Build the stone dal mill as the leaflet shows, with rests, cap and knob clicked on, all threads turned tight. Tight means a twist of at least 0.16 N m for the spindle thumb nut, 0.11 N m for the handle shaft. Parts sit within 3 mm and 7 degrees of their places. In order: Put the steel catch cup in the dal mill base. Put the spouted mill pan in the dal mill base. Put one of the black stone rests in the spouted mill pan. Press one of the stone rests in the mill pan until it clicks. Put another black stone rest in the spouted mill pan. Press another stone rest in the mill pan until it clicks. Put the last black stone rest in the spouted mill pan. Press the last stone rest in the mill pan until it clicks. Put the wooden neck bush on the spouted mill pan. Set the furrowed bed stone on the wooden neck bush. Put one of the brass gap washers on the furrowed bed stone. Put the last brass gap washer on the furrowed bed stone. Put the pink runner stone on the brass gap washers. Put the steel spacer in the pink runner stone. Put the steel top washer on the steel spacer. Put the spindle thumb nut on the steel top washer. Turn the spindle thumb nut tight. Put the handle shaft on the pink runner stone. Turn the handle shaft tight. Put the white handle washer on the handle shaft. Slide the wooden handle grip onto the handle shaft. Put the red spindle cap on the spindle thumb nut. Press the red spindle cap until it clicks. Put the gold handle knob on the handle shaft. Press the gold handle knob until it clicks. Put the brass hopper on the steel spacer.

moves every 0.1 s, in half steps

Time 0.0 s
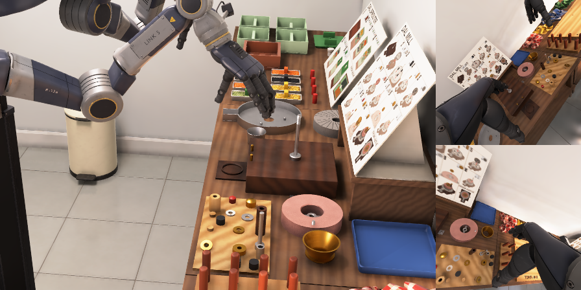C528 R518644575500600500590500456096t515488623i521606624m504606625r487607622l472604602e439647587 L493643656500600500410500543096t515512623i521394624m504394625r487393622l472396602e452653711

R496498500 L496498500
R496498498
R497498490500502498500
R496496478498502496500
R493494465496504496500
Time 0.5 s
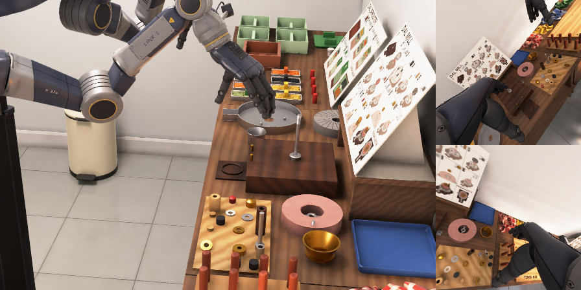C528 R518644573501600499590499456096t515488623i521606624m504606625r487607622l472604602e439647586 L493643656500600500410500543096t515512623i521394624m504394625r487393622l472396602e452653711

R490492453496506496500e505514472
R488490439495508493500e505520464
R483490428495510489500e504524460
R477488422493510489500e502526456
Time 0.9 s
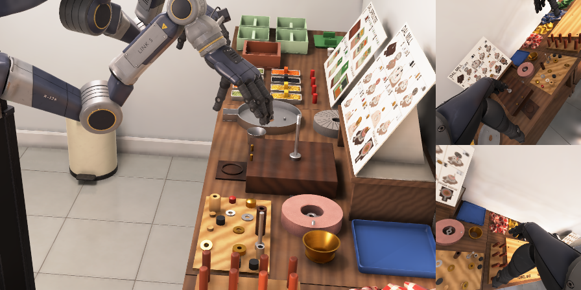C528 R516642560506600495587492451096t515488623i521606624m504606625r487607622l472604602e440652579 L493643656500600500410500543096t515512623i521394624m504394625r487393622l472396602e452653711

R472484415491510489500e501528450
R464484408489510487500e497530443
R457484406485510487500e492534437
R447482403483510486500e488536431
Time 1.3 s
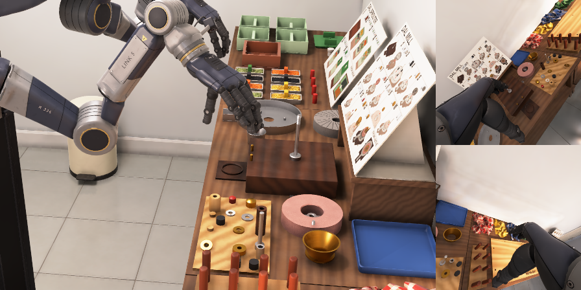C528 R510638540515598486581479445096t515488623i521606624m504606625r487607622l472604602e439659567 L493643656500600500410500543096t515512623i521394624m504394625r487393622l472396602e452653711

R441480404483508486500e483536426
R442480410483508486500e479532424
R445480419483506486500e473530419
R452482429483502488500e470524417
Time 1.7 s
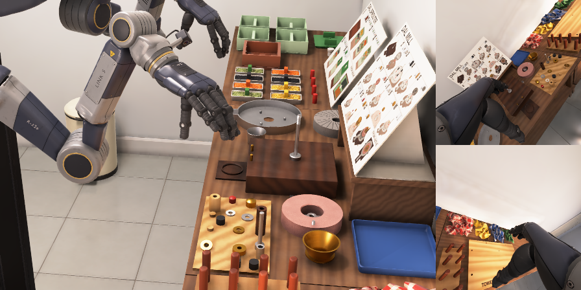C528 R498634520525593472575464445096t515488623i521606624m504606625r487607622l472604602e434666550 L493643656500600500410500543096t515512623i521394624m504394625r487393622l472396602e452653711

R460484436483500490500e467518419
R467488441485498493500e465514420
R473494445486496495500e459510420
R475500449488494499500e453506421
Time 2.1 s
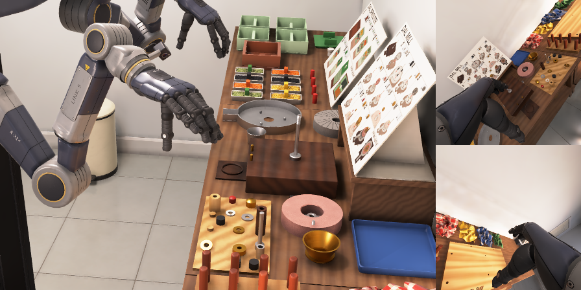C528 R492631507530587462573453451096t515488623i521606624m504606625r487607622l472604602e426669532 L493643656500600500410500543096t515512623i521394624m504394625r487393622l472396602e452653711

R472506453490494501500e449506427
R470514457492494501500e442506432
R470522459494494503500e436506436
R465528463497494506500e431504441
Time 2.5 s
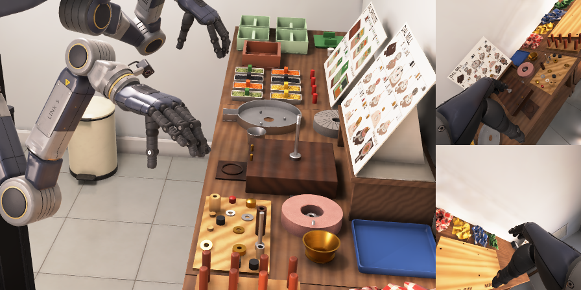C528 R486635497531585457576451458096t515488623i521606624m504606625r487607622l472604602e414671517 L493643656500600500410500543096t515512623i521394624m504394625r487393622l472396602e452653711

R463534468499494506500e426504449
R460542472501494508500e424504457
R458546476505494509500e423504465
R456548482507494509500e424504473
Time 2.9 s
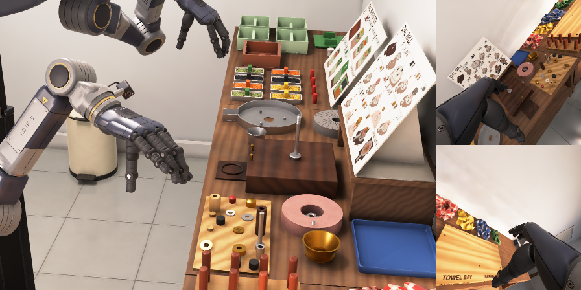C528 R478644491528587459581456461096t515488623i521606624m504606625r487607622l472604602e397672507 L493643656500600500410500543096t515512623i521394624m504394625r487393622l472396602e452653711

R455548486509494509500e426502479
R455550492511494509500e427502485
R454550496513496509500e431502489
R456548500513496509500e434500496
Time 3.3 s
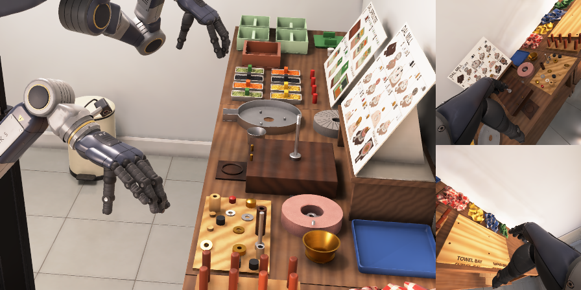C528 R468655489523592467585465461096t515488623i521606624m504606625r487607622l472604602e381673504 L493643656500600500410500543096t515512623i521394624m504394625r487393622l472396602e452653711

R457546504515496507500e438500500
R457542506516498505500e443500505 L498500500
R461538508516500505500e449500505
R465534511516500505500e455500508
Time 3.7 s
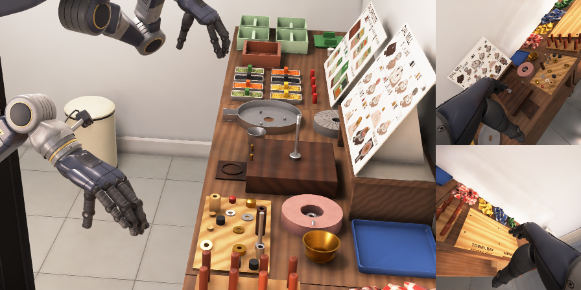C528 R459665491519596478588474459096t515488623i521606624m504606625r487607622l472604602e367673505 L493643656500600500410500543096t515512623i521394624m504394625r487393622l472396602e452653711

R467530511514498505500e459500508
R471526511512498503500e465500509
R475522510512500501500e471500509
R479516510510500501500e477500508
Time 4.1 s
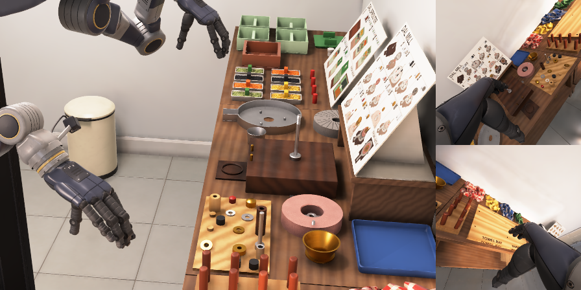C528 R453671494516598488588480458096t515488623i521606624m504606625r487607622l472604602e359673507 L493643656500600500410500543096t515512623i521394624m504394625r487393622l472396602e452653711

R485512509508500501500e484498504
R489508507506500501500e490498503
R492504503
hold
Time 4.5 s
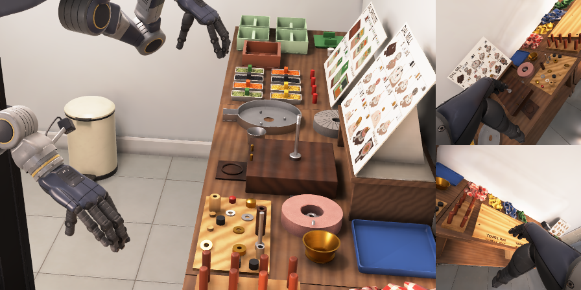C528 R451673495516598492589482457096t515488623i521606624m504606625r487607622l472604602e356674508 L493643656500600500410500543096t515512623i521394624m504394625r487393622l472396602e452653711

hold
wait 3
R496500502
hold
hold
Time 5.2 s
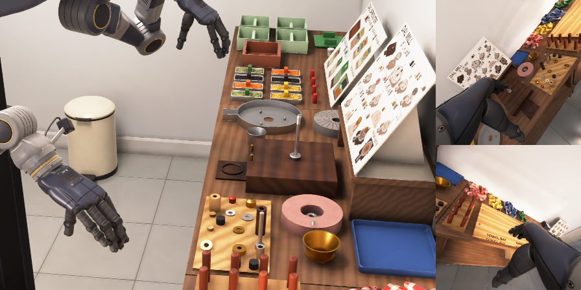C528 R451673495516598492589482457096t515488623i521606624m504606625r487607622l472604602e356674509 L493643656500600500410500543096t515512623i521394624m504394625r487393622l472396602e452653711

R498498500
hold
B501502502
B504509508
B508521519
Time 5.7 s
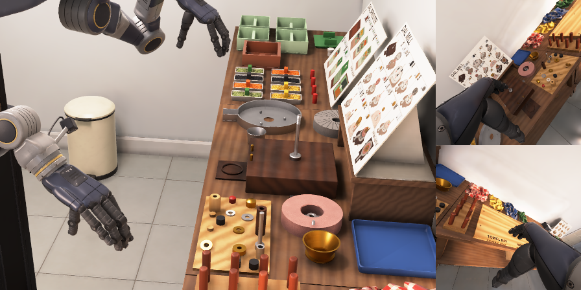C528 R454674497516598493589482459096t515488623i521606624m504606625r487607622l472604602e358674509 L493643659500600500409500542096t515512623i521394624m504394625r487393622l472396602e452653713

R503498506500500502500 B512533530
B516543540
B519551547
B520557551
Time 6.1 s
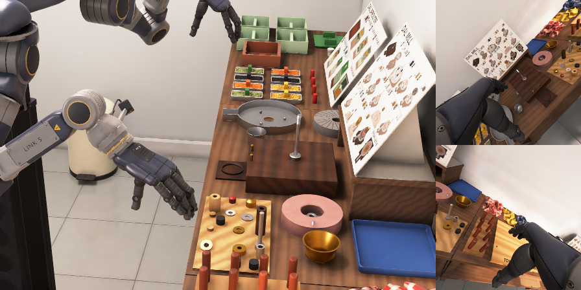C528 R484674524516599495594483470096t515488623i521606624m504606625r487607622l472604602e384673520 L502643689500600500405500530096t515512623i521394624m504394625r487393622l472396602e453653734

B521559553
B520558553
B519554550
B517548545
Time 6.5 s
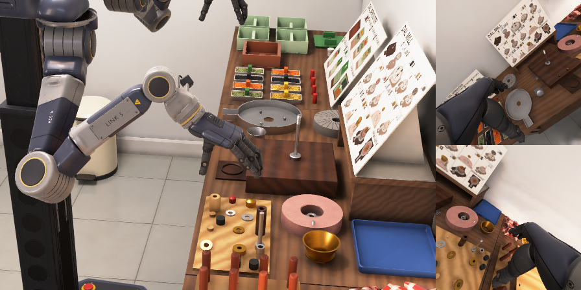C528 R515673561517599497597483485096t515488623i521606624m504606625r487607622l472604602e417673542 L507643727500600500401500515096t515512623i521394624m504394625r487393622l472396602e452653764

B515540538
B511530528
B507519517
hold
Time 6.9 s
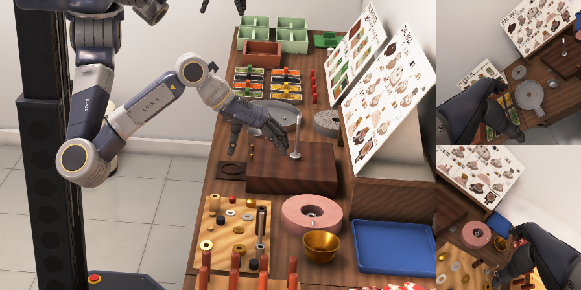C528 R527673580517599498598483493096t515488623i521606624m504606625r487607622l472604602e434673556 L507644745500600499400500507096t515512623i521394624m504394625r487393622l472396602e448653780

hold
hold
hold
hold
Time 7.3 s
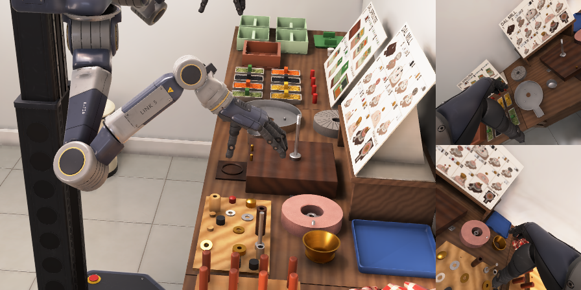C528 R526673578517599499598483493096t515488623i521606624m504606625r487607622l472604602e434673556 L506643743500600500400500507096t515512623i521394624m504394625r487393622l472396602e448653780

hold
hold
hold
hold
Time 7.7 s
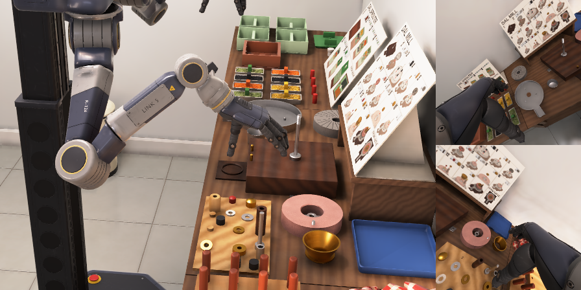C528 R527673579517599498598483493096t515488623i521606624m504606625r487607622l472604602e434673556 L507643744500600500400500507096t515512623i521394624m504394625r487393622l472396602e448653780

E497500
E478502
E448506
E417509
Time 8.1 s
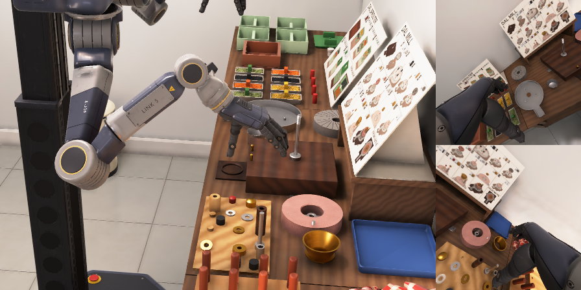C528 R527673579517599498598483493096t515488623i521606624m504606625r487607622l472604602e434673556 L507643744500600500400500507096t515512623i521394624m504394625r487393622l472396602e448653780

E400511
E403510
E427508
hold
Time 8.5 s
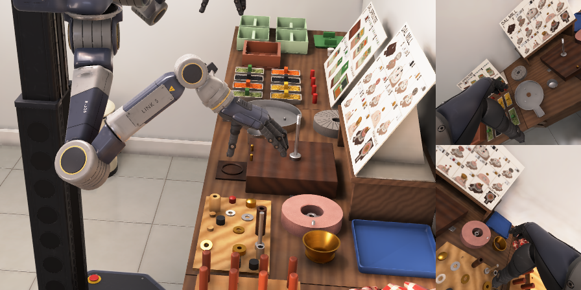C528 R527673579517599499598483493096t515488623i521606624m504606625r487607622l472604602e434673556 L507643744500600500400500507096t515512623i521394624m504394625r487393622l472396602e448653780

hold
hold
hold
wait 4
Li501500500r500508501l500501501
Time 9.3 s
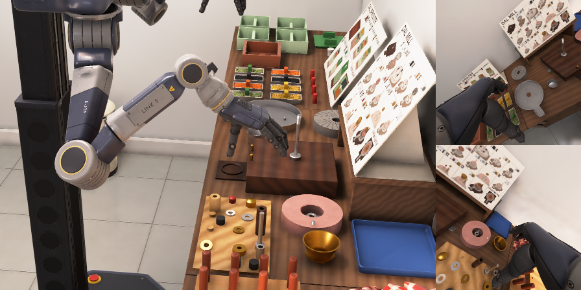C528 R527673579517599499598483493096t515488623i521606624m504606625r487607622l472604602e434673556 L507643744500600500400500507096t515512623i521394624m504394625r487393622l472396602e448653780

Li502500500m501500500r500538496l502520507
Li502500500m502500500r502562471l505552498
Lr502552451l507562471
Lr503524452l505539452
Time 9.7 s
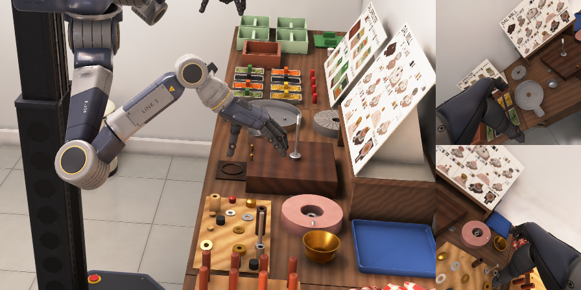C528 R527673579517599499598483493096t515488623i521606624m504606625r487607622l472604602e434673556 L507643744500600500400500507096t515512623i523394624m506394625r490459583l478458588e448653780

Ll502512464
Ll500499484
hold
Lr500500499l500499497
Ri501500500r500492501l500499501
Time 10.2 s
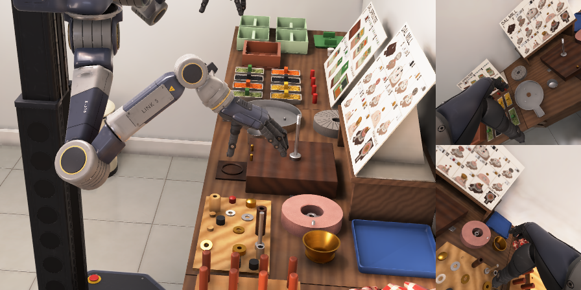C528 R527673579517599499598483493096t515488623i521606624m504606625r487607622l472604602e434673556 L507643744500600500400500507096t515512623i523394624m506394625r490460566l478461561e448653780

Ri502500500m501500500r500462496l502480507
Rm502500500r502438471l505448498
Ri502500500m502500500r502448450l507438471
Rr503476452l505461452
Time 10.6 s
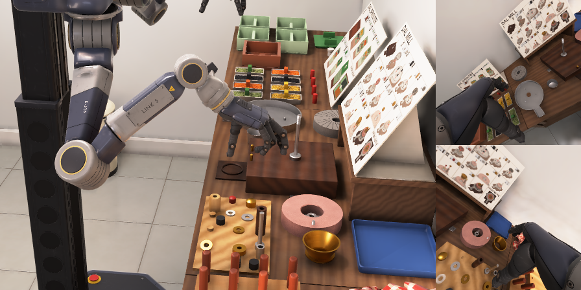C528 R527673579517599499598483493096t515488623i523605624m506606625r489544593l477550599e434673556 L507643744500600500400500507096t515512623i523394624m506394625r490460566l478461560e448653780

Rl502488464
Rl500501484
Rr500500498
Rl500501497 L503506492500496500500t500492501i500511501m500508500
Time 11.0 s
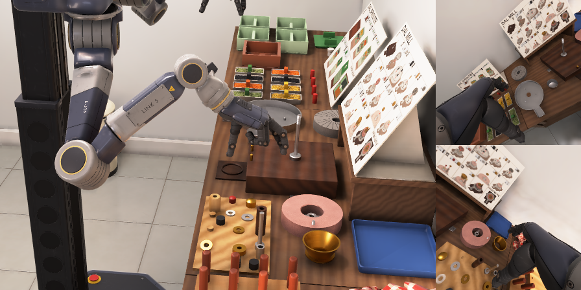C528 R527673579517599499598483493096t515488623i524605624m506606625r490540567l478539561e434673556 L507643744500600500400500507096t515512623i523394624m506394625r490460566l478461560e448653780

L512520477500490500500t500488501i500514501m500512500e502498502
L521538460500482500500i501508500m500512500e508498499
L530552447500474500500t500495500i501504500m500505500e524496498
L537562435500470498500t500498500
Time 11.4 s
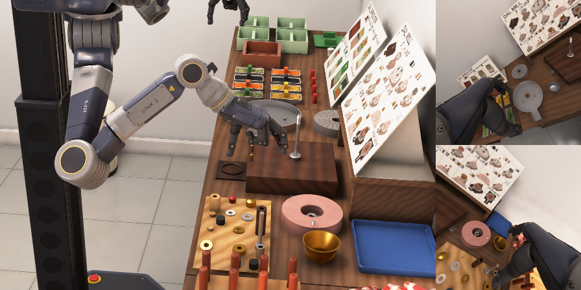C528 R527673579517599498598483493096t515488623i524605624m506606625r490540567l478539560e434673556 L512651736499600500400499494079t515500624i524407625m506407625r490460566l478461560e451653780

L541566431500468498500t500491501i500505500m500503500r500500499l501500499
L533556441500474498500t500498500i500501500m500502500r499500500l501500500e559490491
L516530471500486498500i500499500r500500501e528484500
L502508494r500500501
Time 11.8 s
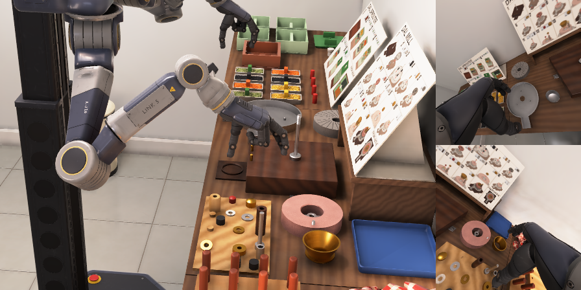C528 R527674578517599499598483493096t515488623i524605624m506606625r490540567l478539560e434673556 L519663724500600500403500476073t515497624i524410625m506408625r490460566l479461559e462651778

hold
hold
hold
hold
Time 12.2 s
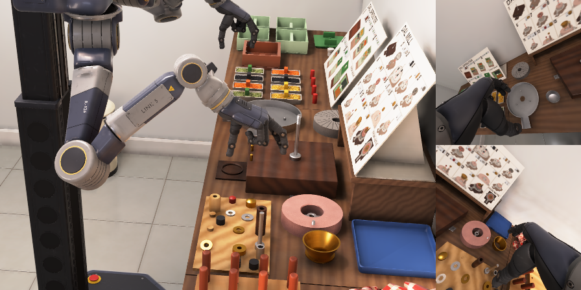C528 R527673579517599499598483493096t515488623i524605624m506606625r490540567l478539560e434673556 L519663725500600500403500476074t515498624i524409625m506408625r490460566l479461560e462651778

hold
L498500502
L496502504500498500500
L496508506
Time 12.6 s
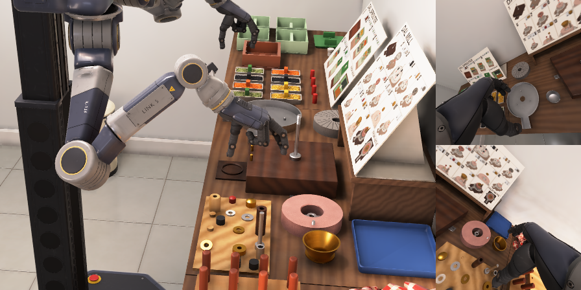C528 R527673579517599499598483493096t515488623i524605624m506606625r490540567l478539560e434673556 L519663725500600500403500476074t515498624i524409625m506408625r490460566l479461560e461652779

L498512506498498500500
L499514508
L499518512498496500500
L499520514498496498500
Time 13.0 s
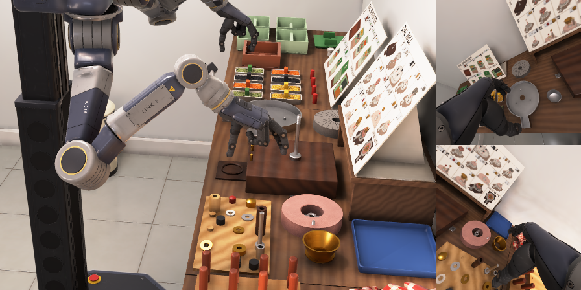C528 R527673579517599499598483493096t515488623i524605624m506606625r490540567l478539560e434673556 L519667727500600498403499474074t515498624i524409625m506408625r490460566l479461560e457655778

L497524514498496498500
L497526514498496498500
L497528514496496498500e455518493
L497532516496496498500
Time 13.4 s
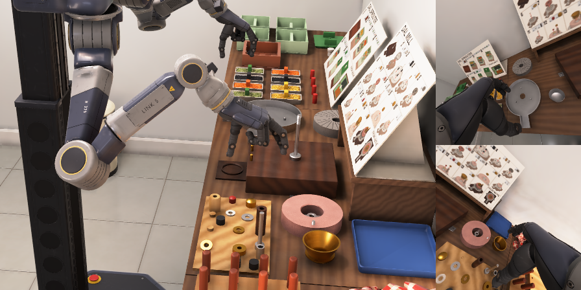C528 R527673579517599499598483493096t515488623i524605624m506606625r490540567l478539560e434673556 L519672730501600496404500471074t515498624i524409625m506408625r490460566l479461560e448659777

L495534516498496496500
L495534512496496494500
L495534510495496492500
L497534510497496492500
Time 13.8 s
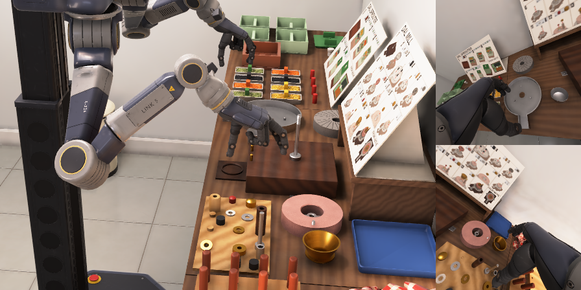C528 R527673579517599499598483493096t515488623i524605624m506606625r490540567l478539560e434673556 L519680733505600493405502468074t515498624i524409625m506408625r490460566l479461560e436665773

L498532506497498492500e451536466
L498530502495498490500e450538456
L500526500495498486500e448536452
L504522498497498484500e452534448
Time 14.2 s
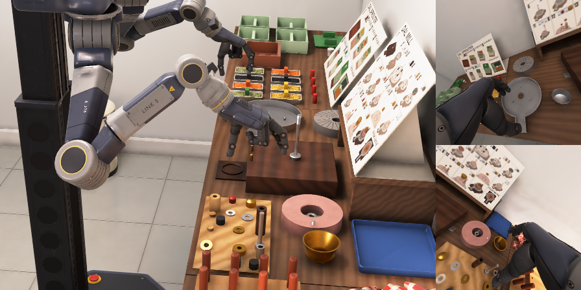C528 R527673579517599499598483493096t515488623i524605624m506606625r490540567l478539560e434673556 L519687733513599490406509466074t515498624i524409625m506408625r490460566l479461560e425673764

L509516493499498482500e459536439
L517510483498500478500e467536432
L529504464494504474500e479538431
L541498435490510471500e495536436
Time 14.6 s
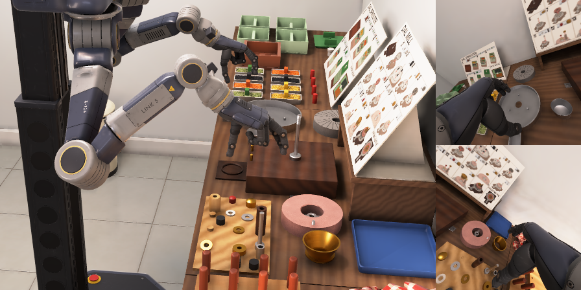C528 R527673579517599499598483493096t515488623i524605624m506606625r490540567l478539560e434673556 L524690729528595488409523466074t515498624i524409625m506408625r490460566l479461560e418681749

L550494400483516467500e510534443
L552486370477522466500e520532448
L543478354475526468500e524526452
L525472364474524472500e517520457
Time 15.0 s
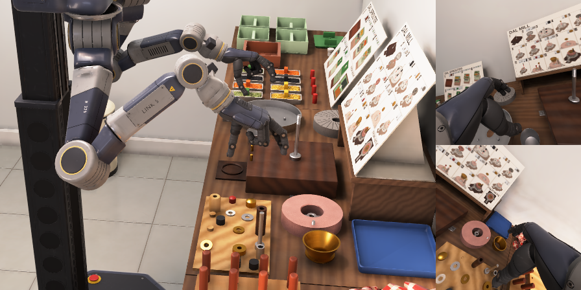C528 R527673579517599499598483493096t515488623i524605624m506606625r490540567l478539560e434673556 L536686702547582468412541476074t515498624i524409625m506408625r490460566l479461560e422688737

L509472407474512480500e503514462
L497480464477498490500e485506467
L490490505480490498500e476500472
L489494519480488502500e474498474
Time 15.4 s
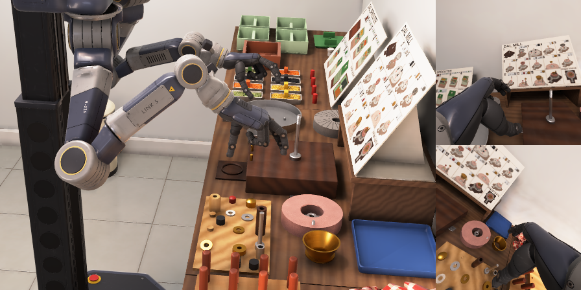C528 R527673578517599499598483493096t515488623i524605624m506606625r490540567l478539560e434673556 L537682690554571455416545470074t515498624i524409625m506408625r490460566l479461560e420689730

L492494521480486502500e478498472
L494490521480486502500e481498467
L495488518482486501500e483500465
L497484518482484499500e487500463
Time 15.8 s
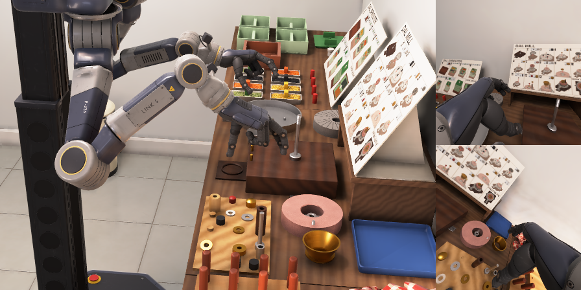C528 R527673578517599499598483493096t515488623i524605624m506606625r490540567l478539560e434673556 L536679694558565451419538455074t515498624i524409625m506408625r490460566l479461560e415689723

L498480520480484498500e489500463
L500476520478486498500e491500461
L500476520480486496500e495500460
L502474522479484494500e497500460
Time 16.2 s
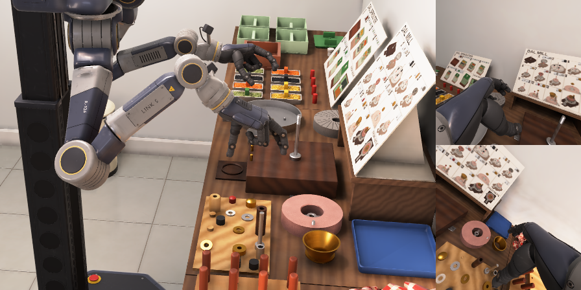C528 R527673578517599499598483493096t515488623i524605624m506606625r490540567l478539560e434673556 L537674697566555449426532440074t515498624i524409625m506408625r490460566l479461560e413689714

L502470522479484494500e501500462
L504466524479486494500e505498461
L504466526481486491500e509500461
L504464528481484489500e509500463
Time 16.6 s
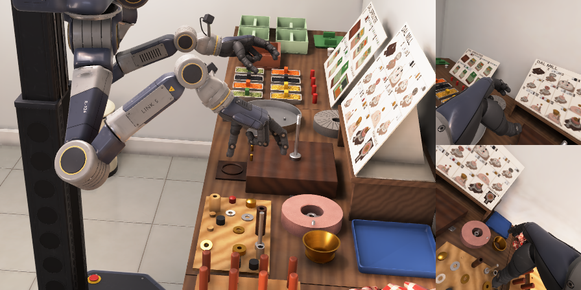C528 R527673578517599499598483493096t515488623i524605624m506606625r490540567l478539560e434673556 L538667702574544449436525428074t515498624i524409625m506408625r490460566l479461560e414689706

L504462528481484489500e513500465
L504462528483486489500e515500465
L502470524483488491500e517500465
L501486514486492499500e515498467
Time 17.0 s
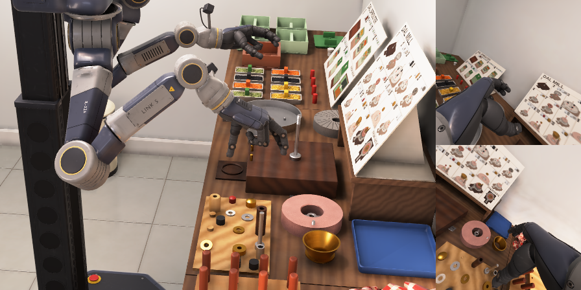C528 R527674578517599499598483493096t515488623i524605624m506606625r490540567l478539560e434673556 L540659708582531453446519418074t515498624i524409625m506408625r490460566l479461560e417689698

L502506498489496507500e515496465
L503522482489500515500e513494463
L504530472491502519500e515494465
L503532468495504518500e515492465
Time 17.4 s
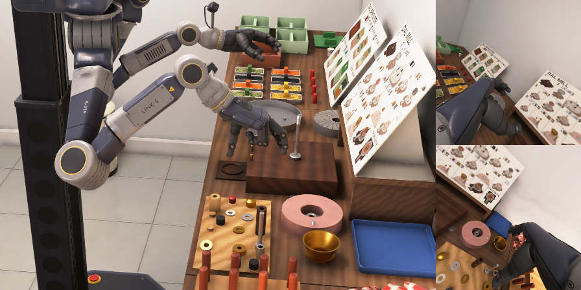C528 R527673578517599499598483493096t515488623i524605624m506606625r490540567l478539560e434673556 L541662704580535451445507417074t515498624i524409625m506408625r490460566l479461560e420688690

L501532468502506520500e517492463
L500532474512506523500e519488460
L497536482526506526500e518484454
L495540490538508527500e518480448
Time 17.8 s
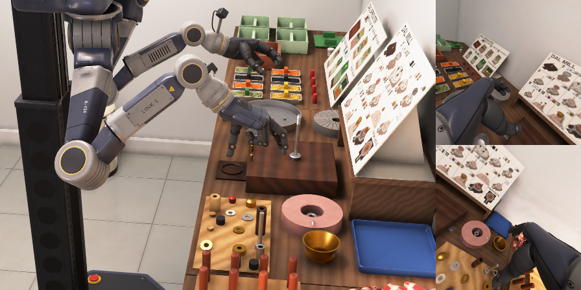C528 R527673578517599499598483493096t515488623i524605624m506606625r490540567l478539560e434673556 L541671698570553452441505419074t515498624i524409625m506408625r490460566l479461560e424685681

L492538499546508526500e520476450
L490528505548508526500e520476452
L491520509544510525500e523476456
L493514513540510523500e523476460
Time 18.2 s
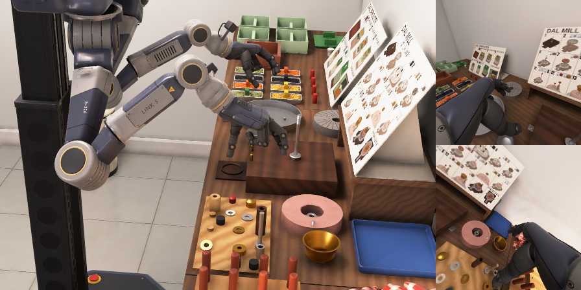C528 R527673578517599499598483493096t515488623i524605624m506606625r490540567l478539560e434673556 L539679699554579471433519428074t515498624i524409625m506408625r490460566l479461560e428680670

L493508513538510521500e523476464
L491504515534508521500e524478468
L491500515530508520500e524480472
L493496515527508516500e522480474
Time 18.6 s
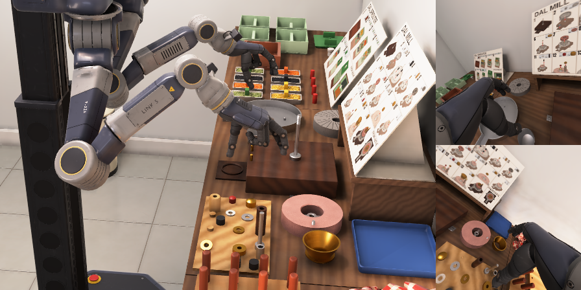C528 R527673578517599499598483493096t515488623i524605624m506606625r490540567l478539560e434673556 L537680703538592491425525439074t515498624i524409625m506408625r490460566l479461560e433675663

L495492516525506514500e520482478
L495492514521506514500e521484482
L495492514517506513500e519486484
L495492514515504511500e517488487
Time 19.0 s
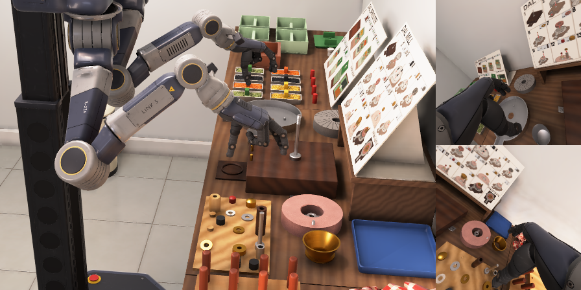C528 R527673578517599499598483493096t515488623i524605624m506606625r490540567l478539560e434673556 L536679706528596505419526447074t515498624i524409625m506408625r490460566l479461560e438671659

L495492512513502509500e513490489
L495492510511502507500e509492491
L497494508506502504500e508494493
L496496506504502502500
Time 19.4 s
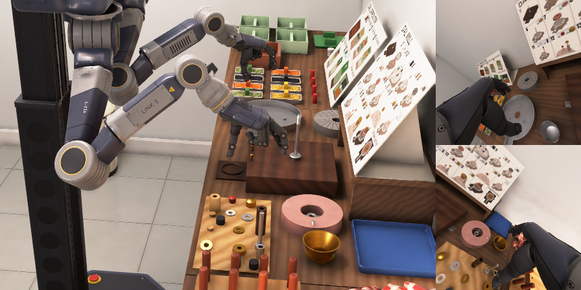C528 R527674578517599499598483493096t515488623i524605624m506606625r490540567l478539560e434673556 L535677708523597512417526451074t515498624i524409625m506408625r490460566l479461560e440669657

hold
hold
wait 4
L496500504
hold
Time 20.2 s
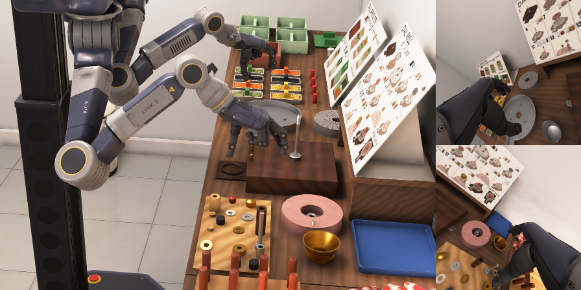C528 R527673578517599499598483493096t515488623i524605624m506606625r490540567l478539560e434673556 L535677709523596513417526451074t515498624i524409625m506408625r490460566l479461560e440669657

hold
L498498502
hold
L498500500
L498502498
L498506496498502500500e497514512
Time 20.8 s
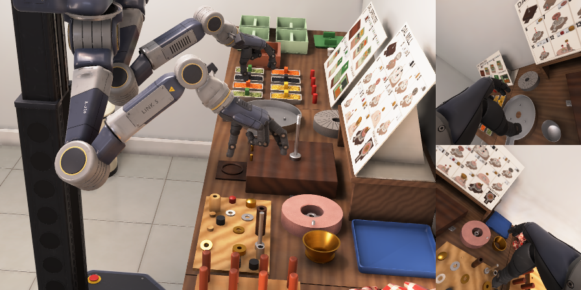C528 R527673578517599499598483493096t515488623i524605624m506606625r490540567l478539560e434673556 L535677708523596513417526451074t515498624i524409625m506408625r490460566l479461560e440669657

L497508492e494524525
L497510488498502498500e488530531
L497514486496504496500e485534535
L497516484496506498500e486538545
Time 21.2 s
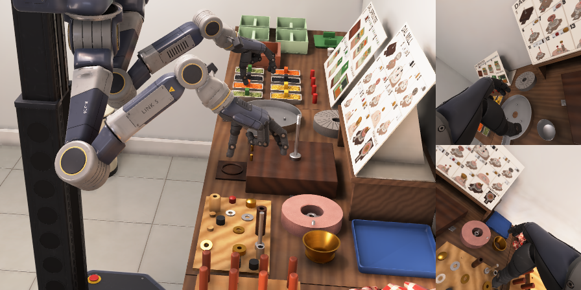C528 R527674578517599499598483493096t515488623i524605624m506606625r490540567l478539560e434673556 L535680705524596511416526453074t515498624i524409625m506408625r490460566l479461560e437676663

L495518482496506498500e484540555
L492520481494506498500e485542563
L493522483494506498500e488542571
L493524483496506500500e492540579
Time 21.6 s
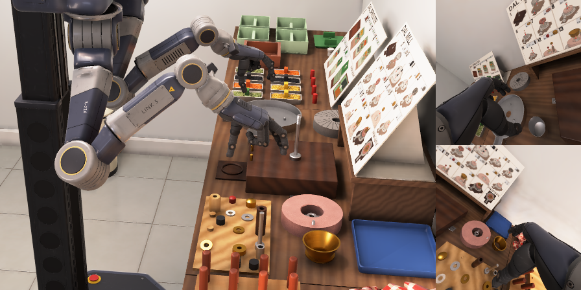C528 R527673578517599499598483493096t515488623i524605624m506606625r490540567l478539560e434673556 L534684701526596506414526456074t515498624i524409625m506408625r490460566l479461560e434685677

L491526485496506500500e497538587
L489526487496506502500e501534592
L489524491496506502500e508528596
L489522493498504502500e514522599
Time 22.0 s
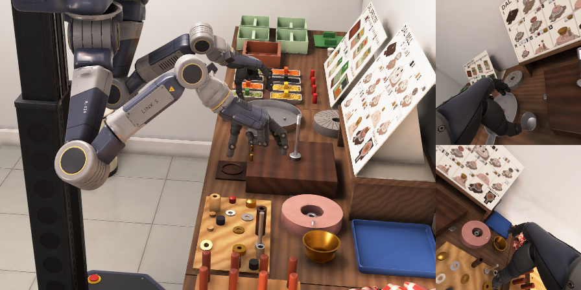C528 R527673578517599499598483493096t515488623i524605624m506606625r490540567l478539560e434673556 L532690697525597503412524459074t515498624i524409625m506408625r490460566l479461560e434693698

L488522497498504502500e522514599
L490520503498502504500e526506596
L492516507500502504500e533498594
L493514509e537492591
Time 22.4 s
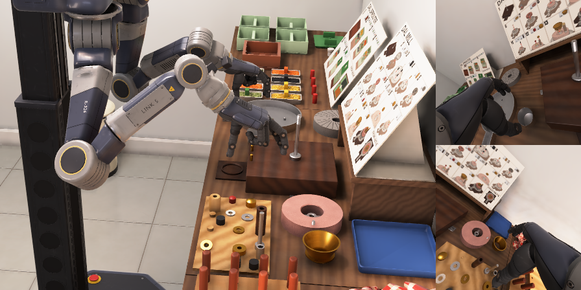C528 R527673578517599499598483493096t515488623i524605624m506606625r490540567l478539560e434673556 L531694697523597502411522461074t515498624i524409625m506408625r490460566l479461560e439694720

L493512513504500502500e541488585
R498498502 L497506514504498502500e544482575
L499502514504498502500e545476567
L501500514504498500500e545474561
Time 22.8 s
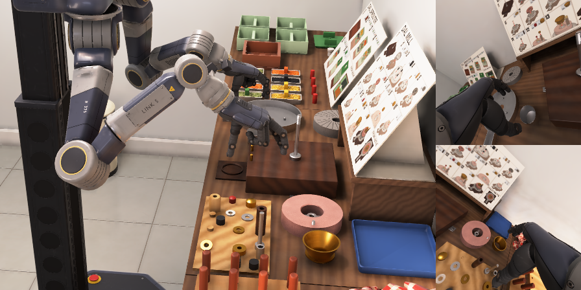C528 R527673579517599499598483493096t515488623i524605624m506606625r490540567l478539560e434673556 L530696700522597506411522460074t515498624i524409625m506408625r490460566l479461560e449690738

L501498514504498500500e542474553
L501496514504498500500e540474543
L503494514504496498500e535474535
L503494512504496498500e530478528
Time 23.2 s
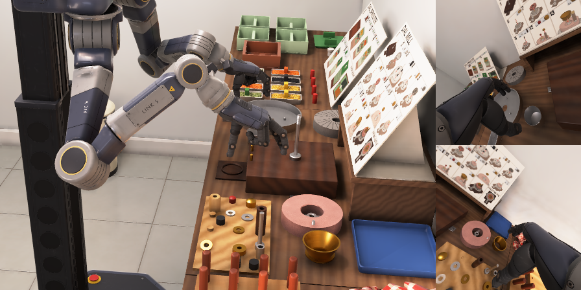C528 R527673579517599499598483493096t515488623i524605624m506606625r490540567l478539560e434673556 L531695703523597509412525459074t515498624i524409625m506408625r490460566l479461560e457684748

L503496508e524482520
L500496506502500500500e517486515
L498496504e511492509
L498498502
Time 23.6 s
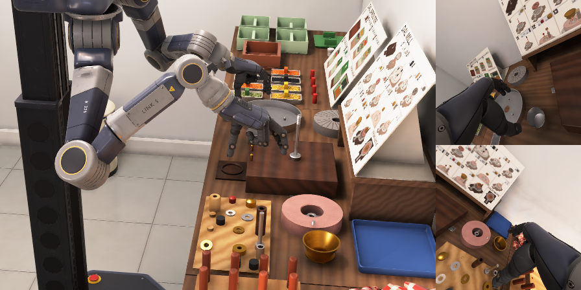C528 R527673579517599499598483493096t515488623i524605624m506606625r490540567l478539560e434673556 L532695704523597511412526459074t515498624i524409625m506408625r490460566l479461560e461681751

hold
hold
L500504498500514502500
L504508496500528506500
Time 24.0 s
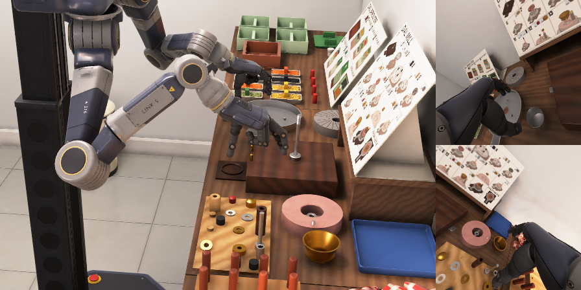C528 R527673578517599499598483493096t515488623i524605624m506606625r490540567l478539560e434673556 L532695703523597510409524465074t515498624i524409625m506408625r490460566l479461560e461681753

L504510496501534508500
L502510498501534508500
L502512498501534508500
L502514496501534508500
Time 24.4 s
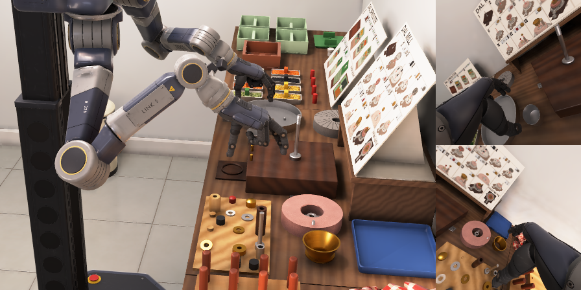C528 R527673579517599499598483493096t515488623i524605624m506606625r490540567l478539560e434673556 L533698702518598505402519490074t515498624i524409625m506408625r490460566l479461560e458675761

L502516498500532506500e495466539
L502516498500532506500e497462538
L502518498501534508500
L502520498501534508500
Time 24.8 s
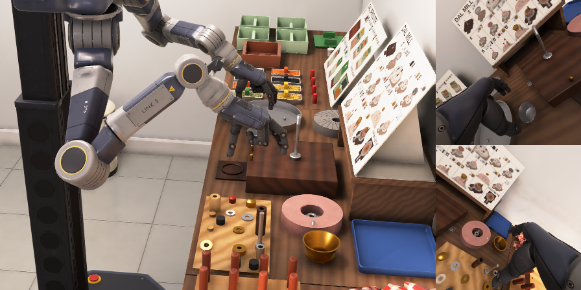C528 R527673579517599499598483493096t515488623i524605624m506606625r490540567l478539560e434673556 L534702701513599502402513516074t515498624i524409625m506408625r490460566l479461560e457668769

L502524498501534508500
L500524498501534508500
L500524498501534508500
L500526498501534508500
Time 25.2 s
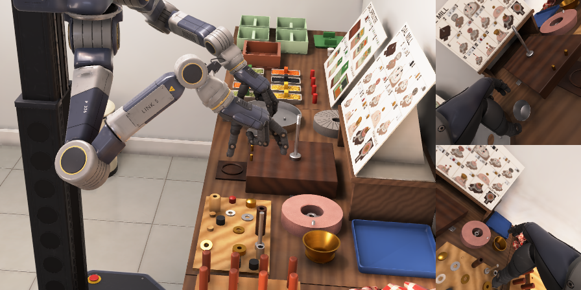C528 R527673579517599499598483493096t515488623i524605624m506606625r490540567l478539560e434673556 L534708701507600500409506541074t515498624i524409625m506408625r490460566l479461560e459659775

L500528500501534508500
L500530500501534508500
L500530500501534508500e541444513
L500526500500530506500e543446507
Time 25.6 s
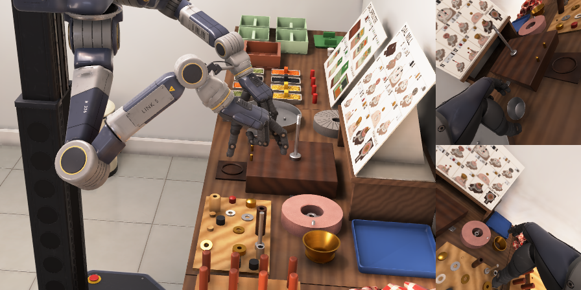C528 R527673579517599499598483493096t515488623i524605624m506606625r490540567l478539560e434673556 L534715701501600500422501563074t515498624i524409625m506408625r490460566l479461560e467648778

L500516500500518504500
L498504500
hold
hold
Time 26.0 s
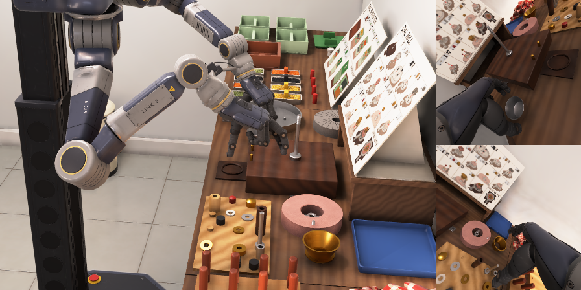C528 R527673579517599499598483493096t515488623i524605624m506606625r490540567l478539560e434673556 L534716701500600500426500567074t515498624i524409625m506408625r490460566l479461560e470643779

hold
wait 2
L498500498
hold
hold
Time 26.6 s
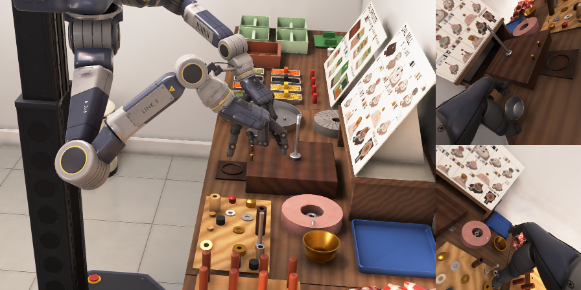C528 R527673579517599499598483493096t515488623i524605624m506606625r490540567l478539560e434673556 L534716700500600500425500567074t515498624i524409625m506408625r490460566l479461560e470644779

hold
L502506498
L506516496500502498500
L504522496
L500522496t500495500i500504500m500504500
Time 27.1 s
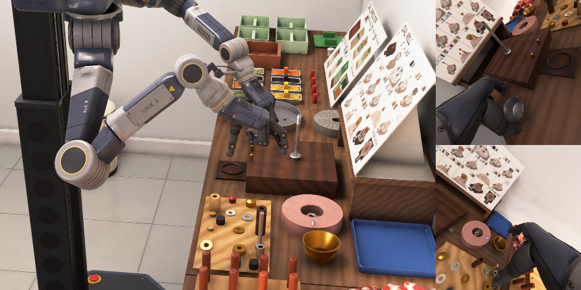C528 R527673579517599499598483493096t515488623i524605624m506606625r490540567l478539560e434673556 L535719700501600500426500567074t515498624i524409625m506408625r490460566l479461560e471646778

L498522498t500494500i500505500m500505500
L498520500t500494500i500505500m500505500
Lt500495500i500505500m501505500
L498502500t500495500i500505500m501505500
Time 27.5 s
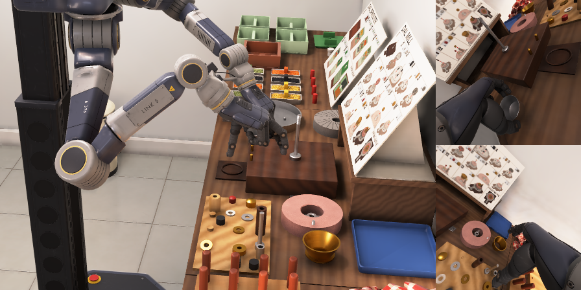C528 R527673579517599499598483493096t515488623i524605624m506606625r490540567l478539560e434673556 L535723700501600500426500567062t515491624i524415625m506414625r490460566l479461560e471648777

Lt500495500i500505500m500505500
Lt500496500i500505500m500505500
Lt500496500i500505500m500505500
Lt500501500i500505500m500501500
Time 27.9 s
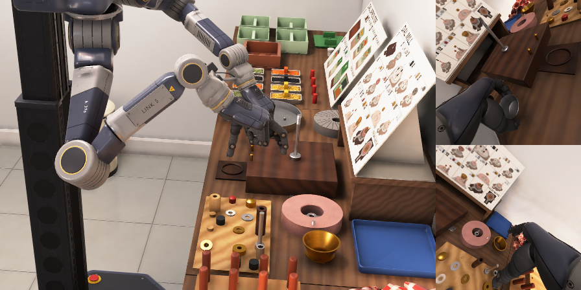C528 R527673579517599499598483493096t515488623i524605624m506606625r490540567l478539560e434673556 L535723700501600500426500567052t515487624i524421625m506420626r490460566l479461560e471648777

Li500505500m500499500
Lt500497500i500501500m500502500r500500499
Lt500489499i499502499m500505499r500500498l500500498
Lt501484498i499505499m500507498r500500497
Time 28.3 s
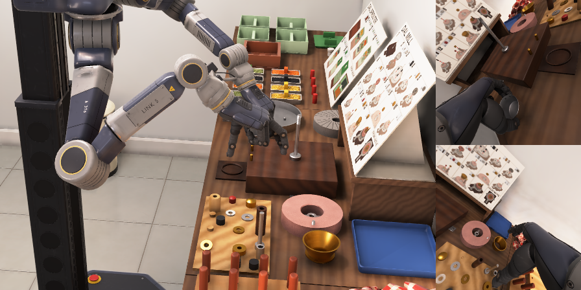C528 R527673579517599499598483493096t515488623i524605624m506606625r490540567l478539560e434673556 L535723700501600500426500567050t515487624i524423625m506421625r490460565l479460559e471648777

Lt501484498i499506499m500507498r500500497l500500497
Li499508499m500508498r500500497
Lr500500497l501499498e486524495
Lr500500497l501499498e467552489
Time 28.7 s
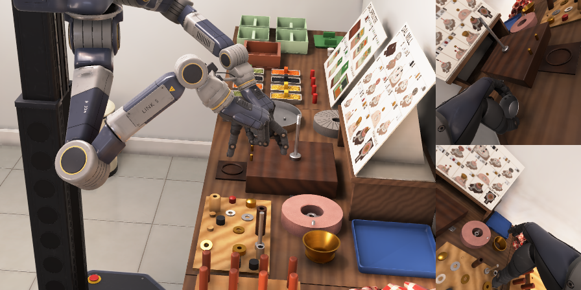C528 R527673579517599499598483493096t515488623i524605624m506606625r490540567l478539560e434673556 L535723700501600500426500567049t515486624i524423625m507421625r490460561l479460556e469650776

Lr500500497l500499498e456566479
Le456568473
Lr500499497l500500498e457568465
Le461566459
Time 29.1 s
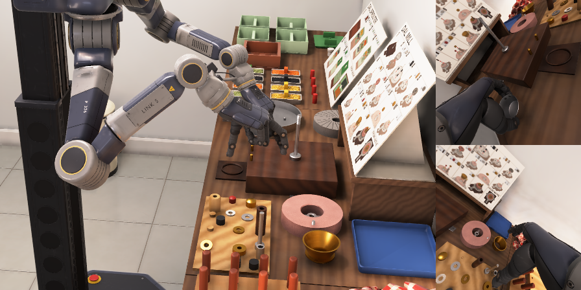C528 R527673579517599499598483493096t515488623i524605624m506606625r490540567l478539560e434673556 L535723700501600500426501567049t515486624i524423625m507421625r490459558l479459553e459665771

Ll500499498e462562453
L500498500500500500500e466560449
L498498500r499499499l500499498e469556442
Le471552438
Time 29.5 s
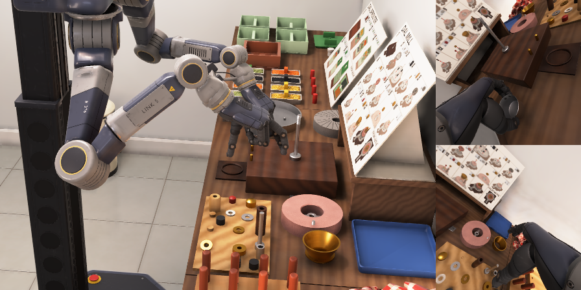C528 R527673579517599499598483493096t515488623i524605624m506606625r490540567l478539560e434673556 L535723700501600500426501567049t515486624i524423625m507421625r490458557l478458551e451678759

Le480538449
L498500500t500485498r500498499
hold
hold
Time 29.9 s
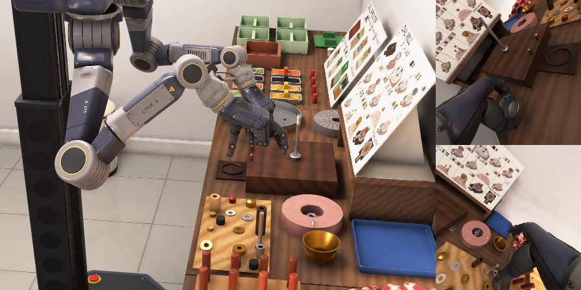C528 R527673579517599499598483493096t515488623i524605624m506606625r490540567l478539560e434673556 L535723700501600500426500567049t515486624i524423625m507421625r490457556l478458550e449683753

L498496500
L498478500500502500500
L498460500500506500500
L498448498500516500500
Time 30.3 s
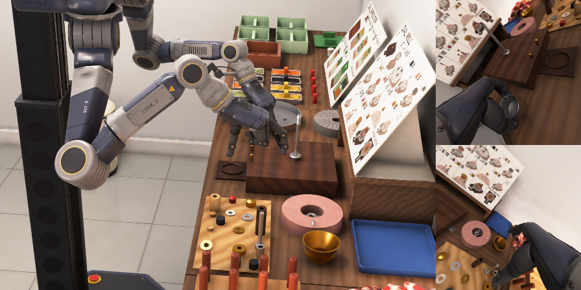C528 R527673579517599499598483493096t515488623i524605624m506606625r490540567l478539560e434673556 L535718699500600500429500570049t515486624i524423625m507421625r490457556l478458550e450682754

L496442494500526500500
L486446477500534500500
L476452454498536500500
L466458430498536500500
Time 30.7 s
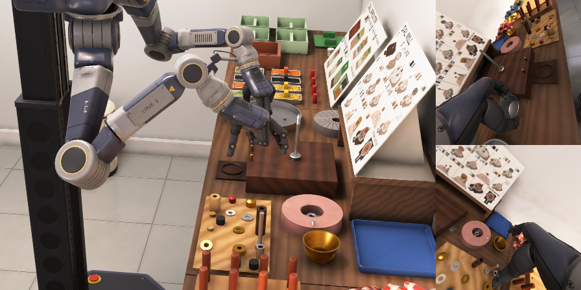C528 R527673579517599498598483493096t515488623i524605624m506606625r490540567l478539560e434673556 L532707692501600499448501586049t515486624i524423625m507421625r490457556l478458550e459676759

L461464415500534500500
L457470407500532500500
L457478407500532500500e561486481
L459490417500536500500
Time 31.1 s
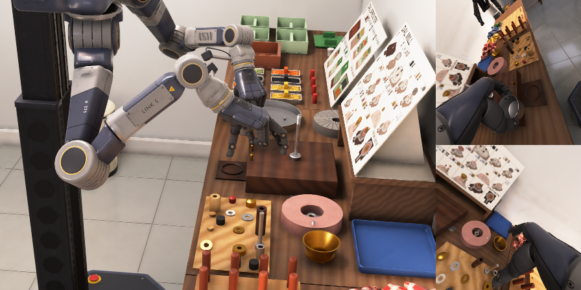C528 R527673578517599499598483493096t515488623i524605624m506606625r490540567l478539560e434673556 L523701672500600500472500596049t515486624i524423625m507421625r490457556l478458550e471674756

L464504429498538500500
L471522440498536500500
L476536452498536500500
L481552465498538500500
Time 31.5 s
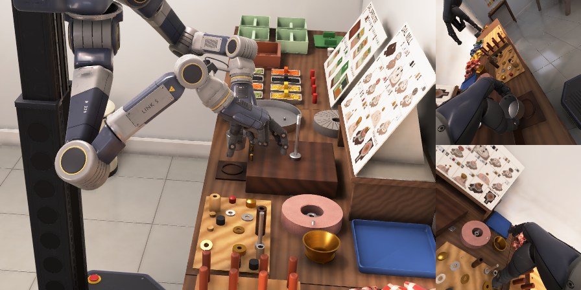C528 R527673578517599499598483493096t515488623i524605624m506606625r490540567l478539560e434673556 L517707659500600499500501600049t515486624i524423625m507421625r490457556l478458550e480673750

L486564477500536500500
L493562487500530498500
L496550496498522498500e507502489
L496528500498512500500e504500496
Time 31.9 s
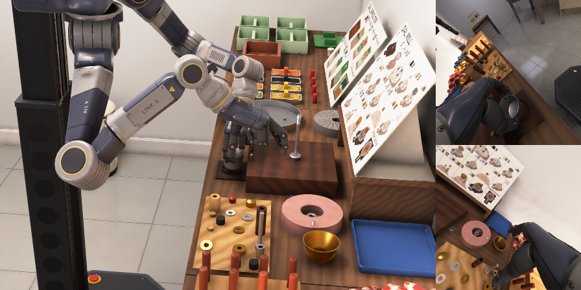C528 R527674578517599499598483493096t515488623i524605624m506606625r490540567l478539560e434673556 L516719657500600499521501598049t515486624i524423625m507421625r490457556l478458550e482674746

L498508502
hold
hold
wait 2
L498500502502500500500
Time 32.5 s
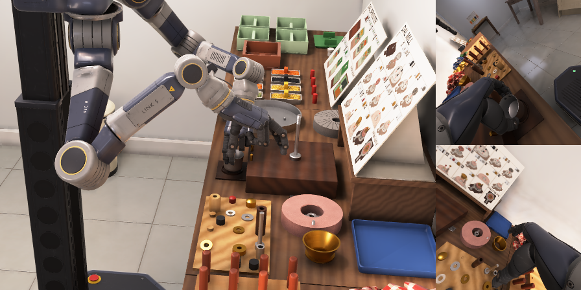C528 R527673578517599499598483493096t515488623i524605624m506606625r490540567l478539560e434673556 L516720657500600499521501598049t515486624i524423625m507421625r490457556l478458550e482674746

L496502504
L496506504
L496506504t501489499i500505499m499506499
L496508504502500500500t500496500i500502500m500502500
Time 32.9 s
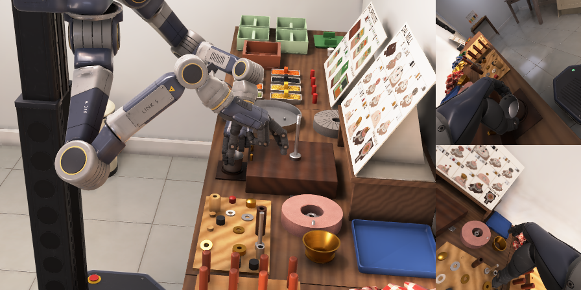C528 R527673578517599499598483493096t515488623i524605624m506606625r490540567l478539560e434673556 L516721657500600500521500598049t515486624i524423625m506421625r490457556l478458550e482674746

L498508502t500501500i500499500m500499500
Lt500502500i500498500m500498500
L498500500t500503500i500497500m500497500
Lt500504500i500496500m500496500
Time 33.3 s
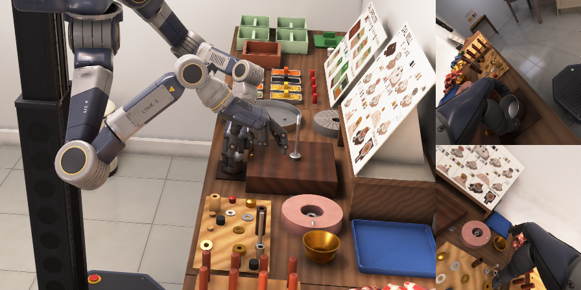C528 R527673578517599499598483493096t515488623i524605624m506606625r490540567l478539560e434673556 L516722657500600501521499598054t515489624i524421625m506419625r490457556l478458550e482674746

Lt500508500i500489500m500491500r500502504l500502504
Lr500501503l500501503
Lr500502506l501502505
Rt500502501i500497501m500498500 Lr500501504l501501503
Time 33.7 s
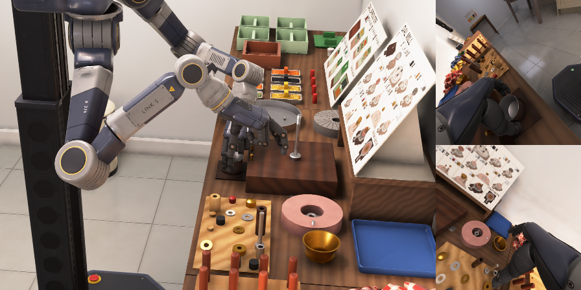C528 R527673578517599499598483493096t515488623i524605624m506606625r490540567l478539560e434673556 L516722657500600501521499598071t515496624i524411625m506410625r490458560l478460554e482674746

R499502514500496500500t500510501i500487501m500490500 L498488502r500500504
R503508532498490500500t500511501i500486501m500488500 L498470502t500497500i500503500m500502500r500501504l500500504
R506516556496484498500t500513501i500489500m500488500 L498458504500496498500t500489500i500511500m500510500
R508522576494478498500t500512500i500490500m500488500 L499454508500490496500t500487500i500513500m500512500
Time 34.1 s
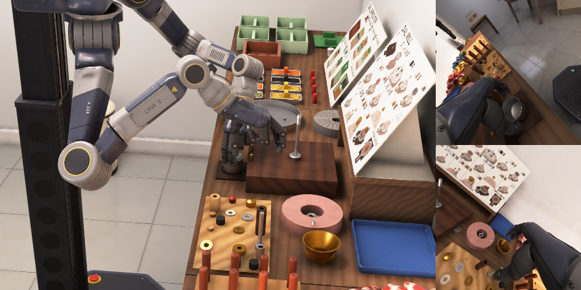C528 R528676585517598498598483500078t515500624i524591626m506594625r490540567l478539560e436675557 L516717658500600501520499598064t515493624i524415625m506413625r490460565l478461559e483673747

R509524590494472500500t500512500i500489500m500488500e529504506 L502462526500486494500t500488500i500512500m500512500r500500501
R510526598494470500500t500511500i500489500m500488500e537502505 L508472546500484494500t500490500i500512500m500512500
R512530601494468498500t500511500i500489500m500488500e543504509 L511482565502484494500t500491500i500512500m500512500
R512530603494468498500t500510500i500488500m500488500e547504512 L512490579502484494500t500491500i500505500m500510500e451498546
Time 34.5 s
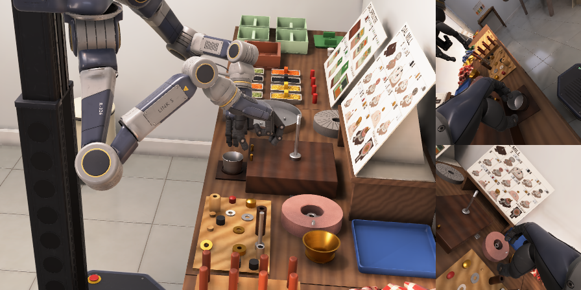C528 R530682606518598498596483523049t515514625i524577626m506579625r490540567l478539560e443676559 L518710667505600501509499600033t515479624i524431625m506430625r490460566l478461560e477673753

R512528601494468498500t500509500i500487500m500488500e551500514 L513498587502486494500t500492500i500505500m500505500e445496544
R512528601494468498500t500510500i500493500m500493500e555498516 L515500589500488496500t500497500m500503500e445496538
R512530601494470498500t500509500i500496500m500495500e560496519 L515502587500490496500i500501500
R512530599494470498500t500506499i499495499m500496499r500500499e562494523 L515502587502490496500t500495499i499503499m500503499r500500499l501500499
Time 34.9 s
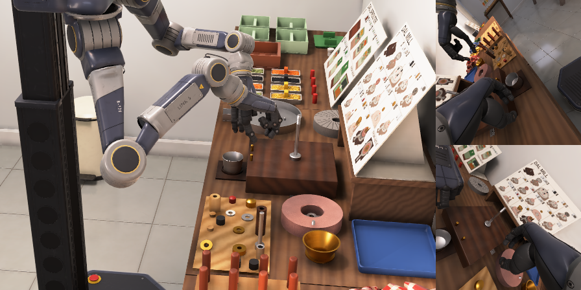C528 R534688628519598497588485546025t515526625i524566626m506567625r490540567l478539560e456675563 L521710686509600501499499600022t515472624i524435625m506436625r490460566l478461560e464672762

R510530600494468498500t500501500i500499500m500499500e564492527 L515504587502490498500t500499500i500501500m500501500r499500500l501500500
R510528600494468498500t500507498i499496499m500496499e565490531 L515504587502490498500t500495499i500503500m500502499r500500499l500500499
R512528599494468498500t500499500i500501500m501500500e567488537 L517504587502488496500t500501500i500499500m500499500r500500501l500500501
R512528599494470498500t500500501m500499500e567484541 L515504587502486494500i500499500
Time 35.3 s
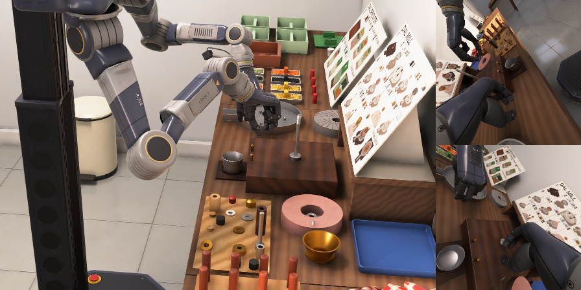C528 R536695650520598496574487566017t515531624i523562625m506564625r490540566l478539560e471673570 L525711706511599503490498600016t515469624i524438625m506437625r490460566l479461559e454671767

R512530599496470498500t500498501e566482545 L515504587502486494500
R512528597496468498500 L515504587502486494500
R514528597496470498500 L515504587502488496500
R514528597496472498500 L515504585502490496500
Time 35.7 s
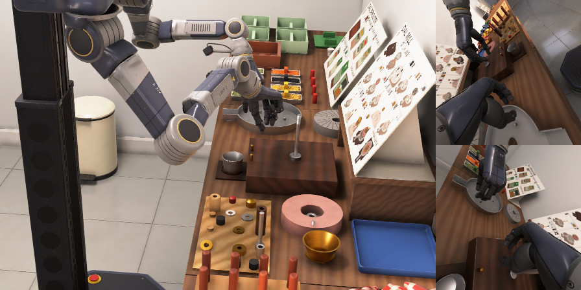C528 R539702673522598496556491582020t515529625i523564625m506564625r490540566l478539560e485668582 L529712725515599505480498598019t515471624i524436625m506436625r490460567l479461560e446670769

R512528597496474498500 L517506585502490496500
R512530597496478498500e546472577 L515506585500490496500e495486510
R512532597496480498500 L515506585500490496500e497484512
R514530595498478500500 L515508583502488496500e501488510
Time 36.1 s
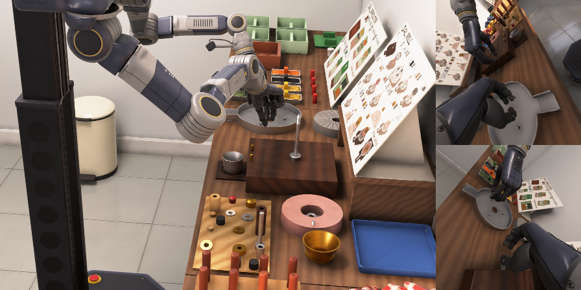C528 R542709695523597496541494591020t515529625i523564625m506564625r490540566l478539560e495663599 L533714745517598506473499596019t515471624i524436625m506436625r490460567l479461560e444668771

R513532591498474500500 L512510577502488496500
R513532583496470498500 L512510571502486494500
R509530563494466498500 L509512560502484494500
R505526540494466498500 L505516544502482494500
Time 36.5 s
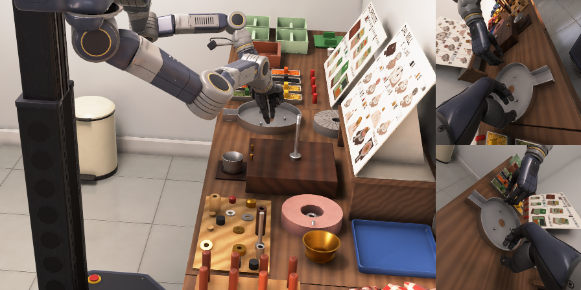C528 R545717713523597497519499598020t515529625i523564625m506564625r490540566l478539560e499657618 L536717761520598508463500593019t515471624i524436625m506436625r490460567l479461560e443667771

R503516518498476498500 L504512524502486494500
hold
hold
R498498496
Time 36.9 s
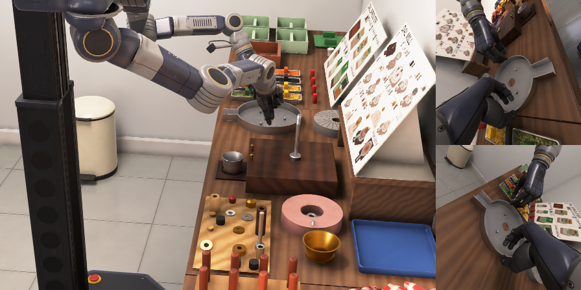C528 R545719716524597498508500600020t515529625i523564625m506564625r490540566l478539560e498657623 L537719764522597510457500590019t515471624i524436625m506436625r490460567l479461560e442669770

hold
hold
R498508498 L498508498
R498518498 L498518498
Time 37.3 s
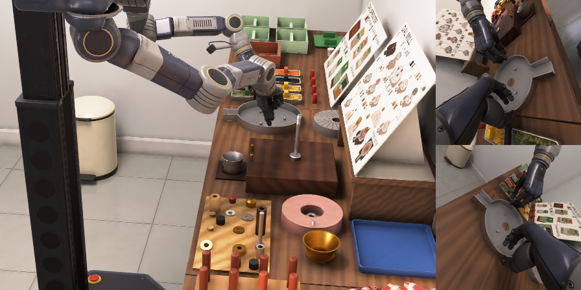C528 R545720716524597498508500600020t515529625i523564625m506564625r490540566l478539560e498657623 L537720764522597510457500590019t515471624i524436625m506436625r490460567l479461560e442669770

R496522498 L498522498
R496522498 L498524498502502500500e506500500
R498524498 L498524498
R498524498t500505500i500496500m500496500 L498524500t500497500i500504500m500503500
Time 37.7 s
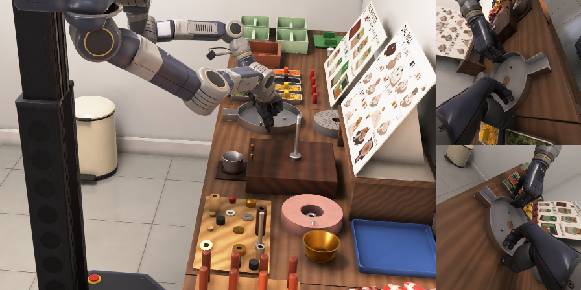C528 R545726716524597498508500600019t515530625i523564625m506564625r490540566l478539560e496659625 L537726764522597511458499591019t515471624i524436625m506436625r490460567l479461560e443670769

R496522498t500506500i500495500 L498524498t500496500m500504500
R496518498i500495500m500496500 L498518498500500500500i500505500m500504500
R498508498t500505500i500495500m500496500 L498508498t500497500i500505500m500504500
R498506496498500500500t500505500i500495500m500496500 L496506500t500497500i500504500m500504500
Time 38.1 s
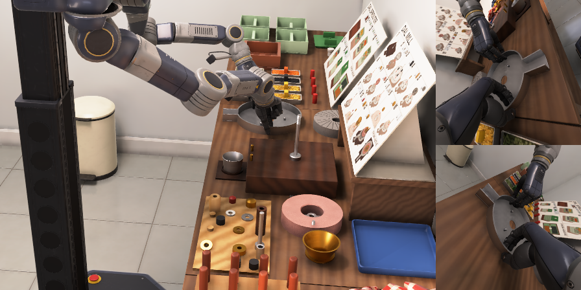C528 R545728717524597499508499600007t515536625i523558626m506558625r490540566l478539560e495660626 L537728764522597510458500591009t515466624i524442625m506442625r490460567l479461560e443671768

Rt500505500i500494500m500495500 Lt500497500i500505500m500504500
Rt500500499i500494500m500495500 Lt500497500i500505500m500504500
Rm500495500 Lt500501500i500505500m500504500
Rt500509497i500496498m500498499 Li500504500m500504500
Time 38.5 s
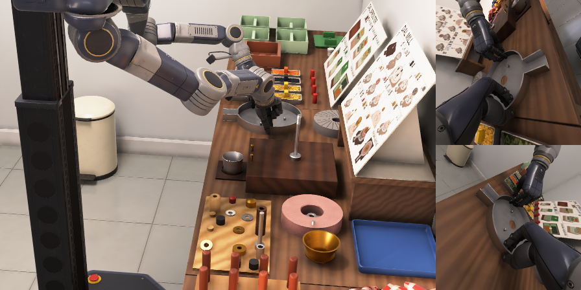C528 R545728717524597499508499600002t515536624i524553626m506553625r490540566l478539560e495660626 L537728764522597510458500591004t515465624i524447626m506447625r490460567l479461560e443671768

Rt502524492i498491496m500493496r500500498l501500498 Lt500494498i499503499m500502499r500500499l500500499
Rt504535484i496486492m499488492r500500497 Lt502479493i498509496m499507496r500500497l500500498
R498504496t504537481i496483492m499486491r500500497l501500497 L496504502t504468485i496514492m499512492l501500497
R498488498500500498500r500500497 L498486500t505467484i496515492m499514492r500500497
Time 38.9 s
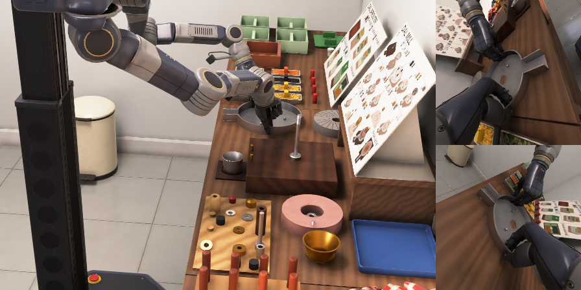C528 R545728716524597498508500600000t514540624i519553625m504553624r490540563l479540557e495660626 L536729764522597510458500591000t515461623i520449624m507449624r490460564l479461558e443671768

R498466500i499483492r500500497l500500498 L500466496502500498500i498516492r500500497l501499497
R498444500t507534482i501482491r500500497l500500498e519476486 L500446494t504472487i499514493m498512493r500500497
R496432500500500498500 L496432494t503475489i498512495m499510494r500500497l500500498
R494418500t504536481i496484492r500501497l500501498 L496416494t504472486i499514493m498512492r500500497l500500498e500470526
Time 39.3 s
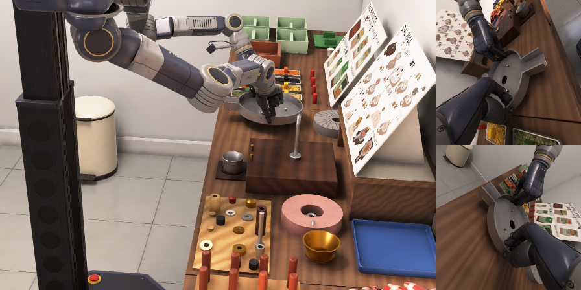C528 R545717717525597498508500600000t515539624i522552625m503552624r490540560l479540554e498656623 L537717764523597511458499591000t515461624i523450625m506449624r490460560l479460555e442669770

R494404498 L500406494t504468484i498515493m497513492l500500498e504464530
R497398488500502500500r500501498l500501498 L501402484498502500500r500499497l500499498e510464527
R500400474i502483492r499501498l500501498 L504404470l500499498e514466523
R502412452502502500500 L506414445500502500500i498515492l500499498e517472517
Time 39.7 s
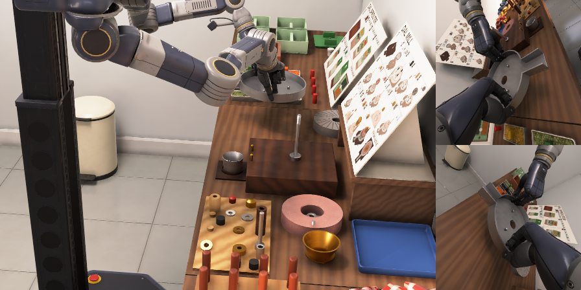C528 R546697713525597497509500600000t515540624i520552625m503552624r490541557l478541552e503649617 L538696760523597511458500591000t515461624i521450625m506449624r490459557l478459552e443661776

R504424429 L508428425e523480512
R505440415500502500500t503535481i498484492r500502499 L509442411r500499499e529486508
R507450411 L511452405500502498500e535488505
R507458407 L510462401e542490501
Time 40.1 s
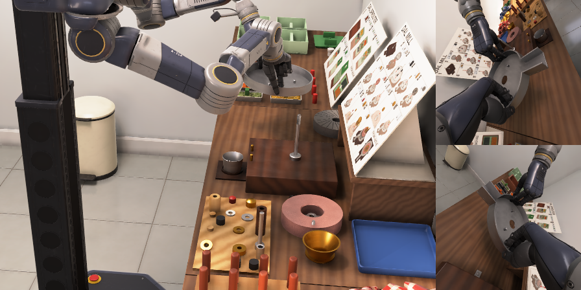C528 R548685694525597497511500599000t515539624i522551625m503552624r490543556l478542551e504647601 L540685742523597511460499591000t515461624i523450624m506449624r490458556l478458551e448658778

R507466405 L510470399t504468483i496514493r499498499e548490498
R506472403 L510474397
R506476401 L510478397498502500500
R508476401500502500500e475500432 L510480397i493511494
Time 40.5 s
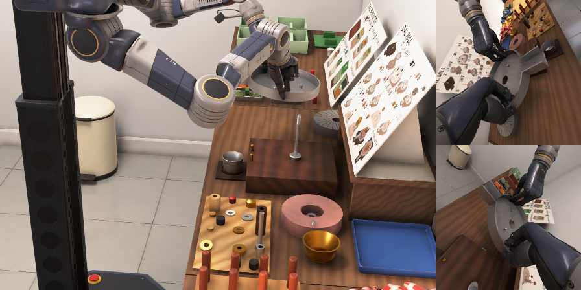C528 R550680673525597497511500599000t515539624i522551625m503552624r490543556l478542551e500648585 L543680720523597510460500592000t517462624i527451624m506450623r490457556l478458551e459656777

R508476401e473496436 L512480397
R508478401t502536481i498485493e469498438 L512480395
R508480401e468500444 L510480395t503468483i497514493m499512493
R506480401e468502450 L510482395
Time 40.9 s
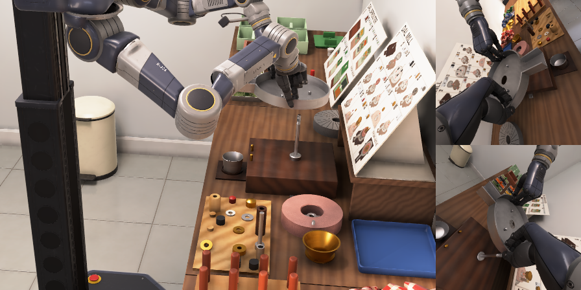C528 R553676651525597497512500599000t514540624i520552625m503552624r490543556l478542551e493647571 L546676698523597510460499592000t515461623i519450624m505450623r490457556l478458551e475652772

R506482401e466502453 L512484395500502498500
R506488401e467502458 L512490397t504468483i501515493
R507500407502502500500e465504463 L510500403
R503534440t502535481 L507534435
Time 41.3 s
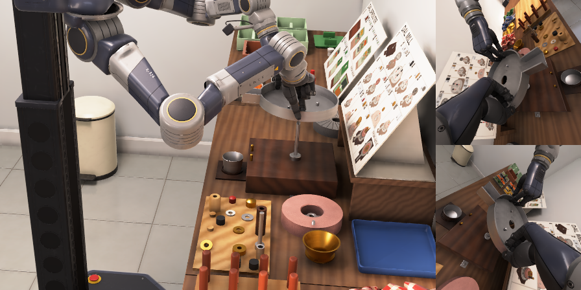C528 R555676630526597497513499599000t514540624i520552625m503553624r490543556l478542551e485648561 L548676678523597510461499592000t516462624i526451624m504450623r490457556l478458551e491649762

R498568476 L502570472t502467482i495511494
R496586498 L500588494e477542494
R496588506 L498588502
R496584506 L498584502t502468483i498514494
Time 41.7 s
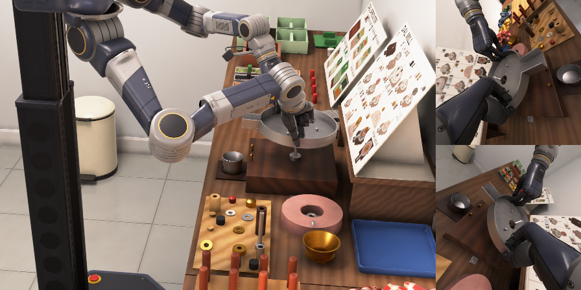C528 R556695629525597497513500599000t514540624i520552625m503553624r490543556l478542551e480657562 L549695676523597510461500592000t515461623i521450624m504449624r490457556l478458551e488657760

R496578504500500500500e487530513 L498580498
R496562502t501535481m502485491 L500564498
R496544502 L500544498i501515492
R494524504 L498522500
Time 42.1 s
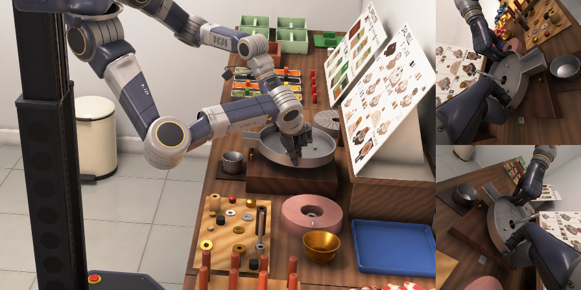C528 R556707628525597497513500599000t514540624i520552625m505552624r490543556l478542551e477663564 L549707676523597510461500592000t514461623i521450624m504449623r490457556l478458551e483664758

L498508500500502500500
Li497512494
hold
R496498502500500498500m499486492 L498498498500500496500
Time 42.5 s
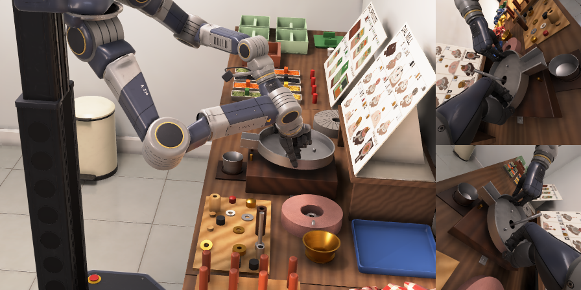C528 R555708628525597497513500599000t514540624i520552625m506552624r490543556l478542551e476664565 L549708676523597510462500592000t514462623i523450624m504450623r490457556l478458551e483664758

R494506502501502490500 L500504500501502490500
R492512505505502484500 L500510500505504484500
R492514505t500535481m496488493 L498512500503502488500
R494512504502500496500 L498514500
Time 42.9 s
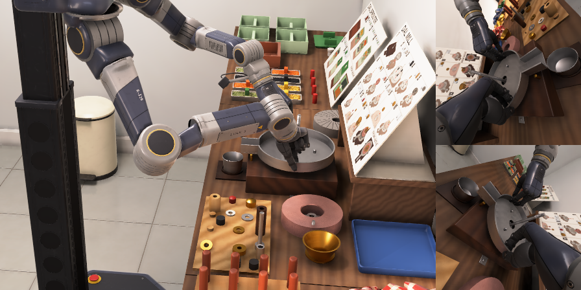C528 R555711628532595498514497599000t514540624i520552625m507552624r490543556l478542551e472668564 L549710676531595511463501593000t514462623i523450624m504450623r490457556l478458551e480667758

R496514504 L500514500500500498500
R498514504t500527487i500487494m499490494 L500514500t501474488i498509496m501509495
R496514504t500510497i500496499m500496499 L500514500t500491497i499503499m501503499
R496512502t500499500i499501500m501501500 L498512500t500501500i500499500m500499500
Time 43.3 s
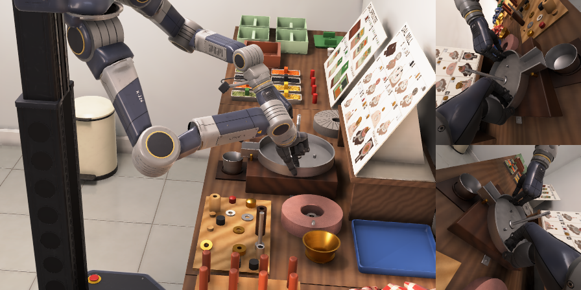C528 R555714629532595498514497599000t513538625i522552625m506553625r490543556l478542551e471669565 L549714676531594511463501593000t514463624i523450624m505449624r490457556l478458551e479668757

R496506502t500498500i499502500m501502500 L498506500t500502500i500498500m499498500
R496500502t500498500i499503500m501503500 Lt500502500i500497500m499497500
Rt500497500i499504500m500504500 Lt500503500i500496500m499496500
Rt501492499i500510500m500509500r500498504l500499502 Lt500507500i501490501m500491501r500502504l500502504
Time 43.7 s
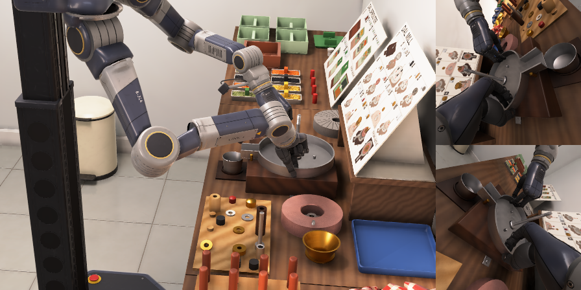C528 R555715629533594498514497599007t513535625i520556625m507557624r490543556l478542551e471669566 L549714676531594511463501593006t514466624i523446624m504445624r490457556l478458551e479668757

Ri501509500r500499504l501498505 Li501490501m501491501l500501503
Rt501496500i502506500m500506501r500498507l500499504 L498500500t500503500m502493501r500502507l501502506
Rt501499500m499502501r500500504 Li500496500r500500504l501501504
R498488500i501501500r500501503l500500502 L498494500i500497500m501498500r500500504l500500503
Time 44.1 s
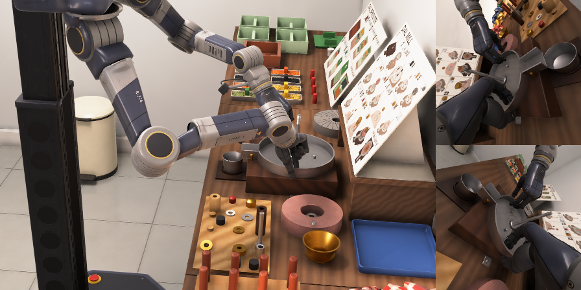C528 R555714629533595498514497599020t514529624i522564625m507564625r490541563l478540556e471669566 L549714676531594511463501593019t514471624i523437625m506437625r490459563l478461557e479668757

R498470500i502501500r500500502 L498484500i500497500l500500502
R498456500500504500500t500493500i502507500m500507500r500500502e509480487 L498478500r500500502e510486505
R498448500500508500500i501507500l500500502 L496476502i500500501
R496454498502518502500r500499501 L496476506500502502500i500501500r500501501l501500501
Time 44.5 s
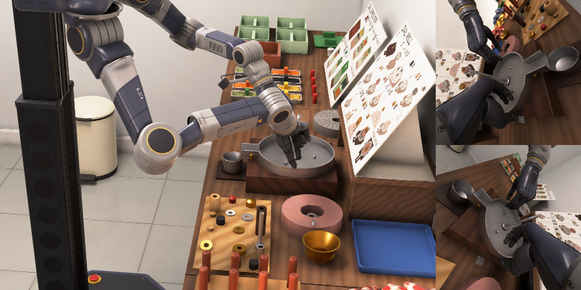C528 R555705629532595497519497598032t514524624i524570625m506570625r490541565l478540558e472666563 L549710677531594511463501593021t514471624i523435626m506436625r490459565l478461559e480666758

R492470497502528504500r500499501l501500501 L499476512498502502500r500501501
R485486489502534504500r500499501 L501476518496502502500
R475496482502536504500l501499501 L500478524494504504500
R462504473502536504500 L501478532492504507500
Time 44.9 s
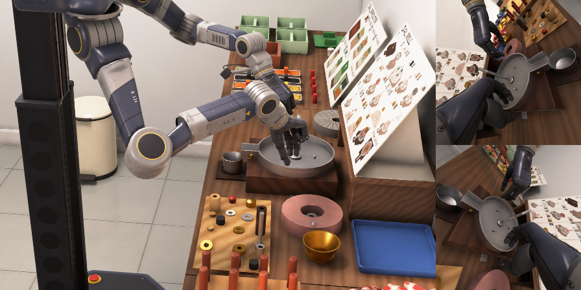C528 R551703625528596491543496590034t514522624i524571625m506571625r490540566l479539559e467668562 L549705681529596507466503594020t514471624i523436625m506436625r490460566l479461560e479663761

R451508464502534504500e439528491 L501478540491504509500
R440514455502534504500e423534494 L501478544491506511500
R429520445502536504500e404540506 L504476548491508511500
R425526440502534504500 L504476550489508511500
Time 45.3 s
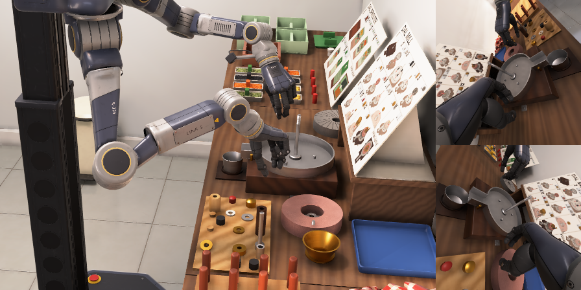C528 R537706614523596487566495575034t514522624i524571625m506571625r490540566l479539560e449676561 L550700690521598499470508595020t514471624i523436625m506436625r490460566l479461560e476660767

R423528438502530506500 L502476552489506511500
R421530438502530506500 L502476550489506511500e491488513
R423530438500532504500e393508522 L504476548489508509500e495488510
R429530443500534506500e409482495 L504478546489508509500e499490508
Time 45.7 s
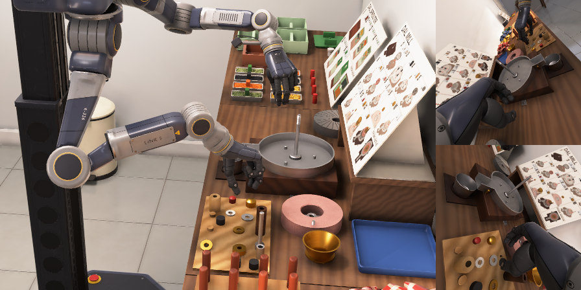C528 R521713601516597484582496557034t514522624i524571625m506571625r490540566l479539560e424681567 L551695701514598489474514596020t514471624i523436625m506436625r490460566l479461560e474658769

R436530449502534506500e426466476 L501480544491506511500
R446528456502534506500e445458466 L503482540493504509500
R457526465502536506500e469452458 L503484532492504507500
R470522476502536506500e487462465 L500486526494504506500
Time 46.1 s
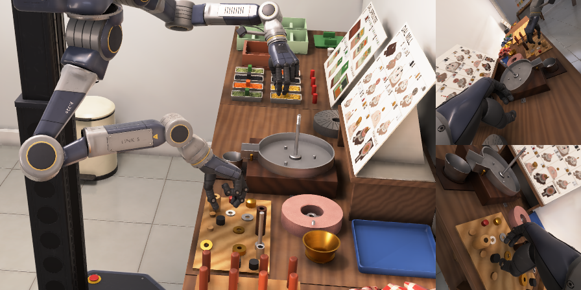C528 R510719592508598482594498533034t514522624i524571625m506571625r490540566l479539560e411672560 L551692709507598482477519595020t514471624i523436625m506436625r490460566l479461560e474656771

R481518485502534504500e499486486 L500490522496504506500
R491514493502526504500e504502500 L501492518496502504500
R496506498502514502500e504506504
hold
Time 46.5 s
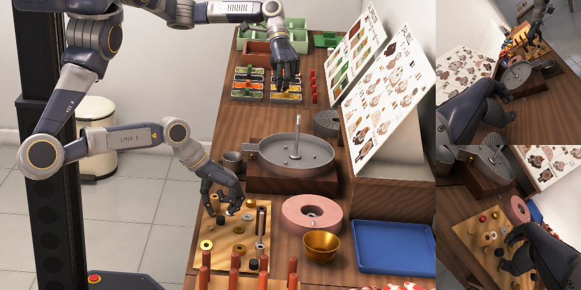C528 R508721591503598483598500517034t514522624i524571625m506571625r490540566l479539560e411671559 L551690712504598480477521595020t514471624i523436625m506436625r490460566l479461560e474655771

hold
hold
R498510500t501504500i500496500m500495500e504496496
R498524500e507494489
R498528500t500504500i500496500m500495500e507494489
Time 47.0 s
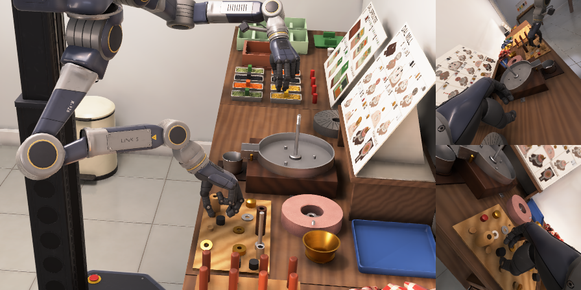C528 R508724591503598483598500518028t515525624i524568625m506567625r490540566l479539560e411670558 L551690712504598480477520595020t514471624i523436625m506436625r490460566l479461560e474655771

R498524500500498500500t500503500i500496500m500495500e507494491
R496514500t500503500i500496500m500495500e506496496
Rt500503500i500496500m500495500
Rt500503500i500496500m500495500
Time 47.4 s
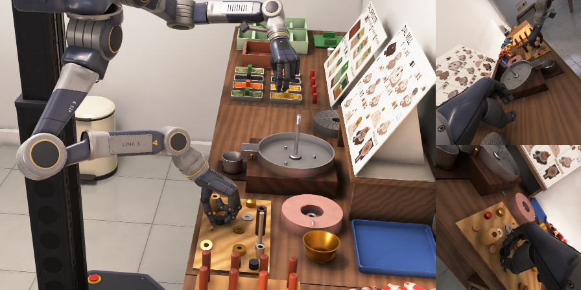C528 R508727591503598483598500518019t515528624i524563625m506562626r490540566l479539560e412669557 L551690712504598480477520595020t514471624i523436625m506436625r490460566l479461560e474655771

Rt500499500i500496500m500499500
Ri500495500
Ri500495500
Rt500501500i500499500m500499499
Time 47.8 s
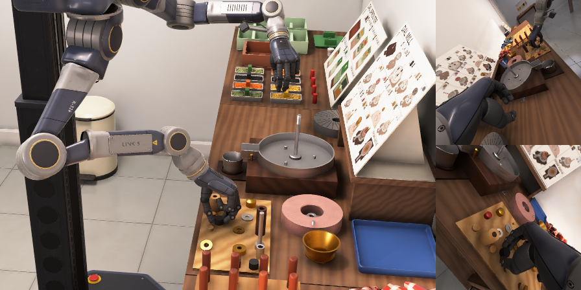C528 R508727591503598483598500518018t515527624i524559626m506561626r490540566l479539560e412669557 L551690712504598480477520595020t514471624i523436625m506436625r490460566l479461560e474655771

Rt501507499i500499499m500497499r500500499l500500499
R498498500t501508499m500496499r500500497l500500497
R500484502i499498499e513490485
R505468508t500507498i499496499m499496498r500500497l501500497e528480472
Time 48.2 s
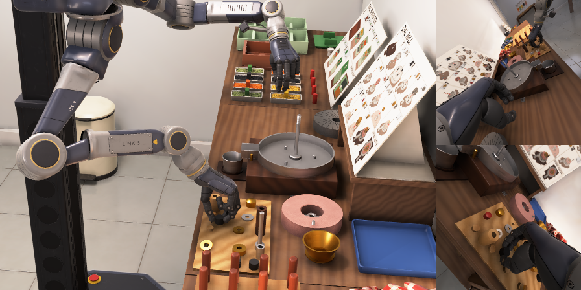C528 R508726591503598483598500518016t515529624i524560625m507560626r490540564l479539557e413668555 L551690712504598480477520595020t514471624i523436625m506436625r490460566l479461560e474655771

R516462525t500509498m499495498r500500497e554484470
R528458544r500500497l501501498e569504485
R537452559r500500497l500501498e579530510
R542444571r500500497l500500498e589544529
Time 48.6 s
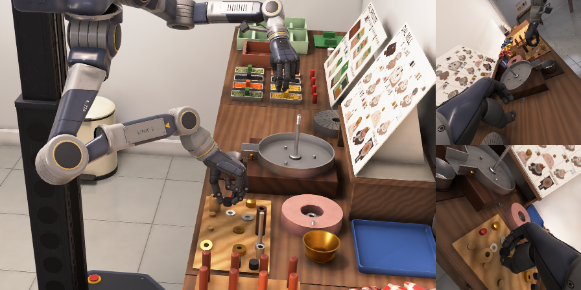C528 R514716600503599483598500518015t515529624i524559625m506559625r490540560l479540555e426669553 L551690712504598480477520595020t514471624i523436625m506436625r490460566l479461560e474655771

R542442573l500500498e597542540
R542442573e602534546
R544444573r500501498l500501498e610522546
R544444573e616506545
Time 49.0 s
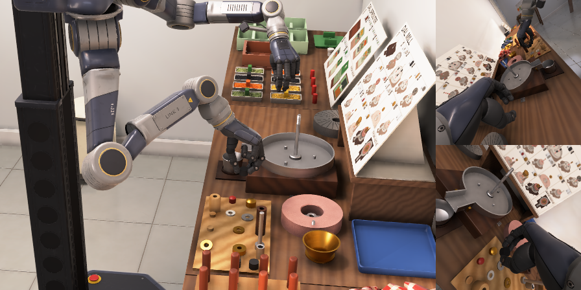C528 R524704616503598483598500518015t515529624i524559625m506559625r490540558l479540552e449677562 L551690712504598480477520595020t514471624i523436625m506436625r490460566l479461560e474655771

R544444573e618488543
R544442573t500508498r499502499l500501499e616472543
R542442575500500498500e610464547
R542442575e603458554
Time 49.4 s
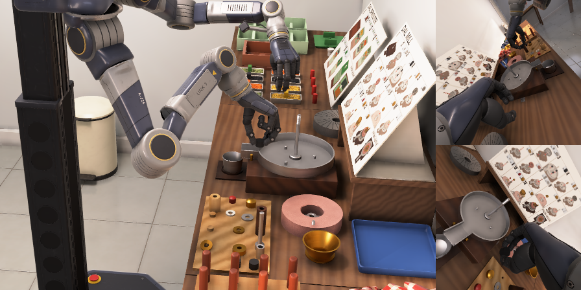C528 R534692632503598483598501518015t515529624i524559625m506559625r490542556l478541551e474672571 L551690712504598480477520595020t514471624i523436625m506436625r490460566l479461560e474655771

R544444575e593454559
R544450577e583452564
R546462581e572454569
R549478582e556460570
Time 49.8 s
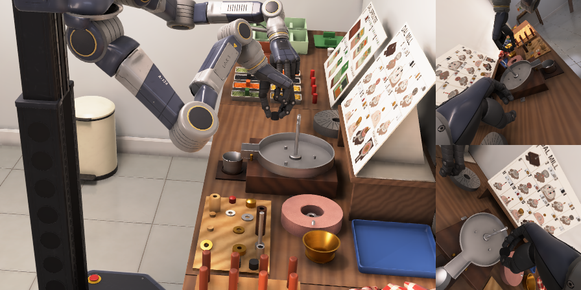C528 R544681649503598482598501518015t515529624i524559625m506559625r490542556l478541551e492661585 L551691712504598480477520595020t514471624i523436625m506436625r490460566l479461560e474655771

R546510577e533480566
R541546565t500510497i499494498m500495498r500501500e511506559
R528576544t500511497e493524541
R516592525t501512497m500494498e484530521
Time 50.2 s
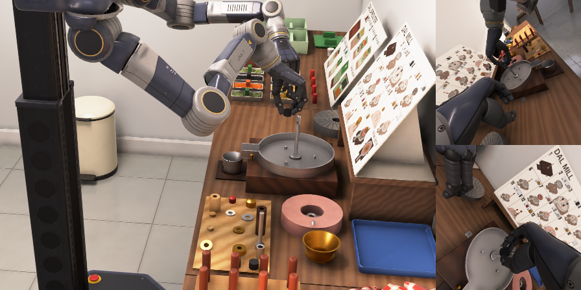C528 R554689664502598482598501518015t515529624i524559625m506559625r490543556l478541551e496661598 L551691712504598480477520595020t514471624i523436625m506436625r490460566l479461560e474655771

R507596509m500494497e479532508
R500588502
R498570498
R498550498
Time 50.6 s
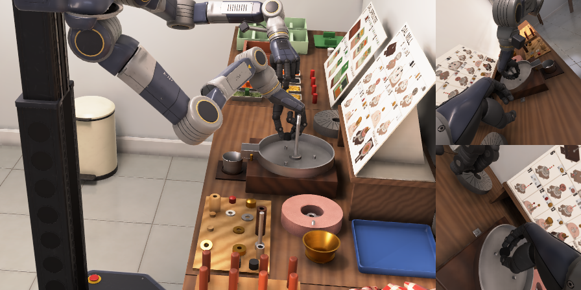C528 R555708666503598482598500518015t515529624i524559625m506559625r490543556l478541551e492667599 L551690712504598480477520595020t514471624i523436625m506436625r490460566l479461560e474655771

R496526498
R496508498
R498500498500502500500
hold
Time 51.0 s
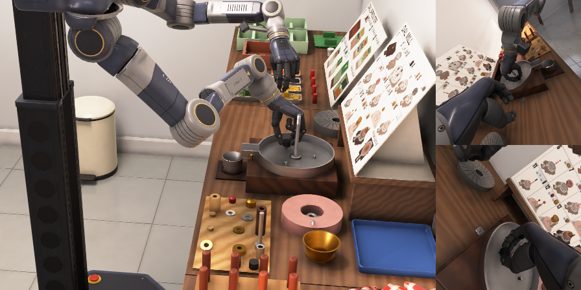C528 R555712666503598482598500517015t515529624i524559625m506559625r490543556l478541551e491668600 L551690712504598480477520595020t514471624i523436625m506436625r490460566l479461560e474655771

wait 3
R498498496
hold
hold
R498498498
hold
hold
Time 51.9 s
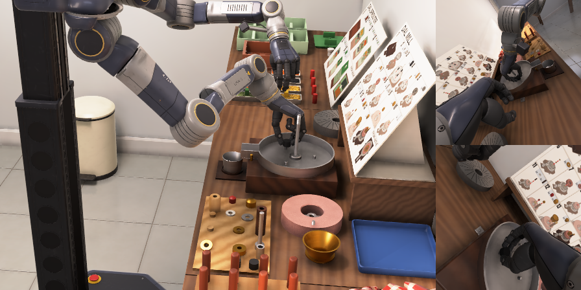C528 R555712666503598482599500517015t515529624i524559625m506559625r490543556l478541551e491668600 L551690712504598480477520595020t514471624i523436625m506436625r490460566l479461560e474655771

R496500498506500500500
R494502498508500499500
R494504498506500500500
R496506498
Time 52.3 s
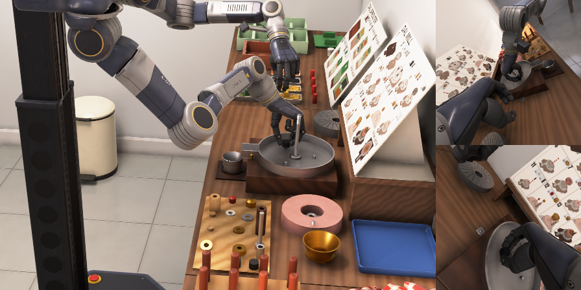C528 R554712666503599486599499517015t515529624i524559625m506559625r490543556l478541551e489670598 L551690712504598480477520595020t514471624i523436625m506436625r490460566l479461560e474655771

R498508498
R498510498
hold
hold
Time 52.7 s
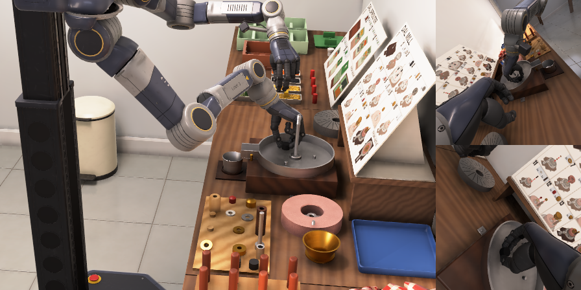C528 R554714666503599486599499517015t515529624i524559625m506559625r490543556l478541551e489670598 L551690712504598480477520595020t514471624i523436625m506436625r490460566l479461560e474655771

hold
R498500498t500506499i499497499m500497499
Rt500499500i500499500m500499500
R498496498t500499500i500502500m500502500
R498492498t500498500i500503500m500503500
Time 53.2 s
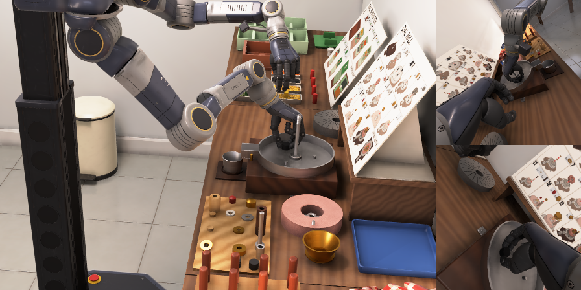C528 R554714666503599486599499517018t515527625i524560626m506560625r490543556l478541551e489670598 L551690712504598480477520595020t514471624i523436625m506436625r490460566l479461560e474655771

R498482498t500498500i500503500m500503500
R498476498t500506500i500495500m500496500r500497510l501498509
R498480498t500507500i500495500
R498488498500498500500t500507500i500495500m500495500
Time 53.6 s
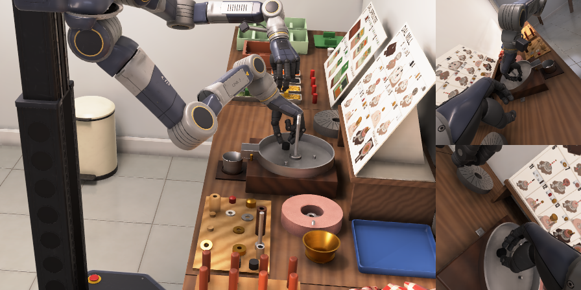C528 R554710666503599487599499517012t515531625i524558626m506559625r490540564l479539558e490669598 L551690712504598480477520595020t514471624i523436625m506436625r490460566l479461560e474655771

R496494498500488500500t500506500m500497500l500500502e503494488
R496498496500478500500t501508498i499496499m500497499
R496500496500472500500t503524490i497488495m499489494r500501498l500500498
R496500496500472500500t500501500i500501500m500500501r500501500l500499500
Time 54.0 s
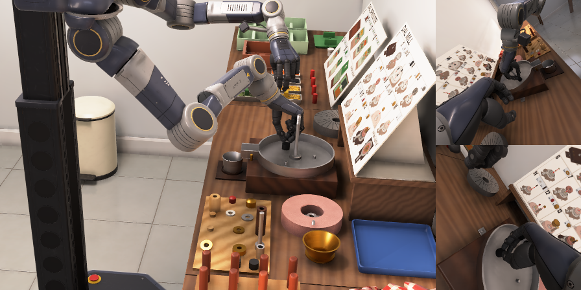C528 R554710666505599487595500531000t516543622i523552624m506553623r490540566l479539559e489669595 L551690712504598480477520595020t514471624i523436625m506436625r490460566l479461560e474655771

R496500496500472500500i501503501m501503502r500500501l500500501
R496500498502474500500i501503501m501504502
R496502498502486500500
R498504498500496500500
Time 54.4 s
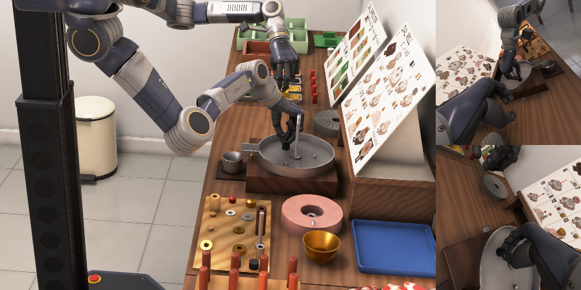C528 R554710665507599488588499547002t515538624i524556625m507556625r490540566l478539560e488669591 L551690712504598480477520595020t514471624i523436625m506436625r490460566l479461560e474655771

R498508498
R498510498
R496514496
R496520496
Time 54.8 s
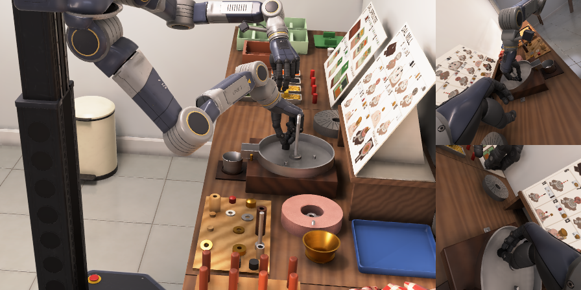C528 R554711666508599488588499547003t515538624i524555625m507556625r490540566l478539560e487670591 L551690712504598480477520595020t514471624i523436625m506436625r490460566l479461560e474655771

R496526496
R496530496
R494532494 L500500498
R492532495i501505502
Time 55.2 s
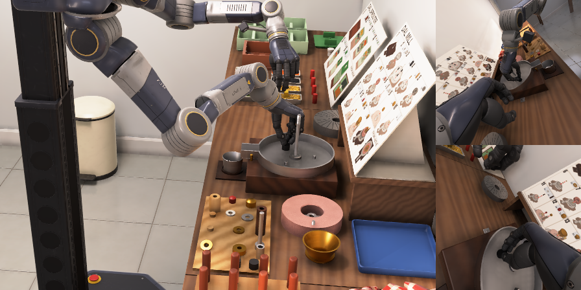C528 R554711666509599489588497547003t514536625i523552623m507556625r490540566l478539560e487670591 L551690712504598480477520595020t514471624i523436625m506436625r490460566l479461560e474655771

Ri501506503
Rt502503499i502507503
hold
R491534493i502509503
R491530493t502499500i502515504m500505500
R491516493t502498500i502517504m500506500e504496498
R494496494t502497500i503518504m500504500
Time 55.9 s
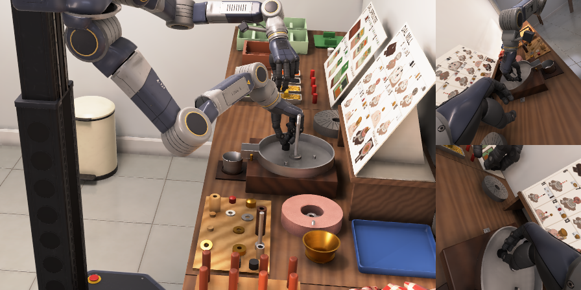C528 R554711666508599489588498547007t516535624i523555624m507560625r490540566l478539560e487670591 L551690712504598480477520595020t514471624i523436625m506436625r490460566l479461560e474655771

R496474494498504504500t500489500i502527502m500510500
R498446498500508502500t499488500i500514499m500511500
R496424498498514500500i499502498
R496406500498520498500i499494499
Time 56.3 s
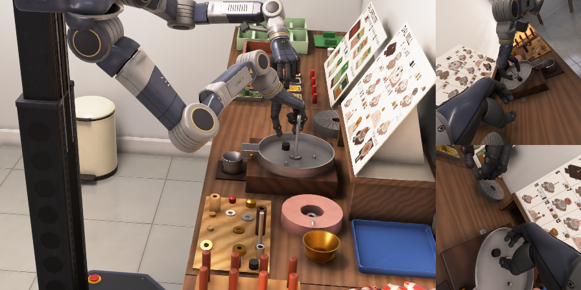C528 R554702665506599488591500542035t515524624i524577626m507571625r490540566l478539560e491666592 L552690712504598480477520595020t514471624i523436625m506436625r490460566l479461560e474655771

R498398498500524500500e540454521
R497396492500528500500e542446521
R494406478498532500500
R491422459498534502500
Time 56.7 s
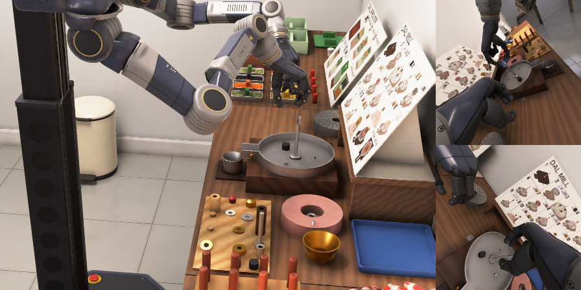C528 R553680663503599486598500522034t515522624i524571625m507572625r490540566l478539560e499657596 L551690712504598480477520595020t514471624i523436625m506436625r490460566l479461560e474655771

R483444435500536502500
R479468411498536500500
R476492400498532500500e480512451
R476508396498526500500e469520442
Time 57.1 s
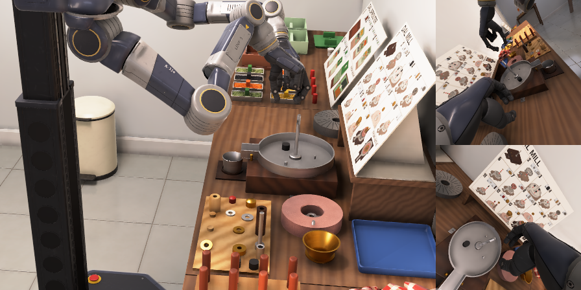C528 R549672646499599486600500495034t515522624i524571625m507572625r490540566l478539560e497656589 L551690712504598480477520595020t514471624i523436625m506436625r490460566l479461560e474655771

R476522398498524500500e459528441
R476528400500522502500
R476532400500522502500
R474534400498522500500
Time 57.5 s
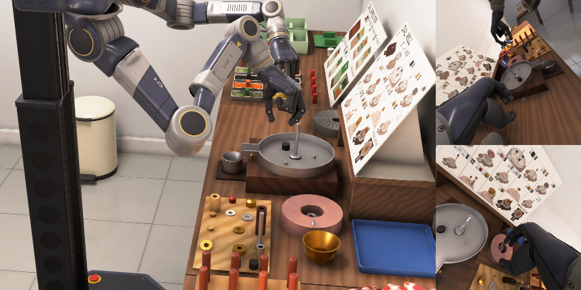C528 R544678624496599486598501478034t515522624i524571625m507572625r490540566l478539560e486664577 L551690712504598480477520595020t514471624i523436625m506436625r490460566l479461560e474655771

R476534402498524500500e440528455
R476532402498524500500e439524459
R476534402498524500500e435526465
R476534402498524500500e436524471
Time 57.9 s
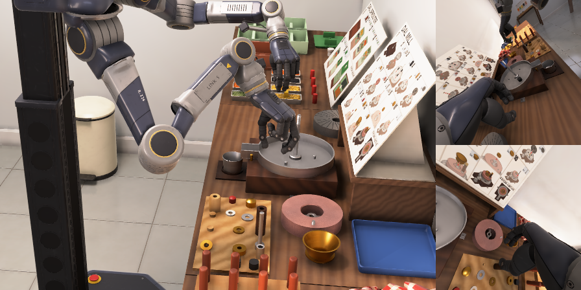C528 R539685602494599486592500461034t515522624i524571625m507572625r490540566l478539560e472670567 L551690712504598480477520595020t514471624i523436625m506436625r490460566l479461560e474655771

R476532402498524500500e436522475
R476534402500522502500e434520481
R476536404500520502500e435520487
R476536404498520500500e437518491
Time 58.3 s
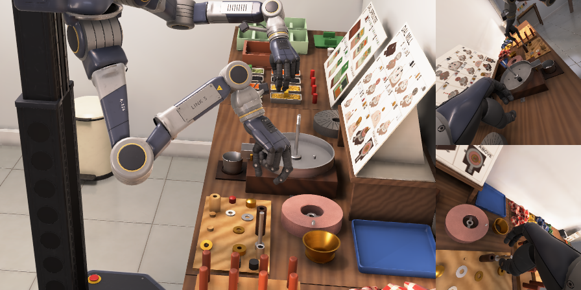C528 R534693581490599487584501446034t515522624i524571625m507572625r490540566l478539560e457675563 L551690712504598480477520595020t514471624i523436625m506436625r490460566l479461560e474655771

R477540406498520500500e441516495
R477546408498520500500e446514500
R479552411500524500500e454516508
R479560417500526500500e465514511
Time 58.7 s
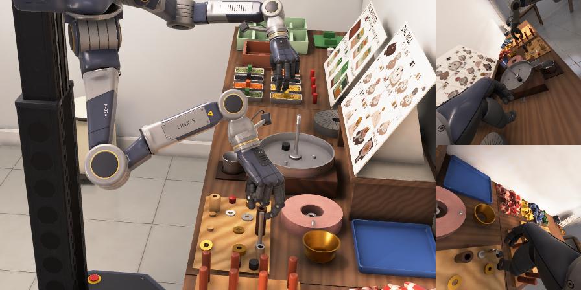C528 R530703560488599489574501433034t515522624i524571625m507572625r490540566l478539560e445679563 L551690712504598480477520595020t514471624i523436625m506436625r490460566l479461560e474655771

R483568431498528500500e477514514
R488570447498530498500e489514517
R492562469498526498500
R495548486498520500500
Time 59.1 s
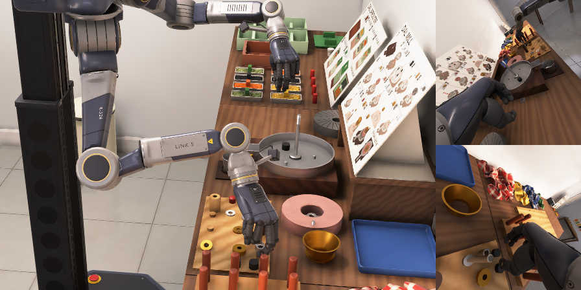C528 R527718548486599491558501419034t515522624i524571625m507572625r490540566l478539560e441682567 L551690712504598480477520595020t514471624i523436625m506436625r490460566l479461560e474655771

R498526498
R498508500
hold
hold
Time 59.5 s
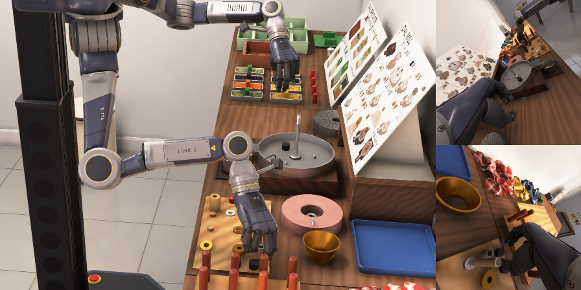C528 R527722548485599491554500416034t515522624i524571625m507572625r490540566l478539560e442682568 L551690712504598480477520595020t514471624i523436625m506436625r490460566l479461560e474655771

hold
hold
hold
R500500502
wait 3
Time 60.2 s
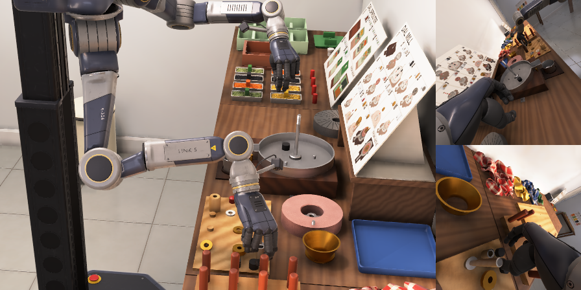C528 R527722548485599491555500416034t515522624i524571625m507572625r490540566l478539560e442682568 L551690712504598480477520595020t514471624i523436625m506436625r490460566l479461560e474655771

R496510500500502500500t500505500i500495500m500495500
R496520500
R496524500t500505500i500495500m500495500
R496520500t500505500i500495500m500495500
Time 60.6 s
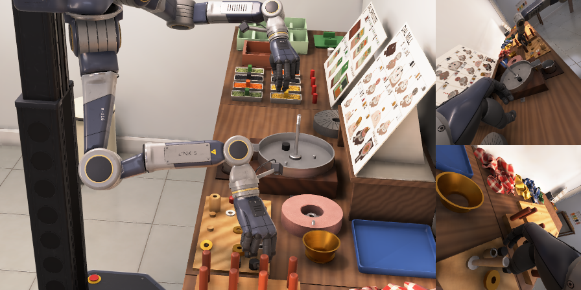C528 R527725548485598491554501416025t515527624i524566625m507567625r490540566l478539560e441683569 L551690712504598480477520595020t514471624i523436625m506436625r490460566l479461560e474655771

R498512500t500504500i500495500m500495500
R498504500t500504500i500495500m500495500
Rt500499500m500495500
Rt500499500i500500499m500495500
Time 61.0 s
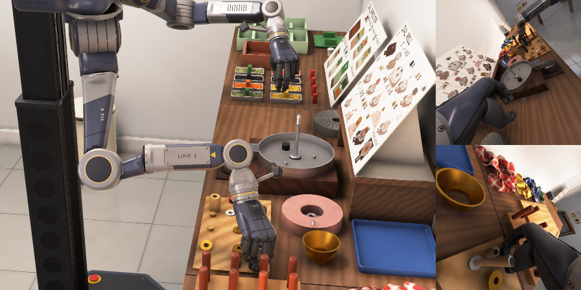C528 R527727548485598491554500416017t515529625i524562626m507561626r490540566l478539560e441684570 L551690712504598480477520595020t514471624i523436625m506436625r490460566l479461560e474655771

Rt501506498i500497499m500499499r500500499l500500499
Rt501513497i499495499m499499499r500500497l500500497
Rm499499498l501500497
Rt501510498m500497499r500500497
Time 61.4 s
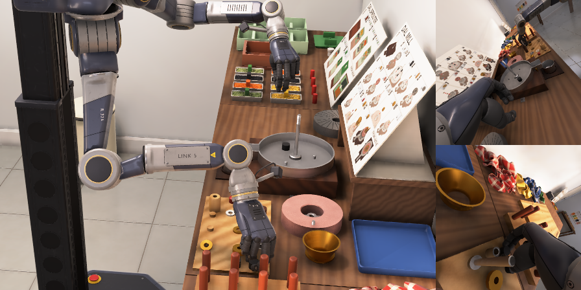C528 R527727548485598491554500416015t515532624i524562626m506562625r490540564l478539558e441684570 L551690712504598480477520595020t514471624i523436625m506436625r490460566l479461560e474655771

R498496500i499494498m500495498r500500497l501501497
R498482500r500500497
R498464500r500500497l500500498
R498446500t501510497i499494498r500500497l500500498e511486481
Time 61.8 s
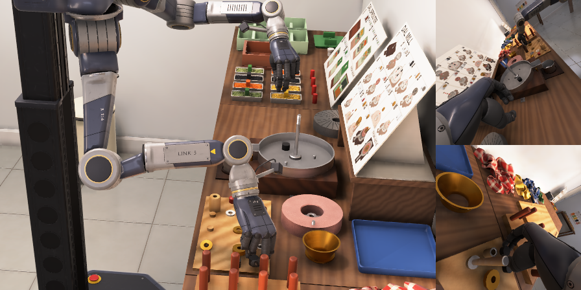C528 R527723549485598491554500416015t515531625i524561625m506561625r490540561l479540555e441683569 L551690712504598480477520595020t514471624i523436625m506436625r490460566l479461560e474655771

R498430500l500500498e514482475
R500414504500498500500t501511497r500501497l500501498e522478470
R503406514500496500500l500501498e532472469
R515412537t501512496i499494498
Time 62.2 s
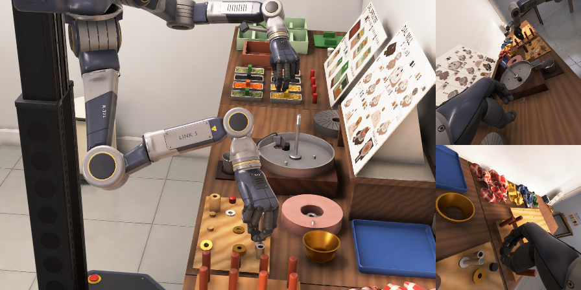C528 R527706550486599491555500417015t515531624i524561625m506561625r490541557l478541552e446679563 L551690712504598480477520595020t514471624i523436625m506436625r490460566l479461560e474655771

R527428562500498500500t501513496i499493498r500501499l500501499
R534448580500496500500m500495498
R537460589r500502499e577476510
R539470593500498500500e580474518
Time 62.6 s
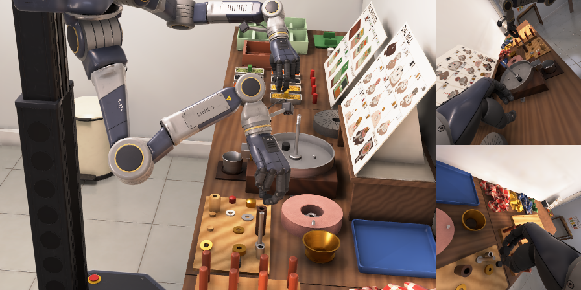C528 R535693566486599490557500418014t515532624i524561625m506561625r490542556l478542551e461673563 L551690712504598480477520595020t514471624i523436625m506436625r490460566l479461560e474655771

R539478593e580476528
R540484595500498500500
R540486595
R542488595500498500500e577456532
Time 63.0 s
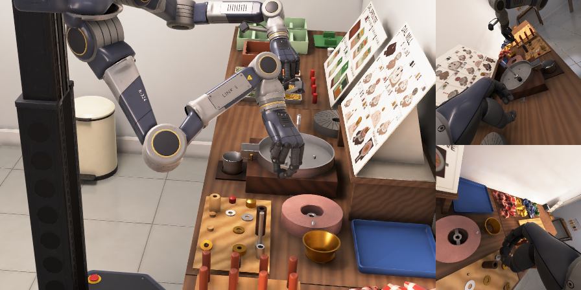C528 R544689587486598490558500418014t515532624i524561625m506561625r490543556l478542551e477669571 L551690712504598480477520595020t514471624i523436625m506436625r490460566l479461560e474655771

R542488595502496500500e578436524
R541488593e571442539
R540488595500498500500e563458561
R540488595500498500500e556468576
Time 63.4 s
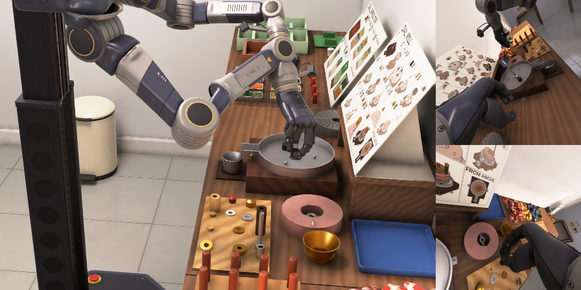C528 R553687609486598489559500420014t515532624i524561625m506561625r490543556l478542551e493657580 L551690712504598480477520595020t514471624i523436625m506436625r490460566l479461560e474655771

R540490595e548470580
R540494595502498498500e541470585
R540500595500496498500e533470590
R539512591e525470594
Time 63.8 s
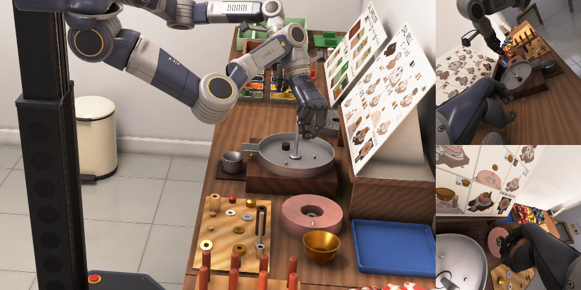C528 R563686630486598489561500421014t515532624i524561625m506561625r490543556l478542551e502650599 L551690712504598480477520595020t514471624i523436625m506436625r490460566l479461560e474655771

R539526589502496500500t502512496i498492497r499500500e518472597
R534544580
R529562566500496498500
R522576546
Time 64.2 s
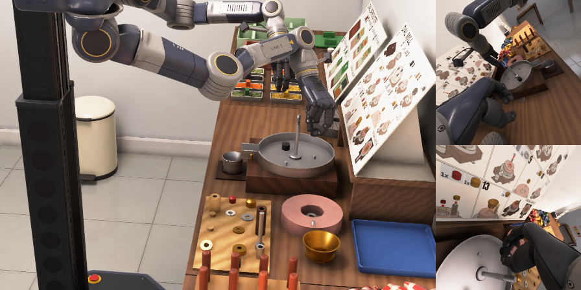C528 R571695649486598489563500422014t515531624i524560625m506560625r490543556l478542551e504646620 L551691712504598480477520595020t514471624i523436625m506436625r490460566l479461560e474655771

R512582527502496498500
R505572510
R500552498
R498526494500500498500
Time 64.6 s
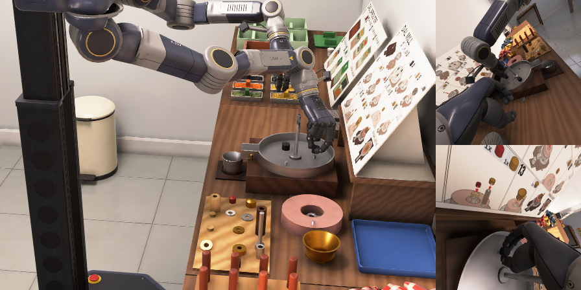C528 R573711653486598489564500423014t515531624i524560625m506560625r490543556l478542551e501647630 L551690712504598480477520595020t514471624i523436625m506436625r490460566l479461560e474655771

hold
hold
hold
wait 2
R494498496
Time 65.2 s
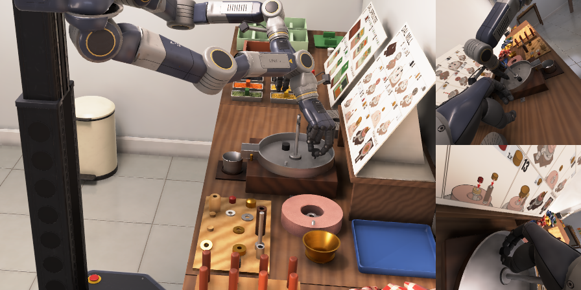C528 R573712653487598489564500423014t515531624i524560625m506560625r490543556l478542551e501647631 L551690712504598480477520595020t514471624i523436625m506436625r490460566l479461560e474655771

R494498494
hold
hold
hold
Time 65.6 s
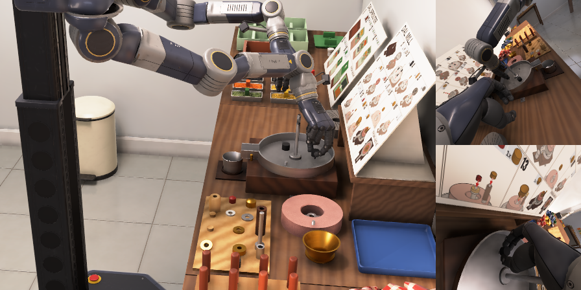C528 R573712652487598489564500423014t515531624i524560625m506560625r490543556l478542551e501648630 L551690712504598480477520595020t514471624i523436625m506436625r490460566l479461560e474655771

R498498500504500504500
R498500502508500505500
R496502502506500504500
R496506498
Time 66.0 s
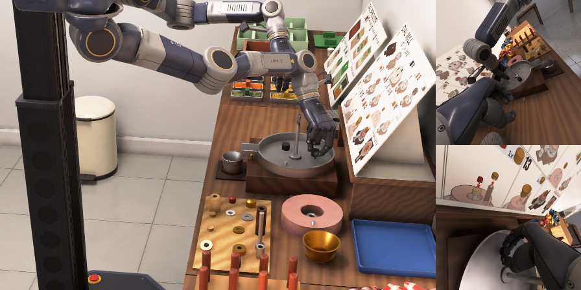C528 R573712653484598492564505423014t515531624i524560625m506560625r490543556l478542551e501647630 L551691712504598480477520595020t514471624i523436625m506436625r490460566l479461560e474655771

R496508498502500502500
R496510498t502512497m500497499
hold
hold
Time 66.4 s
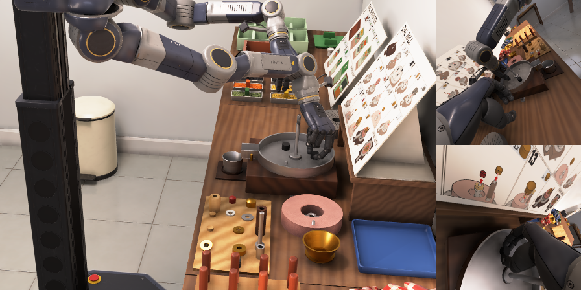C528 R573714653483598493564506423015t515531624i524560625m506560625r490543556l478542551e500647632 L551690712504598480477520595020t514471624i523436625m506436625r490460566l479461560e474655771

hold
hold
Rt501510498i499494498m500497499
Rt500503500i500498500m500499500
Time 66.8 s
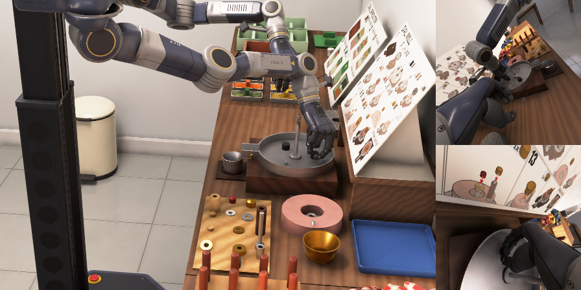C528 R573714653483598493564506423015t515531624i524560625m506561625r490543556l478542551e500647632 L551690712504598480477520595020t514471624i523436625m506436625r490460566l479461560e474655771

R496496498t500499500i500501500m500501500
R496492498t500498500i500502500m500502500
R496482498t500498500i500503500m500503500
R496476496t501510498i499496499m500497499r500497510l501497508
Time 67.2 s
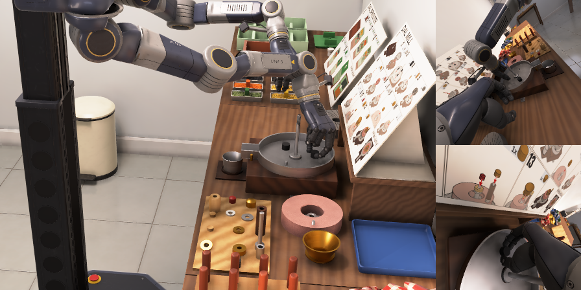C528 R573713653483598493564506423019t514528625i524563625m506563625r490543556l478542551e501647631 L551691712504598480477520595020t514471624i523436625m506436625r490460566l479461560e474655771

R496480496t503528490i498487496m499487495r500498508l501498507
R496488496500502498500t506541479i497479491m499480490r500500503l501499503
R496494496500510496500t500497503i501499502m500498502r500500503l500500503
R496498496498516498500i501502502
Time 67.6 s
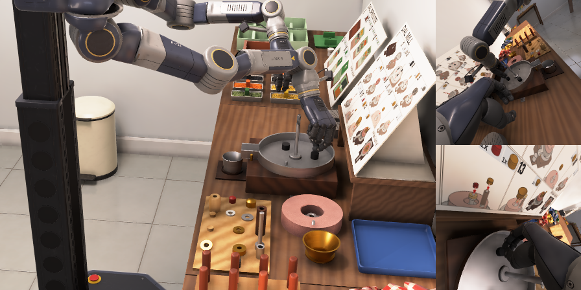C528 R573710653484599494561505421000t516548619i524555624m506553622r490541563l479539557e501646630 L551690712504598480477520595020t514471624i523436625m506436625r490460566l479461560e474655771

Rt499491504i500502501m500503503
Rt499496501i500500501
Ri500499500
Ri500499500
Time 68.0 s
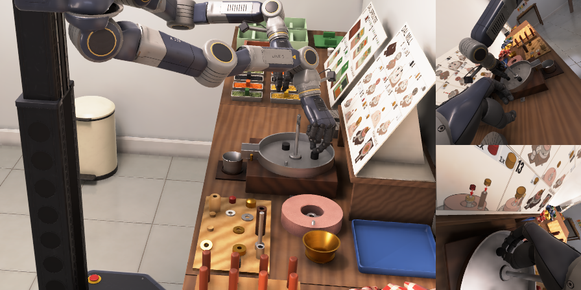C528 R573710653484598493558504418003t515538624i524556626m506556625r490540566l478539560e501644634 L551691712504598480477520595020t514471624i523436625m506436625r490460566l479461560e474655771

R496498496500496500500
R496498496498490498500
R494500496498488498500
R494500496498486498500
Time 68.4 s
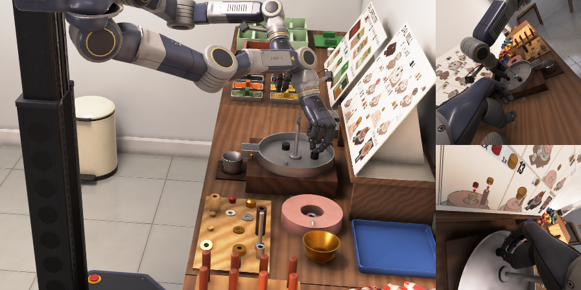C528 R573710653485599492563503422003t515538624i524556625m506556625r490540566l478539560e501647630 L551690712504598480477520595020t514471624i523436625m506436625r490460566l479461560e474655771

R496498496498486498500
R494498496498486498500
R496498496498486498500
R496500496498486498500
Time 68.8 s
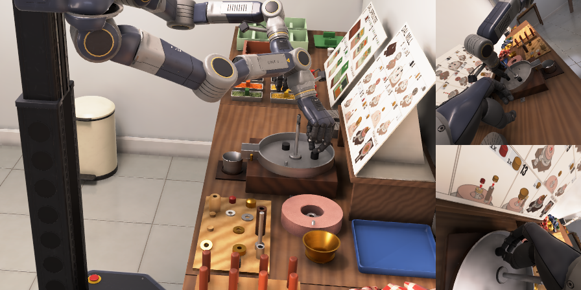C528 R572710653487598488571501429003t515538624i524556625m506556625r490540566l478539560e501651625 L551690712504598480477520595020t514471624i523436625m506436625r490460566l479461560e474655771

R496500496
R496504498500496500500
R496508498
R496508498
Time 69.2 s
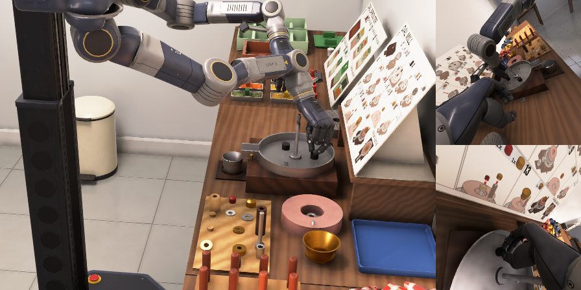C528 R572711652488598487574500433003t515538624i524556625m506556625r490540566l478539560e501652623 L551690712504598480477520595020t514471624i523436625m506436625r490460566l479461560e474655771

R496512498
R496518498
R494524496
R494528496
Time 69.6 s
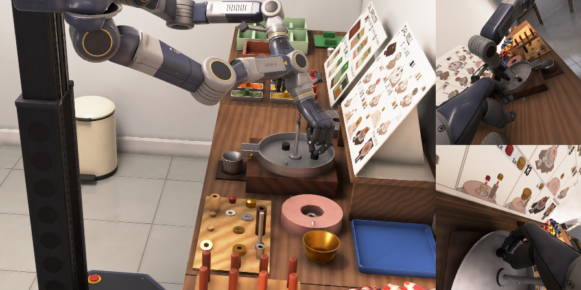C528 R573711653490599487574499433003t514538624i523555625m506556625r490540566l478539560e501652624 L551690712505598480477520595020t514471624i523436625m506436625r490460566l479461560e474655771

R494532496t501500500
R492532499t502501500
Rt502503500i501504502
Rt503503500
Rt503504499i502505502
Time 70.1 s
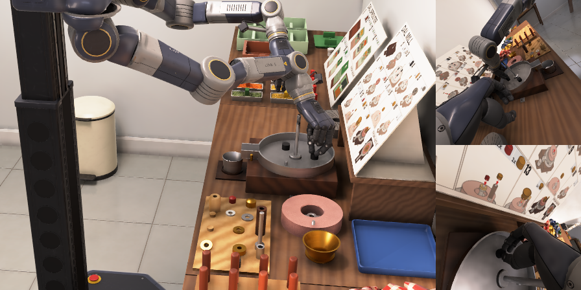C528 R573712652490599487574498433004t514536625i523553624m506556625r490540566l478539560e500652624 L551690712505598480477520595020t514471624i523436625m506436625r490460566l479461560e474655771

Ri502506502
Rt504503499i502508503m500502500
R490520501t504498499i502513503m500506500
R490502501t504501499i502512503m500502500
R492480499502500504500t503491499i502521502m500509500
R496456494502498502500t499486500i502525501m500512500
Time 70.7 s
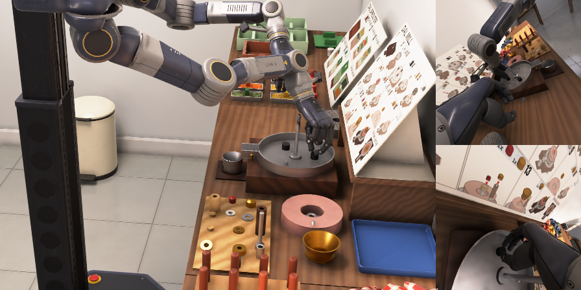C528 R572710653488599487574500433014t518534624i525566627m506561625r490540566l478539560e501652623 L552691712504598480477520595020t514471624i523436625m506436625r490460566l479461560e474655771

R496428496502494500500t498488501i499510499
R494410496502492498500i499498499
R491400491502488498500e517472465
R489398483504484500500t499500500i500496500e516472453
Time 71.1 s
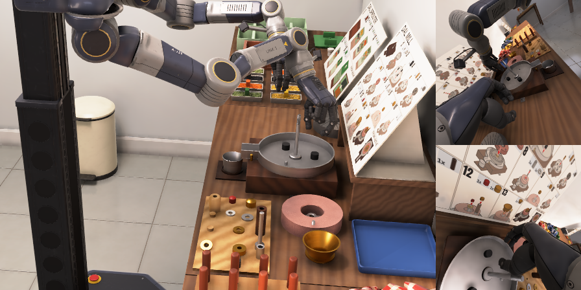C528 R572692652491599488578500438035t516522625i524573626m506571625r490540566l478539560e504648615 L551690712504598480477520595020t514471624i523436625m506436625r490460566l479461560e474655771

R477416460504484500500e505492431
R462442431504484500500e491514408
R451468412504484500500e476530398
R446488404504486500500e462538399
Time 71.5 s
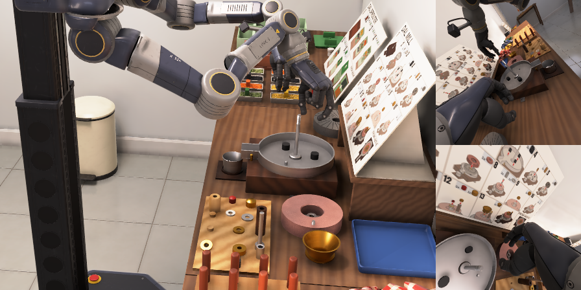C528 R565678639493599490585501448034t515522624i524572626m506572625r490540566l478539560e502650596 L551690712504598480477520595020t514471624i523436625m506436625r490460566l479461560e474655771

R446504404504488500500e453540407
R446514406502490500500e443540412
R447518408502490500500e433540419
R449520408502490500500e424540424
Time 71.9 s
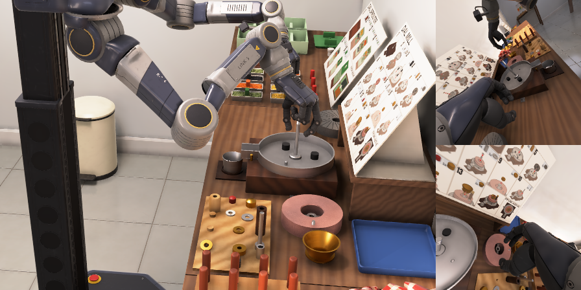C528 R554680618495600492590501455034t515522624i524572626m506572625r490540566l478539560e489660576 L551690712504598480477520595020t514471624i523436625m506436625r490460566l479461560e474655771

R449522408502490500500e416538430
R448522406502490500500e407538439
R448522406504490500500e400536448
R449522408504488500500e394532458
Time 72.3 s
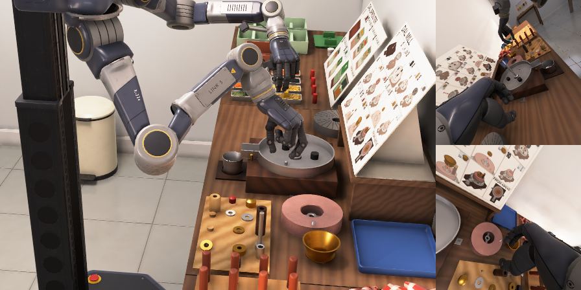C528 R543685598496600494593501463034t515522624i524572626m506572625r490540566l478539560e468668562 L551690712504598480477520595020t514471624i523436625m506436625r490460566l479461560e474655771

R447522408502488500500e393530470
R447522408502490500500e392526480
R449526408502492500500e395522492
R449530408502490498500e398520502
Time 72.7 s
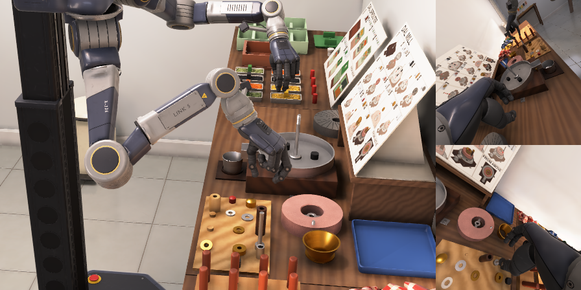C528 R532691578497600495596501471034t515522624i524572626m506572625r490540566l478539560e444674558 L551690712504598480477520595020t514471624i523436625m506436625r490460566l479461560e474655771

R451536410502490498500e403518512
R451542412502490500500
R453552417502488500500
R458564427504486498500
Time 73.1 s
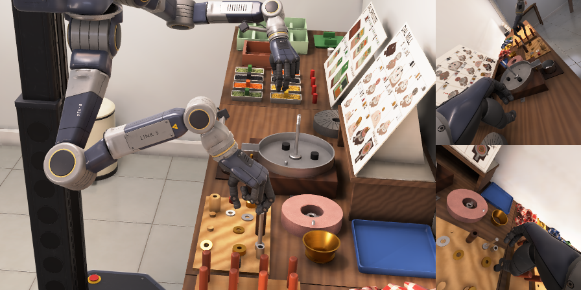C528 R522700559498600497598501479034t515522624i524572626m506572625r490540566l478539560e425678562 L551690712504598480477520595020t514471624i523436625m506436625r490460566l479461560e474655771

R465574441504486498500
R474580456502486500500e468508521
R484572475502488500500e481504514
R491558489502492498500
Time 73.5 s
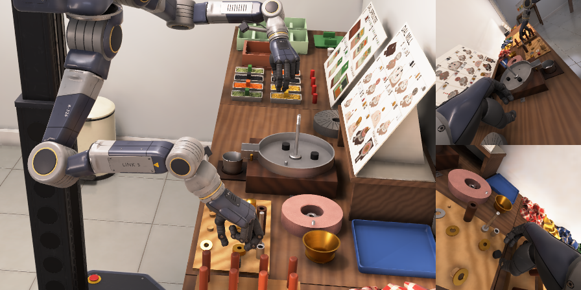C528 R516717549500600500599500489034t515522624i524572626m506572625r490540566l478539560e416680567 L551690712504598480477520595020t514471624i523436625m506436625r490460566l479461560e474655771

R496534496500494498500
R498512500500498500500
hold
hold
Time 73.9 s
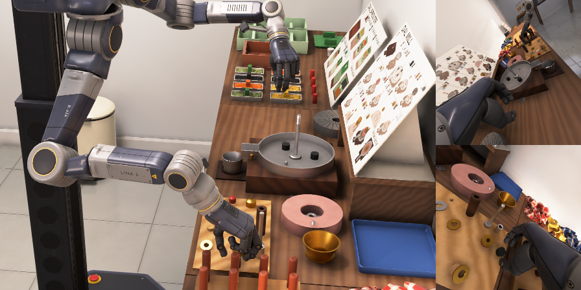C528 R516722549500600500600500491034t515522624i524572626m506572625r490540566l478539560e416681569 L551690712504598480477520595020t514471624i523436625m506436625r490460566l479461560e474655771

hold
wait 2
R500498504
hold
hold
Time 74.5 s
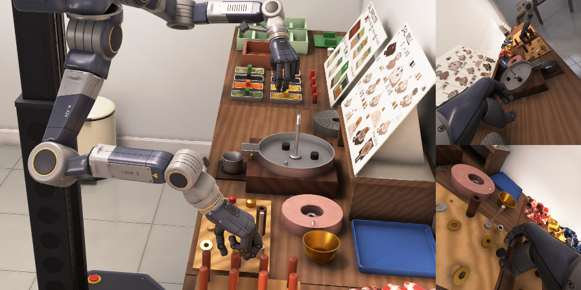C528 R517721549500600500600500491034t515522624i524572626m506572625r490540566l478539560e416681569 L551690712504598480477520595020t514471624i523436625m506436625r490460566l479461560e474655771

hold
R498510500t500505500i500494500m500496500
R498522500
R498526500t500505500i500494500m500496500
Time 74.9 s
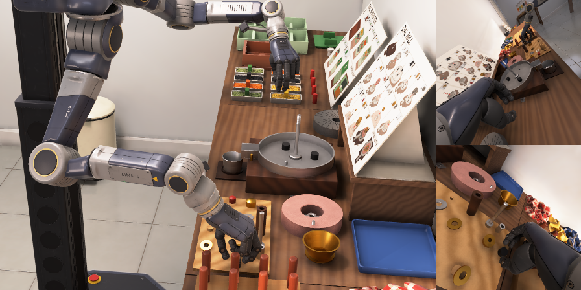C528 R517725549500600500600500491026t515527624i524567626m506568625r490540566l478539560e416681570 L551690712504598480477520595020t514471624i523436625m506436625r490460566l479461560e474655771

R498524500500498500500t500504500i500494500m500496500
R498514500t500504500i500494500m500496500
Rt500504500i500493500m500496500
Rt500504500i499493499m500496500
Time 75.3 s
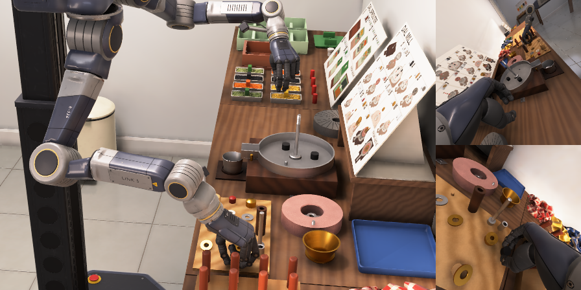C528 R517727549500600500600500492017t515530625i525560626m506563625r490540566l478539560e416682571 L551690712504598480477520595020t514471624i523436625m506436625r490460566l479461560e474655771

Rt500499500i499499499m500496500
Rm500495500
Rt501506498i499496499m500500499
Rt501512497i499493499m500499499r500500498l501500498
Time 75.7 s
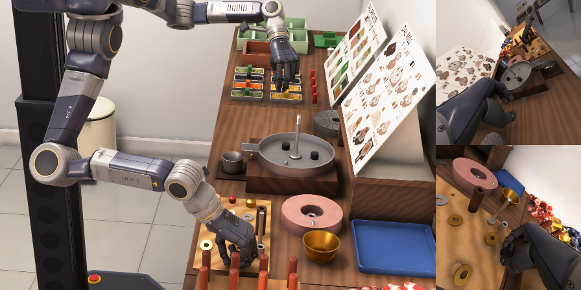C528 R517727549500600500600500492016t515529625i524559626m506561625r490540566l478539560e416682571 L551690712504598480477520595020t514471624i523436625m506436625r490460566l479461560e474655771

Rt501513497r500500497
R498496500i499493498m500497499l501500497
R500482500m500496498r500500497
R500462500i499492497r500500497l501500497
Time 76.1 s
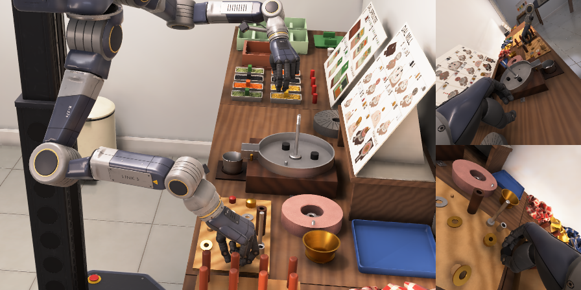C528 R517725549500600500600500492015t514531624i524559626m506562625r490540562l479539557e416682570 L551690712504598480477520595020t514471624i523436625m506436625r490460566l479461560e474655771

R498442500r500500497
R498426502
R501410510i498494498r500501497l500500498e507474461
R506404522e514470455
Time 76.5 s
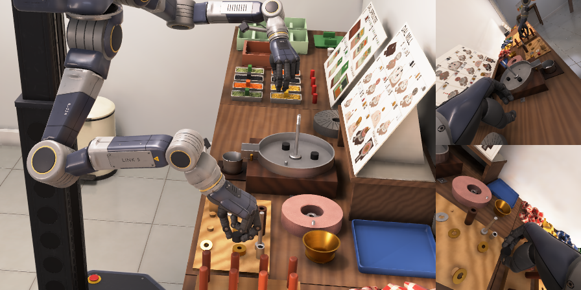C528 R517707551500600500600500492014t514531624i524558626m506562625r490540559l479539554e417678564 L551690712504598480477520595020t514471624i523436625m506436625r490460566l479461560e474655771

R518422551e529480466
R530448580t502512497r500501498l500501498e543494481
R536470597i499493498m500496499e551502490
R538486603500502500500e558508497
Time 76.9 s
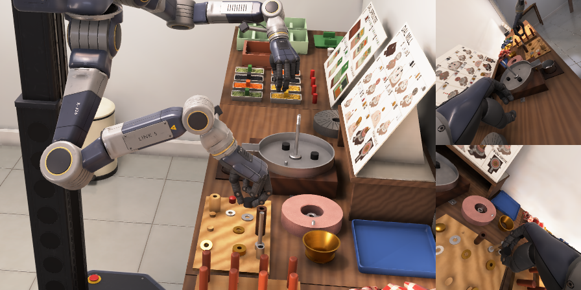C528 R524697568500600500600500492014t514531624i524559626m506562625r490541557l479540552e425676559 L551691712504598480477520595020t514471624i523436625m506436625r490460566l479461560e474655771

R538498603r500501499l500501499e563510505
R538504603t502513497m500495498e567510509
R538508603r499501499l500501499e571508512
R538510601r499501499e574506516
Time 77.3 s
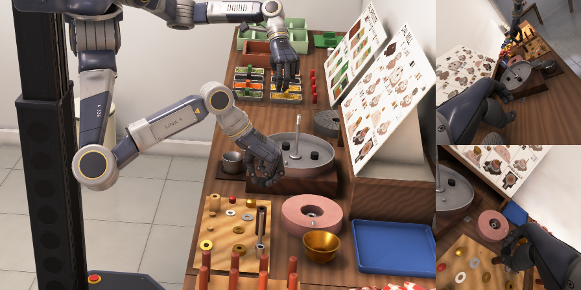C528 R533698591500600500600500491014t514531625i524559626m506562625r490542556l478541551e440678561 L551690712504598480477520595020t514471624i523436625m506436625r490460566l479461560e474655771

R538510601t502510497m499496498e576502520
R538512601e580498524
R538512603e583496530
R536512603i498494498m500497499e583492536
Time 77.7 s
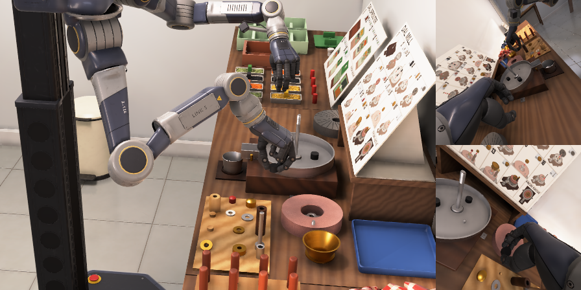C528 R542701614499600500600501491014t515531625i524559626m506561625r490543555l478542550e457677566 L551691712504598480477520595020t514471624i523436625m506436625r490460566l479461560e474655771

R536514601e580490542
R536518599e576488546
R536524597t502512497i499492498m500496499e570488551
R533528588t502514496i499492497m500495498e558488552
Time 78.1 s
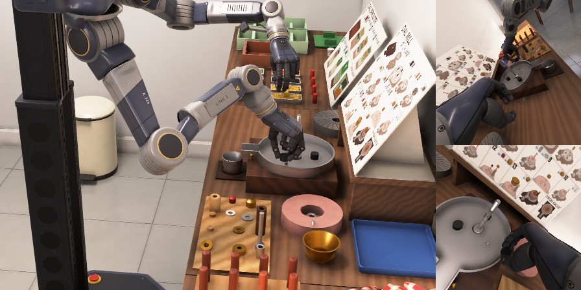C528 R550706635499600500600501491014t515531625i524559626m506562625r490543555l478542550e474675576 L551691712504598480477520595020t514471624i523436625m506436625r490460566l479461560e474655771

R521532565i499491497
R511532537
R503522516
hold
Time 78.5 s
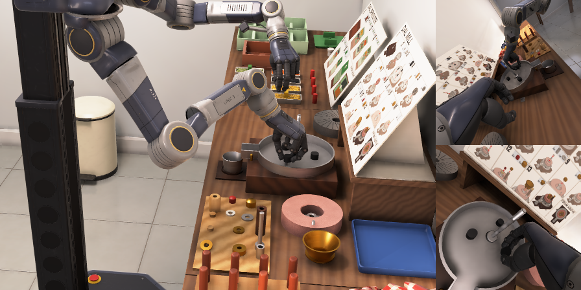C528 R553712643500600500600500491014t515531625i525558626m506561625r490543555l478542550e479675583 L551690712504598480477520595020t514471624i523436625m506436625r490460566l479461560e474655771

hold
hold
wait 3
R498498496
hold
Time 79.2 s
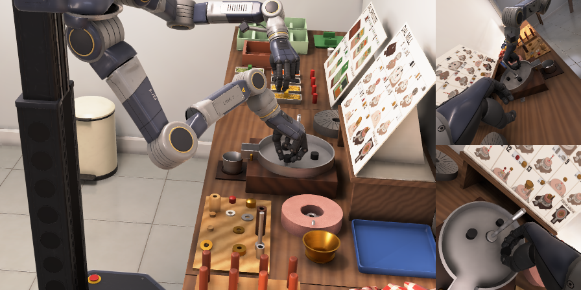C528 R553712643500600500600500491014t515531625i525558626m506561625r490543555l478542550e479675583 L551690712504598480477520595020t514471624i523436625m506436625r490460566l479461560e474655771

hold
hold
R496502500502500500500
R494504502504500500500
R494506500506500500500
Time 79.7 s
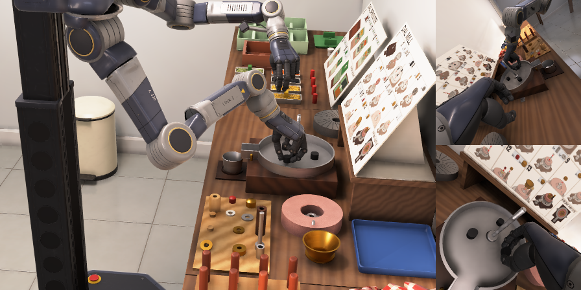C528 R553712643500600502600500491013t515531624i525558626m506561625r490543555l478542550e478675583 L551690712504598480477520595020t514471624i523436625m506436625r490460566l479461560e474655771

R496508500
R496510498
R498510498
hold
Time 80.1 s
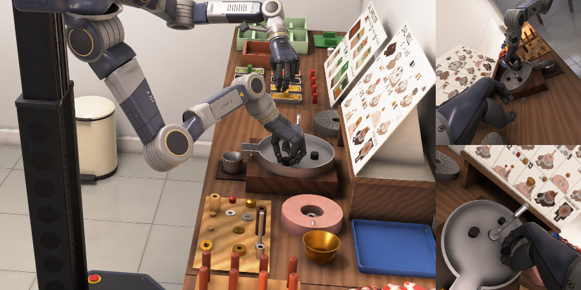C528 R552714643500600503600500491013t515531624i525558626m506561625r490543555l478542550e476676583 L551690712504598480477520595020t514471624i523436625m506436625r490460566l479461560e474655771

hold
R498500498
hold
hold
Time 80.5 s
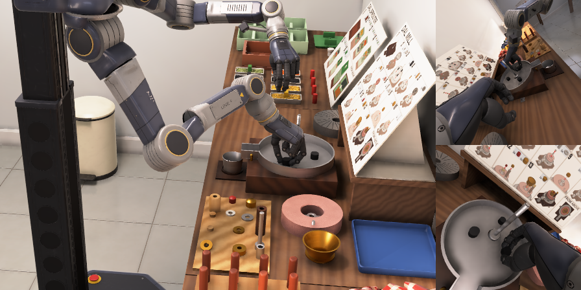C528 R552714643500600503600500491013t515531624i525558626m506561625r490543555l478542550e476676583 L551690712504598480477520595020t514471624i523436625m506436625r490460566l479461560e474655771

hold
Rt501507498i498496498m500498499
R498502498t500499500i500499500m500499500
R498498498t500498500i500501500m500501500
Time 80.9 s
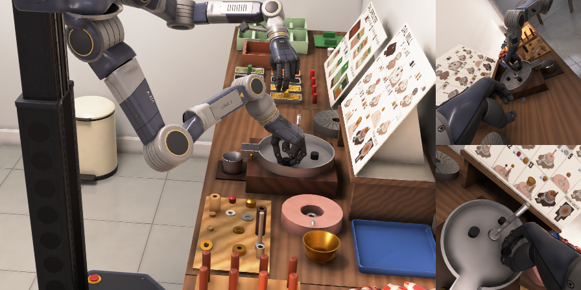C528 R552715643500600503600500491016t514530625i525559626m506562625r490543555l478542550e476676583 L551690712504598480477520595020t514471624i523436625m506436625r490460566l479461560e474655771

R498492498t500498500i500503500m500503500
R498482500t500497500i500504500m500504500
R498474500t501506500i499498500m501496501r501497511l501497509
R498478498i499498500m501496501
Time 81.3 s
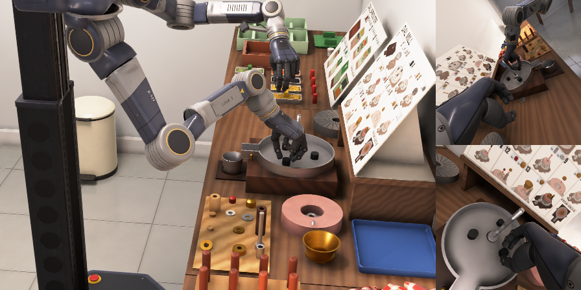C528 R552711644500600503600500491016t515531625i524560626m506562626r490540561l479539555e477676583 L551690712504598480477520595020t514471624i523436625m506436625r490460566l479461560e474655771

R498488498m500495500r500499508
R496496496496500500500i499497499
R496500494494500500500t501517494i498489497m499491496r500501499l500501499
R496500494496500498500t500503500i500497500m500496500r500500501l500501500
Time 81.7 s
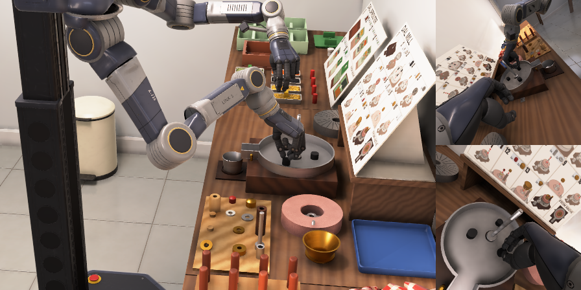C528 R552710643500600500600500491000t516542622i523553624m506555624r490541565l479539559e478675583 L551690712504598480477520595020t514471624i523436625m506436625r490460566l479461560e474655771

Rt501511496i499495498m500495498r500500499l500500499
R498502498t499495502i501502501m500502502r500500501l500500501
R498506498
R498508498
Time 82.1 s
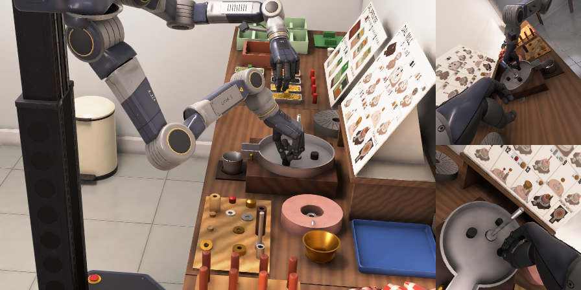C528 R552711643501600500600499491001t515539624i524555625m506556625r490540566l478539559e478675583 L551690712504598480477520595020t514471624i523436625m506436625r490460566l479461560e474655771

R498510498t500498501
R496516498i500501500e502498500
R496522498i500502500m501501500
R496528498
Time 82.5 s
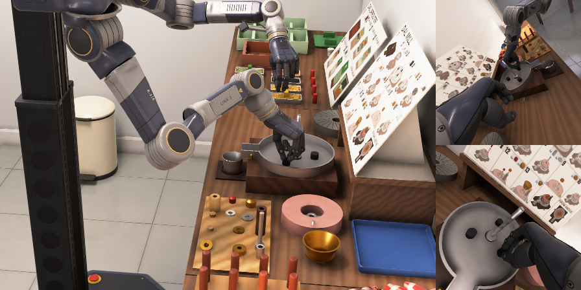C528 R552711643502600500600498491002t514538624i523554625m506555625r490540566l478539560e478675582 L551690712505598480477520595020t514471624i523436625m506436625r490460566l479461560e474655771

R496532498498500504500t501500500i500503501
R496532498
R494534498i501504502m500502502
Ri501505502
Rt502501499m500503502
Rt503502499i502506502
Ri502507503
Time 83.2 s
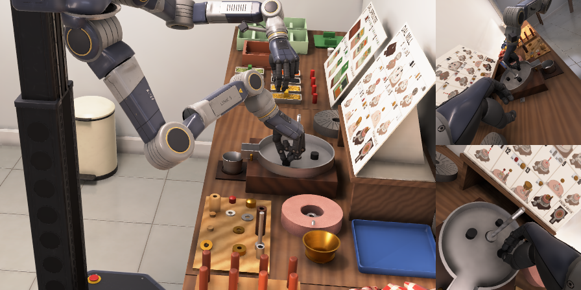C528 R553712643503600500600497492002t514536624i523553624m506554624r490540566l478539560e478675583 L551690712504598480477520595020t514471624i523436625m506436625r490460566l479461560e474655771

R492530497t503497500i502513503m500510503
R492516497t503496500i502515503m500512503
R494496496t503495500i502517503m500513503
R498474496502496504500t500488500i502525502m500520502
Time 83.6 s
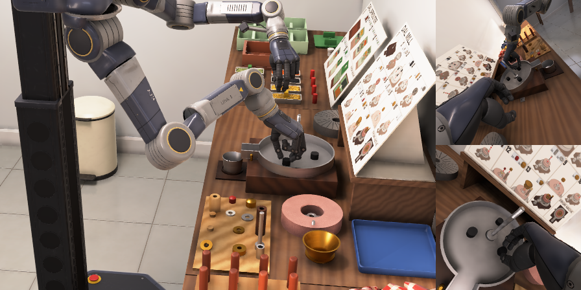C528 R552711643500600500600500492019t517532624i525567626m506565627r490540566l478539560e478675583 L551691712504598480477520595020t514471624i523436625m506436625r490460566l479461560e474655771

R493458492508490503500t499485501i500520500m500520500
R470464474516482503500t498488501i499507499m500509499e467502460
R444480456520474502500t499494500i499498499m500500499
R427496440520474502500i499495499
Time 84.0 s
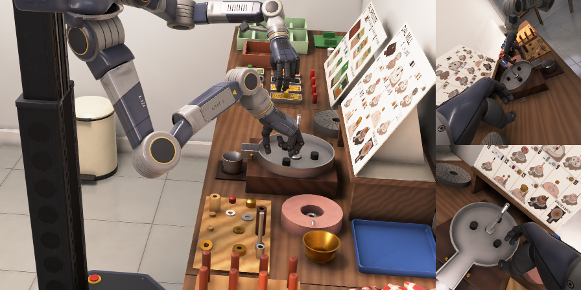C528 R544705636497599511600502507043t515519625i524577625m506577626r490540566l478539560e470677575 L551690712504598480477520595020t514471624i523436625m506436625r490460566l479461560e474655771

R418508432516478503500i500497500
R416512432512484503500
R419514434510486503500
R423516436510486503500
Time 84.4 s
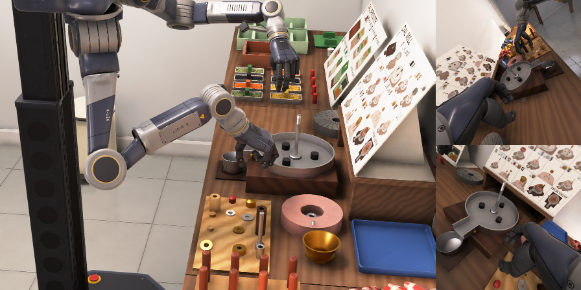C528 R527707622494598521598502520042t515519624i524575626m506576625r490540566l478539560e442685572 L551690712504598480477520595020t514471624i523436625m506436625r490460566l479461560e474655771

R425518438510486503500e401496488
R423520438510486505500e410464451
R421526436512482505500e411446439
R429532441516478505500e429438441
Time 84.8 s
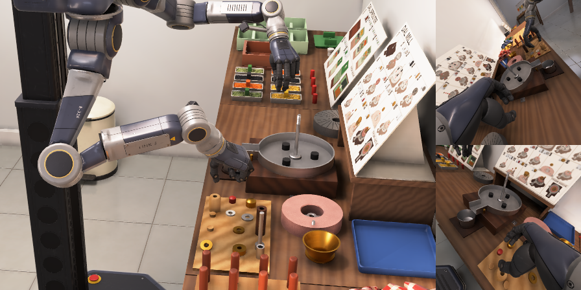C528 R510711610490595529595501532042t515519624i524575626m506576625r490540566l478539560e420679565 L551690712504598480477520595020t514471624i523436625m506436625r490460566l479461560e474655771

R448532454519476507500e462442445
R470524470514482505500e489460461
hold
R496502498502498502500
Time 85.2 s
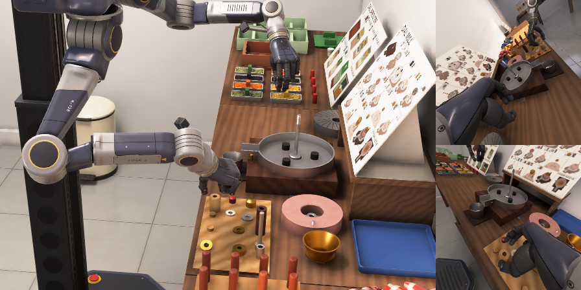C528 R505715605484592535591500542042t515519624i524575626m506576625r490540566l478539560e415671557 L551690712504598480477520595020t514471624i523436625m506436625r490460566l479461560e474655771

hold
hold
R496514498t500504500i500494500m500495500e503490490
R496530498500498500500e507480481
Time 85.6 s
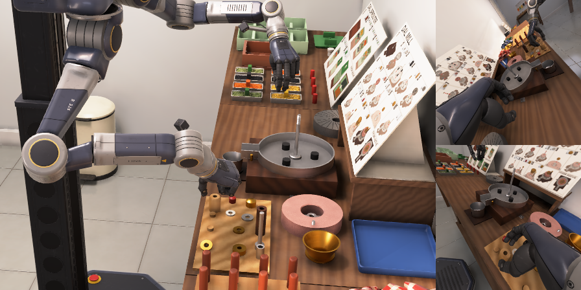C528 R505717605483592535591500542037t515521624i524572626m506573625r490540566l478539560e415670556 L551690712504598480477520595020t514471624i523436625m506436625r490460566l479461560e474655771

R498534498t500504500i500494500m500495500e510480479
R498530500t500504500i500494500m500495500e511482481
R498518500t499504500i500494500m500495500e507490487
Rt499504500i500494500m500495500
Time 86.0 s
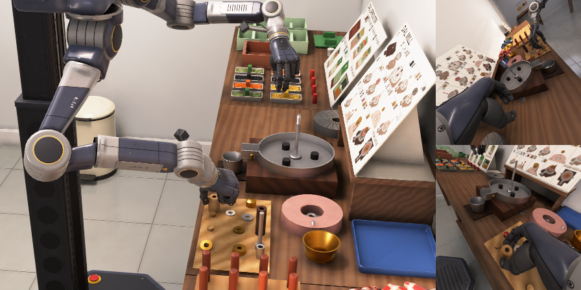C528 R505723605483592535590500543026t515525624i524565626m506567626r490540566l478539560e417666552 L551691712504598480477520595020t514471624i523436625m506436625r490460566l479461560e474655771

Rt500504500i500494500m500495500
Rt500501500i500498500m500499500
Rt501507499i499497499m500498499r500500499l501500499
Rt501513497i499495498m500496498r500500497l501500497
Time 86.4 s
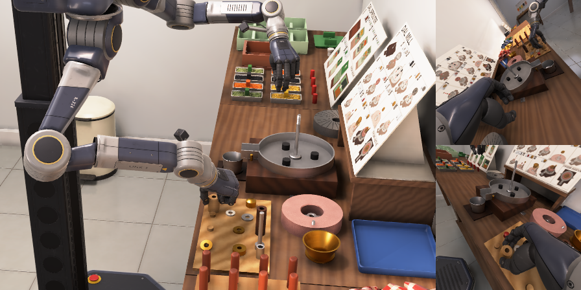C528 R504723605483592535590500543024t515526625i524563626m506565626r490540566l479539559e417666552 L551690712504598480477520595020t514471624i523436625m506436625r490460566l479461560e474655771

Rt502516496i498493497m500494497
Rt501514496r500500497l501500497
Rt501515496i499491497m500492497r500500497
Rr500500497l500500498
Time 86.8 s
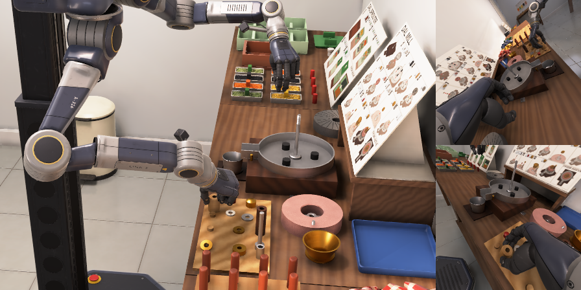C528 R505723605483592535590500543022t515527624i524563625m506565625r490540562l479539556e417666552 L551690712504598480477520595020t514471624i523436625m506436625r490460566l479461560e474655771

Ri499491498r500500497l500500498
R498500502
Rr500501497l500501498
hold
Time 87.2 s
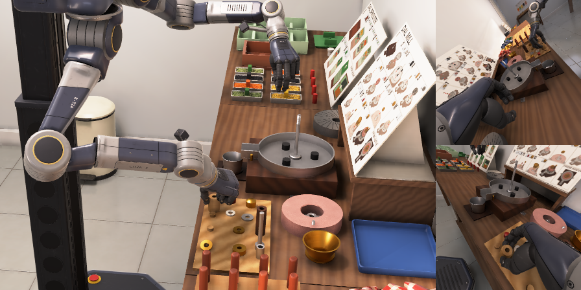C528 R505723605483592535590500543022t515527624i524562626m507565625r490541559l479540553e417666552 L551690712504598480477520595020t514471624i523436625m506436625r490460566l479461560e474655771

hold
R498488500r499501498l500501498
R498476500
R498466500
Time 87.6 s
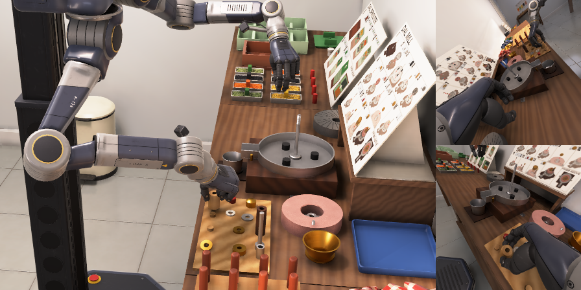C528 R505719605483592535590500543022t515527624i524562626m507565625r490542556l478541551e417665551 L551690712504598480477520595020t514471624i523436625m506436625r490460566l479461560e474655771

R500458504t502515496r500502499l500501500
R520448519
R541442537
R556440550
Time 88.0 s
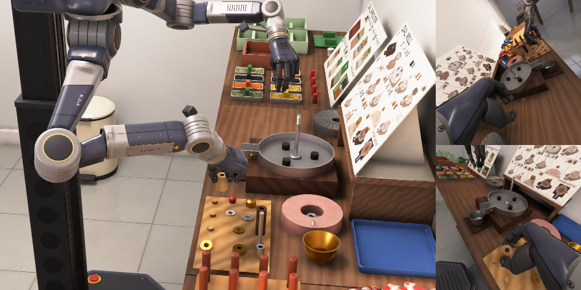C528 R511708610483592535590500543022t515527624i524562626m507565625r490543556l478542551e423664549 L551690712504598480477520595020t514471624i523436625m506436625r490460566l479461560e474655771

R563440557
R565440561e608486492
R567442561e612478497
R567444561
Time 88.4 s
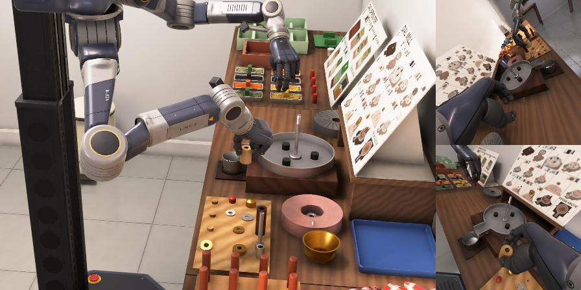C528 R526695624483592535590501543022t515527624i524562626m507565625r490543556l478542551e446661547 L551690712504598480477520595020t514471624i523436625m506436625r490460566l479461560e474655771

R567444563
R567446563
R569446563
R569446563e599456536
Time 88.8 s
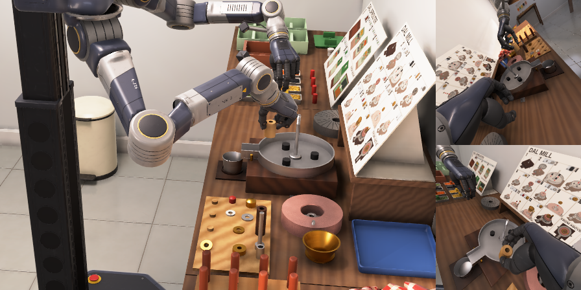C528 R542683638482592535590501543022t515527624i524562626m507565625r490543556l478542551e470654552 L551690712504598480477520595020t514471624i523436625m506436625r490460566l479461560e474655771

R569448563e592454543
R567454563e582460552
R563464559e571466555
R550488544
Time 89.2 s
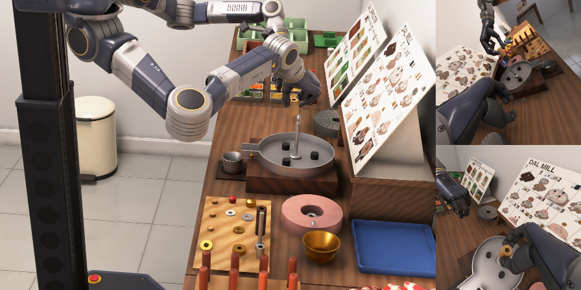C528 R556675651482592535590501543022t515527624i524562626m507565625r490543556l478542551e488645563 L551690712504598480477520595020t514471624i523436625m506436625r490460566l479461560e474655771

R532506528
R513508513500502498500
hold
hold
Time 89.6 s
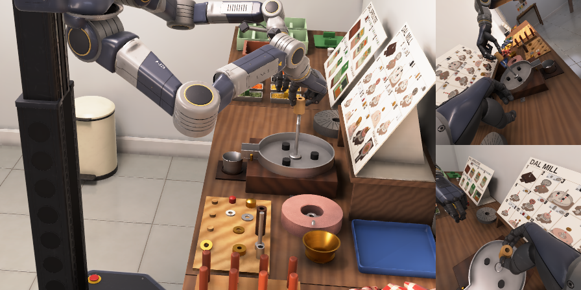C528 R559676654483592535591500542022t515527624i524562626m507565625r490543556l478542551e492644567 L551690712504598480477520595020t514471624i523436625m506436625r490460566l479461560e474655771

R498500496
R498502498
R498504498500500498500
R498508498500500496500
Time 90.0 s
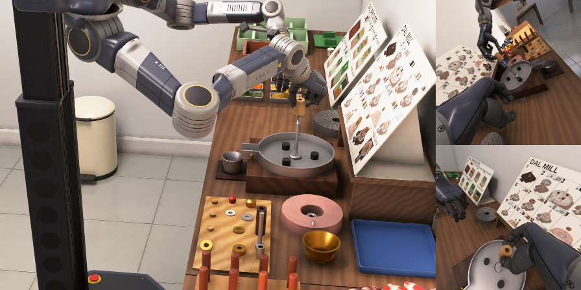C528 R560677654484592535591499542022t515527624i524562626m507565625r490543556l478542551e492645567 L551691712504598480477520595020t514471624i523436625m506436625r490460566l479461560e474655771

R498510496
R498512498m499493498
R498514498
R498520498
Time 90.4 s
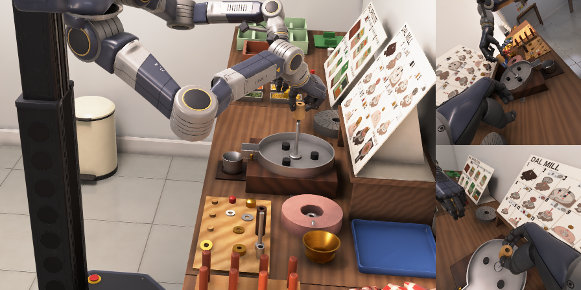C528 R560680654485592535591499542022t515527624i524562626m506565625r490543556l478542551e491647567 L551690712504598480477520595020t514471624i523436625m506436625r490460566l479461560e474655771

R498534498
R498548498
R498560498e492522507
R498566498
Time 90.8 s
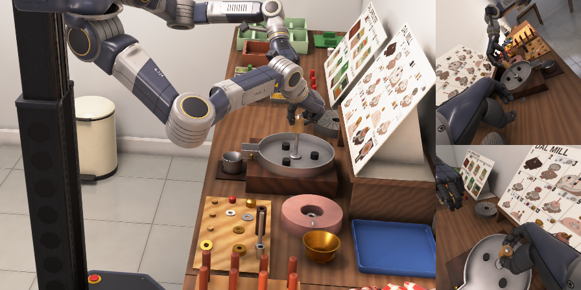C528 R560692654485592535591499542022t515527624i524562626m506565625r490543556l478542551e489651568 L551690712504598480477520595020t514471624i523436625m506436625r490460566l479461560e474655771

R498568498
R498564500
R498550500
R498534498498500500500t501512497i499493498m500495498
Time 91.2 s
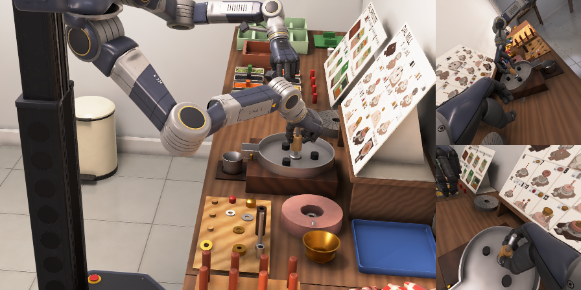C528 R560705654485592535591499542022t515527624i524562626m506565625r490543556l478542551e487658570 L551690712504598480477520595020t514471624i523436625m506436625r490460566l479461560e474655771

R498524498t500504499i499498499m500498499
R498520498t500499500i500501500m500501500
Rt500498500i500502500m500502500
Rt500497500i500503500m500503500
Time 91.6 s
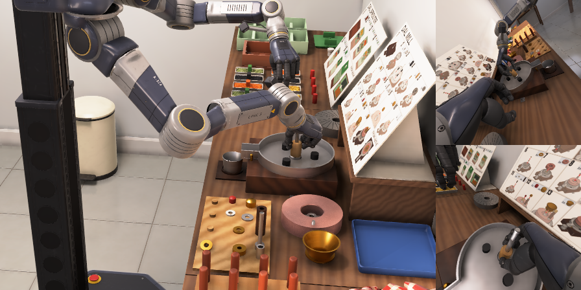C528 R560708654484593534591500542026t515524624i525564626m506566625r490543556l478542551e486660571 L551690712504598480477520595020t514471624i523436625m506436625r490460566l479461560e474655771

Rt500496500i500504500m500504500
Rt500492500i500511500m500508500r500498503l501498503
Rt500495500m500507500r500499503l500499503
Ri499506500r500498506l501498505
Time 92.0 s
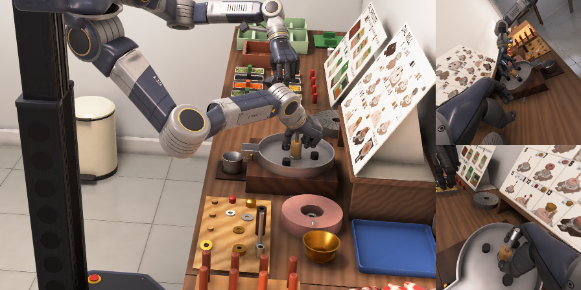C528 R560708653485593534591499542042t515518624i524575626m506575625r490542559l478541554e486660571 L551690712504598480477520595020t514471624i523436625m506436625r490460566l479461560e474655771

Rr500499503l500499503
Lt500501501i500498501m500501500
Rr500500502l500500502 Lt500510502i499487503m500507496
Rr500500503 Lt500524502i497473502m499518477
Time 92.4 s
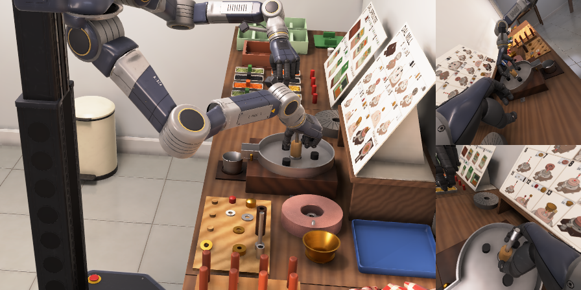C528 R560708653485593534591499542043t515518624i524575626m506575625r490541563l478540557e486659571 L551690712504598480477520595028t514477626i523427628m506441622r490460566l479461560e474655771

Rr500500502 Lt501534499i494466498m500519461
Rr500500502l501500502 Lt501531497i493473496m500511459
Lm501503477
Lm501501492
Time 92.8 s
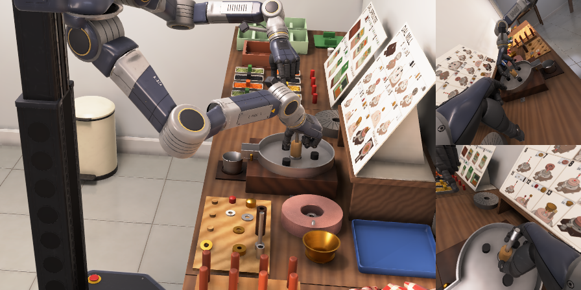C528 R560708653485593534591499542043t515518624i524575626m506575625r490541565l479539559e486659571 L551690712504598480477520595070t515511623i516395624m506457578r490460566l479461560e474655771

Rr500499501 Lm500500496
hold
R501492492t500496500i500504500m500504500 L504502502500494500500t500488501i500508501
R506478477e503486490 L513510507500486500500t500485501i500511501
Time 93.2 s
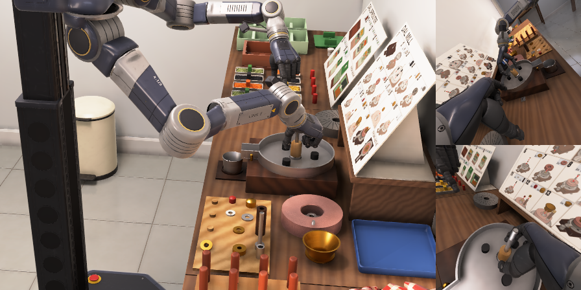C528 R561707652485593534591499542047t515516624i524577626m506577625r490540566l479539559e486659571 L552691712505598480474520594062t515505624i516400625m506457575r490460566l479461560e474655771

R510468471502508504500t500497500e503482484 L521516512500480500500t500490501
R504464480507522509500e501484486 L525518512500476500500t500495500i500506500
R501460490507532511500 L529520514500474500500t500495500i500507501
R498460496507534513500 L529520516500476498500t500487500i500513501m501500497r500499498l500500498
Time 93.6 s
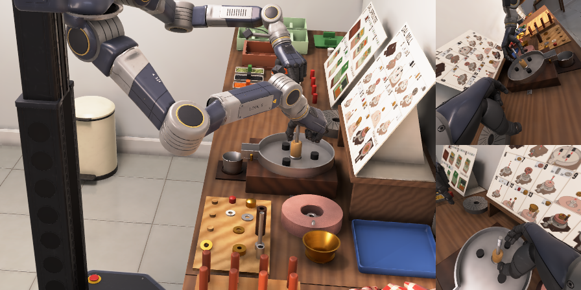C528 R562699649485590541596505526050t515514624i524579626m506579625r490540566l479539559e486656568 L559696716508598481458520588047t515495624i516410626m506457574r490460566l479461560e473657770

R498460498509534513500 L534524519502476498500t499500500i500501500m500499500r500500501l501500500
R498458496509534513500 L542528521502474500500t500504500r500500501l500500501
R498456496507534513500 L544530521500474500500l500500501
R496456498507534513500 L542530521500474498500
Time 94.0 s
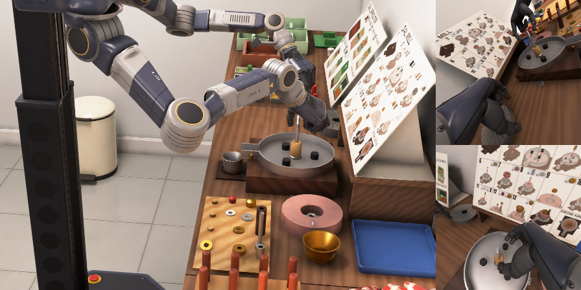C528 R562689649488586550599514501050t515514624i524579626m506579625r490540566l479539559e487654567 L568702721511598483442520579048t515496625i516410625m506456574r490460566l478461560e474659768

R494456500509534513500e512482501 L538528519500474498500e511502493
R492458503509534515500e514480503 L536524519502474498500
R488462505507534515500 L534522519502474500500
R486464505507534513500 L531524516500474500500
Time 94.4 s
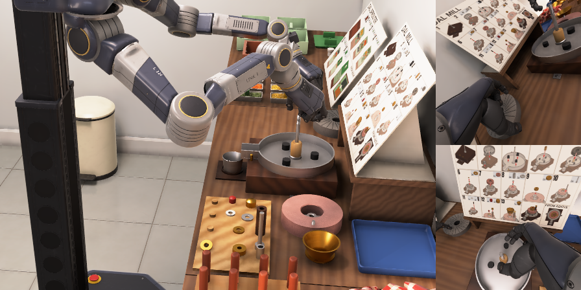C528 R561681650493582557594525476050t515514624i524579626m506579625r490540566l479539559e489650567 L577708725514598486427520566049t515497625i516410625m506456574r490460566l478461560e476660767

R485470507507534513500 L529522514500474498500
R483472509509534513500 L527520512500474498500
R481476512509534513500 L523520510500476500500
R479480514507534513500e517488517 L521518510502476500500
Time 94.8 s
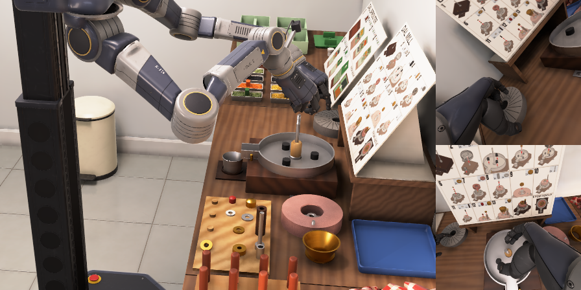C528 R557675652501577563582536455050t515514624i524579626m506579625r490540566l479539559e491649569 L583713728517598489416520551049t515497625i516410625m506456574r490460566l478461560e478661765

R475482516507534513500e517488517 L519516511502474498500
R470486520509534513500 L517514509502474498500
R466488523509534515500 L515514507500474500500
R462490527507534515500 L512512505500474500500
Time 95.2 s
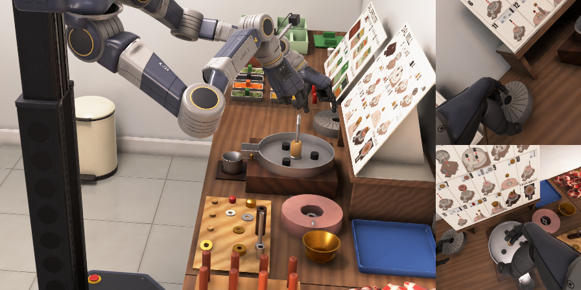C528 R551672657509574567563547438050t515514624i524579626m506579625r490540566l479539559e495648574 L587717731519598493408520533049t515497625i516410625m506456574r490460566l478461560e479661764

R464494527507534513500 L508510503500474500500
R470500522509534513500e514502529 L506508502500474500500
R477506514509534513500 L502508500502474500500e505508490
R483512507507534513500 L502508498502476498500e503512486
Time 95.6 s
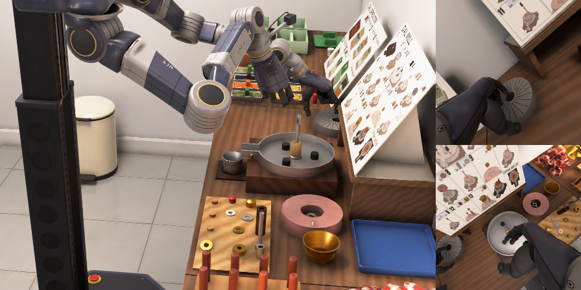C528 R546672662520571567540557428050t515514624i524579626m506579625r490540566l479539559e498649580 L589719731520598497403520515049t515497625i516410625m506456574r490460566l478461560e480663762

R490512503505526512500 L500504498500480498500
R496506500502512506500
hold
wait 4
R498498496 L498496498
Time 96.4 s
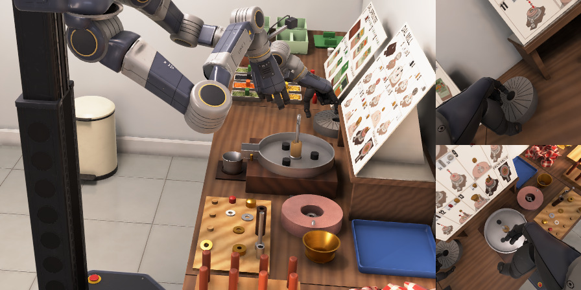C528 R546674662523571566531559426050t515514624i524579626m506579625r490540566l479539559e498650583 L589720731520598498402521508049t515497625i516410625m506456574r490460566l478461560e479665760

hold
R496498498
hold
hold
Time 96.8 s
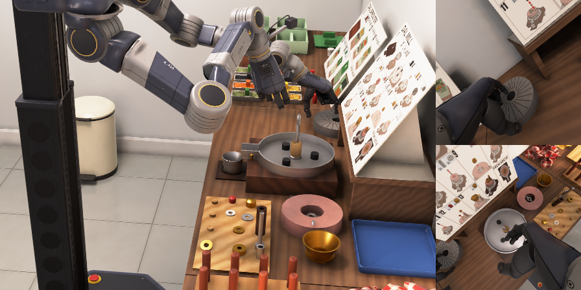C528 R545674662523571566531559426050t515514624i524579626m506579625r490540566l479539559e498650583 L589720731520598498402521508049t515497625i516410625m506456574r490460566l478461560e479665760

R498498498 L500514498t500496500i500506500
L500530500
L500534500t500496500i500506500
L500530500t500496500i500505500
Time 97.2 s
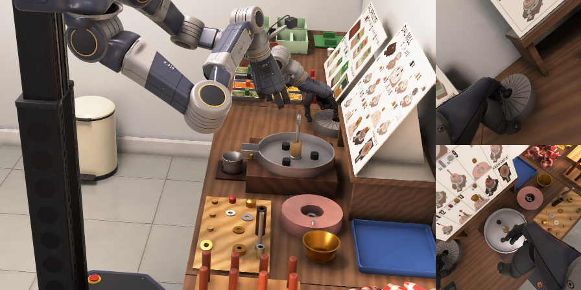C528 R546674662523571566531559426050t515514624i524579626m506579625r490540566l479539559e498650583 L590725732520598498402520508043t515493624i516416625m506456574r490460566l478461560e480666759

L500518500t499496500i499505500
Lt500496500i500501500
L496498498t500496500
L496498498
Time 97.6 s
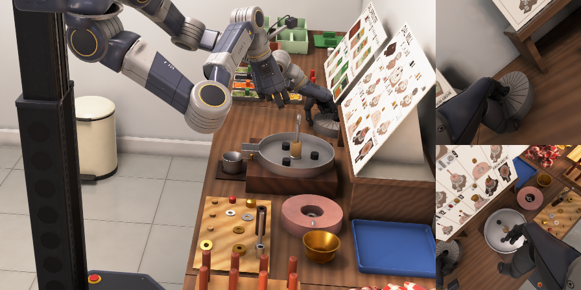C528 R546674662523571566531559426050t515514624i524579626m506579625r490540566l479539559e498650583 L590727732520598498402521508038t515489624i515417625m506456574r490460566l478461560e480667758

Lt501485498i501519498m500501498r500500499l501500499
Lt502467493i503537491m501500497r500500497l501500497
Lt504453485i506549482
Lm500500497r500500497l501500497
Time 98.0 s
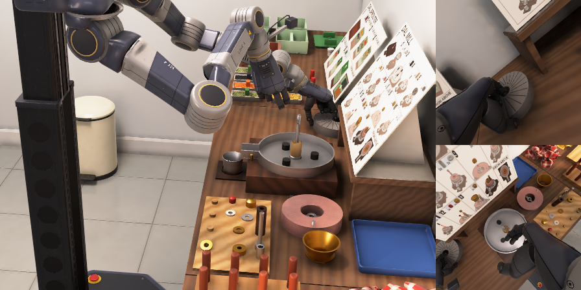C528 R546674662523571566531559426050t515514624i524579626m506579625r490540566l479539559e498650583 L590728732520598498402520508034t515486624i515419625m507456572r490460563l479461557e480667758

Lt505452483i507549481m500500497r500500497l501500497
L498498498500500500500m500500497
Li507550480m500500497r500500497l500500498
hold
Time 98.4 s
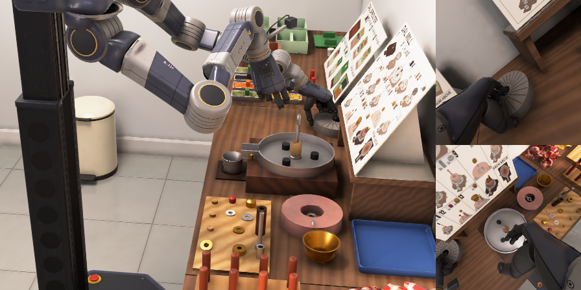C528 R545673662523571566531559426050t515514624i524579626m506579625r490540566l479539559e498650583 L590728732519598498402519508033t515485624i514418625m506456568r490460560l479461554e481667758

L498494498i507551480m500500497r500499497l500500498
L498482498500494498500
L496468494500490498500m500500497r500499498l500499498
L485454491500486496500
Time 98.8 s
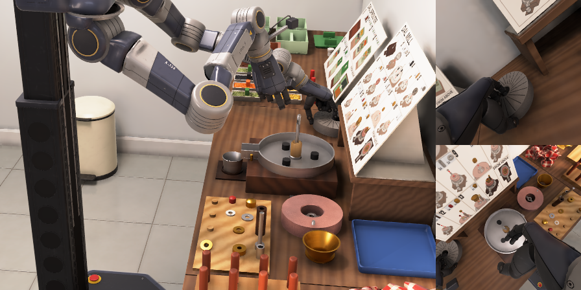C528 R546674662522571566531559426050t515514624i524579626m506579625r490540566l479539559e498650583 L589726731518598499402518504033t514485624i514418625m506456564r490459557l479460552e480667757

L473450488500484496500
L454458482500482496500m500499499r500499499l500499499e466526497
L436464479502478496500e453536490
L422474476502476494500e440548479
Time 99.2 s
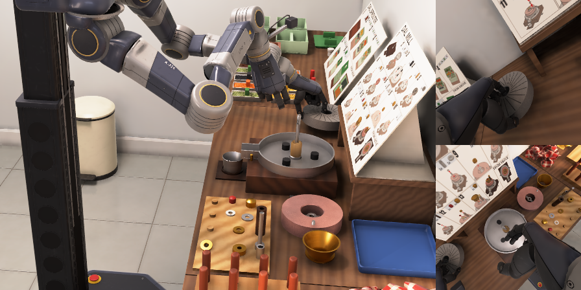C528 R546673662523571566531559426050t515514624i524579626m506579625r490540566l479539559e498650583 L578719728518598502402518488033t515485624i514418625m506455563r490458556l478459551e472673756

L416482475502476494500t505454483r499498499l500499500e431554467
L409490471500474496500e428554457
L409490471502474496500e428550450
L410490473502474496500e427546442
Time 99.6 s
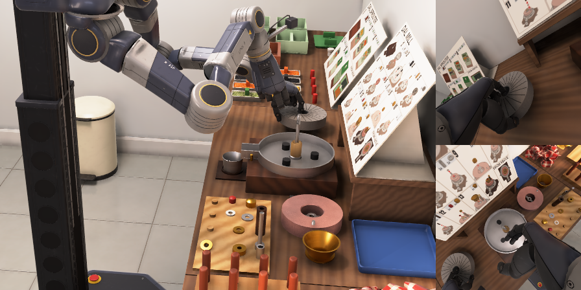C528 R546674662523571566531559426050t515514624i524579626m506579625r490540566l479539559e498650583 L559719723517598506407518469034t515485624i514418625m506455563r490457556l478458551e456685748

L412490473502476496500e427540436
L422490474502478496500e435532435
L434494475502480496500e445520444
L450500480504484498500
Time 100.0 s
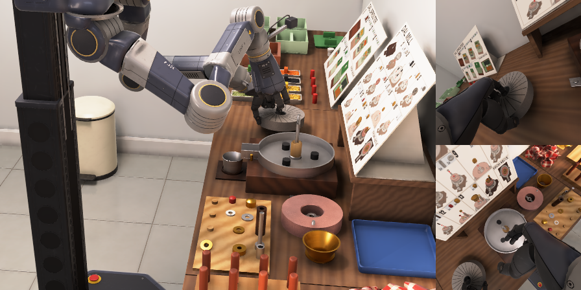C528 R546673662523571566531559426050t515514624i524579626m506579625r490540566l479539559e498650583 L544720719517598508414518453034t515485624i514418625m506455563r490457556l478458551e442692734

L467508485504490498500
L477516490
L486528495t503464490i506541489
L492526497t501487499i502515499
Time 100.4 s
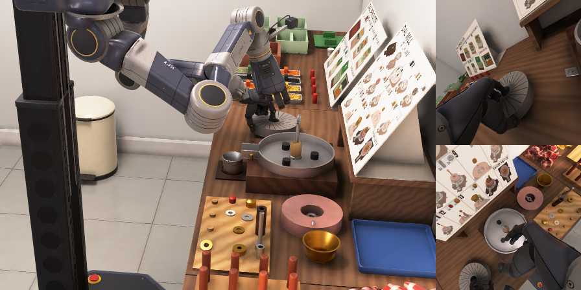C528 R546674662523571566531559426050t515514624i524579626m506579625r490540566l479539559e498650583 L540727718516598509415518450034t515486625i517418625m506455563r490457556l478458551e439691736

L494518496t500501500i499499500
L494506496t500500499i498496499e503498512
L496504498t500501499i498496499e505500508
Lt500503500i499496500
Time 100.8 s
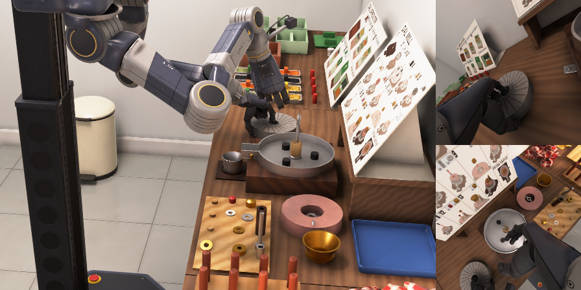C528 R545673662523571566531559426050t515514624i524579626m506579625r490540566l479539559e498650583 L540728717517598510415520451039t515488624i514414624m506455563r490457556l478458551e439690738

Lt500514499i500489500m500501505r500502504l501502503
Lt500511500i501492501m500502507r500501503l501503504
Lt500506500i501498500m500502507r500502506l500501504
L496496498i501504500m500500506l500500502
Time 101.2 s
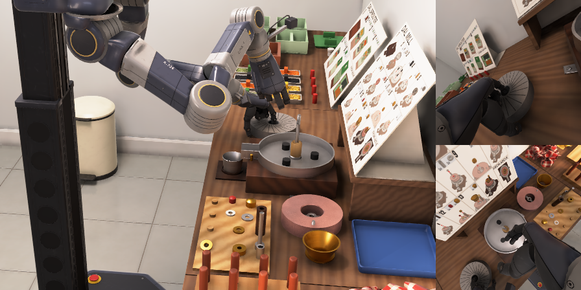C528 R546674662523571566531559426050t515514624i524579626m506579625r490540566l479539559e498650583 L540728717517598510415520451050t515497624i515407625m506457570r490459561l478460555e439691738

L496486498r500500504l500500502
L498478500m500499503r500500502
L498476500t500499500r500500502l501500502
L498482500r500500502
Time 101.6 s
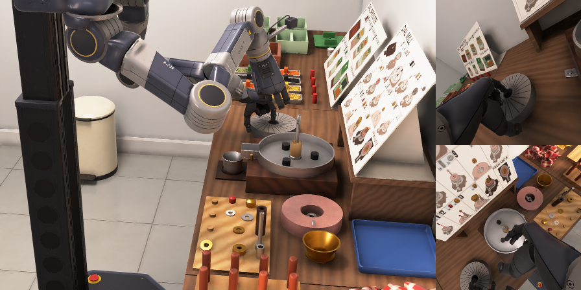C528 R546674662523571566531559426050t515514624i524579626m506579625r490540566l479539559e498650583 L540724717517598510415520451050t515498624i515409625m506456574r490459564l478460557e440691738

L498490500r500500502l501500502
hold
Lr500501501
Ll500500501
hold
hold
L498500500
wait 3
Li500499501m500500501
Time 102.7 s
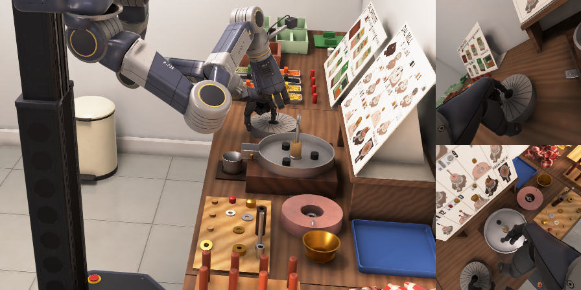C528 R546674662523571566531559426050t515514624i524579626m506579625r490540566l479539559e498650583 L540723717517598510415520451049t515497624i515409625m506456574r490460566l478461559e440691737

Lt500503501i502495501m499499512
Lt500509500i505490500m498487533
Lt500512499i506488499m499457546
Lt500511498i506491498m501443535
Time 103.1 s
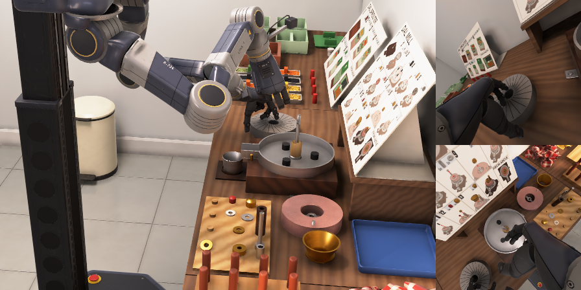C528 R546674662523571566531559426050t515514624i524579626m506579625r490540566l479539559e498650583 L540723717517598510415520451079t515508624i521397625m504430619r490460566l478461559e440691737

Lm502460515
Lm502476502
Li501499500
hold
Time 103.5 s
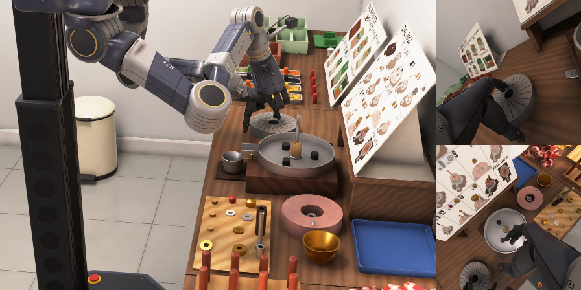C528 R546673662523571566531559426050t515514624i524579626m506579625r490540566l479539559e498650583 L540723717517598510415520451096t515512623i524394624m507395626r490460566l478461559e440691737

hold
hold
hold
R499508510 L498492502488490501500t500486502i500512501m500508500
R500518524 L499486508478480502500t500483502i500515501m500511500
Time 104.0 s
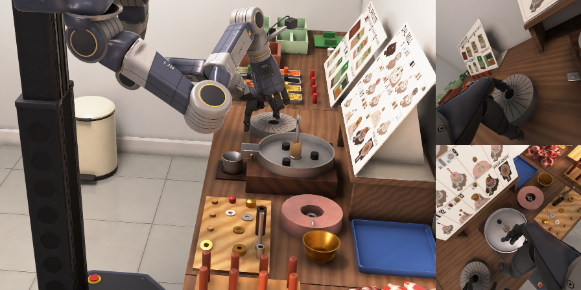C528 R546675664523571566532559426050t515514624i524579626m506579625r490540566l479539559e498650583 L540722718516599505418516445089t515505624i524402626m507399626r490460566l478461559e440691736

R501526532 L501484512474476502500t500485501i500513500m500511500
R501530538 L501484518474476502500t500489500i500512500m500511500
R501534544 L500486526474478502500t500489500i500512500m500512500
R502538548 L502486530474478502500t500494500i500505500m500512500
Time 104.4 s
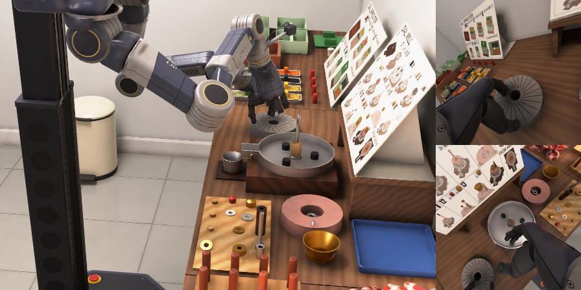C528 R547682672523571566531559426050t515514624i524579626m506579625r490540566l479539559e499653590 L541719722515598488429502430057t515489625i524418625m507414626r490460566l478461559e440694727

R502542552502502500500e505506538 L505486536474478502500t500496500i500504500m500505500
R502544552 L507486542474476502500t500502500i500501500
R502544552 L508486546476476502500t500490499i500506500m500504499r500500499l500500499
R502546552 L507486544476478502500t500498500i500501500m500503500r500499500l501500500
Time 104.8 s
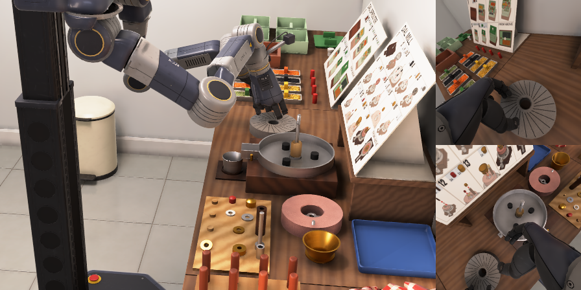C528 R548692685523571567531560426050t515514624i524579626m506579625r490540566l479539559e500655599 L543716730517595472442487419048t515483624i524422625m507420625r490460566l478461559e444692733

R502546550 L507490542474478502500t500489499i500506500m500507499r500500499l501500499
R502548548 L505494536474478502500t500503500i500498500m500501500r500500501l500500501
R504548546e499504544 L503498532474478502500m500499500
R501550544e499502544 L502500528474476502500
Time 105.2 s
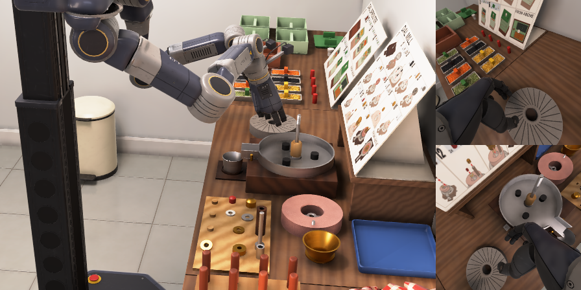C528 R549703696523571567531560426050t515514624i524579626m506579625r490540566l479539559e500656609 L544715738522587457457469415048t515484624i524421625m507421625r490460567l478461560e447690738

R501550540e495506541 L502504524476476502500
R501550534e491508539 L502508520476478502500r500500499
R500548524e491508533 L501512516474478502500
R499544518 L499514512474478502500
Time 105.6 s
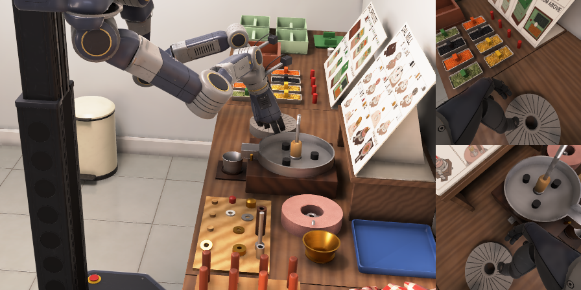C528 R549715703523571567531560426050t515514624i524579626m506579625r490540566l479539559e498658618 L546717742529578445472451417050t515485624i524421625m507421625r490460566l478461560e448690739

R499536512 L496518506476478504500
R498528506 L496518504478478504500
R498516500 L498512502486486501500
L498504498
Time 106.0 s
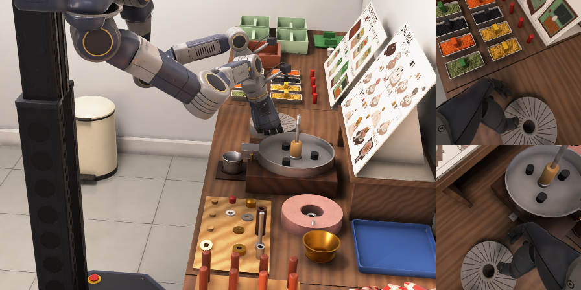C528 R549720704523571567531560426050t515514624i524579626m506579625r490540566l479539559e497660621 L546721743535571439483440422050t515485624i524421625m507421625r490460566l478461560e448690738

R498498498
hold
hold
hold
R496508504 L499506492
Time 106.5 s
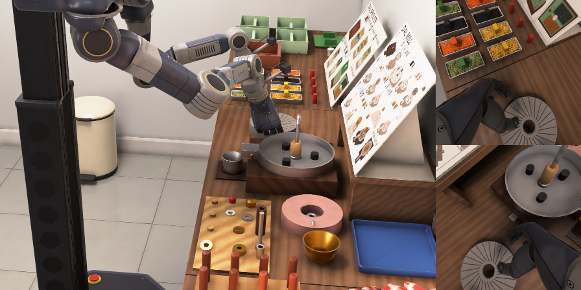C528 R549720705523571567531560426050t515514624i524579626m506579625r490540566l479539559e497660621 L546721742535571439483440421050t515485624i524421625m507421625r490460566l478461560e448690738

R497516510 L501514484
R495514516 L500514476
R496508522 L500506474
R496502524 L500500472500502500500
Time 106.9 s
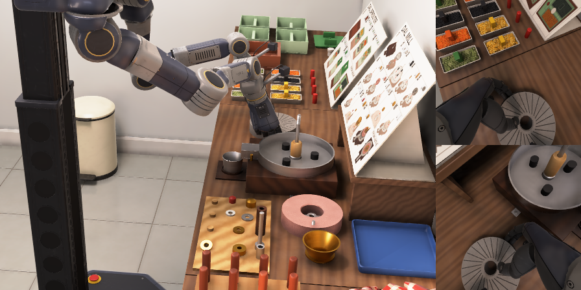C528 R549723709523571566530559426051t515514624i524580626m506581625r490540566l479539559e495660626 L546723738535571439483441421050t515485624i524420625m507420625r490460566l478461560e448691735

R494498525 L500500472
R493498533502498500500i500499499 L501500466i500502500
R493500537m501494500 L503504460m500505500
R495500535i500494500m501490500 L503506464i499508500m500508500
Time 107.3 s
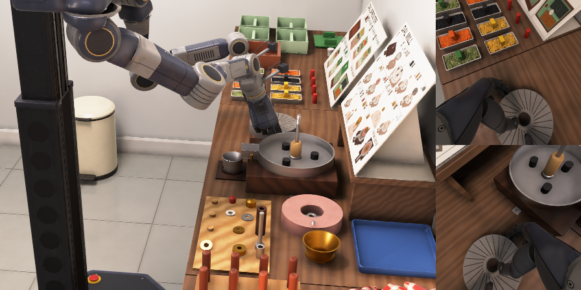C528 R549723711524573564529557423059t515514624i524586625m506589625r490540566l479539559e495658631 L546722736536573441484443419058t515486624i524412625m507412625r490460566l478461560e448691734

Ri500491500m500487500 L503508466i499511500m499511500
R494502529i499489500m500484500 Li499513500m499514500e500500506
Ri499487500m500482499 Li499515500m499516500
Ri499486500m500481499 Li499516499m500517500
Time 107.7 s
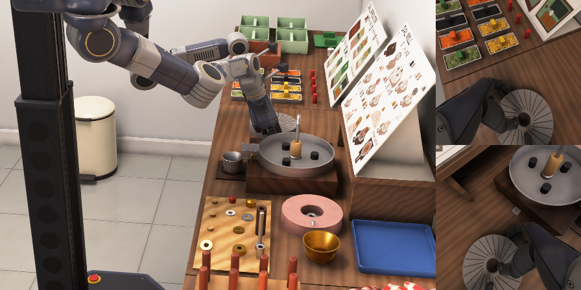C528 R549723710525574563529556422057t515514624i524585625m506588625r490540566l479539559e495658632 L546722736536573442485444419057t515486624i524414625m506413625r490460566l478461560e448691736

Ri499486500m500480499 L503508468i499517499m500518499
Ri499485500m500479498 Li499518499m500519499
R493500533i499485500m500478498 L503508464i499518499m500520499
R493498537i499485499m500477497 L503506460i499519498m500521498
R493498539i499485499m500477497 L503506458i498519498m500522498
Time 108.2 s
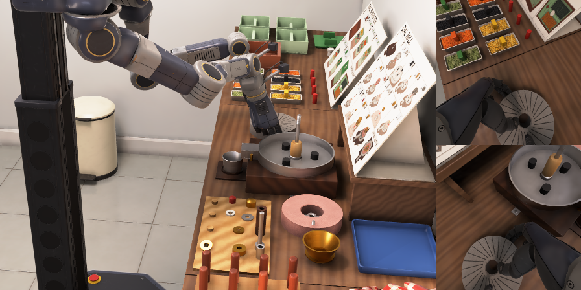C528 R549724710525575562528555422055t515514624i524582626m506585626r490540566l479539559e495658632 L546722736536574443486444418056t515486624i524416626m507414626r490460566l478461560e448691736

R491498539i499484498m500476496 Li498520498m499523497
Rm500475496 Li498521497m499524496
Ri499484498m500474495 Li498522497m499525496
Ri498484498m499473495 Lm499525495
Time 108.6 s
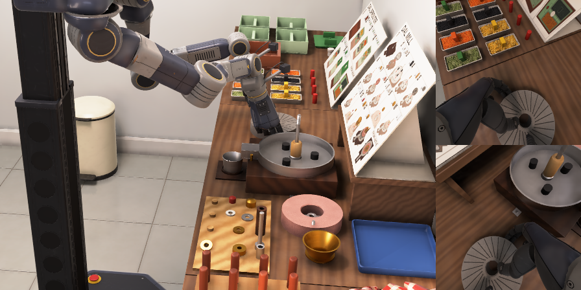C528 R550724710525575562528555422054t515514624i525581625m507585626r490540566l479539559e495658632 L546723737536574443486444418054t515486624i524417626m506416626r490460566l478461560e448691736

Ri498484498m499473494 Li498522497m499526495
Rm499472494 Li498523496
R483488539i498484498m499471494 L500498454i498523496m500527494
R483478539m498471493 L500488454i498524496m500527494
R483466537i497483498m498469492e506488504 L502476454m500528493
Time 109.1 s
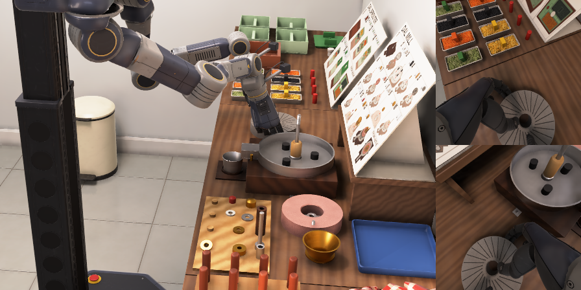C528 R550723710525575562528555422055t515514624i525582625m507585627r490540566l479539559e495658632 L546722737536574443486444418053t515486624i523418625m506416626r490460566l478461560e448691736

R483454537 L500468454i499524496m500529493
R483440539514494499500i498481498m499467491 L501456456i499524495m500529492
R483430539i498480498m499467490 L501446456490512499500m500530492
R485418541514494499500i499479497 L501436456
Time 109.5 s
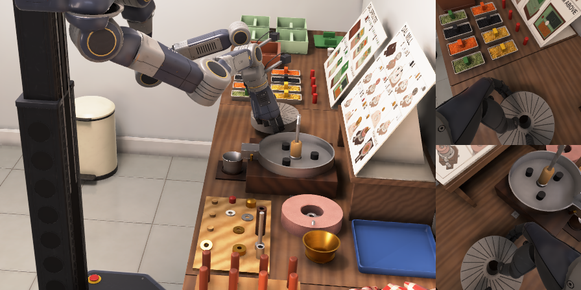C528 R550715710525575562527556421055t515514624i523583626m506586627r490540566l479539559e497655630 L547712737536574443486444418051t515486624i525421625m507418626r490460566l478461560e451689739

R483408541514494499500i499478497m500466489 L501426456490514499500m498529492
R483400535512496499500i499477497m500466488e516464503 L502418450490516497500e539476539
R484398525512496499500m500465488e518462497 L503414440490516497500i497522496m498529491
R487402509514496497500i499476496m499465487e517472485 L506420423490516499500
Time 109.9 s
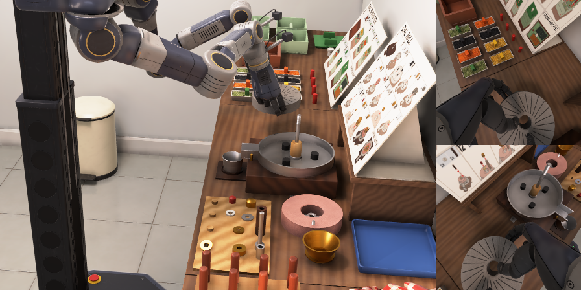C528 R550697708527575560524555420055t515514624i524582626m506585626r490540566l479539559e501648628 L547695736534574442484444419051t515486624i524421625m505419626r490460566l478461560e458684748

R487412491514496497500e516480471 L507428405490516499500i498521496m500529491
R490422477514496499500i498476496e515486459 L507438389488516499500i498521496
R492432469514496499500m500466488e510492453 L509448381488518499500
R493442464514494499500i498476496e506498449 L508456377
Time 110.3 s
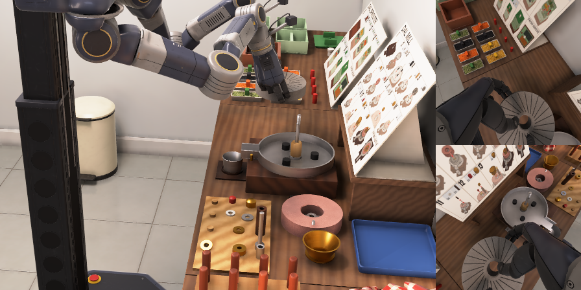C528 R551683695530575559521555419054t515514624i524581625m506585626r490540566l479539559e505645617 L549681723532574441481444420051t515486624i523421625m505418625r490460566l478461560e471678751

R493450460514494499500e504500446 L506462373490516497500
R493456458e500502444 L506468371
R495460456514492497500i497475495e496504444 L506472369490516499500
R494464454514492497500e492508444 L506474367
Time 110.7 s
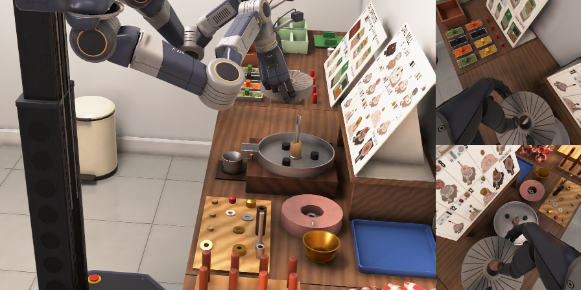C528 R553675678532574559519556419054t515514624i525581625m507585626r490540566l479539559e505645602 L552674705530574440479444420051t515486624i523421625m505418625r490460566l478461560e483672747

R496468454514492499500i497474495e490506445 L504476367m501530490
R496470454514492499500e488506447 L504478367490514497500
R496472454512492497500e484506449 L504480367490516497500i498521497
R497476458512492497500i497474495m498466488e482508453 L504484371488516497500
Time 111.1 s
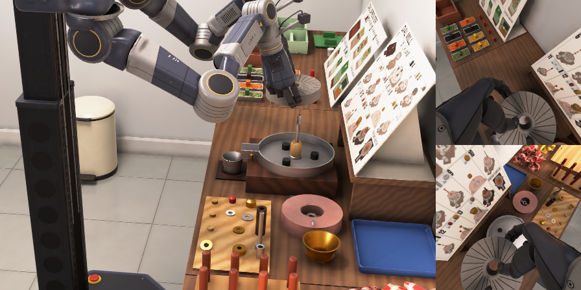C528 R554671658533575558517556419054t515514624i524581625m507585626r490540566l479539559e501646587 L555670686529575440478444420051t515485624i525421625m507418625r490460566l478461560e495666739

R499482464512494497500i497473495e481510457 L502488375488516497500
R498490474e481512465 L499494386490516499500
R497498484512492497500e480514472 L498500398490516499500m498531490
R494506502514494497500i498473494 L497510416488516497500
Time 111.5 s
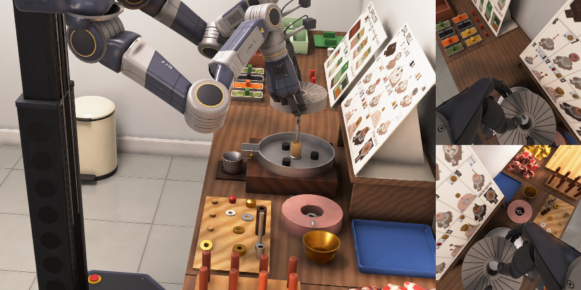C528 R556669643534575557515556418054t515514624i524581625m506585626r490540566l479539559e497647577 L557669670527575439476444421052t515486624i525420626m507418626r490460566l478461560e502662730

R492512523i498473494 L493516434488516497500m499531489
R491510537512492497500 L490514449
Ri497473494 Li497523496
hold
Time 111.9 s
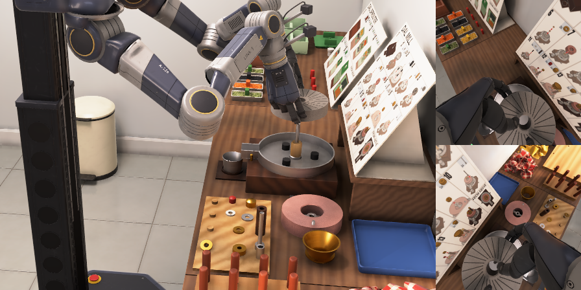C528 R556672640536574557513556418053t515514624i523580625m506584625r490540566l479539559e494649575 L558672667526574438474444421052t515486624i524420626m507417626r490460566l478461560e501663728

hold
R493496545 L489498457
R498504546512490499500i499473495 L491506459488512501500i497524495
R500516548512490503500 L493516460488512505500m499532488
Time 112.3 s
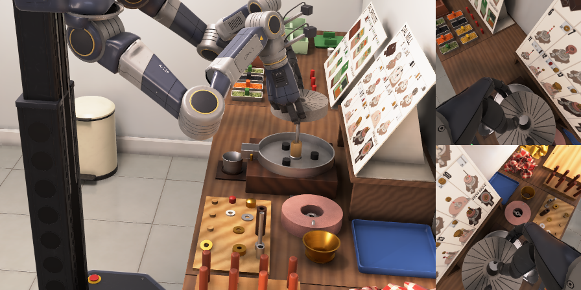C528 R556673640535575556512556418053t515514624i523580625m505584625r490540566l479539559e495650575 L558673667525575438474444422052t515485624i524420625m507417626r490460566l478461560e501664728

R500524550512488505500 L495524460491512507500
R498528550514488505500i498473494 L495530460490512505500
R496534548514490501500 L491538459
R492542547i498472494e493524511 L489544457
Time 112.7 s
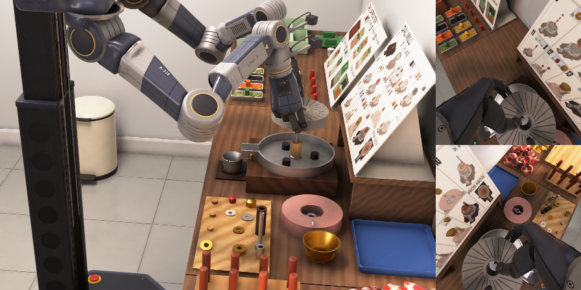C528 R557681640531576557510557418053t515514624i524580625m506584625r490540566l479539559e494653577 L559680668522576439477443421051t515485624i524420625m506418625r490460566l478461560e499666728

R492548547e491524509 L489550457488510499500
R492550547 L489554457
R492546547 L487548457
R492538547 L486538455
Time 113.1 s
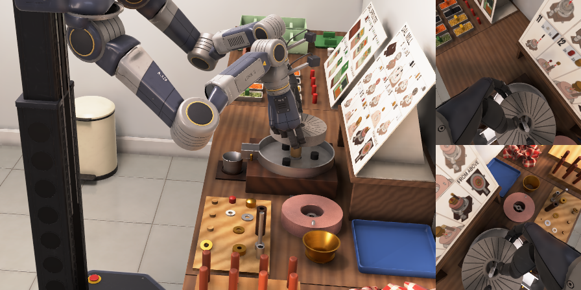C528 R557692640531576557510557418052t515514624i524579625m506584625r490540566l479539559e490658576 L559692668521576439477443421051t515485624i524421625m506418625r490460566l478461560e494672729

R492524547 L488528455e494510494
R492514547 L487518457
R492512547 L487512457
R492512547i497473494 L486512455
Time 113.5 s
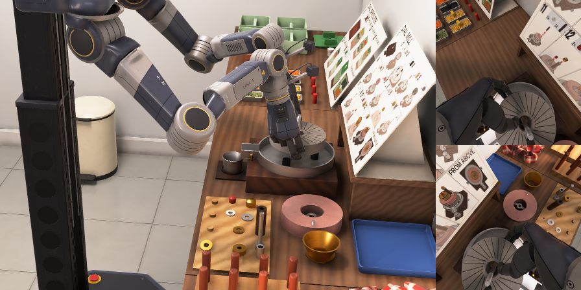C528 R557698640531576557510557418052t515514624i524579625m506583625r490540566l479539559e489660576 L559697668522576439477443421051t515485624i524421625m506418625r490460566l478461560e492673730

R492512547 L488514455
R494512547e501506512 L489516457m499530489
R492516549e501506512 L489518457
R492518549m500468489 L487520457
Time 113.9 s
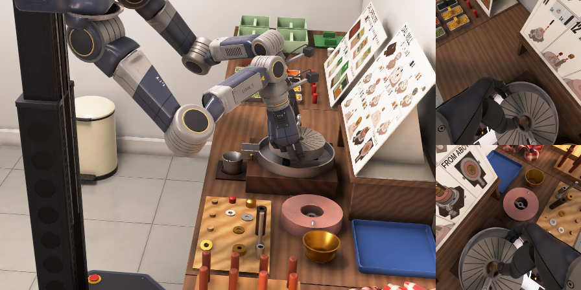C528 R557702640531576557510557418052t515514624i524579625m506583625r490540566l479539559e488661576 L559701668521576439477443421051t515485624i523421625m505419625r490460566l478461560e490675730

R492518547 L486520455
R492514547 L486518455m501530490
R492506547 Li499523496
hold
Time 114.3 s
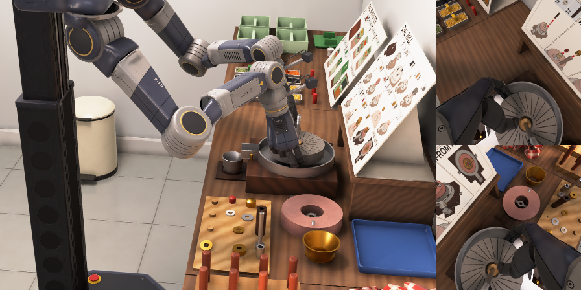C528 R557705640532576557510557418050t515514624i525577625m508582625r490540566l479539559e487663577 L559705668522576439476443421049t515485624i523422625m506420624r490460566l478461560e488676730

R492504549i496476495 L490504453
Li498521497m500528491
hold
Ri497477495 Li497520497m500527492
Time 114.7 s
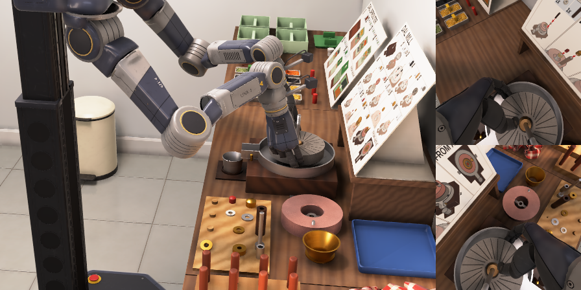C528 R557705640532576556510556418050t515514624i524577625m508581625r490540566l479539559e487663577 L559705668522576439477443421049t515485624i525423625m507420624r490460566l478461560e489676729

Ri497478495m498471490
L488502455i497519497
R491500537516490497500m497471491 L487502465488512499500
R488500523516490495500i496479496 L488500479488512497500m498527493
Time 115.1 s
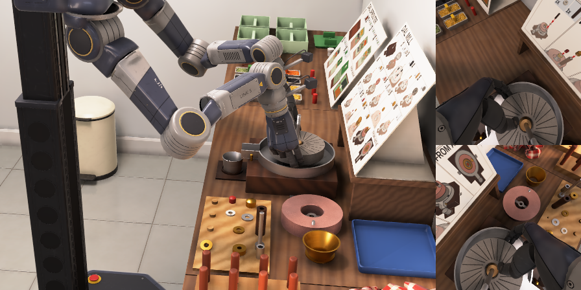C528 R557705639532575557512557419047t515514624i523574625m506578625r490540566l479539559e486663576 L559705669522575438475443422047t515485624i524424625m508422624r490460566l478461560e488677730

R487498509513492493500 L489496491488510495500i497518498
R484494499509492493500i498485497 L490492499489508493500i497515498
R485486493508494493500i500490498m500480493e480504479 L490484505491506493500i498511498m499519494
R487478487508496493500i500496499m501486495e484498477 L491474511i499506498m500514495
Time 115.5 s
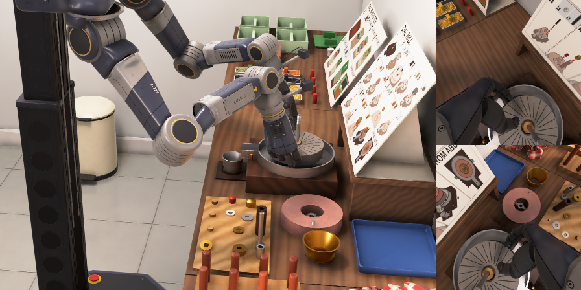C528 R556704636533572561517559421032t515514624i521561623m505560620r490540566l479539559e482665572 L558703672523572435471441425034t515485624i521436624m506437622r490460566l478461560e484679733

R490462481i501502500m501494498 L493460519i500501499m500507497e505490518
R496450470i502513502m501512504 L500448530i502489501m501493502e514484519
R497448466i502516502m501521507 L505450534500500498500i502485502m500481505e514484519
R497456464500500500500i502513502m501519506 L505460534i502487502m500481505
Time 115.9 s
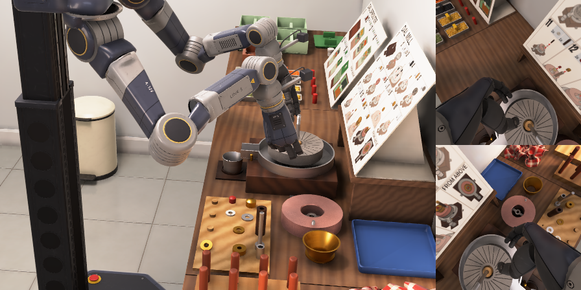C528 R555694630534571562518560422044t515514624i523575625m506572624r490540566l479539559e480662567 L558693677523571434469441426043t515486624i523425625m506429624r490460566l478461560e485677736

R496474476m500511503 L500476524i501493501
R495488492 Lm500495501
Rm500502500 Lm500498500
L498498500
hold
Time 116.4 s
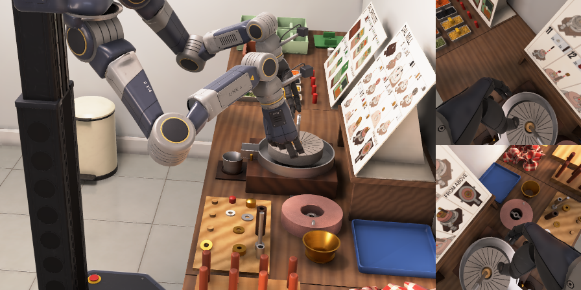C528 R554691628534571562518560422050t515514624i524579626m506579626r490540566l479539559e480661565 L558691680523571434469441426050t515486624i524421626m506421625r490460566l478461560e486676738

R498500500
hold
R498500502
hold
hold
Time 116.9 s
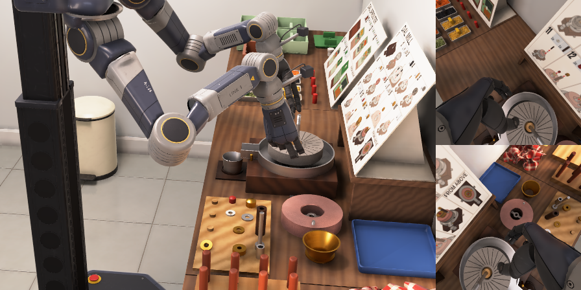C528 R555692628534571562518560422050t515514624i524579626m506579626r490540566l479539559e480661565 L559691680523571434469441426050t515486624i524421626m506421625r490460566l478461560e486676738

hold
Ri500501500
Rt500496501i499507501m499492496
Rt500487501i496516501m498474482
Rt500479500i494522499m499467463
Rt500479498i494518497m501476458
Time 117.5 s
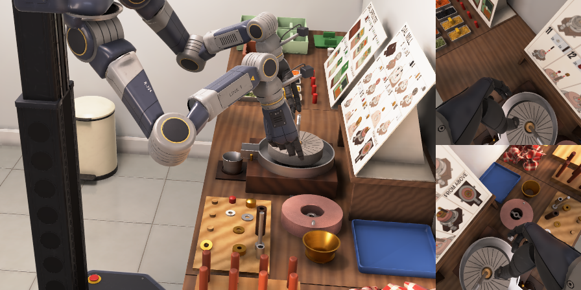C528 R555692628534571562518560422062t515497625i519599626m505548596r490540566l479539559e480661565 L559691680523571434469441426050t515486624i524421626m506421625r490460566l478461560e486676738

Ri495510497m501491470
Rm501499488
Rm500500495
Rm500500498
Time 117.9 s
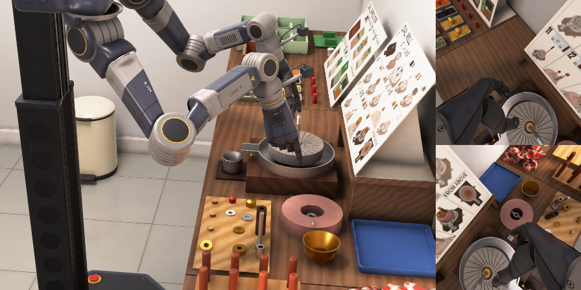C528 R555692628534571562518560422072t515488623i515605624m506544575r490540566l479539559e480661565 L559691680523571434469441426050t515486624i524421626m506421625r490460566l478461560e486676738

R498494498t500511501i500494501 L498498500502506498500
R496480498t500516501i500488502 L498498502503518492500
R494466496t500515498i500488501 L498496504505528486500
R489462493498498500500t500511492i500494499 L499496508507532483500
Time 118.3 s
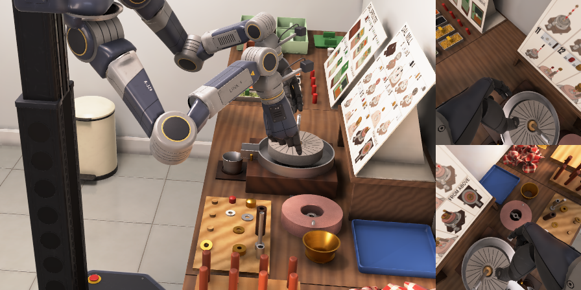C528 R554687627534571562518560422047t515505623i515591627m506544574r490540566l479539559e480660565 L559691680518572433454446430050t515486624i524421626m506421625r490460566l478461560e484676739

R487462487496496498500t501512484i500497497 L497498510509532483500
R482462479494494498500t501509486i500493489e501478482 L497498512509532485500
R480466477490492499500t500506491i501489482e498476478 L497496514507532485500
R480476475486486497500t500504496i501490485e494478480 L497496516507532483500
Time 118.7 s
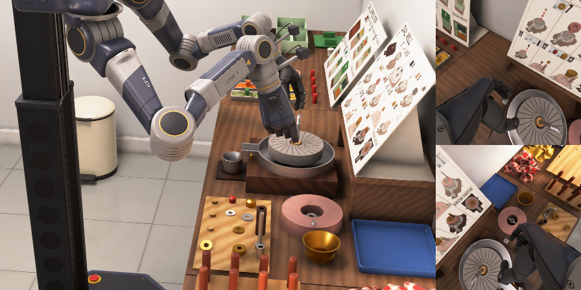C528 R550680623531574559523554419030t516516608i516579612m506544574r490540566l479539559e480656561 L558691683510574434432456441050t515486624i524421626m506421625r490460566l478461560e480677744

R478484474484484497500i500498492e490482479 L495498518507532483500
R474488472484484497500t500502499i500497498 L494498521507534483500
R474490470484482497500t500504499i500499499m500500499 L494498525509534483500e478500526
R471490466482482497500t500501500i500498500m501500500 L494498525509532483500e480496526
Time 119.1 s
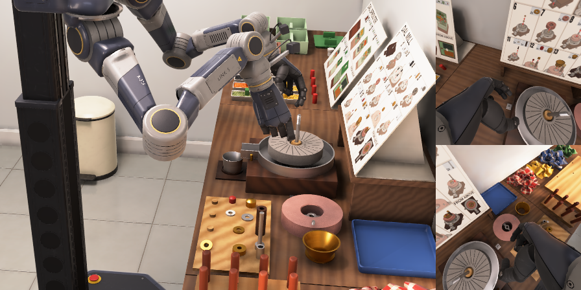C528 R545678616526581553535543417025t516520606i516576607m506544574r490540566l479539559e477653556 L557691688503577437415469458050t515486624i524421626m506421625r490460566l478461560e474678748

R469494464482484497500t500501500i500498500 L496496522507532483500
R467498460482484497500t500499500i500499500 L495496518507532485500
R465500459484482497500t500501500i500498500m499500500 L495498516507532485500
R467502460484482497500t500499500i500499500m499500500e460490471 L495498514507532483500
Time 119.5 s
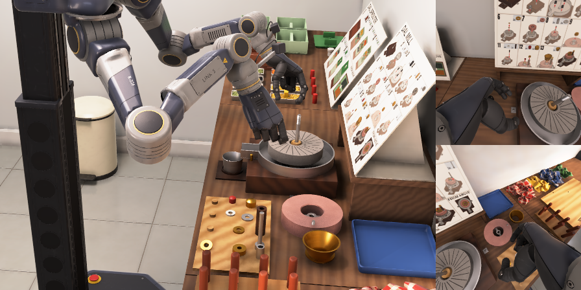C528 R538678607521587545547531417024t516520606i516574607m506544574r490540566l479539559e469651550 L556690692497580441404481479050t515486624i524421626m506421625r490460566l478461560e470678752

R469506464482484497500e462486473 L495500514509532483500
R471506468482484497500i500501500 L495498514509532483500
R474508472484484497500 L495498516507534483500
R476510474484484497500 L495498516507534485500
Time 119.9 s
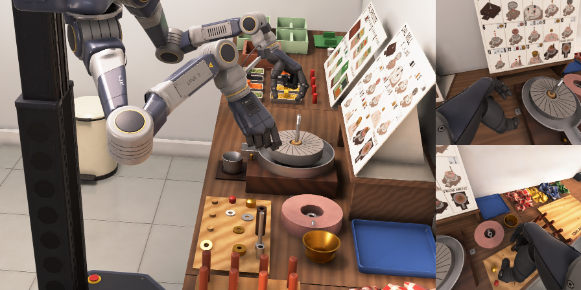C528 R532680599518592535557519420025t516519606i516575607m506544574r490540566l479539559e461649545 L555691695493584447400494504050t515486624i524421626m506421625r490460566l478461560e467676755

R478512476482482495500 L495498514507532485500
R478516478482482495500 L495498514507532483500
R478518478484484497500 L495498514509532483500
R478522478484486497500e467490487 L495498514509532483500e503486516
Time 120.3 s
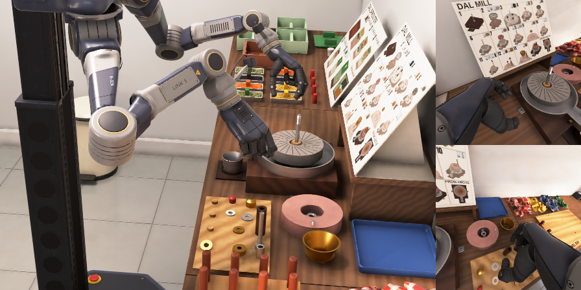C528 R528684594517595525568507427025t516519606i516575607m506544574r490540566l479539559e452648541 L555690699491588454404505528050t515486624i524421626m506421625r490460566l478461560e466675758

R478526478486486497500 L495498514507532483500
R478532476488488499500 L493498515507534483500
R478540476490492499500 L493498515507534485500
R480550477494494498500 L495498514509532485500
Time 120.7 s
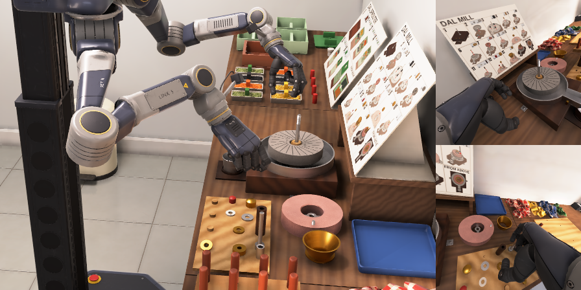C528 R523692588516597518573500432025t516519606i516575607m506544574r490540566l479539559e443648539 L554690702491592461415514551050t515486624i524421626m506421625r490460566l478461560e467672760

R480558479e456512501 L495498514509532483500
R482562481e462514503 L493498515507532483500
R485564483e469518508 L493498515507532483500
R487568487e475520510 L495498514507534483500
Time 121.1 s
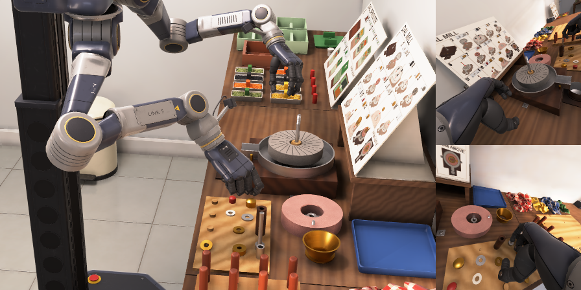C528 R520706584516597518574500433025t516519606i516575607m506544574r490540566l479539559e434651540 L553690706495595468433520571050t515486624i524421626m506421625r490460566l478461560e469670762

R491568491 L495498514509534485500
R494564494 L495498514509532485500
R496558496 L493498515507532483500
R498550498 L493500517507532483500
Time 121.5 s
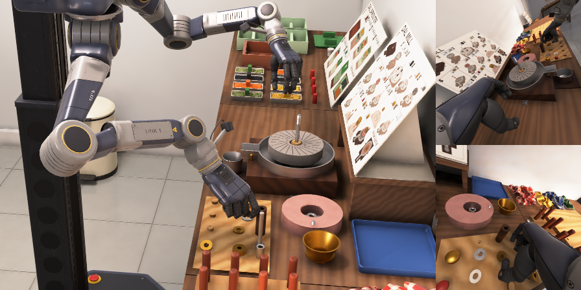C528 R519720583516597518574500433025t516519606i516575607m506544574r490540566l479539559e430656543 L552690709499597475455522587050t515486624i524421626m506421625r490460566l478461560e472668763

R498544500e503516510 L493500515507532485500
R498536500 L493498515509532485500
R498526500 L495498512507528485500
L496498506e506488506
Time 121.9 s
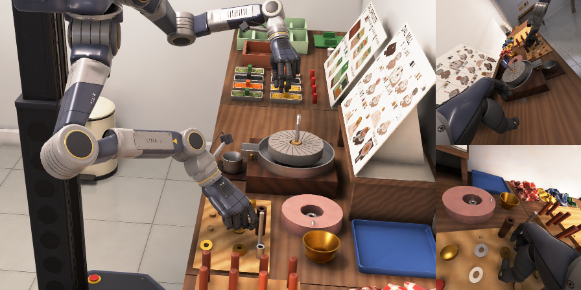C528 R519727583516597518574500433025t516519606i516575607m506544574r490540566l479539559e430659545 L552690712504598479477521595050t515486624i524421626m506421625r490460566l478461560e475665764

R498502500 L496498502500504498500
hold
hold
R498510500
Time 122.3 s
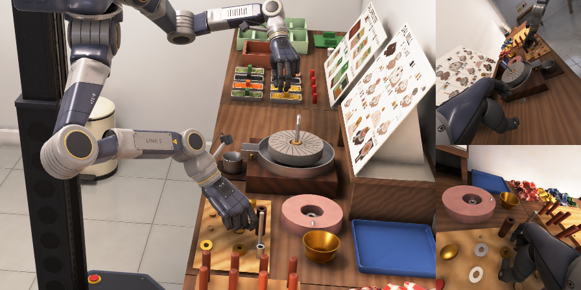C528 R519728583516597518574500433025t516519606i516575607m506544574r490540566l479539559e430660545 L552690712505598479478521595050t515486624i524421626m506421625r490460566l478461560e474664764

R498520500t500503500i500496500
R498524500t501504500i501495500
R498520500i501495500
R498512500i501495500
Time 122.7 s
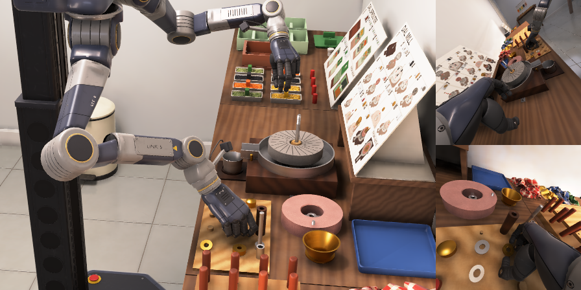C528 R519733583516597518574500433019t517523606i517570607m506544574r490540566l479539559e430662547 L552690712504598479478521595050t515486624i524421626m506421625r490460566l478461560e475664764

Rt500501500i500495500
Rt500503500i500495500
Rt500504500i500495500
Rt500504500i500495500
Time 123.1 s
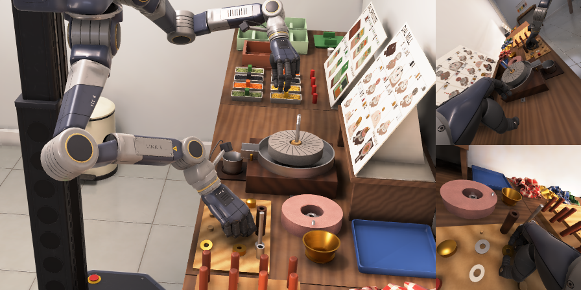C528 R519733583516597518574500433014t517525606i518564608m506543574r490540566l479539559e430662547 L552690712504598479478521595050t515486624i524421626m506421625r490460566l478461560e475664764

Rt500504500i500495500
Rt500501500i500499499
Rt500503499i501496498m500500497r500501498l500500498
Rt500503498i501495497r500500497
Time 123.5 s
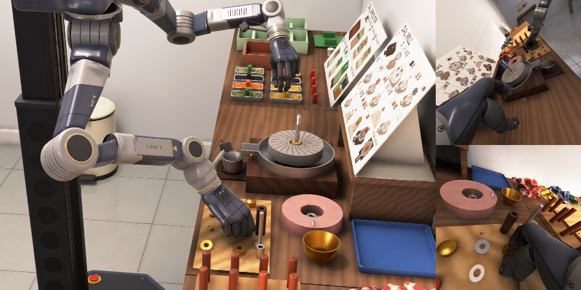C528 R519733583516597518574500433013t518526606i518564608m506544572r490540565l479540558e430662547 L552690712504598479478521595050t515486624i524421626m506421625r490460566l478461560e475664764

Rt500504499i501494498m500500497r500500497l501500497
R500500500m500500497r500500497
R500490500m500500497r500500497l501500498
R498478500m500500497r500500497l500500498
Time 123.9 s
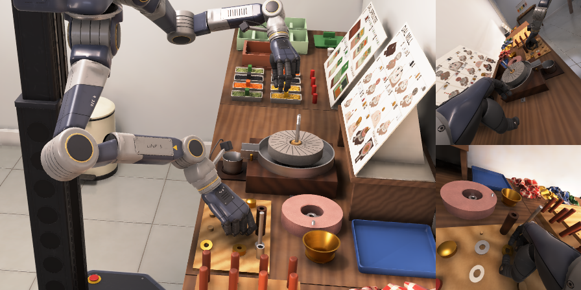C528 R519731583516597518574500433012t518527607i518564608m506544569r490540561l479540556e430662547 L552690712504598479478521595050t515486624i524421626m506421625r490460566l478461560e475664764

R498466500m500500497r500500497l500500498e503482486
R496458500500498500500t499501498i500496498m500500497l500500498
R498440500500496500500m500501499r500501499l500501499
R498420500500494500500i501496498r499502500
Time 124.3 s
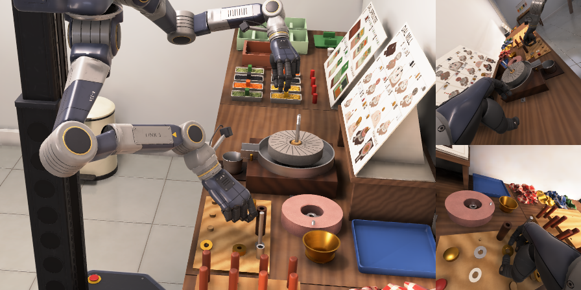C528 R519720583516597518575500434013t517526607i517564608m506544566r490541559l479540553e430657543 L552690712504598479478521595050t515486624i524421626m506421625r490460566l478461560e475664764

R498404500500492500500m500500502l500500501e506446471
R498396500500490500500e510434469
R500394504500490500500r500500501e514434473
R505396512500490500500e522438478
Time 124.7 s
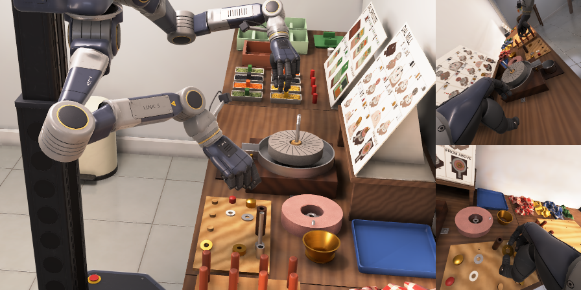C528 R519697584515597519580500440013t517526606i518564608m506544568r490542560l478540554e431644537 L552690712504598479478521595050t515486624i524421626m506421625r490460566l478461560e475664764

R516402529502488500500t500503499i501495498m500500499e543450487
R528414548502486500500t500502499i501496498r500500499l500501499e568458493 L498500500
R537434567500486500500e597474504
R546452579500488500500l501500500e614486517
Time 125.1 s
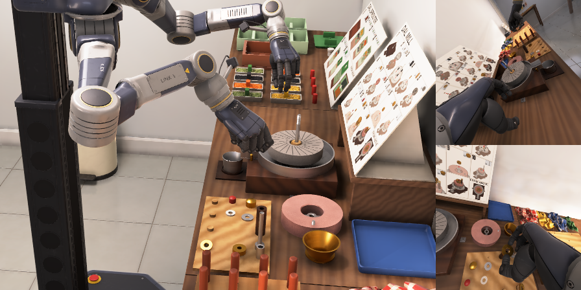C528 R526680596512597521585500448013t518527607i518564608m506544567r490541559l478541554e445635536 L552690712504598479478521595050t515486624i524421626m506421625r490460566l478461560e475664764

R551470586500490500500m500500501r500500501e621490529
R551484590500492498500i500496499e618494541
R551496592500492498500e610502551
R551504592500492500500e603502560
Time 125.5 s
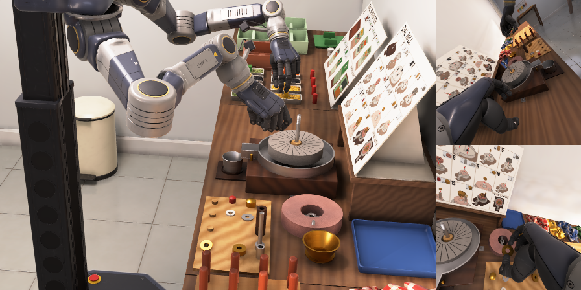C528 R538678615511597521589500454013t518527607i518564609m506544568r490541560l479540554e471633544 L552690712504598479478521595050t515486624i524421626m506421625r490460566l478461560e474664764

R551508592500494500500e593506565
R551508592502494498500e584506574
R551512592502494498500e574506576
R551512590500494498500i501496498e566506579
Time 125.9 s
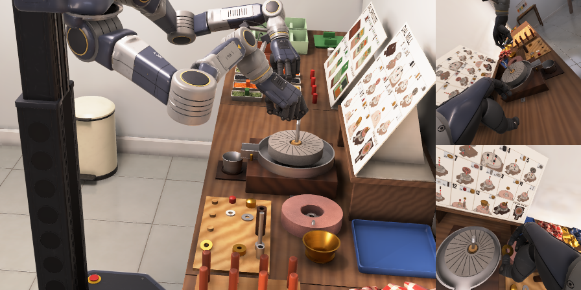C528 R550680636510597522591500458013t518527607i518564609m506544568r490541560l479540554e490634560 L552690712504598479478521595050t515486624i524421626m506421625r490460566l478461560e474664764

R549514586500492500500i501495497e556506578
R544516579500490500500t500503498m500500499r500500499l500500499e544504569
R535520561500490498500i501494497m500500498r500501498l500501499e528506552
R523520540502490498500t500504498m500500497l500501498e515510533
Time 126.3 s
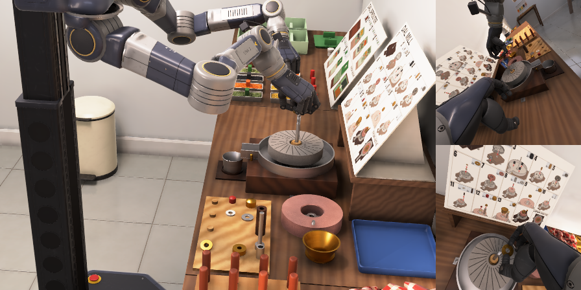C528 R559685652508597522593500464012t518527607i518564608m506544566r490542559l478541553e500635576 L552690712504598479478521595050t515486624i524421626m506421625r490460566l478461560e474664764

R509512517502494498500t499504498r500501498
R500504502t499503498i501495498m500501498r500501498
Rt499501498i500496498m500501500r500500499
Rm500500502r500499501l500500501
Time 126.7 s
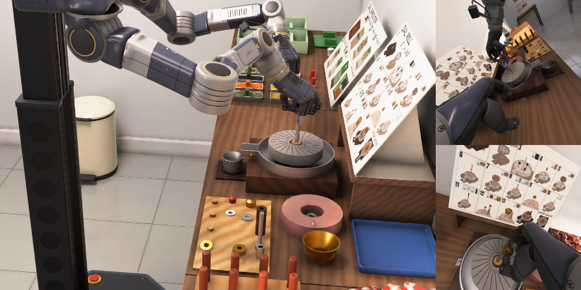C528 R560686653508597523594500466013t517527607i518564608m506545564r490542557l478541552e501636577 L552690712504598479478521595050t515486624i524421626m506421625r490460566l478461560e474664764

Rr500499502l500499502
Ri501496499m500499502r500499502
hold
R498496496
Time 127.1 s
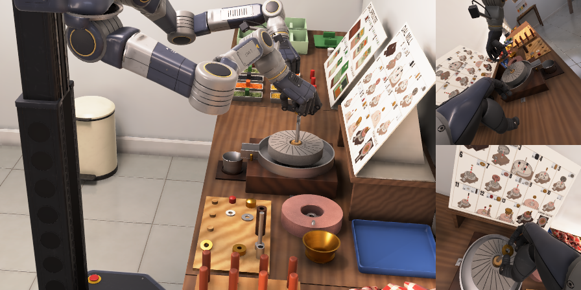C528 R560686653508597523594500466013t517527606i518564609m506544567r490541559l478540554e501636577 L552690712504598479478521595050t515486624i524421626m506421625r490460566l478461560e474664764

hold
hold
hold
R496504500504500498500
R494508500508500497500
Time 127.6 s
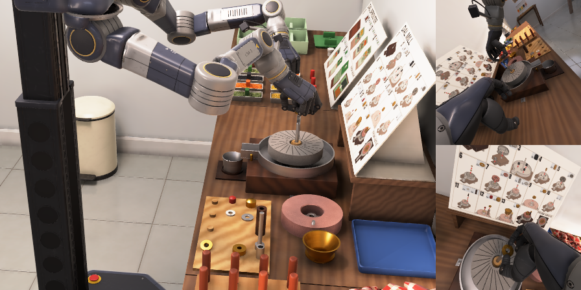C528 R560686653509597524594500466013t517527606i518564609m506544567r490541559l478540554e500637577 L552690712504598479478521595050t515486624i524421626m506421625r490460566l478461560e474664764

R494510500506500498500
R496510500504500498500
R496512500
R496514498
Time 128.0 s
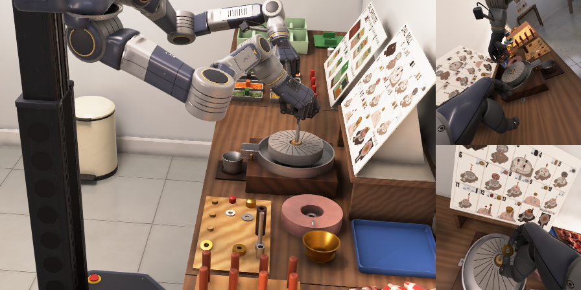C528 R560689654510596527594500466013t517527606i518564609m506544567r490541559l478540554e499639576 L552690712504598479478521595050t515486624i524421626m506421625r490460566l478461560e474664764

R496528498504500498500
R496542498508500497500e490524495
R496554498510500497500e485530493
R496558498510500497500e482536495
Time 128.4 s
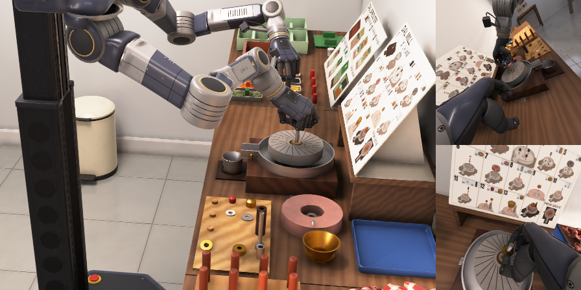C528 R560697654512594531594500466012t517527606i518564609m506544567r490541559l478540554e497644574 L552690712504598479478521595050t515486624i524421626m506421625r490460566l478461560e474664764

R496548498508500497500i501495498
R496534498i500496498
R496526498502500498500i500499500
R496520498t500499500i500501500
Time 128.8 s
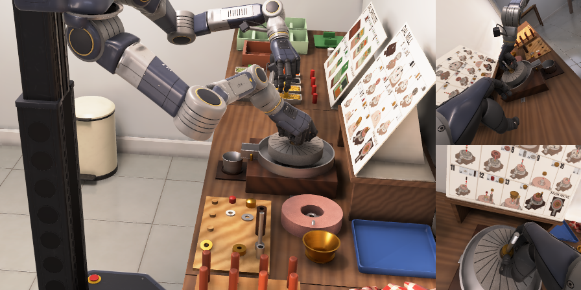C528 R560706654513593535594500466012t517527606i518565609m506544567r490541559l478540554e494650574 L552690712504598479478521595050t515486624i524421626m506421625r490460566l478461560e474664764

R498510498t500497500i500502500
Rt500496500i500504499
Rt499495500i499505500
Rt499494500i499508499m500500504r500500502l500499502
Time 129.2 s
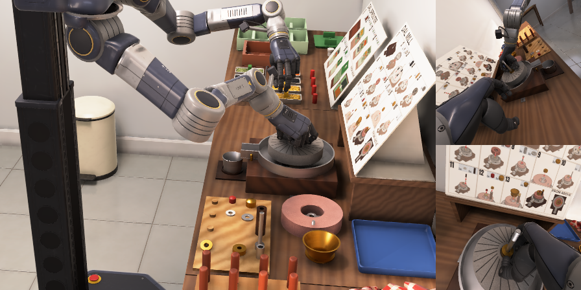C528 R560707654513593535594500466018t517523606i518569608m506544567r490541559l478540554e493651574 L552690712504598479478521595050t515486624i524421626m506421625r490460566l478461560e474664764

Rt499497500m500500505r500499505l501499504
Rm500500505
Rm500500503r500499503l501499502
Rm500500502r500500502l500500502e486532505
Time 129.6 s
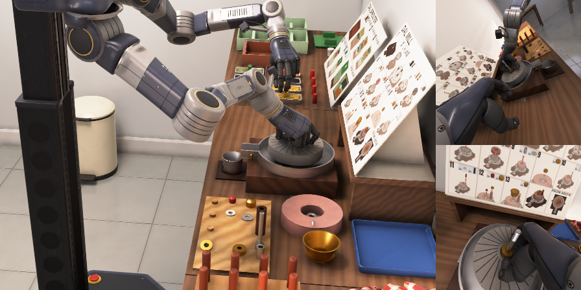C528 R560707654513593535594500466024t516520606i517575608m506543573r490540564l479539558e493651574 L552690712504598479478521595050t515486624i524421626m506421625r490460566l478461560e474664764

R498498500e469562512
Rm500500501e461572519
Re462566525
Re462562529
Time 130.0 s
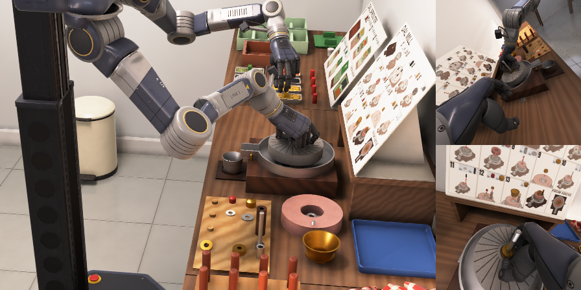C528 R560707654513593535594500466024t516520606i517575608m506543574r490540566l479539559e486665578 L552690712504598479478521595050t515486624i524421626m506421625r490460566l478461560e474664764

Re463558535
Re463554539
Re465548541
Re467542543
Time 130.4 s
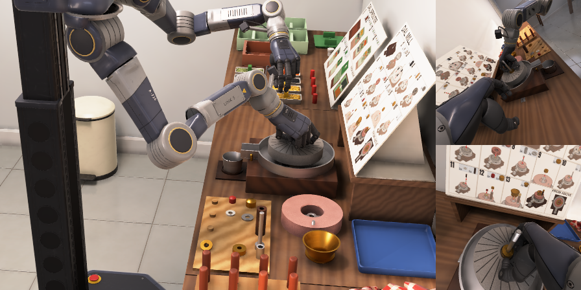C528 R560707654513593535594500466024t516520606i517575608m506543574r490540566l479539559e477677586 L552690712504598479478521595050t515486624i524421626m506421625r490460566l478461560e474664764

Re469536545
Re475526536
hold
hold
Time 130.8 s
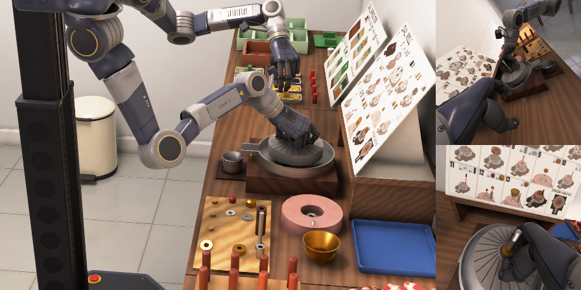C528 R560707654513593535594500466024t516520606i517575608m506543574r490540566l479539559e472683593 L552690712504598479478521595050t515486624i524421626m506421625r490460566l478461560e474664764

R498496494
R490488481
R481482463
R470488446500496500500
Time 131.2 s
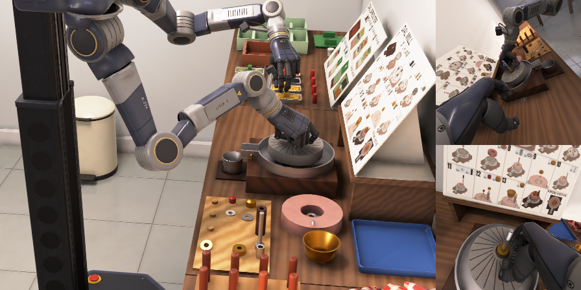C528 R558705650513593535594499466024t516520606i517575608m506543574r490540566l479539559e469684591 L552690712504598479478521595050t515486624i524421626m506421625r490460566l478461560e474664764

R457496433502494498500
R446502422502492498500
R439506415502490498500
R437508413502488498500
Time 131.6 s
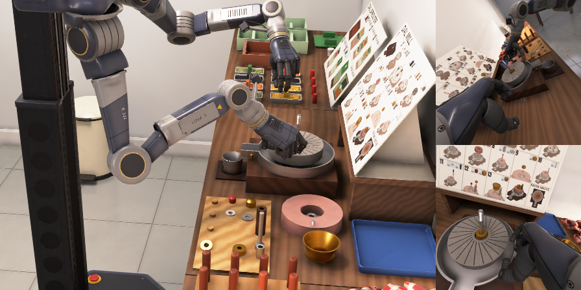C528 R547706634512592537596498471024t516520606i517575608m506543574r490540566l479539559e450691590 L552690712504598479478521595050t515486624i524421626m506421625r490460566l478461560e474664764

R439508413502488498500
R439506411502490498500
R439506411502490498500
R439508411500490496500
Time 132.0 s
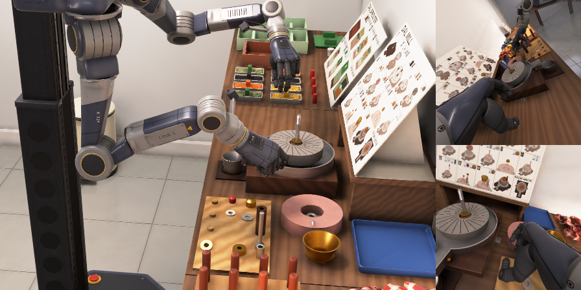C528 R534707614512591540598497479024t516520606i517575608m506543574r490540566l479539559e432695605 L552690712504598479478521595050t515486624i524421626m506421625r490460566l478461560e475664764

R437508411500488496500
R437508411500488498500
R437510411500490500500
R437512411502492500500
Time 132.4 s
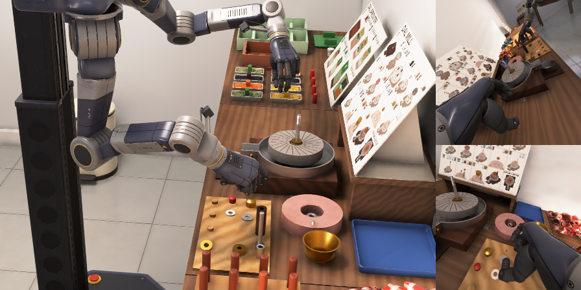C528 R521709595511590541599494486024t516520606i517575608m506543574r490540566l479539559e429694614 L552690712504598479478521595050t515486624i524421626m506421625r490460566l478461560e475664764

R439514411502492498500
R439518411502490498500
R439524415502488498500
R446534422502488498500
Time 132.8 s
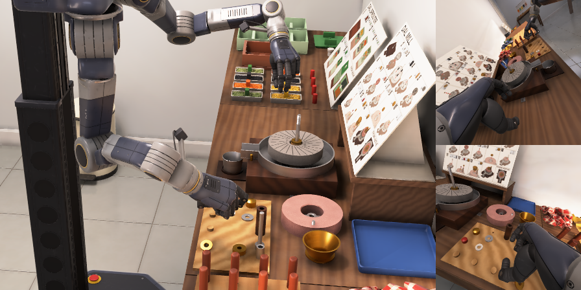C528 R507713576510589544599492493024t516520606i517575608m506543574r490540566l479539559e432695610 L552690712504598479478521595050t515486624i524421626m506421625r490460566l478461560e475664764

R452544432502486498500
R468548454502488498500e495498464
R484544477502490498500
R491526493500494498500
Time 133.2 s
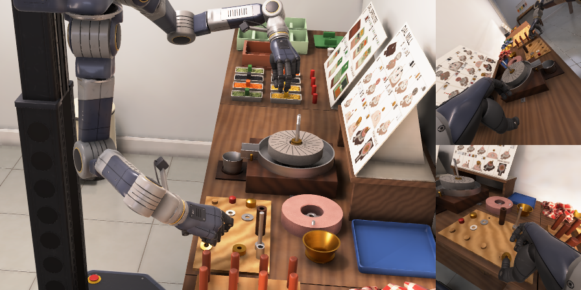C528 R500723565508588546600490502024t516520606i517575608m506543574r490540566l479539559e432694602 L552690712504598479478521595050t515486624i524421626m506421625r490460566l478461560e475664764

hold
hold
hold
hold
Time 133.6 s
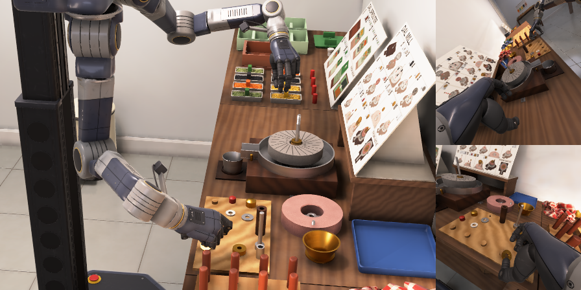C528 R500724565508589546599490503024t516520606i517575608m506543574r490540566l479539559e432694602 L552690712504598479478521595050t515486624i524421626m506421625r490460566l478461560e475664764

hold
R500500500
hold
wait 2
R498510500
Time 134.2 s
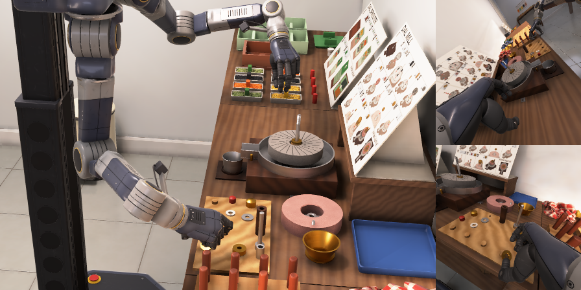C528 R500724566508589546599490503024t516520606i517575608m506543574r490540566l479539559e432694602 L552690712504598479478521595050t515486624i524421626m506421625r490460566l478461560e475664764

R498520500
R498524500
R498524500t501503501i500496500
R498522500t501504500i500495500
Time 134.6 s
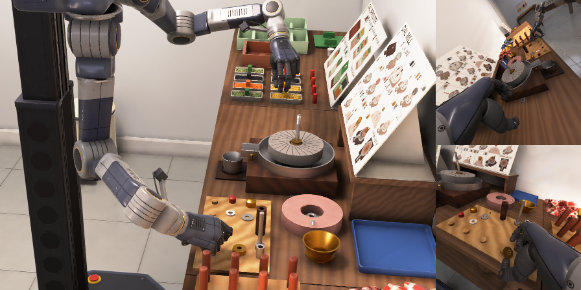C528 R500729566508589546599490503023t516520606i517574608m506543574r490540566l479539559e432694603 L552690712504598479478521595050t515486624i524421626m506421625r490460566l478461560e475664764

R498520500t501503500i500495500
R498512500i500495500
Rt500502500i500495500
Rt500503500i500495500
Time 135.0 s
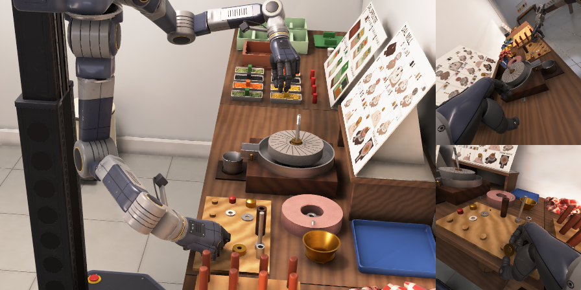C528 R500732566508589546599490503017t517524606i517567608m506543574r490540566l479539559e432695604 L552690712504598479478521595050t515486624i524421626m506421625r490460566l478461560e475664764

Rt500503500i500495500
Rt501503500i501495500
Rt500499500i500499499
Rt500502499i501497498m500500498r500500499l500500499
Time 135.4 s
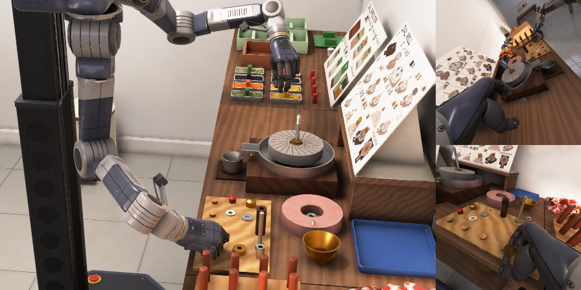C528 R500731566508589546599490503013t517526607i518564608m506543574r490540566l479539559e432695604 L552690712504598479478521595050t515486624i524421626m506421625r490460566l478461560e475664764

Rt500504499m500500497r500500497l501500497
Rm500500497
Rt500505498i500495499m500500497r500500497l501501497
R500498500m500500497r500500497
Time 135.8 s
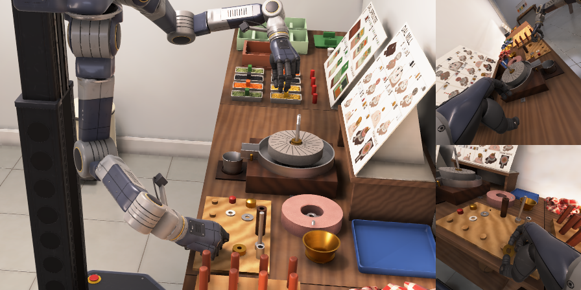C528 R500731566508589546599490503012t517527607i518564607m506543570r490540562l479539556e432695604 L551690712504598479478521595050t515486624i524421626m506421625r490460566l478461560e475664764

R500488500m500500497l500500498
R500478504m500500497r500500497l500500498
R509474517498500500500
R521472534m500500497r500501497l500501498
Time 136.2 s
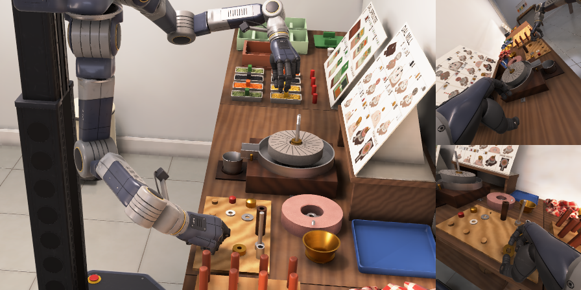C528 R501728567508589545599490503011t517528607i518564608m506543567r491540559l479540554e432695604 L552690712504598479478521595050t515486624i524421626m506421625r490460566l478461560e475664764

R534466553496500502500
R546458569494500502500
R550456576494500500500m500501498r499501499l500501499
R553454582494500500500
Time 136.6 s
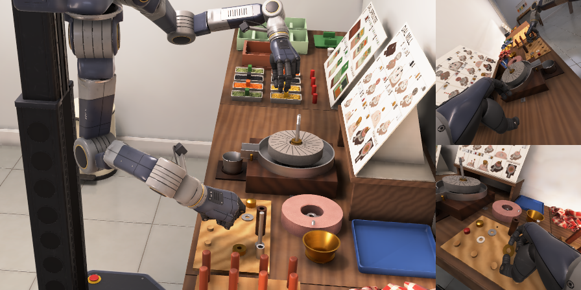C528 R511719581506591542600492503011t517528607i518564608m506544564r490541557l479541552e431695610 L552690712504598479478521595050t515486624i524421626m506421625r490460566l478461560e475664764

R555454582492500503500
R555454582492500503500m500501499r500501499l500500499
R552454580494500500500
R552454580494500500500
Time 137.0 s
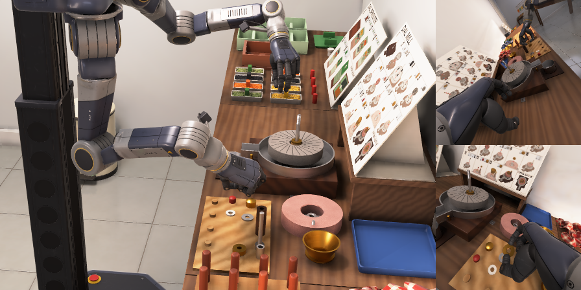C528 R523709599504593536600494504012t517528607i518564608m506545562r490542556l478542551e431695607 L552690712504598479478521595050t515486624i524421626m506421625r490460566l478461560e475664764

R554454580494500502500
R555452582494500502500e549488412
R555454582494500500500e569480412
R552456580496502500500e586470425
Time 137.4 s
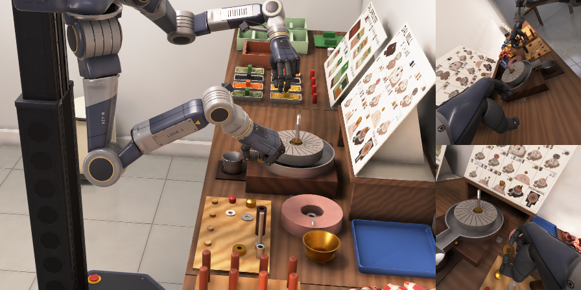C528 R535699617502595531600496505012t517528607i518564608m506545562r490542556l478541551e442692590 L552690712504598479478521595050t515486624i524421626m506421625r490460566l478461560e475664764

R552454580496502502500e602462446
R554454580496500500500e610456467
R555456582496500500500
R555458584496502500500
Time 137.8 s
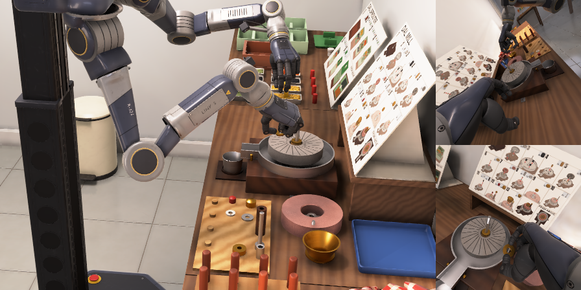C528 R548690635501596527600498505012t517528607i518564608m506545562r490542556l478541551e466683582 L552690712504598479478521595050t515486624i524421626m506421625r490460566l478461560e474664764

R553464584496500500500
R550474578494500500500
R537494559492500503500
R523510538492500503500
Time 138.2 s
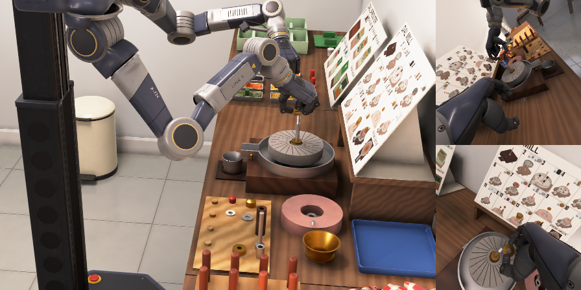C528 R559685652499598522600500505012t517528607i518564608m506545562r490542556l478541551e484672588 L552690712504598479478521595050t515486624i524421626m506421625r490460566l478461560e474664764

R509510515
R500504502
R498500496
hold
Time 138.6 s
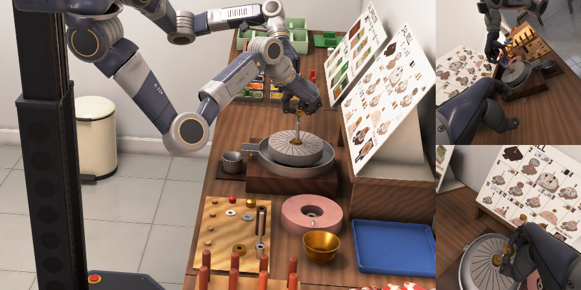C528 R560686654499598520600500505012t517528607i518564608m506545562r490542556l478541551e486671590 L552690712504598479478521595050t515486624i524421626m506421625r490460566l478461560e474664764

hold
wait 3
R496498496
Ri501496499r500501500
hold
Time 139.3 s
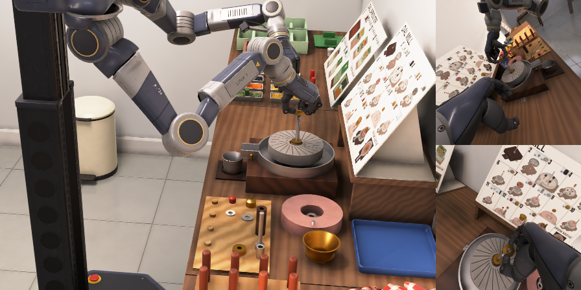C528 R560686654499598520600500505012t517528607i518564608m506545562r490543556l478541551e486671590 L552690712504598479478521595050t515486624i524421626m506421625r490460566l478461560e474664764

R498500498
R498502498499500508500
R498502500498500524500
R498502500500500528500e535466511
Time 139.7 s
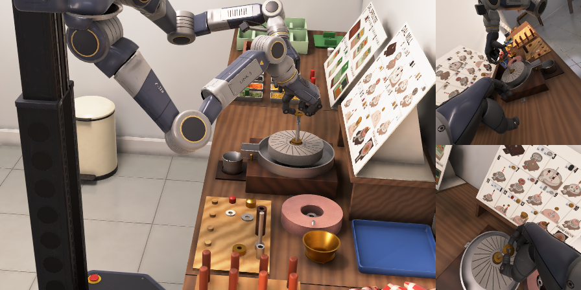C528 R560687654490598520600509505012t517528607i518564608m506545562r490543556l478541551e488669591 L551690712504598479478521595050t515486624i524421626m506421625r490460566l478461560e474664764

R498506500500500522500
R496510498499500514500
R496510498
R498516498504500500500
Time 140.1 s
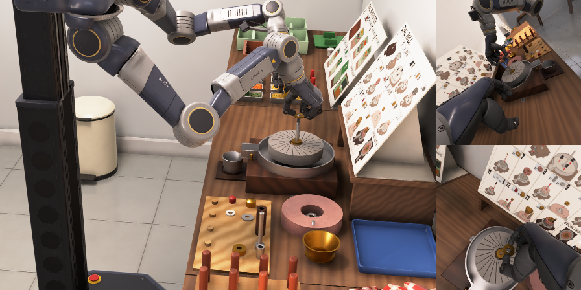C528 R559689654479596519598520505012t517528607i518564608m506545562r490543556l478541551e491666592 L552690712504598479478521595050t515486624i524421626m506421625r490460566l478461560e474664764

R498528498510502499500
R498544496514504501500
R498556494520504500500
R498554496520504498500
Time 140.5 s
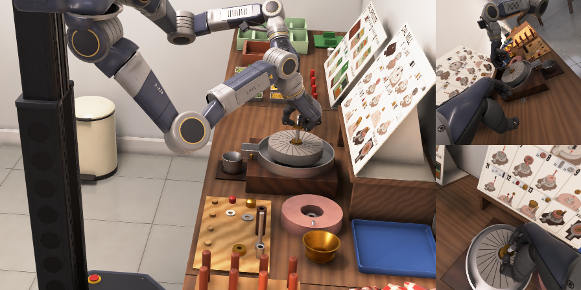C528 R559698654479593530598520505012t517528607i518564608m506545562r490543556l478541551e485672592 L552690712504598479478521595050t515486624i524421626m506421625r490460566l478461560e474664764

R498542496514504499500
R498530498508502499500t500502498i500498499
R498524498t499500500i500499500
R498514498t500498500i500501500
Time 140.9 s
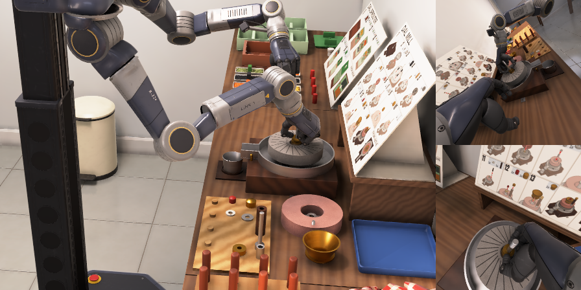C528 R559706654480591537598520505012t517528607i518565608m506545562r490543556l478541551e480677592 L552690712504598479478521595050t515486624i524421626m506421625r490460566l478461560e474664764

R496506498t500497500i500503500
R496504498t500496499i500505500
Rt499492501i498510501m500499503r500499502l500499501
Rt499493500i498511501m500499506r500500504l501498505
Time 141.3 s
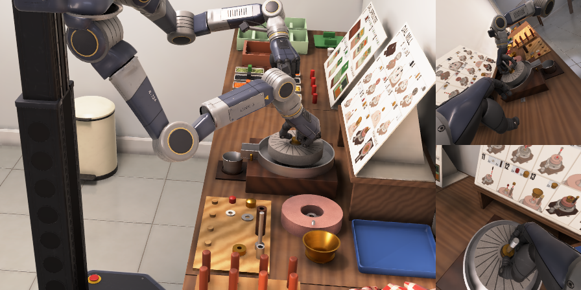C528 R559707654480591537598519504020t517522607i518570608m506545563r490543556l478541551e480677592 L552690712504598479478521595050t515486624i524421626m506421625r490460566l478461560e474664764

Rt500497500i499506500r500499504l501498505
R498496496t500500499m500500506l501498504
R497486484m500500506r500497504l500500504
R498474470m500499505r500498504
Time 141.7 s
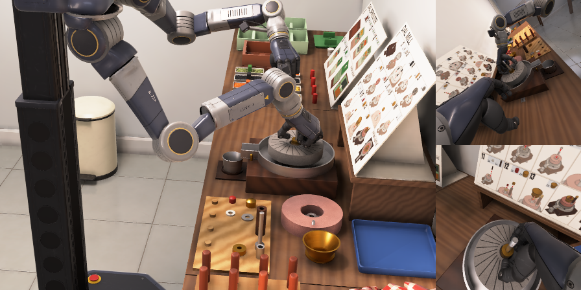C528 R559706653480591536598520504026t516519607i517575608m506544571r490541561l479539557e480677591 L552690712504598479478521595050t515486624i524421626m506421625r490460566l478461560e474664764

R498464474i500499500r500499504l500500503e509486481
R497460484m500500501
R497472492r500500502
hold
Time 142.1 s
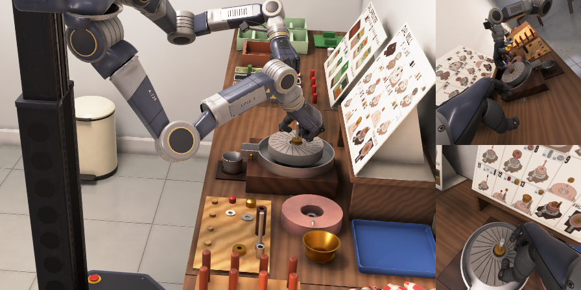C528 R559699649480591537598519504025t516519606i517575608m506544574r490540565l479539560e481675588 L552690712504598479478521595050t515486624i524421626m506421625r490460566l478461560e474664764

hold
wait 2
Rt501498504i499503506
Rt503491512i498513514
Rt501480516i498524515
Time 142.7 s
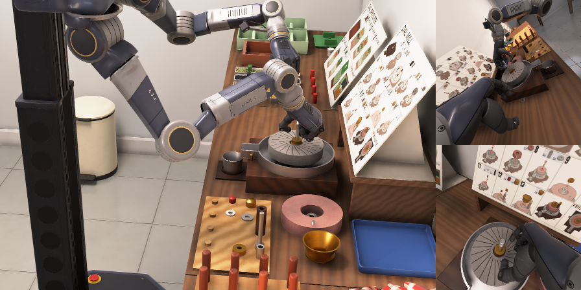C528 R559699649480591537598520505031t518516612i515580616m506544574r490540566l479539560e481675588 L552690712504598479478521595050t515486624i524421626m506421625r490460566l478461560e474664764

Rt498473511i500525508
hold
Rt499489500
Rt499496500i500501500
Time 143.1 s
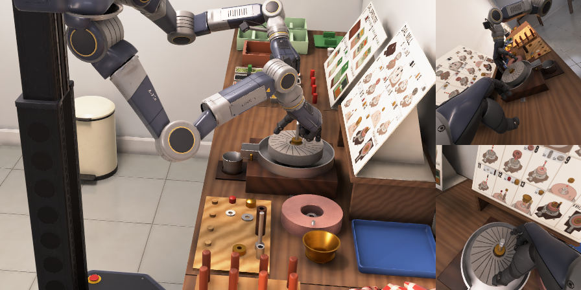C528 R559699649480591537598520505070t516489623i515605624m506544574r490540566l479539560e481675588 L552690712504598479478521595050t515486624i524421626m506421625r490460566l478461560e474664764

hold
hold
R493496485497494488500t500504501i500496501
R489494465494488476500t500513502i500489502
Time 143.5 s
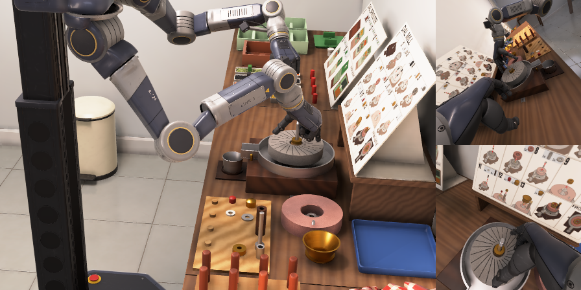C528 R559699648483592535598516506070t515489623i515604624m506544574r490540566l479539560e480676588 L552690712504598479478521595050t515486624i524421626m506421625r490460566l478461560e474664764

R487502441494488474500t500514501i500488501
R486514421494488476500t500511500i500487500
R483524411496488480500i500491500
R485530407497490484500
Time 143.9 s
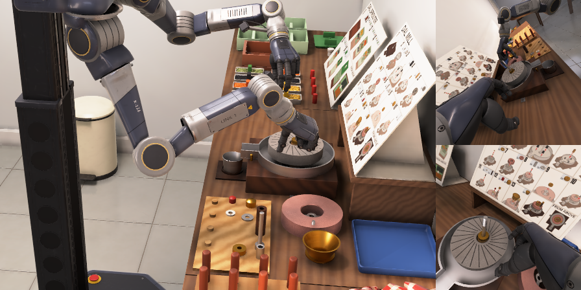C528 R557701632496595530599499515046t515504626i515588625m506544574r490540566l479539560e466683583 L551690712504598479478521595050t515486624i524421626m506421625r490460566l478461560e474664764

R484532405495492484500t500503498
R484534405495494484500t500499500i500495500r500500499e443518490
R485534407497492484500t500505501i500491500m500500497r500500497l501501498
R485536407497492484500t500503500i500499500m500500501r499500500l500501500
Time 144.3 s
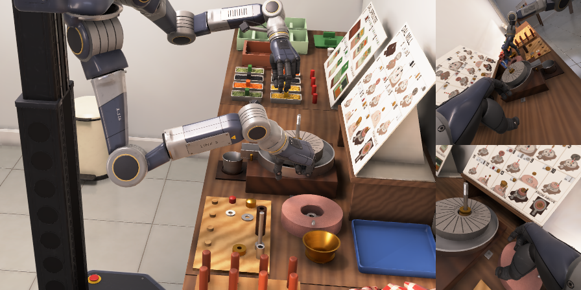C528 R554709611506596528597488521042t515505625i515581626m506544573r490540565l479539559e453687581 L552690712504598479478521595050t515486624i524421626m506421625r490460566l478461560e474664764

R485538413495490482500i500504500m500500501r500500501
R486538421494488478500l500500501
R487536441494488476500
R489532463492488477500
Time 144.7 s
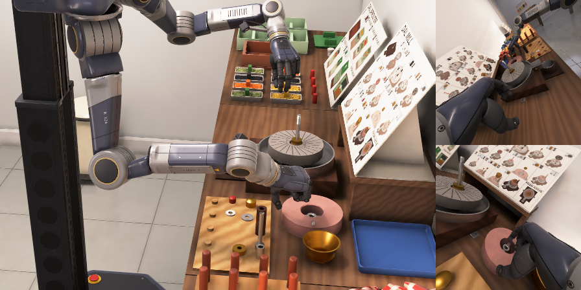C528 R552717595519595526592474529041t515508624i515585626m506544574r490540566l479539560e444690584 L552690712504598479478521595050t515486624i524421626m506421625r490460566l478461560e474664764

R494518480495492484500
hold
hold
hold
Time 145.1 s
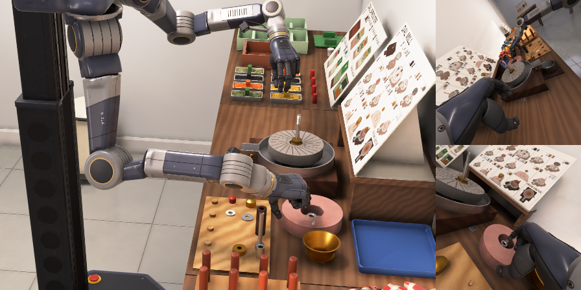C528 R552720592525594524589468533041t515508624i515585626m506544574r490540566l479539560e443691585 L552690712504598479478521595050t515486624i524421626m506421625r490460566l478461560e474664764

hold
hold
R496498502
hold
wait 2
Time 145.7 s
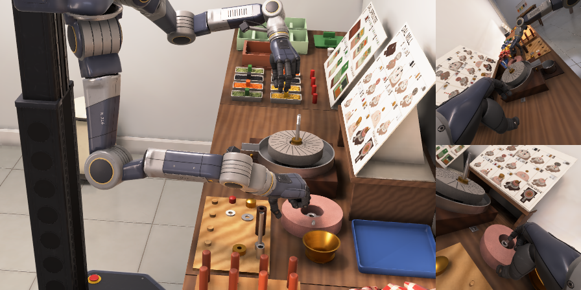C528 R552720592525594524589468533041t515508624i515585626m506544574r490540566l479539560e443691585 L552690712504598479478521595050t515486624i524421626m506421625r490460566l478461560e474664764

R500514500t500505500i500496500
R500528500
R498534498t500505500i500496500
R498530498t500504500i500495500
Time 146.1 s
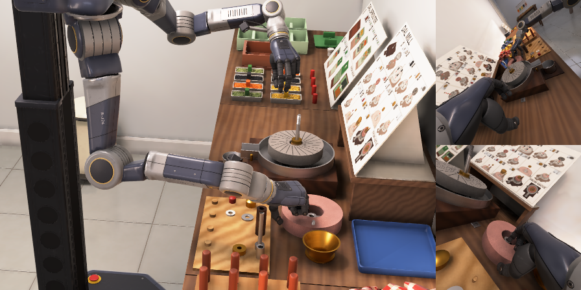C528 R552726592524594524589468533034t515513624i515581626m506544574r490540566l479539560e443691586 L552690712504598479478521595050t515486624i524421626m506421625r490460566l478461560e474664764

R498518498i500495500
Rt500503500i500495500
Rt500503500i500500499
R498498500498500500500t500504500i500501500
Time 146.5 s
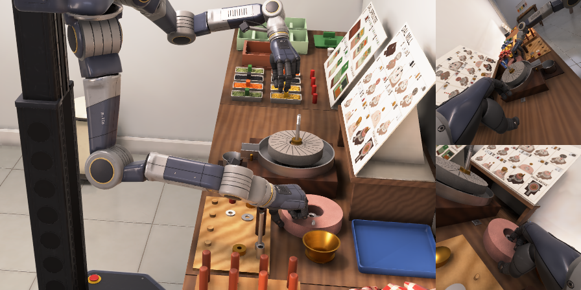C528 R552727592524594524589468533030t515517624i515579625m506544574r490540566l479539560e442691586 L552690712504598479478521595050t515486624i524421626m506421625r490460566l478461560e474664764

Rt500504500
Rt501516497i502482497m500500499r500500499l500500499
Rt503533490i504464490m500500497r500500497l500500497
Rt505546480i507453480l501500497
Rt505545481m500500497r500500497
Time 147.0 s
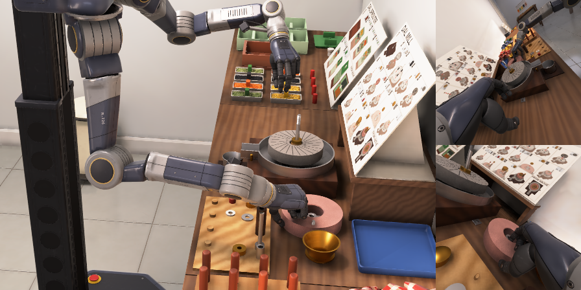C528 R552727592524594524589469533025t515520624i515576625m506544572r490540563l479539557e443691586 L552690712504598479478521595050t515486624i524421626m506421625r490460566l478461560e474664764

Rt505547480i507453479m500500497r500500497l501501498
Rt505546480m500500497r500500497l500500498
Rm500500497r500500497l500500498
R500496500t505545480m500500497r500500497l500500498
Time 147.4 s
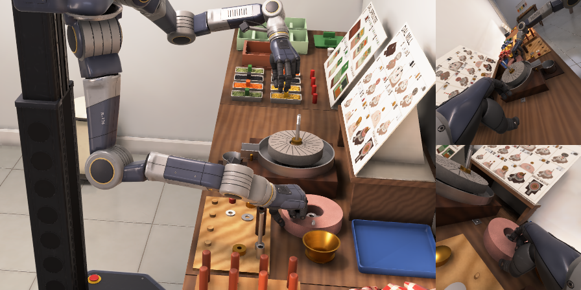C528 R552727592523594523589470533025t515521624i516577625m506544567r491540560l479540554e443691586 L552690712504598479478521595050t515486624i524421626m506421625r490460566l478461560e475664764

R500484500
R500470500m500500497r500501498l500501498
R498454500
R496440500
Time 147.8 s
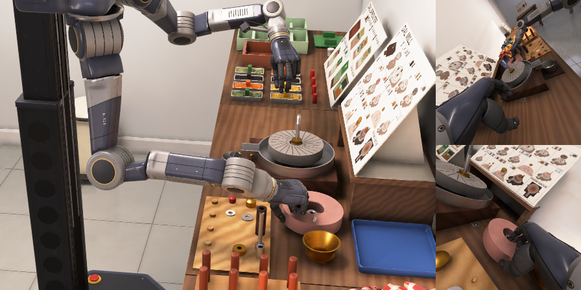C528 R552723592522595523590471533025t516521624i516577625m506544564r491541557l479541552e443691585 L552690712504598479478521595050t515486624i524421626m506421625r490460566l478461560e474664764

R496420498m500501498r499501499l500501499e503492482
R494398498e506490475
R496388498e512488473
R496390500r500502499e516486471
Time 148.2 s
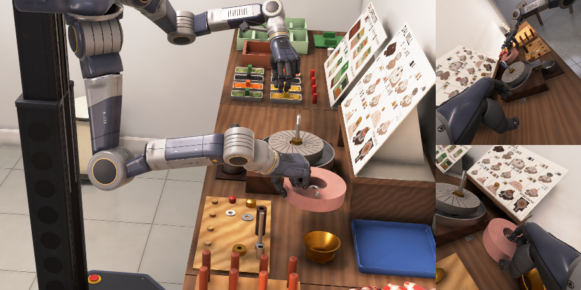C528 R552704592522595523590471533026t516521624i516577625m506545563r490541557l478542551e445689581 L552690712504598479478521595050t515486624i524421626m506421625r490460566l478461560e474664764

R496392500e520482468
R496392500e523478464
R496392504e525476464
R495394510e527476466
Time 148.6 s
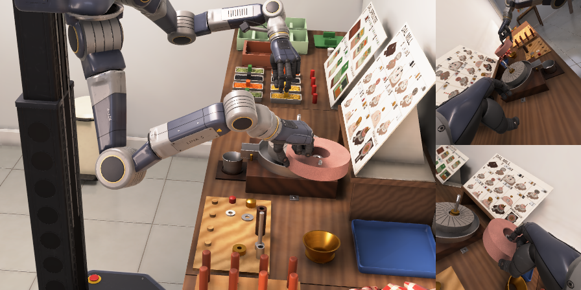C528 R552682592522595523590471533026t516521624i516577625m506545563r490543556l478542551e451683573 L552690712504598479478521595050t515486624i524421626m506421625r490460566l478461560e474664764

R492398525e530474470
R491406541e532476475
R491422561e531482486
R490442577e528490500
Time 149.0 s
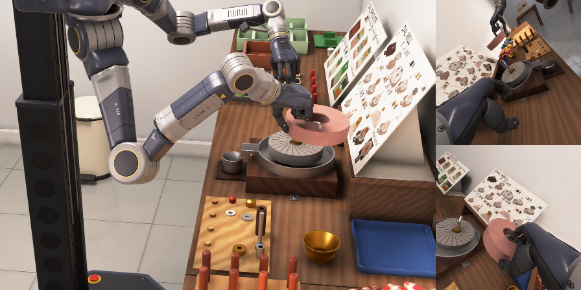C528 R550666603522595523590471533026t516521624i516577625m506545563r490543556l478542551e459677567 L552690712504598479478521595050t515486624i524421626m506421625r490460566l478461560e474664764

R487468587e523500512
R487488591e516512523
R487504593e510520531
R489512591503500492500e505518534
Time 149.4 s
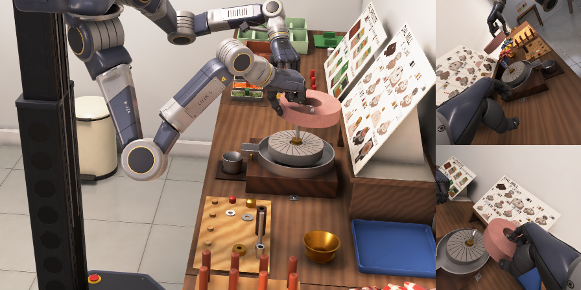C528 R548666623522595523590471533026t516521624i516577625m506545563r490543556l478542551e464678571 L552690712504598479478521595050t515486624i524421626m506421625r490460566l478461560e474664764

R489516591e503518534
R487514589e509516535
R487512585e511512533
R490512575e508510529
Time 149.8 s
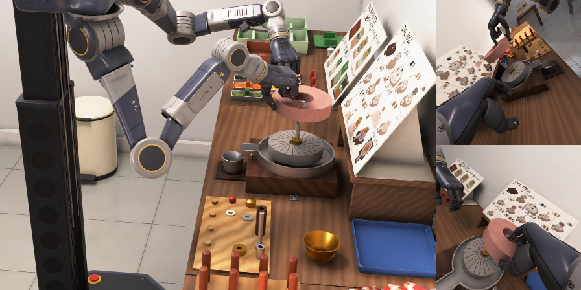C528 R547672643523594523589470533026t516521624i516577625m506545563r490543556l478542551e467681579 L552690712504598479478521595050t515486624i524421626m506421625r490460566l478461560e474664764

R492514553e500512524
R492518529e487514517
R495520510e477516510
R496520500
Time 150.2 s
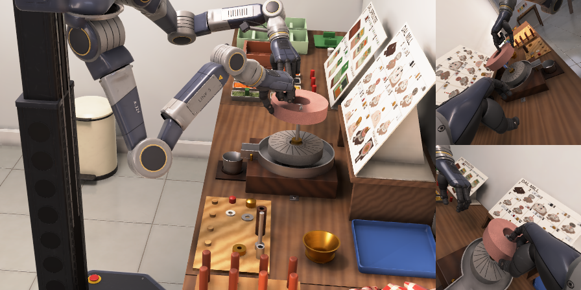C528 R546679649523594523590470533026t516521624i516577625m506545563r490543556l478542551e466683583 L552690712504598479478521595050t515486624i524421626m506421625r490460566l478461560e474664764

R498508496
hold
hold
hold
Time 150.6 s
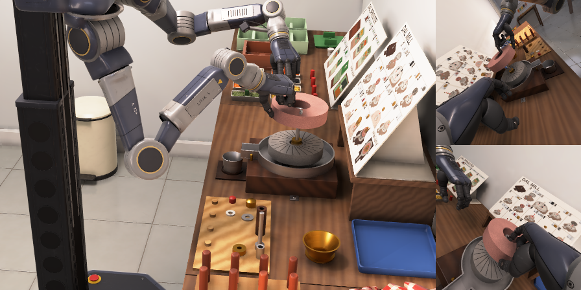C528 R546680649523594523589470533026t516521624i516577625m506545563r490543556l478542551e464684583 L552690712504598479478521595050t515486624i524421626m506421625r490460566l478461560e474664764

hold
R496488498503500492500
R496490498501500488500
R496496498497500484500
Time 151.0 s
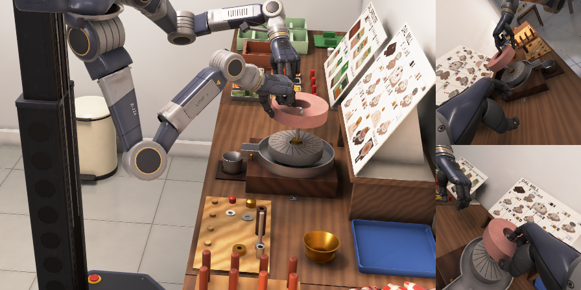C528 R546680649526594523589467533026t516521624i516577625m506545563r490543556l478542551e462685584 L552690712504598479478521595050t515486624i524421626m506421625r490460566l478461560e474664764

R496496498497500484500
hold
hold
hold
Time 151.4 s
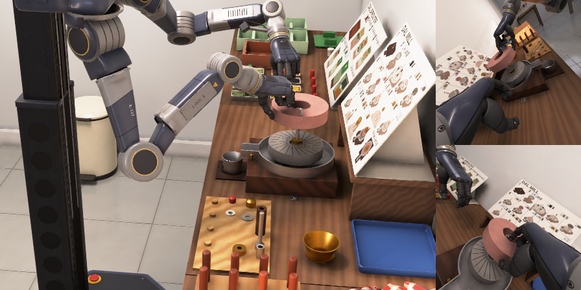C528 R547681649529593521587465534026t516521624i516577625m506545563r490543556l478542551e460686585 L552690712504598479478521595050t515486624i524421626m506421625r490460566l478461560e474664764

hold
hold
R496486498
hold
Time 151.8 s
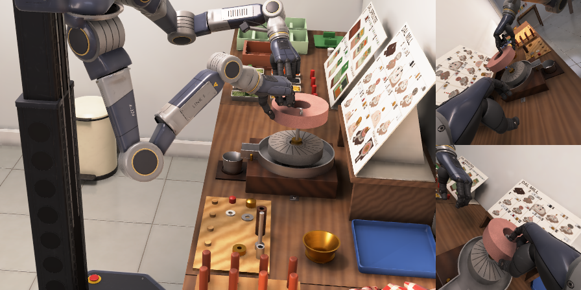C528 R547681649529593521587465534026t516521624i516577625m506545563r490543556l478542551e460686585 L552690712504598479478521595050t515486624i524421626m506421625r490460566l478461560e474664764

hold
hold
hold
R496492498
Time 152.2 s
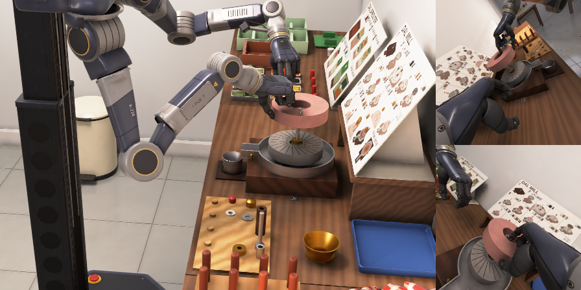C528 R547681649529593521587465534026t516521624i516577625m506545563r490543556l478542551e461686585 L552690712504598479478521595050t515486624i524421626m506421625r490460566l478461560e474664764

R496494498
R496496500
R496498500
R494498498t506546480i506452479
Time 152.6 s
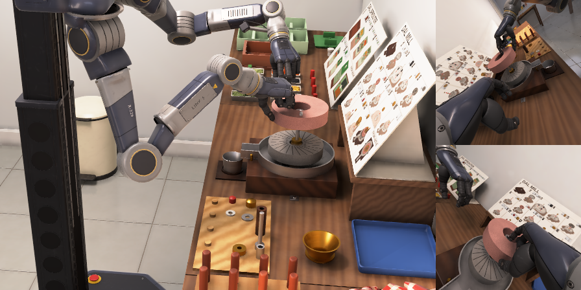C528 R547683649529593521587465534026t516521624i516577625m506545563r490543556l478542551e459687585 L552690712504598479478521595050t515486624i524421626m506421625r490460566l478461560e474664764

R496498496
R496496498
R496496498
hold
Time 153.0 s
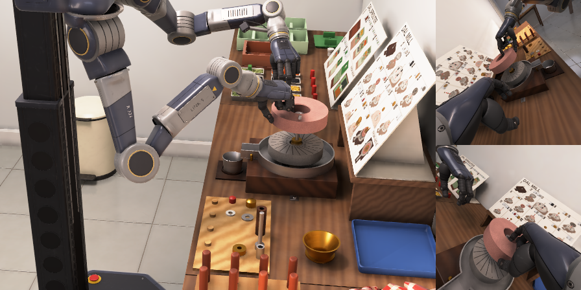C528 R547684649529593521587465534026t518520624i515577625m506545563r490543556l478542551e458687586 L552690712504598479478521595050t515486624i524421626m506421625r490460566l478461560e474664764

hold
hold
R496504498502500494500
R496522498499500492500t502546480
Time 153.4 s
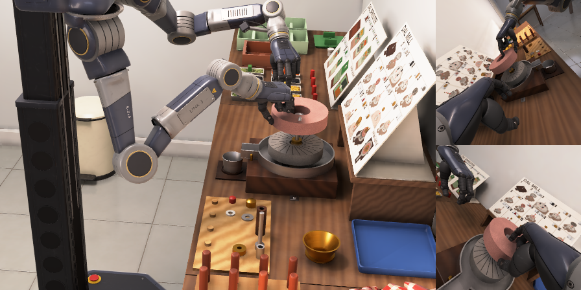C528 R547686649530593521587465534026t518521624i515577625m506545563r490543556l478542551e457688586 L552690712504598479478521595050t515486624i524421626m506421625r490460566l478461560e474664764

R496536500495500492500
R496538500495500492500
R496532498498500494500
R498522498500500494500
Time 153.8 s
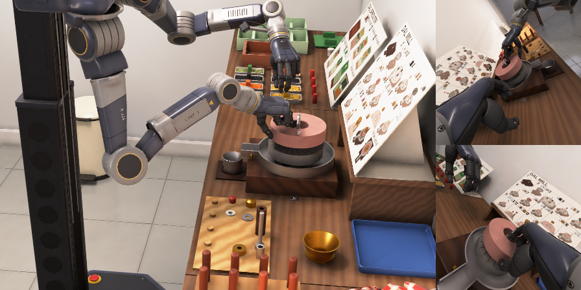C528 R547696649530594517587466536026t516521624i515577625m506545563r490543556l478542551e450691590 L552690712504598479478521595050t515486624i524421626m506421625r490460566l478461560e474664764

R498512498e494500500
R498516500500500498500t503536487i505462487e496500498
R498516500t500513498i501486498
R496512498t500499500i500501500
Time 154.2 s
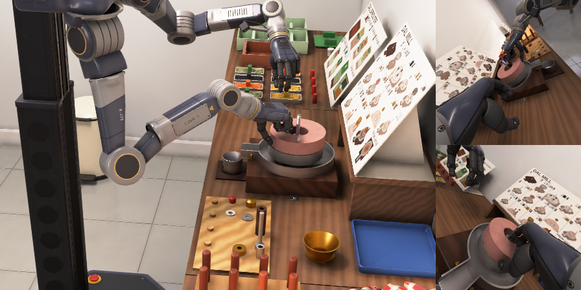C528 R547701649530594516587466536027t516519624i515577625m506545563r490543556l478542551e449691590 L552690712504598479478521595050t515486624i524421626m506421625r490460566l478461560e474664764

R496508498t500499500i501503500
Rt500498500i500504500
Rt500497500i500503500
R498504498t499489499i500508500m500499505r500498504l500499501
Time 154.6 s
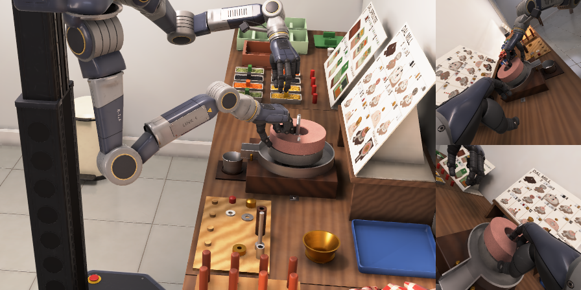C528 R547702649531594517586465536033t516516624i515582625m506545563r490543556l478542551e448691591 L552690712504598479478521595050t515486624i524421626m506421625r490460566l478461560e474664764

Rt499491500i500505500m500499506r500499504l501498505
Rt499495500i500501500m500500506r500498507l500499504
R496490500t499500500i500497500m500500506l500499503
R498474498t500502500m500500505r500501503l500500502
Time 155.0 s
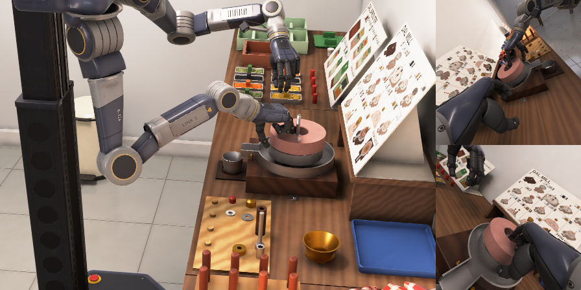C528 R547700649531594517586465536040t515509624i515585625m506544571r490540563l478540556e448691591 L552690712504598479478521595050t515486624i524421626m506421625r490460566l478461560e474664764

R498458498m500500504r500500502
R498448498m500500502r500500502l500500502
R498444500
R498444498l500500502
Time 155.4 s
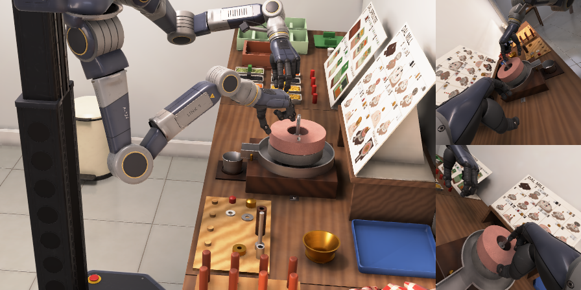C528 R547689649531594517586465536039t515510624i515584625m506544574r490541565l478540558e454689588 L552690712504598479478521595050t515486624i524421626m506421625r490460566l478461560e474664764

R496456498l501500501
R496478500r500499501
Rl501499501
hold
hold
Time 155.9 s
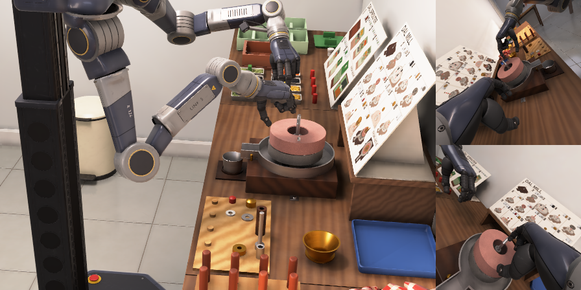C528 R547685649531594517586465536039t515510624i515584625m506544574r490540566l479539560e458687586 L552690712504598479478521595050t515486624i524421626m506421625r490460566l478461560e474664764

hold
hold
R498502496
hold
hold
R498500498
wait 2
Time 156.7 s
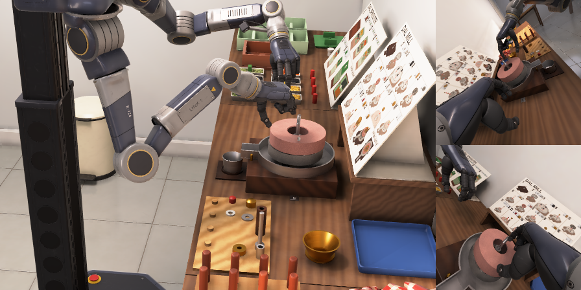C528 R547686649531594517586465536039t515510624i515584625m506544574r490540566l479539560e458688586 L552690712504598479478521595050t515486624i524421626m506421625r490460566l478461560e474664764

Rt500498500i500502500
Rt500492501i500509501
Rt500485501i500516500
Rt500482499i500517498
Rt500486497i500511497
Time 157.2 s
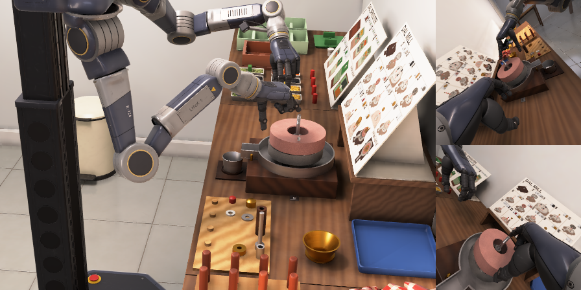C528 R547686649531594517586465536065t515493624i515602625m506544574r490540566l479539560e458688586 L552690712504598479478521595050t515486624i524421626m506421625r490460566l478461560e474664764

Rt500493498
hold
hold
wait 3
R498498494500500502500t500502501i500498501
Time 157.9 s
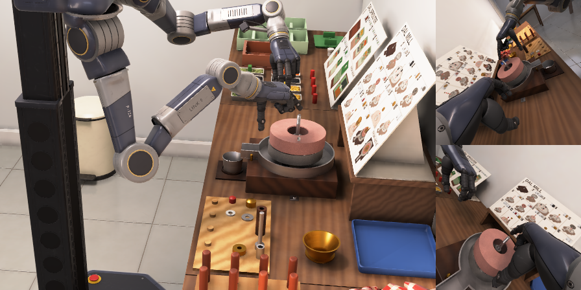C528 R547686649531594517587465536072t515488623i515605623m506544574r490540566l479539560e458688586 L552690712504598479478521595050t515486624i524421626m506421625r490460566l478461560e474664764

R496494476501500508500t500514501i500484501
R492492452503498514500t500516501i500482497e504490474
R486500425505496514500t500512501i500486494e482496469
R482510405503498512500i501488483e462502475
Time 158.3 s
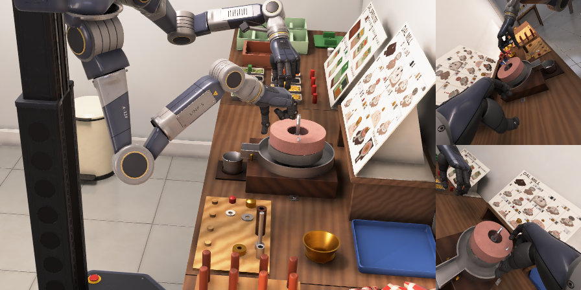C528 R545686637522596519589472537045t515504627i515585620m506544574r490540566l479539560e456687582 L552690712504598479478521595050t515486624i524421626m506421625r490460566l478461560e474664764

R480518397503498510500i501489486
R478520395503498510500t500499497i501490491
R480522395503498510500t500504493i501492498
R480526395501498510500t501509486i501495500
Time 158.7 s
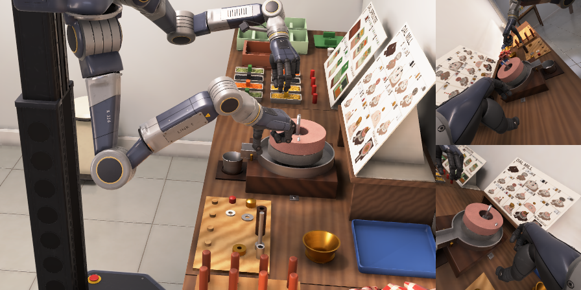C528 R540691614515597521590478537036t515507621i517571608m506544574r490540566l479539560e446688580 L551690712504598479478521595050t515486624i524421626m506421625r490460566l478461560e474664764

R482526395501498510500t501511484i501497500
R482524395503498510500t501510488i500499500e486490471
R480526395503498510500t501510494e489486467
R480528397501498510500t500503500i500497499
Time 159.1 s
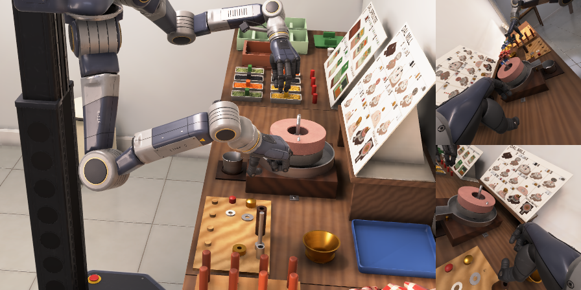C528 R536697591508597523591484538021t517521607i517570607m506544574r490540566l479539560e442687575 L552690712504598479478521595050t515486624i524421626m506421625r490460566l478461560e474664764

R480532399501498510500t500508498i502489496m500500498r500501498l500501498
R480536399503498512500t500502499i500501500m500500501r500501500l500501500
R482544405503498512500i499502501m500500501
R485552411503498514500t501500500i499506502r500500501l500500501
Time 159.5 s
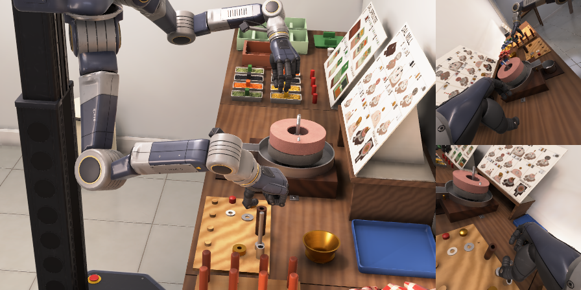C528 R532706569499597526591491540017t517524606i517568607m506544574r490541566l479540560e441683569 L552690712504598479478521595050t515486624i524421626m506421625r490460566l478461560e474664764

R486562423503496516500e513474465
R489568441503496514500e516476471
R493564464501498512500
R497550484501498510500
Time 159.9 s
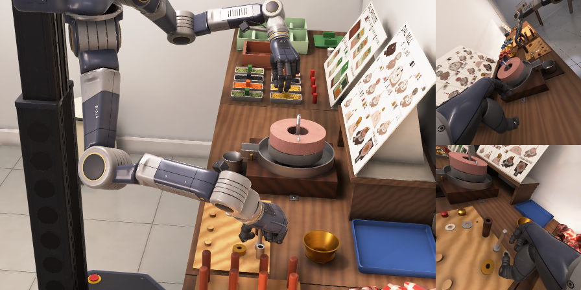C528 R530720558488595528591499542017t517525606i517570607m506544574r490541566l479540560e444679563 L552690712504598479478521595050t515486624i524421626m506421625r490460566l478461560e474664764

R498528496
hold
hold
hold
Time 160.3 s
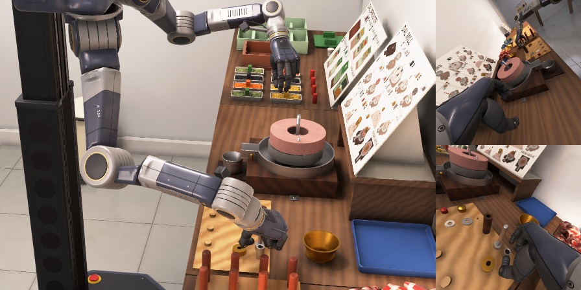C528 R530722558487595528591500542017t517525606i517570607m506544574r490541566l479540560e446678563 L551690712504598479478521595050t515486624i524421626m506421625r490460566l478461560e474664764

hold
hold
R500498504
hold
R498498502
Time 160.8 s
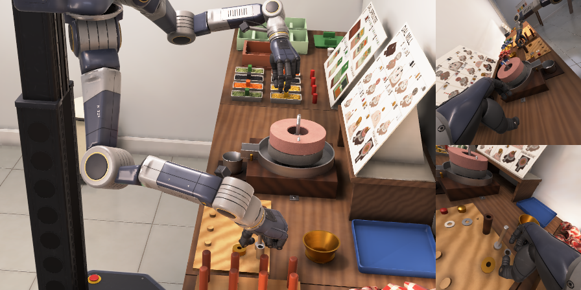C528 R530722558487595528591500542017t517525606i517570607m506544574r490541566l479540560e446679563 L552690712504598479478521595050t515486624i524421626m506421625r490460566l478461560e474664764

hold
hold
R498510500t500505500i500495500
R498520500
R498524500i501495500
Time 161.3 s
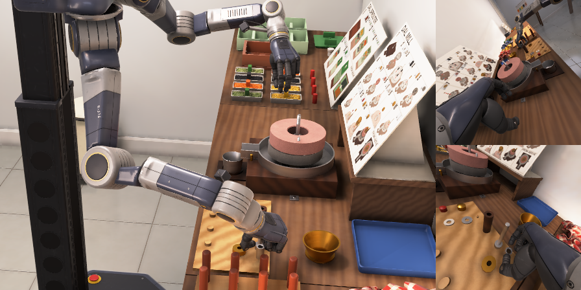C528 R530725558487595528591500542011t517529606i517566608m506544574r490541566l479540560e446679564 L552690712504598479478521595050t515486624i524421626m506421625r490460566l478461560e474664764

R498522500i501495500
R498514500i501495500
Rt500502500i500495500
Rt500503500i500495500
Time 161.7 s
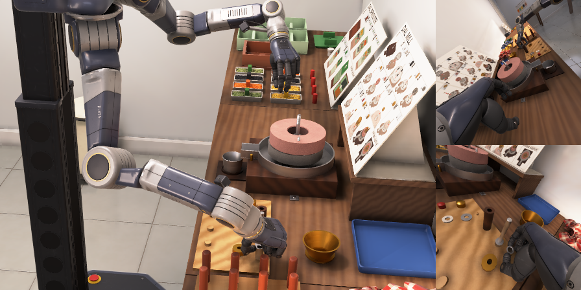C528 R530728558487595528591500542007t517530606i518560608m506544574r490541566l479540560e446679564 L552690712504598479478521595050t515486624i524421626m506421625r490460566l478461560e474664764

Rt500502500i500499500
Rt500501499i500498498m500500499r500500499l500500499
Rt501503498i501496497m500500497r500500497l500500498
Rt501505498i501494497l501500497
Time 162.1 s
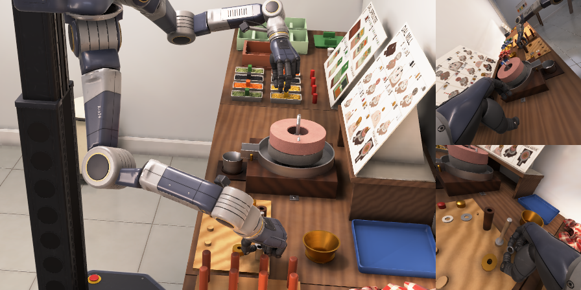C528 R530728558487595528591500542005t518532606i518560608m506544572r490541565l479540558e446679564 L552690712504598479478521595050t515486624i524421626m506421625r490460566l478461560e474664764

Rm500500497r500500497
R498496500t499505498i501493497m500500497r500500497l501501498
R500488500m500500497l500500498
R500476500m500500497r500500497l500500498
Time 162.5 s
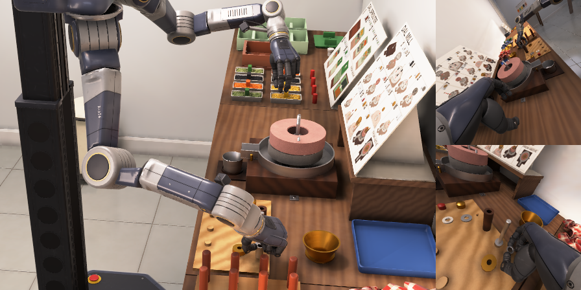C528 R530726558487595528591500542005t518532606i518560608m506544569r490540561l479540555e446679564 L552690712504598479478521595050t515486624i524421626m506421625r490460566l478461560e474664764

R498464500
R496454500m500500497r500500497l500501498
R498436500
R498416500m500500497r499501497l500501498e502480476
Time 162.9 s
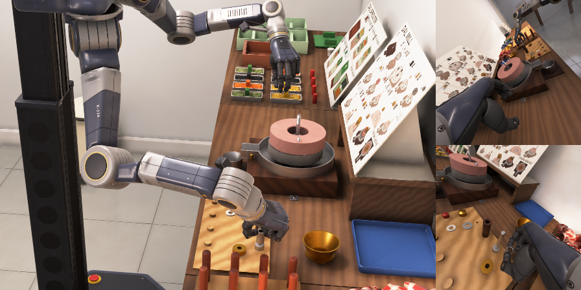C528 R530714558487595528591500542005t518532606i518560608m506544565r491540558l479541553e446678563 L552690712504598479478521595050t515486624i524421626m506421625r490460566l478461560e474664764

R498402500e506474469
R498396504e512472469
R504398520m500501498r500501499l500501499e518472475
R511404537e523474480
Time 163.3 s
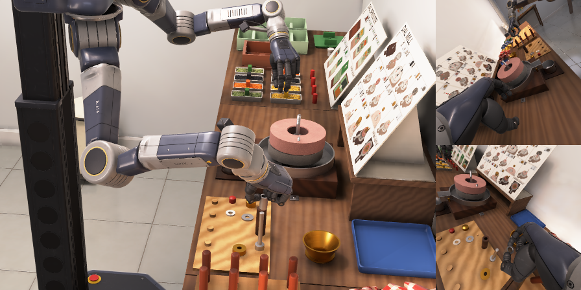C528 R531692561487595528591500542005t518532606i518560608m506544563r490542556l478542551e447673557 L552690712504598479478521595050t515486624i524421626m506421625r490460566l478461560e474664764

R517420559
R522436578
R525454592
R528468598
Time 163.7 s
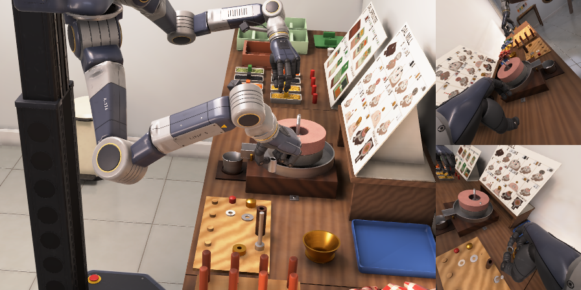C528 R537680578487595527591500542006t518532606i518560608m506545562r490542556l478542551e454670556 L552690712504598479478521595050t515486624i524421626m506421625r490460566l478461560e474664764

R528482600e535498513
R528488602e537498515
R528494602e542498519
R528496602e544498523
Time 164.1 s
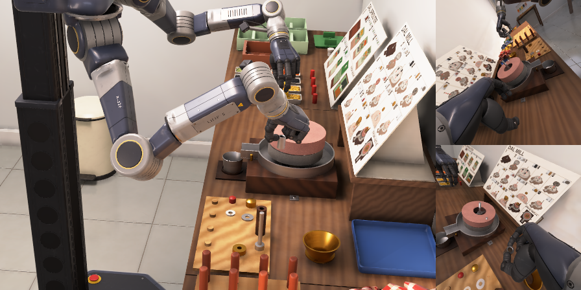C528 R543677601486595528591501542006t518532606i518560608m506545562r490542556l478542551e462670560 L552690712504598479478521595050t515486624i524421626m506421625r490460566l478461560e474664764

R528498602e546496524
R528498602e548492526
R528498600
R530498600
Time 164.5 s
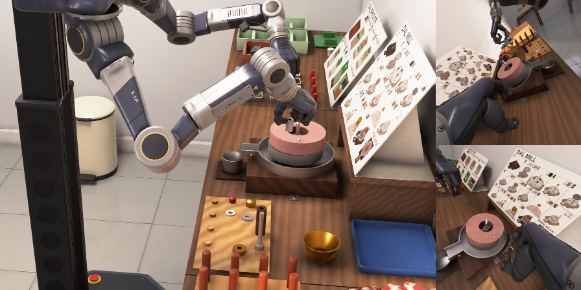C528 R550677623486595528591501542006t518532606i518560608m506545562r490542556l478542551e472668565 L552690712504598479478521595050t515486624i524421626m506421625r490460566l478461560e474664764

R528500602
R528502600
R528504596e549480540
R525506590
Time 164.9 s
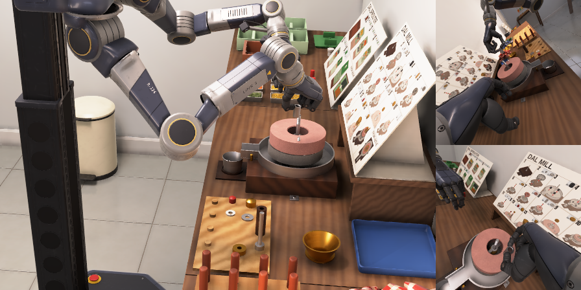C528 R557678645486595528591501543006t518532606i518560608m506545562r490542556l478542551e484665575 L552690712504598479478521595050t515486624i524421626m506421625r490460566l478461560e474664764

R520510571
R512516547
R504510522
R498502504
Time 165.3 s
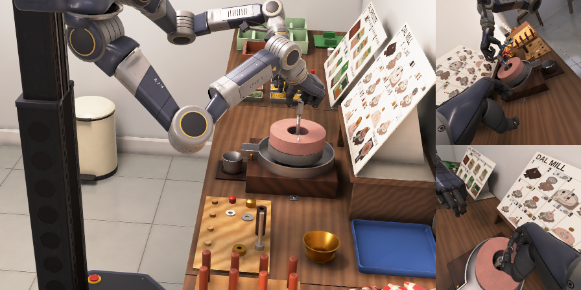C528 R559681655487595528591501542006t518532606i518560608m506545562r490542556l478542551e489663581 L552690712504598479478521595050t515486624i524421626m506421625r490460566l478461560e474664764

hold
hold
hold
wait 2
R498498496
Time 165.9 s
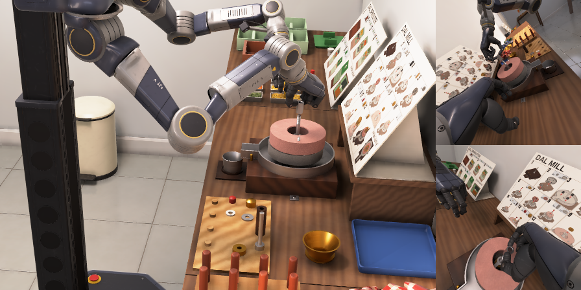C528 R559681655487595528591500542006t518532606i518560608m506545562r490542556l478542551e489664581 L552690712504598479478521595050t515486624i524421626m506421625r490460566l478461560e474664764

hold
hold
hold
R498502500498500500500
R498506500
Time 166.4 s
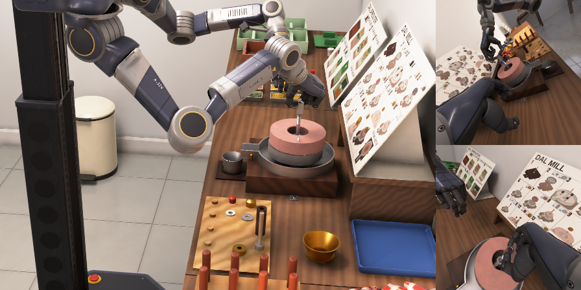C528 R559681654487595527591501542006t518532606i518560608m506545562r490542556l478542551e489663581 L552690712504598479478521595050t515486624i524421626m506421625r490460566l478461560e474664764

R498510500498500500500
R498510500
R498510500
R498512498
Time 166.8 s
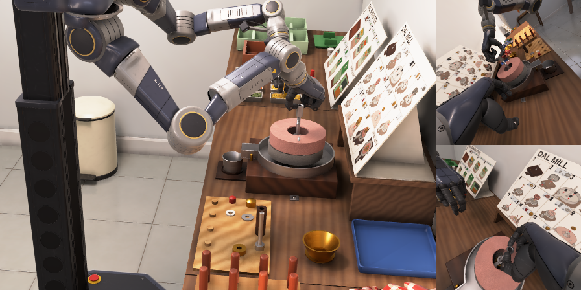C528 R560683655487596526591501542006t518532606i518560608m506545562r490542556l478542551e488664581 L552690712504598479478521595050t515486624i524421626m506421625r490460566l478461560e474664764

R498520498
R498526498
R498536498
R498544498
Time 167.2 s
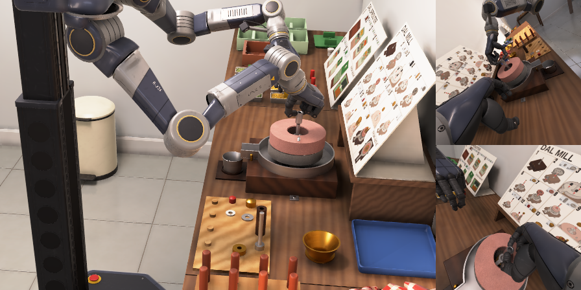C528 R559689655486595526591501542006t518532606i518560608m506545562r490542556l478542551e486667582 L552690712504598479478521595050t515486624i524421626m506421625r490460566l478461560e474664764

R498538498
R498526498t499504498i501494497r500501500
R498518498t500501499i501498499e500500498
R498516498t500499500i500501500r500499500
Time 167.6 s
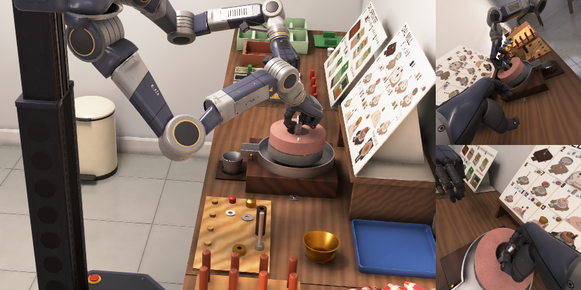C528 R559696655486596526591501542006t518532606i518560608m506545562r490543556l478542551e484669582 L552690712504598479478521595050t515486624i524421626m506421625r490460566l478461560e474664764

Rt500497500i500502500r500499500
R498502498t500496500i499504500
Rt499495501i499504500
Rt499494501i499507500m500499505r500500503l501498502
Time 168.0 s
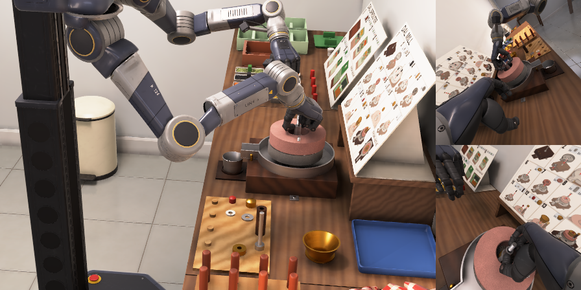C528 R560698655487596526591501542012t518528607i517564608m506545562r490542556l478542551e484670582 L552690712504598479478521595050t515486624i524421626m506421625r490460566l478461560e474664764

R498498500t499497500m500499506r500499504l500499503
Rm500500506r500499507l500498505
Rt500500499i500501499m500500506l500499503
R501492490m500500506r500500504
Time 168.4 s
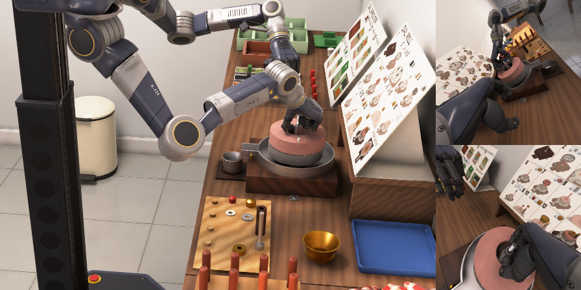C528 R560698655487596526591501542017t517524607i517569608m506544570r490540563l478540556e484670582 L552690712504598479478521595050t515486624i524421626m506421625r490460566l478461560e474664764

R508480475l500500502
R503474464498496498500t499494500i499506500m500500502r500500502
R489474461496488496500
R470482448496486496500t500496500l501500502
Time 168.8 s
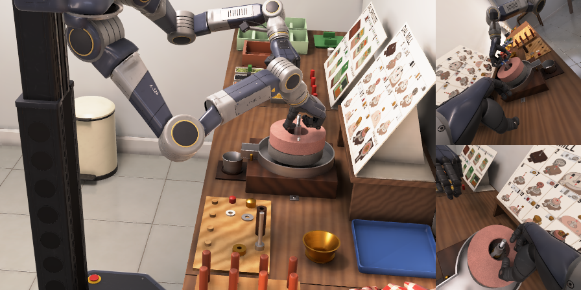C528 R560693648487596524589501546024t516520606i516574608m506544574r490540566l478540558e484668579 L552690712504598479478521595050t515486624i524421626m506421625r490460566l478461560e474664764

R452494432496488496500i500501500
R444504420496490496500
R441506418496490496500e439522461
R441510418496490498500e437520465
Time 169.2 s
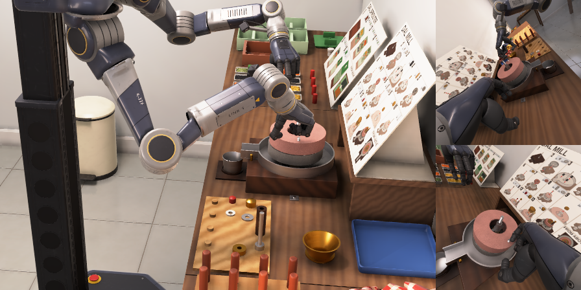C528 R549693632488597520585499553026t516519606i516575608m506544574r490540566l479540559e471673571 L551690712504598479478521595050t515486624i524421626m506421625r490460566l478461560e474664764

R441512418496490498500e434520475
R442516420496490498500l500499500e432520483
R444522420496488498500e433520489
R446534424494486496500e436522497
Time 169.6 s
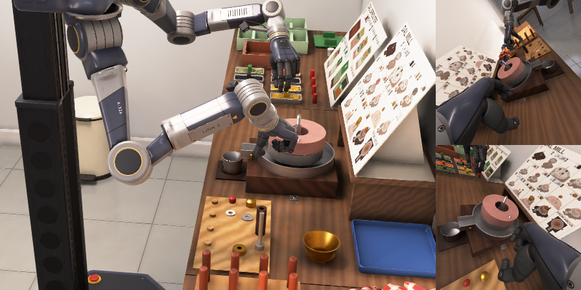C528 R537697614489598516581499559026t517519606i516575608m506544574r490540566l479539559e455678567 L552690712504598479478521595050t515486624i524421626m506421625r490460566l478461560e474664764

R448548430494486496500e436522505
R455562439494486496500e443522513
R464574451494484494500e451520520
R473582466494484494500e464518523
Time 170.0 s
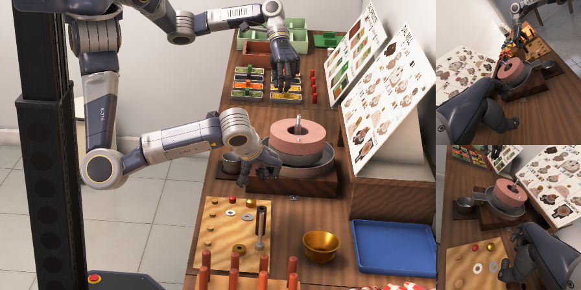C528 R528710600492599511574499568026t517519606i516575608m506544574r490540566l479539559e442684570 L551690712504598479478521595050t515486624i524421626m506421625r490460566l478461560e474664764

R482582479494486496500
R489570489494490496500
R494554494496492498500
R496534498498496498500
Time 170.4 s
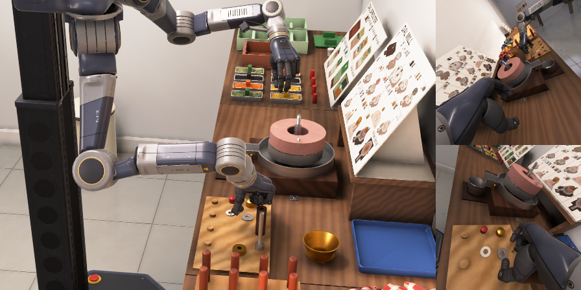C528 R525726597493600507568500574026t517519606i516575608m506544574r490540566l479539559e438686574 L552690712504598479478521595050t515486624i524421626m506421625r490460566l478461560e475664764

hold
hold
R500498500
hold
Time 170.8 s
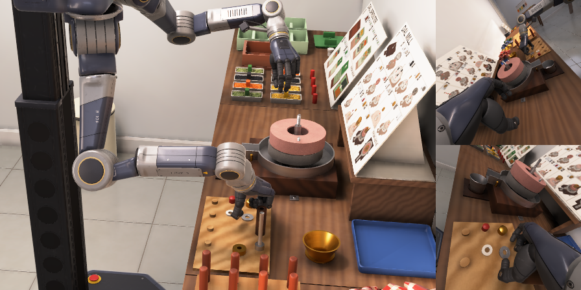C528 R525728597494600506567500574026t517519606i516575608m506544574r490540566l479539559e437687575 L552690712504598479478521595050t515486624i524421626m506421625r490460566l478461560e474664764

R498502500
R498510500
R498520500t500505500i500495500
R498522500498500500500
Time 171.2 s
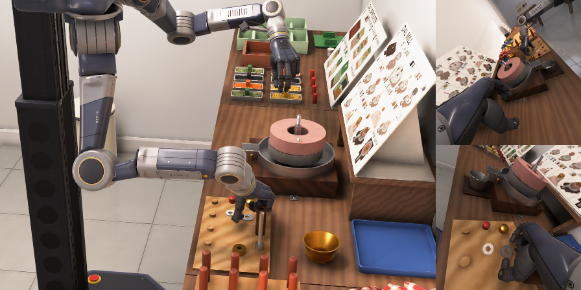C528 R525731597494600506567500574022t517521606i517572608m506544574r490540566l479539559e437687576 L552690712504598479478521595050t515486624i524421626m506421625r490460566l478461560e474664764

R498520500i500495500
R498512500i500495500
Ri500495500
Rt501502500i501495500
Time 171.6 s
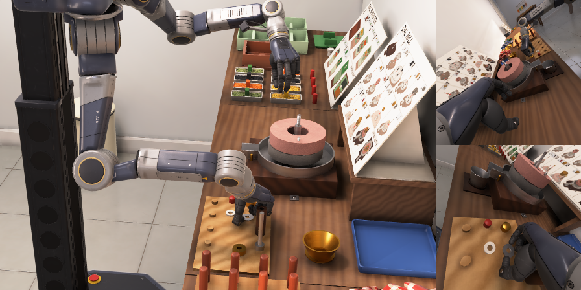C528 R525733597494600505567500574017t516524606i517566607m506544574r490540566l479539559e437688577 L551690712504598479478521595050t515486624i524421626m506421625r490460566l478461560e474664764

Rt501504500i501495500
Rt501504500i501495500
Rt500501500i500499500
Rt499503499i500497499m500500498r500500498l500501498
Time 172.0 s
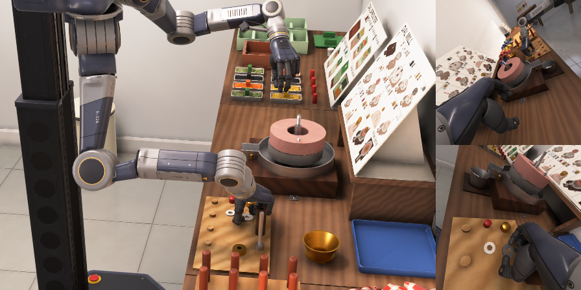C528 R525733597494600506567500574015t518525607i518565608m506544574r490540566l479539559e437688577 L552690712504598479478521595050t515486624i524421626m506421625r490460566l478461560e475664764

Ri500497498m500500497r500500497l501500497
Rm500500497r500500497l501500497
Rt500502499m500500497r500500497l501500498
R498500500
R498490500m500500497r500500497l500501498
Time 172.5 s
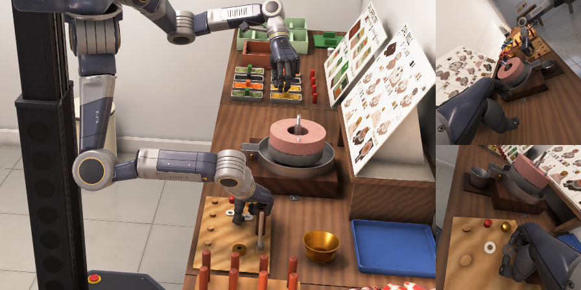C528 R525733597494600505567500574014t518526606i517566608m506544570r490540562l479539556e437688577 L552690712504598479478521595050t515486624i524421626m506421625r490460566l478461560e475664764

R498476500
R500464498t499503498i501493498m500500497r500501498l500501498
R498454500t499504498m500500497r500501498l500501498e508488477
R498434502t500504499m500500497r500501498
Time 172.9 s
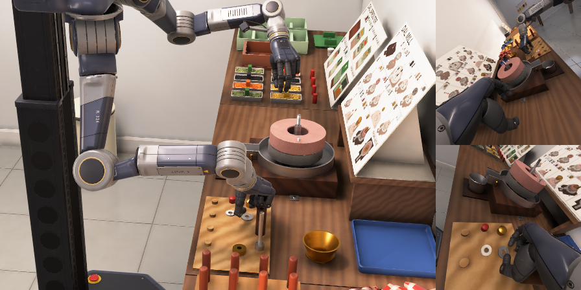C528 R525726597494600505567500574008t517529605i518560606m506544566r491541559l479541553e438686574 L552690712504598479478521595050t515486624i524421626m506421625r490460566l478461560e474664764

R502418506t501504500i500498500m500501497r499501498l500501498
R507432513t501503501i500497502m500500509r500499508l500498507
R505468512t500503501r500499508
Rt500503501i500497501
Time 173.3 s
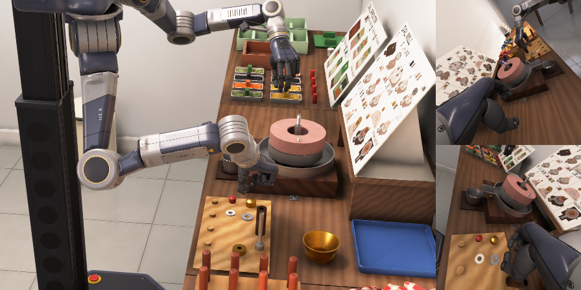C528 R527713599493600505567500574002t518533606i518557608m507543572r490540564l479539558e441684570 L552690712504598479478521595050t515486624i524421626m506421625r490460566l478461560e474664764

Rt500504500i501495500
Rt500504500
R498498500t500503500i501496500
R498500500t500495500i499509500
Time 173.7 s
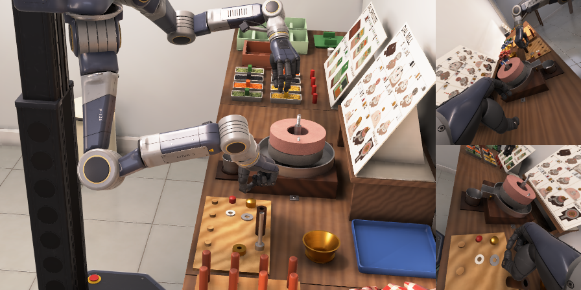C528 R527713599493600506567500574000t518537606i519552608m506544574r490540566l479539559e441684570 L552690712504598479478521595050t515486624i524421626m506421625r490460566l478461560e474664764

R494510496t499486501i497518500
R489524493t499483501i497521500
R491534493
R493540492t499494500
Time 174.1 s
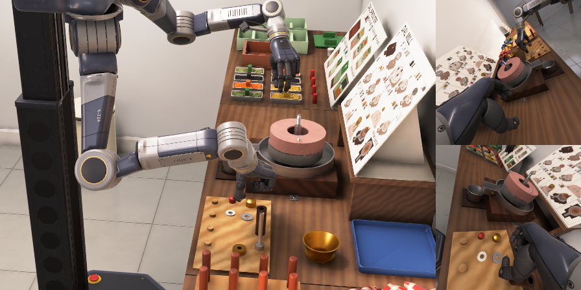C528 R526717598494600506567500574023t517521607i517573608m506544574r490540566l479539559e439685572 L552690712504598479478521595050t515486624i524421626m506421625r490460566l478461560e474664764

R494542496t500498499
R496538498
R498532498
R498524498
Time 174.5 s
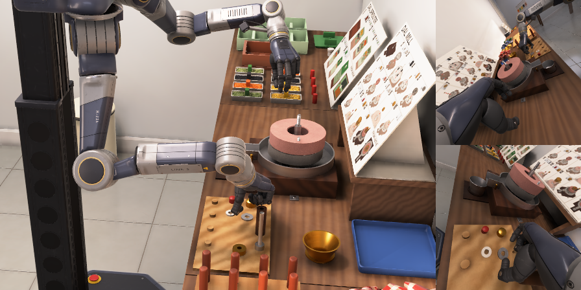C528 R525726597493600506567500574025t517519606i516575608m506544574r490540566l479539559e438687575 L552690712504598479478521595050t515486624i524421626m506421625r490460566l478461560e474664764

R498512500
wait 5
R498500500
hold
hold
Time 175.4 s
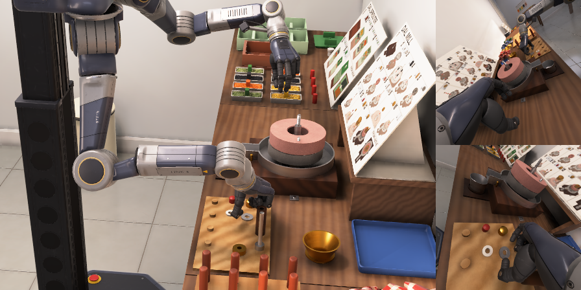C528 R525728597493600505567500574025t517519606i516575608m506544574r490540566l479539559e437687576 L552690712504598479478521595050t515486624i524421626m506421625r490460566l478461560e474664764

R498500500502500500500
R498510500
R498520500t500503500i500496500
R498524500t500504500i500495500
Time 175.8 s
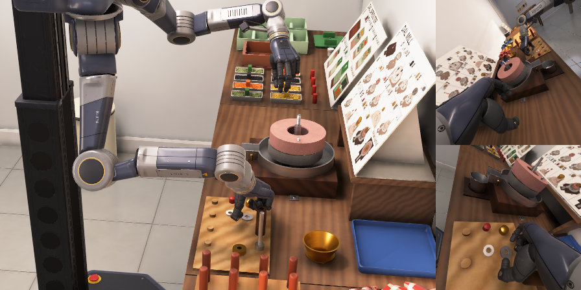C528 R525730598493600506567500574024t517520606i516574608m506544574r490540566l479539559e437688577 L552690712504598479478521595050t515486624i524421626m506421625r490460566l478461560e474664764

R498522498i501495500
R496512498i501495500
Ri501495500
R498502500t500503500i500495500
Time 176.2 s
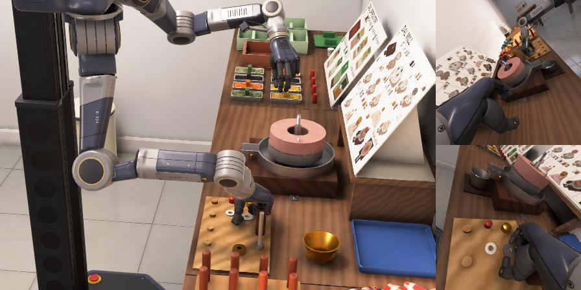C528 R525733597493600506567500574017t517523606i518567608m506544574r490540566l479539559e437688578 L552690712504598479478521595050t515486624i524421626m506421625r490460566l478461560e474664764

Ri500495500
Rt501504500i501495500
Rt500501500i500499500
Rt500503499i500496498m500500498r500500498l500501498
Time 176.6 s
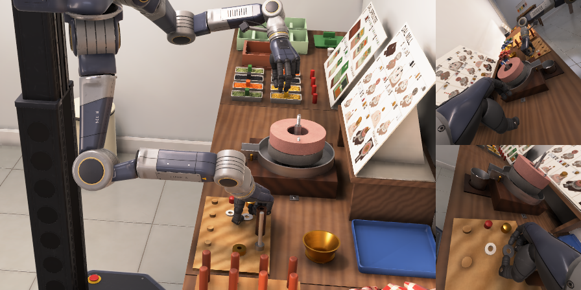C528 R525733597494600506567500574015t517525607i518565608m506544574r490540566l479539559e437688577 L552690712504598479478521595050t515486624i524421626m506421625r490460566l478461560e475664764

Rt500504499i501495498m500500497r500500497l501500497
Ri501495498m500500497l501501497
Rm500500497r500500497l501501498
R498502500m500500497r500500497l500500498
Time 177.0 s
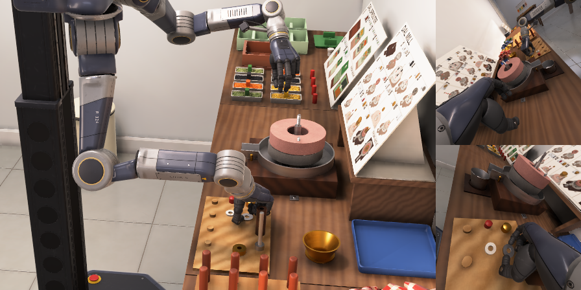C528 R525733597494600506567500574014t517526607i518566608m506544570r490540562l479540556e437688577 L551690712504598479478521595050t515486624i524421626m506421625r490460566l478461560e475664764

R498494500m500500497l500500498
R498488500m500500497r500500497l500500498
R498482500e501496490
R498478500t499503498m500500497r500501497l500501498e501494488
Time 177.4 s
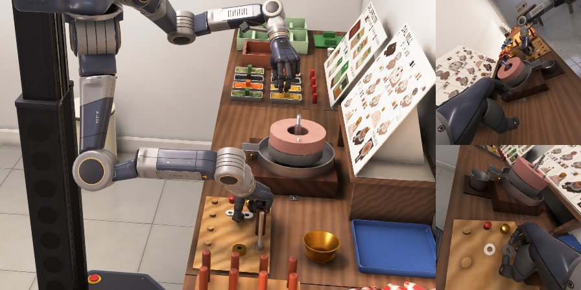C528 R525731598493600506567500574014t518526607i518566608m507544567r491540559l479540554e437688577 L552690712504598479478521595050t515486624i524421626m506421625r490460566l478461560e475664764

R498468500e503494488
R498456500m500500497l500501498e505492486
R498436500m500501498r499501499e510488477
R502418506e520482470
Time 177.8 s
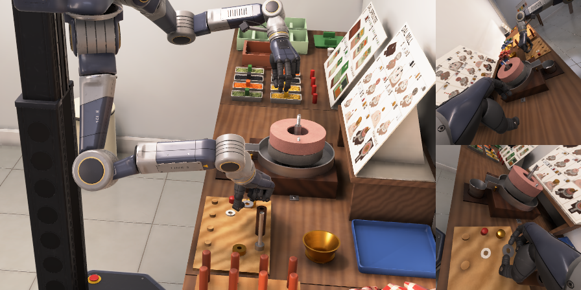C528 R525721598494600506567500574014t518526607i518566608m507544563r490541557l478541551e438686573 L552690712504598479478521595050t515486624i524421626m506421625r490460566l478461560e474664764

R514412527e538478467
R528416548r500501499e556472468
R539426567e570470472
R546438577e579468482
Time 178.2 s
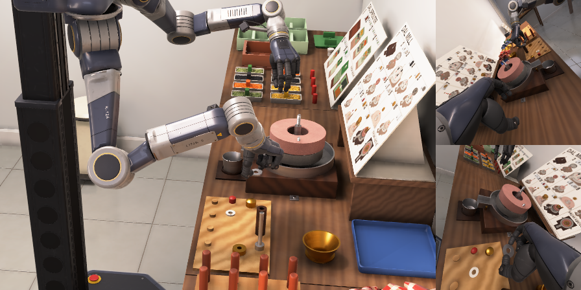C528 R531703607493600506567500574015t518526607i518566608m506545563r490542556l478541551e449680567 L552690712504598479478521595050t515486624i524421626m506421625r490460566l478461560e474664764

R548446580e582466492
R548450580e584464501
R549454582e585464511
R549458584502500498500e584462521
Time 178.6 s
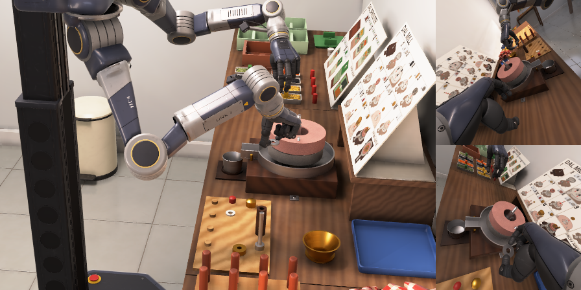C528 R542692625493600506567500574015t518526607i518566608m506545563r490542556l478541551e468672567 L552690712504598479478521595050t515486624i524421626m506421625r490460566l478461560e474664764

R551462586e583460530
R551464584e579458538
R549470584e572458544
R546478579
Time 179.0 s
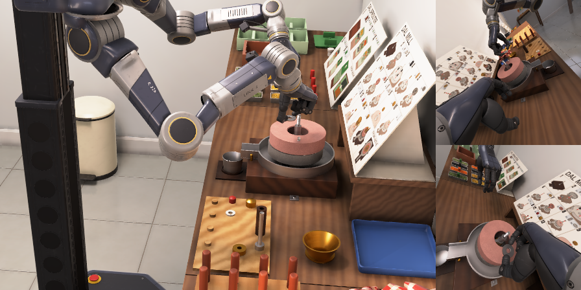C528 R554684644493600507567500574015t518526607i518566608m506545563r490542556l478541551e486663575 L552690712504598479478521595050t515486624i524421626m506421625r490460566l478461560e474664764

R535498557
R521514536
R509514515
hold
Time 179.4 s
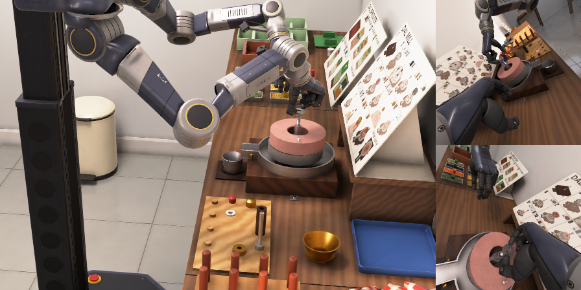C528 R560685654493600507567500574015t518526607i518566608m506545563r490542556l478541551e492660582 L552690712504598479478521595050t515486624i524421626m506421625r490460566l478461560e474664764

hold
hold
hold
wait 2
R496500496
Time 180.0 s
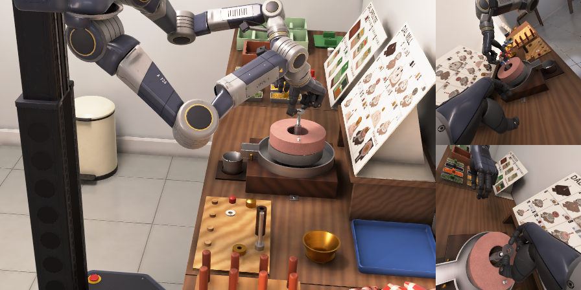C528 R560685654494600507567499574015t518526607i518566608m506545563r490542556l478541551e491660581 L552690712504598479478521595050t515486624i524421626m506421625r490460566l478461560e474664764

Rt498502498r500501500
hold
hold
R500502500500500506500
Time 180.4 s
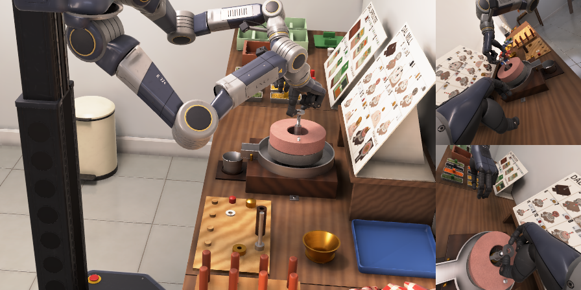C528 R559686654494600507567499574015t517526607i518566608m506545563r490543556l478541551e491660581 L552690712504598479478521595050t515486624i524421626m506421625r490460566l478461560e474664764

R500508500499500512500
R498510500
R498510500
R498512500
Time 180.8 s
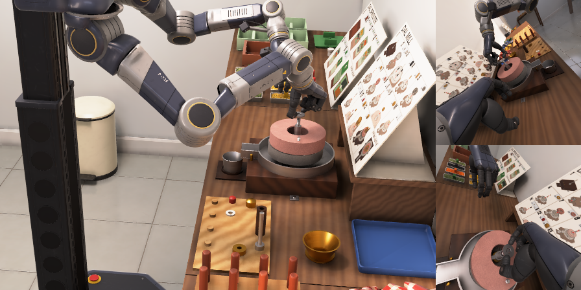C528 R559688654488599506567503574015t517526607i518566608m506545563r490543556l478541551e492660583 L552690712504598479478521595050t515486624i524421626m506421625r490460566l478461560e474664764

R498514498
R496518498
R498522498i501496498
R498522498t500501500i500499500
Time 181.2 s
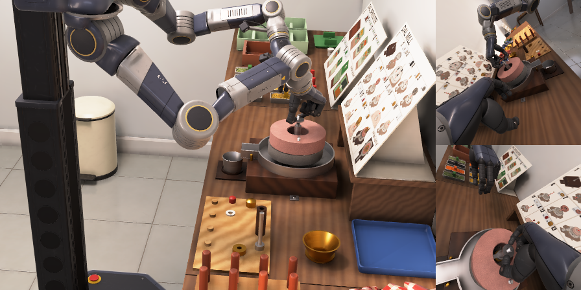C528 R559692654488599506567503574015t516526607i518566608m506545563r490543556l478541551e491662583 L552690712504598479478521595050t515486624i524421626m506421625r490460566l478461560e474664764

R498518498t500499500i500501500
R498510498t500497500i500502500
Rt500496500i500505500m500500501
Rt500494500i499508500m500499505r500500503l501498503
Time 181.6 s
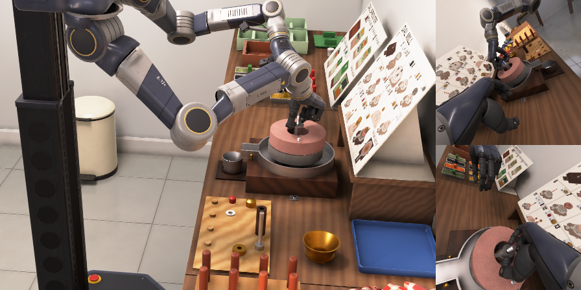C528 R560695654488599506567503574018t516523607i518568608m506545563r490543556l478541551e490663583 L552690712504598479478521595050t515486624i524421626m506421625r490460566l478461560e474664764

Rm500498507r500498506l500498505
Rm500499507r500499504
R498498496m500500506r500497504
R507488485i500500499r500498504l501500502
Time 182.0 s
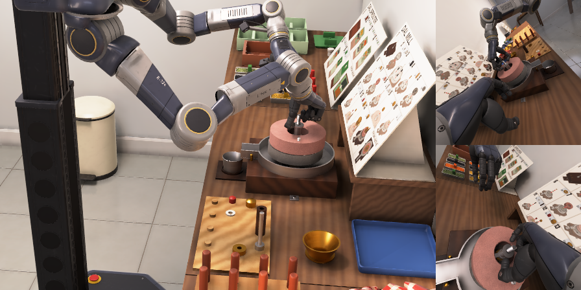C528 R560695654488599506567503574025t516519607i517575608m506543572r490541562l478539556e490663583 L552690712504598479478521595050t515486624i524421626m506421625r490460566l478461560e474664764

R514478469500502500500t500499500i500501499
R500476450500508500500m500500501l500500502
R481478433500512500500r500501502l500500502e472506456
R463478419502516500500e458514447
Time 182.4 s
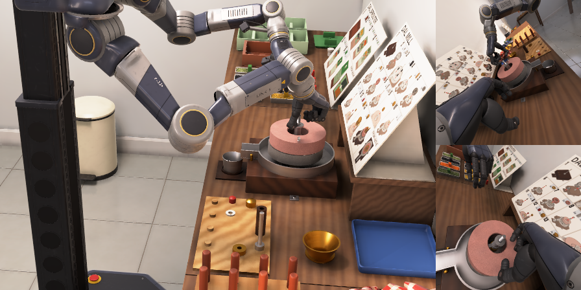C528 R560690644489599507571503570027t516518607i517576607m506543574r490540565l478539558e488662578 L552690712504598479478521595050t515486624i524421626m506421625r490460566l478461560e474664764

R453478411502520500500e446522448
R451478408500520500500e442522452
R453480407500520500500e443520458
R453480407500520500500e441518463
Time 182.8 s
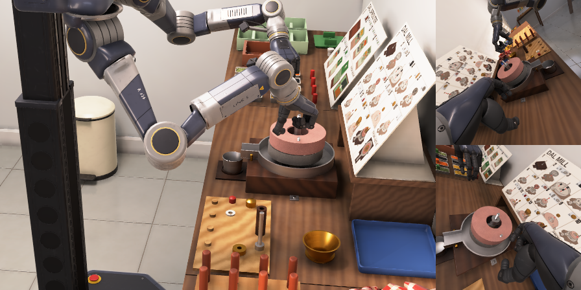C528 R550686624491599509581502559027t516518607i517576607m506543574r490541566l479539559e474668567 L551690712504598479478521595050t515486624i524421626m506421625r490460566l478461560e474664764

R453478407500520502500e441514469
R453478407500520502500e444512472
R453478409500518500500e444510476
R453480409500518500500e444508480
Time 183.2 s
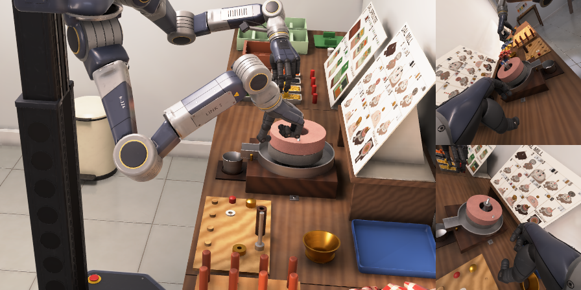C528 R540681604493599511589501546027t516518607i517576607m506543574r490541566l479539559e461671560 L552690712504598479478521595050t515486624i524421626m506421625r490460566l478461560e474664764

R453480407500520500500
R451486408500522502500
R451494408500524502500
R453510409500526500500
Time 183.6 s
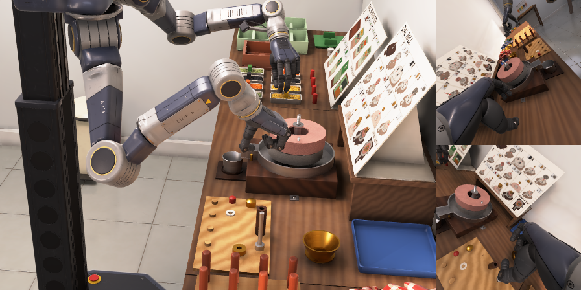C528 R530678584495599513595501530027t516518607i517576607m506543574r490541566l479539559e448674558 L552690712504598479478521595050t515486624i524421626m506421625r490460566l478461560e474664764

R455526411498526500500e439522513
R460546423500528500500e440530527
R465564435500530500500
R472582450500530500500
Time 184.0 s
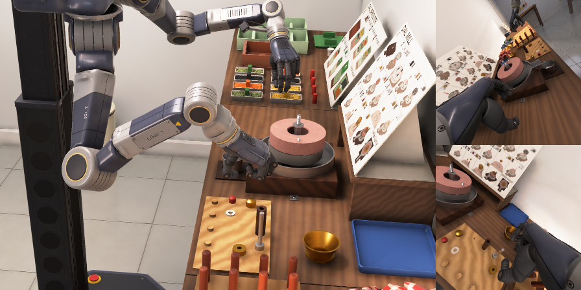C528 R521688566498599514600501509027t516518607i517576607m506543574r490541566l479539559e434681565 L551690712504598479478521595050t515486624i524421626m506421625r490460566l478461560e474664764

R481592465498528500500
R488598481498524500500
R491600491500522500500
R496596496500520498500
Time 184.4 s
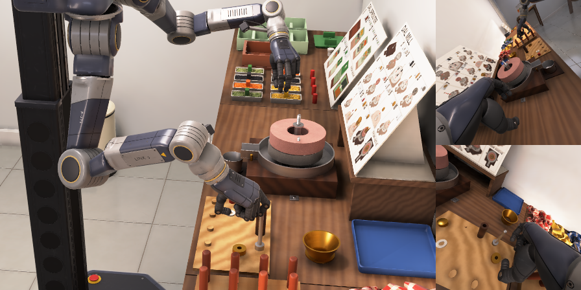C528 R519709561501599515599501489027t516518607i517576607m506543574r490541566l479539559e429690584 L552690712504598479478521595050t515486624i524421626m506421625r490460566l478461560e475664764

R498586500498516498500
R498568502498512500500
R496548500500510500500
R498524500
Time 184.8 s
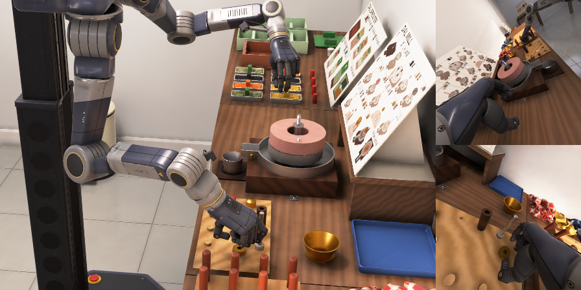C528 R519725561503599514598500479027t516518607i517576607m506543574r490541566l479539559e429694597 L552690712504598479478521595050t515486624i524421626m506421625r490460566l478461560e475664764

R498506500
R498500500
hold
R498500498t500505500i500496501
R500508498
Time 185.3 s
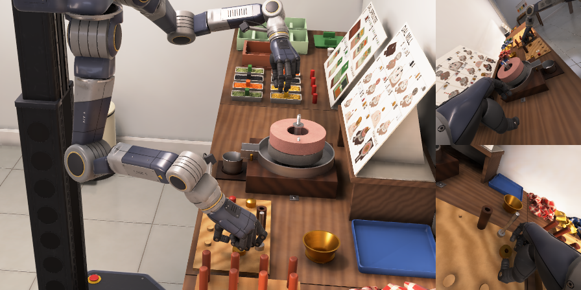C528 R519726561503599514598500479025t516519607i517575608m506543574r490541566l479539559e429694598 L552690712504598479478521595050t515486624i524421626m506421625r490460566l478461560e475664764

R500520498i500495500e507502513
R500524498498500500500i501494500
R500522500i501495500
R498514500t501502500i501495500
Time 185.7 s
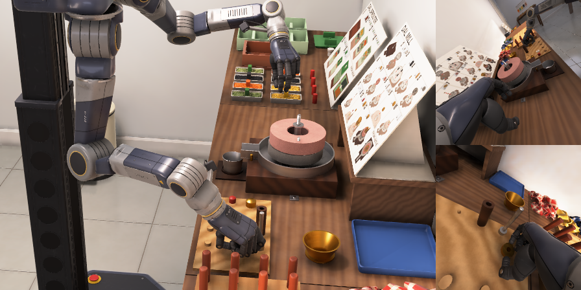C528 R519731560503599513598500479018t516523607i517568608m506543574r490541566l479539559e430694601 L552690712504598479478521595050t515486624i524421626m506421625r490460566l478461560e475664764

Rt501503500i500500499
Rt500501499i500498499
Rt500503498i501495498m500500498r500500498l500500499
Rt500505498i501492497m500500497r500500497l501500497
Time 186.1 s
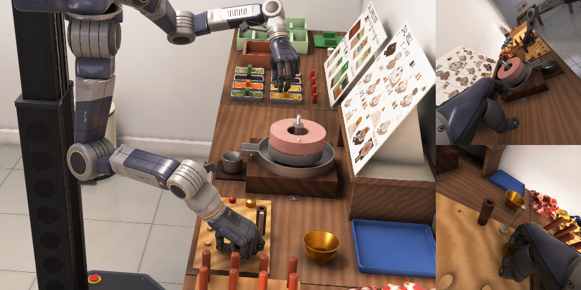C528 R519732561503599513598500479016t517524606i518567608m506543573r490541566l479539559e430694601 L552690712504598479478521595050t515486624i524421626m506421625r490460566l478461560e475664764

Rt500506498i501492497m500500497
Rt500507498i501491497m500500497r500500497l501501497
Rm500500497r500500497
R498498498m500500497l500500498
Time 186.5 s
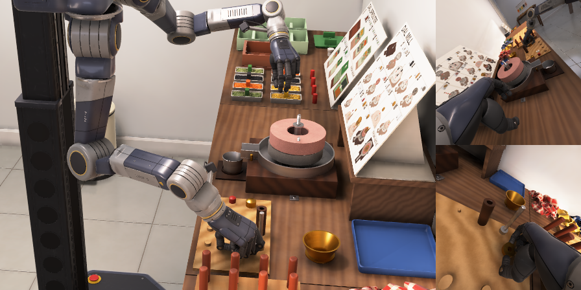C528 R519731561503599513598500479015t517525607i517567608m507544569r490541562l479540555e430694601 L552690712504598479478521595050t515486624i524421626m506421625r490460566l478461560e475664764

R498488498m500500497r500500497l500500498
R498476500
R498466500500498500500m500500497r500500497l500501498
R498456500500494500500
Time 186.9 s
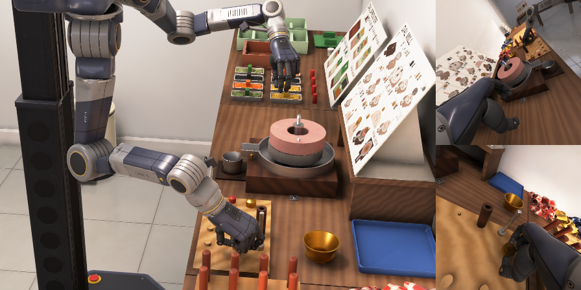C528 R519727560502599513598500479015t517525607i517567608m507544566r491540559l479540553e430694599 L552690712504598479478521595050t515486624i524421626m506421625r490460566l478461560e475664764

R500438500500488500500
R500420498502486500500m500501498r499501498l500501499
R498406498502484500500
R498398500500480500500
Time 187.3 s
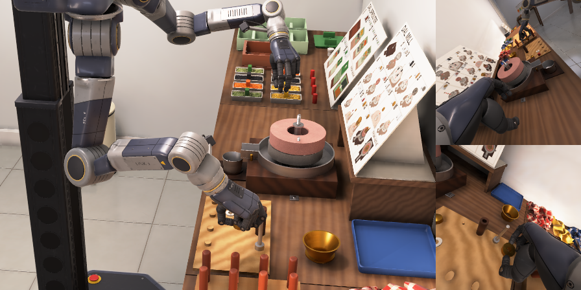C528 R519711560501599513599500489016t517525607i517567608m507544563r490541557l478542551e431692588 L552690712504598479478521595050t515486624i524421626m506421625r490460566l478461560e475664764

R500396504500478500500r500502499
R503396512502476500500e521460410
R510404529502472500500e530456417
R520414547500472500500e541456433
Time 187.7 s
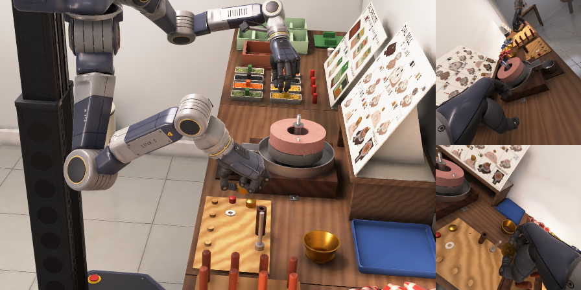C528 R520688563499599513600500508016t517525607i517567608m507545563r490543556l478542551e436684569 L552690712504598479478521595050t515486624i524421626m506421625r490460566l478461560e475664764

R529432566500472500500e548462450
R535450582502472500500e554470468
R537468591502476500500e555478482
R539480593500478498500
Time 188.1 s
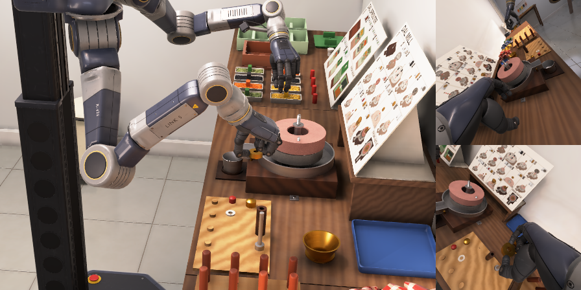C528 R528677580496599513596501528016t517525607i517567608m507545563r490543556l478542551e447676561 L552690712504598479478521595050t515486624i524421626m506421625r490460566l478461560e474664764

R539492593500480498500
R538500595502482500500
R540504595502482500500
R540506595500482498500
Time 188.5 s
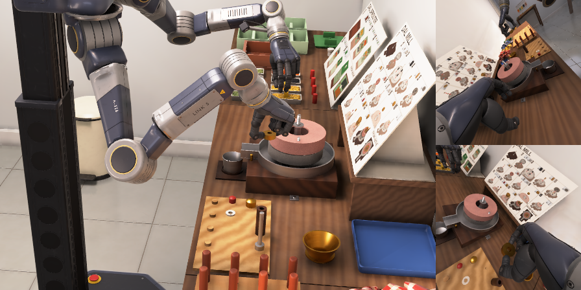C528 R537677601494599512591501542016t517525607i517567608m507545563r490543556l478542551e460674563 L552690712504598479478521595050t515486624i524421626m506421625r490460566l478461560e474664764

R540506595500482498500e557482516
R540506595500482498500e560478517
R539506593502484498500e558480526
R539508593502488500500
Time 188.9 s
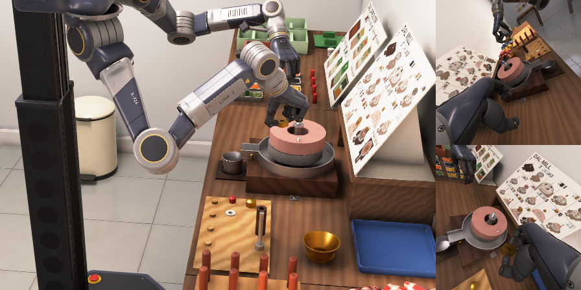C528 R546678623492599511584500554016t517525607i517567608m507545563r490543556l478542551e473669567 L552690712504598479478521595050t515486624i524421626m506421625r490460566l478461560e474664764

R539510593500488500500
R539510593500486498500
R537512589502484498500
R535514582502480498500
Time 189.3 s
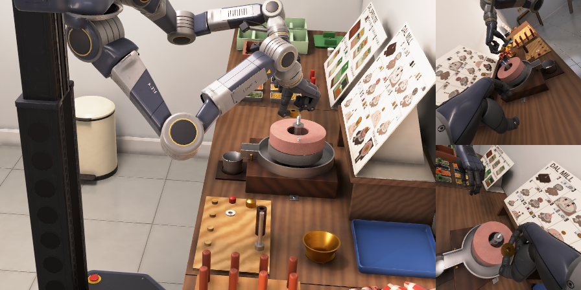C528 R555681643491599510578501563016t517525607i517567608m507545563r490543556l478542551e486665577 L552690712504598479478521595050t515486624i524421626m506421625r490460566l478461560e474664764

R527516564500478498500t499507497
R517518543500478498500
R508512519502486498500
hold
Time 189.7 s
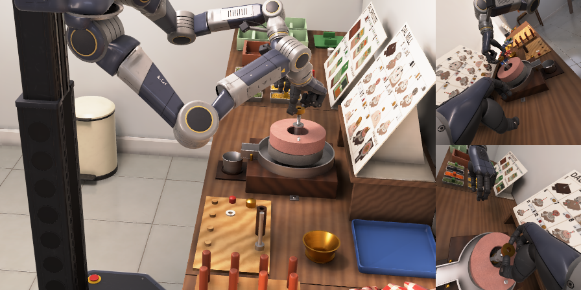C528 R560685654490599509567500574016t516525607i517567608m507545563r490543556l478542551e492662584 L552690712504598479478521595050t515486624i524421626m506421625r490460566l478461560e474664764

hold
hold
R498502496507500487500e483514487
R500506496514500475500
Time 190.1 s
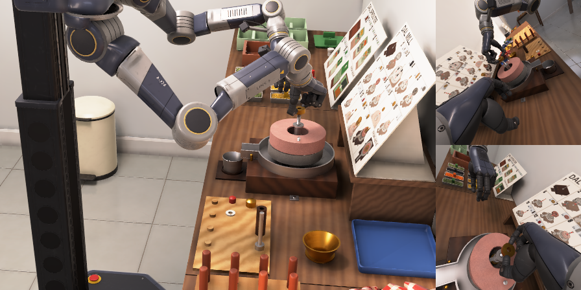C528 R560685654494599511567496574016t516525607i517567608m507545563r490543556l478542551e490663583 L552690712504598479478521595050t515486624i524421626m506421625r490460566l478461560e474664764

R498508496511500481500
R498510496
R500514498500500498500
R500514500
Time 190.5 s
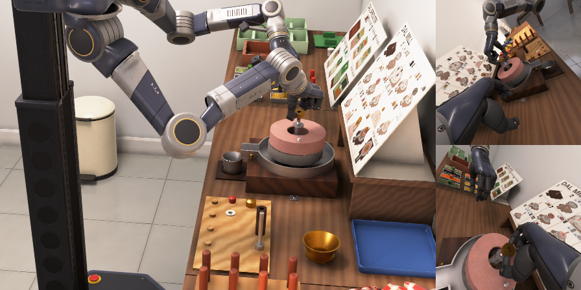C528 R560687654502599516566487574016t517525607i517567608m507545563r490543556l478542551e485668582 L551690712504598479478521595050t515486624i524421626m506421625r490460566l478461560e474664764

R500512498
R500512498
R500514498
R498516498500504500500
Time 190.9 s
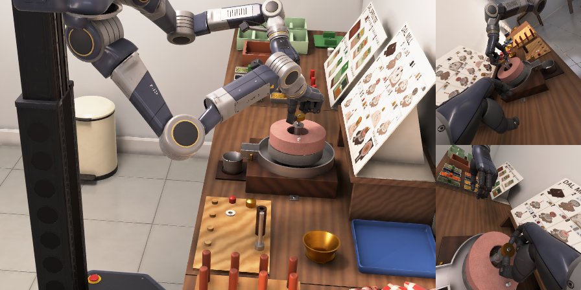C528 R560690654503599516566486574016t517525607i517567608m507545563r490543556l478542551e484669582 L551690712505598479478521595050t515486624i524421626m506421625r490460566l478461560e474664764

R498514498500516500500
R500508498500530500500
R500508498500538500500
R498508498500538500500
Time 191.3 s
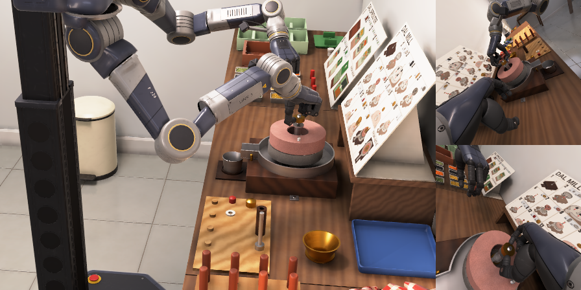C528 R560691654506599515579486560016t516525606i517567609m507545563r490543556l478542551e482672583 L551690712505598479478521595050t515486624i524421626m506421625r490460566l478461560e474664764

R500508498500538500500
R500508496502536500500
R500508496502524500500
hold
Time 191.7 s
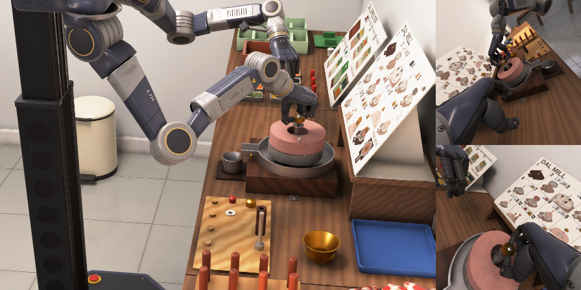C528 R560691654510599514591486540015t516526605i517567609m507545563r490543556l478542551e480675586 L551690712505598479478521595050t515486624i524421626m506421625r490460566l478461560e475664764

hold
R500506496498500502500t501504499i502492496
R498504496496500502500t500501500i500497499e506494496
R496502496t500499500i500501500e506494494
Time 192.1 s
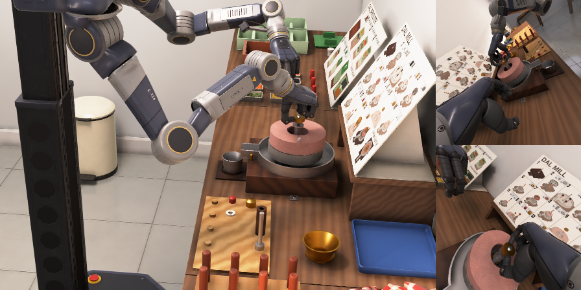C528 R560691654509599512591487540016t516526605i517568609m507545563r490543556l478542551e480674585 L552690712504598479478521595050t515486624i524421626m506421625r490460566l478461560e475664764

R494500496496500500500t499497500i499502500e504496498
R492498495496500502500t499496501i499503500
R490494497496500502500t499495500i499503500
R492494497t499490505i498512502m500499505r500498504l500499501
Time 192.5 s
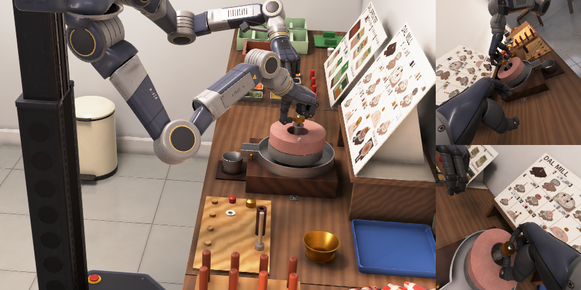C528 R559691653507599509591490540022t515522606i516573609m507545563r490543556l478542551e481673585 L552690712504598479478521595050t515486624i524421626m506421625r490460566l478461560e474664764

R492494497496498500500t500487513i499522514m500498507r500499504l501498505
R494494496t499485517i500516516m500499507r500498507l500499504
R494494498496500502500t501489512i501504509m500500506l500499503
R494494498496500502500t502494505i500498503r500501503l500500502
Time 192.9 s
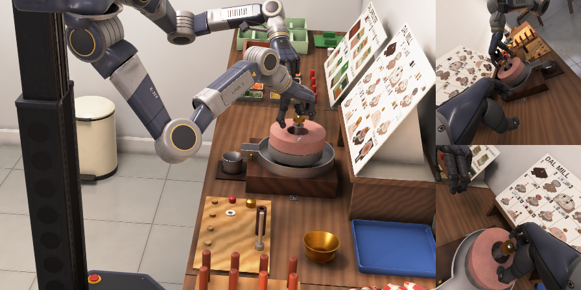C528 R558690653506600506591492541048t514505623i515592625m507543571r490540563l478540556e482673585 L552690712504598479478521595050t515486624i524421626m506421625r490460566l478461560e474664764

R494494496m500501503r500500502
R494494496498498500500r500500502l500500502
R492494497496498500500t499500500
R492494499496498502500r500500501l500500502
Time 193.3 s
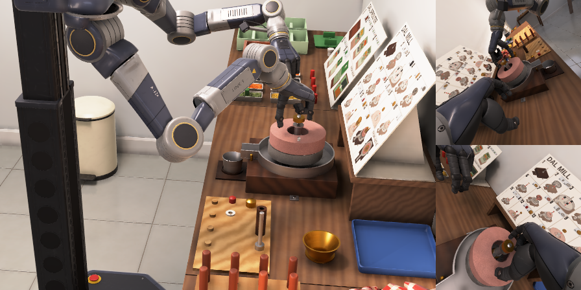C528 R557689652506600504590493542050t516503624i515591626m507544574r490541565l478540558e483672585 L552690712504598479478521595050t515486624i524421626m506421625r490460566l478461560e474664764

R492496497496500502500l501500501
R489498487
R484500479l501499501
R482502477
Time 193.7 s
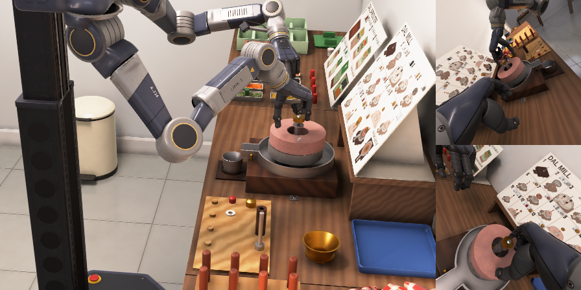C528 R555689650505600502591495542050t515503624i515591626m507544574r490541566l479539559e482672584 L552690712504598479478521595050t515486624i524421626m506421625r490460566l478461560e474664764

R480500481
R478500482i500496500
R477500482i501493501
R471498486i501489501
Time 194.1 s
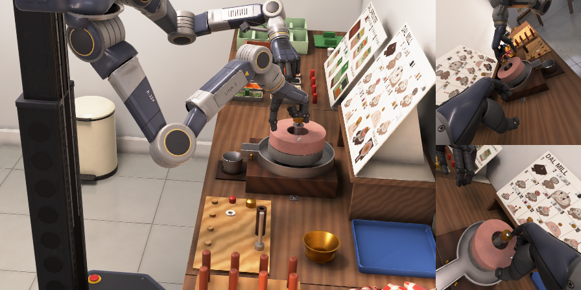C528 R552689646505600502591495542053t515503624i513598624m507544574r490540566l479539560e478674582 L552690712504598479478521595050t515486624i524421626m506421625r490460566l478461560e474664764

R468498497i502488502
R469498510i504488502
R474500522i504492501
R482502529i504496501
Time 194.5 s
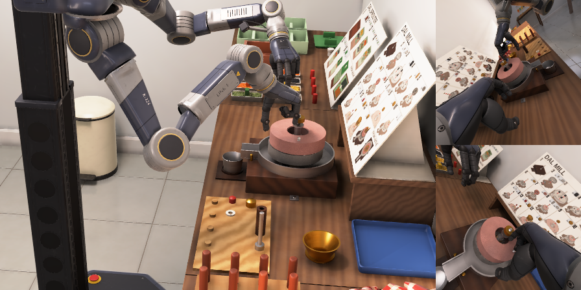C528 R546689646505600503591495541046t515503624i515585626m507544574r490540566l479539560e476676582 L551690712505598479478521595050t515486624i524421626m506421625r490460566l478461560e474664764

R494502531i503500500
R506500526i502504500
R514498519i501506500
R521498508i499508500e520484500
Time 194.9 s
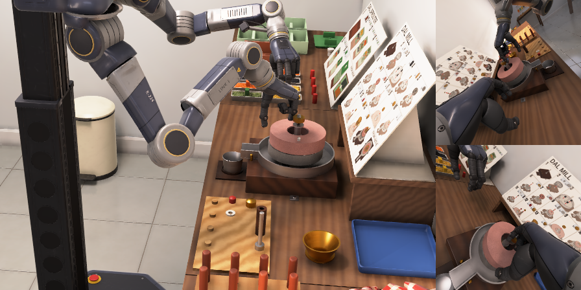C528 R547689652504600502590495542045t515503624i518582626m507544574r490540566l479539560e479675584 L551690712504598479478521595050t515486624i524421626m506421625r490460566l478461560e474664764

R524498500i499510500
R525498488i499510499
R524498476i498510499
R517498467i496508498
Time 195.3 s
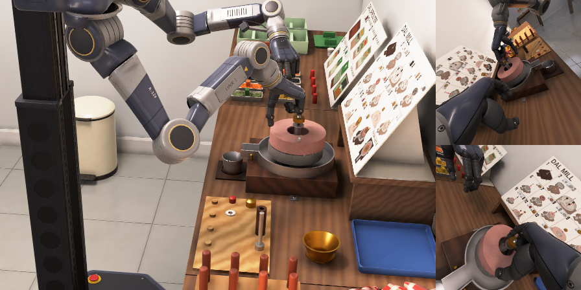C528 R551689652504600502590495544051t515503624i520594626m507544574r490540566l479539560e481673584 L551690713505598479478521595050t515486624i524421626m506421625r490460566l478461560e474664764

R505500463i495502499
R492500469i496497500
R480498475i495492501
R473498484i497489501
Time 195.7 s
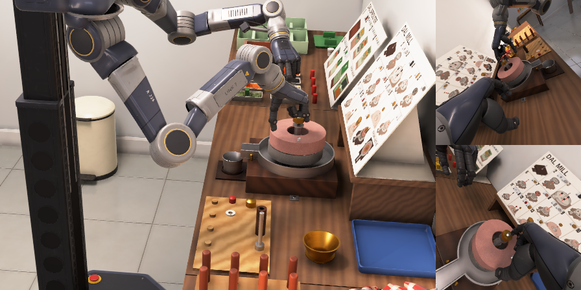C528 R552689646505600502591495542055t515503624i513601623m507544574r490540566l479539560e478674581 L552690712504598479478521595050t515486624i524421626m506421625r490460566l478461560e474664764

R469498494i499487502
R471498508i502487502
R472500520i503489502
R480502530i503493501
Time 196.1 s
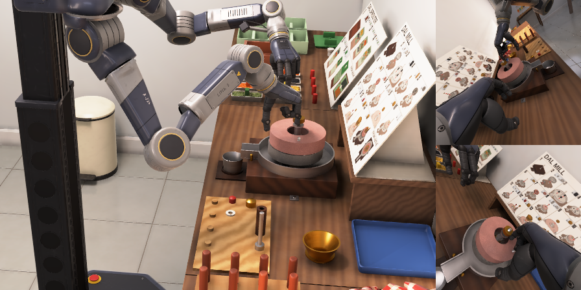C528 R547688645505600502591494540048t515503624i512587625m507544574r490540566l479539560e476676581 L552690712504598479478521595050t515486624i524421626m506421625r490460566l478461560e474664764

R491502535i503498501
R504500528i502502501
R514500521i502506500
R521500510i501509500
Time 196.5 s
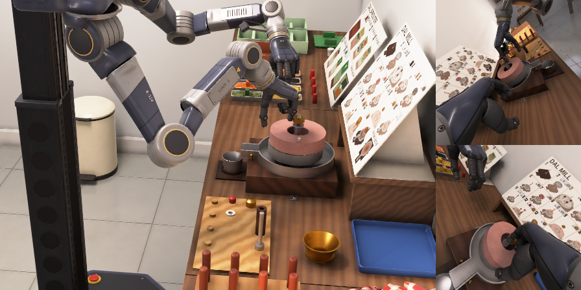C528 R547689652505600502590495542044t515503624i516579626m507544574r490540566l479539560e479675584 L551690712504598479478521595050t515486624i524421626m506421625r490460566l478461560e474664764

R524500500i500513499
R518500495i499515499
Ri498514498
R505498490i498511498
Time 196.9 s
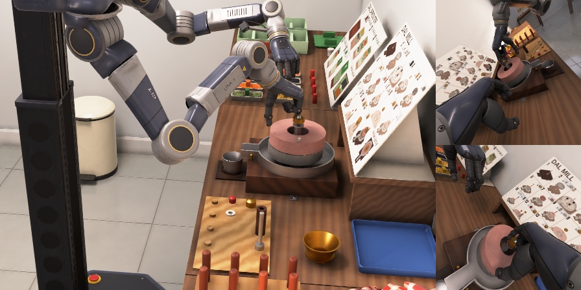C528 R550689653504600502590495543050t515503624i518592626m507544574r490540566l479539560e481674585 L552690713504598479478521595050t515486624i524421626m506421625r490460566l478461560e474664764

Ri497506499
hold
Ri496500500
R505498490i496497500
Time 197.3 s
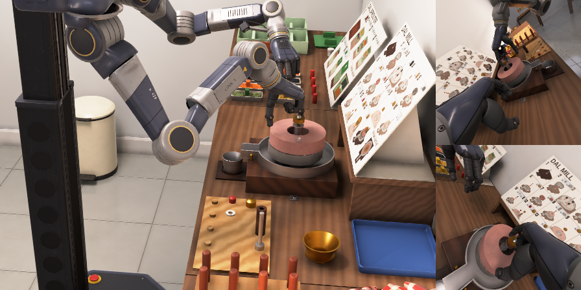C528 R550689653504600502590495543053t515503624i517598625m507544574r490540566l479539560e481674585 L552690712504598479478521595050t515486624i524421626m506421625r490460566l478461560e474664764

R513498483i496495500
R514498475i497494500
R505498467i497493500e497496484
R495498466i498491501
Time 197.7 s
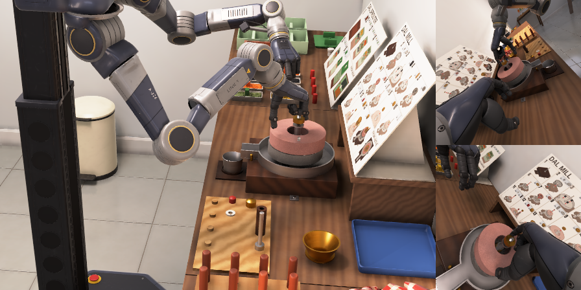C528 R553689650504600502590495543053t515503624i514598624m507544574r490540566l479539560e480673583 L552691713504598479478521595050t515486624i524421626m506421625r490460566l478461560e474664764

R484498471i499489501
R475498482i501489502
R469498492i503489502
R468498505i503490502
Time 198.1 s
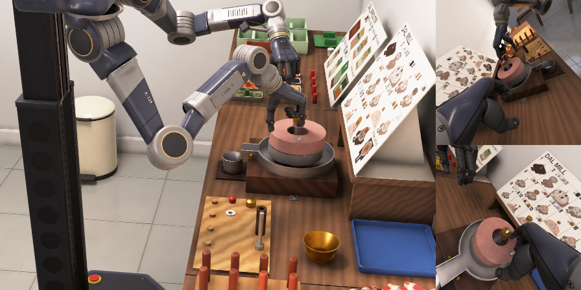C528 R550689645505600502591495541049t515503624i512591625m507544574r490540566l479539560e477675581 L552690712504598479478521595050t515486624i524421626m506421625r490460566l478461560e474664764

R473500516i503493501
R482502524i504497500
R490500527i503501500
R500500524i502505500
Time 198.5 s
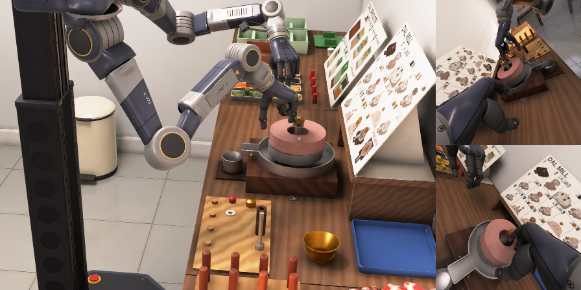C528 R546689649505600502591495542045t515503624i516582626m507544574r490540566l479539560e477676583 L551690712504598479478521595050t515486624i524421626m506421625r490460566l478461560e474664764

R510500519i501506500
R517500513i500509500
R524498504i500511499
R527498492i498512499
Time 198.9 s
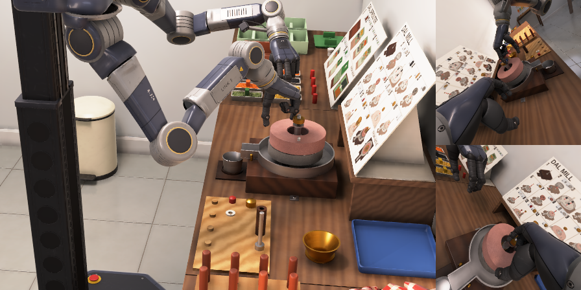C528 R548689653504600502590495543046t515503624i518583626m507544574r490540566l479539560e480674585 L551690712505598479478521595050t515486624i524421626m506421625r490460566l478461560e474664764

R527498480i498512499
R520498470i496510499
R509498465i495504499
R497498466i497499500
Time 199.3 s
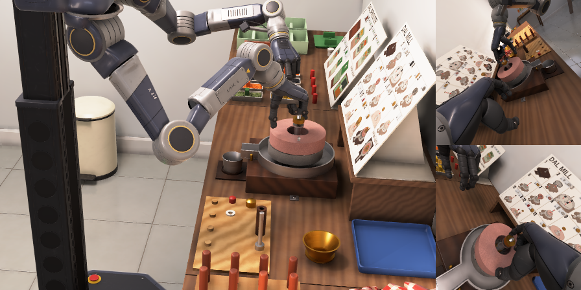C528 R553689650504600502590495543054t515503624i516600624m507544574r490540566l479539560e480674583 L552690712504598479478521595050t515486624i524421626m506421625r490460566l478461560e475664764

R486498471i497494500
R476498482i498492501e485506485
R471500490i499489501
R470500502i502488502
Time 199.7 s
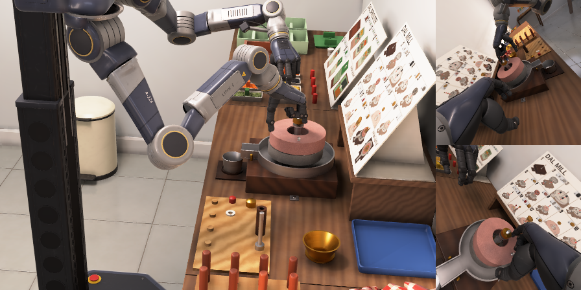C528 R550689645505600502591495542054t515503624i511599623m507544574r490540566l479539560e477675581 L552690712504598479478521595050t515486624i524421626m506421625r490460566l478461560e474664764

R471498514i504487502
R476500526i504490502
R483502535i504493501
R497502534i504500501
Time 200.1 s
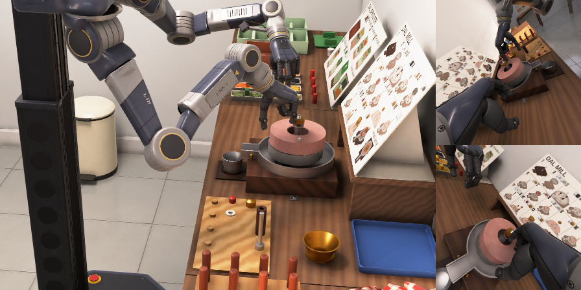C528 R546689648505600503591494541046t515503624i515584626m507544574r490540566l479539560e477676582 L551690712505598479478521595050t515486624i524421626m506421625r490460566l478461560e474664764

R510500523i502503500
R519500513i501507500
R524500504i500510500
R525500492i499513500
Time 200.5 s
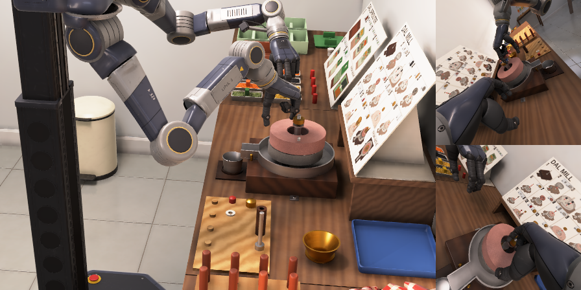C528 R548689653504600502590495543045t515503624i518582626m507544574r490540566l479539560e480674585 L551690712505598479478521595050t515486624i524421626m506421625r490460566l478461560e474664764

R525500480i499513499
R520498470i498511499
R511498463i497505499
R497498464i496499500
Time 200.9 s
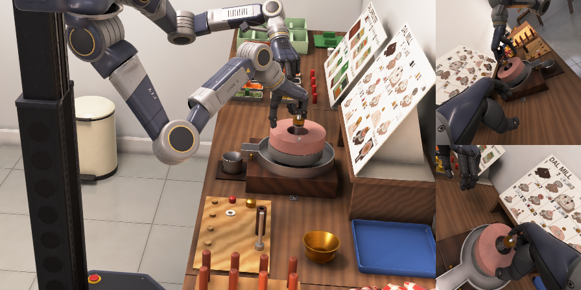C528 R553689650504600502590495543054t515503624i519599625m507544574r490540566l479539560e480674583 L552690713504598479478521595050t515486624i524421626m506421625r490460566l478461560e475664764

R486498469i496495500
R476498480i496491501
R469498490i498488501
R468498503i500487502
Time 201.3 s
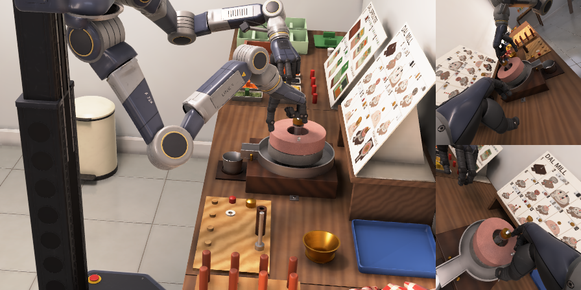C528 R550689645505600502591495542054t515503624i511599623m507544574r490540566l479539560e477676581 L552690712504598479478521595050t515486624i524421626m506421625r490460566l478461560e474664764

R471500514i503486502e496502498
R476500526i503490502
R483502535i504491501
R489502543
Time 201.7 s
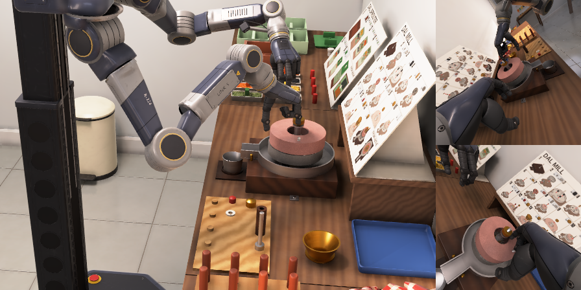C528 R548688645506600502592494538049t515503624i511591625m507544574r490540566l479539560e476676582 L552690711504598480478521595050t515486624i524421626m506421625r490460566l478461560e474664764

R494502549i505492501
R498502548i505495501
R504504546i506499501
R502506544i506504501
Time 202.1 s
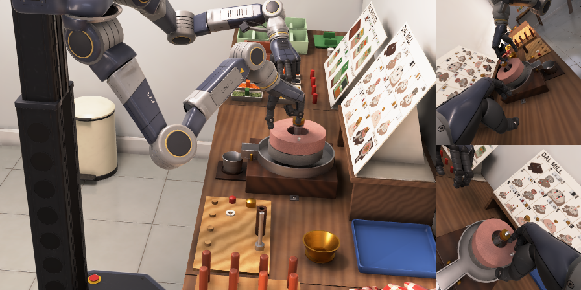C528 R551688646506600501593494536043t515503624i513577625m507544574r490540566l479539560e480674583 L551690711504598480478521595050t515486624i524421626m506421625r490460566l478461560e474664764

Ri506511501
Ri506516501
Ri507520500
Ri507523500
R487508537i508526499
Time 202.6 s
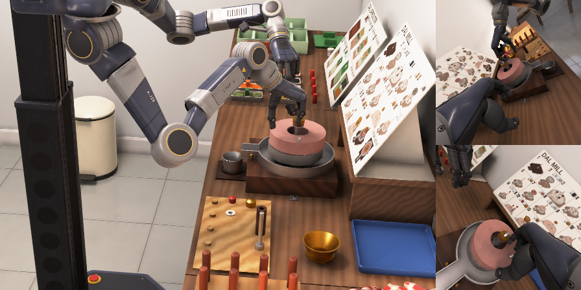C528 R552688646506600501593494536041t515503624i514575625m507544574r490540566l479539560e480674584 L551690711505598480478521595050t515486624i524421626m506421625r490460566l478461560e474664764

R484508527i509529498
R483506517i511530497
R485506509i512530496
R488504501i513529496
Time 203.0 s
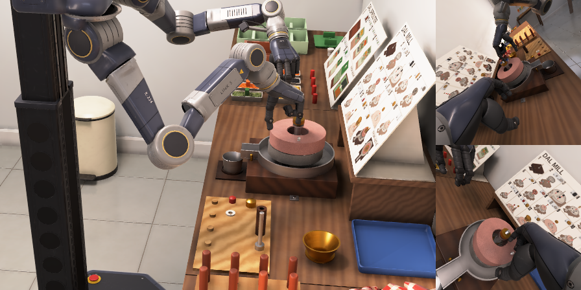C528 R549688645506600502592494538046t515503624i514585626m507544574r490540566l479539560e478675582 L551690712505598479478521595050t515486624i524421626m506421625r490460566l478461560e474664764

R490502495i513527495
R491498493i512524495
R491494491
R494482494i508516495
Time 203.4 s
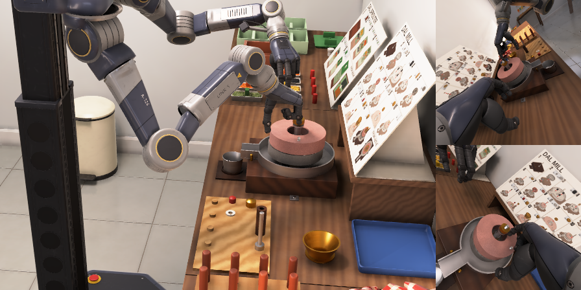C528 R548688641505600502591495541055t515503624i522601624m507544574r490540566l479539560e475676580 L552690712504598479478521595050t515486624i524421626m506421625r490460566l478461560e474664764

R494468500i505510497
R496470502i499499500
R498486498i490485504
R498496496i490482504
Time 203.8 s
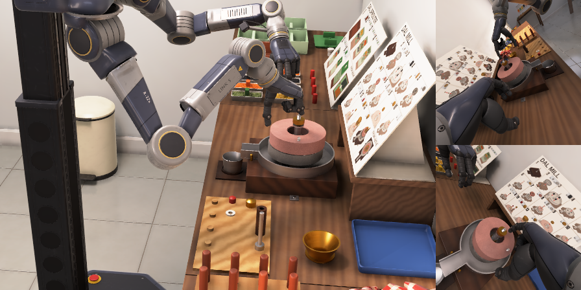C528 R548683642505600502591495542056t515503624i522604623m507544574r490540566l479539560e477674580 L552690713505598479478521595050t515486624i524421626m506421625r490460566l478461560e474664764

Re502494494
Ri497494500
Ri499498500
hold
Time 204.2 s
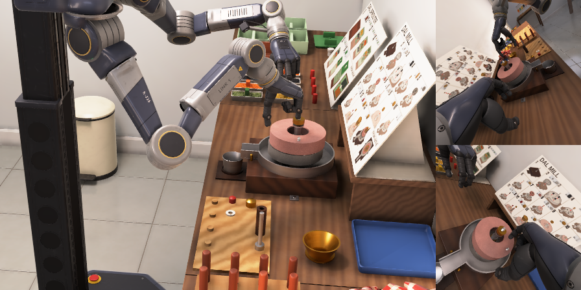C528 R548683641505600502591495542050t515503624i515591625m507544574r490540566l479539560e477674579 L552690712504598479478521595050t515486624i524421626m506421625r490460566l478461560e474664764

Rt500499500i500501500m500500501
Rt500496501i502505501m499501514
Rt500491500i505510500m498516537
Rt500488499i506510499m499540546
Rt500490498i506508498m501552533
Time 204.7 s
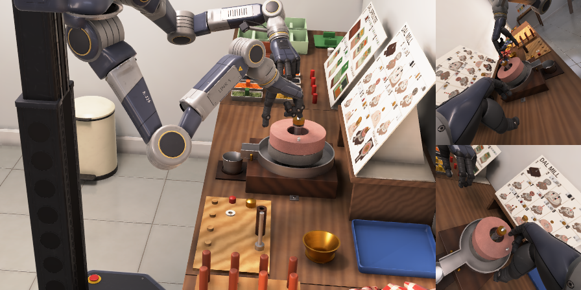C528 R548683641505600502591495542071t515494624i520601625m505560612r490540566l479539560e477674579 L552690712504598479478521595050t515486624i524421626m506421625r490460566l478461560e474664764

Ri504505499m502541513
Rm501526501
hold
Rt500499500m500506500
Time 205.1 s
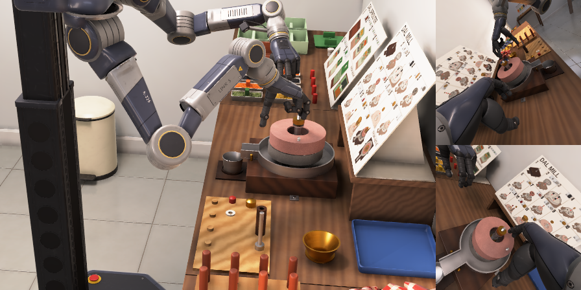C528 R548683641505600502591495542096t515488623i524606624m506605625r490540566l479539560e477674579 L552690712504598479478521595050t515486624i524421626m506421625r490460566l478461560e474664764

hold
hold
R498498500500498500500t500501500i500499500m500499500
R502488504500490500500t500509502i500491501m500491500
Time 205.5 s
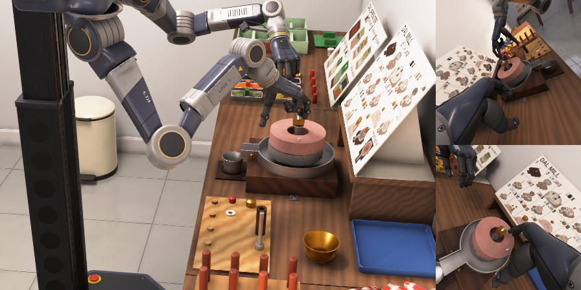C528 R548683641504600502590495543096t515488623i524605624m506606625r490540566l479539560e477674579 L552690712504598479478521595050t515486624i524421626m506421625r490460566l478461560e474664764

R509476509498480500500t500512502i500487501m500488500
R520476523498476502500t500515501i500487500m500488500
R531480534498476502500t500511500i500488500m500488500
R533488536500476502500t500509500i500488500m500488500
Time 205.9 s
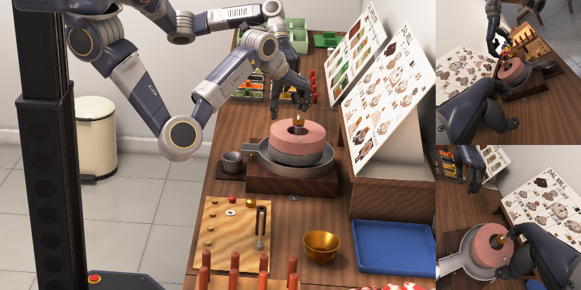C528 R552679646503600501582497557071t515504625i524589625m506591625r490540566l479539560e485667580 L552690712504598479478521595050t515486624i524421626m506421625r490460566l478461560e474664764

R529498532500474502500t500511500i500488500m500488500
R522510526498474500500t500511500i500495500m500489500
R516518519498474500500t500509500i500495500m500495500
R511530513500476500500t500502500m500496500
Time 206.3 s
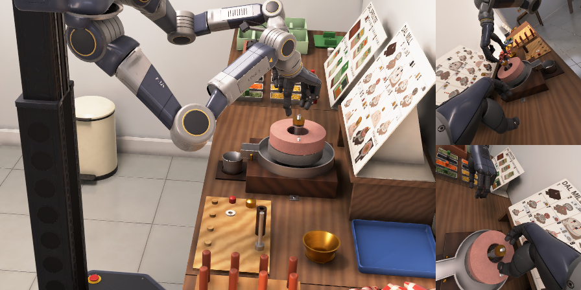C528 R558681652501600500569499572047t515516625i524578625m506578626r490540566l479539560e490663583 L552690712504598479478521595050t515486624i524421626m506421625r490460566l478461560e474664764

R507538509500476500500t500502500
R502538504500480502500t500508499i500496500m500494499l500500499
R500530500500486502500t500502500i500499500m500499500l500501500
R498516498
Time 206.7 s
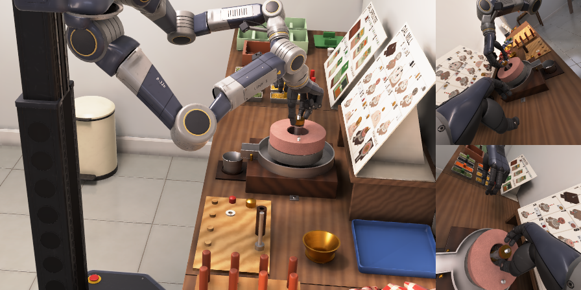C528 R559689654500600500558500582038t515521624i524574625m506573625r490540566l479539559e490664585 L552690712504598479478521595050t515486624i524421626m506421625r490460566l478461560e474664764

Rt500497500
Ri500501500
Rt500505500i500496500m500495500l500499500
Rt500512500i500488500m500488500
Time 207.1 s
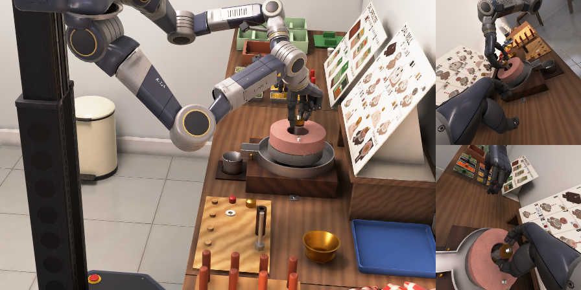C528 R559689654500600500557500582040t515519625i524574625m506574626r490541566l479539560e490664585 L552690712504598479478521595050t515486624i524421626m506421625r490460566l478461560e474664764

Rt500512500i500488500m500488500
Rt500504499i500498499m500498499
Rt501515495i499495498m500494496r500500498l500501498
R498500498t503529489i498489496m499488494r500500497l501500497
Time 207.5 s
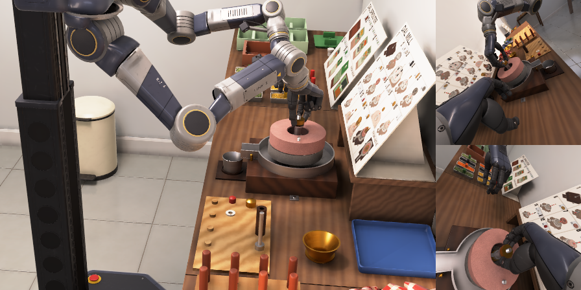C528 R559689654500600500557500582026t515526624i524567625m506568625r490540565l479539559e490664585 L552690712504598479478521595050t515486624i524421626m506421625r490460566l478461560e474664764

Rt504536485i498484495m499483493l501500497
Rt504536484i498483494m499482492r500500497l501500497
R500498500500504498500r500500497
R500498500500524500500m500482492r500500497l500500498
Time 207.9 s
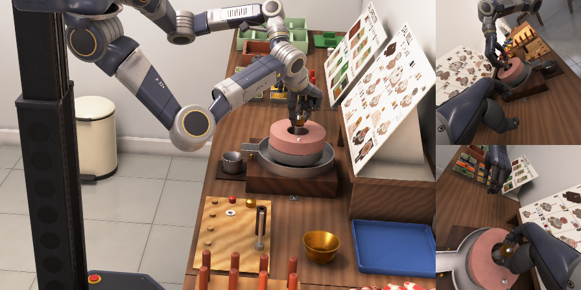C528 R559690654500600500558500581022t516529624i524565625m505567625r490540561l479539555e490665585 L551690712504598479478521595050t515486624i524421626m506421625r490460566l478461560e474664764

R500498498500544500500r500500497l500500498e494506498
R500498498500556498500l500501498
R502498498500558498500m500481492r500501497l500501498
R502498496500560500500
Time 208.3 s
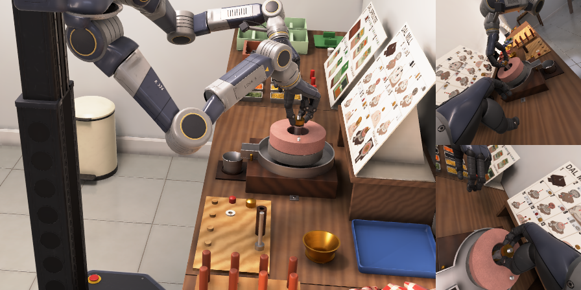C528 R559690654500600500583500555022t511529624i525564624m506568625r491541558l479540553e488667586 L551690712505598479478521595050t515486624i524421626m506421625r490460566l478461560e474664764

R502498494500560500500
R502498494500560500500t511535484i497487495m499479491r499501499l500501499
R501496492498560500500
R501496492498560500500t515535484r499501499l500501499e518492531
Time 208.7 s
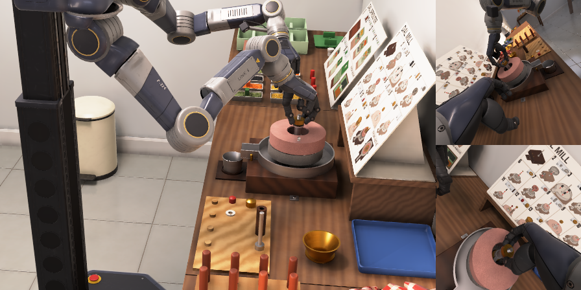C528 R559690654499600500599500515021t507530623i525564624m507569625r490542556l478541552e489669592 L552690712504598479478521595050t515486624i524421626m506421625r490460566l478461560e474664764

R500496494500556498500e518490531
R499496492500538498500t517534484i496486495r500501499
hold
Rt520534484m498479490
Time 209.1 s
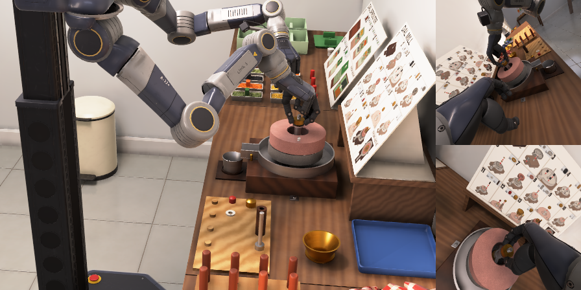C528 R559690655500600501599500490021t506530623i525564624m507569625r490543556l478542551e491668596 L552690713504598479478521595050t515486624i524421626m506421625r490460566l478461560e474664764

hold
R498498496500500500500t521535483i496485494m498478490
hold
hold
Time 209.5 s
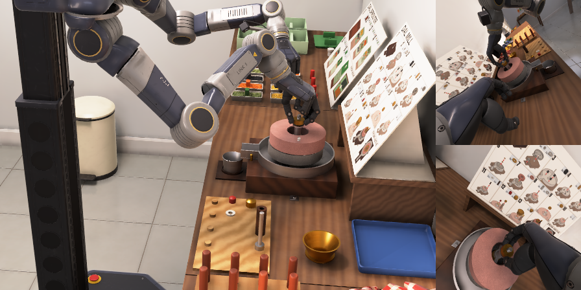C528 R559690654500600501600500491021t508530623i526564624m508569625r490543556l478542551e491668596 L552690712504598479478521595050t515486624i524421626m506421625r490460566l478461560e474664764

Rt522535482i495484494
R498498498500500500500
hold
hold
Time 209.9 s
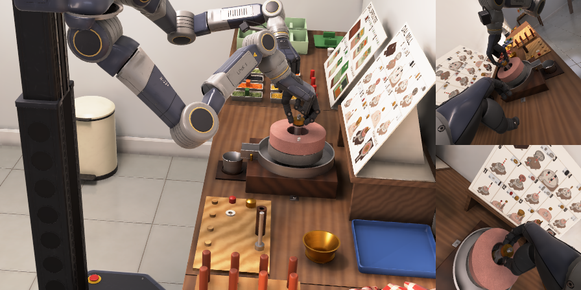C528 R559690655500600501600500493022t509529623i525564624m507568625r490543556l478542551e490668595 L552690712504598479478521595050t515486624i524421626m506421625r490460566l478461560e474664764

hold
Rt518535484i496484494m498479490
Rt511518495i498493498m498490496
Rt501500500i500501500m500500501
Rt501498500i500502500m501501500
Rt501497500i500503500m501502500
Rt501497500i500503500m500503499
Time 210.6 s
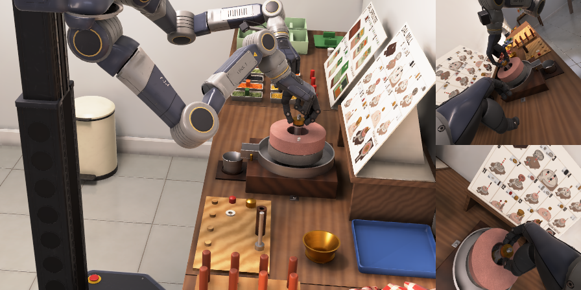C528 R559689654500600501600500492028t508526623i525567624m508571625r490543556l478542551e491668595 L552690712504598479478521595050t515486624i524421626m506421625r490460566l478461560e474664764

Rt503494500i499505500m499505499r500499502l500499502
Rt504495501i499506501m499503500r500499503l500499503
Rt504497501i499503501m499499501r500498507l501497504
R498498498498480500500t503499501i500500501l501499505
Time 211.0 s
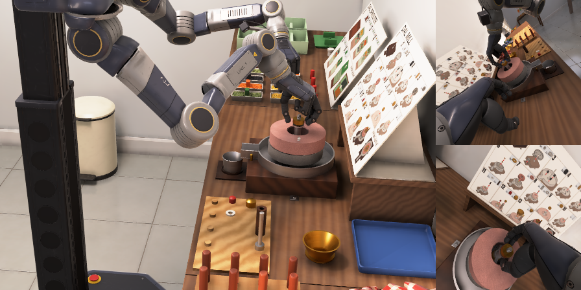C528 R559689654500600501600500491038t512521624i524573625m507574625r490541559l478540554e491668596 L552690712504598479478521595050t515486624i524421626m506421625r490460566l478461560e474664764

R498498494498442500500i500499500m500498500r500500503
R497498492500416502500r500500502l500500503
R498498496500406500500t501501500r500500502
R500498498502404500500r500500502l500500502e503480462
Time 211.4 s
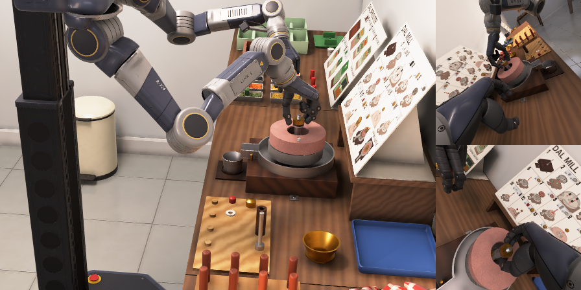C528 R559689654500600499589501545036t514521624i524572625m507572625r490540564l478539558e488668587 L552690712504598479478521595050t515486624i524421626m506421625r490460566l478461560e474664764

R498498498502406500500r500500502
R500496498502430498500
R500496500502468498500
hold
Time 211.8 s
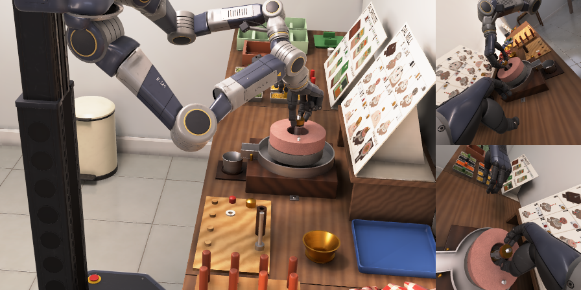C528 R559689654500600500557500582036t514521624i524572625m507572625r490540566l478539560e490664584 L552690712504598479478521595050t515486624i524421626m506421625r490460566l478461560e474664764

Ri500499500m500499500
Rt501509500i500491500m500491500
Rt501512500i500488500m500488500
Rt500501500i499499500m500499500
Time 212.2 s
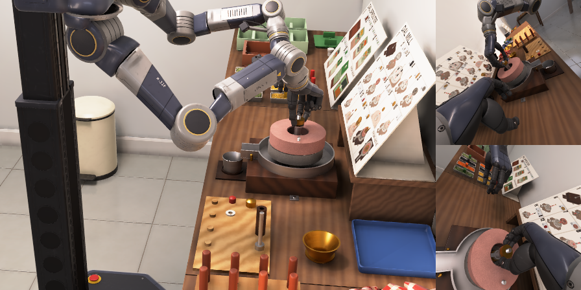C528 R559689654500600500557500582026t515526625i524566626m507567626r490540566l478539560e490664584 L552690712504598479478521595050t515486624i524421626m506421625r490460566l478461560e474664764

Rt501516495i498495498m499493496r500500499l501500498
Rt503531488i498488495m499487493r500500497
Rt504538483i498483494m499482492l501500497
R498498498m499482492r500500497
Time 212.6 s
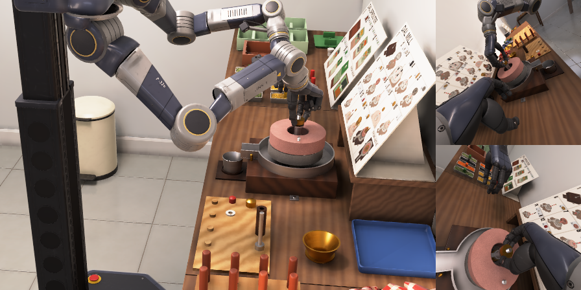C528 R559689654500600500557500582023t515528624i524565625m506567625r490540563l479539557e490664584 L552690712504598479478521595050t515486624i524421626m506421625r490460566l478461560e474664764

Rt503530488i498486495m499483493r500500497l501500498
R498498498500514500500t502527490i498487496m499485494r500500497l501500498
R498498498500536500500r500500497l500500498
R498498498500550500500l500500498
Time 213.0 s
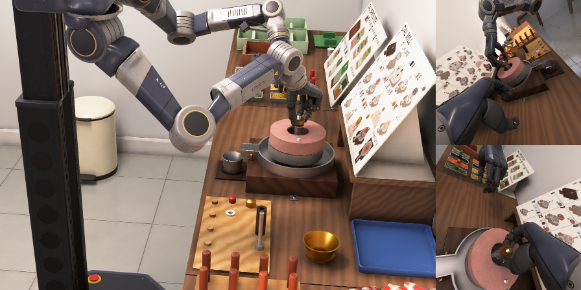C528 R559689654500600500567500574023t513528624i524565625m506567625r490540560l479540555e489665584 L552690712504598479478521595050t515486624i524421626m506421625r490460566l478461560e474664764

R500498498500554500500t505531488i497486495m500483493r500501497l500500498
R500498498500554500500t508534486i497484495m500481492l500501498
R500498496500554500500t511537483i497484494m499479491e503502514
R502498494500554500500t514537483m498478490r499501499l500501499
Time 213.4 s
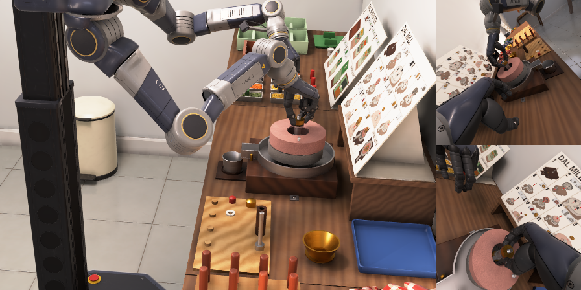C528 R559689655500600500590500543021t505529623i525562624m507568625r490541557l479540552e488667587 L551690713504598479478521595050t515486624i524421626m506421625r490460566l478461560e474664764

R501498492498556500500t517537484l500501499
R499498492498556500500t520537484r500501499
R499498492498556500500t523537483m500477489r500501499l500501499
R496496498500542500500i495483493m501481491r500502499
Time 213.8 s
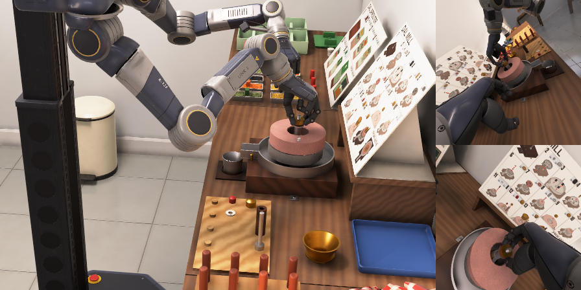C528 R560690654500600500600500504018t504531622i526564625m505564624r490542556l478542551e490668593 L552690712504598479478521595050t515486624i524421626m506421625r490460566l478461560e474664764

R494496500500520500500t522536483i495481493m501483492
Rt519535483i495478492m500490496
hold
R496498502500500500500
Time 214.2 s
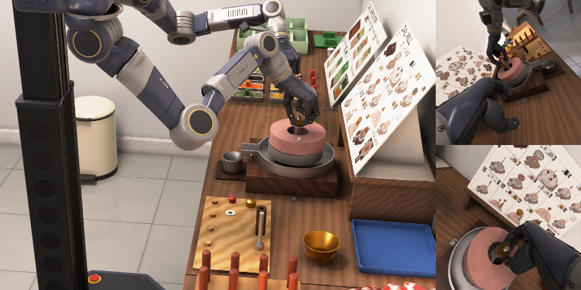C528 R560689652501600500600499495016t508532622i524567625m505560623r490543556l478542551e490668594 L552690712504598479478521595050t515486624i524421626m506421625r490460566l478461560e474664764

Rt520535483i497476491m500489495
hold
Ri497475490m500498499
Ri495474489m500503502
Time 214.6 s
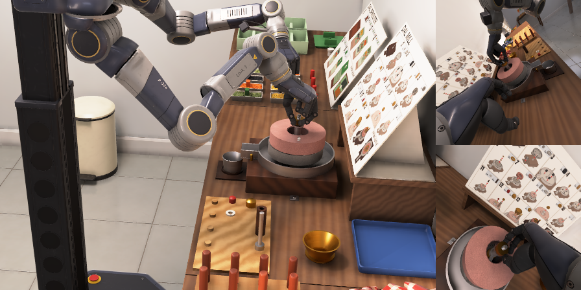C528 R559690651501600500600499494011t513533623i525567625m505551619r490543556l478542551e490668593 L551690712504598479478521595050t515486624i524421626m506421625r490460566l478461560e474664764

R499498514
Rt511523491i497482494m500502501
R497496518t503506499i501496500m500498499
R496496522t500499500i502501500m500498498
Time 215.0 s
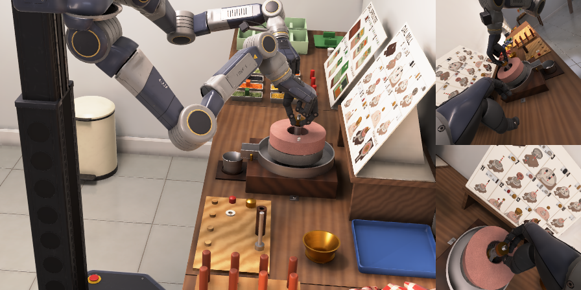C528 R559689651501600500600499494014t511532623i524567626m505554621r490543556l478542551e490668594 L551690712504598479478521595050t515486624i524421626m506421625r490460566l478461560e474664764

Rt501498500i501502500m500500499
Rt502498499i501503499m500502499
Rt503495500i500505500m500507501r500499501l500500501
Rt505488501i500510500m501520504r500498504l500498504
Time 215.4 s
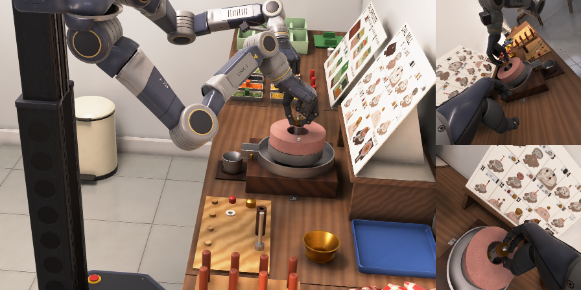C528 R559689652500600500600500493021t511528623i525571625m505555620r490543556l478542551e490668594 L552690712504598479478521595050t515486624i524421626m506421625r490460566l478461560e474664764

Rt505487501i499506500m502524504r500499503l500499503
R497500512500496502500t502493501i499502500m502522503r500498506l501498505
Rt500499500m501507501r500500504l500500503
Rm500498501r500500504l500500503
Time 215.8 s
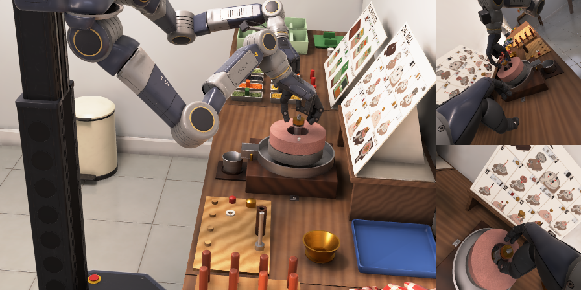C528 R559689655500600500600500495047t515517624i524576625m507581625r490541562l478540556e491667595 L552690713504598479478521595050t515486624i524421626m506421625r490460566l478461560e474664764

Rt500501500r500500502l500500502
R496498496m499497500r500500502
Rl501500501
R498496500m500499500r500500501l501500501
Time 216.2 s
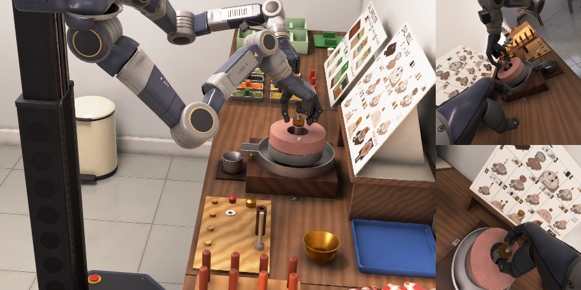C528 R559689654500600500600500495043t515518624i524576625m506576625r490541565l478540558e491667595 L552690712504598479478521595050t515486624i524421626m506421625r490460566l478461560e474664764

R498488500r500499501
R498478498t500504500i500495500m500496500r500499501l500499501
R498462498m500495500
R493456489500498500500t500504500i500494500m500495500
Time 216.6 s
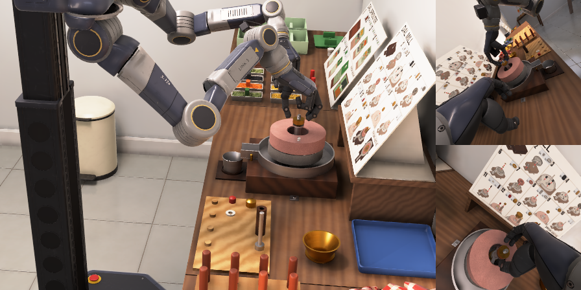C528 R559685654500600500600500495037t515520624i524572626m506572625r490540566l478539560e492666595 L552690712504598479478521595050t515486624i524421626m506421625r490460566l478461560e474664764

R483468457500496500500t500504500i500495500m500495500
R476486426500496500500
R469504406t500504500e455526439
R466514400500498500500t500505499i499497499m500498499
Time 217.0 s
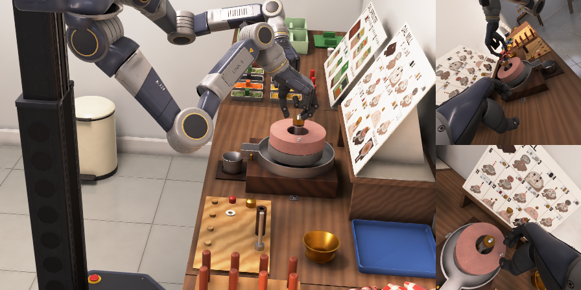C528 R555681640500600500600500498028t515524624i524567625m506568625r490540566l478539560e487669586 L552690712504598479478521595050t515486624i524421626m506421625r490460566l478461560e474664764

R466518400t500499500i499500500m500499500
R466518400500498500500t500503500i500498500m500498500
R466520400500496500500t501511498i500495499m500495499r500500497l501501498
R466520402t500500501i500501500m500501500r500500499l501500500e427526466
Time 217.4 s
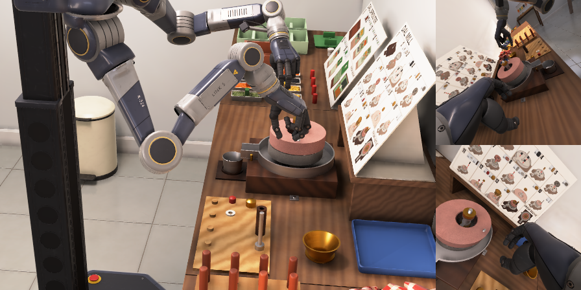C528 R548685618501600500600499500020t516530624i524564625m506565625r490540565l478539559e470677576 L552690712504598479478521595050t515486624i524421626m506421625r490460566l478461560e474664764

R466520402r500500501
R466522400500498502500t499494501
R466522400
R466522402498498500500
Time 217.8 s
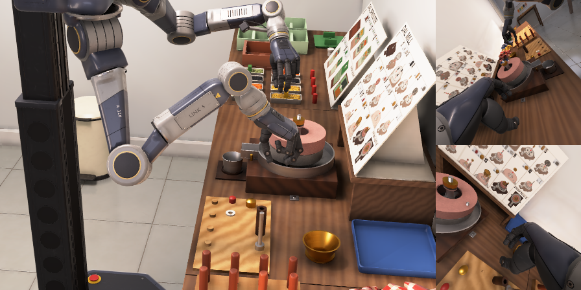C528 R541690597500600501600500501026t515526624i523567625m506567625r490540566l479539560e454682572 L552690712504598479478521595050t515486624i524421626m506421625r490460566l478461560e474664764

R466524404e442514497
R466526404500498500500e448508496
R469526406500496500500
R471528416
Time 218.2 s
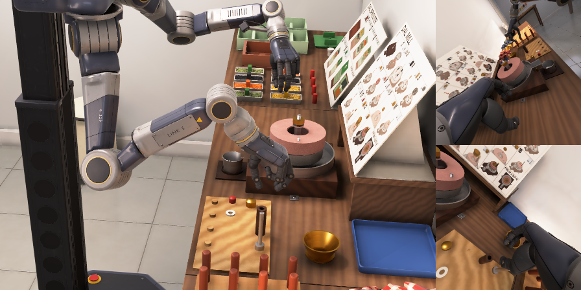C528 R534696576500600500600500503026t515526624i523567625m506567625r490540566l479539560e442685573 L552690712504598479478521595050t515486624i524421626m506421625r490460566l478461560e474664764

R477528438500498500500
R485524461500496500500
R493512483
hold
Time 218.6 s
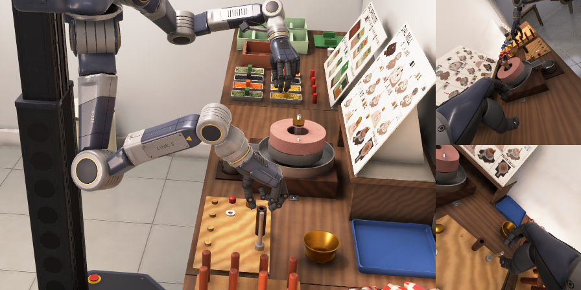C528 R531701566500600500600499505026t515526624i523567625m506567625r490540566l479539560e438686574 L552690712504598479478521595050t515486624i524421626m506421625r490460566l478461560e475664764

hold
R498510500
R498522500t500505500i500496500m500497500
R496528500498502502500m500496500
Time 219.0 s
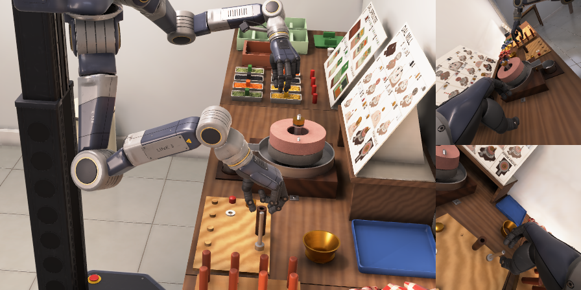C528 R531703566500600500600500505024t515527624i523566625m506567625r490540566l479539560e438687575 L552690712504598479478521595050t515486624i524421626m506421625r490460566l478461560e474664764

R496528500t500505500i500495500m500496500
R498526500t500504500i500495500m500496500
R498524500t500504500i500495500m500496500
R498514500t500504500i500495500m500496500
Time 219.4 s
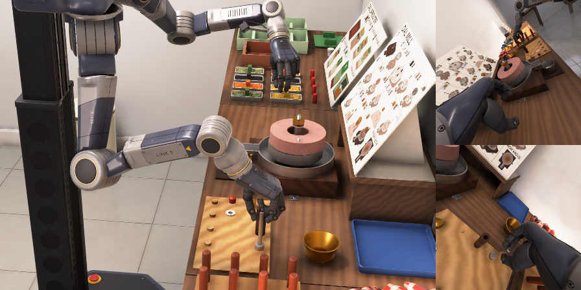C528 R531709566499600499600501505012t515533624i523560625m506561625r490540566l479539560e436689579 L552690712504598479478521595050t515486624i524421626m506421625r490460566l478461560e474664764

Rt500504500i500495500m500496500
R498500500t500504500i500495500m500496500
Rt500505500i500495500m500496500
Rt500501500i500495500m500496500
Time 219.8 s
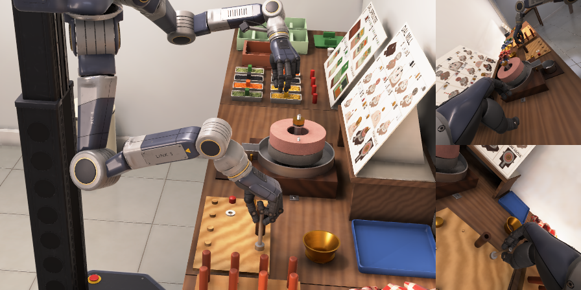C528 R531710566499600499600501505004t515537625i524555626m506557625r490540566l479539560e436689579 L552690712504598479478521595050t515486624i524421626m506421625r490460566l478461560e474664764

Rt500503499i500498499m500499500
Rt501509497i499496498m500497498r500500498l500500499
Rt501513495i499496497m500496497r500500497l500500497
R498496500r500500497l501500497
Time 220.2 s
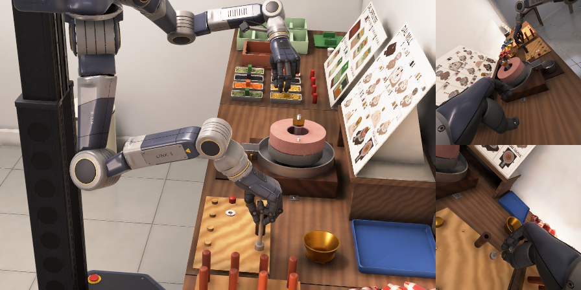C528 R531710566499600499600501505000t515539624i524553625m506556625r490540564l479539558e436689579 L552690712504598479478521595050t515486624i524421626m506421625r490460566l478461560e475664764

R498486500t501511497i498495499m500495498r500500497
R498472500t500509497i498494499m499494498r500500497l501501497
R498462500i498494498r500500497
R498454498t501510496r500500497l500500498e509484467
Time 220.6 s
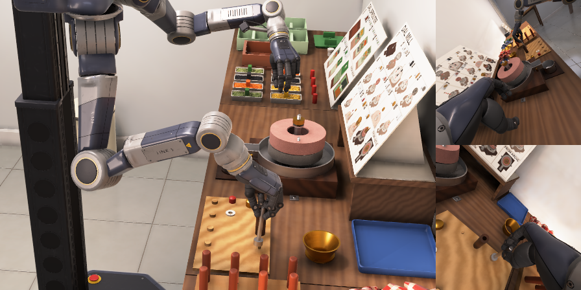C528 R531705566499600499600501505000t515540624i523552626m506556625r490540561l479540555e437688577 L552690712504598479478521595050t515486624i524421626m506421625r490460566l478461560e474664764

R498438500500498500500t501512496m500493497r500501497l500500498
R500422504500496500500t501514495i499494497m500493496l500500498
R508418527500494500500m500492496r500501498l500501498
R518426555500494500500
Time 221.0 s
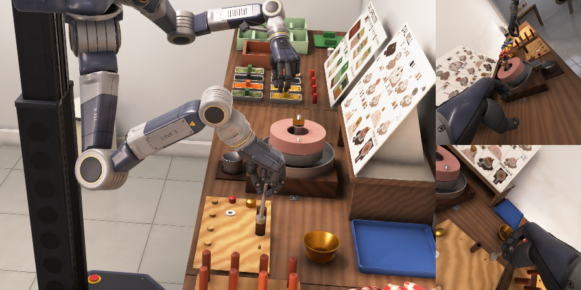C528 R532690568499600499600501507000t515540624i524551625m506556625r491541558l479540552e443682567 L552690712504598479478521595050t515486624i524421626m506421625r490460566l478461560e474664764

R526440576502496500500i498495498r499501499l500501499
R531454586502496500500e559472481
R533464590500496500500e561472489
R533470592500496500500r500501499l500501499e566474499
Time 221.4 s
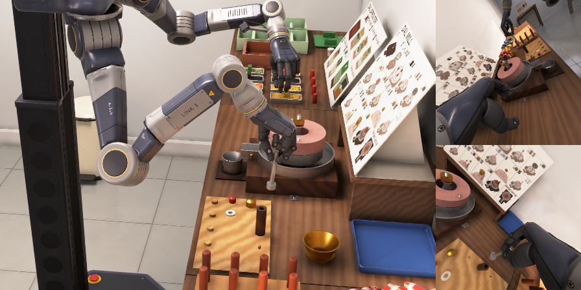C528 R539679586499600499599501511000t516541624i523552625m506556625r490542557l478541551e456676563 L552690712504598479478521595050t515486624i524421626m506421625r490460566l478461560e474664764

R533476594e569474509
R533478594500498500500e569474515
R533480594e572472522
R533482594500498498500e570472529
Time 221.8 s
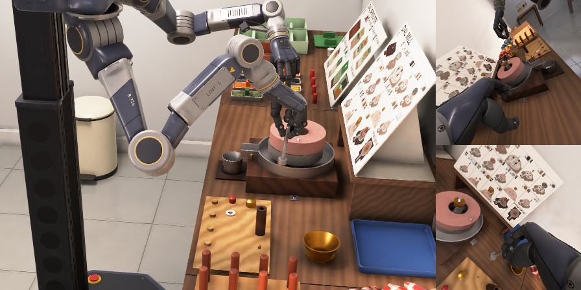C528 R546674607499600499599501512000t516541624i523552625m506556625r490542556l478542551e471670567 L552690712504598479478521595050t515486624i524421626m506421625r490460566l478461560e474664764

R534482596500496498500e569472535
R533482594e565470539
R533486590502498500500e560470543
R531490582502496500500e552474544
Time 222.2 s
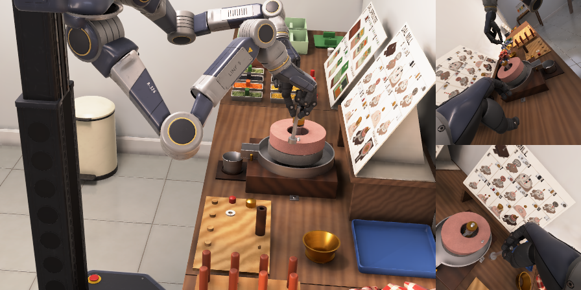C528 R554671628499600499599501514000t516541624i523552625m506556625r490542556l478542551e486663575 L552690712504598479478521595050t515486624i524421626m506421625r490460566l478461560e474664764

R523500564500494498500e535484535
R516506545
R506504522
R498500504502498500500t500513495m500491495r500501500
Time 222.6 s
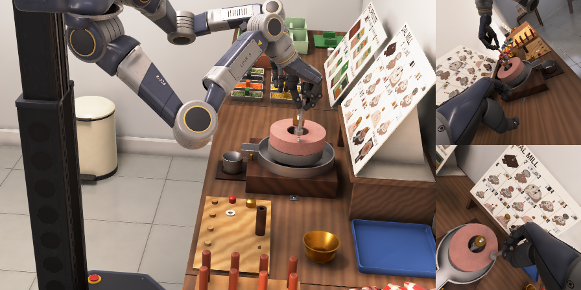C528 R559672639499600499599501517000t516541624i523552625m506556625r490542556l478542551e491661581 L552690712504598479478521595050t515486624i524421626m506421625r490460566l478461560e474664764

hold
hold
hold
hold
hold
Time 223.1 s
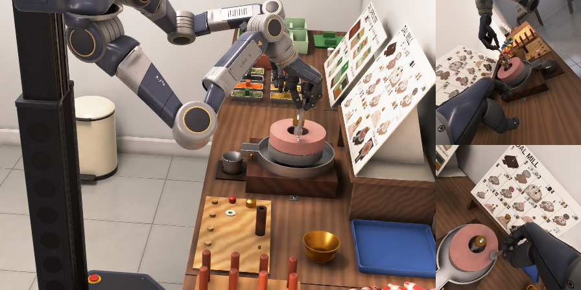C528 R558672639499600500598501518000t515541624i523552625m506556625r490543556l478542551e491661581 L552690712504598479478521595050t515486624i524421626m506421625r490460566l478461560e474664764

hold
hold
R496502498498500494500
R494504498495500490500t499513495i499496498
R492506499495500488500
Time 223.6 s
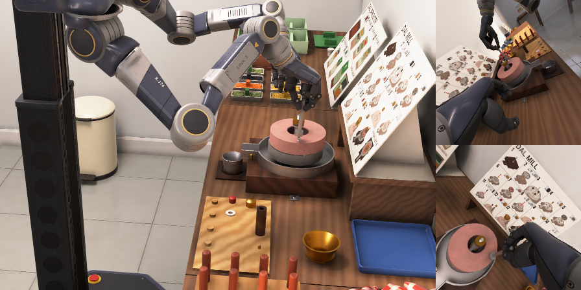C528 R558673639504600497598496518000t515541624i523552624m506556625r490543556l478542551e490662581 L552690712504598479478521595050t515486624i524421626m506421625r490460566l478461560e474664764

R492504501495500490500
R494502500
hold
hold
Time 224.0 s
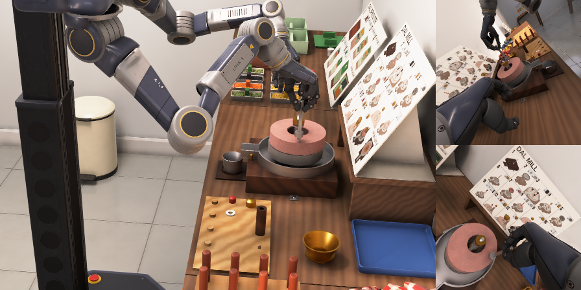C528 R558673639507600496598494518000t515541624i524552624m506556625r490543556l478542551e489663580 L552690712504598479478521595050t515486624i524421626m506421625r490460566l478461560e474664764

R498504498500500498500
R496508498
R496510498
R496510498
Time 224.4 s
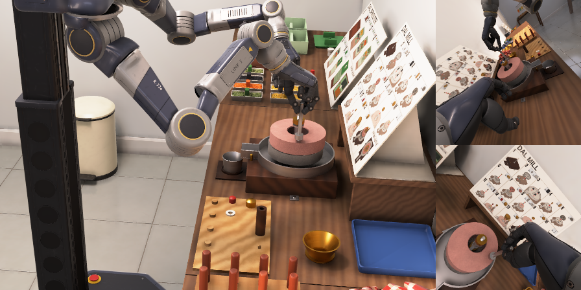C528 R557675639508600496598493518000t515541624i524552624m506556625r490543556l478542551e488665580 L552690712504598479478521595050t515486624i524421626m506421625r490460566l478461560e474664764

R498506498
R498502498
hold
hold
R508502497i499497500m499490495
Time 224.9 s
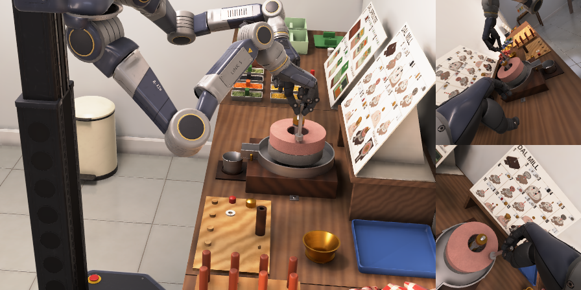C528 R558676639508600496598493518000t515541624i524552624m506556625r490543556l478542551e487665580 L552690712504598479478521595050t515486624i524421626m506421625r490460566l478461560e474664764

R520500498
R532500501i499497499m499489494
R543502507500502498500
R550502518
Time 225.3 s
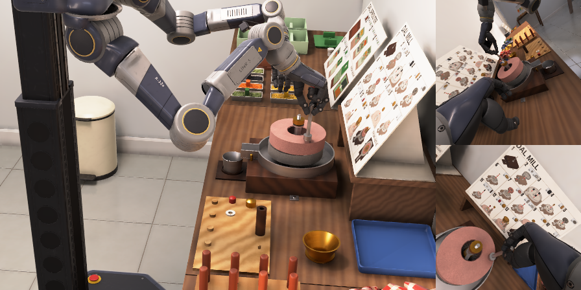C528 R565676640508600496598493517000t514540624i523550624m506556625r490543556l478542551e490663582 L551690712504598479478521595050t515486624i524421626m506421625r490460566l478461560e474664764

R553500532e532470530
R544500551502502500500t503514495i499495498m500493497e535468539
R533500564
R514500573500502498500
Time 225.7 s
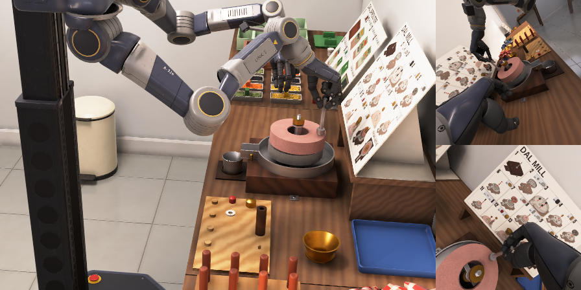C528 R574676652508600496598493516000t513540624i523548624m506557625r490543556l478542551e497656591 L552690712504598479478521595050t515486624i524421626m506421625r490460566l478461560e474664764

R494500575
R469500571i499498499
R451500562
R435500545500502500500i499499500m500490496e497508516
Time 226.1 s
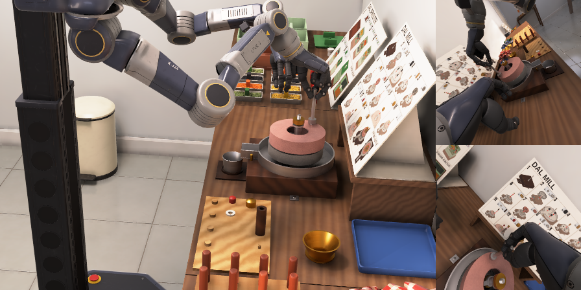C528 R567676667509600496598492516000t513542623i523548623m506558625r490543556l478542551e500656600 L552690712504598479478521595050t515486624i524421626m506421625r490460566l478461560e474664764

R426500526e492514503
R422502502e485524489
R422502482e480528477
R431502459500502502500m499488495
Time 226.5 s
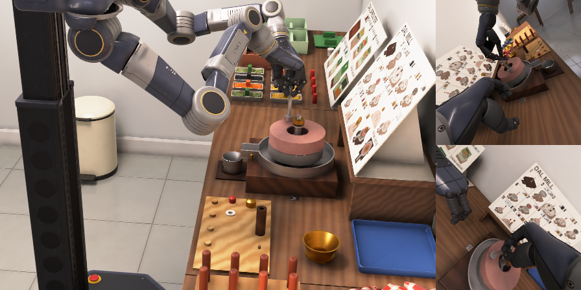C528 R551676667509599496598492515000t514542623i523548624m506558626r490543556l478542551e497660599 L551690713504598479478521595050t515486624i524421626m506421625r490460566l478461560e474664764

R443504442
R460504429500502502500
R480504419t503513495i499497498m500492496
R503504415e470512446
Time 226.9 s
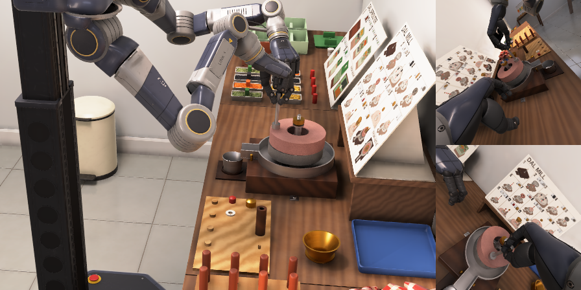C528 R544676653509600496599492514000t513542623i522547623m505556625r490543556l478542551e490666589 L551690712505598479478521595050t515486624i524421626m506421625r490460566l478461560e474664764

R524502420498502502500
R545502430498504500500
R560502445
R569502464
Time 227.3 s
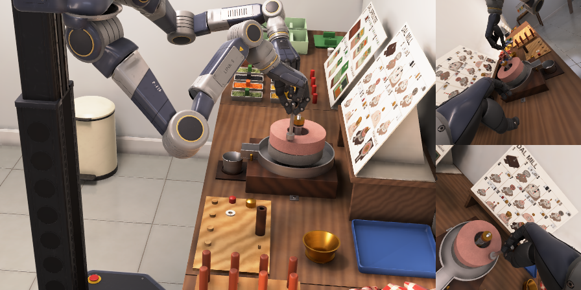C528 R554676639508600495599492513000t512542623i522547623m506557625r490543556l478542551e487666581 L552690712504598479478521595050t515486624i524421626m506421625r490460566l478461560e475664764

R575500484
R573500508500502500500e533468517
R568498529e538464529
R556498546e538468543
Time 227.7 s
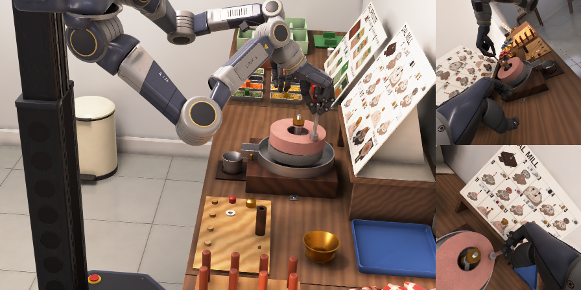C528 R569676643507600495599493512000t512542623i522547623m506557625r490543556l478542551e493660585 L551690712505598479478521595050t515486624i524421626m506421625r490460566l478461560e474664764

R545500559502502498500e534474551
R523498568e528478552
R504498574e522482552
R482500574500502498500e514490547
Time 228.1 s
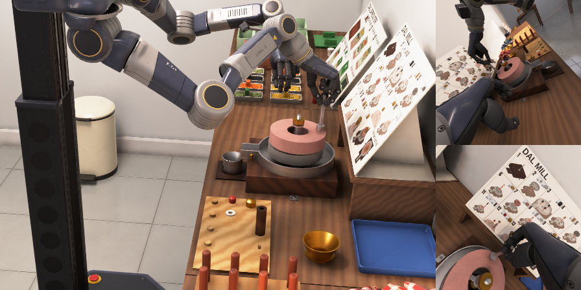C528 R573676658508600495599493511000t512542623i522547623m506557625r490543556l478542551e500655596 L552690712504598479478521595050t515486624i524421626m506421625r490460566l478461560e474664764

R461498569
R442498555
R429500538502500500500
R421500516
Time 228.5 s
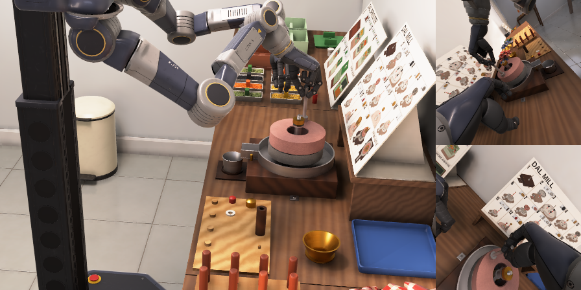C528 R561676669509600495599492510000t512543623i522547623m506558626r490543556l478542551e500656602 L552690713504598479478521595050t515486624i524421626m506421625r490460566l478461560e474664764

R419502494
R425502470500502502500t505511496m500490496e482526469
R436502451e479524460
R453502435e472526452
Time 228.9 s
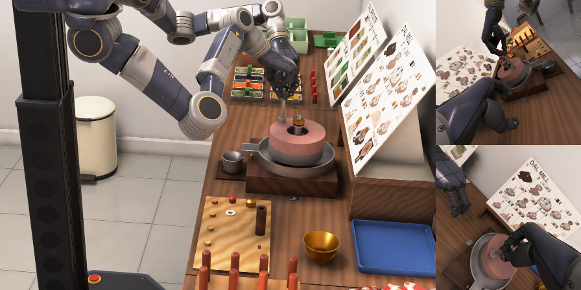C528 R546676663509600496599492510000t513544623i522547623m506557626r490543556l478542551e495662596 L551690713504598479478521595050t515486624i524421626m506421625r490460566l478461560e474665764

R470502422e466524447
R491504416498504502500e468518446
R514504419e470512450
R536502425e479504458
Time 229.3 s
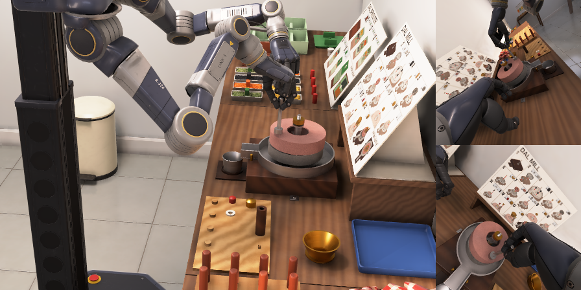C528 R546676646508600495599492508000t512543623i522547623m506556625r490543556l478542551e488666585 L551690712505598479478521595050t515486624i524421626m506421625r490460566l478461560e474664764

R553502438500502500500e490496469
R567502457e505486484
R568500475
R543500487
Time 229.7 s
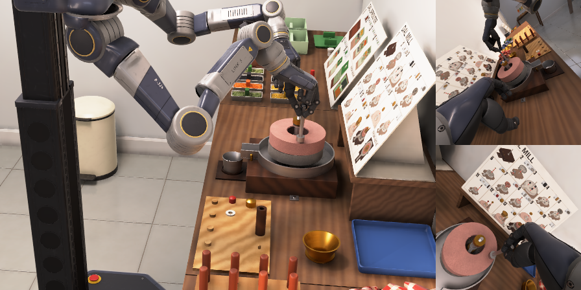C528 R559677638507600495599493508000t513543623i522547623m506556626r490543556l478542551e489664581 L552690712504598479478521595050t515486624i524421626m506421625r490460566l478461560e475664764

R514498495
hold
hold
R529498508
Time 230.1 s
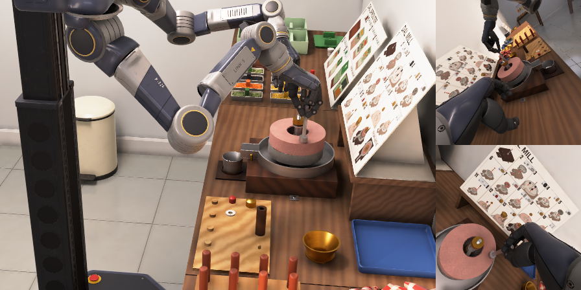C528 R561677638508600495599493508000t513543623i522547623m506556626r490543556l478542551e489663581 L551690712505598479478521595050t515486624i524421626m506421625r490460566l478461560e474664764

R560498521500502500500
R567498539
R554498554
R533498566502502498500
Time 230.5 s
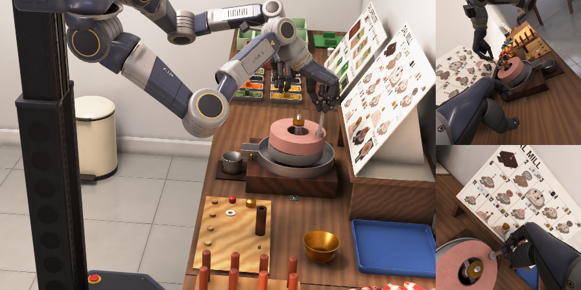C528 R573677648507600494600494507000t512542623i522546622m506555625r490543556l478542551e497657590 L552690712504598479478521595050t515486624i524421626m506421625r490460566l478461560e474664764

R512496571e526476550
R492498573502502498500
R471498570
R450498558
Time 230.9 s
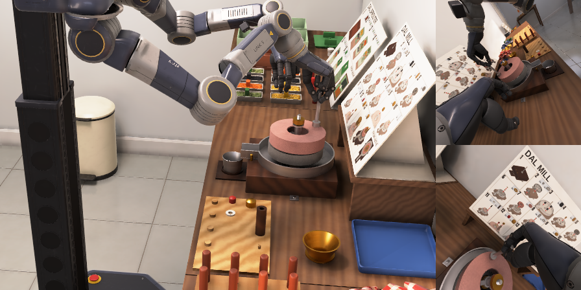C528 R570677664508600495600493506000t512543623i522547623m505556626r490543556l478542551e501654601 L552690712504598479478521595050t515486624i524421626m506421625r490460566l478461560e474664764

R435498545
R424500526500502500500
R418500506e487520491
R420502482e482524475
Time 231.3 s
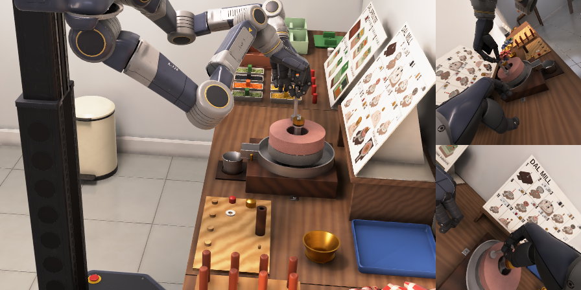C528 R555676668508599494600492505000t513544623i522547623m506556626r490543556l478542551e499658602 L552690713504598479478521595050t515486624i524421626m506421625r490460566l478461560e474664764

R429502461e477528464
R443502442500502502500e472530456
R460504427e470528448
R481504417e468522444
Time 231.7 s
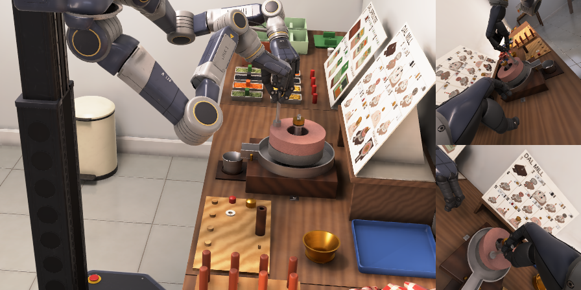C528 R544676657509600495600492505000t513543623i522547623m506556626r490543556l478542551e493664593 L551690712505598479478521595050t515486624i524421626m506421625r490460566l478461560e474664764

R503504415500504502500e470516446
R528504422e476506454
R545502432
R562502447
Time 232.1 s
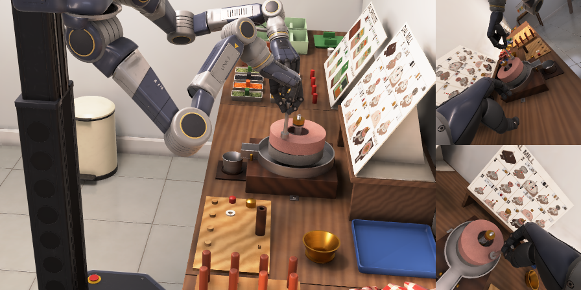C528 R550677641508600495600493503000t513543623i522547623m506556625r490543556l478542551e488666583 L551690712504598479478521595050t515486624i524421626m506421625r490460566l478461560e475664764

R572502466500502500500
R573500488
R571498510
R564498529e537466533
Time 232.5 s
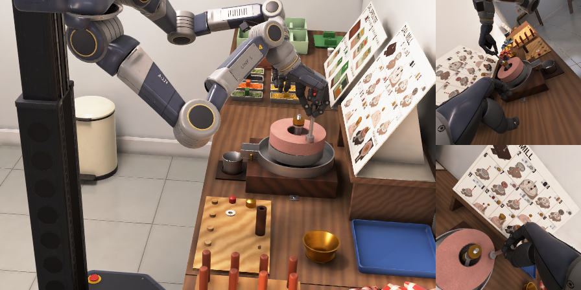C528 R567677641507600495600493502000t513543623i522547623m506556626r490543556l478542551e492661584 L552690712504598479478521595050t515486624i524421626m506421625r490460566l478461560e474664764

R556498546500502498500e538466543
R541498559e534470551
R525498568502502498500e528476556
R502498574502502498500e520482555
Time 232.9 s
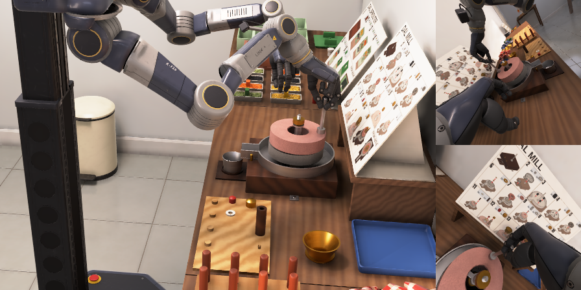C528 R574677654507600494600493501000t512542623i522546622m505555625r490543556l478542551e500655595 L551690712505598479478521595050t515486624i524421626m506421625r490460566l478461560e474664764

R482498574
R461498565
R442498553
R429498536502502500500
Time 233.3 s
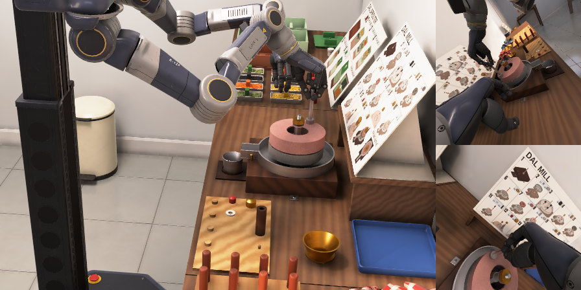C528 R565677667508600494600492500000t513543623i522547623m505556626r490543556l478542551e501654603 L552690712504598479478521595050t515486624i524421626m506421625r490460566l478461560e474664764

R419500516
R419500492500502500500e486524481
R425502470e484524469
R438502451e477528458
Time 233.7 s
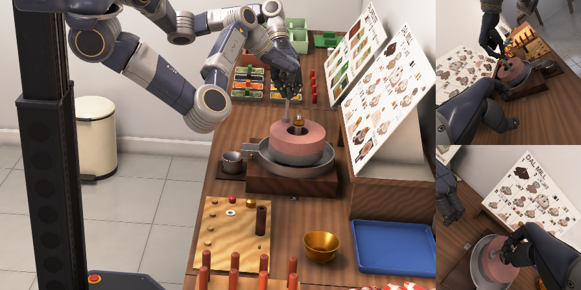C528 R549677666509599495600491499000t513544623i522547623m506556626r490543556l478542551e498660600 L551690713504598479478521595050t515486624i524421626m506421625r490460566l478461560e474664764

R451502434500502502500e472528452
R472504422e470524446
R491504416e470518444
R514504421
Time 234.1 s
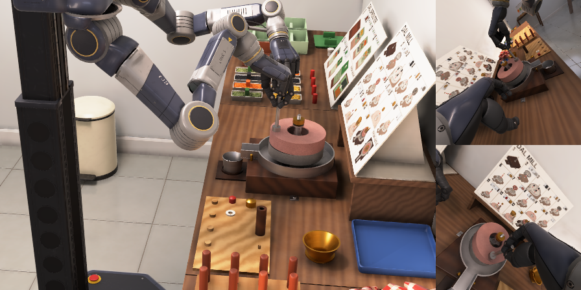C528 R544677650508600495600492499000t513543623i522546623m506556625r490543556l478542551e491665589 L551690712505598479478521595050t515486624i524421626m506421625r490460566l478461560e475664764

R531502431500502502500
R540502449
R541502463500502500500
R538500477
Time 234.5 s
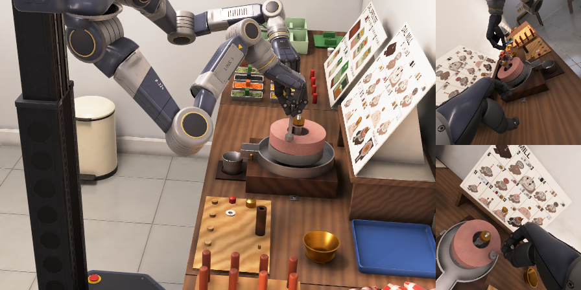C528 R552677640507600494600493497000t513543623i522547623m506556625r490543556l478542551e488665583 L552690712504598479478521595050t515486624i524421626m506421625r490460566l478461560e475664764

R533500485
R525500492
R518498497
R510498497
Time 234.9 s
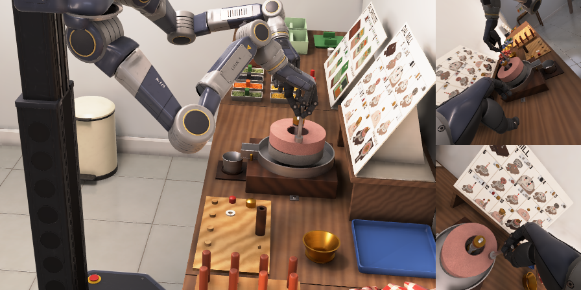C528 R558677639507600494600493497000t513543623i522547623m506556625r490543556l478542551e490664583 L552690712504598479478521595050t515486624i524421626m506421625r490460566l478461560e474664764

hold
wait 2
R498500498t504509497i500500501m500494497l500500501
Rt503498499i501509502m501502498r500498503l500500503
Rt502486501i502515502m501510500r500497507l501498506
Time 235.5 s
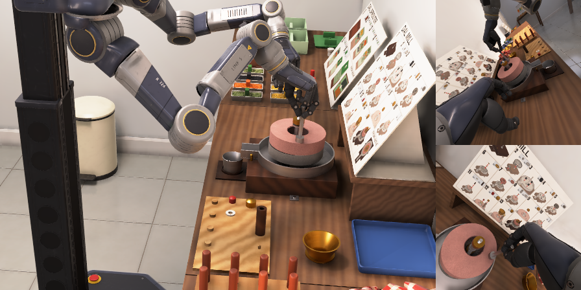C528 R558677639507600494600492497000t513543623i523548623m506557625r490543557l478542552e490664583 L552690712504598479478521595050t515486624i524421626m506421625r490460566l478461560e474664764

Rt502482502i502520502m501512500r500498509
Rt501484502i501521502m501510500l500499503
Ri501519501m500505499l500500502
Rt500497500i499516501m500502499
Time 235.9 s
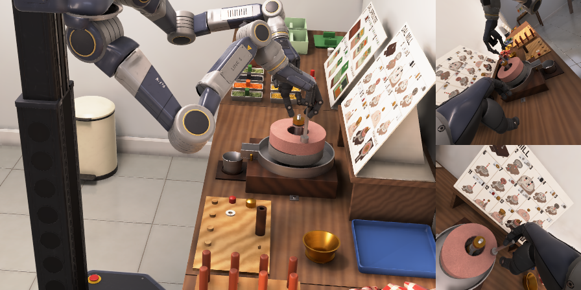C528 R558677639507600495600492497030t515525625i524567624m506572626r490540565l478540557e490664583 L552690712504598479478521595050t515486624i524421626m506421625r490460566l478461560e474664764

Ri499512501m500500499l500500502
Ri499502501m500499500
Ri500494500m500497500l500499501
R496496500i500492500
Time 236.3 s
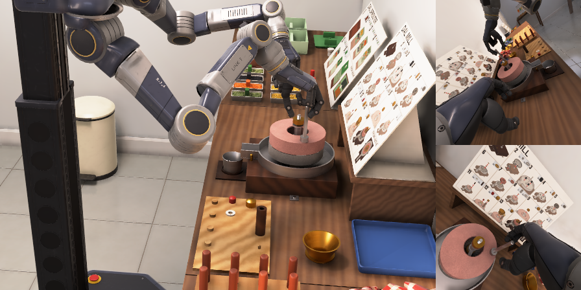C528 R558677639507600495600492497034t515524625i523575626m506571625r490541566l478540559e490664583 L552690712504598479478521595050t515486624i524421626m506421625r490460566l478461560e474664764

R498492500
R498492498
Ri500497500
hold
hold
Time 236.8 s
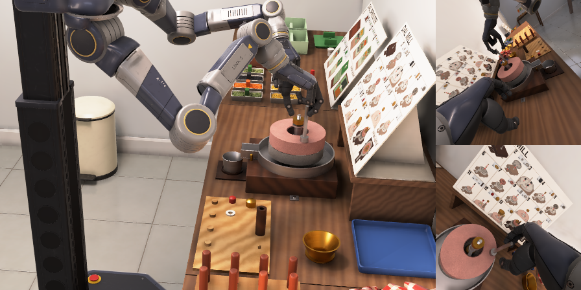C528 R558676639507600495600493497031t515524625i524570626m506569625r490541566l478539559e490663583 L552690712504598479478521595050t515486624i524421626m506421625r490460566l478461560e474664764

Ri500497499
Rt500499500i500501500m500499500
Rt500492502i499510502m499492496
Rt499479502i498522502m499481479
Rt500470499i496530498m499476460
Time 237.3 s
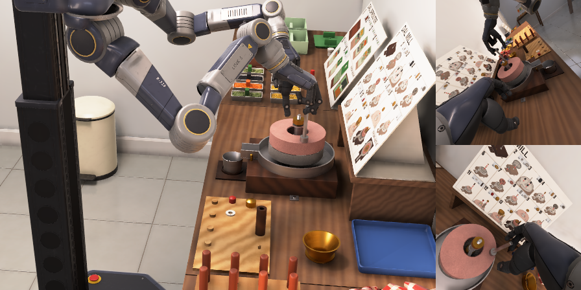C528 R558676638507600495600492497046t515509627i523587628m505553610r490541566l478539559e490663583 L552690712504598479478521595050t515486624i524421626m506421625r490460566l478461560e474664764

Rt501473497i493524496m500486462
Rt500484496i493513496m501494477
Rt500493498m501498491
Rm501499494
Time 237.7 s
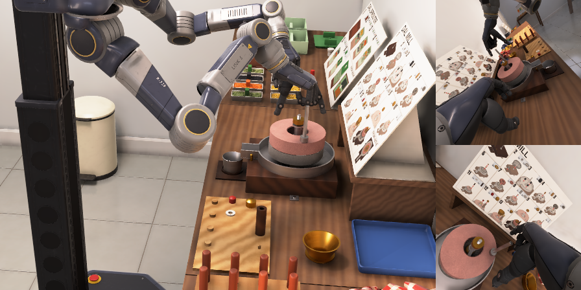C528 R558676639507600495600492497071t515488623i515605624m506543578r490541566l478539559e490663583 L552690712504598479478521595050t515486624i524421626m506421625r490460566l478461560e474664764

hold
Rm500501497
hold
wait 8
R500486500502496502500t500502500i500497501e508486495
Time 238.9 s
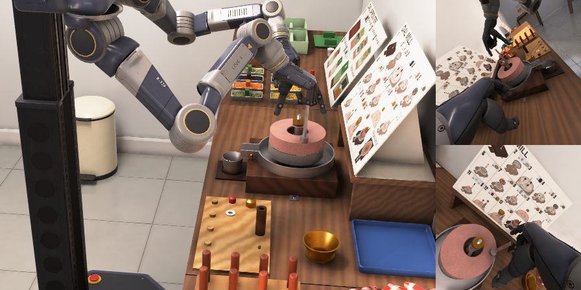C528 R558676639507600495600492497072t515488623i515605623m506544574r490541566l478539559e490663583 L552690712504598479478521595050t515486624i524421626m506421625r490460566l478461560e474664764

R504474500504490504500t500510501i500484500
R506478498510480505500t500513501i500482496
R504490496515470507500t500514499i500485491
R502496494515466509500t500512492i501487484
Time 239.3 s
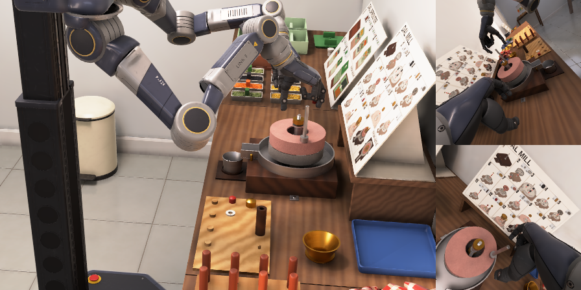C528 R559672639503600502599496512048t515501624i515586620m506544574r490541566l478539559e490661580 L552690712504598479478521595050t515486624i524421626m506421625r490460566l478461560e474664764

R502498496515466509500t500514484i501489488
R502498496517468509500t500510485i501490493
R502498498517468509500t501511490i501493499
R502500498515466511500t501509497i500498500
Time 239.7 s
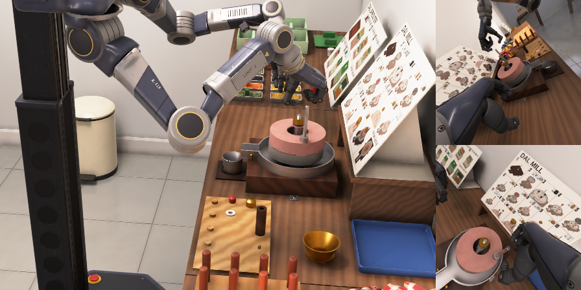C528 R560672639494599513593501536026t516517608i517572608m506544574r490541566l478539559e488662578 L552690712504598479478521595050t515486624i524421626m506421625r490460566l478461560e474664764

R502500498515466509500t500502499i500498499m500500499l501500500
R502498496517468509500t500500499i500499500m500499500
R500500496515468509500t500502499i500498500m500500501
R500500498515466509500t501503500m500500501
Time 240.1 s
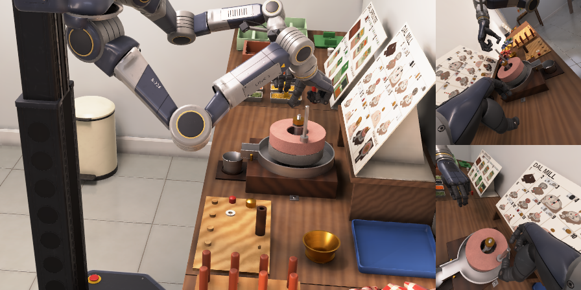C528 R560672639483596521581502558021t516521606i517570608m506543574r490541566l479539559e490660578 L552690712504598479478521595050t515486624i524421626m506421625r490460566l478461560e474664764

R502504500515468509500t501503500
R504526500511476507500i500497499m500500499
R506552500506486504500i500500501
R506576500504494502500i500501500e491518509
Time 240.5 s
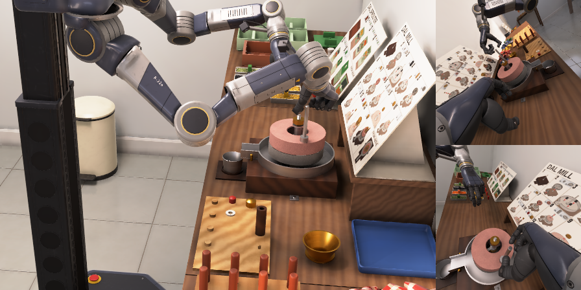C528 R561678639473593525569500573017t517524606i517568607m506543574r490541566l479539559e491660581 L552690712504598479478521595050t515486624i524421626m506421625r490460566l478461560e474664764

R502588500
R498578498m500500501
R498556498
R498528498
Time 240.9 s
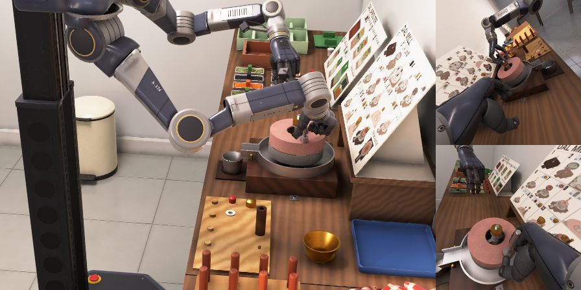C528 R562695639472593526568500573018t517524606i517570607m506543574r490541566l479539559e488665582 L552690712504598479478521595050t515486624i524421626m506421625r490460566l478461560e474664764

hold
R498500500
hold
hold
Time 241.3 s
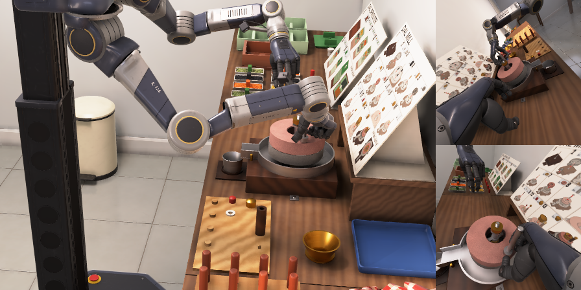C528 R562696639473593526568500573018t517524606i517570607m506543575r490541566l479539559e488666582 L552690712504598479478521595050t515486624i524421626m506421625r490460566l478461560e474664764

R498502498
R498508498t500504500i500496500
R498512498500498500500t500505500i500495500
R498512498
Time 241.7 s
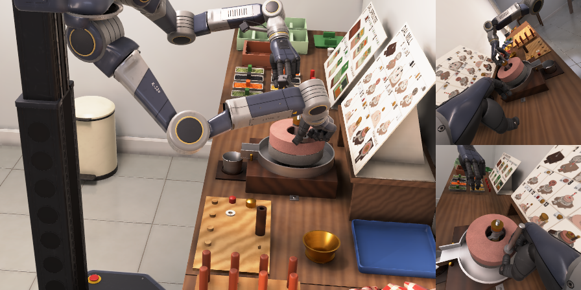C528 R562698639472593525568500574012t517528606i517566608m506543575r490541566l479539559e487666583 L552690712504598479478521595050t515486624i524421626m506421625r490460566l478461560e474664764

Ri500495500
R498502500t500501500i500495500
Rt500502500i500495500
Rt500499500i500499500
Rt501508496i502491495m500500498r500500499l500500499
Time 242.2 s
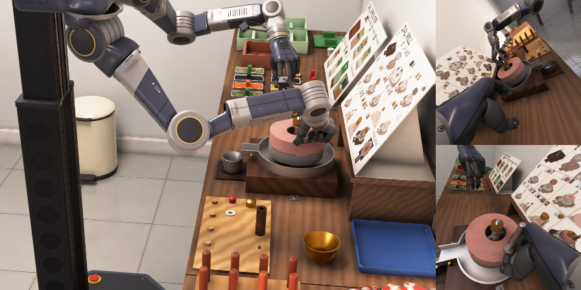C528 R562699639472593525568500574009t517529606i518563608m506543574r490541566l479539559e488666583 L552690712504598479478521595050t515486624i524421626m506421625r490460566l478461560e474664764

Rt502518491i504483489m500500497r500500497l500500497
Rt503524487i505478485m500500497
R496498498500502500500m500500497r500500497l501500497
R494498498500514500500t503525486i505476484m500500497r500500497
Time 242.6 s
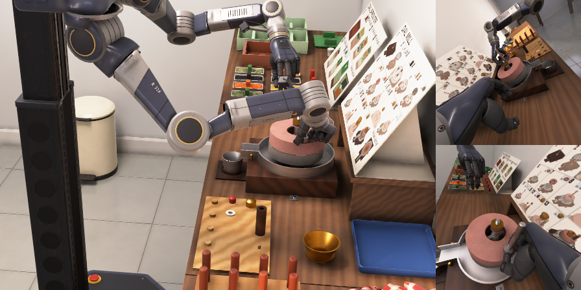C528 R562699639473593526569500572007t517531606i518563608m506543570r490540562l479539556e487666583 L552690712504598479478521595050t515486624i524421626m506421625r490460566l478461560e474664764

R490500497500528500500m500500497l501501498
R488500497500534498500m500500497r500500497l500501498
R488500497500534500500
R488500499500534500500i505475482m500500497r500501497l500500498e471522492
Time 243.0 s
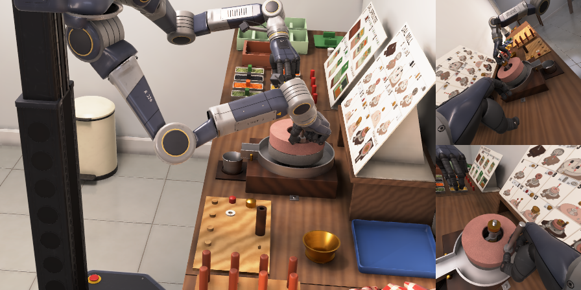C528 R560699639480593532585500553007t517531606i518563609m506543567r490540559l479540553e480673581 L551690712504598479478521595050t515486624i524421626m506421625r490460566l478461560e474664764

R490500499500534500500
R490500499500534500500m500500497l500501498
R490500499500534500500m500501498r499501498
R490500499500534500500
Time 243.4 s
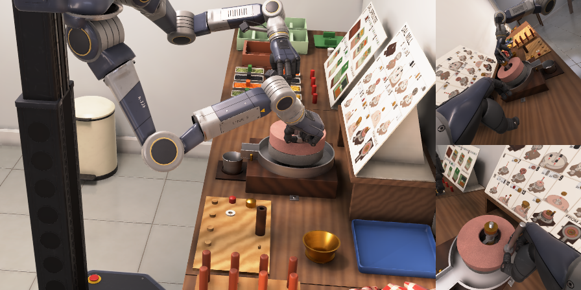C528 R559699639489593536596500529007t517531606i518563609m506544564r490542556l478541551e473678581 L552690712504598479478521595050t515486624i524421626m506421625r490460566l478461560e474664764

R492500497500534500500
R494500496500534500500
R496500496500534500500
R498500498500534500500
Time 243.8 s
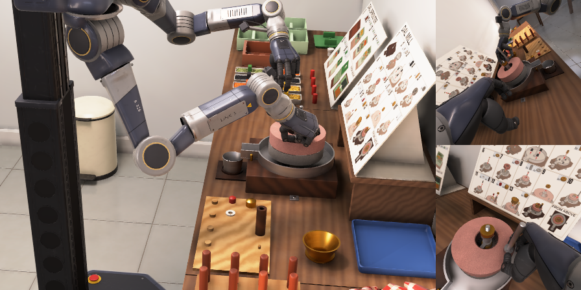C528 R558699639499593537600500505008t516531606i518563609m506544563r490542556l478541551e468682584 L551690712504598479478521595050t515486624i524421626m506421625r490460566l478461560e474664764

R498500496500536500500
R498500496500536500500
R498500496500536500500
R498500496500536500500
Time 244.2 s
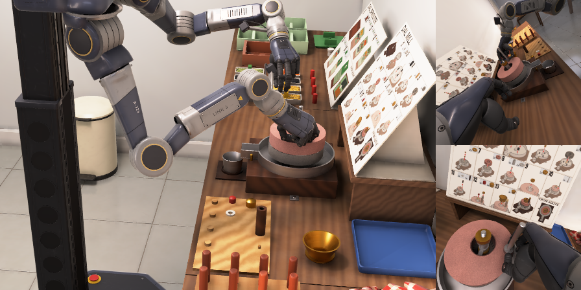C528 R558699639508593537598500478007t514531606i518563609m506544563r490542556l478541551e466685588 L551690712504598479478521595050t515486624i524421626m506421625r490460566l478461560e474664764

R500500496500532500500e503502510
R500500496500520500500
hold
hold
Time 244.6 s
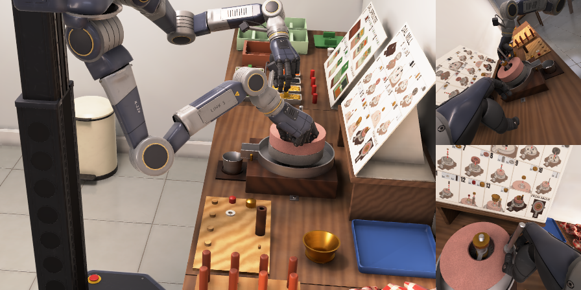C528 R558699639513593536594500467007t514531606i518562609m506544563r490542556l478541551e466685590 L551690712504598479478521595050t515486624i524421626m506421625r490460566l478461560e475664764

R502500496498488500500t506519490i504480487r500501500
R502500496498474500500t502507497i501492496
R502500496500468500500t499499500i500501500r500499500
R502500498500470498500t499498500i501502500r500499500
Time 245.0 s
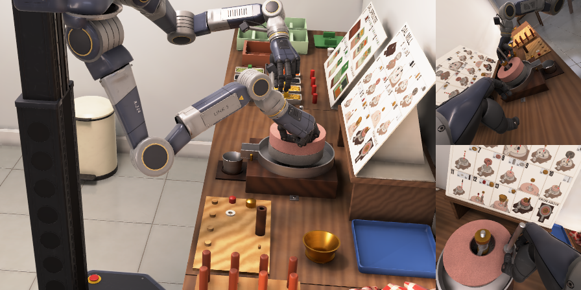C528 R558699638506593537599500484008t515530607i518563609m506544563r490542556l478541551e467684587 L552690712504598479478521595050t515486624i524421626m506421625r490460566l478461560e475664764

R500498498500480498500t498496501i500504500
Rt499496500i500505500
Rt501493501i499506499m500499505r500499504l500500503
Rt502494500i499503499m500499507l500499503
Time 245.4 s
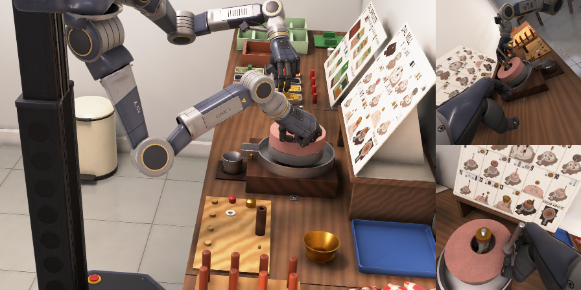C528 R559698638504593537600499490017t514524607i518569608m506544566r490541559l478541553e467684586 L552690712504598479478521595050t515486624i524421626m506421625r490460566l478461560e474664764

Rt503497499m500499507r500499507l500500504
Rt502500499m500500505l501499504
R498500500500494500500t501502500m500500504r500500504l500500503
R498500500500480500500t501502500r500500502
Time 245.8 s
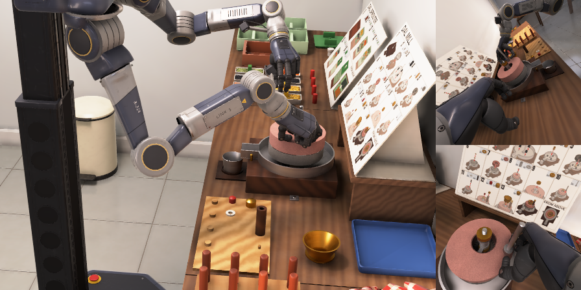C528 R558699639503593537600500494018t517523607i517569608m506543573r490540565l478540557e467683586 L552690712504598479478521595050t515486624i524421626m506421625r490460566l478461560e474664764

R500498498500472500500r500500502l500500502
R500498498502470500500
R500498498502468500500
R498500498500468500500l500499501e519480480
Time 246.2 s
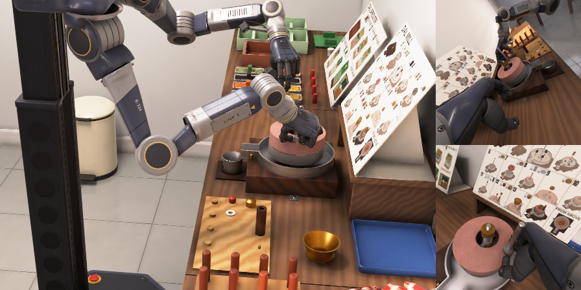C528 R558699639494593537598500518017t517524606i517569608m506543574r490540566l478540559e470681583 L552690712504598479478521595050t515486624i524421626m506421625r490460566l478461560e474664764

R498500500500470500500t500504500i500495500l501499501
R498500500500470500500
R498498500500476500500t500504500i501494500
Ri501494500
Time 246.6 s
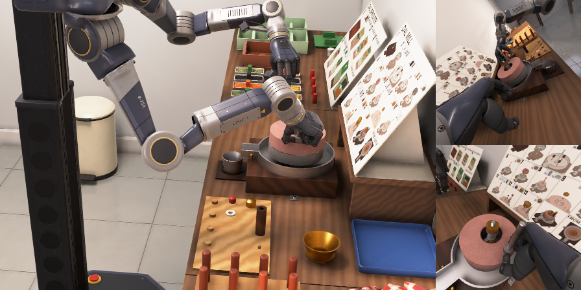C528 R558699639487593535593500536010t517528607i518564608m506543574r490540566l479539560e473677580 L552690712504598479478521595050t515486624i524421626m506421625r490460566l478461560e474664764

Rt500502500i500497500
Rt500502500i500500499
Rt500503498i501494497
Rt501512494i503485492m500500498r500500497l500500498
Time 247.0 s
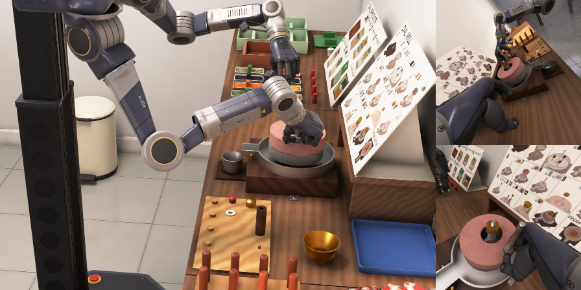C528 R558699639487593535593500536008t517530606i518563608m506543574r490540566l479539560e474677580 L552690712504598479478521595050t515486624i524421626m506421625r490460566l478461560e474664764

Rt503520489i505477486m500500497
Rt503523487i505476484m500500497r500500497l501500497
R498500498500508500500t504525486i506475483m500500497r500500497
R498500498500522500500t503523487i505476484m500500497r500500497l501500498
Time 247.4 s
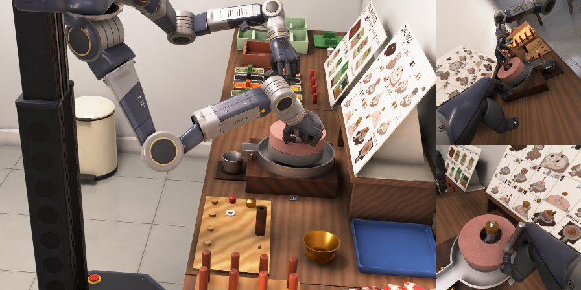C528 R558699639488593535595500532007t517530607i518562609m506543570r490540562l479539556e473677581 L552690712504598479478521595050t515486624i524421626m506421625r490460566l478461560e474664764

R496502498500532500500t502519490i504480487m500500497r500500497l500500498
R498502498500534500500t504522488i505478485m500500497r500500497l500500498
R498502498500534500500t505523486i505475482m500500497l500500498
R498502498500536500500t506524485i506475481m500500497r500501497l500501498
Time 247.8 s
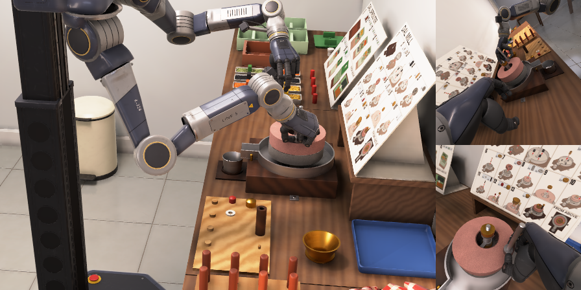C528 R558699639497593537600500508007t514531606i518562610m506543566r490540559l479539554e469681583 L551690712504598479478521595050t515486624i524421626m506421625r490460566l478461560e474664764

R498502498500538500500m500500497l500501498
R500502496500538500500m500501498
R500502496500538500500i506474480r500501499l500501499
R500502494500538500500e499506512
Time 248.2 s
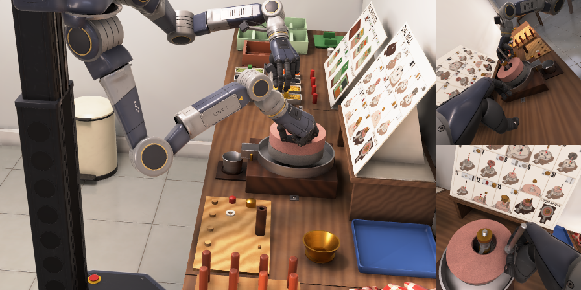C528 R558698639507593537598500482006t509532605i518563611m506544563r490541557l478541552e467684587 L551690712505598479478521595050t515486624i524421626m506421625r490460566l478461560e474664764

R502502494500530500500t512523487i506474479m500501499r499501499l500501499
hold
R503502492498508500500
Rt514523486r500502499
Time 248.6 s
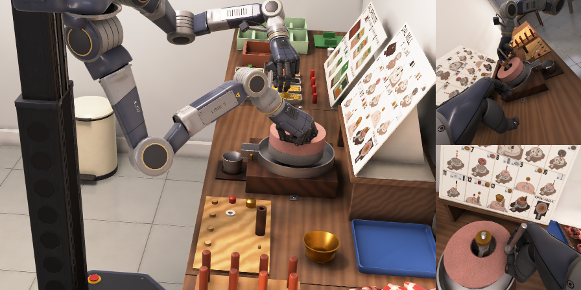C528 R558698639510593536596500473007t509532605i518563611m506545562r490541556l478542551e467684588 L551690712505598479478521595050t515486624i524421626m506421625r490460566l478461560e475664764

hold
R505502492500496500500t508512495i502484491r500501500
R505502492500484500500t499500500i500499500r500499500
R505500492500476500500t500498500i501502500
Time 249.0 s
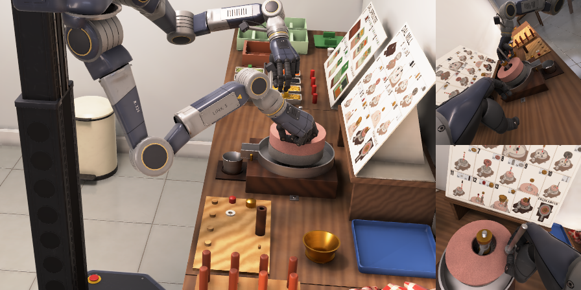C528 R558698639507593537598500482007t509532606i518563611m506545562r490542556l478542551e467684587 L551690712505598479478521595050t515486624i524421626m506421625r490460566l478461560e475664764

R505502492500472500500t500497500i501503500r500499500
R502500496500476500500t499496500i500505499
Rt501492501i499510499m500499503r500499502l500499501
R496498498500498498500t505492502i498508498m500499506r500499503l501497503
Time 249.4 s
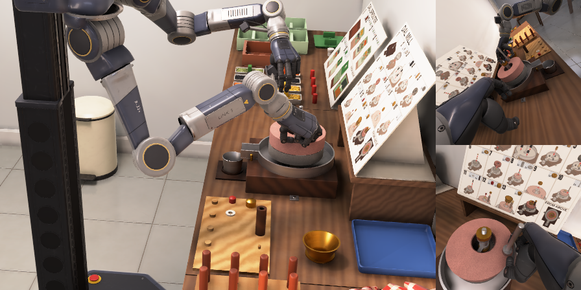C528 R559699638502593537600500495017t509525606i518570610m506544564r490541557l478541552e468683585 L552690712504598479478521595050t515486624i524421626m506421625r490460566l478461560e475664764

Rt508493501i499503498r500499507l501498505
R498500500t508496500i499498499m500500506l500499503
Rt506499499m500500506l500500502e507490485
Rt501504500r500500502l500500502e513478467
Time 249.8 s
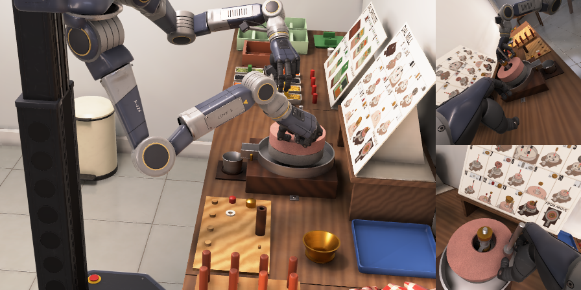C528 R559699639502593537600499495022t518520606i517570608m506544572r490540563l478539556e468682584 L552690712504598479478521595050t515486624i524421626m506421625r490460566l478461560e474664764

R498498498m500500503r500500502e518468454
Rr500500502e520464452
Rr500500502l501500502e520460452
Re522454454
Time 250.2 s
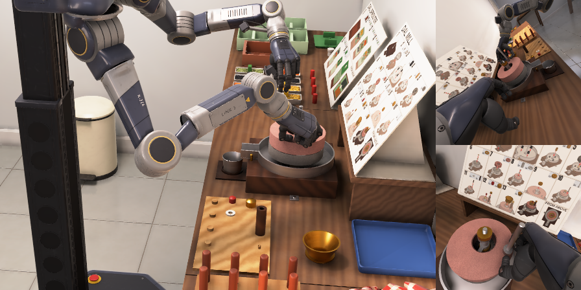C528 R558699639502593537600499495017t517524607i517570608m506544574r490540566l479539558e471675573 L552690712504598479478521595050t515486624i524421626m506421625r490460566l478461560e474664764

Re522448454
Rl500500501e525446458
Re522454468
hold
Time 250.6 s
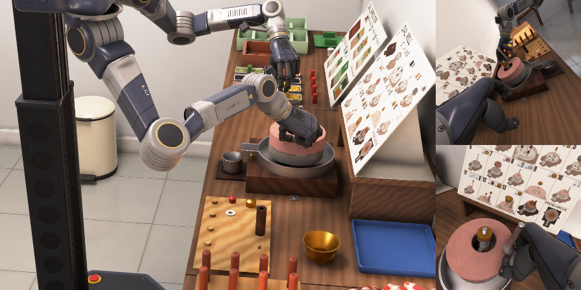C528 R559699638502593537600499495017t517524607i517570608m506544574r490540566l479539559e476664564 L552690712504598479478521595050t515486624i524421626m506421625r490460566l478461560e474664764

hold
hold
R497490490
R496482480t500497499i500503499
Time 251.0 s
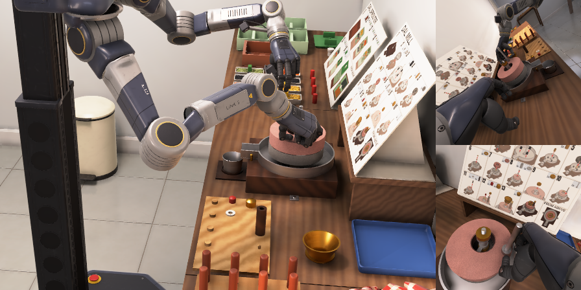C528 R558697637502593537600499495018t517524607i517570608m506544574r490540566l479539559e476663564 L552690712504598479478521595050t515486624i524421626m506421625r490460566l478461560e474664764

R489482467
R479492458498502500500
R460514453496506502500e454512476
R440534451496510502500e434524479
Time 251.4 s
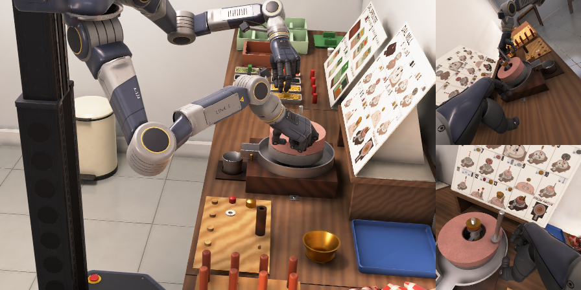C528 R552698628503594535600500492022t517522606i517573607m506544574r490540566l479539559e469664559 L552690712504598479478521595050t515486624i524421626m506421625r490460566l478461560e474664764

R430544449494514500500e417534485
R424548448494514500500e409534489
R424550448494512502500
R424550448494510502500
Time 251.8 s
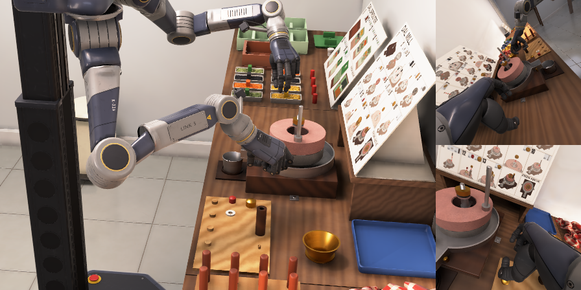C528 R536709616506595531598500482022t517522606i517573607m506544574r490540566l479539559e448672556 L551690712504598479478521595050t515486624i524421626m506421625r490460566l478461560e474664764

R424550448494510502500
R426552448494510502500e403498496
R430552449494512502500e411490495
R434552453494512502500e429480492
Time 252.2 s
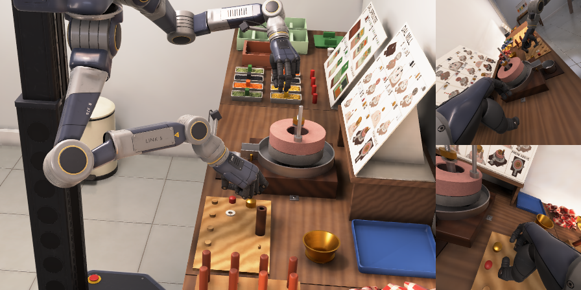C528 R521721605508596527596500473022t517522606i517573607m506544574r490540566l479539559e426673556 L551690712504598479478521595050t515486624i524421626m506421625r490460566l478461560e475664764

R449548466494512502500e457480489
R466538479494514502500e481488493
R483522489e496496498
R496506496498502500500e502500498
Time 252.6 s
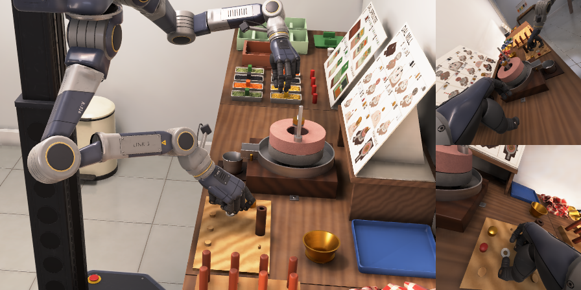C528 R515727601508597523594500466022t517522606i517573607m506544574r490540566l479539559e419670555 L552690712504598479478521595050t515486624i524421626m506421625r490460566l478461560e475664764

R498500500498500500500e504500500
R498498500
hold
R498502500
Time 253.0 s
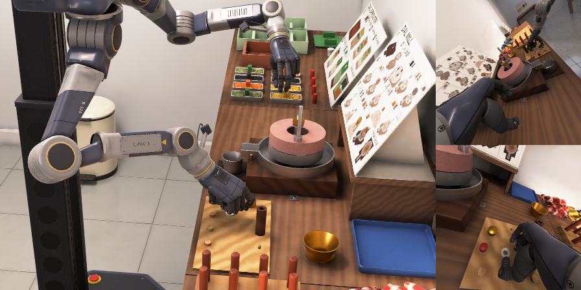C528 R515727601508597522594500466022t517522606i517573607m506544574r490540566l479539559e420670555 L552690712504598479478521595050t515486624i524421626m506421625r490460566l478461560e475664764

R498510500e506500498
R498520500t500504500i500496500e509498493
R498524500e509496493
R498522500t500504500i500496500e510496495
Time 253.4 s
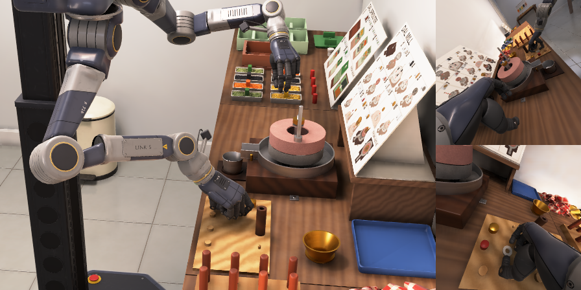C528 R515732601508597522594500466017t517525606i517569607m506544574r490540566l479539559e421669554 L552690712504598479478521595050t515486624i524421626m506421625r490460566l478461560e475664764

R498512500502500500500i500496500
Rt500502500i500496500
R498502498t500502501i500496501
Rt500503501i501495501
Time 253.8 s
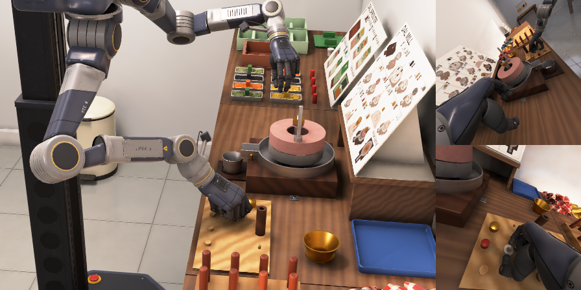C528 R515733601508597523594500466012t518527606i517565608m506544574r490540566l479539559e422669553 L551690712504598479478521595050t515486624i524421626m506421625r490460566l478461560e475664764

Rt500503500i501495500
Rt500504500i501495500
Rt499500500i500499500
Rt500502499i500497498m500500499r500500499l500500499
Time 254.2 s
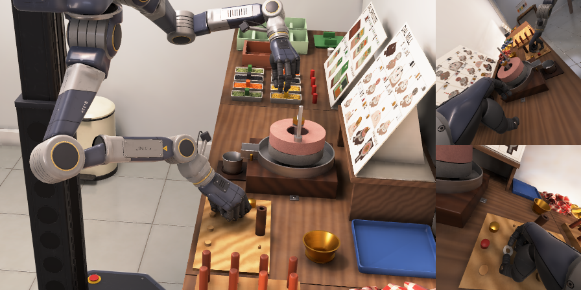C528 R515733601508597523594500466010t517528606i518562608m506544574r490540566l479539559e422669553 L552690712504598479478521595050t515486624i524421626m506421625r490460566l478461560e475664764

Rt500503499i500496498m500500497r500500497l501500497
Rt500504499
R498500500t500504498i501494498m500500497r500500497l501500497
R498496500m500500497r500500497
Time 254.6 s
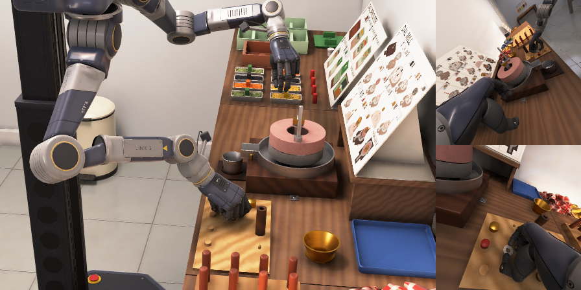C528 R515732601508597523594500466009t518529607i518563608m506544571r490540563l479539556e422669553 L552690712504598479478521595050t515486624i524421626m506421625r490460566l478461560e475664764

R500488500m500500497r500500497l500500498
R498482500t500502498i501495498m500500497r500500497l500500498
R498478500t499501499i501496498m500500497r500501498l500501498
R498468500500498500500l500501499
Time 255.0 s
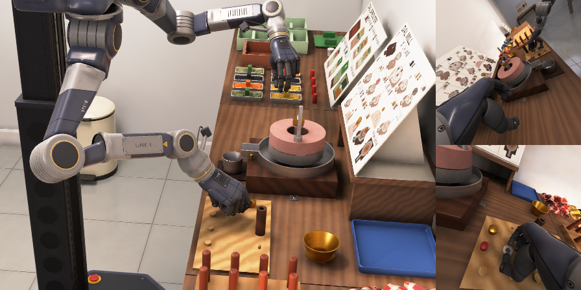C528 R515728601508597523594500467009t518529607i518563608m506544567r490540559l479540553e422668552 L552690712504598479478521595050t515486624i524421626m506421625r490460566l478461560e475664764

R498456500500496500500m500501500r499502500l500501500
R500436500500492500500m500500501l500500501
R504418504500488500500
R519410517500486500500
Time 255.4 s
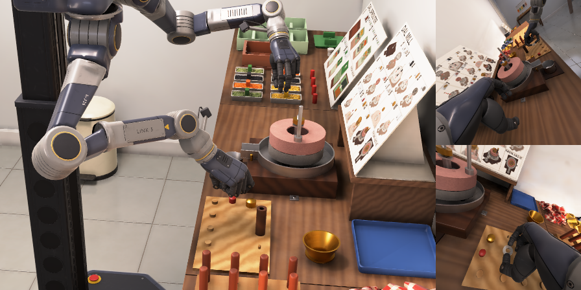C528 R516713602507597523596500473009t518529607i518563608m506544567r490542560l478540554e424661547 L552690712504598479478521595050t515486624i524421626m506421625r490460566l478461560e475664764

R534410529500484500500e576466472
R547416542500484500500e597470480
R554422548500488500500e608476494
R558428552500490500500e611476505
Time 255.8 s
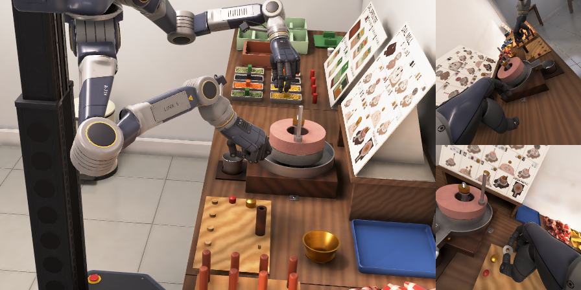C528 R527695611504597524599500483009t518529607i518563608m506544567r490542560l478540554e444655543 L552690712504598479478521595050t515486624i524421626m506421625r490460566l478461560e475664764

R560432553500490500500e609472513
R563434557502492498500e608468522
R565438557502492498500
R565440559500492500500
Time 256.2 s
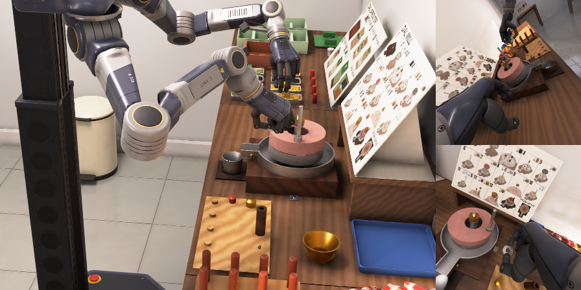C528 R541681623502597524600501490009t518529607i518563608m506544567r490542560l478540554e468648547 L552690712504598479478521595050t515486624i524421626m506421625r490460566l478461560e474665764

R567442559500490500500
R565448559502488498500e578460546
R561458555502488498500
R547480540500486498500
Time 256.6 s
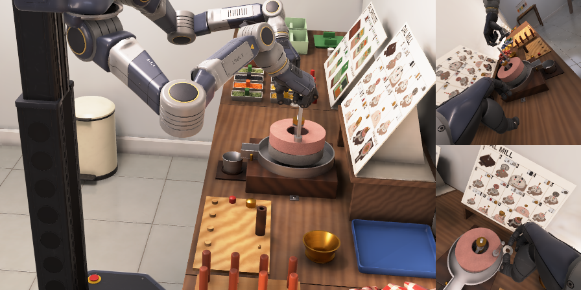C528 R555671636499597525600501499009t518529607i518563608m506544567r490542560l478540554e486639557 L552690712504598479478521595050t515486624i524421626m506421625r490460566l478461560e474664764

R532504526500486498500t500502498i501495498
R515508511502492498500m500500499l500501500
Ri500496499m500500499
Rt499501499i500496498m500500501l501500500
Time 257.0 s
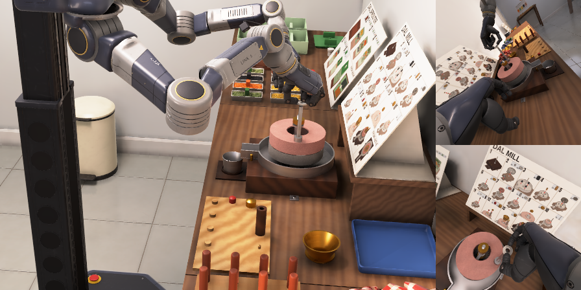C528 R559672639499597525600500505009t518529606i518563609m506544567r490542560l478541554e489639560 L552690712504598479478521595050t515486624i524421626m506421625r490460566l478461560e474664764

hold
R498500500498500498500r500499501
R498504500491500487500
R496506500486500475500
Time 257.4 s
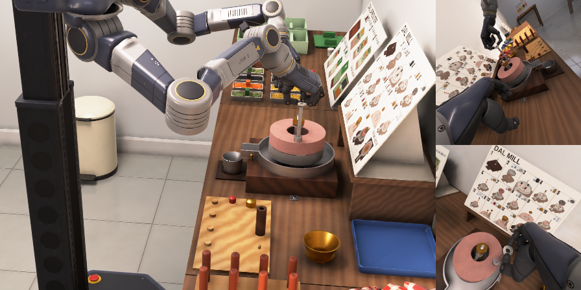C528 R559673639505598521600494505010t517529607i518563608m506544568r490541560l479540554e488640560 L552690712504598479478521595050t515486624i524421626m506421625r490460566l478461560e474664764

R494508498488500481500
R496510498
R498514498500500498500
R498518498504498500500e494510498
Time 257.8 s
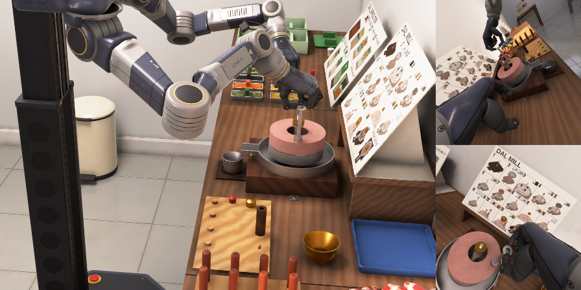C528 R559676639511598518599487505010t517529607i518563608m506544568r490541561l479540554e487642560 L552690712504598479478521595050t515486624i524421626m506421625r490460566l478461560e474664764

R498532498512498501500e481524491
R500548496522498502500e467544489
R498560494528498502500e453558488
R498562494528496500500e451558492
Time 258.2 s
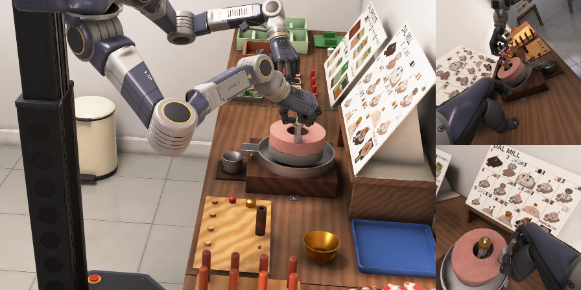C528 R559687639509594534599488505010t517529607i518562608m506544568r490541561l479540554e480650558 L552690712504598479478521595050t515486624i524421626m506421625r490460566l478461560e474664764

R498552496522498500500e462544497
R498538498514498501500t500501499i501497499
R498526498i500499500
R498520498502500500500t500499500i500501500
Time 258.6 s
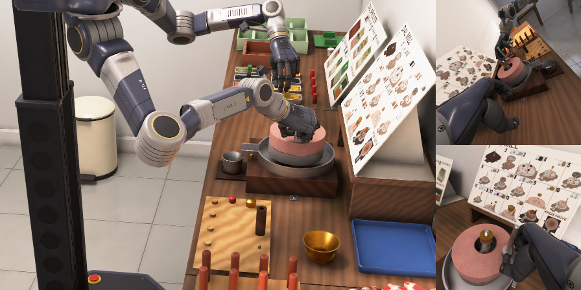C528 R559695639508590542599488506010t518529607i518563608m506544568r490541561l479540554e474657557 L552690712504598479478521595050t515486624i524421626m506421625r490460566l478461560e474664764

R498510498t499497500i499502500
Rt499496501i499504500
Rt499494501i499507500m500500501r500500501l500500501
R498498500t500495500i499508500m500500503r500500502l500499502
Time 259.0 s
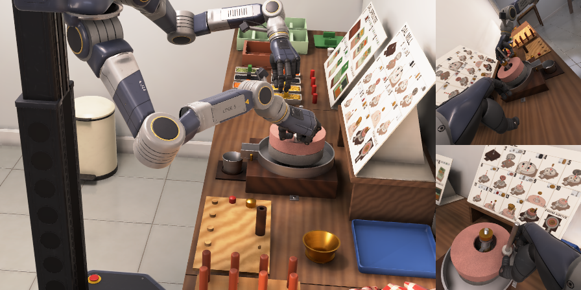C528 R559696638509590543599488505018t517523607i517568608m506544569r490541561l479540555e474658557 L552690712504598479478521595050t515486624i524421626m506421625r490460566l478461560e474664764

Rt500497499m500500505l500499504
Ri500503499r500500502
R500496494m500500503r500500502
R499490484r500500502l501500502
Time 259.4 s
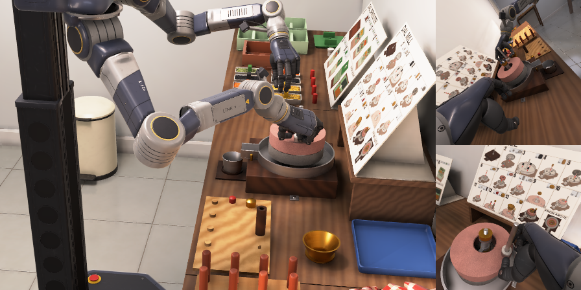C528 R559696638509590543599488505022t517521606i517573607m506544574r490541564l478539558e474658557 L552690712504598479478521595050t515486624i524421626m506421625r490460566l478461560e474664764

R500484478r500500502
R500484478
R499488482r500499501
hold
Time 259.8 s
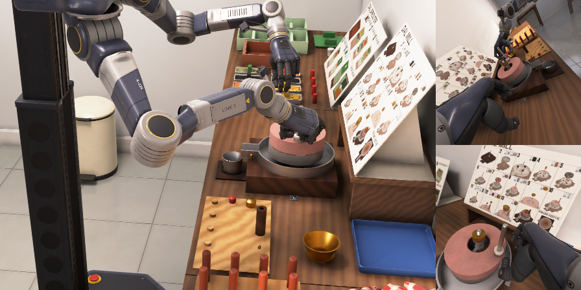C528 R559693634509590543599488505022t517521606i517573607m506544574r490540566l479539560e472656555 L552690712504598479478521595050t515486624i524421626m506421625r490460566l478461560e474664764

R498498498
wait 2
Rt500500501i500501502m500500501
Rt501495509i500507511m499501512
Rt501484516i501520517m498512533
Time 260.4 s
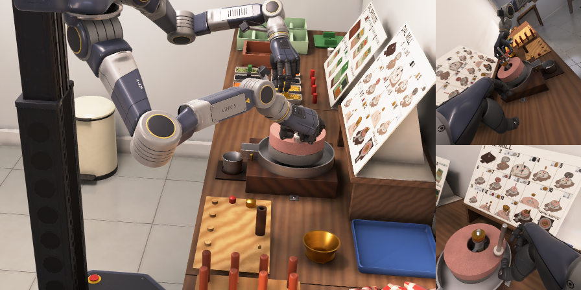C528 R559693634509590543599488505028t517518612i516579616m506544582r490540566l479539560e472656555 L552690712504598479478521595050t515486624i524421626m506421625r490460566l478461560e474664764

Rt501473515i504527513m499541546
Rt498473507i507522505m501554536
Rt498484501m502543517
Rt498493499i503503499m501526502
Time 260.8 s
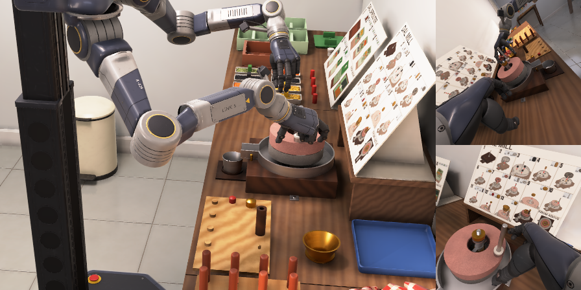C528 R559693634509590543599488505096t516489624i523604625m506598627r490540566l479539560e472656555 L552690712504598479478521595050t515486624i524421626m506421625r490460566l478461560e474664764

hold
Rm500506499
R496500494t499509501i501494500m500491500
R491502485496500500500t500514501i501491500m500488500
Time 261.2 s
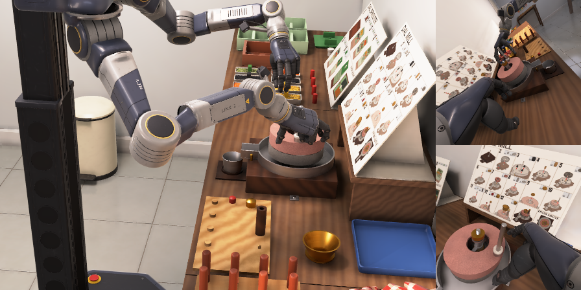C528 R559693633509590542599488505090t515494624i524598626m506600626r490540566l479539560e472656554 L552690712504598479478521595050t515486624i524421626m506421625r490460566l478461560e474664764

R484504473494500500500t500515501i500491500m500489500e489490485
R479506466492500501500t500512500i500491499m500489500
R474508456490502503500t500512500i500490500m500488500
R472508448488502503500t500513500i500490500m500488500
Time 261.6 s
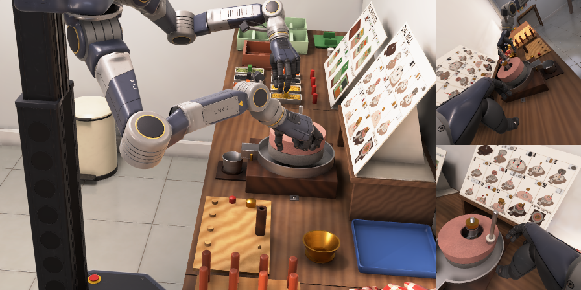C528 R554695624508593536599490505059t515510625i524585626m506585626r490540566l479539560e467654551 L552690712504598479478521595050t515486624i524421626m506421625r490460566l478461560e474664764

R470510444488500503500t500512500i500489500m500488500
R467510442488500503500t500509500i500489500m500489500e466482475
R467510440488500503500t500501499i500498499m500498499l500500499e464480475
R467512440490500503500t500499500i500497500m500497500l500500499e460484477
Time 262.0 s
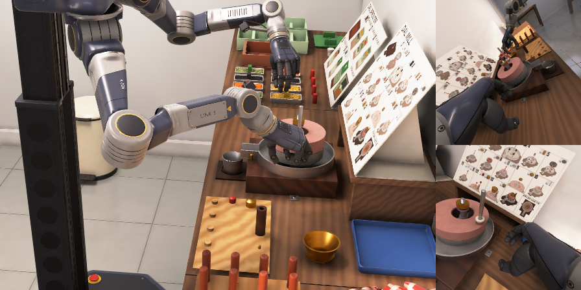C528 R548697611506596528600492506041t515519624i524576625m506575625r490540566l479539559e459651545 L552690712504598479478521595050t515486624i524421626m506421625r490460566l478461560e474664764

R467512442492500503500t500501500i500498500m500498500e456486479
R467512442490502503500t500506499i500495499m500495499r500500498l500500499e458486481
R467514442490502503500t500501500i500499500m500499500r500500501l500500501e459486483
R467514442490500503500t500504500i500497500m500498500r500501500l501500500e461484485
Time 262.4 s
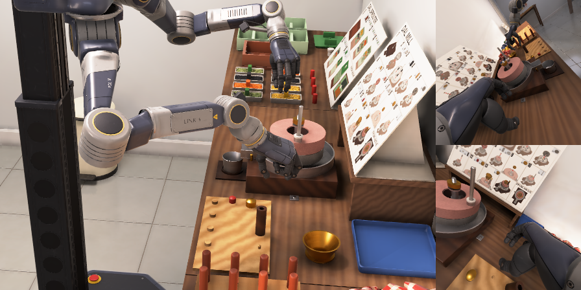C528 R541701598505598521600494505035t515522624i524572625m506572625r490540566l478539559e449649541 L552690712504598479478521595050t515486624i524421626m506421625r490460566l478461560e474664764

R467514442488500503500t500498501i500501501m500501501r500500501l500500501e463484487
R468516444486500503500t500499500e465484489
R472514450486500503500i500501500e471486492
R474514456486502503500e479486494
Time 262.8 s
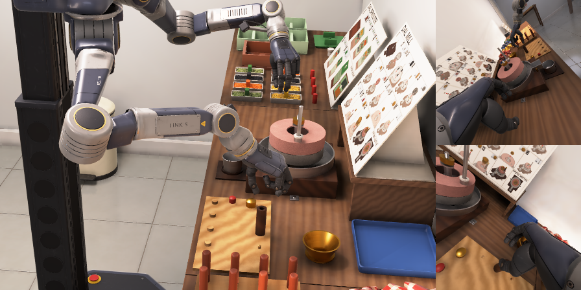C528 R535704586503599511600497505036t515521624i524572626m506572626r490540566l478539560e440645538 L552690712504598479478521595050t515486624i524421626m506421625r490460566l478461560e474664764

R481516465484502503500e492492497
R486518479482502503500
R491512489486502503500
R496504496492500503500
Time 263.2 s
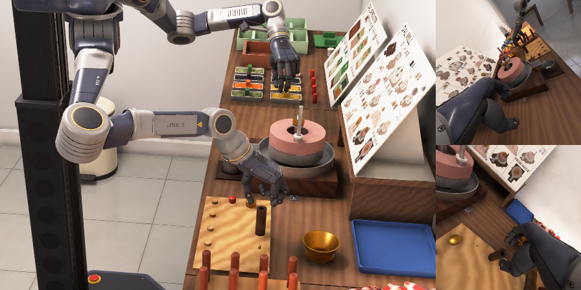C528 R532707581500600501600500504036t515521624i524572625m506572626r490540566l478539560e439645538 L552690712504598479478521595050t515486624i524421626m506421625r490460566l478461560e474664764

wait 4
R498500502
hold
R498500502
hold
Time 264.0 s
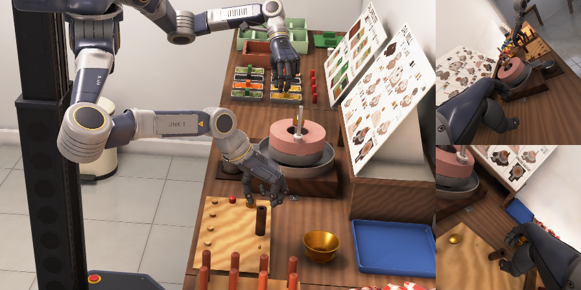C528 R532708581500600500600500505036t515521624i524572625m506572626r490540566l478539560e440645538 L552690712504598479478521595050t515486624i524421626m506421625r490460566l478461560e474664764

hold
R498510500
R496520500t500504500i500496500m500495499
R496524500t500505500i500495500m500494499
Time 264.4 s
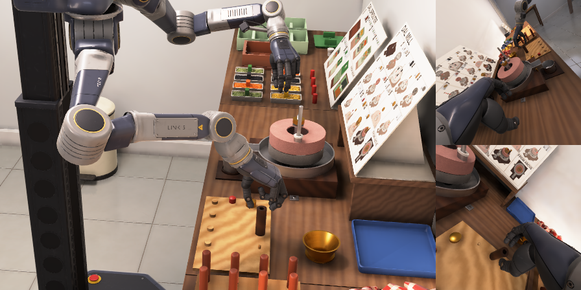C528 R532711581500600500600500505032t515523624i524570625m506569625r490540566l478539560e439646538 L552690712504598479478521595050t515486624i524421626m506421625r490460566l478461560e474664764

R498524500i500495500
R498524500t500504500i500495500m500496500
R498522500t500503500i500495500m500496500
R498512500t500503500i500495500m500496500
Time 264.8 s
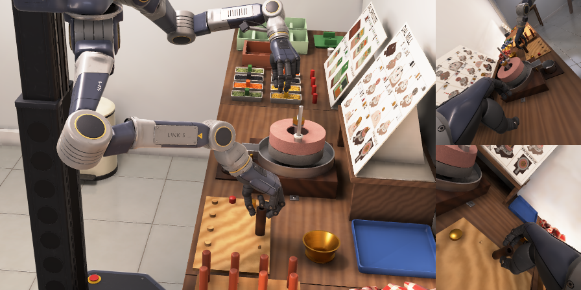C528 R532716581500600500600500505021t515528624i524564626m506564625r490540566l478539560e439649540 L552690712504598479478521595050t515486624i524421626m506421625r490460566l478461560e474664764

Rt500504500i500495500m500496500
Ri500494500m500496500
Rt500501500i500499500m501500500
Rt500506498i499497499m500498499r500500499l501500499
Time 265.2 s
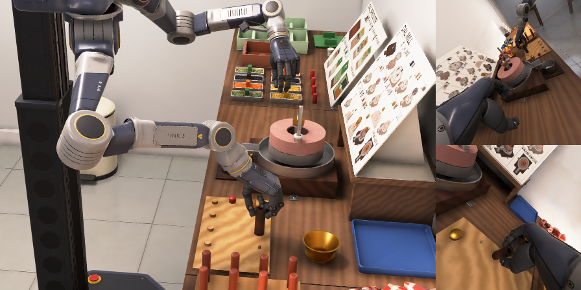C528 R532716581500600500600500505019t515528625i524561626m506562625r490540566l478539560e439650540 L552690712504598479478521595050t515486624i524421626m506421625r490460566l478461560e474664764

Rt501512497i499495498m500496498r500500497l501500497
Rt501515496i499493497m500494497
Rt501513496r500500497l501500497
R498498500t501514496i498492497m500493497r500500497l501501497
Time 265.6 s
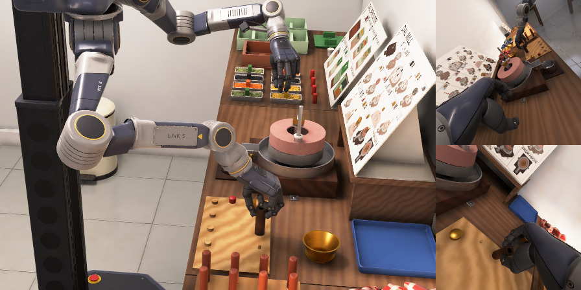C528 R532716581500600500600500505016t516530624i524560625m507561625r490540562l479539556e439650540 L552690712504598479478521595050t515486624i524421626m506421625r490460566l478461560e474664764

R498488500i498492498m499493498r500500497
R498474500r500500497l500500498
R498464500r500501497l500500498
R498454500e505470488
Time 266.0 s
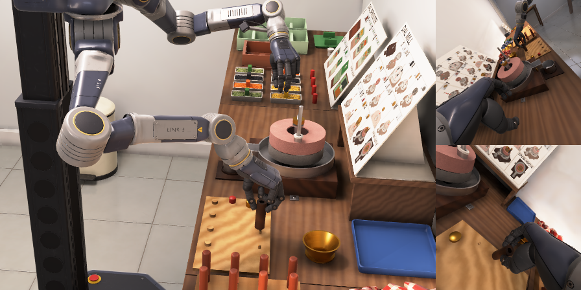C528 R532710581500600500600500505016t516530624i524560626m506561625r490540559l479540553e439647539 L552690712504598479478521595050t515486624i524421626m506421625r490460566l478461560e474664764

R501434508e513460485
R508416519r500501498l500501499e523456486
R515414539e544460493
R525416558e566466501
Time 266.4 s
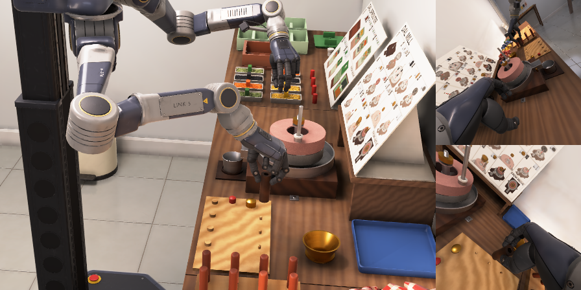C528 R534693587500600500600500505016t516530624i524560626m506561625r490541557l478541552e444639536 L551690712505598479478521595050t515486624i524421626m506421625r490460566l478461560e475664764

R530422572500498500500r499501499l500501499e583466510
R532426576e587464515
R532428578e590468525
R532430580e593468535
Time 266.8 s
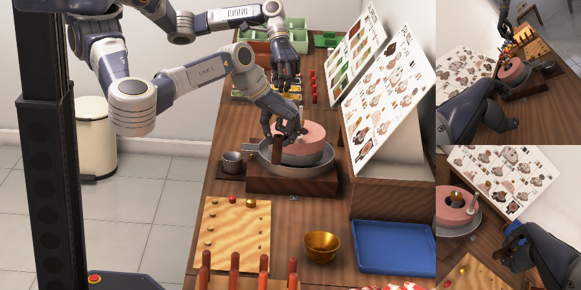C528 R542676604500600500600500505016t516530624i524560626m506561625r490542556l478542551e463631540 L552690712504598479478521595050t515486624i524421626m506421625r490460566l478461560e475664764

R534432580e591458541
R535434582e588460549
R535436584e583460556
R535438584e577462560
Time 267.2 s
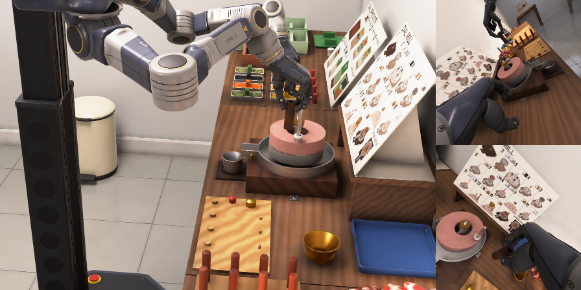C528 R550662622500600500600500505016t516530624i524560626m506561625r490542556l478542551e482622550 L552690712504598479478521595050t515486624i524421626m506421625r490460566l478461560e474664764

R535444582e569464567 Le506502500
R532454578e559468566
R525476562
R515498541
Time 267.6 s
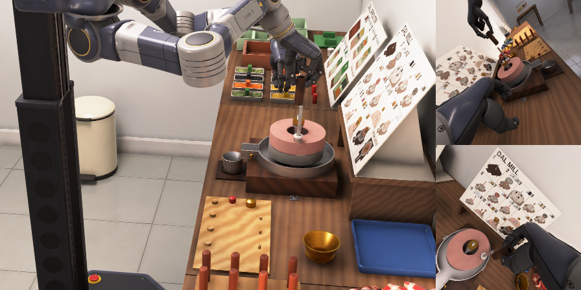C528 R557655638500600500600500505016t516530624i524560626m506561625r490542556l478542551e495615564 L552690712504598479478521595050t515486624i524421626m506421625r490460566l478461560e474664764

R507506517502500498500
hold
hold
hold
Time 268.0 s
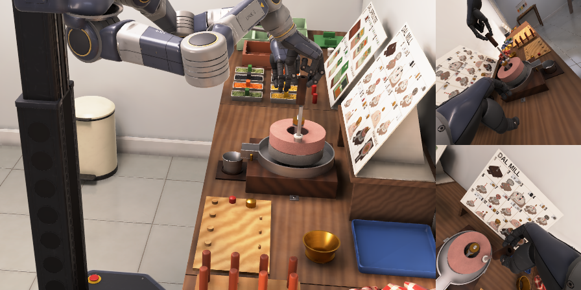C528 R558656639500600500600500505016t516530624i524560626m506561625r490542556l478542551e496616566 L552690712504598479478521595050t515486624i524421626m506421625r490460566l478461560e474664764

hold
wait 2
R498498496
hold
hold
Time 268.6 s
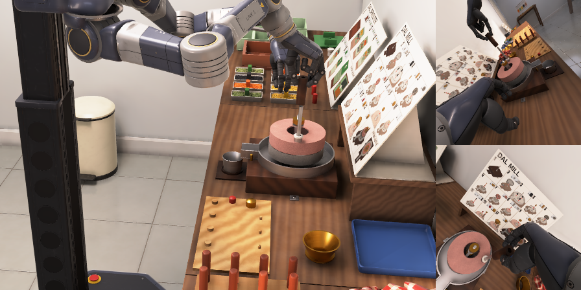C528 R558656639500600500600499505016t516530624i524560626m506561625r490542556l478542551e496616566 L552690712504598479478521595050t515486624i524421626m506421625r490460566l478461560e474664764

hold
R498504502498500500500
R498508504498500498500
R498510502498500498500
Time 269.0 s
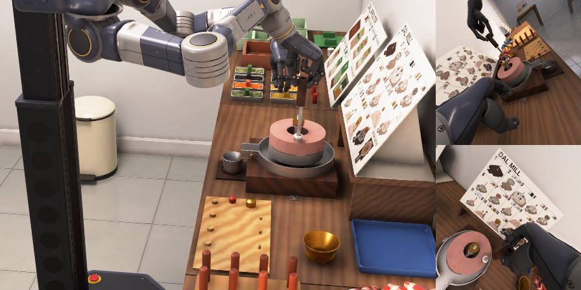C528 R558657639501600499600499505016t516530624i524560626m506561625r490542556l478542551e497616567 L552690712504598479478521595050t515486624i524421626m506421625r490460566l478461560e474664764

R498512500
R498512500
R498514500
R498528498
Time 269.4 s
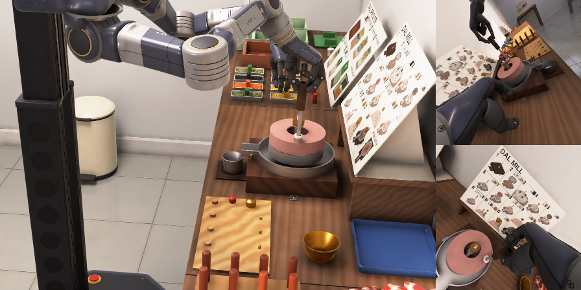C528 R558660639501600499600499505016t516530624i524560626m506561625r490542556l478542551e497618567 L552690712504598479478521595050t515486624i524421626m506421625r490460566l478461560e474664764

R496542498e500516498
R496554498
R498560498
R498552498t500514496r500501499
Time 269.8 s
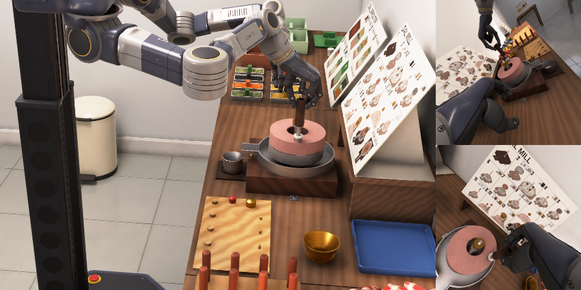C528 R558673639501600499600499506016t515530624i524560626m506561625r490542556l478542551e496623566 L552690712504598479478521595050t515486624i524421626m506421625r490460566l478461560e474665764

R498538498t500510497i499494498m500495498r500501500
R496526498t500503499i500498499m500498499
R496518498t500499500i500501500m500501500r500499500
R498510500t500498500i500502500m500502500
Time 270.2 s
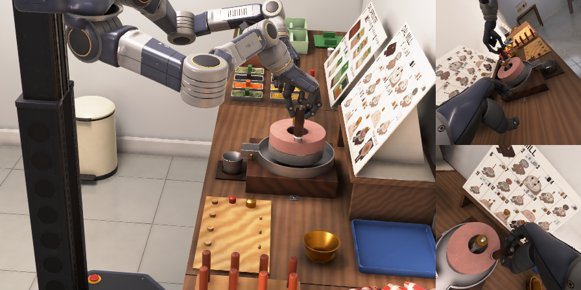C528 R558678639501600499600499506019t515528624i524562626m506562625r490542556l478542551e496628566 L552690712504598479478521595050t515486624i524421626m506421625r490460566l478461560e474665764

Rt501497500i500503500m500503500
Rt501496500i500504500m500504500
Rt500493500i500510500m500509500r500499502l500498504
Rt500496500r500499506l500499503
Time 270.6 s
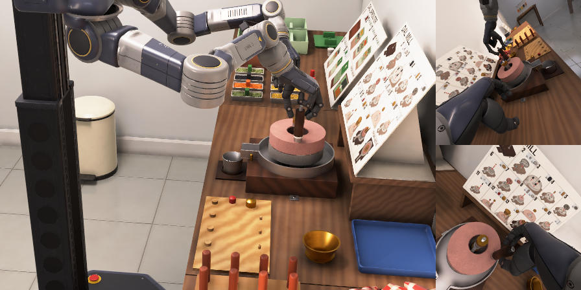C528 R558678639501600499600499506032t515523624i524569626m506570625r490541557l478540553e496628566 L552690712504598479478521595050t515486624i524421626m506421625r490460566l478461560e474665764

Rr500499505l501498506
R498496494t500499500m501501500l501499504
R498484480r500500502l501499504e493486489
R498468470t500501500i500499500r500500504l500500503
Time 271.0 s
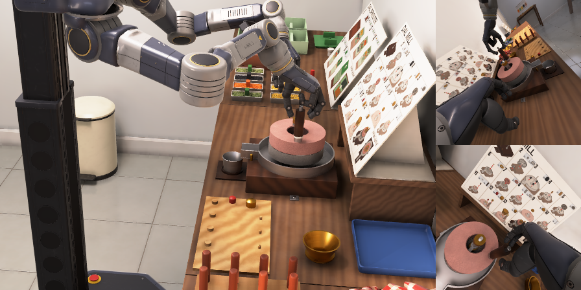C528 R558676637501600499600499505036t515521624i524572626m507572625r490540563l479539558e495627565 L552690712504598479478521595050t515486624i524421626m506421625r490460566l478461560e474664764

R498448476500494500500t500505499i500497499m500498499l500500501
R493438485500486500500t500503500i500497500m500497500r500500503l500500501
R475454484500476500500t500504500i500497500m500498500r500500501l501500500
R454480478500470500500t500508499i499495499m500496499r500500497l501501498e460492455
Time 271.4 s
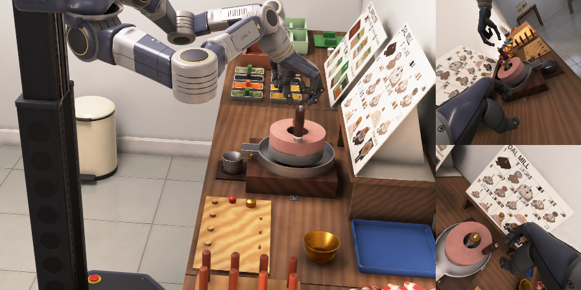C528 R555666633501600499598499519028t516526624i524569625m507570625r490540566l479539559e491622560 L552690712504598479478521595050t515486624i524421626m506421625r490460566l478461560e474664764

R434516471500474502500t500501500i500498500m500499500r500500499l501500500
R423546464500478502500t499497501i500501501m500500501r500500501l500500501
R421562464500482500500i500503501
R425564466500484500500m500501500e430540455
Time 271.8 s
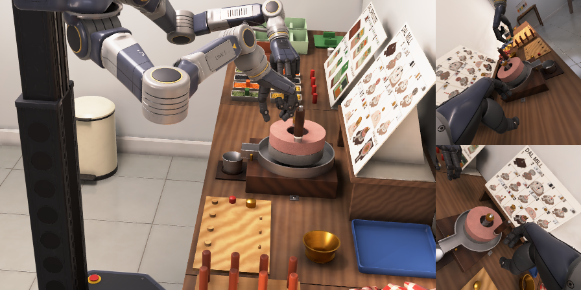C528 R539676625501600499594499534029t515525625i523569626m507569626r490540566l479539560e478628548 L552690712504598479478521595050t515486624i524421626m506421625r490460566l478461560e474664764

R429568467500484502500t500499500e429536461
R431572469500484502500e425540468
R436576473500482500500e426534474
R442582474500480500500
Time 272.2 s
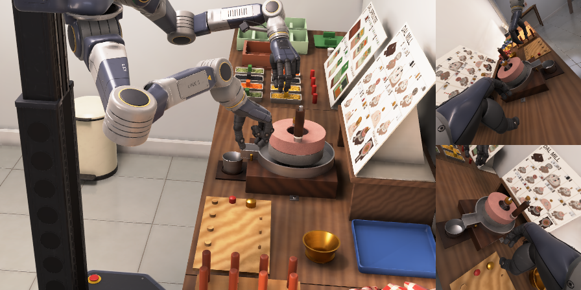C528 R525693619501600499589499546030t515524624i523569626m507570625r490540566l479539560e461636540 L552690712504598479478521595050t515486624i524421626m506421625r490460566l478461560e474664764

R450588478500480502500
R456590481500480502500
R469590486500480502500
R479584490500482500500e492508501
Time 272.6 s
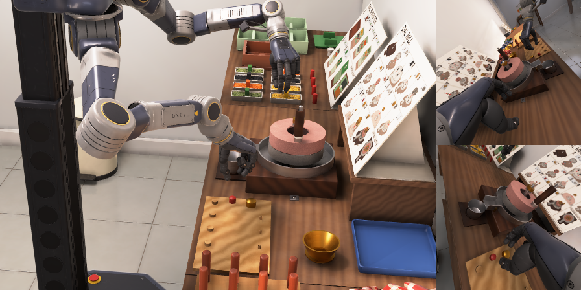C528 R517713615500600499580500559030t515524624i523569626m507570625r490540566l479539560e450642539 L551690712504598479478521595050t515486624i524421626m506421625r490460566l478461560e475664764

R490568495500486500500e506504502
R496548496500490500500e510506505
R496524500e508504503
R498504500500498500500e506500502
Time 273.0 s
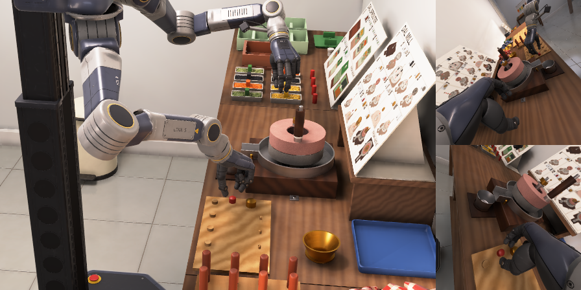C528 R516721615500600499577500564030t515524624i523569626m507570625r490540566l479539560e451644539 L552690712504598479478521595050t515486624i524421626m506421625r490460566l478461560e474664764

R498498500
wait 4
R498498502
hold
hold
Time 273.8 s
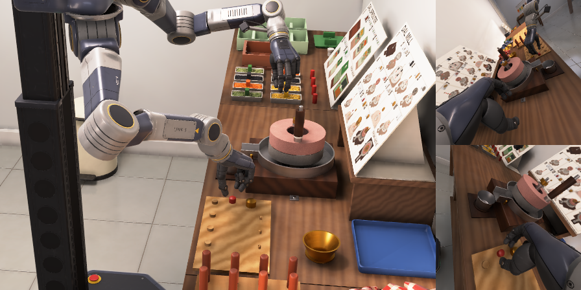C528 R516721615500600499576500565030t515524624i523569626m507570625r490540566l479539560e451644539 L552690712504598479478521595050t515486624i524421626m506421625r490460566l478461560e474664764

R498502500t500501500i500498500m500499500
R498512500t500505500i500494500m500495500
R498524500i500494500
R498528500502500500500t500505500i500493500m500495500
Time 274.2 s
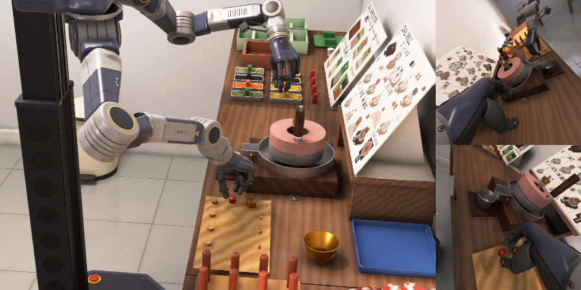C528 R516724615500600499576501565022t515528624i523565626m507566625r490540566l479539560e451646540 L552690712504598479478521595050t515486624i524421626m506421625r490460566l478461560e474664764

R498524500t500505500i500493500m500495500
R498514500t500504500i500493499m500495500
Rt500505500i500493499m500495500
R498500500t500500499i500498500m500498500
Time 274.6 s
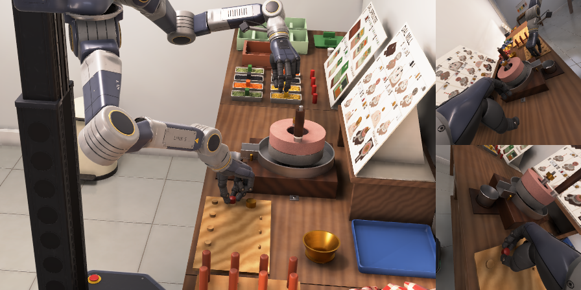C528 R516727615500600500576500565012t515532625i524557626m507560625r490540566l479539560e451647541 L552690712504598479478521595050t515486624i524421626m506421625r490460566l478461560e474664764

Rt501505498i500498499m500499499l500500499
Rt501510497i499497498m499497498r500500497l500500498
Rt501513497i499495498m499496498l501500497
Rr500500497
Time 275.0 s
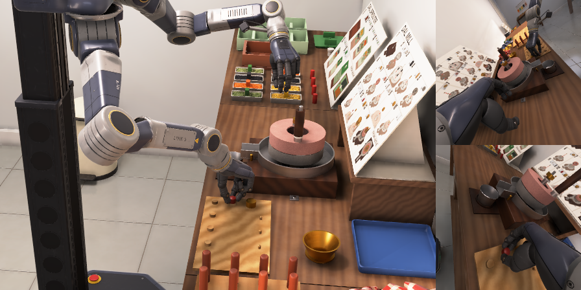C528 R516728615500600500576500565010t515533624i524557625m506560625r490540564l479539558e451648541 L552690712504598479478521595050t515486624i524421626m506421625r490460566l478461560e474664764

Rt501510497i499494498m500495498r500500497l501501497
Rr500500497
Rr500500497l500500498e483524507
Rr500500497l500500498e459552515
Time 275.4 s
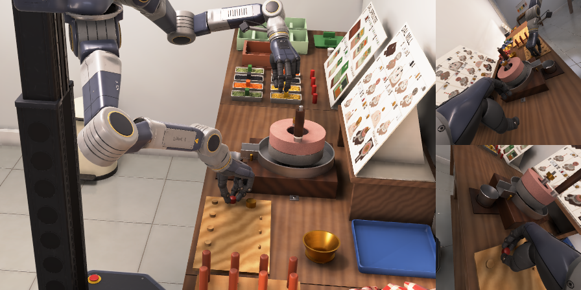C528 R516728615500600500576500565010t515534624i524557625m506560625r490540560l479540555e449650541 L552690712504598479478521595050t515486624i524421626m506421625r490460566l478461560e474664764

Re450564524
Rr500501498l500501498e450566532
Re453566540
R500500500e455566546
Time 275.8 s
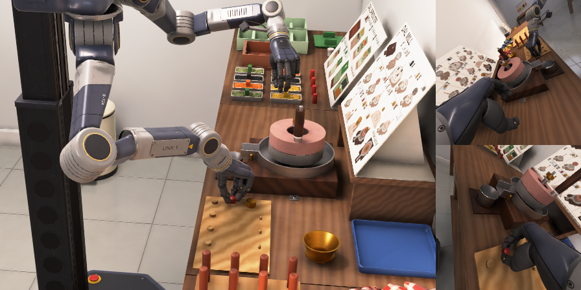C528 R516727615500600500576500565010t515534624i524557625m506560625r490541558l479541552e438664548 L551690712504598479478521595050t515486624i524421626m506421625r490460566l478461560e474664764

Rr500501499l500501499e458564553
Re461562559
Re465558567
Rt500510497r499501499l500500499e470556573
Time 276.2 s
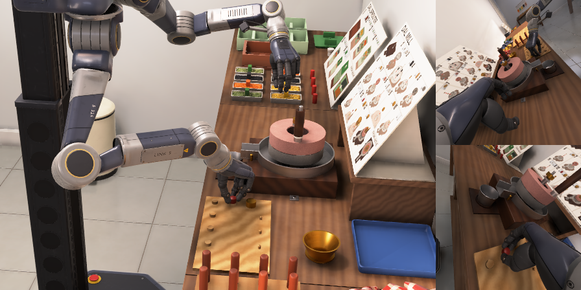C528 R516728615500600500576500565010t515533624i524557625m506560625r490542557l478542552e428677561 L552690712504598479478521595050t515486624i524421626m506421625r490460566l478461560e475664764

Re479544564
hold
hold
hold
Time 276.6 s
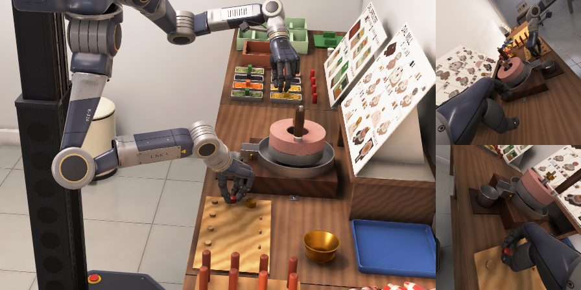C528 R516728615500600500576500565010t515534624i524557625m506560625r490542556l478542551e426683569 L552690712504598479478521595050t515486624i524421626m506421625r490460566l478461560e475664764

R498488498
R498476500
R498468500
R498460500
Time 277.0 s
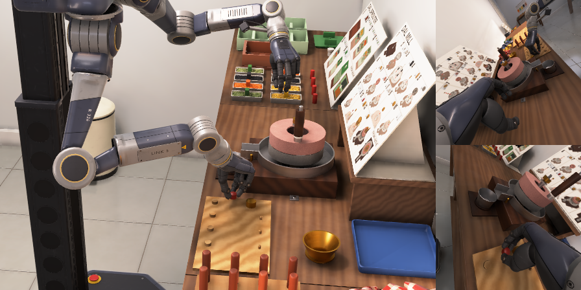C528 R516723615500600500576500565010t515534624i524557625m506560625r490542556l478542551e426682568 L552690712504598479478521595050t515486624i524421626m506421625r490460566l478461560e475664764

R498442500500502500500
R498424500500504500500
R498408502500504500500
R502402504500504500500
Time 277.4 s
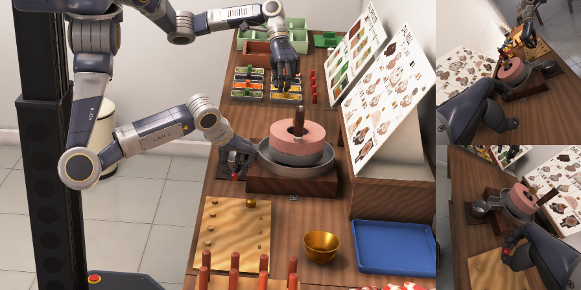C528 R516707615500600500578500563010t515534624i524557625m506560625r490542556l478542551e431681565 L552690712504598479478521595050t515486624i524421626m506421625r490460566l478461560e475664764

R515404515500504500500
R530412528500504500500
R545422543500504500500
R556434552500504500500
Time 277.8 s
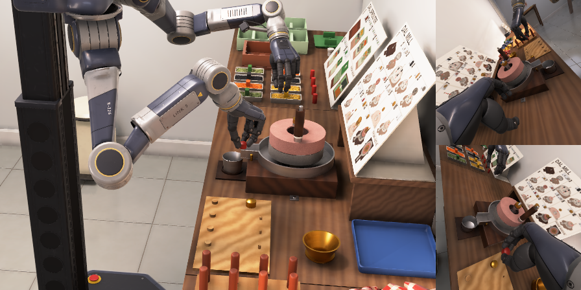C528 R523688621500600500580500560010t515534624i524557625m506560625r490542556l478542551e451675560 L552690712504598479478521595050t515486624i524421626m506421625r490460566l478461560e475664764

R563446559500504500500
R567454563e610448515
R569462565502502498500e600448526
R569468567502504498500
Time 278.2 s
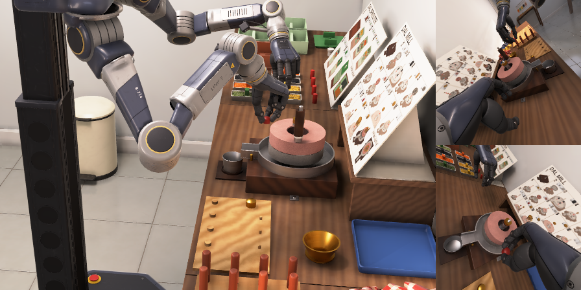C528 R538678634500600500581501558010t515534624i524557625m506560625r490542556l478542551e476663564 L552690712504598479478521595050t515486624i524421626m506421625r490460566l478461560e474664764

R569474567
R571482565500502498500
R567500561500504498500
R558518554500506498500
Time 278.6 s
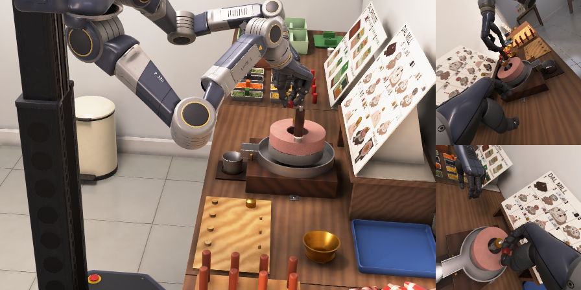C528 R553674649499600500583501556010t515534624i524557625m506560625r490542556l478542551e492655575 L552690712504598479478521595050t515486624i524421626m506421625r490460566l478461560e474664764

R539532533
R517538513500502498500
R502528500e494508500
R498510496
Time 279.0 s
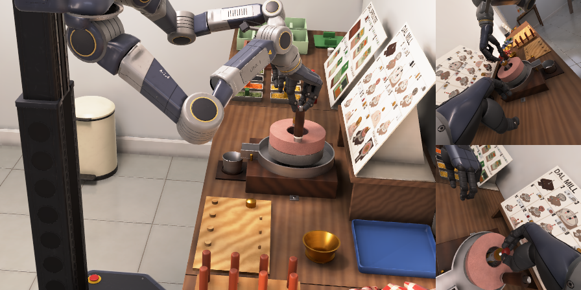C528 R559681654500600500584501554010t515534624i524557625m506560625r490542556l478542551e494656580 L552690712504598479478521595050t515486624i524421626m506421625r490460566l478461560e474664764

hold
hold
hold
hold
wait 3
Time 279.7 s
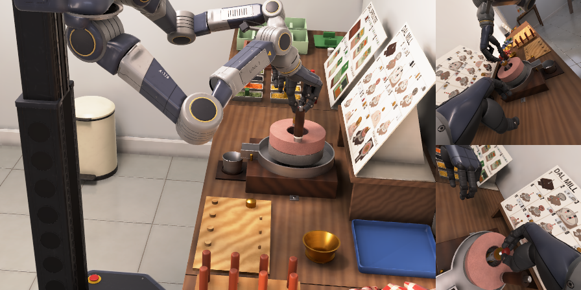C528 R559681654500600500584500554010t515534624i524557625m506560625r490542556l478542551e494656580 L552690712504598479478521595050t515486624i524421626m506421625r490460566l478461560e474664764

R496502496504502498500
R496506496506502498500
R496508498504500498500
R496510498
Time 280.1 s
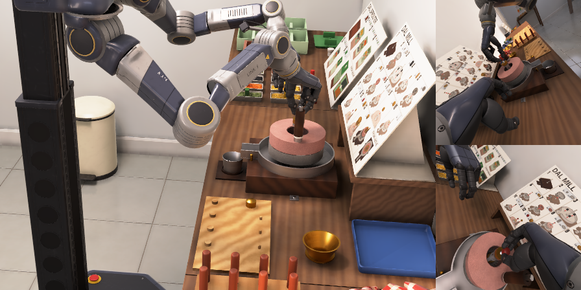C528 R559682654501600502584498554010t515534624i524557625m506560625r490542556l478542551e492658579 L552690712504598479478521595050t515486624i524421626m506421625r490460566l478461560e474664764

R498510498
R498508498
R498508498
hold
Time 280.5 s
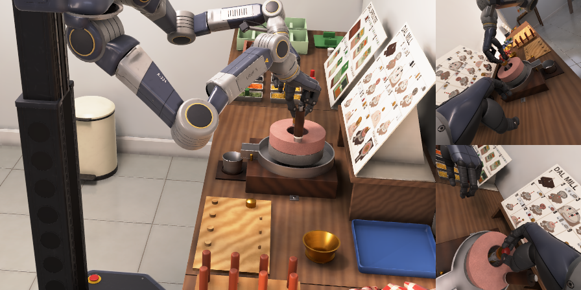C528 R559684654502600502584497554010t515534624i524557625m506560625r490542556l478542551e491659579 L552690712504598479478521595050t515486624i524421626m506421625r490460566l478461560e474664764

hold
hold
hold
Rt501507498i499495499m500496498
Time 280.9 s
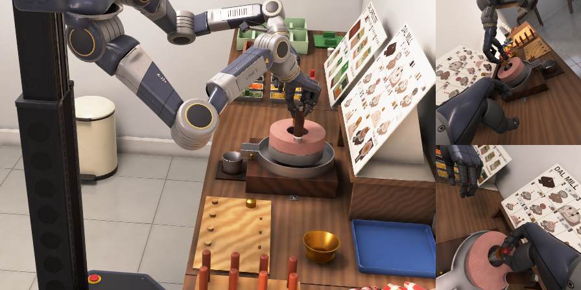C528 R559684654502600502584497554010t515534624i524557625m506560625r490542556l478542551e491659579 L552690712504598479478521595050t515486624i524421626m506421625r490460566l478461560e474664764

Rt500502499i499498499m500498499
R496500498t500499500i500501500m500501500
Rt500498500i500502500m500502500
Rt500497500i500503500m500503500
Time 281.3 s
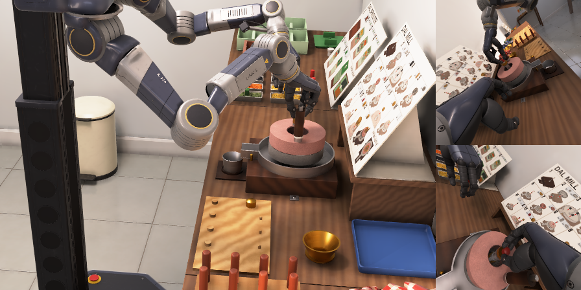C528 R559684654502600502584497554013t515532624i524559626m506562625r490542556l478542551e491659579 L552690712504598479478521595050t515486624i524421626m506421625r490460566l478461560e474664764

hold
Rt500499500
hold
Rm500499500
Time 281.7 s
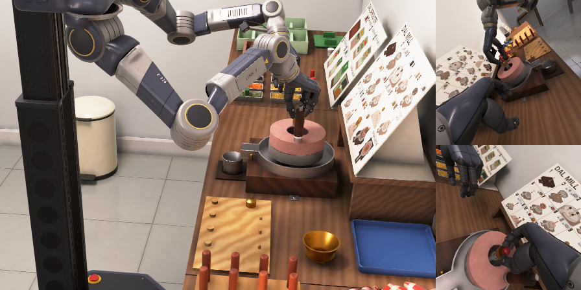C528 R559684654502600502584497554017t515530624i524561625m506564625r490542556l478542551e491659579 L552690712504598479478521595050t515486624i524421626m506421625r490460566l478461560e474664764

R498494498i500503500r500498503l500499501
R498490498r500498506l501498505
R498486498r500500505l501499504
R498482498t500503500i500495500m500496500r500500507l501499507
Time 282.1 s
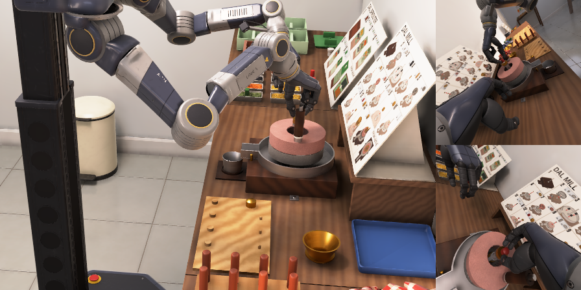C528 R559683654502600502584497554018t515530624i524563625m506563625r490541561l478540555e491659579 L552690712504598479478521595050t515486624i524421626m506421625r490460566l478461560e474664764

R498484498t500504500i500495500
R498490498i500495500m500495500
R498496498498500502500t500503500i500496500m500496500
R500500498496500502500t500503500m500497500
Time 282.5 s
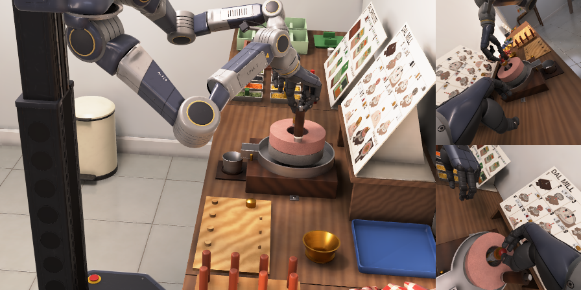C528 R559681654501600502584498554008t515534624i524557626m506558625r490540566l479539559e492657579 L552690712504598479478521595050t515486624i524421626m506421625r490460566l478461560e474664764

R500504498t500503500
R498506498t501503499i499497499m500498499
R496508498t501511496i498494497m500494497r500500498l500500498
R496512498t502518493i498491496m499490496r500500497
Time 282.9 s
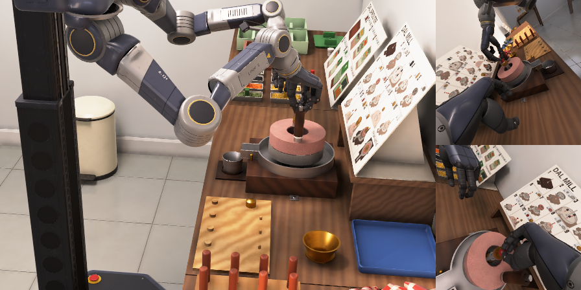C528 R559682653501600501584499554000t515540623i523554625m506555624r490540566l479539559e493657580 L552690712504598479478521595050t515486624i524421626m506421625r490460566l478461560e474664764

R496516498t502514495i498492497m499492497l501500497
R494522496t501506498i499495499m500497499r500500497
R498528496t501499501i500498500m501502501r500500497l501501498
R498534496498500504500r500501498l500501498
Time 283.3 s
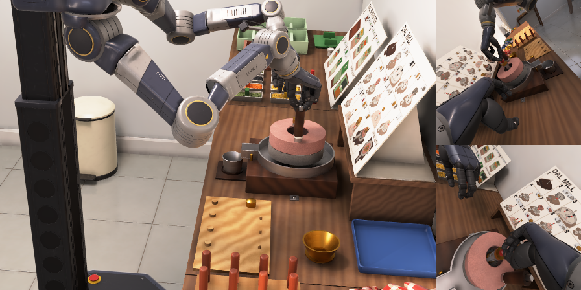C528 R559682654502600502584497554000t515543622i523553625m506550622r490540562l479540556e492658580 L551690712505598479478521595050t515486624i524421626m506421625r490460566l478461560e474664764

R498536496
Rm500502501
R498538496
hold
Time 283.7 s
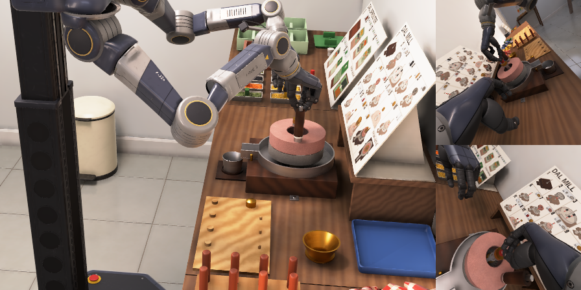C528 R559682654502600502584497554000t516543622i524553625m506551622r490541561l479540555e492658580 L551690712505598479478521595050t515486624i524421626m506421625r490460566l478461560e475664764

hold
R496518496t500498501i499499500m500503502
R496500496t500495501i500503500m500506502r500500502l500500502e506490498
R496478496498502502500t499485502i501513501m501516503r500499504e512480497
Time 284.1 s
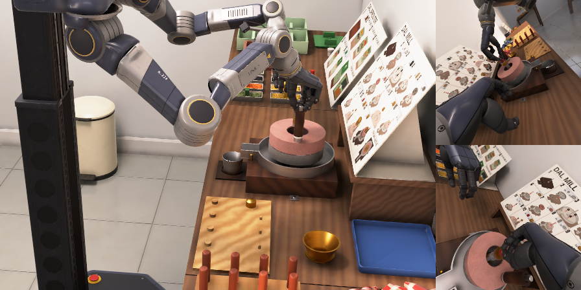C528 R559681653500600501584500554000t516539623i524555625m506554624r490541562l479540556e493657580 L552691712504598479478521595050t515486624i524421626m506421625r490460566l478461560e475664764

R494452494498506500500t499479501i501516500m501519502r500499505
R485428485500512500500t500484501i500516500m500516501r500499503l500500502
R474424472500516500500
R458452447500518500500
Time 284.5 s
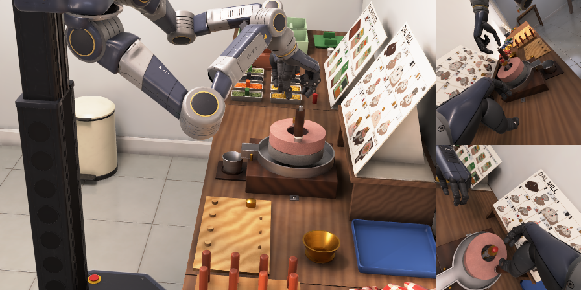C528 R556667649500600500589499545037t515521624i524573625m506573625r490540566l478540558e495652578 L551690712505598479478521595050t515486624i524421626m506421625r490460566l478461560e474664764

R444484424500518500500t500499500m500501500l500499501e460514447
R437506413500514500500e441528438
R435518411500512500500e431538443
R435532417500514502500l501500501e422546452
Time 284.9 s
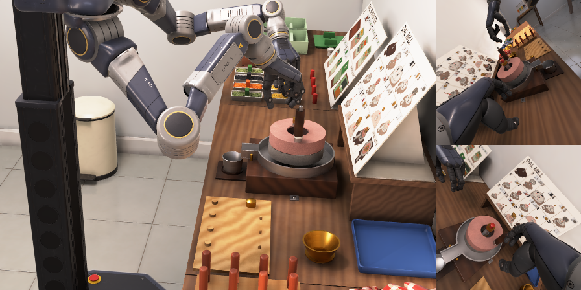C528 R542669630501600501594499535038t515521624i524573625m506574625r490540566l478539559e483658566 L552690712504598479478521595050t515486624i524421626m506421625r490460566l478461560e474664764

R438544423500516502500
R446560430498518502500
R453576440498518502500
R462588453500518500500e398560508
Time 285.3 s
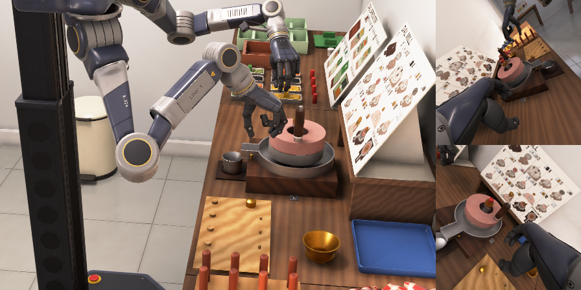C528 R531684616500600501598500522038t515520624i524573625m506574625r490540566l479539559e462671561 L552690712504598479478521595050t515486624i524421626m506421625r490460566l478461560e474664764

R471594466500516500500
R480600475498514500500
R487602483498514500500e423544540
R491600493500512500500e437532537
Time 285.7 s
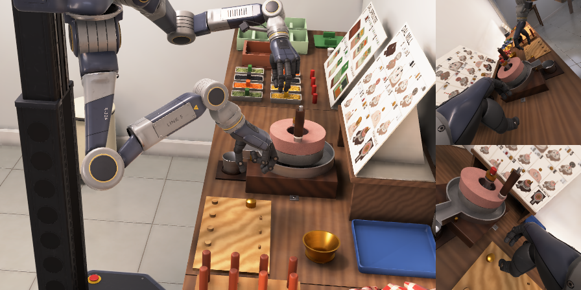C528 R528706611500600501599500511038t515520624i524573625m506574625r490540566l479539559e442682567 L552690712504598479478521595050t515486624i524421626m506421625r490460566l478461560e475664764

R494592496500510500500e451524534
R496572498500510500500e468516527
R498552498500508500500
R498528500
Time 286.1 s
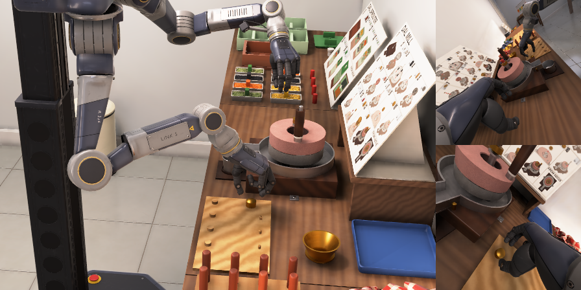C528 R528721611500600501600500504038t515520624i524573625m506574625r490540566l479539559e433686573 L552690712504598479478521595050t515486624i524421626m506421625r490460566l478461560e475664764

hold
hold
hold
R498510498t500505500i500496500m500495500
R498524496
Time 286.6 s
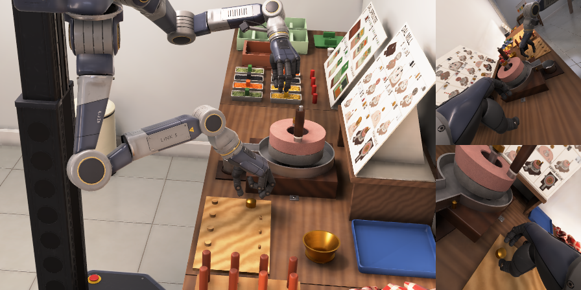C528 R528722611500600501600500504036t515522624i524572625m506572625r490540566l479539559e433686574 L552690712504598479478521595050t515486624i524421626m506421625r490460566l478461560e475664764

R498530498i500496500m500495500
R498526498t500504500i500496500m500495500
R498514498i500496500m500495500
R498504498498500500500t500503500i500496500m500495500
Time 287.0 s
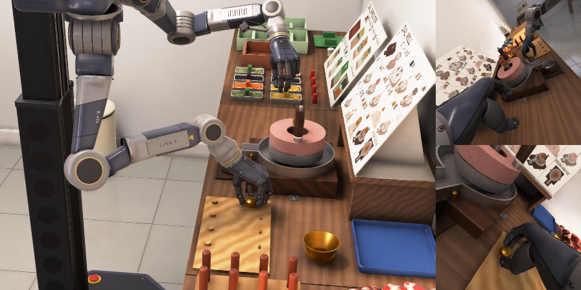C528 R528727611500600501600500504024t515527624i524567625m506565626r490540566l479539559e432686574 L552690712504598479478521595050t515486624i524421626m506421625r490460566l478461560e475664764

Rt500504500i500496500m500494500
Rt500501500i500496500m500499499
Rt500499500i500496500
Rt500506499i499499500m500496499
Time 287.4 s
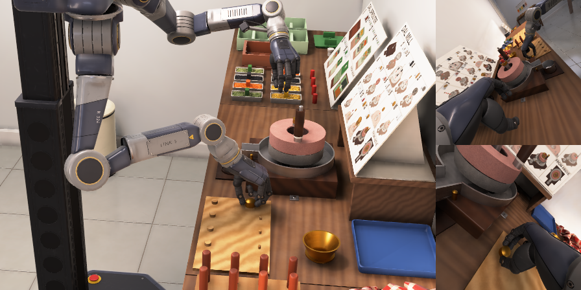C528 R528727611500600500600500505022t515527625i524563626m506563625r490540566l479539559e432686574 L552690712504598479478521595050t515486624i524421626m506421625r490460566l478461560e475664764

Rt501512497i499497499m500494498r500500498l500500498
Rr500500497
R498498498t501512497i499496498m500494498r500500497l501500497
R498490498t500511497r500500497
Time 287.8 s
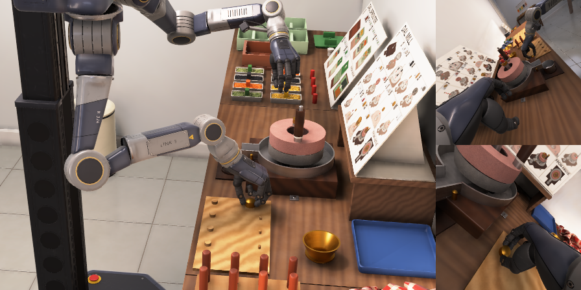C528 R528727611500600500600500505019t516529624i524564625m506562625r490540563l479539557e432686574 L552690712504598479478521595050t515486624i524421626m506421625r490460566l478461560e475664764

R498478500i499495499r500500497l501500498
R498468500r500500497l500500498
R498460500
R498442498r500501497l500500498
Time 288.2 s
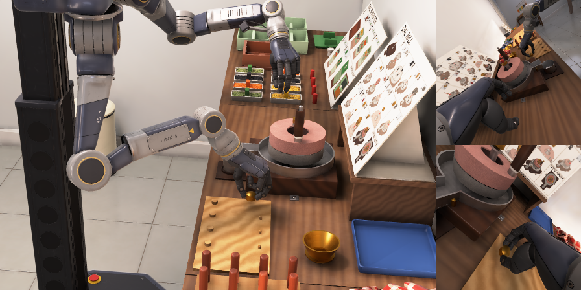C528 R528721611500600500600500504019t515529624i523564626m506562626r490539560l479540555e433686574 L552690712504598479478521595050t515486624i524421626m506421625r490460566l478461560e475664764

R498426500
R498412500t500512497m499492497r500501498l500501498
R500402502t501513497i499494498r500501498l500501498e558478471
R509402509t501514496i499493498m500491497e579466464
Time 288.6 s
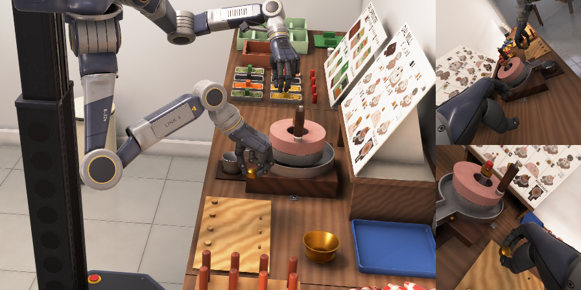C528 R528702611500600500600500505019t515529624i523563625m506562625r490541557l479540552e442684570 L552690712504598479478521595050t515486624i524421626m506421625r490460566l478461560e475664764

R520404519t501515496r499501499l500501499e596458468
R532410528r499501499e609450479
R541416537r500502499e612444491
R550426546e611442505
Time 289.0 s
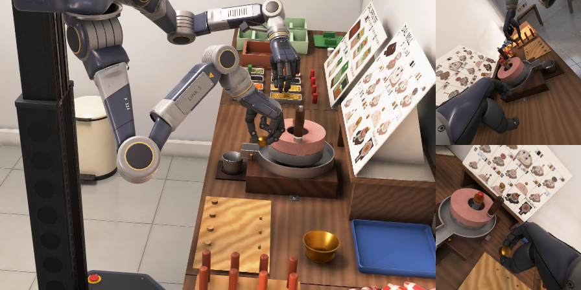C528 R535682617500600500600500504019t516529624i523563625m507562626r490542556l478541551e465673565 L552690712504598479478521595050t515486624i524421626m506421625r490460566l478461560e474664764

R554432552e604440518
R559438556e595440529
R561446557e583442538
R559456556
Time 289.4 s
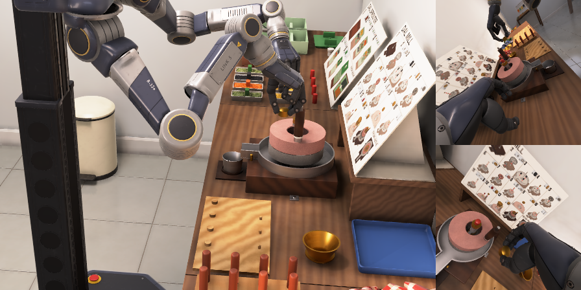C528 R548669629499600500600501505019t516529624i523563625m507562626r490543556l478541551e486659572 L552690712504598479478521595050t515486624i524421626m506421625r490460566l478461560e474664764

R556466552
R541490539
R524512522
R511514507
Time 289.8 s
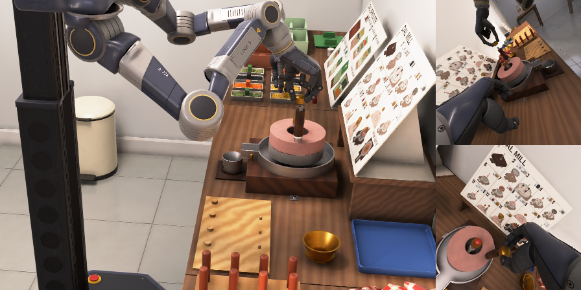C528 R558666638499600499600501505019t516529624i523563625m507562626r490543556l478541551e494654579 L552690712504598479478521595050t515486624i524421626m506421625r490460566l478461560e474664764

hold
R498500498502498498500
hold
hold
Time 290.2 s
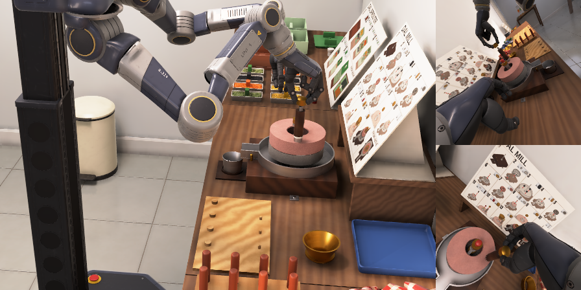C528 R558667638500600500600500505019t516529624i523563625m507562626r490543556l478541551e494654579 L552690712504598479478521595050t515486624i524421626m506421625r490460566l478461560e474664764

R496502498498500498500
R496506500496500498500
R498510500
R498510500
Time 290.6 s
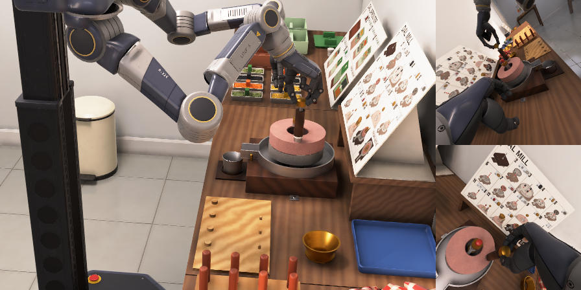C528 R558669639501600498600499505019t516529624i523563625m507562626r490543556l478541551e494655579 L552690712504598479478521595050t515486624i524421626m506421625r490460566l478461560e474664764

R498510498t500515496i500494498m499491496
R498510498
R498508498
hold
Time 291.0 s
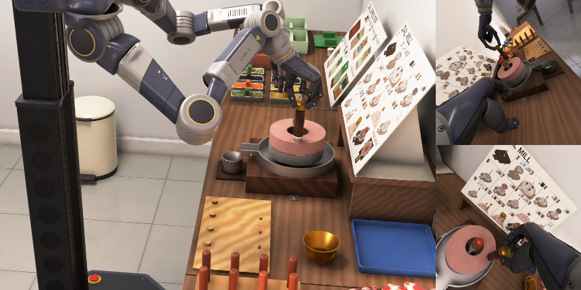C528 R558671639501600498600499505018t515529624i524563625m506561625r490543556l478541551e493656579 L552690712504598479478521595050t515486624i524421626m506421625r490460566l478461560e474664764

hold
Rt500511497i499496499m500493497
Rt500504499i500499500m500498499
Rt500499500i500501500m500501500
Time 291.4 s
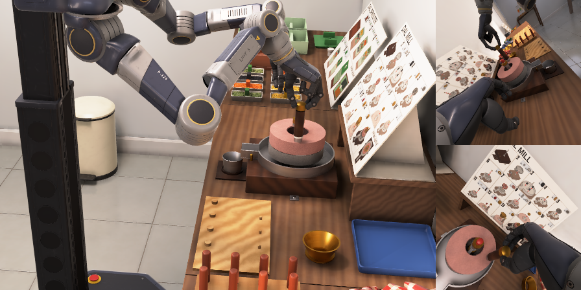C528 R558671639501600498600499505019t515528624i524563625m506562626r490543556l478541551e493656579 L552690712504598479478521595050t515486624i524421626m506421625r490460566l478461560e474664764

R496500498t500498500i500502500m500502500
Rt500497500i500503500m500503500
Rt500497500i500503500m500503500
Rt500499500
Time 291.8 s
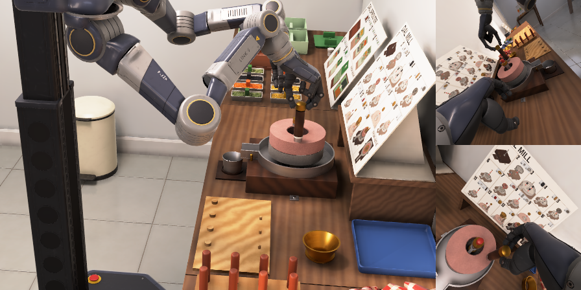C528 R558671639501600498600499505026t515525624i525566625m506565626r490543556l478541551e493657579 L552690712504598479478521595050t515486624i524421626m506421625r490460566l478461560e474664764

Rm500503500r500498503l500499503
Rt500501500r500498506
R498496500i499501500r500498506l501498504
R498490500r500500502l501499504
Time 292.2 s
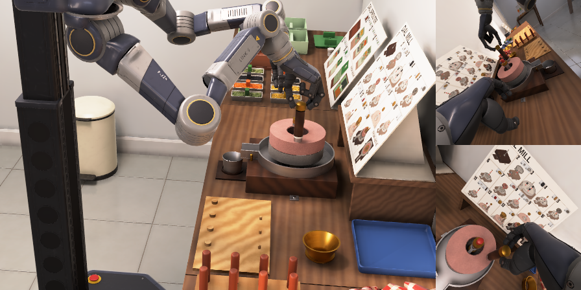C528 R558671639501600498600499505027t515525624i524567625m506568626r490541561l478540555e493656579 L552690712504598479478521595050t515486624i524421626m506421625r490460566l478461560e474664764

R498480498r500500502l501499504
R498474498t500505500i500496500m500495500r500500504l500500504
R498480498i500495500m500494500
R498488498t500505500i500495500m500494500
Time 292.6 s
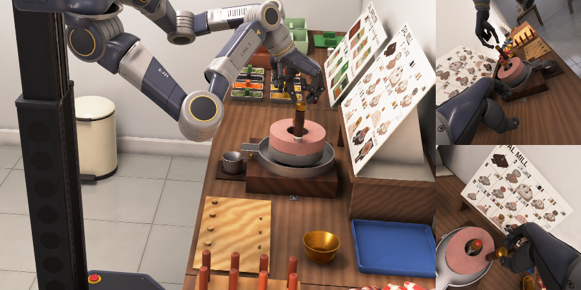C528 R558667639501600498600499505021t515529625i524565625m506564626r490540565l479539559e495654580 L552690712504598479478521595050t515486624i524421626m506421625r490460566l478461560e474664764

R496496496t500505500i500495500m500494500
R493500492502500502500t500504500i500495500m500494500
Rt500505500i500495500
R496500496502500500500t500505500i500496500e500496494
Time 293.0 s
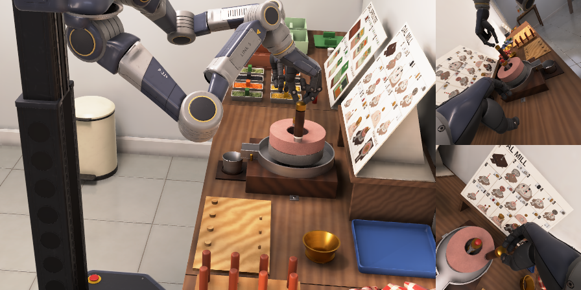C528 R558666638500600499600500505009t515534625i524559626m506557626r490540566l479539560e494654579 L552690712504598479478521595050t515486624i524421626m506421625r490460566l478461560e474664764

R498502498t500510497i499495498m500494497r500500499l500500499
R498504498t500502500i500498500m500499500r500500501l501500500
R498508500m500501500
R498510498
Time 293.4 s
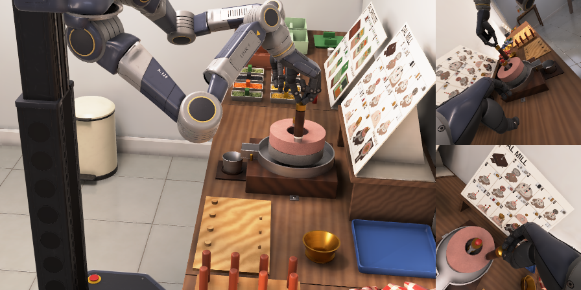C528 R558667638500600500600500505001t515539624i524555625m506555625r490540566l479539560e494654578 L552690712504598479478521595050t515486624i524421626m506421625r490460566l478461560e474664764

R496514498
R496518500
R496522500i500501500
R496526500m501502502
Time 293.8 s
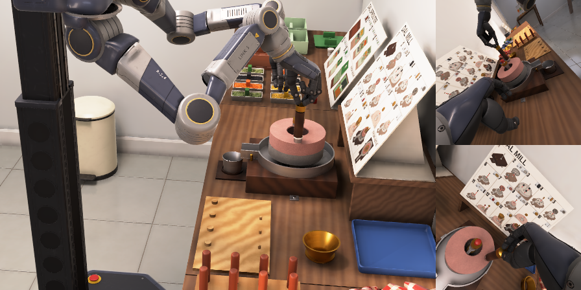C528 R558668638502600500600498505002t515538624i524555625m506555624r490540566l479539560e493655578 L551690712505598479478521595050t515486624i524421626m506421625r490460566l478461560e474664764

R496528500
R496528502
hold
hold
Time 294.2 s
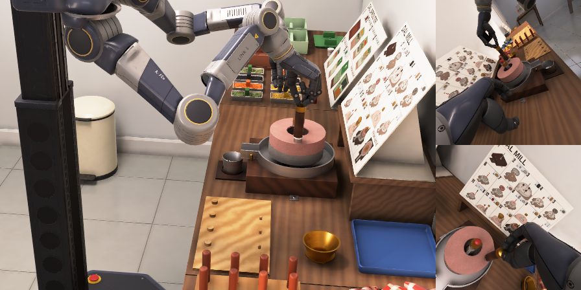C528 R558668637502600500600498505003t515537625i524556625m506555624r490540566l479539560e493656578 L551690712505598479478521595050t515486624i524421626m506421625r490460566l478461560e475664764

R494516502t500494500i500507501m500509503
R494504502
R496492502t499484499i500515499m500520502
R496478502t500481499i500517499m500529501
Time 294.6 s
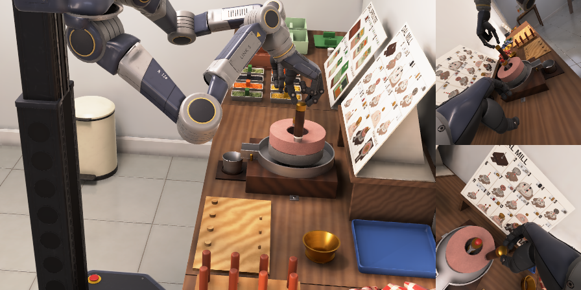C528 R558668638500600500600500505027t515527624i524567625m506569626r490540566l479539560e494655579 L552691712504598479478521595050t515486624i524421626m506421625r490460566l478461560e475664764

R496464498t500477500i500521500m500526499
R495464492500498500500t500476500i500523500m500521499
R498486474500496500500t500475500i500524500m500519500
R502512452500496500500t500481499i500518499m500515500e477510468
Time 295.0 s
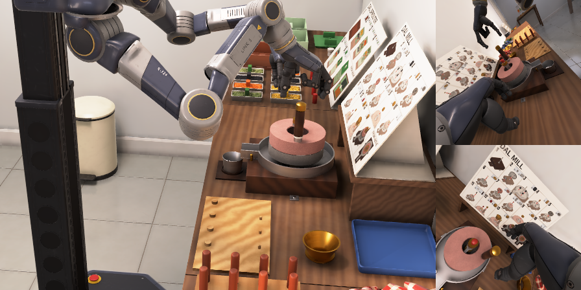C528 R558663634500600499600500507088t515495625i524598626m506599626r490540566l479539560e495653578 L551690713505598479478521595050t515486624i524421626m506421625r490460566l478461560e474664764

R505528439e467520462
R505534437502498500500i500503500e461526465
R503538440500496500500
R503538440
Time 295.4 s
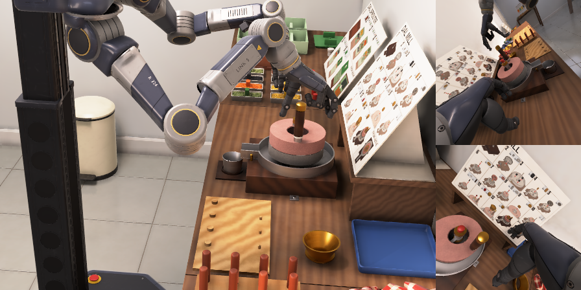C528 R559671621500600500600500510096t515489623i524604625m506605625r490540566l479539560e487658570 L552690712504598479478521595050t515486624i524421626m506421625r490460566l478461560e474664764

R503538440
R503538440
R503540442500498500500
R503540442
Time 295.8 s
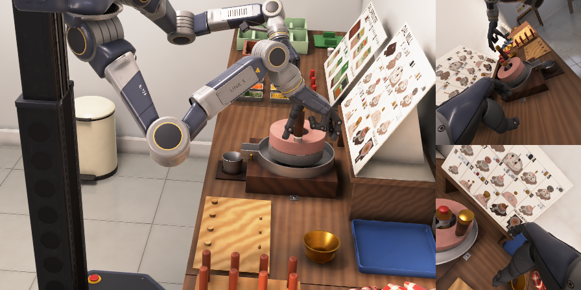C528 R561680608500600500599500511096t515489623i524604625m506605625r490540566l479539560e478663566 L552690712504598479478521595050t515486624i524421626m506421625r490460566l478461560e474664764

R503540442500498498500e467516483
R503540442
R503540442500498500500
R503538442
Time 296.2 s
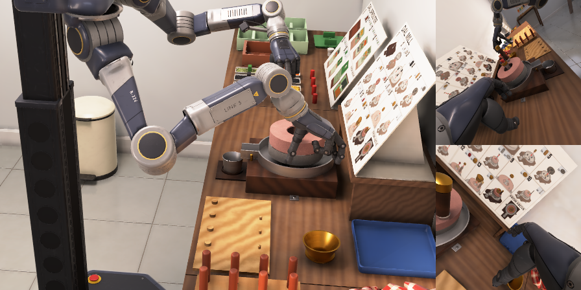C528 R562689595500600500599500512096t515489623i524604625m506605625r490540567l479539560e471667563 L552690712504598479478521595050t515486624i524421626m506421625r490460566l478461560e474664764

R505538441500498500500
R504540444
R504542444
R503540442500498500500
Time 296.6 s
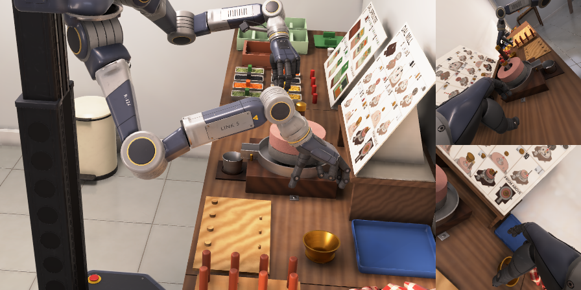C528 R564698582500600500599500513096t515489623i524604625m506605625r490540567l479539560e466670562 L552690712504598479478521595050t515486624i524421626m506421625r490460566l478461560e474664764

R504540444e487500493
R504542444e489498493
R504542446500498498500
R504542448
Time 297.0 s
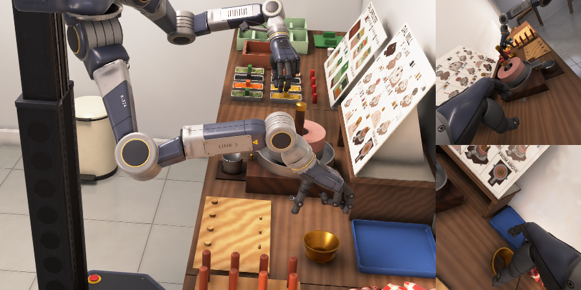C528 R565707570500600500599500515096t515489623i524604625m506605625r490540567l479539560e463670561 L552690712504598479478521595050t515486624i524421626m506421625r490460566l478461560e474664764

R502538454500498500500
R501534462500496500500
R502528472
R501522482498498498500
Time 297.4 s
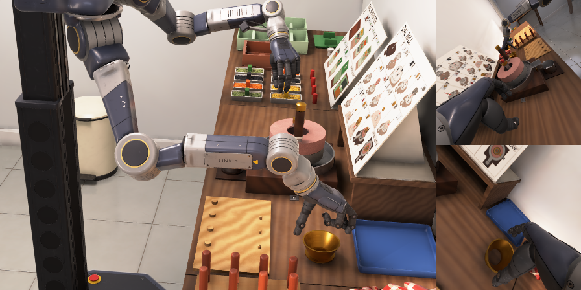C528 R566715562500600500599500517096t515489623i524604625m506605625r490540567l479539560e463670561 L552690712504598479478521595050t515486624i524421626m506421625r490460566l478461560e474664764

R499512492
hold
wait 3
R498498502
R496498504
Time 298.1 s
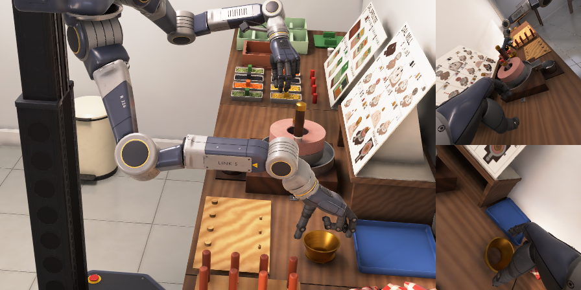C528 R566716562500600499599500517096t515489623i524604625m506605625r490540567l479539560e463670561 L552690712504598479478521595050t515486624i524421626m506421625r490460566l478461560e474664764

hold
hold
hold
R498512498502492500500
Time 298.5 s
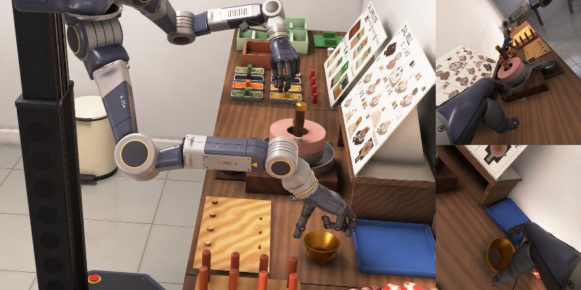C528 R566716562500600500598500518096t515489623i524604625m506605625r490540567l479539560e463671561 L552690712504598479478521595050t515486624i524421626m506421625r490460566l478461560e474664764

R498524498502484500500t500507501i500495500m500496500
R498528500500482500500t500508501i500494500m500495500
R498526500500484500500i500495500m500495500
R498514500500490500500t500505500i500495500m500495500
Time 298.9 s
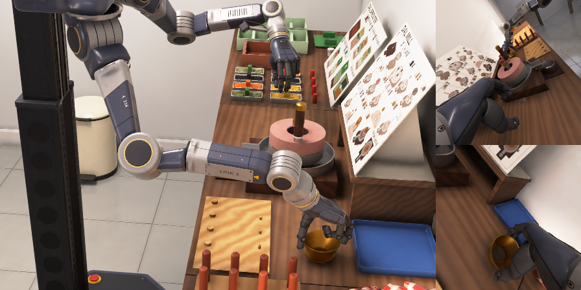C528 R566722562500600500595500530086t515497624i524597625m506599625r490540567l479539560e465670562 L552690712504598479478521595050t515486624i524421626m506421625r490460566l478461560e474664764

Rt500504500i500494500m500495500
Rt500504500i500494500m500495500
Rt500499500i500499500m500495500
Ri500501500m500495500
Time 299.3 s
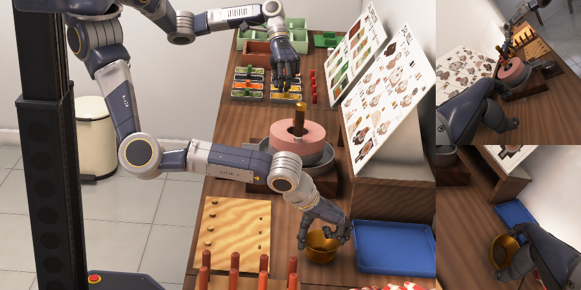C528 R566722562500600500595500531080t515498624i524594625m506593625r490540567l479539560e465670562 L552690712504598479478521595050t515486624i524421626m506421625r490460566l478461560e474664764

Rm500495500
Rt500502500i500498500m500499500
Rt500509501i500495501m500498500r500500499l500500499
R498496500t500514501i500493501m500496500r500500497l500500497
R498480500t500517501i499492501m500493500
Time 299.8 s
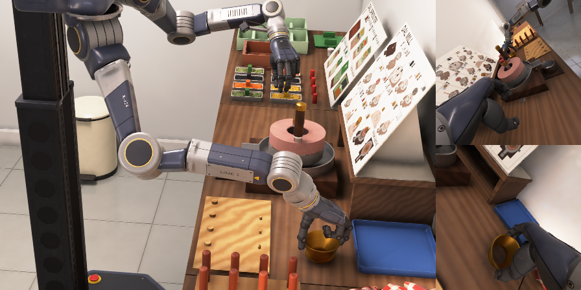C528 R566722562500600500595500531077t515500624i524592626m506592625r491540564l479539558e465670562 L552690712504598479478521595050t515486624i524421626m506421625r490460566l478461560e474664764

R498460500t501515501r500500497l500500497
R498440500500498500500t501515501i499491500m500492499r499500497e505478482
R498424500500496500500l500500498e508472477
R498408500500496500500r500500497l501501498e512468477
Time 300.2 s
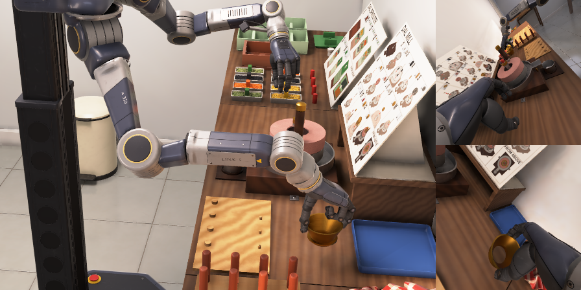C528 R566708562500600500595500532076t515500624i524591625m506591625r490540561l479540555e465667559 L552690712504598479478521595050t515486624i524421626m506421625r490460566l478461560e474664764

R496400504502494502500e514464477
R496398520502494500500i499493501r500501497l500501498e519464480
R495404539500494500500e519466486
R494414557500492500500r500501497l500500498e521470492
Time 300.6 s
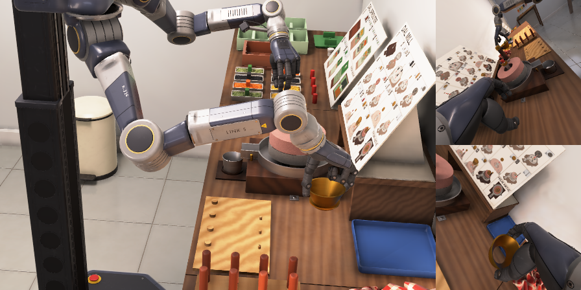C528 R565687567500600500593500536076t515500625i524592625m506591625r490541558l479541553e468659554 L552690712504598479478521595050t515486624i524421626m506421625r490460566l478461560e474664764

R496424573500492500500e526476498
R494434583r500501498l500501498e528480504
R493440587500496500500e531480508
R491448591500494500500e533480511
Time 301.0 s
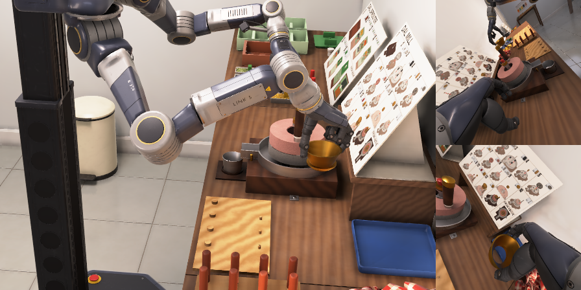C528 R564673586500600500591500540076t515500625i524592626m506591625r490542556l478542551e473655554 L552690712504598479478521595050t515486624i524421626m506421625r490460566l478461560e474664764

R491452593e537480515
R491456595500496500500e540480519
R492458597502496500500e542478523
R492460597502494502500e544476529
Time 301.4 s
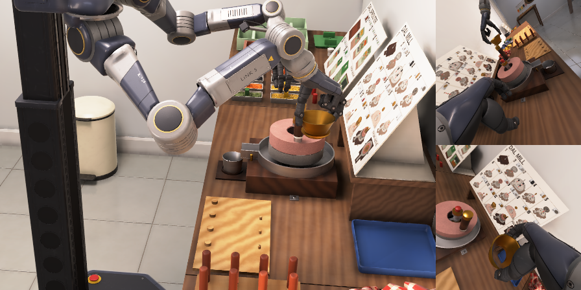C528 R563663607500600500590500543076t515500625i524592626m506591625r490542556l478542551e481651558 L552690712504598479478521595050t515486624i524421626m506421625r490460566l478461560e474664764

R492460597500494500500e547474532
R492462597500496500500e547472534
R492462597500496500500e547470538
R492464599502496500500e548470546
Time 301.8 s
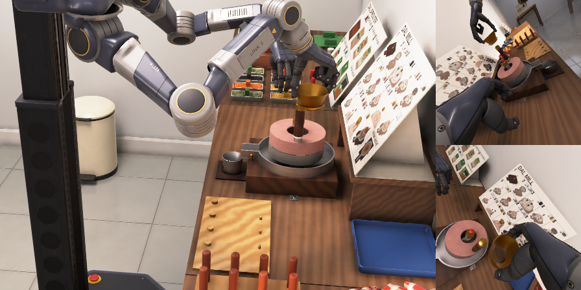C528 R561655629499600500588500547076t515500625i524592626m506591625r490542556l478542551e491644566 L552690712504598479478521595050t515486624i524421626m506421625r490460566l478461560e474664764

R492470599502496500500e546472553
R492478601500494500500e543476557
R492492597500494498500e537482559
R492526575500492498500e517506541
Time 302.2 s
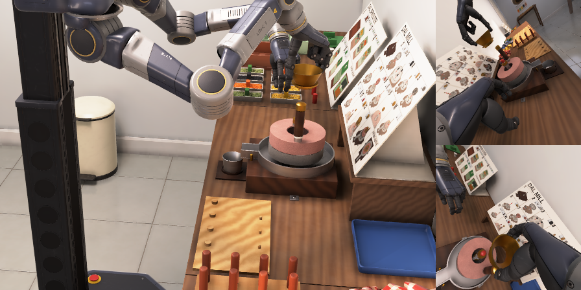C528 R560653650500600500586500550076t515500625i524592626m506591625r490542556l478542551e500639578 L552690712504598479478521595050t515486624i524421626m506421625r490460566l478461560e474664764

R494560549502492500500
R496572522502494500500
R496566502
R498552496500498500500
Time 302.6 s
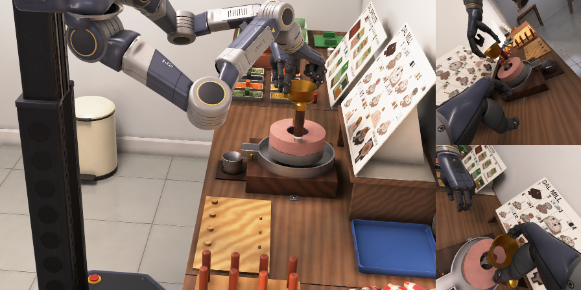C528 R560667655499600500584500554076t515500625i524592626m506591625r490542556l478542551e499647581 L552690712504598479478521595050t515486624i524421626m506421625r490460566l478461560e474664764

R498538498
R496530498
R496528498t499515501r499501500
R498516498
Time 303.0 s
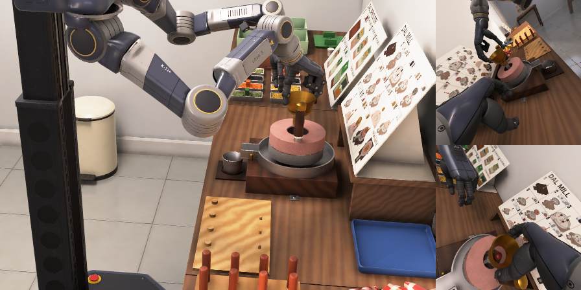C528 R559675655499600500584501554076t515500625i524592626m506591625r490542556l478542551e496652580 L552690712504598479478521595050t515486624i524421626m506421625r490460566l478461560e474664764

hold
R498498498
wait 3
Rt501516501m500493500
R498498496
hold
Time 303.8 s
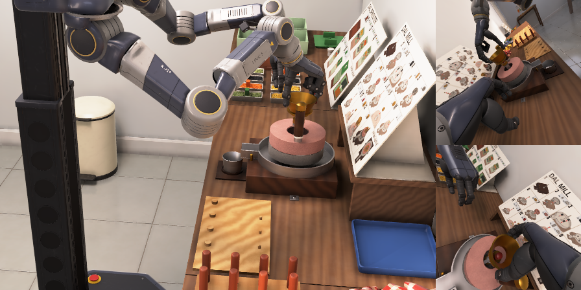C528 R560675655499600500584500554076t514500625i524592626m506591625r490543556l478542551e496652580 L552690712504598479478521595050t515486624i524421626m506421625r490460566l478461560e474664764

hold
hold
R496514498e496504494
R496532496502500500500e489514493
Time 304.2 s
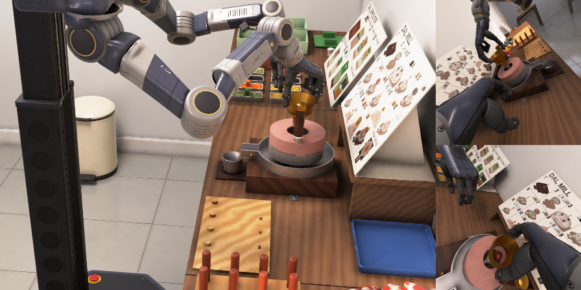C528 R560676655499600500584500554076t514500625i524592626m506591625r490543556l478542551e496652580 L552690712504598479478521595050t515486624i524421626m506421625r490460566l478461560e474664764

R496536496
R496530496502500500500
R496528496t502515500
R498524496
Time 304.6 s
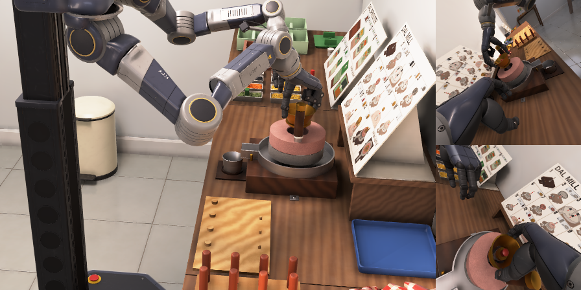C528 R559683654499600502584500554076t514500625i524592626m506591625r490543556l478542551e493657579 L552690712504598479478521595050t515486624i524421626m506421625r490460566l478461560e474664764

R498520496
R498516498t501511501i500494500m500495500
R498514498t500504501i500498500m500498500
R498512498t500499500i500501500m500501500
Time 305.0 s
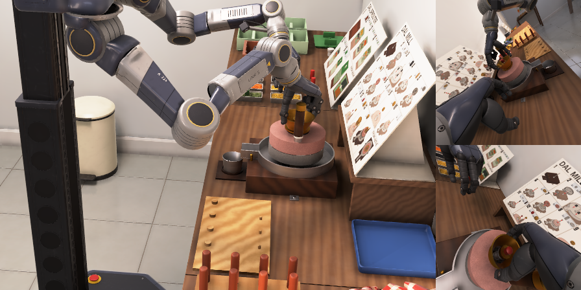C528 R559688654499600502584500554077t515499624i524592625m506591626r490543556l478542551e491659579 L552690712504598479478521595050t515486624i524421626m506421625r490460566l478461560e474664764

Rt500498500i500502500m500502500
Rt500497500i500503500m500504500
Rt500496500i500504500m500504500
Rt500491499i499507501m500512500r500500503l500499504
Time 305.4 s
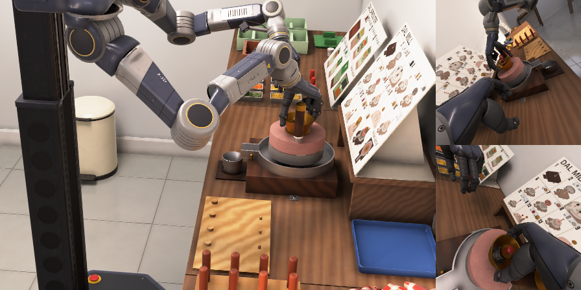C528 R559689654499600502584500554085t515496624i524596625m506595626r490543556l478542551e491659579 L552690712504598479478521595050t515486624i524421626m506421625r490460566l478461560e474664764

R498500498t500493499r500499504l500499503
Ri500506499r500498507l501498505
Rl500500503
R496494498r500501503l500500503
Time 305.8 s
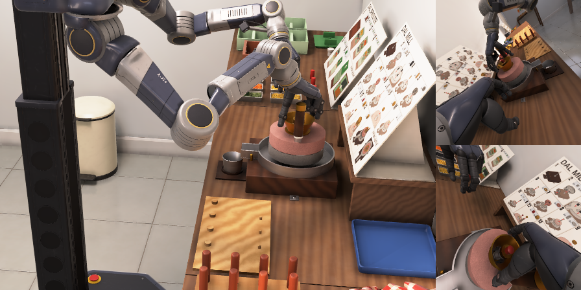C528 R559689654499600502584500554096t515489623i524604625m506605626r490541563l478540556e491659579 L552690712504598479478521595050t515486624i524421626m506421625r490460566l478461560e474664764

R496476498r500500502l500500502
R498456498t500499500i500502500m500501500r500500502
R498444500500502500500r500499502l501500501e518468499
R496436496500508500500l501500501e520464496
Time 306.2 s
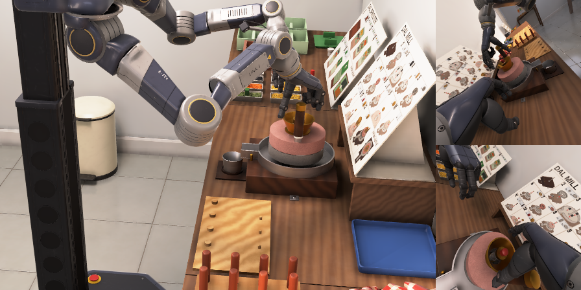C528 R559681654499600502585500553096t515488623i524605624m506606626r490541565l478540558e493655579 L552690712504598479478521595050t515486624i524421626m506421625r490460566l478461560e474664764

R488428481500514500500
R479428460498520498500l500499501
R469440436498520498500
R462458419500516500500
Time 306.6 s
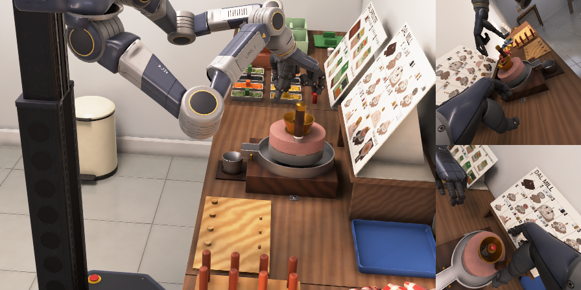C528 R555666646501600501591499542096t515488623i524604625m506606626r490540566l478539559e494650574 L552690712504598479478521595050t515486624i524421626m506421625r490460566l478461560e474664764

R457470409500512502500e462502445
R457476407498510500500e455502443
R457480409498510500500e452506448
R457484411500508502500e448510452
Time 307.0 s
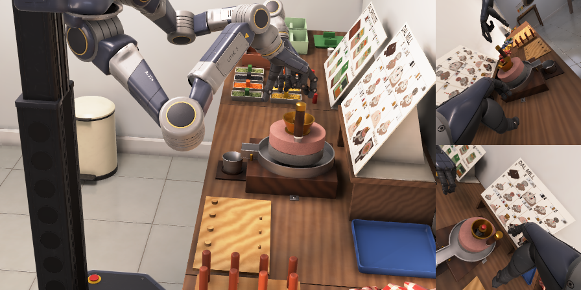C528 R546661626501600501594499534096t515488623i524604625m506606626r490540566l478539559e484652562 L552690712504598479478521595050t515486624i524421626m506421625r490460566l478461560e474664764

R459486417500508502500e449510458
R464488427498510500500e453508466
R471490442498508500500
R479492460
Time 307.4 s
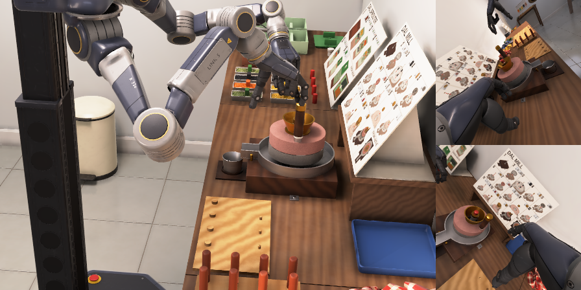C528 R539658610501600500596499528096t515488623i524604625m506606626r490540566l478539559e473654554 L552690712504598479478521595050t515486624i524421626m506421625r490460566l478461560e474664764

R488496479500502500500
hold
hold
hold
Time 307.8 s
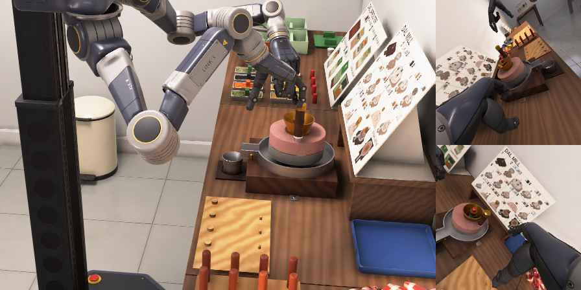C528 R538658608501600500596499527096t515488623i524604625m506606626r490540566l478539559e471654553 L552690712504598479478521595050t515486624i524421626m506421625r490460566l478461560e474664764

hold
hold
hold
hold
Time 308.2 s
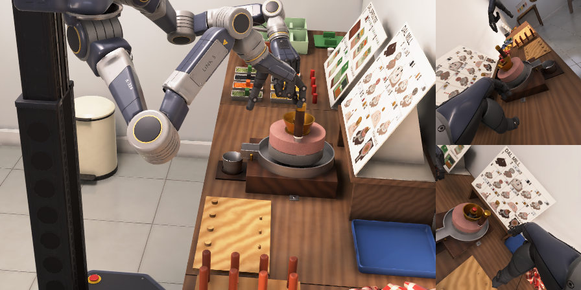C528 R538658608501600500596499527096t515488623i524604625m506606626r490540566l478539559e472654553 L552690712504598479478521595050t515486624i524421626m506421625r490460566l478461560e474664764

hold
hold
hold
hold
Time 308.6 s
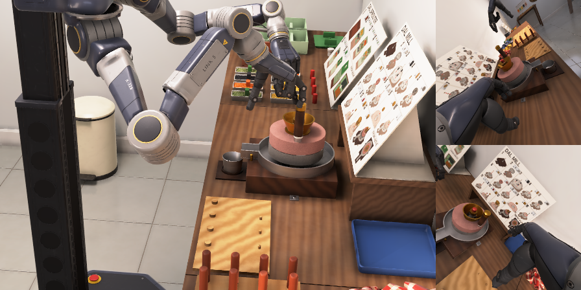C528 R538658608501600500596499527096t515488623i524604625m506606626r490540566l478539559e472654553 L552690712504598479478521595050t515486624i524421626m506421625r490460566l478461560e474664764

done
